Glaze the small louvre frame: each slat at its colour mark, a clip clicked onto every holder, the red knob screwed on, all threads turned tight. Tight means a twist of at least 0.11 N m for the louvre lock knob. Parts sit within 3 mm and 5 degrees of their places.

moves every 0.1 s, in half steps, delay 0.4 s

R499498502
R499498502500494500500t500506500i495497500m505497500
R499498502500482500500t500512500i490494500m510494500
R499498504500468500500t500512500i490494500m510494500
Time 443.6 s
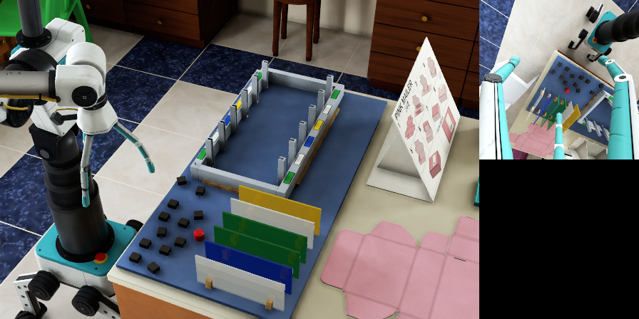C542 R419758524500600500538500593175t500404700i583548700m417548700e333675502

R499498504500458500500t500511500i491495500m509495500
R499498504500462500500t500511500i490495500m510495500
R499496502500474500500t500511500i490495500m509495500
Rt500511500i491495500m509495500
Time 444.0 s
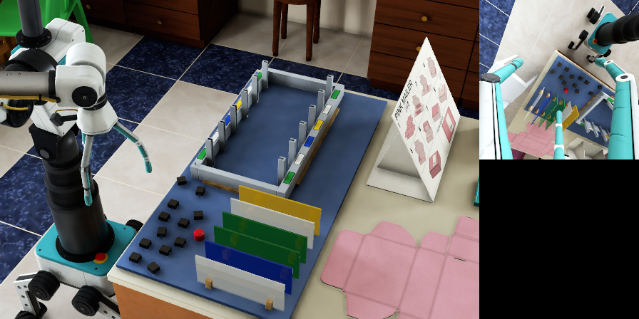C542 R419758524500600500535500594166t500411700i577545700m423545700e333676502

Rt500511500i491494500m509494500
Rt500511500i491494500m509494500
Rt500511500i490494500m510494500
Rt500511500i490495500m510495500
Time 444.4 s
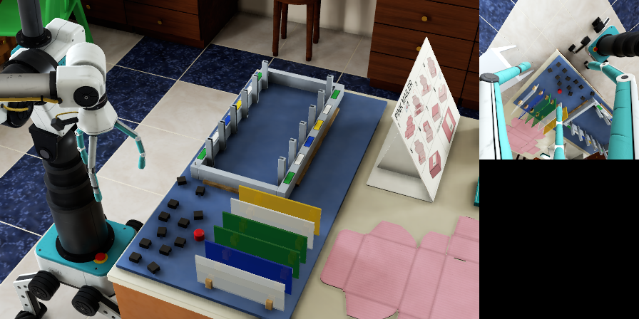C542 R419758524500600500514500599133t500428700i563537700m436537700e334678500

Rt500511500i490494500m510495500
R499496504t500511500i490494500m510494500
R500496506t500512500i490494500m510494500
Rt500512500i490494500m510494500
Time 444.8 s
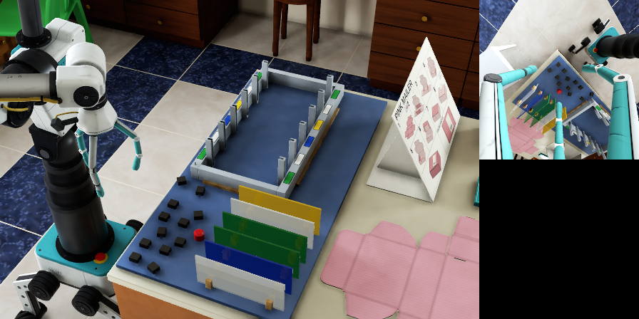C542 R419758524500600500513500599105t500442700i551530700m448530700e334678500

Rt500512500i490494500m510494500
Rt500512500i489494500m511494500
Rt500513500i489494500m511494500
Rt500506500i489494500m511494500
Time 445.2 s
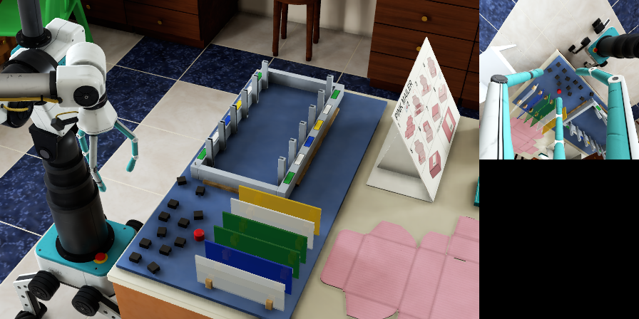C542 R419758524500600500513500599076t500457700i539522700m461523700e334678500

Rt500506500i495497500m505497500
Ri496498500m505497500
Rt500508498i493496498m507496498 B500501500
Rt500501500i498499500m502499500 B501506500
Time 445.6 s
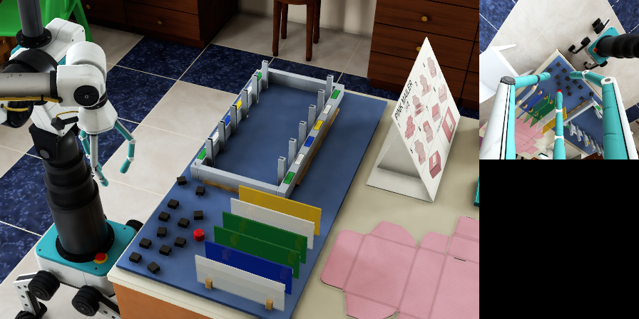C542 R419757524500600500513500599049t500471700i527516700m472516700e334678500

Rt500499500 B502516499
B504528498
B506539498
B508549498
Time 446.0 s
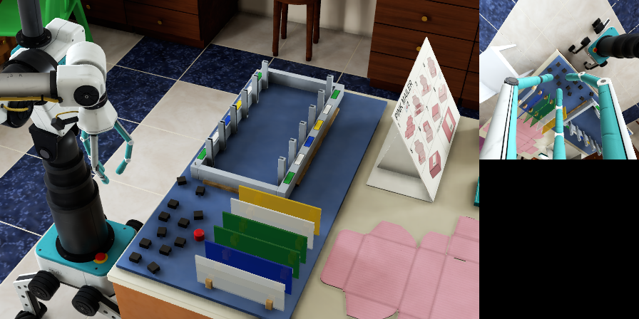C542 R419758524500600500513500599032t500478699i519511699m481511699e334678500

B508556497
B509562497
B510565497
B511568496
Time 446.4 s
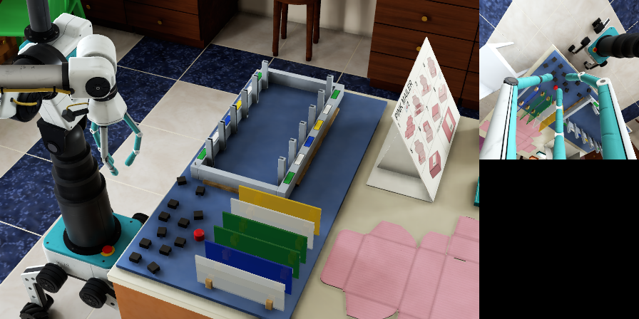C542 R424758532500600501514499599032t500477699i519511700m481511700e340677509

B511569496
B510568496
B510565497
B509560497
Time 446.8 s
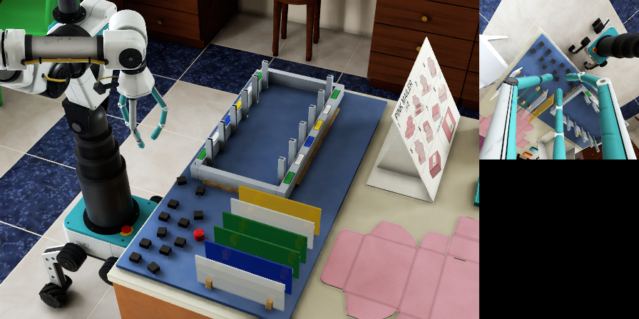C542 R438757557500600500515500599032t500477699i519511700m481511700e352677532

B508554497
B507546498
B506536498
B504525499
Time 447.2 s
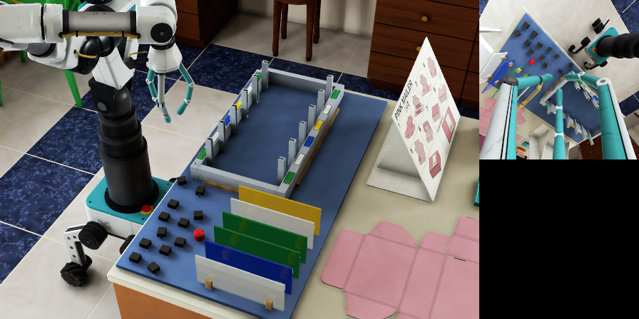C542 R450757578500600500516500599032t500477699i519511700m481511700e365678555

B502514499
hold
hold
hold
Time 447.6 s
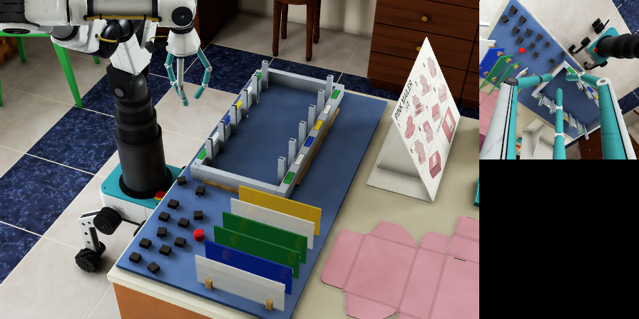C542 R461757596499600500516500599032t500477699i519511700m481511700e374679572

hold
hold
hold
R500496506 B500500500
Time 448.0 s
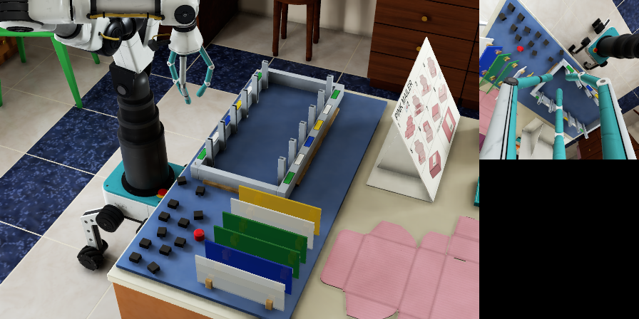C542 R462758596500600500517500599032t500477699i519511700m481511700e375679575

R500496500499498498500
R499496488501496498500
R497494476500492494500
R497490461500488492500e471530485
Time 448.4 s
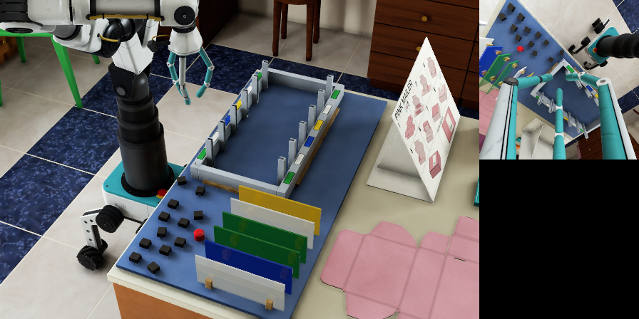C542 R462758597500600500517500599032t500477699i519511700m481511700e376678575

R496488449499482490500e462538484
R494488435499478488500e457546481
R491490426498472486500e453562474
R490494413498468484500e450572470
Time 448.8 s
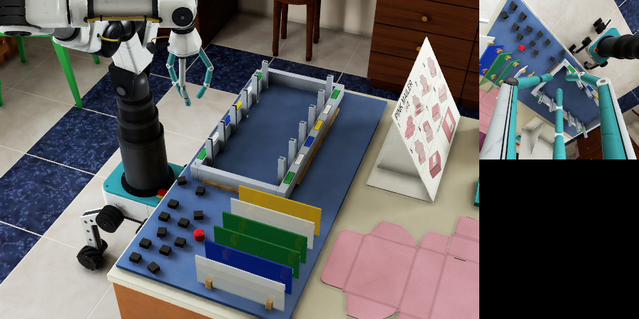C542 R462757594501600501514499599032t500477699i519511700m481511700e374680574

R486500406497462482500e450584469
R486508400497458482500e453594466
R486518398497454482500e461606463
R488530397495450483500e471614463
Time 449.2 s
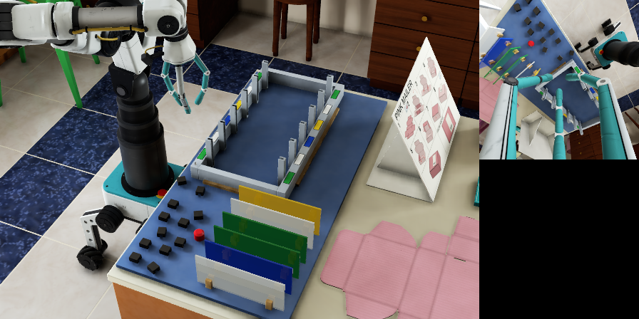C542 R462756583508600501501498600032t500477699i519511700m481511700e368686571

R491542401494444485500e481620462
R499554407492438486500e495628460
R507566415492432486500e511634459
R520576424490428486500e526634461
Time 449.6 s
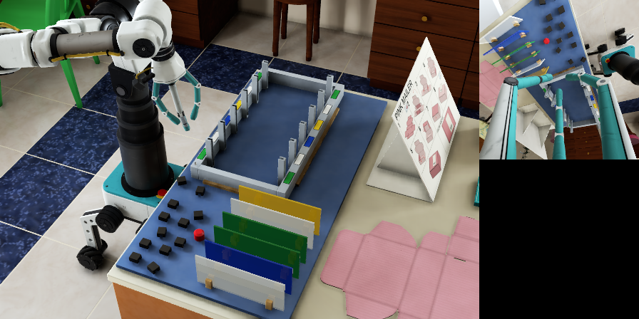C542 R460757569517598504481500598032t500477699i519511700m481511700e360700566

R534584436488422489500e546628464
R548588451487418489500e565620465
R565588465487412491500e581610469
R575586479485410492500e594598473
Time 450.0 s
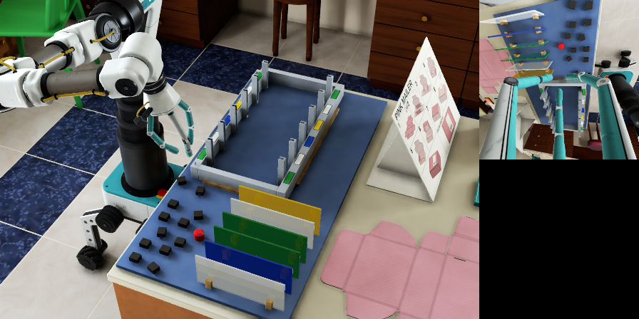C542 R460765553524597508451505587032t500477699i519511700m481511700e358720560

R589578491483406492500e608582478
R597572504481404493500e615566482
R604562514482404495500e623554488
R606550522481404497500e627540493
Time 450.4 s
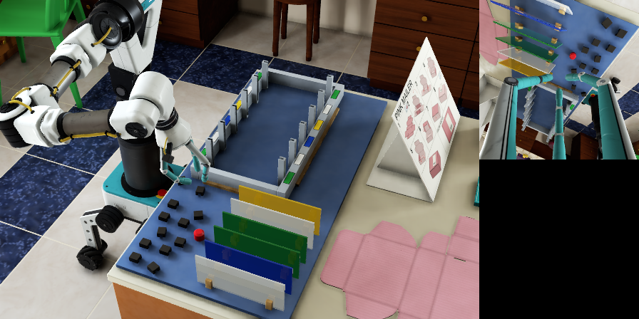C542 R468781543525596515415514551032t500477699i519511700m481511700e367741554

R608536528479406498500e630526498
R603524533477408500500e626514504
R599512534477412500500e619500508
R591502535478418502500
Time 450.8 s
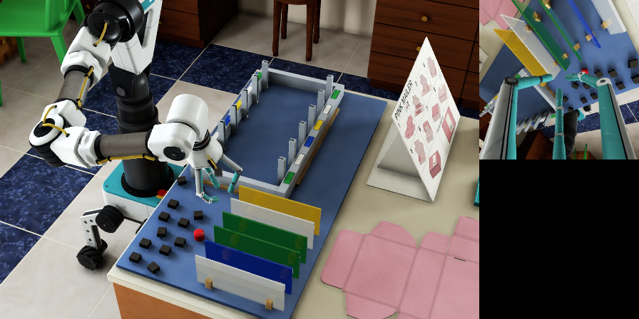C542 R484793543519596519402520500032t500477699i519511700m481511700e386753551

R584494532480424502500
R575490531480432504500
R566486529481438505500e584476518
R557482525483448505500
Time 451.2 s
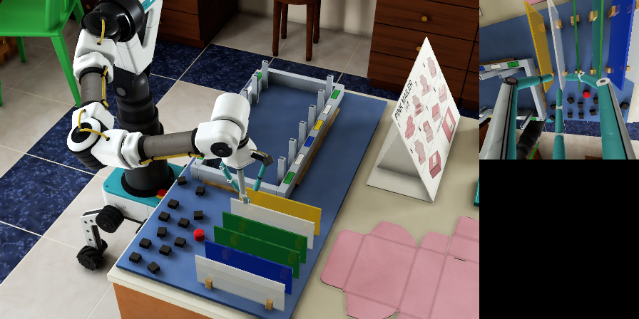C542 R500798548510598515415517450032t500477699i519511700m481511700e407756551

R548480522485456504500
R536482517488464503500
R525486514491474505500
R515490508494484502500
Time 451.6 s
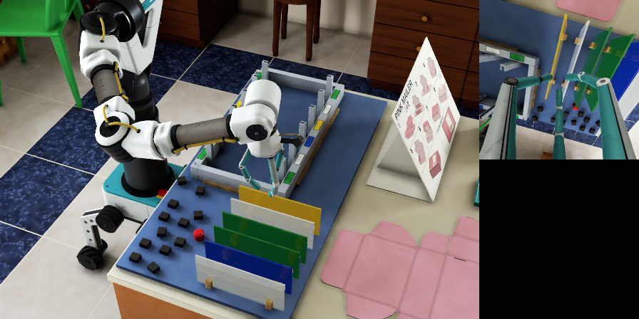C542 R512797552503600507440508420032t500477699i519511700m481511700e423754554

R508492506496492501500
hold
hold
hold
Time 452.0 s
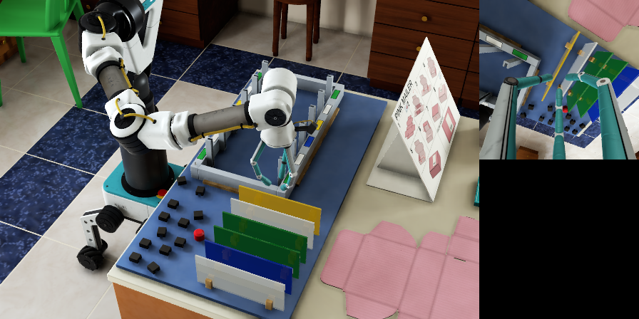C542 R517795554500600501457501410032t500477699i519511700m481511700e432750556

R499514504e493498498
R499532504e488498495
R497550505
R497562505500498500500
R498568507
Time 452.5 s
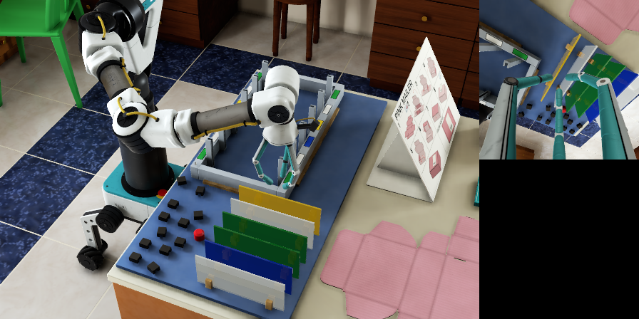C542 R518794554500600500459500409032t500477699i519511700m481511700e433749557

R498570507
R499562504
R499552502
R499534502
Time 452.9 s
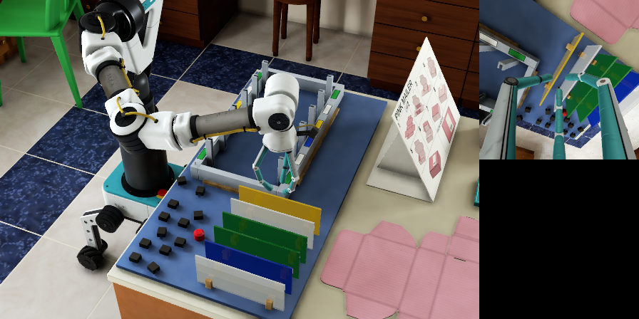C542 R518801554500600500459500409032t500477699i519511700m481511700e432750556

hold
hold
hold
hold
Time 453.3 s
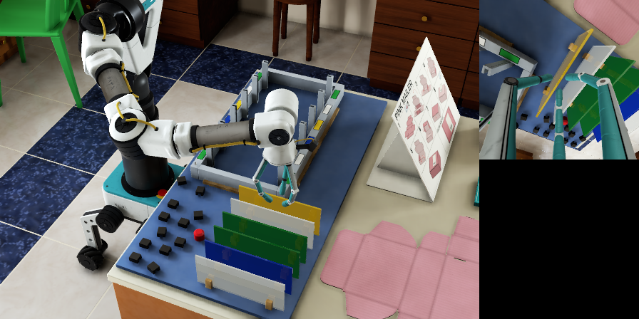C542 R518812555500600500460500408032t500477699i519511700m481511700e430754556

Rt500503500i497498500m503498500
Rt500505500i495497500m505497500
hold
Rt500505500i495497500m505497500
Rt500505500i495497500m505497500
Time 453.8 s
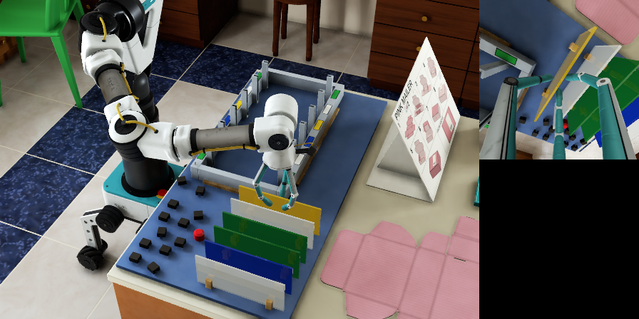C542 R518814555500600500460500408032t500478699i519511700m481511700e430755556

Rt500505500i495497500m505497500
Rt500505500i495497500m505497500
Rt500505500i495497500m505497500
Rt500505500i495497500m505497500
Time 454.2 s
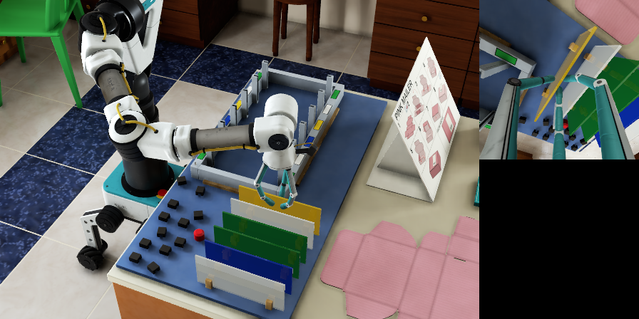C542 R518814555500600500460500408018t500484699i513508700m487508700e430755556

Rt500499500i495497500m501499500
Rt500504499i495497498m505497498
Rt500511496i489492494m512492494
Rt500517493i482489490m519489490
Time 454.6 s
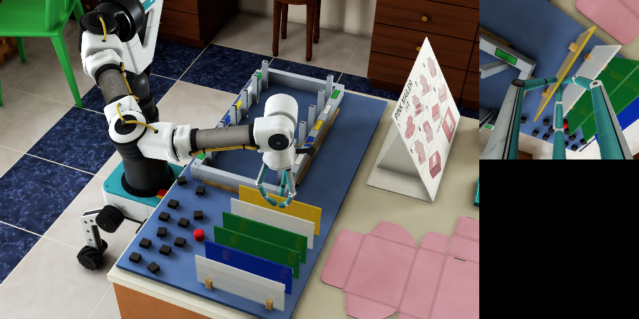C542 R518814555500600500460500408007t500489700i508505700m492505700e430755556

Rt500517493i480487489m520487490
R499492502
R499472502
R499448504
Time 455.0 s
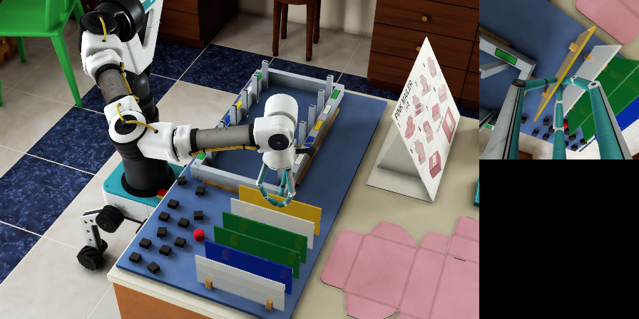C542 R518814555500600500460500408002t500490700i505504699m495504699e430755556

R499414513
R501390527
R501386556e519440501
R503396584e517430501
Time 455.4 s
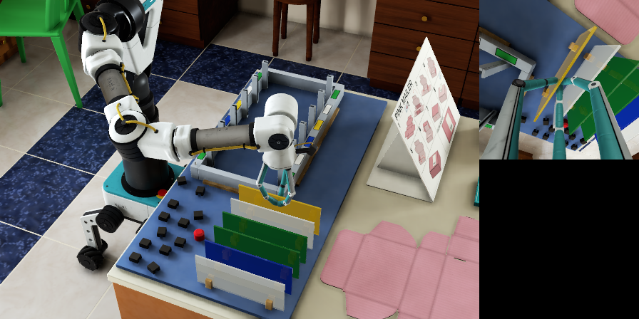C542 R518813555500600500460500408001t500491699i504504699m496504699e430755556

R502410610e518424503
R503422622e523428508
R503432628e529438513
R504442632e532444516
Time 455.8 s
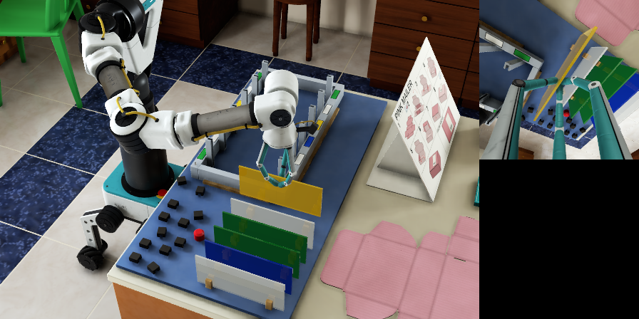C542 R518797559500600500460500408001t500491699i504504699m496504699e432749556

R503456636e532452518
R502468639e540464522
R502480641
R503488643
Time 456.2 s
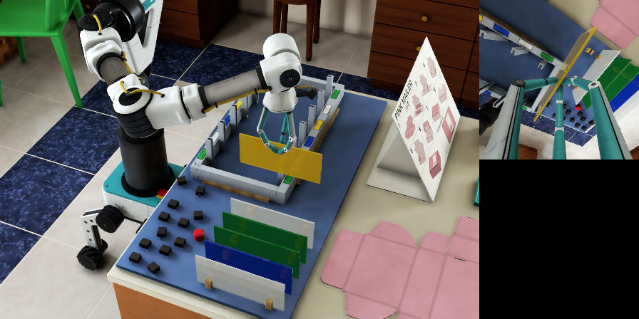C542 R519785578500600500460500408001t500491699i504504699m496504699e435737557

R505494644e558482536
R505496644e557474538
R503496643e560474543
R503496643e564480549
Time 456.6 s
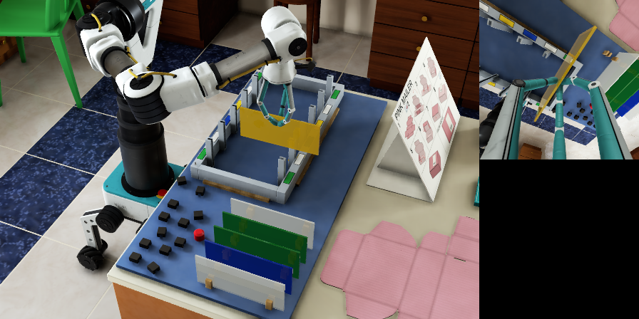C542 R520781597500600500460500408001t500491699i504504699m496504699e442730561

R503496643
R505496642
R502496641
R503498634
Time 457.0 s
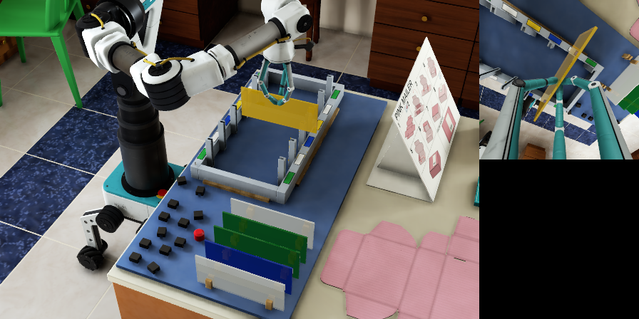C542 R520781623500600500460500408001t500491699i504504699m496504699e452726567

R503502613
R502508587
R500510552
R499508525
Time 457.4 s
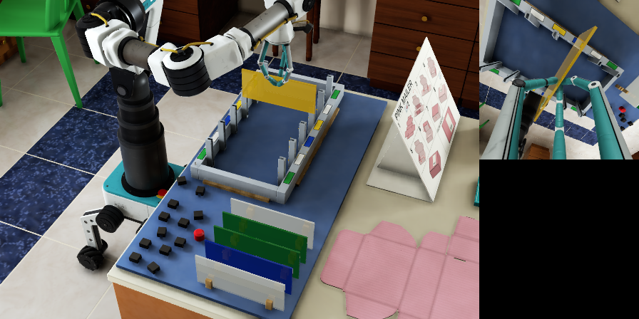C542 R521781645500600500460500408001t500491699i504504699m496504699e463724578

R498504509t500516494i482487491
R499502502
hold
hold
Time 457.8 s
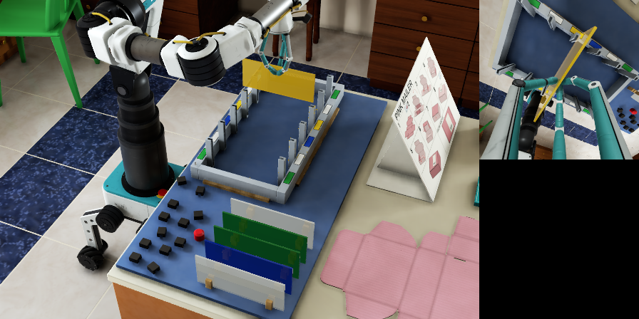C542 R522782658500600500460500408001t500491699i504504699m496504699e471724586

hold
hold
R499498502
R501502502499500498500
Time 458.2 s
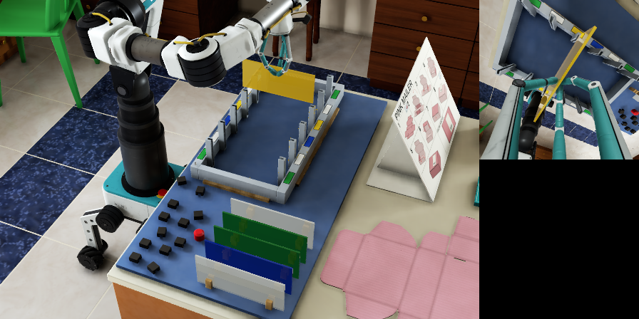C542 R522783659500600500460500408001t500491699i504504699m496504699e472724587

R501508502
R501514502
R501520502
R501526502
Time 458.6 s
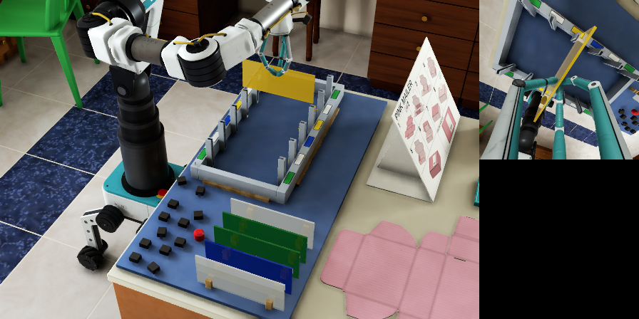C542 R522783659500600500460500408001t500491699i504504699m496504699e472724587

R499538502
R499552502
R497568503
R499578502
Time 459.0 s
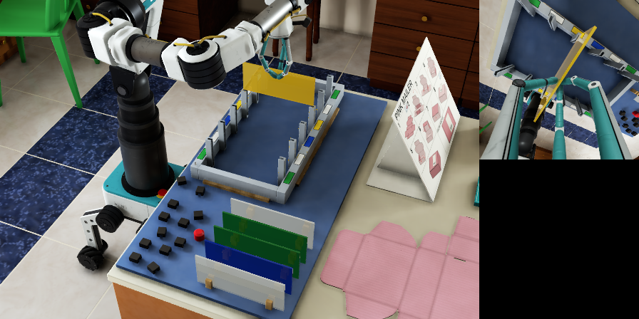C542 R522786659501600500460500408001t500491699i504504699m496504699e472726586

R499580502
R499578502
R499566502
R499550504
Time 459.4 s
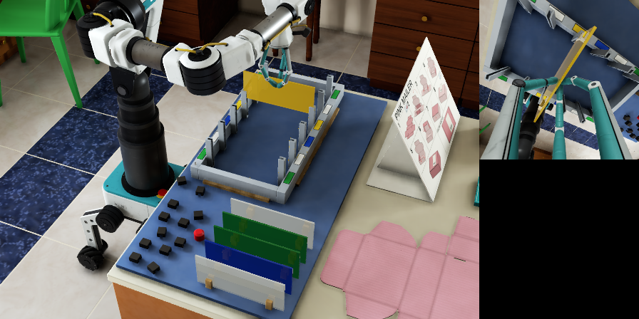C542 R522796659501600500460500408001t500491699i504504699m496504699e472730586

R499532502
R499518502
hold
hold
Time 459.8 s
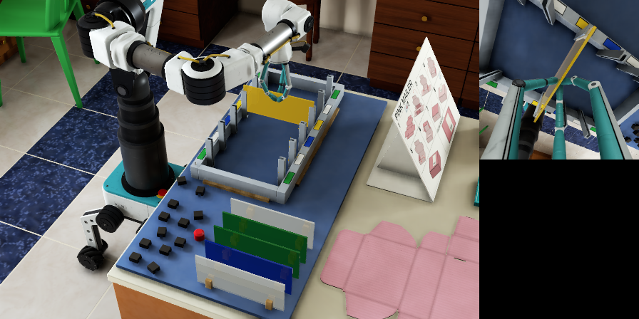C542 R522808659501600500460500408001t500491699i504504699m496504699e472737585

hold
hold
R499498502t500508497i491493496m510494496
Rt500499500i500500501m500500501
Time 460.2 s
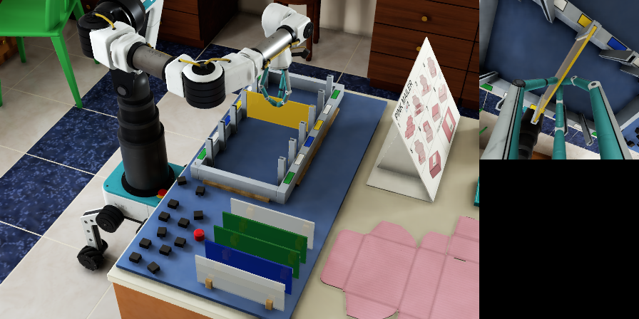C542 R522812659501600500460500408001t500491699i504504699m496504699e472739585

Ri501500500m499500500
Rt500499500i501501500m499501500
Rt500499500i502501499m498501499
Rt500498499i502501499m498501499
Rt500491500i510505500m491504500
Rt500488500i513506500m488506500
Rt500492501m490505501
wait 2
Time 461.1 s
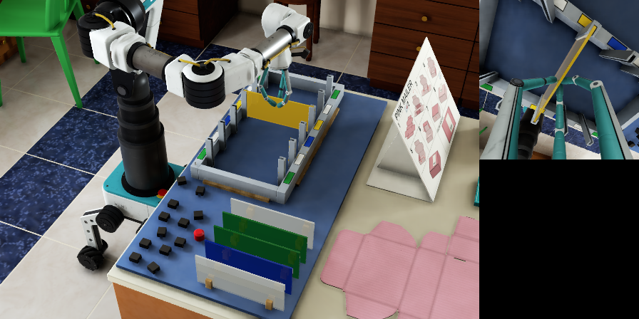C542 R522812659501600500460500408008t500487699i507506699m493506699e472739585

Rm499500500
R499486504
R499464502
R498446486
R495438454
R493448415
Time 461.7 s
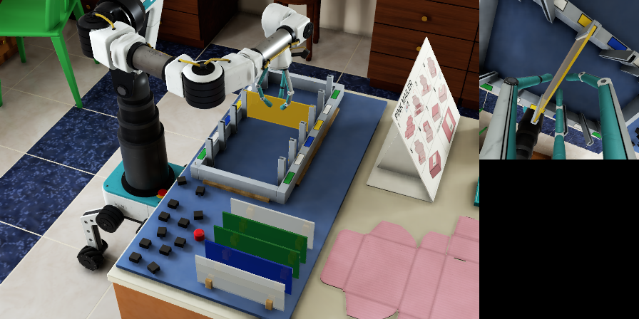C542 R522812659501600500460500408032t500477700i520512699m481511700e472739585

R488466385e430482430
R486482371
R486490363
R486492363
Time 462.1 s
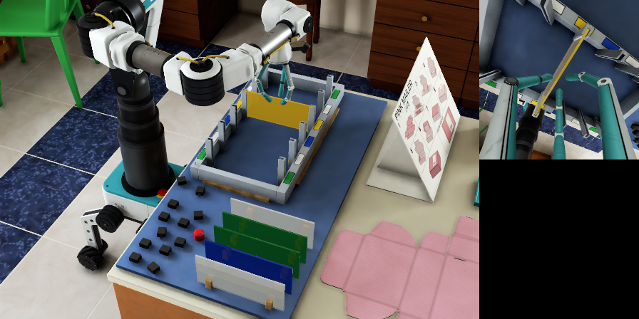C542 R522806657501600500460500408033t500477700i520512699m481511700e471736584

R485494361
R486494363
R488494362
R488494362
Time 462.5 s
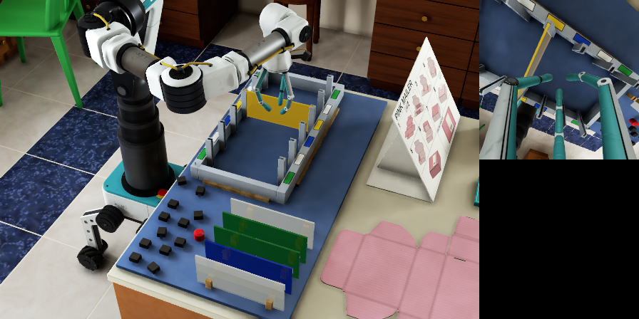C542 R520801637501600500460501408033t500477700i520512699m481511700e459734572

R488496362
R485498361
R485498361e439500474
R486500363e442498477
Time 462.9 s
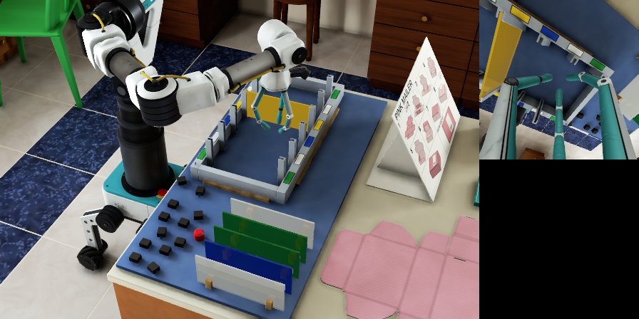C542 R518801614501600501460501408033t500477700i520512699m481511700e446735563

R486504363
R486508363
R486512363498500501500
R487514365
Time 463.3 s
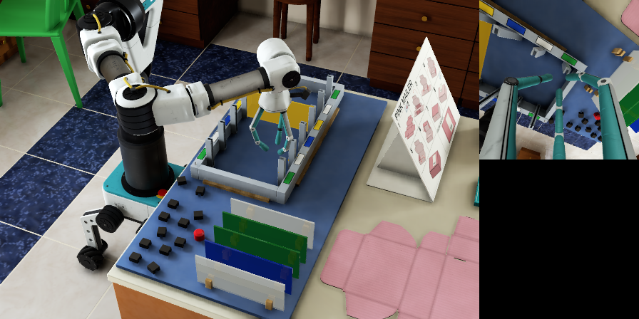C542 R517801591501600501460501408033t500477700i520512699m481511700e434736557

R487514366
R488512379
R490510399
R493508431
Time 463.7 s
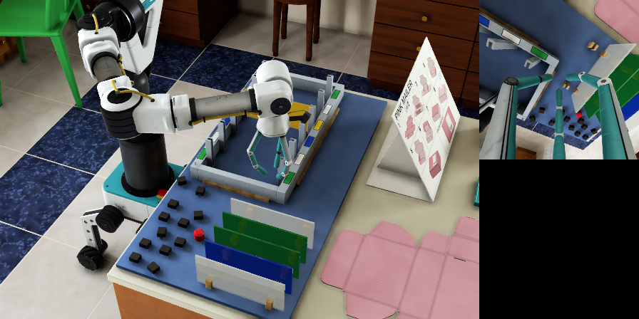C542 R515802571500600501460501408033t500477700i520512699m481511700e427736554

R496506464
R496504487
R498502499
hold
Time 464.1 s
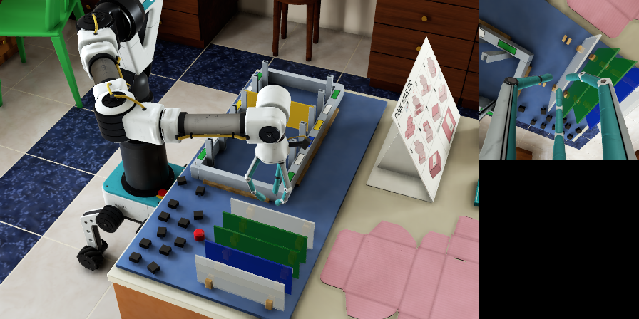C542 R513805548500600501460501408033t500477700i520512699m481511700e424737553

hold
hold
R499514504
R499530504
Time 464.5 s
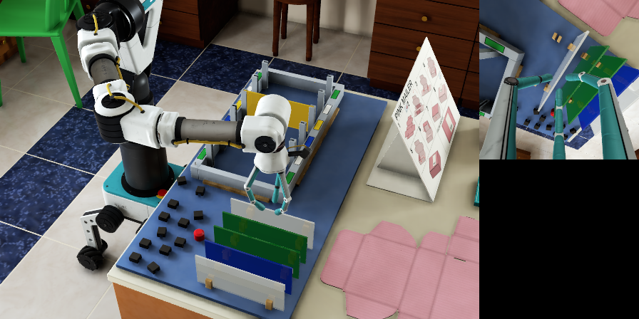C542 R513806543500600500460500408033t500477700i520512699m481511700e424738553

R499544502
R499544502500502500500
R499532502
hold
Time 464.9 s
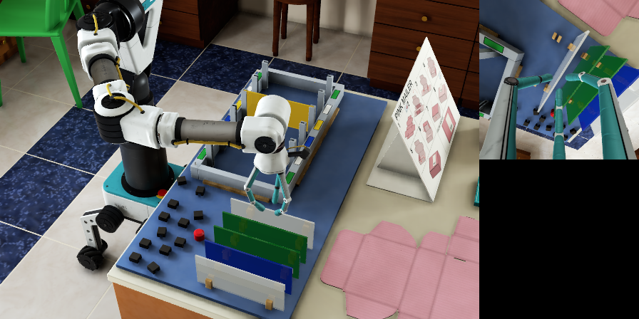C542 R513807543500600500460500408033t500477700i520512699m481511700e424738553

hold
hold
hold
Rt500506500i496498500m504497500
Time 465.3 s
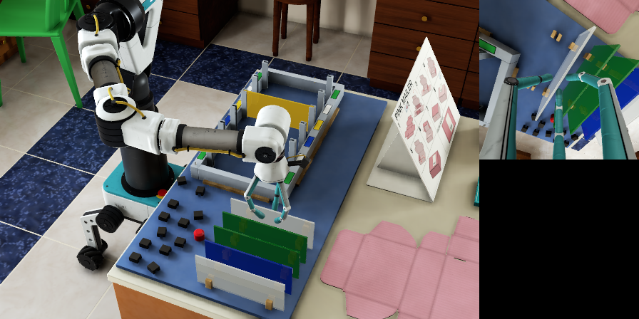C542 R513814543500600500460500409033t500477700i520512699m481511700e424741553

hold
Rt500506500i496498500m504497500
Rt500506500i496497500m505498500
Rt500506500m505498500
Rt500506500i496498500m505498500
Rt500506500i496498500m504497500
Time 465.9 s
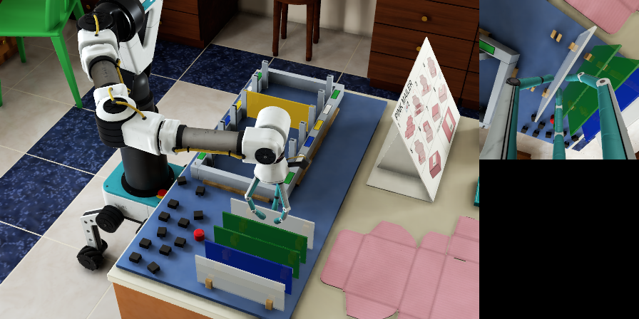C542 R513814543500600500459500409025t500482700i517510699m484509700e424741553

Rt500506500i496498500m504497500
Rt500501499i496497500m505497499
Rt500500499i501500500m505496499
Ri501500500m506496499
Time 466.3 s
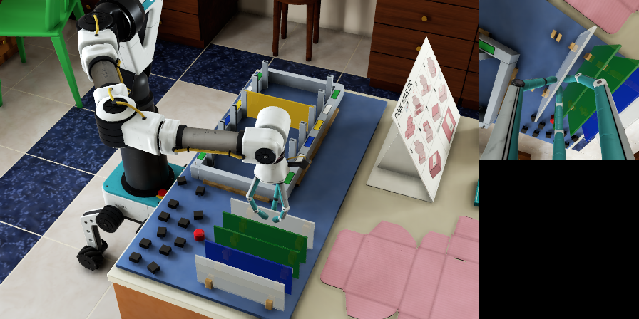C542 R513814543500600500459500409014t500489700i513508699m488507700e424741553

Rm505496500
Ri499499500m502498500
Rt500508497i492495497m508494496
Rt500514494i484491493m515490491
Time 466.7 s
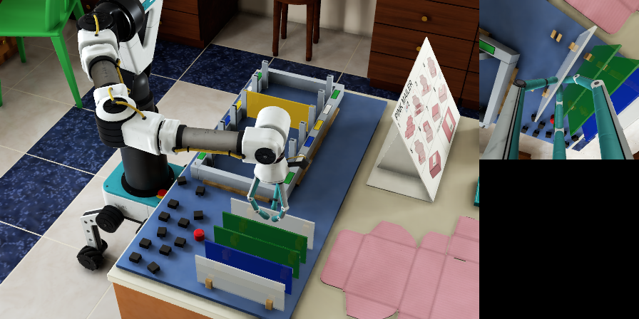C542 R513814543500600500459500409008t500490700i510506700m492506700e424741553

Rt500518493i481488491m520486489
R499482502i484489492m518486490
R499458502i485489493m517486491
R499426511
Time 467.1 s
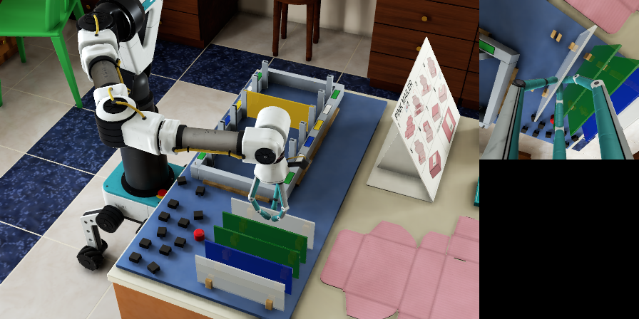C542 R513814543500600500459500409004t500491699i508505699m496505700e424741553

R501396525e507458502
R505386553
R510396587
R514416617i487489494m516485491
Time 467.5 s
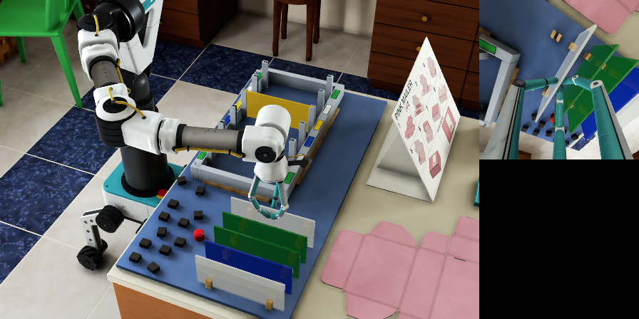C542 R513812543500600500459500409001t500492699i506505698m497504699e423741553

R519430632
R518438638
R519440640
R517448641m515484491
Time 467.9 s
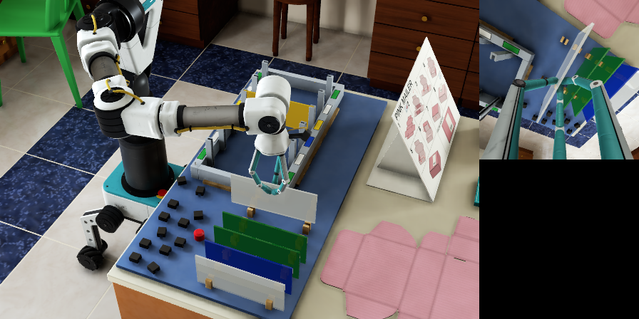C542 R513797549500600500459500409001t500492699i506504698m497504699e424734553

R518456643
R518464645e558482527
R519474648e561482531
R519484648
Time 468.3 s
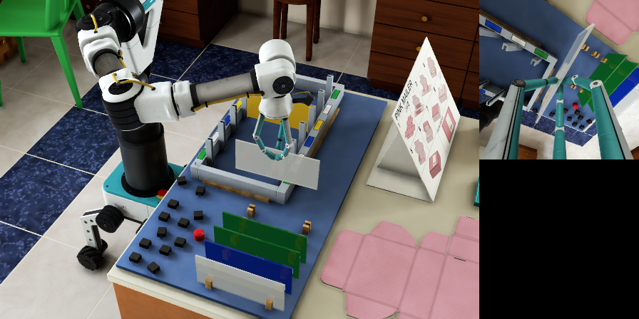C542 R517786573500600500459500409001t500492699i506504698m497504699e430730556

R517492649i487489494m515483491
R519494648
R519494648
R518496651
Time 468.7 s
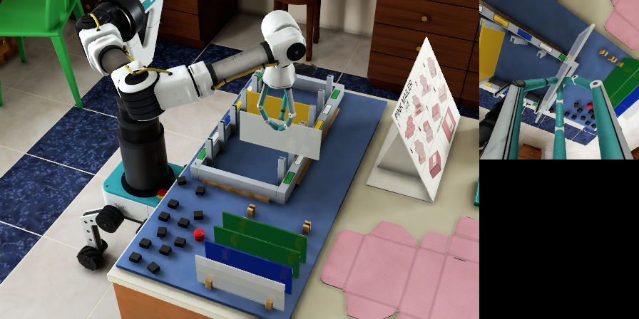C542 R520781596500600500459500409001t500491699i506504698m497504699e439727560

R518498651i488489494m514483491
R519498648
R519496648e578488576
R519496648e575486581
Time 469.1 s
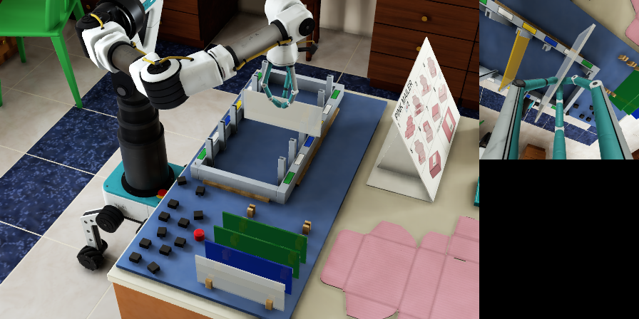C542 R523781619500600500459500409001t500491699i506504698m497503699e451725567

R519496648
R517496649
R519496646i489489494
R515500633
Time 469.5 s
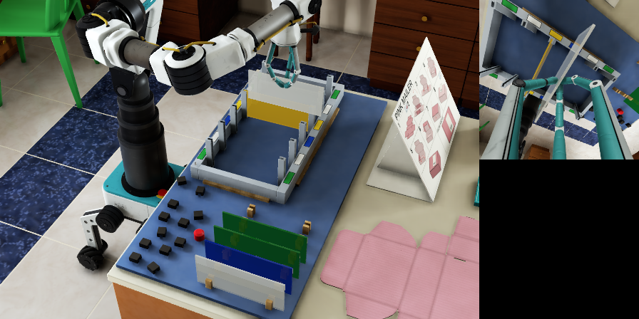C542 R526781643500600500459500409001t500491699i506503698m496503699e464724579

R512506607
R508510573
R503510539i490489494m513482491
R501506516
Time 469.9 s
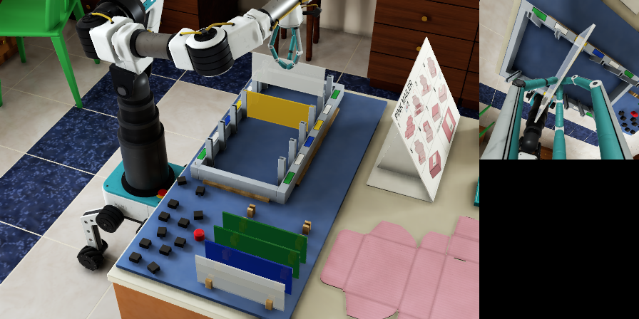C542 R529781664500600500459500409001t500491699i506503698m496503699e476721594

hold
R499500502
hold
hold
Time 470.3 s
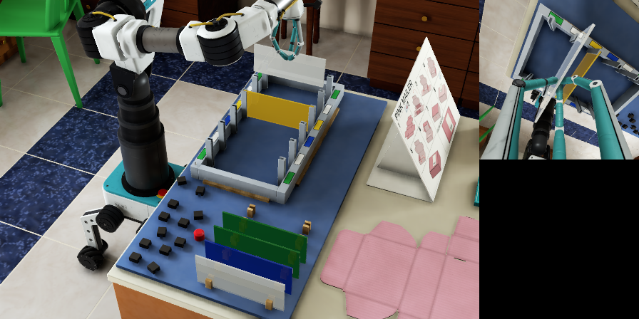C542 R531783678500600500459500409001t500491699i506503698m496503699e482722604

Rt500518493i491490495m513482491
hold
hold
R496498501501500498500
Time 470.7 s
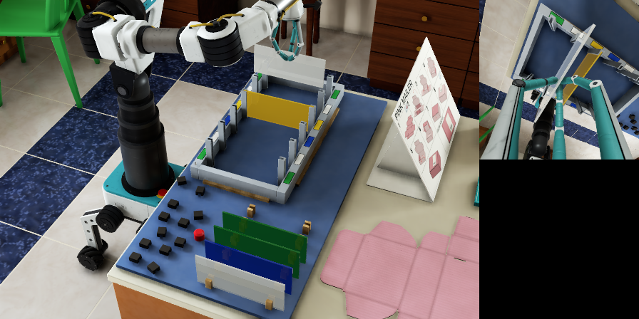C542 R531783678500600500459500409001t500491699i506503698m496503699e482722604

R494502500503500495500
R494508500
R494514502
R497520503
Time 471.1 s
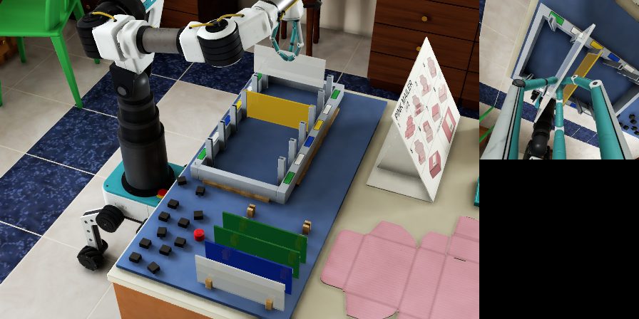C542 R531783678500600500459500409001t500491699i506503698m496503699e482722604

R499526502i492489495
R499538502
R499552502
R499568502
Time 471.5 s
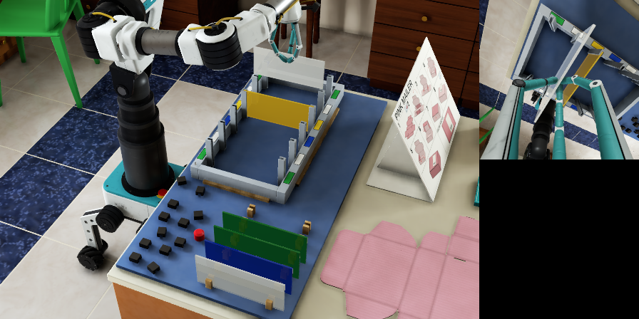C542 R530785678502600501459502409001t500491699i506503698m496503699e482723602

R499578502
R499582502
R499578502
R499566502
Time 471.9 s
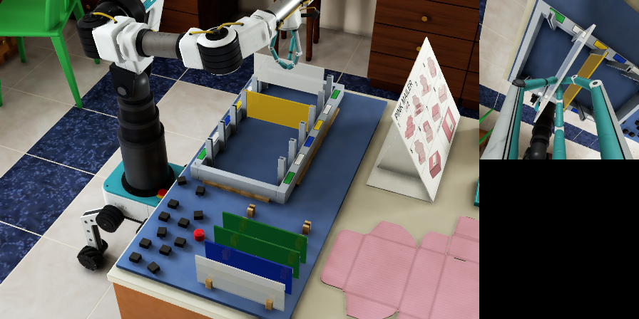C542 R530791678502600501459502409001t500491699i506503698m496503699e482726602

R499550502t499519492i493489495
R499532502
R499518502
R499508502
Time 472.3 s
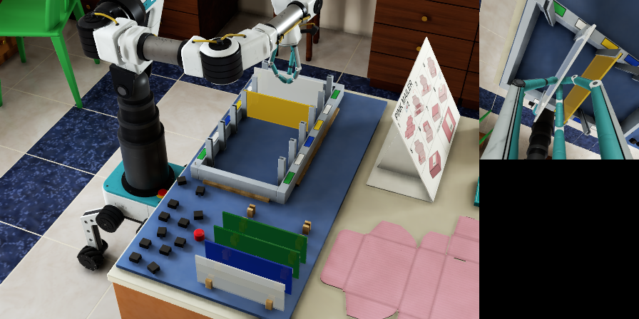C542 R530806678502600501459502409001t500491699i506503698m496503699e482733601

hold
hold
hold
hold
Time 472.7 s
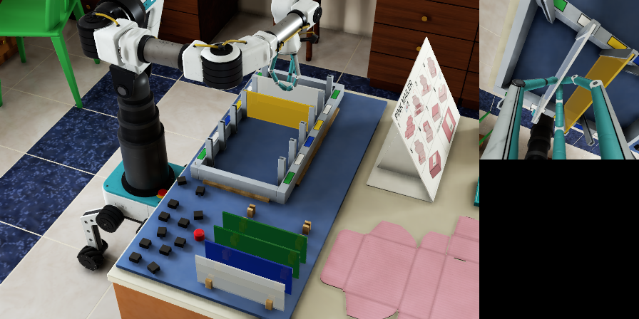C542 R530811678502600501459502409001t500490699i506503698m496503699e483737601

R499498502t499514494i495492497m510488494
Rt500505498i498497499m503496498
Rt500499500i501500500m499500500
Rt500499500i501501500m499501500
Rt500499500i502501500m498501500
Rt500498500i502501500m498501500
Rt500495500i506503500m493503500
Rt500489500i511506501m487506500
Rt500492500m488506500
hold
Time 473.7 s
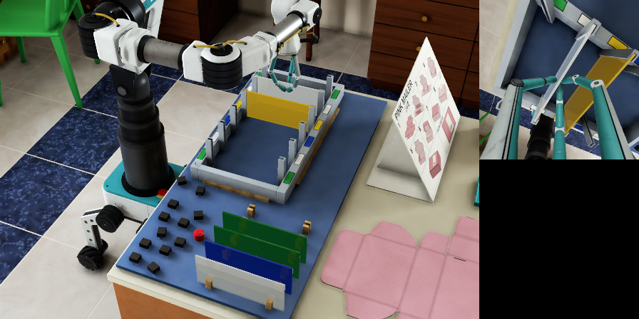C542 R530812678502600501459502409006t500488699i508505698m495505699e483738601

hold
hold
R499494502
R499472502
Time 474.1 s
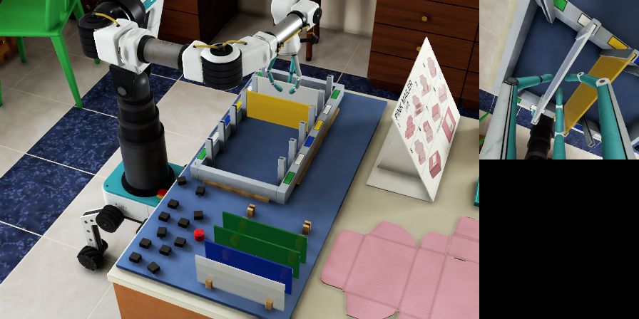C542 R530812678502600501459502409030t500478699i518510699m482511699e483738601

R497450497
R492438465
R486442427
R481458389
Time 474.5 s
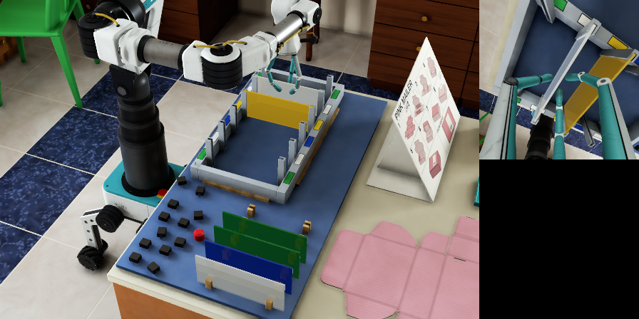C542 R530812678502600501459502409032t500478699i519511699m481511699e483738601

R479474367
R476488357e419498398
R476494355e415498404
R473494354
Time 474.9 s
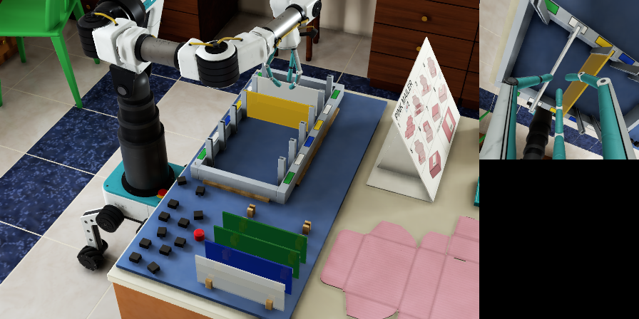C542 R529803671503600501459502409032t500478699i519511699m481511699e480733597

R474494356499500502500
R474494356
R476496355
R476496355
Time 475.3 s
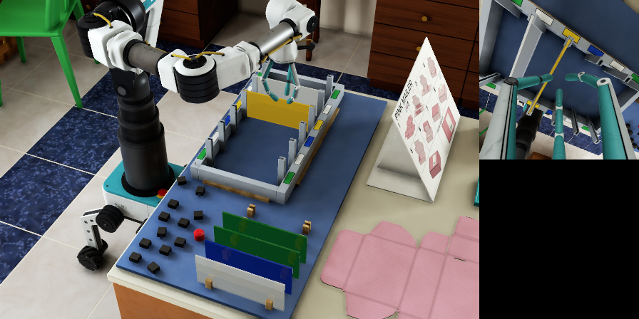C542 R526801648503600502459503409032t500478699i519511699m481511699e468732581

R475496353
R476496355
R476496355
R476498355e426500465
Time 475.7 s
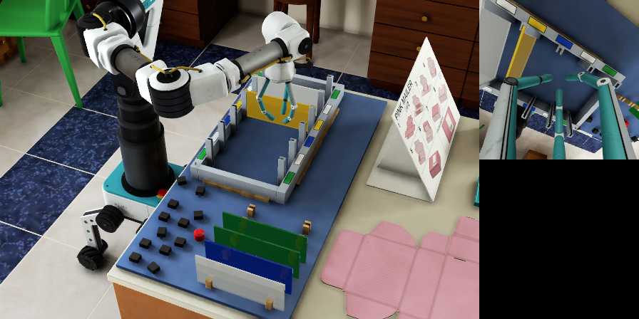C542 R522800624502600502459502409032t500478699i519511699m481511699e454733568

R475498353
R473500354496500501500
R474502356
R474506356
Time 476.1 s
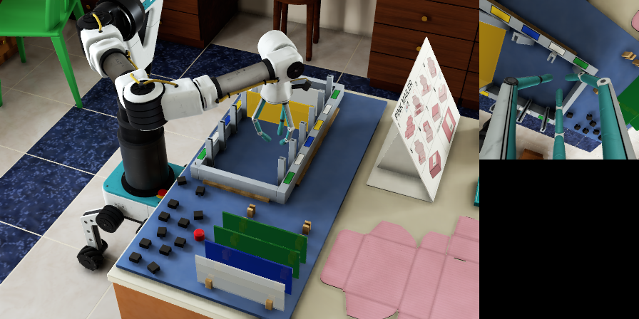C542 R519800603502600502459502409032t500478699i519511699m481511699e440734560

R476510355498498501500
R476512355
R476512355
R476512357498500501500
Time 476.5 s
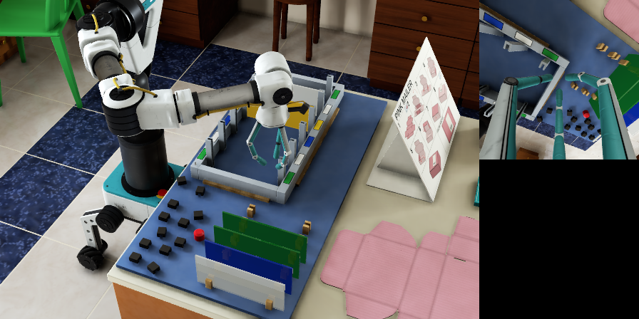C542 R515801576501600501459501409032t500478699i519511699m481511699e429734555

R475512361
R479510381e496500499
R482506405
R488504443498500501500
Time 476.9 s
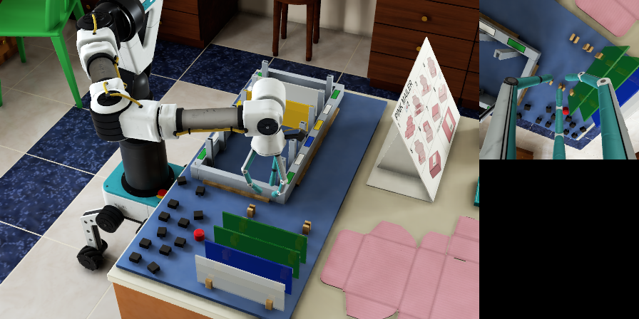C542 R511803555501600501460501408032t500478699i519511699m481511699e422736553

R495502474
R498504494
hold
R499500502
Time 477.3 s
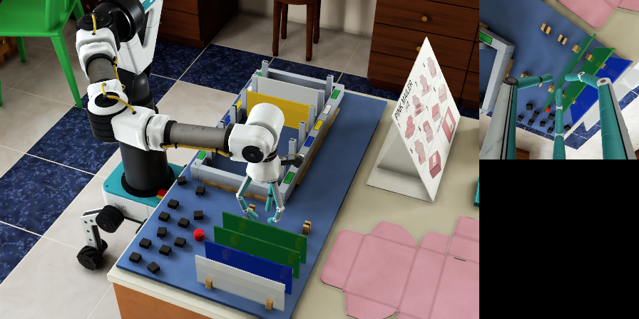C542 R508805533500600501460501408032t500478699i519511699m481511699e420736552

hold
hold
R499514502
R499530502
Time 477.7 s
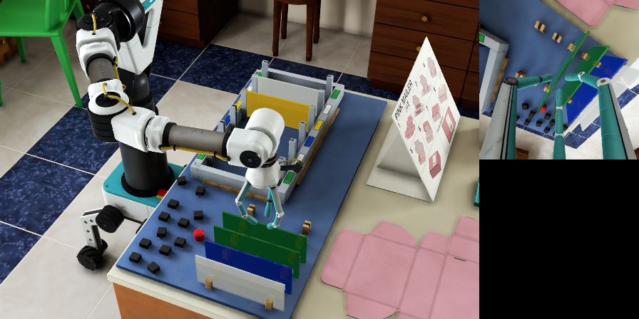C542 R508806531500600501460501408032t500478699i519511699m481511699e420736552

R497544503
R497544503
R497532503
hold
hold
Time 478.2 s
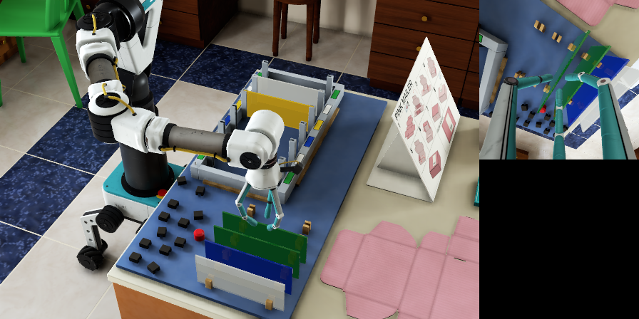C542 R508808531500600500460500408032t500478699i519511699m481511699e420737552

hold
hold
Rt500504500i496498500m503498500
hold
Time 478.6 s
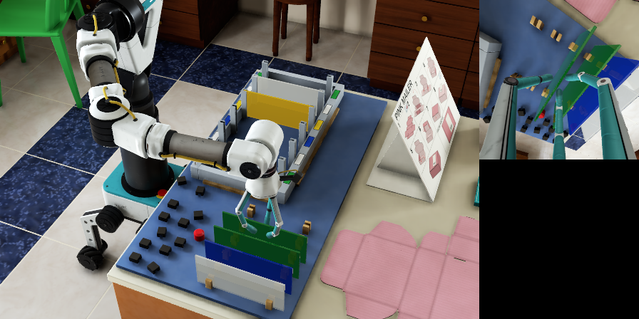C542 R507814531500600500460500408032t500478699i519511699m481511699e420740552

Rt500504500m503498500
Rt500504500i496498500m503498500
Rt500504500m503498500
Rt500504500i497498500m503498500
Rt500504500i497498500m503498500
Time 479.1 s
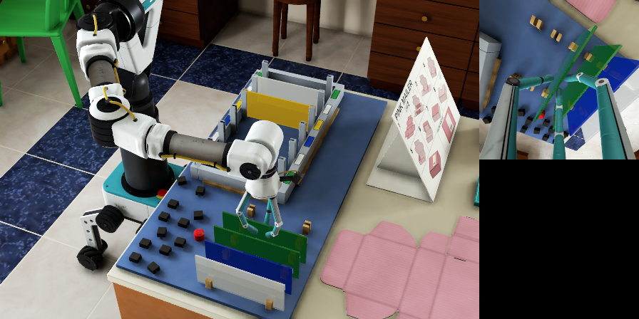C542 R507815531500600500460500408025t500482699i516509699m483510699e420740552

Rt500504500i497498500m503498500
Rt500504500i497498500m503498500
Rt500504500i497498500m503498500
Rt500499500i496498500m503498500
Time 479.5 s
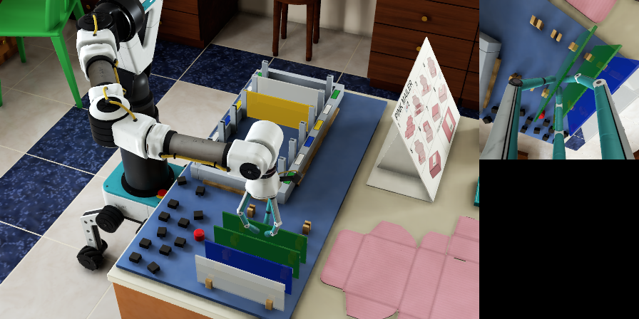C542 R507815531500600500460500408016t500486699i512507699m487508699e420740552

Rt500499500m504498500
Ri496497500m499500500
Ri496497500m498501500
Ri496497500
Rt500504499i495497498m506497499
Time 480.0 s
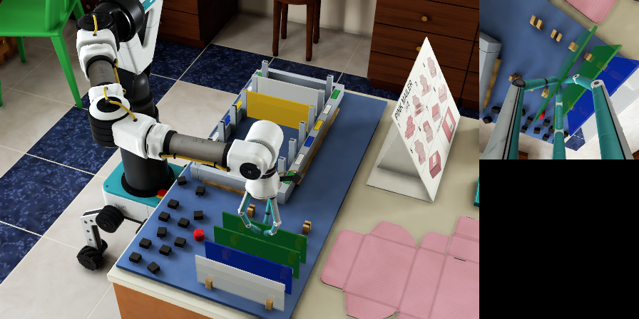C542 R507815531500600500460500408009t500490700i509505700m490506699e420740552

Rt500511496i488493494m514492495
Rt500516494i482489490m520488491
R499484504t500516494i481488490m519489491
R499460504t500516494
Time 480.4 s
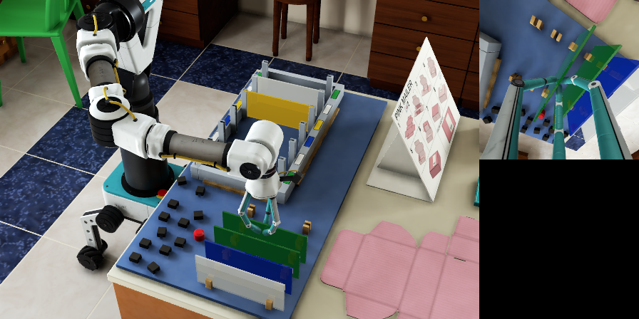C542 R507815531500600500460500408008t500488700i505504700m490506699e420740552

R501428510
R503398524
R508388552
R514402587
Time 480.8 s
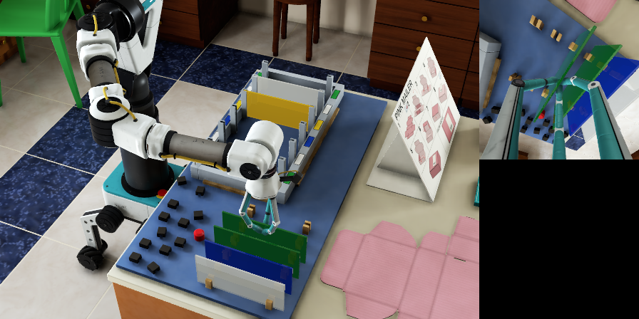C542 R507815531500600500460500408001t500490699i503503699m495503698e420740552

R520424615
R524440630
R526448636e532482510
R527450638e537478512
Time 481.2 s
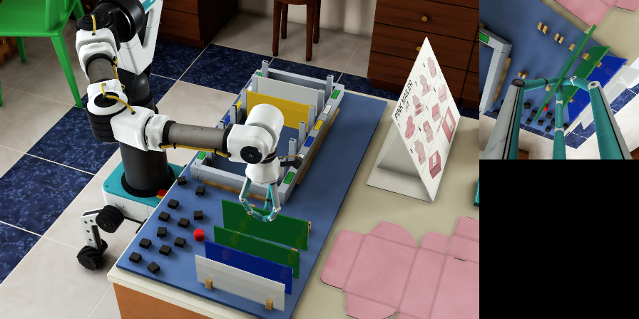C542 R508804532500600500460500408001t500491699i503503699m495503698e420735552

R525452640e542476515
R525454640
R525456640
R526462642
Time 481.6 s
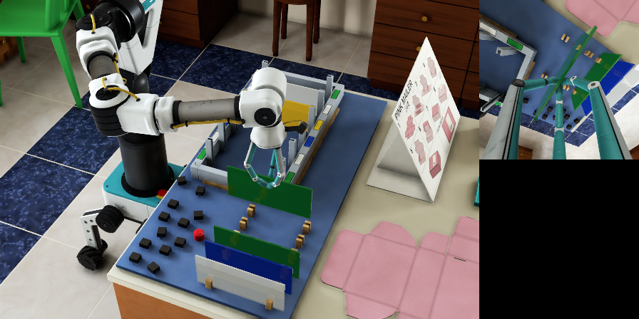C542 R512791552500600500460500408001t500491699i503503699m495503698e423732553

R526470642
R526478644
R526486644500502500500
R526490644e572488540
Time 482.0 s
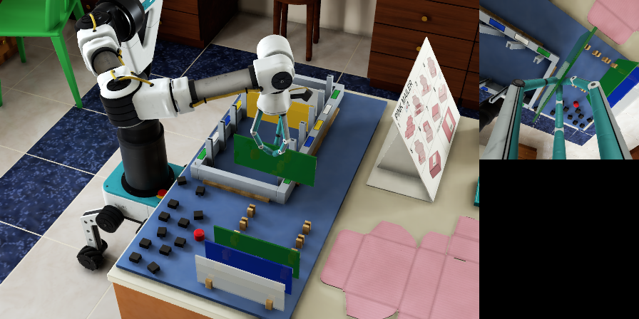C542 R515785572500600500460500408001t500491699i503503699m495503698e430728556

R526494644e573490544
R525494647e577488551
R525496647e578490557
R526496644e580494563
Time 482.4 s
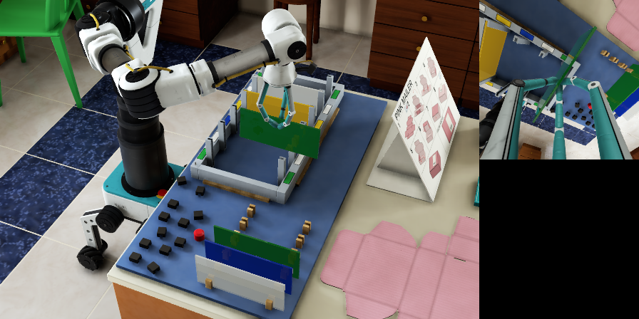C542 R520781597500600500460500408001t500491699i503503699m495503698e441725561

R526496644e580492569
R527496646e577490574
R527496646
R527496646
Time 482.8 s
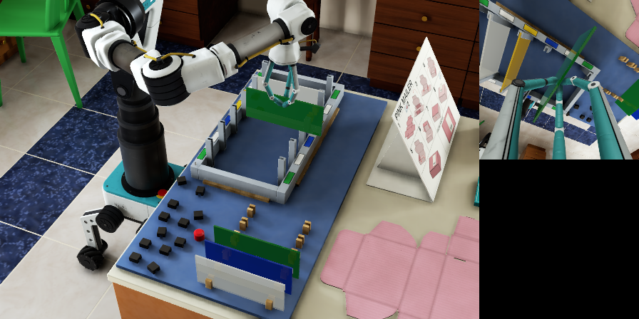C542 R524781617500600500459500409001t500491699i503503699m495503698e454723570

R526496644
R526496644
R526496644
R524496645
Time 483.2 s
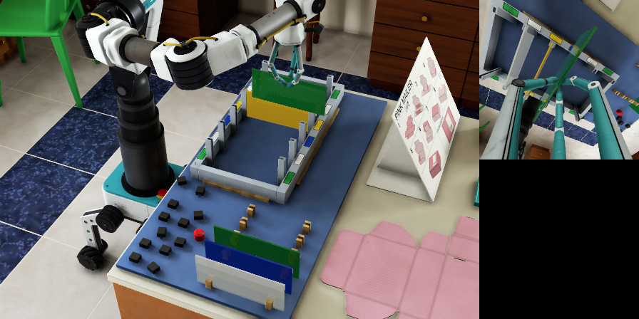C542 R529781643500600500459500409001t500491699i503503699m495503698e467721582

R526496644
R526498642
R522500629
R517506605
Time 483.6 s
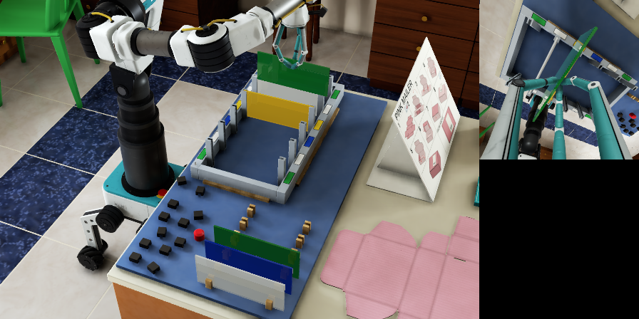C542 R533781664500600500459500409001t500491699i503503699m495503698e479720598

R511510570
R507510538
R502508514
hold
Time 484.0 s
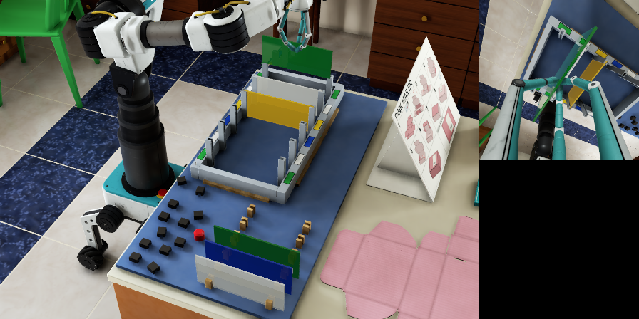C542 R538781689500600500459500409001t500491699i503503699m495503698e487719617

R499500502
hold
hold
hold
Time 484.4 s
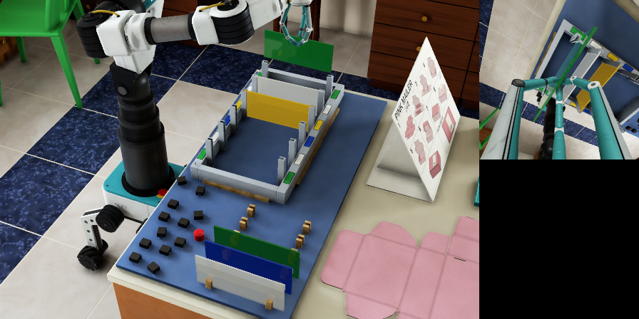C542 R539783698500600500459500409001t500491699i503503699m495503698e489720625

R496498501
hold
hold
hold
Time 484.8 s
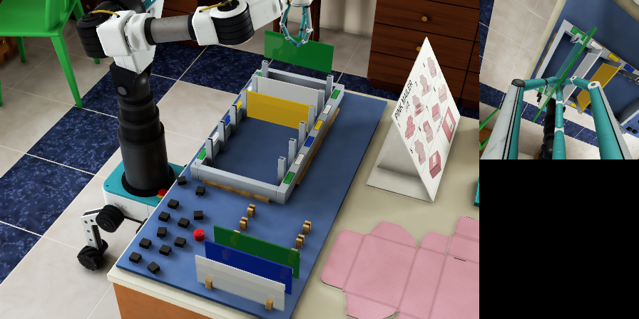C542 R539783698500600500459500409001t500491699i503503699m495503698e489720625

R498496501
hold
hold
R498498501501496498500
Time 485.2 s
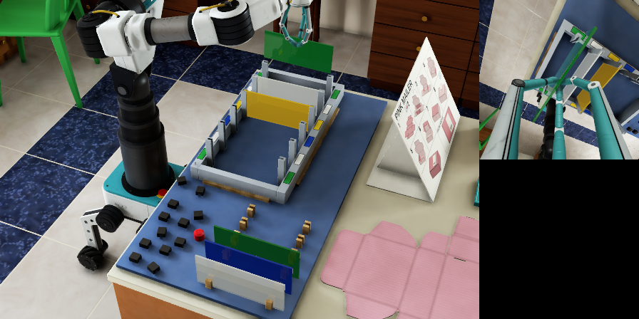C542 R539783698500600500459500409001t500491699i503503699m495503698e489720625

R496500499501494498500
R496508499
R498514501
R499522502
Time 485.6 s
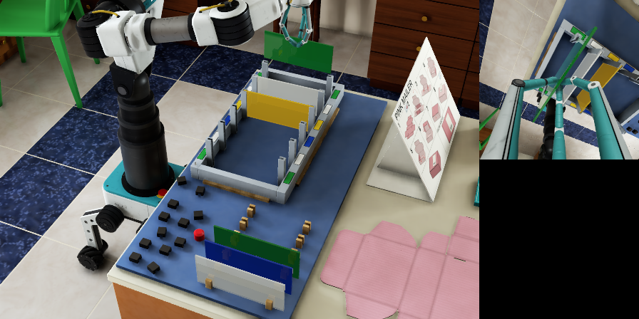C542 R539783698500600500459500409001t500491699i503503699m495503698e489720624

R499526502
R499538502
R499550502
R498568501
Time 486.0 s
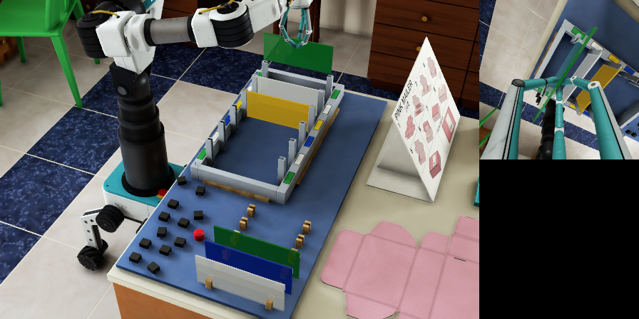C542 R539784697501600501462501408001t500491699i503503699m495503698e489721623

R498580501
R498582501
R499578502502500499500
R499566502
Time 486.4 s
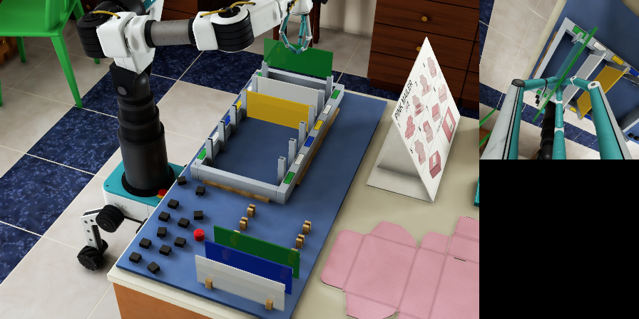C542 R539790697501600501462501408001t500491699i503503699m495503698e489724623

R499550502
R498532501
R499518502
R499508502
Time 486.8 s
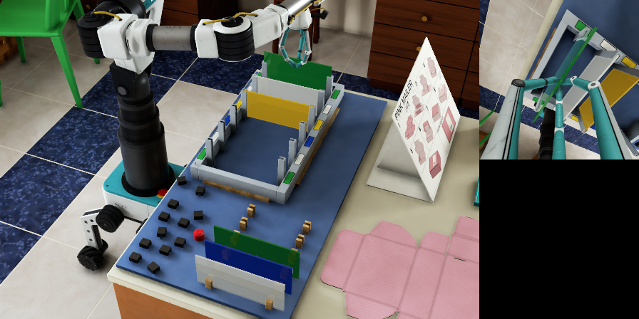C542 R539804697501600501462501408001t500491699i503503699m495503698e490731622

hold
hold
hold
Rt500512496i486491493m514492494
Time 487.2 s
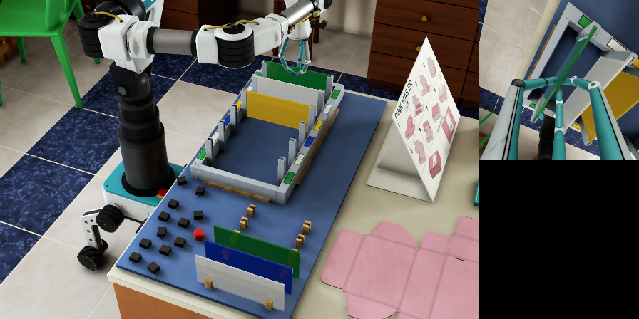C542 R539811697501600501462502408001t500491699i503503699m495503698e490735621

Rt500504499i495497498m505497498
Rt500499500i501500500m499500500
Rt500499500i501501500m499501500
Rt500498500i501501500m499501500
Ri502501500m498501500
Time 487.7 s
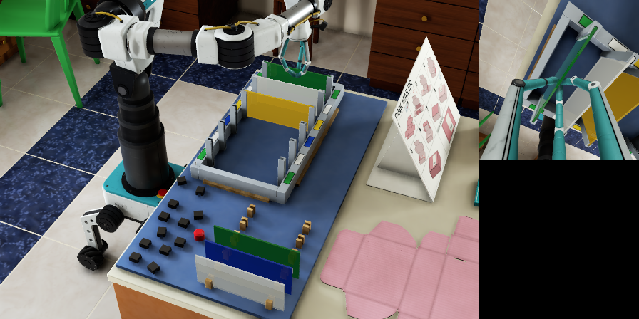C542 R539812697501600502462502408001t500490699i503504699m495504698e490736621

Rt500495500i507503500m495502500
R499500502t500489500i514506500m489505500
Rt500491500m490505501
Rm493504501
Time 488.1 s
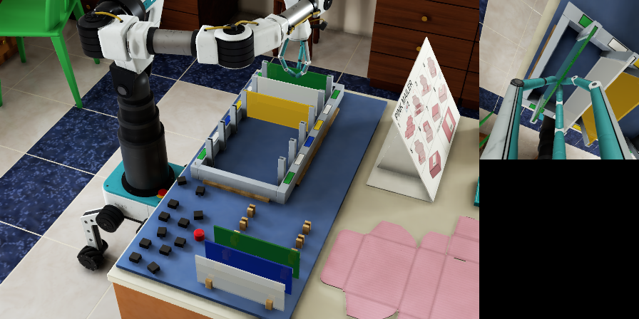C542 R539812697501600502462502408006t500488699i505505700m493505699e490736621

hold
hold
R498494501m499501500
R498474501
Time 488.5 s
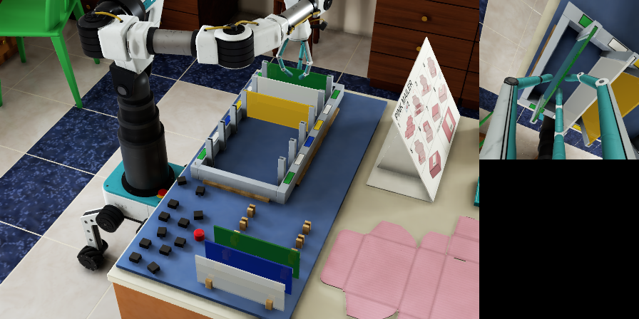C542 R539812697501600502462502408030t500478699i518511700m483510699e490736621

R496450495
R491438467
R483440432
R476458393498500501500
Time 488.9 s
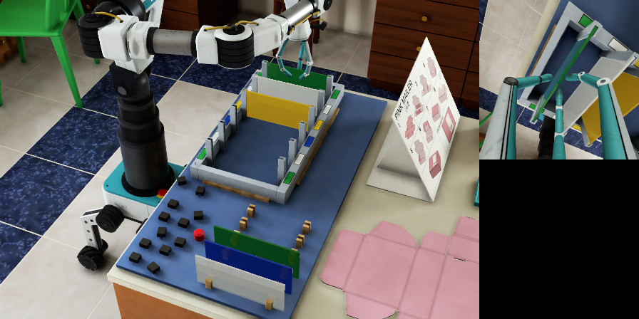C542 R539812697501600502462502408032t500477699i519511700m481511700e490736621

R472474371
R469488361
R468494357
R468496357
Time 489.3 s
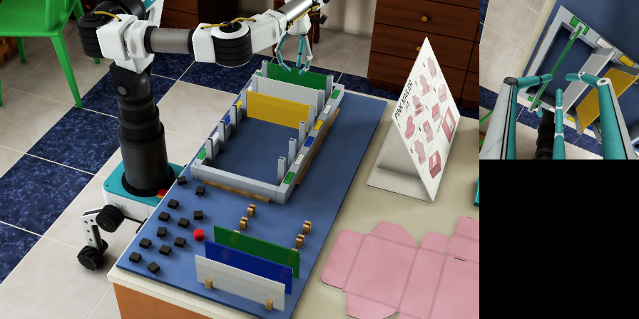C542 R538804693501600501462502408033t500477699i519511700m481511700e489732617

R466496358e427496396
R467496360e422498401
R467496360
R468496359
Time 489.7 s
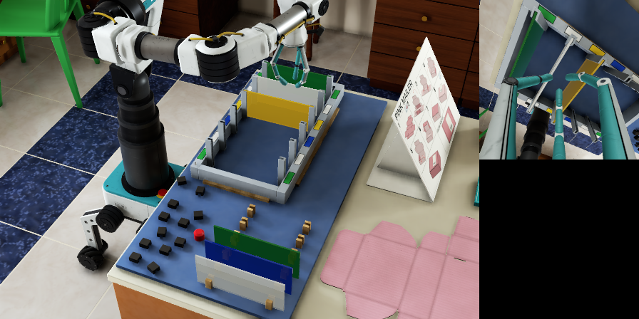C542 R533801668502600501462502408033t500477699i519511700m481511700e481730598

R468496357498502501500
R468496357
R468494359
R468496359
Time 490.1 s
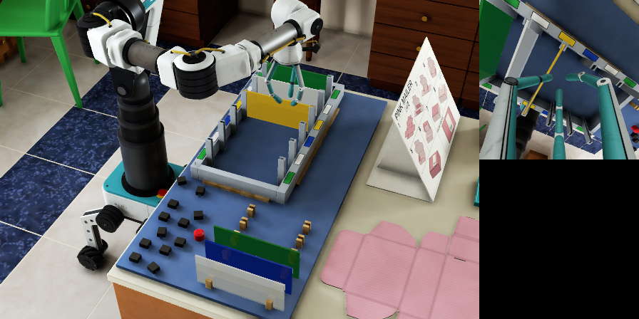C542 R528801645502600501462502408033t500477699i519511700m481512700e468730581

R468496359499500502500
R468498357e416506451
R468498357e420502458
R468498357
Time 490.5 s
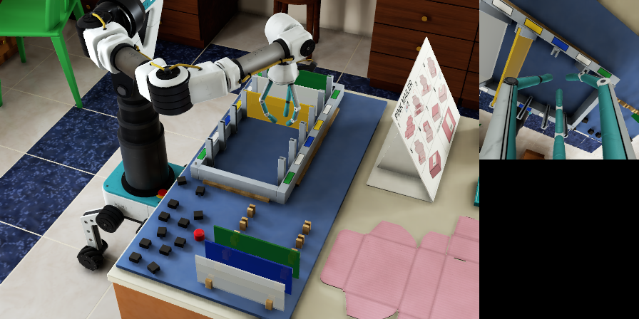C542 R524800622502600501461502408033t500477699i519511700m481512700e454731568

R468498359
R467500360
R468504359498502501500
R468506357
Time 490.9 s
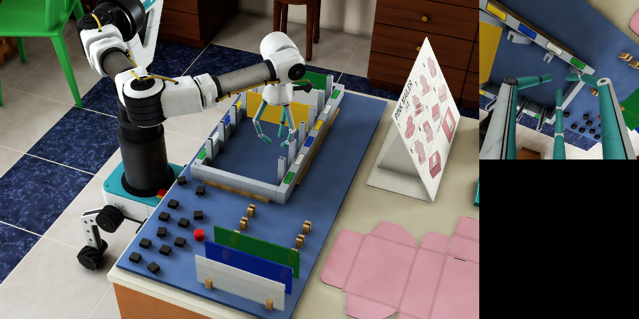C542 R519800598500600501461501408033t500477699i519511700m481512700e440732560

R468508359
R467508360
R467508360e466502491
R468508357
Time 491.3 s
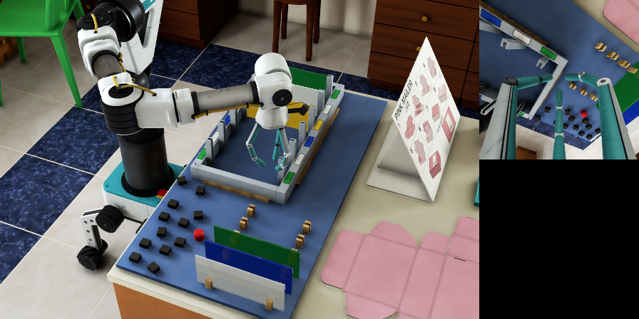C542 R515801578500600501461501408033t500477699i519511700m481512700e428733555

R468508357
R468508359
R468508366
R474506385
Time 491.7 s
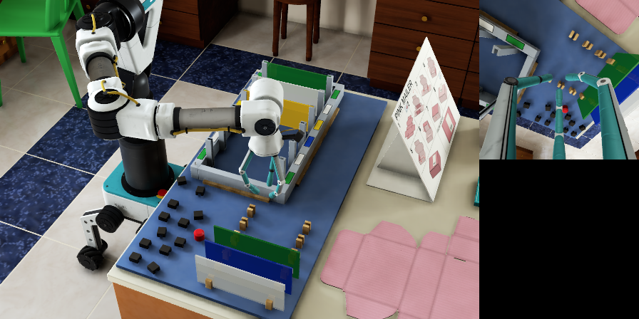C542 R509803552500600501460501408033t500477699i519511700m481512700e420735552

R479504410
R487504446
R493504475
hold
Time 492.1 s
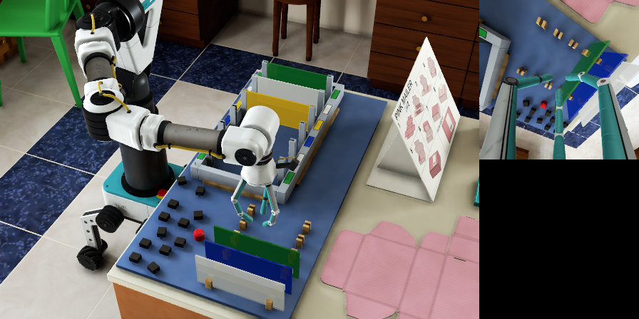C542 R504804528500600501460501408033t500477699i519511700m481512700e418735552

R498502501
R499500502
hold
hold
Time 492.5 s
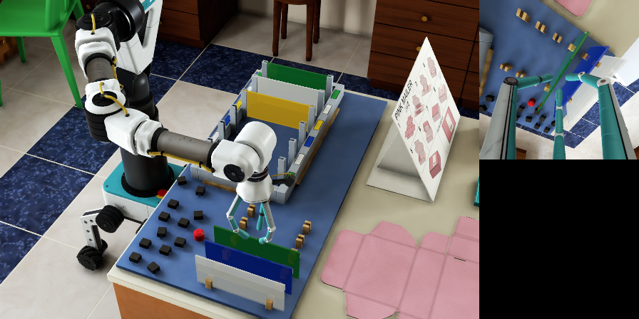C542 R502806519500600501460501408033t500477699i519511700m481512700e419736552

hold
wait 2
R499496504
hold
hold
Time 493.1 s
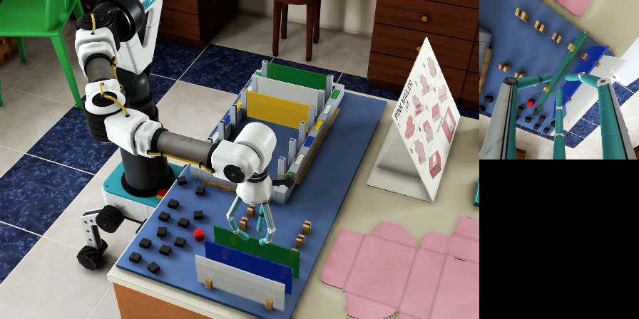C542 R502806519500600500460500408033t500477699i519511700m481512700e419736552

R497512505500502500500
R498528507
R496540507
R497542505
R497528503
hold
R499502502
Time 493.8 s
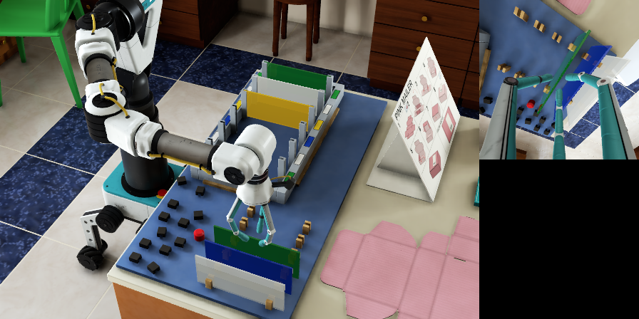C542 R502809519500600500460500408033t500477699i519511700m481512700e418737552

hold
hold
Rt500505500i496497500m505497500
hold
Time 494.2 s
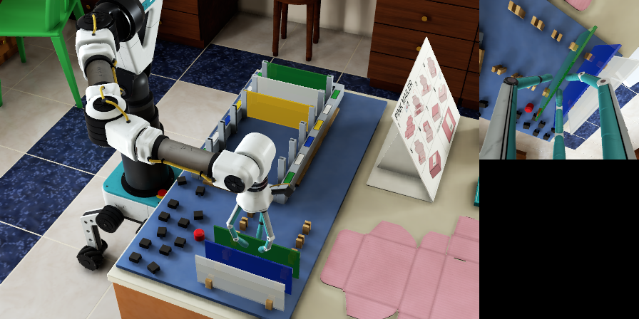C542 R502814519500600500460500409033t500477699i519511700m481512700e418739552

Ri495497500
Rt500505500i495498500m505497500
Ri495498500
Rt500505500i495498500m505497500
Rt500505500i496497500m505497500
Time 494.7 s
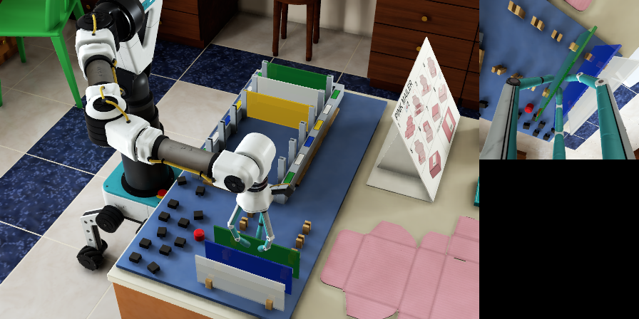C542 R502814519500600500460500409023t500482699i516509700m485509700e418739552

Ri496497500m505497500
Rt500505500i496497500m505497500
Rt500499500i495497500m505497500
Ri495497499m505496499
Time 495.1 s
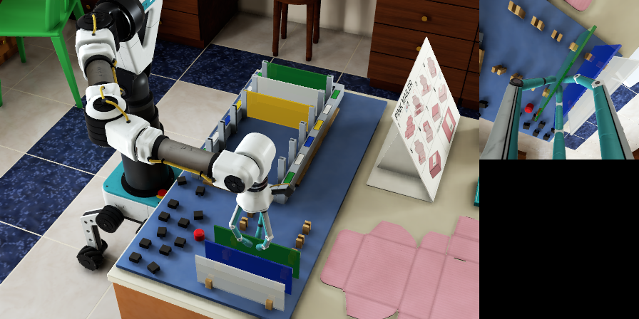C542 R502814519500600500460500409012t500487699i510506700m490506700e418739552

Rt500505499i495497498m505496498
Rt500512496i489493494m512493494
Rt500518493i482489490m519489490
R499486502t500518493i480488490m521487489
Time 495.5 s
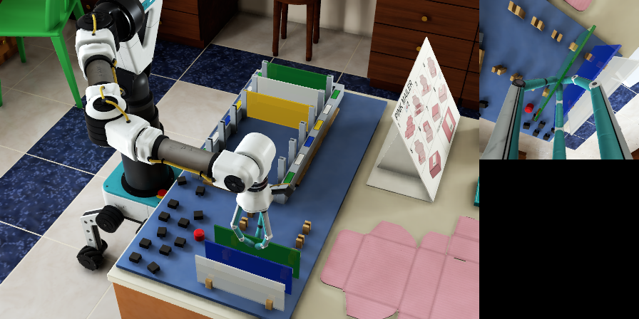C542 R502814519500600500460500409005t500488700i506504700m494504701e418739552

R499464502
R498434509
R497404519i481488490
R496396545
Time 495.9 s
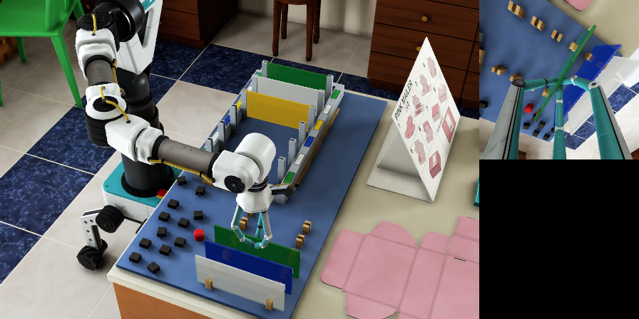C542 R502814519500600500460500409001t500491699i504504699m496504700e418739552

R493410579
R492434610e476474496
R490454627e476482496
R490462634
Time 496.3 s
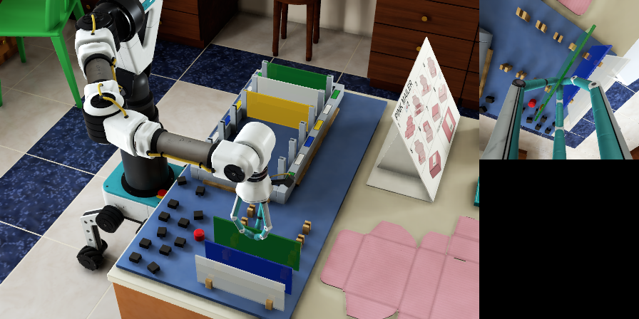C542 R502805520500600500460500409000t500491699i504504699m496504699e418736552

R489466638
R489466638
R489466636
R491466636
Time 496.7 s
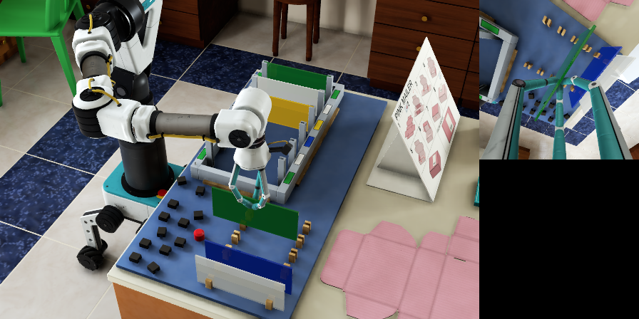C542 R501794537500600500460500409000t500491699i504504699m496504699e413732551

R489466636
R489468636
R491468636e524484506
R491468636e534478509
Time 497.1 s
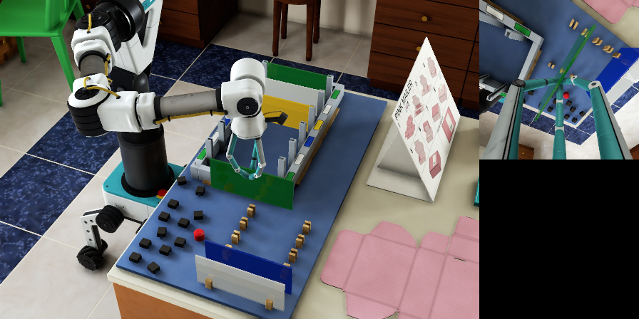C542 R499789558500600500460500409000t500491699i504504699m496504699e411730551

R490468632
R490474619
R492486596
R494496566
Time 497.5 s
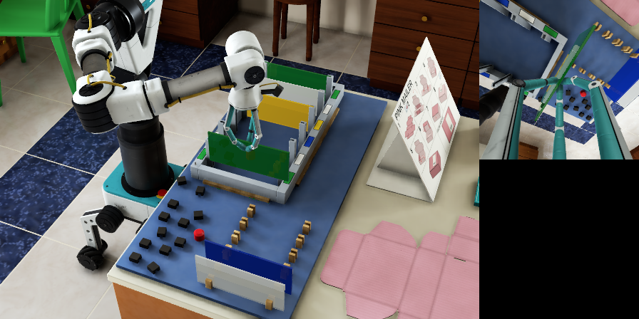C542 R498785580501600500460500409000t500491699i504504699m496504699e414729552

R496502537
R497502518
R498502507
hold
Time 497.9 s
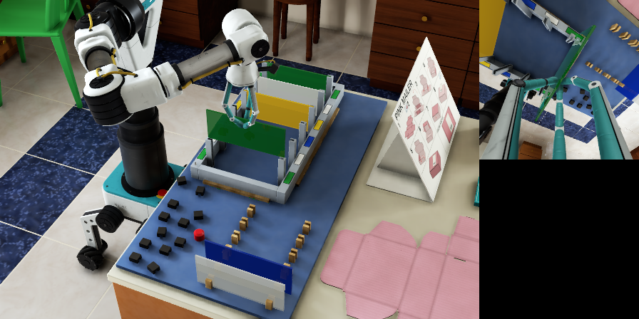C542 R496782598500600500460500409000t500491699i504504699m496504699e421725553

hold
R499498502
hold
hold
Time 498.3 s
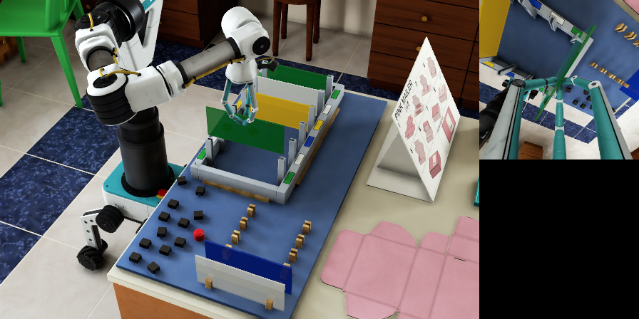C542 R496783601500600500460500409000t500491699i504504699m496504699e422725554

hold
R500498500
R499500498502502501500
R499506498
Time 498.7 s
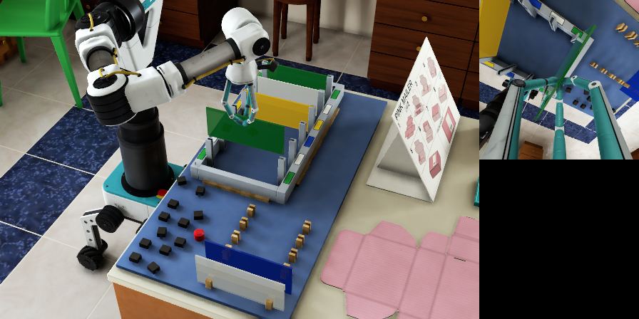C542 R496783601500600500460501409000t500491699i504504699m496504699e422726554

R498512501
R499520502500500500500
R499524504
R499536504
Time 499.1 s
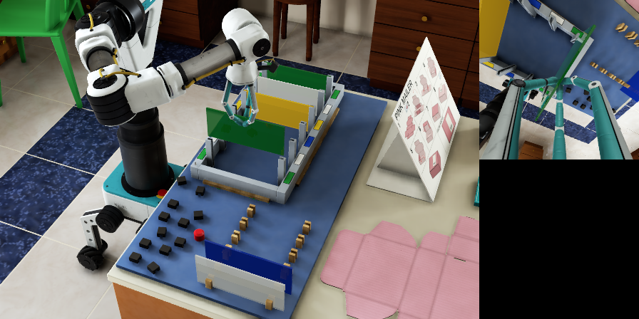C542 R496783600500600501459501409000t500491699i504504699m496504699e422726554

R499550504
R499568502
R499578502
R499582502e493530496
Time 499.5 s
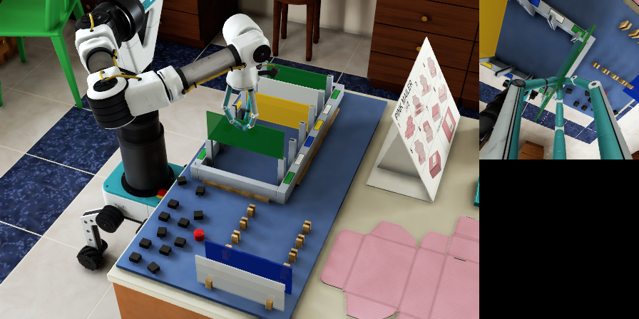C542 R496787600499600502459501409000t500491699i504504699m496504699e422727553

R499578502e493526496
R499564502
R499550502
R501532502
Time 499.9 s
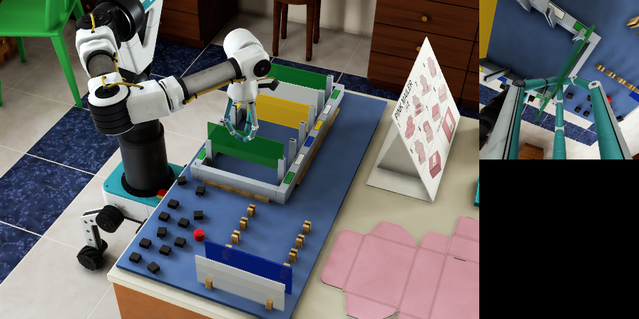C542 R496799600499600501459501409000t500491699i504504699m496504699e421732553

R501518502
hold
hold
hold
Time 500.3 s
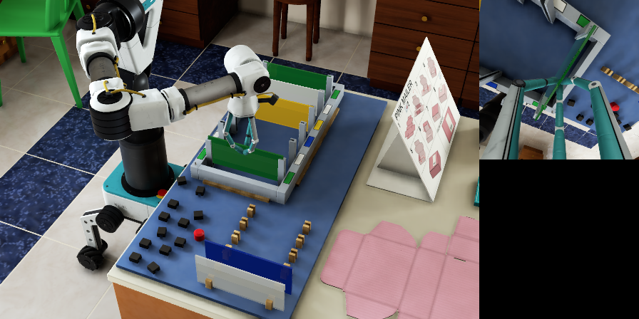C542 R496810600499600501459501409000t500491699i504504699m496504700e421735552

hold
R499498502t500513495i486491493m515490492
Rt500504499i495497498m505497498
Rt500499500i501500500m499500500
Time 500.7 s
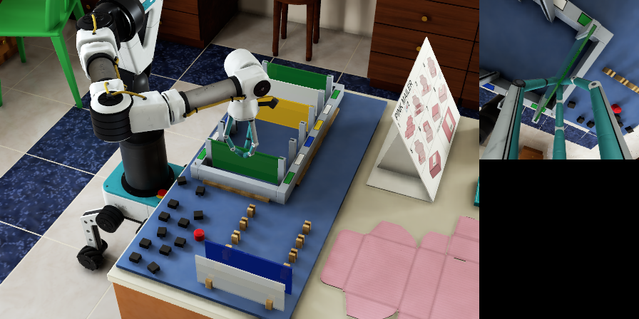C542 R496812600500600502459501409001t500491699i504504699m496504700e421736552

Rt500499500i501500500m499500500
Rt500498500i502501500m499500500
Rt500498500i502501500m498501500
Rt500495500i506503500m494503500
Rt500489500i511505500m487506500
Rt500490500i511505500m488506500
Rt500495500
Rm497501500
hold
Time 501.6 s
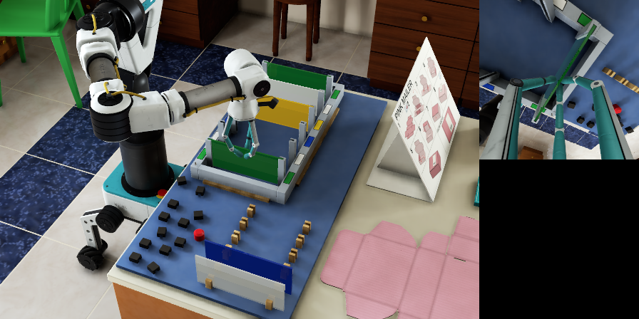C542 R496812600500600501459501409013t500485699i510507699m491507700e421736552

R501494504i501500500
R501474504
R499454498
R500442469
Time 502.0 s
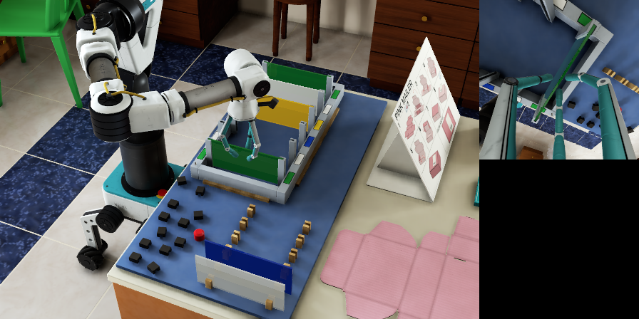C542 R496812600500600502459501409032t500477699i519511699m481512700e421736552

R498444434
R500462398
R499482378
R500496367e450502491
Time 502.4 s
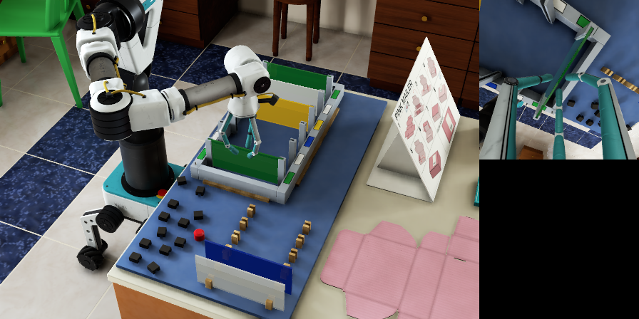C542 R496808600500600501459501409033t500478699i519511699m480511700e421736552

R499500363
R498502361498498499500
R498502361
R499502363
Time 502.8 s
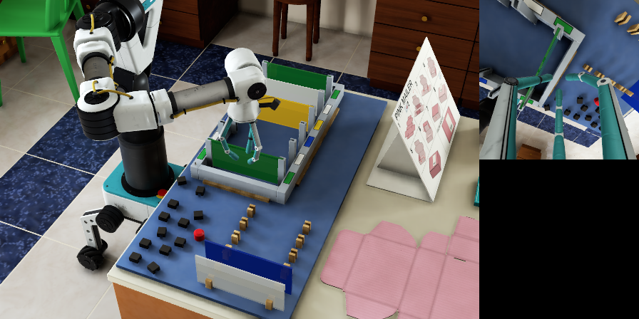C542 R496802584500600502459502409033t500478699i519511699m480511700e415734551

R501502363
R501502363
R501504363
R499504363e519498503
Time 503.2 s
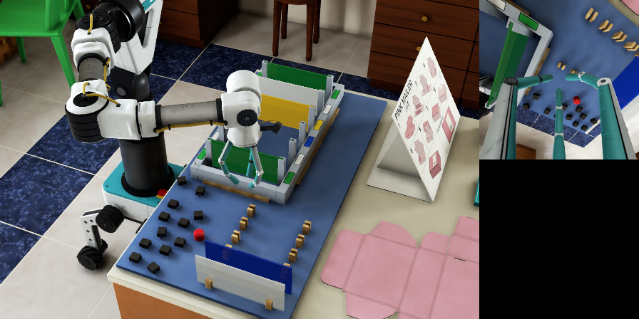C542 R497803561500600502460502409033t500478699i519511699m480511700e409735550

R499502363496500499500
R499502363
R498502370
R499502388
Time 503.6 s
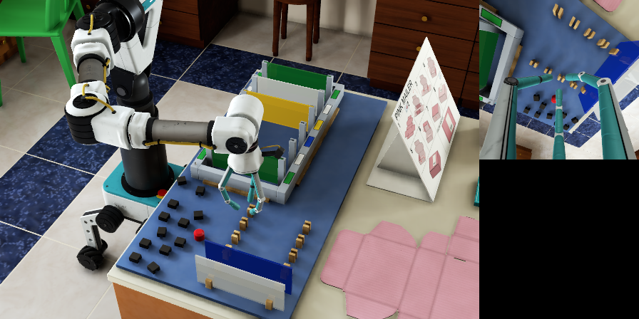C542 R497804542500600502460502408033t500478699i519511699m480511700e408736550

R500500413
R500500448
R499500475
R498502494
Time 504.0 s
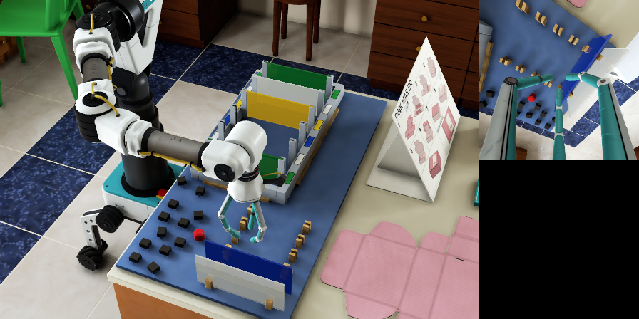C542 R497805516500600501460501408033t500478699i520511699m480511700e413735551

hold
R499500504
hold
hold
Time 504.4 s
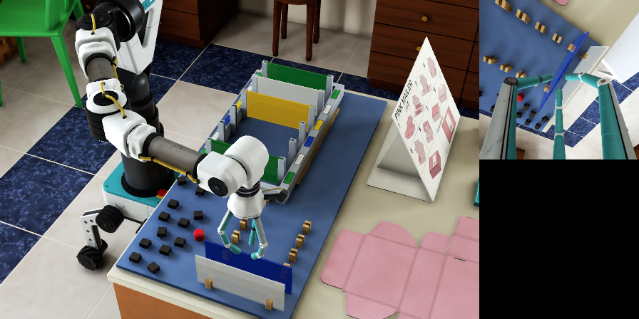C542 R497806507500600501460501408033t500478699i520511699m480511700e419735552

hold
R495514504
R495530504
R495544504
R497544505
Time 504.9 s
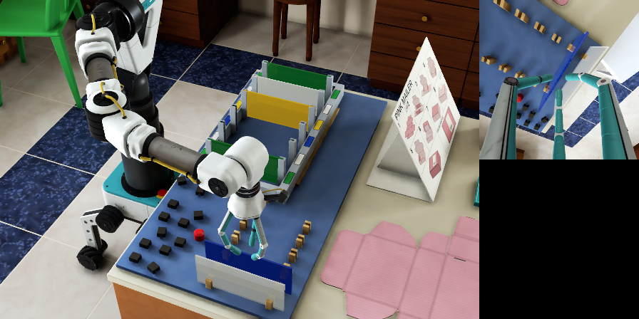C542 R498806507500600500460500408033t500478699i520511699m480511700e419736552

R497530505
R497516505
hold
hold
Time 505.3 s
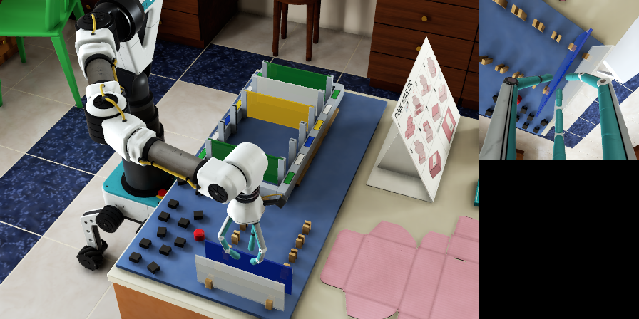C542 R497811507500600500460500408033t500478699i520511699m480511700e419737552

hold
Rt500503500i498499500m503498499
Rt500505500i496498500m505497499
Rt500505500m505497500
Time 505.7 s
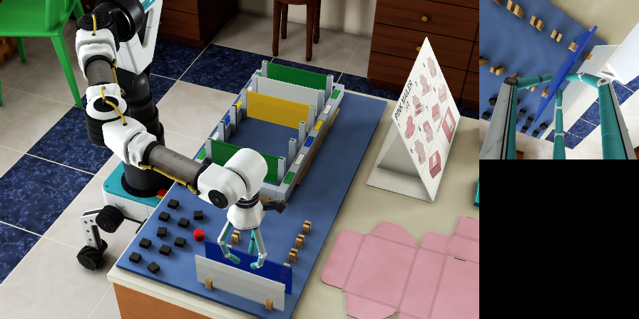C542 R497815507500600500460500408033t500478699i520511699m480511700e418739552

Rt500505500i496498500m504498500
Rt500505500i496498500m504498500
Rt500505500i496498500m504498500
Rt500505500i496498500m504498500
Rt500505500i496498500m504498500
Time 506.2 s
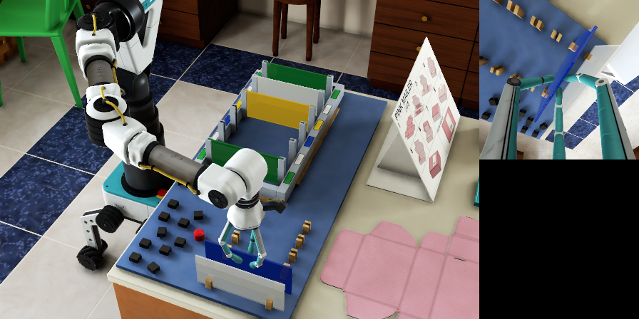C542 R497815507500600500460500408024t500482699i516509699m485509699e418739552

Rt500505500i496497500m504497500
Rt500501500i496497500m500499500
Ri496497500
Ri495497500
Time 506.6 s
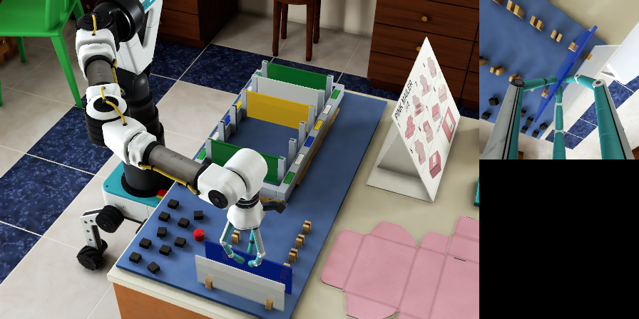C542 R497815507500600500460500408012t500489699i511507699m490506699e418739552

Ri495496500
Ri498498499m501499499
Rt500508497i491494495m509495496
Rt500514494i484490491m516491493
R499492502t500518492i480487489m519488491
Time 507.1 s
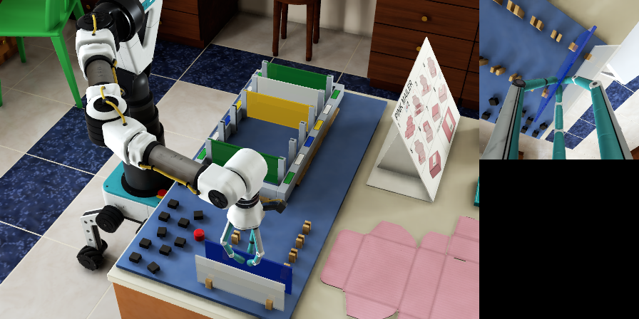C542 R497815507500600500460500408008t500490700i507505700m490506700e418739552

R499472502i482487491m516489493
R500446506t500516494i483486491
R501414518
R502392537m515488493
R506402571
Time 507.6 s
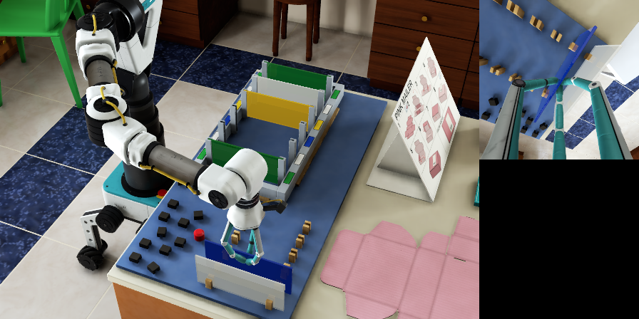C542 R497815507500600500460500408002t500492699i504504699m494505698e418739552

R510422603i482487491m517489492
R514448629e481480497
R516458639e485486498
R518464643e494488500
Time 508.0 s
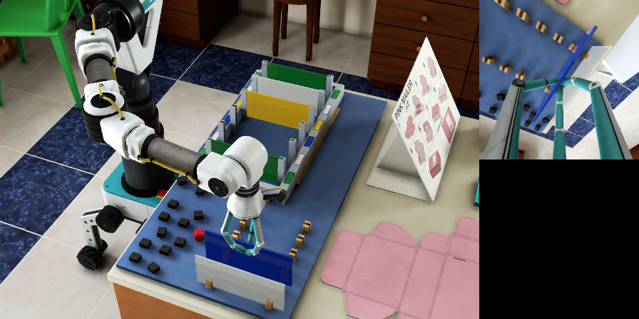C542 R497805509500600500460500408001t500492699i503504699m495504698e417735552

R516466643
R518466643
R518464643
R516466643
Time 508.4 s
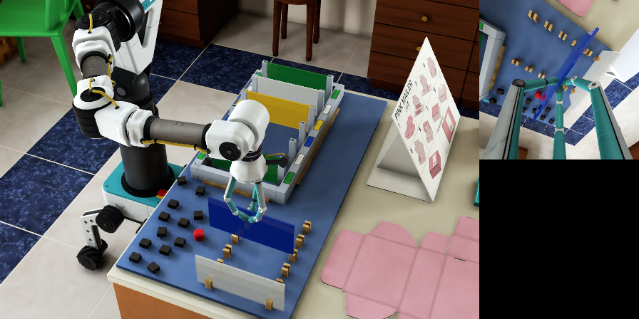C542 R499794526500600499460500408001t500492699i503504699m495504698e413731551

R516466643
R515466641e536486509
R518466643e545482512
R517468641e550480515
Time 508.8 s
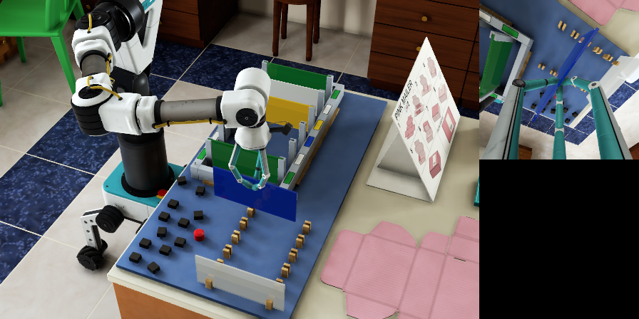C542 R502790549500600499460500408001t500492699i503504699m495504698e414730551

R518472643e555480518
R516478643
R516482645
R516488645
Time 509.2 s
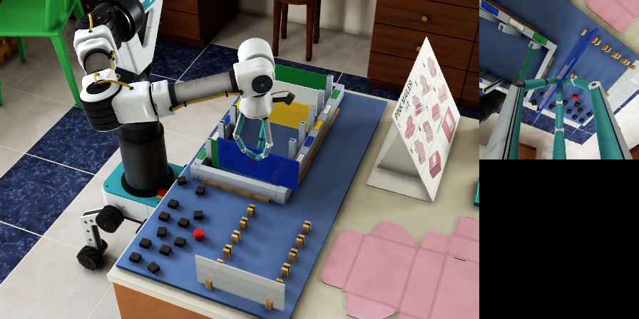C542 R505785571500600499460500408001t500492699i503504699m495504698e419727553

R518490645
R516494645
R518496645e581486544
R516496643e583486549
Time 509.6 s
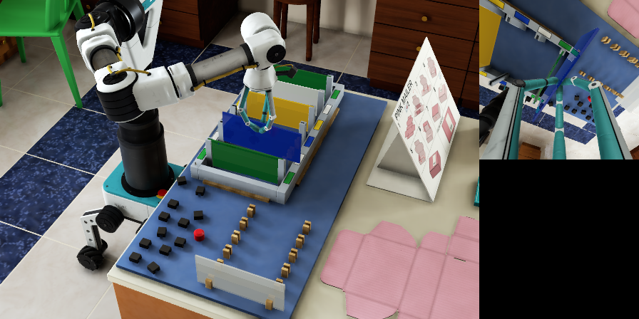C542 R507782591500600500460500408001t500492699i503504699m495504698e429724556

R516498637e579484552
R512502615
R509508589
R505510553
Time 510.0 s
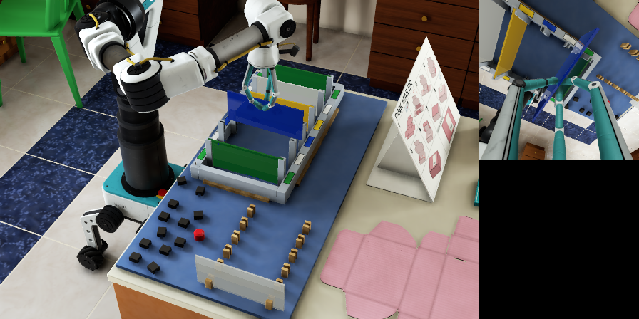C542 R511781617500600500460500408001t500492699i503504699m495504698e442722563

R501508527
R500504508
R499502502
hold
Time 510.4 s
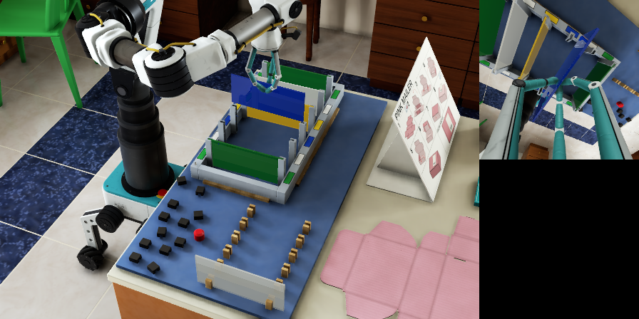C542 R513781635500600500460500408001t500492699i503504699m495504698e455719571

Ri483486491m517490492
hold
hold
R499498502502496499500
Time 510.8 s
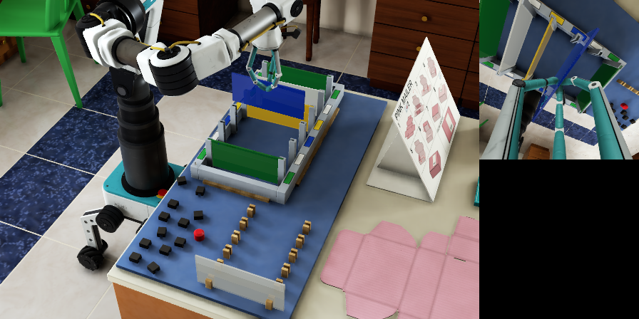C542 R513783640500600500460500408001t500492699i503504699m495504698e456720572

R498500501502492501500
R498508501502490501500
R499514502
R499520504
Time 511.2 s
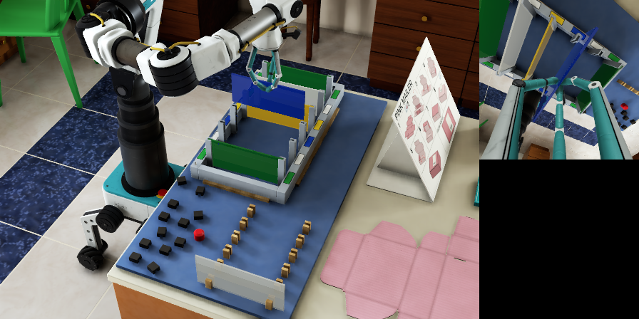C542 R513783640500600500460500408001t500492699i503504699m495504698e456720572

R499526504
R499538502
R501552502
R499568502
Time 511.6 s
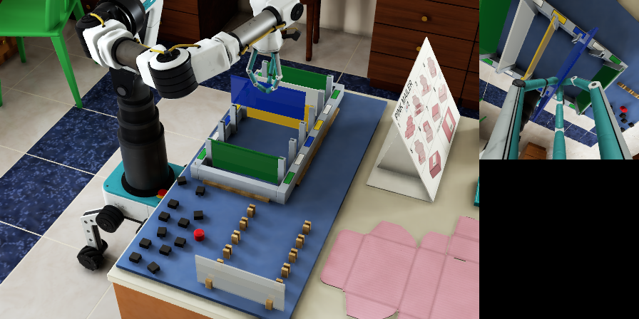C542 R513785639500600502464501407001t500492699i503504699m495504698e456722572

R499578502
R499582502
R499578502e498536494
R499566502
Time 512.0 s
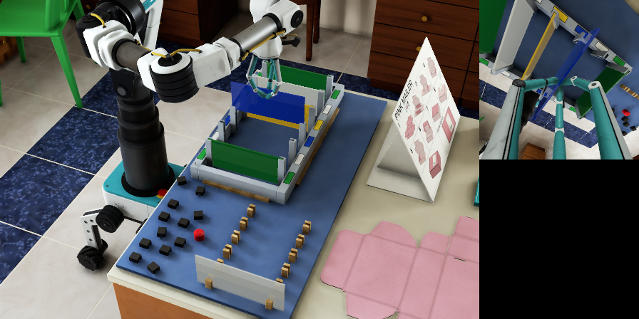C542 R513791640500600501464501407001t500492699i503504699m495504698e456725571

R499550502
R499532504
R499518502
hold
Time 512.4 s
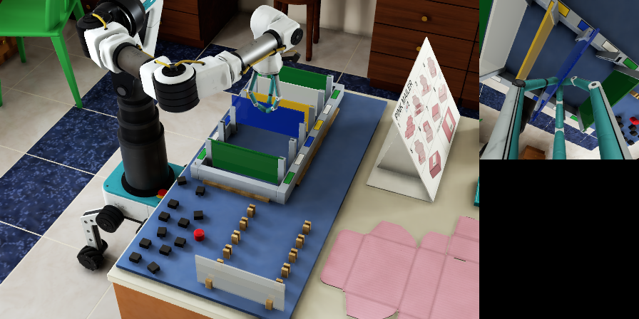C542 R513804639499600502464501407001t500492699i503504699m495504698e457731570

hold
hold
hold
R499498502t500508497i491492495m508494496
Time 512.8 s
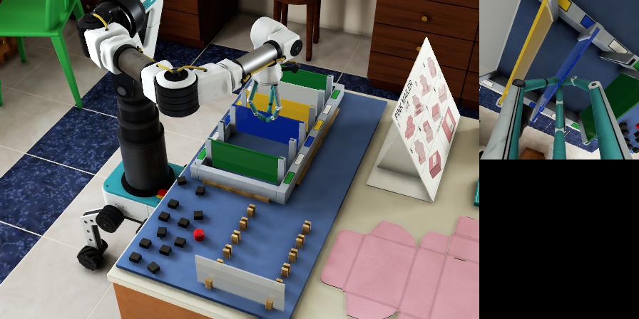C542 R513811639500600501464501407001t500492699i503504699m495504698e457734570

Rt500499500i500500501m500500501
Ri501500500m499500500
Rt500499500i501501500m499501500
Rt500499499i502501499m498501499
Rt500498500m498501500
Rt500491500i512505500m492504500
Rt500489501i513506501m489505501
hold
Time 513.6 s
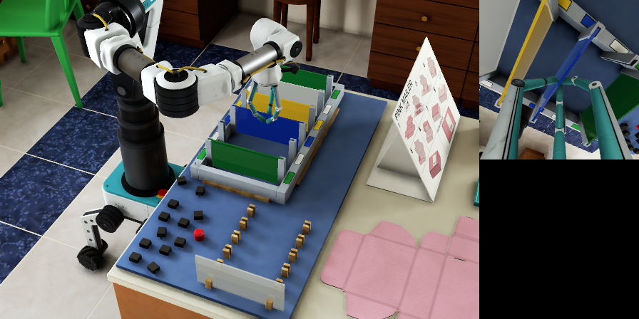C542 R513812639500600502464501407006t500489699i505506699m493505698e457735570

Ri505502500
Ri502500500m498501501
hold
R499486502
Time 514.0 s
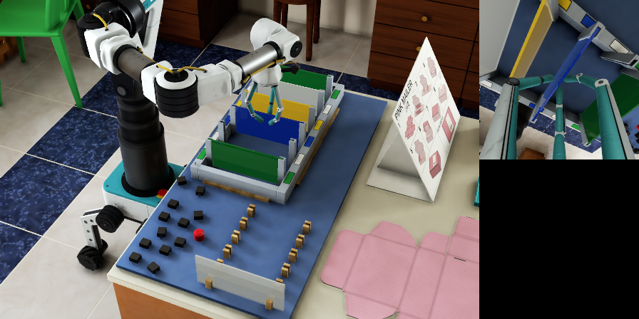C542 R513812639500600502464501407027t500479699i516511699m484510699e457735570

R499462502
R498444484
R492438448499502498500
R485450409
R478468379500502500500
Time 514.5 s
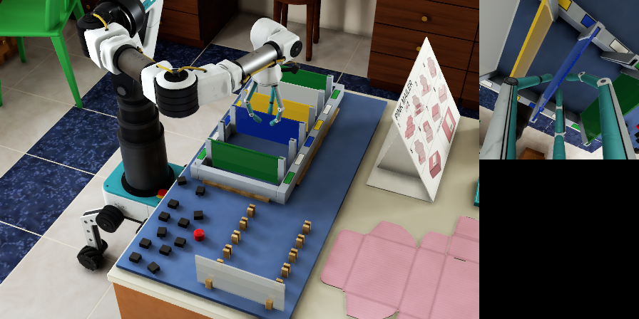C542 R513811639500600501464501407032t500477700i519512699m481511700e457735570

R476486365
R477494359e402504449
R476498357e404506454
R476498357498502501500e408504462
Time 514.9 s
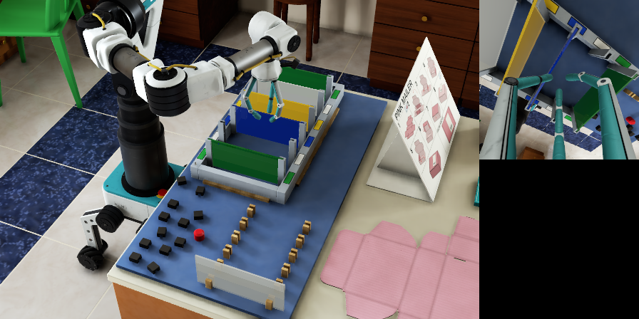C542 R512803631501600501463502407032t500477700i519511699m481511700e452731567

R475498360e412506467
R477498359
R477498359
R476500357
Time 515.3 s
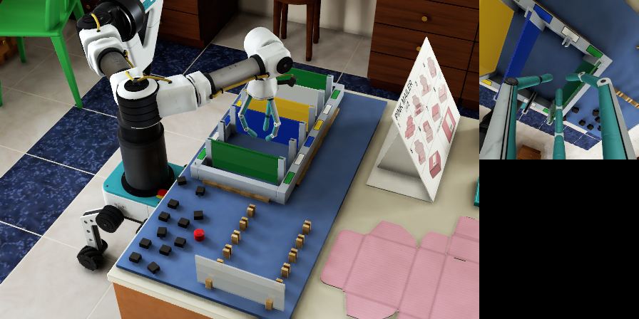C542 R509802607500600502463502407032t500477700i519511699m481511700e436732558

R476502357
R476502357498502499500
R476502357
R476502357e463502494
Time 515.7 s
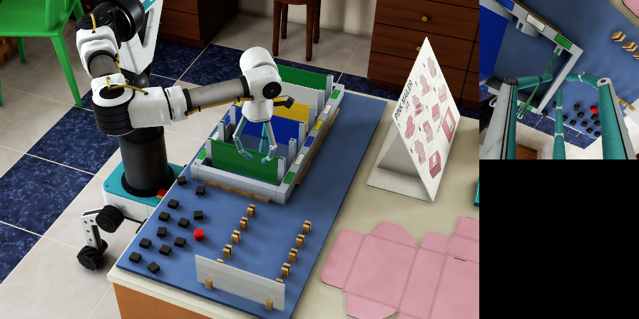C542 R505802584500600502462501407032t500477700i519511699m481511700e423733553

R474502358
R475502360498502501500
R477502359
R477504359
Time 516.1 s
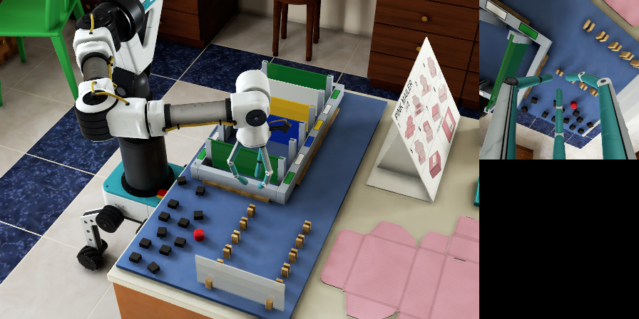C542 R502803560500600501462501408032t500477700i519511699m481511700e414734551

R476502357
R474502358
R475502360
R477502361496502499500
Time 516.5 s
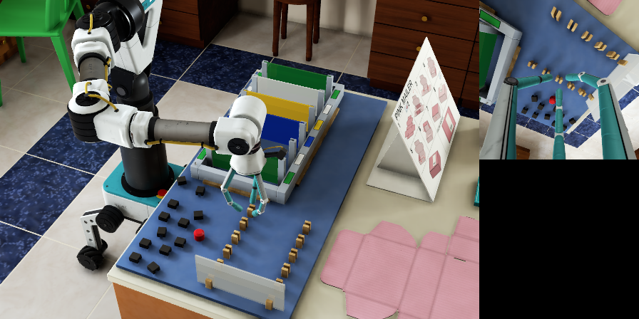C542 R499804540500600502461501408032t500477700i519511699m481511700e410735550

R479502373
R483500395
R486500427
R491502461
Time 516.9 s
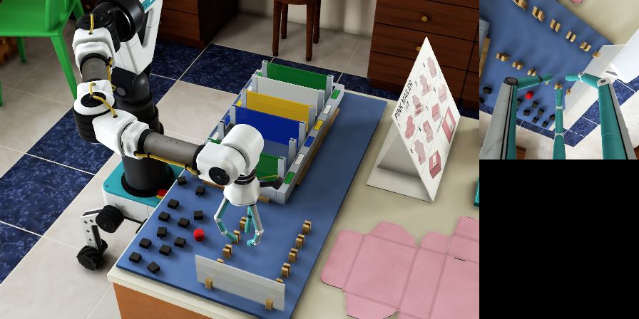C542 R495805513500600502461501408032t500477700i519512699m481511700e413735551

R494502485
R498502499
hold
R499500504
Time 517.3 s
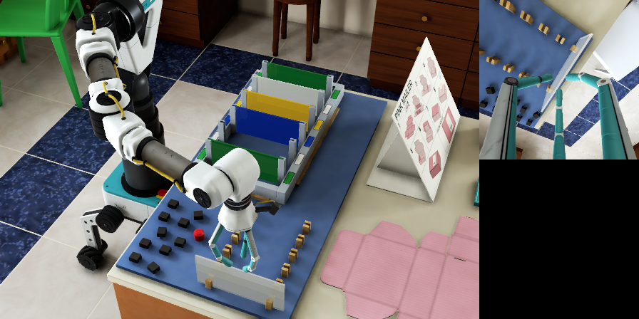C542 R492805496500600501460501408033t500477700i519512699m481511700e421735552

R499498504500500500500
hold
hold
hold
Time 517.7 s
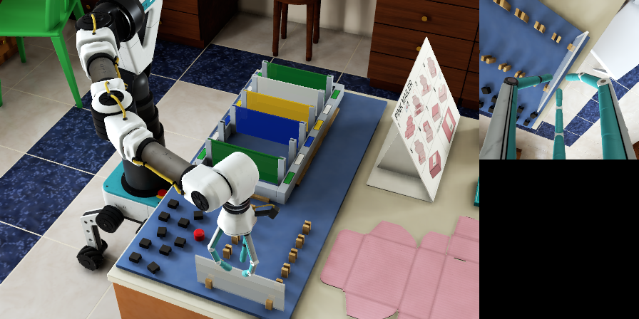C542 R492806495500600500460500408032t500477700i519512699m481511700e422736553

R495512505
R494528508
R494540508500502500500
R495540505
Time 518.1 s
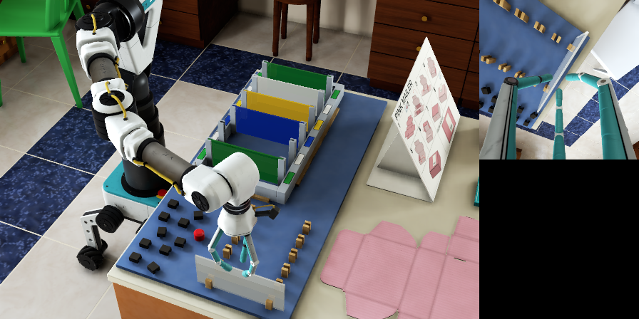C542 R492806495500600500460500408032t500477700i519512699m481511700e423736553

R497528505
hold
hold
hold
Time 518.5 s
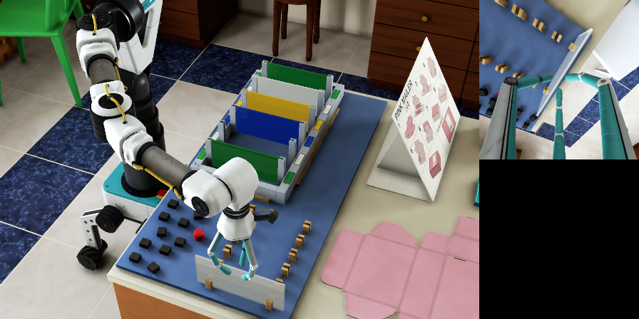C542 R492811495500600500460500408032t500477700i519511699m481511700e422738553

hold
Rt500505500i496497500m505497500
hold
Rt500505500i496497500m505497500
Rt500505500i496498500m505497500
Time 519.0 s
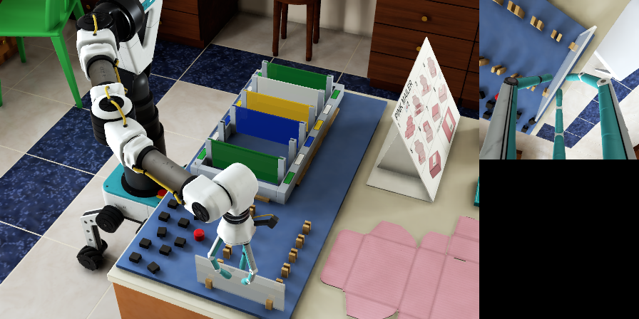C542 R492814495500600500459500409032t500477700i519512699m481511700e421739552

Rt500505500i496498500m505497500
Rt500505500i496498500m505497500
Rt500505500i496498500m505497500
Rt500505500i496498500m505497500
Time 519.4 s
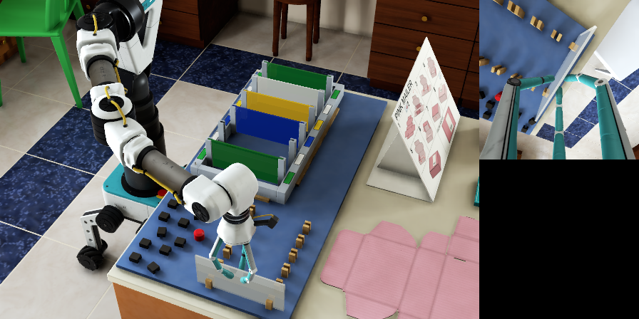C542 R492814495500600500459500409022t500482699i516509699m485508700e421739552

Rt500505500i496498500m505497500
Rt500500499i496497500m506496499
Rt500504498i496497498m505496497
Rt500511496i490493495m512492494
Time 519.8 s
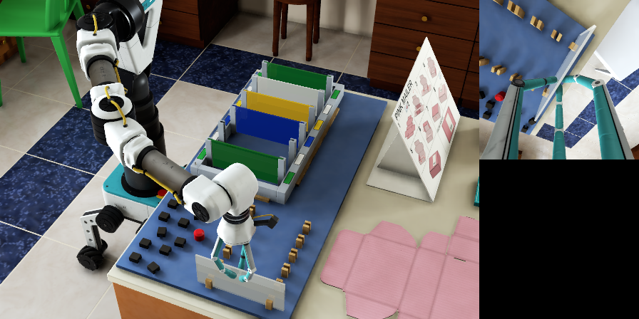C542 R492814495500600500459500409010t500489700i511506699m491505700e421739552

Rt500518493i484490492m517489491
Rt500519493i483489492m518487491
R499482504m517486490
R499460504t500517494i484487492
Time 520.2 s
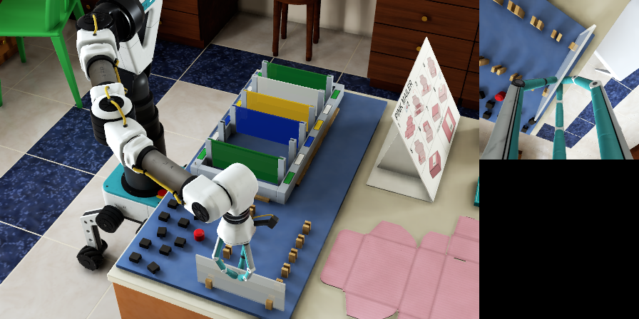C542 R492814495500600500459500409005t500489700i507505700m495504700e421739552

R499428513t500516494m517485491
R500398529
R504394557e475456499
R508414593i483489491m519487490
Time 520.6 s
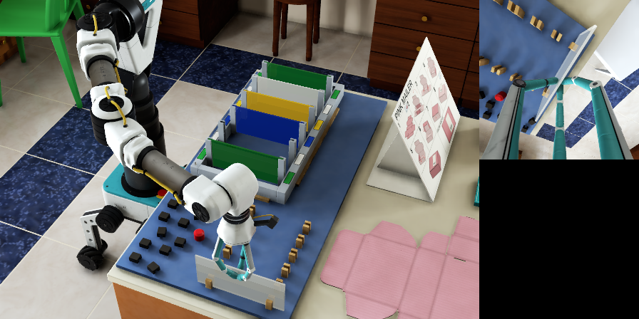C542 R492814495500600500459500409001t500492699i505505699m496504699e421739552

R512440623
R513460642
R514466646
R515470648
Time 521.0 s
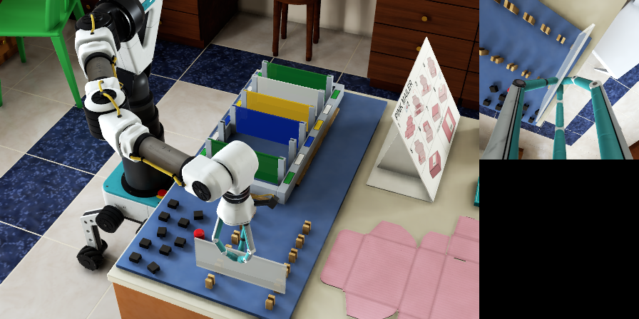C542 R492800500500600500459500409001t500491699i505504699m497504699e419734552

R515468648
R515470648
R515470648e504492501
R512470646e509490502
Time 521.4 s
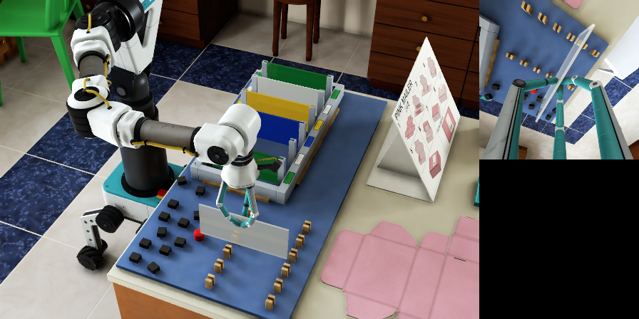C542 R494793521500600499459499409001t500492699i505504698m497504699e410731551

R514468646e518488503
R514470646e526486505
R515470648
R515472648
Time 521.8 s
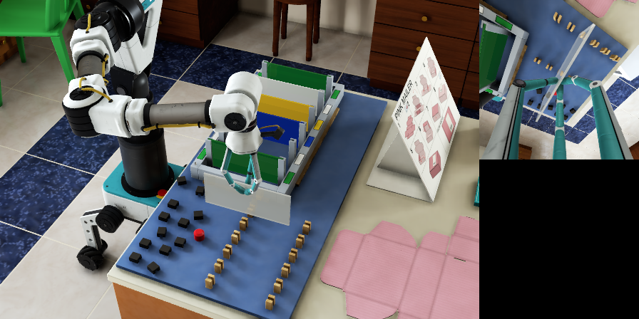C542 R497789545500600499459500409001t500492699i505504698m497504699e408730551

R515472648
R514472646
R515476648e559482517
R515482648e566482521
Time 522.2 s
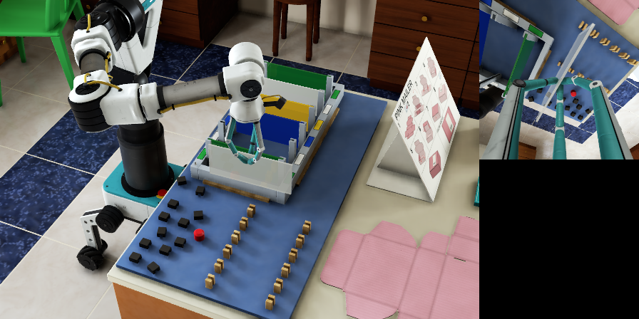C542 R499785568500600500459500409001t500492699i505504698m497504699e412728551

R515488648e574480527
R514492646e577484530
R512498632e571488530
R507504606e557494525
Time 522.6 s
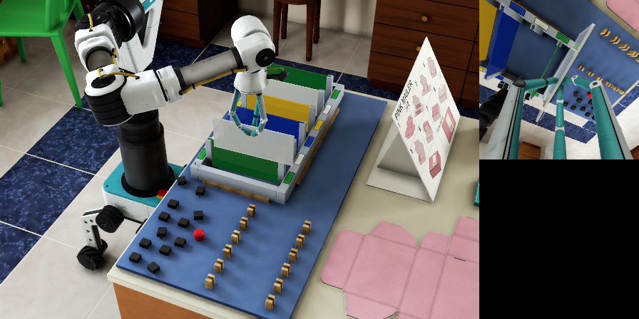C542 R501782588500600500459500409001t500492699i505504698m497504699e421725554

R504510574
R503510539
R501506516
R499504504
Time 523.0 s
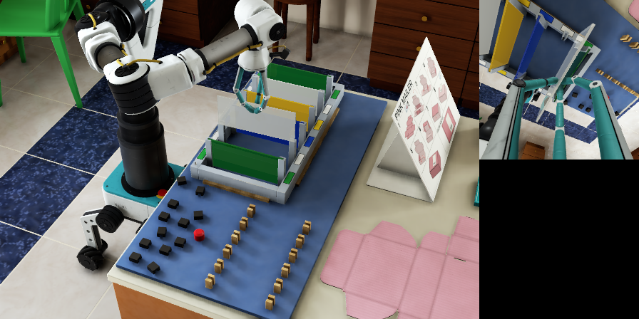C542 R504781614500600500459500409001t500492699i505504698m497504699e434721559

Rm518486490
hold
hold
hold
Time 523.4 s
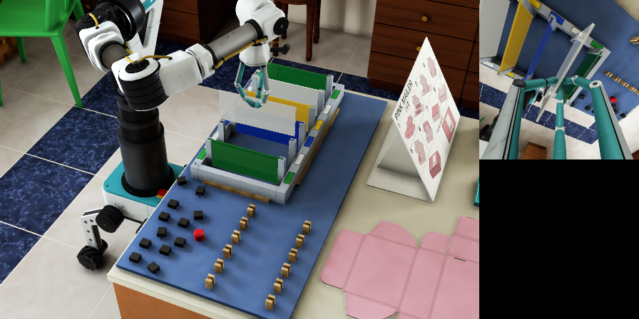C542 R505783620500600500459500409001t500492699i505504698m497504699e440721561

R499498502502502499500
R499500502502506499500
R498506501
R499512502502504499500
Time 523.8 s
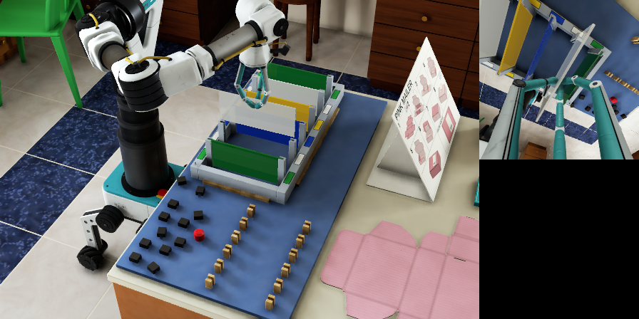C542 R505783620500600500459500409001t500492699i505504698m497504699e439722561

R499520502
R499526502
R499538502
R499550502
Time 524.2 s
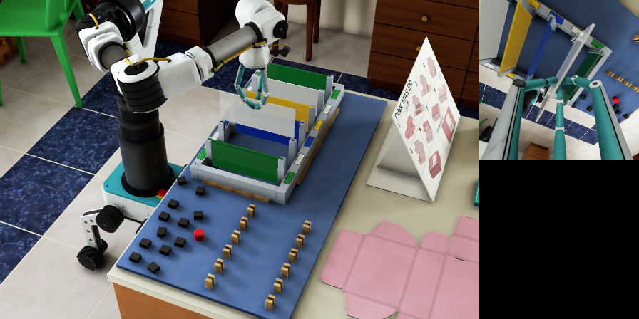C542 R505784620500600501457501410001t500492699i505504698m497504699e439722561

R499566502
R499578502
R499582502e499534496
R499578504
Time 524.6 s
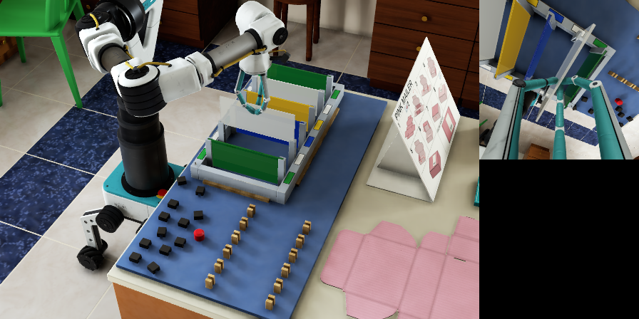C542 R505789620500600502457502410001t500492699i505504698m497504699e439725560

R499564504
R499550502
R499532502
R499518502
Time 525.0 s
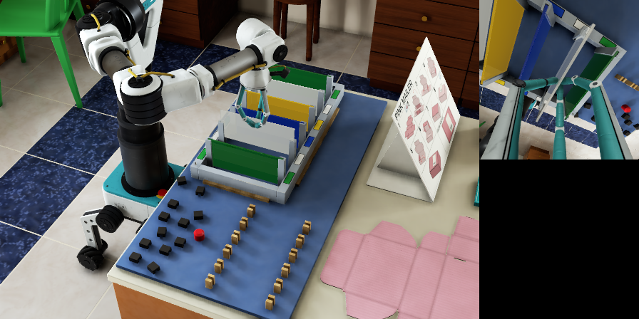C542 R505802620500600502457502410001t500492699i505504698m497504699e439730559

hold
R499502502
R499498502
hold
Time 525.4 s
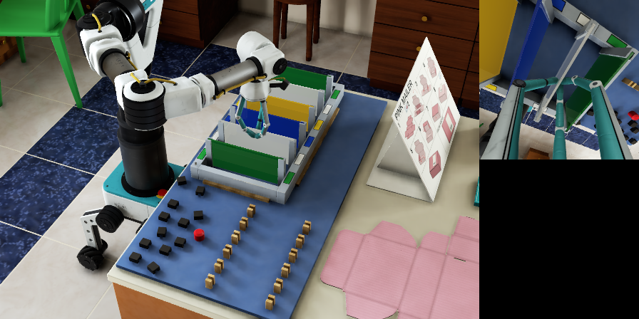C542 R504810620500600502457502410001t500492699i505504698m497504699e439734559

Ri483489492m518485490
hold
R499498502t500509497i491495496m509492495
Rt500501500i499500500m501500500
Rt500499500i501500500m499500500
Rt500498500i501500500m499500500
Rt500498500i502500500m498500500
Rt500498500i502501500m498501500
Rt500492500i508504500m489505500
Rt500487500i513507500m484507500
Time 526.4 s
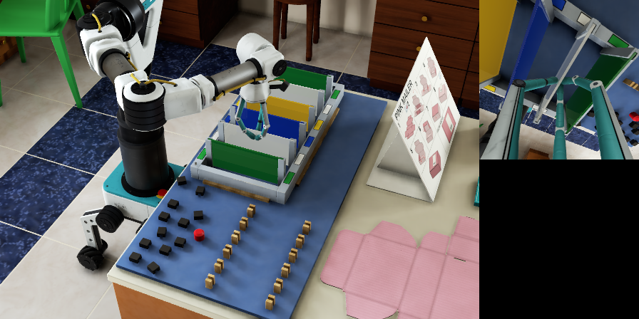C542 R504812620500600502457502410004t500490699i506505699m496506700e439735559

Rt500490500m487505500
Rt500495500i507503501
hold
hold
R499484502500502500500
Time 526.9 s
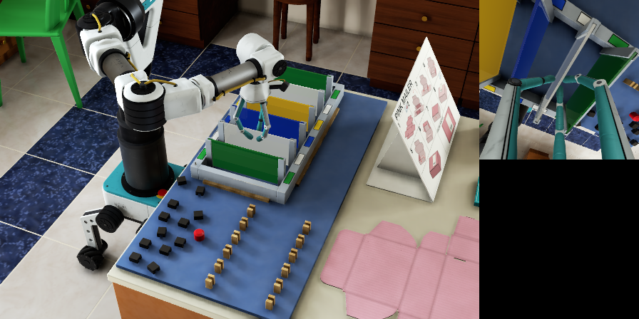C542 R504812620500600502457502410023t500481699i514509699m486510699e439735559

R499460502500504500500
R491444490500512500500
R474440468498522501500
R454454440498534501500
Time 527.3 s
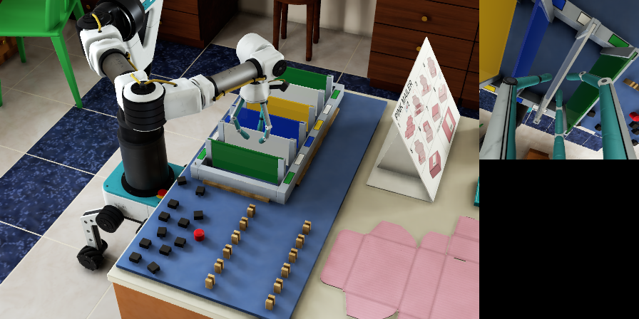C542 R504812620500600502457502410036t500476699i521512700m479512700e439735559

R437472416498542501500
R427488402501546502500e379504462
R422502393501548502500e370508466
R423514395499550502500
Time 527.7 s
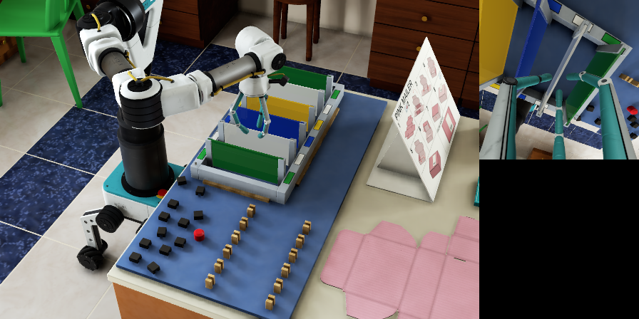C542 R503805619500600502452502412036t500476699i521512700m479512700e437732558

R426526400498550501500
R430538408498550501500
R433550409498550501500
R433558409499550502500
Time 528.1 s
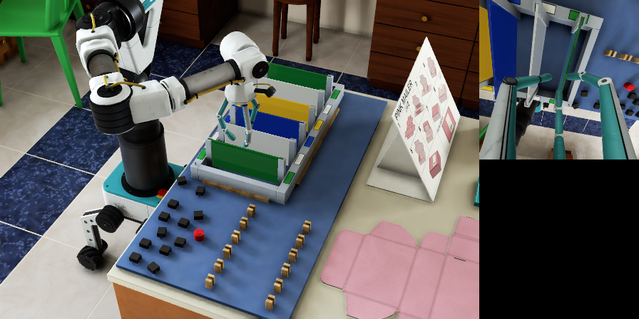C542 R493802604500600502432502426036t500476699i521512700m479512700e419732552

R433562409499550502500
R433564409498550501500
R433564409498548501500
R437558418498544501500
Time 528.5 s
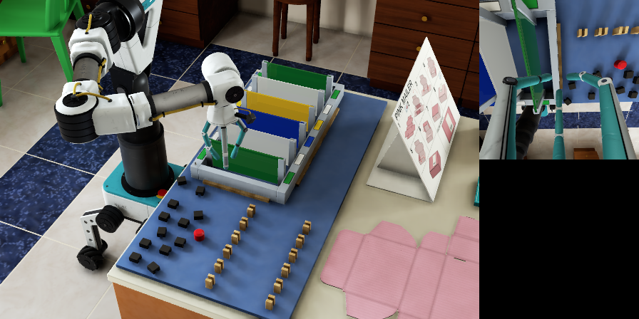C542 R482808587501600501415501448036t500476699i521512700m479512700e400735549

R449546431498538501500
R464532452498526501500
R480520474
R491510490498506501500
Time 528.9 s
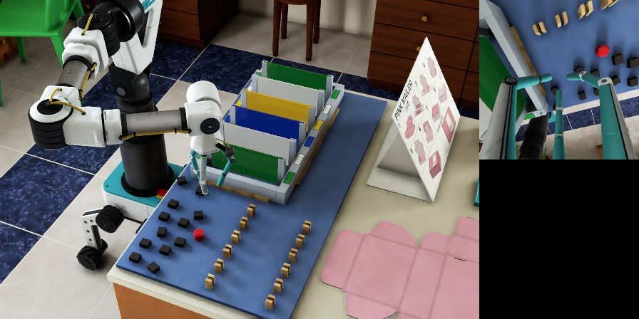C542 R472817574500600501404500470036t500476699i521512700m479512700e385739550

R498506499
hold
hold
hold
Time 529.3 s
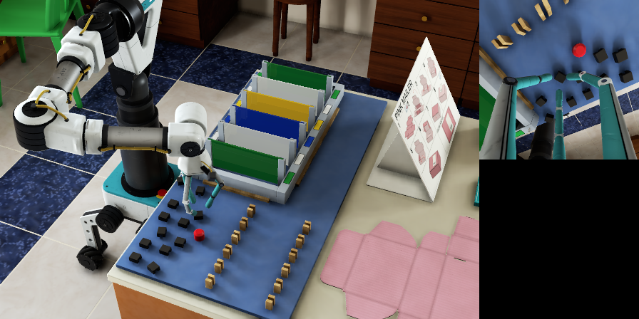C542 R464825562500600501400500491036t500476699i521512700m479512700e376741552

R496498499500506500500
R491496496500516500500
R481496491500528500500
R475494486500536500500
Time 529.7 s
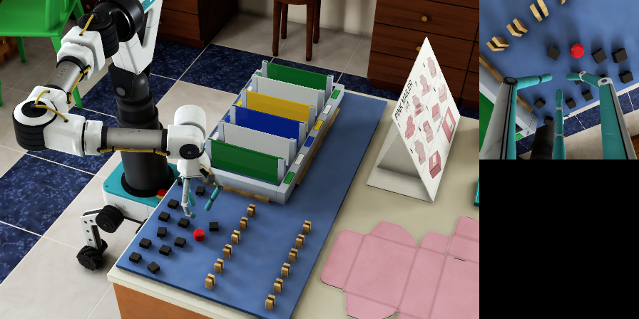C542 R464826562500600500400500492036t500476699i521512700m479512700e376741552

R472494483500540500500
R472494483500544500500
R470494482500544500500
R470496483500542500500
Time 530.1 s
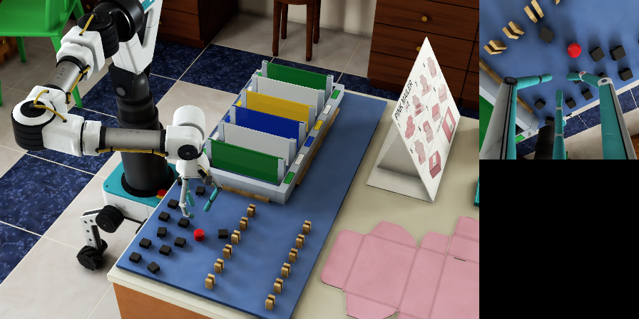C542 R463826561500600500400500498036t500476699i521512700m479512700e375741552

R475496486500536500500
R480496489498528501500
R488498495498518501500
R493502498
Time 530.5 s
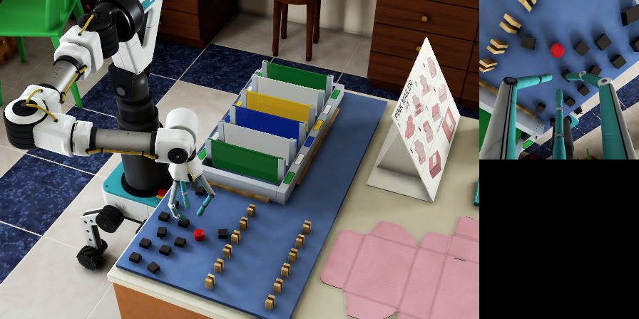C542 R459826558500600500402500519036t500476699i521512700m479512700e370741553

R498502501500504500500
R499502502
hold
hold
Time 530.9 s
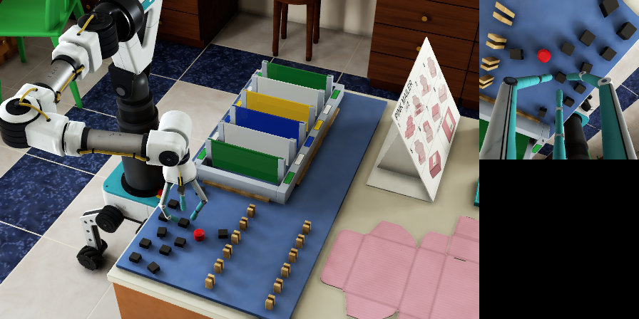C542 R455826555500600500408500538036t500476699i521512700m479512700e367741554

R499498502
hold
hold
hold
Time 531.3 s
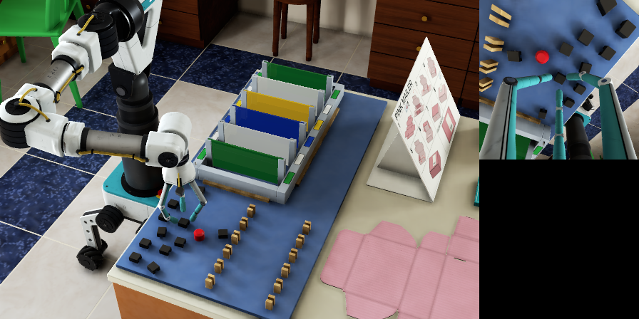C542 R455826555500600500408500540036t500476699i521512700m479512700e366741554

R499508502
R499520502
R497528503
R497530503
hold
R499510502
hold
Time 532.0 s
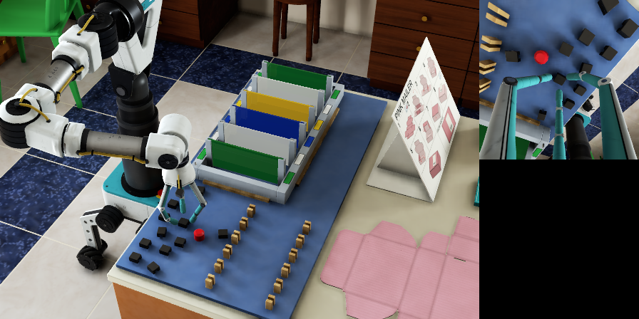C542 R455828555500600500408500540036t500476699i521512700m479512700e367741554

hold
hold
Rt500503500i497498500m502498500
Rt500505500i495497500m504497500
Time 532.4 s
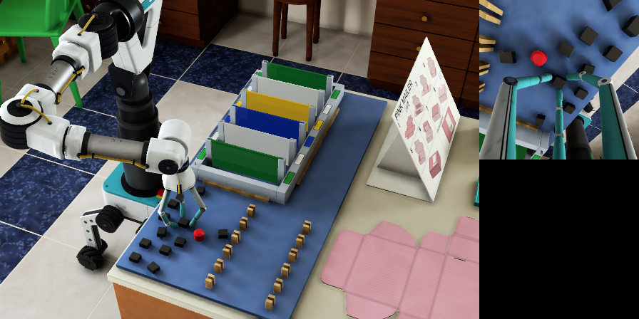C542 R454832555500600500408500540036t500476699i521512700m479512700e367742554

Rt500505500i495497500m504498500
Rt500505500i495497500m505498500
Rt500505500i495497500m505498500
Rt500505500i499500500m501500500
Rt500502499i495498498m504498498
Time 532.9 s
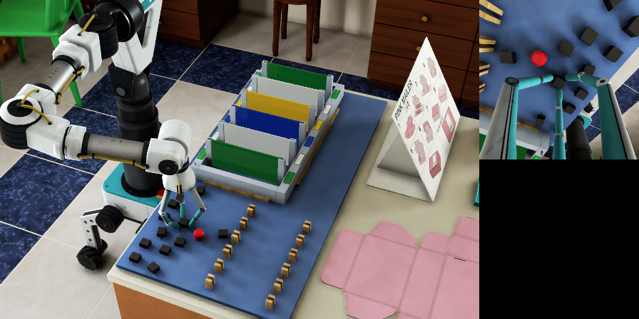C542 R454832555500600500408500540031t500479699i519511700m481511700e367742554

Rt500506498i490495496m509495497
R499494502t500507497i487492495m512492495
R501474504i489493496m512494496
R505450511i489494496
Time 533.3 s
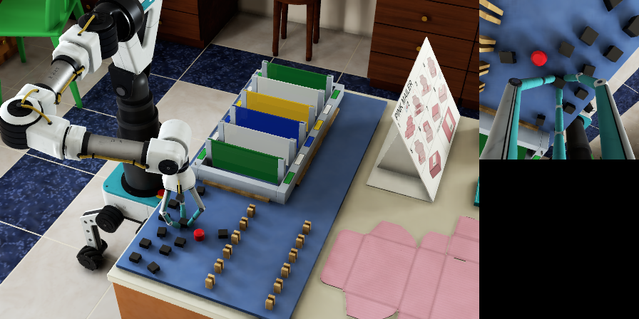C542 R454832555500600500408500540023t500483700i516509700m483509700e367742554

R523430531
R542420554
R564426578e567488479
R578434592e587484477
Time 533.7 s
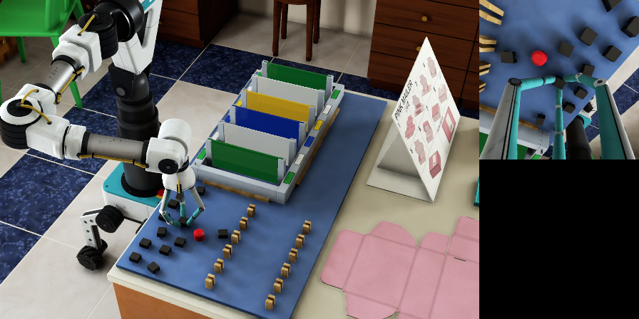C542 R454831555500600500408500540021t500485699i515508699m484508699e367742554

R585442601e602478477
R586446605
R586448605
R586448605i488495496
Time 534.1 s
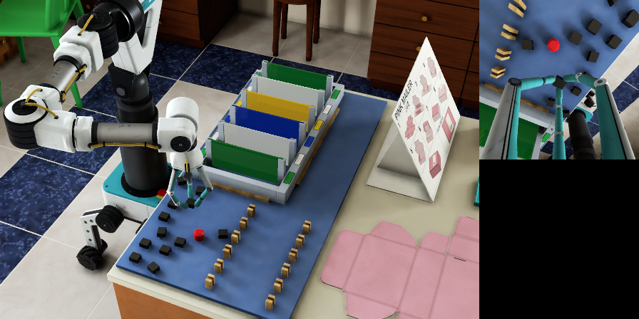C542 R460820562500600500408500540021t500485699i515508699m484509699e372741553

R586450605
R586454607
R589460608
R589468610
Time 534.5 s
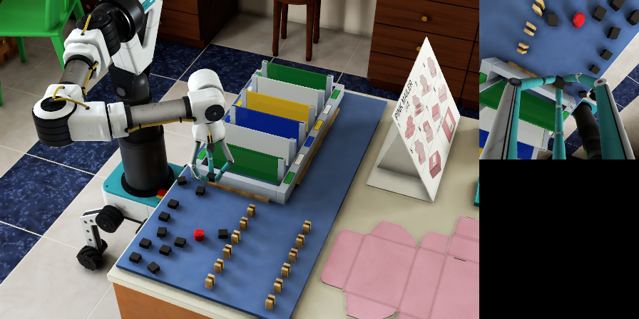C542 R475811580500600500408500540021t500485699i515508699m484509699e390737550

R589478610e632480533
R589486610e630484540
R590490612i488495496m512496496e628484549
R592494611e623490554
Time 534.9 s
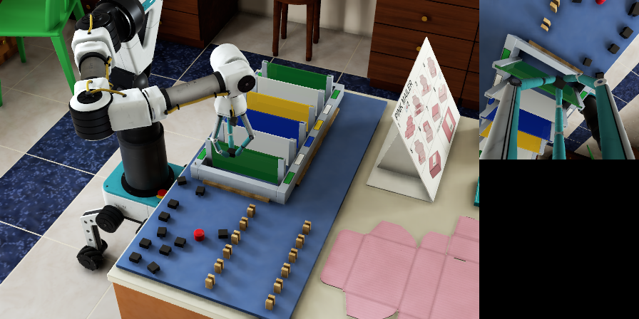C542 R489804597500600500408500540021t500485699i515508699m484509699e411733551

R592494611e622492563
R592496611e615494567
R592496611
R592496611
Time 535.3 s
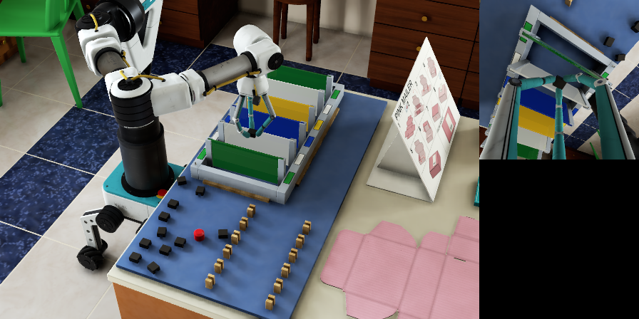C542 R502802612499600500408499540021t500485699i515508699m484509699e433730557

R592494611
R590494612
R590496612i488496496
R590496612
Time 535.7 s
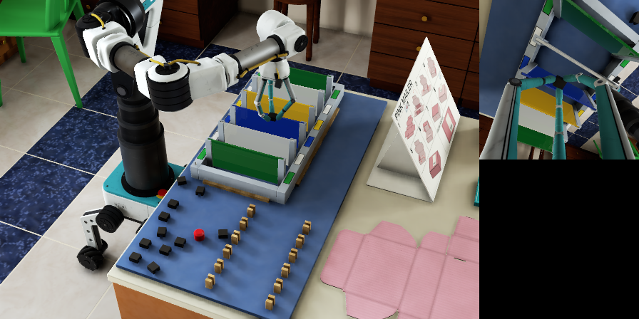C542 R517801629499600500408499540021t500485699i515508699m485509699e454728568

R590496612
R592496611
R592498611
R591498609
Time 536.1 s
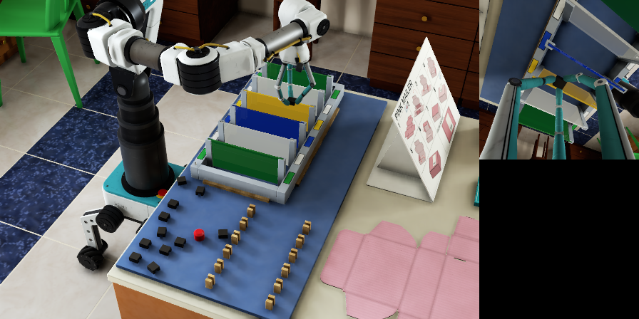C542 R532801647499600500408499540021t500485699i515508699m485509699e470728584

R589500610
R586500605
R572500592
R556500572
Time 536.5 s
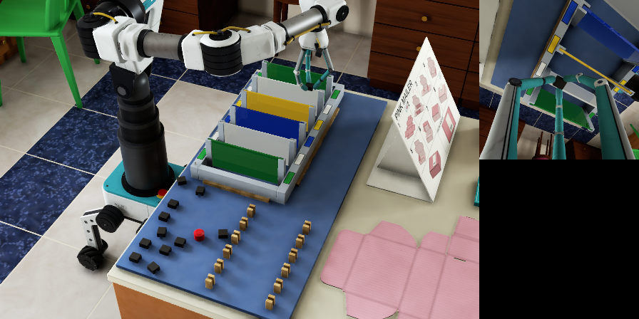C542 R549801667499600500408499540021t500485699i515509699m484509699e483729604

R533502543
R516504520
hold
R501504502
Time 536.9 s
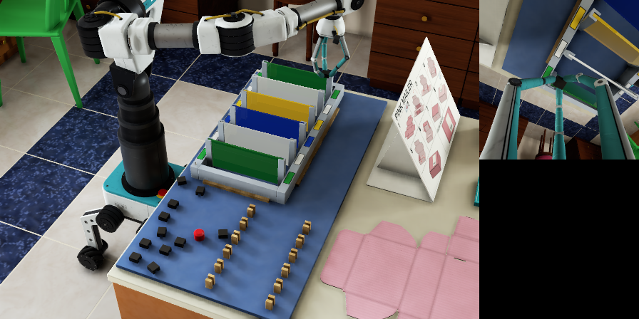C542 R561801682499600500408499540021t500485699i515509699m484509699e491730627

hold
Rt500505499
hold
hold
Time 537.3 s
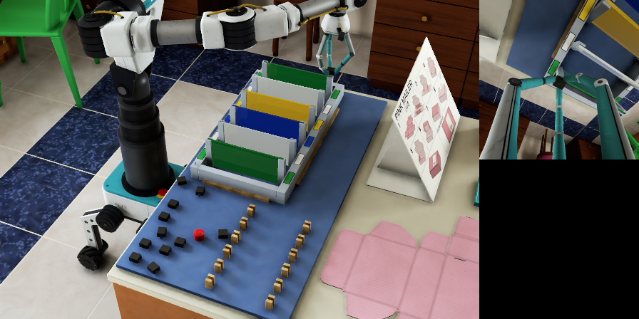C542 R566802687500600500408500540021t500485699i515509699m484509699e493731635

hold
hold
R496498501
hold
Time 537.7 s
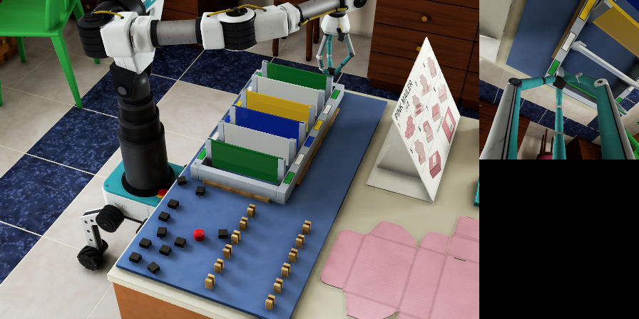C542 R566802687500600500408500540021t500485699i515509699m484509699e493731635

hold
R498498501
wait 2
R498502501498504501500
R498506501496506501500
R496512501
R497514503
R497518503
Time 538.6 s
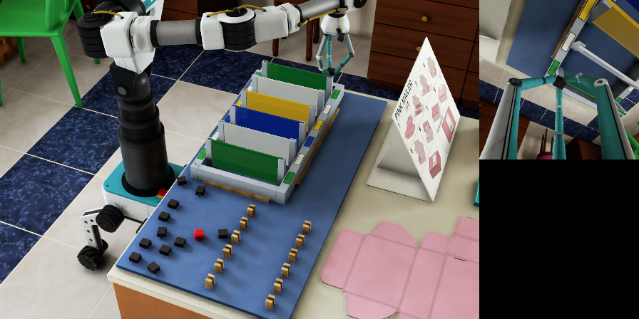C542 R566802687500600500408500540021t500485699i515509699m484509699e493731635

R499518502
R499514502t500504498i487496496m512497496
hold
hold
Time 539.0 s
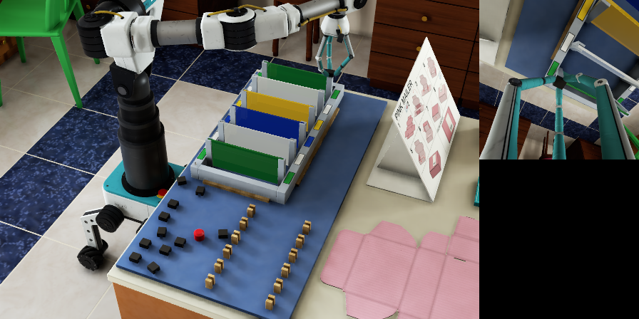C542 R565804687499600499409500542021t500485699i515509699m484509699e493732636

hold
Rt500503499i490497497m509497497
Rt500501500i497499499m503499499
Rt500499500i501500500m499500500
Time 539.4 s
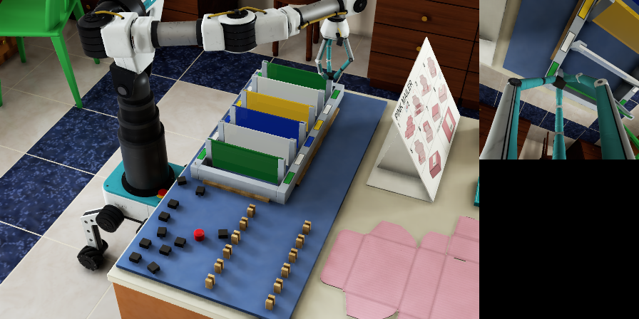C542 R565806687499600498409500543021t500485698i515509699m484509699e493733636

Rt500499500i501501500m499501500
Rt500498500i501501500m499501500
Rt500498500i501501500m499501500
Rm499501500
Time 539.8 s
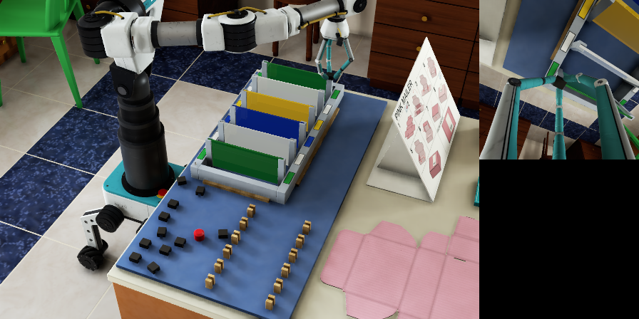C542 R565806687499600498409500542021t500485698i515509699m484510699e493733636

hold
R498496501t500499500i502501500
R498488501t500498501
R498478501t500497501
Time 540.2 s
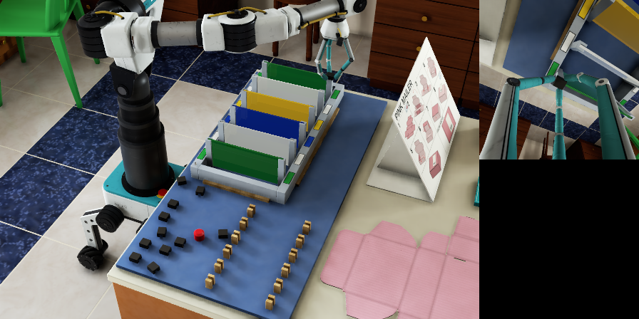C542 R565806687499600499409500542026t500482698i517510700m482511699e493733636

R497474503502500499500
R495476504504500499500
hold
R496492501
hold
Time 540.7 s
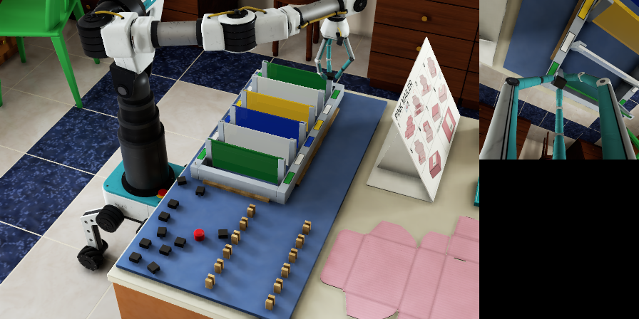C542 R565805687499600498409500542030t500480699i519511700m482511699e493733636

hold
Rt500502500i497498500m501499500
Rt500508500i492496500m506496500
Rt500512500i489494500m509494500
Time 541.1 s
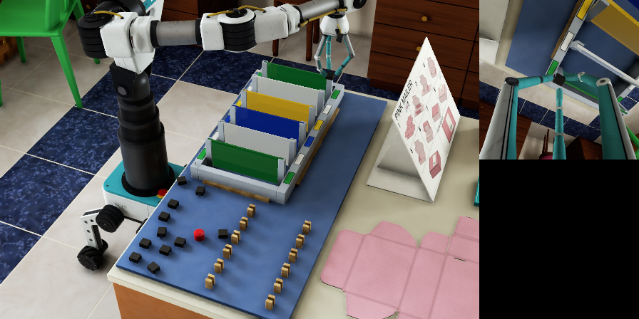C542 R565803687500600500409500542031t500479699i519511700m482511699e493731634

R499498502t500505500i495497500m509495500
Rt500505500i496497500m504498500
Rt500503499i497498498m502499499
Rt500511496i486492494m511494495
Rt500502499i496498499m503498499
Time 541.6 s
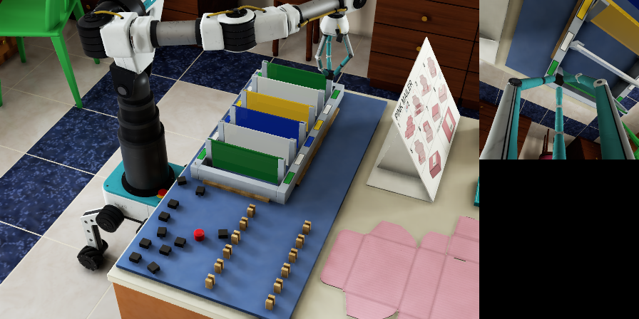C542 R565802687500600500409500542016t500486699i512507700m487508699e493731634

Rt500507497i490494496m510494496
R499510502t500500501i498499500m501499500
R499520502t500498501i501501501m498501501
R498528501t500500501i498499500m502499500
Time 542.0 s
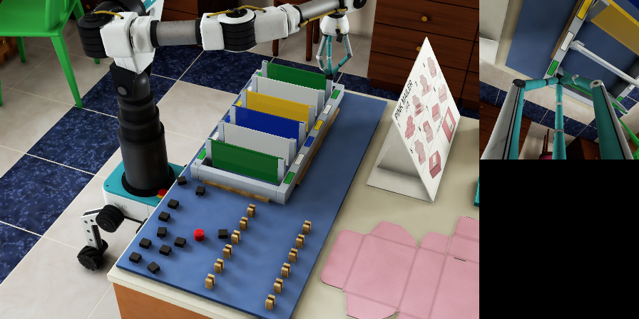C542 R565802687500600500409500542001t500493698i505503698m494504698e493731634

R498526501t500498501i503502501m498501501
R498528501i504502502m498502502
Rt500497502
Rt500497501i502501501m498501501
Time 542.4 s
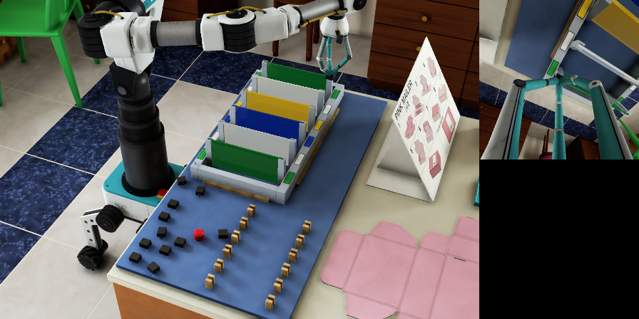C542 R565804687500600500409500542001t500493698i505503698m494503698e493732634

Rt500502500i496498499m504498499
Rt500507497i490494496m510494496
Rt500512496i484491493m516491493
R496512501t500509497i487493495m513493495
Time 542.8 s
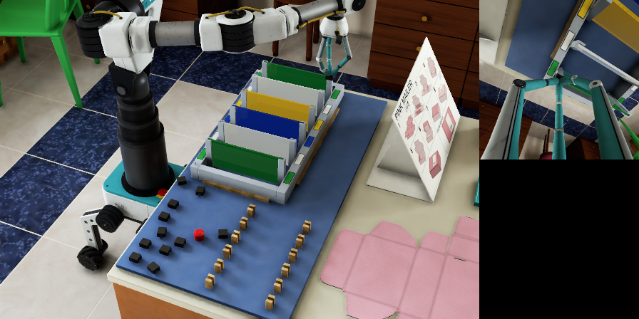C542 R565804687501600501410500543001t500493698i505503698m494503698e493733634

R491490496499502502500t500498500i499500499m501500499
R477474484499508502500t500486502i513507502m488507502
R458464462498518501500t500482503i517510503m484510503
R434462437500526500500t500486502
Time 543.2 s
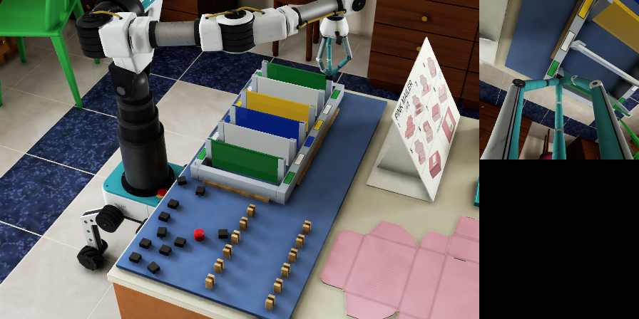C542 R565804687501600501410500543000t500494697i504502697m495502697e493733634

R413476419500532500500
R400490406500536500500
R394498399500536500500
R393500399501536502500e433492365
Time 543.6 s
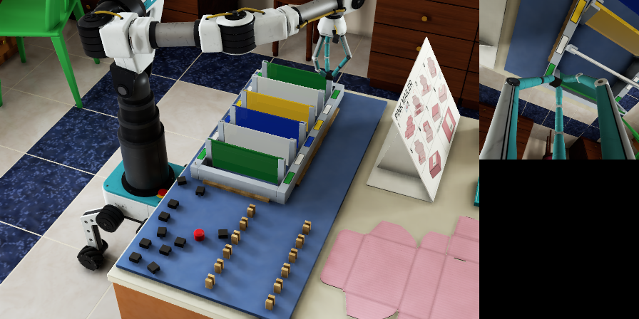C542 R563802685500600500411500546021t500481699i514508698m486508698e492731630

R393502399501536502500e427490375
R393502399501536504500e421494381
R393502399501536502500
R394502399501536502500
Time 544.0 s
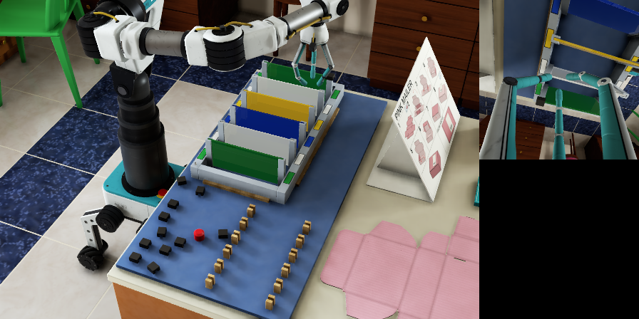C542 R547799668501600500423501564035t500476699i521512700m479512700e485728607

R394502399499536502500
R395502401499536502500
R395502401499536502500
R395502401499536502500
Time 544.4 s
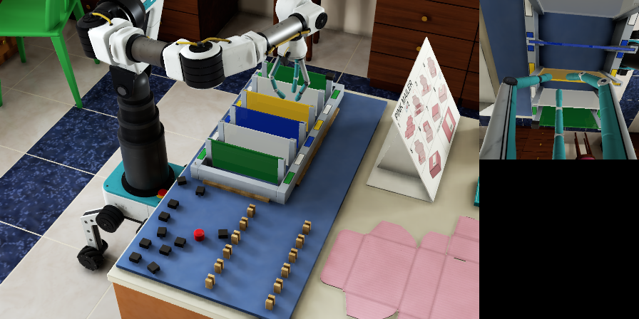C542 R530800651501600501437500578035t500476699i521512700m479512700e472726586

R394502399501536502500
R394502399501536502500e366506430
R394502399501536502500
R396500403499538502500
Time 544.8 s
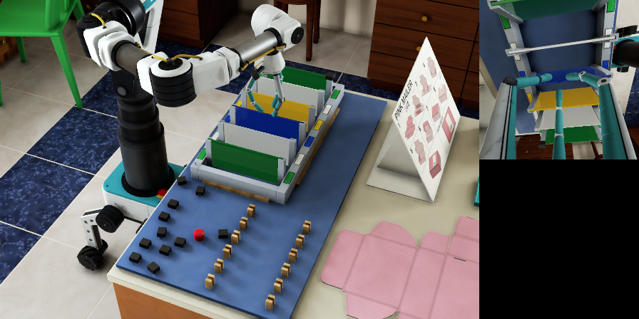C542 R513801634501600500454500589035t500476699i521512700m479512700e455727570

R399502406499540502500
R404506409499538502500
R407514412499534502500
R410534415499530502500
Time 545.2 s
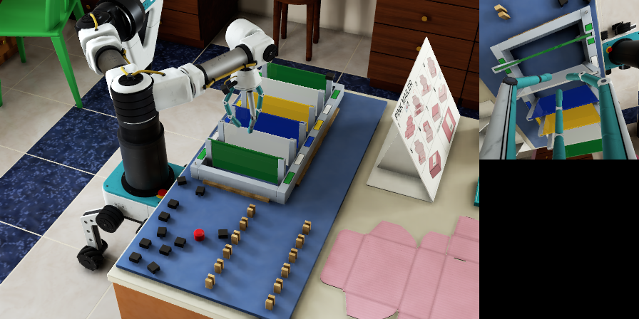C542 R496801617501600501473500596035t500476699i521512700m479512700e434728557

R415558420500530500500
R421580425500532500500
R427592431500536500500
R439592445498532501500
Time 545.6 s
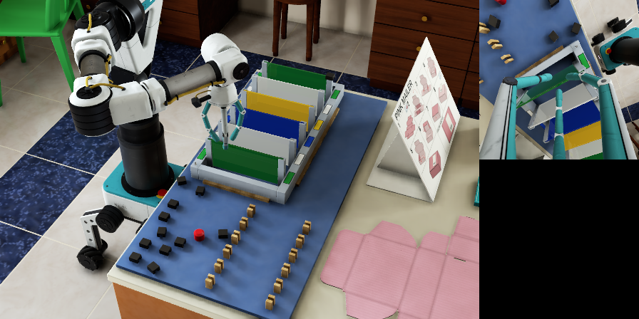C542 R483802604500600500492500600035t500476699i521512700m479512700e411731551

R458582462498522501500
R478562479498512501500
R490540493
R496520499
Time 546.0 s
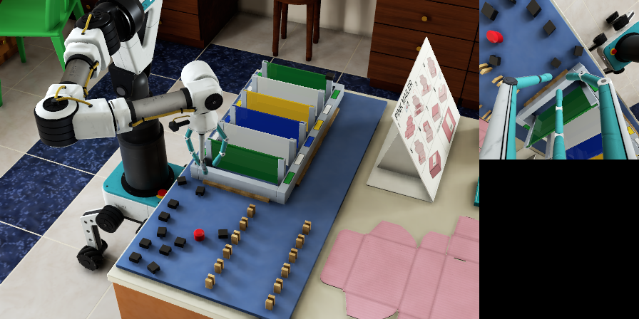C542 R468816589500600501512499599035t500476699i521512700m479512700e391737550

R499508502
hold
R501500502
hold
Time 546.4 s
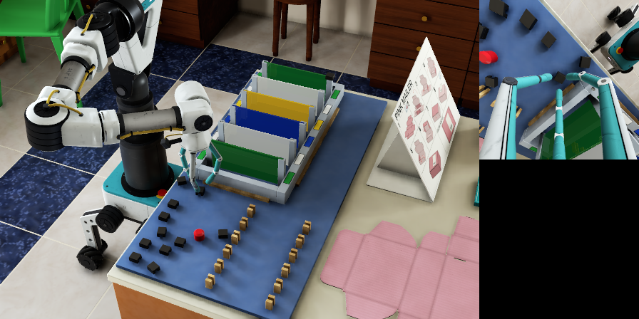C542 R464826585500600500519500598035t500476699i521512700m479512700e383740550

hold
hold
hold
hold
R501496504
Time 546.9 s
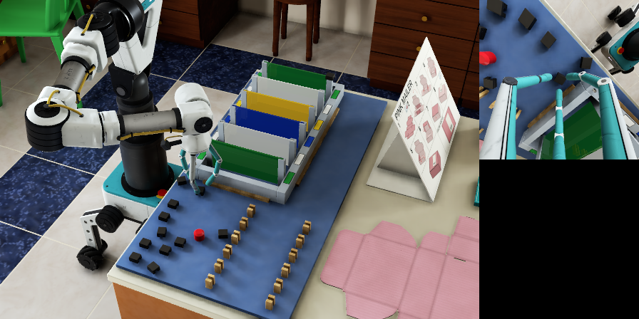C542 R464827585500600500519500598035t500476699i521512700m479512700e384741550

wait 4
R499508504
R497518505
R498528507
R497528505500502500500e504500501
R499520504
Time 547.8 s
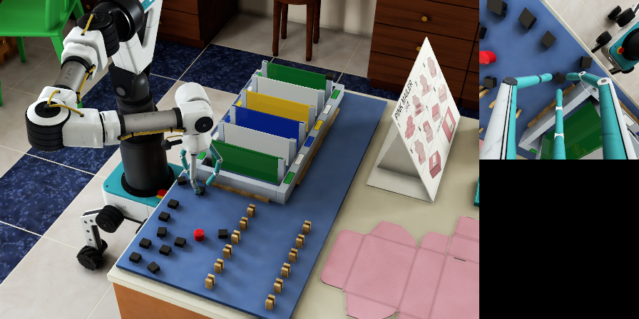C542 R464827585500600500519500598035t500476699i521512700m479512700e384741550

hold
hold
hold
hold
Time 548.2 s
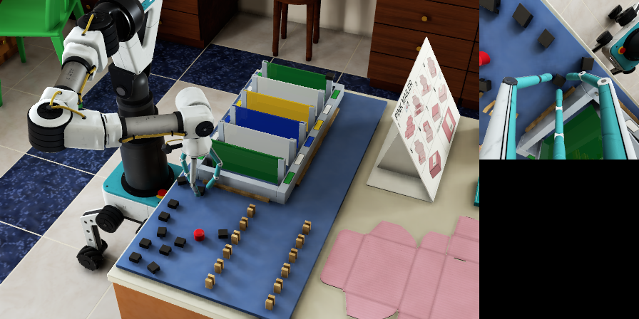C542 R464830586500600500520500598035t500476699i521512700m479512700e385741550

Rt500505500i495497500m505497500
hold
Rt500505500i495497500m505497500
Rt500505500i495497500m505497500
Rt500505500i499500500m501500500
Rt500501500i497499499m504499499
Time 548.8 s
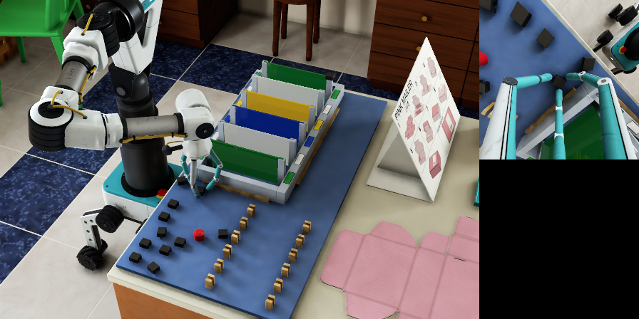C542 R464832586500600500520500598033t500477699i520511700m480511700e385741550

Rt500505498i491495497m509495497
Rt500507497i487492495m513492495
R499486502
R499464502i488494496m512494496
R507434509500496500500i488495496
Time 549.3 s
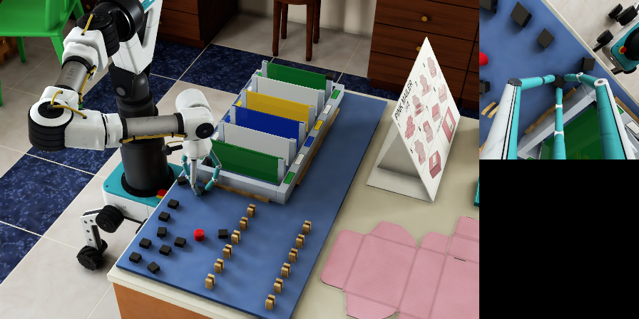C542 R464832586500600500520500598024t500483700i516509700m484509700e385741550

R518406520500492500500
R537392535500482500500m512495496
R556394553500472500500
R573404567500464500500e601464496
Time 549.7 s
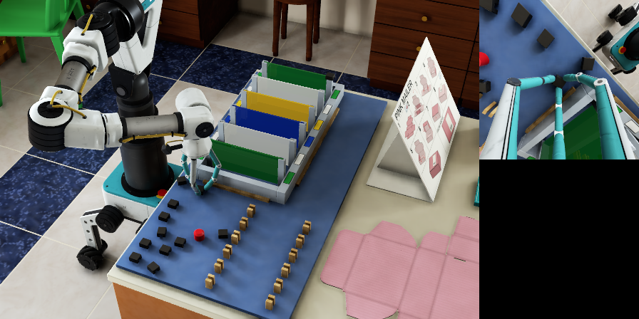C542 R464831586500600500520500598021t500484699i515508700m485508700e385741550

R581414575500462500500
R584428578500462500500
R582448577500464500500
R584468576500462500500
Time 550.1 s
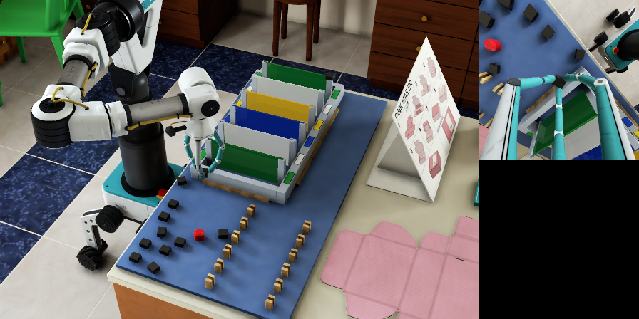C542 R469815590500600500512500599021t500484699i515508700m485508700e390737550

R589482581500460500500
R595490585500458500500e624482535
R601494592500458500500
R603496593499458498500
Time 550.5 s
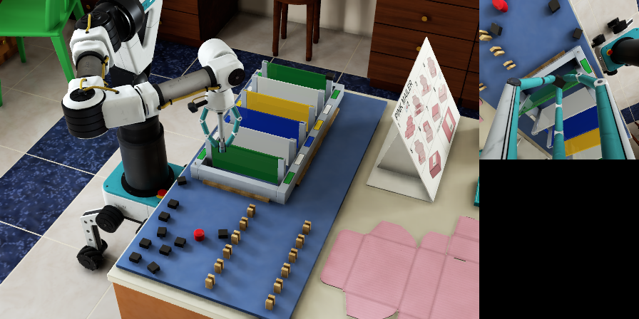C542 R480804600500600500494500600021t500484699i515508700m485508700e410731551

R604496595499458498500
R606496595501456498500
R604494595501456498500
R604494595501458498500
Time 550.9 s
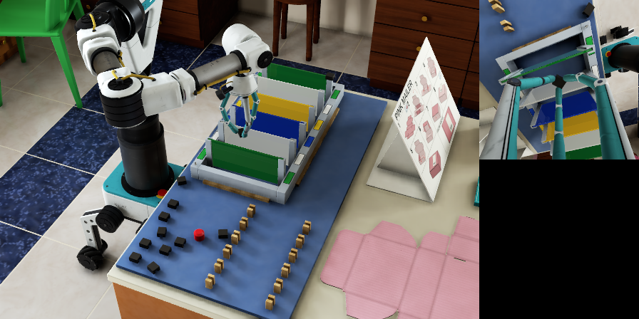C542 R497801614499600500469500595021t500484699i515508700m485508700e431728556

R604494595499458498500i488496496m512496496
R601496592499456498500
R592496584499454498500
R589498581499456498500e573500583
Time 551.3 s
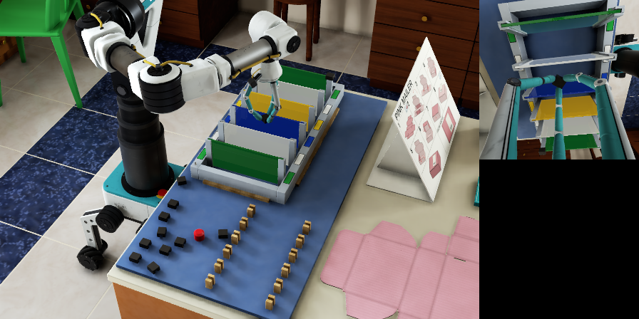C542 R514801630499600500447500585021t500484699i515508700m485508700e452727567

R592498584499462498500
R598498589499466498500
R601500592499466498500
R592500584501468498500
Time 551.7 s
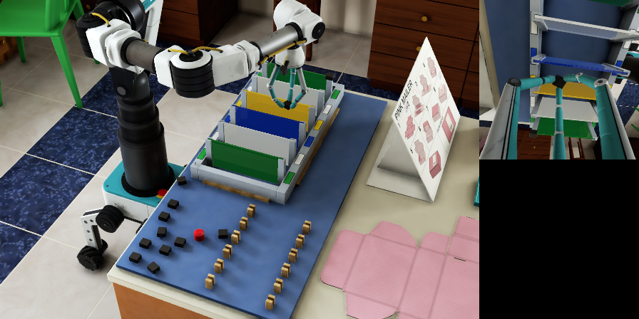C542 R531800644499600500428499569021t500484699i515508700m485508700e468728582

R576500570501472498500
R552502550501480498500
R529502527499488498500
R512504513
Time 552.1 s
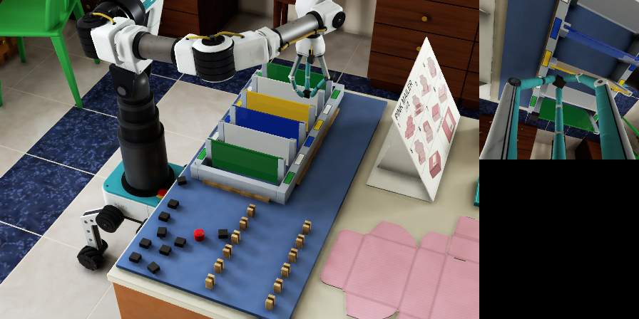C542 R544800656499600500416499555021t500484699i515508700m485508700e480728599

hold
R499502502
hold
hold
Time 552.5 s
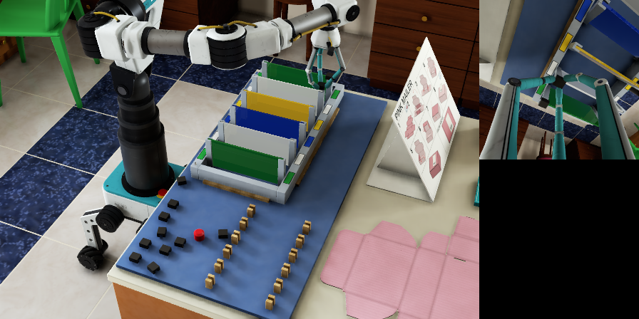C542 R556801667499600500409499541021t500484699i515508700m485508700e487729612

hold
hold
hold
hold
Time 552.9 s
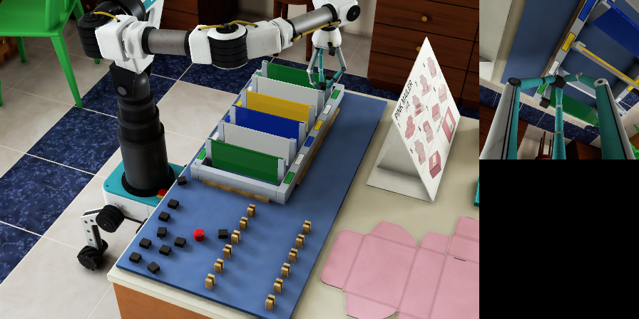C542 R557802667500600500409500540021t500484699i515508700m485508700e487730612

Rt500505499i487496496m513496496
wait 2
R497502503502502499500
R497506503504502499500
R497512503
R497514503
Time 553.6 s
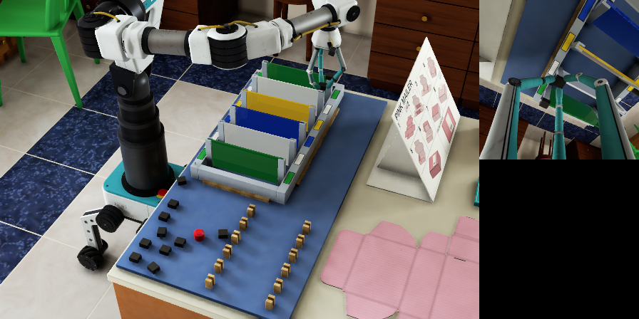C542 R557802667500600500409500541021t500484699i515509700m485509700e487730612

R497518503
R499520502
hold
hold
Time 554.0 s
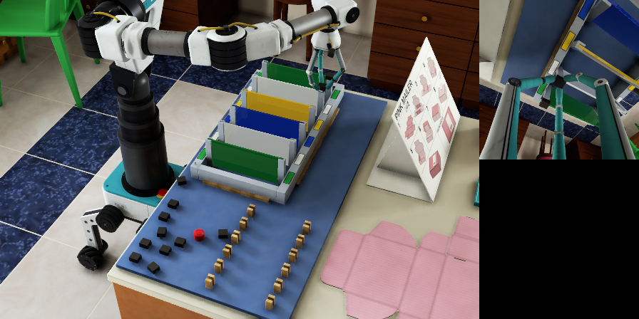C542 R557802667500600501409500541021t500484699i515509700m485509700e487730611

hold
hold
Rt500503499i490497497m510497497
Rt500501500i497499499m503499499
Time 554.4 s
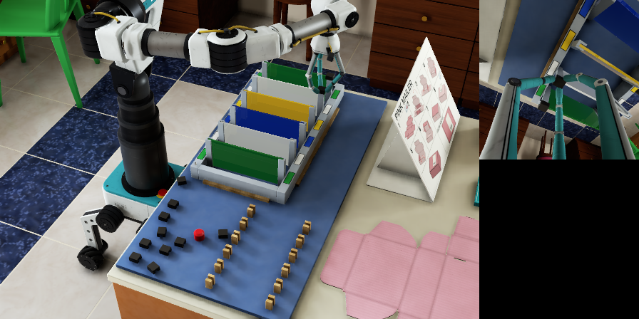C542 R557805668500600502409499541021t500484699i515509700m485509700e487732611

Rt500499500i501500500m499500500
Rt500499500i501501500m499501500
Rt500498500i501501500m499501500
Rt500498500i502501500m498501500
Rt500498500i502501500m498501500
Rm498501500
Rt500498500
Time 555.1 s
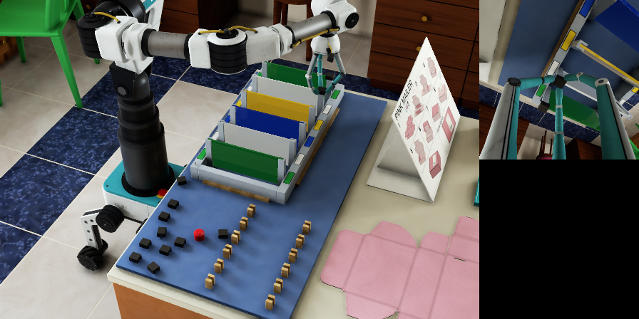C542 R557806668500600502409499541025t500483699i517509700m484509700e487732611

R499488502
R499478502
R497474503498500501500
R497478503496500501500
hold
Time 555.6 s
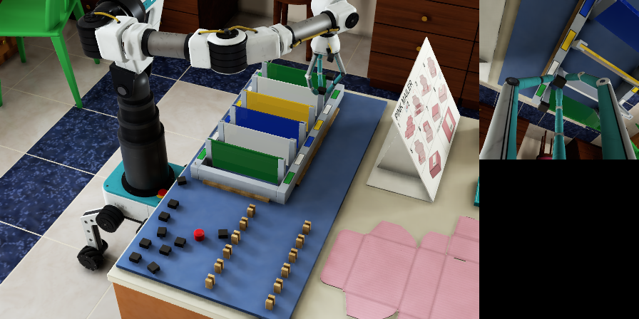C542 R557806668500600502409499541030t500479699i519511700m481511700e487732611

hold
hold
hold
Rt500505501i494497500m506497500
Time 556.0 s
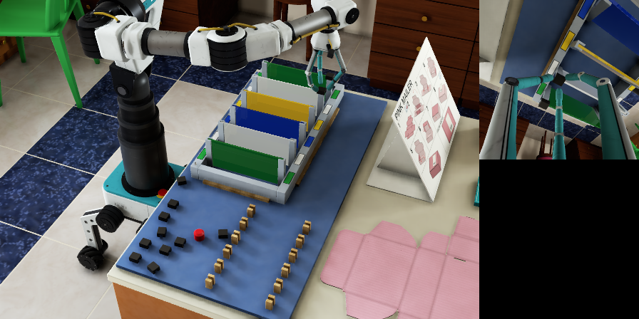C542 R556803667500600501409500541031t500479699i519511700m481511700e487730611

Rt500510501i489494500m511494500
Rt500507500i494497500m506496500
Rt500511496i486492495m514492495
Rt500503500i497499500m503498500
Rt500510497i488493495m512493495
Rt500519492i476487488m523487488
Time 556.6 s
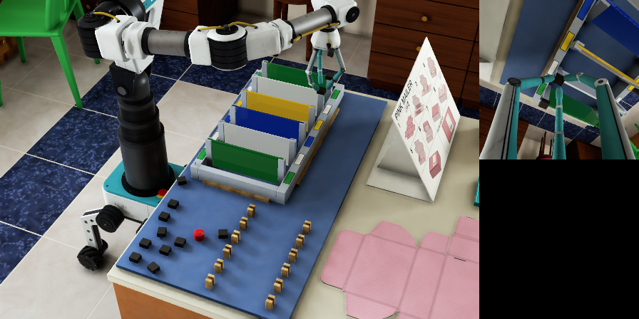C542 R556802667500600500409500541025t500482700i516509700m484509700e487730612

Rt500501500i498499500m502499500
R499504502t500496502i504502502m496502502
R499516502
R499524502
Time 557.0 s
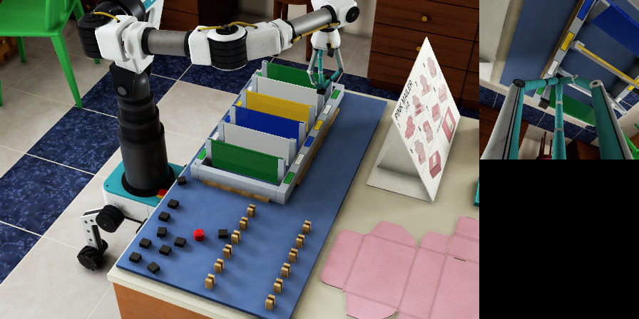C542 R556802667500600500409500541000t500492699i506503698m495503698e487730612

R499528502
R499530502m499501501
Ri500501500m500501500
Rt500505499i494497498m506497498
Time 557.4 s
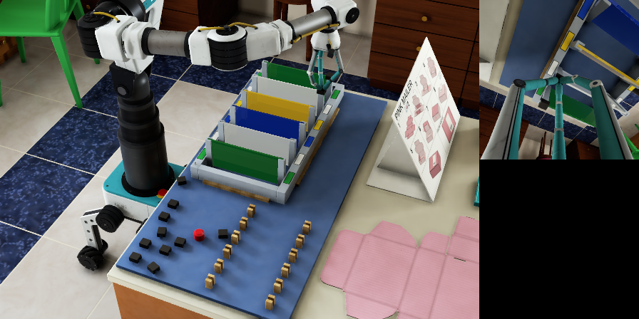C542 R556804668500600500409500541004t500491699i507504699m493504699e487730612

Rt500511497i486492495m514492495
Rt500518493i477487490m522487490
Rt500520492i476486488m525486488
R495520504t500518493i477488489m523487489
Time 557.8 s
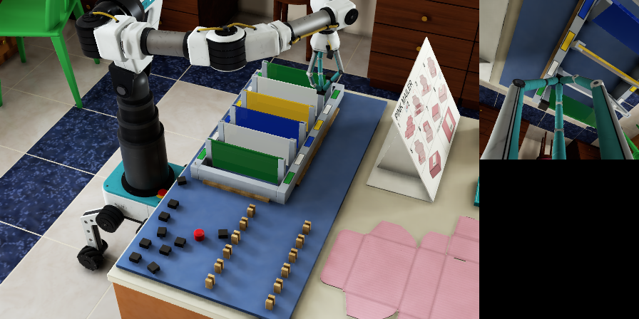C542 R556804667501600500409500541004t500491698i508504698m493504698e487731612

R494500500t500509496i486493493m514493493
R487480491t500494501i503503500m496503500
R465468464t500483503i515510503m484510503
R440460436t500483503i516511503m483510503
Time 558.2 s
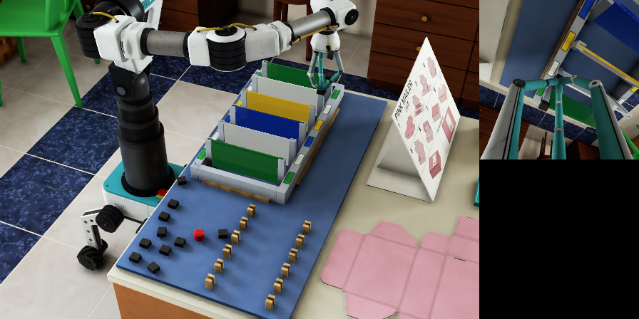C542 R557804667501600500409501542000t500494697i504501697m496501697e487731612

R420470408m487508502
R410486396
R407498393
R405502394
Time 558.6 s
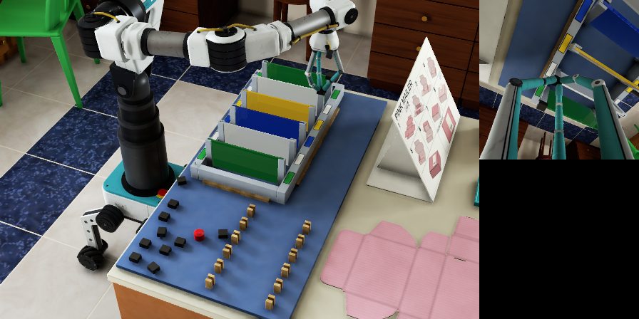C542 R554802665500600500409500541018t500483699i512507698m487507698e486730610

R405502394
R405502394e401500399
R407502393
R407502393
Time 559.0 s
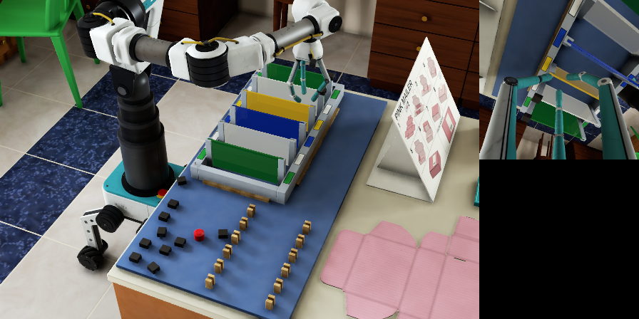C542 R540800648500600500409500541036t500476700i521512700m479512699e475728590

R407502391
R405502392
R405502392
R405502394
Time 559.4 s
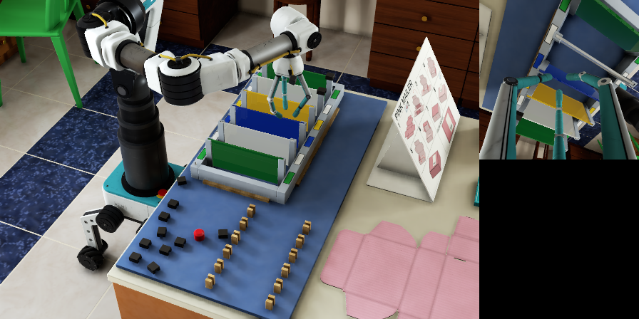C542 R526800630501600501409500541036t500476700i521512700m479512699e460728573

R407504393
R407506393e367512455
R407512393e369512464
R408518395
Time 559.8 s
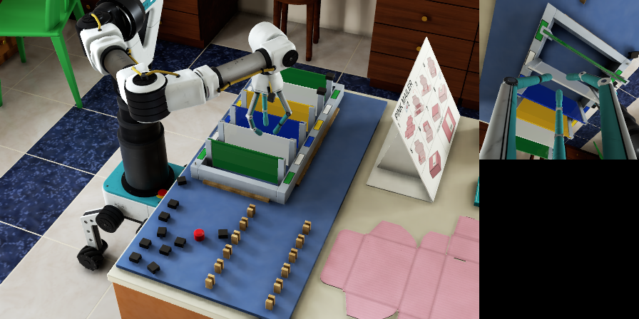C542 R511801612500600501409500541036t500476700i521512700m479512699e441730561

R408526395
R410532396498498501500
R410536396
R411536398
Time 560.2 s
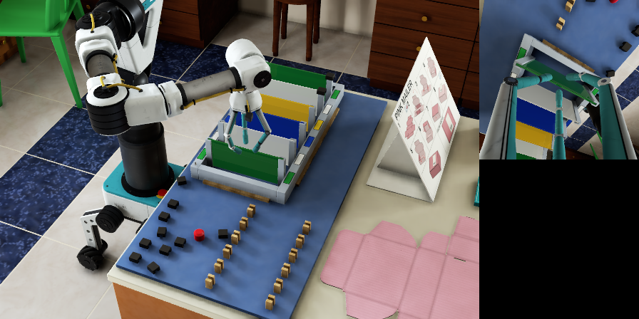C542 R496803594500600501409500541036t500476700i521512700m479512699e420732552

R410538396
R410538396
R410538396
R410538396
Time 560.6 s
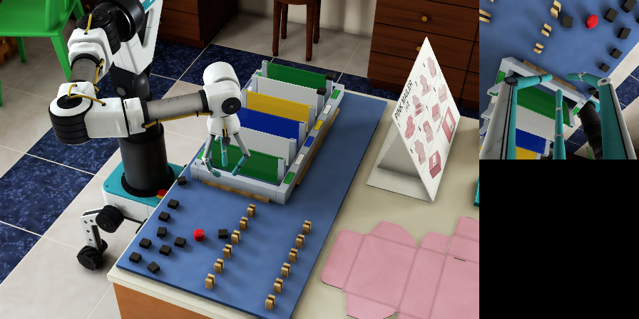C542 R483807579500600500409500541036t500476700i521512700m479512699e399736549

R410538396
R411538398
R411538398
R414536402
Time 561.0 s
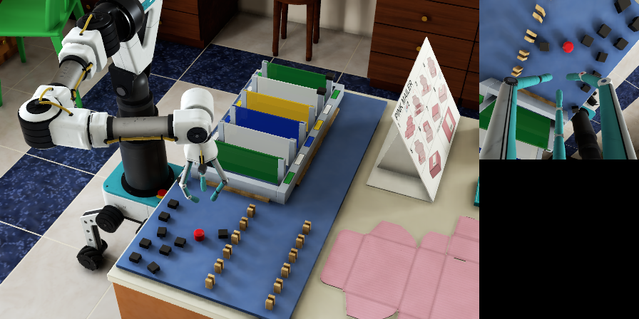C542 R467815559500600500409500541036t500476700i521512700m479512699e381739551

R424532415
R440524434
R462516461
R482510480
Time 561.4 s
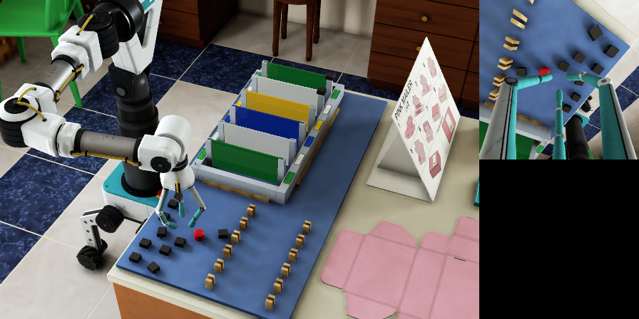C542 R453821542500600500409500540036t500476700i521512700m479512699e367741554

hold
R500502500
hold
R499500504
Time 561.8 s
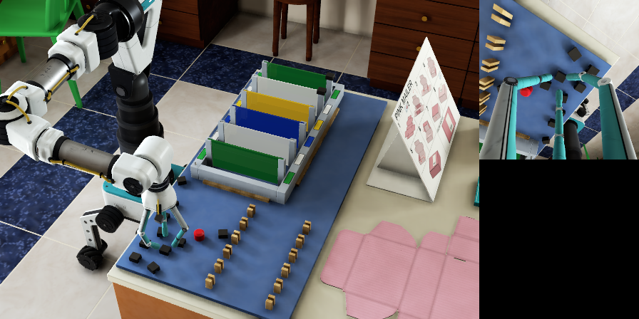C542 R444826532500600500409500540036t500476700i521512700m479512699e359741557

hold
hold
hold
R499506502
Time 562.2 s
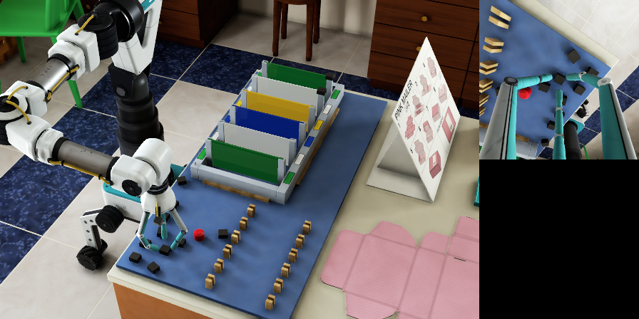C542 R444826531500600500409500541036t500476700i521512700m479512699e359741557

R499518504500498500500
R497526505
R497528505
hold
hold
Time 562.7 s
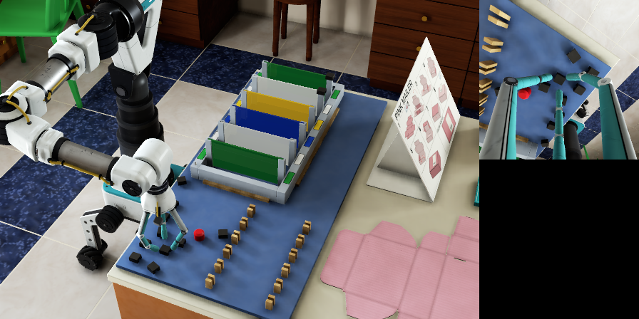C542 R444827531500600500409500541036t500476700i521512700m479512699e359741557

hold
hold
Rt500503500i497498500m502499500
R499498502t500506500i496497500m504498500
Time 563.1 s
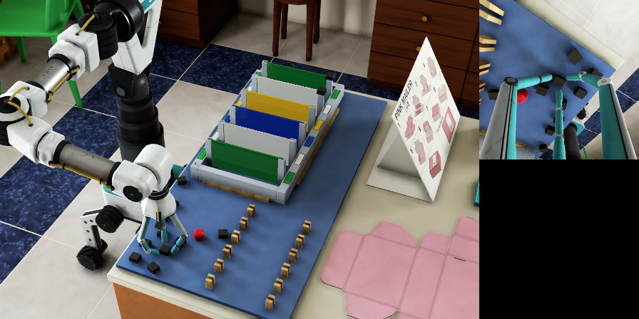C542 R443831531500600500408500540036t500476700i521512700m479512699e360741557

Ri496497500
Rt500506500i495497500m504498500
Rt500506500i495498500m504498500
Rt500502500i495497500m504498500
Rt500504498i495497498m504497498
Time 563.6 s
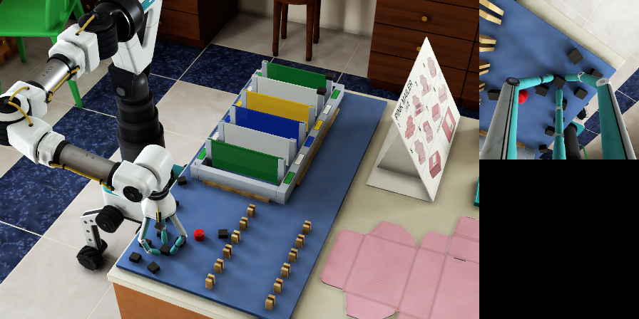C542 R444832531500600500408500540031t500479700i518511700m480511699e360741557

Rt500507497i490494496m510494496
R501494504t500509497i489494495m511494496
R502474506
R508450512
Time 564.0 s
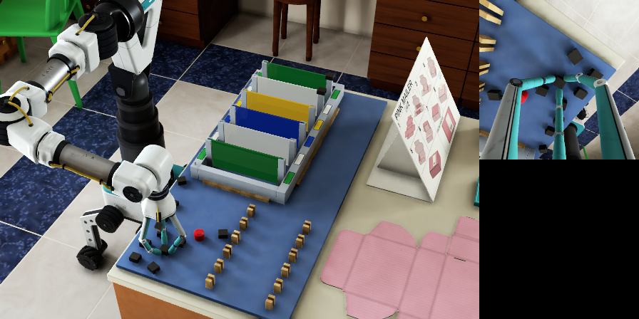C542 R443832531500600500408500540023t500484700i515509700m483510700e360741557

R528432534t500507498
R552426558
R576434585
R588446598
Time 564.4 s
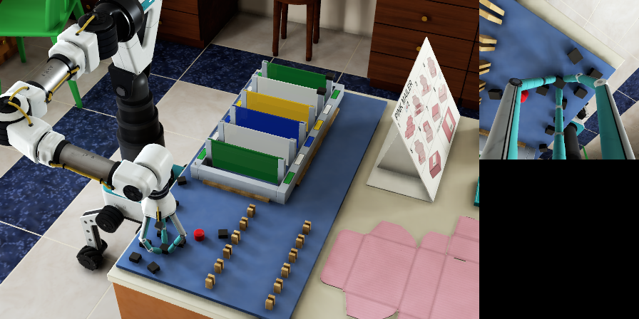C542 R444830532500600500408500540021t500485699i514508699m484509699e360741557

R592454605e577494472
R595460608e586490474
R595460608e597486477
R595460608e602482479
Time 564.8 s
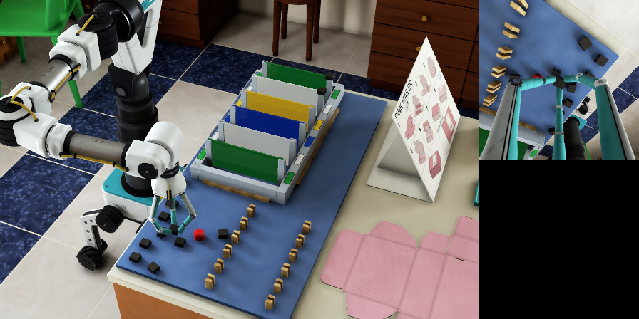C542 R452820541500600500408500540021t500485699i514508699m484509699e363740556

R595460608502500499500e608482484
R595460608m511496497e611480489
R596462610
R596462610
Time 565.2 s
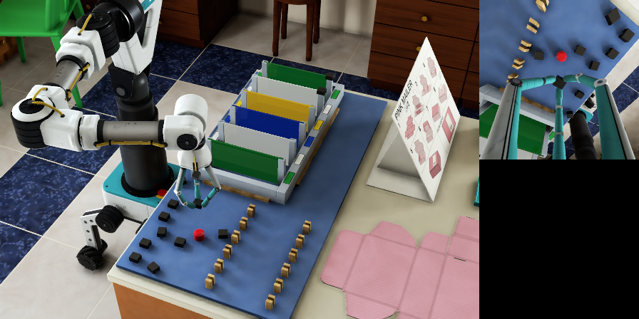C542 R467813557500600500408500540021t500485699i514508699m484509699e377739552

R594464611
R596466610
R596470610e629478524
R596476610
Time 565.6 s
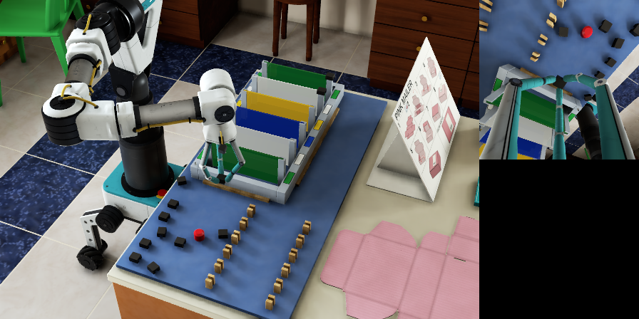C542 R483807575500600500408500540021t500485699i514508699m484510699e395736549

R598482610
R598486611
R598488611
R598492611
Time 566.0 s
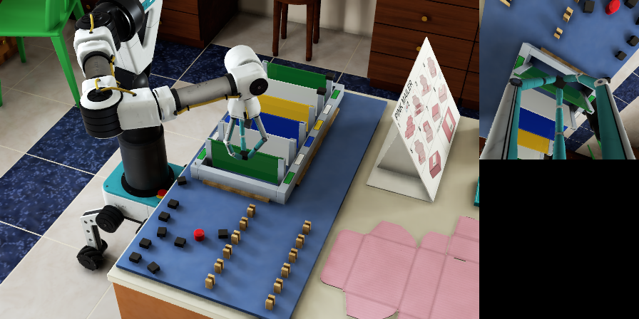C542 R496803590500600500408500540021t500485699i515508699m484510699e417733552

R598492611t500506498i489495496m511494496
R596494612499502498500e613492576
R597496614e609492583
R596498612
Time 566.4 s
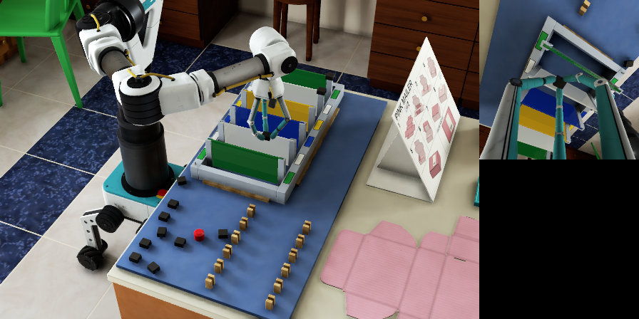C542 R514800610499600500408499540021t500485699i515508699m484510699e438730559

R598500611
R595500606
R581500594
R561500574
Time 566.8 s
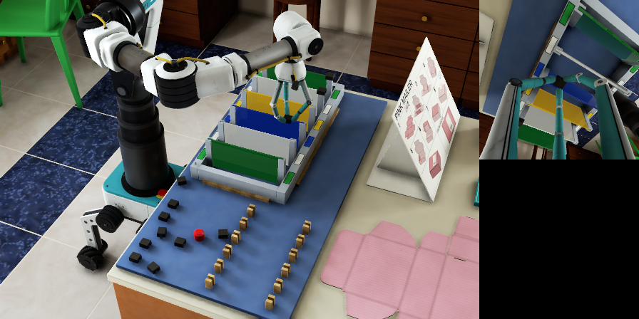C542 R530800628499600500409500540021t500485699i514508699m484510699e458729572

R536502546
R517502522
R506504507i488496496m511495496
hold
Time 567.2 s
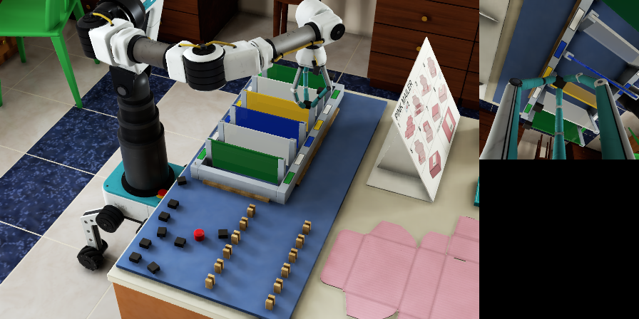C542 R545800644499600500409499540021t500485699i514508699m484510699e473729588

hold
hold
hold
hold
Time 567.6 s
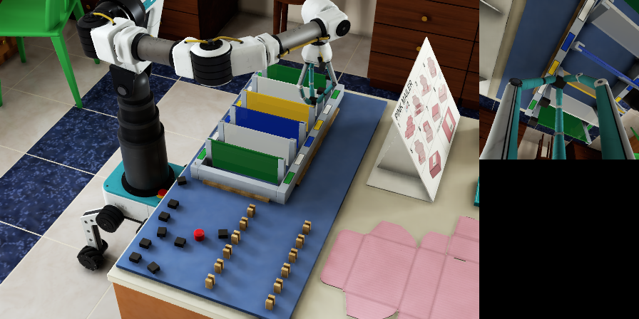C542 R548801648500600500409500540021t500485699i514508699m484510699e477729593

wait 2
R499504502498498501500
R497508503
R497514503496498501500i489495496m512496496
R499516502
R499518502
R499518502
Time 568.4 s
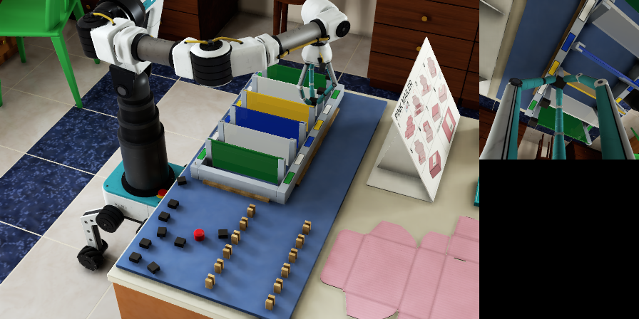C542 R548802648500600500408500540021t500486699i514509699m484510699e477729593

R499514502
hold
hold
hold
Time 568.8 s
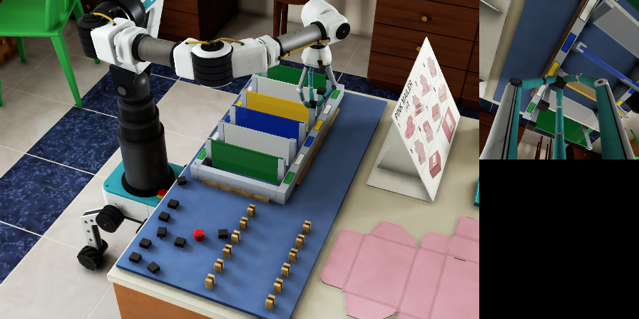C542 R548805648500600499408500540021t500486699i515509699m484510699e478730594

Rt500504499i491496497m508496498
Rt500501499i497499499m503499499
Rt500499500i501500500m499500500
Rt500499500i501501500m499501500
Rt500498500i501501500m499501500
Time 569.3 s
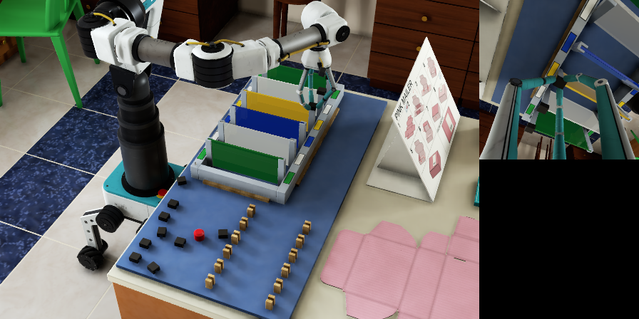C542 R548806648500600499408500540021t500486699i515509699m484510699e478731594

Rt500498500i502501500m498501500
Rt500498500m498501500
Rt500497500
R499496502t500497500m500499500
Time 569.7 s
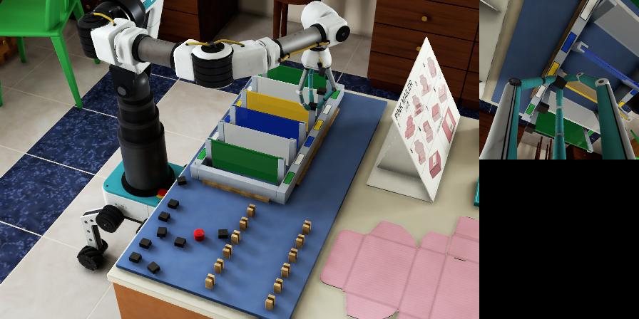C542 R548806648500600499408500540025t500484699i517510699m483511699e478731594

R499486502t500497500
R499476502t500498501
R497474505502500499500
R495480505
R495488504502500499500
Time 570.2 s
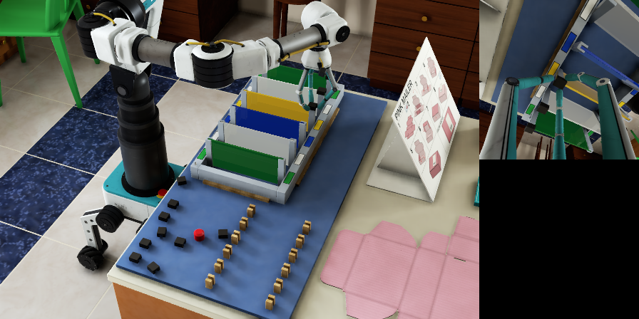C542 R548806648500600499408500540030t500480699i518511700m481512699e478731594

hold
hold
hold
hold
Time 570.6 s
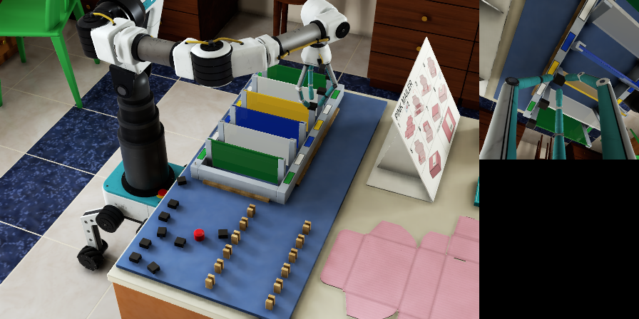C542 R548803648500600499408500540031t500478700i518511700m481511699e478730594

Rt500506500i495497500m504498501
Rt500512500i490494500m509495501
Rt500511500m510494500
Rt500506498i493496498m507496498
Rt500517493i479488490m521488490
Rt500503499i496498499m503498499
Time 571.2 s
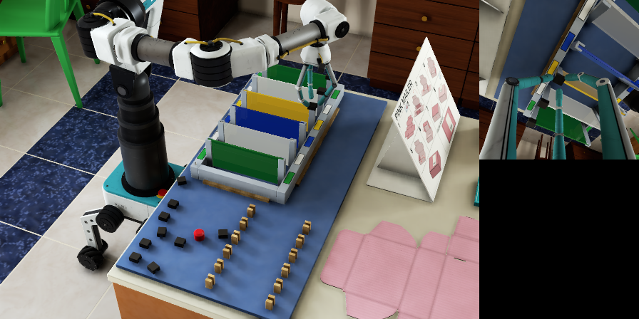C542 R548802648500600500408500540028t500480700i517510700m482511699e477730593

R499504502t500510497i488493495m512493495
R499514502t500503500i496498499m504498499
R499524502t500501500i499499500m501499500
R499528502t500496502i503502502m497502502
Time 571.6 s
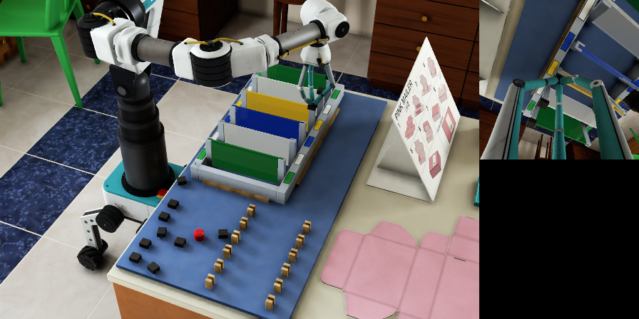C542 R548802648500600500408500540000t500494697i505503697m495503697e477730593

R499526502i503502502
R499526502t500496502i504502502
Rt500495502i505502502m497502502
Ri505503503m496502503
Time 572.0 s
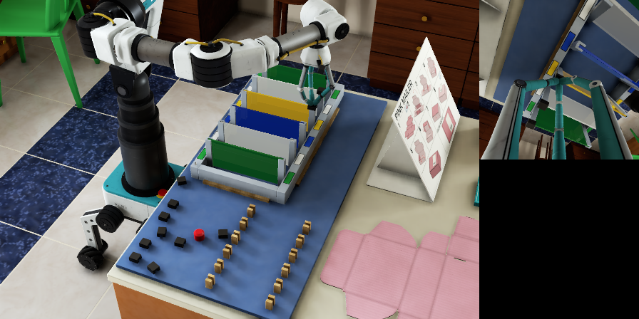C542 R548804648500600500408500540000t500494698i505503698m495503698e477731593

Rt500494503i506503503
Rt500493503m495503503
R499522502t500489503i510506503m491505503
R496502499t500482503i516510503m485509503
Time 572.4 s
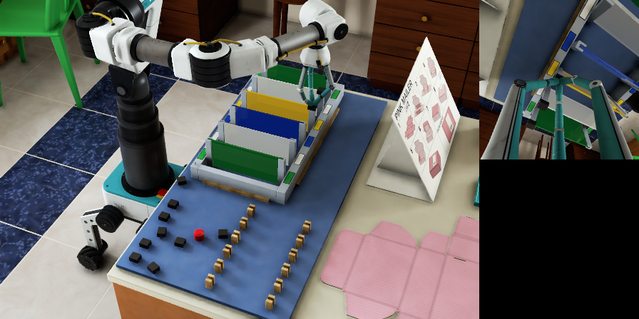C542 R548804648501600500408501540000t500494698i505503698m494503698e478731593

R488482489t500473503i524514503m477513503
R466470460501498502500t500471503i525515503m476515503
R437464433t500492500i511507501m481512502
R414470408t500506499i496498499m500500499
R404486396500498500500t500510499i491495499m508495499
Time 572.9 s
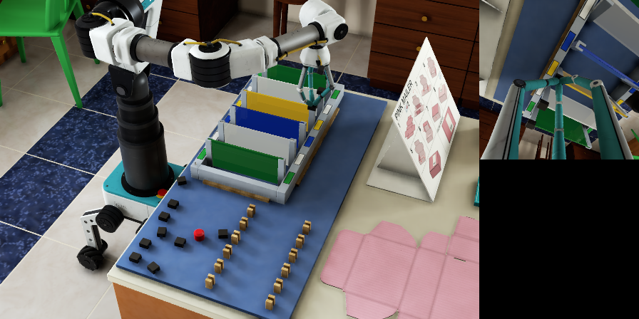C542 R548804648501600500408501540005t500491698i508504698m493504698e478731593

R402498390t500506499m509494499e397500402
R401502391m505497499e393502410
R401502393500498500500e387502416
R401504393
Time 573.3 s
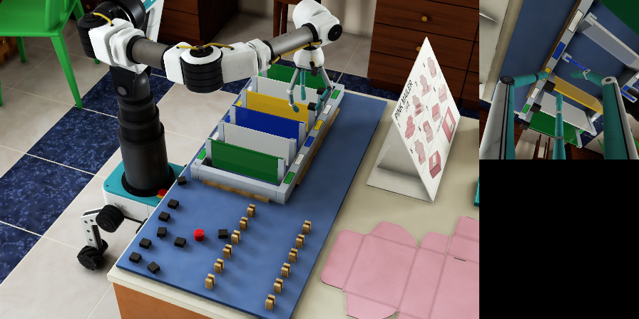C542 R540800639500600500408500539054t500469701i528517701m469518701e470729584

R401504393501496502500
R401506391
R401508393
R403512392499498502500
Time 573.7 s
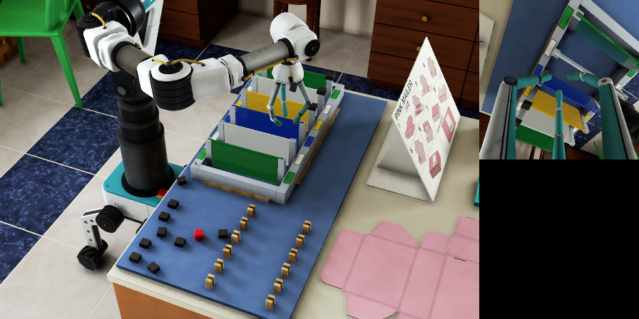C542 R527800623501600500408500538038t500475700i522513700m478512699e453729568

R403516392498498501500
R403522392498498501500
R404530394498498501500
R404534396e368518483
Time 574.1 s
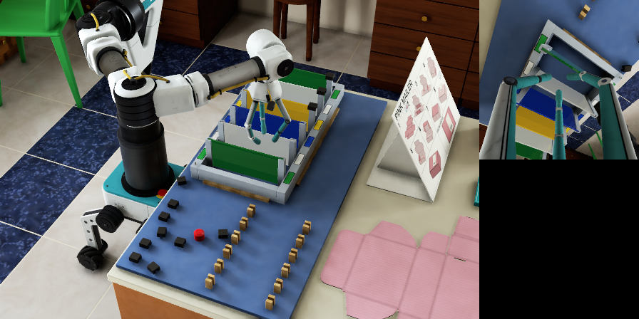C542 R509801603501600501407500537037t500475700i522513700m478512699e433731557

R406538396501498502500e375518492
R406540396500498500500
R406540396500496500500
R404542396
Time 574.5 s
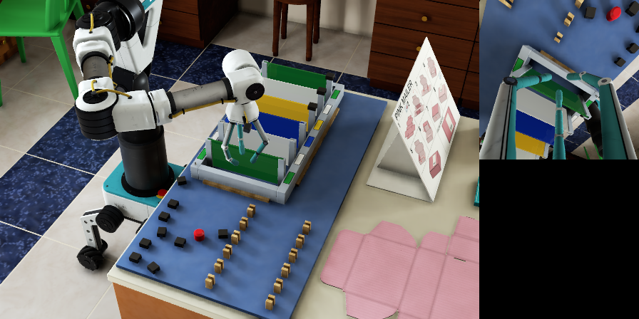C542 R494805585501600500407500536037t500475700i522513700m478512699e411734551

R407542398
R408542397498498501500
R407542398
R410540401498498501500
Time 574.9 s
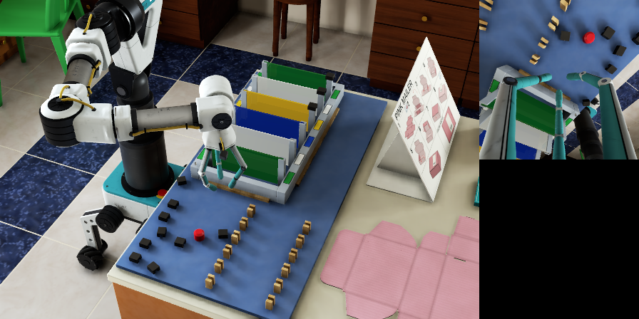C542 R479811568501600501406500534037t500475700i522513700m478512699e391737550

R425538417
R443534439
R467526466
R483516484
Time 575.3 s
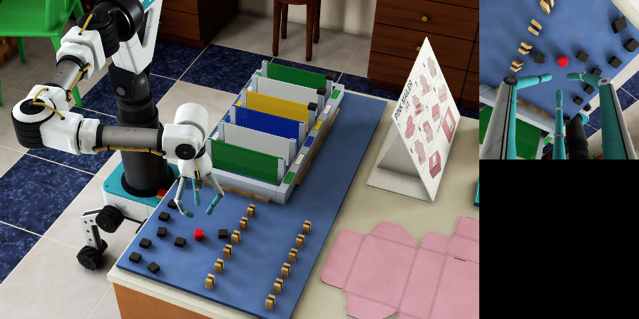C542 R466818553500600501406500533037t500475700i522513700m478512699e375740552

R495508495
R498504501
hold
hold
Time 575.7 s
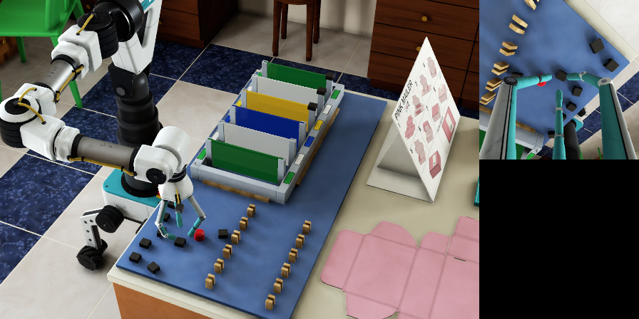C542 R454824539500600500405500532037t500475700i522513700m478512699e366741554

hold
R499508504
R499520504500498500500
R499528504
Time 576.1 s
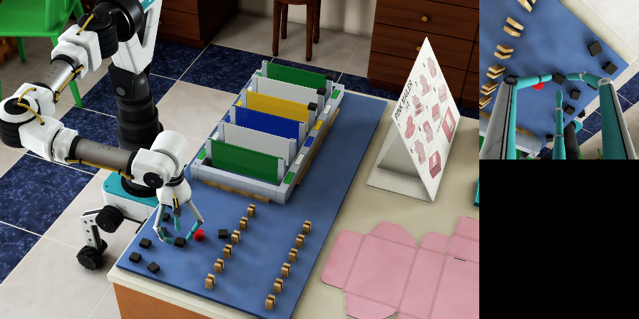C542 R453826537500600500405500532037t500475700i522513700m478512699e366741555

R499528504
R499518504
hold
hold
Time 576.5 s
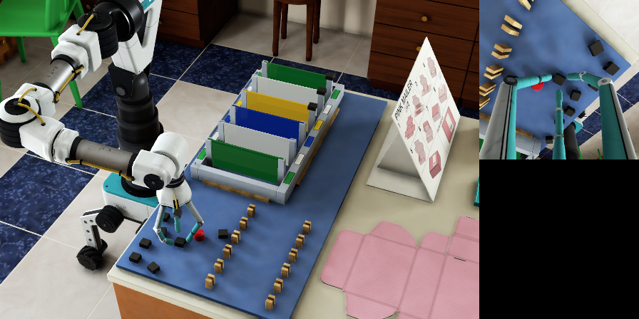C542 R453828538500600500405500532037t500475700i522513700m478512699e366741554

hold
Rt500503500i497498500m502499501
Rt500505500i495497500m504498501
Rt500505500i495497500m504498500
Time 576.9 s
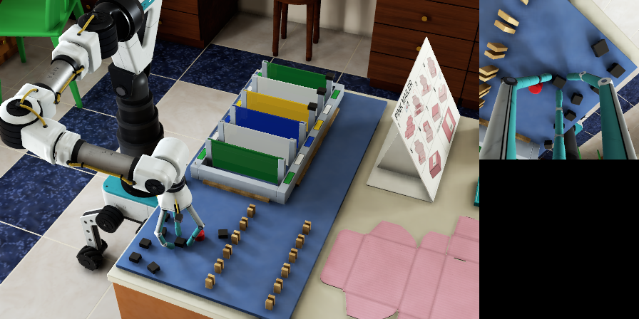C542 R453832538500600500405500531037t500475700i522513700m478512699e367741554

Rt500505500i495497500m505497500
Rt500505500i495497500m505497500
Rt500505500i495497500m505497500
Rt500502499i496498498m504498498
Rt500506497i491495496m509495496
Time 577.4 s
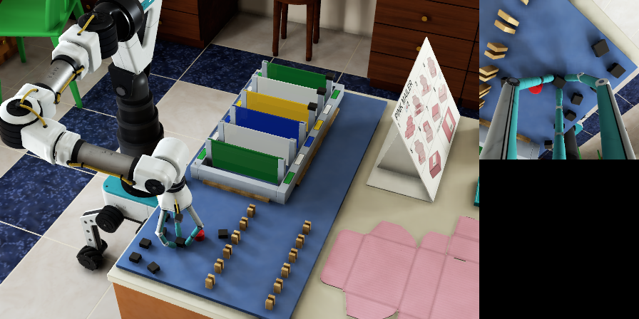C542 R453832538500600500405500531027t500480700i517510700m482510700e367741554

R499494502t500508497i488493495m512494495
R501476504
R507454509i488494496
R527434530
R546426553
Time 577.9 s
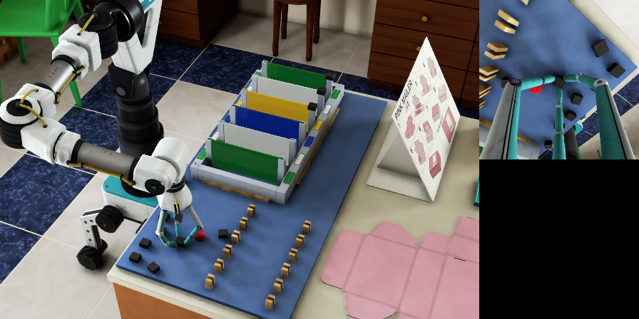C542 R453832538500600500405500532023t500483699i515508700m484509700e367741554

R569432576500502500500
R584444591e575490479
R592452597500504500500e588486479
R593458600
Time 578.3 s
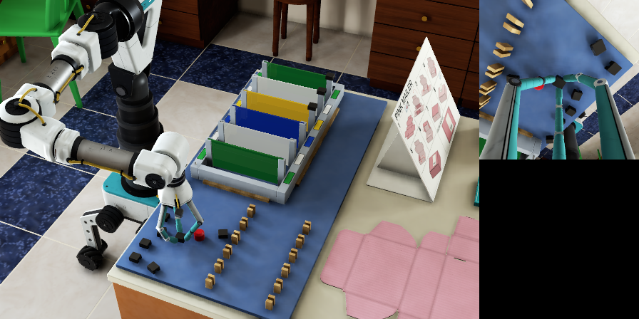C542 R454827539500600500405500532021t500484699i515508700m484509699e367741554

R593458600500504500500
R593460600
R595458600
R595458600500502500500e614482499
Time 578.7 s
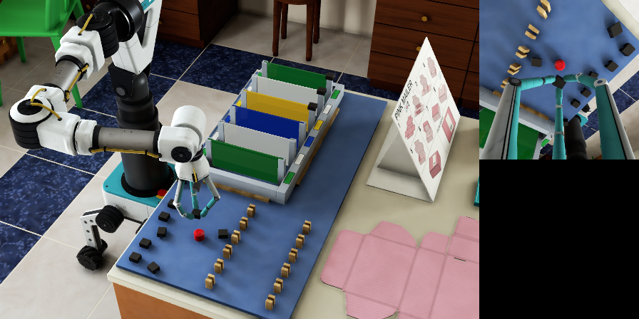C542 R464818550500600500405500532021t500484699i515508700m484509699e377740551

R593458600500504500500i487495496e618478506
R593460600e618474512
R593462600502504499500
R593466602
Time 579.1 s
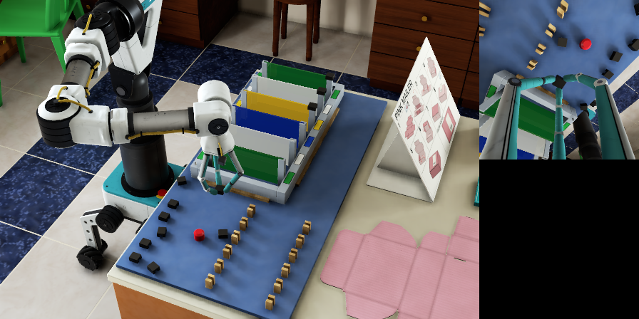C542 R479812566500600500406500534021t500484699i515508700m484509699e394737549

R595472602502504499500
R595476602
R596482604499504498500
R596488604m512496496
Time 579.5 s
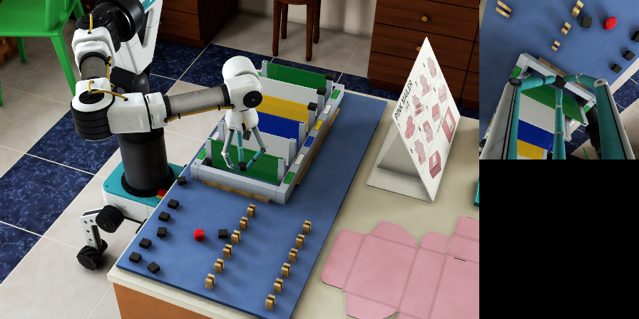C542 R497805583500600500407500536021t500484699i514509700m484508699e414733551

R596494606e617492560
R596496604499502498500e612494566
R596498604500504500500e608492573
R592498599
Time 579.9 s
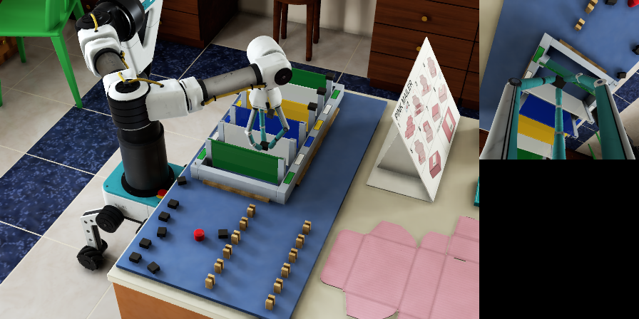C542 R512801600500600501407499538021t500484699i514509700m484508699e434731557

R578500584
R560500566499502498500
R537502542
R517502522
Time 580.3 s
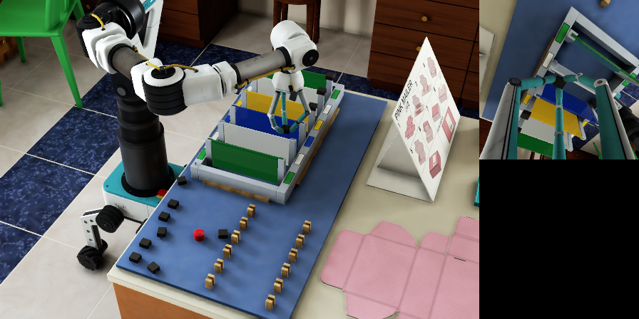C542 R528800616500600500408500539021t500485699i514509700m484509699e453729568

R504504507
hold
hold
R499500502
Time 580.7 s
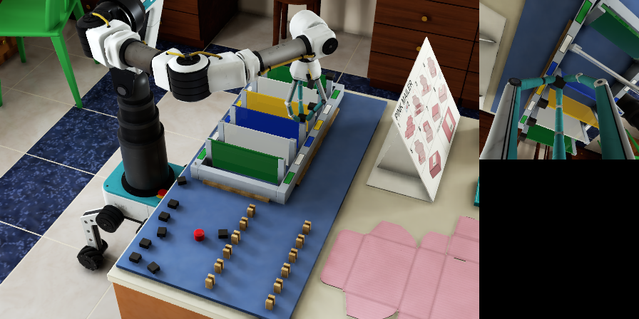C542 R539801628499600500409499540021t500485699i514509700m484509699e465729578

hold
hold
hold
R497502505494500500500
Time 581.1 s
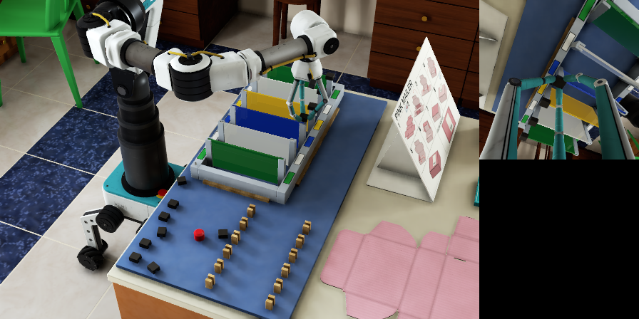C542 R540802629500600500409500541021t500485699i514509700m484509699e466729579

R497506505490500501500t500505498i487496495
R497512505
R497514505
R499518502
R499518502
R499514502
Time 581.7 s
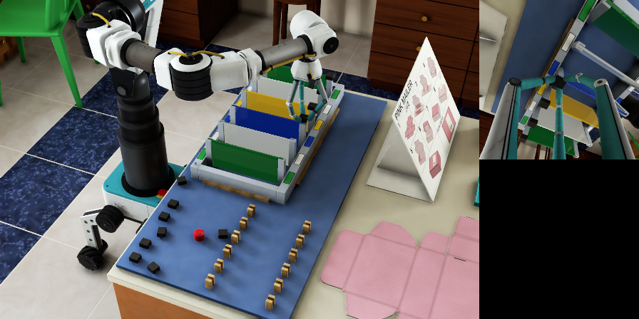C542 R540802629500600498409501541021t500485699i514509700m484509699e466729579

hold
hold
hold
Rt500504499i490496497m510497497
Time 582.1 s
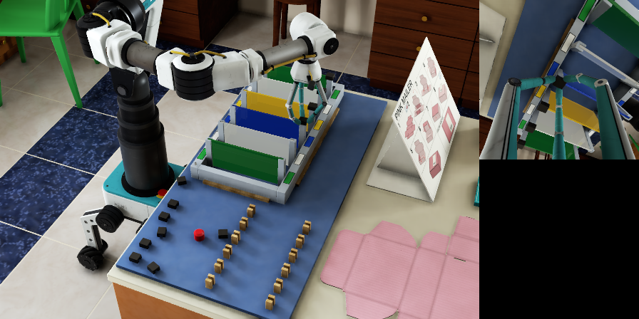C542 R539805629500600496409501541021t500485698i514509699m484509699e467730580

Rt500501500i497499499m503499499
Rt500499500i500501500m499500500
Rt500499500i501501500m499501500
Rt500498500i501501500m498501500
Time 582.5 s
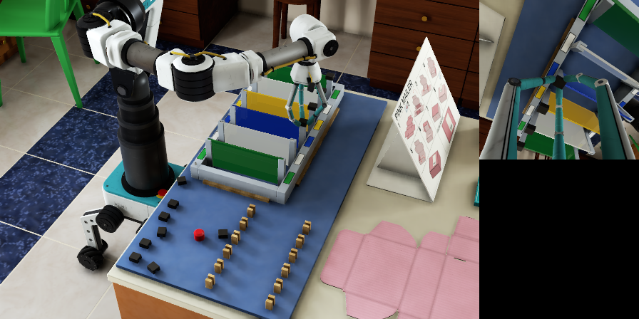C542 R539806629500600496409502541021t500485698i514509699m484509699e467730580

Ri501501500
hold
hold
R499496502
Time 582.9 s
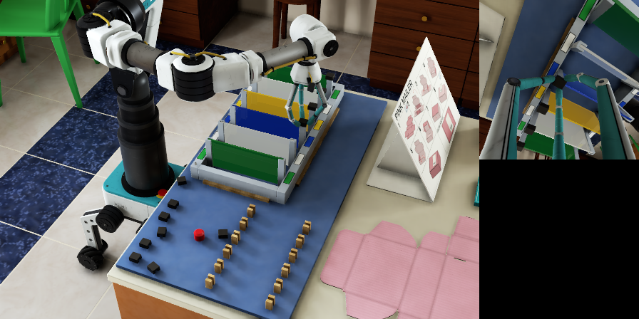C542 R539806629500600496409501541024t500483699i516510699m483510699e467730580

R499486502
R499478502
R498474501504500499500
R498476501508500500500t500498500i501500500
R498484501508500500500
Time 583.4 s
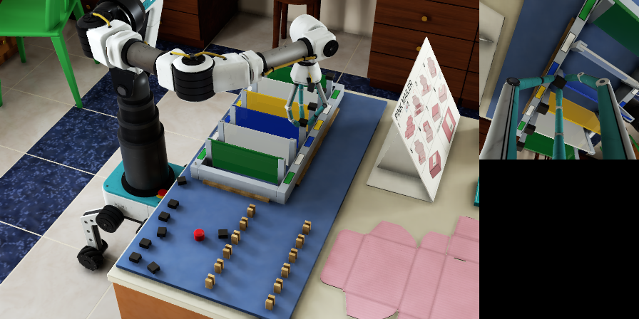C542 R539806629500600496409501541027t500482699i517511699m482510699e467731580

Rt500498501
R499496502t500498501i501500500
hold
hold
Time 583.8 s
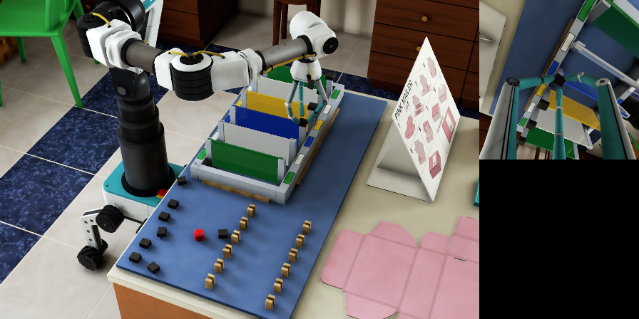C542 R539803629500600498409501541028t500481699i518511699m482510699e466730579

Rt500503500i498499500m502499500
Rt500509500i493496500m507496500
Rt500512500i490494500m510494500
Rt500505498i493496498m507496498
Rt500517493i478487490m522488490
Rt500502500i498499500m502499500
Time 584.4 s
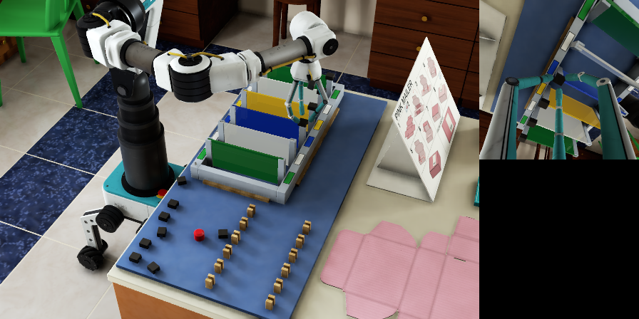C542 R539802629500600500409500541030t500479700i518511699m482510699e466730579

Rt500510497i488493496m512494496
Rt500502500i496498500m503498500
R499500502t500497501i502502501m497502501
R499510502t500500501i499500500m501500500
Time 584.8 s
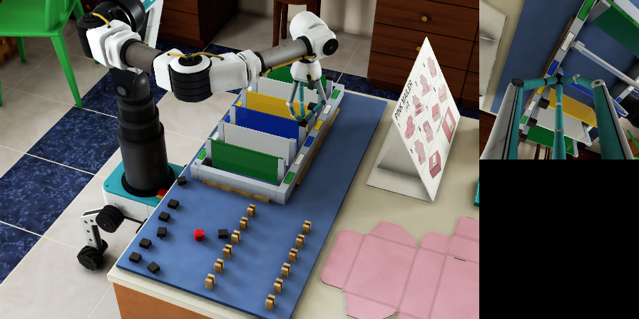C542 R539802629500600500409500541001t500492697i506503697m495503696e466730579

R499520502t500498502i503502502m498502502
R499526502t500505498i492495497m508496497
R499526502t500498501i502501501m498501501
R499528502
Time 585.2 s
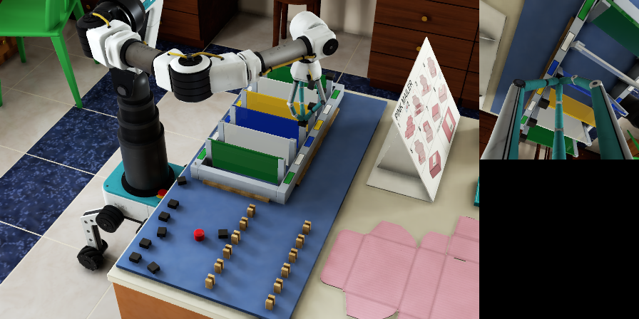C542 R539802629500600500409500541000t500493698i505503698m495503698e466730579

Rt500497501i502501501m498501501
Rt500503499i495497499m505497499
Rt500508497i489493496m511493496
Rt500514495i481489492m519489492
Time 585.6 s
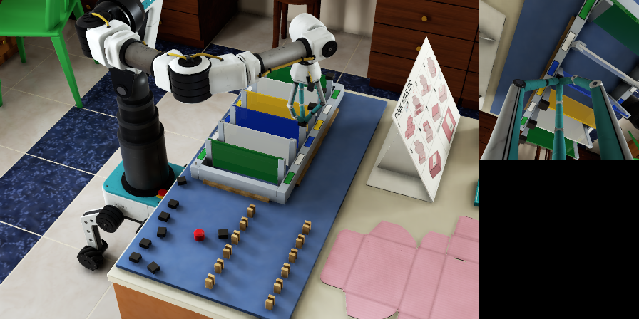C542 R539804629501600500409501541000t500493698i505503698m495503698e466731579

Rt500518493i476487489m523486489
R496512501t500514495i480489491m519489491
R493490498t500501499i494498497m505497497
R478476479501502502500t500486502i511507502m489507502
R451464452500506500500t500482503i517511503m483510503
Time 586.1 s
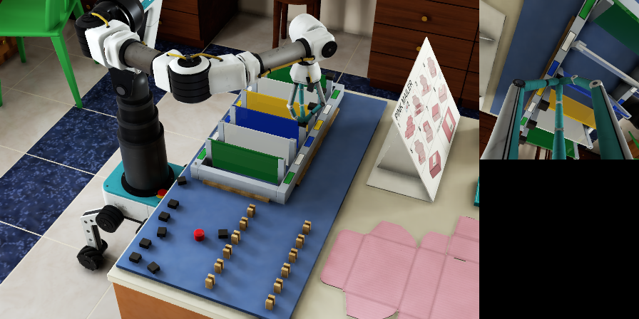C542 R539804629501600500409501541000t500494697i505502697m496502697e466731579

R427464427500508500500
R410478409500510500500t500493501m491505501
R406494402500510500500
R403502399500510500500
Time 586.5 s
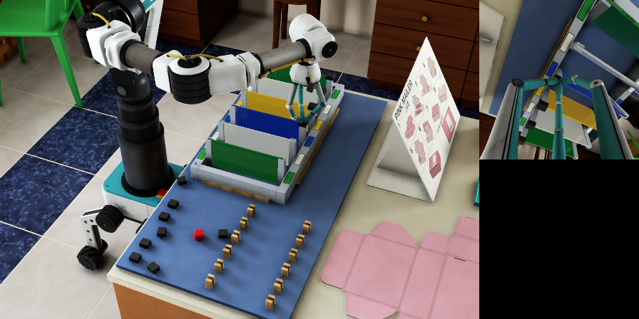C542 R538803627500600500409500541009t500487698i509504697m492505697e465731578

R403504399500510500500e384508435
R403506399501510502500e380504443
R403508401501508502500e378508449
R403512401499508502500
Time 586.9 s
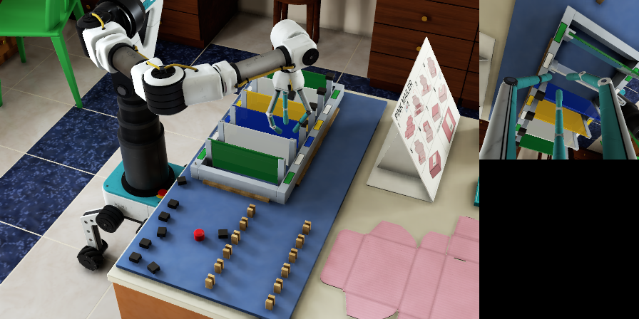C542 R525800612501600500411500546036t500476700i521512700m479512699e451730566

R404518403498508501500
R405522400499510502500
R405526400501510502500
R405528400501512502500
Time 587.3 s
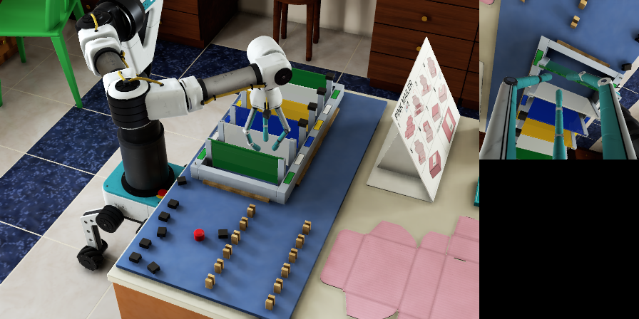C542 R509801595501600501414500550036t500475700i521512700m479512699e432730556

R406530402500510500500
R406530402498510501500
R406530402498510501500
R406530402498510501500
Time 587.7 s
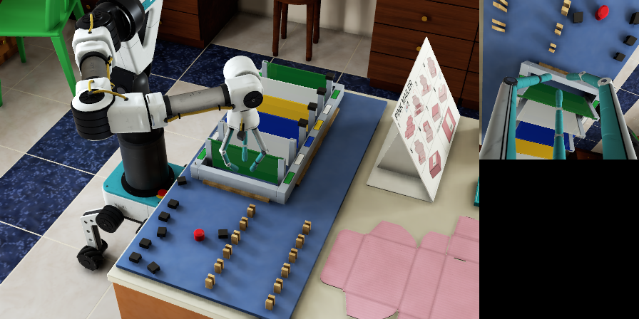C542 R494805579500600500416500555036t500475700i521512700m479512699e412734551

R406530402500510500500
R406530402498510501500
R406532402498510501500
R406530402498510501500
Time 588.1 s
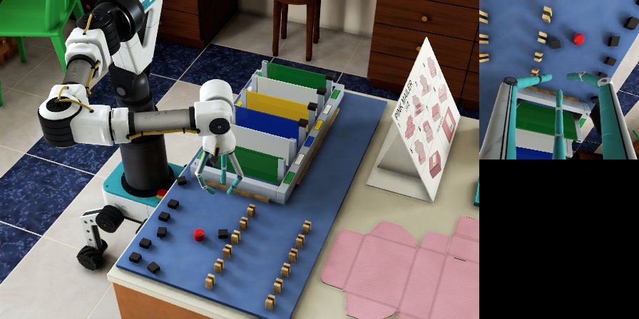C542 R479811562500600500420500560036t500475700i521512700m479512699e393737549

R405530400500510500500
R405530400500510500500
R408530401500510500500
R408530403498508501500
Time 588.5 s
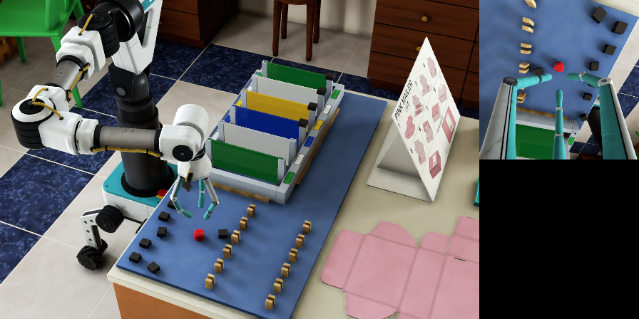C542 R466815548500600500423500563036t500475700i521512700m479512699e377740552

R415526412498508501500
R427520427498506501500
R448514450498506501500
R471510473
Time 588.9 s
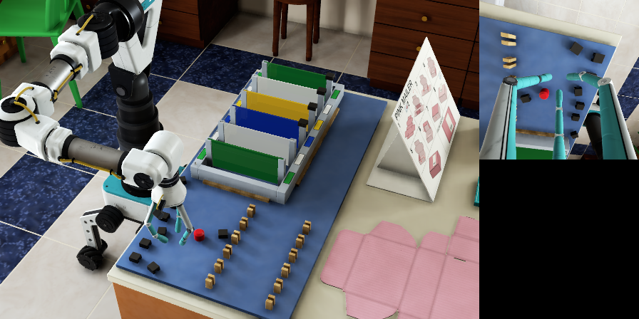C542 R449821529500600501427500568036t500475700i521512700m479512699e365740555

R488506489
R498504499
hold
hold
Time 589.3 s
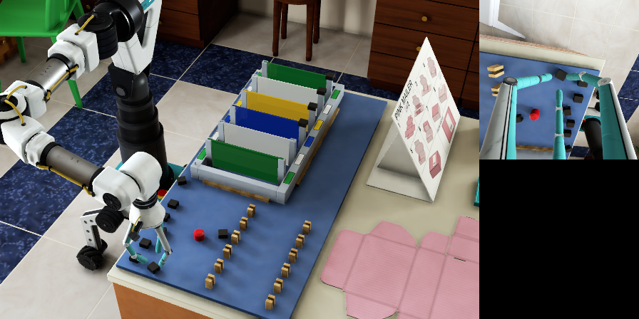C542 R438825517500600501429500571036t500475700i521512700m479512699e359740557

hold
hold
R497508505500498500500
R498520507
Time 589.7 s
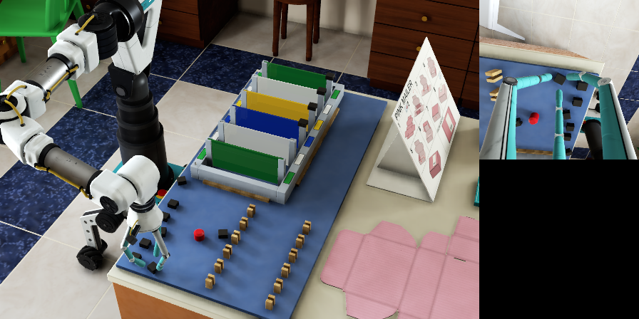C542 R437826516500600500430500571036t500475700i521512700m479512699e358740557

R498528507
R498530507500498500500
R499520504
R499510502
hold
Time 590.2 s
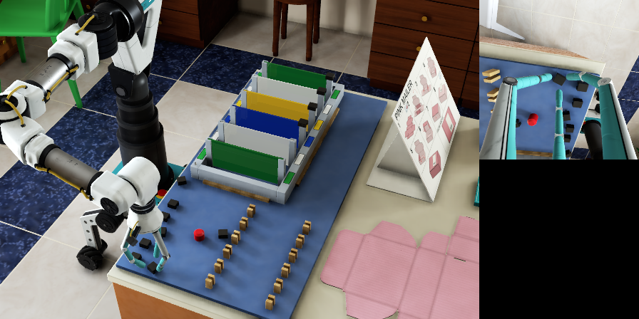C542 R437828517500600500429500571036t500475700i521512700m479512699e358740557

hold
hold
Rt500503500i497498500m502499500
Rt500506500i495497500m504498500
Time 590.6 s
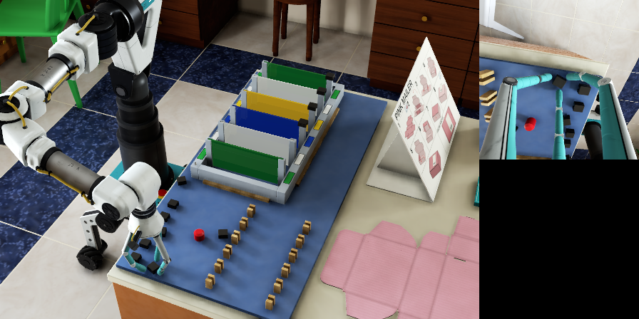C542 R437832517500600500429500570036t500475700i521512700m479512699e359741557

hold
Rt500506500i495497500m504498500
Rt500506500i495497500m504498500
Rt500506500i495497500m504498500
Rt500503499i495497498m504497499
Rt500507497i490494495m510494496
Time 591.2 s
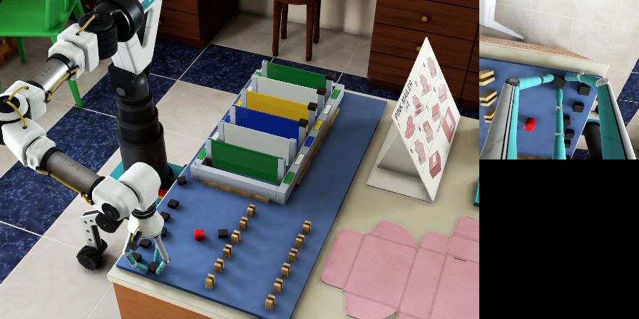C542 R437832517500600500429500570027t500481700i517510700m482510699e359741557

R499494504i488493495m512493496
R502474506t500508497i489494496m511494496
R507450510m511495496
R530432531500498500500
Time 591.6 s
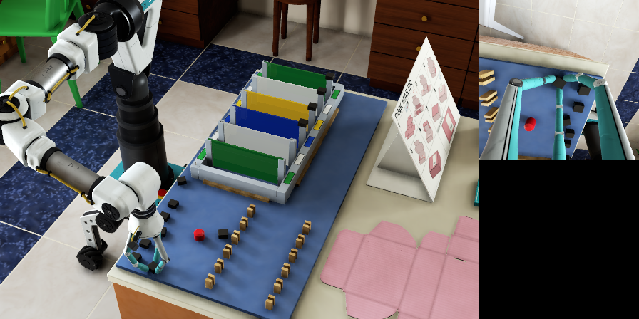C542 R437832517500600500429500570023t500484700i515509701m483510700e359741557

R555428555500494500500t500506498
R581438579500490500500
R593452594500488500500
R599462601500488500500
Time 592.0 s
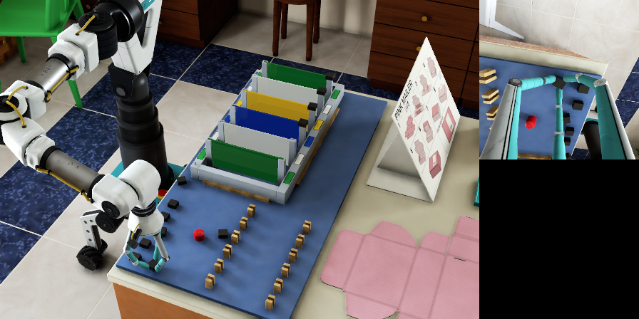C542 R438829517500600500429500570021t500485699i514508699m484509699e359740557

R600466603500490500500
R602466602500490500500
R602466602500490500500i489496496
R602466602502488499500e594494480
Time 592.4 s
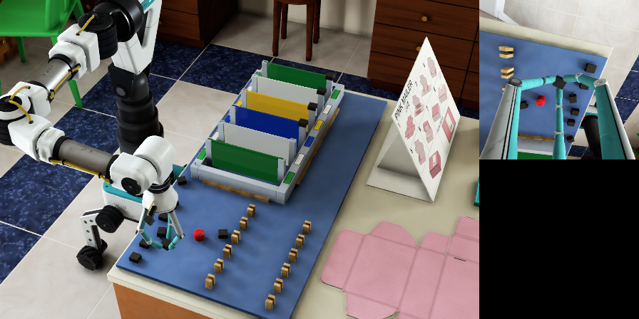C542 R448819527500600500426500567021t500485699i514508699m484509699e363740555

R602466602502488499500
R602466602502488499500
R602466604500488500500
R600468605500488500500
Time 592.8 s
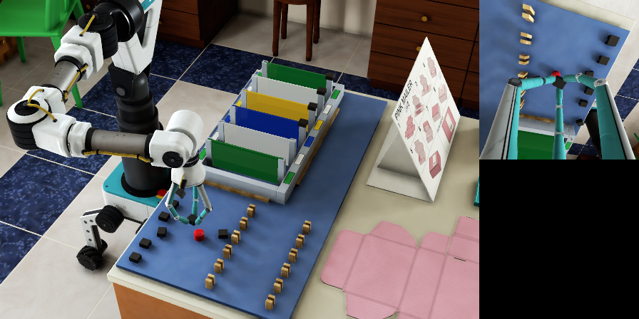C542 R462815542500600500422500563021t500485699i514508699m484509699e376741552

R602466602500488500500
R602466602500490500500
R602466602499490498500e623486517
R602470602499488498500e619484523
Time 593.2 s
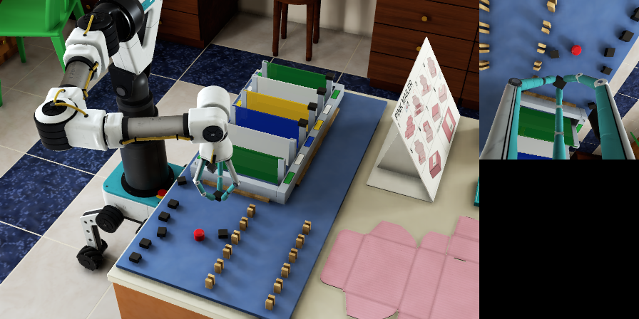C542 R481809560500600500418500557021t500485699i514508699m484509699e393739549

R602472602499486498500
R602478604502488499500
R602484604502490499500m512496496
R602492604501490498500
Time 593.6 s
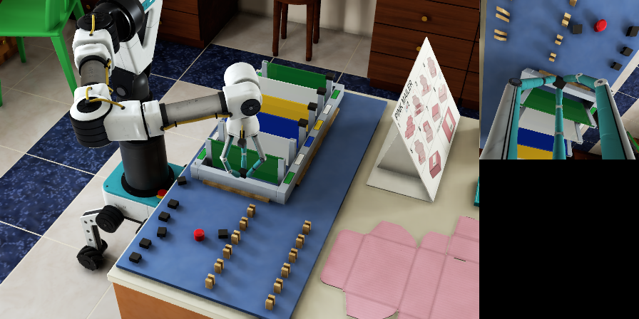C542 R495805574499600500415499553021t500485699i514508699m484509699e413738551

R597496601499490498500
R583498587499490498500
R565500569
R539502543499496498500
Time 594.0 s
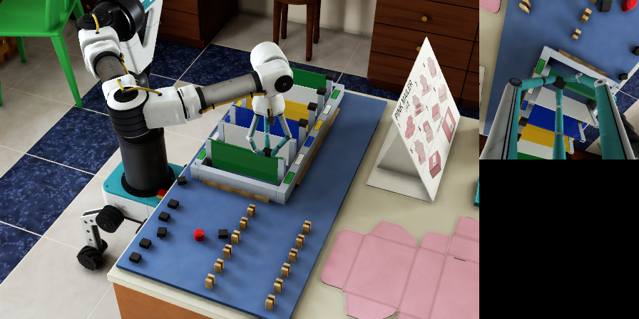C542 R512801590500600500411500547021t500485699i514508699m484509699e434736557

R519502522i488496496m511495496
R504504507
hold
R499502502
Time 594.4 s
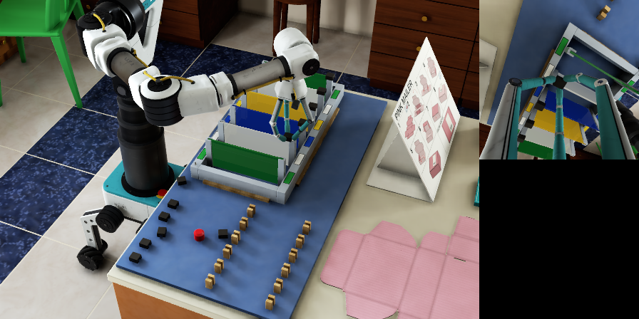C542 R529801607500600500409500541021t500485699i515509699m484510699e450735565

hold
hold
hold
R498502501502500501500
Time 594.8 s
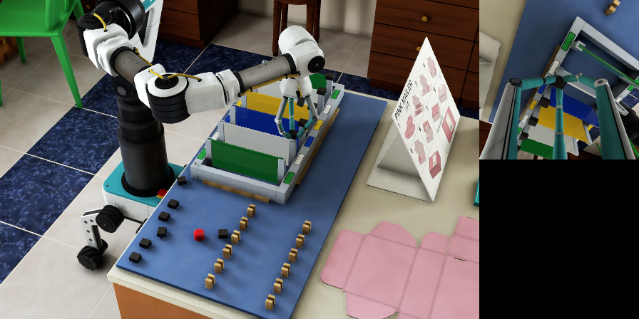C542 R531802609500600500409500541021t500485699i514509699m484510699e453736567

R499506498506500500500
R499510496
R499514498
R499516502
R499518502
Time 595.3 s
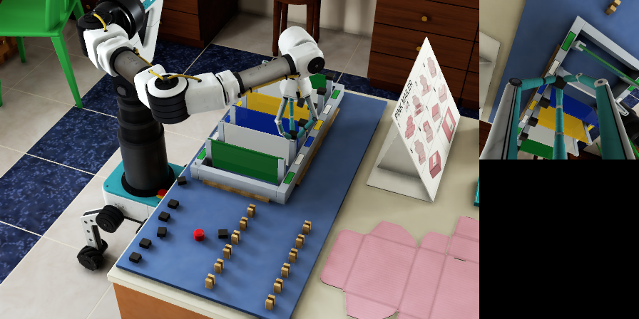C542 R531802609500600501409500541021t500485699i514509699m484510699e453736567

hold
R499506502t500505499i488496497m512494496
hold
hold
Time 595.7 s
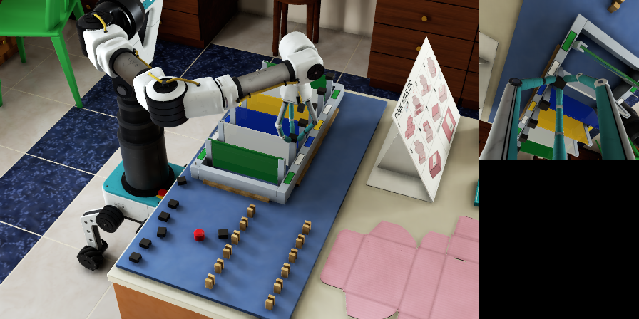C542 R531805609500600503409499541021t500485699i514509699m484510699e452738566

hold
Rt500503499i490497497m510496497
Rt500501500i497499499m503499499
Rt500499500i501500500m499500500
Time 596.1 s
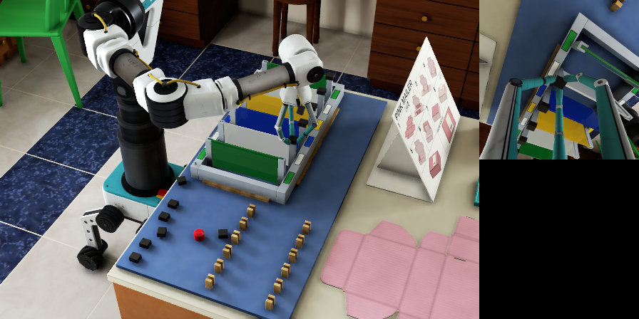C542 R531806609500600503409499541021t500485699i514509700m484510699e452739566

Rt500499500i501501500m499501500
Rt500498500i501501500m499501500
R499498502t500497500i502501500m498501500
Ri502502500m498501500
Rt500497500i502501500
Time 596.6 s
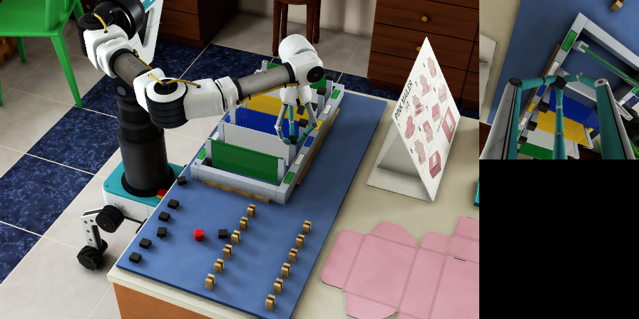C542 R531806609500600503409499541023t500485699i515509700m483510699e452739566

R499496502m500499500
R499488502t500498500m501499500
R499478502
R497474505496500501500t500499500
R496476507494500500500
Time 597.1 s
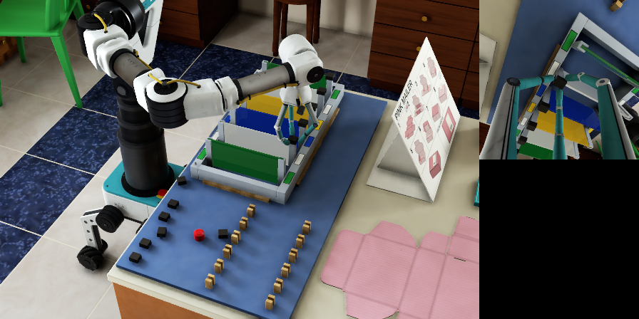C542 R531806609500600503409499541030t500481699i518511700m481512699e452739566

hold
hold
R499496504498500501500
hold
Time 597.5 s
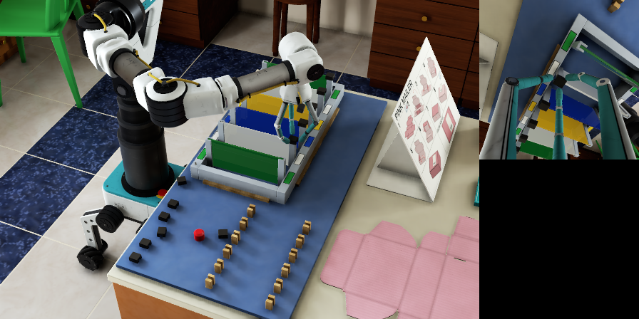C542 R531804609500600503409499541030t500479699i519511700m481511699e452738566

hold
hold
Rt500505500i495496499m504498500
Rt500511500i490494499m509495500
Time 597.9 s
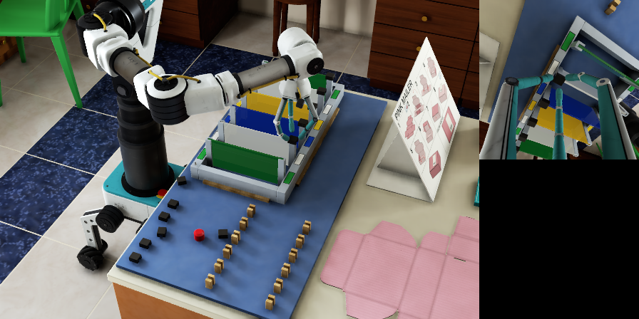C542 R531802609500600500409500541031t500479699i519511700m481511699e452736567

Rt500511500i490494500m510494500
Rt500509497i489494496m511493496
Rt500501500i500500501m501500500
Rt500504499i495497498m505497498
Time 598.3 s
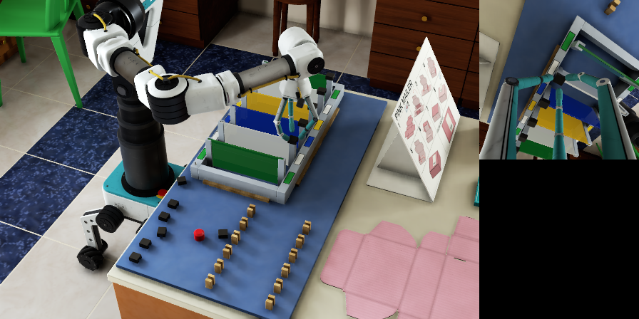C542 R531802609500600500409500541029t500480699i518511700m482510699e453736567

Rt500515495i481489492m519489492
Rt500501500i498499500m501500500
R499504502t500502499i495498498m504498499
R499514502t500497502i503502502m497502502
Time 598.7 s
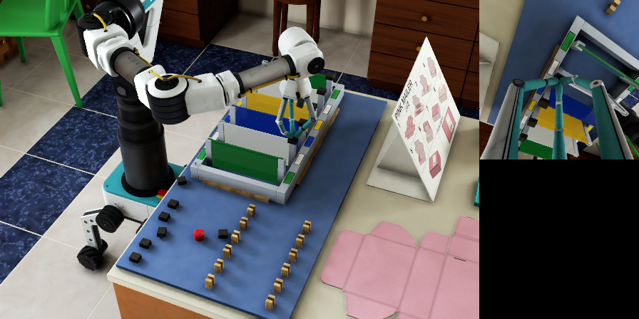C542 R531802609500600500409500541002t500492698i506503697m494503697e453736567

R499524502
R499526502
R499528502t500498501i503501501m498501501
Ri503502501
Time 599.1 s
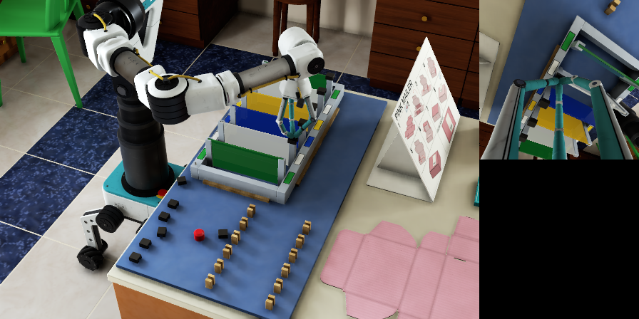C542 R531803609500600500409500541000t500493698i505503698m495503698e453736567

Rt500497501i503502502m497502502
R499526502i504502502
Rt500497501i503501501m498501501
Rt500502499i497498499m504497499
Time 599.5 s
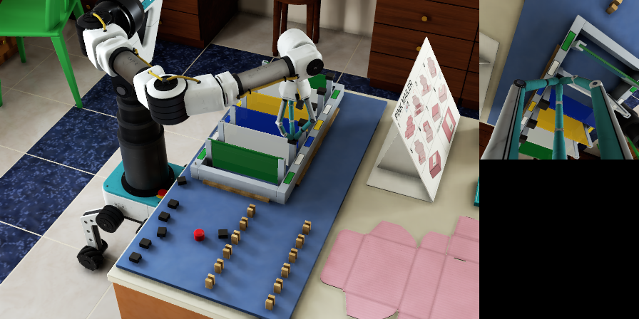C542 R531804609501600500409501541001t500493699i506503698m494504698e453737567

R499522502t500504499i494496498m506496498
R494502500501502502500t500499500i499499500m501499500e495494495
R486482496501506502500t500489502i509505502m491504502
R465470479501516502500t500483502i515509502m485508502
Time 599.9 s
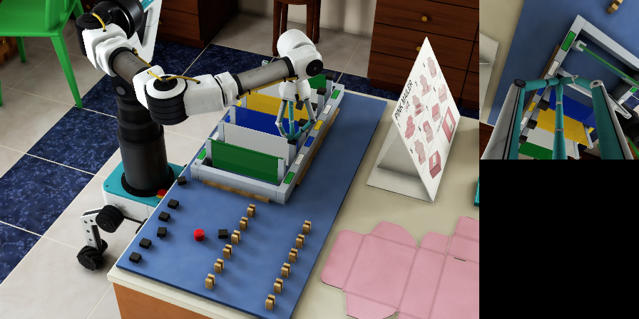C542 R531804609501600500409501541002t500493698i506504697m494504698e453737567

R440464463500528500500t500483502i516510502m484510502
R414472445500536500500i509505501m491505501
R397488436500542500500t500498500i503501500m497502500
R388502428501542502500
R384510427501540502500
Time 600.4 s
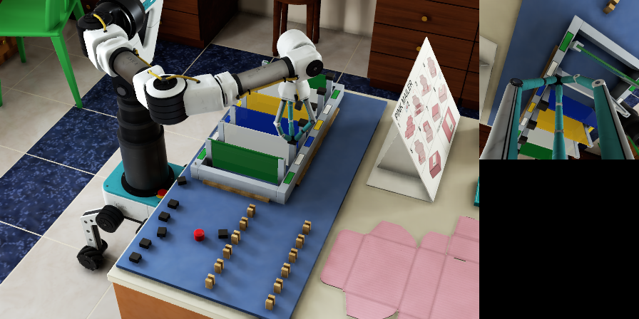C542 R529803608500600500410500543018t500483699i513507699m487507699e451736566

R386516428499536502500
R391522431499534502500
R401526437499536502500
R406530439500540500500
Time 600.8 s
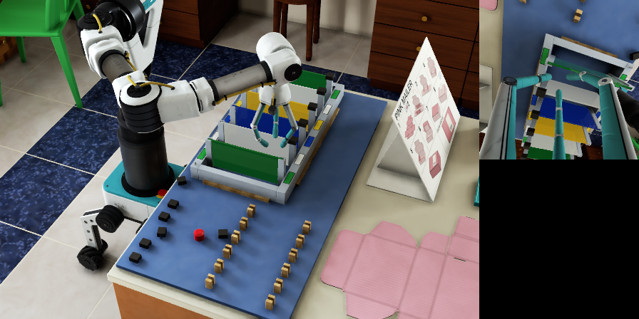C542 R515800598501600500421500562037t500475699i521512699m479512699e435735557

R403532438500544500500
R396536434500544500500
R391538429501544502500
R388542428501544502500
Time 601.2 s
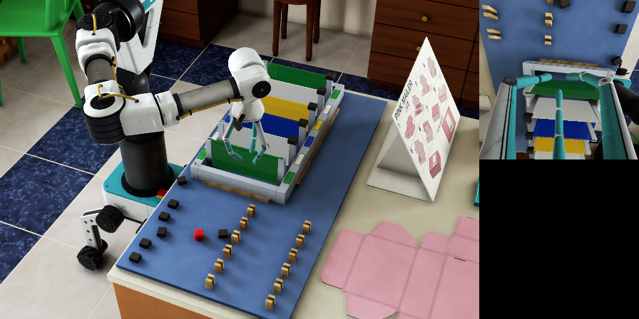C542 R499803587500600500433500575037t500475699i521512699m479512699e416738551

R388540428500544500500
R386542428498544501500
R386540426498544501500
R386540426499544502500
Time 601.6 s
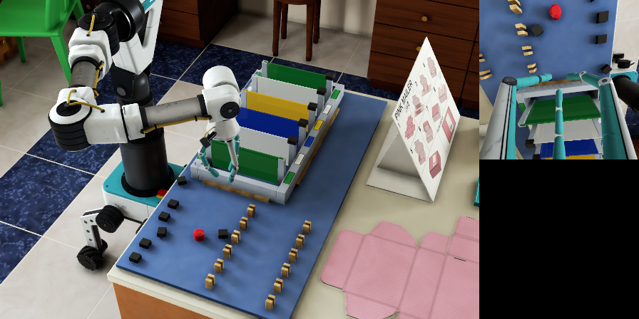C542 R481810575500600500456500590037t500475699i521512699m479512699e396740549

R390540427501544502500
R393538431500542500500
R408534441500536500500
R427526454500528500500e437498528
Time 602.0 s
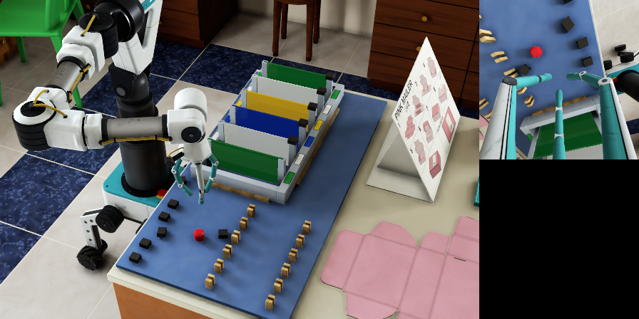C542 R465816564501600500476500597037t500475699i521512699m479512699e374741552

R455516473498518501500
R478510488
R493504498
R499502502500500500500
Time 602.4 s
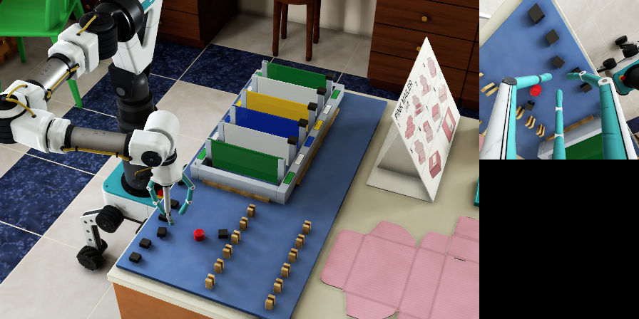C542 R446823551500600500503500600037t500475699i521512699m479512699e357740558

R499502502
hold
hold
hold
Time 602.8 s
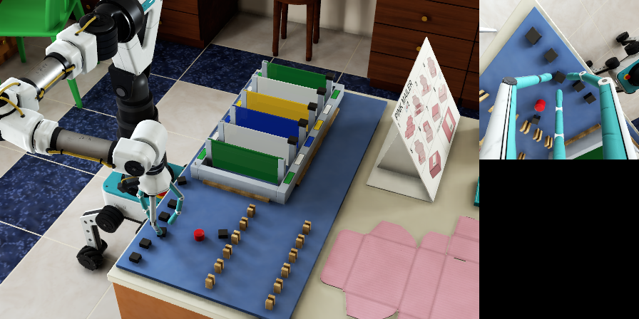C542 R440826547500600500510500599037t500475699i521512699m479512699e353740560

R499508502
R499518502
R497528503
R497528503
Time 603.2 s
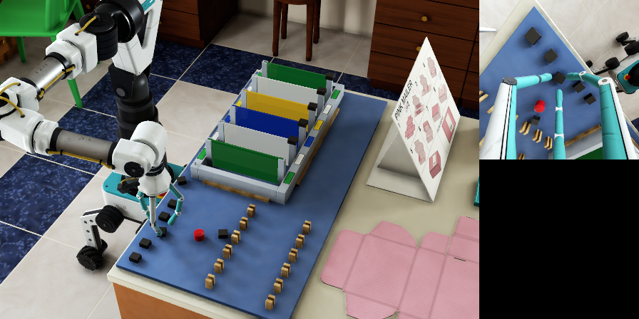C542 R440827547500600500510500599037t500475699i521512699m479512699e353740560

R497520503
hold
hold
hold
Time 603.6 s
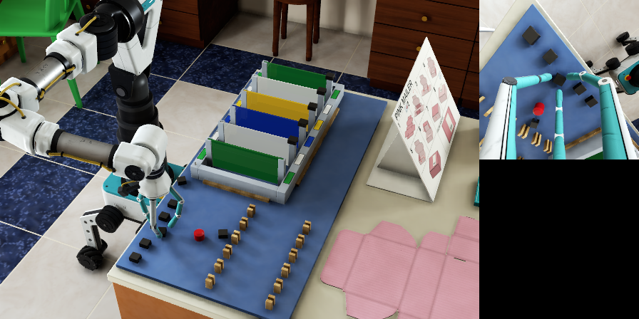C542 R440830547500600500510500599037t500475699i521512699m479512699e353740560

hold
Rt500505500i496498500m504498500
hold
Rt500505500i496498500m504498500
Rt500505500i496498500m504498500
Rt500505500i496498500m504498500
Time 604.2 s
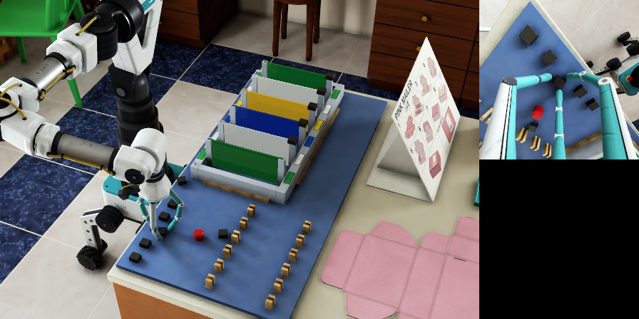C542 R440832547500600500510500599037t500475699i521512699m479512699e353740560

Rt500505500i496498500m504498500
Rt500503499i496498499m504498499
Rt500506497i491495496m509495496
R501486504t500507497i489494496m511493496
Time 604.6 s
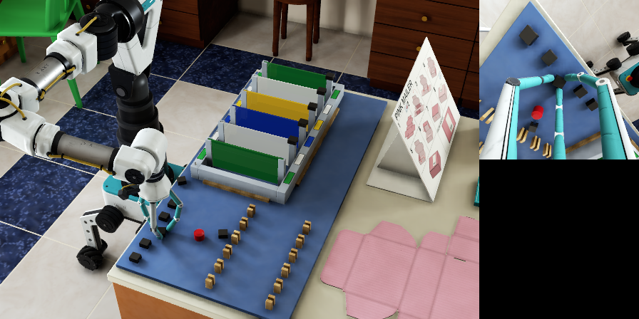C542 R440832547500600500510500599026t500482699i517510699m483510699e353740560

R503464503i490494496m510494496
R513444509500496500500
R528434517500488500500
R550438530500478500500i490495497m510495497
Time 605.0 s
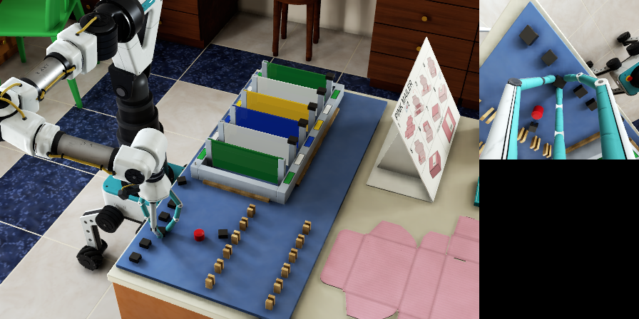C542 R440832547500600500510500599022t500484699i515509699m484509699e353740560

R574448539500466500500
R591456549500458500500
R601462555500454500500e595504463
R605464555500454500500e604498464
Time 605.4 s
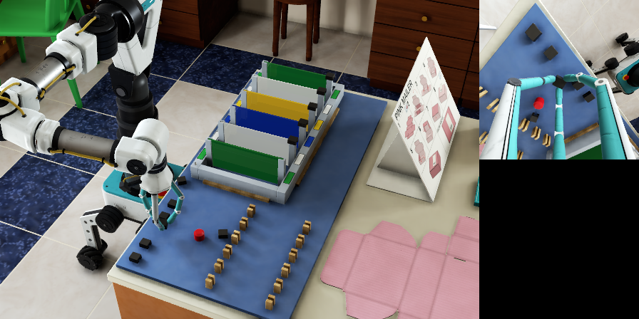C542 R442824548500600500507500600021t500484699i515508699m485508699e354740560

R606464557500454500500
R608464557500454500500
R608464557500454500500
R606464557499454498500
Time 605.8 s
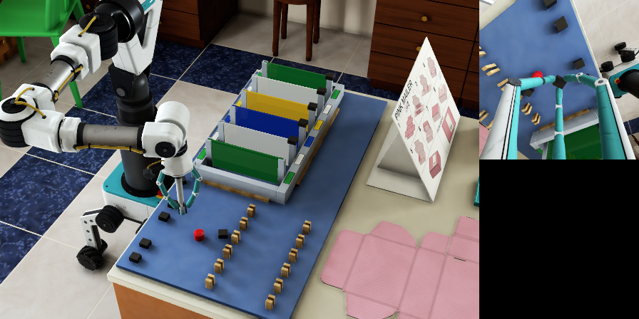C542 R457817556500600500484500599021t500485699i515508699m485509699e365741555

R606462557499452498500
R606464557499452498500
R608464557499452498500
R605466555499454498500
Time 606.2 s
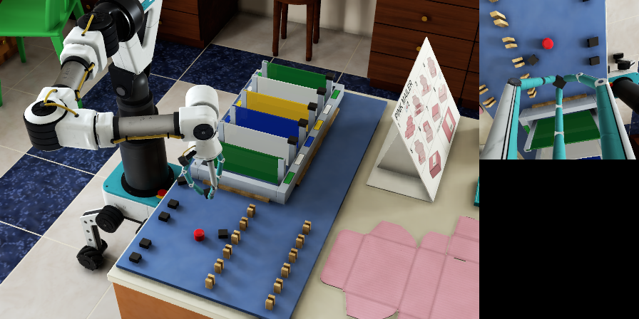C542 R474812565500600501460499591021t500485699i515508699m485509699e384740550

R598466553499454498500i490496497m511496497
R587470550500454500500
R577476543499456498500
R577480543498458499500e581488521
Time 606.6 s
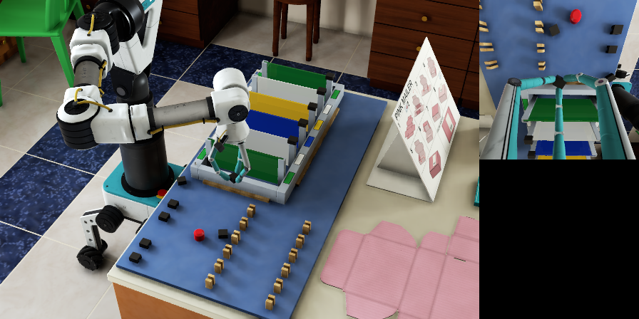C542 R491807573500600500437500578021t500485699i515508699m485509699e403739550

R590482547499464498500e591486528
R594484552499468498500
R584492547500474500500
R560496535500480500500
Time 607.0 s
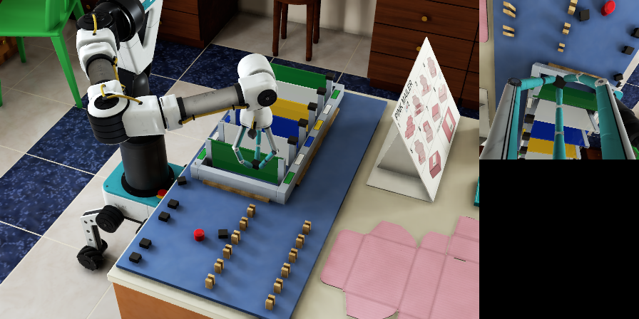C542 R506803581500600501419500559021t500485699i515509699m485509699e420738552

R533500520
R513502509499494498500
R501504504
R499502502t500505498i489496496m511495496
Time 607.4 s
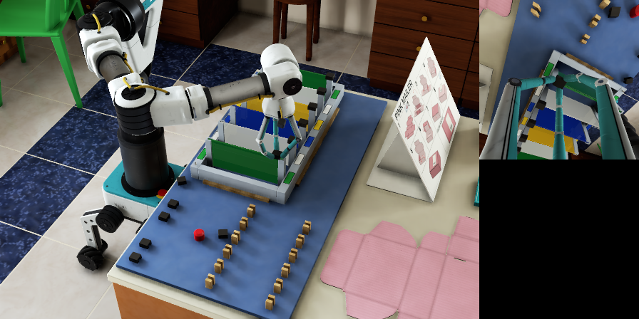C542 R520801588500600500410500544021t500485699i515509699m485509699e435735557

hold
hold
hold
R499504502497504503500
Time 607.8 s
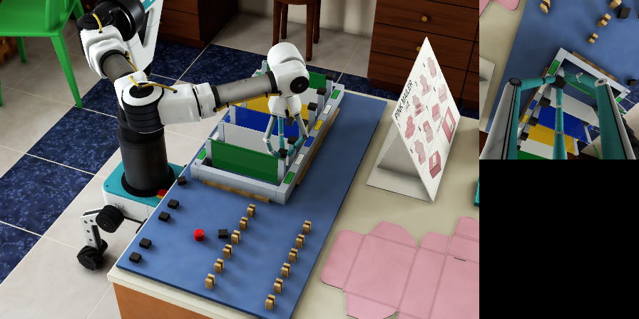C542 R523801590500600500409500540021t500485699i515509699m485509699e439736559

R499508504495506505500
R499514504495506505500
R499516504
R496518501499502502500
R497518503
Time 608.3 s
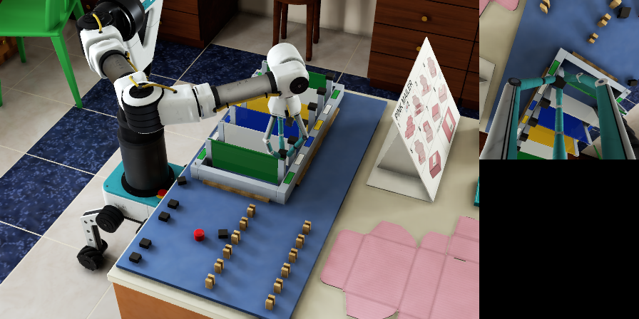C542 R523802590500600500409500541021t500485698i515509699m485509699e439736559

R499512502
hold
R499500502
hold
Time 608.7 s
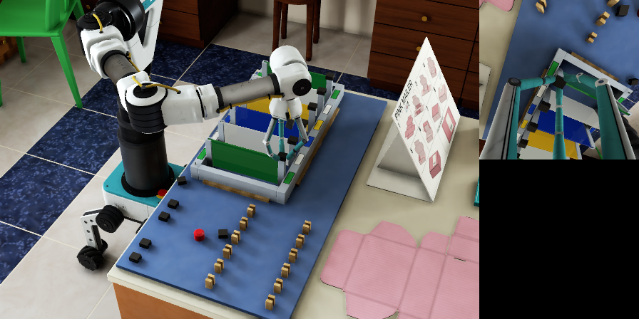C542 R522805590498600498410499543021t500485698i515509699m485509699e441737560

Rt500504499i488496496
hold
Rt500502500i494498499m506498499
Rt500501500i500500501m501500500
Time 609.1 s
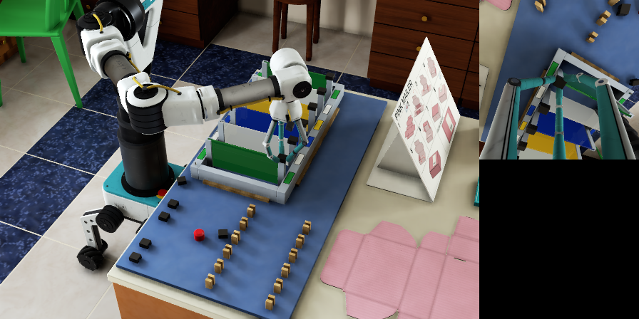C542 R522806590497600498410498543021t500485698i515509699m485509699e441737560

Rt500499500i501501500m499501500
Rt500499500i501501500m499501500
Rt500498499i501501499m499501499
Rm499501500
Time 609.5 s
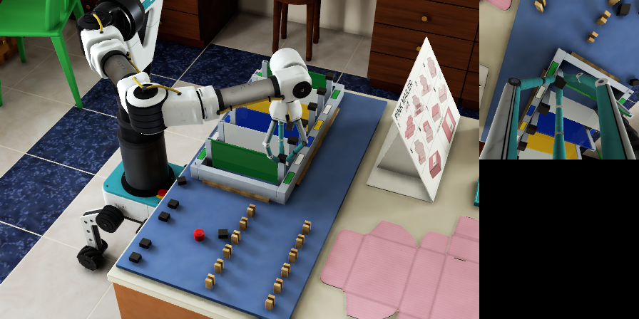C542 R522806590497600498410498543022t500484699i516509699m485509699e441737560

Rt500499500
hold
R499492502t500498501
R499482502t500498501i501500501m499500500
R499474502501500498500t500498501
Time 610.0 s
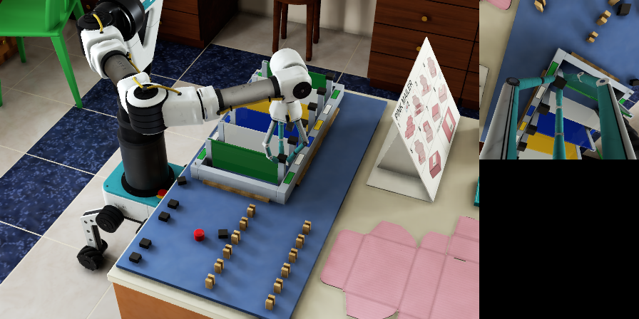C542 R522807590497600498410498543026t500482698i518510699m483510699e441737560

R497474503503500495500t500498501
R494480502503500495500t500499500
hold
R499492502501500498500
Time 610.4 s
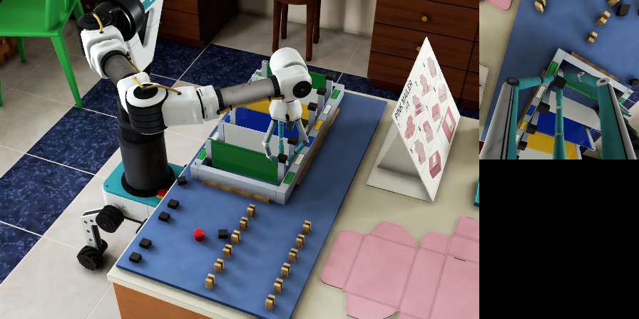C542 R522806590497600498410498543028t500480699i518510699m482511699e441737560

hold
hold
hold
Rt500502500i497499500m502499500
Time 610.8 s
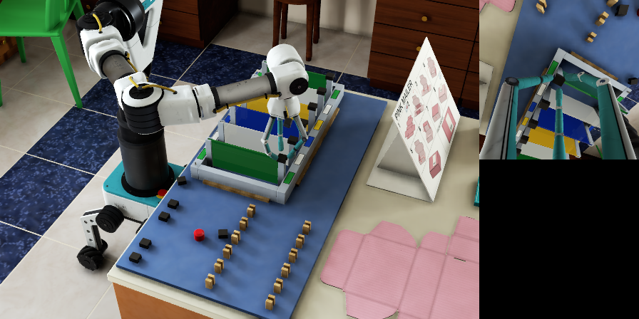C542 R522803590500600500410500543030t500479699i519510700m482511699e439736559

Rt500508500i492496500m506496500
Rt500511500i490494500m510494500
Rt500503499i495497498m504498499
Rt500515494i480488491m519489492
Rt500503500i498499500m502499500
Rt500508498i490495497m510494497
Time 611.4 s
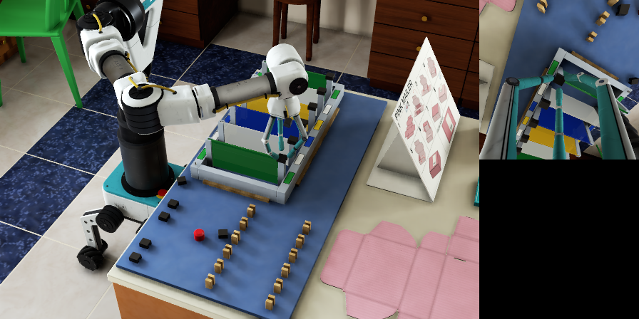C542 R522802590500600500410500543024t500482699i516509700m484510699e439736559

Rt500511496i485492493m515492493
Rt500496502i503502502m497502502
Rt500499501i499500500m501500500
Rt500496502i504502502m497502502
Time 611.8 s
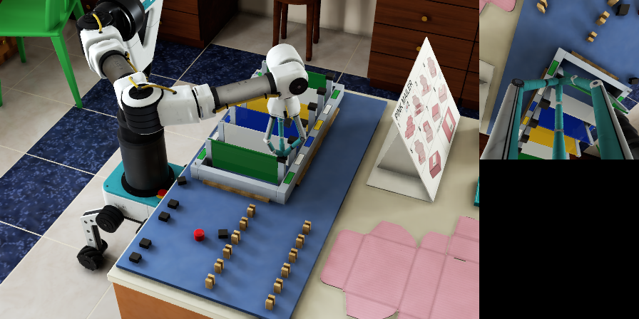C542 R522803590500600500410500543000t500493697i504502697m494503697e439736559

Rt500503499i496498499m505498499
R499500502t500513495i484491493m516491493
R499510502t500502499i497498499m503499499
R499520502t500497502i503502502m497502502
R499526502t500497502
R499528502i503502501
R499530502i504503501m497502501
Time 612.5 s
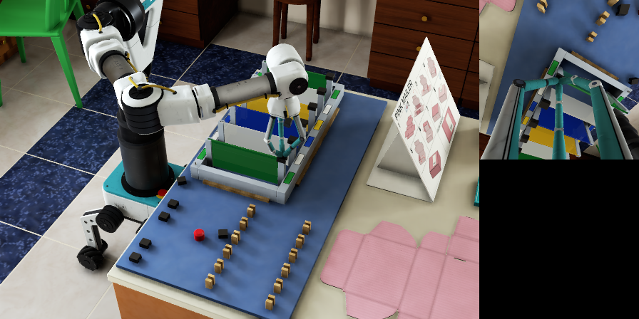C542 R522803590500600500410500543000t500493698i504502698m495502698e439736559

Ri504503502m496503502
Rt500497502
Rt500497502i503502502m497501502
Rt500502499i496498499m504497499
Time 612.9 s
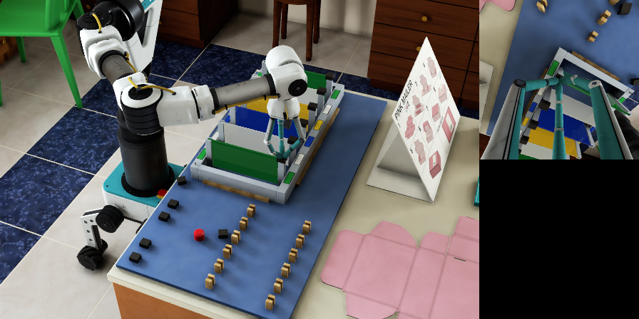C542 R522804590501600500410501543000t500493699i505502698m495503698e439737559

Rt500507498i491495497m509494497
R495514504501498504500t500505498i493496497m507495497
R492492500501496502500t500496500i502502500m498501500
R474478497501488502500t500485502i513508502m487507502
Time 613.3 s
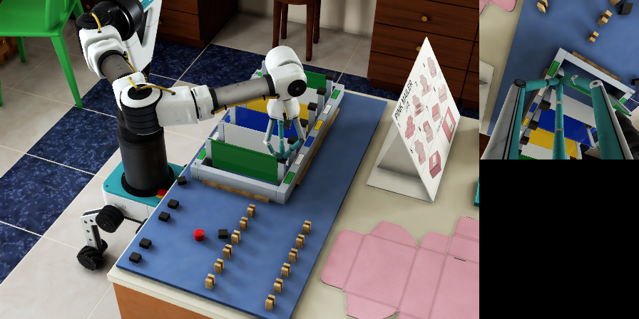C542 R522804590501600500410501543000t500493698i505503698m495504698e439737559

R445470491501476502500t500483502i516510502m484510502
R417472486500468500500t500486502m486508502
R397494481500464500500t500495501i506503501m494504501
R395514480500464500500t500499500
R399526481500460500500
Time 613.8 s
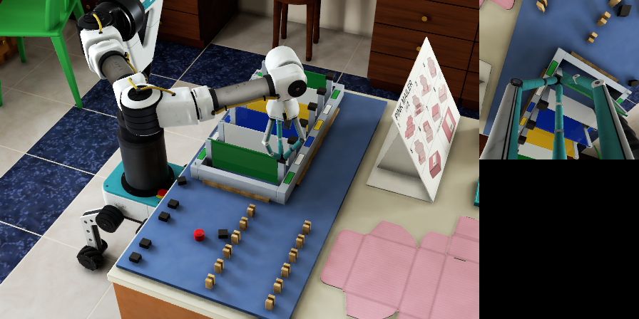C542 R521803589500600500408500540016t500484699i512507698m488507698e438737559

R403530482501456502500
R399534481501454502500
R391540481501454502500
R386542478500454500500
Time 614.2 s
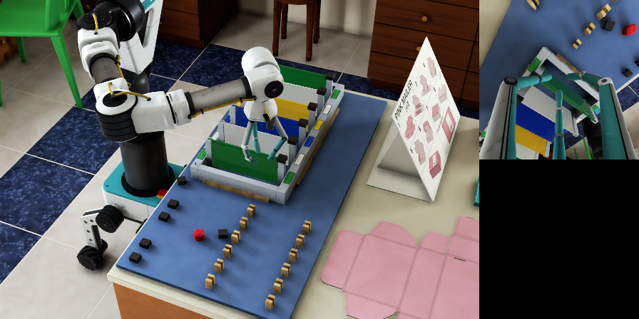C542 R505803586501600500402501521036t500476700i521512700m479512700e425737553

R381542477500454500500
R381542477500452500500
R383544477500452500500
R384544479500452500500
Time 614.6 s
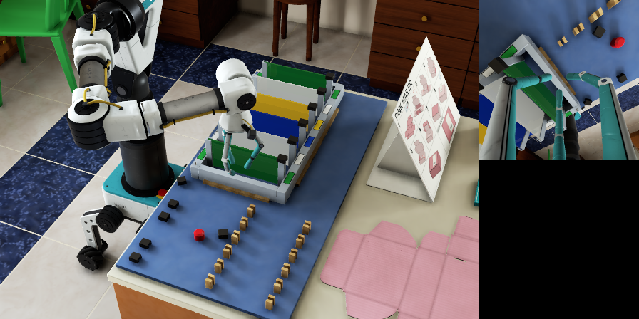C542 R489809582500600500400500496036t500476699i521512700m479512700e408740550

R384544479499454502500
R384542479499454502500
R395538480501458502500
R412530483500466500500
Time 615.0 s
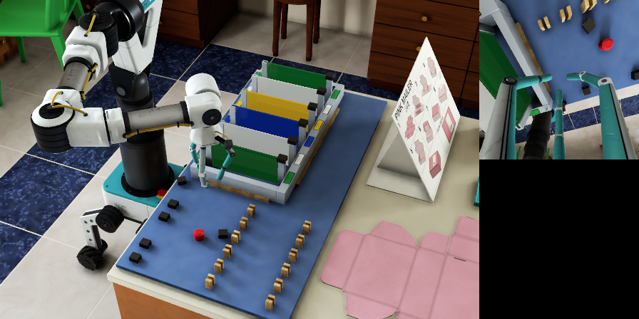C542 R470816578501600500405501470036t500476699i521512700m479512700e388742550

R439522490500476500500
R465514495
R485510500
R496506501
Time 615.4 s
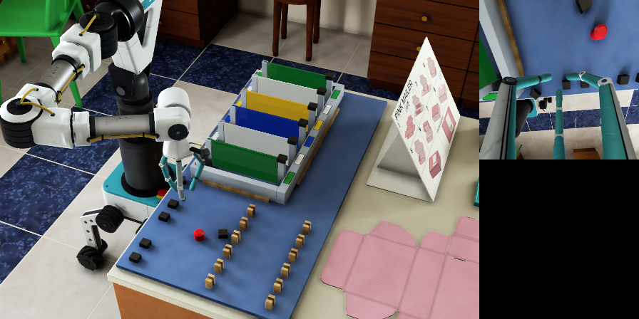C542 R452823574500600500415500447036t500476699i521512700m479512700e368741554

hold
hold
hold
R499510504
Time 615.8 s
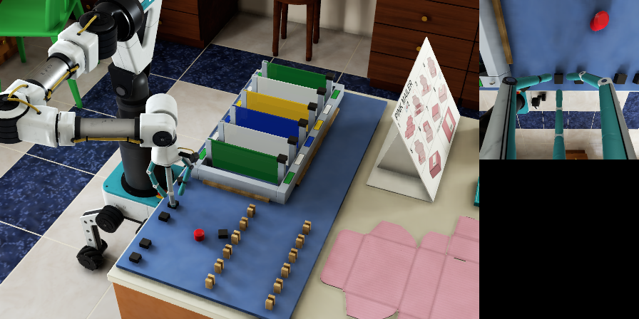C542 R446826573500600500420500441036t500476699i521512700m479512700e359740557

R499522504
R500532506
R500532506
R497522505
hold
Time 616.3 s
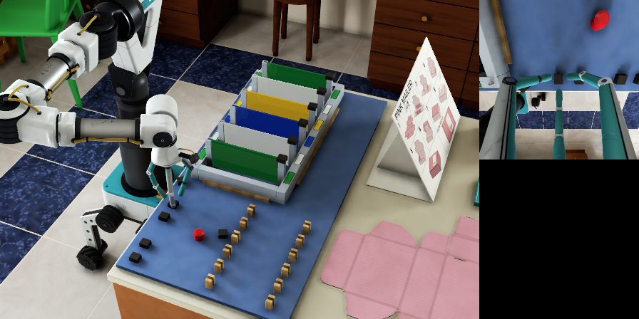C542 R446826573500600500420500441036t500476699i521512700m479512700e360740557

R499502502
hold
hold
hold
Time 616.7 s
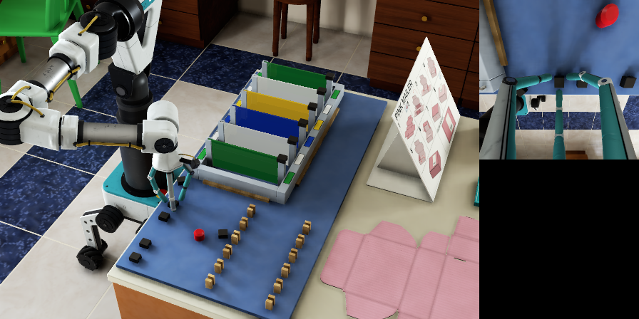C542 R446832573500600500420500441036t500476699i521512700m479512700e361740556

Rt500504500i495498500m505497500
hold
Rt500504500i495498500
Rt500504500i496497500m505497500
Rt500504500i496497500
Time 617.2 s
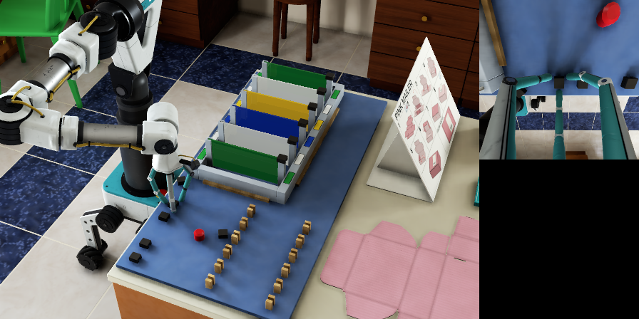C542 R446832573500600500420500441036t500476699i521512700m479512700e361740556

Rt500499500i500499500m501499500
Rt500504499i494497498m505497498
Rt500508497i489494495m510494495
R499484504t500509497i489494496m510494496
R502462506
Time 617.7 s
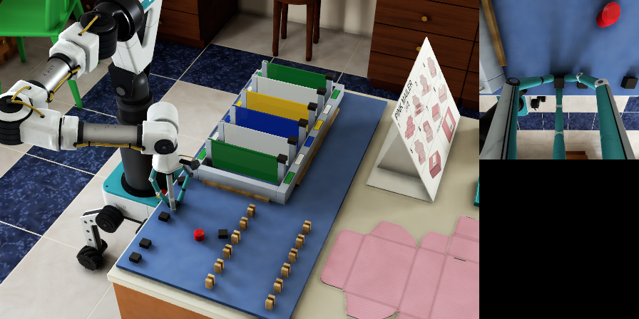C542 R446832573500600500420500441024t500481700i516509700m485509700e361740556

R508436521i491493497
R521414544
R535408573
R548410595
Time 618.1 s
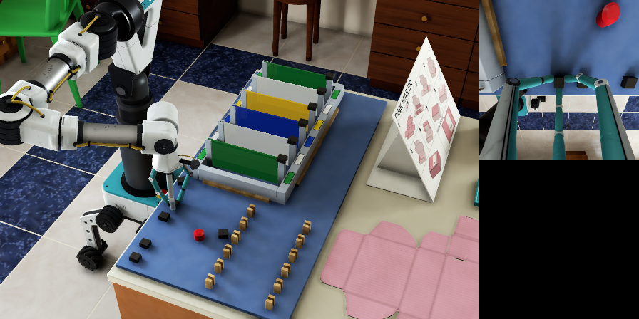C542 R446832573500600500420500441021t500482699i514509699m486508699e361740556

R554418609e601498467
R555422615
R556428617
R557434621
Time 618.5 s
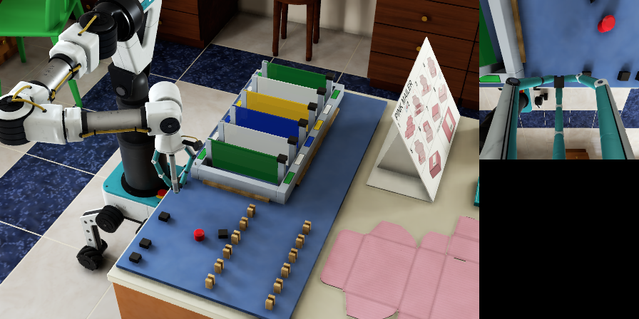C542 R450819580500600500419500441021t500482699i514509699m486508699e363740556

R560448624
R563460628
R564474631e670484514
R563486634e670488527
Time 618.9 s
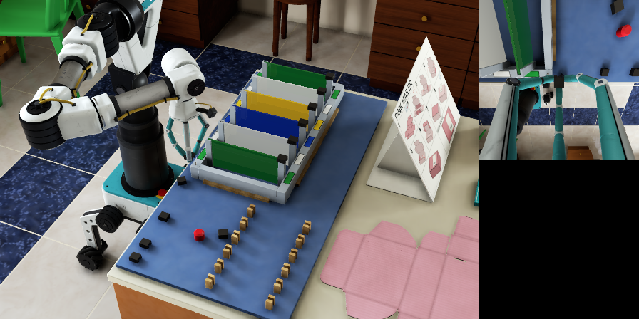C542 R459807598500600500420500441021t500482699i514509699m486508699e382739551

R565494633i490492496m509496497e668486542
R565498633e663490554
R565498633e658492565
R565500635e650494576
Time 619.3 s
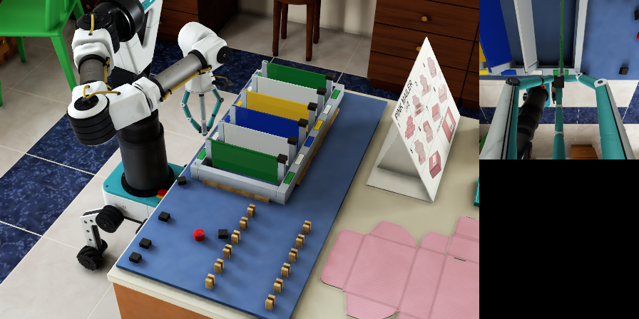C542 R469801618500600499420500441021t500482699i514509699m486508699e410737550

R563500636e640494585
R563498636
R563498634
R565498633
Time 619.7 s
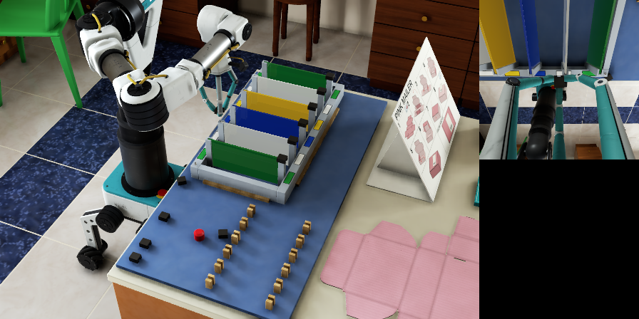C542 R478800637500600499419499441021t500482699i515509699m486508699e439734559

R565500633
R563500634
R563500634
R563500634
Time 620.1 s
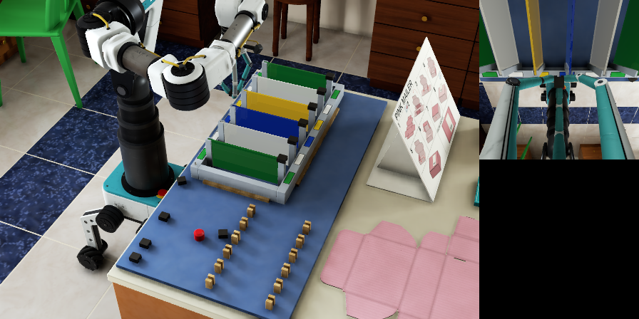C542 R490801661500600499420499441021t500482699i515509699m487508699e462733575

R564498631
R564498631
R559498620
R548500603
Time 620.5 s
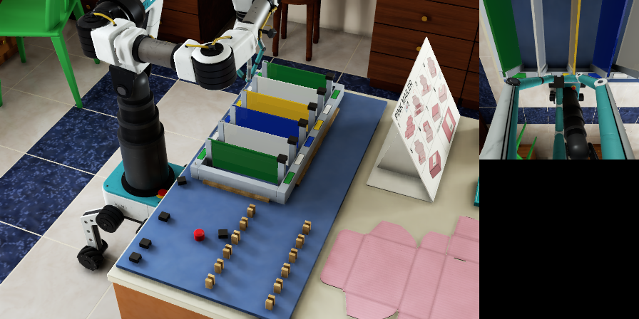C542 R499801680499600499420499441021t500482699i515509699m487508699e478732595

R533500574m508495498
R518502541
R507504519
R502504506
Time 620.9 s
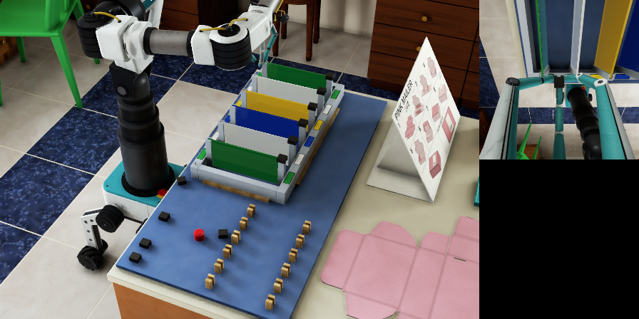C542 R510801703499600499419499441021t500482699i515509699m487508699e488732615

hold
hold
hold
hold
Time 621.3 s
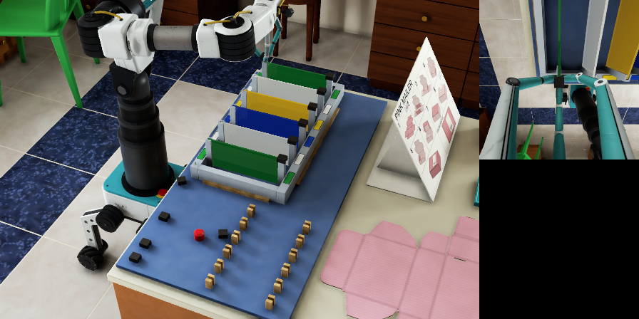C542 R514801710500600499420499441021t500482699i515509699m486508699e491732624

hold
R498500501
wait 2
R496504501500504500500
R496510501
R496514501501504502500
R496516501
R498518501
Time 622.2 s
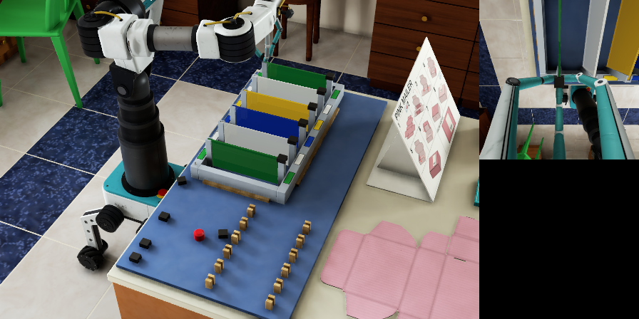C542 R514802710500600500419500441021t500482699i515509699m486508699e491733624

R499520502
hold
R499508502
hold
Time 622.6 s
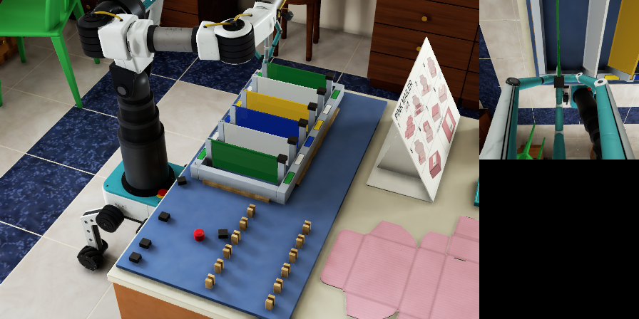C542 R513804710500600500418500442021t500482699i515509699m486508699e491734624

hold
Rt500504499i495496498m503498499
Rt500501500i500500501m500501500
Rt500499500i501501500m499501500
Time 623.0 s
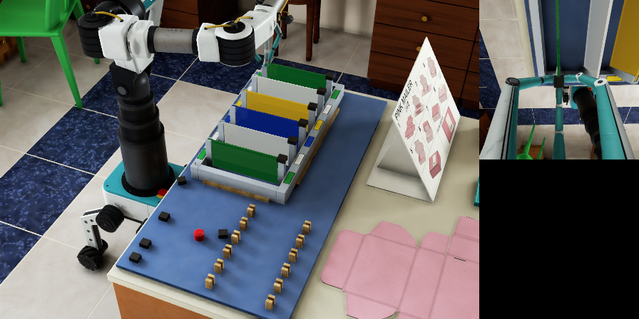C542 R513807710499600500418499442021t500482699i515508699m487508699e491735624

Rt500498500i501501500m499501500
Ri502501500m498501500
Rt500499500
R499494502i501500500
R499482502i501501500m497501500
R499474502
R501474502499500498500i501501500m498501500
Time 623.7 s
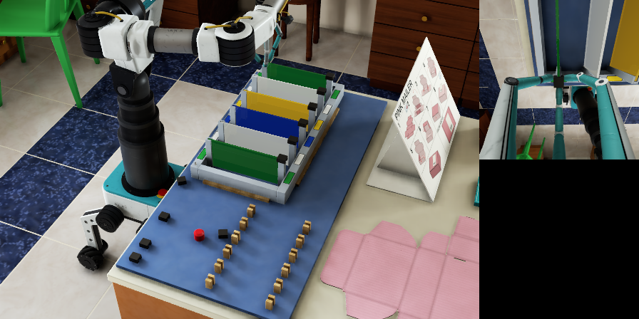C542 R513807710499600500418500442026t500479699i517510700m485509699e491735624

R500480500
hold
hold
R499498502
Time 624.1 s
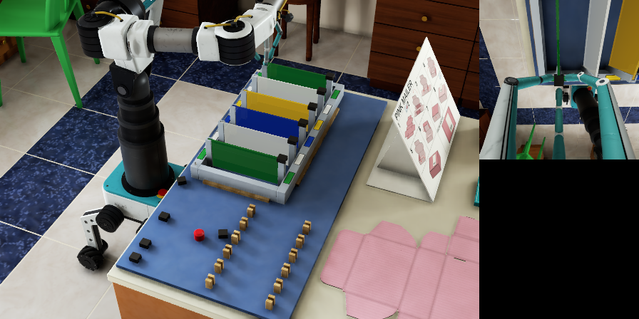C542 R513805710499600500418500442029t500479699i518510700m482510700e491734624

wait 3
Rt500501501i497498500m503499500
Rt500507501i492495500m508496500
Rt500511500i490494500m510494500
Rt500506498i493496498m506496498
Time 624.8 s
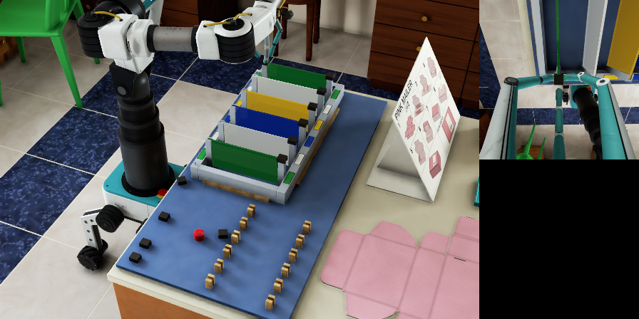C542 R514803709500600500418500442030t500479699i518511700m481511700e491733624

Rt500518493i478487490m522487490
Rt500501500i499499500m501499500
Rt500511497i486492495m514492495
Rt500504499i494497498m506497498
Rt500496502i503502502m497503502
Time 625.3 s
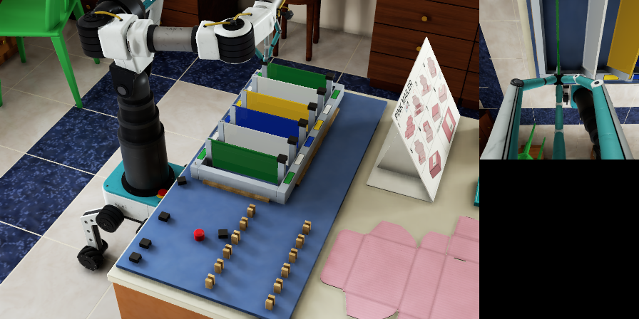C542 R514803709500600500418500442010t500488699i509505699m490505699e491733624

Rt500499501i498500500m502500500
R499500502t500498502i503502502m498502502
R499510502m498501501
R499520502i502502501
R499528502i501501500
R499532502
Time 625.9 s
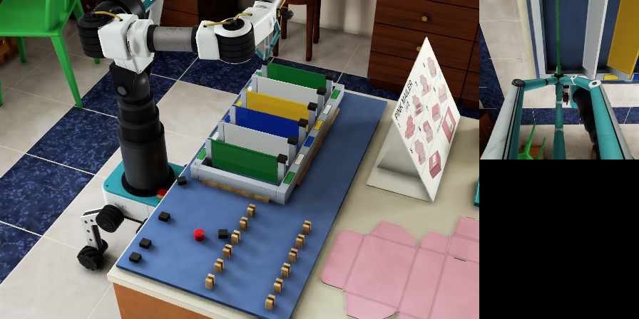C542 R514803709500600500418500442002t500491699i505503699m494503698e491733624

R498532501
hold
R498530501t500505498i494497498m506497498
Rt500511496i487493495m513492495
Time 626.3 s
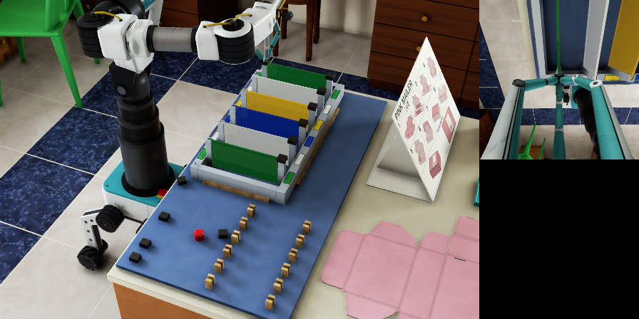C542 R514804710501600501418501442005t500491699i507504699m493504699e491733624

Rt500517494i479488491m521488491
Rt500524490i472484485m528484485
R497514497t500519493i476487488m523486488
R494490493t500504498i492496496m507496496
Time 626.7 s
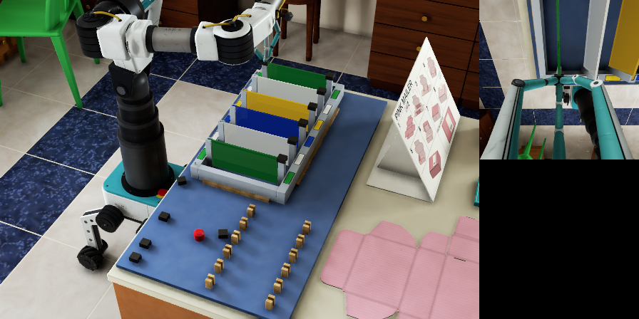C542 R514804710501600501418501443005t500491699i507504698m493504698e491734623

R484474471t500487502i510507502m489507502
R466464437t500482503i517511503m483511503
R450464404t500484503
R438478383
R435492373
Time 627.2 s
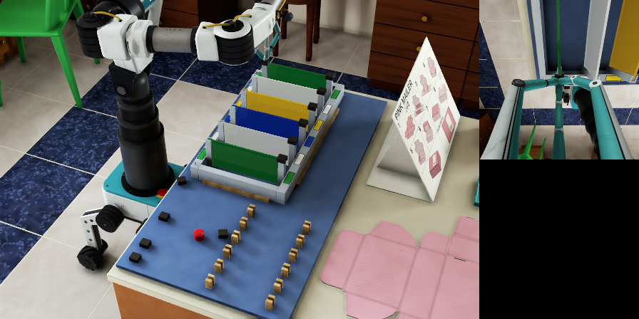C542 R514804710500600501418501442000t500494696i504501696m496502696e491734623

R432498372
R432500372e422500372
R432500372
R434500371
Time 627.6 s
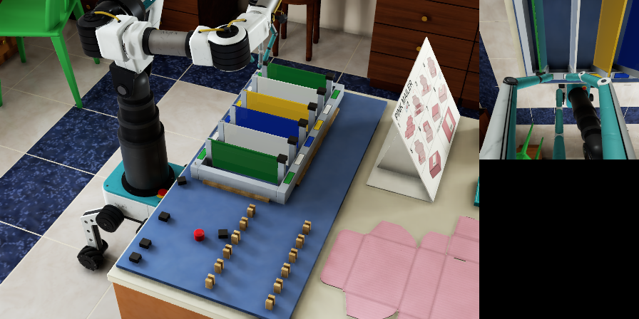C542 R507800697501600500418501442035t500476700i520512699m480512699e486732610

R433500373499498502500
R433500373
R433500373
R433500373
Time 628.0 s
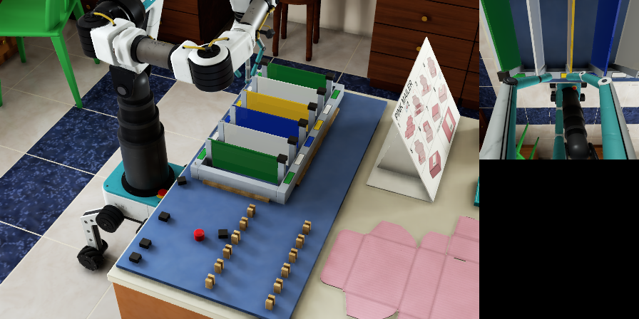C542 R498800678501600501418501442035t500476700i521512699m479512699e475732589

R434500371
R434500371e339510417
R435500373e332508429
R433500373e320508439
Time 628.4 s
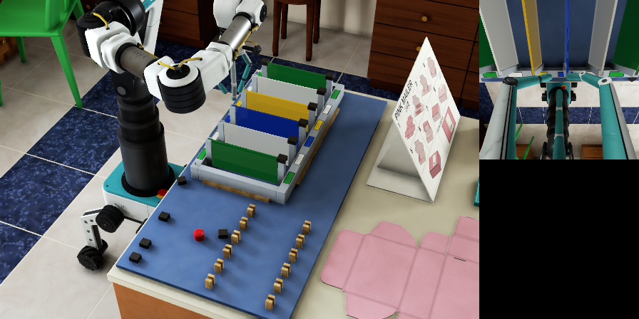C542 R487800654500600501419501442036t500476700i521512699m479512699e457733571

R433502373498498501500e317512454
R433506373e315512469
R433514373
R435524375
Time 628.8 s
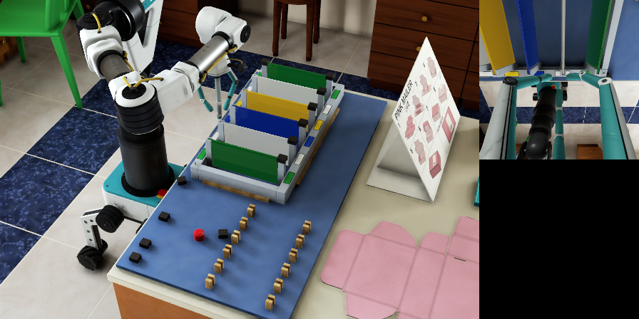C542 R477800635500600501419501442036t500476700i521512699m479512699e432735556

R437536379
R439546380
R440554384
R440560384
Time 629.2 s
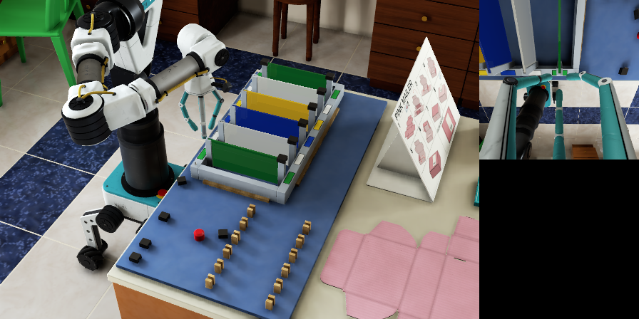C542 R466801612500600501419501441036t500476700i521512699m479512699e403737550

R439562386
R439564386
R441562388
R448556396e428498531
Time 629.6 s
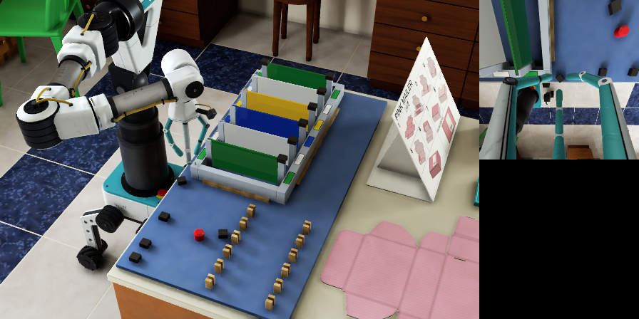C542 R456808592500600501419500441036t500476700i521512699m479512699e377740551

R455546415e444502524
R469534440
R482520468
R493510490498498501500
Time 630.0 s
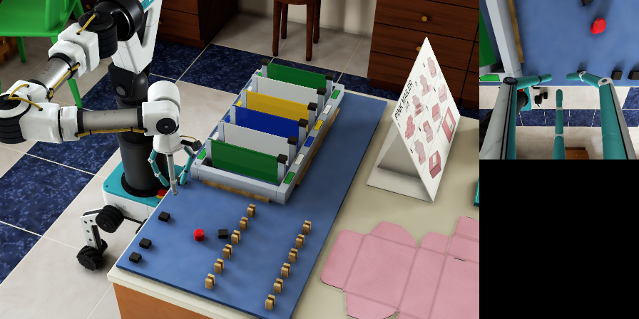C542 R447819573500600501419500441036t500476700i521512699m479512699e360739557

R498506499
hold
hold
R499498504
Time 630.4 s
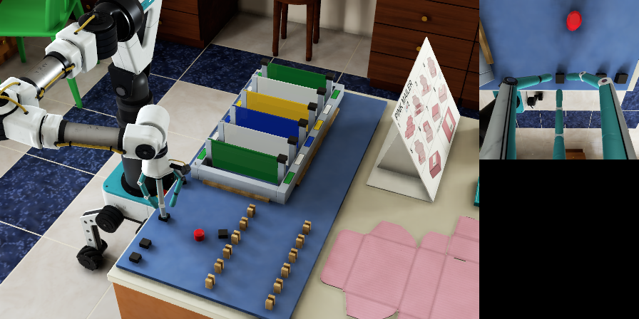C542 R441826561500600501419500441036t500476700i521512699m479512699e353740560

hold
hold
hold
hold
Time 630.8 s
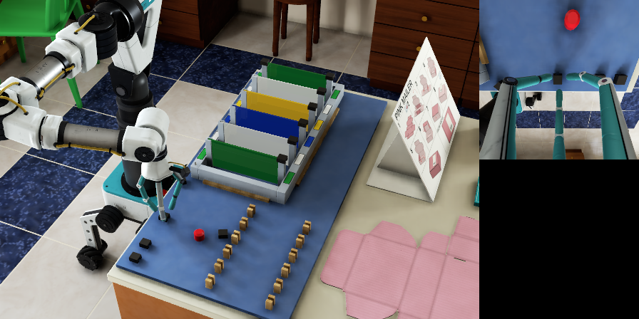C542 R440827560500600500420500440036t500476700i521512699m479512699e353740560

hold
hold
R501496504
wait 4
R499508504
R498520507500502500500
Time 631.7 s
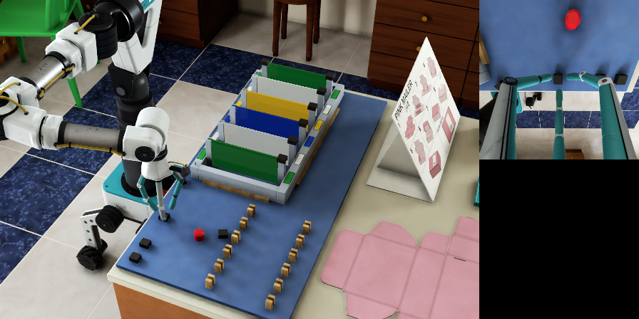C542 R441827561500600500420500440036t500476700i521512699m479512699e353740560

R498528507
R497528505
R499520504
R499510504499500498500
hold
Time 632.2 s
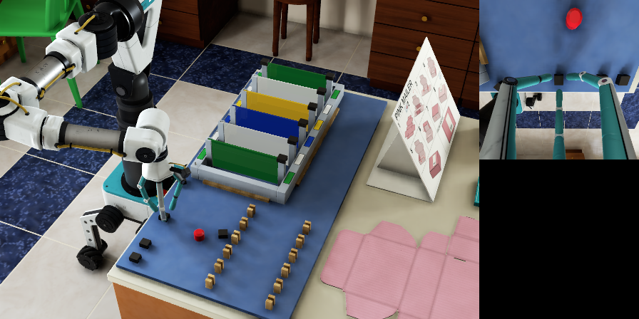C542 R441829561499600500420500441036t500476700i521512699m479512699e353740560

hold
R499498502
hold
Rt500505500i496498500m504497500
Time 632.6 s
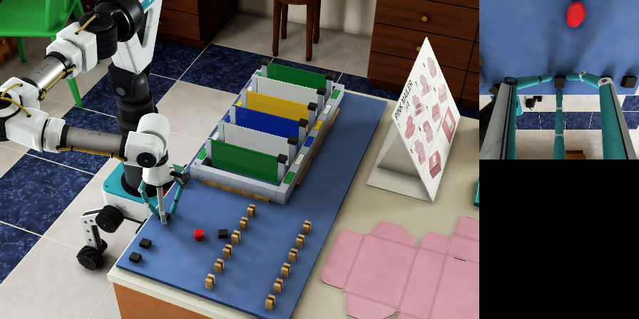C542 R441832561500600500419500441036t500476700i521512699m479512699e354740560

hold
Rt500505500i496498500
Rt500505500i496498500m504498500
Rt500505500i496498500m504498500
Rt500501500i501500500m500500501
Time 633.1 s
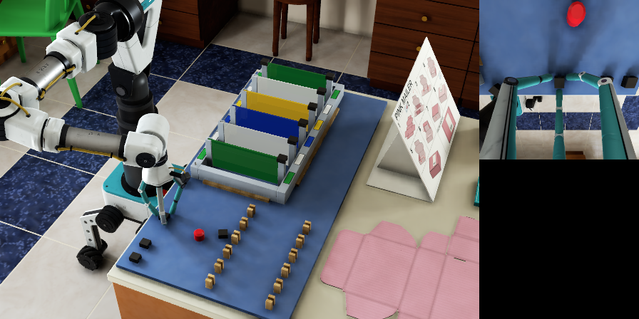C542 R441832561500600500419500441031t500479700i519511699m481511699e354740560

Rt500504498i495496498m505497498
Rt500508497i489493496m510494496
R501484504t500509497
R502460506
R510436522
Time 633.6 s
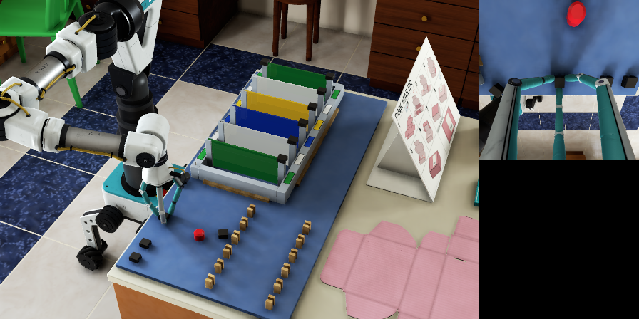C542 R441832561500600500419500441024t500483700i517510700m484509700e354740560

R524418549
R539416580i490493496
R553422606
R558430617
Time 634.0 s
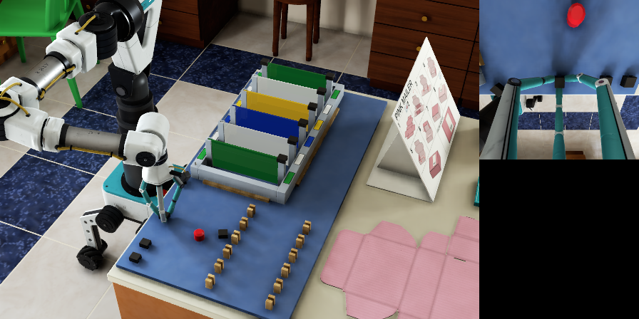C542 R441830562500600500419500441022t500484699i516510699m485508699e353740560

R560434622
R560436624
R561438626e628494468
R561444626e638488473
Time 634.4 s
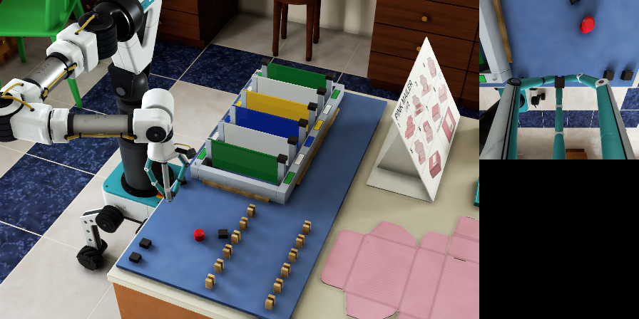C542 R446818571500600500419500441022t500484699i515510699m485508699e358739558

R563450628i491492497
R562462630
R565472633
R565482633e671488518
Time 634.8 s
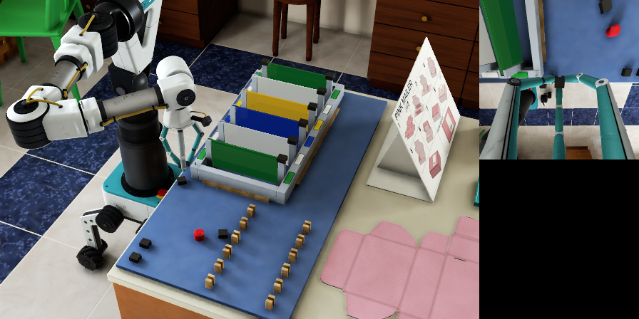C542 R456808591500600500419500441022t500484699i515510699m485508699e377740551

R565490635e671488531
R565496635e669488546
R566498637e664492558
R565500635e657492570
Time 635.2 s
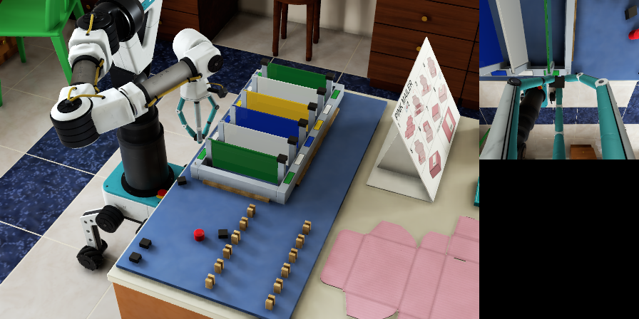C542 R466801611500600499419500441022t500484699i516510699m486508699e404737550

R565500635e647494579
R565500635e637492588
R565498635
R566498637
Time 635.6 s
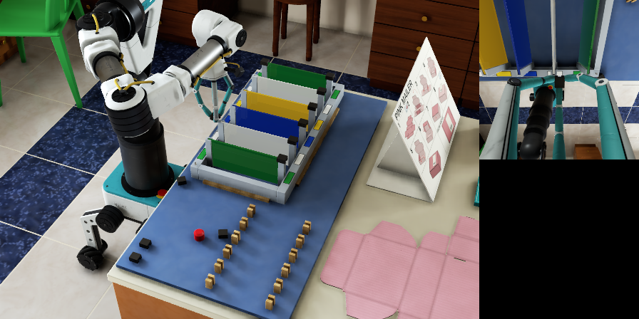C542 R475800630500600500419500441022t500484699i516510699m486508699e434735557

R565500635
R565500635
R565500633
R558498623
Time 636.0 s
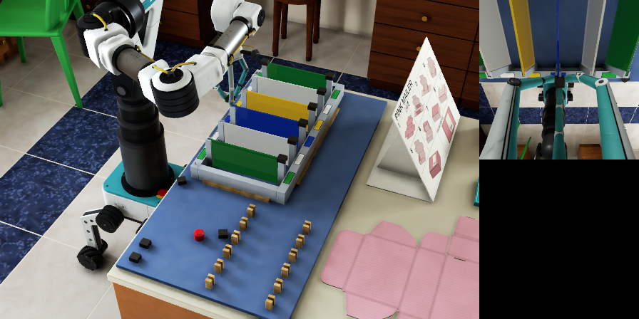C542 R487800654500600500419499441022t500484699i516510699m486508699e459733572

R548498603
R535500573
R520502540
R507504519
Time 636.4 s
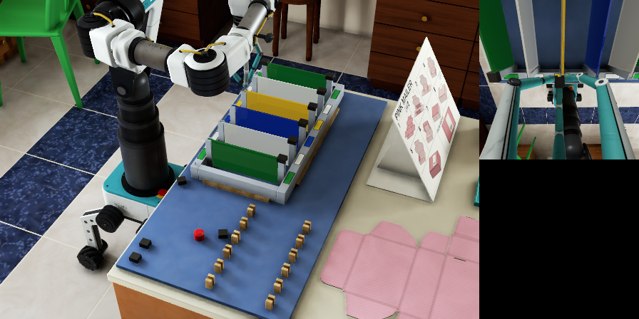C542 R498801676500600500419499441022t500484699i516510699m486508699e476733591

R502504506
R499504502
hold
hold
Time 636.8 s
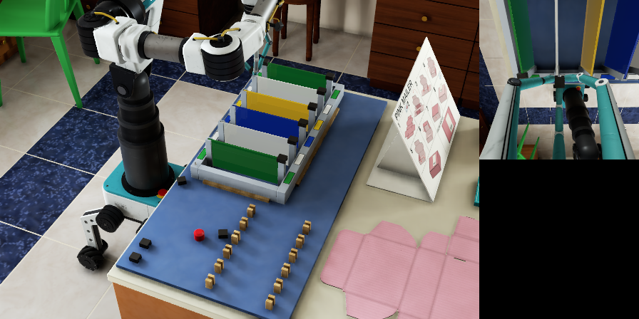C542 R504801689500600499419499441022t500484699i516510699m486508699e484733604

hold
R499502504
R499508504498500499500
R499514504
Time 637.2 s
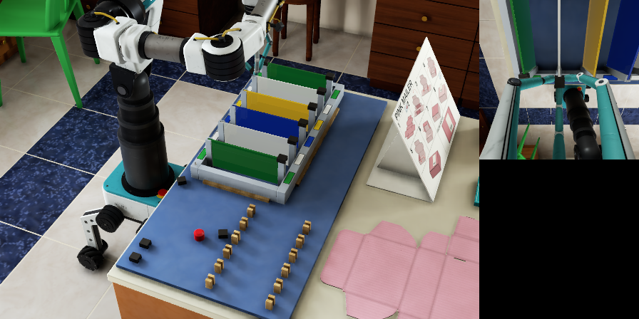C542 R505802690500600500419500441022t500484699i516510699m486508699e484733604

R499516504t500507498i490492496m508496497
R499518502
R499518502
R499514502
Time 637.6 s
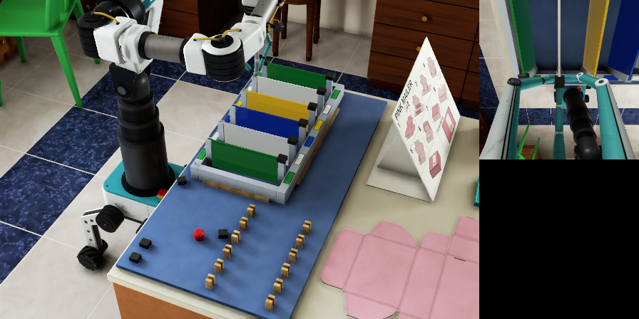C542 R505803690500600500419500441022t500484699i516510699m486508699e484733605

R499508502
hold
hold
hold
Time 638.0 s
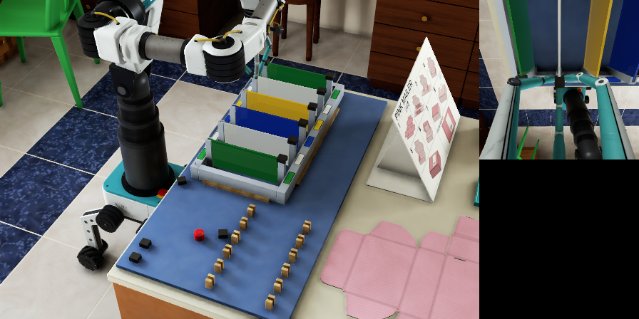C542 R505806690501600499419500441022t500484699i516509699m486509699e484735605

hold
hold
R499500502
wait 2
Rt500504499i495496498m503498499
Rt500501500i500500501m500500501
Rt500499500i501500500m499501500
Rt500498500i501501500m499501500
Rt500498499i502501499m498501499
R499500502t500498500
hold
Rt500498500i500500501m499500500
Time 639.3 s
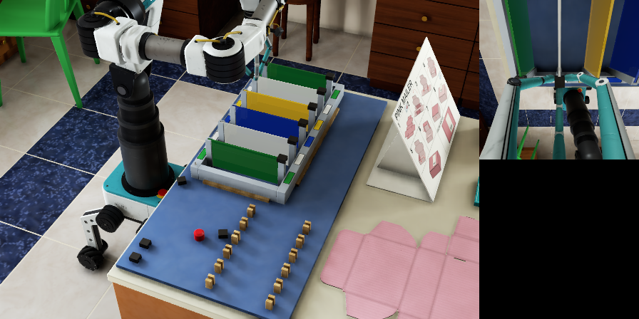C542 R505806690501600499419500441025t500482699i518510700m485509699e484735605

R499494502t500499500m498500501
R499482502t500499500
R498476501m499501501
R500474500502500501500
R500482500
hold
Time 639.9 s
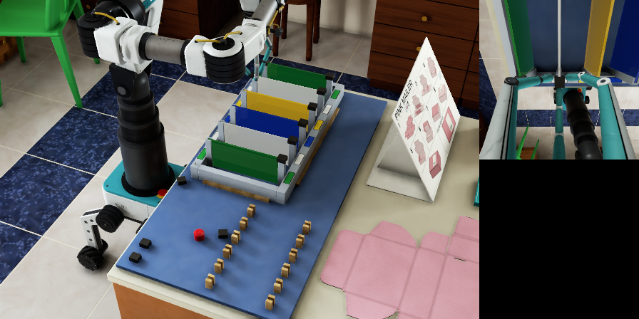C542 R505807690501600499419500441029t500479699i519511699m483510698e484735605

hold
hold
hold
Rt500505500i494497499m505497500
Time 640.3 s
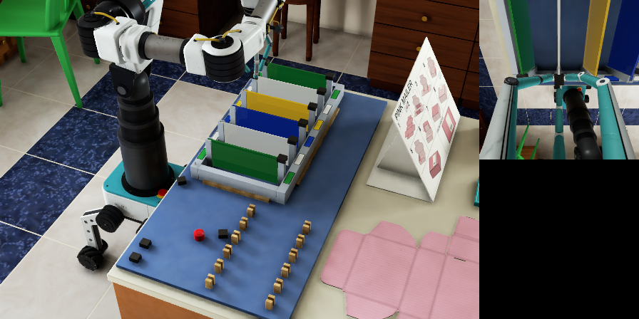C542 R505803690500600500419500441031t500479699i519511700m482511699e484734604

Rt500510500i489494499m509494500
R499498502t500511500i490494500m510494500
Rt500508497i489493496m511493496
Rt500501500i500499500m501499500
Rt500503499i495497498m505497498
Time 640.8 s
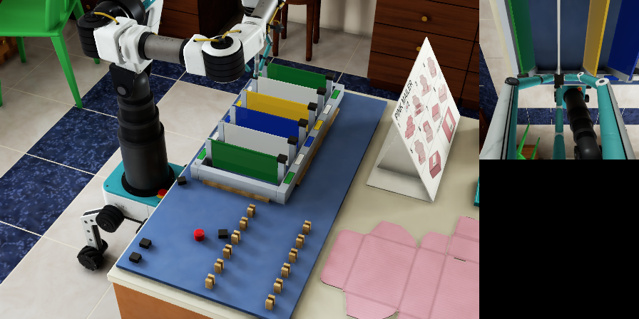C542 R505803690500600500419500441028t500480699i518510700m483510700e484734604

Rt500516495i481490492m519489492
Rt500500501i501501501m499501501
Rt500500501i498500500m502499500
Rt500497502i503502502m497502502
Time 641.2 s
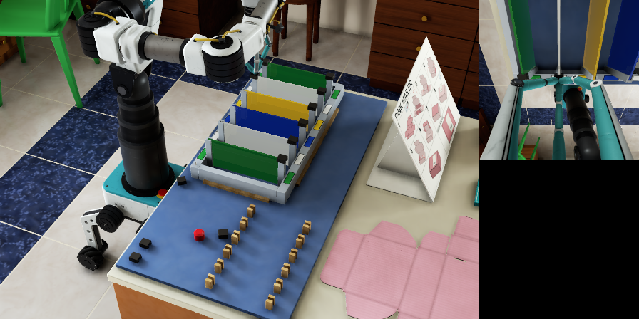C542 R505803690500600500419500441004t500490698i507503698m493504698e484734604

R499504502i502502501m498502501
R499516502
R499524502
R499530502
R499532502
R500532500i501500501m499500501
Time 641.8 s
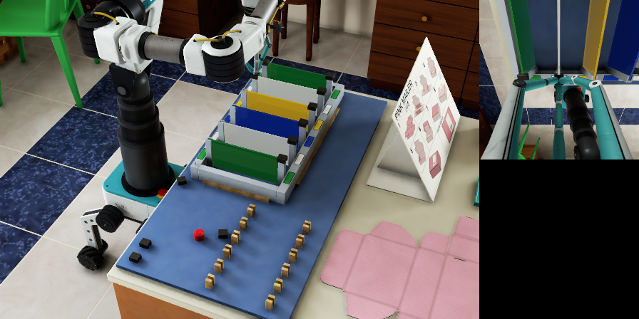C542 R505803690500600500419500441004t500491699i507504699m493504699e484734604

Rt500502499i497498499m503497499
Rt500508497i490493496m510493496
Rt500515495i481489492m519488492
Rt500523491i473484486m527483486
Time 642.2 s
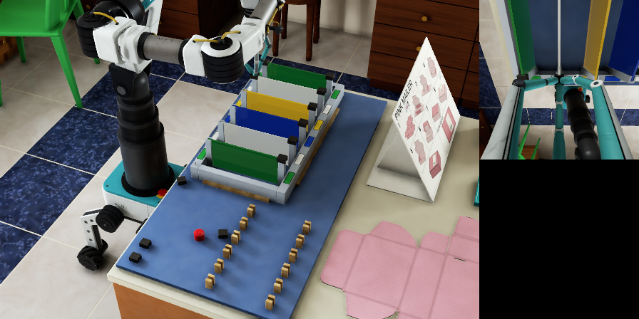C542 R505804690501600501419501441005t500491699i507505698m493505698e484735604

R496522499t500526488i469482482m532481482
R492502494t500516493i479488489m521488489
R489482484t500496500i500501499m499501499
R474470451t500483503i515510503m484510503
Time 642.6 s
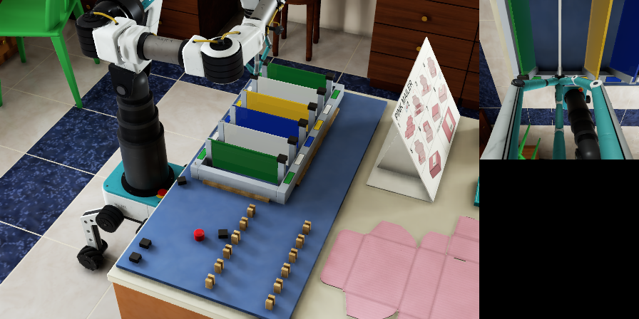C542 R505804691501600501419501441000t500493697i504503697m496503697e484735604

R456462419t500482503i517511503m483511503
R440470390
R434486375
R434496371e401498378
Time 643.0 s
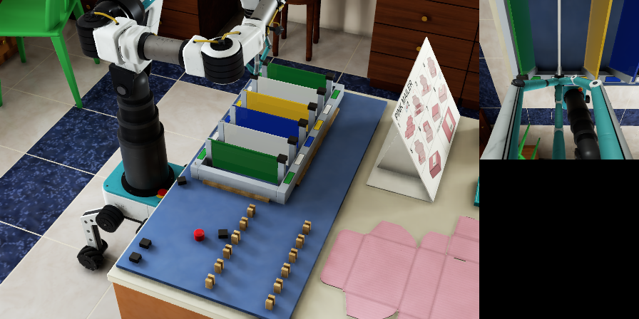C542 R505804690500600500419500441000t500494696i504501696m496502696e484735603

R432500372e392504383
R432500372e381504388
R432500372
R432500370
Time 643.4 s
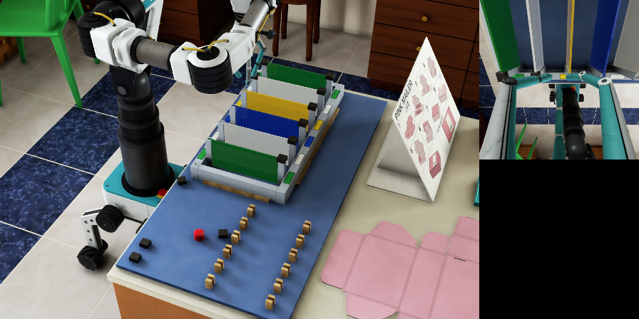C542 R497800674501600501419501441035t500476699i521512699m479512699e474733588

R432500370
R432502372
R434502371
R434500371e323506446
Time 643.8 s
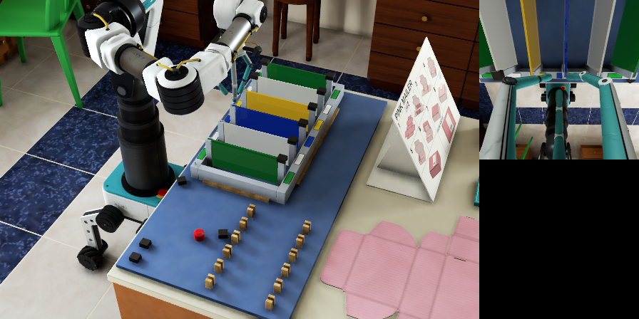C542 R488800656501600501419501441036t500476699i521512699m479512699e456734570

R434500371
R432504372
R432510372
R432520372
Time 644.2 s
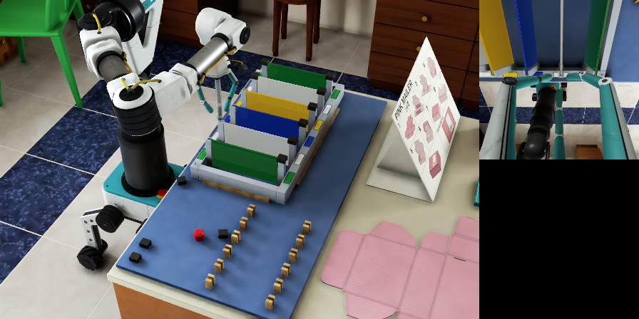C542 R476800631500600501419501441036t500476699i521512699m479512699e431736555

R433526373
R435534375
R436540377
R436542377
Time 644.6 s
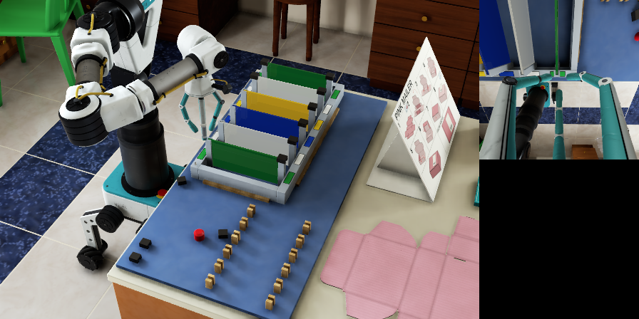C542 R466801610500600501419501441036t500476699i521512699m479512699e401738549

R436544377
R436544377
R436544377e408500536
R438544376
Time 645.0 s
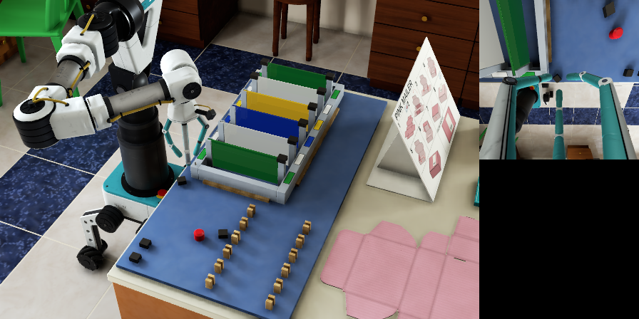C542 R456806589500600501419501441036t500476699i521512699m479512699e375740552

R438544376
R437544379
R438544383
R446536397
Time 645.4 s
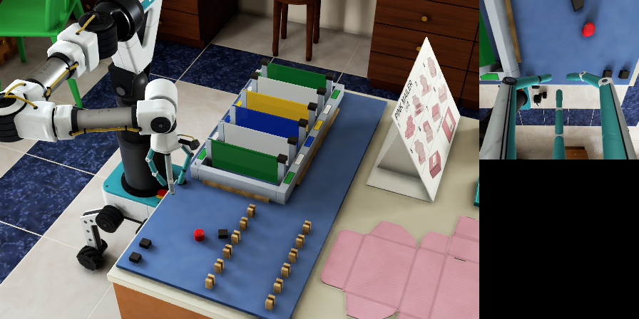C542 R446814569500600501419500441036t500476699i521512699m479512699e358739558

R458528418
R473518449
R487512477
hold
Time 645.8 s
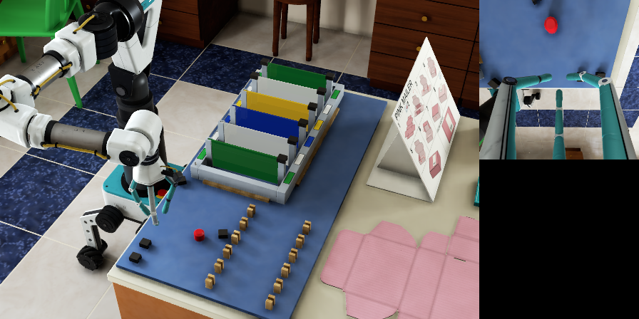C542 R437821551500600501419501441036t500476699i521512699m479512699e349739562

R499504502
hold
hold
hold
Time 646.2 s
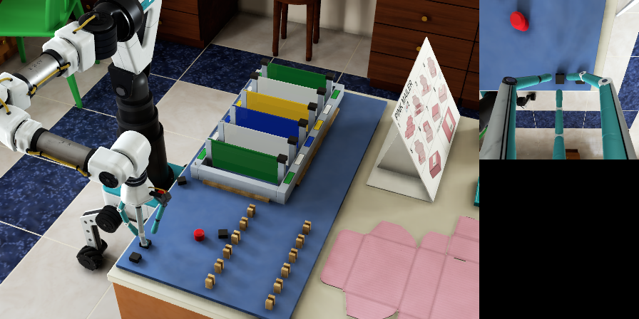C542 R431826537500600501419500441036t500476699i521512699m479512699e346738564

hold
hold
R501496502
R501494504
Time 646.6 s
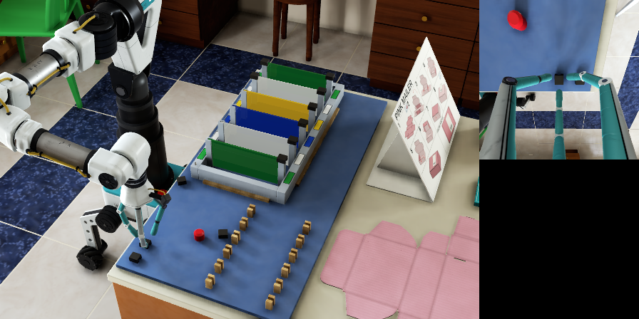C542 R430827537500600500419500441036t500476699i521512699m479512699e346738564

hold
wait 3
R497508503
R493520504e500508500
R493530504
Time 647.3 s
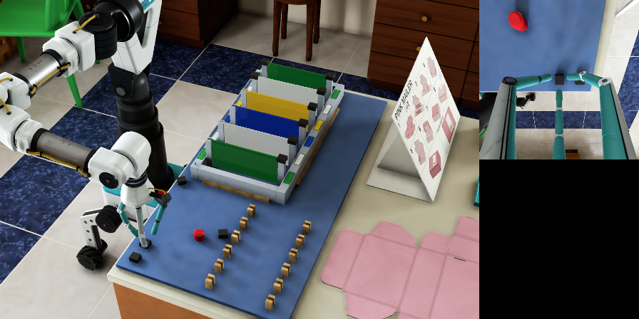C542 R431826537500600500419500441036t500476699i521512699m479512699e347738564

R497530503
R499520504
R499510504
hold
hold
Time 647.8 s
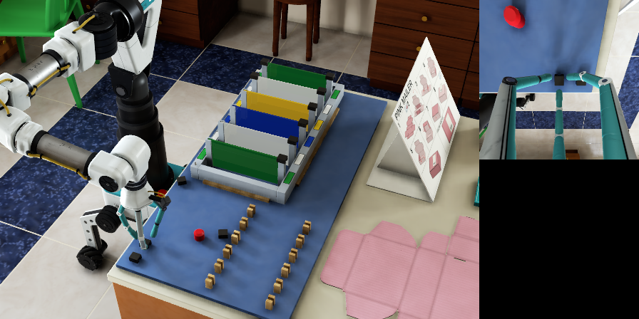C542 R430829537500600500419500441036t500476699i521512699m479512699e346739564

hold
Rt500504500i497498500m504498500
hold
Rt500504500i497498500m504498500
Rt500504500i497498500m503498500
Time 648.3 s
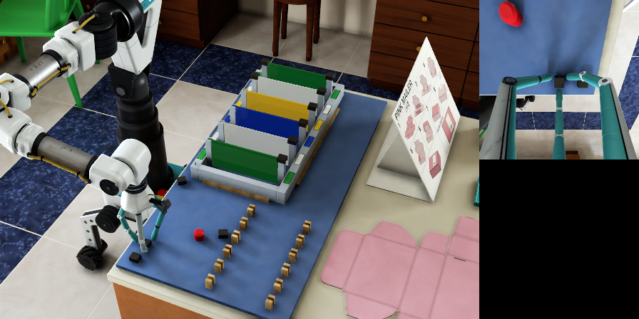C542 R430832538500600500419500441036t500476699i521512699m479512699e347739564

Rt500504500i497498500m503498500
Rt500504500i497498500m503498500
Rt500500501i499500500m500499500
Rt500504498i494497498m505497498
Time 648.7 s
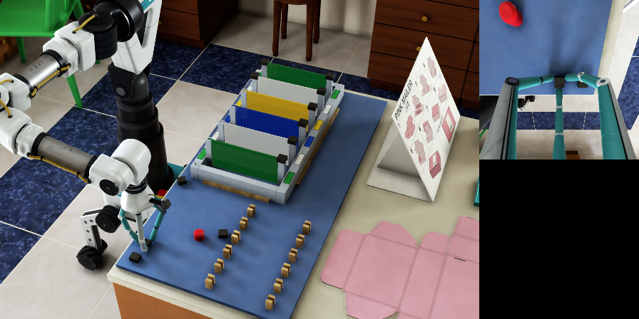C542 R430832538500600500419500441028t500480699i518510699m483510699e347739564

Rt500508497i489494496m510494496
hold
R501486504i491493497
R502464506
R510442522
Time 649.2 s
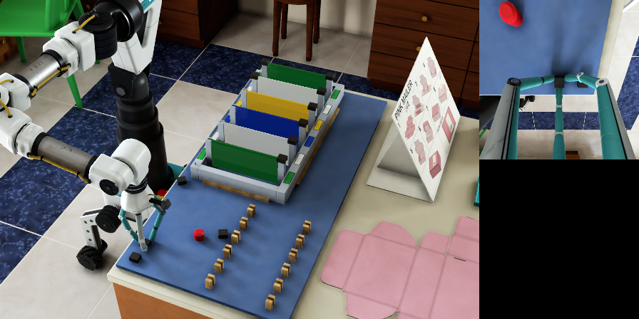C542 R430832538500600500419500441024t500482700i517510699m484509699e347739564

R522426550
R537428579
R550438602
R557448615
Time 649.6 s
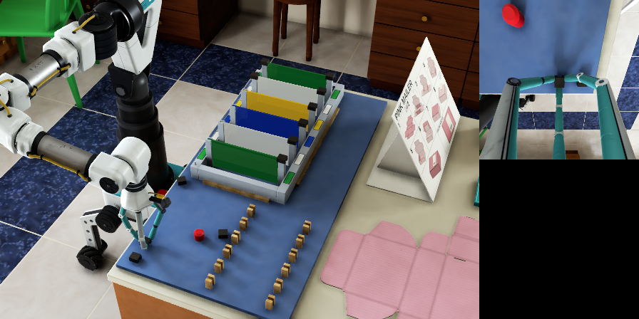C542 R430829538500600500419500441022t500483699i516509699m486508698e346739564

R560454622
R560456624
R560458624
R560458624
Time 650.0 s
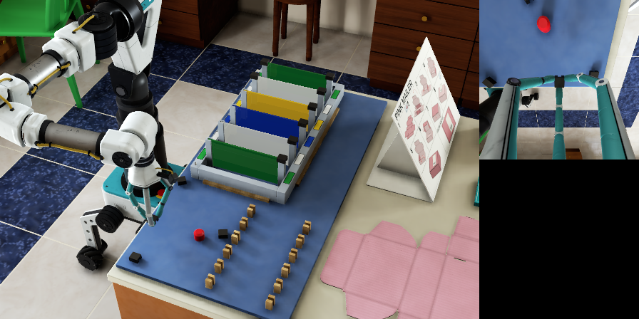C542 R436819550500600500419500441022t500483699i516509699m486508698e347738563

R560458624
R560458624
R560458624i491492497m508496498e617500467
R560460624e625496471
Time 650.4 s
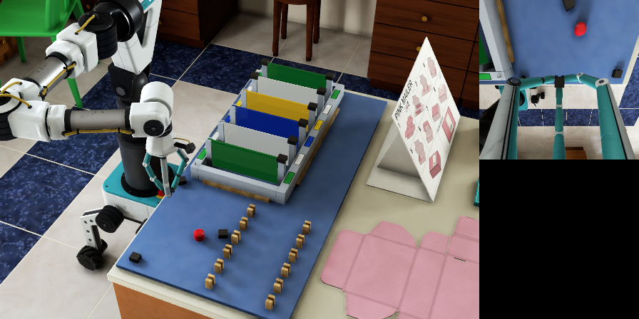C542 R446812569500600500419500441022t500483699i516509699m486508698e356739558

R562464624e637488478
R561470626
R561476626
R561482628
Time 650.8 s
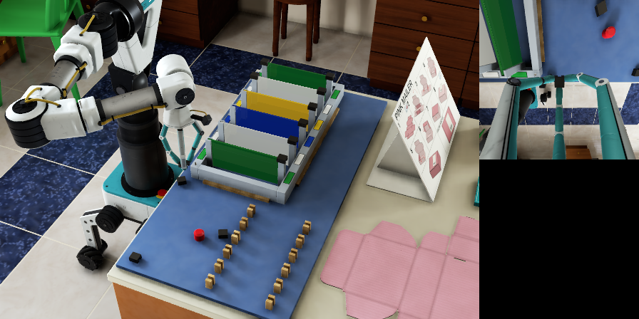C542 R456806589500600500419500441022t500483699i516509699m486508699e373740552

R561488628
R564494630e663490531
R564498630
R564498630
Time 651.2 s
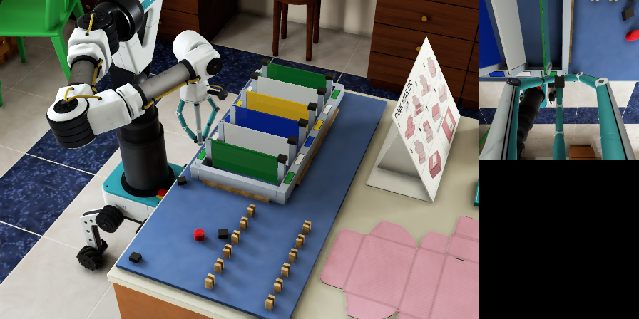C542 R466801609500600500419500441022t500483699i516509699m487509699e398738549

R562500630
R562500630
R561500628e632492583
R561498628
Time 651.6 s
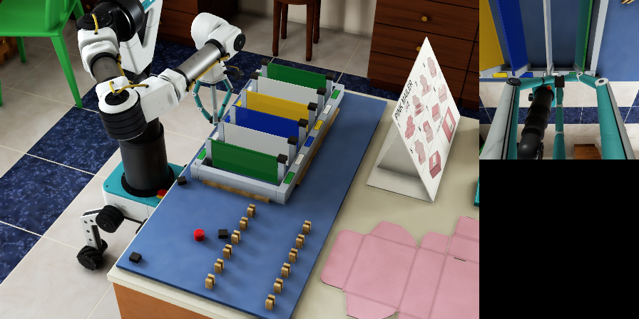C542 R475800627500600500419500441022t500483699i516509699m487509699e427736554

R561498626
R555498615
R546500597i490493496m506495497
R532500568
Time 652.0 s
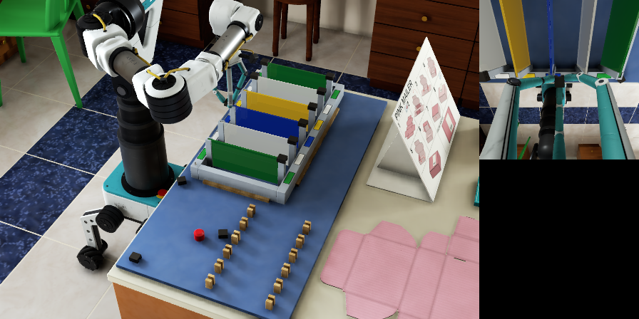C542 R486801650500600500419499441022t500483699i516509699m487509699e452735567

R517502539
R507504517
hold
R499502502
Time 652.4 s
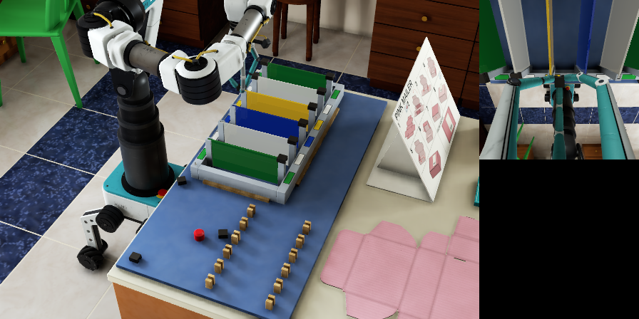C542 R495801668499600500419499441022t500483699i516509699m487508699e469734582

hold
hold
hold
hold
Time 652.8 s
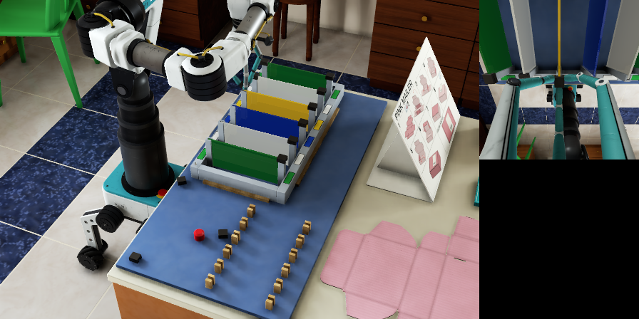C542 R497801671500600500419500441022t500483699i516509699m486508698e472734586

hold
R499500502
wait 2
R499504502501502502500
R499508502503502503500
R499512502
R499514502
R499518502m506496499
R499518502
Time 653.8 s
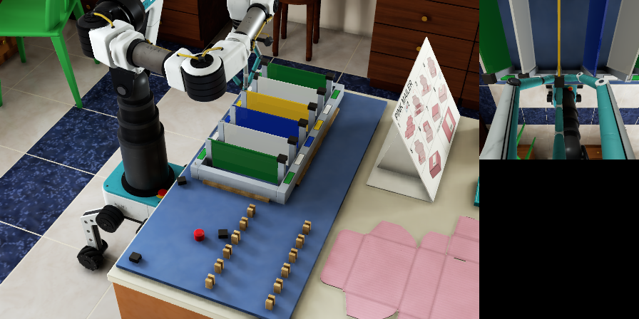C542 R496802671500600500419500441022t500483699i516509699m486508698e472735586

R499514502
hold
hold
R499500502
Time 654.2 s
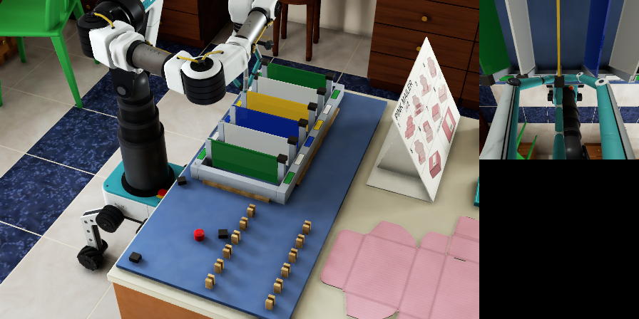C542 R496804671499600502419500442022t500483699i516509699m486508699e472737585

hold
hold
Rt500504499i495496498m503498499
Rt500501500i500500501m500500501
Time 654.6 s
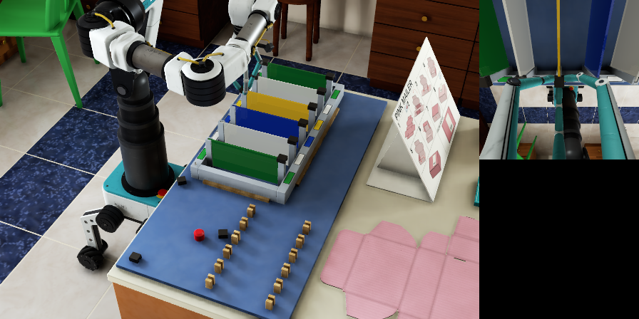C542 R496806671499600502419500442022t500483699i516509699m486508699e472738585

Rt500499500i501500500m499501500
Rt500498500i501501500m499501500
Ri502501499m498501499
Rt500499500
Ri501500500
Ri499499500
R499492502t500499500i499500500m498501500
R499482502i500500501
R499476502i501501501
R499476502498500499500t500499500
R499482502497500497500
hold
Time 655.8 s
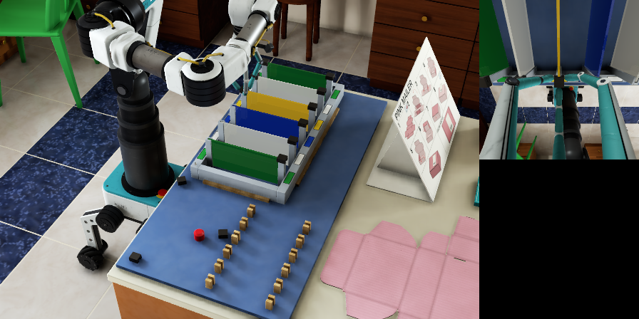C542 R496806671499600502419500442027t500480699i518510699m483509699e472738585

hold
hold
hold
Rt500505500i495497500m504498500
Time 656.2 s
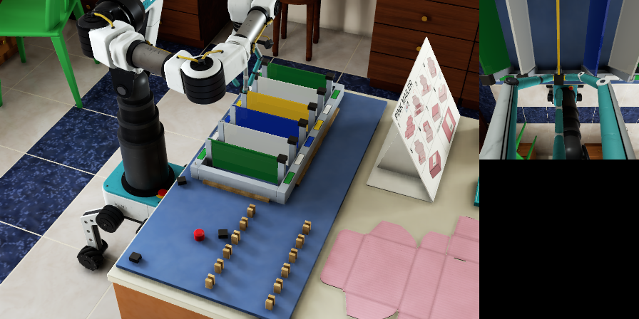C542 R496803671499600501419500442030t500479699i519511699m481510699e472736585

Rt500510500i490495500m509495500
Rt500511500i490494500m509495500
Rt500504499i494497498m505497499
Rt500516494i479488490m520488491
Rt500502501i499500501m502499501
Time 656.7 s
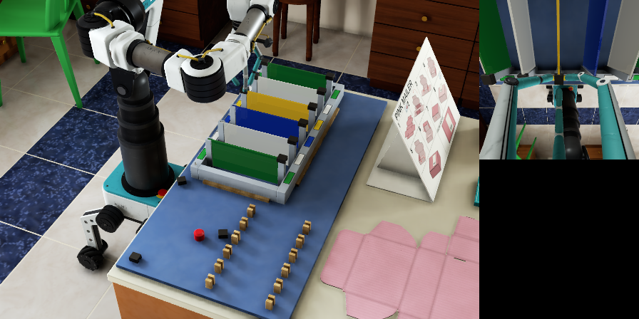C542 R496803671500600501419500442029t500479699i518510700m482510699e472735586

Rt500509497i488493496m512494496
Rt500503499i495497499m505498499
R499504502t500498501i503502501m498502501
R499514502t500497502
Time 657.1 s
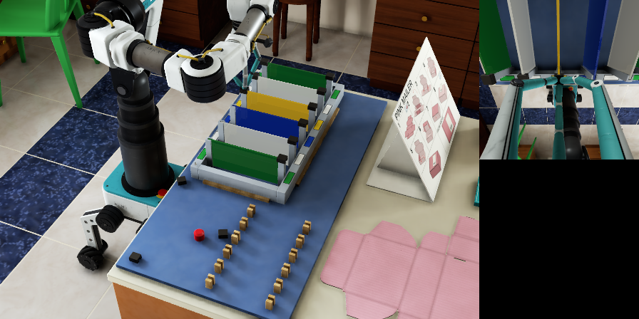C542 R496803671500600501419500442001t500492697i504503697m494503697e472735585

R499524502
R499528502
R499530502i502501501
Ri503501502m497501502
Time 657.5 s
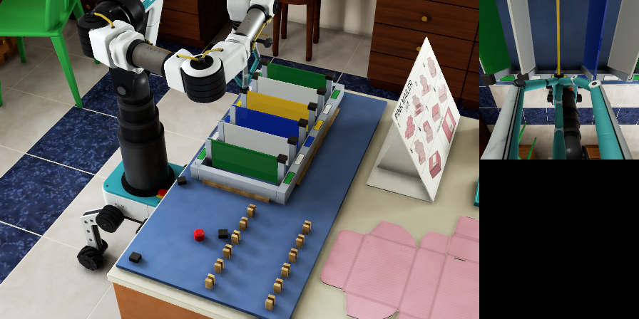C542 R496803671500600501419500442002t500492699i506503699m494503699e472735585

Rt500501500i499499500m501498500
Rt500506498i492495497m508494497
Rt500512495i484490493m516490493
R498526501t500519493i477486489m523486489
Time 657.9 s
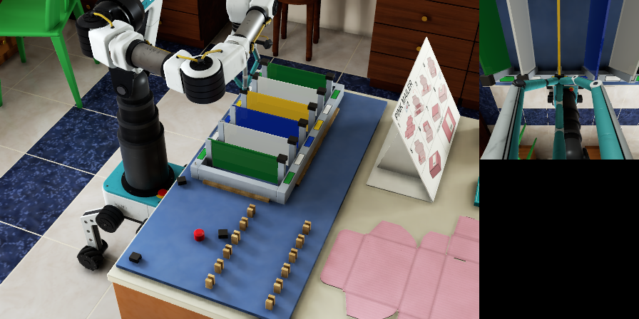C542 R496804671501600501419501442002t500493698i506504698m494504698e472736585

R498520499t500520492i475485487m525485487
R495500495t500511496i485491493m515491493
R489478484t500494501i503502500m497502500
R473468449t500483503i516510503m484510503
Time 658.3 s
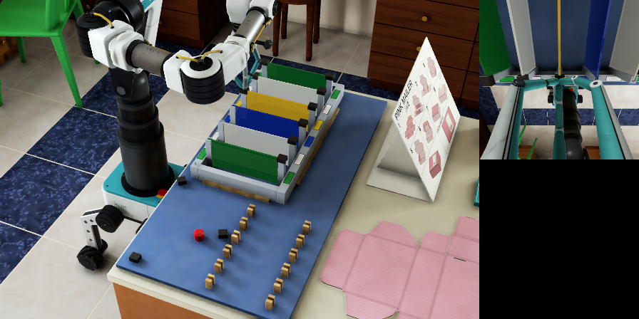C542 R497804671501600501419501442000t500494697i504503697m496503697e472737585

R455462415t500482503i517510503m483510503
R439472386e396490403
R433486373i505503501m495503501e375496396
R432496370e362504400
R431500368e349510408
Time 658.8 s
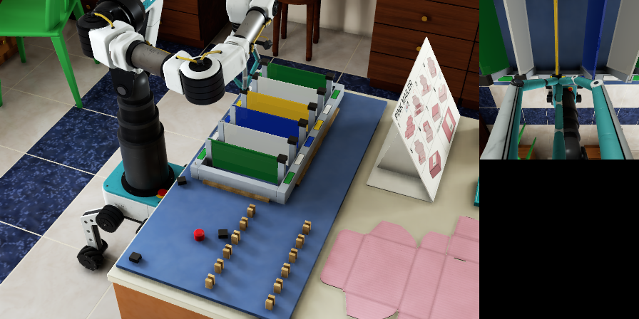C542 R496804670500600501419500442001t500492697i506503696m494503696e470736583

R429502368e337510417
R431502368
R431500368
R432502370
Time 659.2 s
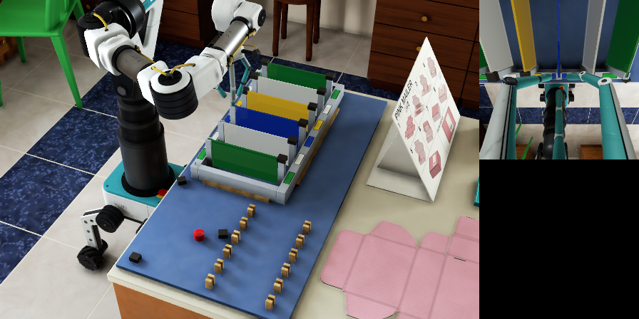C542 R487800652500600501419501442036t500476700i521512699m479512699e452735567

R430506370
R430510370
R432516370498498501500
R432522370
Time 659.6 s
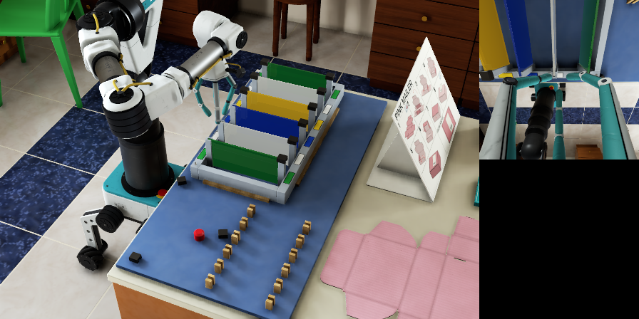C542 R475800627501600501419501442036t500476700i521512700m479512700e425736554

R434530371
R434534371
R432538372
R433538373
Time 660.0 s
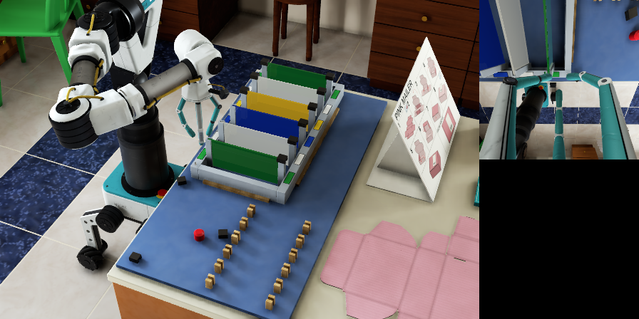C542 R466801608500600501419501442036t500476700i521512700m479512700e396739549

R432538372
R433538373e407498539
R432538372e419502537
R435538373
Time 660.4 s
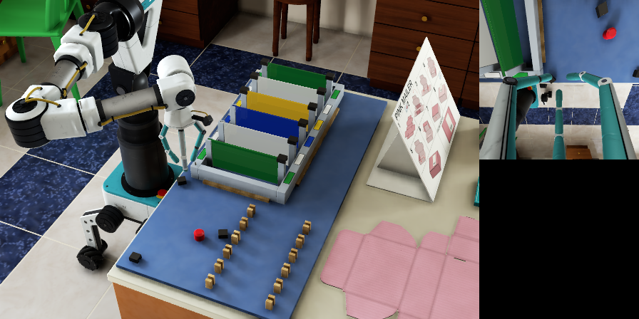C542 R454807584500600501419501441036t500476700i521512700m479512700e371740553

R435538373
R435538373
R433538373
R436536377
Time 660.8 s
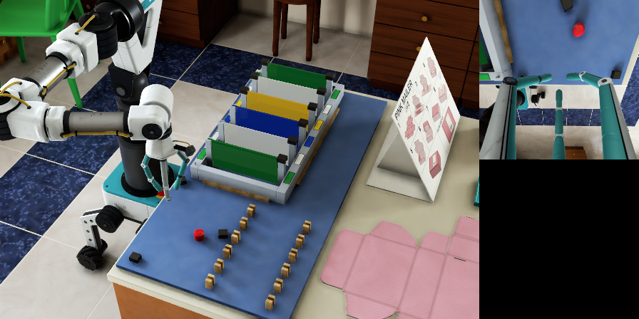C542 R443814563500600501419501441036t500476700i521512700m479512700e354739559

R443532394
R455526415
R473518447
R487510475
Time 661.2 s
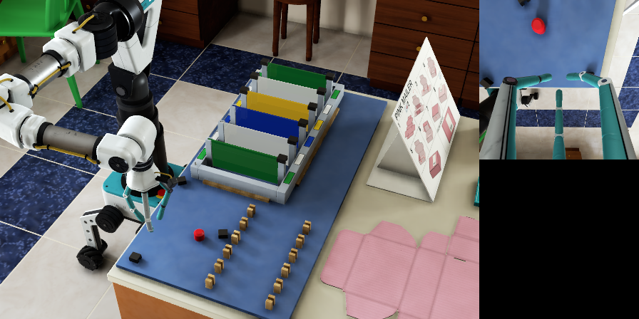C542 R434820544500600501419501441036t500476700i521512700m479512700e347739563

R495506495498498501500
R499502502
Re500506500
hold
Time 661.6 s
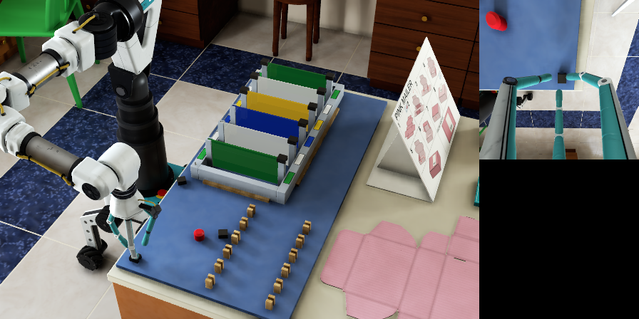C542 R425825526500600501419501441036t500476700i521512700m479512700e346738564

hold
hold
hold
hold
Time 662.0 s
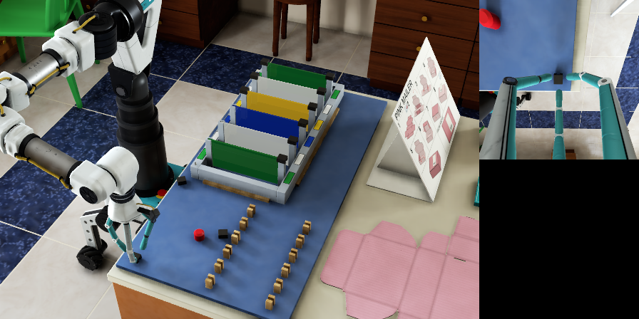C542 R425827525500600500420500440036t500476700i521512700m479512700e346738564

R499508504
R498518507500502500500
R498528507
R499528504
R499520504
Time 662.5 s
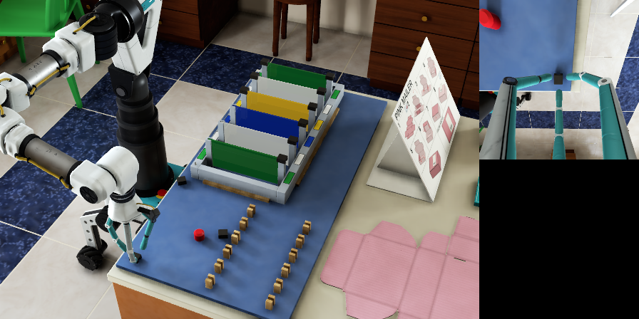C542 R425827525500600500420500440036t500476700i521512700m479512700e346738564

hold
hold
hold
hold
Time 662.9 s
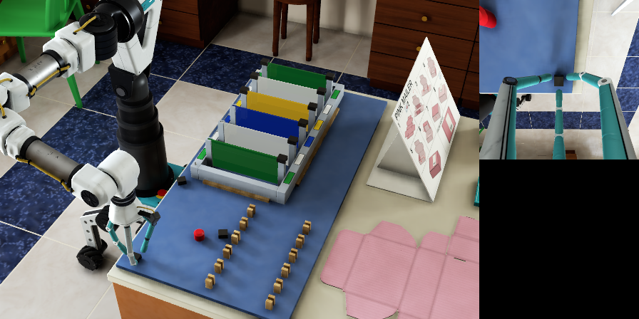C542 R425830525500600500419500441036t500476700i521512700m479512700e346738564

Rt500505500i496498500m504497500
hold
Rt500505500i496497500m505497500
Rt500505500i496497500m505498500
Rt500505500i496497500m505498500
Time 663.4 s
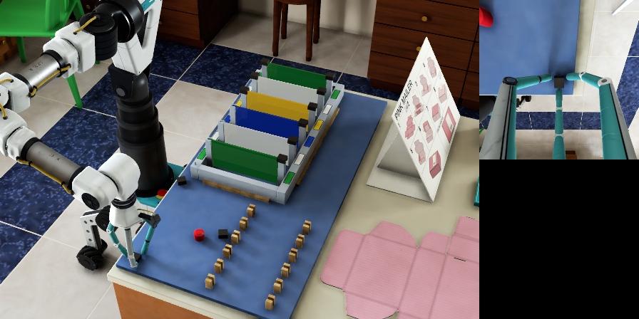C542 R425832526500600500419500441036t500476700i521512700m479512700e346738564

Rt500501500i499499500m501500500
Rt500504498i493496497m506496497
Rt500509496i488493495m511493495
R501484504t500509497
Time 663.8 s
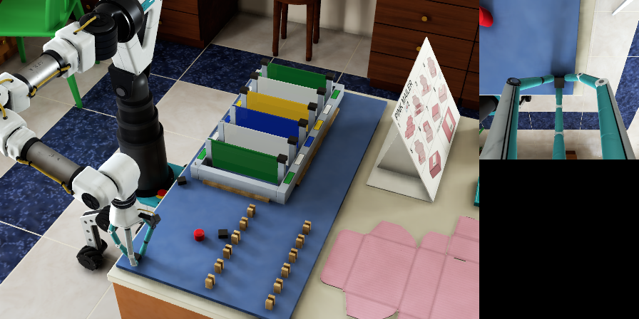C542 R425832526500600500419500441025t500482700i517510700m484509700e346738564

R502462506m509495497
R511440524
R525428551
R540430584i490493496e503504497
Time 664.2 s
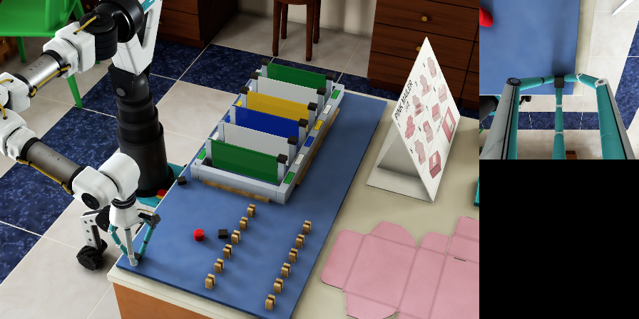C542 R425832526500600500419500441022t500483699i516509699m486508699e346738564

R553442606e510508493
R559452620
R561460626
R563462628
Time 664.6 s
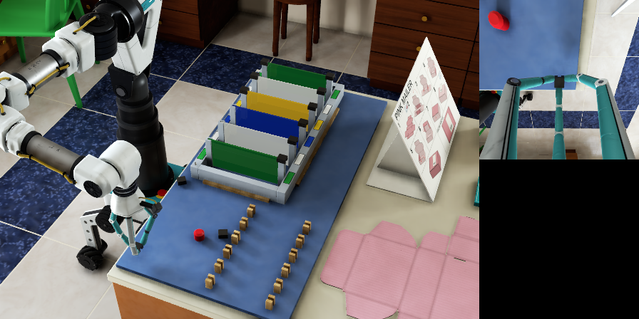C542 R427824530500600500419500441022t500483699i515509699m486508699e345738564

R563462628
R563462628
R563462628i491492497
R563462628
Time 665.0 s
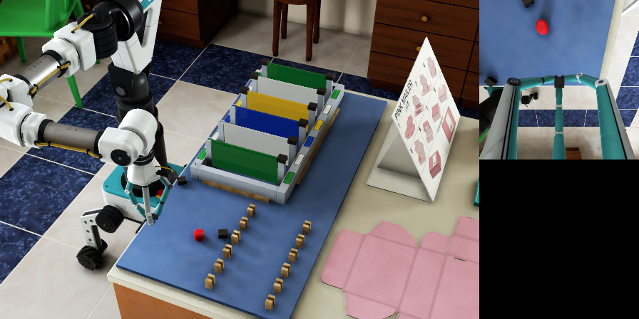C542 R436816548500600500419500441022t500483699i515509699m486508699e348739563

R561464628
R563464628
R561464628
R563464628
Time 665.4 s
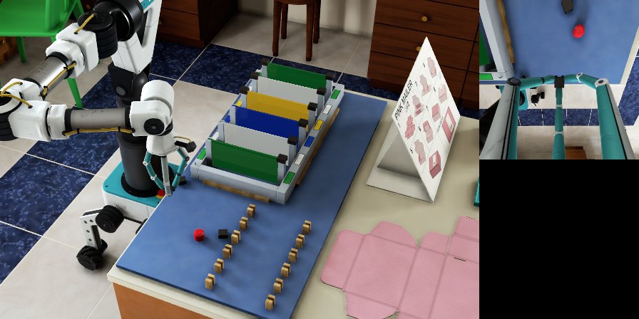C542 R445811566500600500419500441022t500483699i515509699m486508699e357739558

R563466628e642496479
R563472628e651488489
R562478630
R562486630
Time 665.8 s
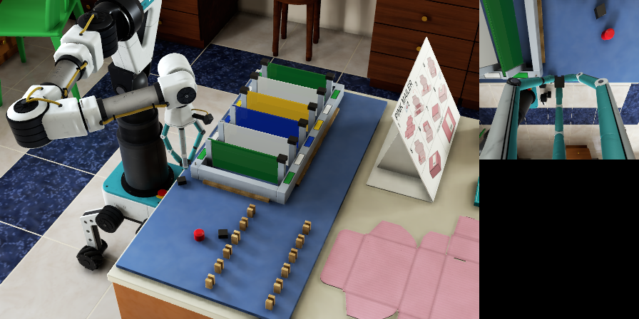C542 R457805589500600500419500441022t500483699i516509699m486508699e374739552

R562492632
R564496631
R564498631e661492546
R564498631e656488560
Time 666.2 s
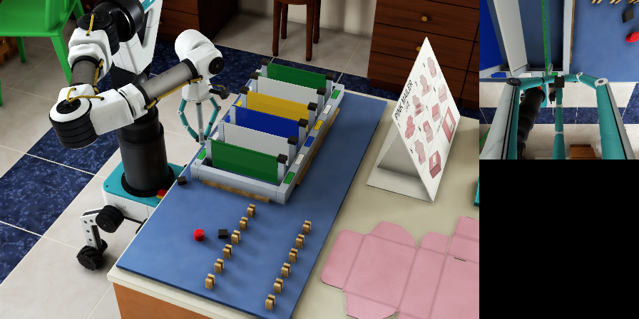C542 R467801609500600500419500441022t500483699i516509699m486508699e400738549

R564500630
R556500617
R546500597i489492496
R532500568
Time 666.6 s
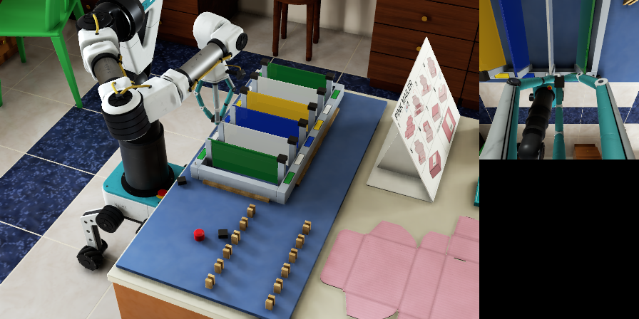C542 R477800630500600500419500441022t500483699i516509699m486508699e428737555

R517502539
R505504517
R500504506
hold
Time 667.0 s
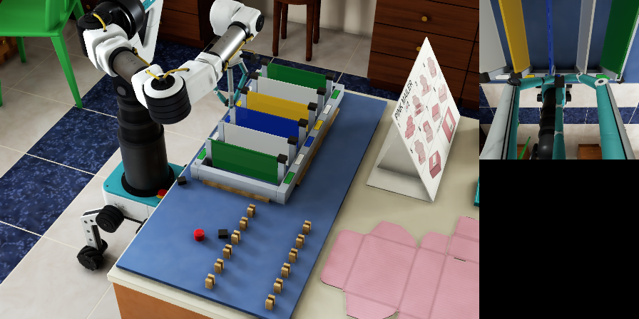C542 R486800648500600500419500441022t500483699i516509699m486508699e451735566

hold
R499500502
hold
hold
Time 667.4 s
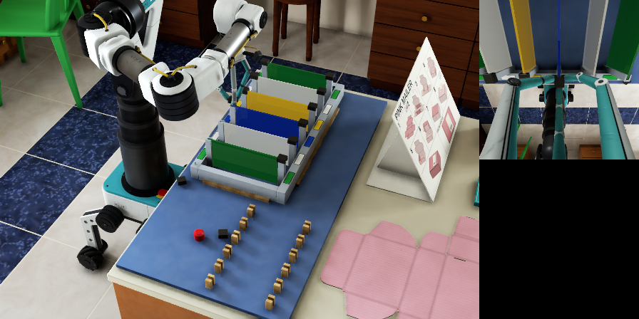C542 R488801651500600500419500441022t500483699i516509699m486508699e456736569

R499504504496500499500
R500510506491502498500
R498514507491502496500m507495498
R498516507493502498500
R497518505
R499518502
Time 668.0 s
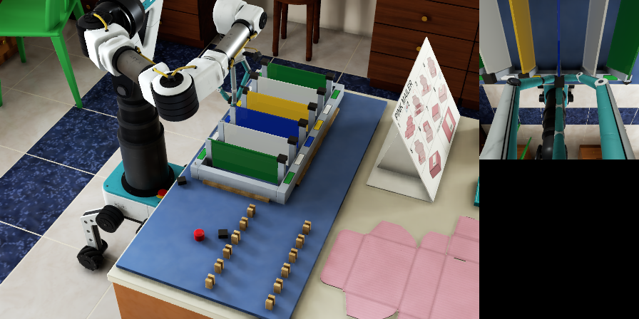C542 R488802651500600500419500441022t500483699i516509699m486508699e456736569

R501514502
hold
hold
hold
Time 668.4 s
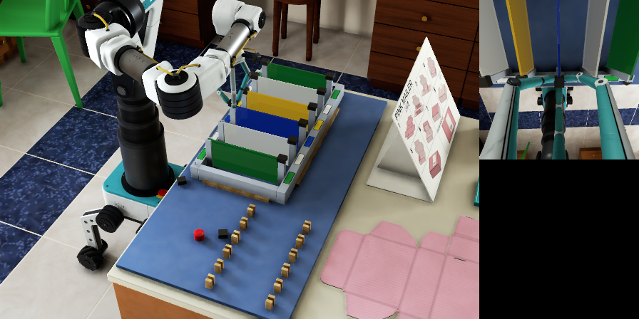C542 R488805652501600496419499442022t500483699i516509699m486508699e458736571

Rt500504499i494496498m504497499
Rt500499500i500500501m500500501
Ri501500500m499500500
Rt500498500i501501500m499501500
Rt500498500i502501499m498501499
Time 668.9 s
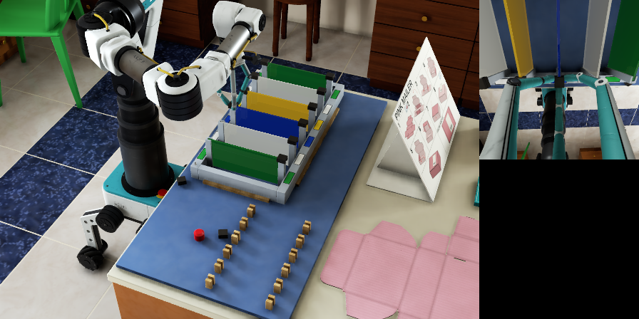C542 R488806652501600496419499442022t500483699i516509699m486508699e458737571

hold
Rm498501500
Rt500499500m498501500
R499492502
R499482502
R499476502502500501500
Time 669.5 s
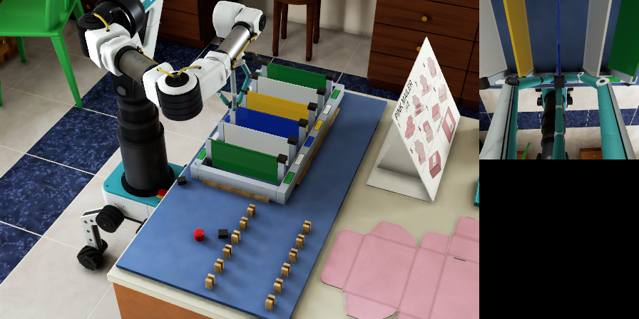C542 R488806652501600496419499442028t500480699i519511699m483509699e458737571

R500476500507500502500
R499482498509500502500
hold
hold
hold
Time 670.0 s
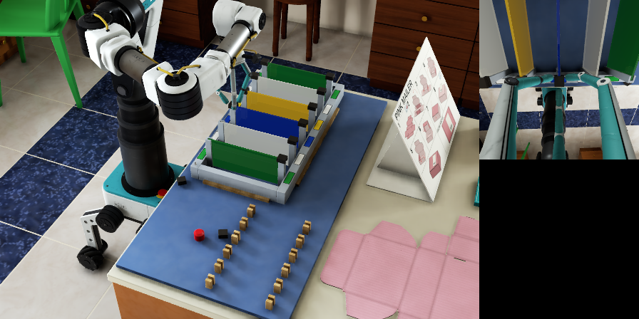C542 R488805652501600496419499442030t500479699i519511699m482510699e458737571

hold
Rt500505500i496498500m504498500
Rt500510500i491495500m509495500
Rt500511500i490494500m509495500
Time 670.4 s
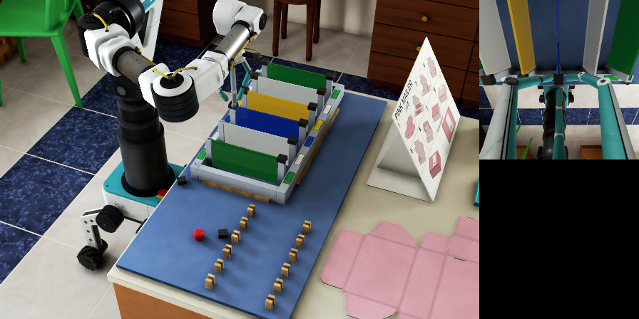C542 R488803651500600500419500442030t500479699i519511699m482510699e456737569

Rt500504499i494497499m505497499
Rt500516494i479488491m520488491
Rt500500501i499500500m501500500
Rt500511497i487492495m513493495
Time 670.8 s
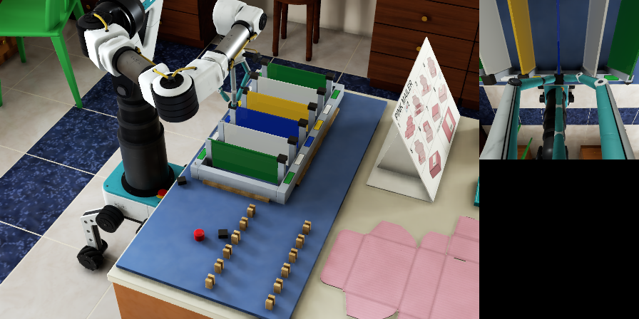C542 R488803651500600500419500442017t500486699i513507699m487507699e456737569

Rt500497502i503502503m497502503
Rt500503499i495497499m504498499
Rt500497502i503502502m497502502
R501504502t500498501
R499514502
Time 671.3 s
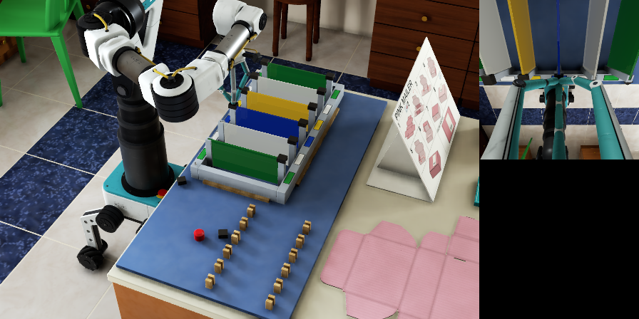C542 R488803651500600500419500442001t500493698i505503698m494503697e456737569

R499524502
R499528502
R499530502
hold
R499528502i500499500
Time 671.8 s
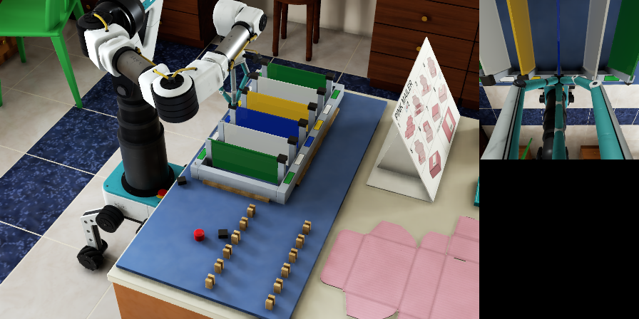C542 R488803651500600500419500442005t500491700i507504700m492504699e456737569

Rt500505499i493496498m507496498
Rt500511496i486491494m514491494
Rt500517493i478487490m522486490
R496522499t500517493i479487489m521487489
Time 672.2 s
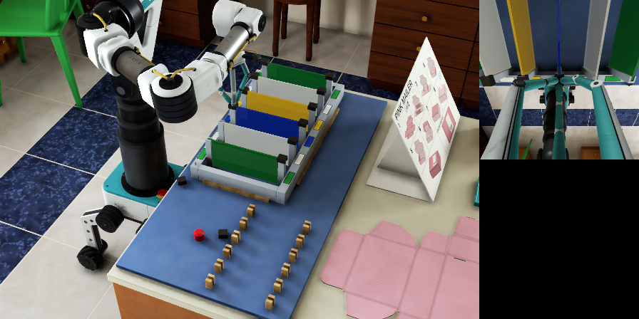C542 R488804651501600500419501442005t500492699i507505698m492505698e456738569

R493502496499498502500t500508497i488493495m512492495
R487482489499494502500t500493501i504502500m496502500
R472470466499486502500t500482503i516510503m484509503
R457462444498478501500t500482503i517510503m484510503e429480454
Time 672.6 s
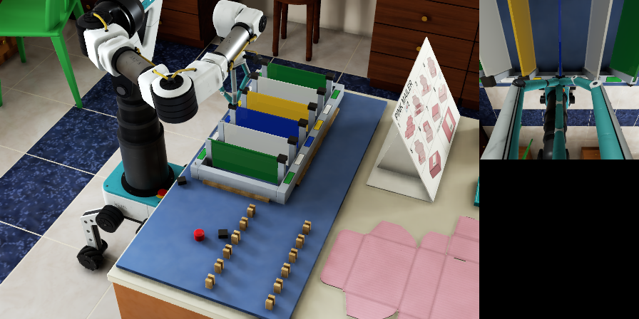C542 R489804652501600501419502442000t500495696i504502696m496503696e456738569

R440470419500472500500e393488437
R429484402500468500500e363496429
R421496391501466502500i501501500
R418500388498464501500
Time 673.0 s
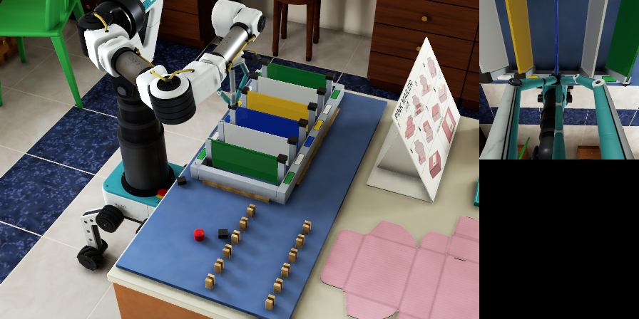C542 R486802649500600500421500438019t500482699i513507698m487507698e454738568

R418504388498464501500
R419506390498462501500
R421514391498462501500
R423526395499462502500
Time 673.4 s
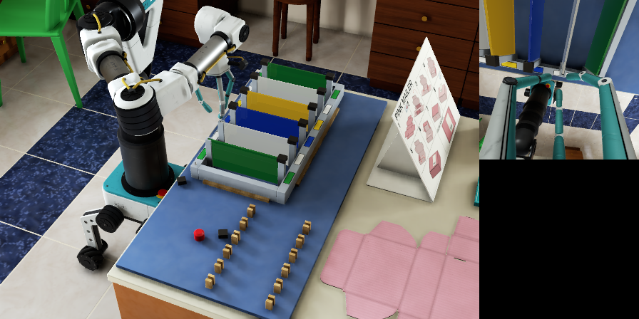C542 R475800632500600501433501426036t500475700i521512699m480512699e435736557

R429548402499464502500
R435568410498466501500
R446588426498470501500
R459600443498474501500
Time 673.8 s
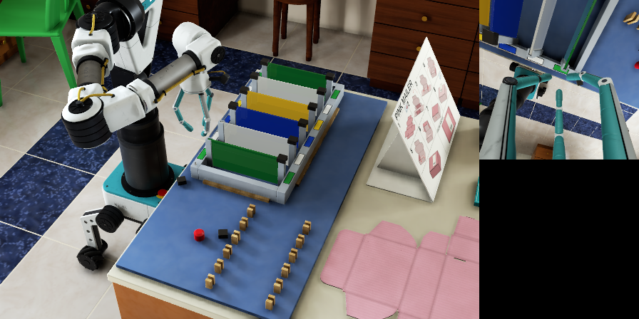C542 R463801614501600500450501413036t500475700i521512699m479512699e406739550

R474596468500480500500
R487580485
R495552497
R498528501
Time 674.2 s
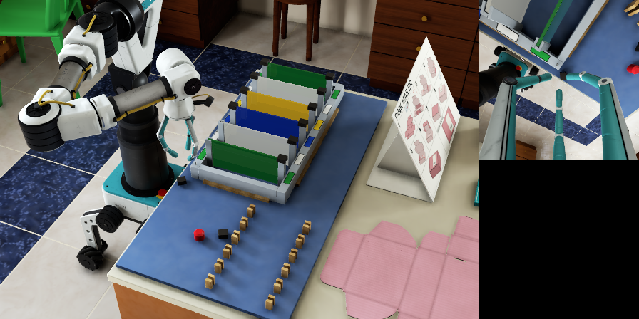C542 R453813599500600500467500406036t500475700i521512699m479512699e381741551

R501512502
R501506502
hold
hold
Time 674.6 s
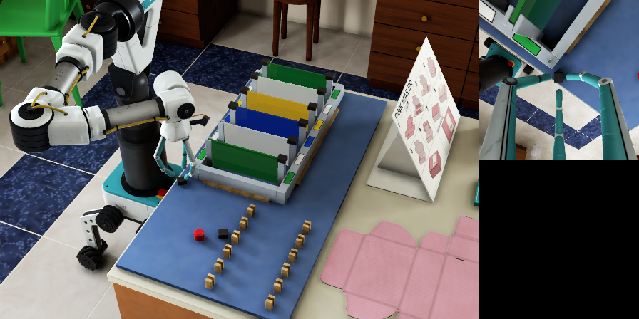C542 R450825596500600501473501404036t500475700i521512699m479512699e374743552

hold
hold
R500508506
R498518509
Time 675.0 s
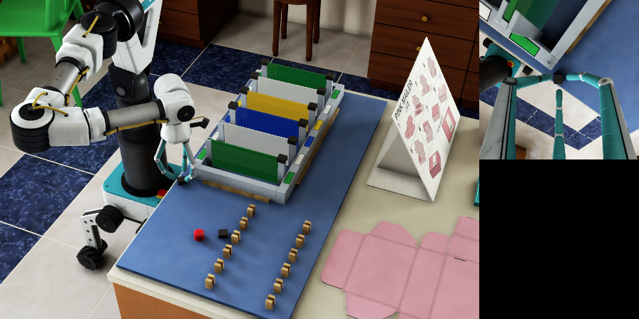C542 R450827596500600501473501404036t500475700i521512699m479512699e374743552

R498528509
R500528506
R499520504
hold
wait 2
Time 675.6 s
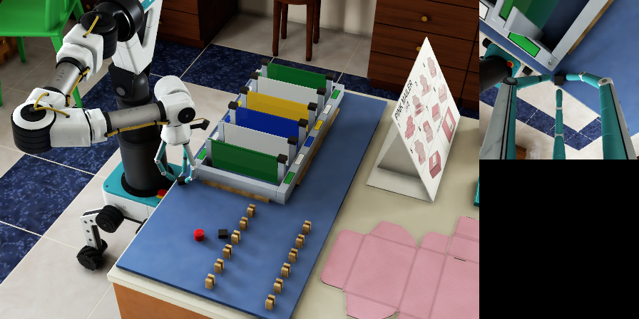C542 R450829597500600501473500404036t500475700i521512699m479512699e375744552

hold
Rt500505500i496498500m504498500
hold
Rt500505500i496498500m504498500
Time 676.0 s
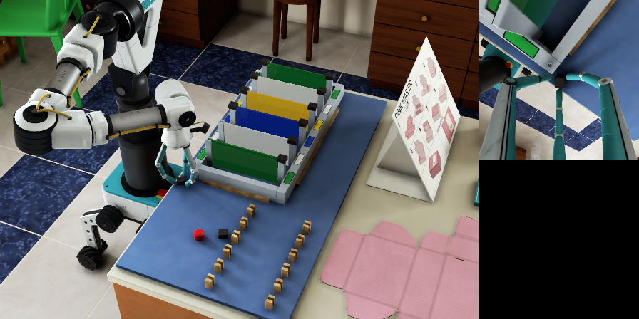C542 R450832597500600501473501404036t500475700i521512699m479512699e375745552

Rt500505500i496498500m504497500
Rt500505500i496498500m504497500
Rt500501500i500499500m501499500
Rt500504498i495496498m506497498
Rt500509497i489493496m511494496
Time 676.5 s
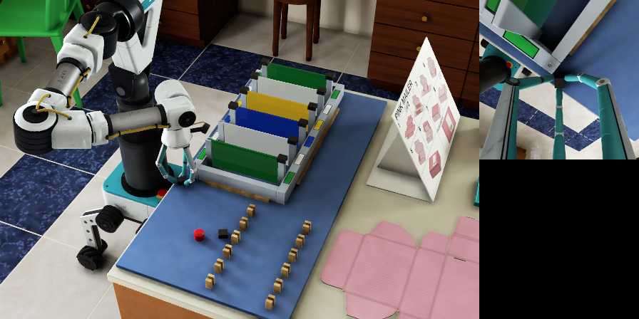C542 R450832597500600501473501404027t500480700i517510699m483510699e375745552

R501488502
R499466502
R501436504t500507498m509495497
R502404508
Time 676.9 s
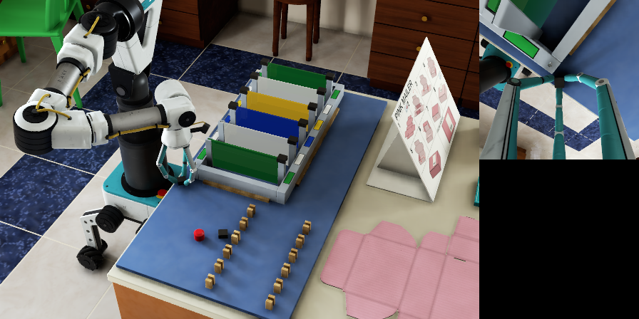C542 R450832597500600501473501404024t500483699i516510699m485509699e375745552

R511388518498506501500
R521388531498518501500e537482490
R536400546500530500500e571482488
R550412561500538500500e602480486
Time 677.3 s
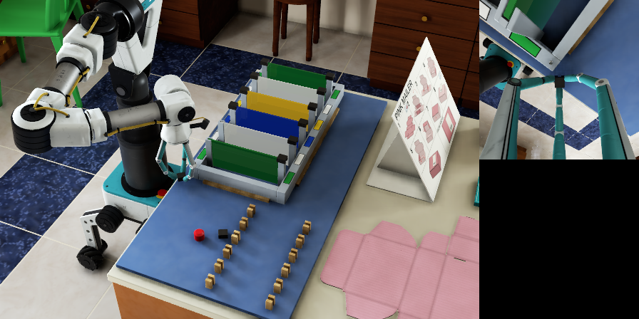C542 R450828597500600501473501404022t500484699i516510699m486509699e374744552

R558428573501542502500
R564446580501544502500
R565466583501546502500
R568480587500546500500
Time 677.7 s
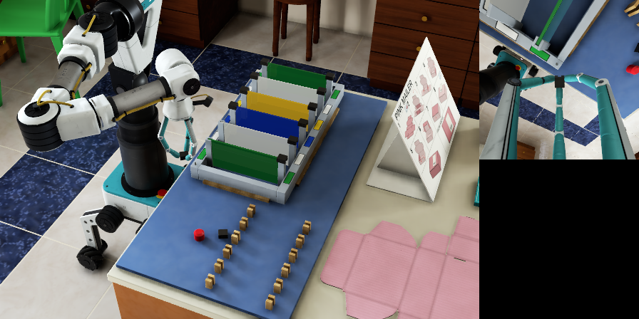C542 R454809602501600500464500407022t500483699i516510699m486509699e380741551

R571490588500546500500
R572496592499544498500
R565500583499540498500
R553500570499534498500e591494528
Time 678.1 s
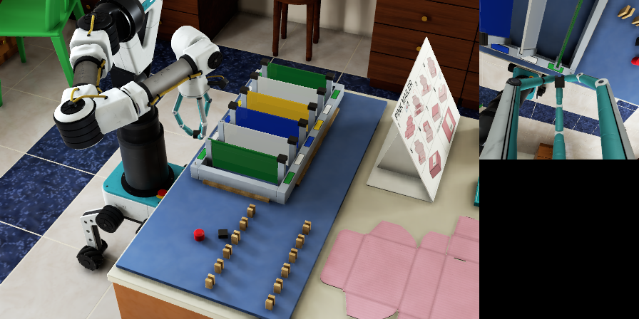C542 R464801614500600500442500419022t500483699i516510699m486509699e402739549

R537500550500524500500
R520502528
R508504512502506499500
R502504506
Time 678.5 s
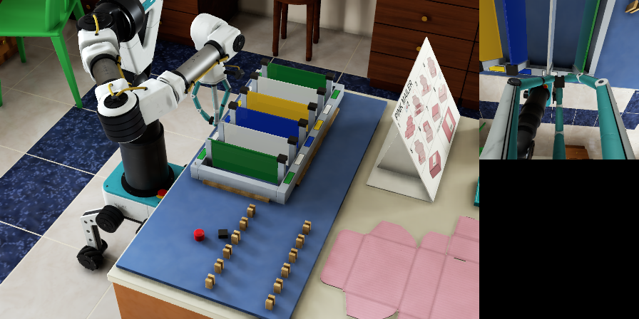C542 R474800626500600500426500433022t500483699i516510699m486509699e426738554

R499502502
hold
hold
hold
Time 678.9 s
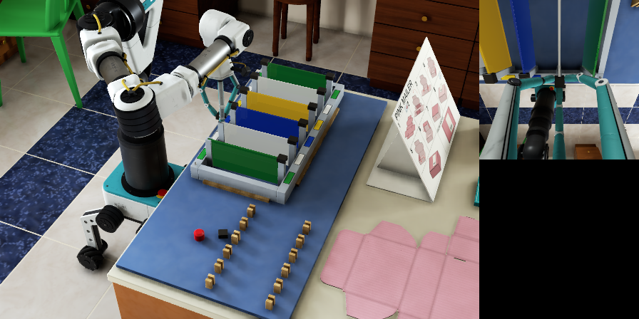C542 R479801632500600500419500441022t500483699i516510699m486509699e434737557

R499502504498500499500i490492496
R499506504497502497500
R499512504
R499514504498502499500
R499518502
R499518502
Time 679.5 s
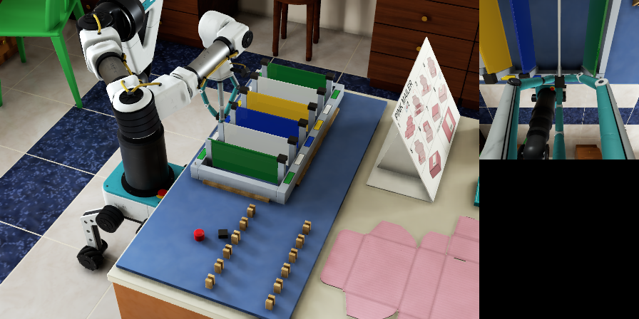C542 R479802632500600500419500441022t500483699i516510699m486509699e434738557

R499514502
hold
hold
hold
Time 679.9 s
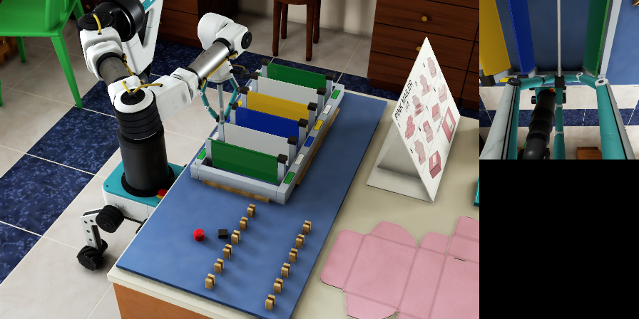C542 R479804632501600499419500442022t500483699i516509699m486509699e435739557

hold
Rt500503499i495496498m504498498
Rt500501500i500500501m500500501
Rt500499500i501501500m499501500
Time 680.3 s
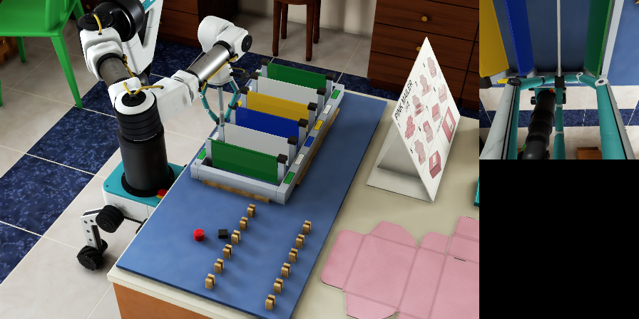C542 R479806632501600499419500442022t500483699i516509699m486509699e435740557

Rt500499500i501501500m499501500
Rt500498499i502501499m498501499
Rt500498500m498501500
hold
Rt500498500m498501500
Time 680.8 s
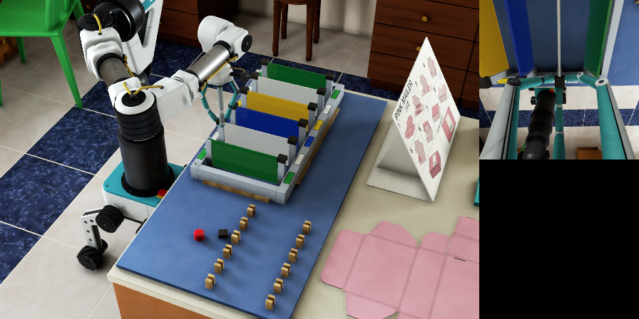C542 R479806632501600499419500442025t500482700i517510700m485510700e435740557

R499492502t500499500
R499482502t500499500m499500500
R499476502
R501476502502500501500
R500482500
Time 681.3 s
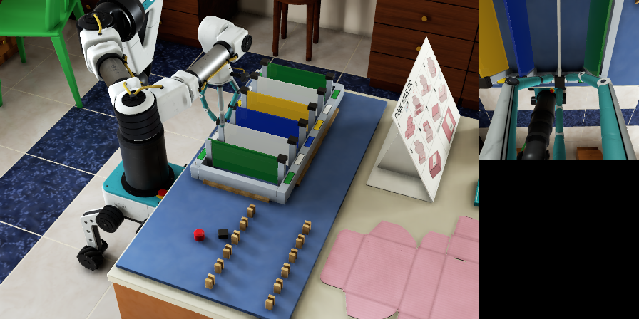C542 R479806632501600499419500442030t500479699i519511699m482511699e435740557

hold
hold
hold
hold
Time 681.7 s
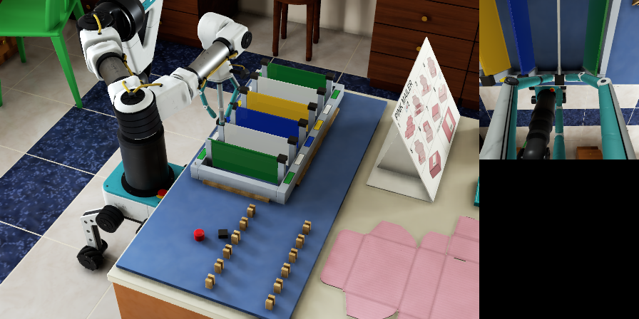C542 R479803632501600500419500442031t500479699i519511699m482511699e435738557

Rt500505500i496498500m504497500
Rt500511500i491495500m509494500
Rt500511500i491494500m510494500
Rt500505500i497498500m504498500
Rt500502500i497498500m503499500
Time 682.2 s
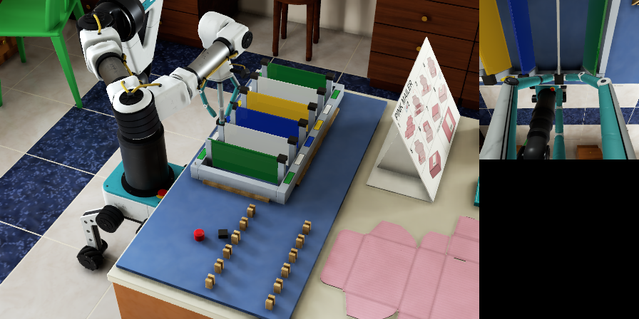C542 R479802632500600500418500442031t500479699i519511699m482511699e434738557

Rt500503499i496498499m504498499
Rt500511496i486492495m514492494
Rt500500501i499499500m500499500
R499504504t500505498i493496497m507496497
R499516504t500497502i502502502m497502502
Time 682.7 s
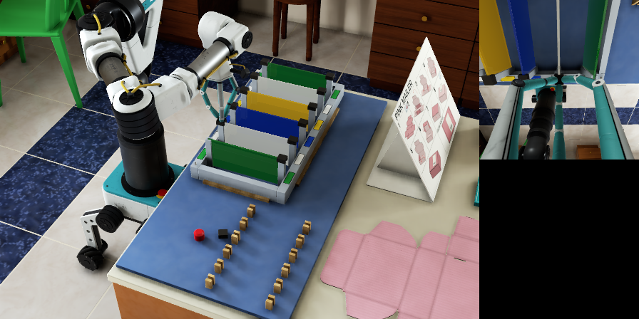C542 R479802632500600500419500442010t500490699i511506699m491506699e434738557

R499524504t500498501
R499528502
R499528502i502501501m497501501
R498528501t500497501
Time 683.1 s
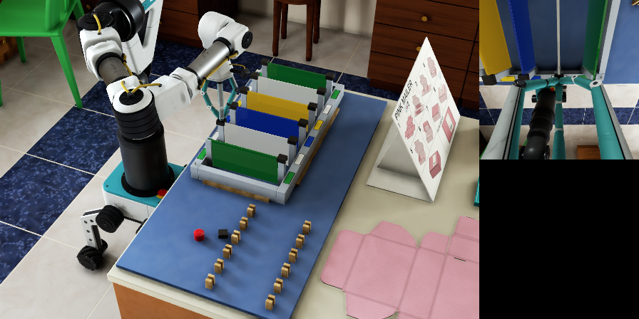C542 R479802632500600500419500442001t500493699i506503698m495503698e434738557

Ri503501502m496501502
Rm497500501
Rt500503499i496497499m504497499
Rt500509497i488493496m511493496
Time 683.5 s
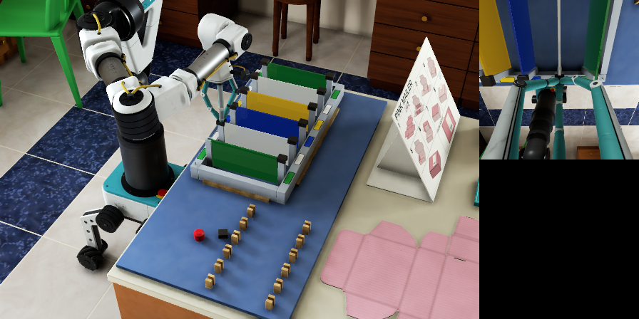C542 R479804632501600500419501442001t500493698i506504698m495504698e434739557

R498522501t500511496i485491494m515491494
R497502497t500504498i493495497m507495497
R496482487t500492501i506503501m494503501
R498470455499496502500t500483503i515509503m485509503
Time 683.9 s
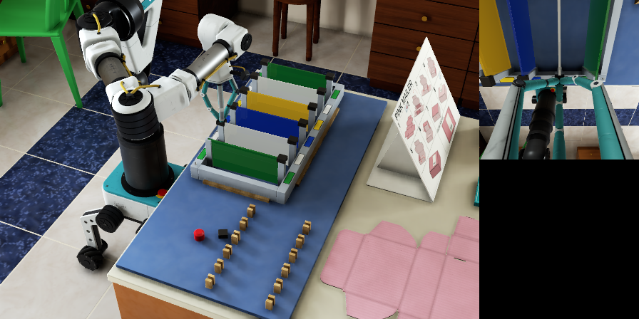C542 R479804632501600500419501442001t500493697i506504697m495504697e434739557

R499462421500494500500t500484503i515509503m485510503e420482475
R499474392500492500500m489506502e394488470
R498490374500494500500
R498508368500494500500i501501500
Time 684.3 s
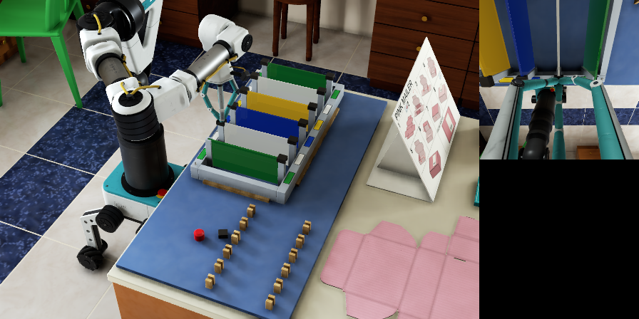C542 R479804631500600500419500442004t500490697i507503697m493503697e433740556

R500518367498494501500
R500528369498492501500
R501534371498490501500
R499540371
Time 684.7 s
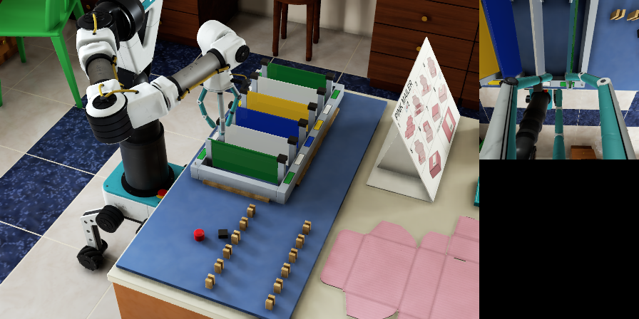C542 R480800614500600501421500439034t500477700i520511700m480511700e420738552

R499542371498492499500
R499544371498492499500
R499544373498492499500
R499544373499492498500
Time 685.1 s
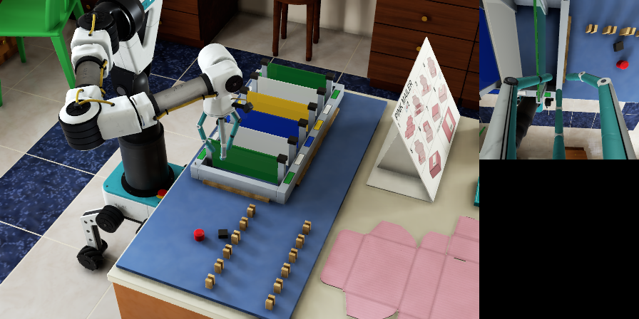C542 R480805592500600501424500435034t500477700i520512700m480511700e404740550

R499544373500492500500
R500546375498492501500e484504501
R500548384498492501500
R500548411498494499500
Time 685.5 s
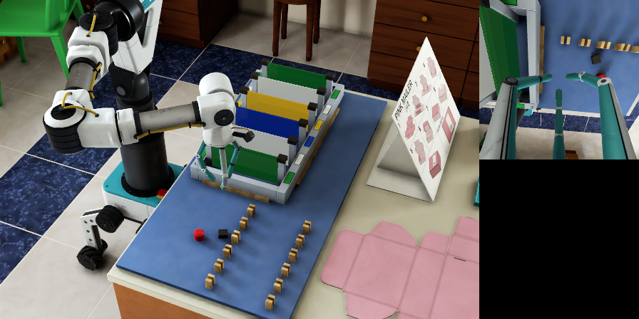C542 R480812571500600501427500432034t500477700i520512700m480511700e395742549

R500546440
R498536471
R499522490
R500510500
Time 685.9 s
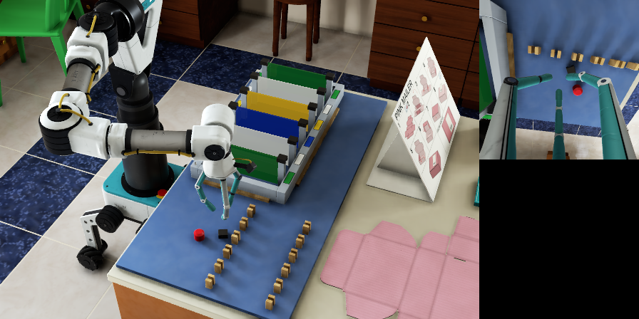C542 R481819553499600501429500429034t500477700i520512700m480511700e392743550

R499504502
hold
hold
hold
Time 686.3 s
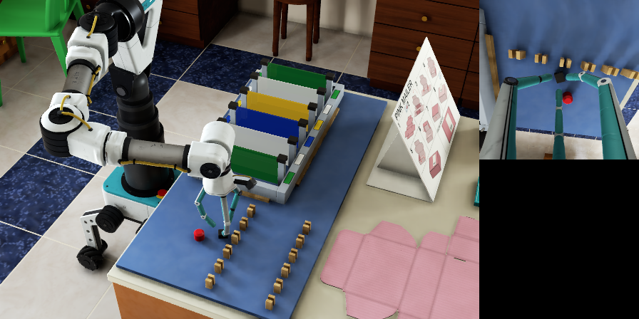C542 R481826545500600500430500428034t500477700i520512700m480511700e392744550

hold
R502508501t500499500i501501500m499501500
R502516499
R502524499
R500524500
R501516502
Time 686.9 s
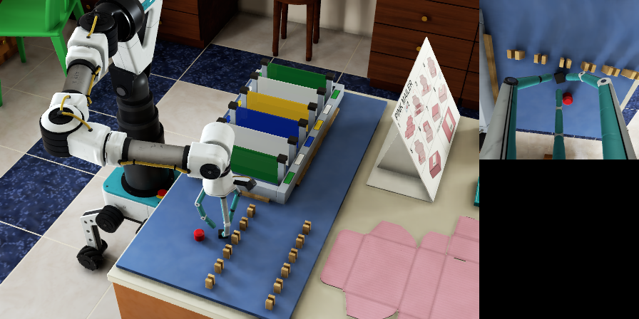C542 R481827545500600500430500428034t500477700i520512700m480511700e392745550

R501508502
hold
hold
hold
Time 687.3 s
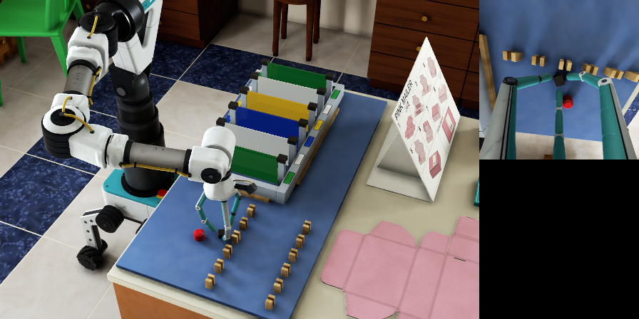C542 R481830545500600500430500428037t500476700i521513700m479512700e392746550

Rt500504500i497498500m503498500
Rt500506500i495497500m505497500
Rt500506500
Rt500506500i495497500m505497500
Rt500506500i495497500m505497500
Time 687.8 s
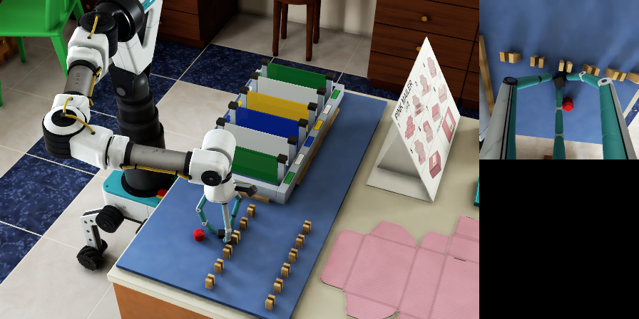C542 R481832545500600500430500428037t500476700i521513700m479512700e393746550

Rt500504498i496497498m504498498
Rt500507497i490494496m509495496
R499498502t500508496i488492495m511494495
Ri489493496
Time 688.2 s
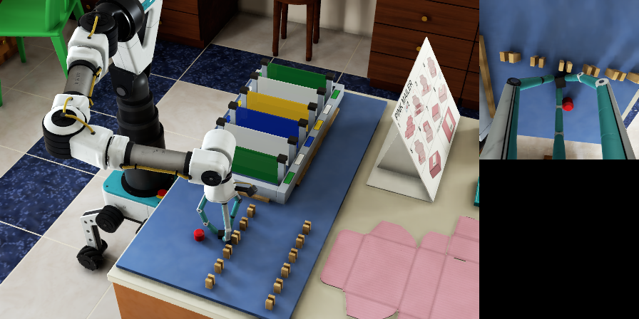C542 R481832545500600500430500428027t500481700i517510700m483510700e393746550

Rm510495497
Rt500507498i489492496
hold
hold
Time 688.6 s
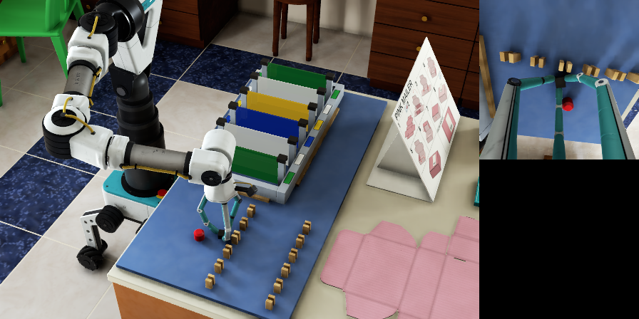C542 R481832545500600500430500428023t500483699i516510700m485509699e393746550

R499474504
R497450511
R494426537500506500500
R490420567500512500500
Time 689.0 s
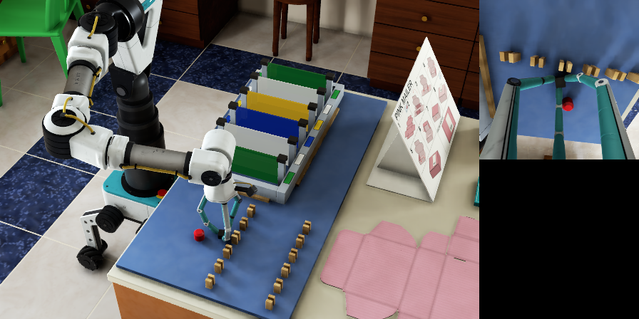C542 R481832545500600500430500428022t500484699i516510699m485508699e393746550

R487424599500518500500
R484432619500522500500
R481440630501524502500m510496497
R480444635501526502500e506486498
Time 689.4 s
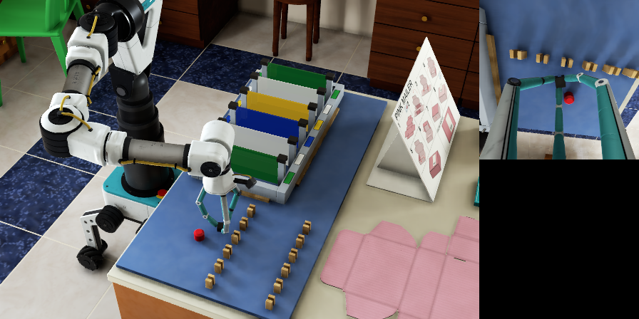C542 R481824547500600500429500429022t500484699i516510699m485508699e392745550

R480446636501526502500e518484499
R480446636501526502500
R480448636500530500500
R479450637502532499500
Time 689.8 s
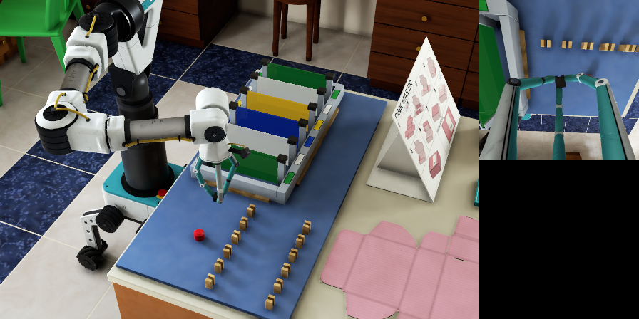C542 R478815563501600500422500437022t500484699i516510700m485509699e390743550

R480456636502530499500
R479464633502524501500
R483476617501518502500
R484488592501514502500
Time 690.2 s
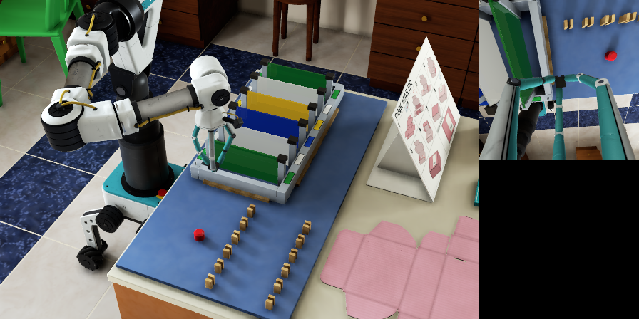C542 R475806587500600499413500451022t500484699i516510700m485509699e394740549

R490496559e527496501
R494502531e506494500
Re496498499
R499504504
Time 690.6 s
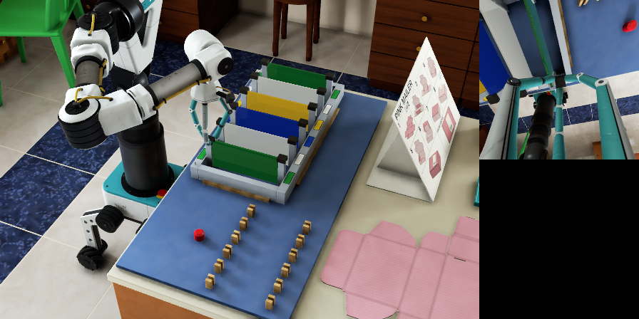C542 R472800607500600500407500463022t500484699i516510700m485509699e405739550

hold
hold
hold
hold
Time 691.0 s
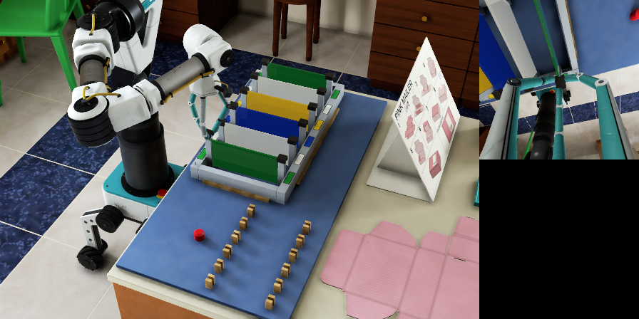C542 R471801613500600500406500466022t500484699i516510700m485509699e409738550

R499500504498494501500
R500502506498488501500
R500504506496482501500i489491495m509497497
R502504506496482501500
R502504506496486501500
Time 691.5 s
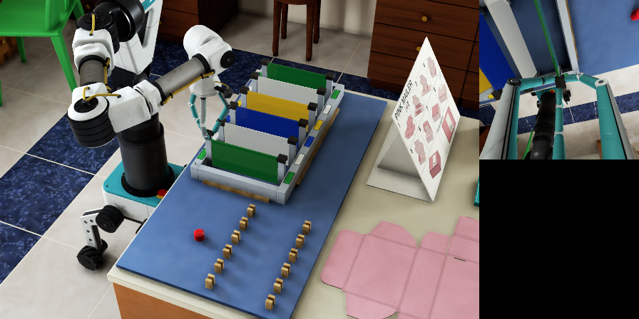C542 R471801613500600500406500466022t500484699i516510700m485509699e409738550

R499504504
R499508504
R499510502
R499516502
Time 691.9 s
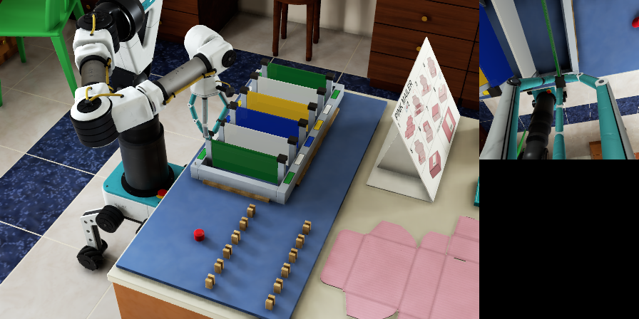C542 R471802613499600498410499457022t500484699i516509699m486509699e411738550

R499516502
R499514502
hold
hold
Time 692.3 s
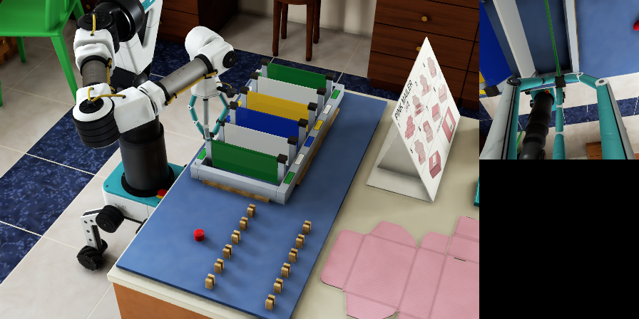C542 R471804613499600498411498455022t500484699i516509699m486509699e412739550

hold
hold
Rt500503499i494496498m504498499
Rt500499500i500500501m500500501
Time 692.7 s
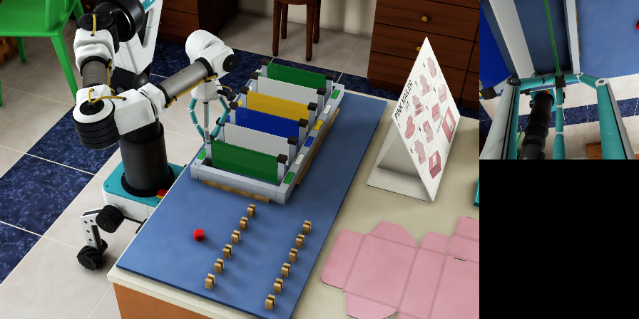C542 R471806613499600498411498455022t500484699i516509699m486509699e412740550

Ri501500500m499501500
Rt500499500i501501500m499501500
Rt500498500i502501499m498501499
Rt500497500i502501500m498501500
Ri502501500m498501500
Rt500498500m498501500
R499492504t500498500m498501500
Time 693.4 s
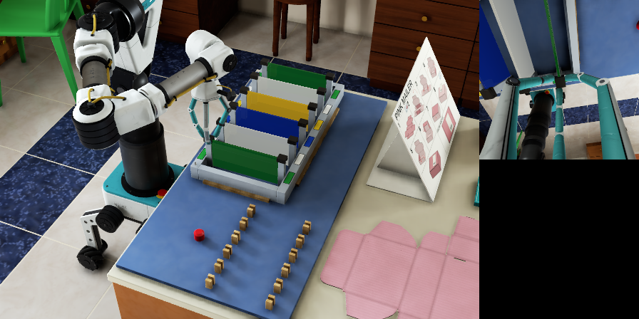C542 R471806613499600498410498455026t500482699i518511699m484510699e412740550

R499482504
R499474502
R498476499504500499500
R497482497506500498500
R497490497m499500500
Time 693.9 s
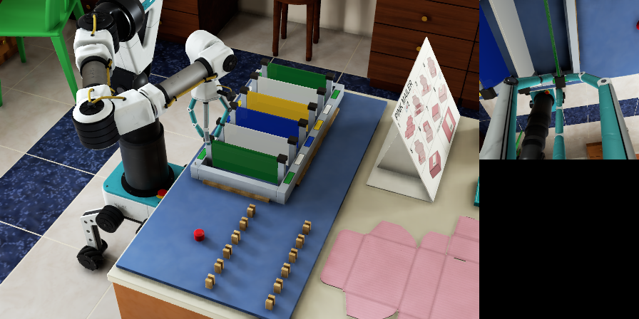C542 R471806613499600498410498455032t500478699i520512699m481511699e412740550

hold
hold
hold
Rt500504500i496497500m504498500
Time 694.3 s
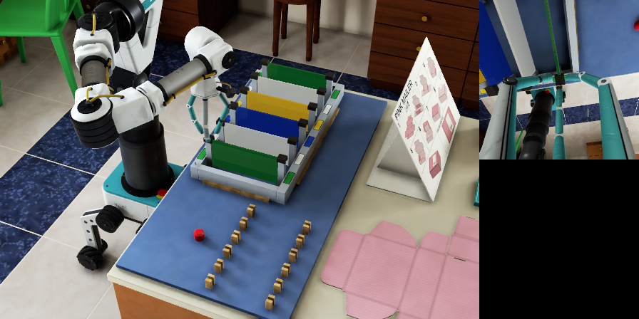C542 R471803613499600499410499455033t500477699i520512699m481512699e410739550

Rt500510500i491494500m509495500
Rt500511500i490494500m509494500
Rt500506500i496498500m505497500
Rt500509497i488493495m512493496
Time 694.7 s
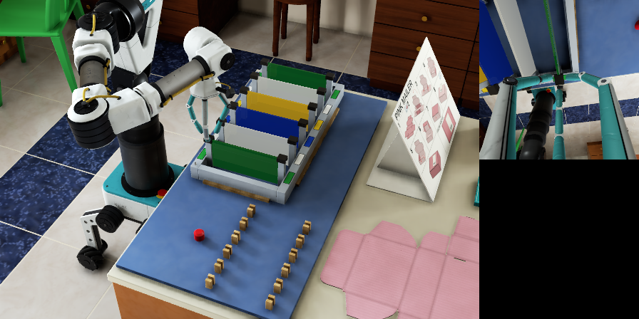C542 R471802612500600500411500455034t500477699i520512699m480512699e409739550

Rt500501500i498499500m501500500
Rt500502500i496498499m503498499
Rt500514495i482490492m518490492
Rt500499501i501501501m499500501
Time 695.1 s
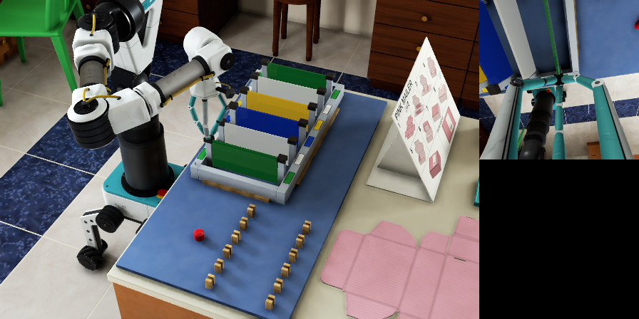C542 R471802612500600500410500455012t500488699i511506699m489506699e409739550

Rt500505499i492496498m507496498
R499504502t500500501i499499500m500500501
R499516502t500501500m502499500
R499524502t500498501i503502501m498502501
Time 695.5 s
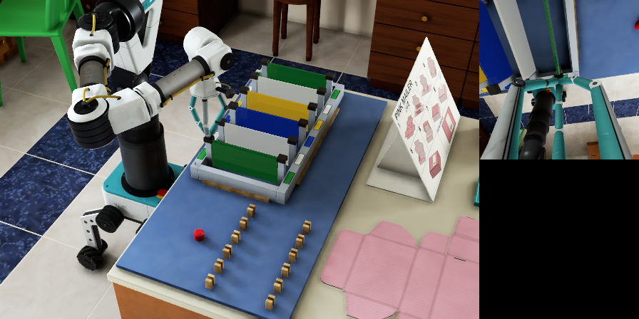C542 R471802612500600500410500455000t500494697i504502697m495502697e409739550

R499528502m498502501
R499526502t500498501
R499526502t500497502i503502502m497501502
Rt500500501i499499500m501499500
Rt500506498i491494497m509494497
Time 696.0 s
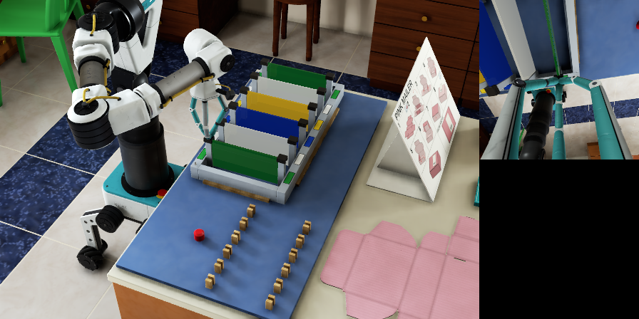C542 R471804612500600500410500455000t500493698i505503698m494503698e409740550

Rt500511495i484490493m516490493
Rt500514494i480487491m520487491
R496520499t500515495i480487491m520488491
R495500497t500506498i489493496m511493496
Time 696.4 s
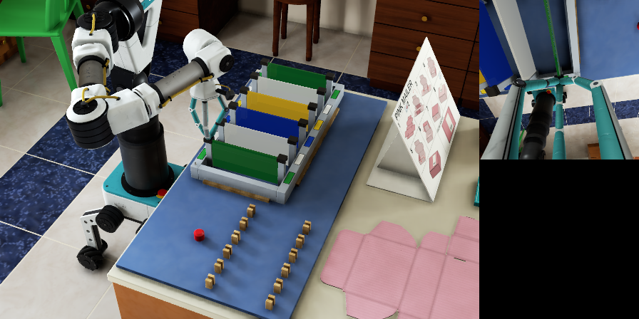C542 R471804613501600500410501456001t500494698i505504697m494504697e409740550

R494480487t500490502i506503501m494503501
R491474455498504501500t500479503i518510503m482510503
R490474420500508500500t500480503i519511503m482511503e420486496
R486494392500512500500
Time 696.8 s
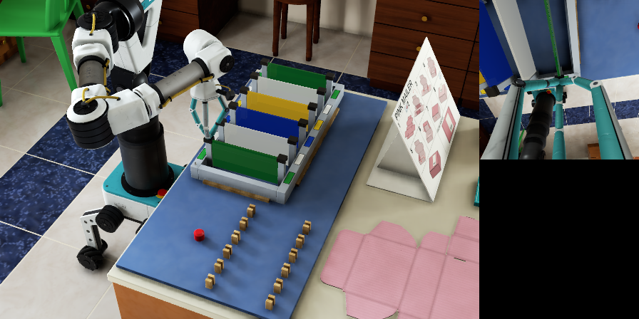C542 R471804613501600500411501455000t500495696i504503696m496503696e409740550

R485518375500514500500
R486538371498514501500
R486546371498514501500
R486550371498512501500
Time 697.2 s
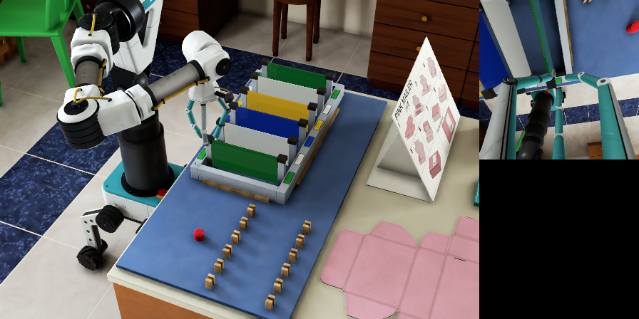C542 R470802607500600500410500457032t500477699i518510699m481510699e404739550

R486550371498512499500
R486550371498512499500
R486550371498512499500
R487550373500512500500
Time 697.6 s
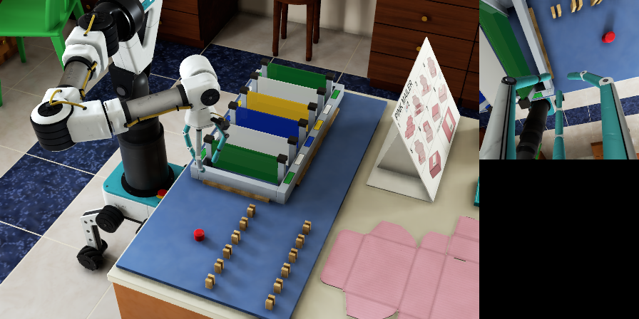C542 R468807583500600501406500465041t500473700i523513700m477513700e388740550

R488548377500512500500
R488540393498510501500
R491532417498508499500
R495520452
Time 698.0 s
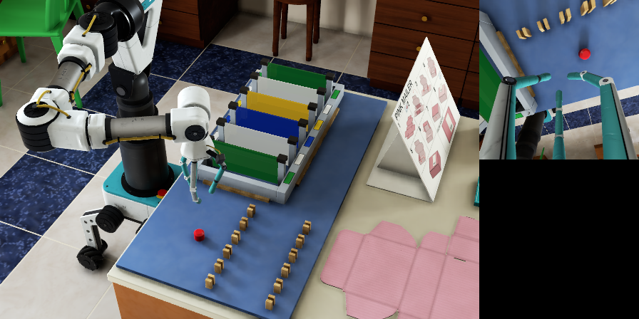C542 R467815565500600501405500470041t500473700i523513700m477513700e379742551

R498512478
R498506494
hold
hold
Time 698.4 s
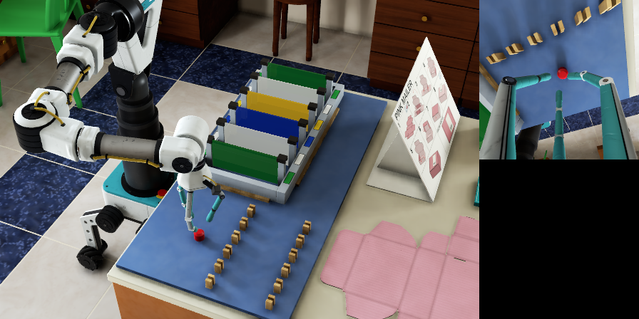C542 R465823545500600501403500476041t500473700i523513700m477513700e377743552

hold
R501512504
R501524504
R501536504
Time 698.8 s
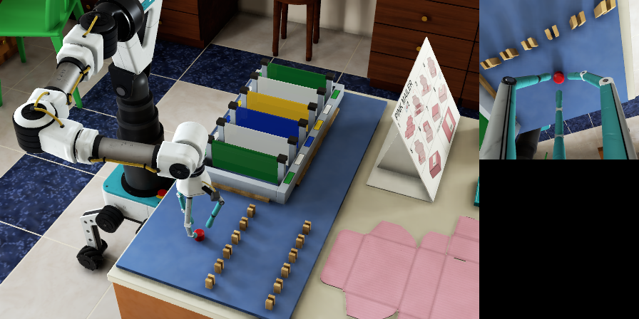C542 R465824543500600500403500477041t500473700i523513700m477513700e376743552

R499536502
R499526502
R499512502
hold
hold
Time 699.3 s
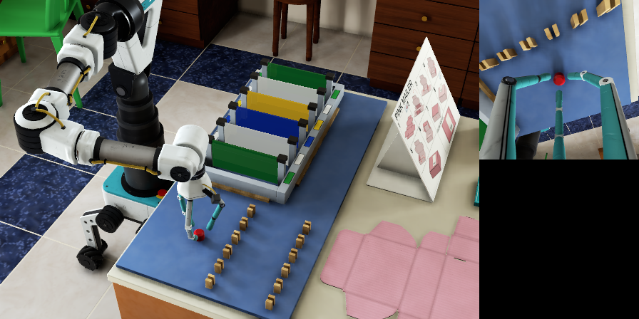C542 R465827543500600500403500477041t500473700i523513700m477513700e377743552

hold
Rt500506500i495498500m505497500
hold
Rt500506500i495497500
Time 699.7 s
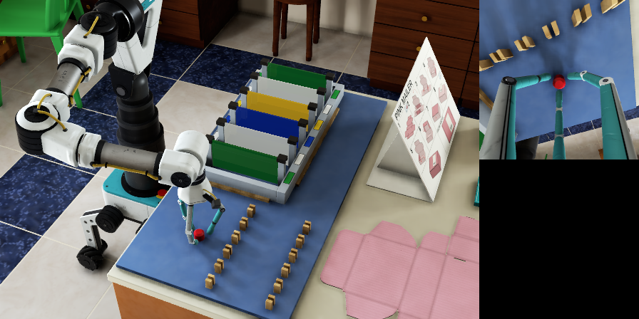C542 R465831543500600500403500477041t500473700i523513700m477513700e377744552

Rt500506500i496497500m505497500
Rt500506500i496497500
Rt500506500i495497500m505497500
Rt500504498i495497498m504497498
Rt500507497i490494496m510494496
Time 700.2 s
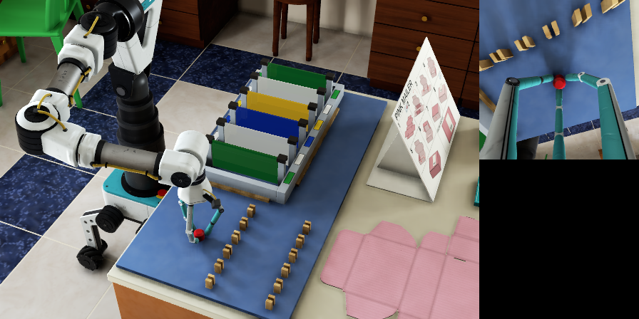C542 R465831543500600500403500477029t500480700i518511700m482510700e377744552

Rt500511495i485491494m515491494
hold
R499486504
R499466504t500510497
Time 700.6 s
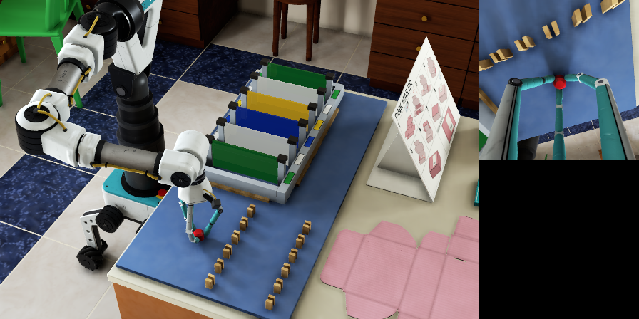C542 R465831543500600500403500477025t500483700i517510700m484510700e377744552

R500442521
R497426547
R495424578
R493436606
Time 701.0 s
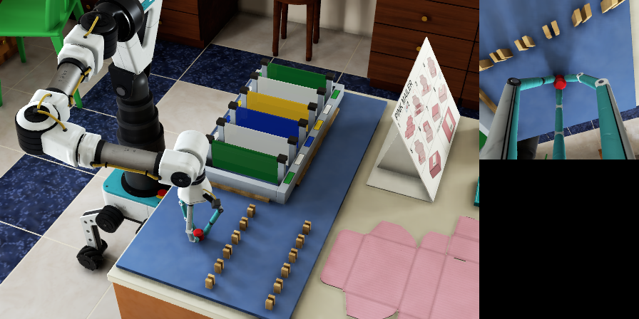C542 R465831543500600500403500477023t500484699i516510699m484509699e377744552

R491448621
R491458629e508490498
R490460632
R490460634
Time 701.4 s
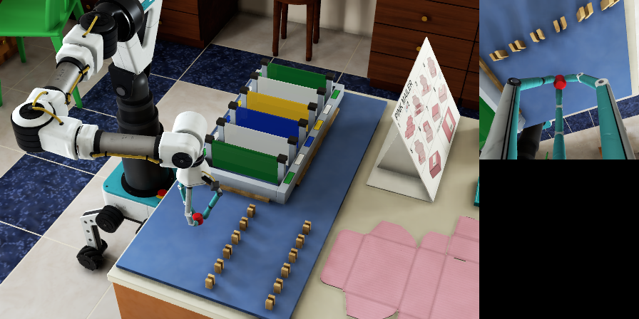C542 R465821549501600500403501477023t500484699i516510699m484509699e376742552

R490462634
R490462634
R491468631m515492494
R490482627
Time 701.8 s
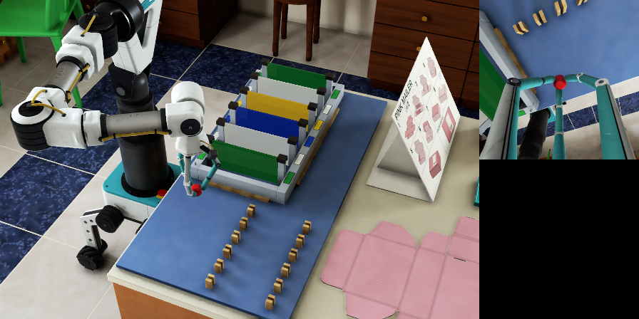C542 R463813571501600500403500477023t500484699i516510699m484509699e376741552

R492504604
R495528570
R496536537
R498530515
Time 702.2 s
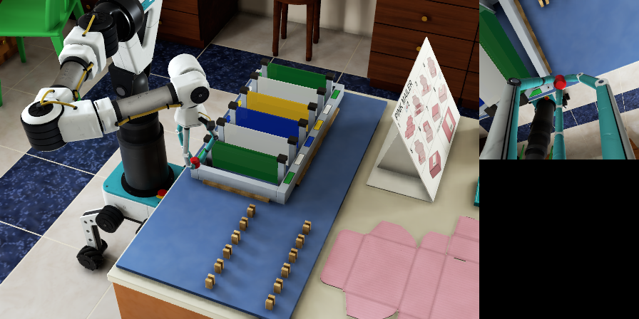C542 R462808592501600500403500477023t500484699i516510699m485509699e383740550

hold
R499506504
R499502502
hold
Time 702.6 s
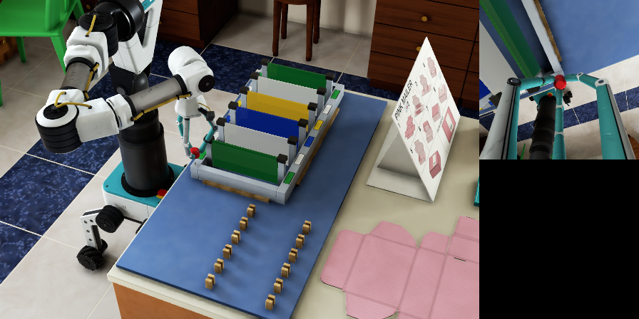C542 R461812603500600500403500477023t500484699i516510699m485509699e391742550

hold
hold
R502506501
R504514501e496500501
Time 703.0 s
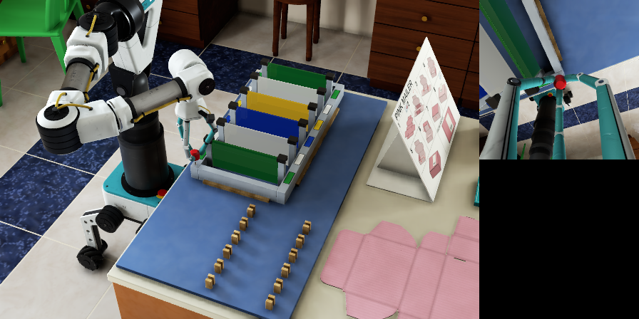C542 R461813603500600500403500477023t500484699i516510699m485509699e391743550

R502522501e499500502
R501524504
R501524504
R501520502
R501514502t500509498i485492494
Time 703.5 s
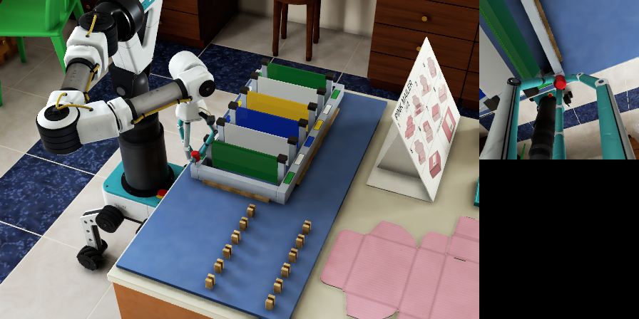C542 R461815603500600500403500477023t500484699i516510699m485509699e391743550

hold
hold
Rt500510497m514494496
hold
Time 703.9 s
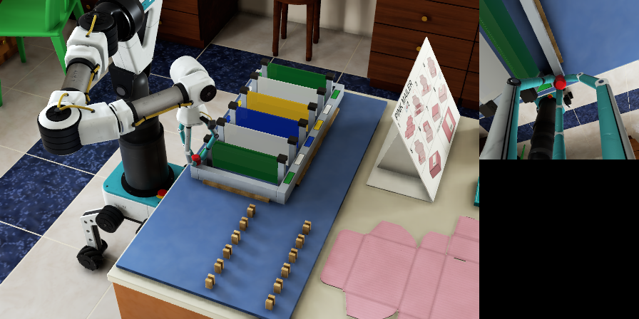C542 R462818603500600500403500477023t500484699i516509699m485509699e391743550

hold
hold
R499506502
R497504503
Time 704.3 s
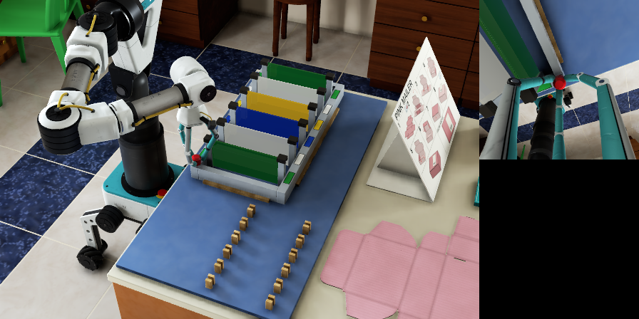C542 R462818603500600500403500477023t500483699i516509698m485509698e391743550

R499502502
R499500502
R501498502
hold
R501498502
R500496500m514492496
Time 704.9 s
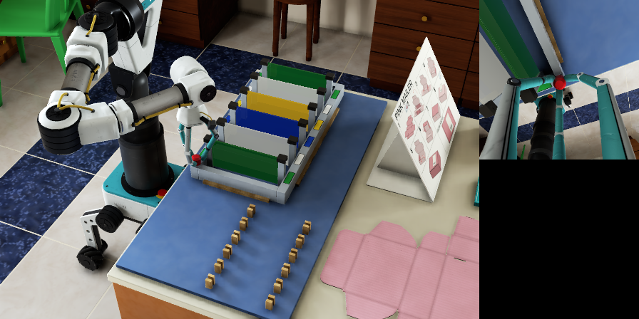C542 R462818603500600500403500477023t500483699i516509698m485509698e391743550

hold
R498496501
R495494504
R495496505
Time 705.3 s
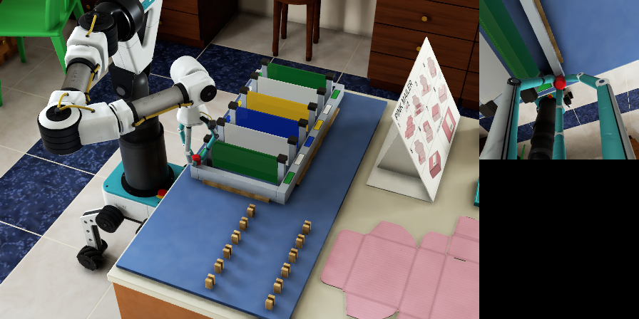C542 R462818603500600500403500477023t500483699i516509699m485509698e391743550

R497500505
R499504502
R499504502
R499504502
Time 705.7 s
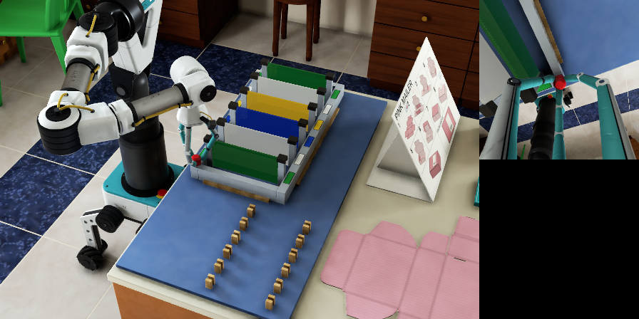C542 R461818603500600500403500477023t500483699i516510699m484509699e391743550

hold
R501504502
R502500501
R501494504
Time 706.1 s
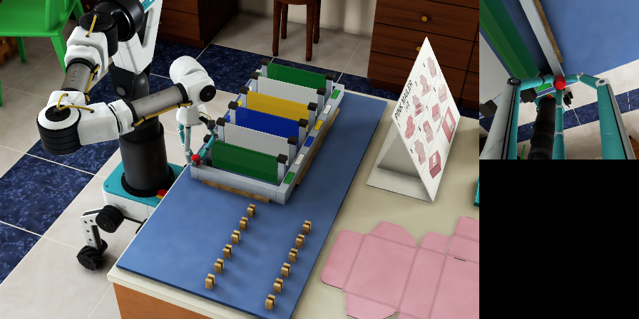C542 R461818603500600500403500477023t500483699i516510699m484509699e391743550

hold
R499496504
R499500504
R499502504499500498500m516493494
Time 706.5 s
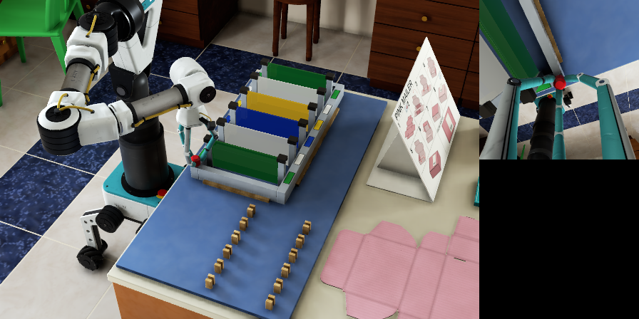C542 R461819603500600500403500477023t500483699i515510699m484509699e391744550

R499504504
R499504502
R499504502499500498500
hold
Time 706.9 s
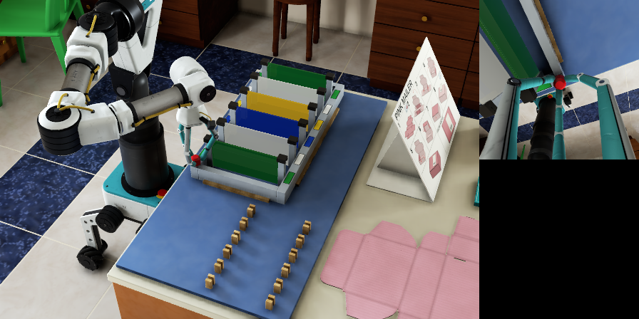C542 R461819603500600500403500477023t500484699i516510699m484509699e391743550

R499504502499500496500
R501506502
hold
R499506502
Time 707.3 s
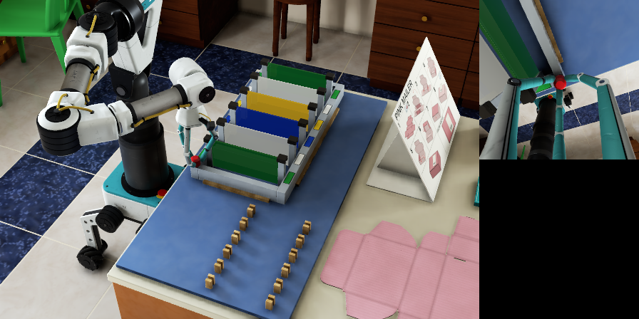C542 R461819603501600500403501477023t500484699i516510699m485510699e390744550

R499504502499500498500
R499502502
hold
hold
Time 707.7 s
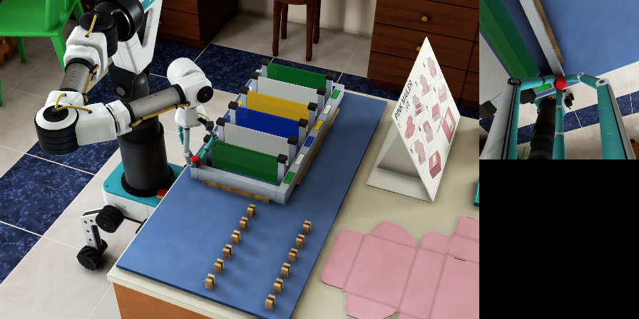C542 R461820603503600500403503477023t500484699i516510699m485510699e389744550

R501500502
R501498504
hold
R501498502
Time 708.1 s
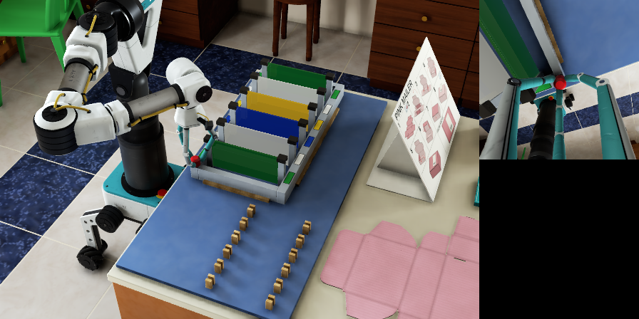C542 R461820603504600500403503477023t500484699i516510699m485510699e389744550

R500496500
hold
R499496502
R497496503
hold
R497498503
R499502502
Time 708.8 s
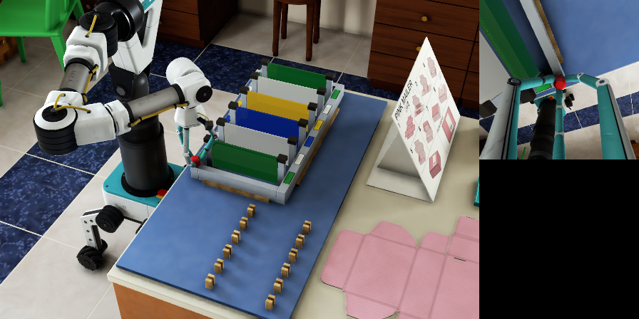C542 R461819603503600500403503477023t500484699i516510699m485510699e389744550

R499504502
R499506502
hold
hold
R497502505i486491495m515494495
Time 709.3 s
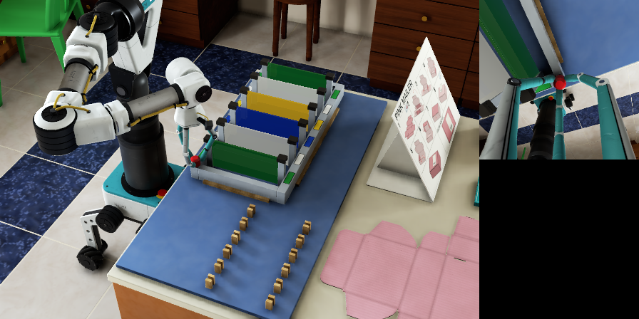C542 R461819603504600500403504477023t500484699i516510699m485509699e388744550

R500500506
R499500504
R499498504
R502496506
Ri485492495m514493496
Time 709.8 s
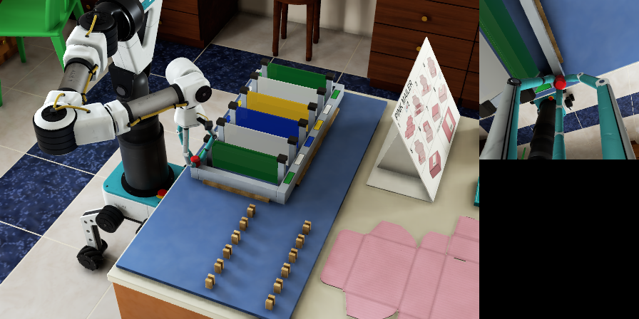C542 R461820603504600500403504477023t500484699i516510699m485509698e388744550

R504496505t500508498i487493496m512494497
R503496503t500508498i485492495m513492496
R501498504t500509498
R499500504i484491495m514491495
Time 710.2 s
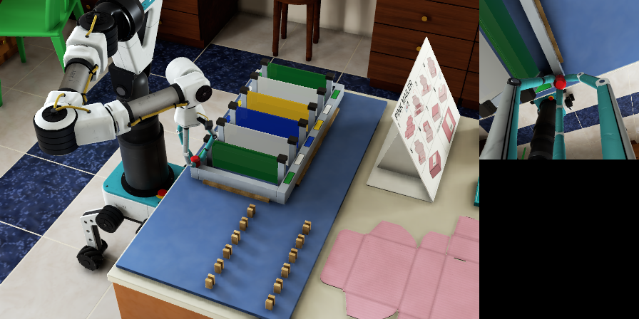C542 R461819604504600500403503477023t500484699i517509699m485510698e389744550

R499502504
R499504504
hold
R501506504
R502504501
R502500499
R501500504
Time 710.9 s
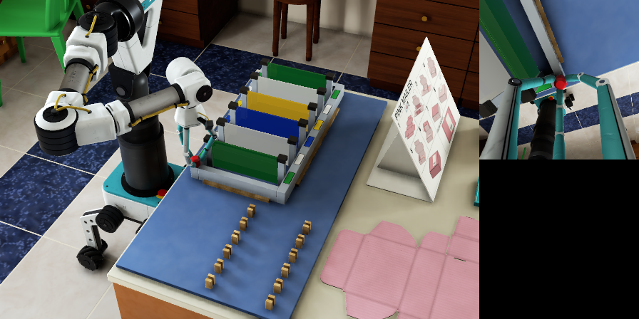C542 R461820604504600500403503477023t500485699i517510699m485510699e389744550

R499502504
hold
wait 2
R501500502
R500498500
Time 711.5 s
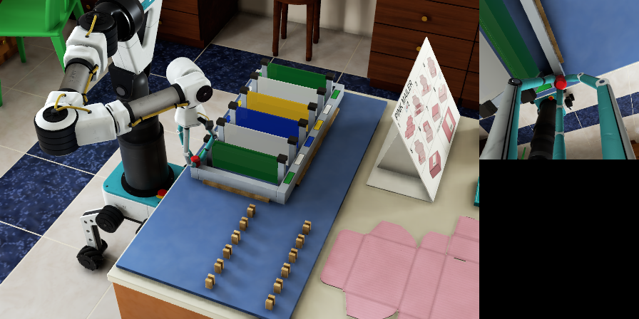C542 R461819604503600500403503477023t500485699i517510699m485510699e389744550

R499498498
hold
R498496499
R498498499
R500500500
R501502502
R501504502
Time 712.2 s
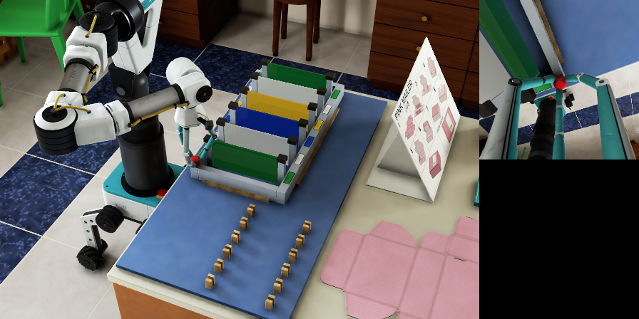C542 R461819603503600500403503477023t500484699i516510699m485510699e389744550

hold
R501506502
R500506500
R496504501
R496502499
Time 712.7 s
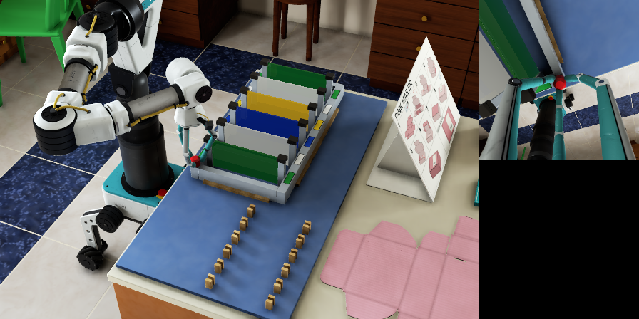C542 R461819603504600500403503477023t500484700i516510699m484509699e388744550

R496500501
R495498504t500510497m515494495
R496498501
R498500501
R498502501
R498504501
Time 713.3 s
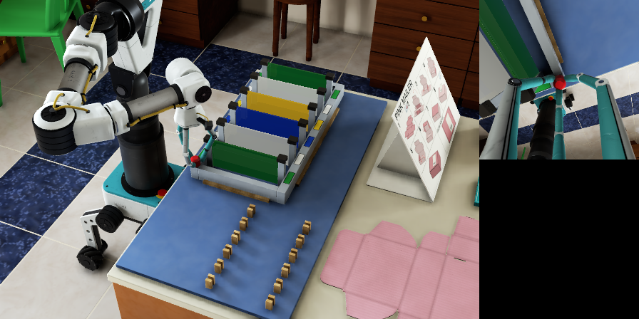C542 R461819603504600500403504477023t500483700i516510699m484509699e388744550

hold
R499504502
hold
R495502505
R495500505
R495498505
R498496507
R498498507
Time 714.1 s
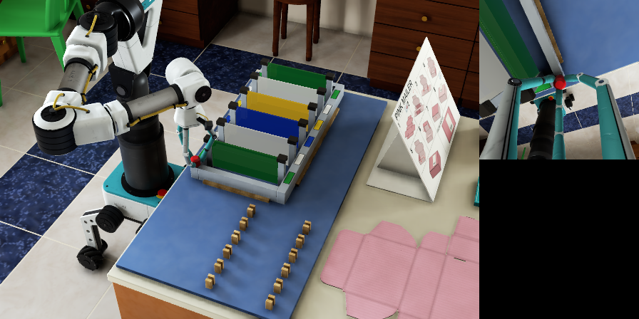C542 R461820603504600500403504477023t500484700i516510699m484509699e388744550

R497500505
R497502505
R497504505500500500500
hold
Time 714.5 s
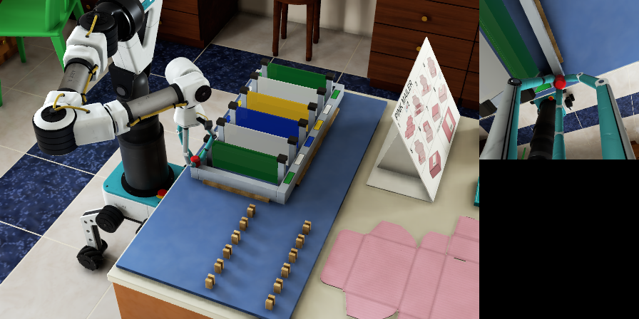C542 R461819603504600500403504477023t500483700i516509699m485509699e388744550

R499506504
R498504507
R500500508
R500500506
R499502504
hold
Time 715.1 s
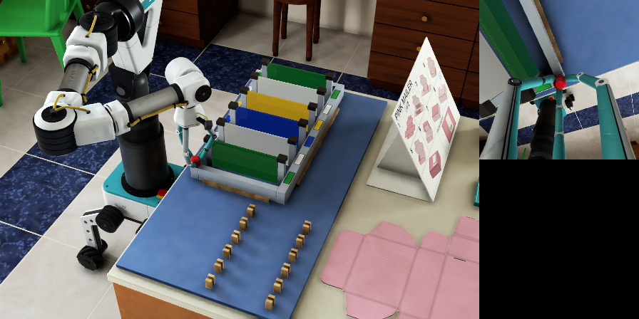C542 R461820603504600500403504477023t500484699i516509699m485509699e388744550

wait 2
R499500504
R502498506
R504498507i484492494m513492496
hold
R504496505
R501496502
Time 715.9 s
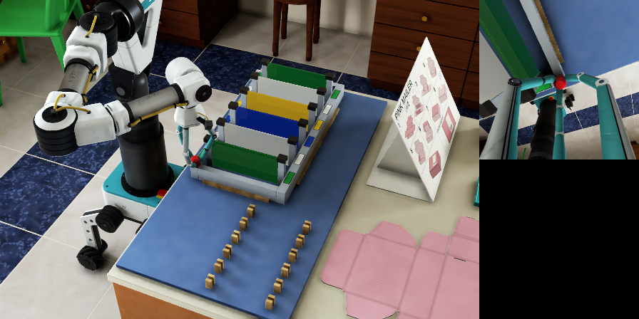C542 R461820604504600500403504477023t500484699i517510699m485510699e389744550

R499498502
R499500502
R499502502
R501504504
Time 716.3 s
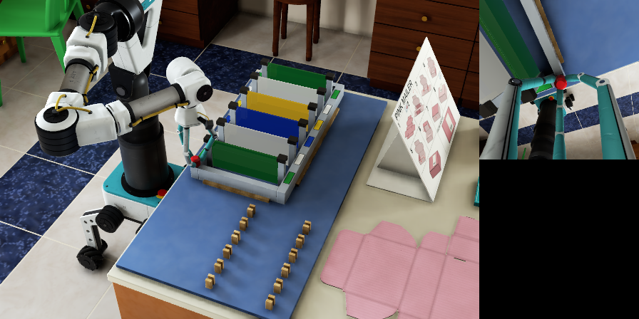C542 R461819604504600500403503477023t500485699i517511699m485511699e389744550

hold
hold
R505502503
R504498501
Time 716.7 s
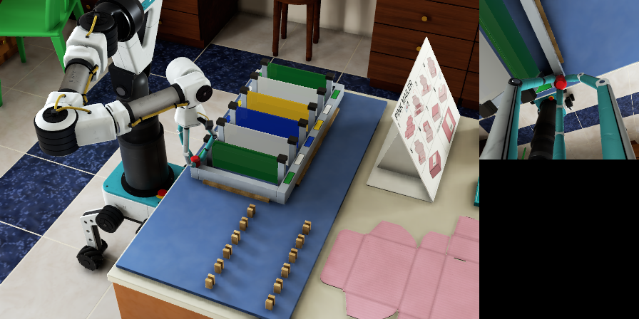C542 R461819604504600500403504477023t500485699i517511699m485510699e389744550

R501498502
R499500502
R499502502
hold
R501504502
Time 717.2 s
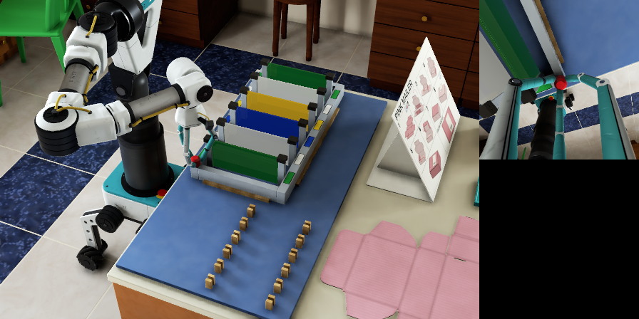C542 R461819603503600500403503477023t500485699i516511699m485511699e389744550

R502502499
R503500497
hold
R501498498
R502496499
R500498500
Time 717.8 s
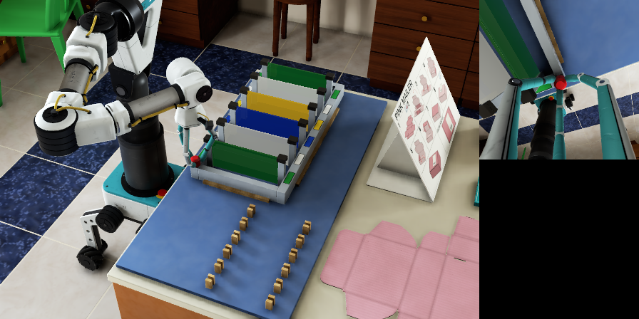C542 R461820603504600500403504477023t500485699i516511699m485511699e389744550

R501500502
R501502502
hold
R500504500
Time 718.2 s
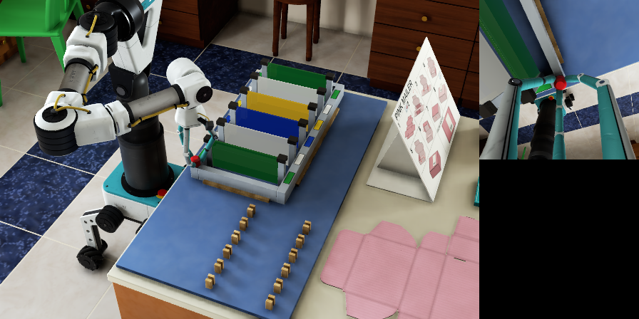C542 R461819603503600500403503477023t500485699i515511699m484510700e389744550

R501502498t501508498m515493495
R501500498
R499498496
R498500499
R498500501
R499502502
hold
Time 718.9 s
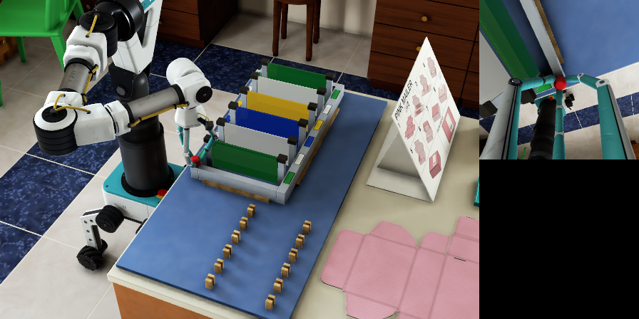C542 R461820603504600500403503477023t500485699i515511699m484510699e388744550

R500504500
R499502498
R495500497
Rt500509497i486491495m516494495
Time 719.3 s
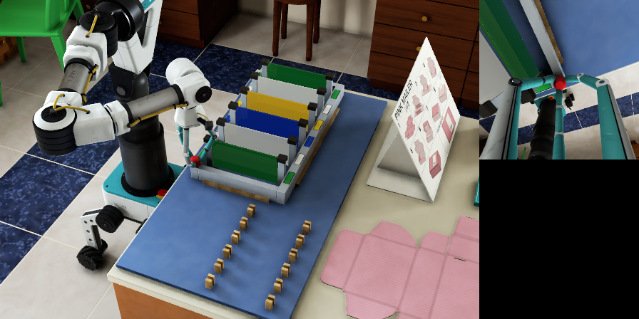C542 R461820603504600500403504477023t500484700i515510699m484510699e388744550

R497498497
R498496499
R498498501
R499500502
R499502502
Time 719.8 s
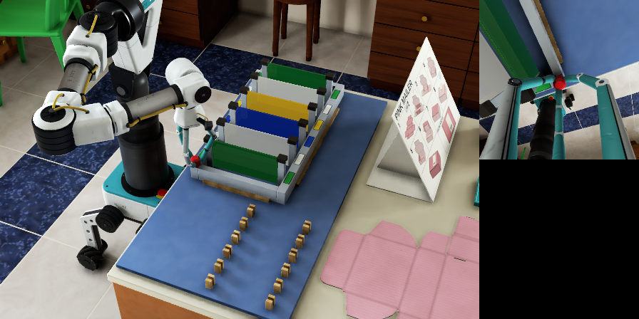C542 R461819603504600500403504477023t500483700i515510699m484509699e387744550

R498504501
hold
R496504499
R494502500
R494500500
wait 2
R499498502500500500500
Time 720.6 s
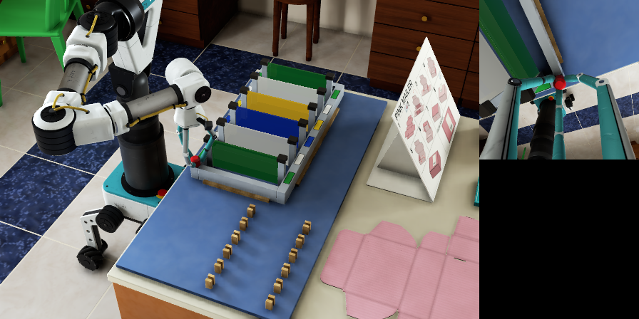C542 R461820603504600500403504477023t500483700i515510699m484509699e387744550

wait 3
R499498502
hold
Rt500511496i487492495m516496495
hold
Rt500508498i491494497m511497497
Rt500502499i497498499m503499499
Rt500499500i500501500m499500500
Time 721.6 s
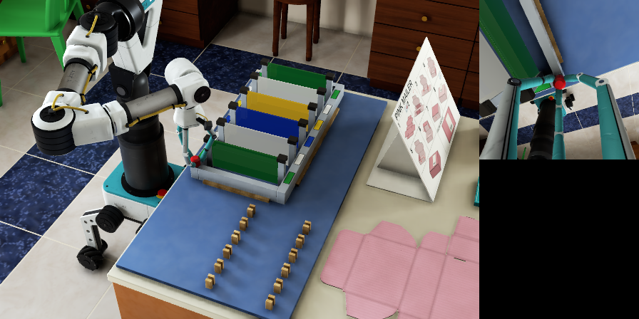C542 R461819603504600500403504477023t500483700i516509699m484508699e387744550

Rt500499500i501501500m499500500
Rt500498500i501501500m498501500
Rt500498500i502501500
Rt500497500i503502500m497502500
Rt500497500i501501500m498501500
Rm499501500
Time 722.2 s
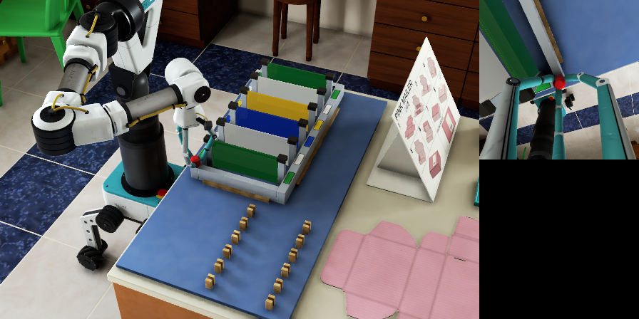C542 R461819603504600500403504477027t500480700i518510699m483509699e387744550

Ri500500501m500501500
hold
R496496501500498500500i501500500
R496494501498498501500
R496494499
R496496501498502501500
hold
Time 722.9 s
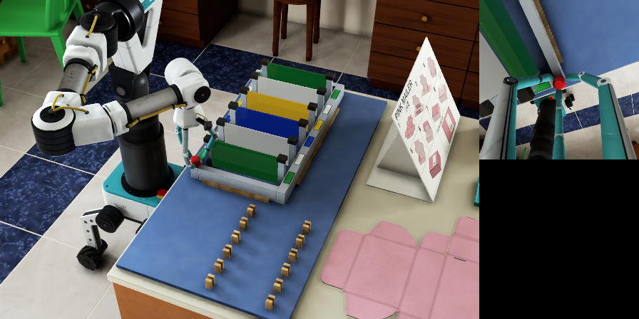C542 R461820603504600500403504477034t500477699i520511700m480511699e387744550

hold
hold
hold
R499498504500502500500t500505500i496498500m504498500
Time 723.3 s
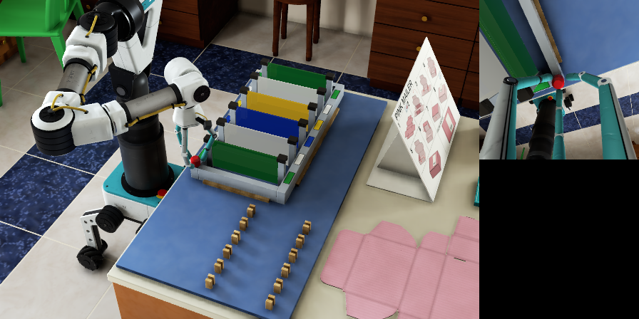C542 R460819603504600500403504477034t500477699i520511699m480511699e387744550

R499498504500510500500
R499498504502544499500t500501500i496498500m504498500
R499498502504582499500t500499499i496498500m504498500
R499498502504612499500i496498500m504497500
R501498502504626501500i496498500m499499500
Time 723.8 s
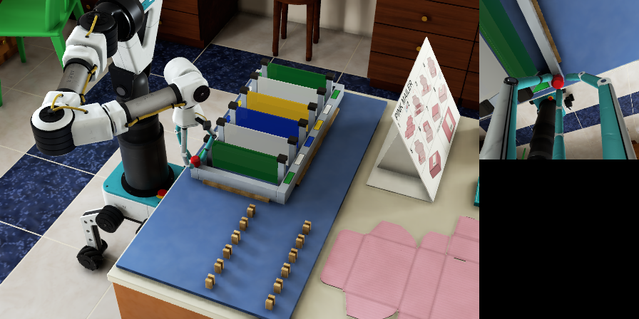C542 R460819603504600499403504478030t500478700i519510699m482510699e387744550

R501498502504630501500i496498500
R502496501504626499500t500501500i498499499m502496499
R501498502504592499500t500505499i492496497m510493497
R501498502502552499500t500510498i487494495m516489495
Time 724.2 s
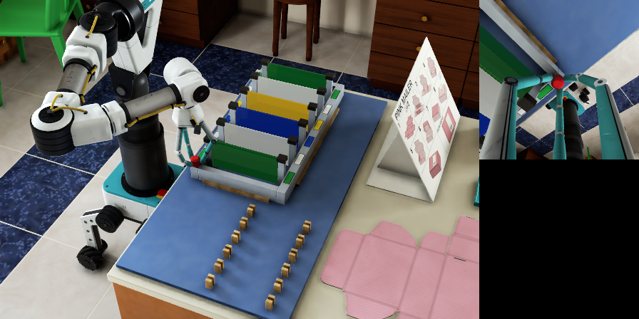C542 R460819603504600500402504521026t500477699i514508699m486511700e387744550

R501498502t500511497i484492494m518487493
Rt500509497
Ri484493494
hold
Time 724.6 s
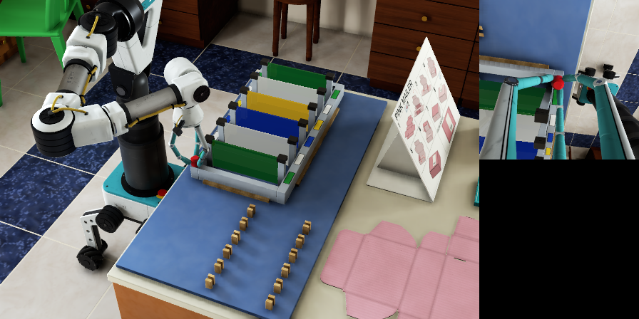C542 R460819603504600500433503575024t500480699i514506699m485511700e387745550

Rt500504499i492497497m508493497
R501498502500496500500t500500501i500500501m500500501
R501498502498474499500t500499500i501500500m499500500e492490500
R501498502496436499500t500498500i501501500m499501500
R501498502496400499500i501500499m499500499
R499498502496380501500
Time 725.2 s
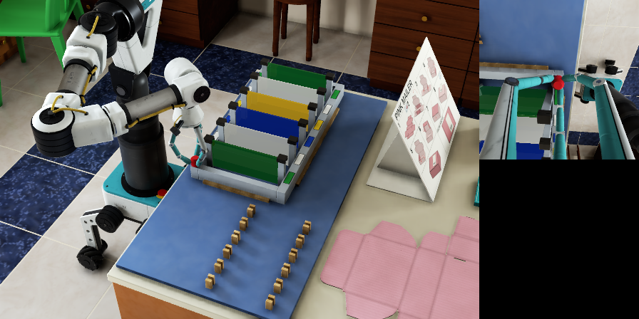C542 R460819603503600500437502578023t500481698i513506699m485512700e387745550

R499498502496372501500t500501500
R499498502494370502500t500503500
R499498502496390499500
R499498504496428501500
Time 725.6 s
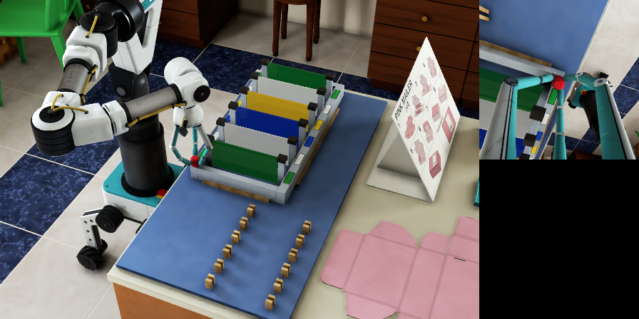C542 R460819603504600500414504551028t500478699i516507699m483513700e387744550

hold
Rt500503499
R499498504500498500500
Rt500504499
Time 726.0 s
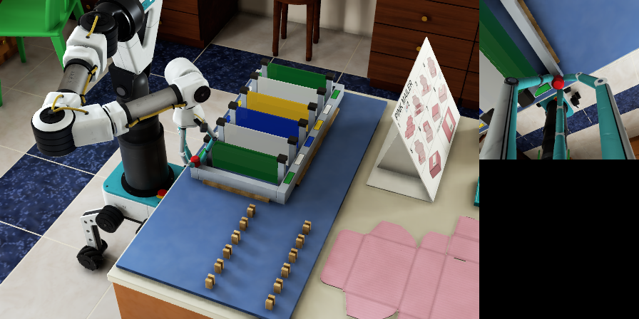C542 R460819603504600500401504486027t500479699i516507699m483513700e387745550

Rt500500501i498501501m501496500
R497496503500502500500t500499501i496500501m503495500
R497496503500512500500i495499500m504496500
R499498502502544499500t500503499i497499499m502498499
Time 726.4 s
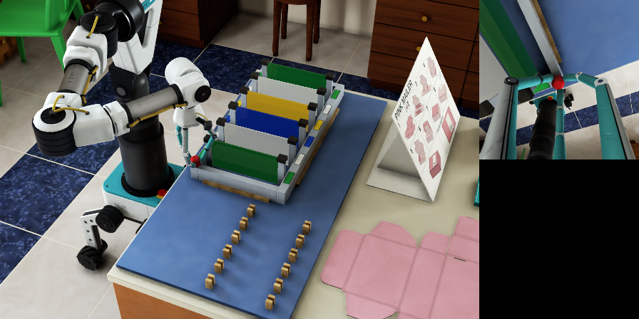C542 R460819603503600499403503477027t500479699i516507699m483513700e388745550

R499498504504582499500t500509498i492497497m507496497e492494502
R499498504504612499500t500513496i486494495m513492495
R499496502504626499500t500514496i484492494m515490494
R499498502504630499500m514489494
R499496502504626499500t500512496
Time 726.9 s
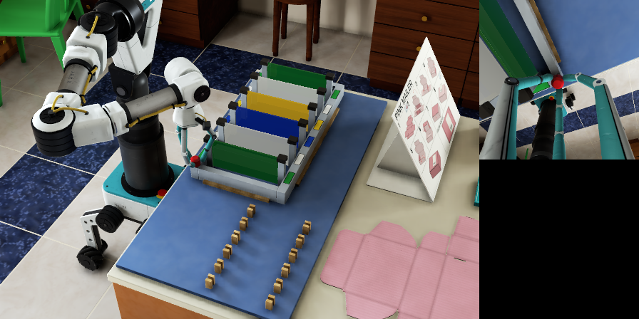C542 R460819603503600499402503480026t500478700i515507700m484510700e387745550

R499496502504592499500i485492494
R501496502502552499500m515488494
hold
hold
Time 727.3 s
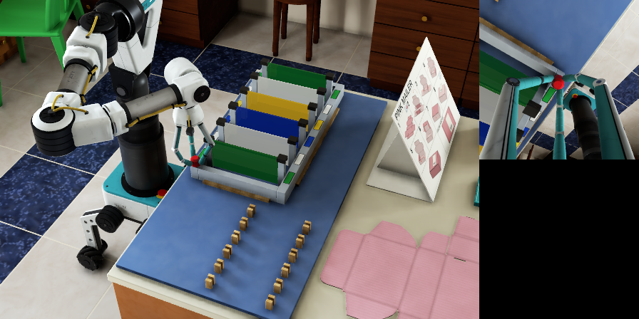C542 R460819603504600500408504538023t500481699i514507700m485511699e387744550

hold
hold
R500496500500498500500t500505498i493495497m507494497
R500496500500490500500t500499500i500500501m501500500
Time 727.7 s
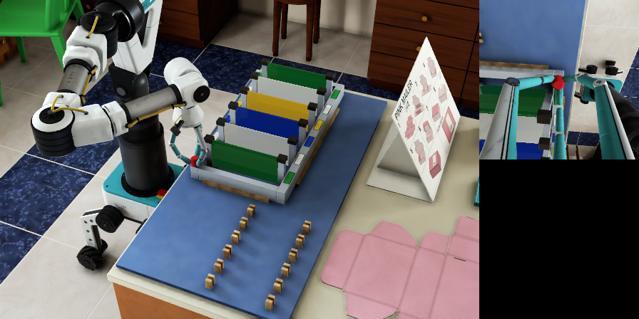C542 R460819603504600500437503577023t500481699i513507699m485511700e387745550

R498498501498456501500i501500500m499500500
R499498502496416501500t500498500i501501500m499500500
R499498502496386499500t500498500i502500499m499500499e492494502
R499498504496374499500
R499498502496370499500i501500500m500501500
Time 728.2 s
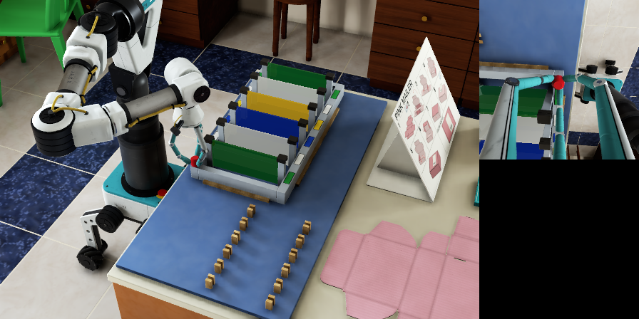C542 R460819603504600500437502577024t500481699i514507699m484511700e387745550

R499498502494376502500i502501500
R499498502496408501500t500501500i503502500
hold
hold
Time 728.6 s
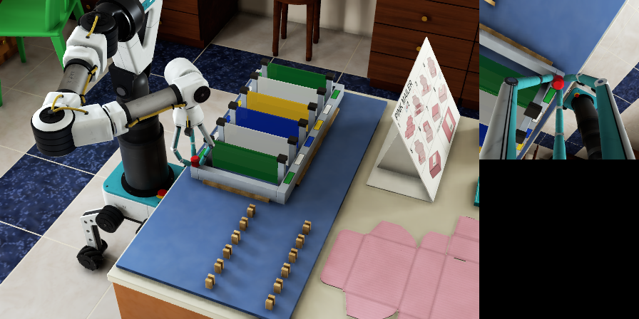C542 R460819603504600500406503535028t500478699i516508699m482512699e387744550

hold
hold
Rt500502500
Rt500499500i496498500m504496499
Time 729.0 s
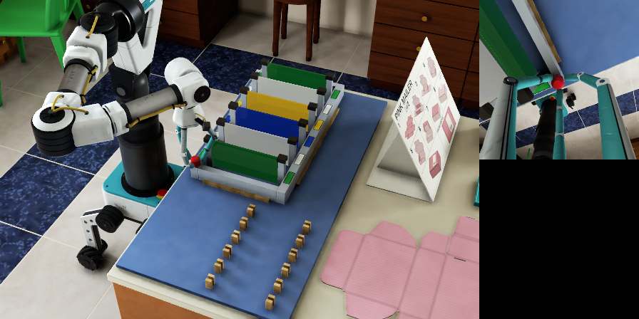C542 R460819603503600500402503480031t500478699i518510699m482512700e387745550

R499498504500504500500
R499498504500526500500t500499500i496498500m504496500
R501498502502564499500i496498500m503497500
R501496502502600499500i496498500m499500500
R501496502504620499500t500501500i498499499m502498499e490494501
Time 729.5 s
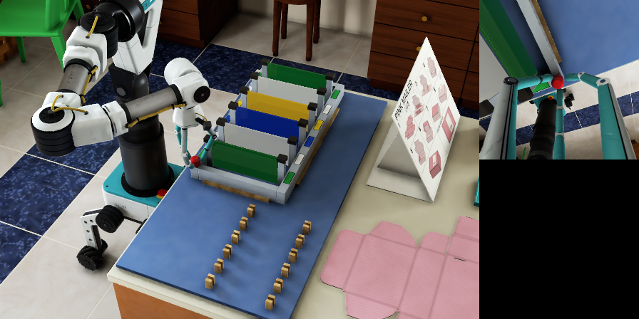C542 R460819603503600500403503478030t500478699i518510699m483512700e387745550

R501496504504628499500t500506498i493497497m507494497
R501498504504630499500t500510497i488494495m513490495
R501498502504610499500t500511496i485492494m516487493
R501498502502572499500t500510497
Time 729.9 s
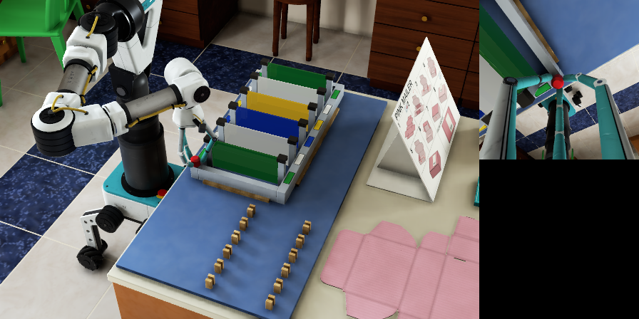C542 R460819603503600500400503504026t500476699i514508700m486511700e387745550

Rt500509498
Rm515487494
Ri486493495
hold
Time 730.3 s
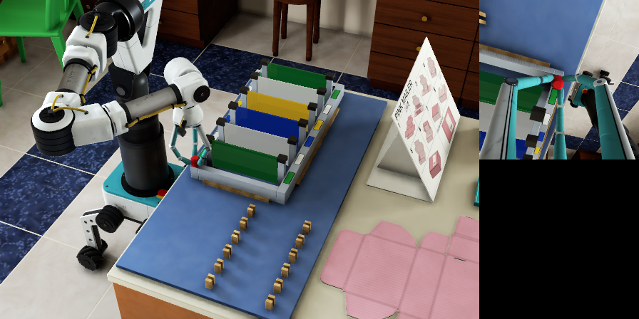C542 R460819603503600500426503567023t500480698i513506699m486512699e387744550

Rt500506498i489495496m511490495
R502496499500496500500t500502500i496498499m504497499
R500498500500488500500t500499500i501500500m499500500
R500498500498454501500t500499500i501500500m499500500
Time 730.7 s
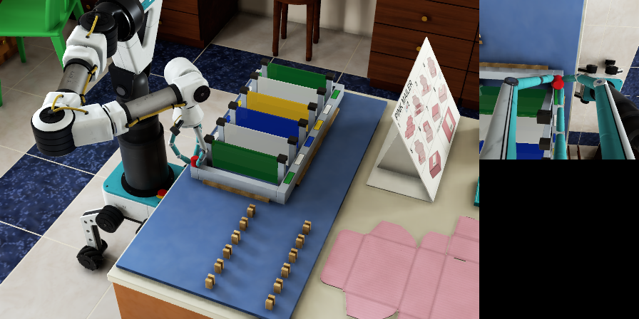C542 R460819603503600500437502578022t500480698i513506699m487512699e387745550

R501498502496418499500
R501498502496388499500
R499498502496374499500
R499498502496370501500e492494500
R499498502494376502500m502500499
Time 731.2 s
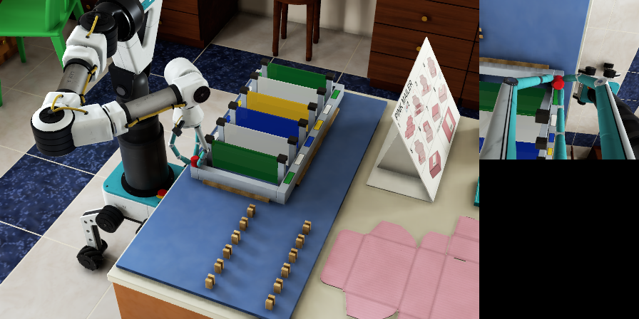C542 R460819603503600500428502570026t500479698i514508699m484513700e387745550

R499498504496408501500m501500500
hold
R499496502
hold
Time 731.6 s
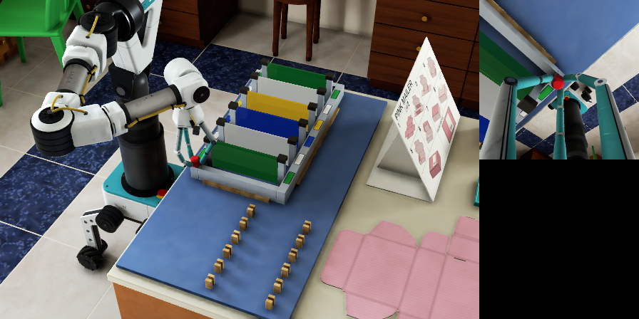C542 R460819603504600500400504509026t500478698i515508699m485512700e387745550

hold
Ri499498499
Rt500498501i501501500m503494500
R499498504500504500500
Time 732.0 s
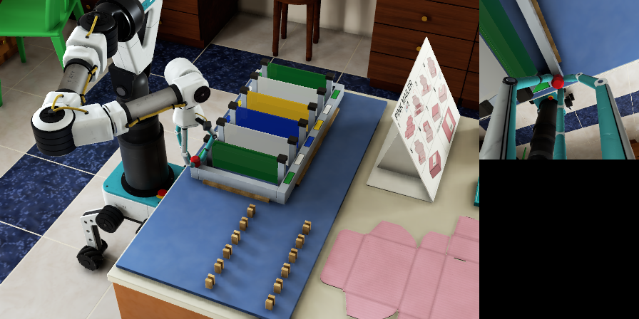C542 R460819603503600500402503478027t500478698i515508699m485513700e387744550

R499498504500526500500m499497500
R501498502502564499500t500504499i495498499m504495498
R501498502502600499500t500509498i489494497m509492496
R501498502504620499500t500511497i486492495m514490494
R501498502504628499500t500510497i486493495m515489493
R501498502504630499500i487493495e490496501
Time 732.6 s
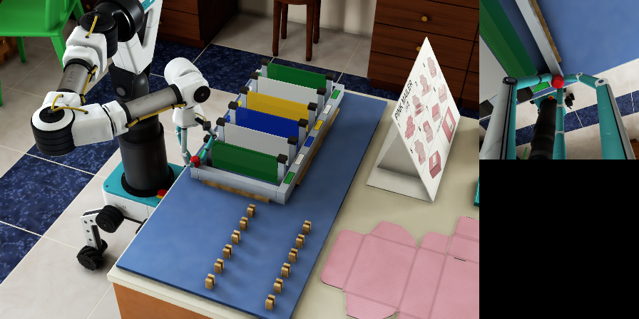C542 R460819603503600500402503481027t500476699i516509699m486510700e387744550

R501496502504610499500m515488493
R500496500502572499500m514488494
hold
hold
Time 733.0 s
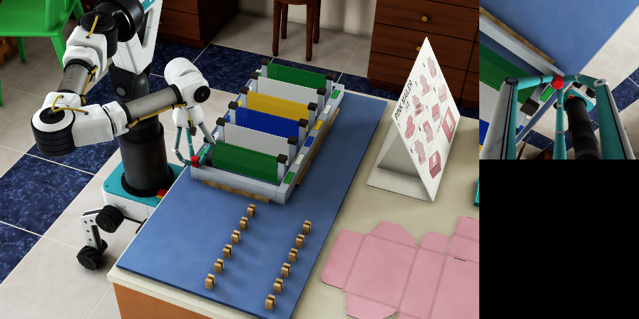C542 R460819603503600500408503538023t500479699i513507698m487511699e387745550

hold
hold
R499498502
hold
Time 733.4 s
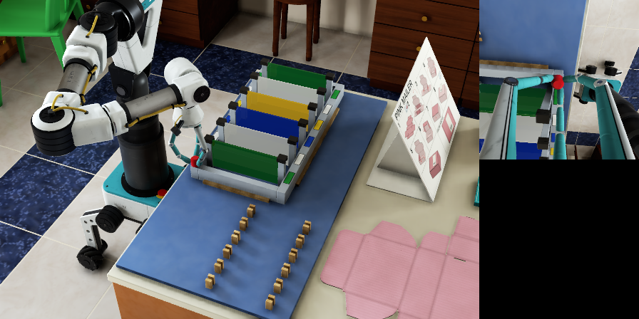C542 R460819603503600500436502577023t500480698i512508698m487511699e387744550

hold
Rm515487493
R499498502500500500500
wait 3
Ri488494496m514488494
R500498500500498500500t500504499i494497498m507494497
R501496498498488501500t500499500i501500500m500501500
R501496498498454499500i501500500m499500500
R502496499496416499500
R500498500496388499500i500499500
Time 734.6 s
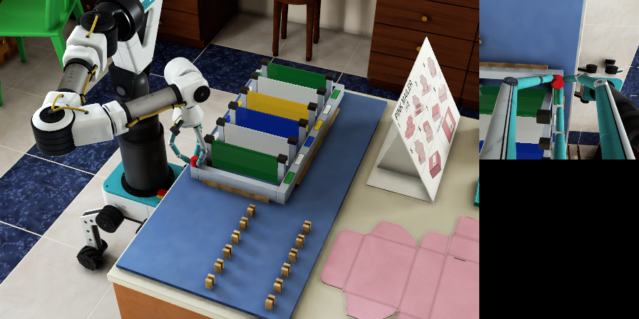C542 R460819603503600500437502578022t500479698i513507698m487510699e387744550

R499498502494374502500t500501500
R499498502494370502500t500503500m503500499
R499498502496376501500m504500499
R499498504498410501500t500503500
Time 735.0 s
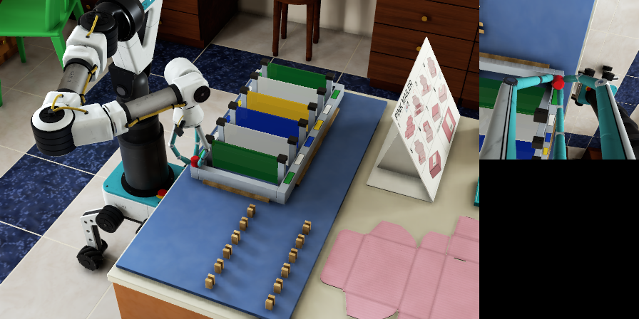C542 R460819603504600500423503564027t500478698i514509699m483512700e387744550

Rm504499499
R499498504500480500500t500504499i499499499
Ri498499499
Rt500505499
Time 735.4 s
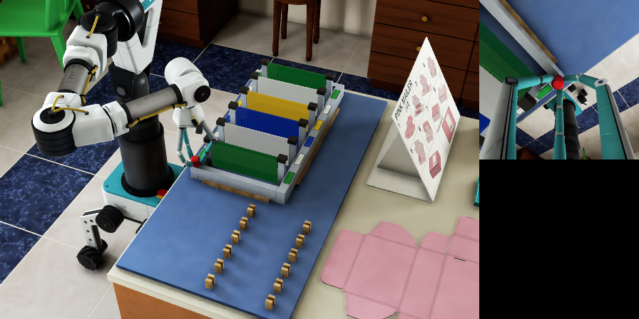C542 R460819603503600499400503508026t500479699i514509699m484511700e387745550

hold
Rt500503499i496498499m504494498
R497498503500504500500t500507498i491495497m510491496
R497498503500526500500t500511497i486492495m515489494e492492500
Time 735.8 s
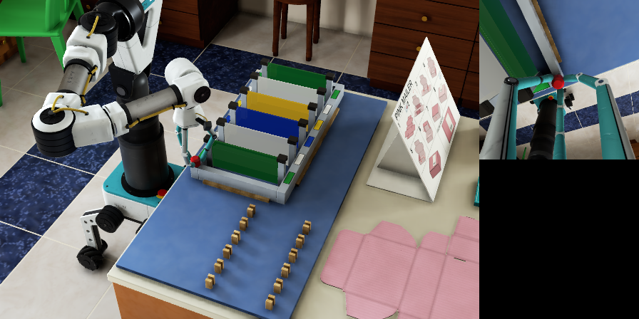C542 R460819603503600500403503478025t500479699i515508698m486512699e387745550

R499498502502564499500m514490495
R499498504502600499500t500510497i489495496m511492496
R499498502504620499500t500508498i491497498m507493497
R499498502504628499500
R501498502504630499500m508492497
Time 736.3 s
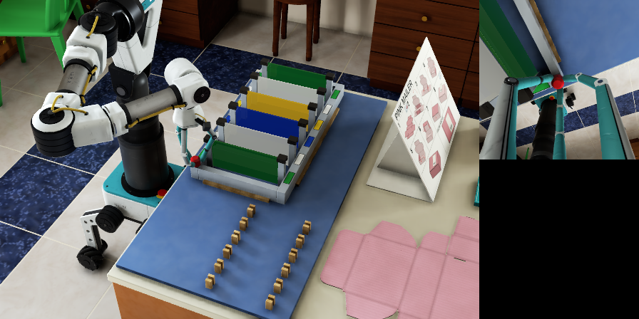C542 R460819603503600500401503484023t500479699i514507698m487510699e387745550

R501498502504610499500i492496497
R501498502502572499500i492495497m511491496
Rt500509497i490493496m513490495
Rt500510497i489492495m514489494
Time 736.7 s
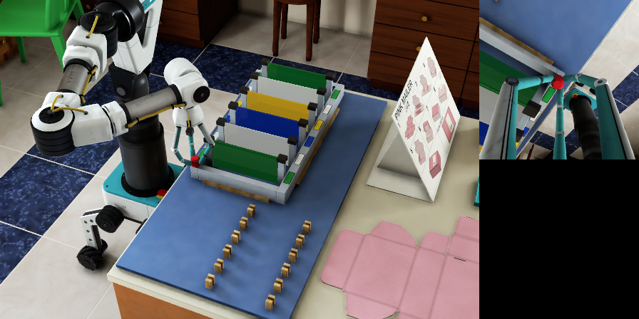C542 R460819603504600500408503538023t500480699i514507698m486511699e387745550

Ri488492495m515488494
hold
Rt500507498i491494497m511491496
R500498500500498500500t500503499i497498499m504497499
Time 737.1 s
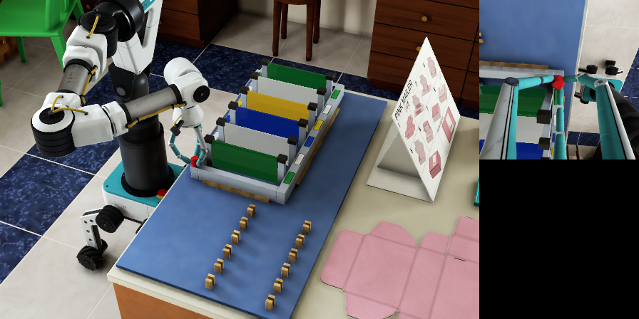C542 R460819603504600500437503577023t500481698i513508698m486511699e387745550

R500498500500488500500t500499500i501500500m499500500
R500498500498454501500t500499500i501501500m499500500
R500498500496416501500e494492500
R499498502496388501500
R499498502494374500500
R499498502496370499500i500499500m502500499
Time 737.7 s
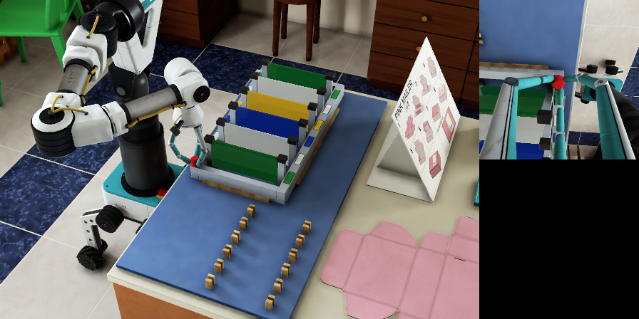C542 R460819603504600500436502577025t500480698i514508698m485512700e387745550

R499496502496376499500m502500499
R499496504496410501500
R499496504498448501500m501500500
R499498504
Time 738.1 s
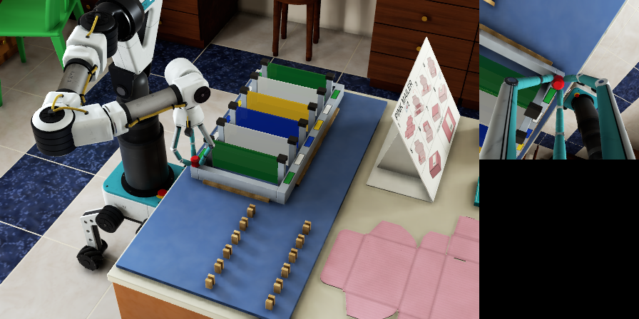C542 R460819603503600500410503543027t500479699i515509699m483512700e387744550

hold
Rt500502499
hold
Rt500498501i502501501m502495501
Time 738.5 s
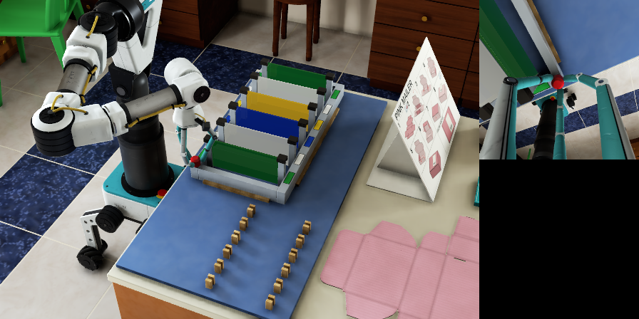C542 R460819603504600500402503480027t500478699i515508699m485512699e387745550

R499498502500504500500m502495500
R499498502500526500500i501500501m499498500
R501498502502564499500t500504499i494497498m504496498
R501498502502600499500t500508498i490494497m508494497
R501498504504620499500t500505498i493496497m507494497e492496500
R501496504504628499500t500505499i493496498m508493497
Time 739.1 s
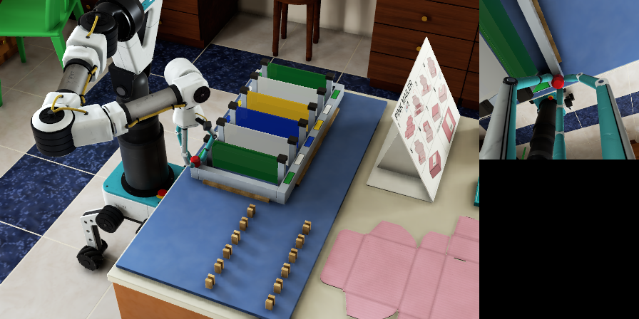C542 R460819603503600500403503478027t500477699i516509699m485510700e387745550

R501496502504630499500t500506498i492496497m510491496
R501496502504610499500t500507498i490495496m511490495
R500498500502572499500t500508498i489493496m513489495
Rt500509497i487492495m514487493
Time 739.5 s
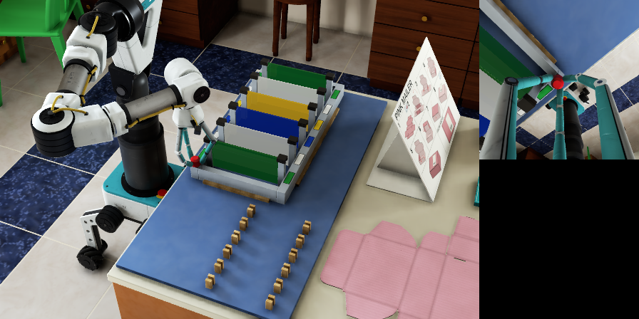C542 R460819603503600500402503521024t500479699i513507699m486510699e387745550

hold
hold
Rt500508498m513488494
R499498502
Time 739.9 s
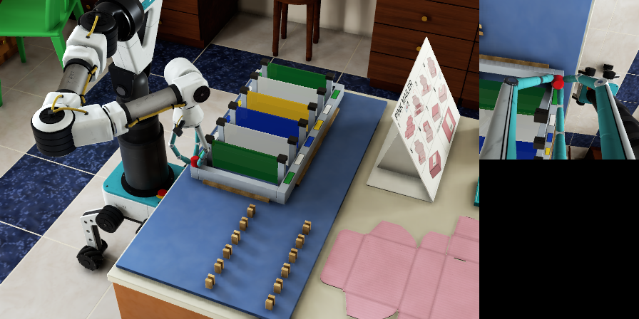C542 R460819603504600500430503571023t500480698i513508698m486511699e387745550

hold
hold
Ri488493496m514487494
R499498502500500500500
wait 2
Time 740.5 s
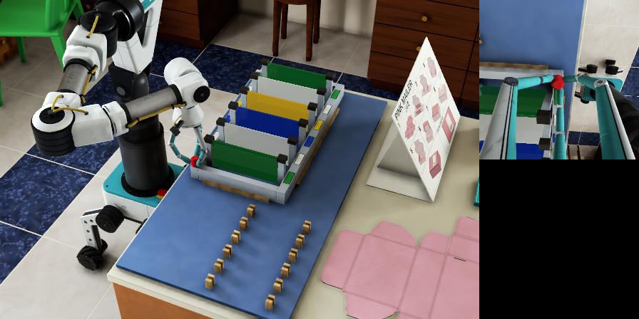C542 R460820603504600500437502578023t500480698i513508698m486511699e387745550

hold
Ri489494496m513488494
R500496500500498500500t500504499i495497498m506494497
R501496498498490501500t500499500i500500501m500501500
R501496498498456501500i501500500m499500500
R502496499496418499500
R501498502496388499500i500499499
R499498502496374499500t500501500
R499498502494370502500t500503500m503500499
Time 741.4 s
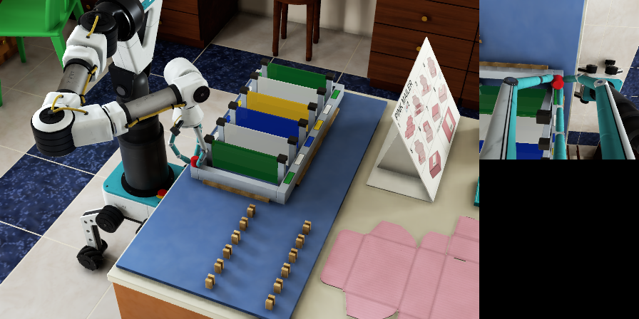C542 R460819603503600500436502577024t500479698i513508699m485511699e387745550

R499498502494374502500m504500499
R499498504496408501500
R499498504i499499500
R499498504500480500500t500503500
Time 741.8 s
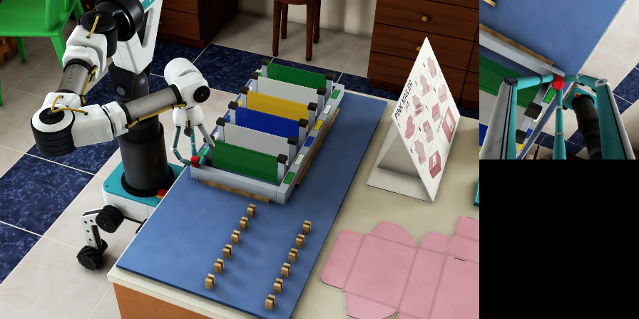C542 R460819603504600500410504544027t500478698i514509699m483511700e387745550

Rt500504499m503499500
hold
Rt500505498i497499499
Rt500504499i495497499m504495498
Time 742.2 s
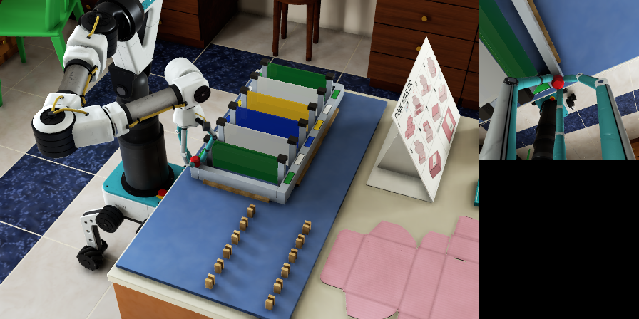C542 R460819603503600499402503480025t500479699i515508699m485511699e387746550

R497498503500504500500t500508498i490494497m509491496
R497498503500526500500t500512497i485491495m514489494e492490500
R499498502502564499500i486492495
R499498504504600499500i486494495
R499498502504620499500t500508498i491497497m508493497
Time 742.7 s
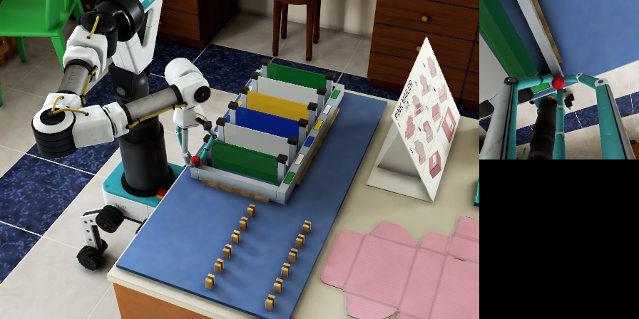C542 R460819603504600500403503477025t500480699i515508699m485511699e387746550

R499498502504628499500
R501498502504630499500i491496497
R501498502504610499500m510492496
R501498502502572499500
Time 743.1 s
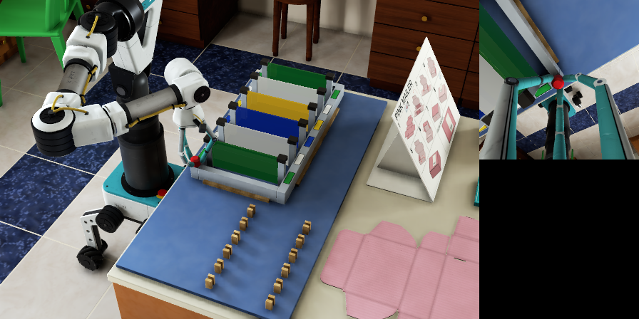C542 R460819603504600500400503496023t500480699i514507699m486510699e387745550

Rt500508498i491494496m512491495
Rt500509498i489493496m514490495
Rt500511497i487492495m515489494
hold
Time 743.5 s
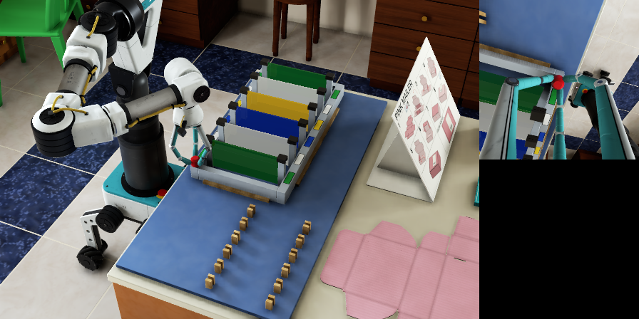C542 R460819603504600500426503567023t500480699i513508699m485511699e387745550

Rt500508498i490494497m511491496
R500498500500498500500t500502499i497498499m504497499
R500498500500488500500t500499500i501500500m499500500
R498498501498456501500t500498500i501501500m499501500
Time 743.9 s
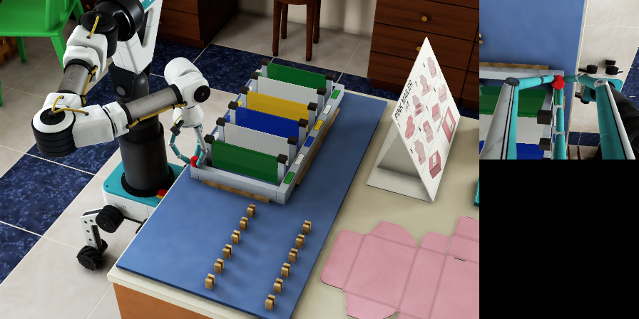C542 R460819603504600499437503578023t500481699i513508698m485511699e387746550

R499498502496418501500i501500500
R499498502496388501500e489492499
R499498502496374499500t500501500
R501496502496370499500
R499498504496376499500
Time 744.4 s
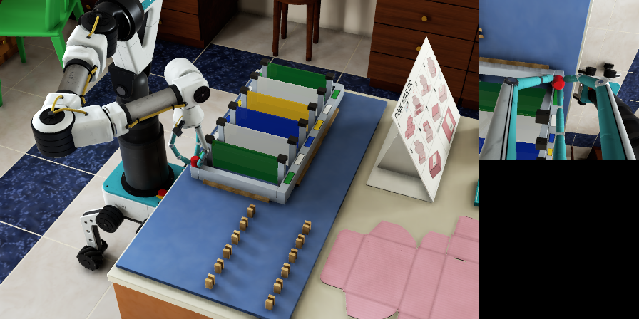C542 R460819603504600500432503573026t500480699i514509699m483512700e387746550

R499498504496408501500
hold
hold
Rt500502500
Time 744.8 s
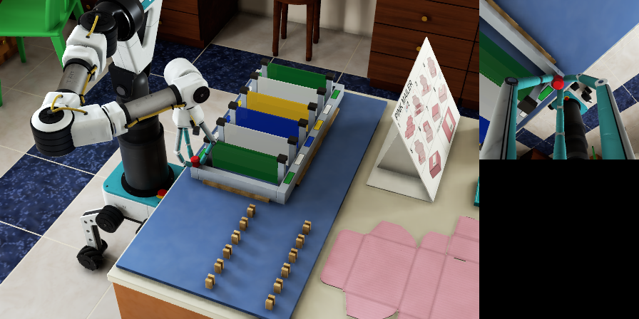C542 R460819603504600500400504509027t500479699i515509699m484513699e386745550

hold
Rt500503499
Rt500499500i497498501m503495500
R499496502500502500500
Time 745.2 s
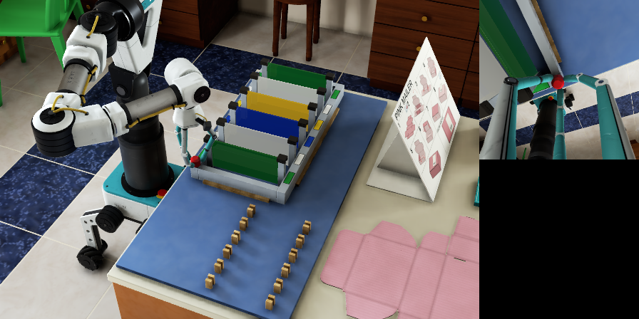C542 R460820603503600500403503478027t500478699i515509699m484513699e387745550

R499496502500526500500i501500500m503496500
R501498502502564499500t500503499i497498498m503498498
R501498504504600499500t500509497i491495496m508494496
R501498502504620499500t500510497i489494496m509493496
R501498502504628499500t500508498m509491496e492496500
R501496502504630499500
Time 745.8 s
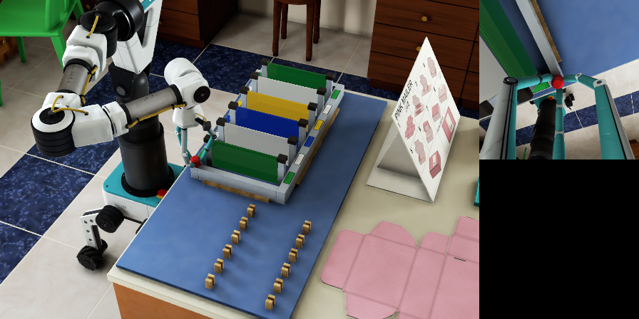C542 R460819603503600500402503480026t500477699i514508700m485510700e387745550

R501496502504610499500i490494497m510490496
R501496502502572499500t500509498i488492496m512489495
Rt500510497i487491495m514488494
Rm515487494
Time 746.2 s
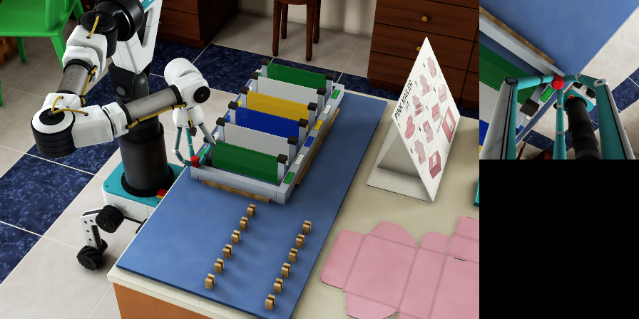C542 R460820603503600500405503530023t500479698i513508699m486511699e387746550

hold
Ri486491495
Rt500507498i490493496m511490495
R500498500500498500500t500502500i496498499m504497499
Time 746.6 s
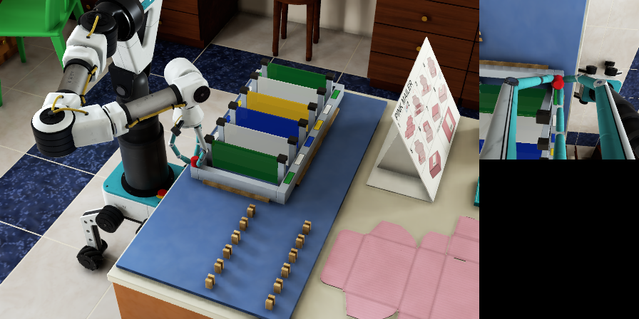C542 R460819603503600500436502577023t500480698i513508699m486511699e387745550

R500498500500488500500t500499500i501500500m499500500
R500498500498454501500t500499500i501501500m499500500
R500498500496416499500i501500500
R501498502496388499500
R499498502496374499500
R499498502496370501500t500501500e492494500
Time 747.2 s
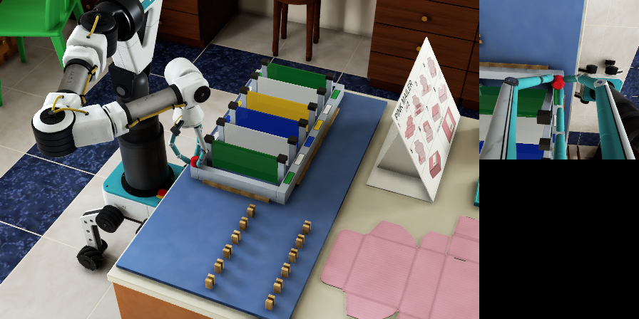C542 R460819603503600500436502577025t500479699i513509699m485512700e387745550

R499498502496376501500
R499496502496410501500t500502500
R499496504498448499500
hold
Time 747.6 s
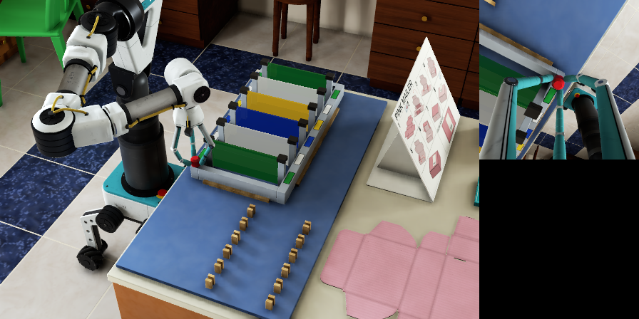C542 R460819603504600500406504535027t500479698i514509699m483512700e387746550

Rt500503499
hold
R499498502t500503499
Rt500503499
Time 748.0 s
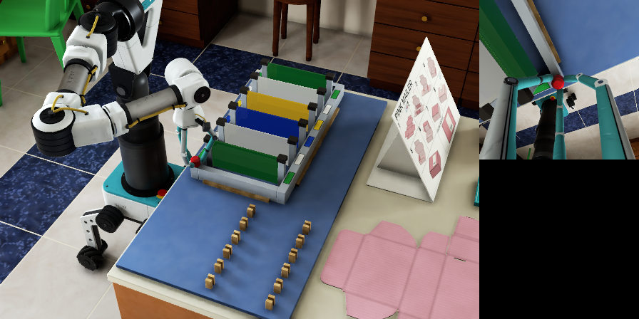C542 R460819603503600500402503483027t500479699i515509699m484512700e387745550

R499498502500502500500t500498501i501499500m503496500
R499498502500504500500
R499498502500526500500i500499500m500498500
R499498502502564499500t500505498i494496498m505495497
R501498502502600501500t500507498i491495497m508494496
R501498502504620501500t500505499i493497498m506495498
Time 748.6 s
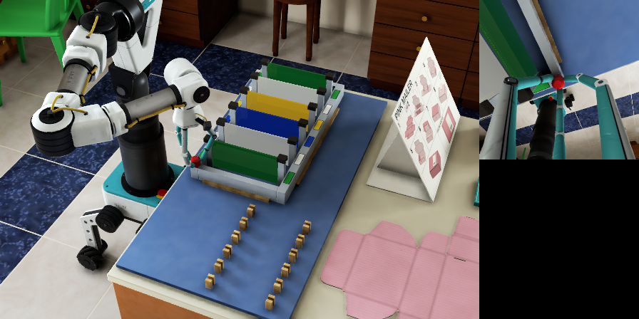C542 R460819603504600500403504477026t500479699i515509699m484511700e387745550

R501496502504628499500t500506499i493497498m507494498
R501496502504630499500t500507498i492495497m509493496e492496500
R501496502504610499500t500507498i491493497m512491496
R501496502502572499500t500508498i489493496m513490495
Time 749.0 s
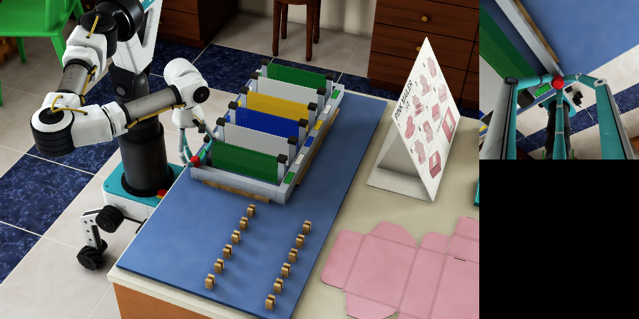C542 R460820603504600500400504504024t500478699i514508699m486510699e387745550

Rt500509497i487492495m515488494
Rt500510497
hold
Rm515487493
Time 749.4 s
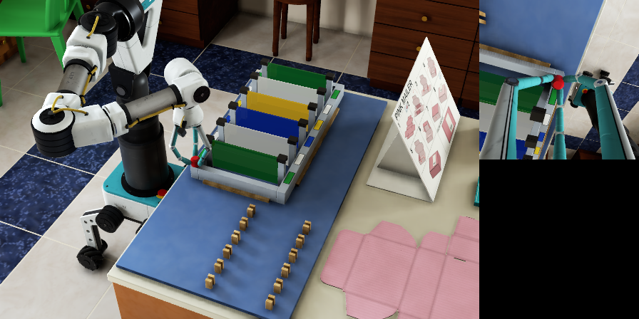C542 R460820603504600500426503567023t500480699i513508699m485511699e387745550

Rt500507498i490494496m511490495
R500498500500498500500t500502500i497498499m504497499
R500498500500488500500t500499500i501500500m499500500
R500498500498454501500t500499500i501501500m499501500
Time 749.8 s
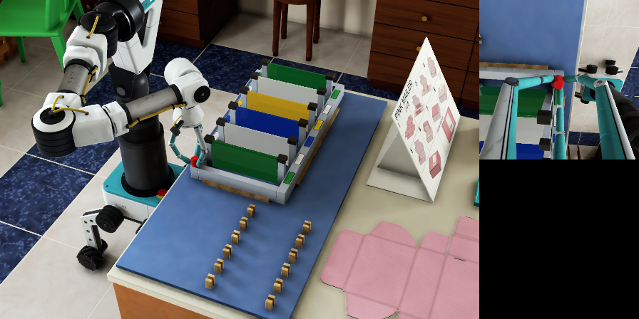C542 R460820603503600500437502578023t500480699i513508699m486511699e387745550

R500498500496416499500t500499500i501500500
R499498502496388499500
R499496502496374499500
R499496502496370501500t500501500
R499498502494376502500e494496500
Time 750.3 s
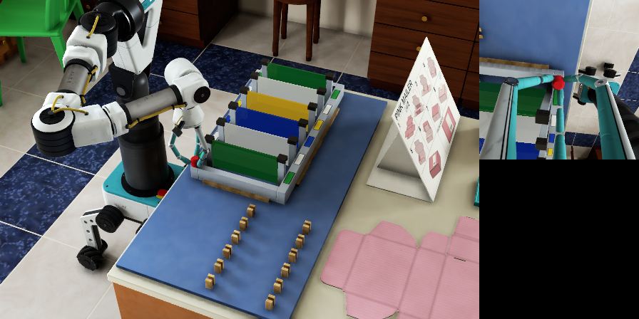C542 R460820603503600500432502574026t500479699i514509699m484512700e387745550

R499498504496408501500t500502500
R499498504t500502499
Rt500503499
hold
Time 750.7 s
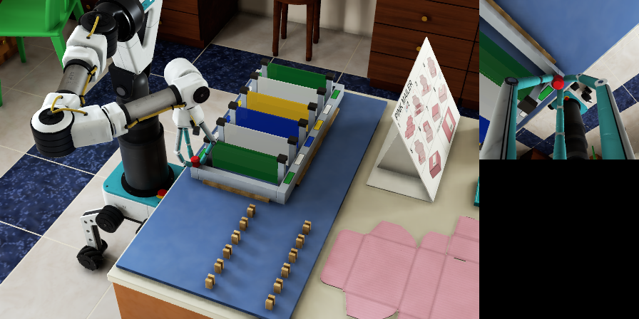C542 R460819603504600500402504518027t500478699i515509699m484512700e386746550

Rt500503499
Rt500504499
Rt500499501i497498501m503495500
R499498502500504500500t500498501
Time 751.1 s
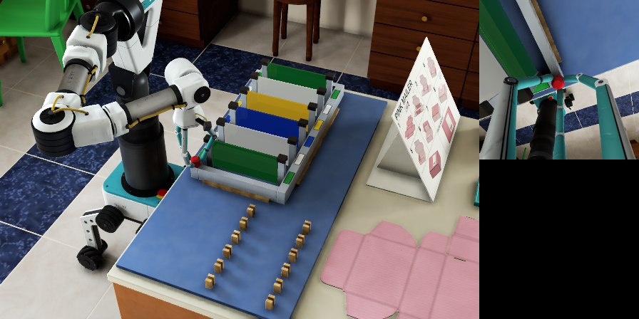C542 R460820603503600500403503478027t500479699i515509699m484512700e387745550

R499498502500526500500i501500500m503496500
R499498502502564499500t500504499i496497498m503497498
R501498504504598499500t500509498i490494496m510493496
R501498504504620499500t500510497i489494496m510492495
R501498502504628499500m510491496e492496500
R501496502504632499500i489494496m511490496
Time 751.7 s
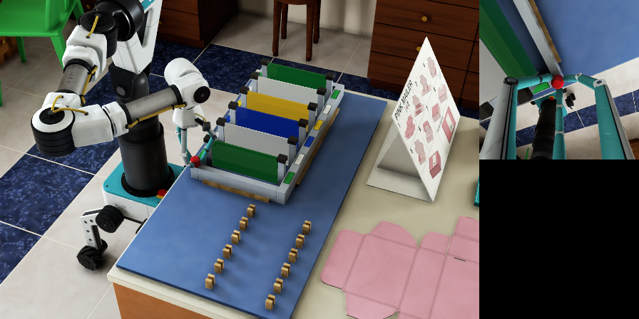C542 R460820603503600500401503484026t500477700i515508700m485510700e387745550

R501496502504610499500i490493496m511490495
R500496500502572499500t500509497i488492495m513489494
Rt500510497i487491494m515487493
Ri486490494
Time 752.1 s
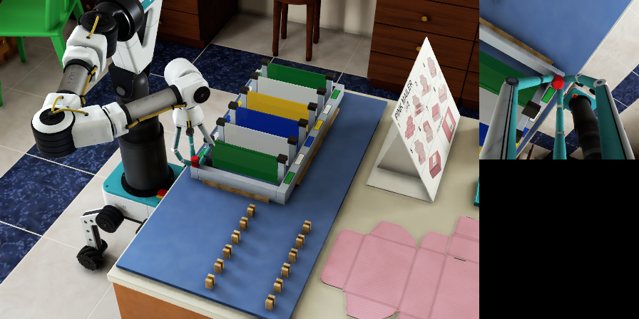C542 R460820603503600500411503546023t500480699i513508699m486511699e387746550

hold
Ri487491495m514488494
R499498502500500500500
hold
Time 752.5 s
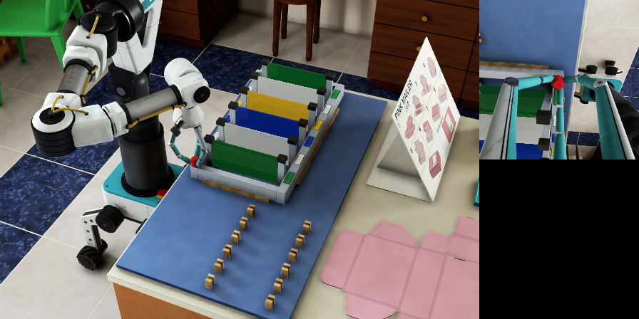C542 R460820603504600500436502577023t500480699i512508699m486511699e387745550

Rm515487493
hold
hold
hold
hold
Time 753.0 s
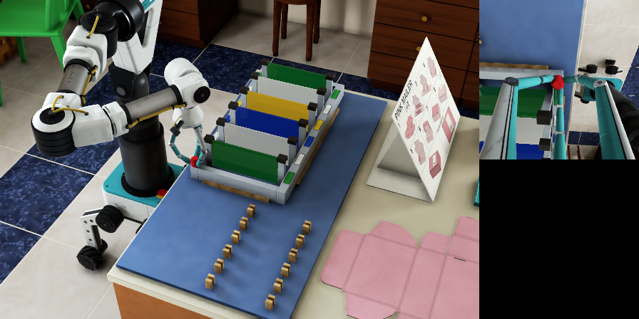C542 R460820603503600500437502578022t500480699i512508699m486510699e387745550

hold
Rm513489494
R500496500500498500500t500505499i494496498m507495498
R502496499498488501500t500499500i501500500m500500501
R502496499498456499500m499500500
R500498500496418499500t500498500i501500500m499500499
R500498500496388499500t500499500
R499498502494374500500t500501500
R499498502494370502500t500502500m502500500
R499498504496376501500t500503500
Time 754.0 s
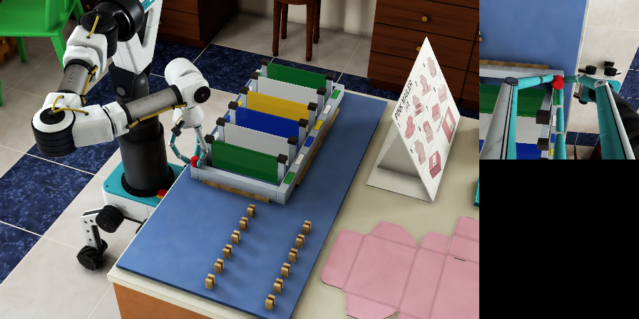C542 R460820603503600500432502573026t500479699i513510699m484512700e387745550

R499498504496408501500
hold
hold
R499498502500494500500t500503499
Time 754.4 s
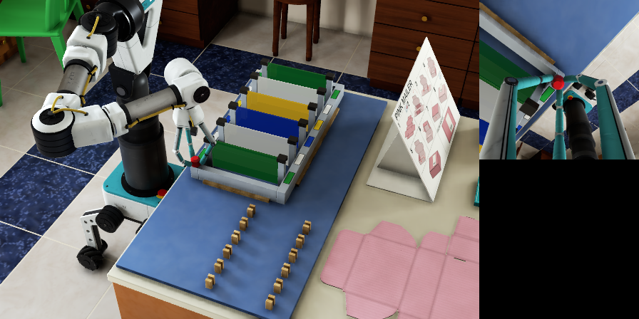C542 R460820603504600499402504518027t500479699i514510699m483511699e387746550

hold
Rt500504499i499498499
hold
R499498504500502500500t500499500i502499500m504496500
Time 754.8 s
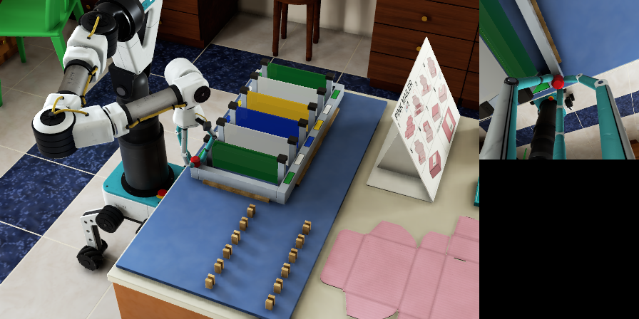C542 R460820603504600499402503478026t500479699i514510699m484511700e387746550

R499496504500504500500i502499501
R499496504500526500500m500498499
R499496502502564499500t500506499i494496499m504496498e490492501
R501498502504600499500t500508498i491495497m506494497
R501498502504620499500i493496498m506495498
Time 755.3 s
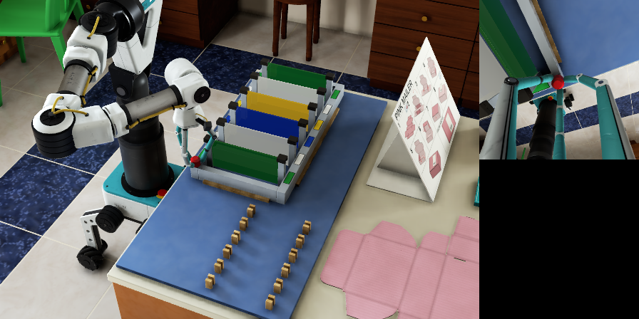C542 R460820603503600500403503477026t500479699i514510699m485511700e387746550

R499498502504628499500t500507498i493495497m508494497
R501498502504630499500t500508498i492494497m510492496
R500498500504610499500t500508498i491493496m511491496
R500498500502572499500t500510497i490492495m512490495
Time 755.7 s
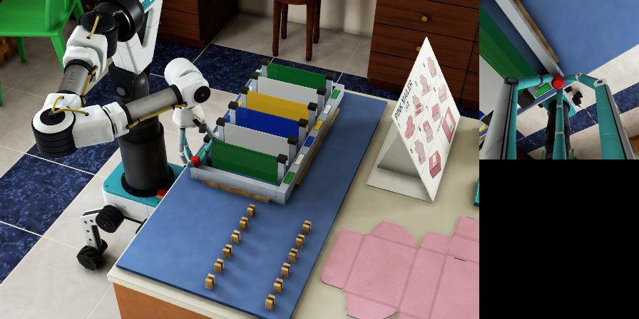C542 R460820603503600500400503504024t500479699i514508699m485510699e387745550

Rt500511497i488491495m514489494
Rm515489494
hold
hold
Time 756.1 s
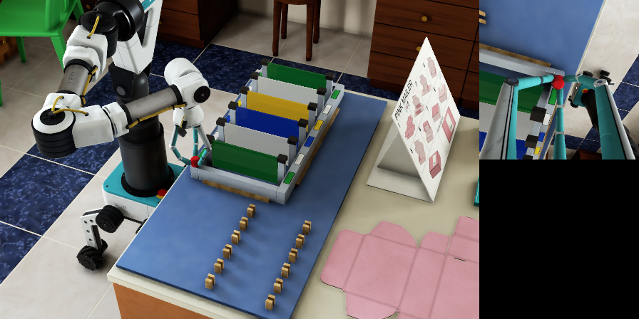C542 R460820603504600500426503567023t500480699i513508699m485510699e387746550

R499498502500500500500
hold
hold
hold
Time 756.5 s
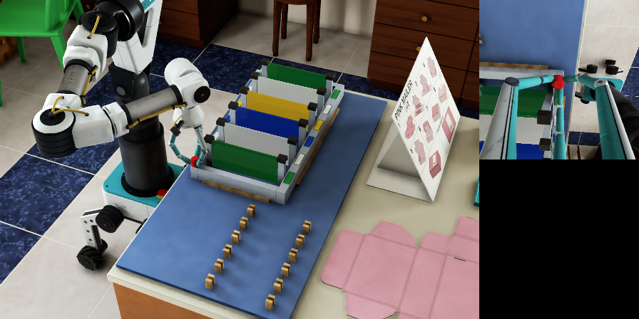C542 R460820603504600500437502578023t500481698i513508699m486511699e387746550

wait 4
Rt500510497m513489494
R498498501500498500500t500505499i495496498m506495498
R499496498498488501500t500499500i501500500m500500501
R499496498498454501500m499501500
R500498500496418501500t500499500i501500500
R499498502496388499500
R499498502496374499500
R499498502496370499500
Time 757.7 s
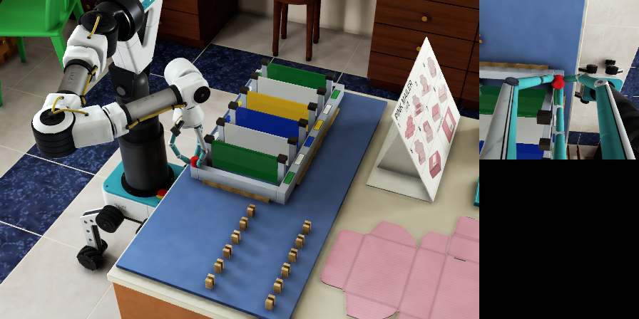C542 R460820603504600500436502577024t500480699i514509699m485511700e387746550

R499498502496376501500t500501500
R499498504496410501500
R499496504498448501500
hold
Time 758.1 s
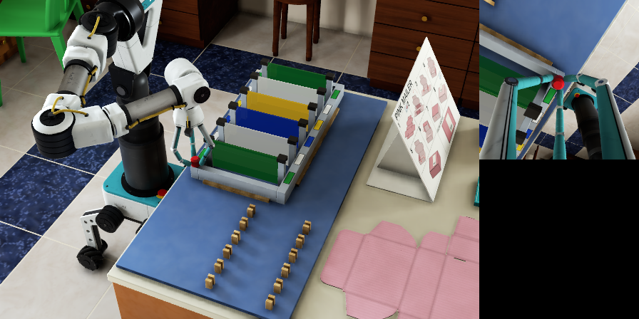C542 R460820603504600500406503535027t500479699i515509699m484512700e387746550

Rt500502499
hold
hold
R499498502500502500500t500499501i497498501m503496500
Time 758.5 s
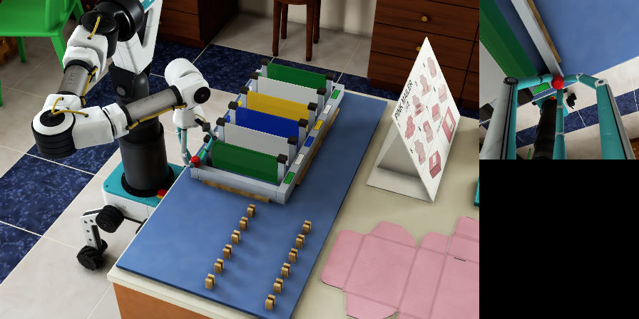C542 R460820603503600500402503483027t500478699i515509699m484512699e387747550

R499498502500510500500t500498501
R499498502500544500500i501500500m503496500e494490500
R501498504502582499500t500503499i496497498m503497498
R501498504504612499500t500509498i490494496m509493496
R501498504504626499500t500512496i486492494m513490494
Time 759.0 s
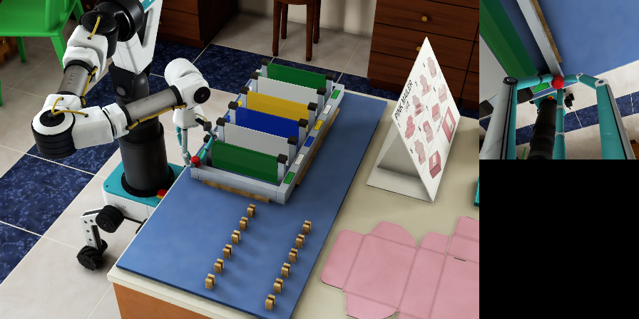C542 R460820603503600500403503478027t500478699i515509699m484512699e387747550

R501498502504630499500t500511497i485491494m514488494
R501496502504626499500
R501496502502592499500
hold
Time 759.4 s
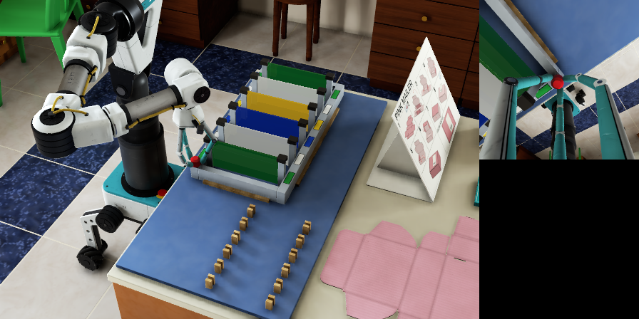C542 R460820603503600500401503512024t500478699i513508699m487511699e387746550

R502496499500520500500i487492495
hold
hold
hold
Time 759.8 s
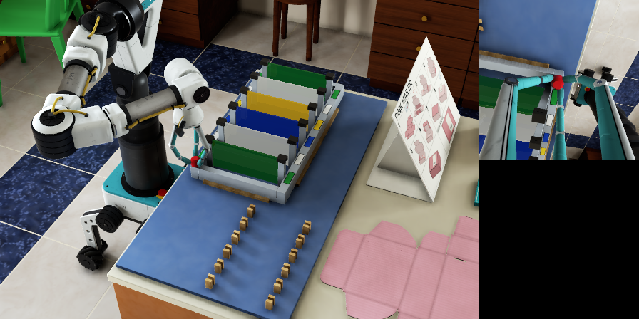C542 R460820603503600500430502572022t500479699i512508699m487511699e387746550

R499498502
hold
hold
hold
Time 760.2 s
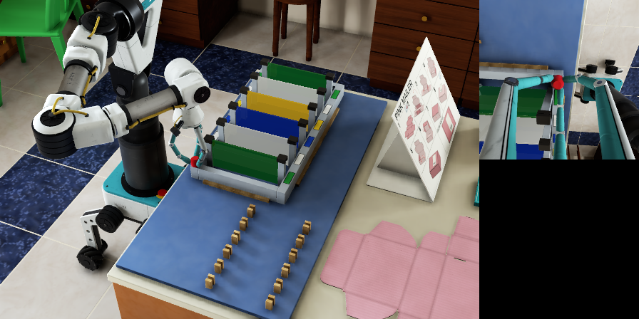C542 R460820603503600500437502578022t500480699i512508699m487511699e387747550

R500496500500498500500t500506498i492495497m509492496
R501496498500490500500t500501500i499499500m502499500
R501496498498456501500t500499500i501500500m499500500
R500498500496418499500t500498500i501500500m499500500
R500498500496386499500
R499498502496374499500t500499500
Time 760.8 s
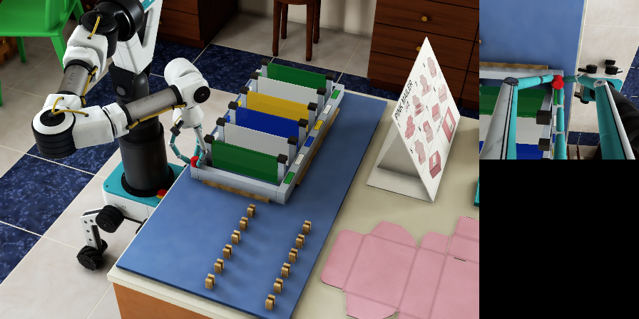C542 R460820603503600500437502578023t500479699i512508699m487511699e387747550

R499498502494370500500t500502500m502500499
R499498502494376500500t500503500
R501498504496408501500
hold
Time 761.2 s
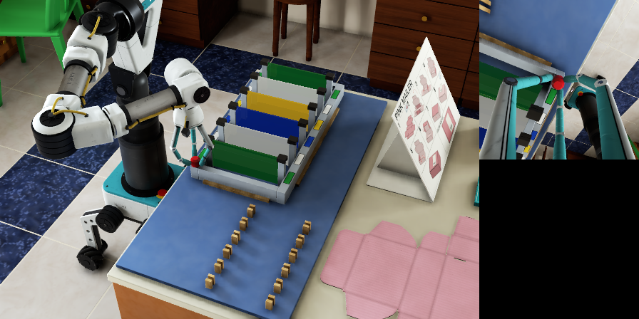C542 R460820603504600500410503543027t500477699i514510699m484512700e387747550

Rt500503500i500499499
R499498502i500498499
Rt500503499
hold
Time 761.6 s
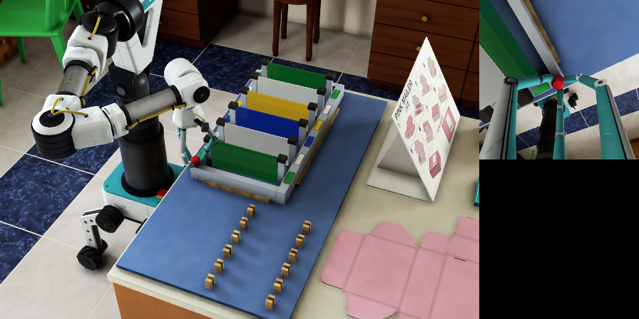C542 R460820603504600499402504482026t500479699i514510699m485512699e387747550

Rt500501500i502500501m502496501
R499498502500502500500t500499501
R499496502500526500500i501499500m499498500
R499498502502564499500t500506498i494496498m505496497e490494501
R499498504504600499500t500510496i489494496m509493495
R501498504504620499500t500506498i495497499m505496498
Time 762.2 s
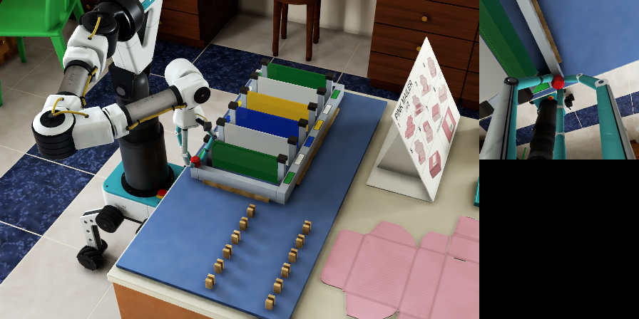C542 R460820603503600500403503478026t500479699i514510699m485512699e387747550

R499496502504628499500t500506498i494496498m506494497
R501496502504630499500t500507498i493495497m507493497
R501496502504610499500t500508498i492494497m508492497
R500496500502572499500t500509498i491493497m510491496
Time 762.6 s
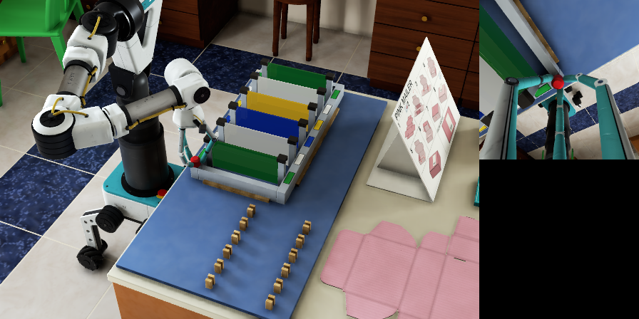C542 R460820603503600500400503504024t500479699i514508698m486511699e387747550

Rt500510497i490492496m512490495
Rt500511497i488491495m514489494
Rm514488494
Rt500510497i489490495
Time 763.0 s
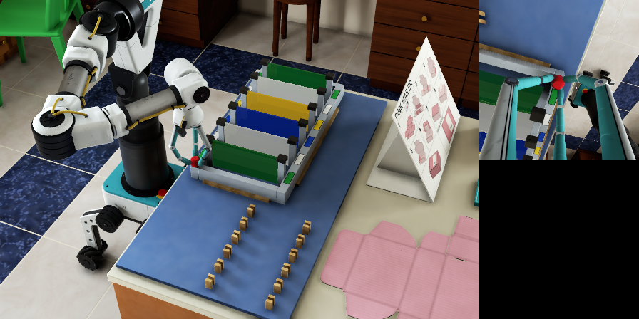C542 R460820603504600500426503567023t500480699i513508698m486511699e387747550

R499498502
hold
hold
hold
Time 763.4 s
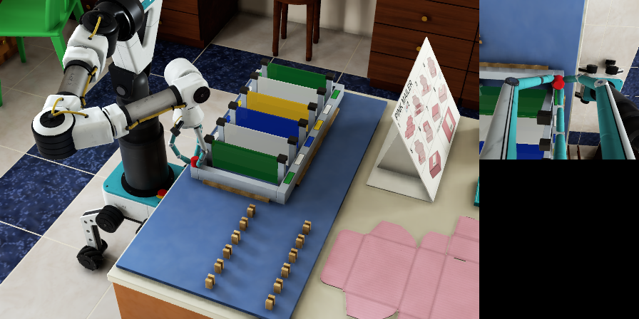C542 R460820603504600500437502578023t500481699i513509698m486512699e387747550

R499498502500500500500
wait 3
Ri490491496m512490495
R500496500500498500500t500505499i495496499m506495498
R500496500498488501500t500499500i500500501m500500501
R500496500498454501500i501500500m499500500
R500498500496416499500
R500498500496388499500
R499498502496374499500m502500499
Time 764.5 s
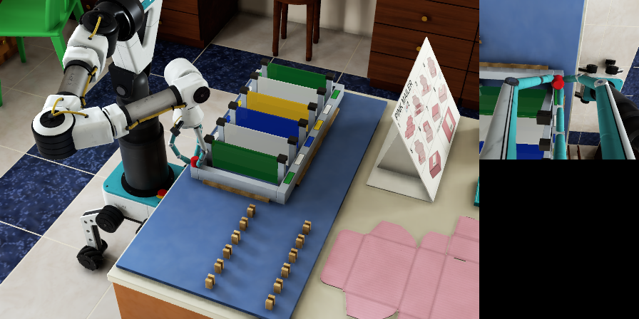C542 R460820603504600500437502578023t500480699i513508699m486511699e387748550

R499498502494370502500
R499498502494376502500
R501498504496410501500
R499498504498448501500
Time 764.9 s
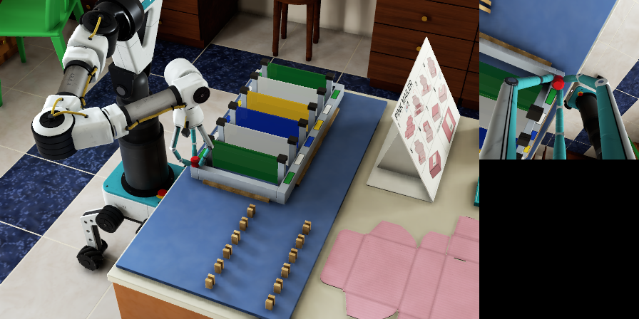C542 R460820603504600500410504543026t500479699i514509699m483512699e386748550

hold
hold
hold
hold
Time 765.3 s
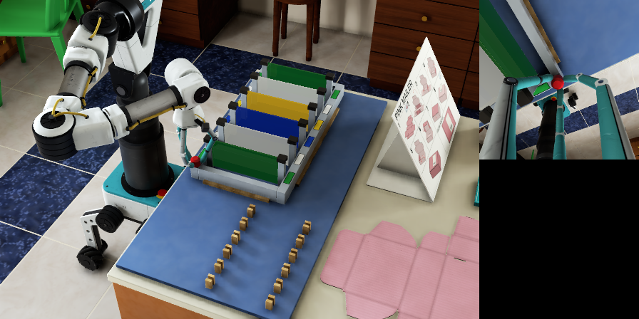C542 R460820603503600499401503486026t500478699i514508698m485512699e387748550

R499496502500502500500t500499501i502501501m501496501
R499496502500512500500
R499496502502546499500m502496501
R501498504504582499500t500503499i498498499m502497499e490492501
R501498504504612499500t500507498i492495498m507494497
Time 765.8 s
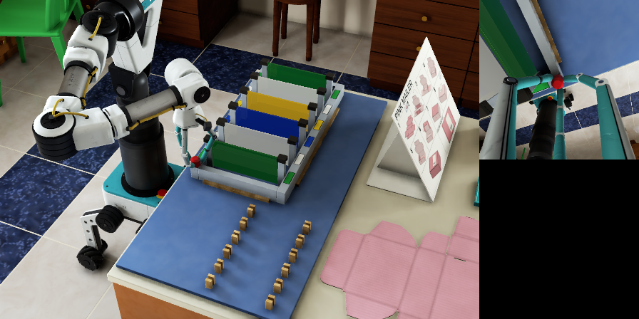C542 R460820603503600499403503477026t500478699i515509699m485512699e387748550

R501498502504626499500t500506498i493496498m506495497
R501498502504630499500m506493497
R500498500504624499500t500506498i493496497m508492496
R500498500502592499500t500507498i492495497m510490495
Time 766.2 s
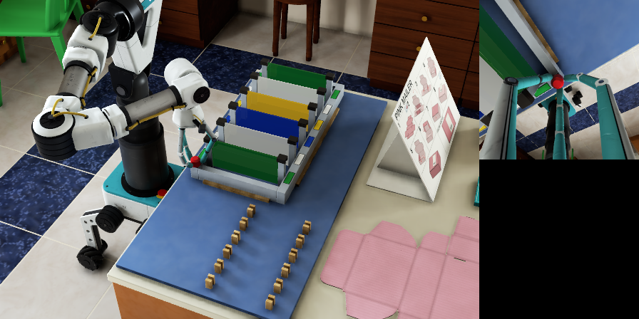C542 R460820603503600500400503504026t500477699i515509699m486510700e387748550

Rt500508498i491493497m512489495
Rt500509498i490492496m514488494
Rt500510497i488491495m516487493
hold
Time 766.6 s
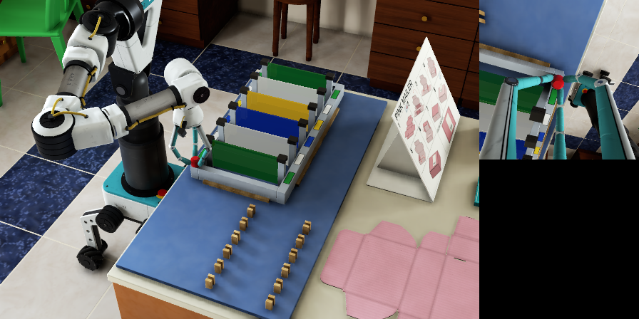C542 R460820603504600500426503567023t500479699i513509698m486511700e387748550

Rm514487493
R499498502500500500500m513487494
hold
hold
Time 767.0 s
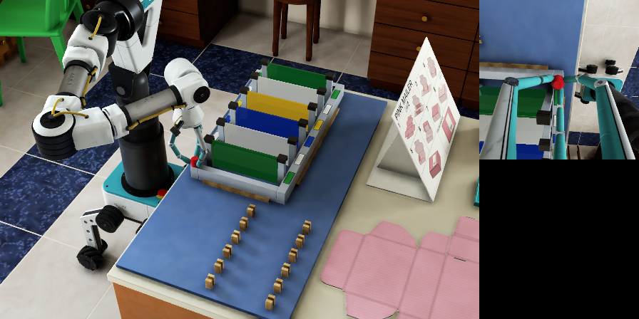C542 R460820603504600500437502578022t500480698i512509698m486511699e387748550

Ri488492495m515487493
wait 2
Rm513488494
hold
Rt500507498i492495497m510491496
R500496500500498500500t500502499i498498499m503497499
R501496498498486501500t500499500i501500500m499500500
R501496498498450501500i501500500m499500500
R500498500496414499500
R501498502496386499500
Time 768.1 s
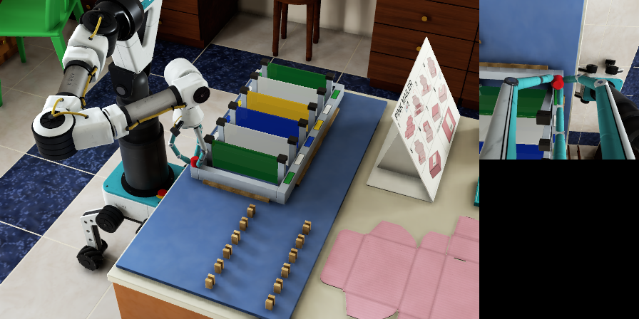C542 R460820603504600500437502578023t500479698i512508698m486510699e387748550

R499498502496374499500t500501500m503499499
R499498502494370502500t500502500
R499498502496378501500i499499500m503500499
R499498504496412501500t500503500
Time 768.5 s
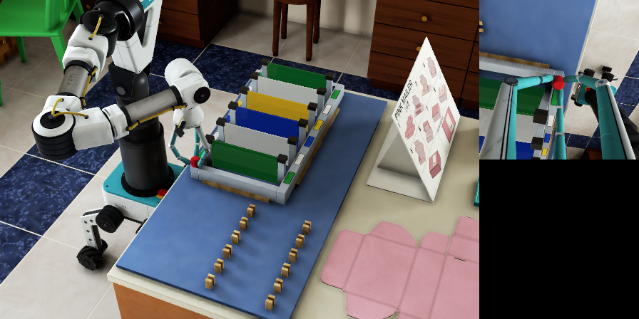C542 R460820603503600500423503563027t500479698i514510698m483512700e387748550

Rm503500500
Rm503499499
Rt500504499
Ri498499499m503499499
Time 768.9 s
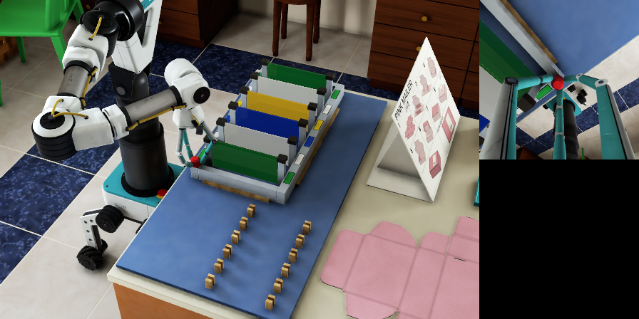C542 R460820603503600500400504507026t500479699i514509698m484511699e387748550

Rt500501500i501500500m500498500
Rt500504499i496497499m504495499
R499498502500504500500t500509498i490493497m510491497
R499498502502530499500t500513496i485491495m514490494
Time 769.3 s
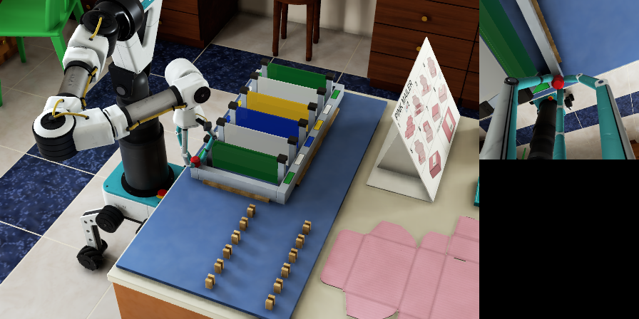C542 R460820603503600499403503478025t500479699i514509699m485511699e387749550

R499498504502568499500i486492495e489494499
R499498504504602499500t500510497i489495496m511492496
R499496502504622499500t500508498i491496497m507493497
R501496502504628499500
R501496502504630499500
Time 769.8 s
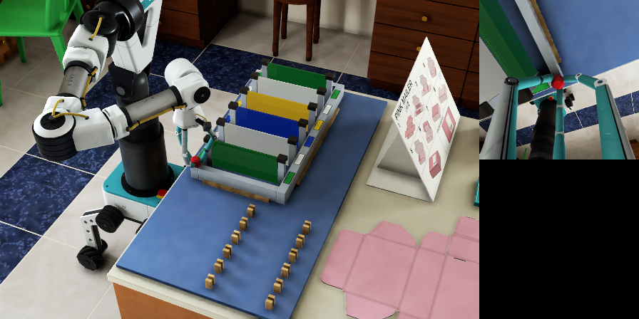C542 R460820603503600499402503479023t500479699i514508699m486510699e387749550

R501498502504606499500m509492497
R501498502502568499500i491494497m511491496
Rt500509497i490493496m513490495
Rt500510497i488492496m514489494
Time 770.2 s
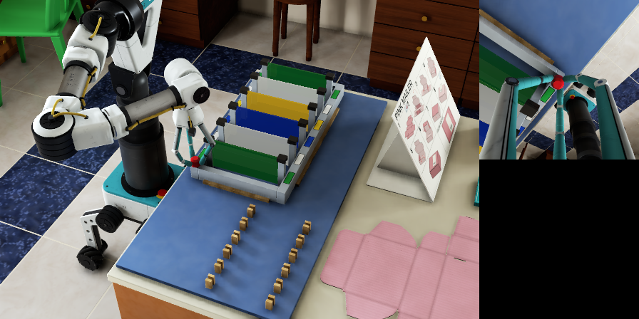C542 R460820603504600500408503540023t500480699i513508698m486511699e386748550

Ri488491495m515489494
Ri487491495
Rt500507498i491494497m510492496
R500496500500496500500t500502499i497498499m503498499
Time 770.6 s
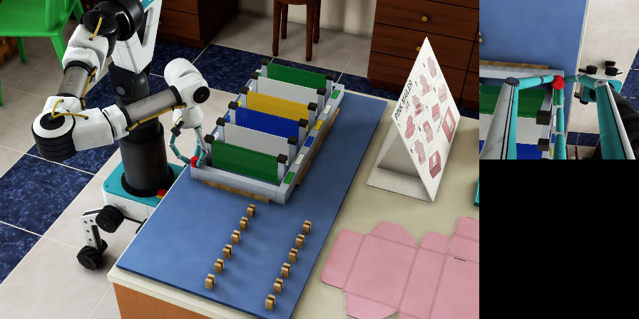C542 R460820603504600500436503577023t500481699i513509698m485511699e387749550

R500496500500486500500t500499500i501500500m499500500
R500498500498450501500t500499500i501501500m499500500
R499498502496414499500t500499500e492490500
R499498502496386499500
R499498502496374499500
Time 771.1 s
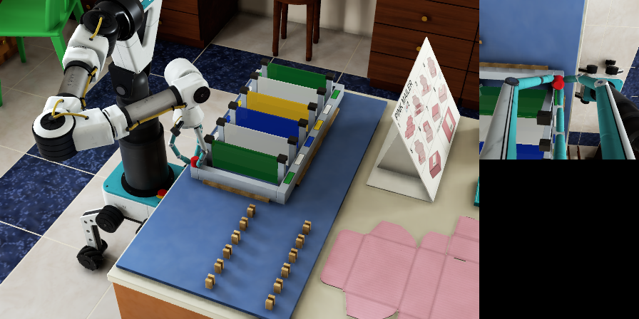C542 R460820603503600500437502577024t500480698i513509699m485512699e387749550

R499498502496370501500
R499498502494378502500m501500500
R499498504496412501500
Rt500501500
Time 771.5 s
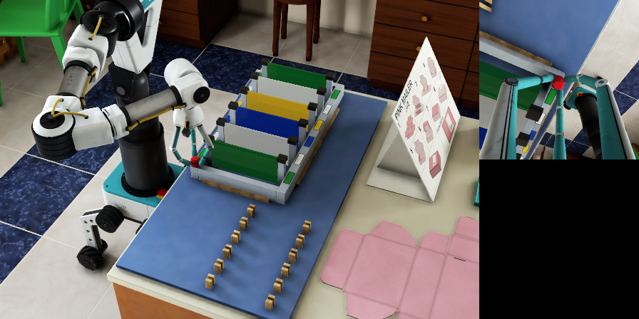C542 R460820603504600500413503549027t500479699i514510699m483512700e387748550

hold
hold
Rt500502500
Ri500499500
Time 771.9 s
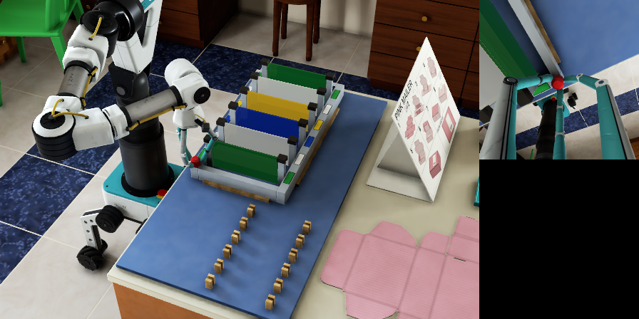C542 R460820603503600500402503482027t500478699i514510699m484512699e387748550

hold
Rt500499500i503499501m502496500
R499496502500502500500m503496500
R499496502500512500500m503496500
R501498502502548499500t500502500i497498499m502498499
R501498502502586499500t500507498i491495497m507495497
R501498502504614499500t500506499i493496498m506495497
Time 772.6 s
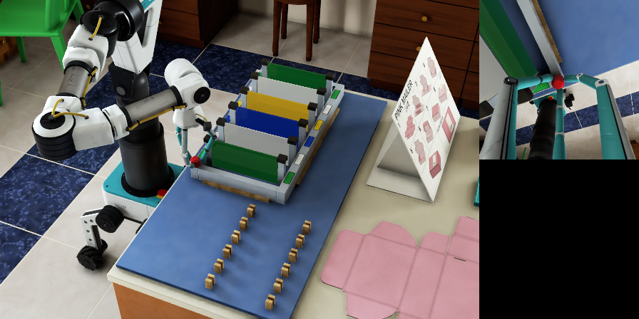C542 R460820603503600500403503478027t500478699i516509699m485510700e387748550

R501498502504626499500i494497498m507494497e492494500
R501498502504630499500t500506499i493496498m509492497
R501496502504622499500t500507498i491495497m510491496
R500496500502588499500t500508497i490494496m512490495
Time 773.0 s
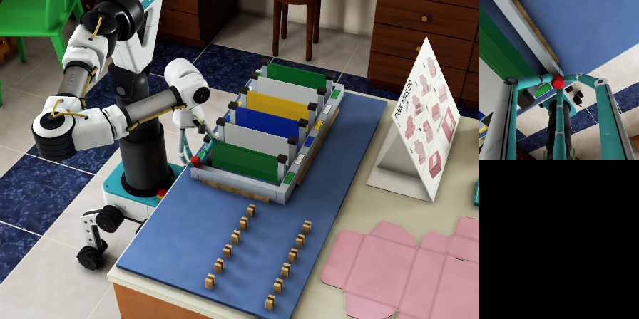C542 R460820603503600500400503506024t500479699i514508699m486510699e387748550

Rt500509497i489492496m514488494
Rt500510497i487491495m516487493
R500496500500506500500
Rm514488494
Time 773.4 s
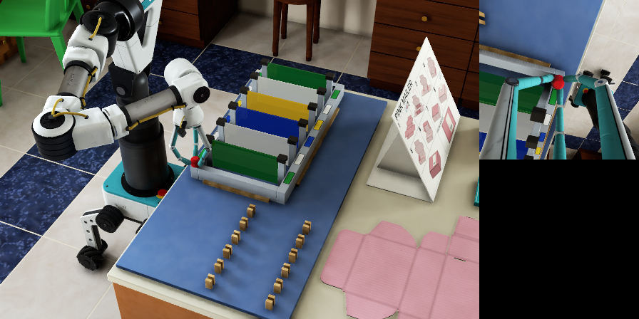C542 R460820603504600500427503568024t500480699i514509699m486510700e387748550

Ri488492495
Rt500509497
R500496500498498501500t500504499i494496498m507494497
R500498500498494501500t500499500i500500501m500500501
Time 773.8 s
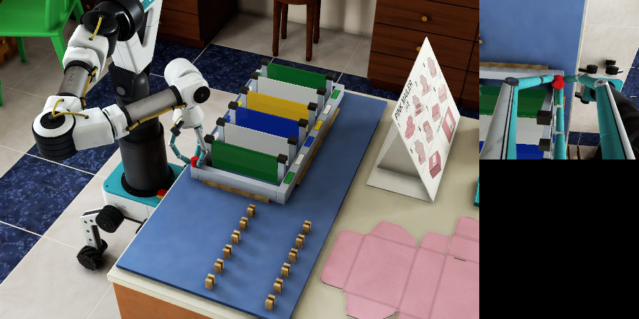C542 R460820603504600500437502578023t500480698i513508699m486511699e387748550

R500498500498470501500i501500500m499500500
R500498500498430501500t500499500i501500500m499500500
R498498501496396499500
R499498502496378499500
R499498502496372499500t500501500m502500499
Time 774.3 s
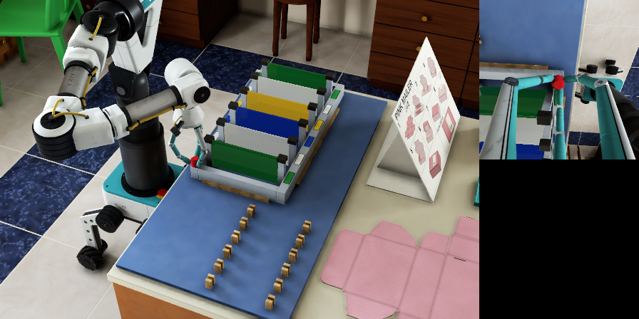C542 R460820603503600500437502578024t500480699i513509699m485511700e387748550

R499498502494370502500t500502500e494492500
R499498502496394501500
R499496504496432501500
Rt500503500
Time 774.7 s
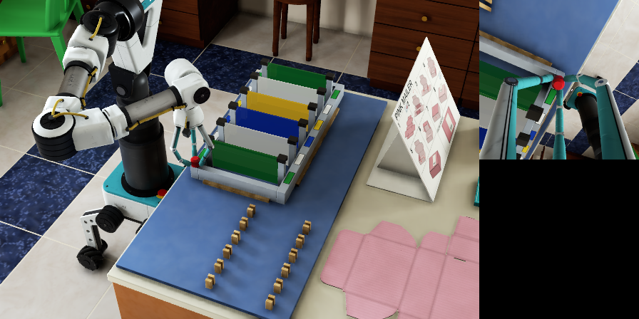C542 R460820603504600500409504541027t500479699i515509699m483512700e386749550

R499498504500490500500t500503499
hold
Rt500503499
R497498503t500503499
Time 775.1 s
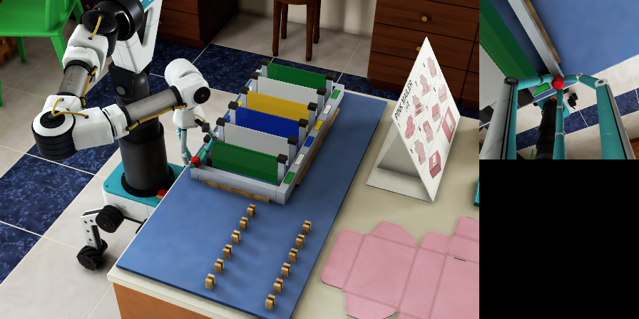C542 R460820603504600500401503485026t500479699i515509699m484512700e387748550

Rt500499500i501500500m502496500
R497498503500502500500t500498501m503496500
R499498502500514500500m499498500
R501498502500548500500t500504499i495497498m503497498
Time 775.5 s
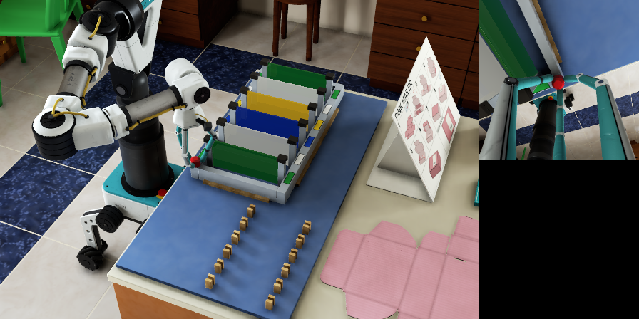C542 R460820603504600500403503477026t500480699i515510699m484512699e387748550

R501498502502586499500t500507498i491494497m507495497
R501498502504614499500t500505499i494496499m506495498
R501496502504626499500t500506498i494496498m507494497
R501496502504630499500t500507498i493495498m509493497
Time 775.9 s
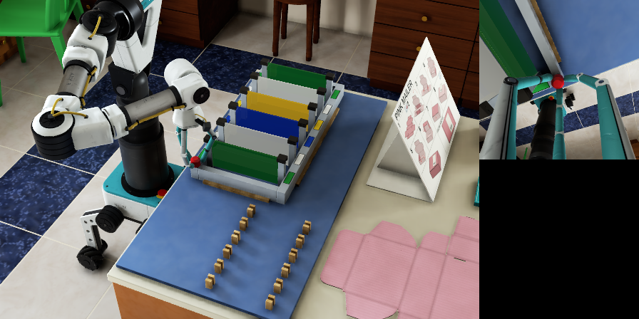C542 R460820603504600500402503481027t500477700i516510699m485510700e386748550

R501496502504622499500t500508498i491494497m511492496
R500496500502588499500t500508498i490493496m513491495
R500496500t500509497i488492495m514490494
Rt500510497i487491495m515489494
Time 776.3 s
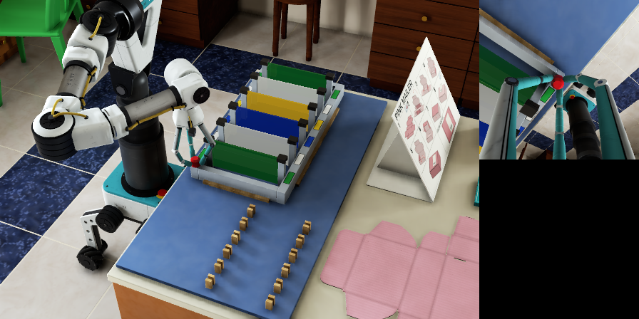C542 R460820603504600500408503540024t500479699i513509699m485510699e387748550

R500496500500506500500
hold
hold
R499498502
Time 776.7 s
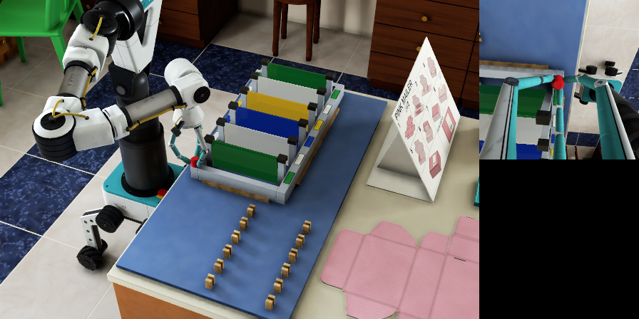C542 R460820603503600500436503577023t500480698i512509698m485510699e387749551

hold
hold
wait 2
R499498502500500500500
hold
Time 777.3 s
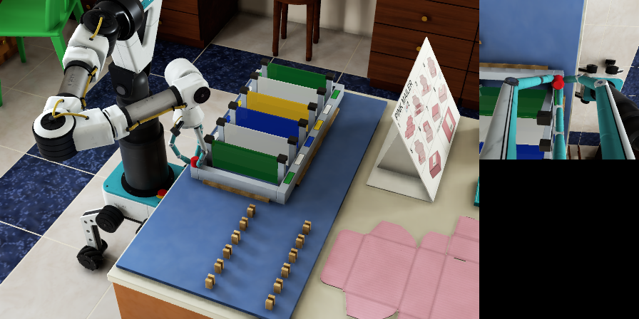C542 R460820603503600500438502578023t500480698i512509698m485510699e387749550

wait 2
R500496500500496500500t500506498i492495497m510493496
R499496498498488501500t500501499i498499499m502498499
R499496498498454499500t500499500i501500500m499500500
R500496500496418499500i501500500
R501498502496388499500m501500500
R501498502496374501500
R499498502496370501500
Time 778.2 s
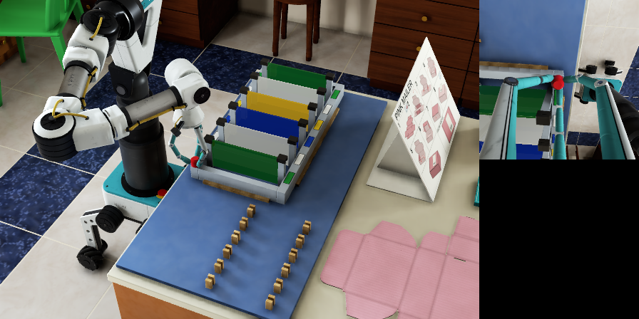C542 R460820603503600500436502577024t500479698i512509698m484510699e387749550

R499498502496374501500m502500499
R499498504496408499500
hold
hold
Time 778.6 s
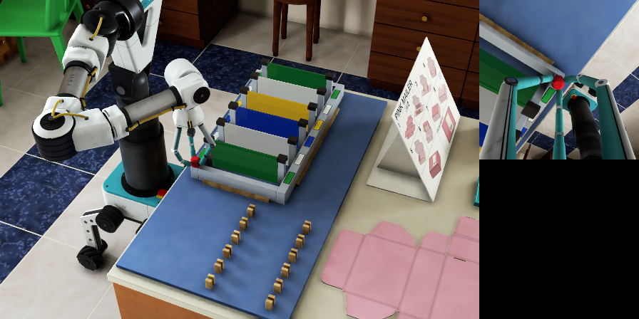C542 R460820603504600500406503535027t500479698i514510699m483511700e387749551

hold
hold
Ri500498500
Rt500501500
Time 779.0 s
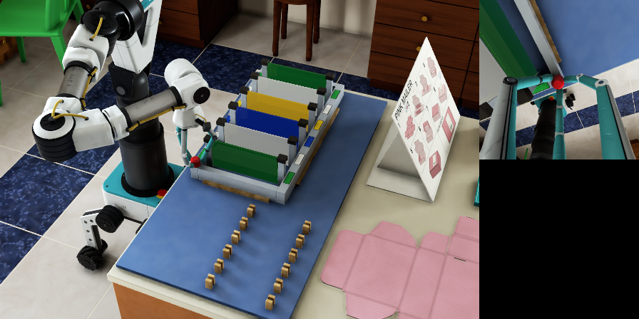C542 R460820603504600499402503479026t500478699i514510699m484511699e387749551

hold
hold
R501496504t500502499i499498499
Ri499497499
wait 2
R499496502500502500500t500497501i502499501m502497501
R499496502500510500500
R499498502502544499500
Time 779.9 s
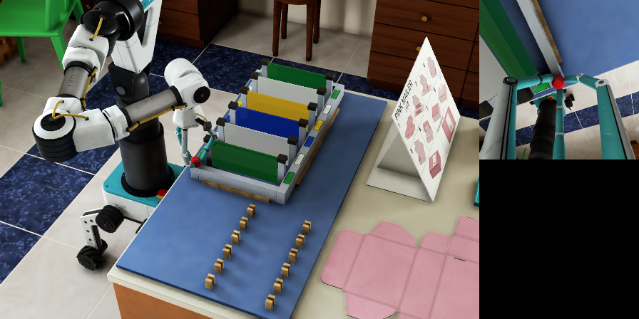C542 R460820603504600499403504478026t500479698i514510699m484511699e387749551

R499498502502582499500t500503499i495497498m504497498e492492500
R501498502504612499500t500509498i489494496m509493496
R501498502504626499500t500512497i485491494m514490494
R501498504504630499500m514489494
R501498502504624499500
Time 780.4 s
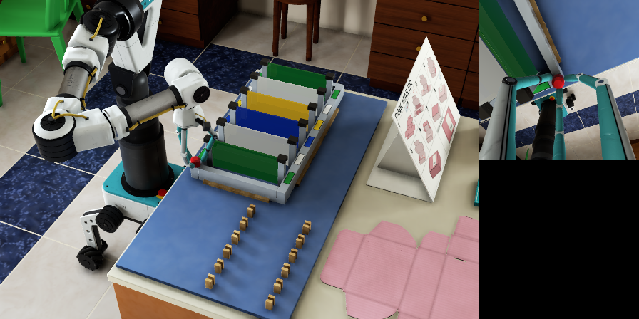C542 R460820603504600500401504484028t500476699i516509700m485510700e387749551

R501496502504590499500
R501496502502552499500
hold
hold
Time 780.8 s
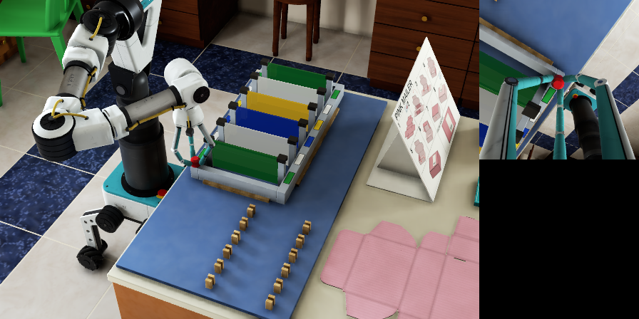C542 R460820603504600499412504547023t500480698i513508698m486511699e387749551

hold
Ri486493496m513488494
R500498500500498500500t500504499i493497498m507494497
R500498500500496500500t500501500i500499500m501500500
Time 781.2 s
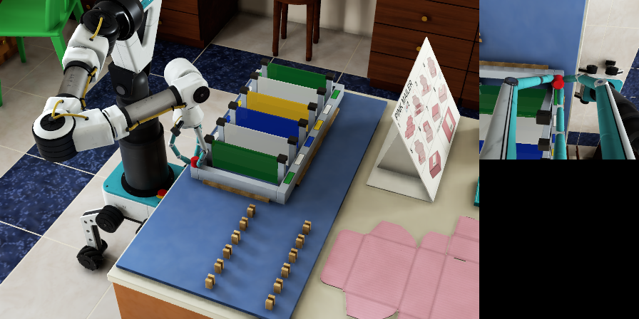C542 R460820603504600500436503577023t500480698i513508698m487511699e387750551

R500498500498472501500t500499500i501500500m499500500
R500498500498434501500
R501498502496400501500
R499498502496380501500
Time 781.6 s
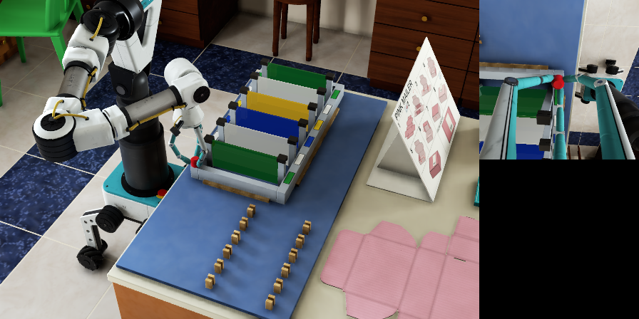C542 R460820603504600500437503578023t500480698i513508699m486511699e387750551

R499498502494372500500t500501500m502500499e494490500
R499498502494370500500
R499496502496390499500m502500499
R499496504498428501500i499499499m502500500
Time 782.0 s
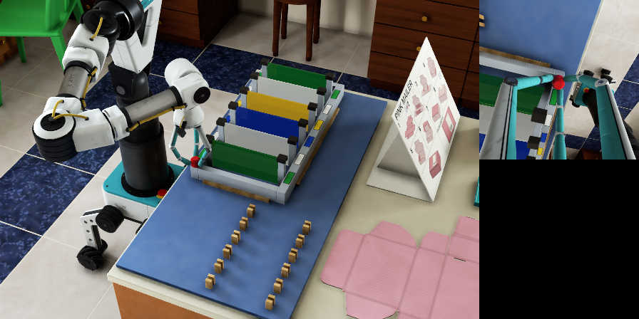C542 R460820603503600500419503558027t500479698i515509699m484512700e387750551

Ri499498499m502500500
hold
Rt500502499m500499500
hold
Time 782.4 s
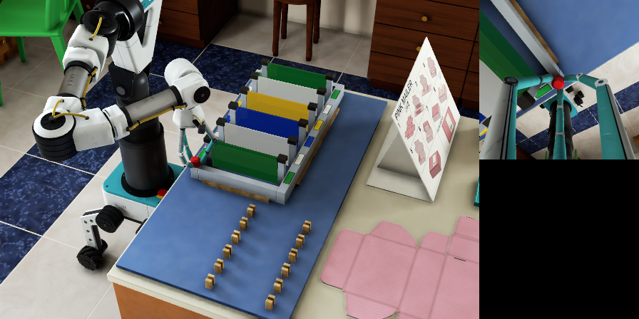C542 R460820603504600499400504492026t500479699i515509699m485512699e387749550

Rt500498501i502500501m500496501
R499498502500502500500m503495500
R499498502500512500500i501500501m500498500
R501498502502546499500t500504499i494497498m505495497
R501498502502582499500t500509497i488493496m511492495
R501498502504612499500t500510497i487493495m512491495
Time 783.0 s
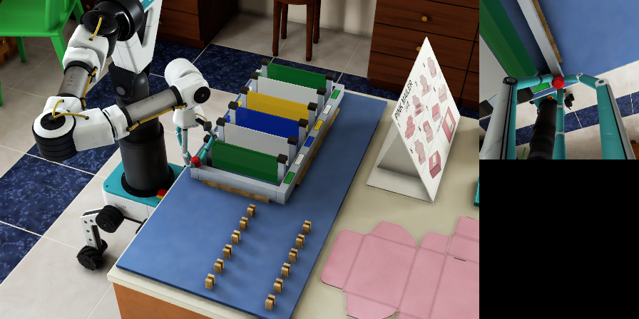C542 R460820603503600500403503477026t500478698i515509699m485511700e387749550

R501496502504626499500t500506498i491495497m510493496
R501496502504630499500t500506499i491495497m511492496
R501496502504624499500t500508498i490494496m512491495
R501496502502592499500t500509497i488493495m514489494
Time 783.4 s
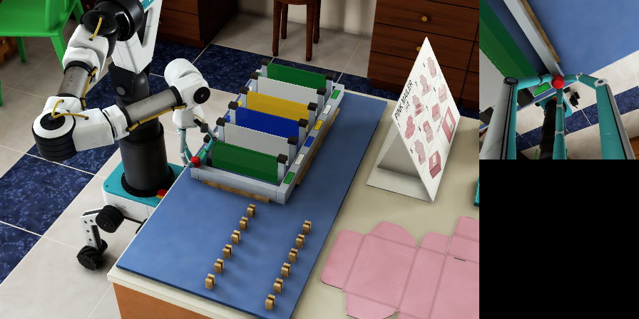C542 R460820603503600500400503497024t500478699i514508699m486510699e387749550

R500496500t500509497i487492495m515489494
hold
hold
hold
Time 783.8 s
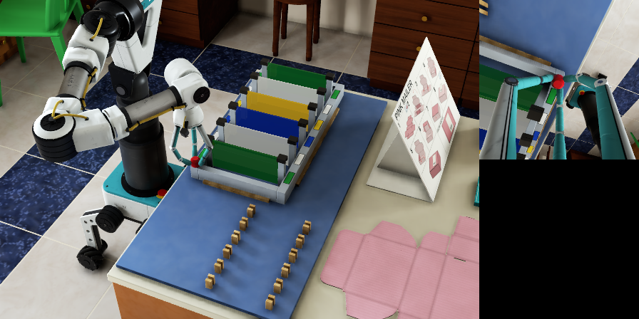C542 R460820603504600500421503561023t500479699i514508699m486510699e387750551

hold
R499498502500500500500
hold
hold
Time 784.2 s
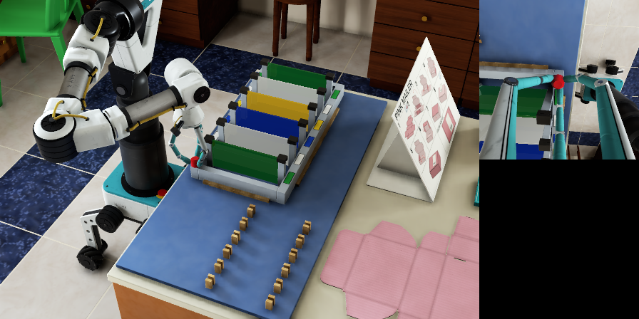C542 R460820603504600500437503578023t500480698i513508699m486510699e387750551

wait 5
R500496500500498500500t500506499i491495497m510492496
R499496498498488501500t500502500i497499499m503498499
R499496498498454501500t500499500i501500500m499500500
R500496500496418499500i501500500
R500498500496388499500
R499498502494374500500
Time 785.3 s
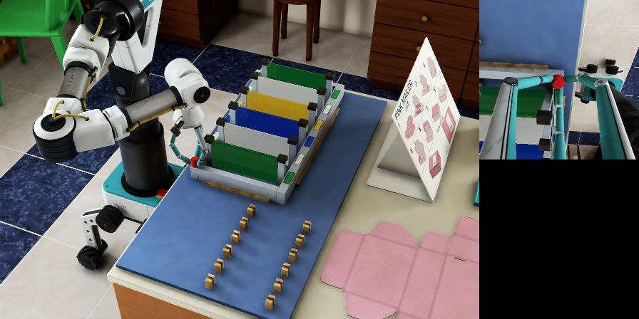C542 R460820603504600500437502578023t500479698i514508699m486510699e387750551

R499498502494370502500t500501500
R499498502494376502500t500502500m503500499
R499498502496408501500m504500499
hold
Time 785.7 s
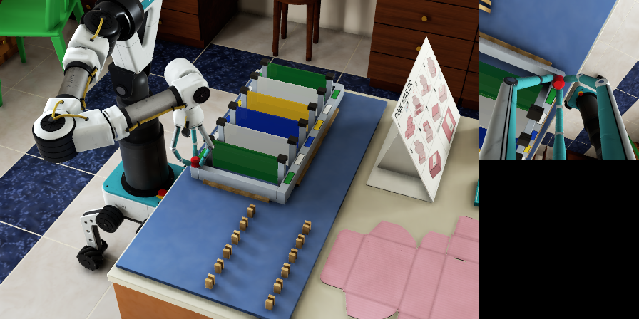C542 R460820603504600500410504543027t500478698i515510699m483510700e387750551

hold
Rt500502499
Rt500503499m503500499
Ri499499499
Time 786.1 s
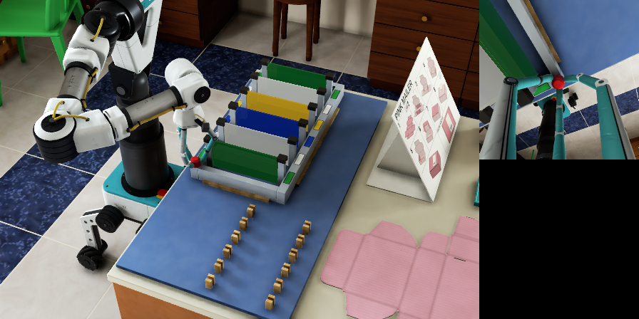C542 R460820603503600499402503482026t500479699i515510699m484510699e387750551

Rt500500501m502497499
R499498504500502500500t500504499i493495498m507493497
R499496504502526499500t500509497i487492496m513490495
R501496504502564499500t500511497i486492496m514491495
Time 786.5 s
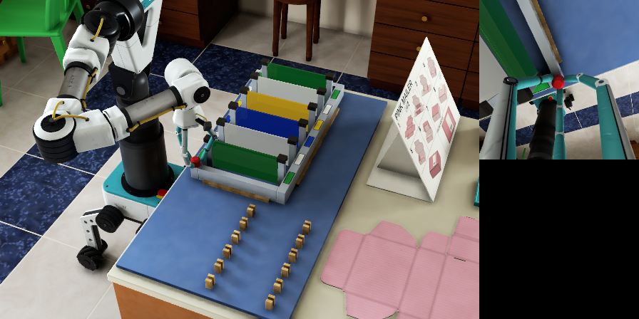C542 R460820603504600499403503478026t500479698i515509699m485511699e387750551

R501496504504600499500t500511497e492492500
R501496502504620499500
R501496502504628499500i487493495
R501498502504632499500i487492495m513490495
R501498502504610499500
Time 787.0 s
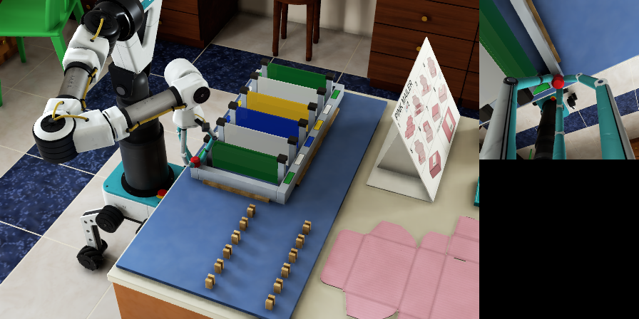C542 R460820603504600500401503489023t500479698i514508698m487509699e387750551

R500498500502572499500
hold
hold
hold
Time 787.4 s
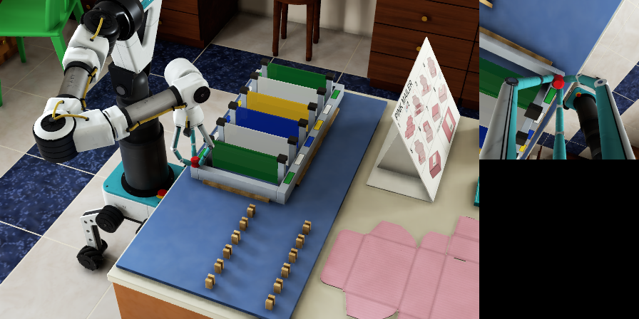C542 R460820603504600500416503554023t500480698i513509699m486510699e387750551

hold
R500496500500498500500t500507498i491494497m511492496
R500496500500488500500t500502499i497498499m504497499
R500496500498454501500t500499500i501500500m499500500
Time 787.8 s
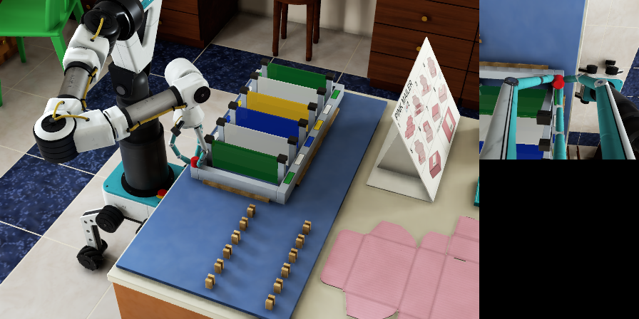C542 R460820603503600500437502578023t500480698i513509698m486510699e387751551

R498498501496416499500i501500500m499500500
R498498501496388499500
R499498502496374499500
R499498502496370501500e494490500
R499498504494376502500m502500499
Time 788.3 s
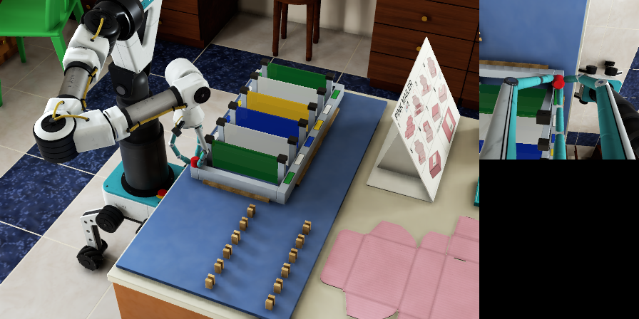C542 R460820603503600500432502574025t500479698i514510699m484511700e387751551

R499498502496408501500
hold
hold
hold
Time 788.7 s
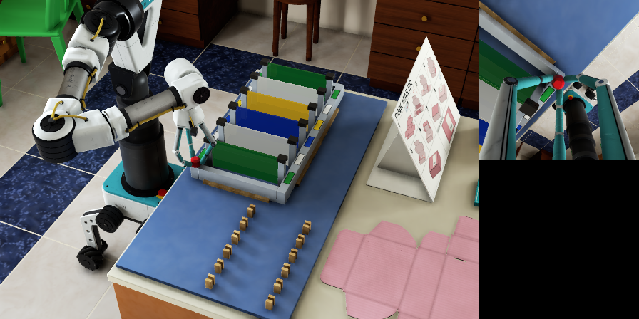C542 R460820603504600500402504518027t500479698i515510699m483510700e386750551

hold
hold
R499496504500502500500t500498501i498497501m503497501
R499496504500510500500
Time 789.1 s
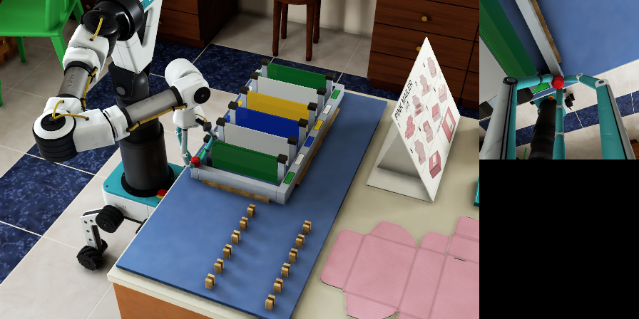C542 R460820603503600500403503478026t500478699i515510699m484511699e387750550

R501496504502544499500i502500500m499499500
R501498504502582499500t500504499i495497498m504496498
R501498502504612499500t500509497i489493495m510493495
R501498502504626499500t500512497i484491494m515490494
R501498502504630499500t500506498i490495496m510493496
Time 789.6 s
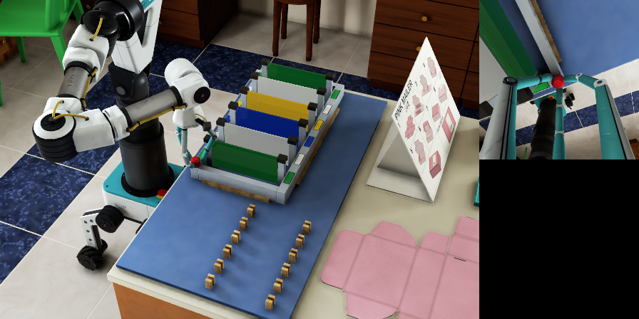C542 R460820603503600500402503480026t500476699i515509700m486509700e387750550

R501498502504626499500t500506499i490495497m511492496
R501498502502592499500t500507498i488493496m512491495
Rt500509498i486492495m514489494
Rm515489494
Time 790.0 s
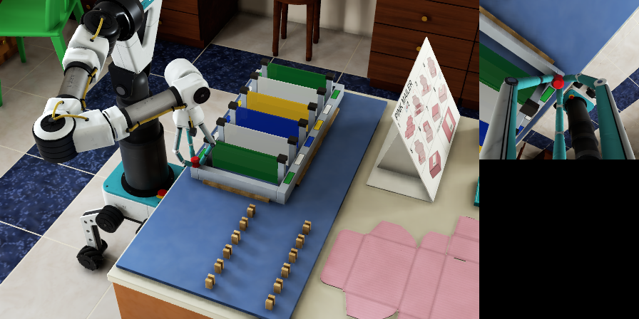C542 R460820603503600500408503538023t500480698i514508699m486510699e387750551

hold
Ri485493495
Rm514488494
Rt500504498i492496497m507494497
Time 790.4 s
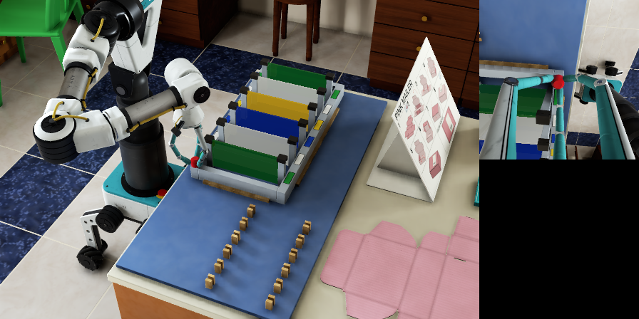C542 R460820603504600500436503577023t500480698i514507699m486510699e387751551

R500496500500496500500t500499500i500499500m501500500
R500496500498474501500i501500500m499500500
R500498500498436501500t500499500i501500500m499500500
R499498502496400499500e490492501
R499498502496378499500
R499498502496370499500t500501500
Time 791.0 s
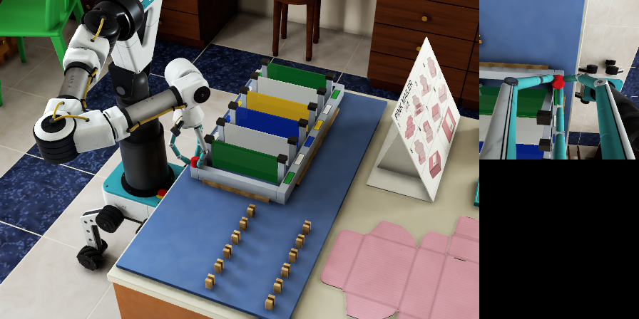C542 R460820603504600500437503578024t500480698i514508699m486511699e387751551

R499498502494370502500t500502500m502500499
R499498502496392501500
R499498504496430501500t500503500m501500500
hold
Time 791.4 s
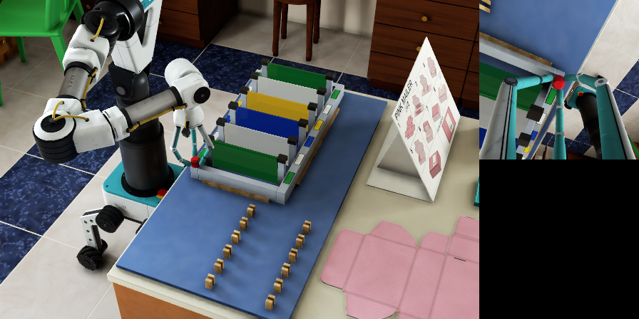C542 R460820603504600500410504543027t500478698i516509699m484511700e387750551

R499498504500488500500t500503500
Rt500503500
hold
Rt500504499i499499499
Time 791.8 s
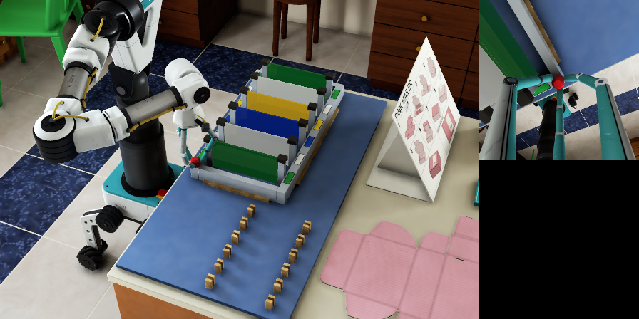C542 R460820603503600500402503483026t500479699i516509699m485511699e387750551

Rt500501500i501500500m501497500
R499498502500502500500t500499500m503496500
R499498502500510500500i501500500m499498500
R499498502500544500500t500507498i493496498m506495497
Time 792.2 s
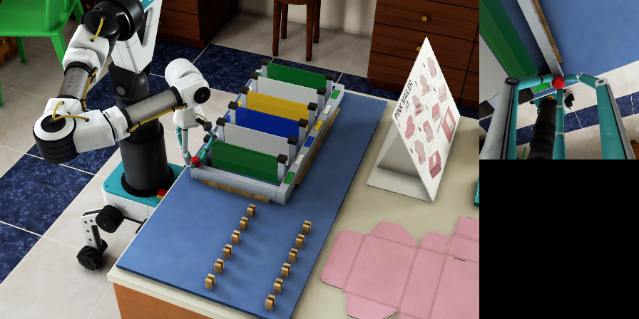C542 R460820603504600500403503477026t500480699i516509699m485511700e387750551

R501498502502582499500t500513496i486493495m512492495e494492500
R501496502504612499500t500509498i492496498m508495497
R499496502504626499500t500509498i490495497m508493497
R498496501504632499500t500510497i487494496m510490496
R499496502504626499500t500512496i484496495m511486495
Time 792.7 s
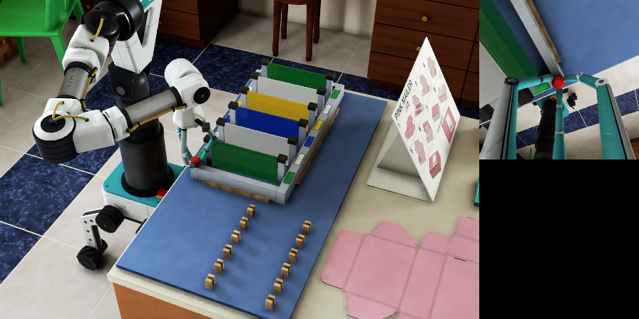C542 R460820603503600500401503489024t500479699i515508699m486510699e387751551

R499496502502592499500t500514495i482497494m511483494
R499496504502552499500t500515495i480498494m511478493
Rt500515495i479499493m511476492
R499498502500496500500m510475492
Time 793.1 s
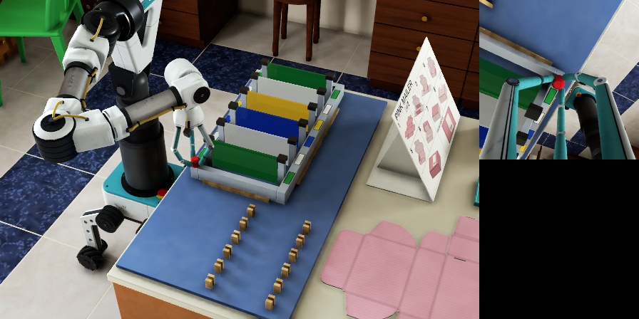C542 R460820603504600500416503554023t500481699i515504698m489514699e387750551

Ri479500493m510474492
hold
Ri479501493m510473492
hold
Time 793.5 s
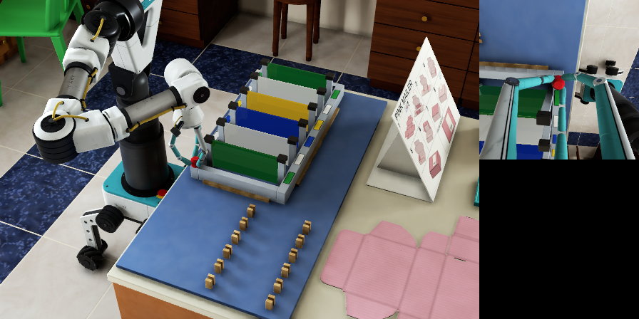C542 R460820603504600500436503577022t500481698i515503698m490515699e387750551

Rt500512497i486498496m512485495
Rt500504499i495500499m503493499
Rt500499500i501500500m499500500
Rt500499500i501501500m499500500
Rt500498500i501501500m498500500
Rt500498500i501502500m497500500
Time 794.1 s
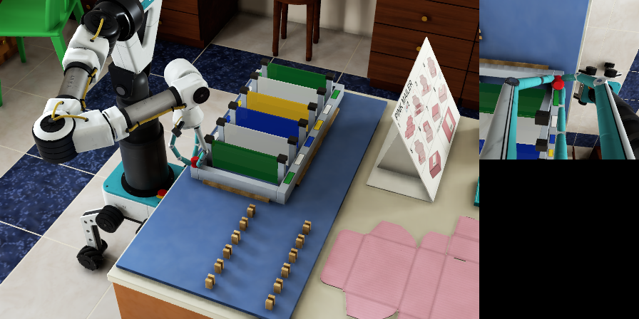C542 R460820603504600500433503574021t500481698i514504698m489514699e386750551

Rt500495500i505504500m493501500
Ri506506501m490499500
Ri505506501m493498500
Rt500499501m496498500
R499494504i501502500
R499476504i500501500m499499500
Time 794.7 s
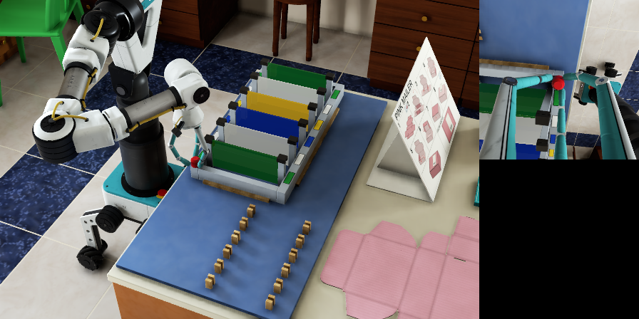C542 R460820603504600500434503575033t500476699i519507698m484516699e387750551

R499452504i500501500
R501418502
R501392502
R501374502
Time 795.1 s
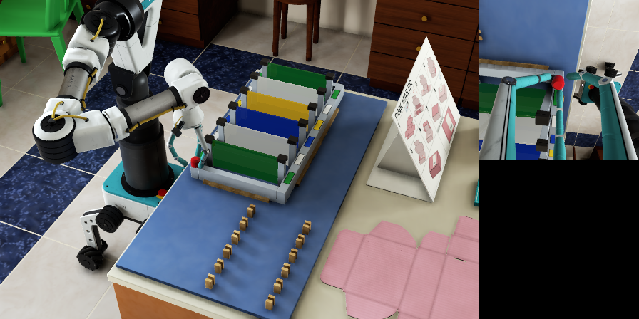C542 R460820603504600500434503575040t500474700i523512699m478514699e387751551

R499366504
R499366504
R499370504
R497390505e529470498
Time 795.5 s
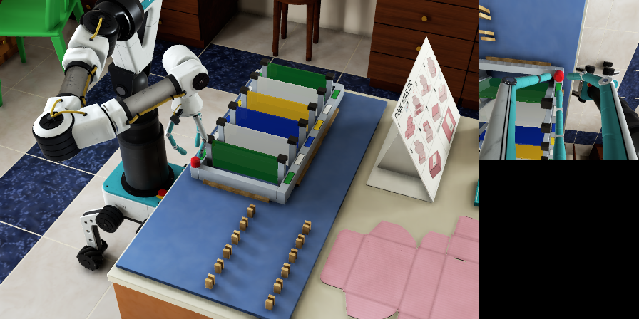C542 R460810603504600500434503575040t500474700i522513699m477513699e388748550

R497412503
R497446503
R499472502
hold
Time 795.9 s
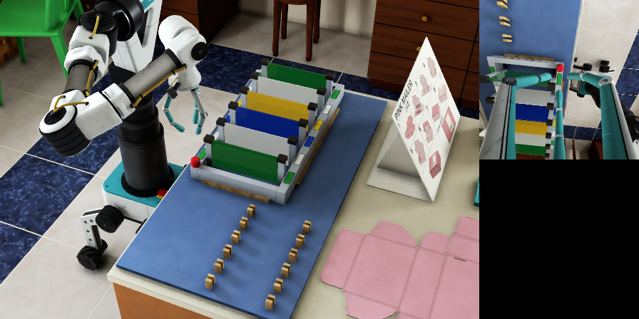C542 R460786603504600500434503575040t500474700i522513699m477513699e394744550

hold
hold
hold
hold
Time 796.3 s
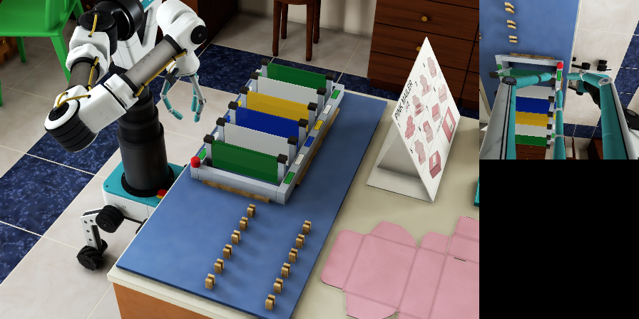C542 R460778603504600500434503575040t500474700i522513699m477513699e397741549

hold
hold
hold
hold
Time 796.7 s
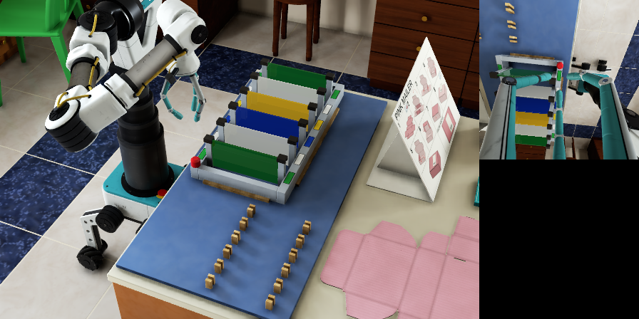C542 R460778603504600500434503575040t500474700i522513699m477513699e398741549

hold
hold
hold
hold
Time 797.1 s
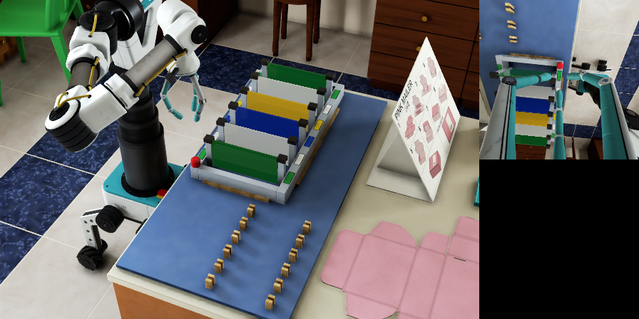C542 R460778603504600500434503575040t500474700i522513699m477513699e398741549

done
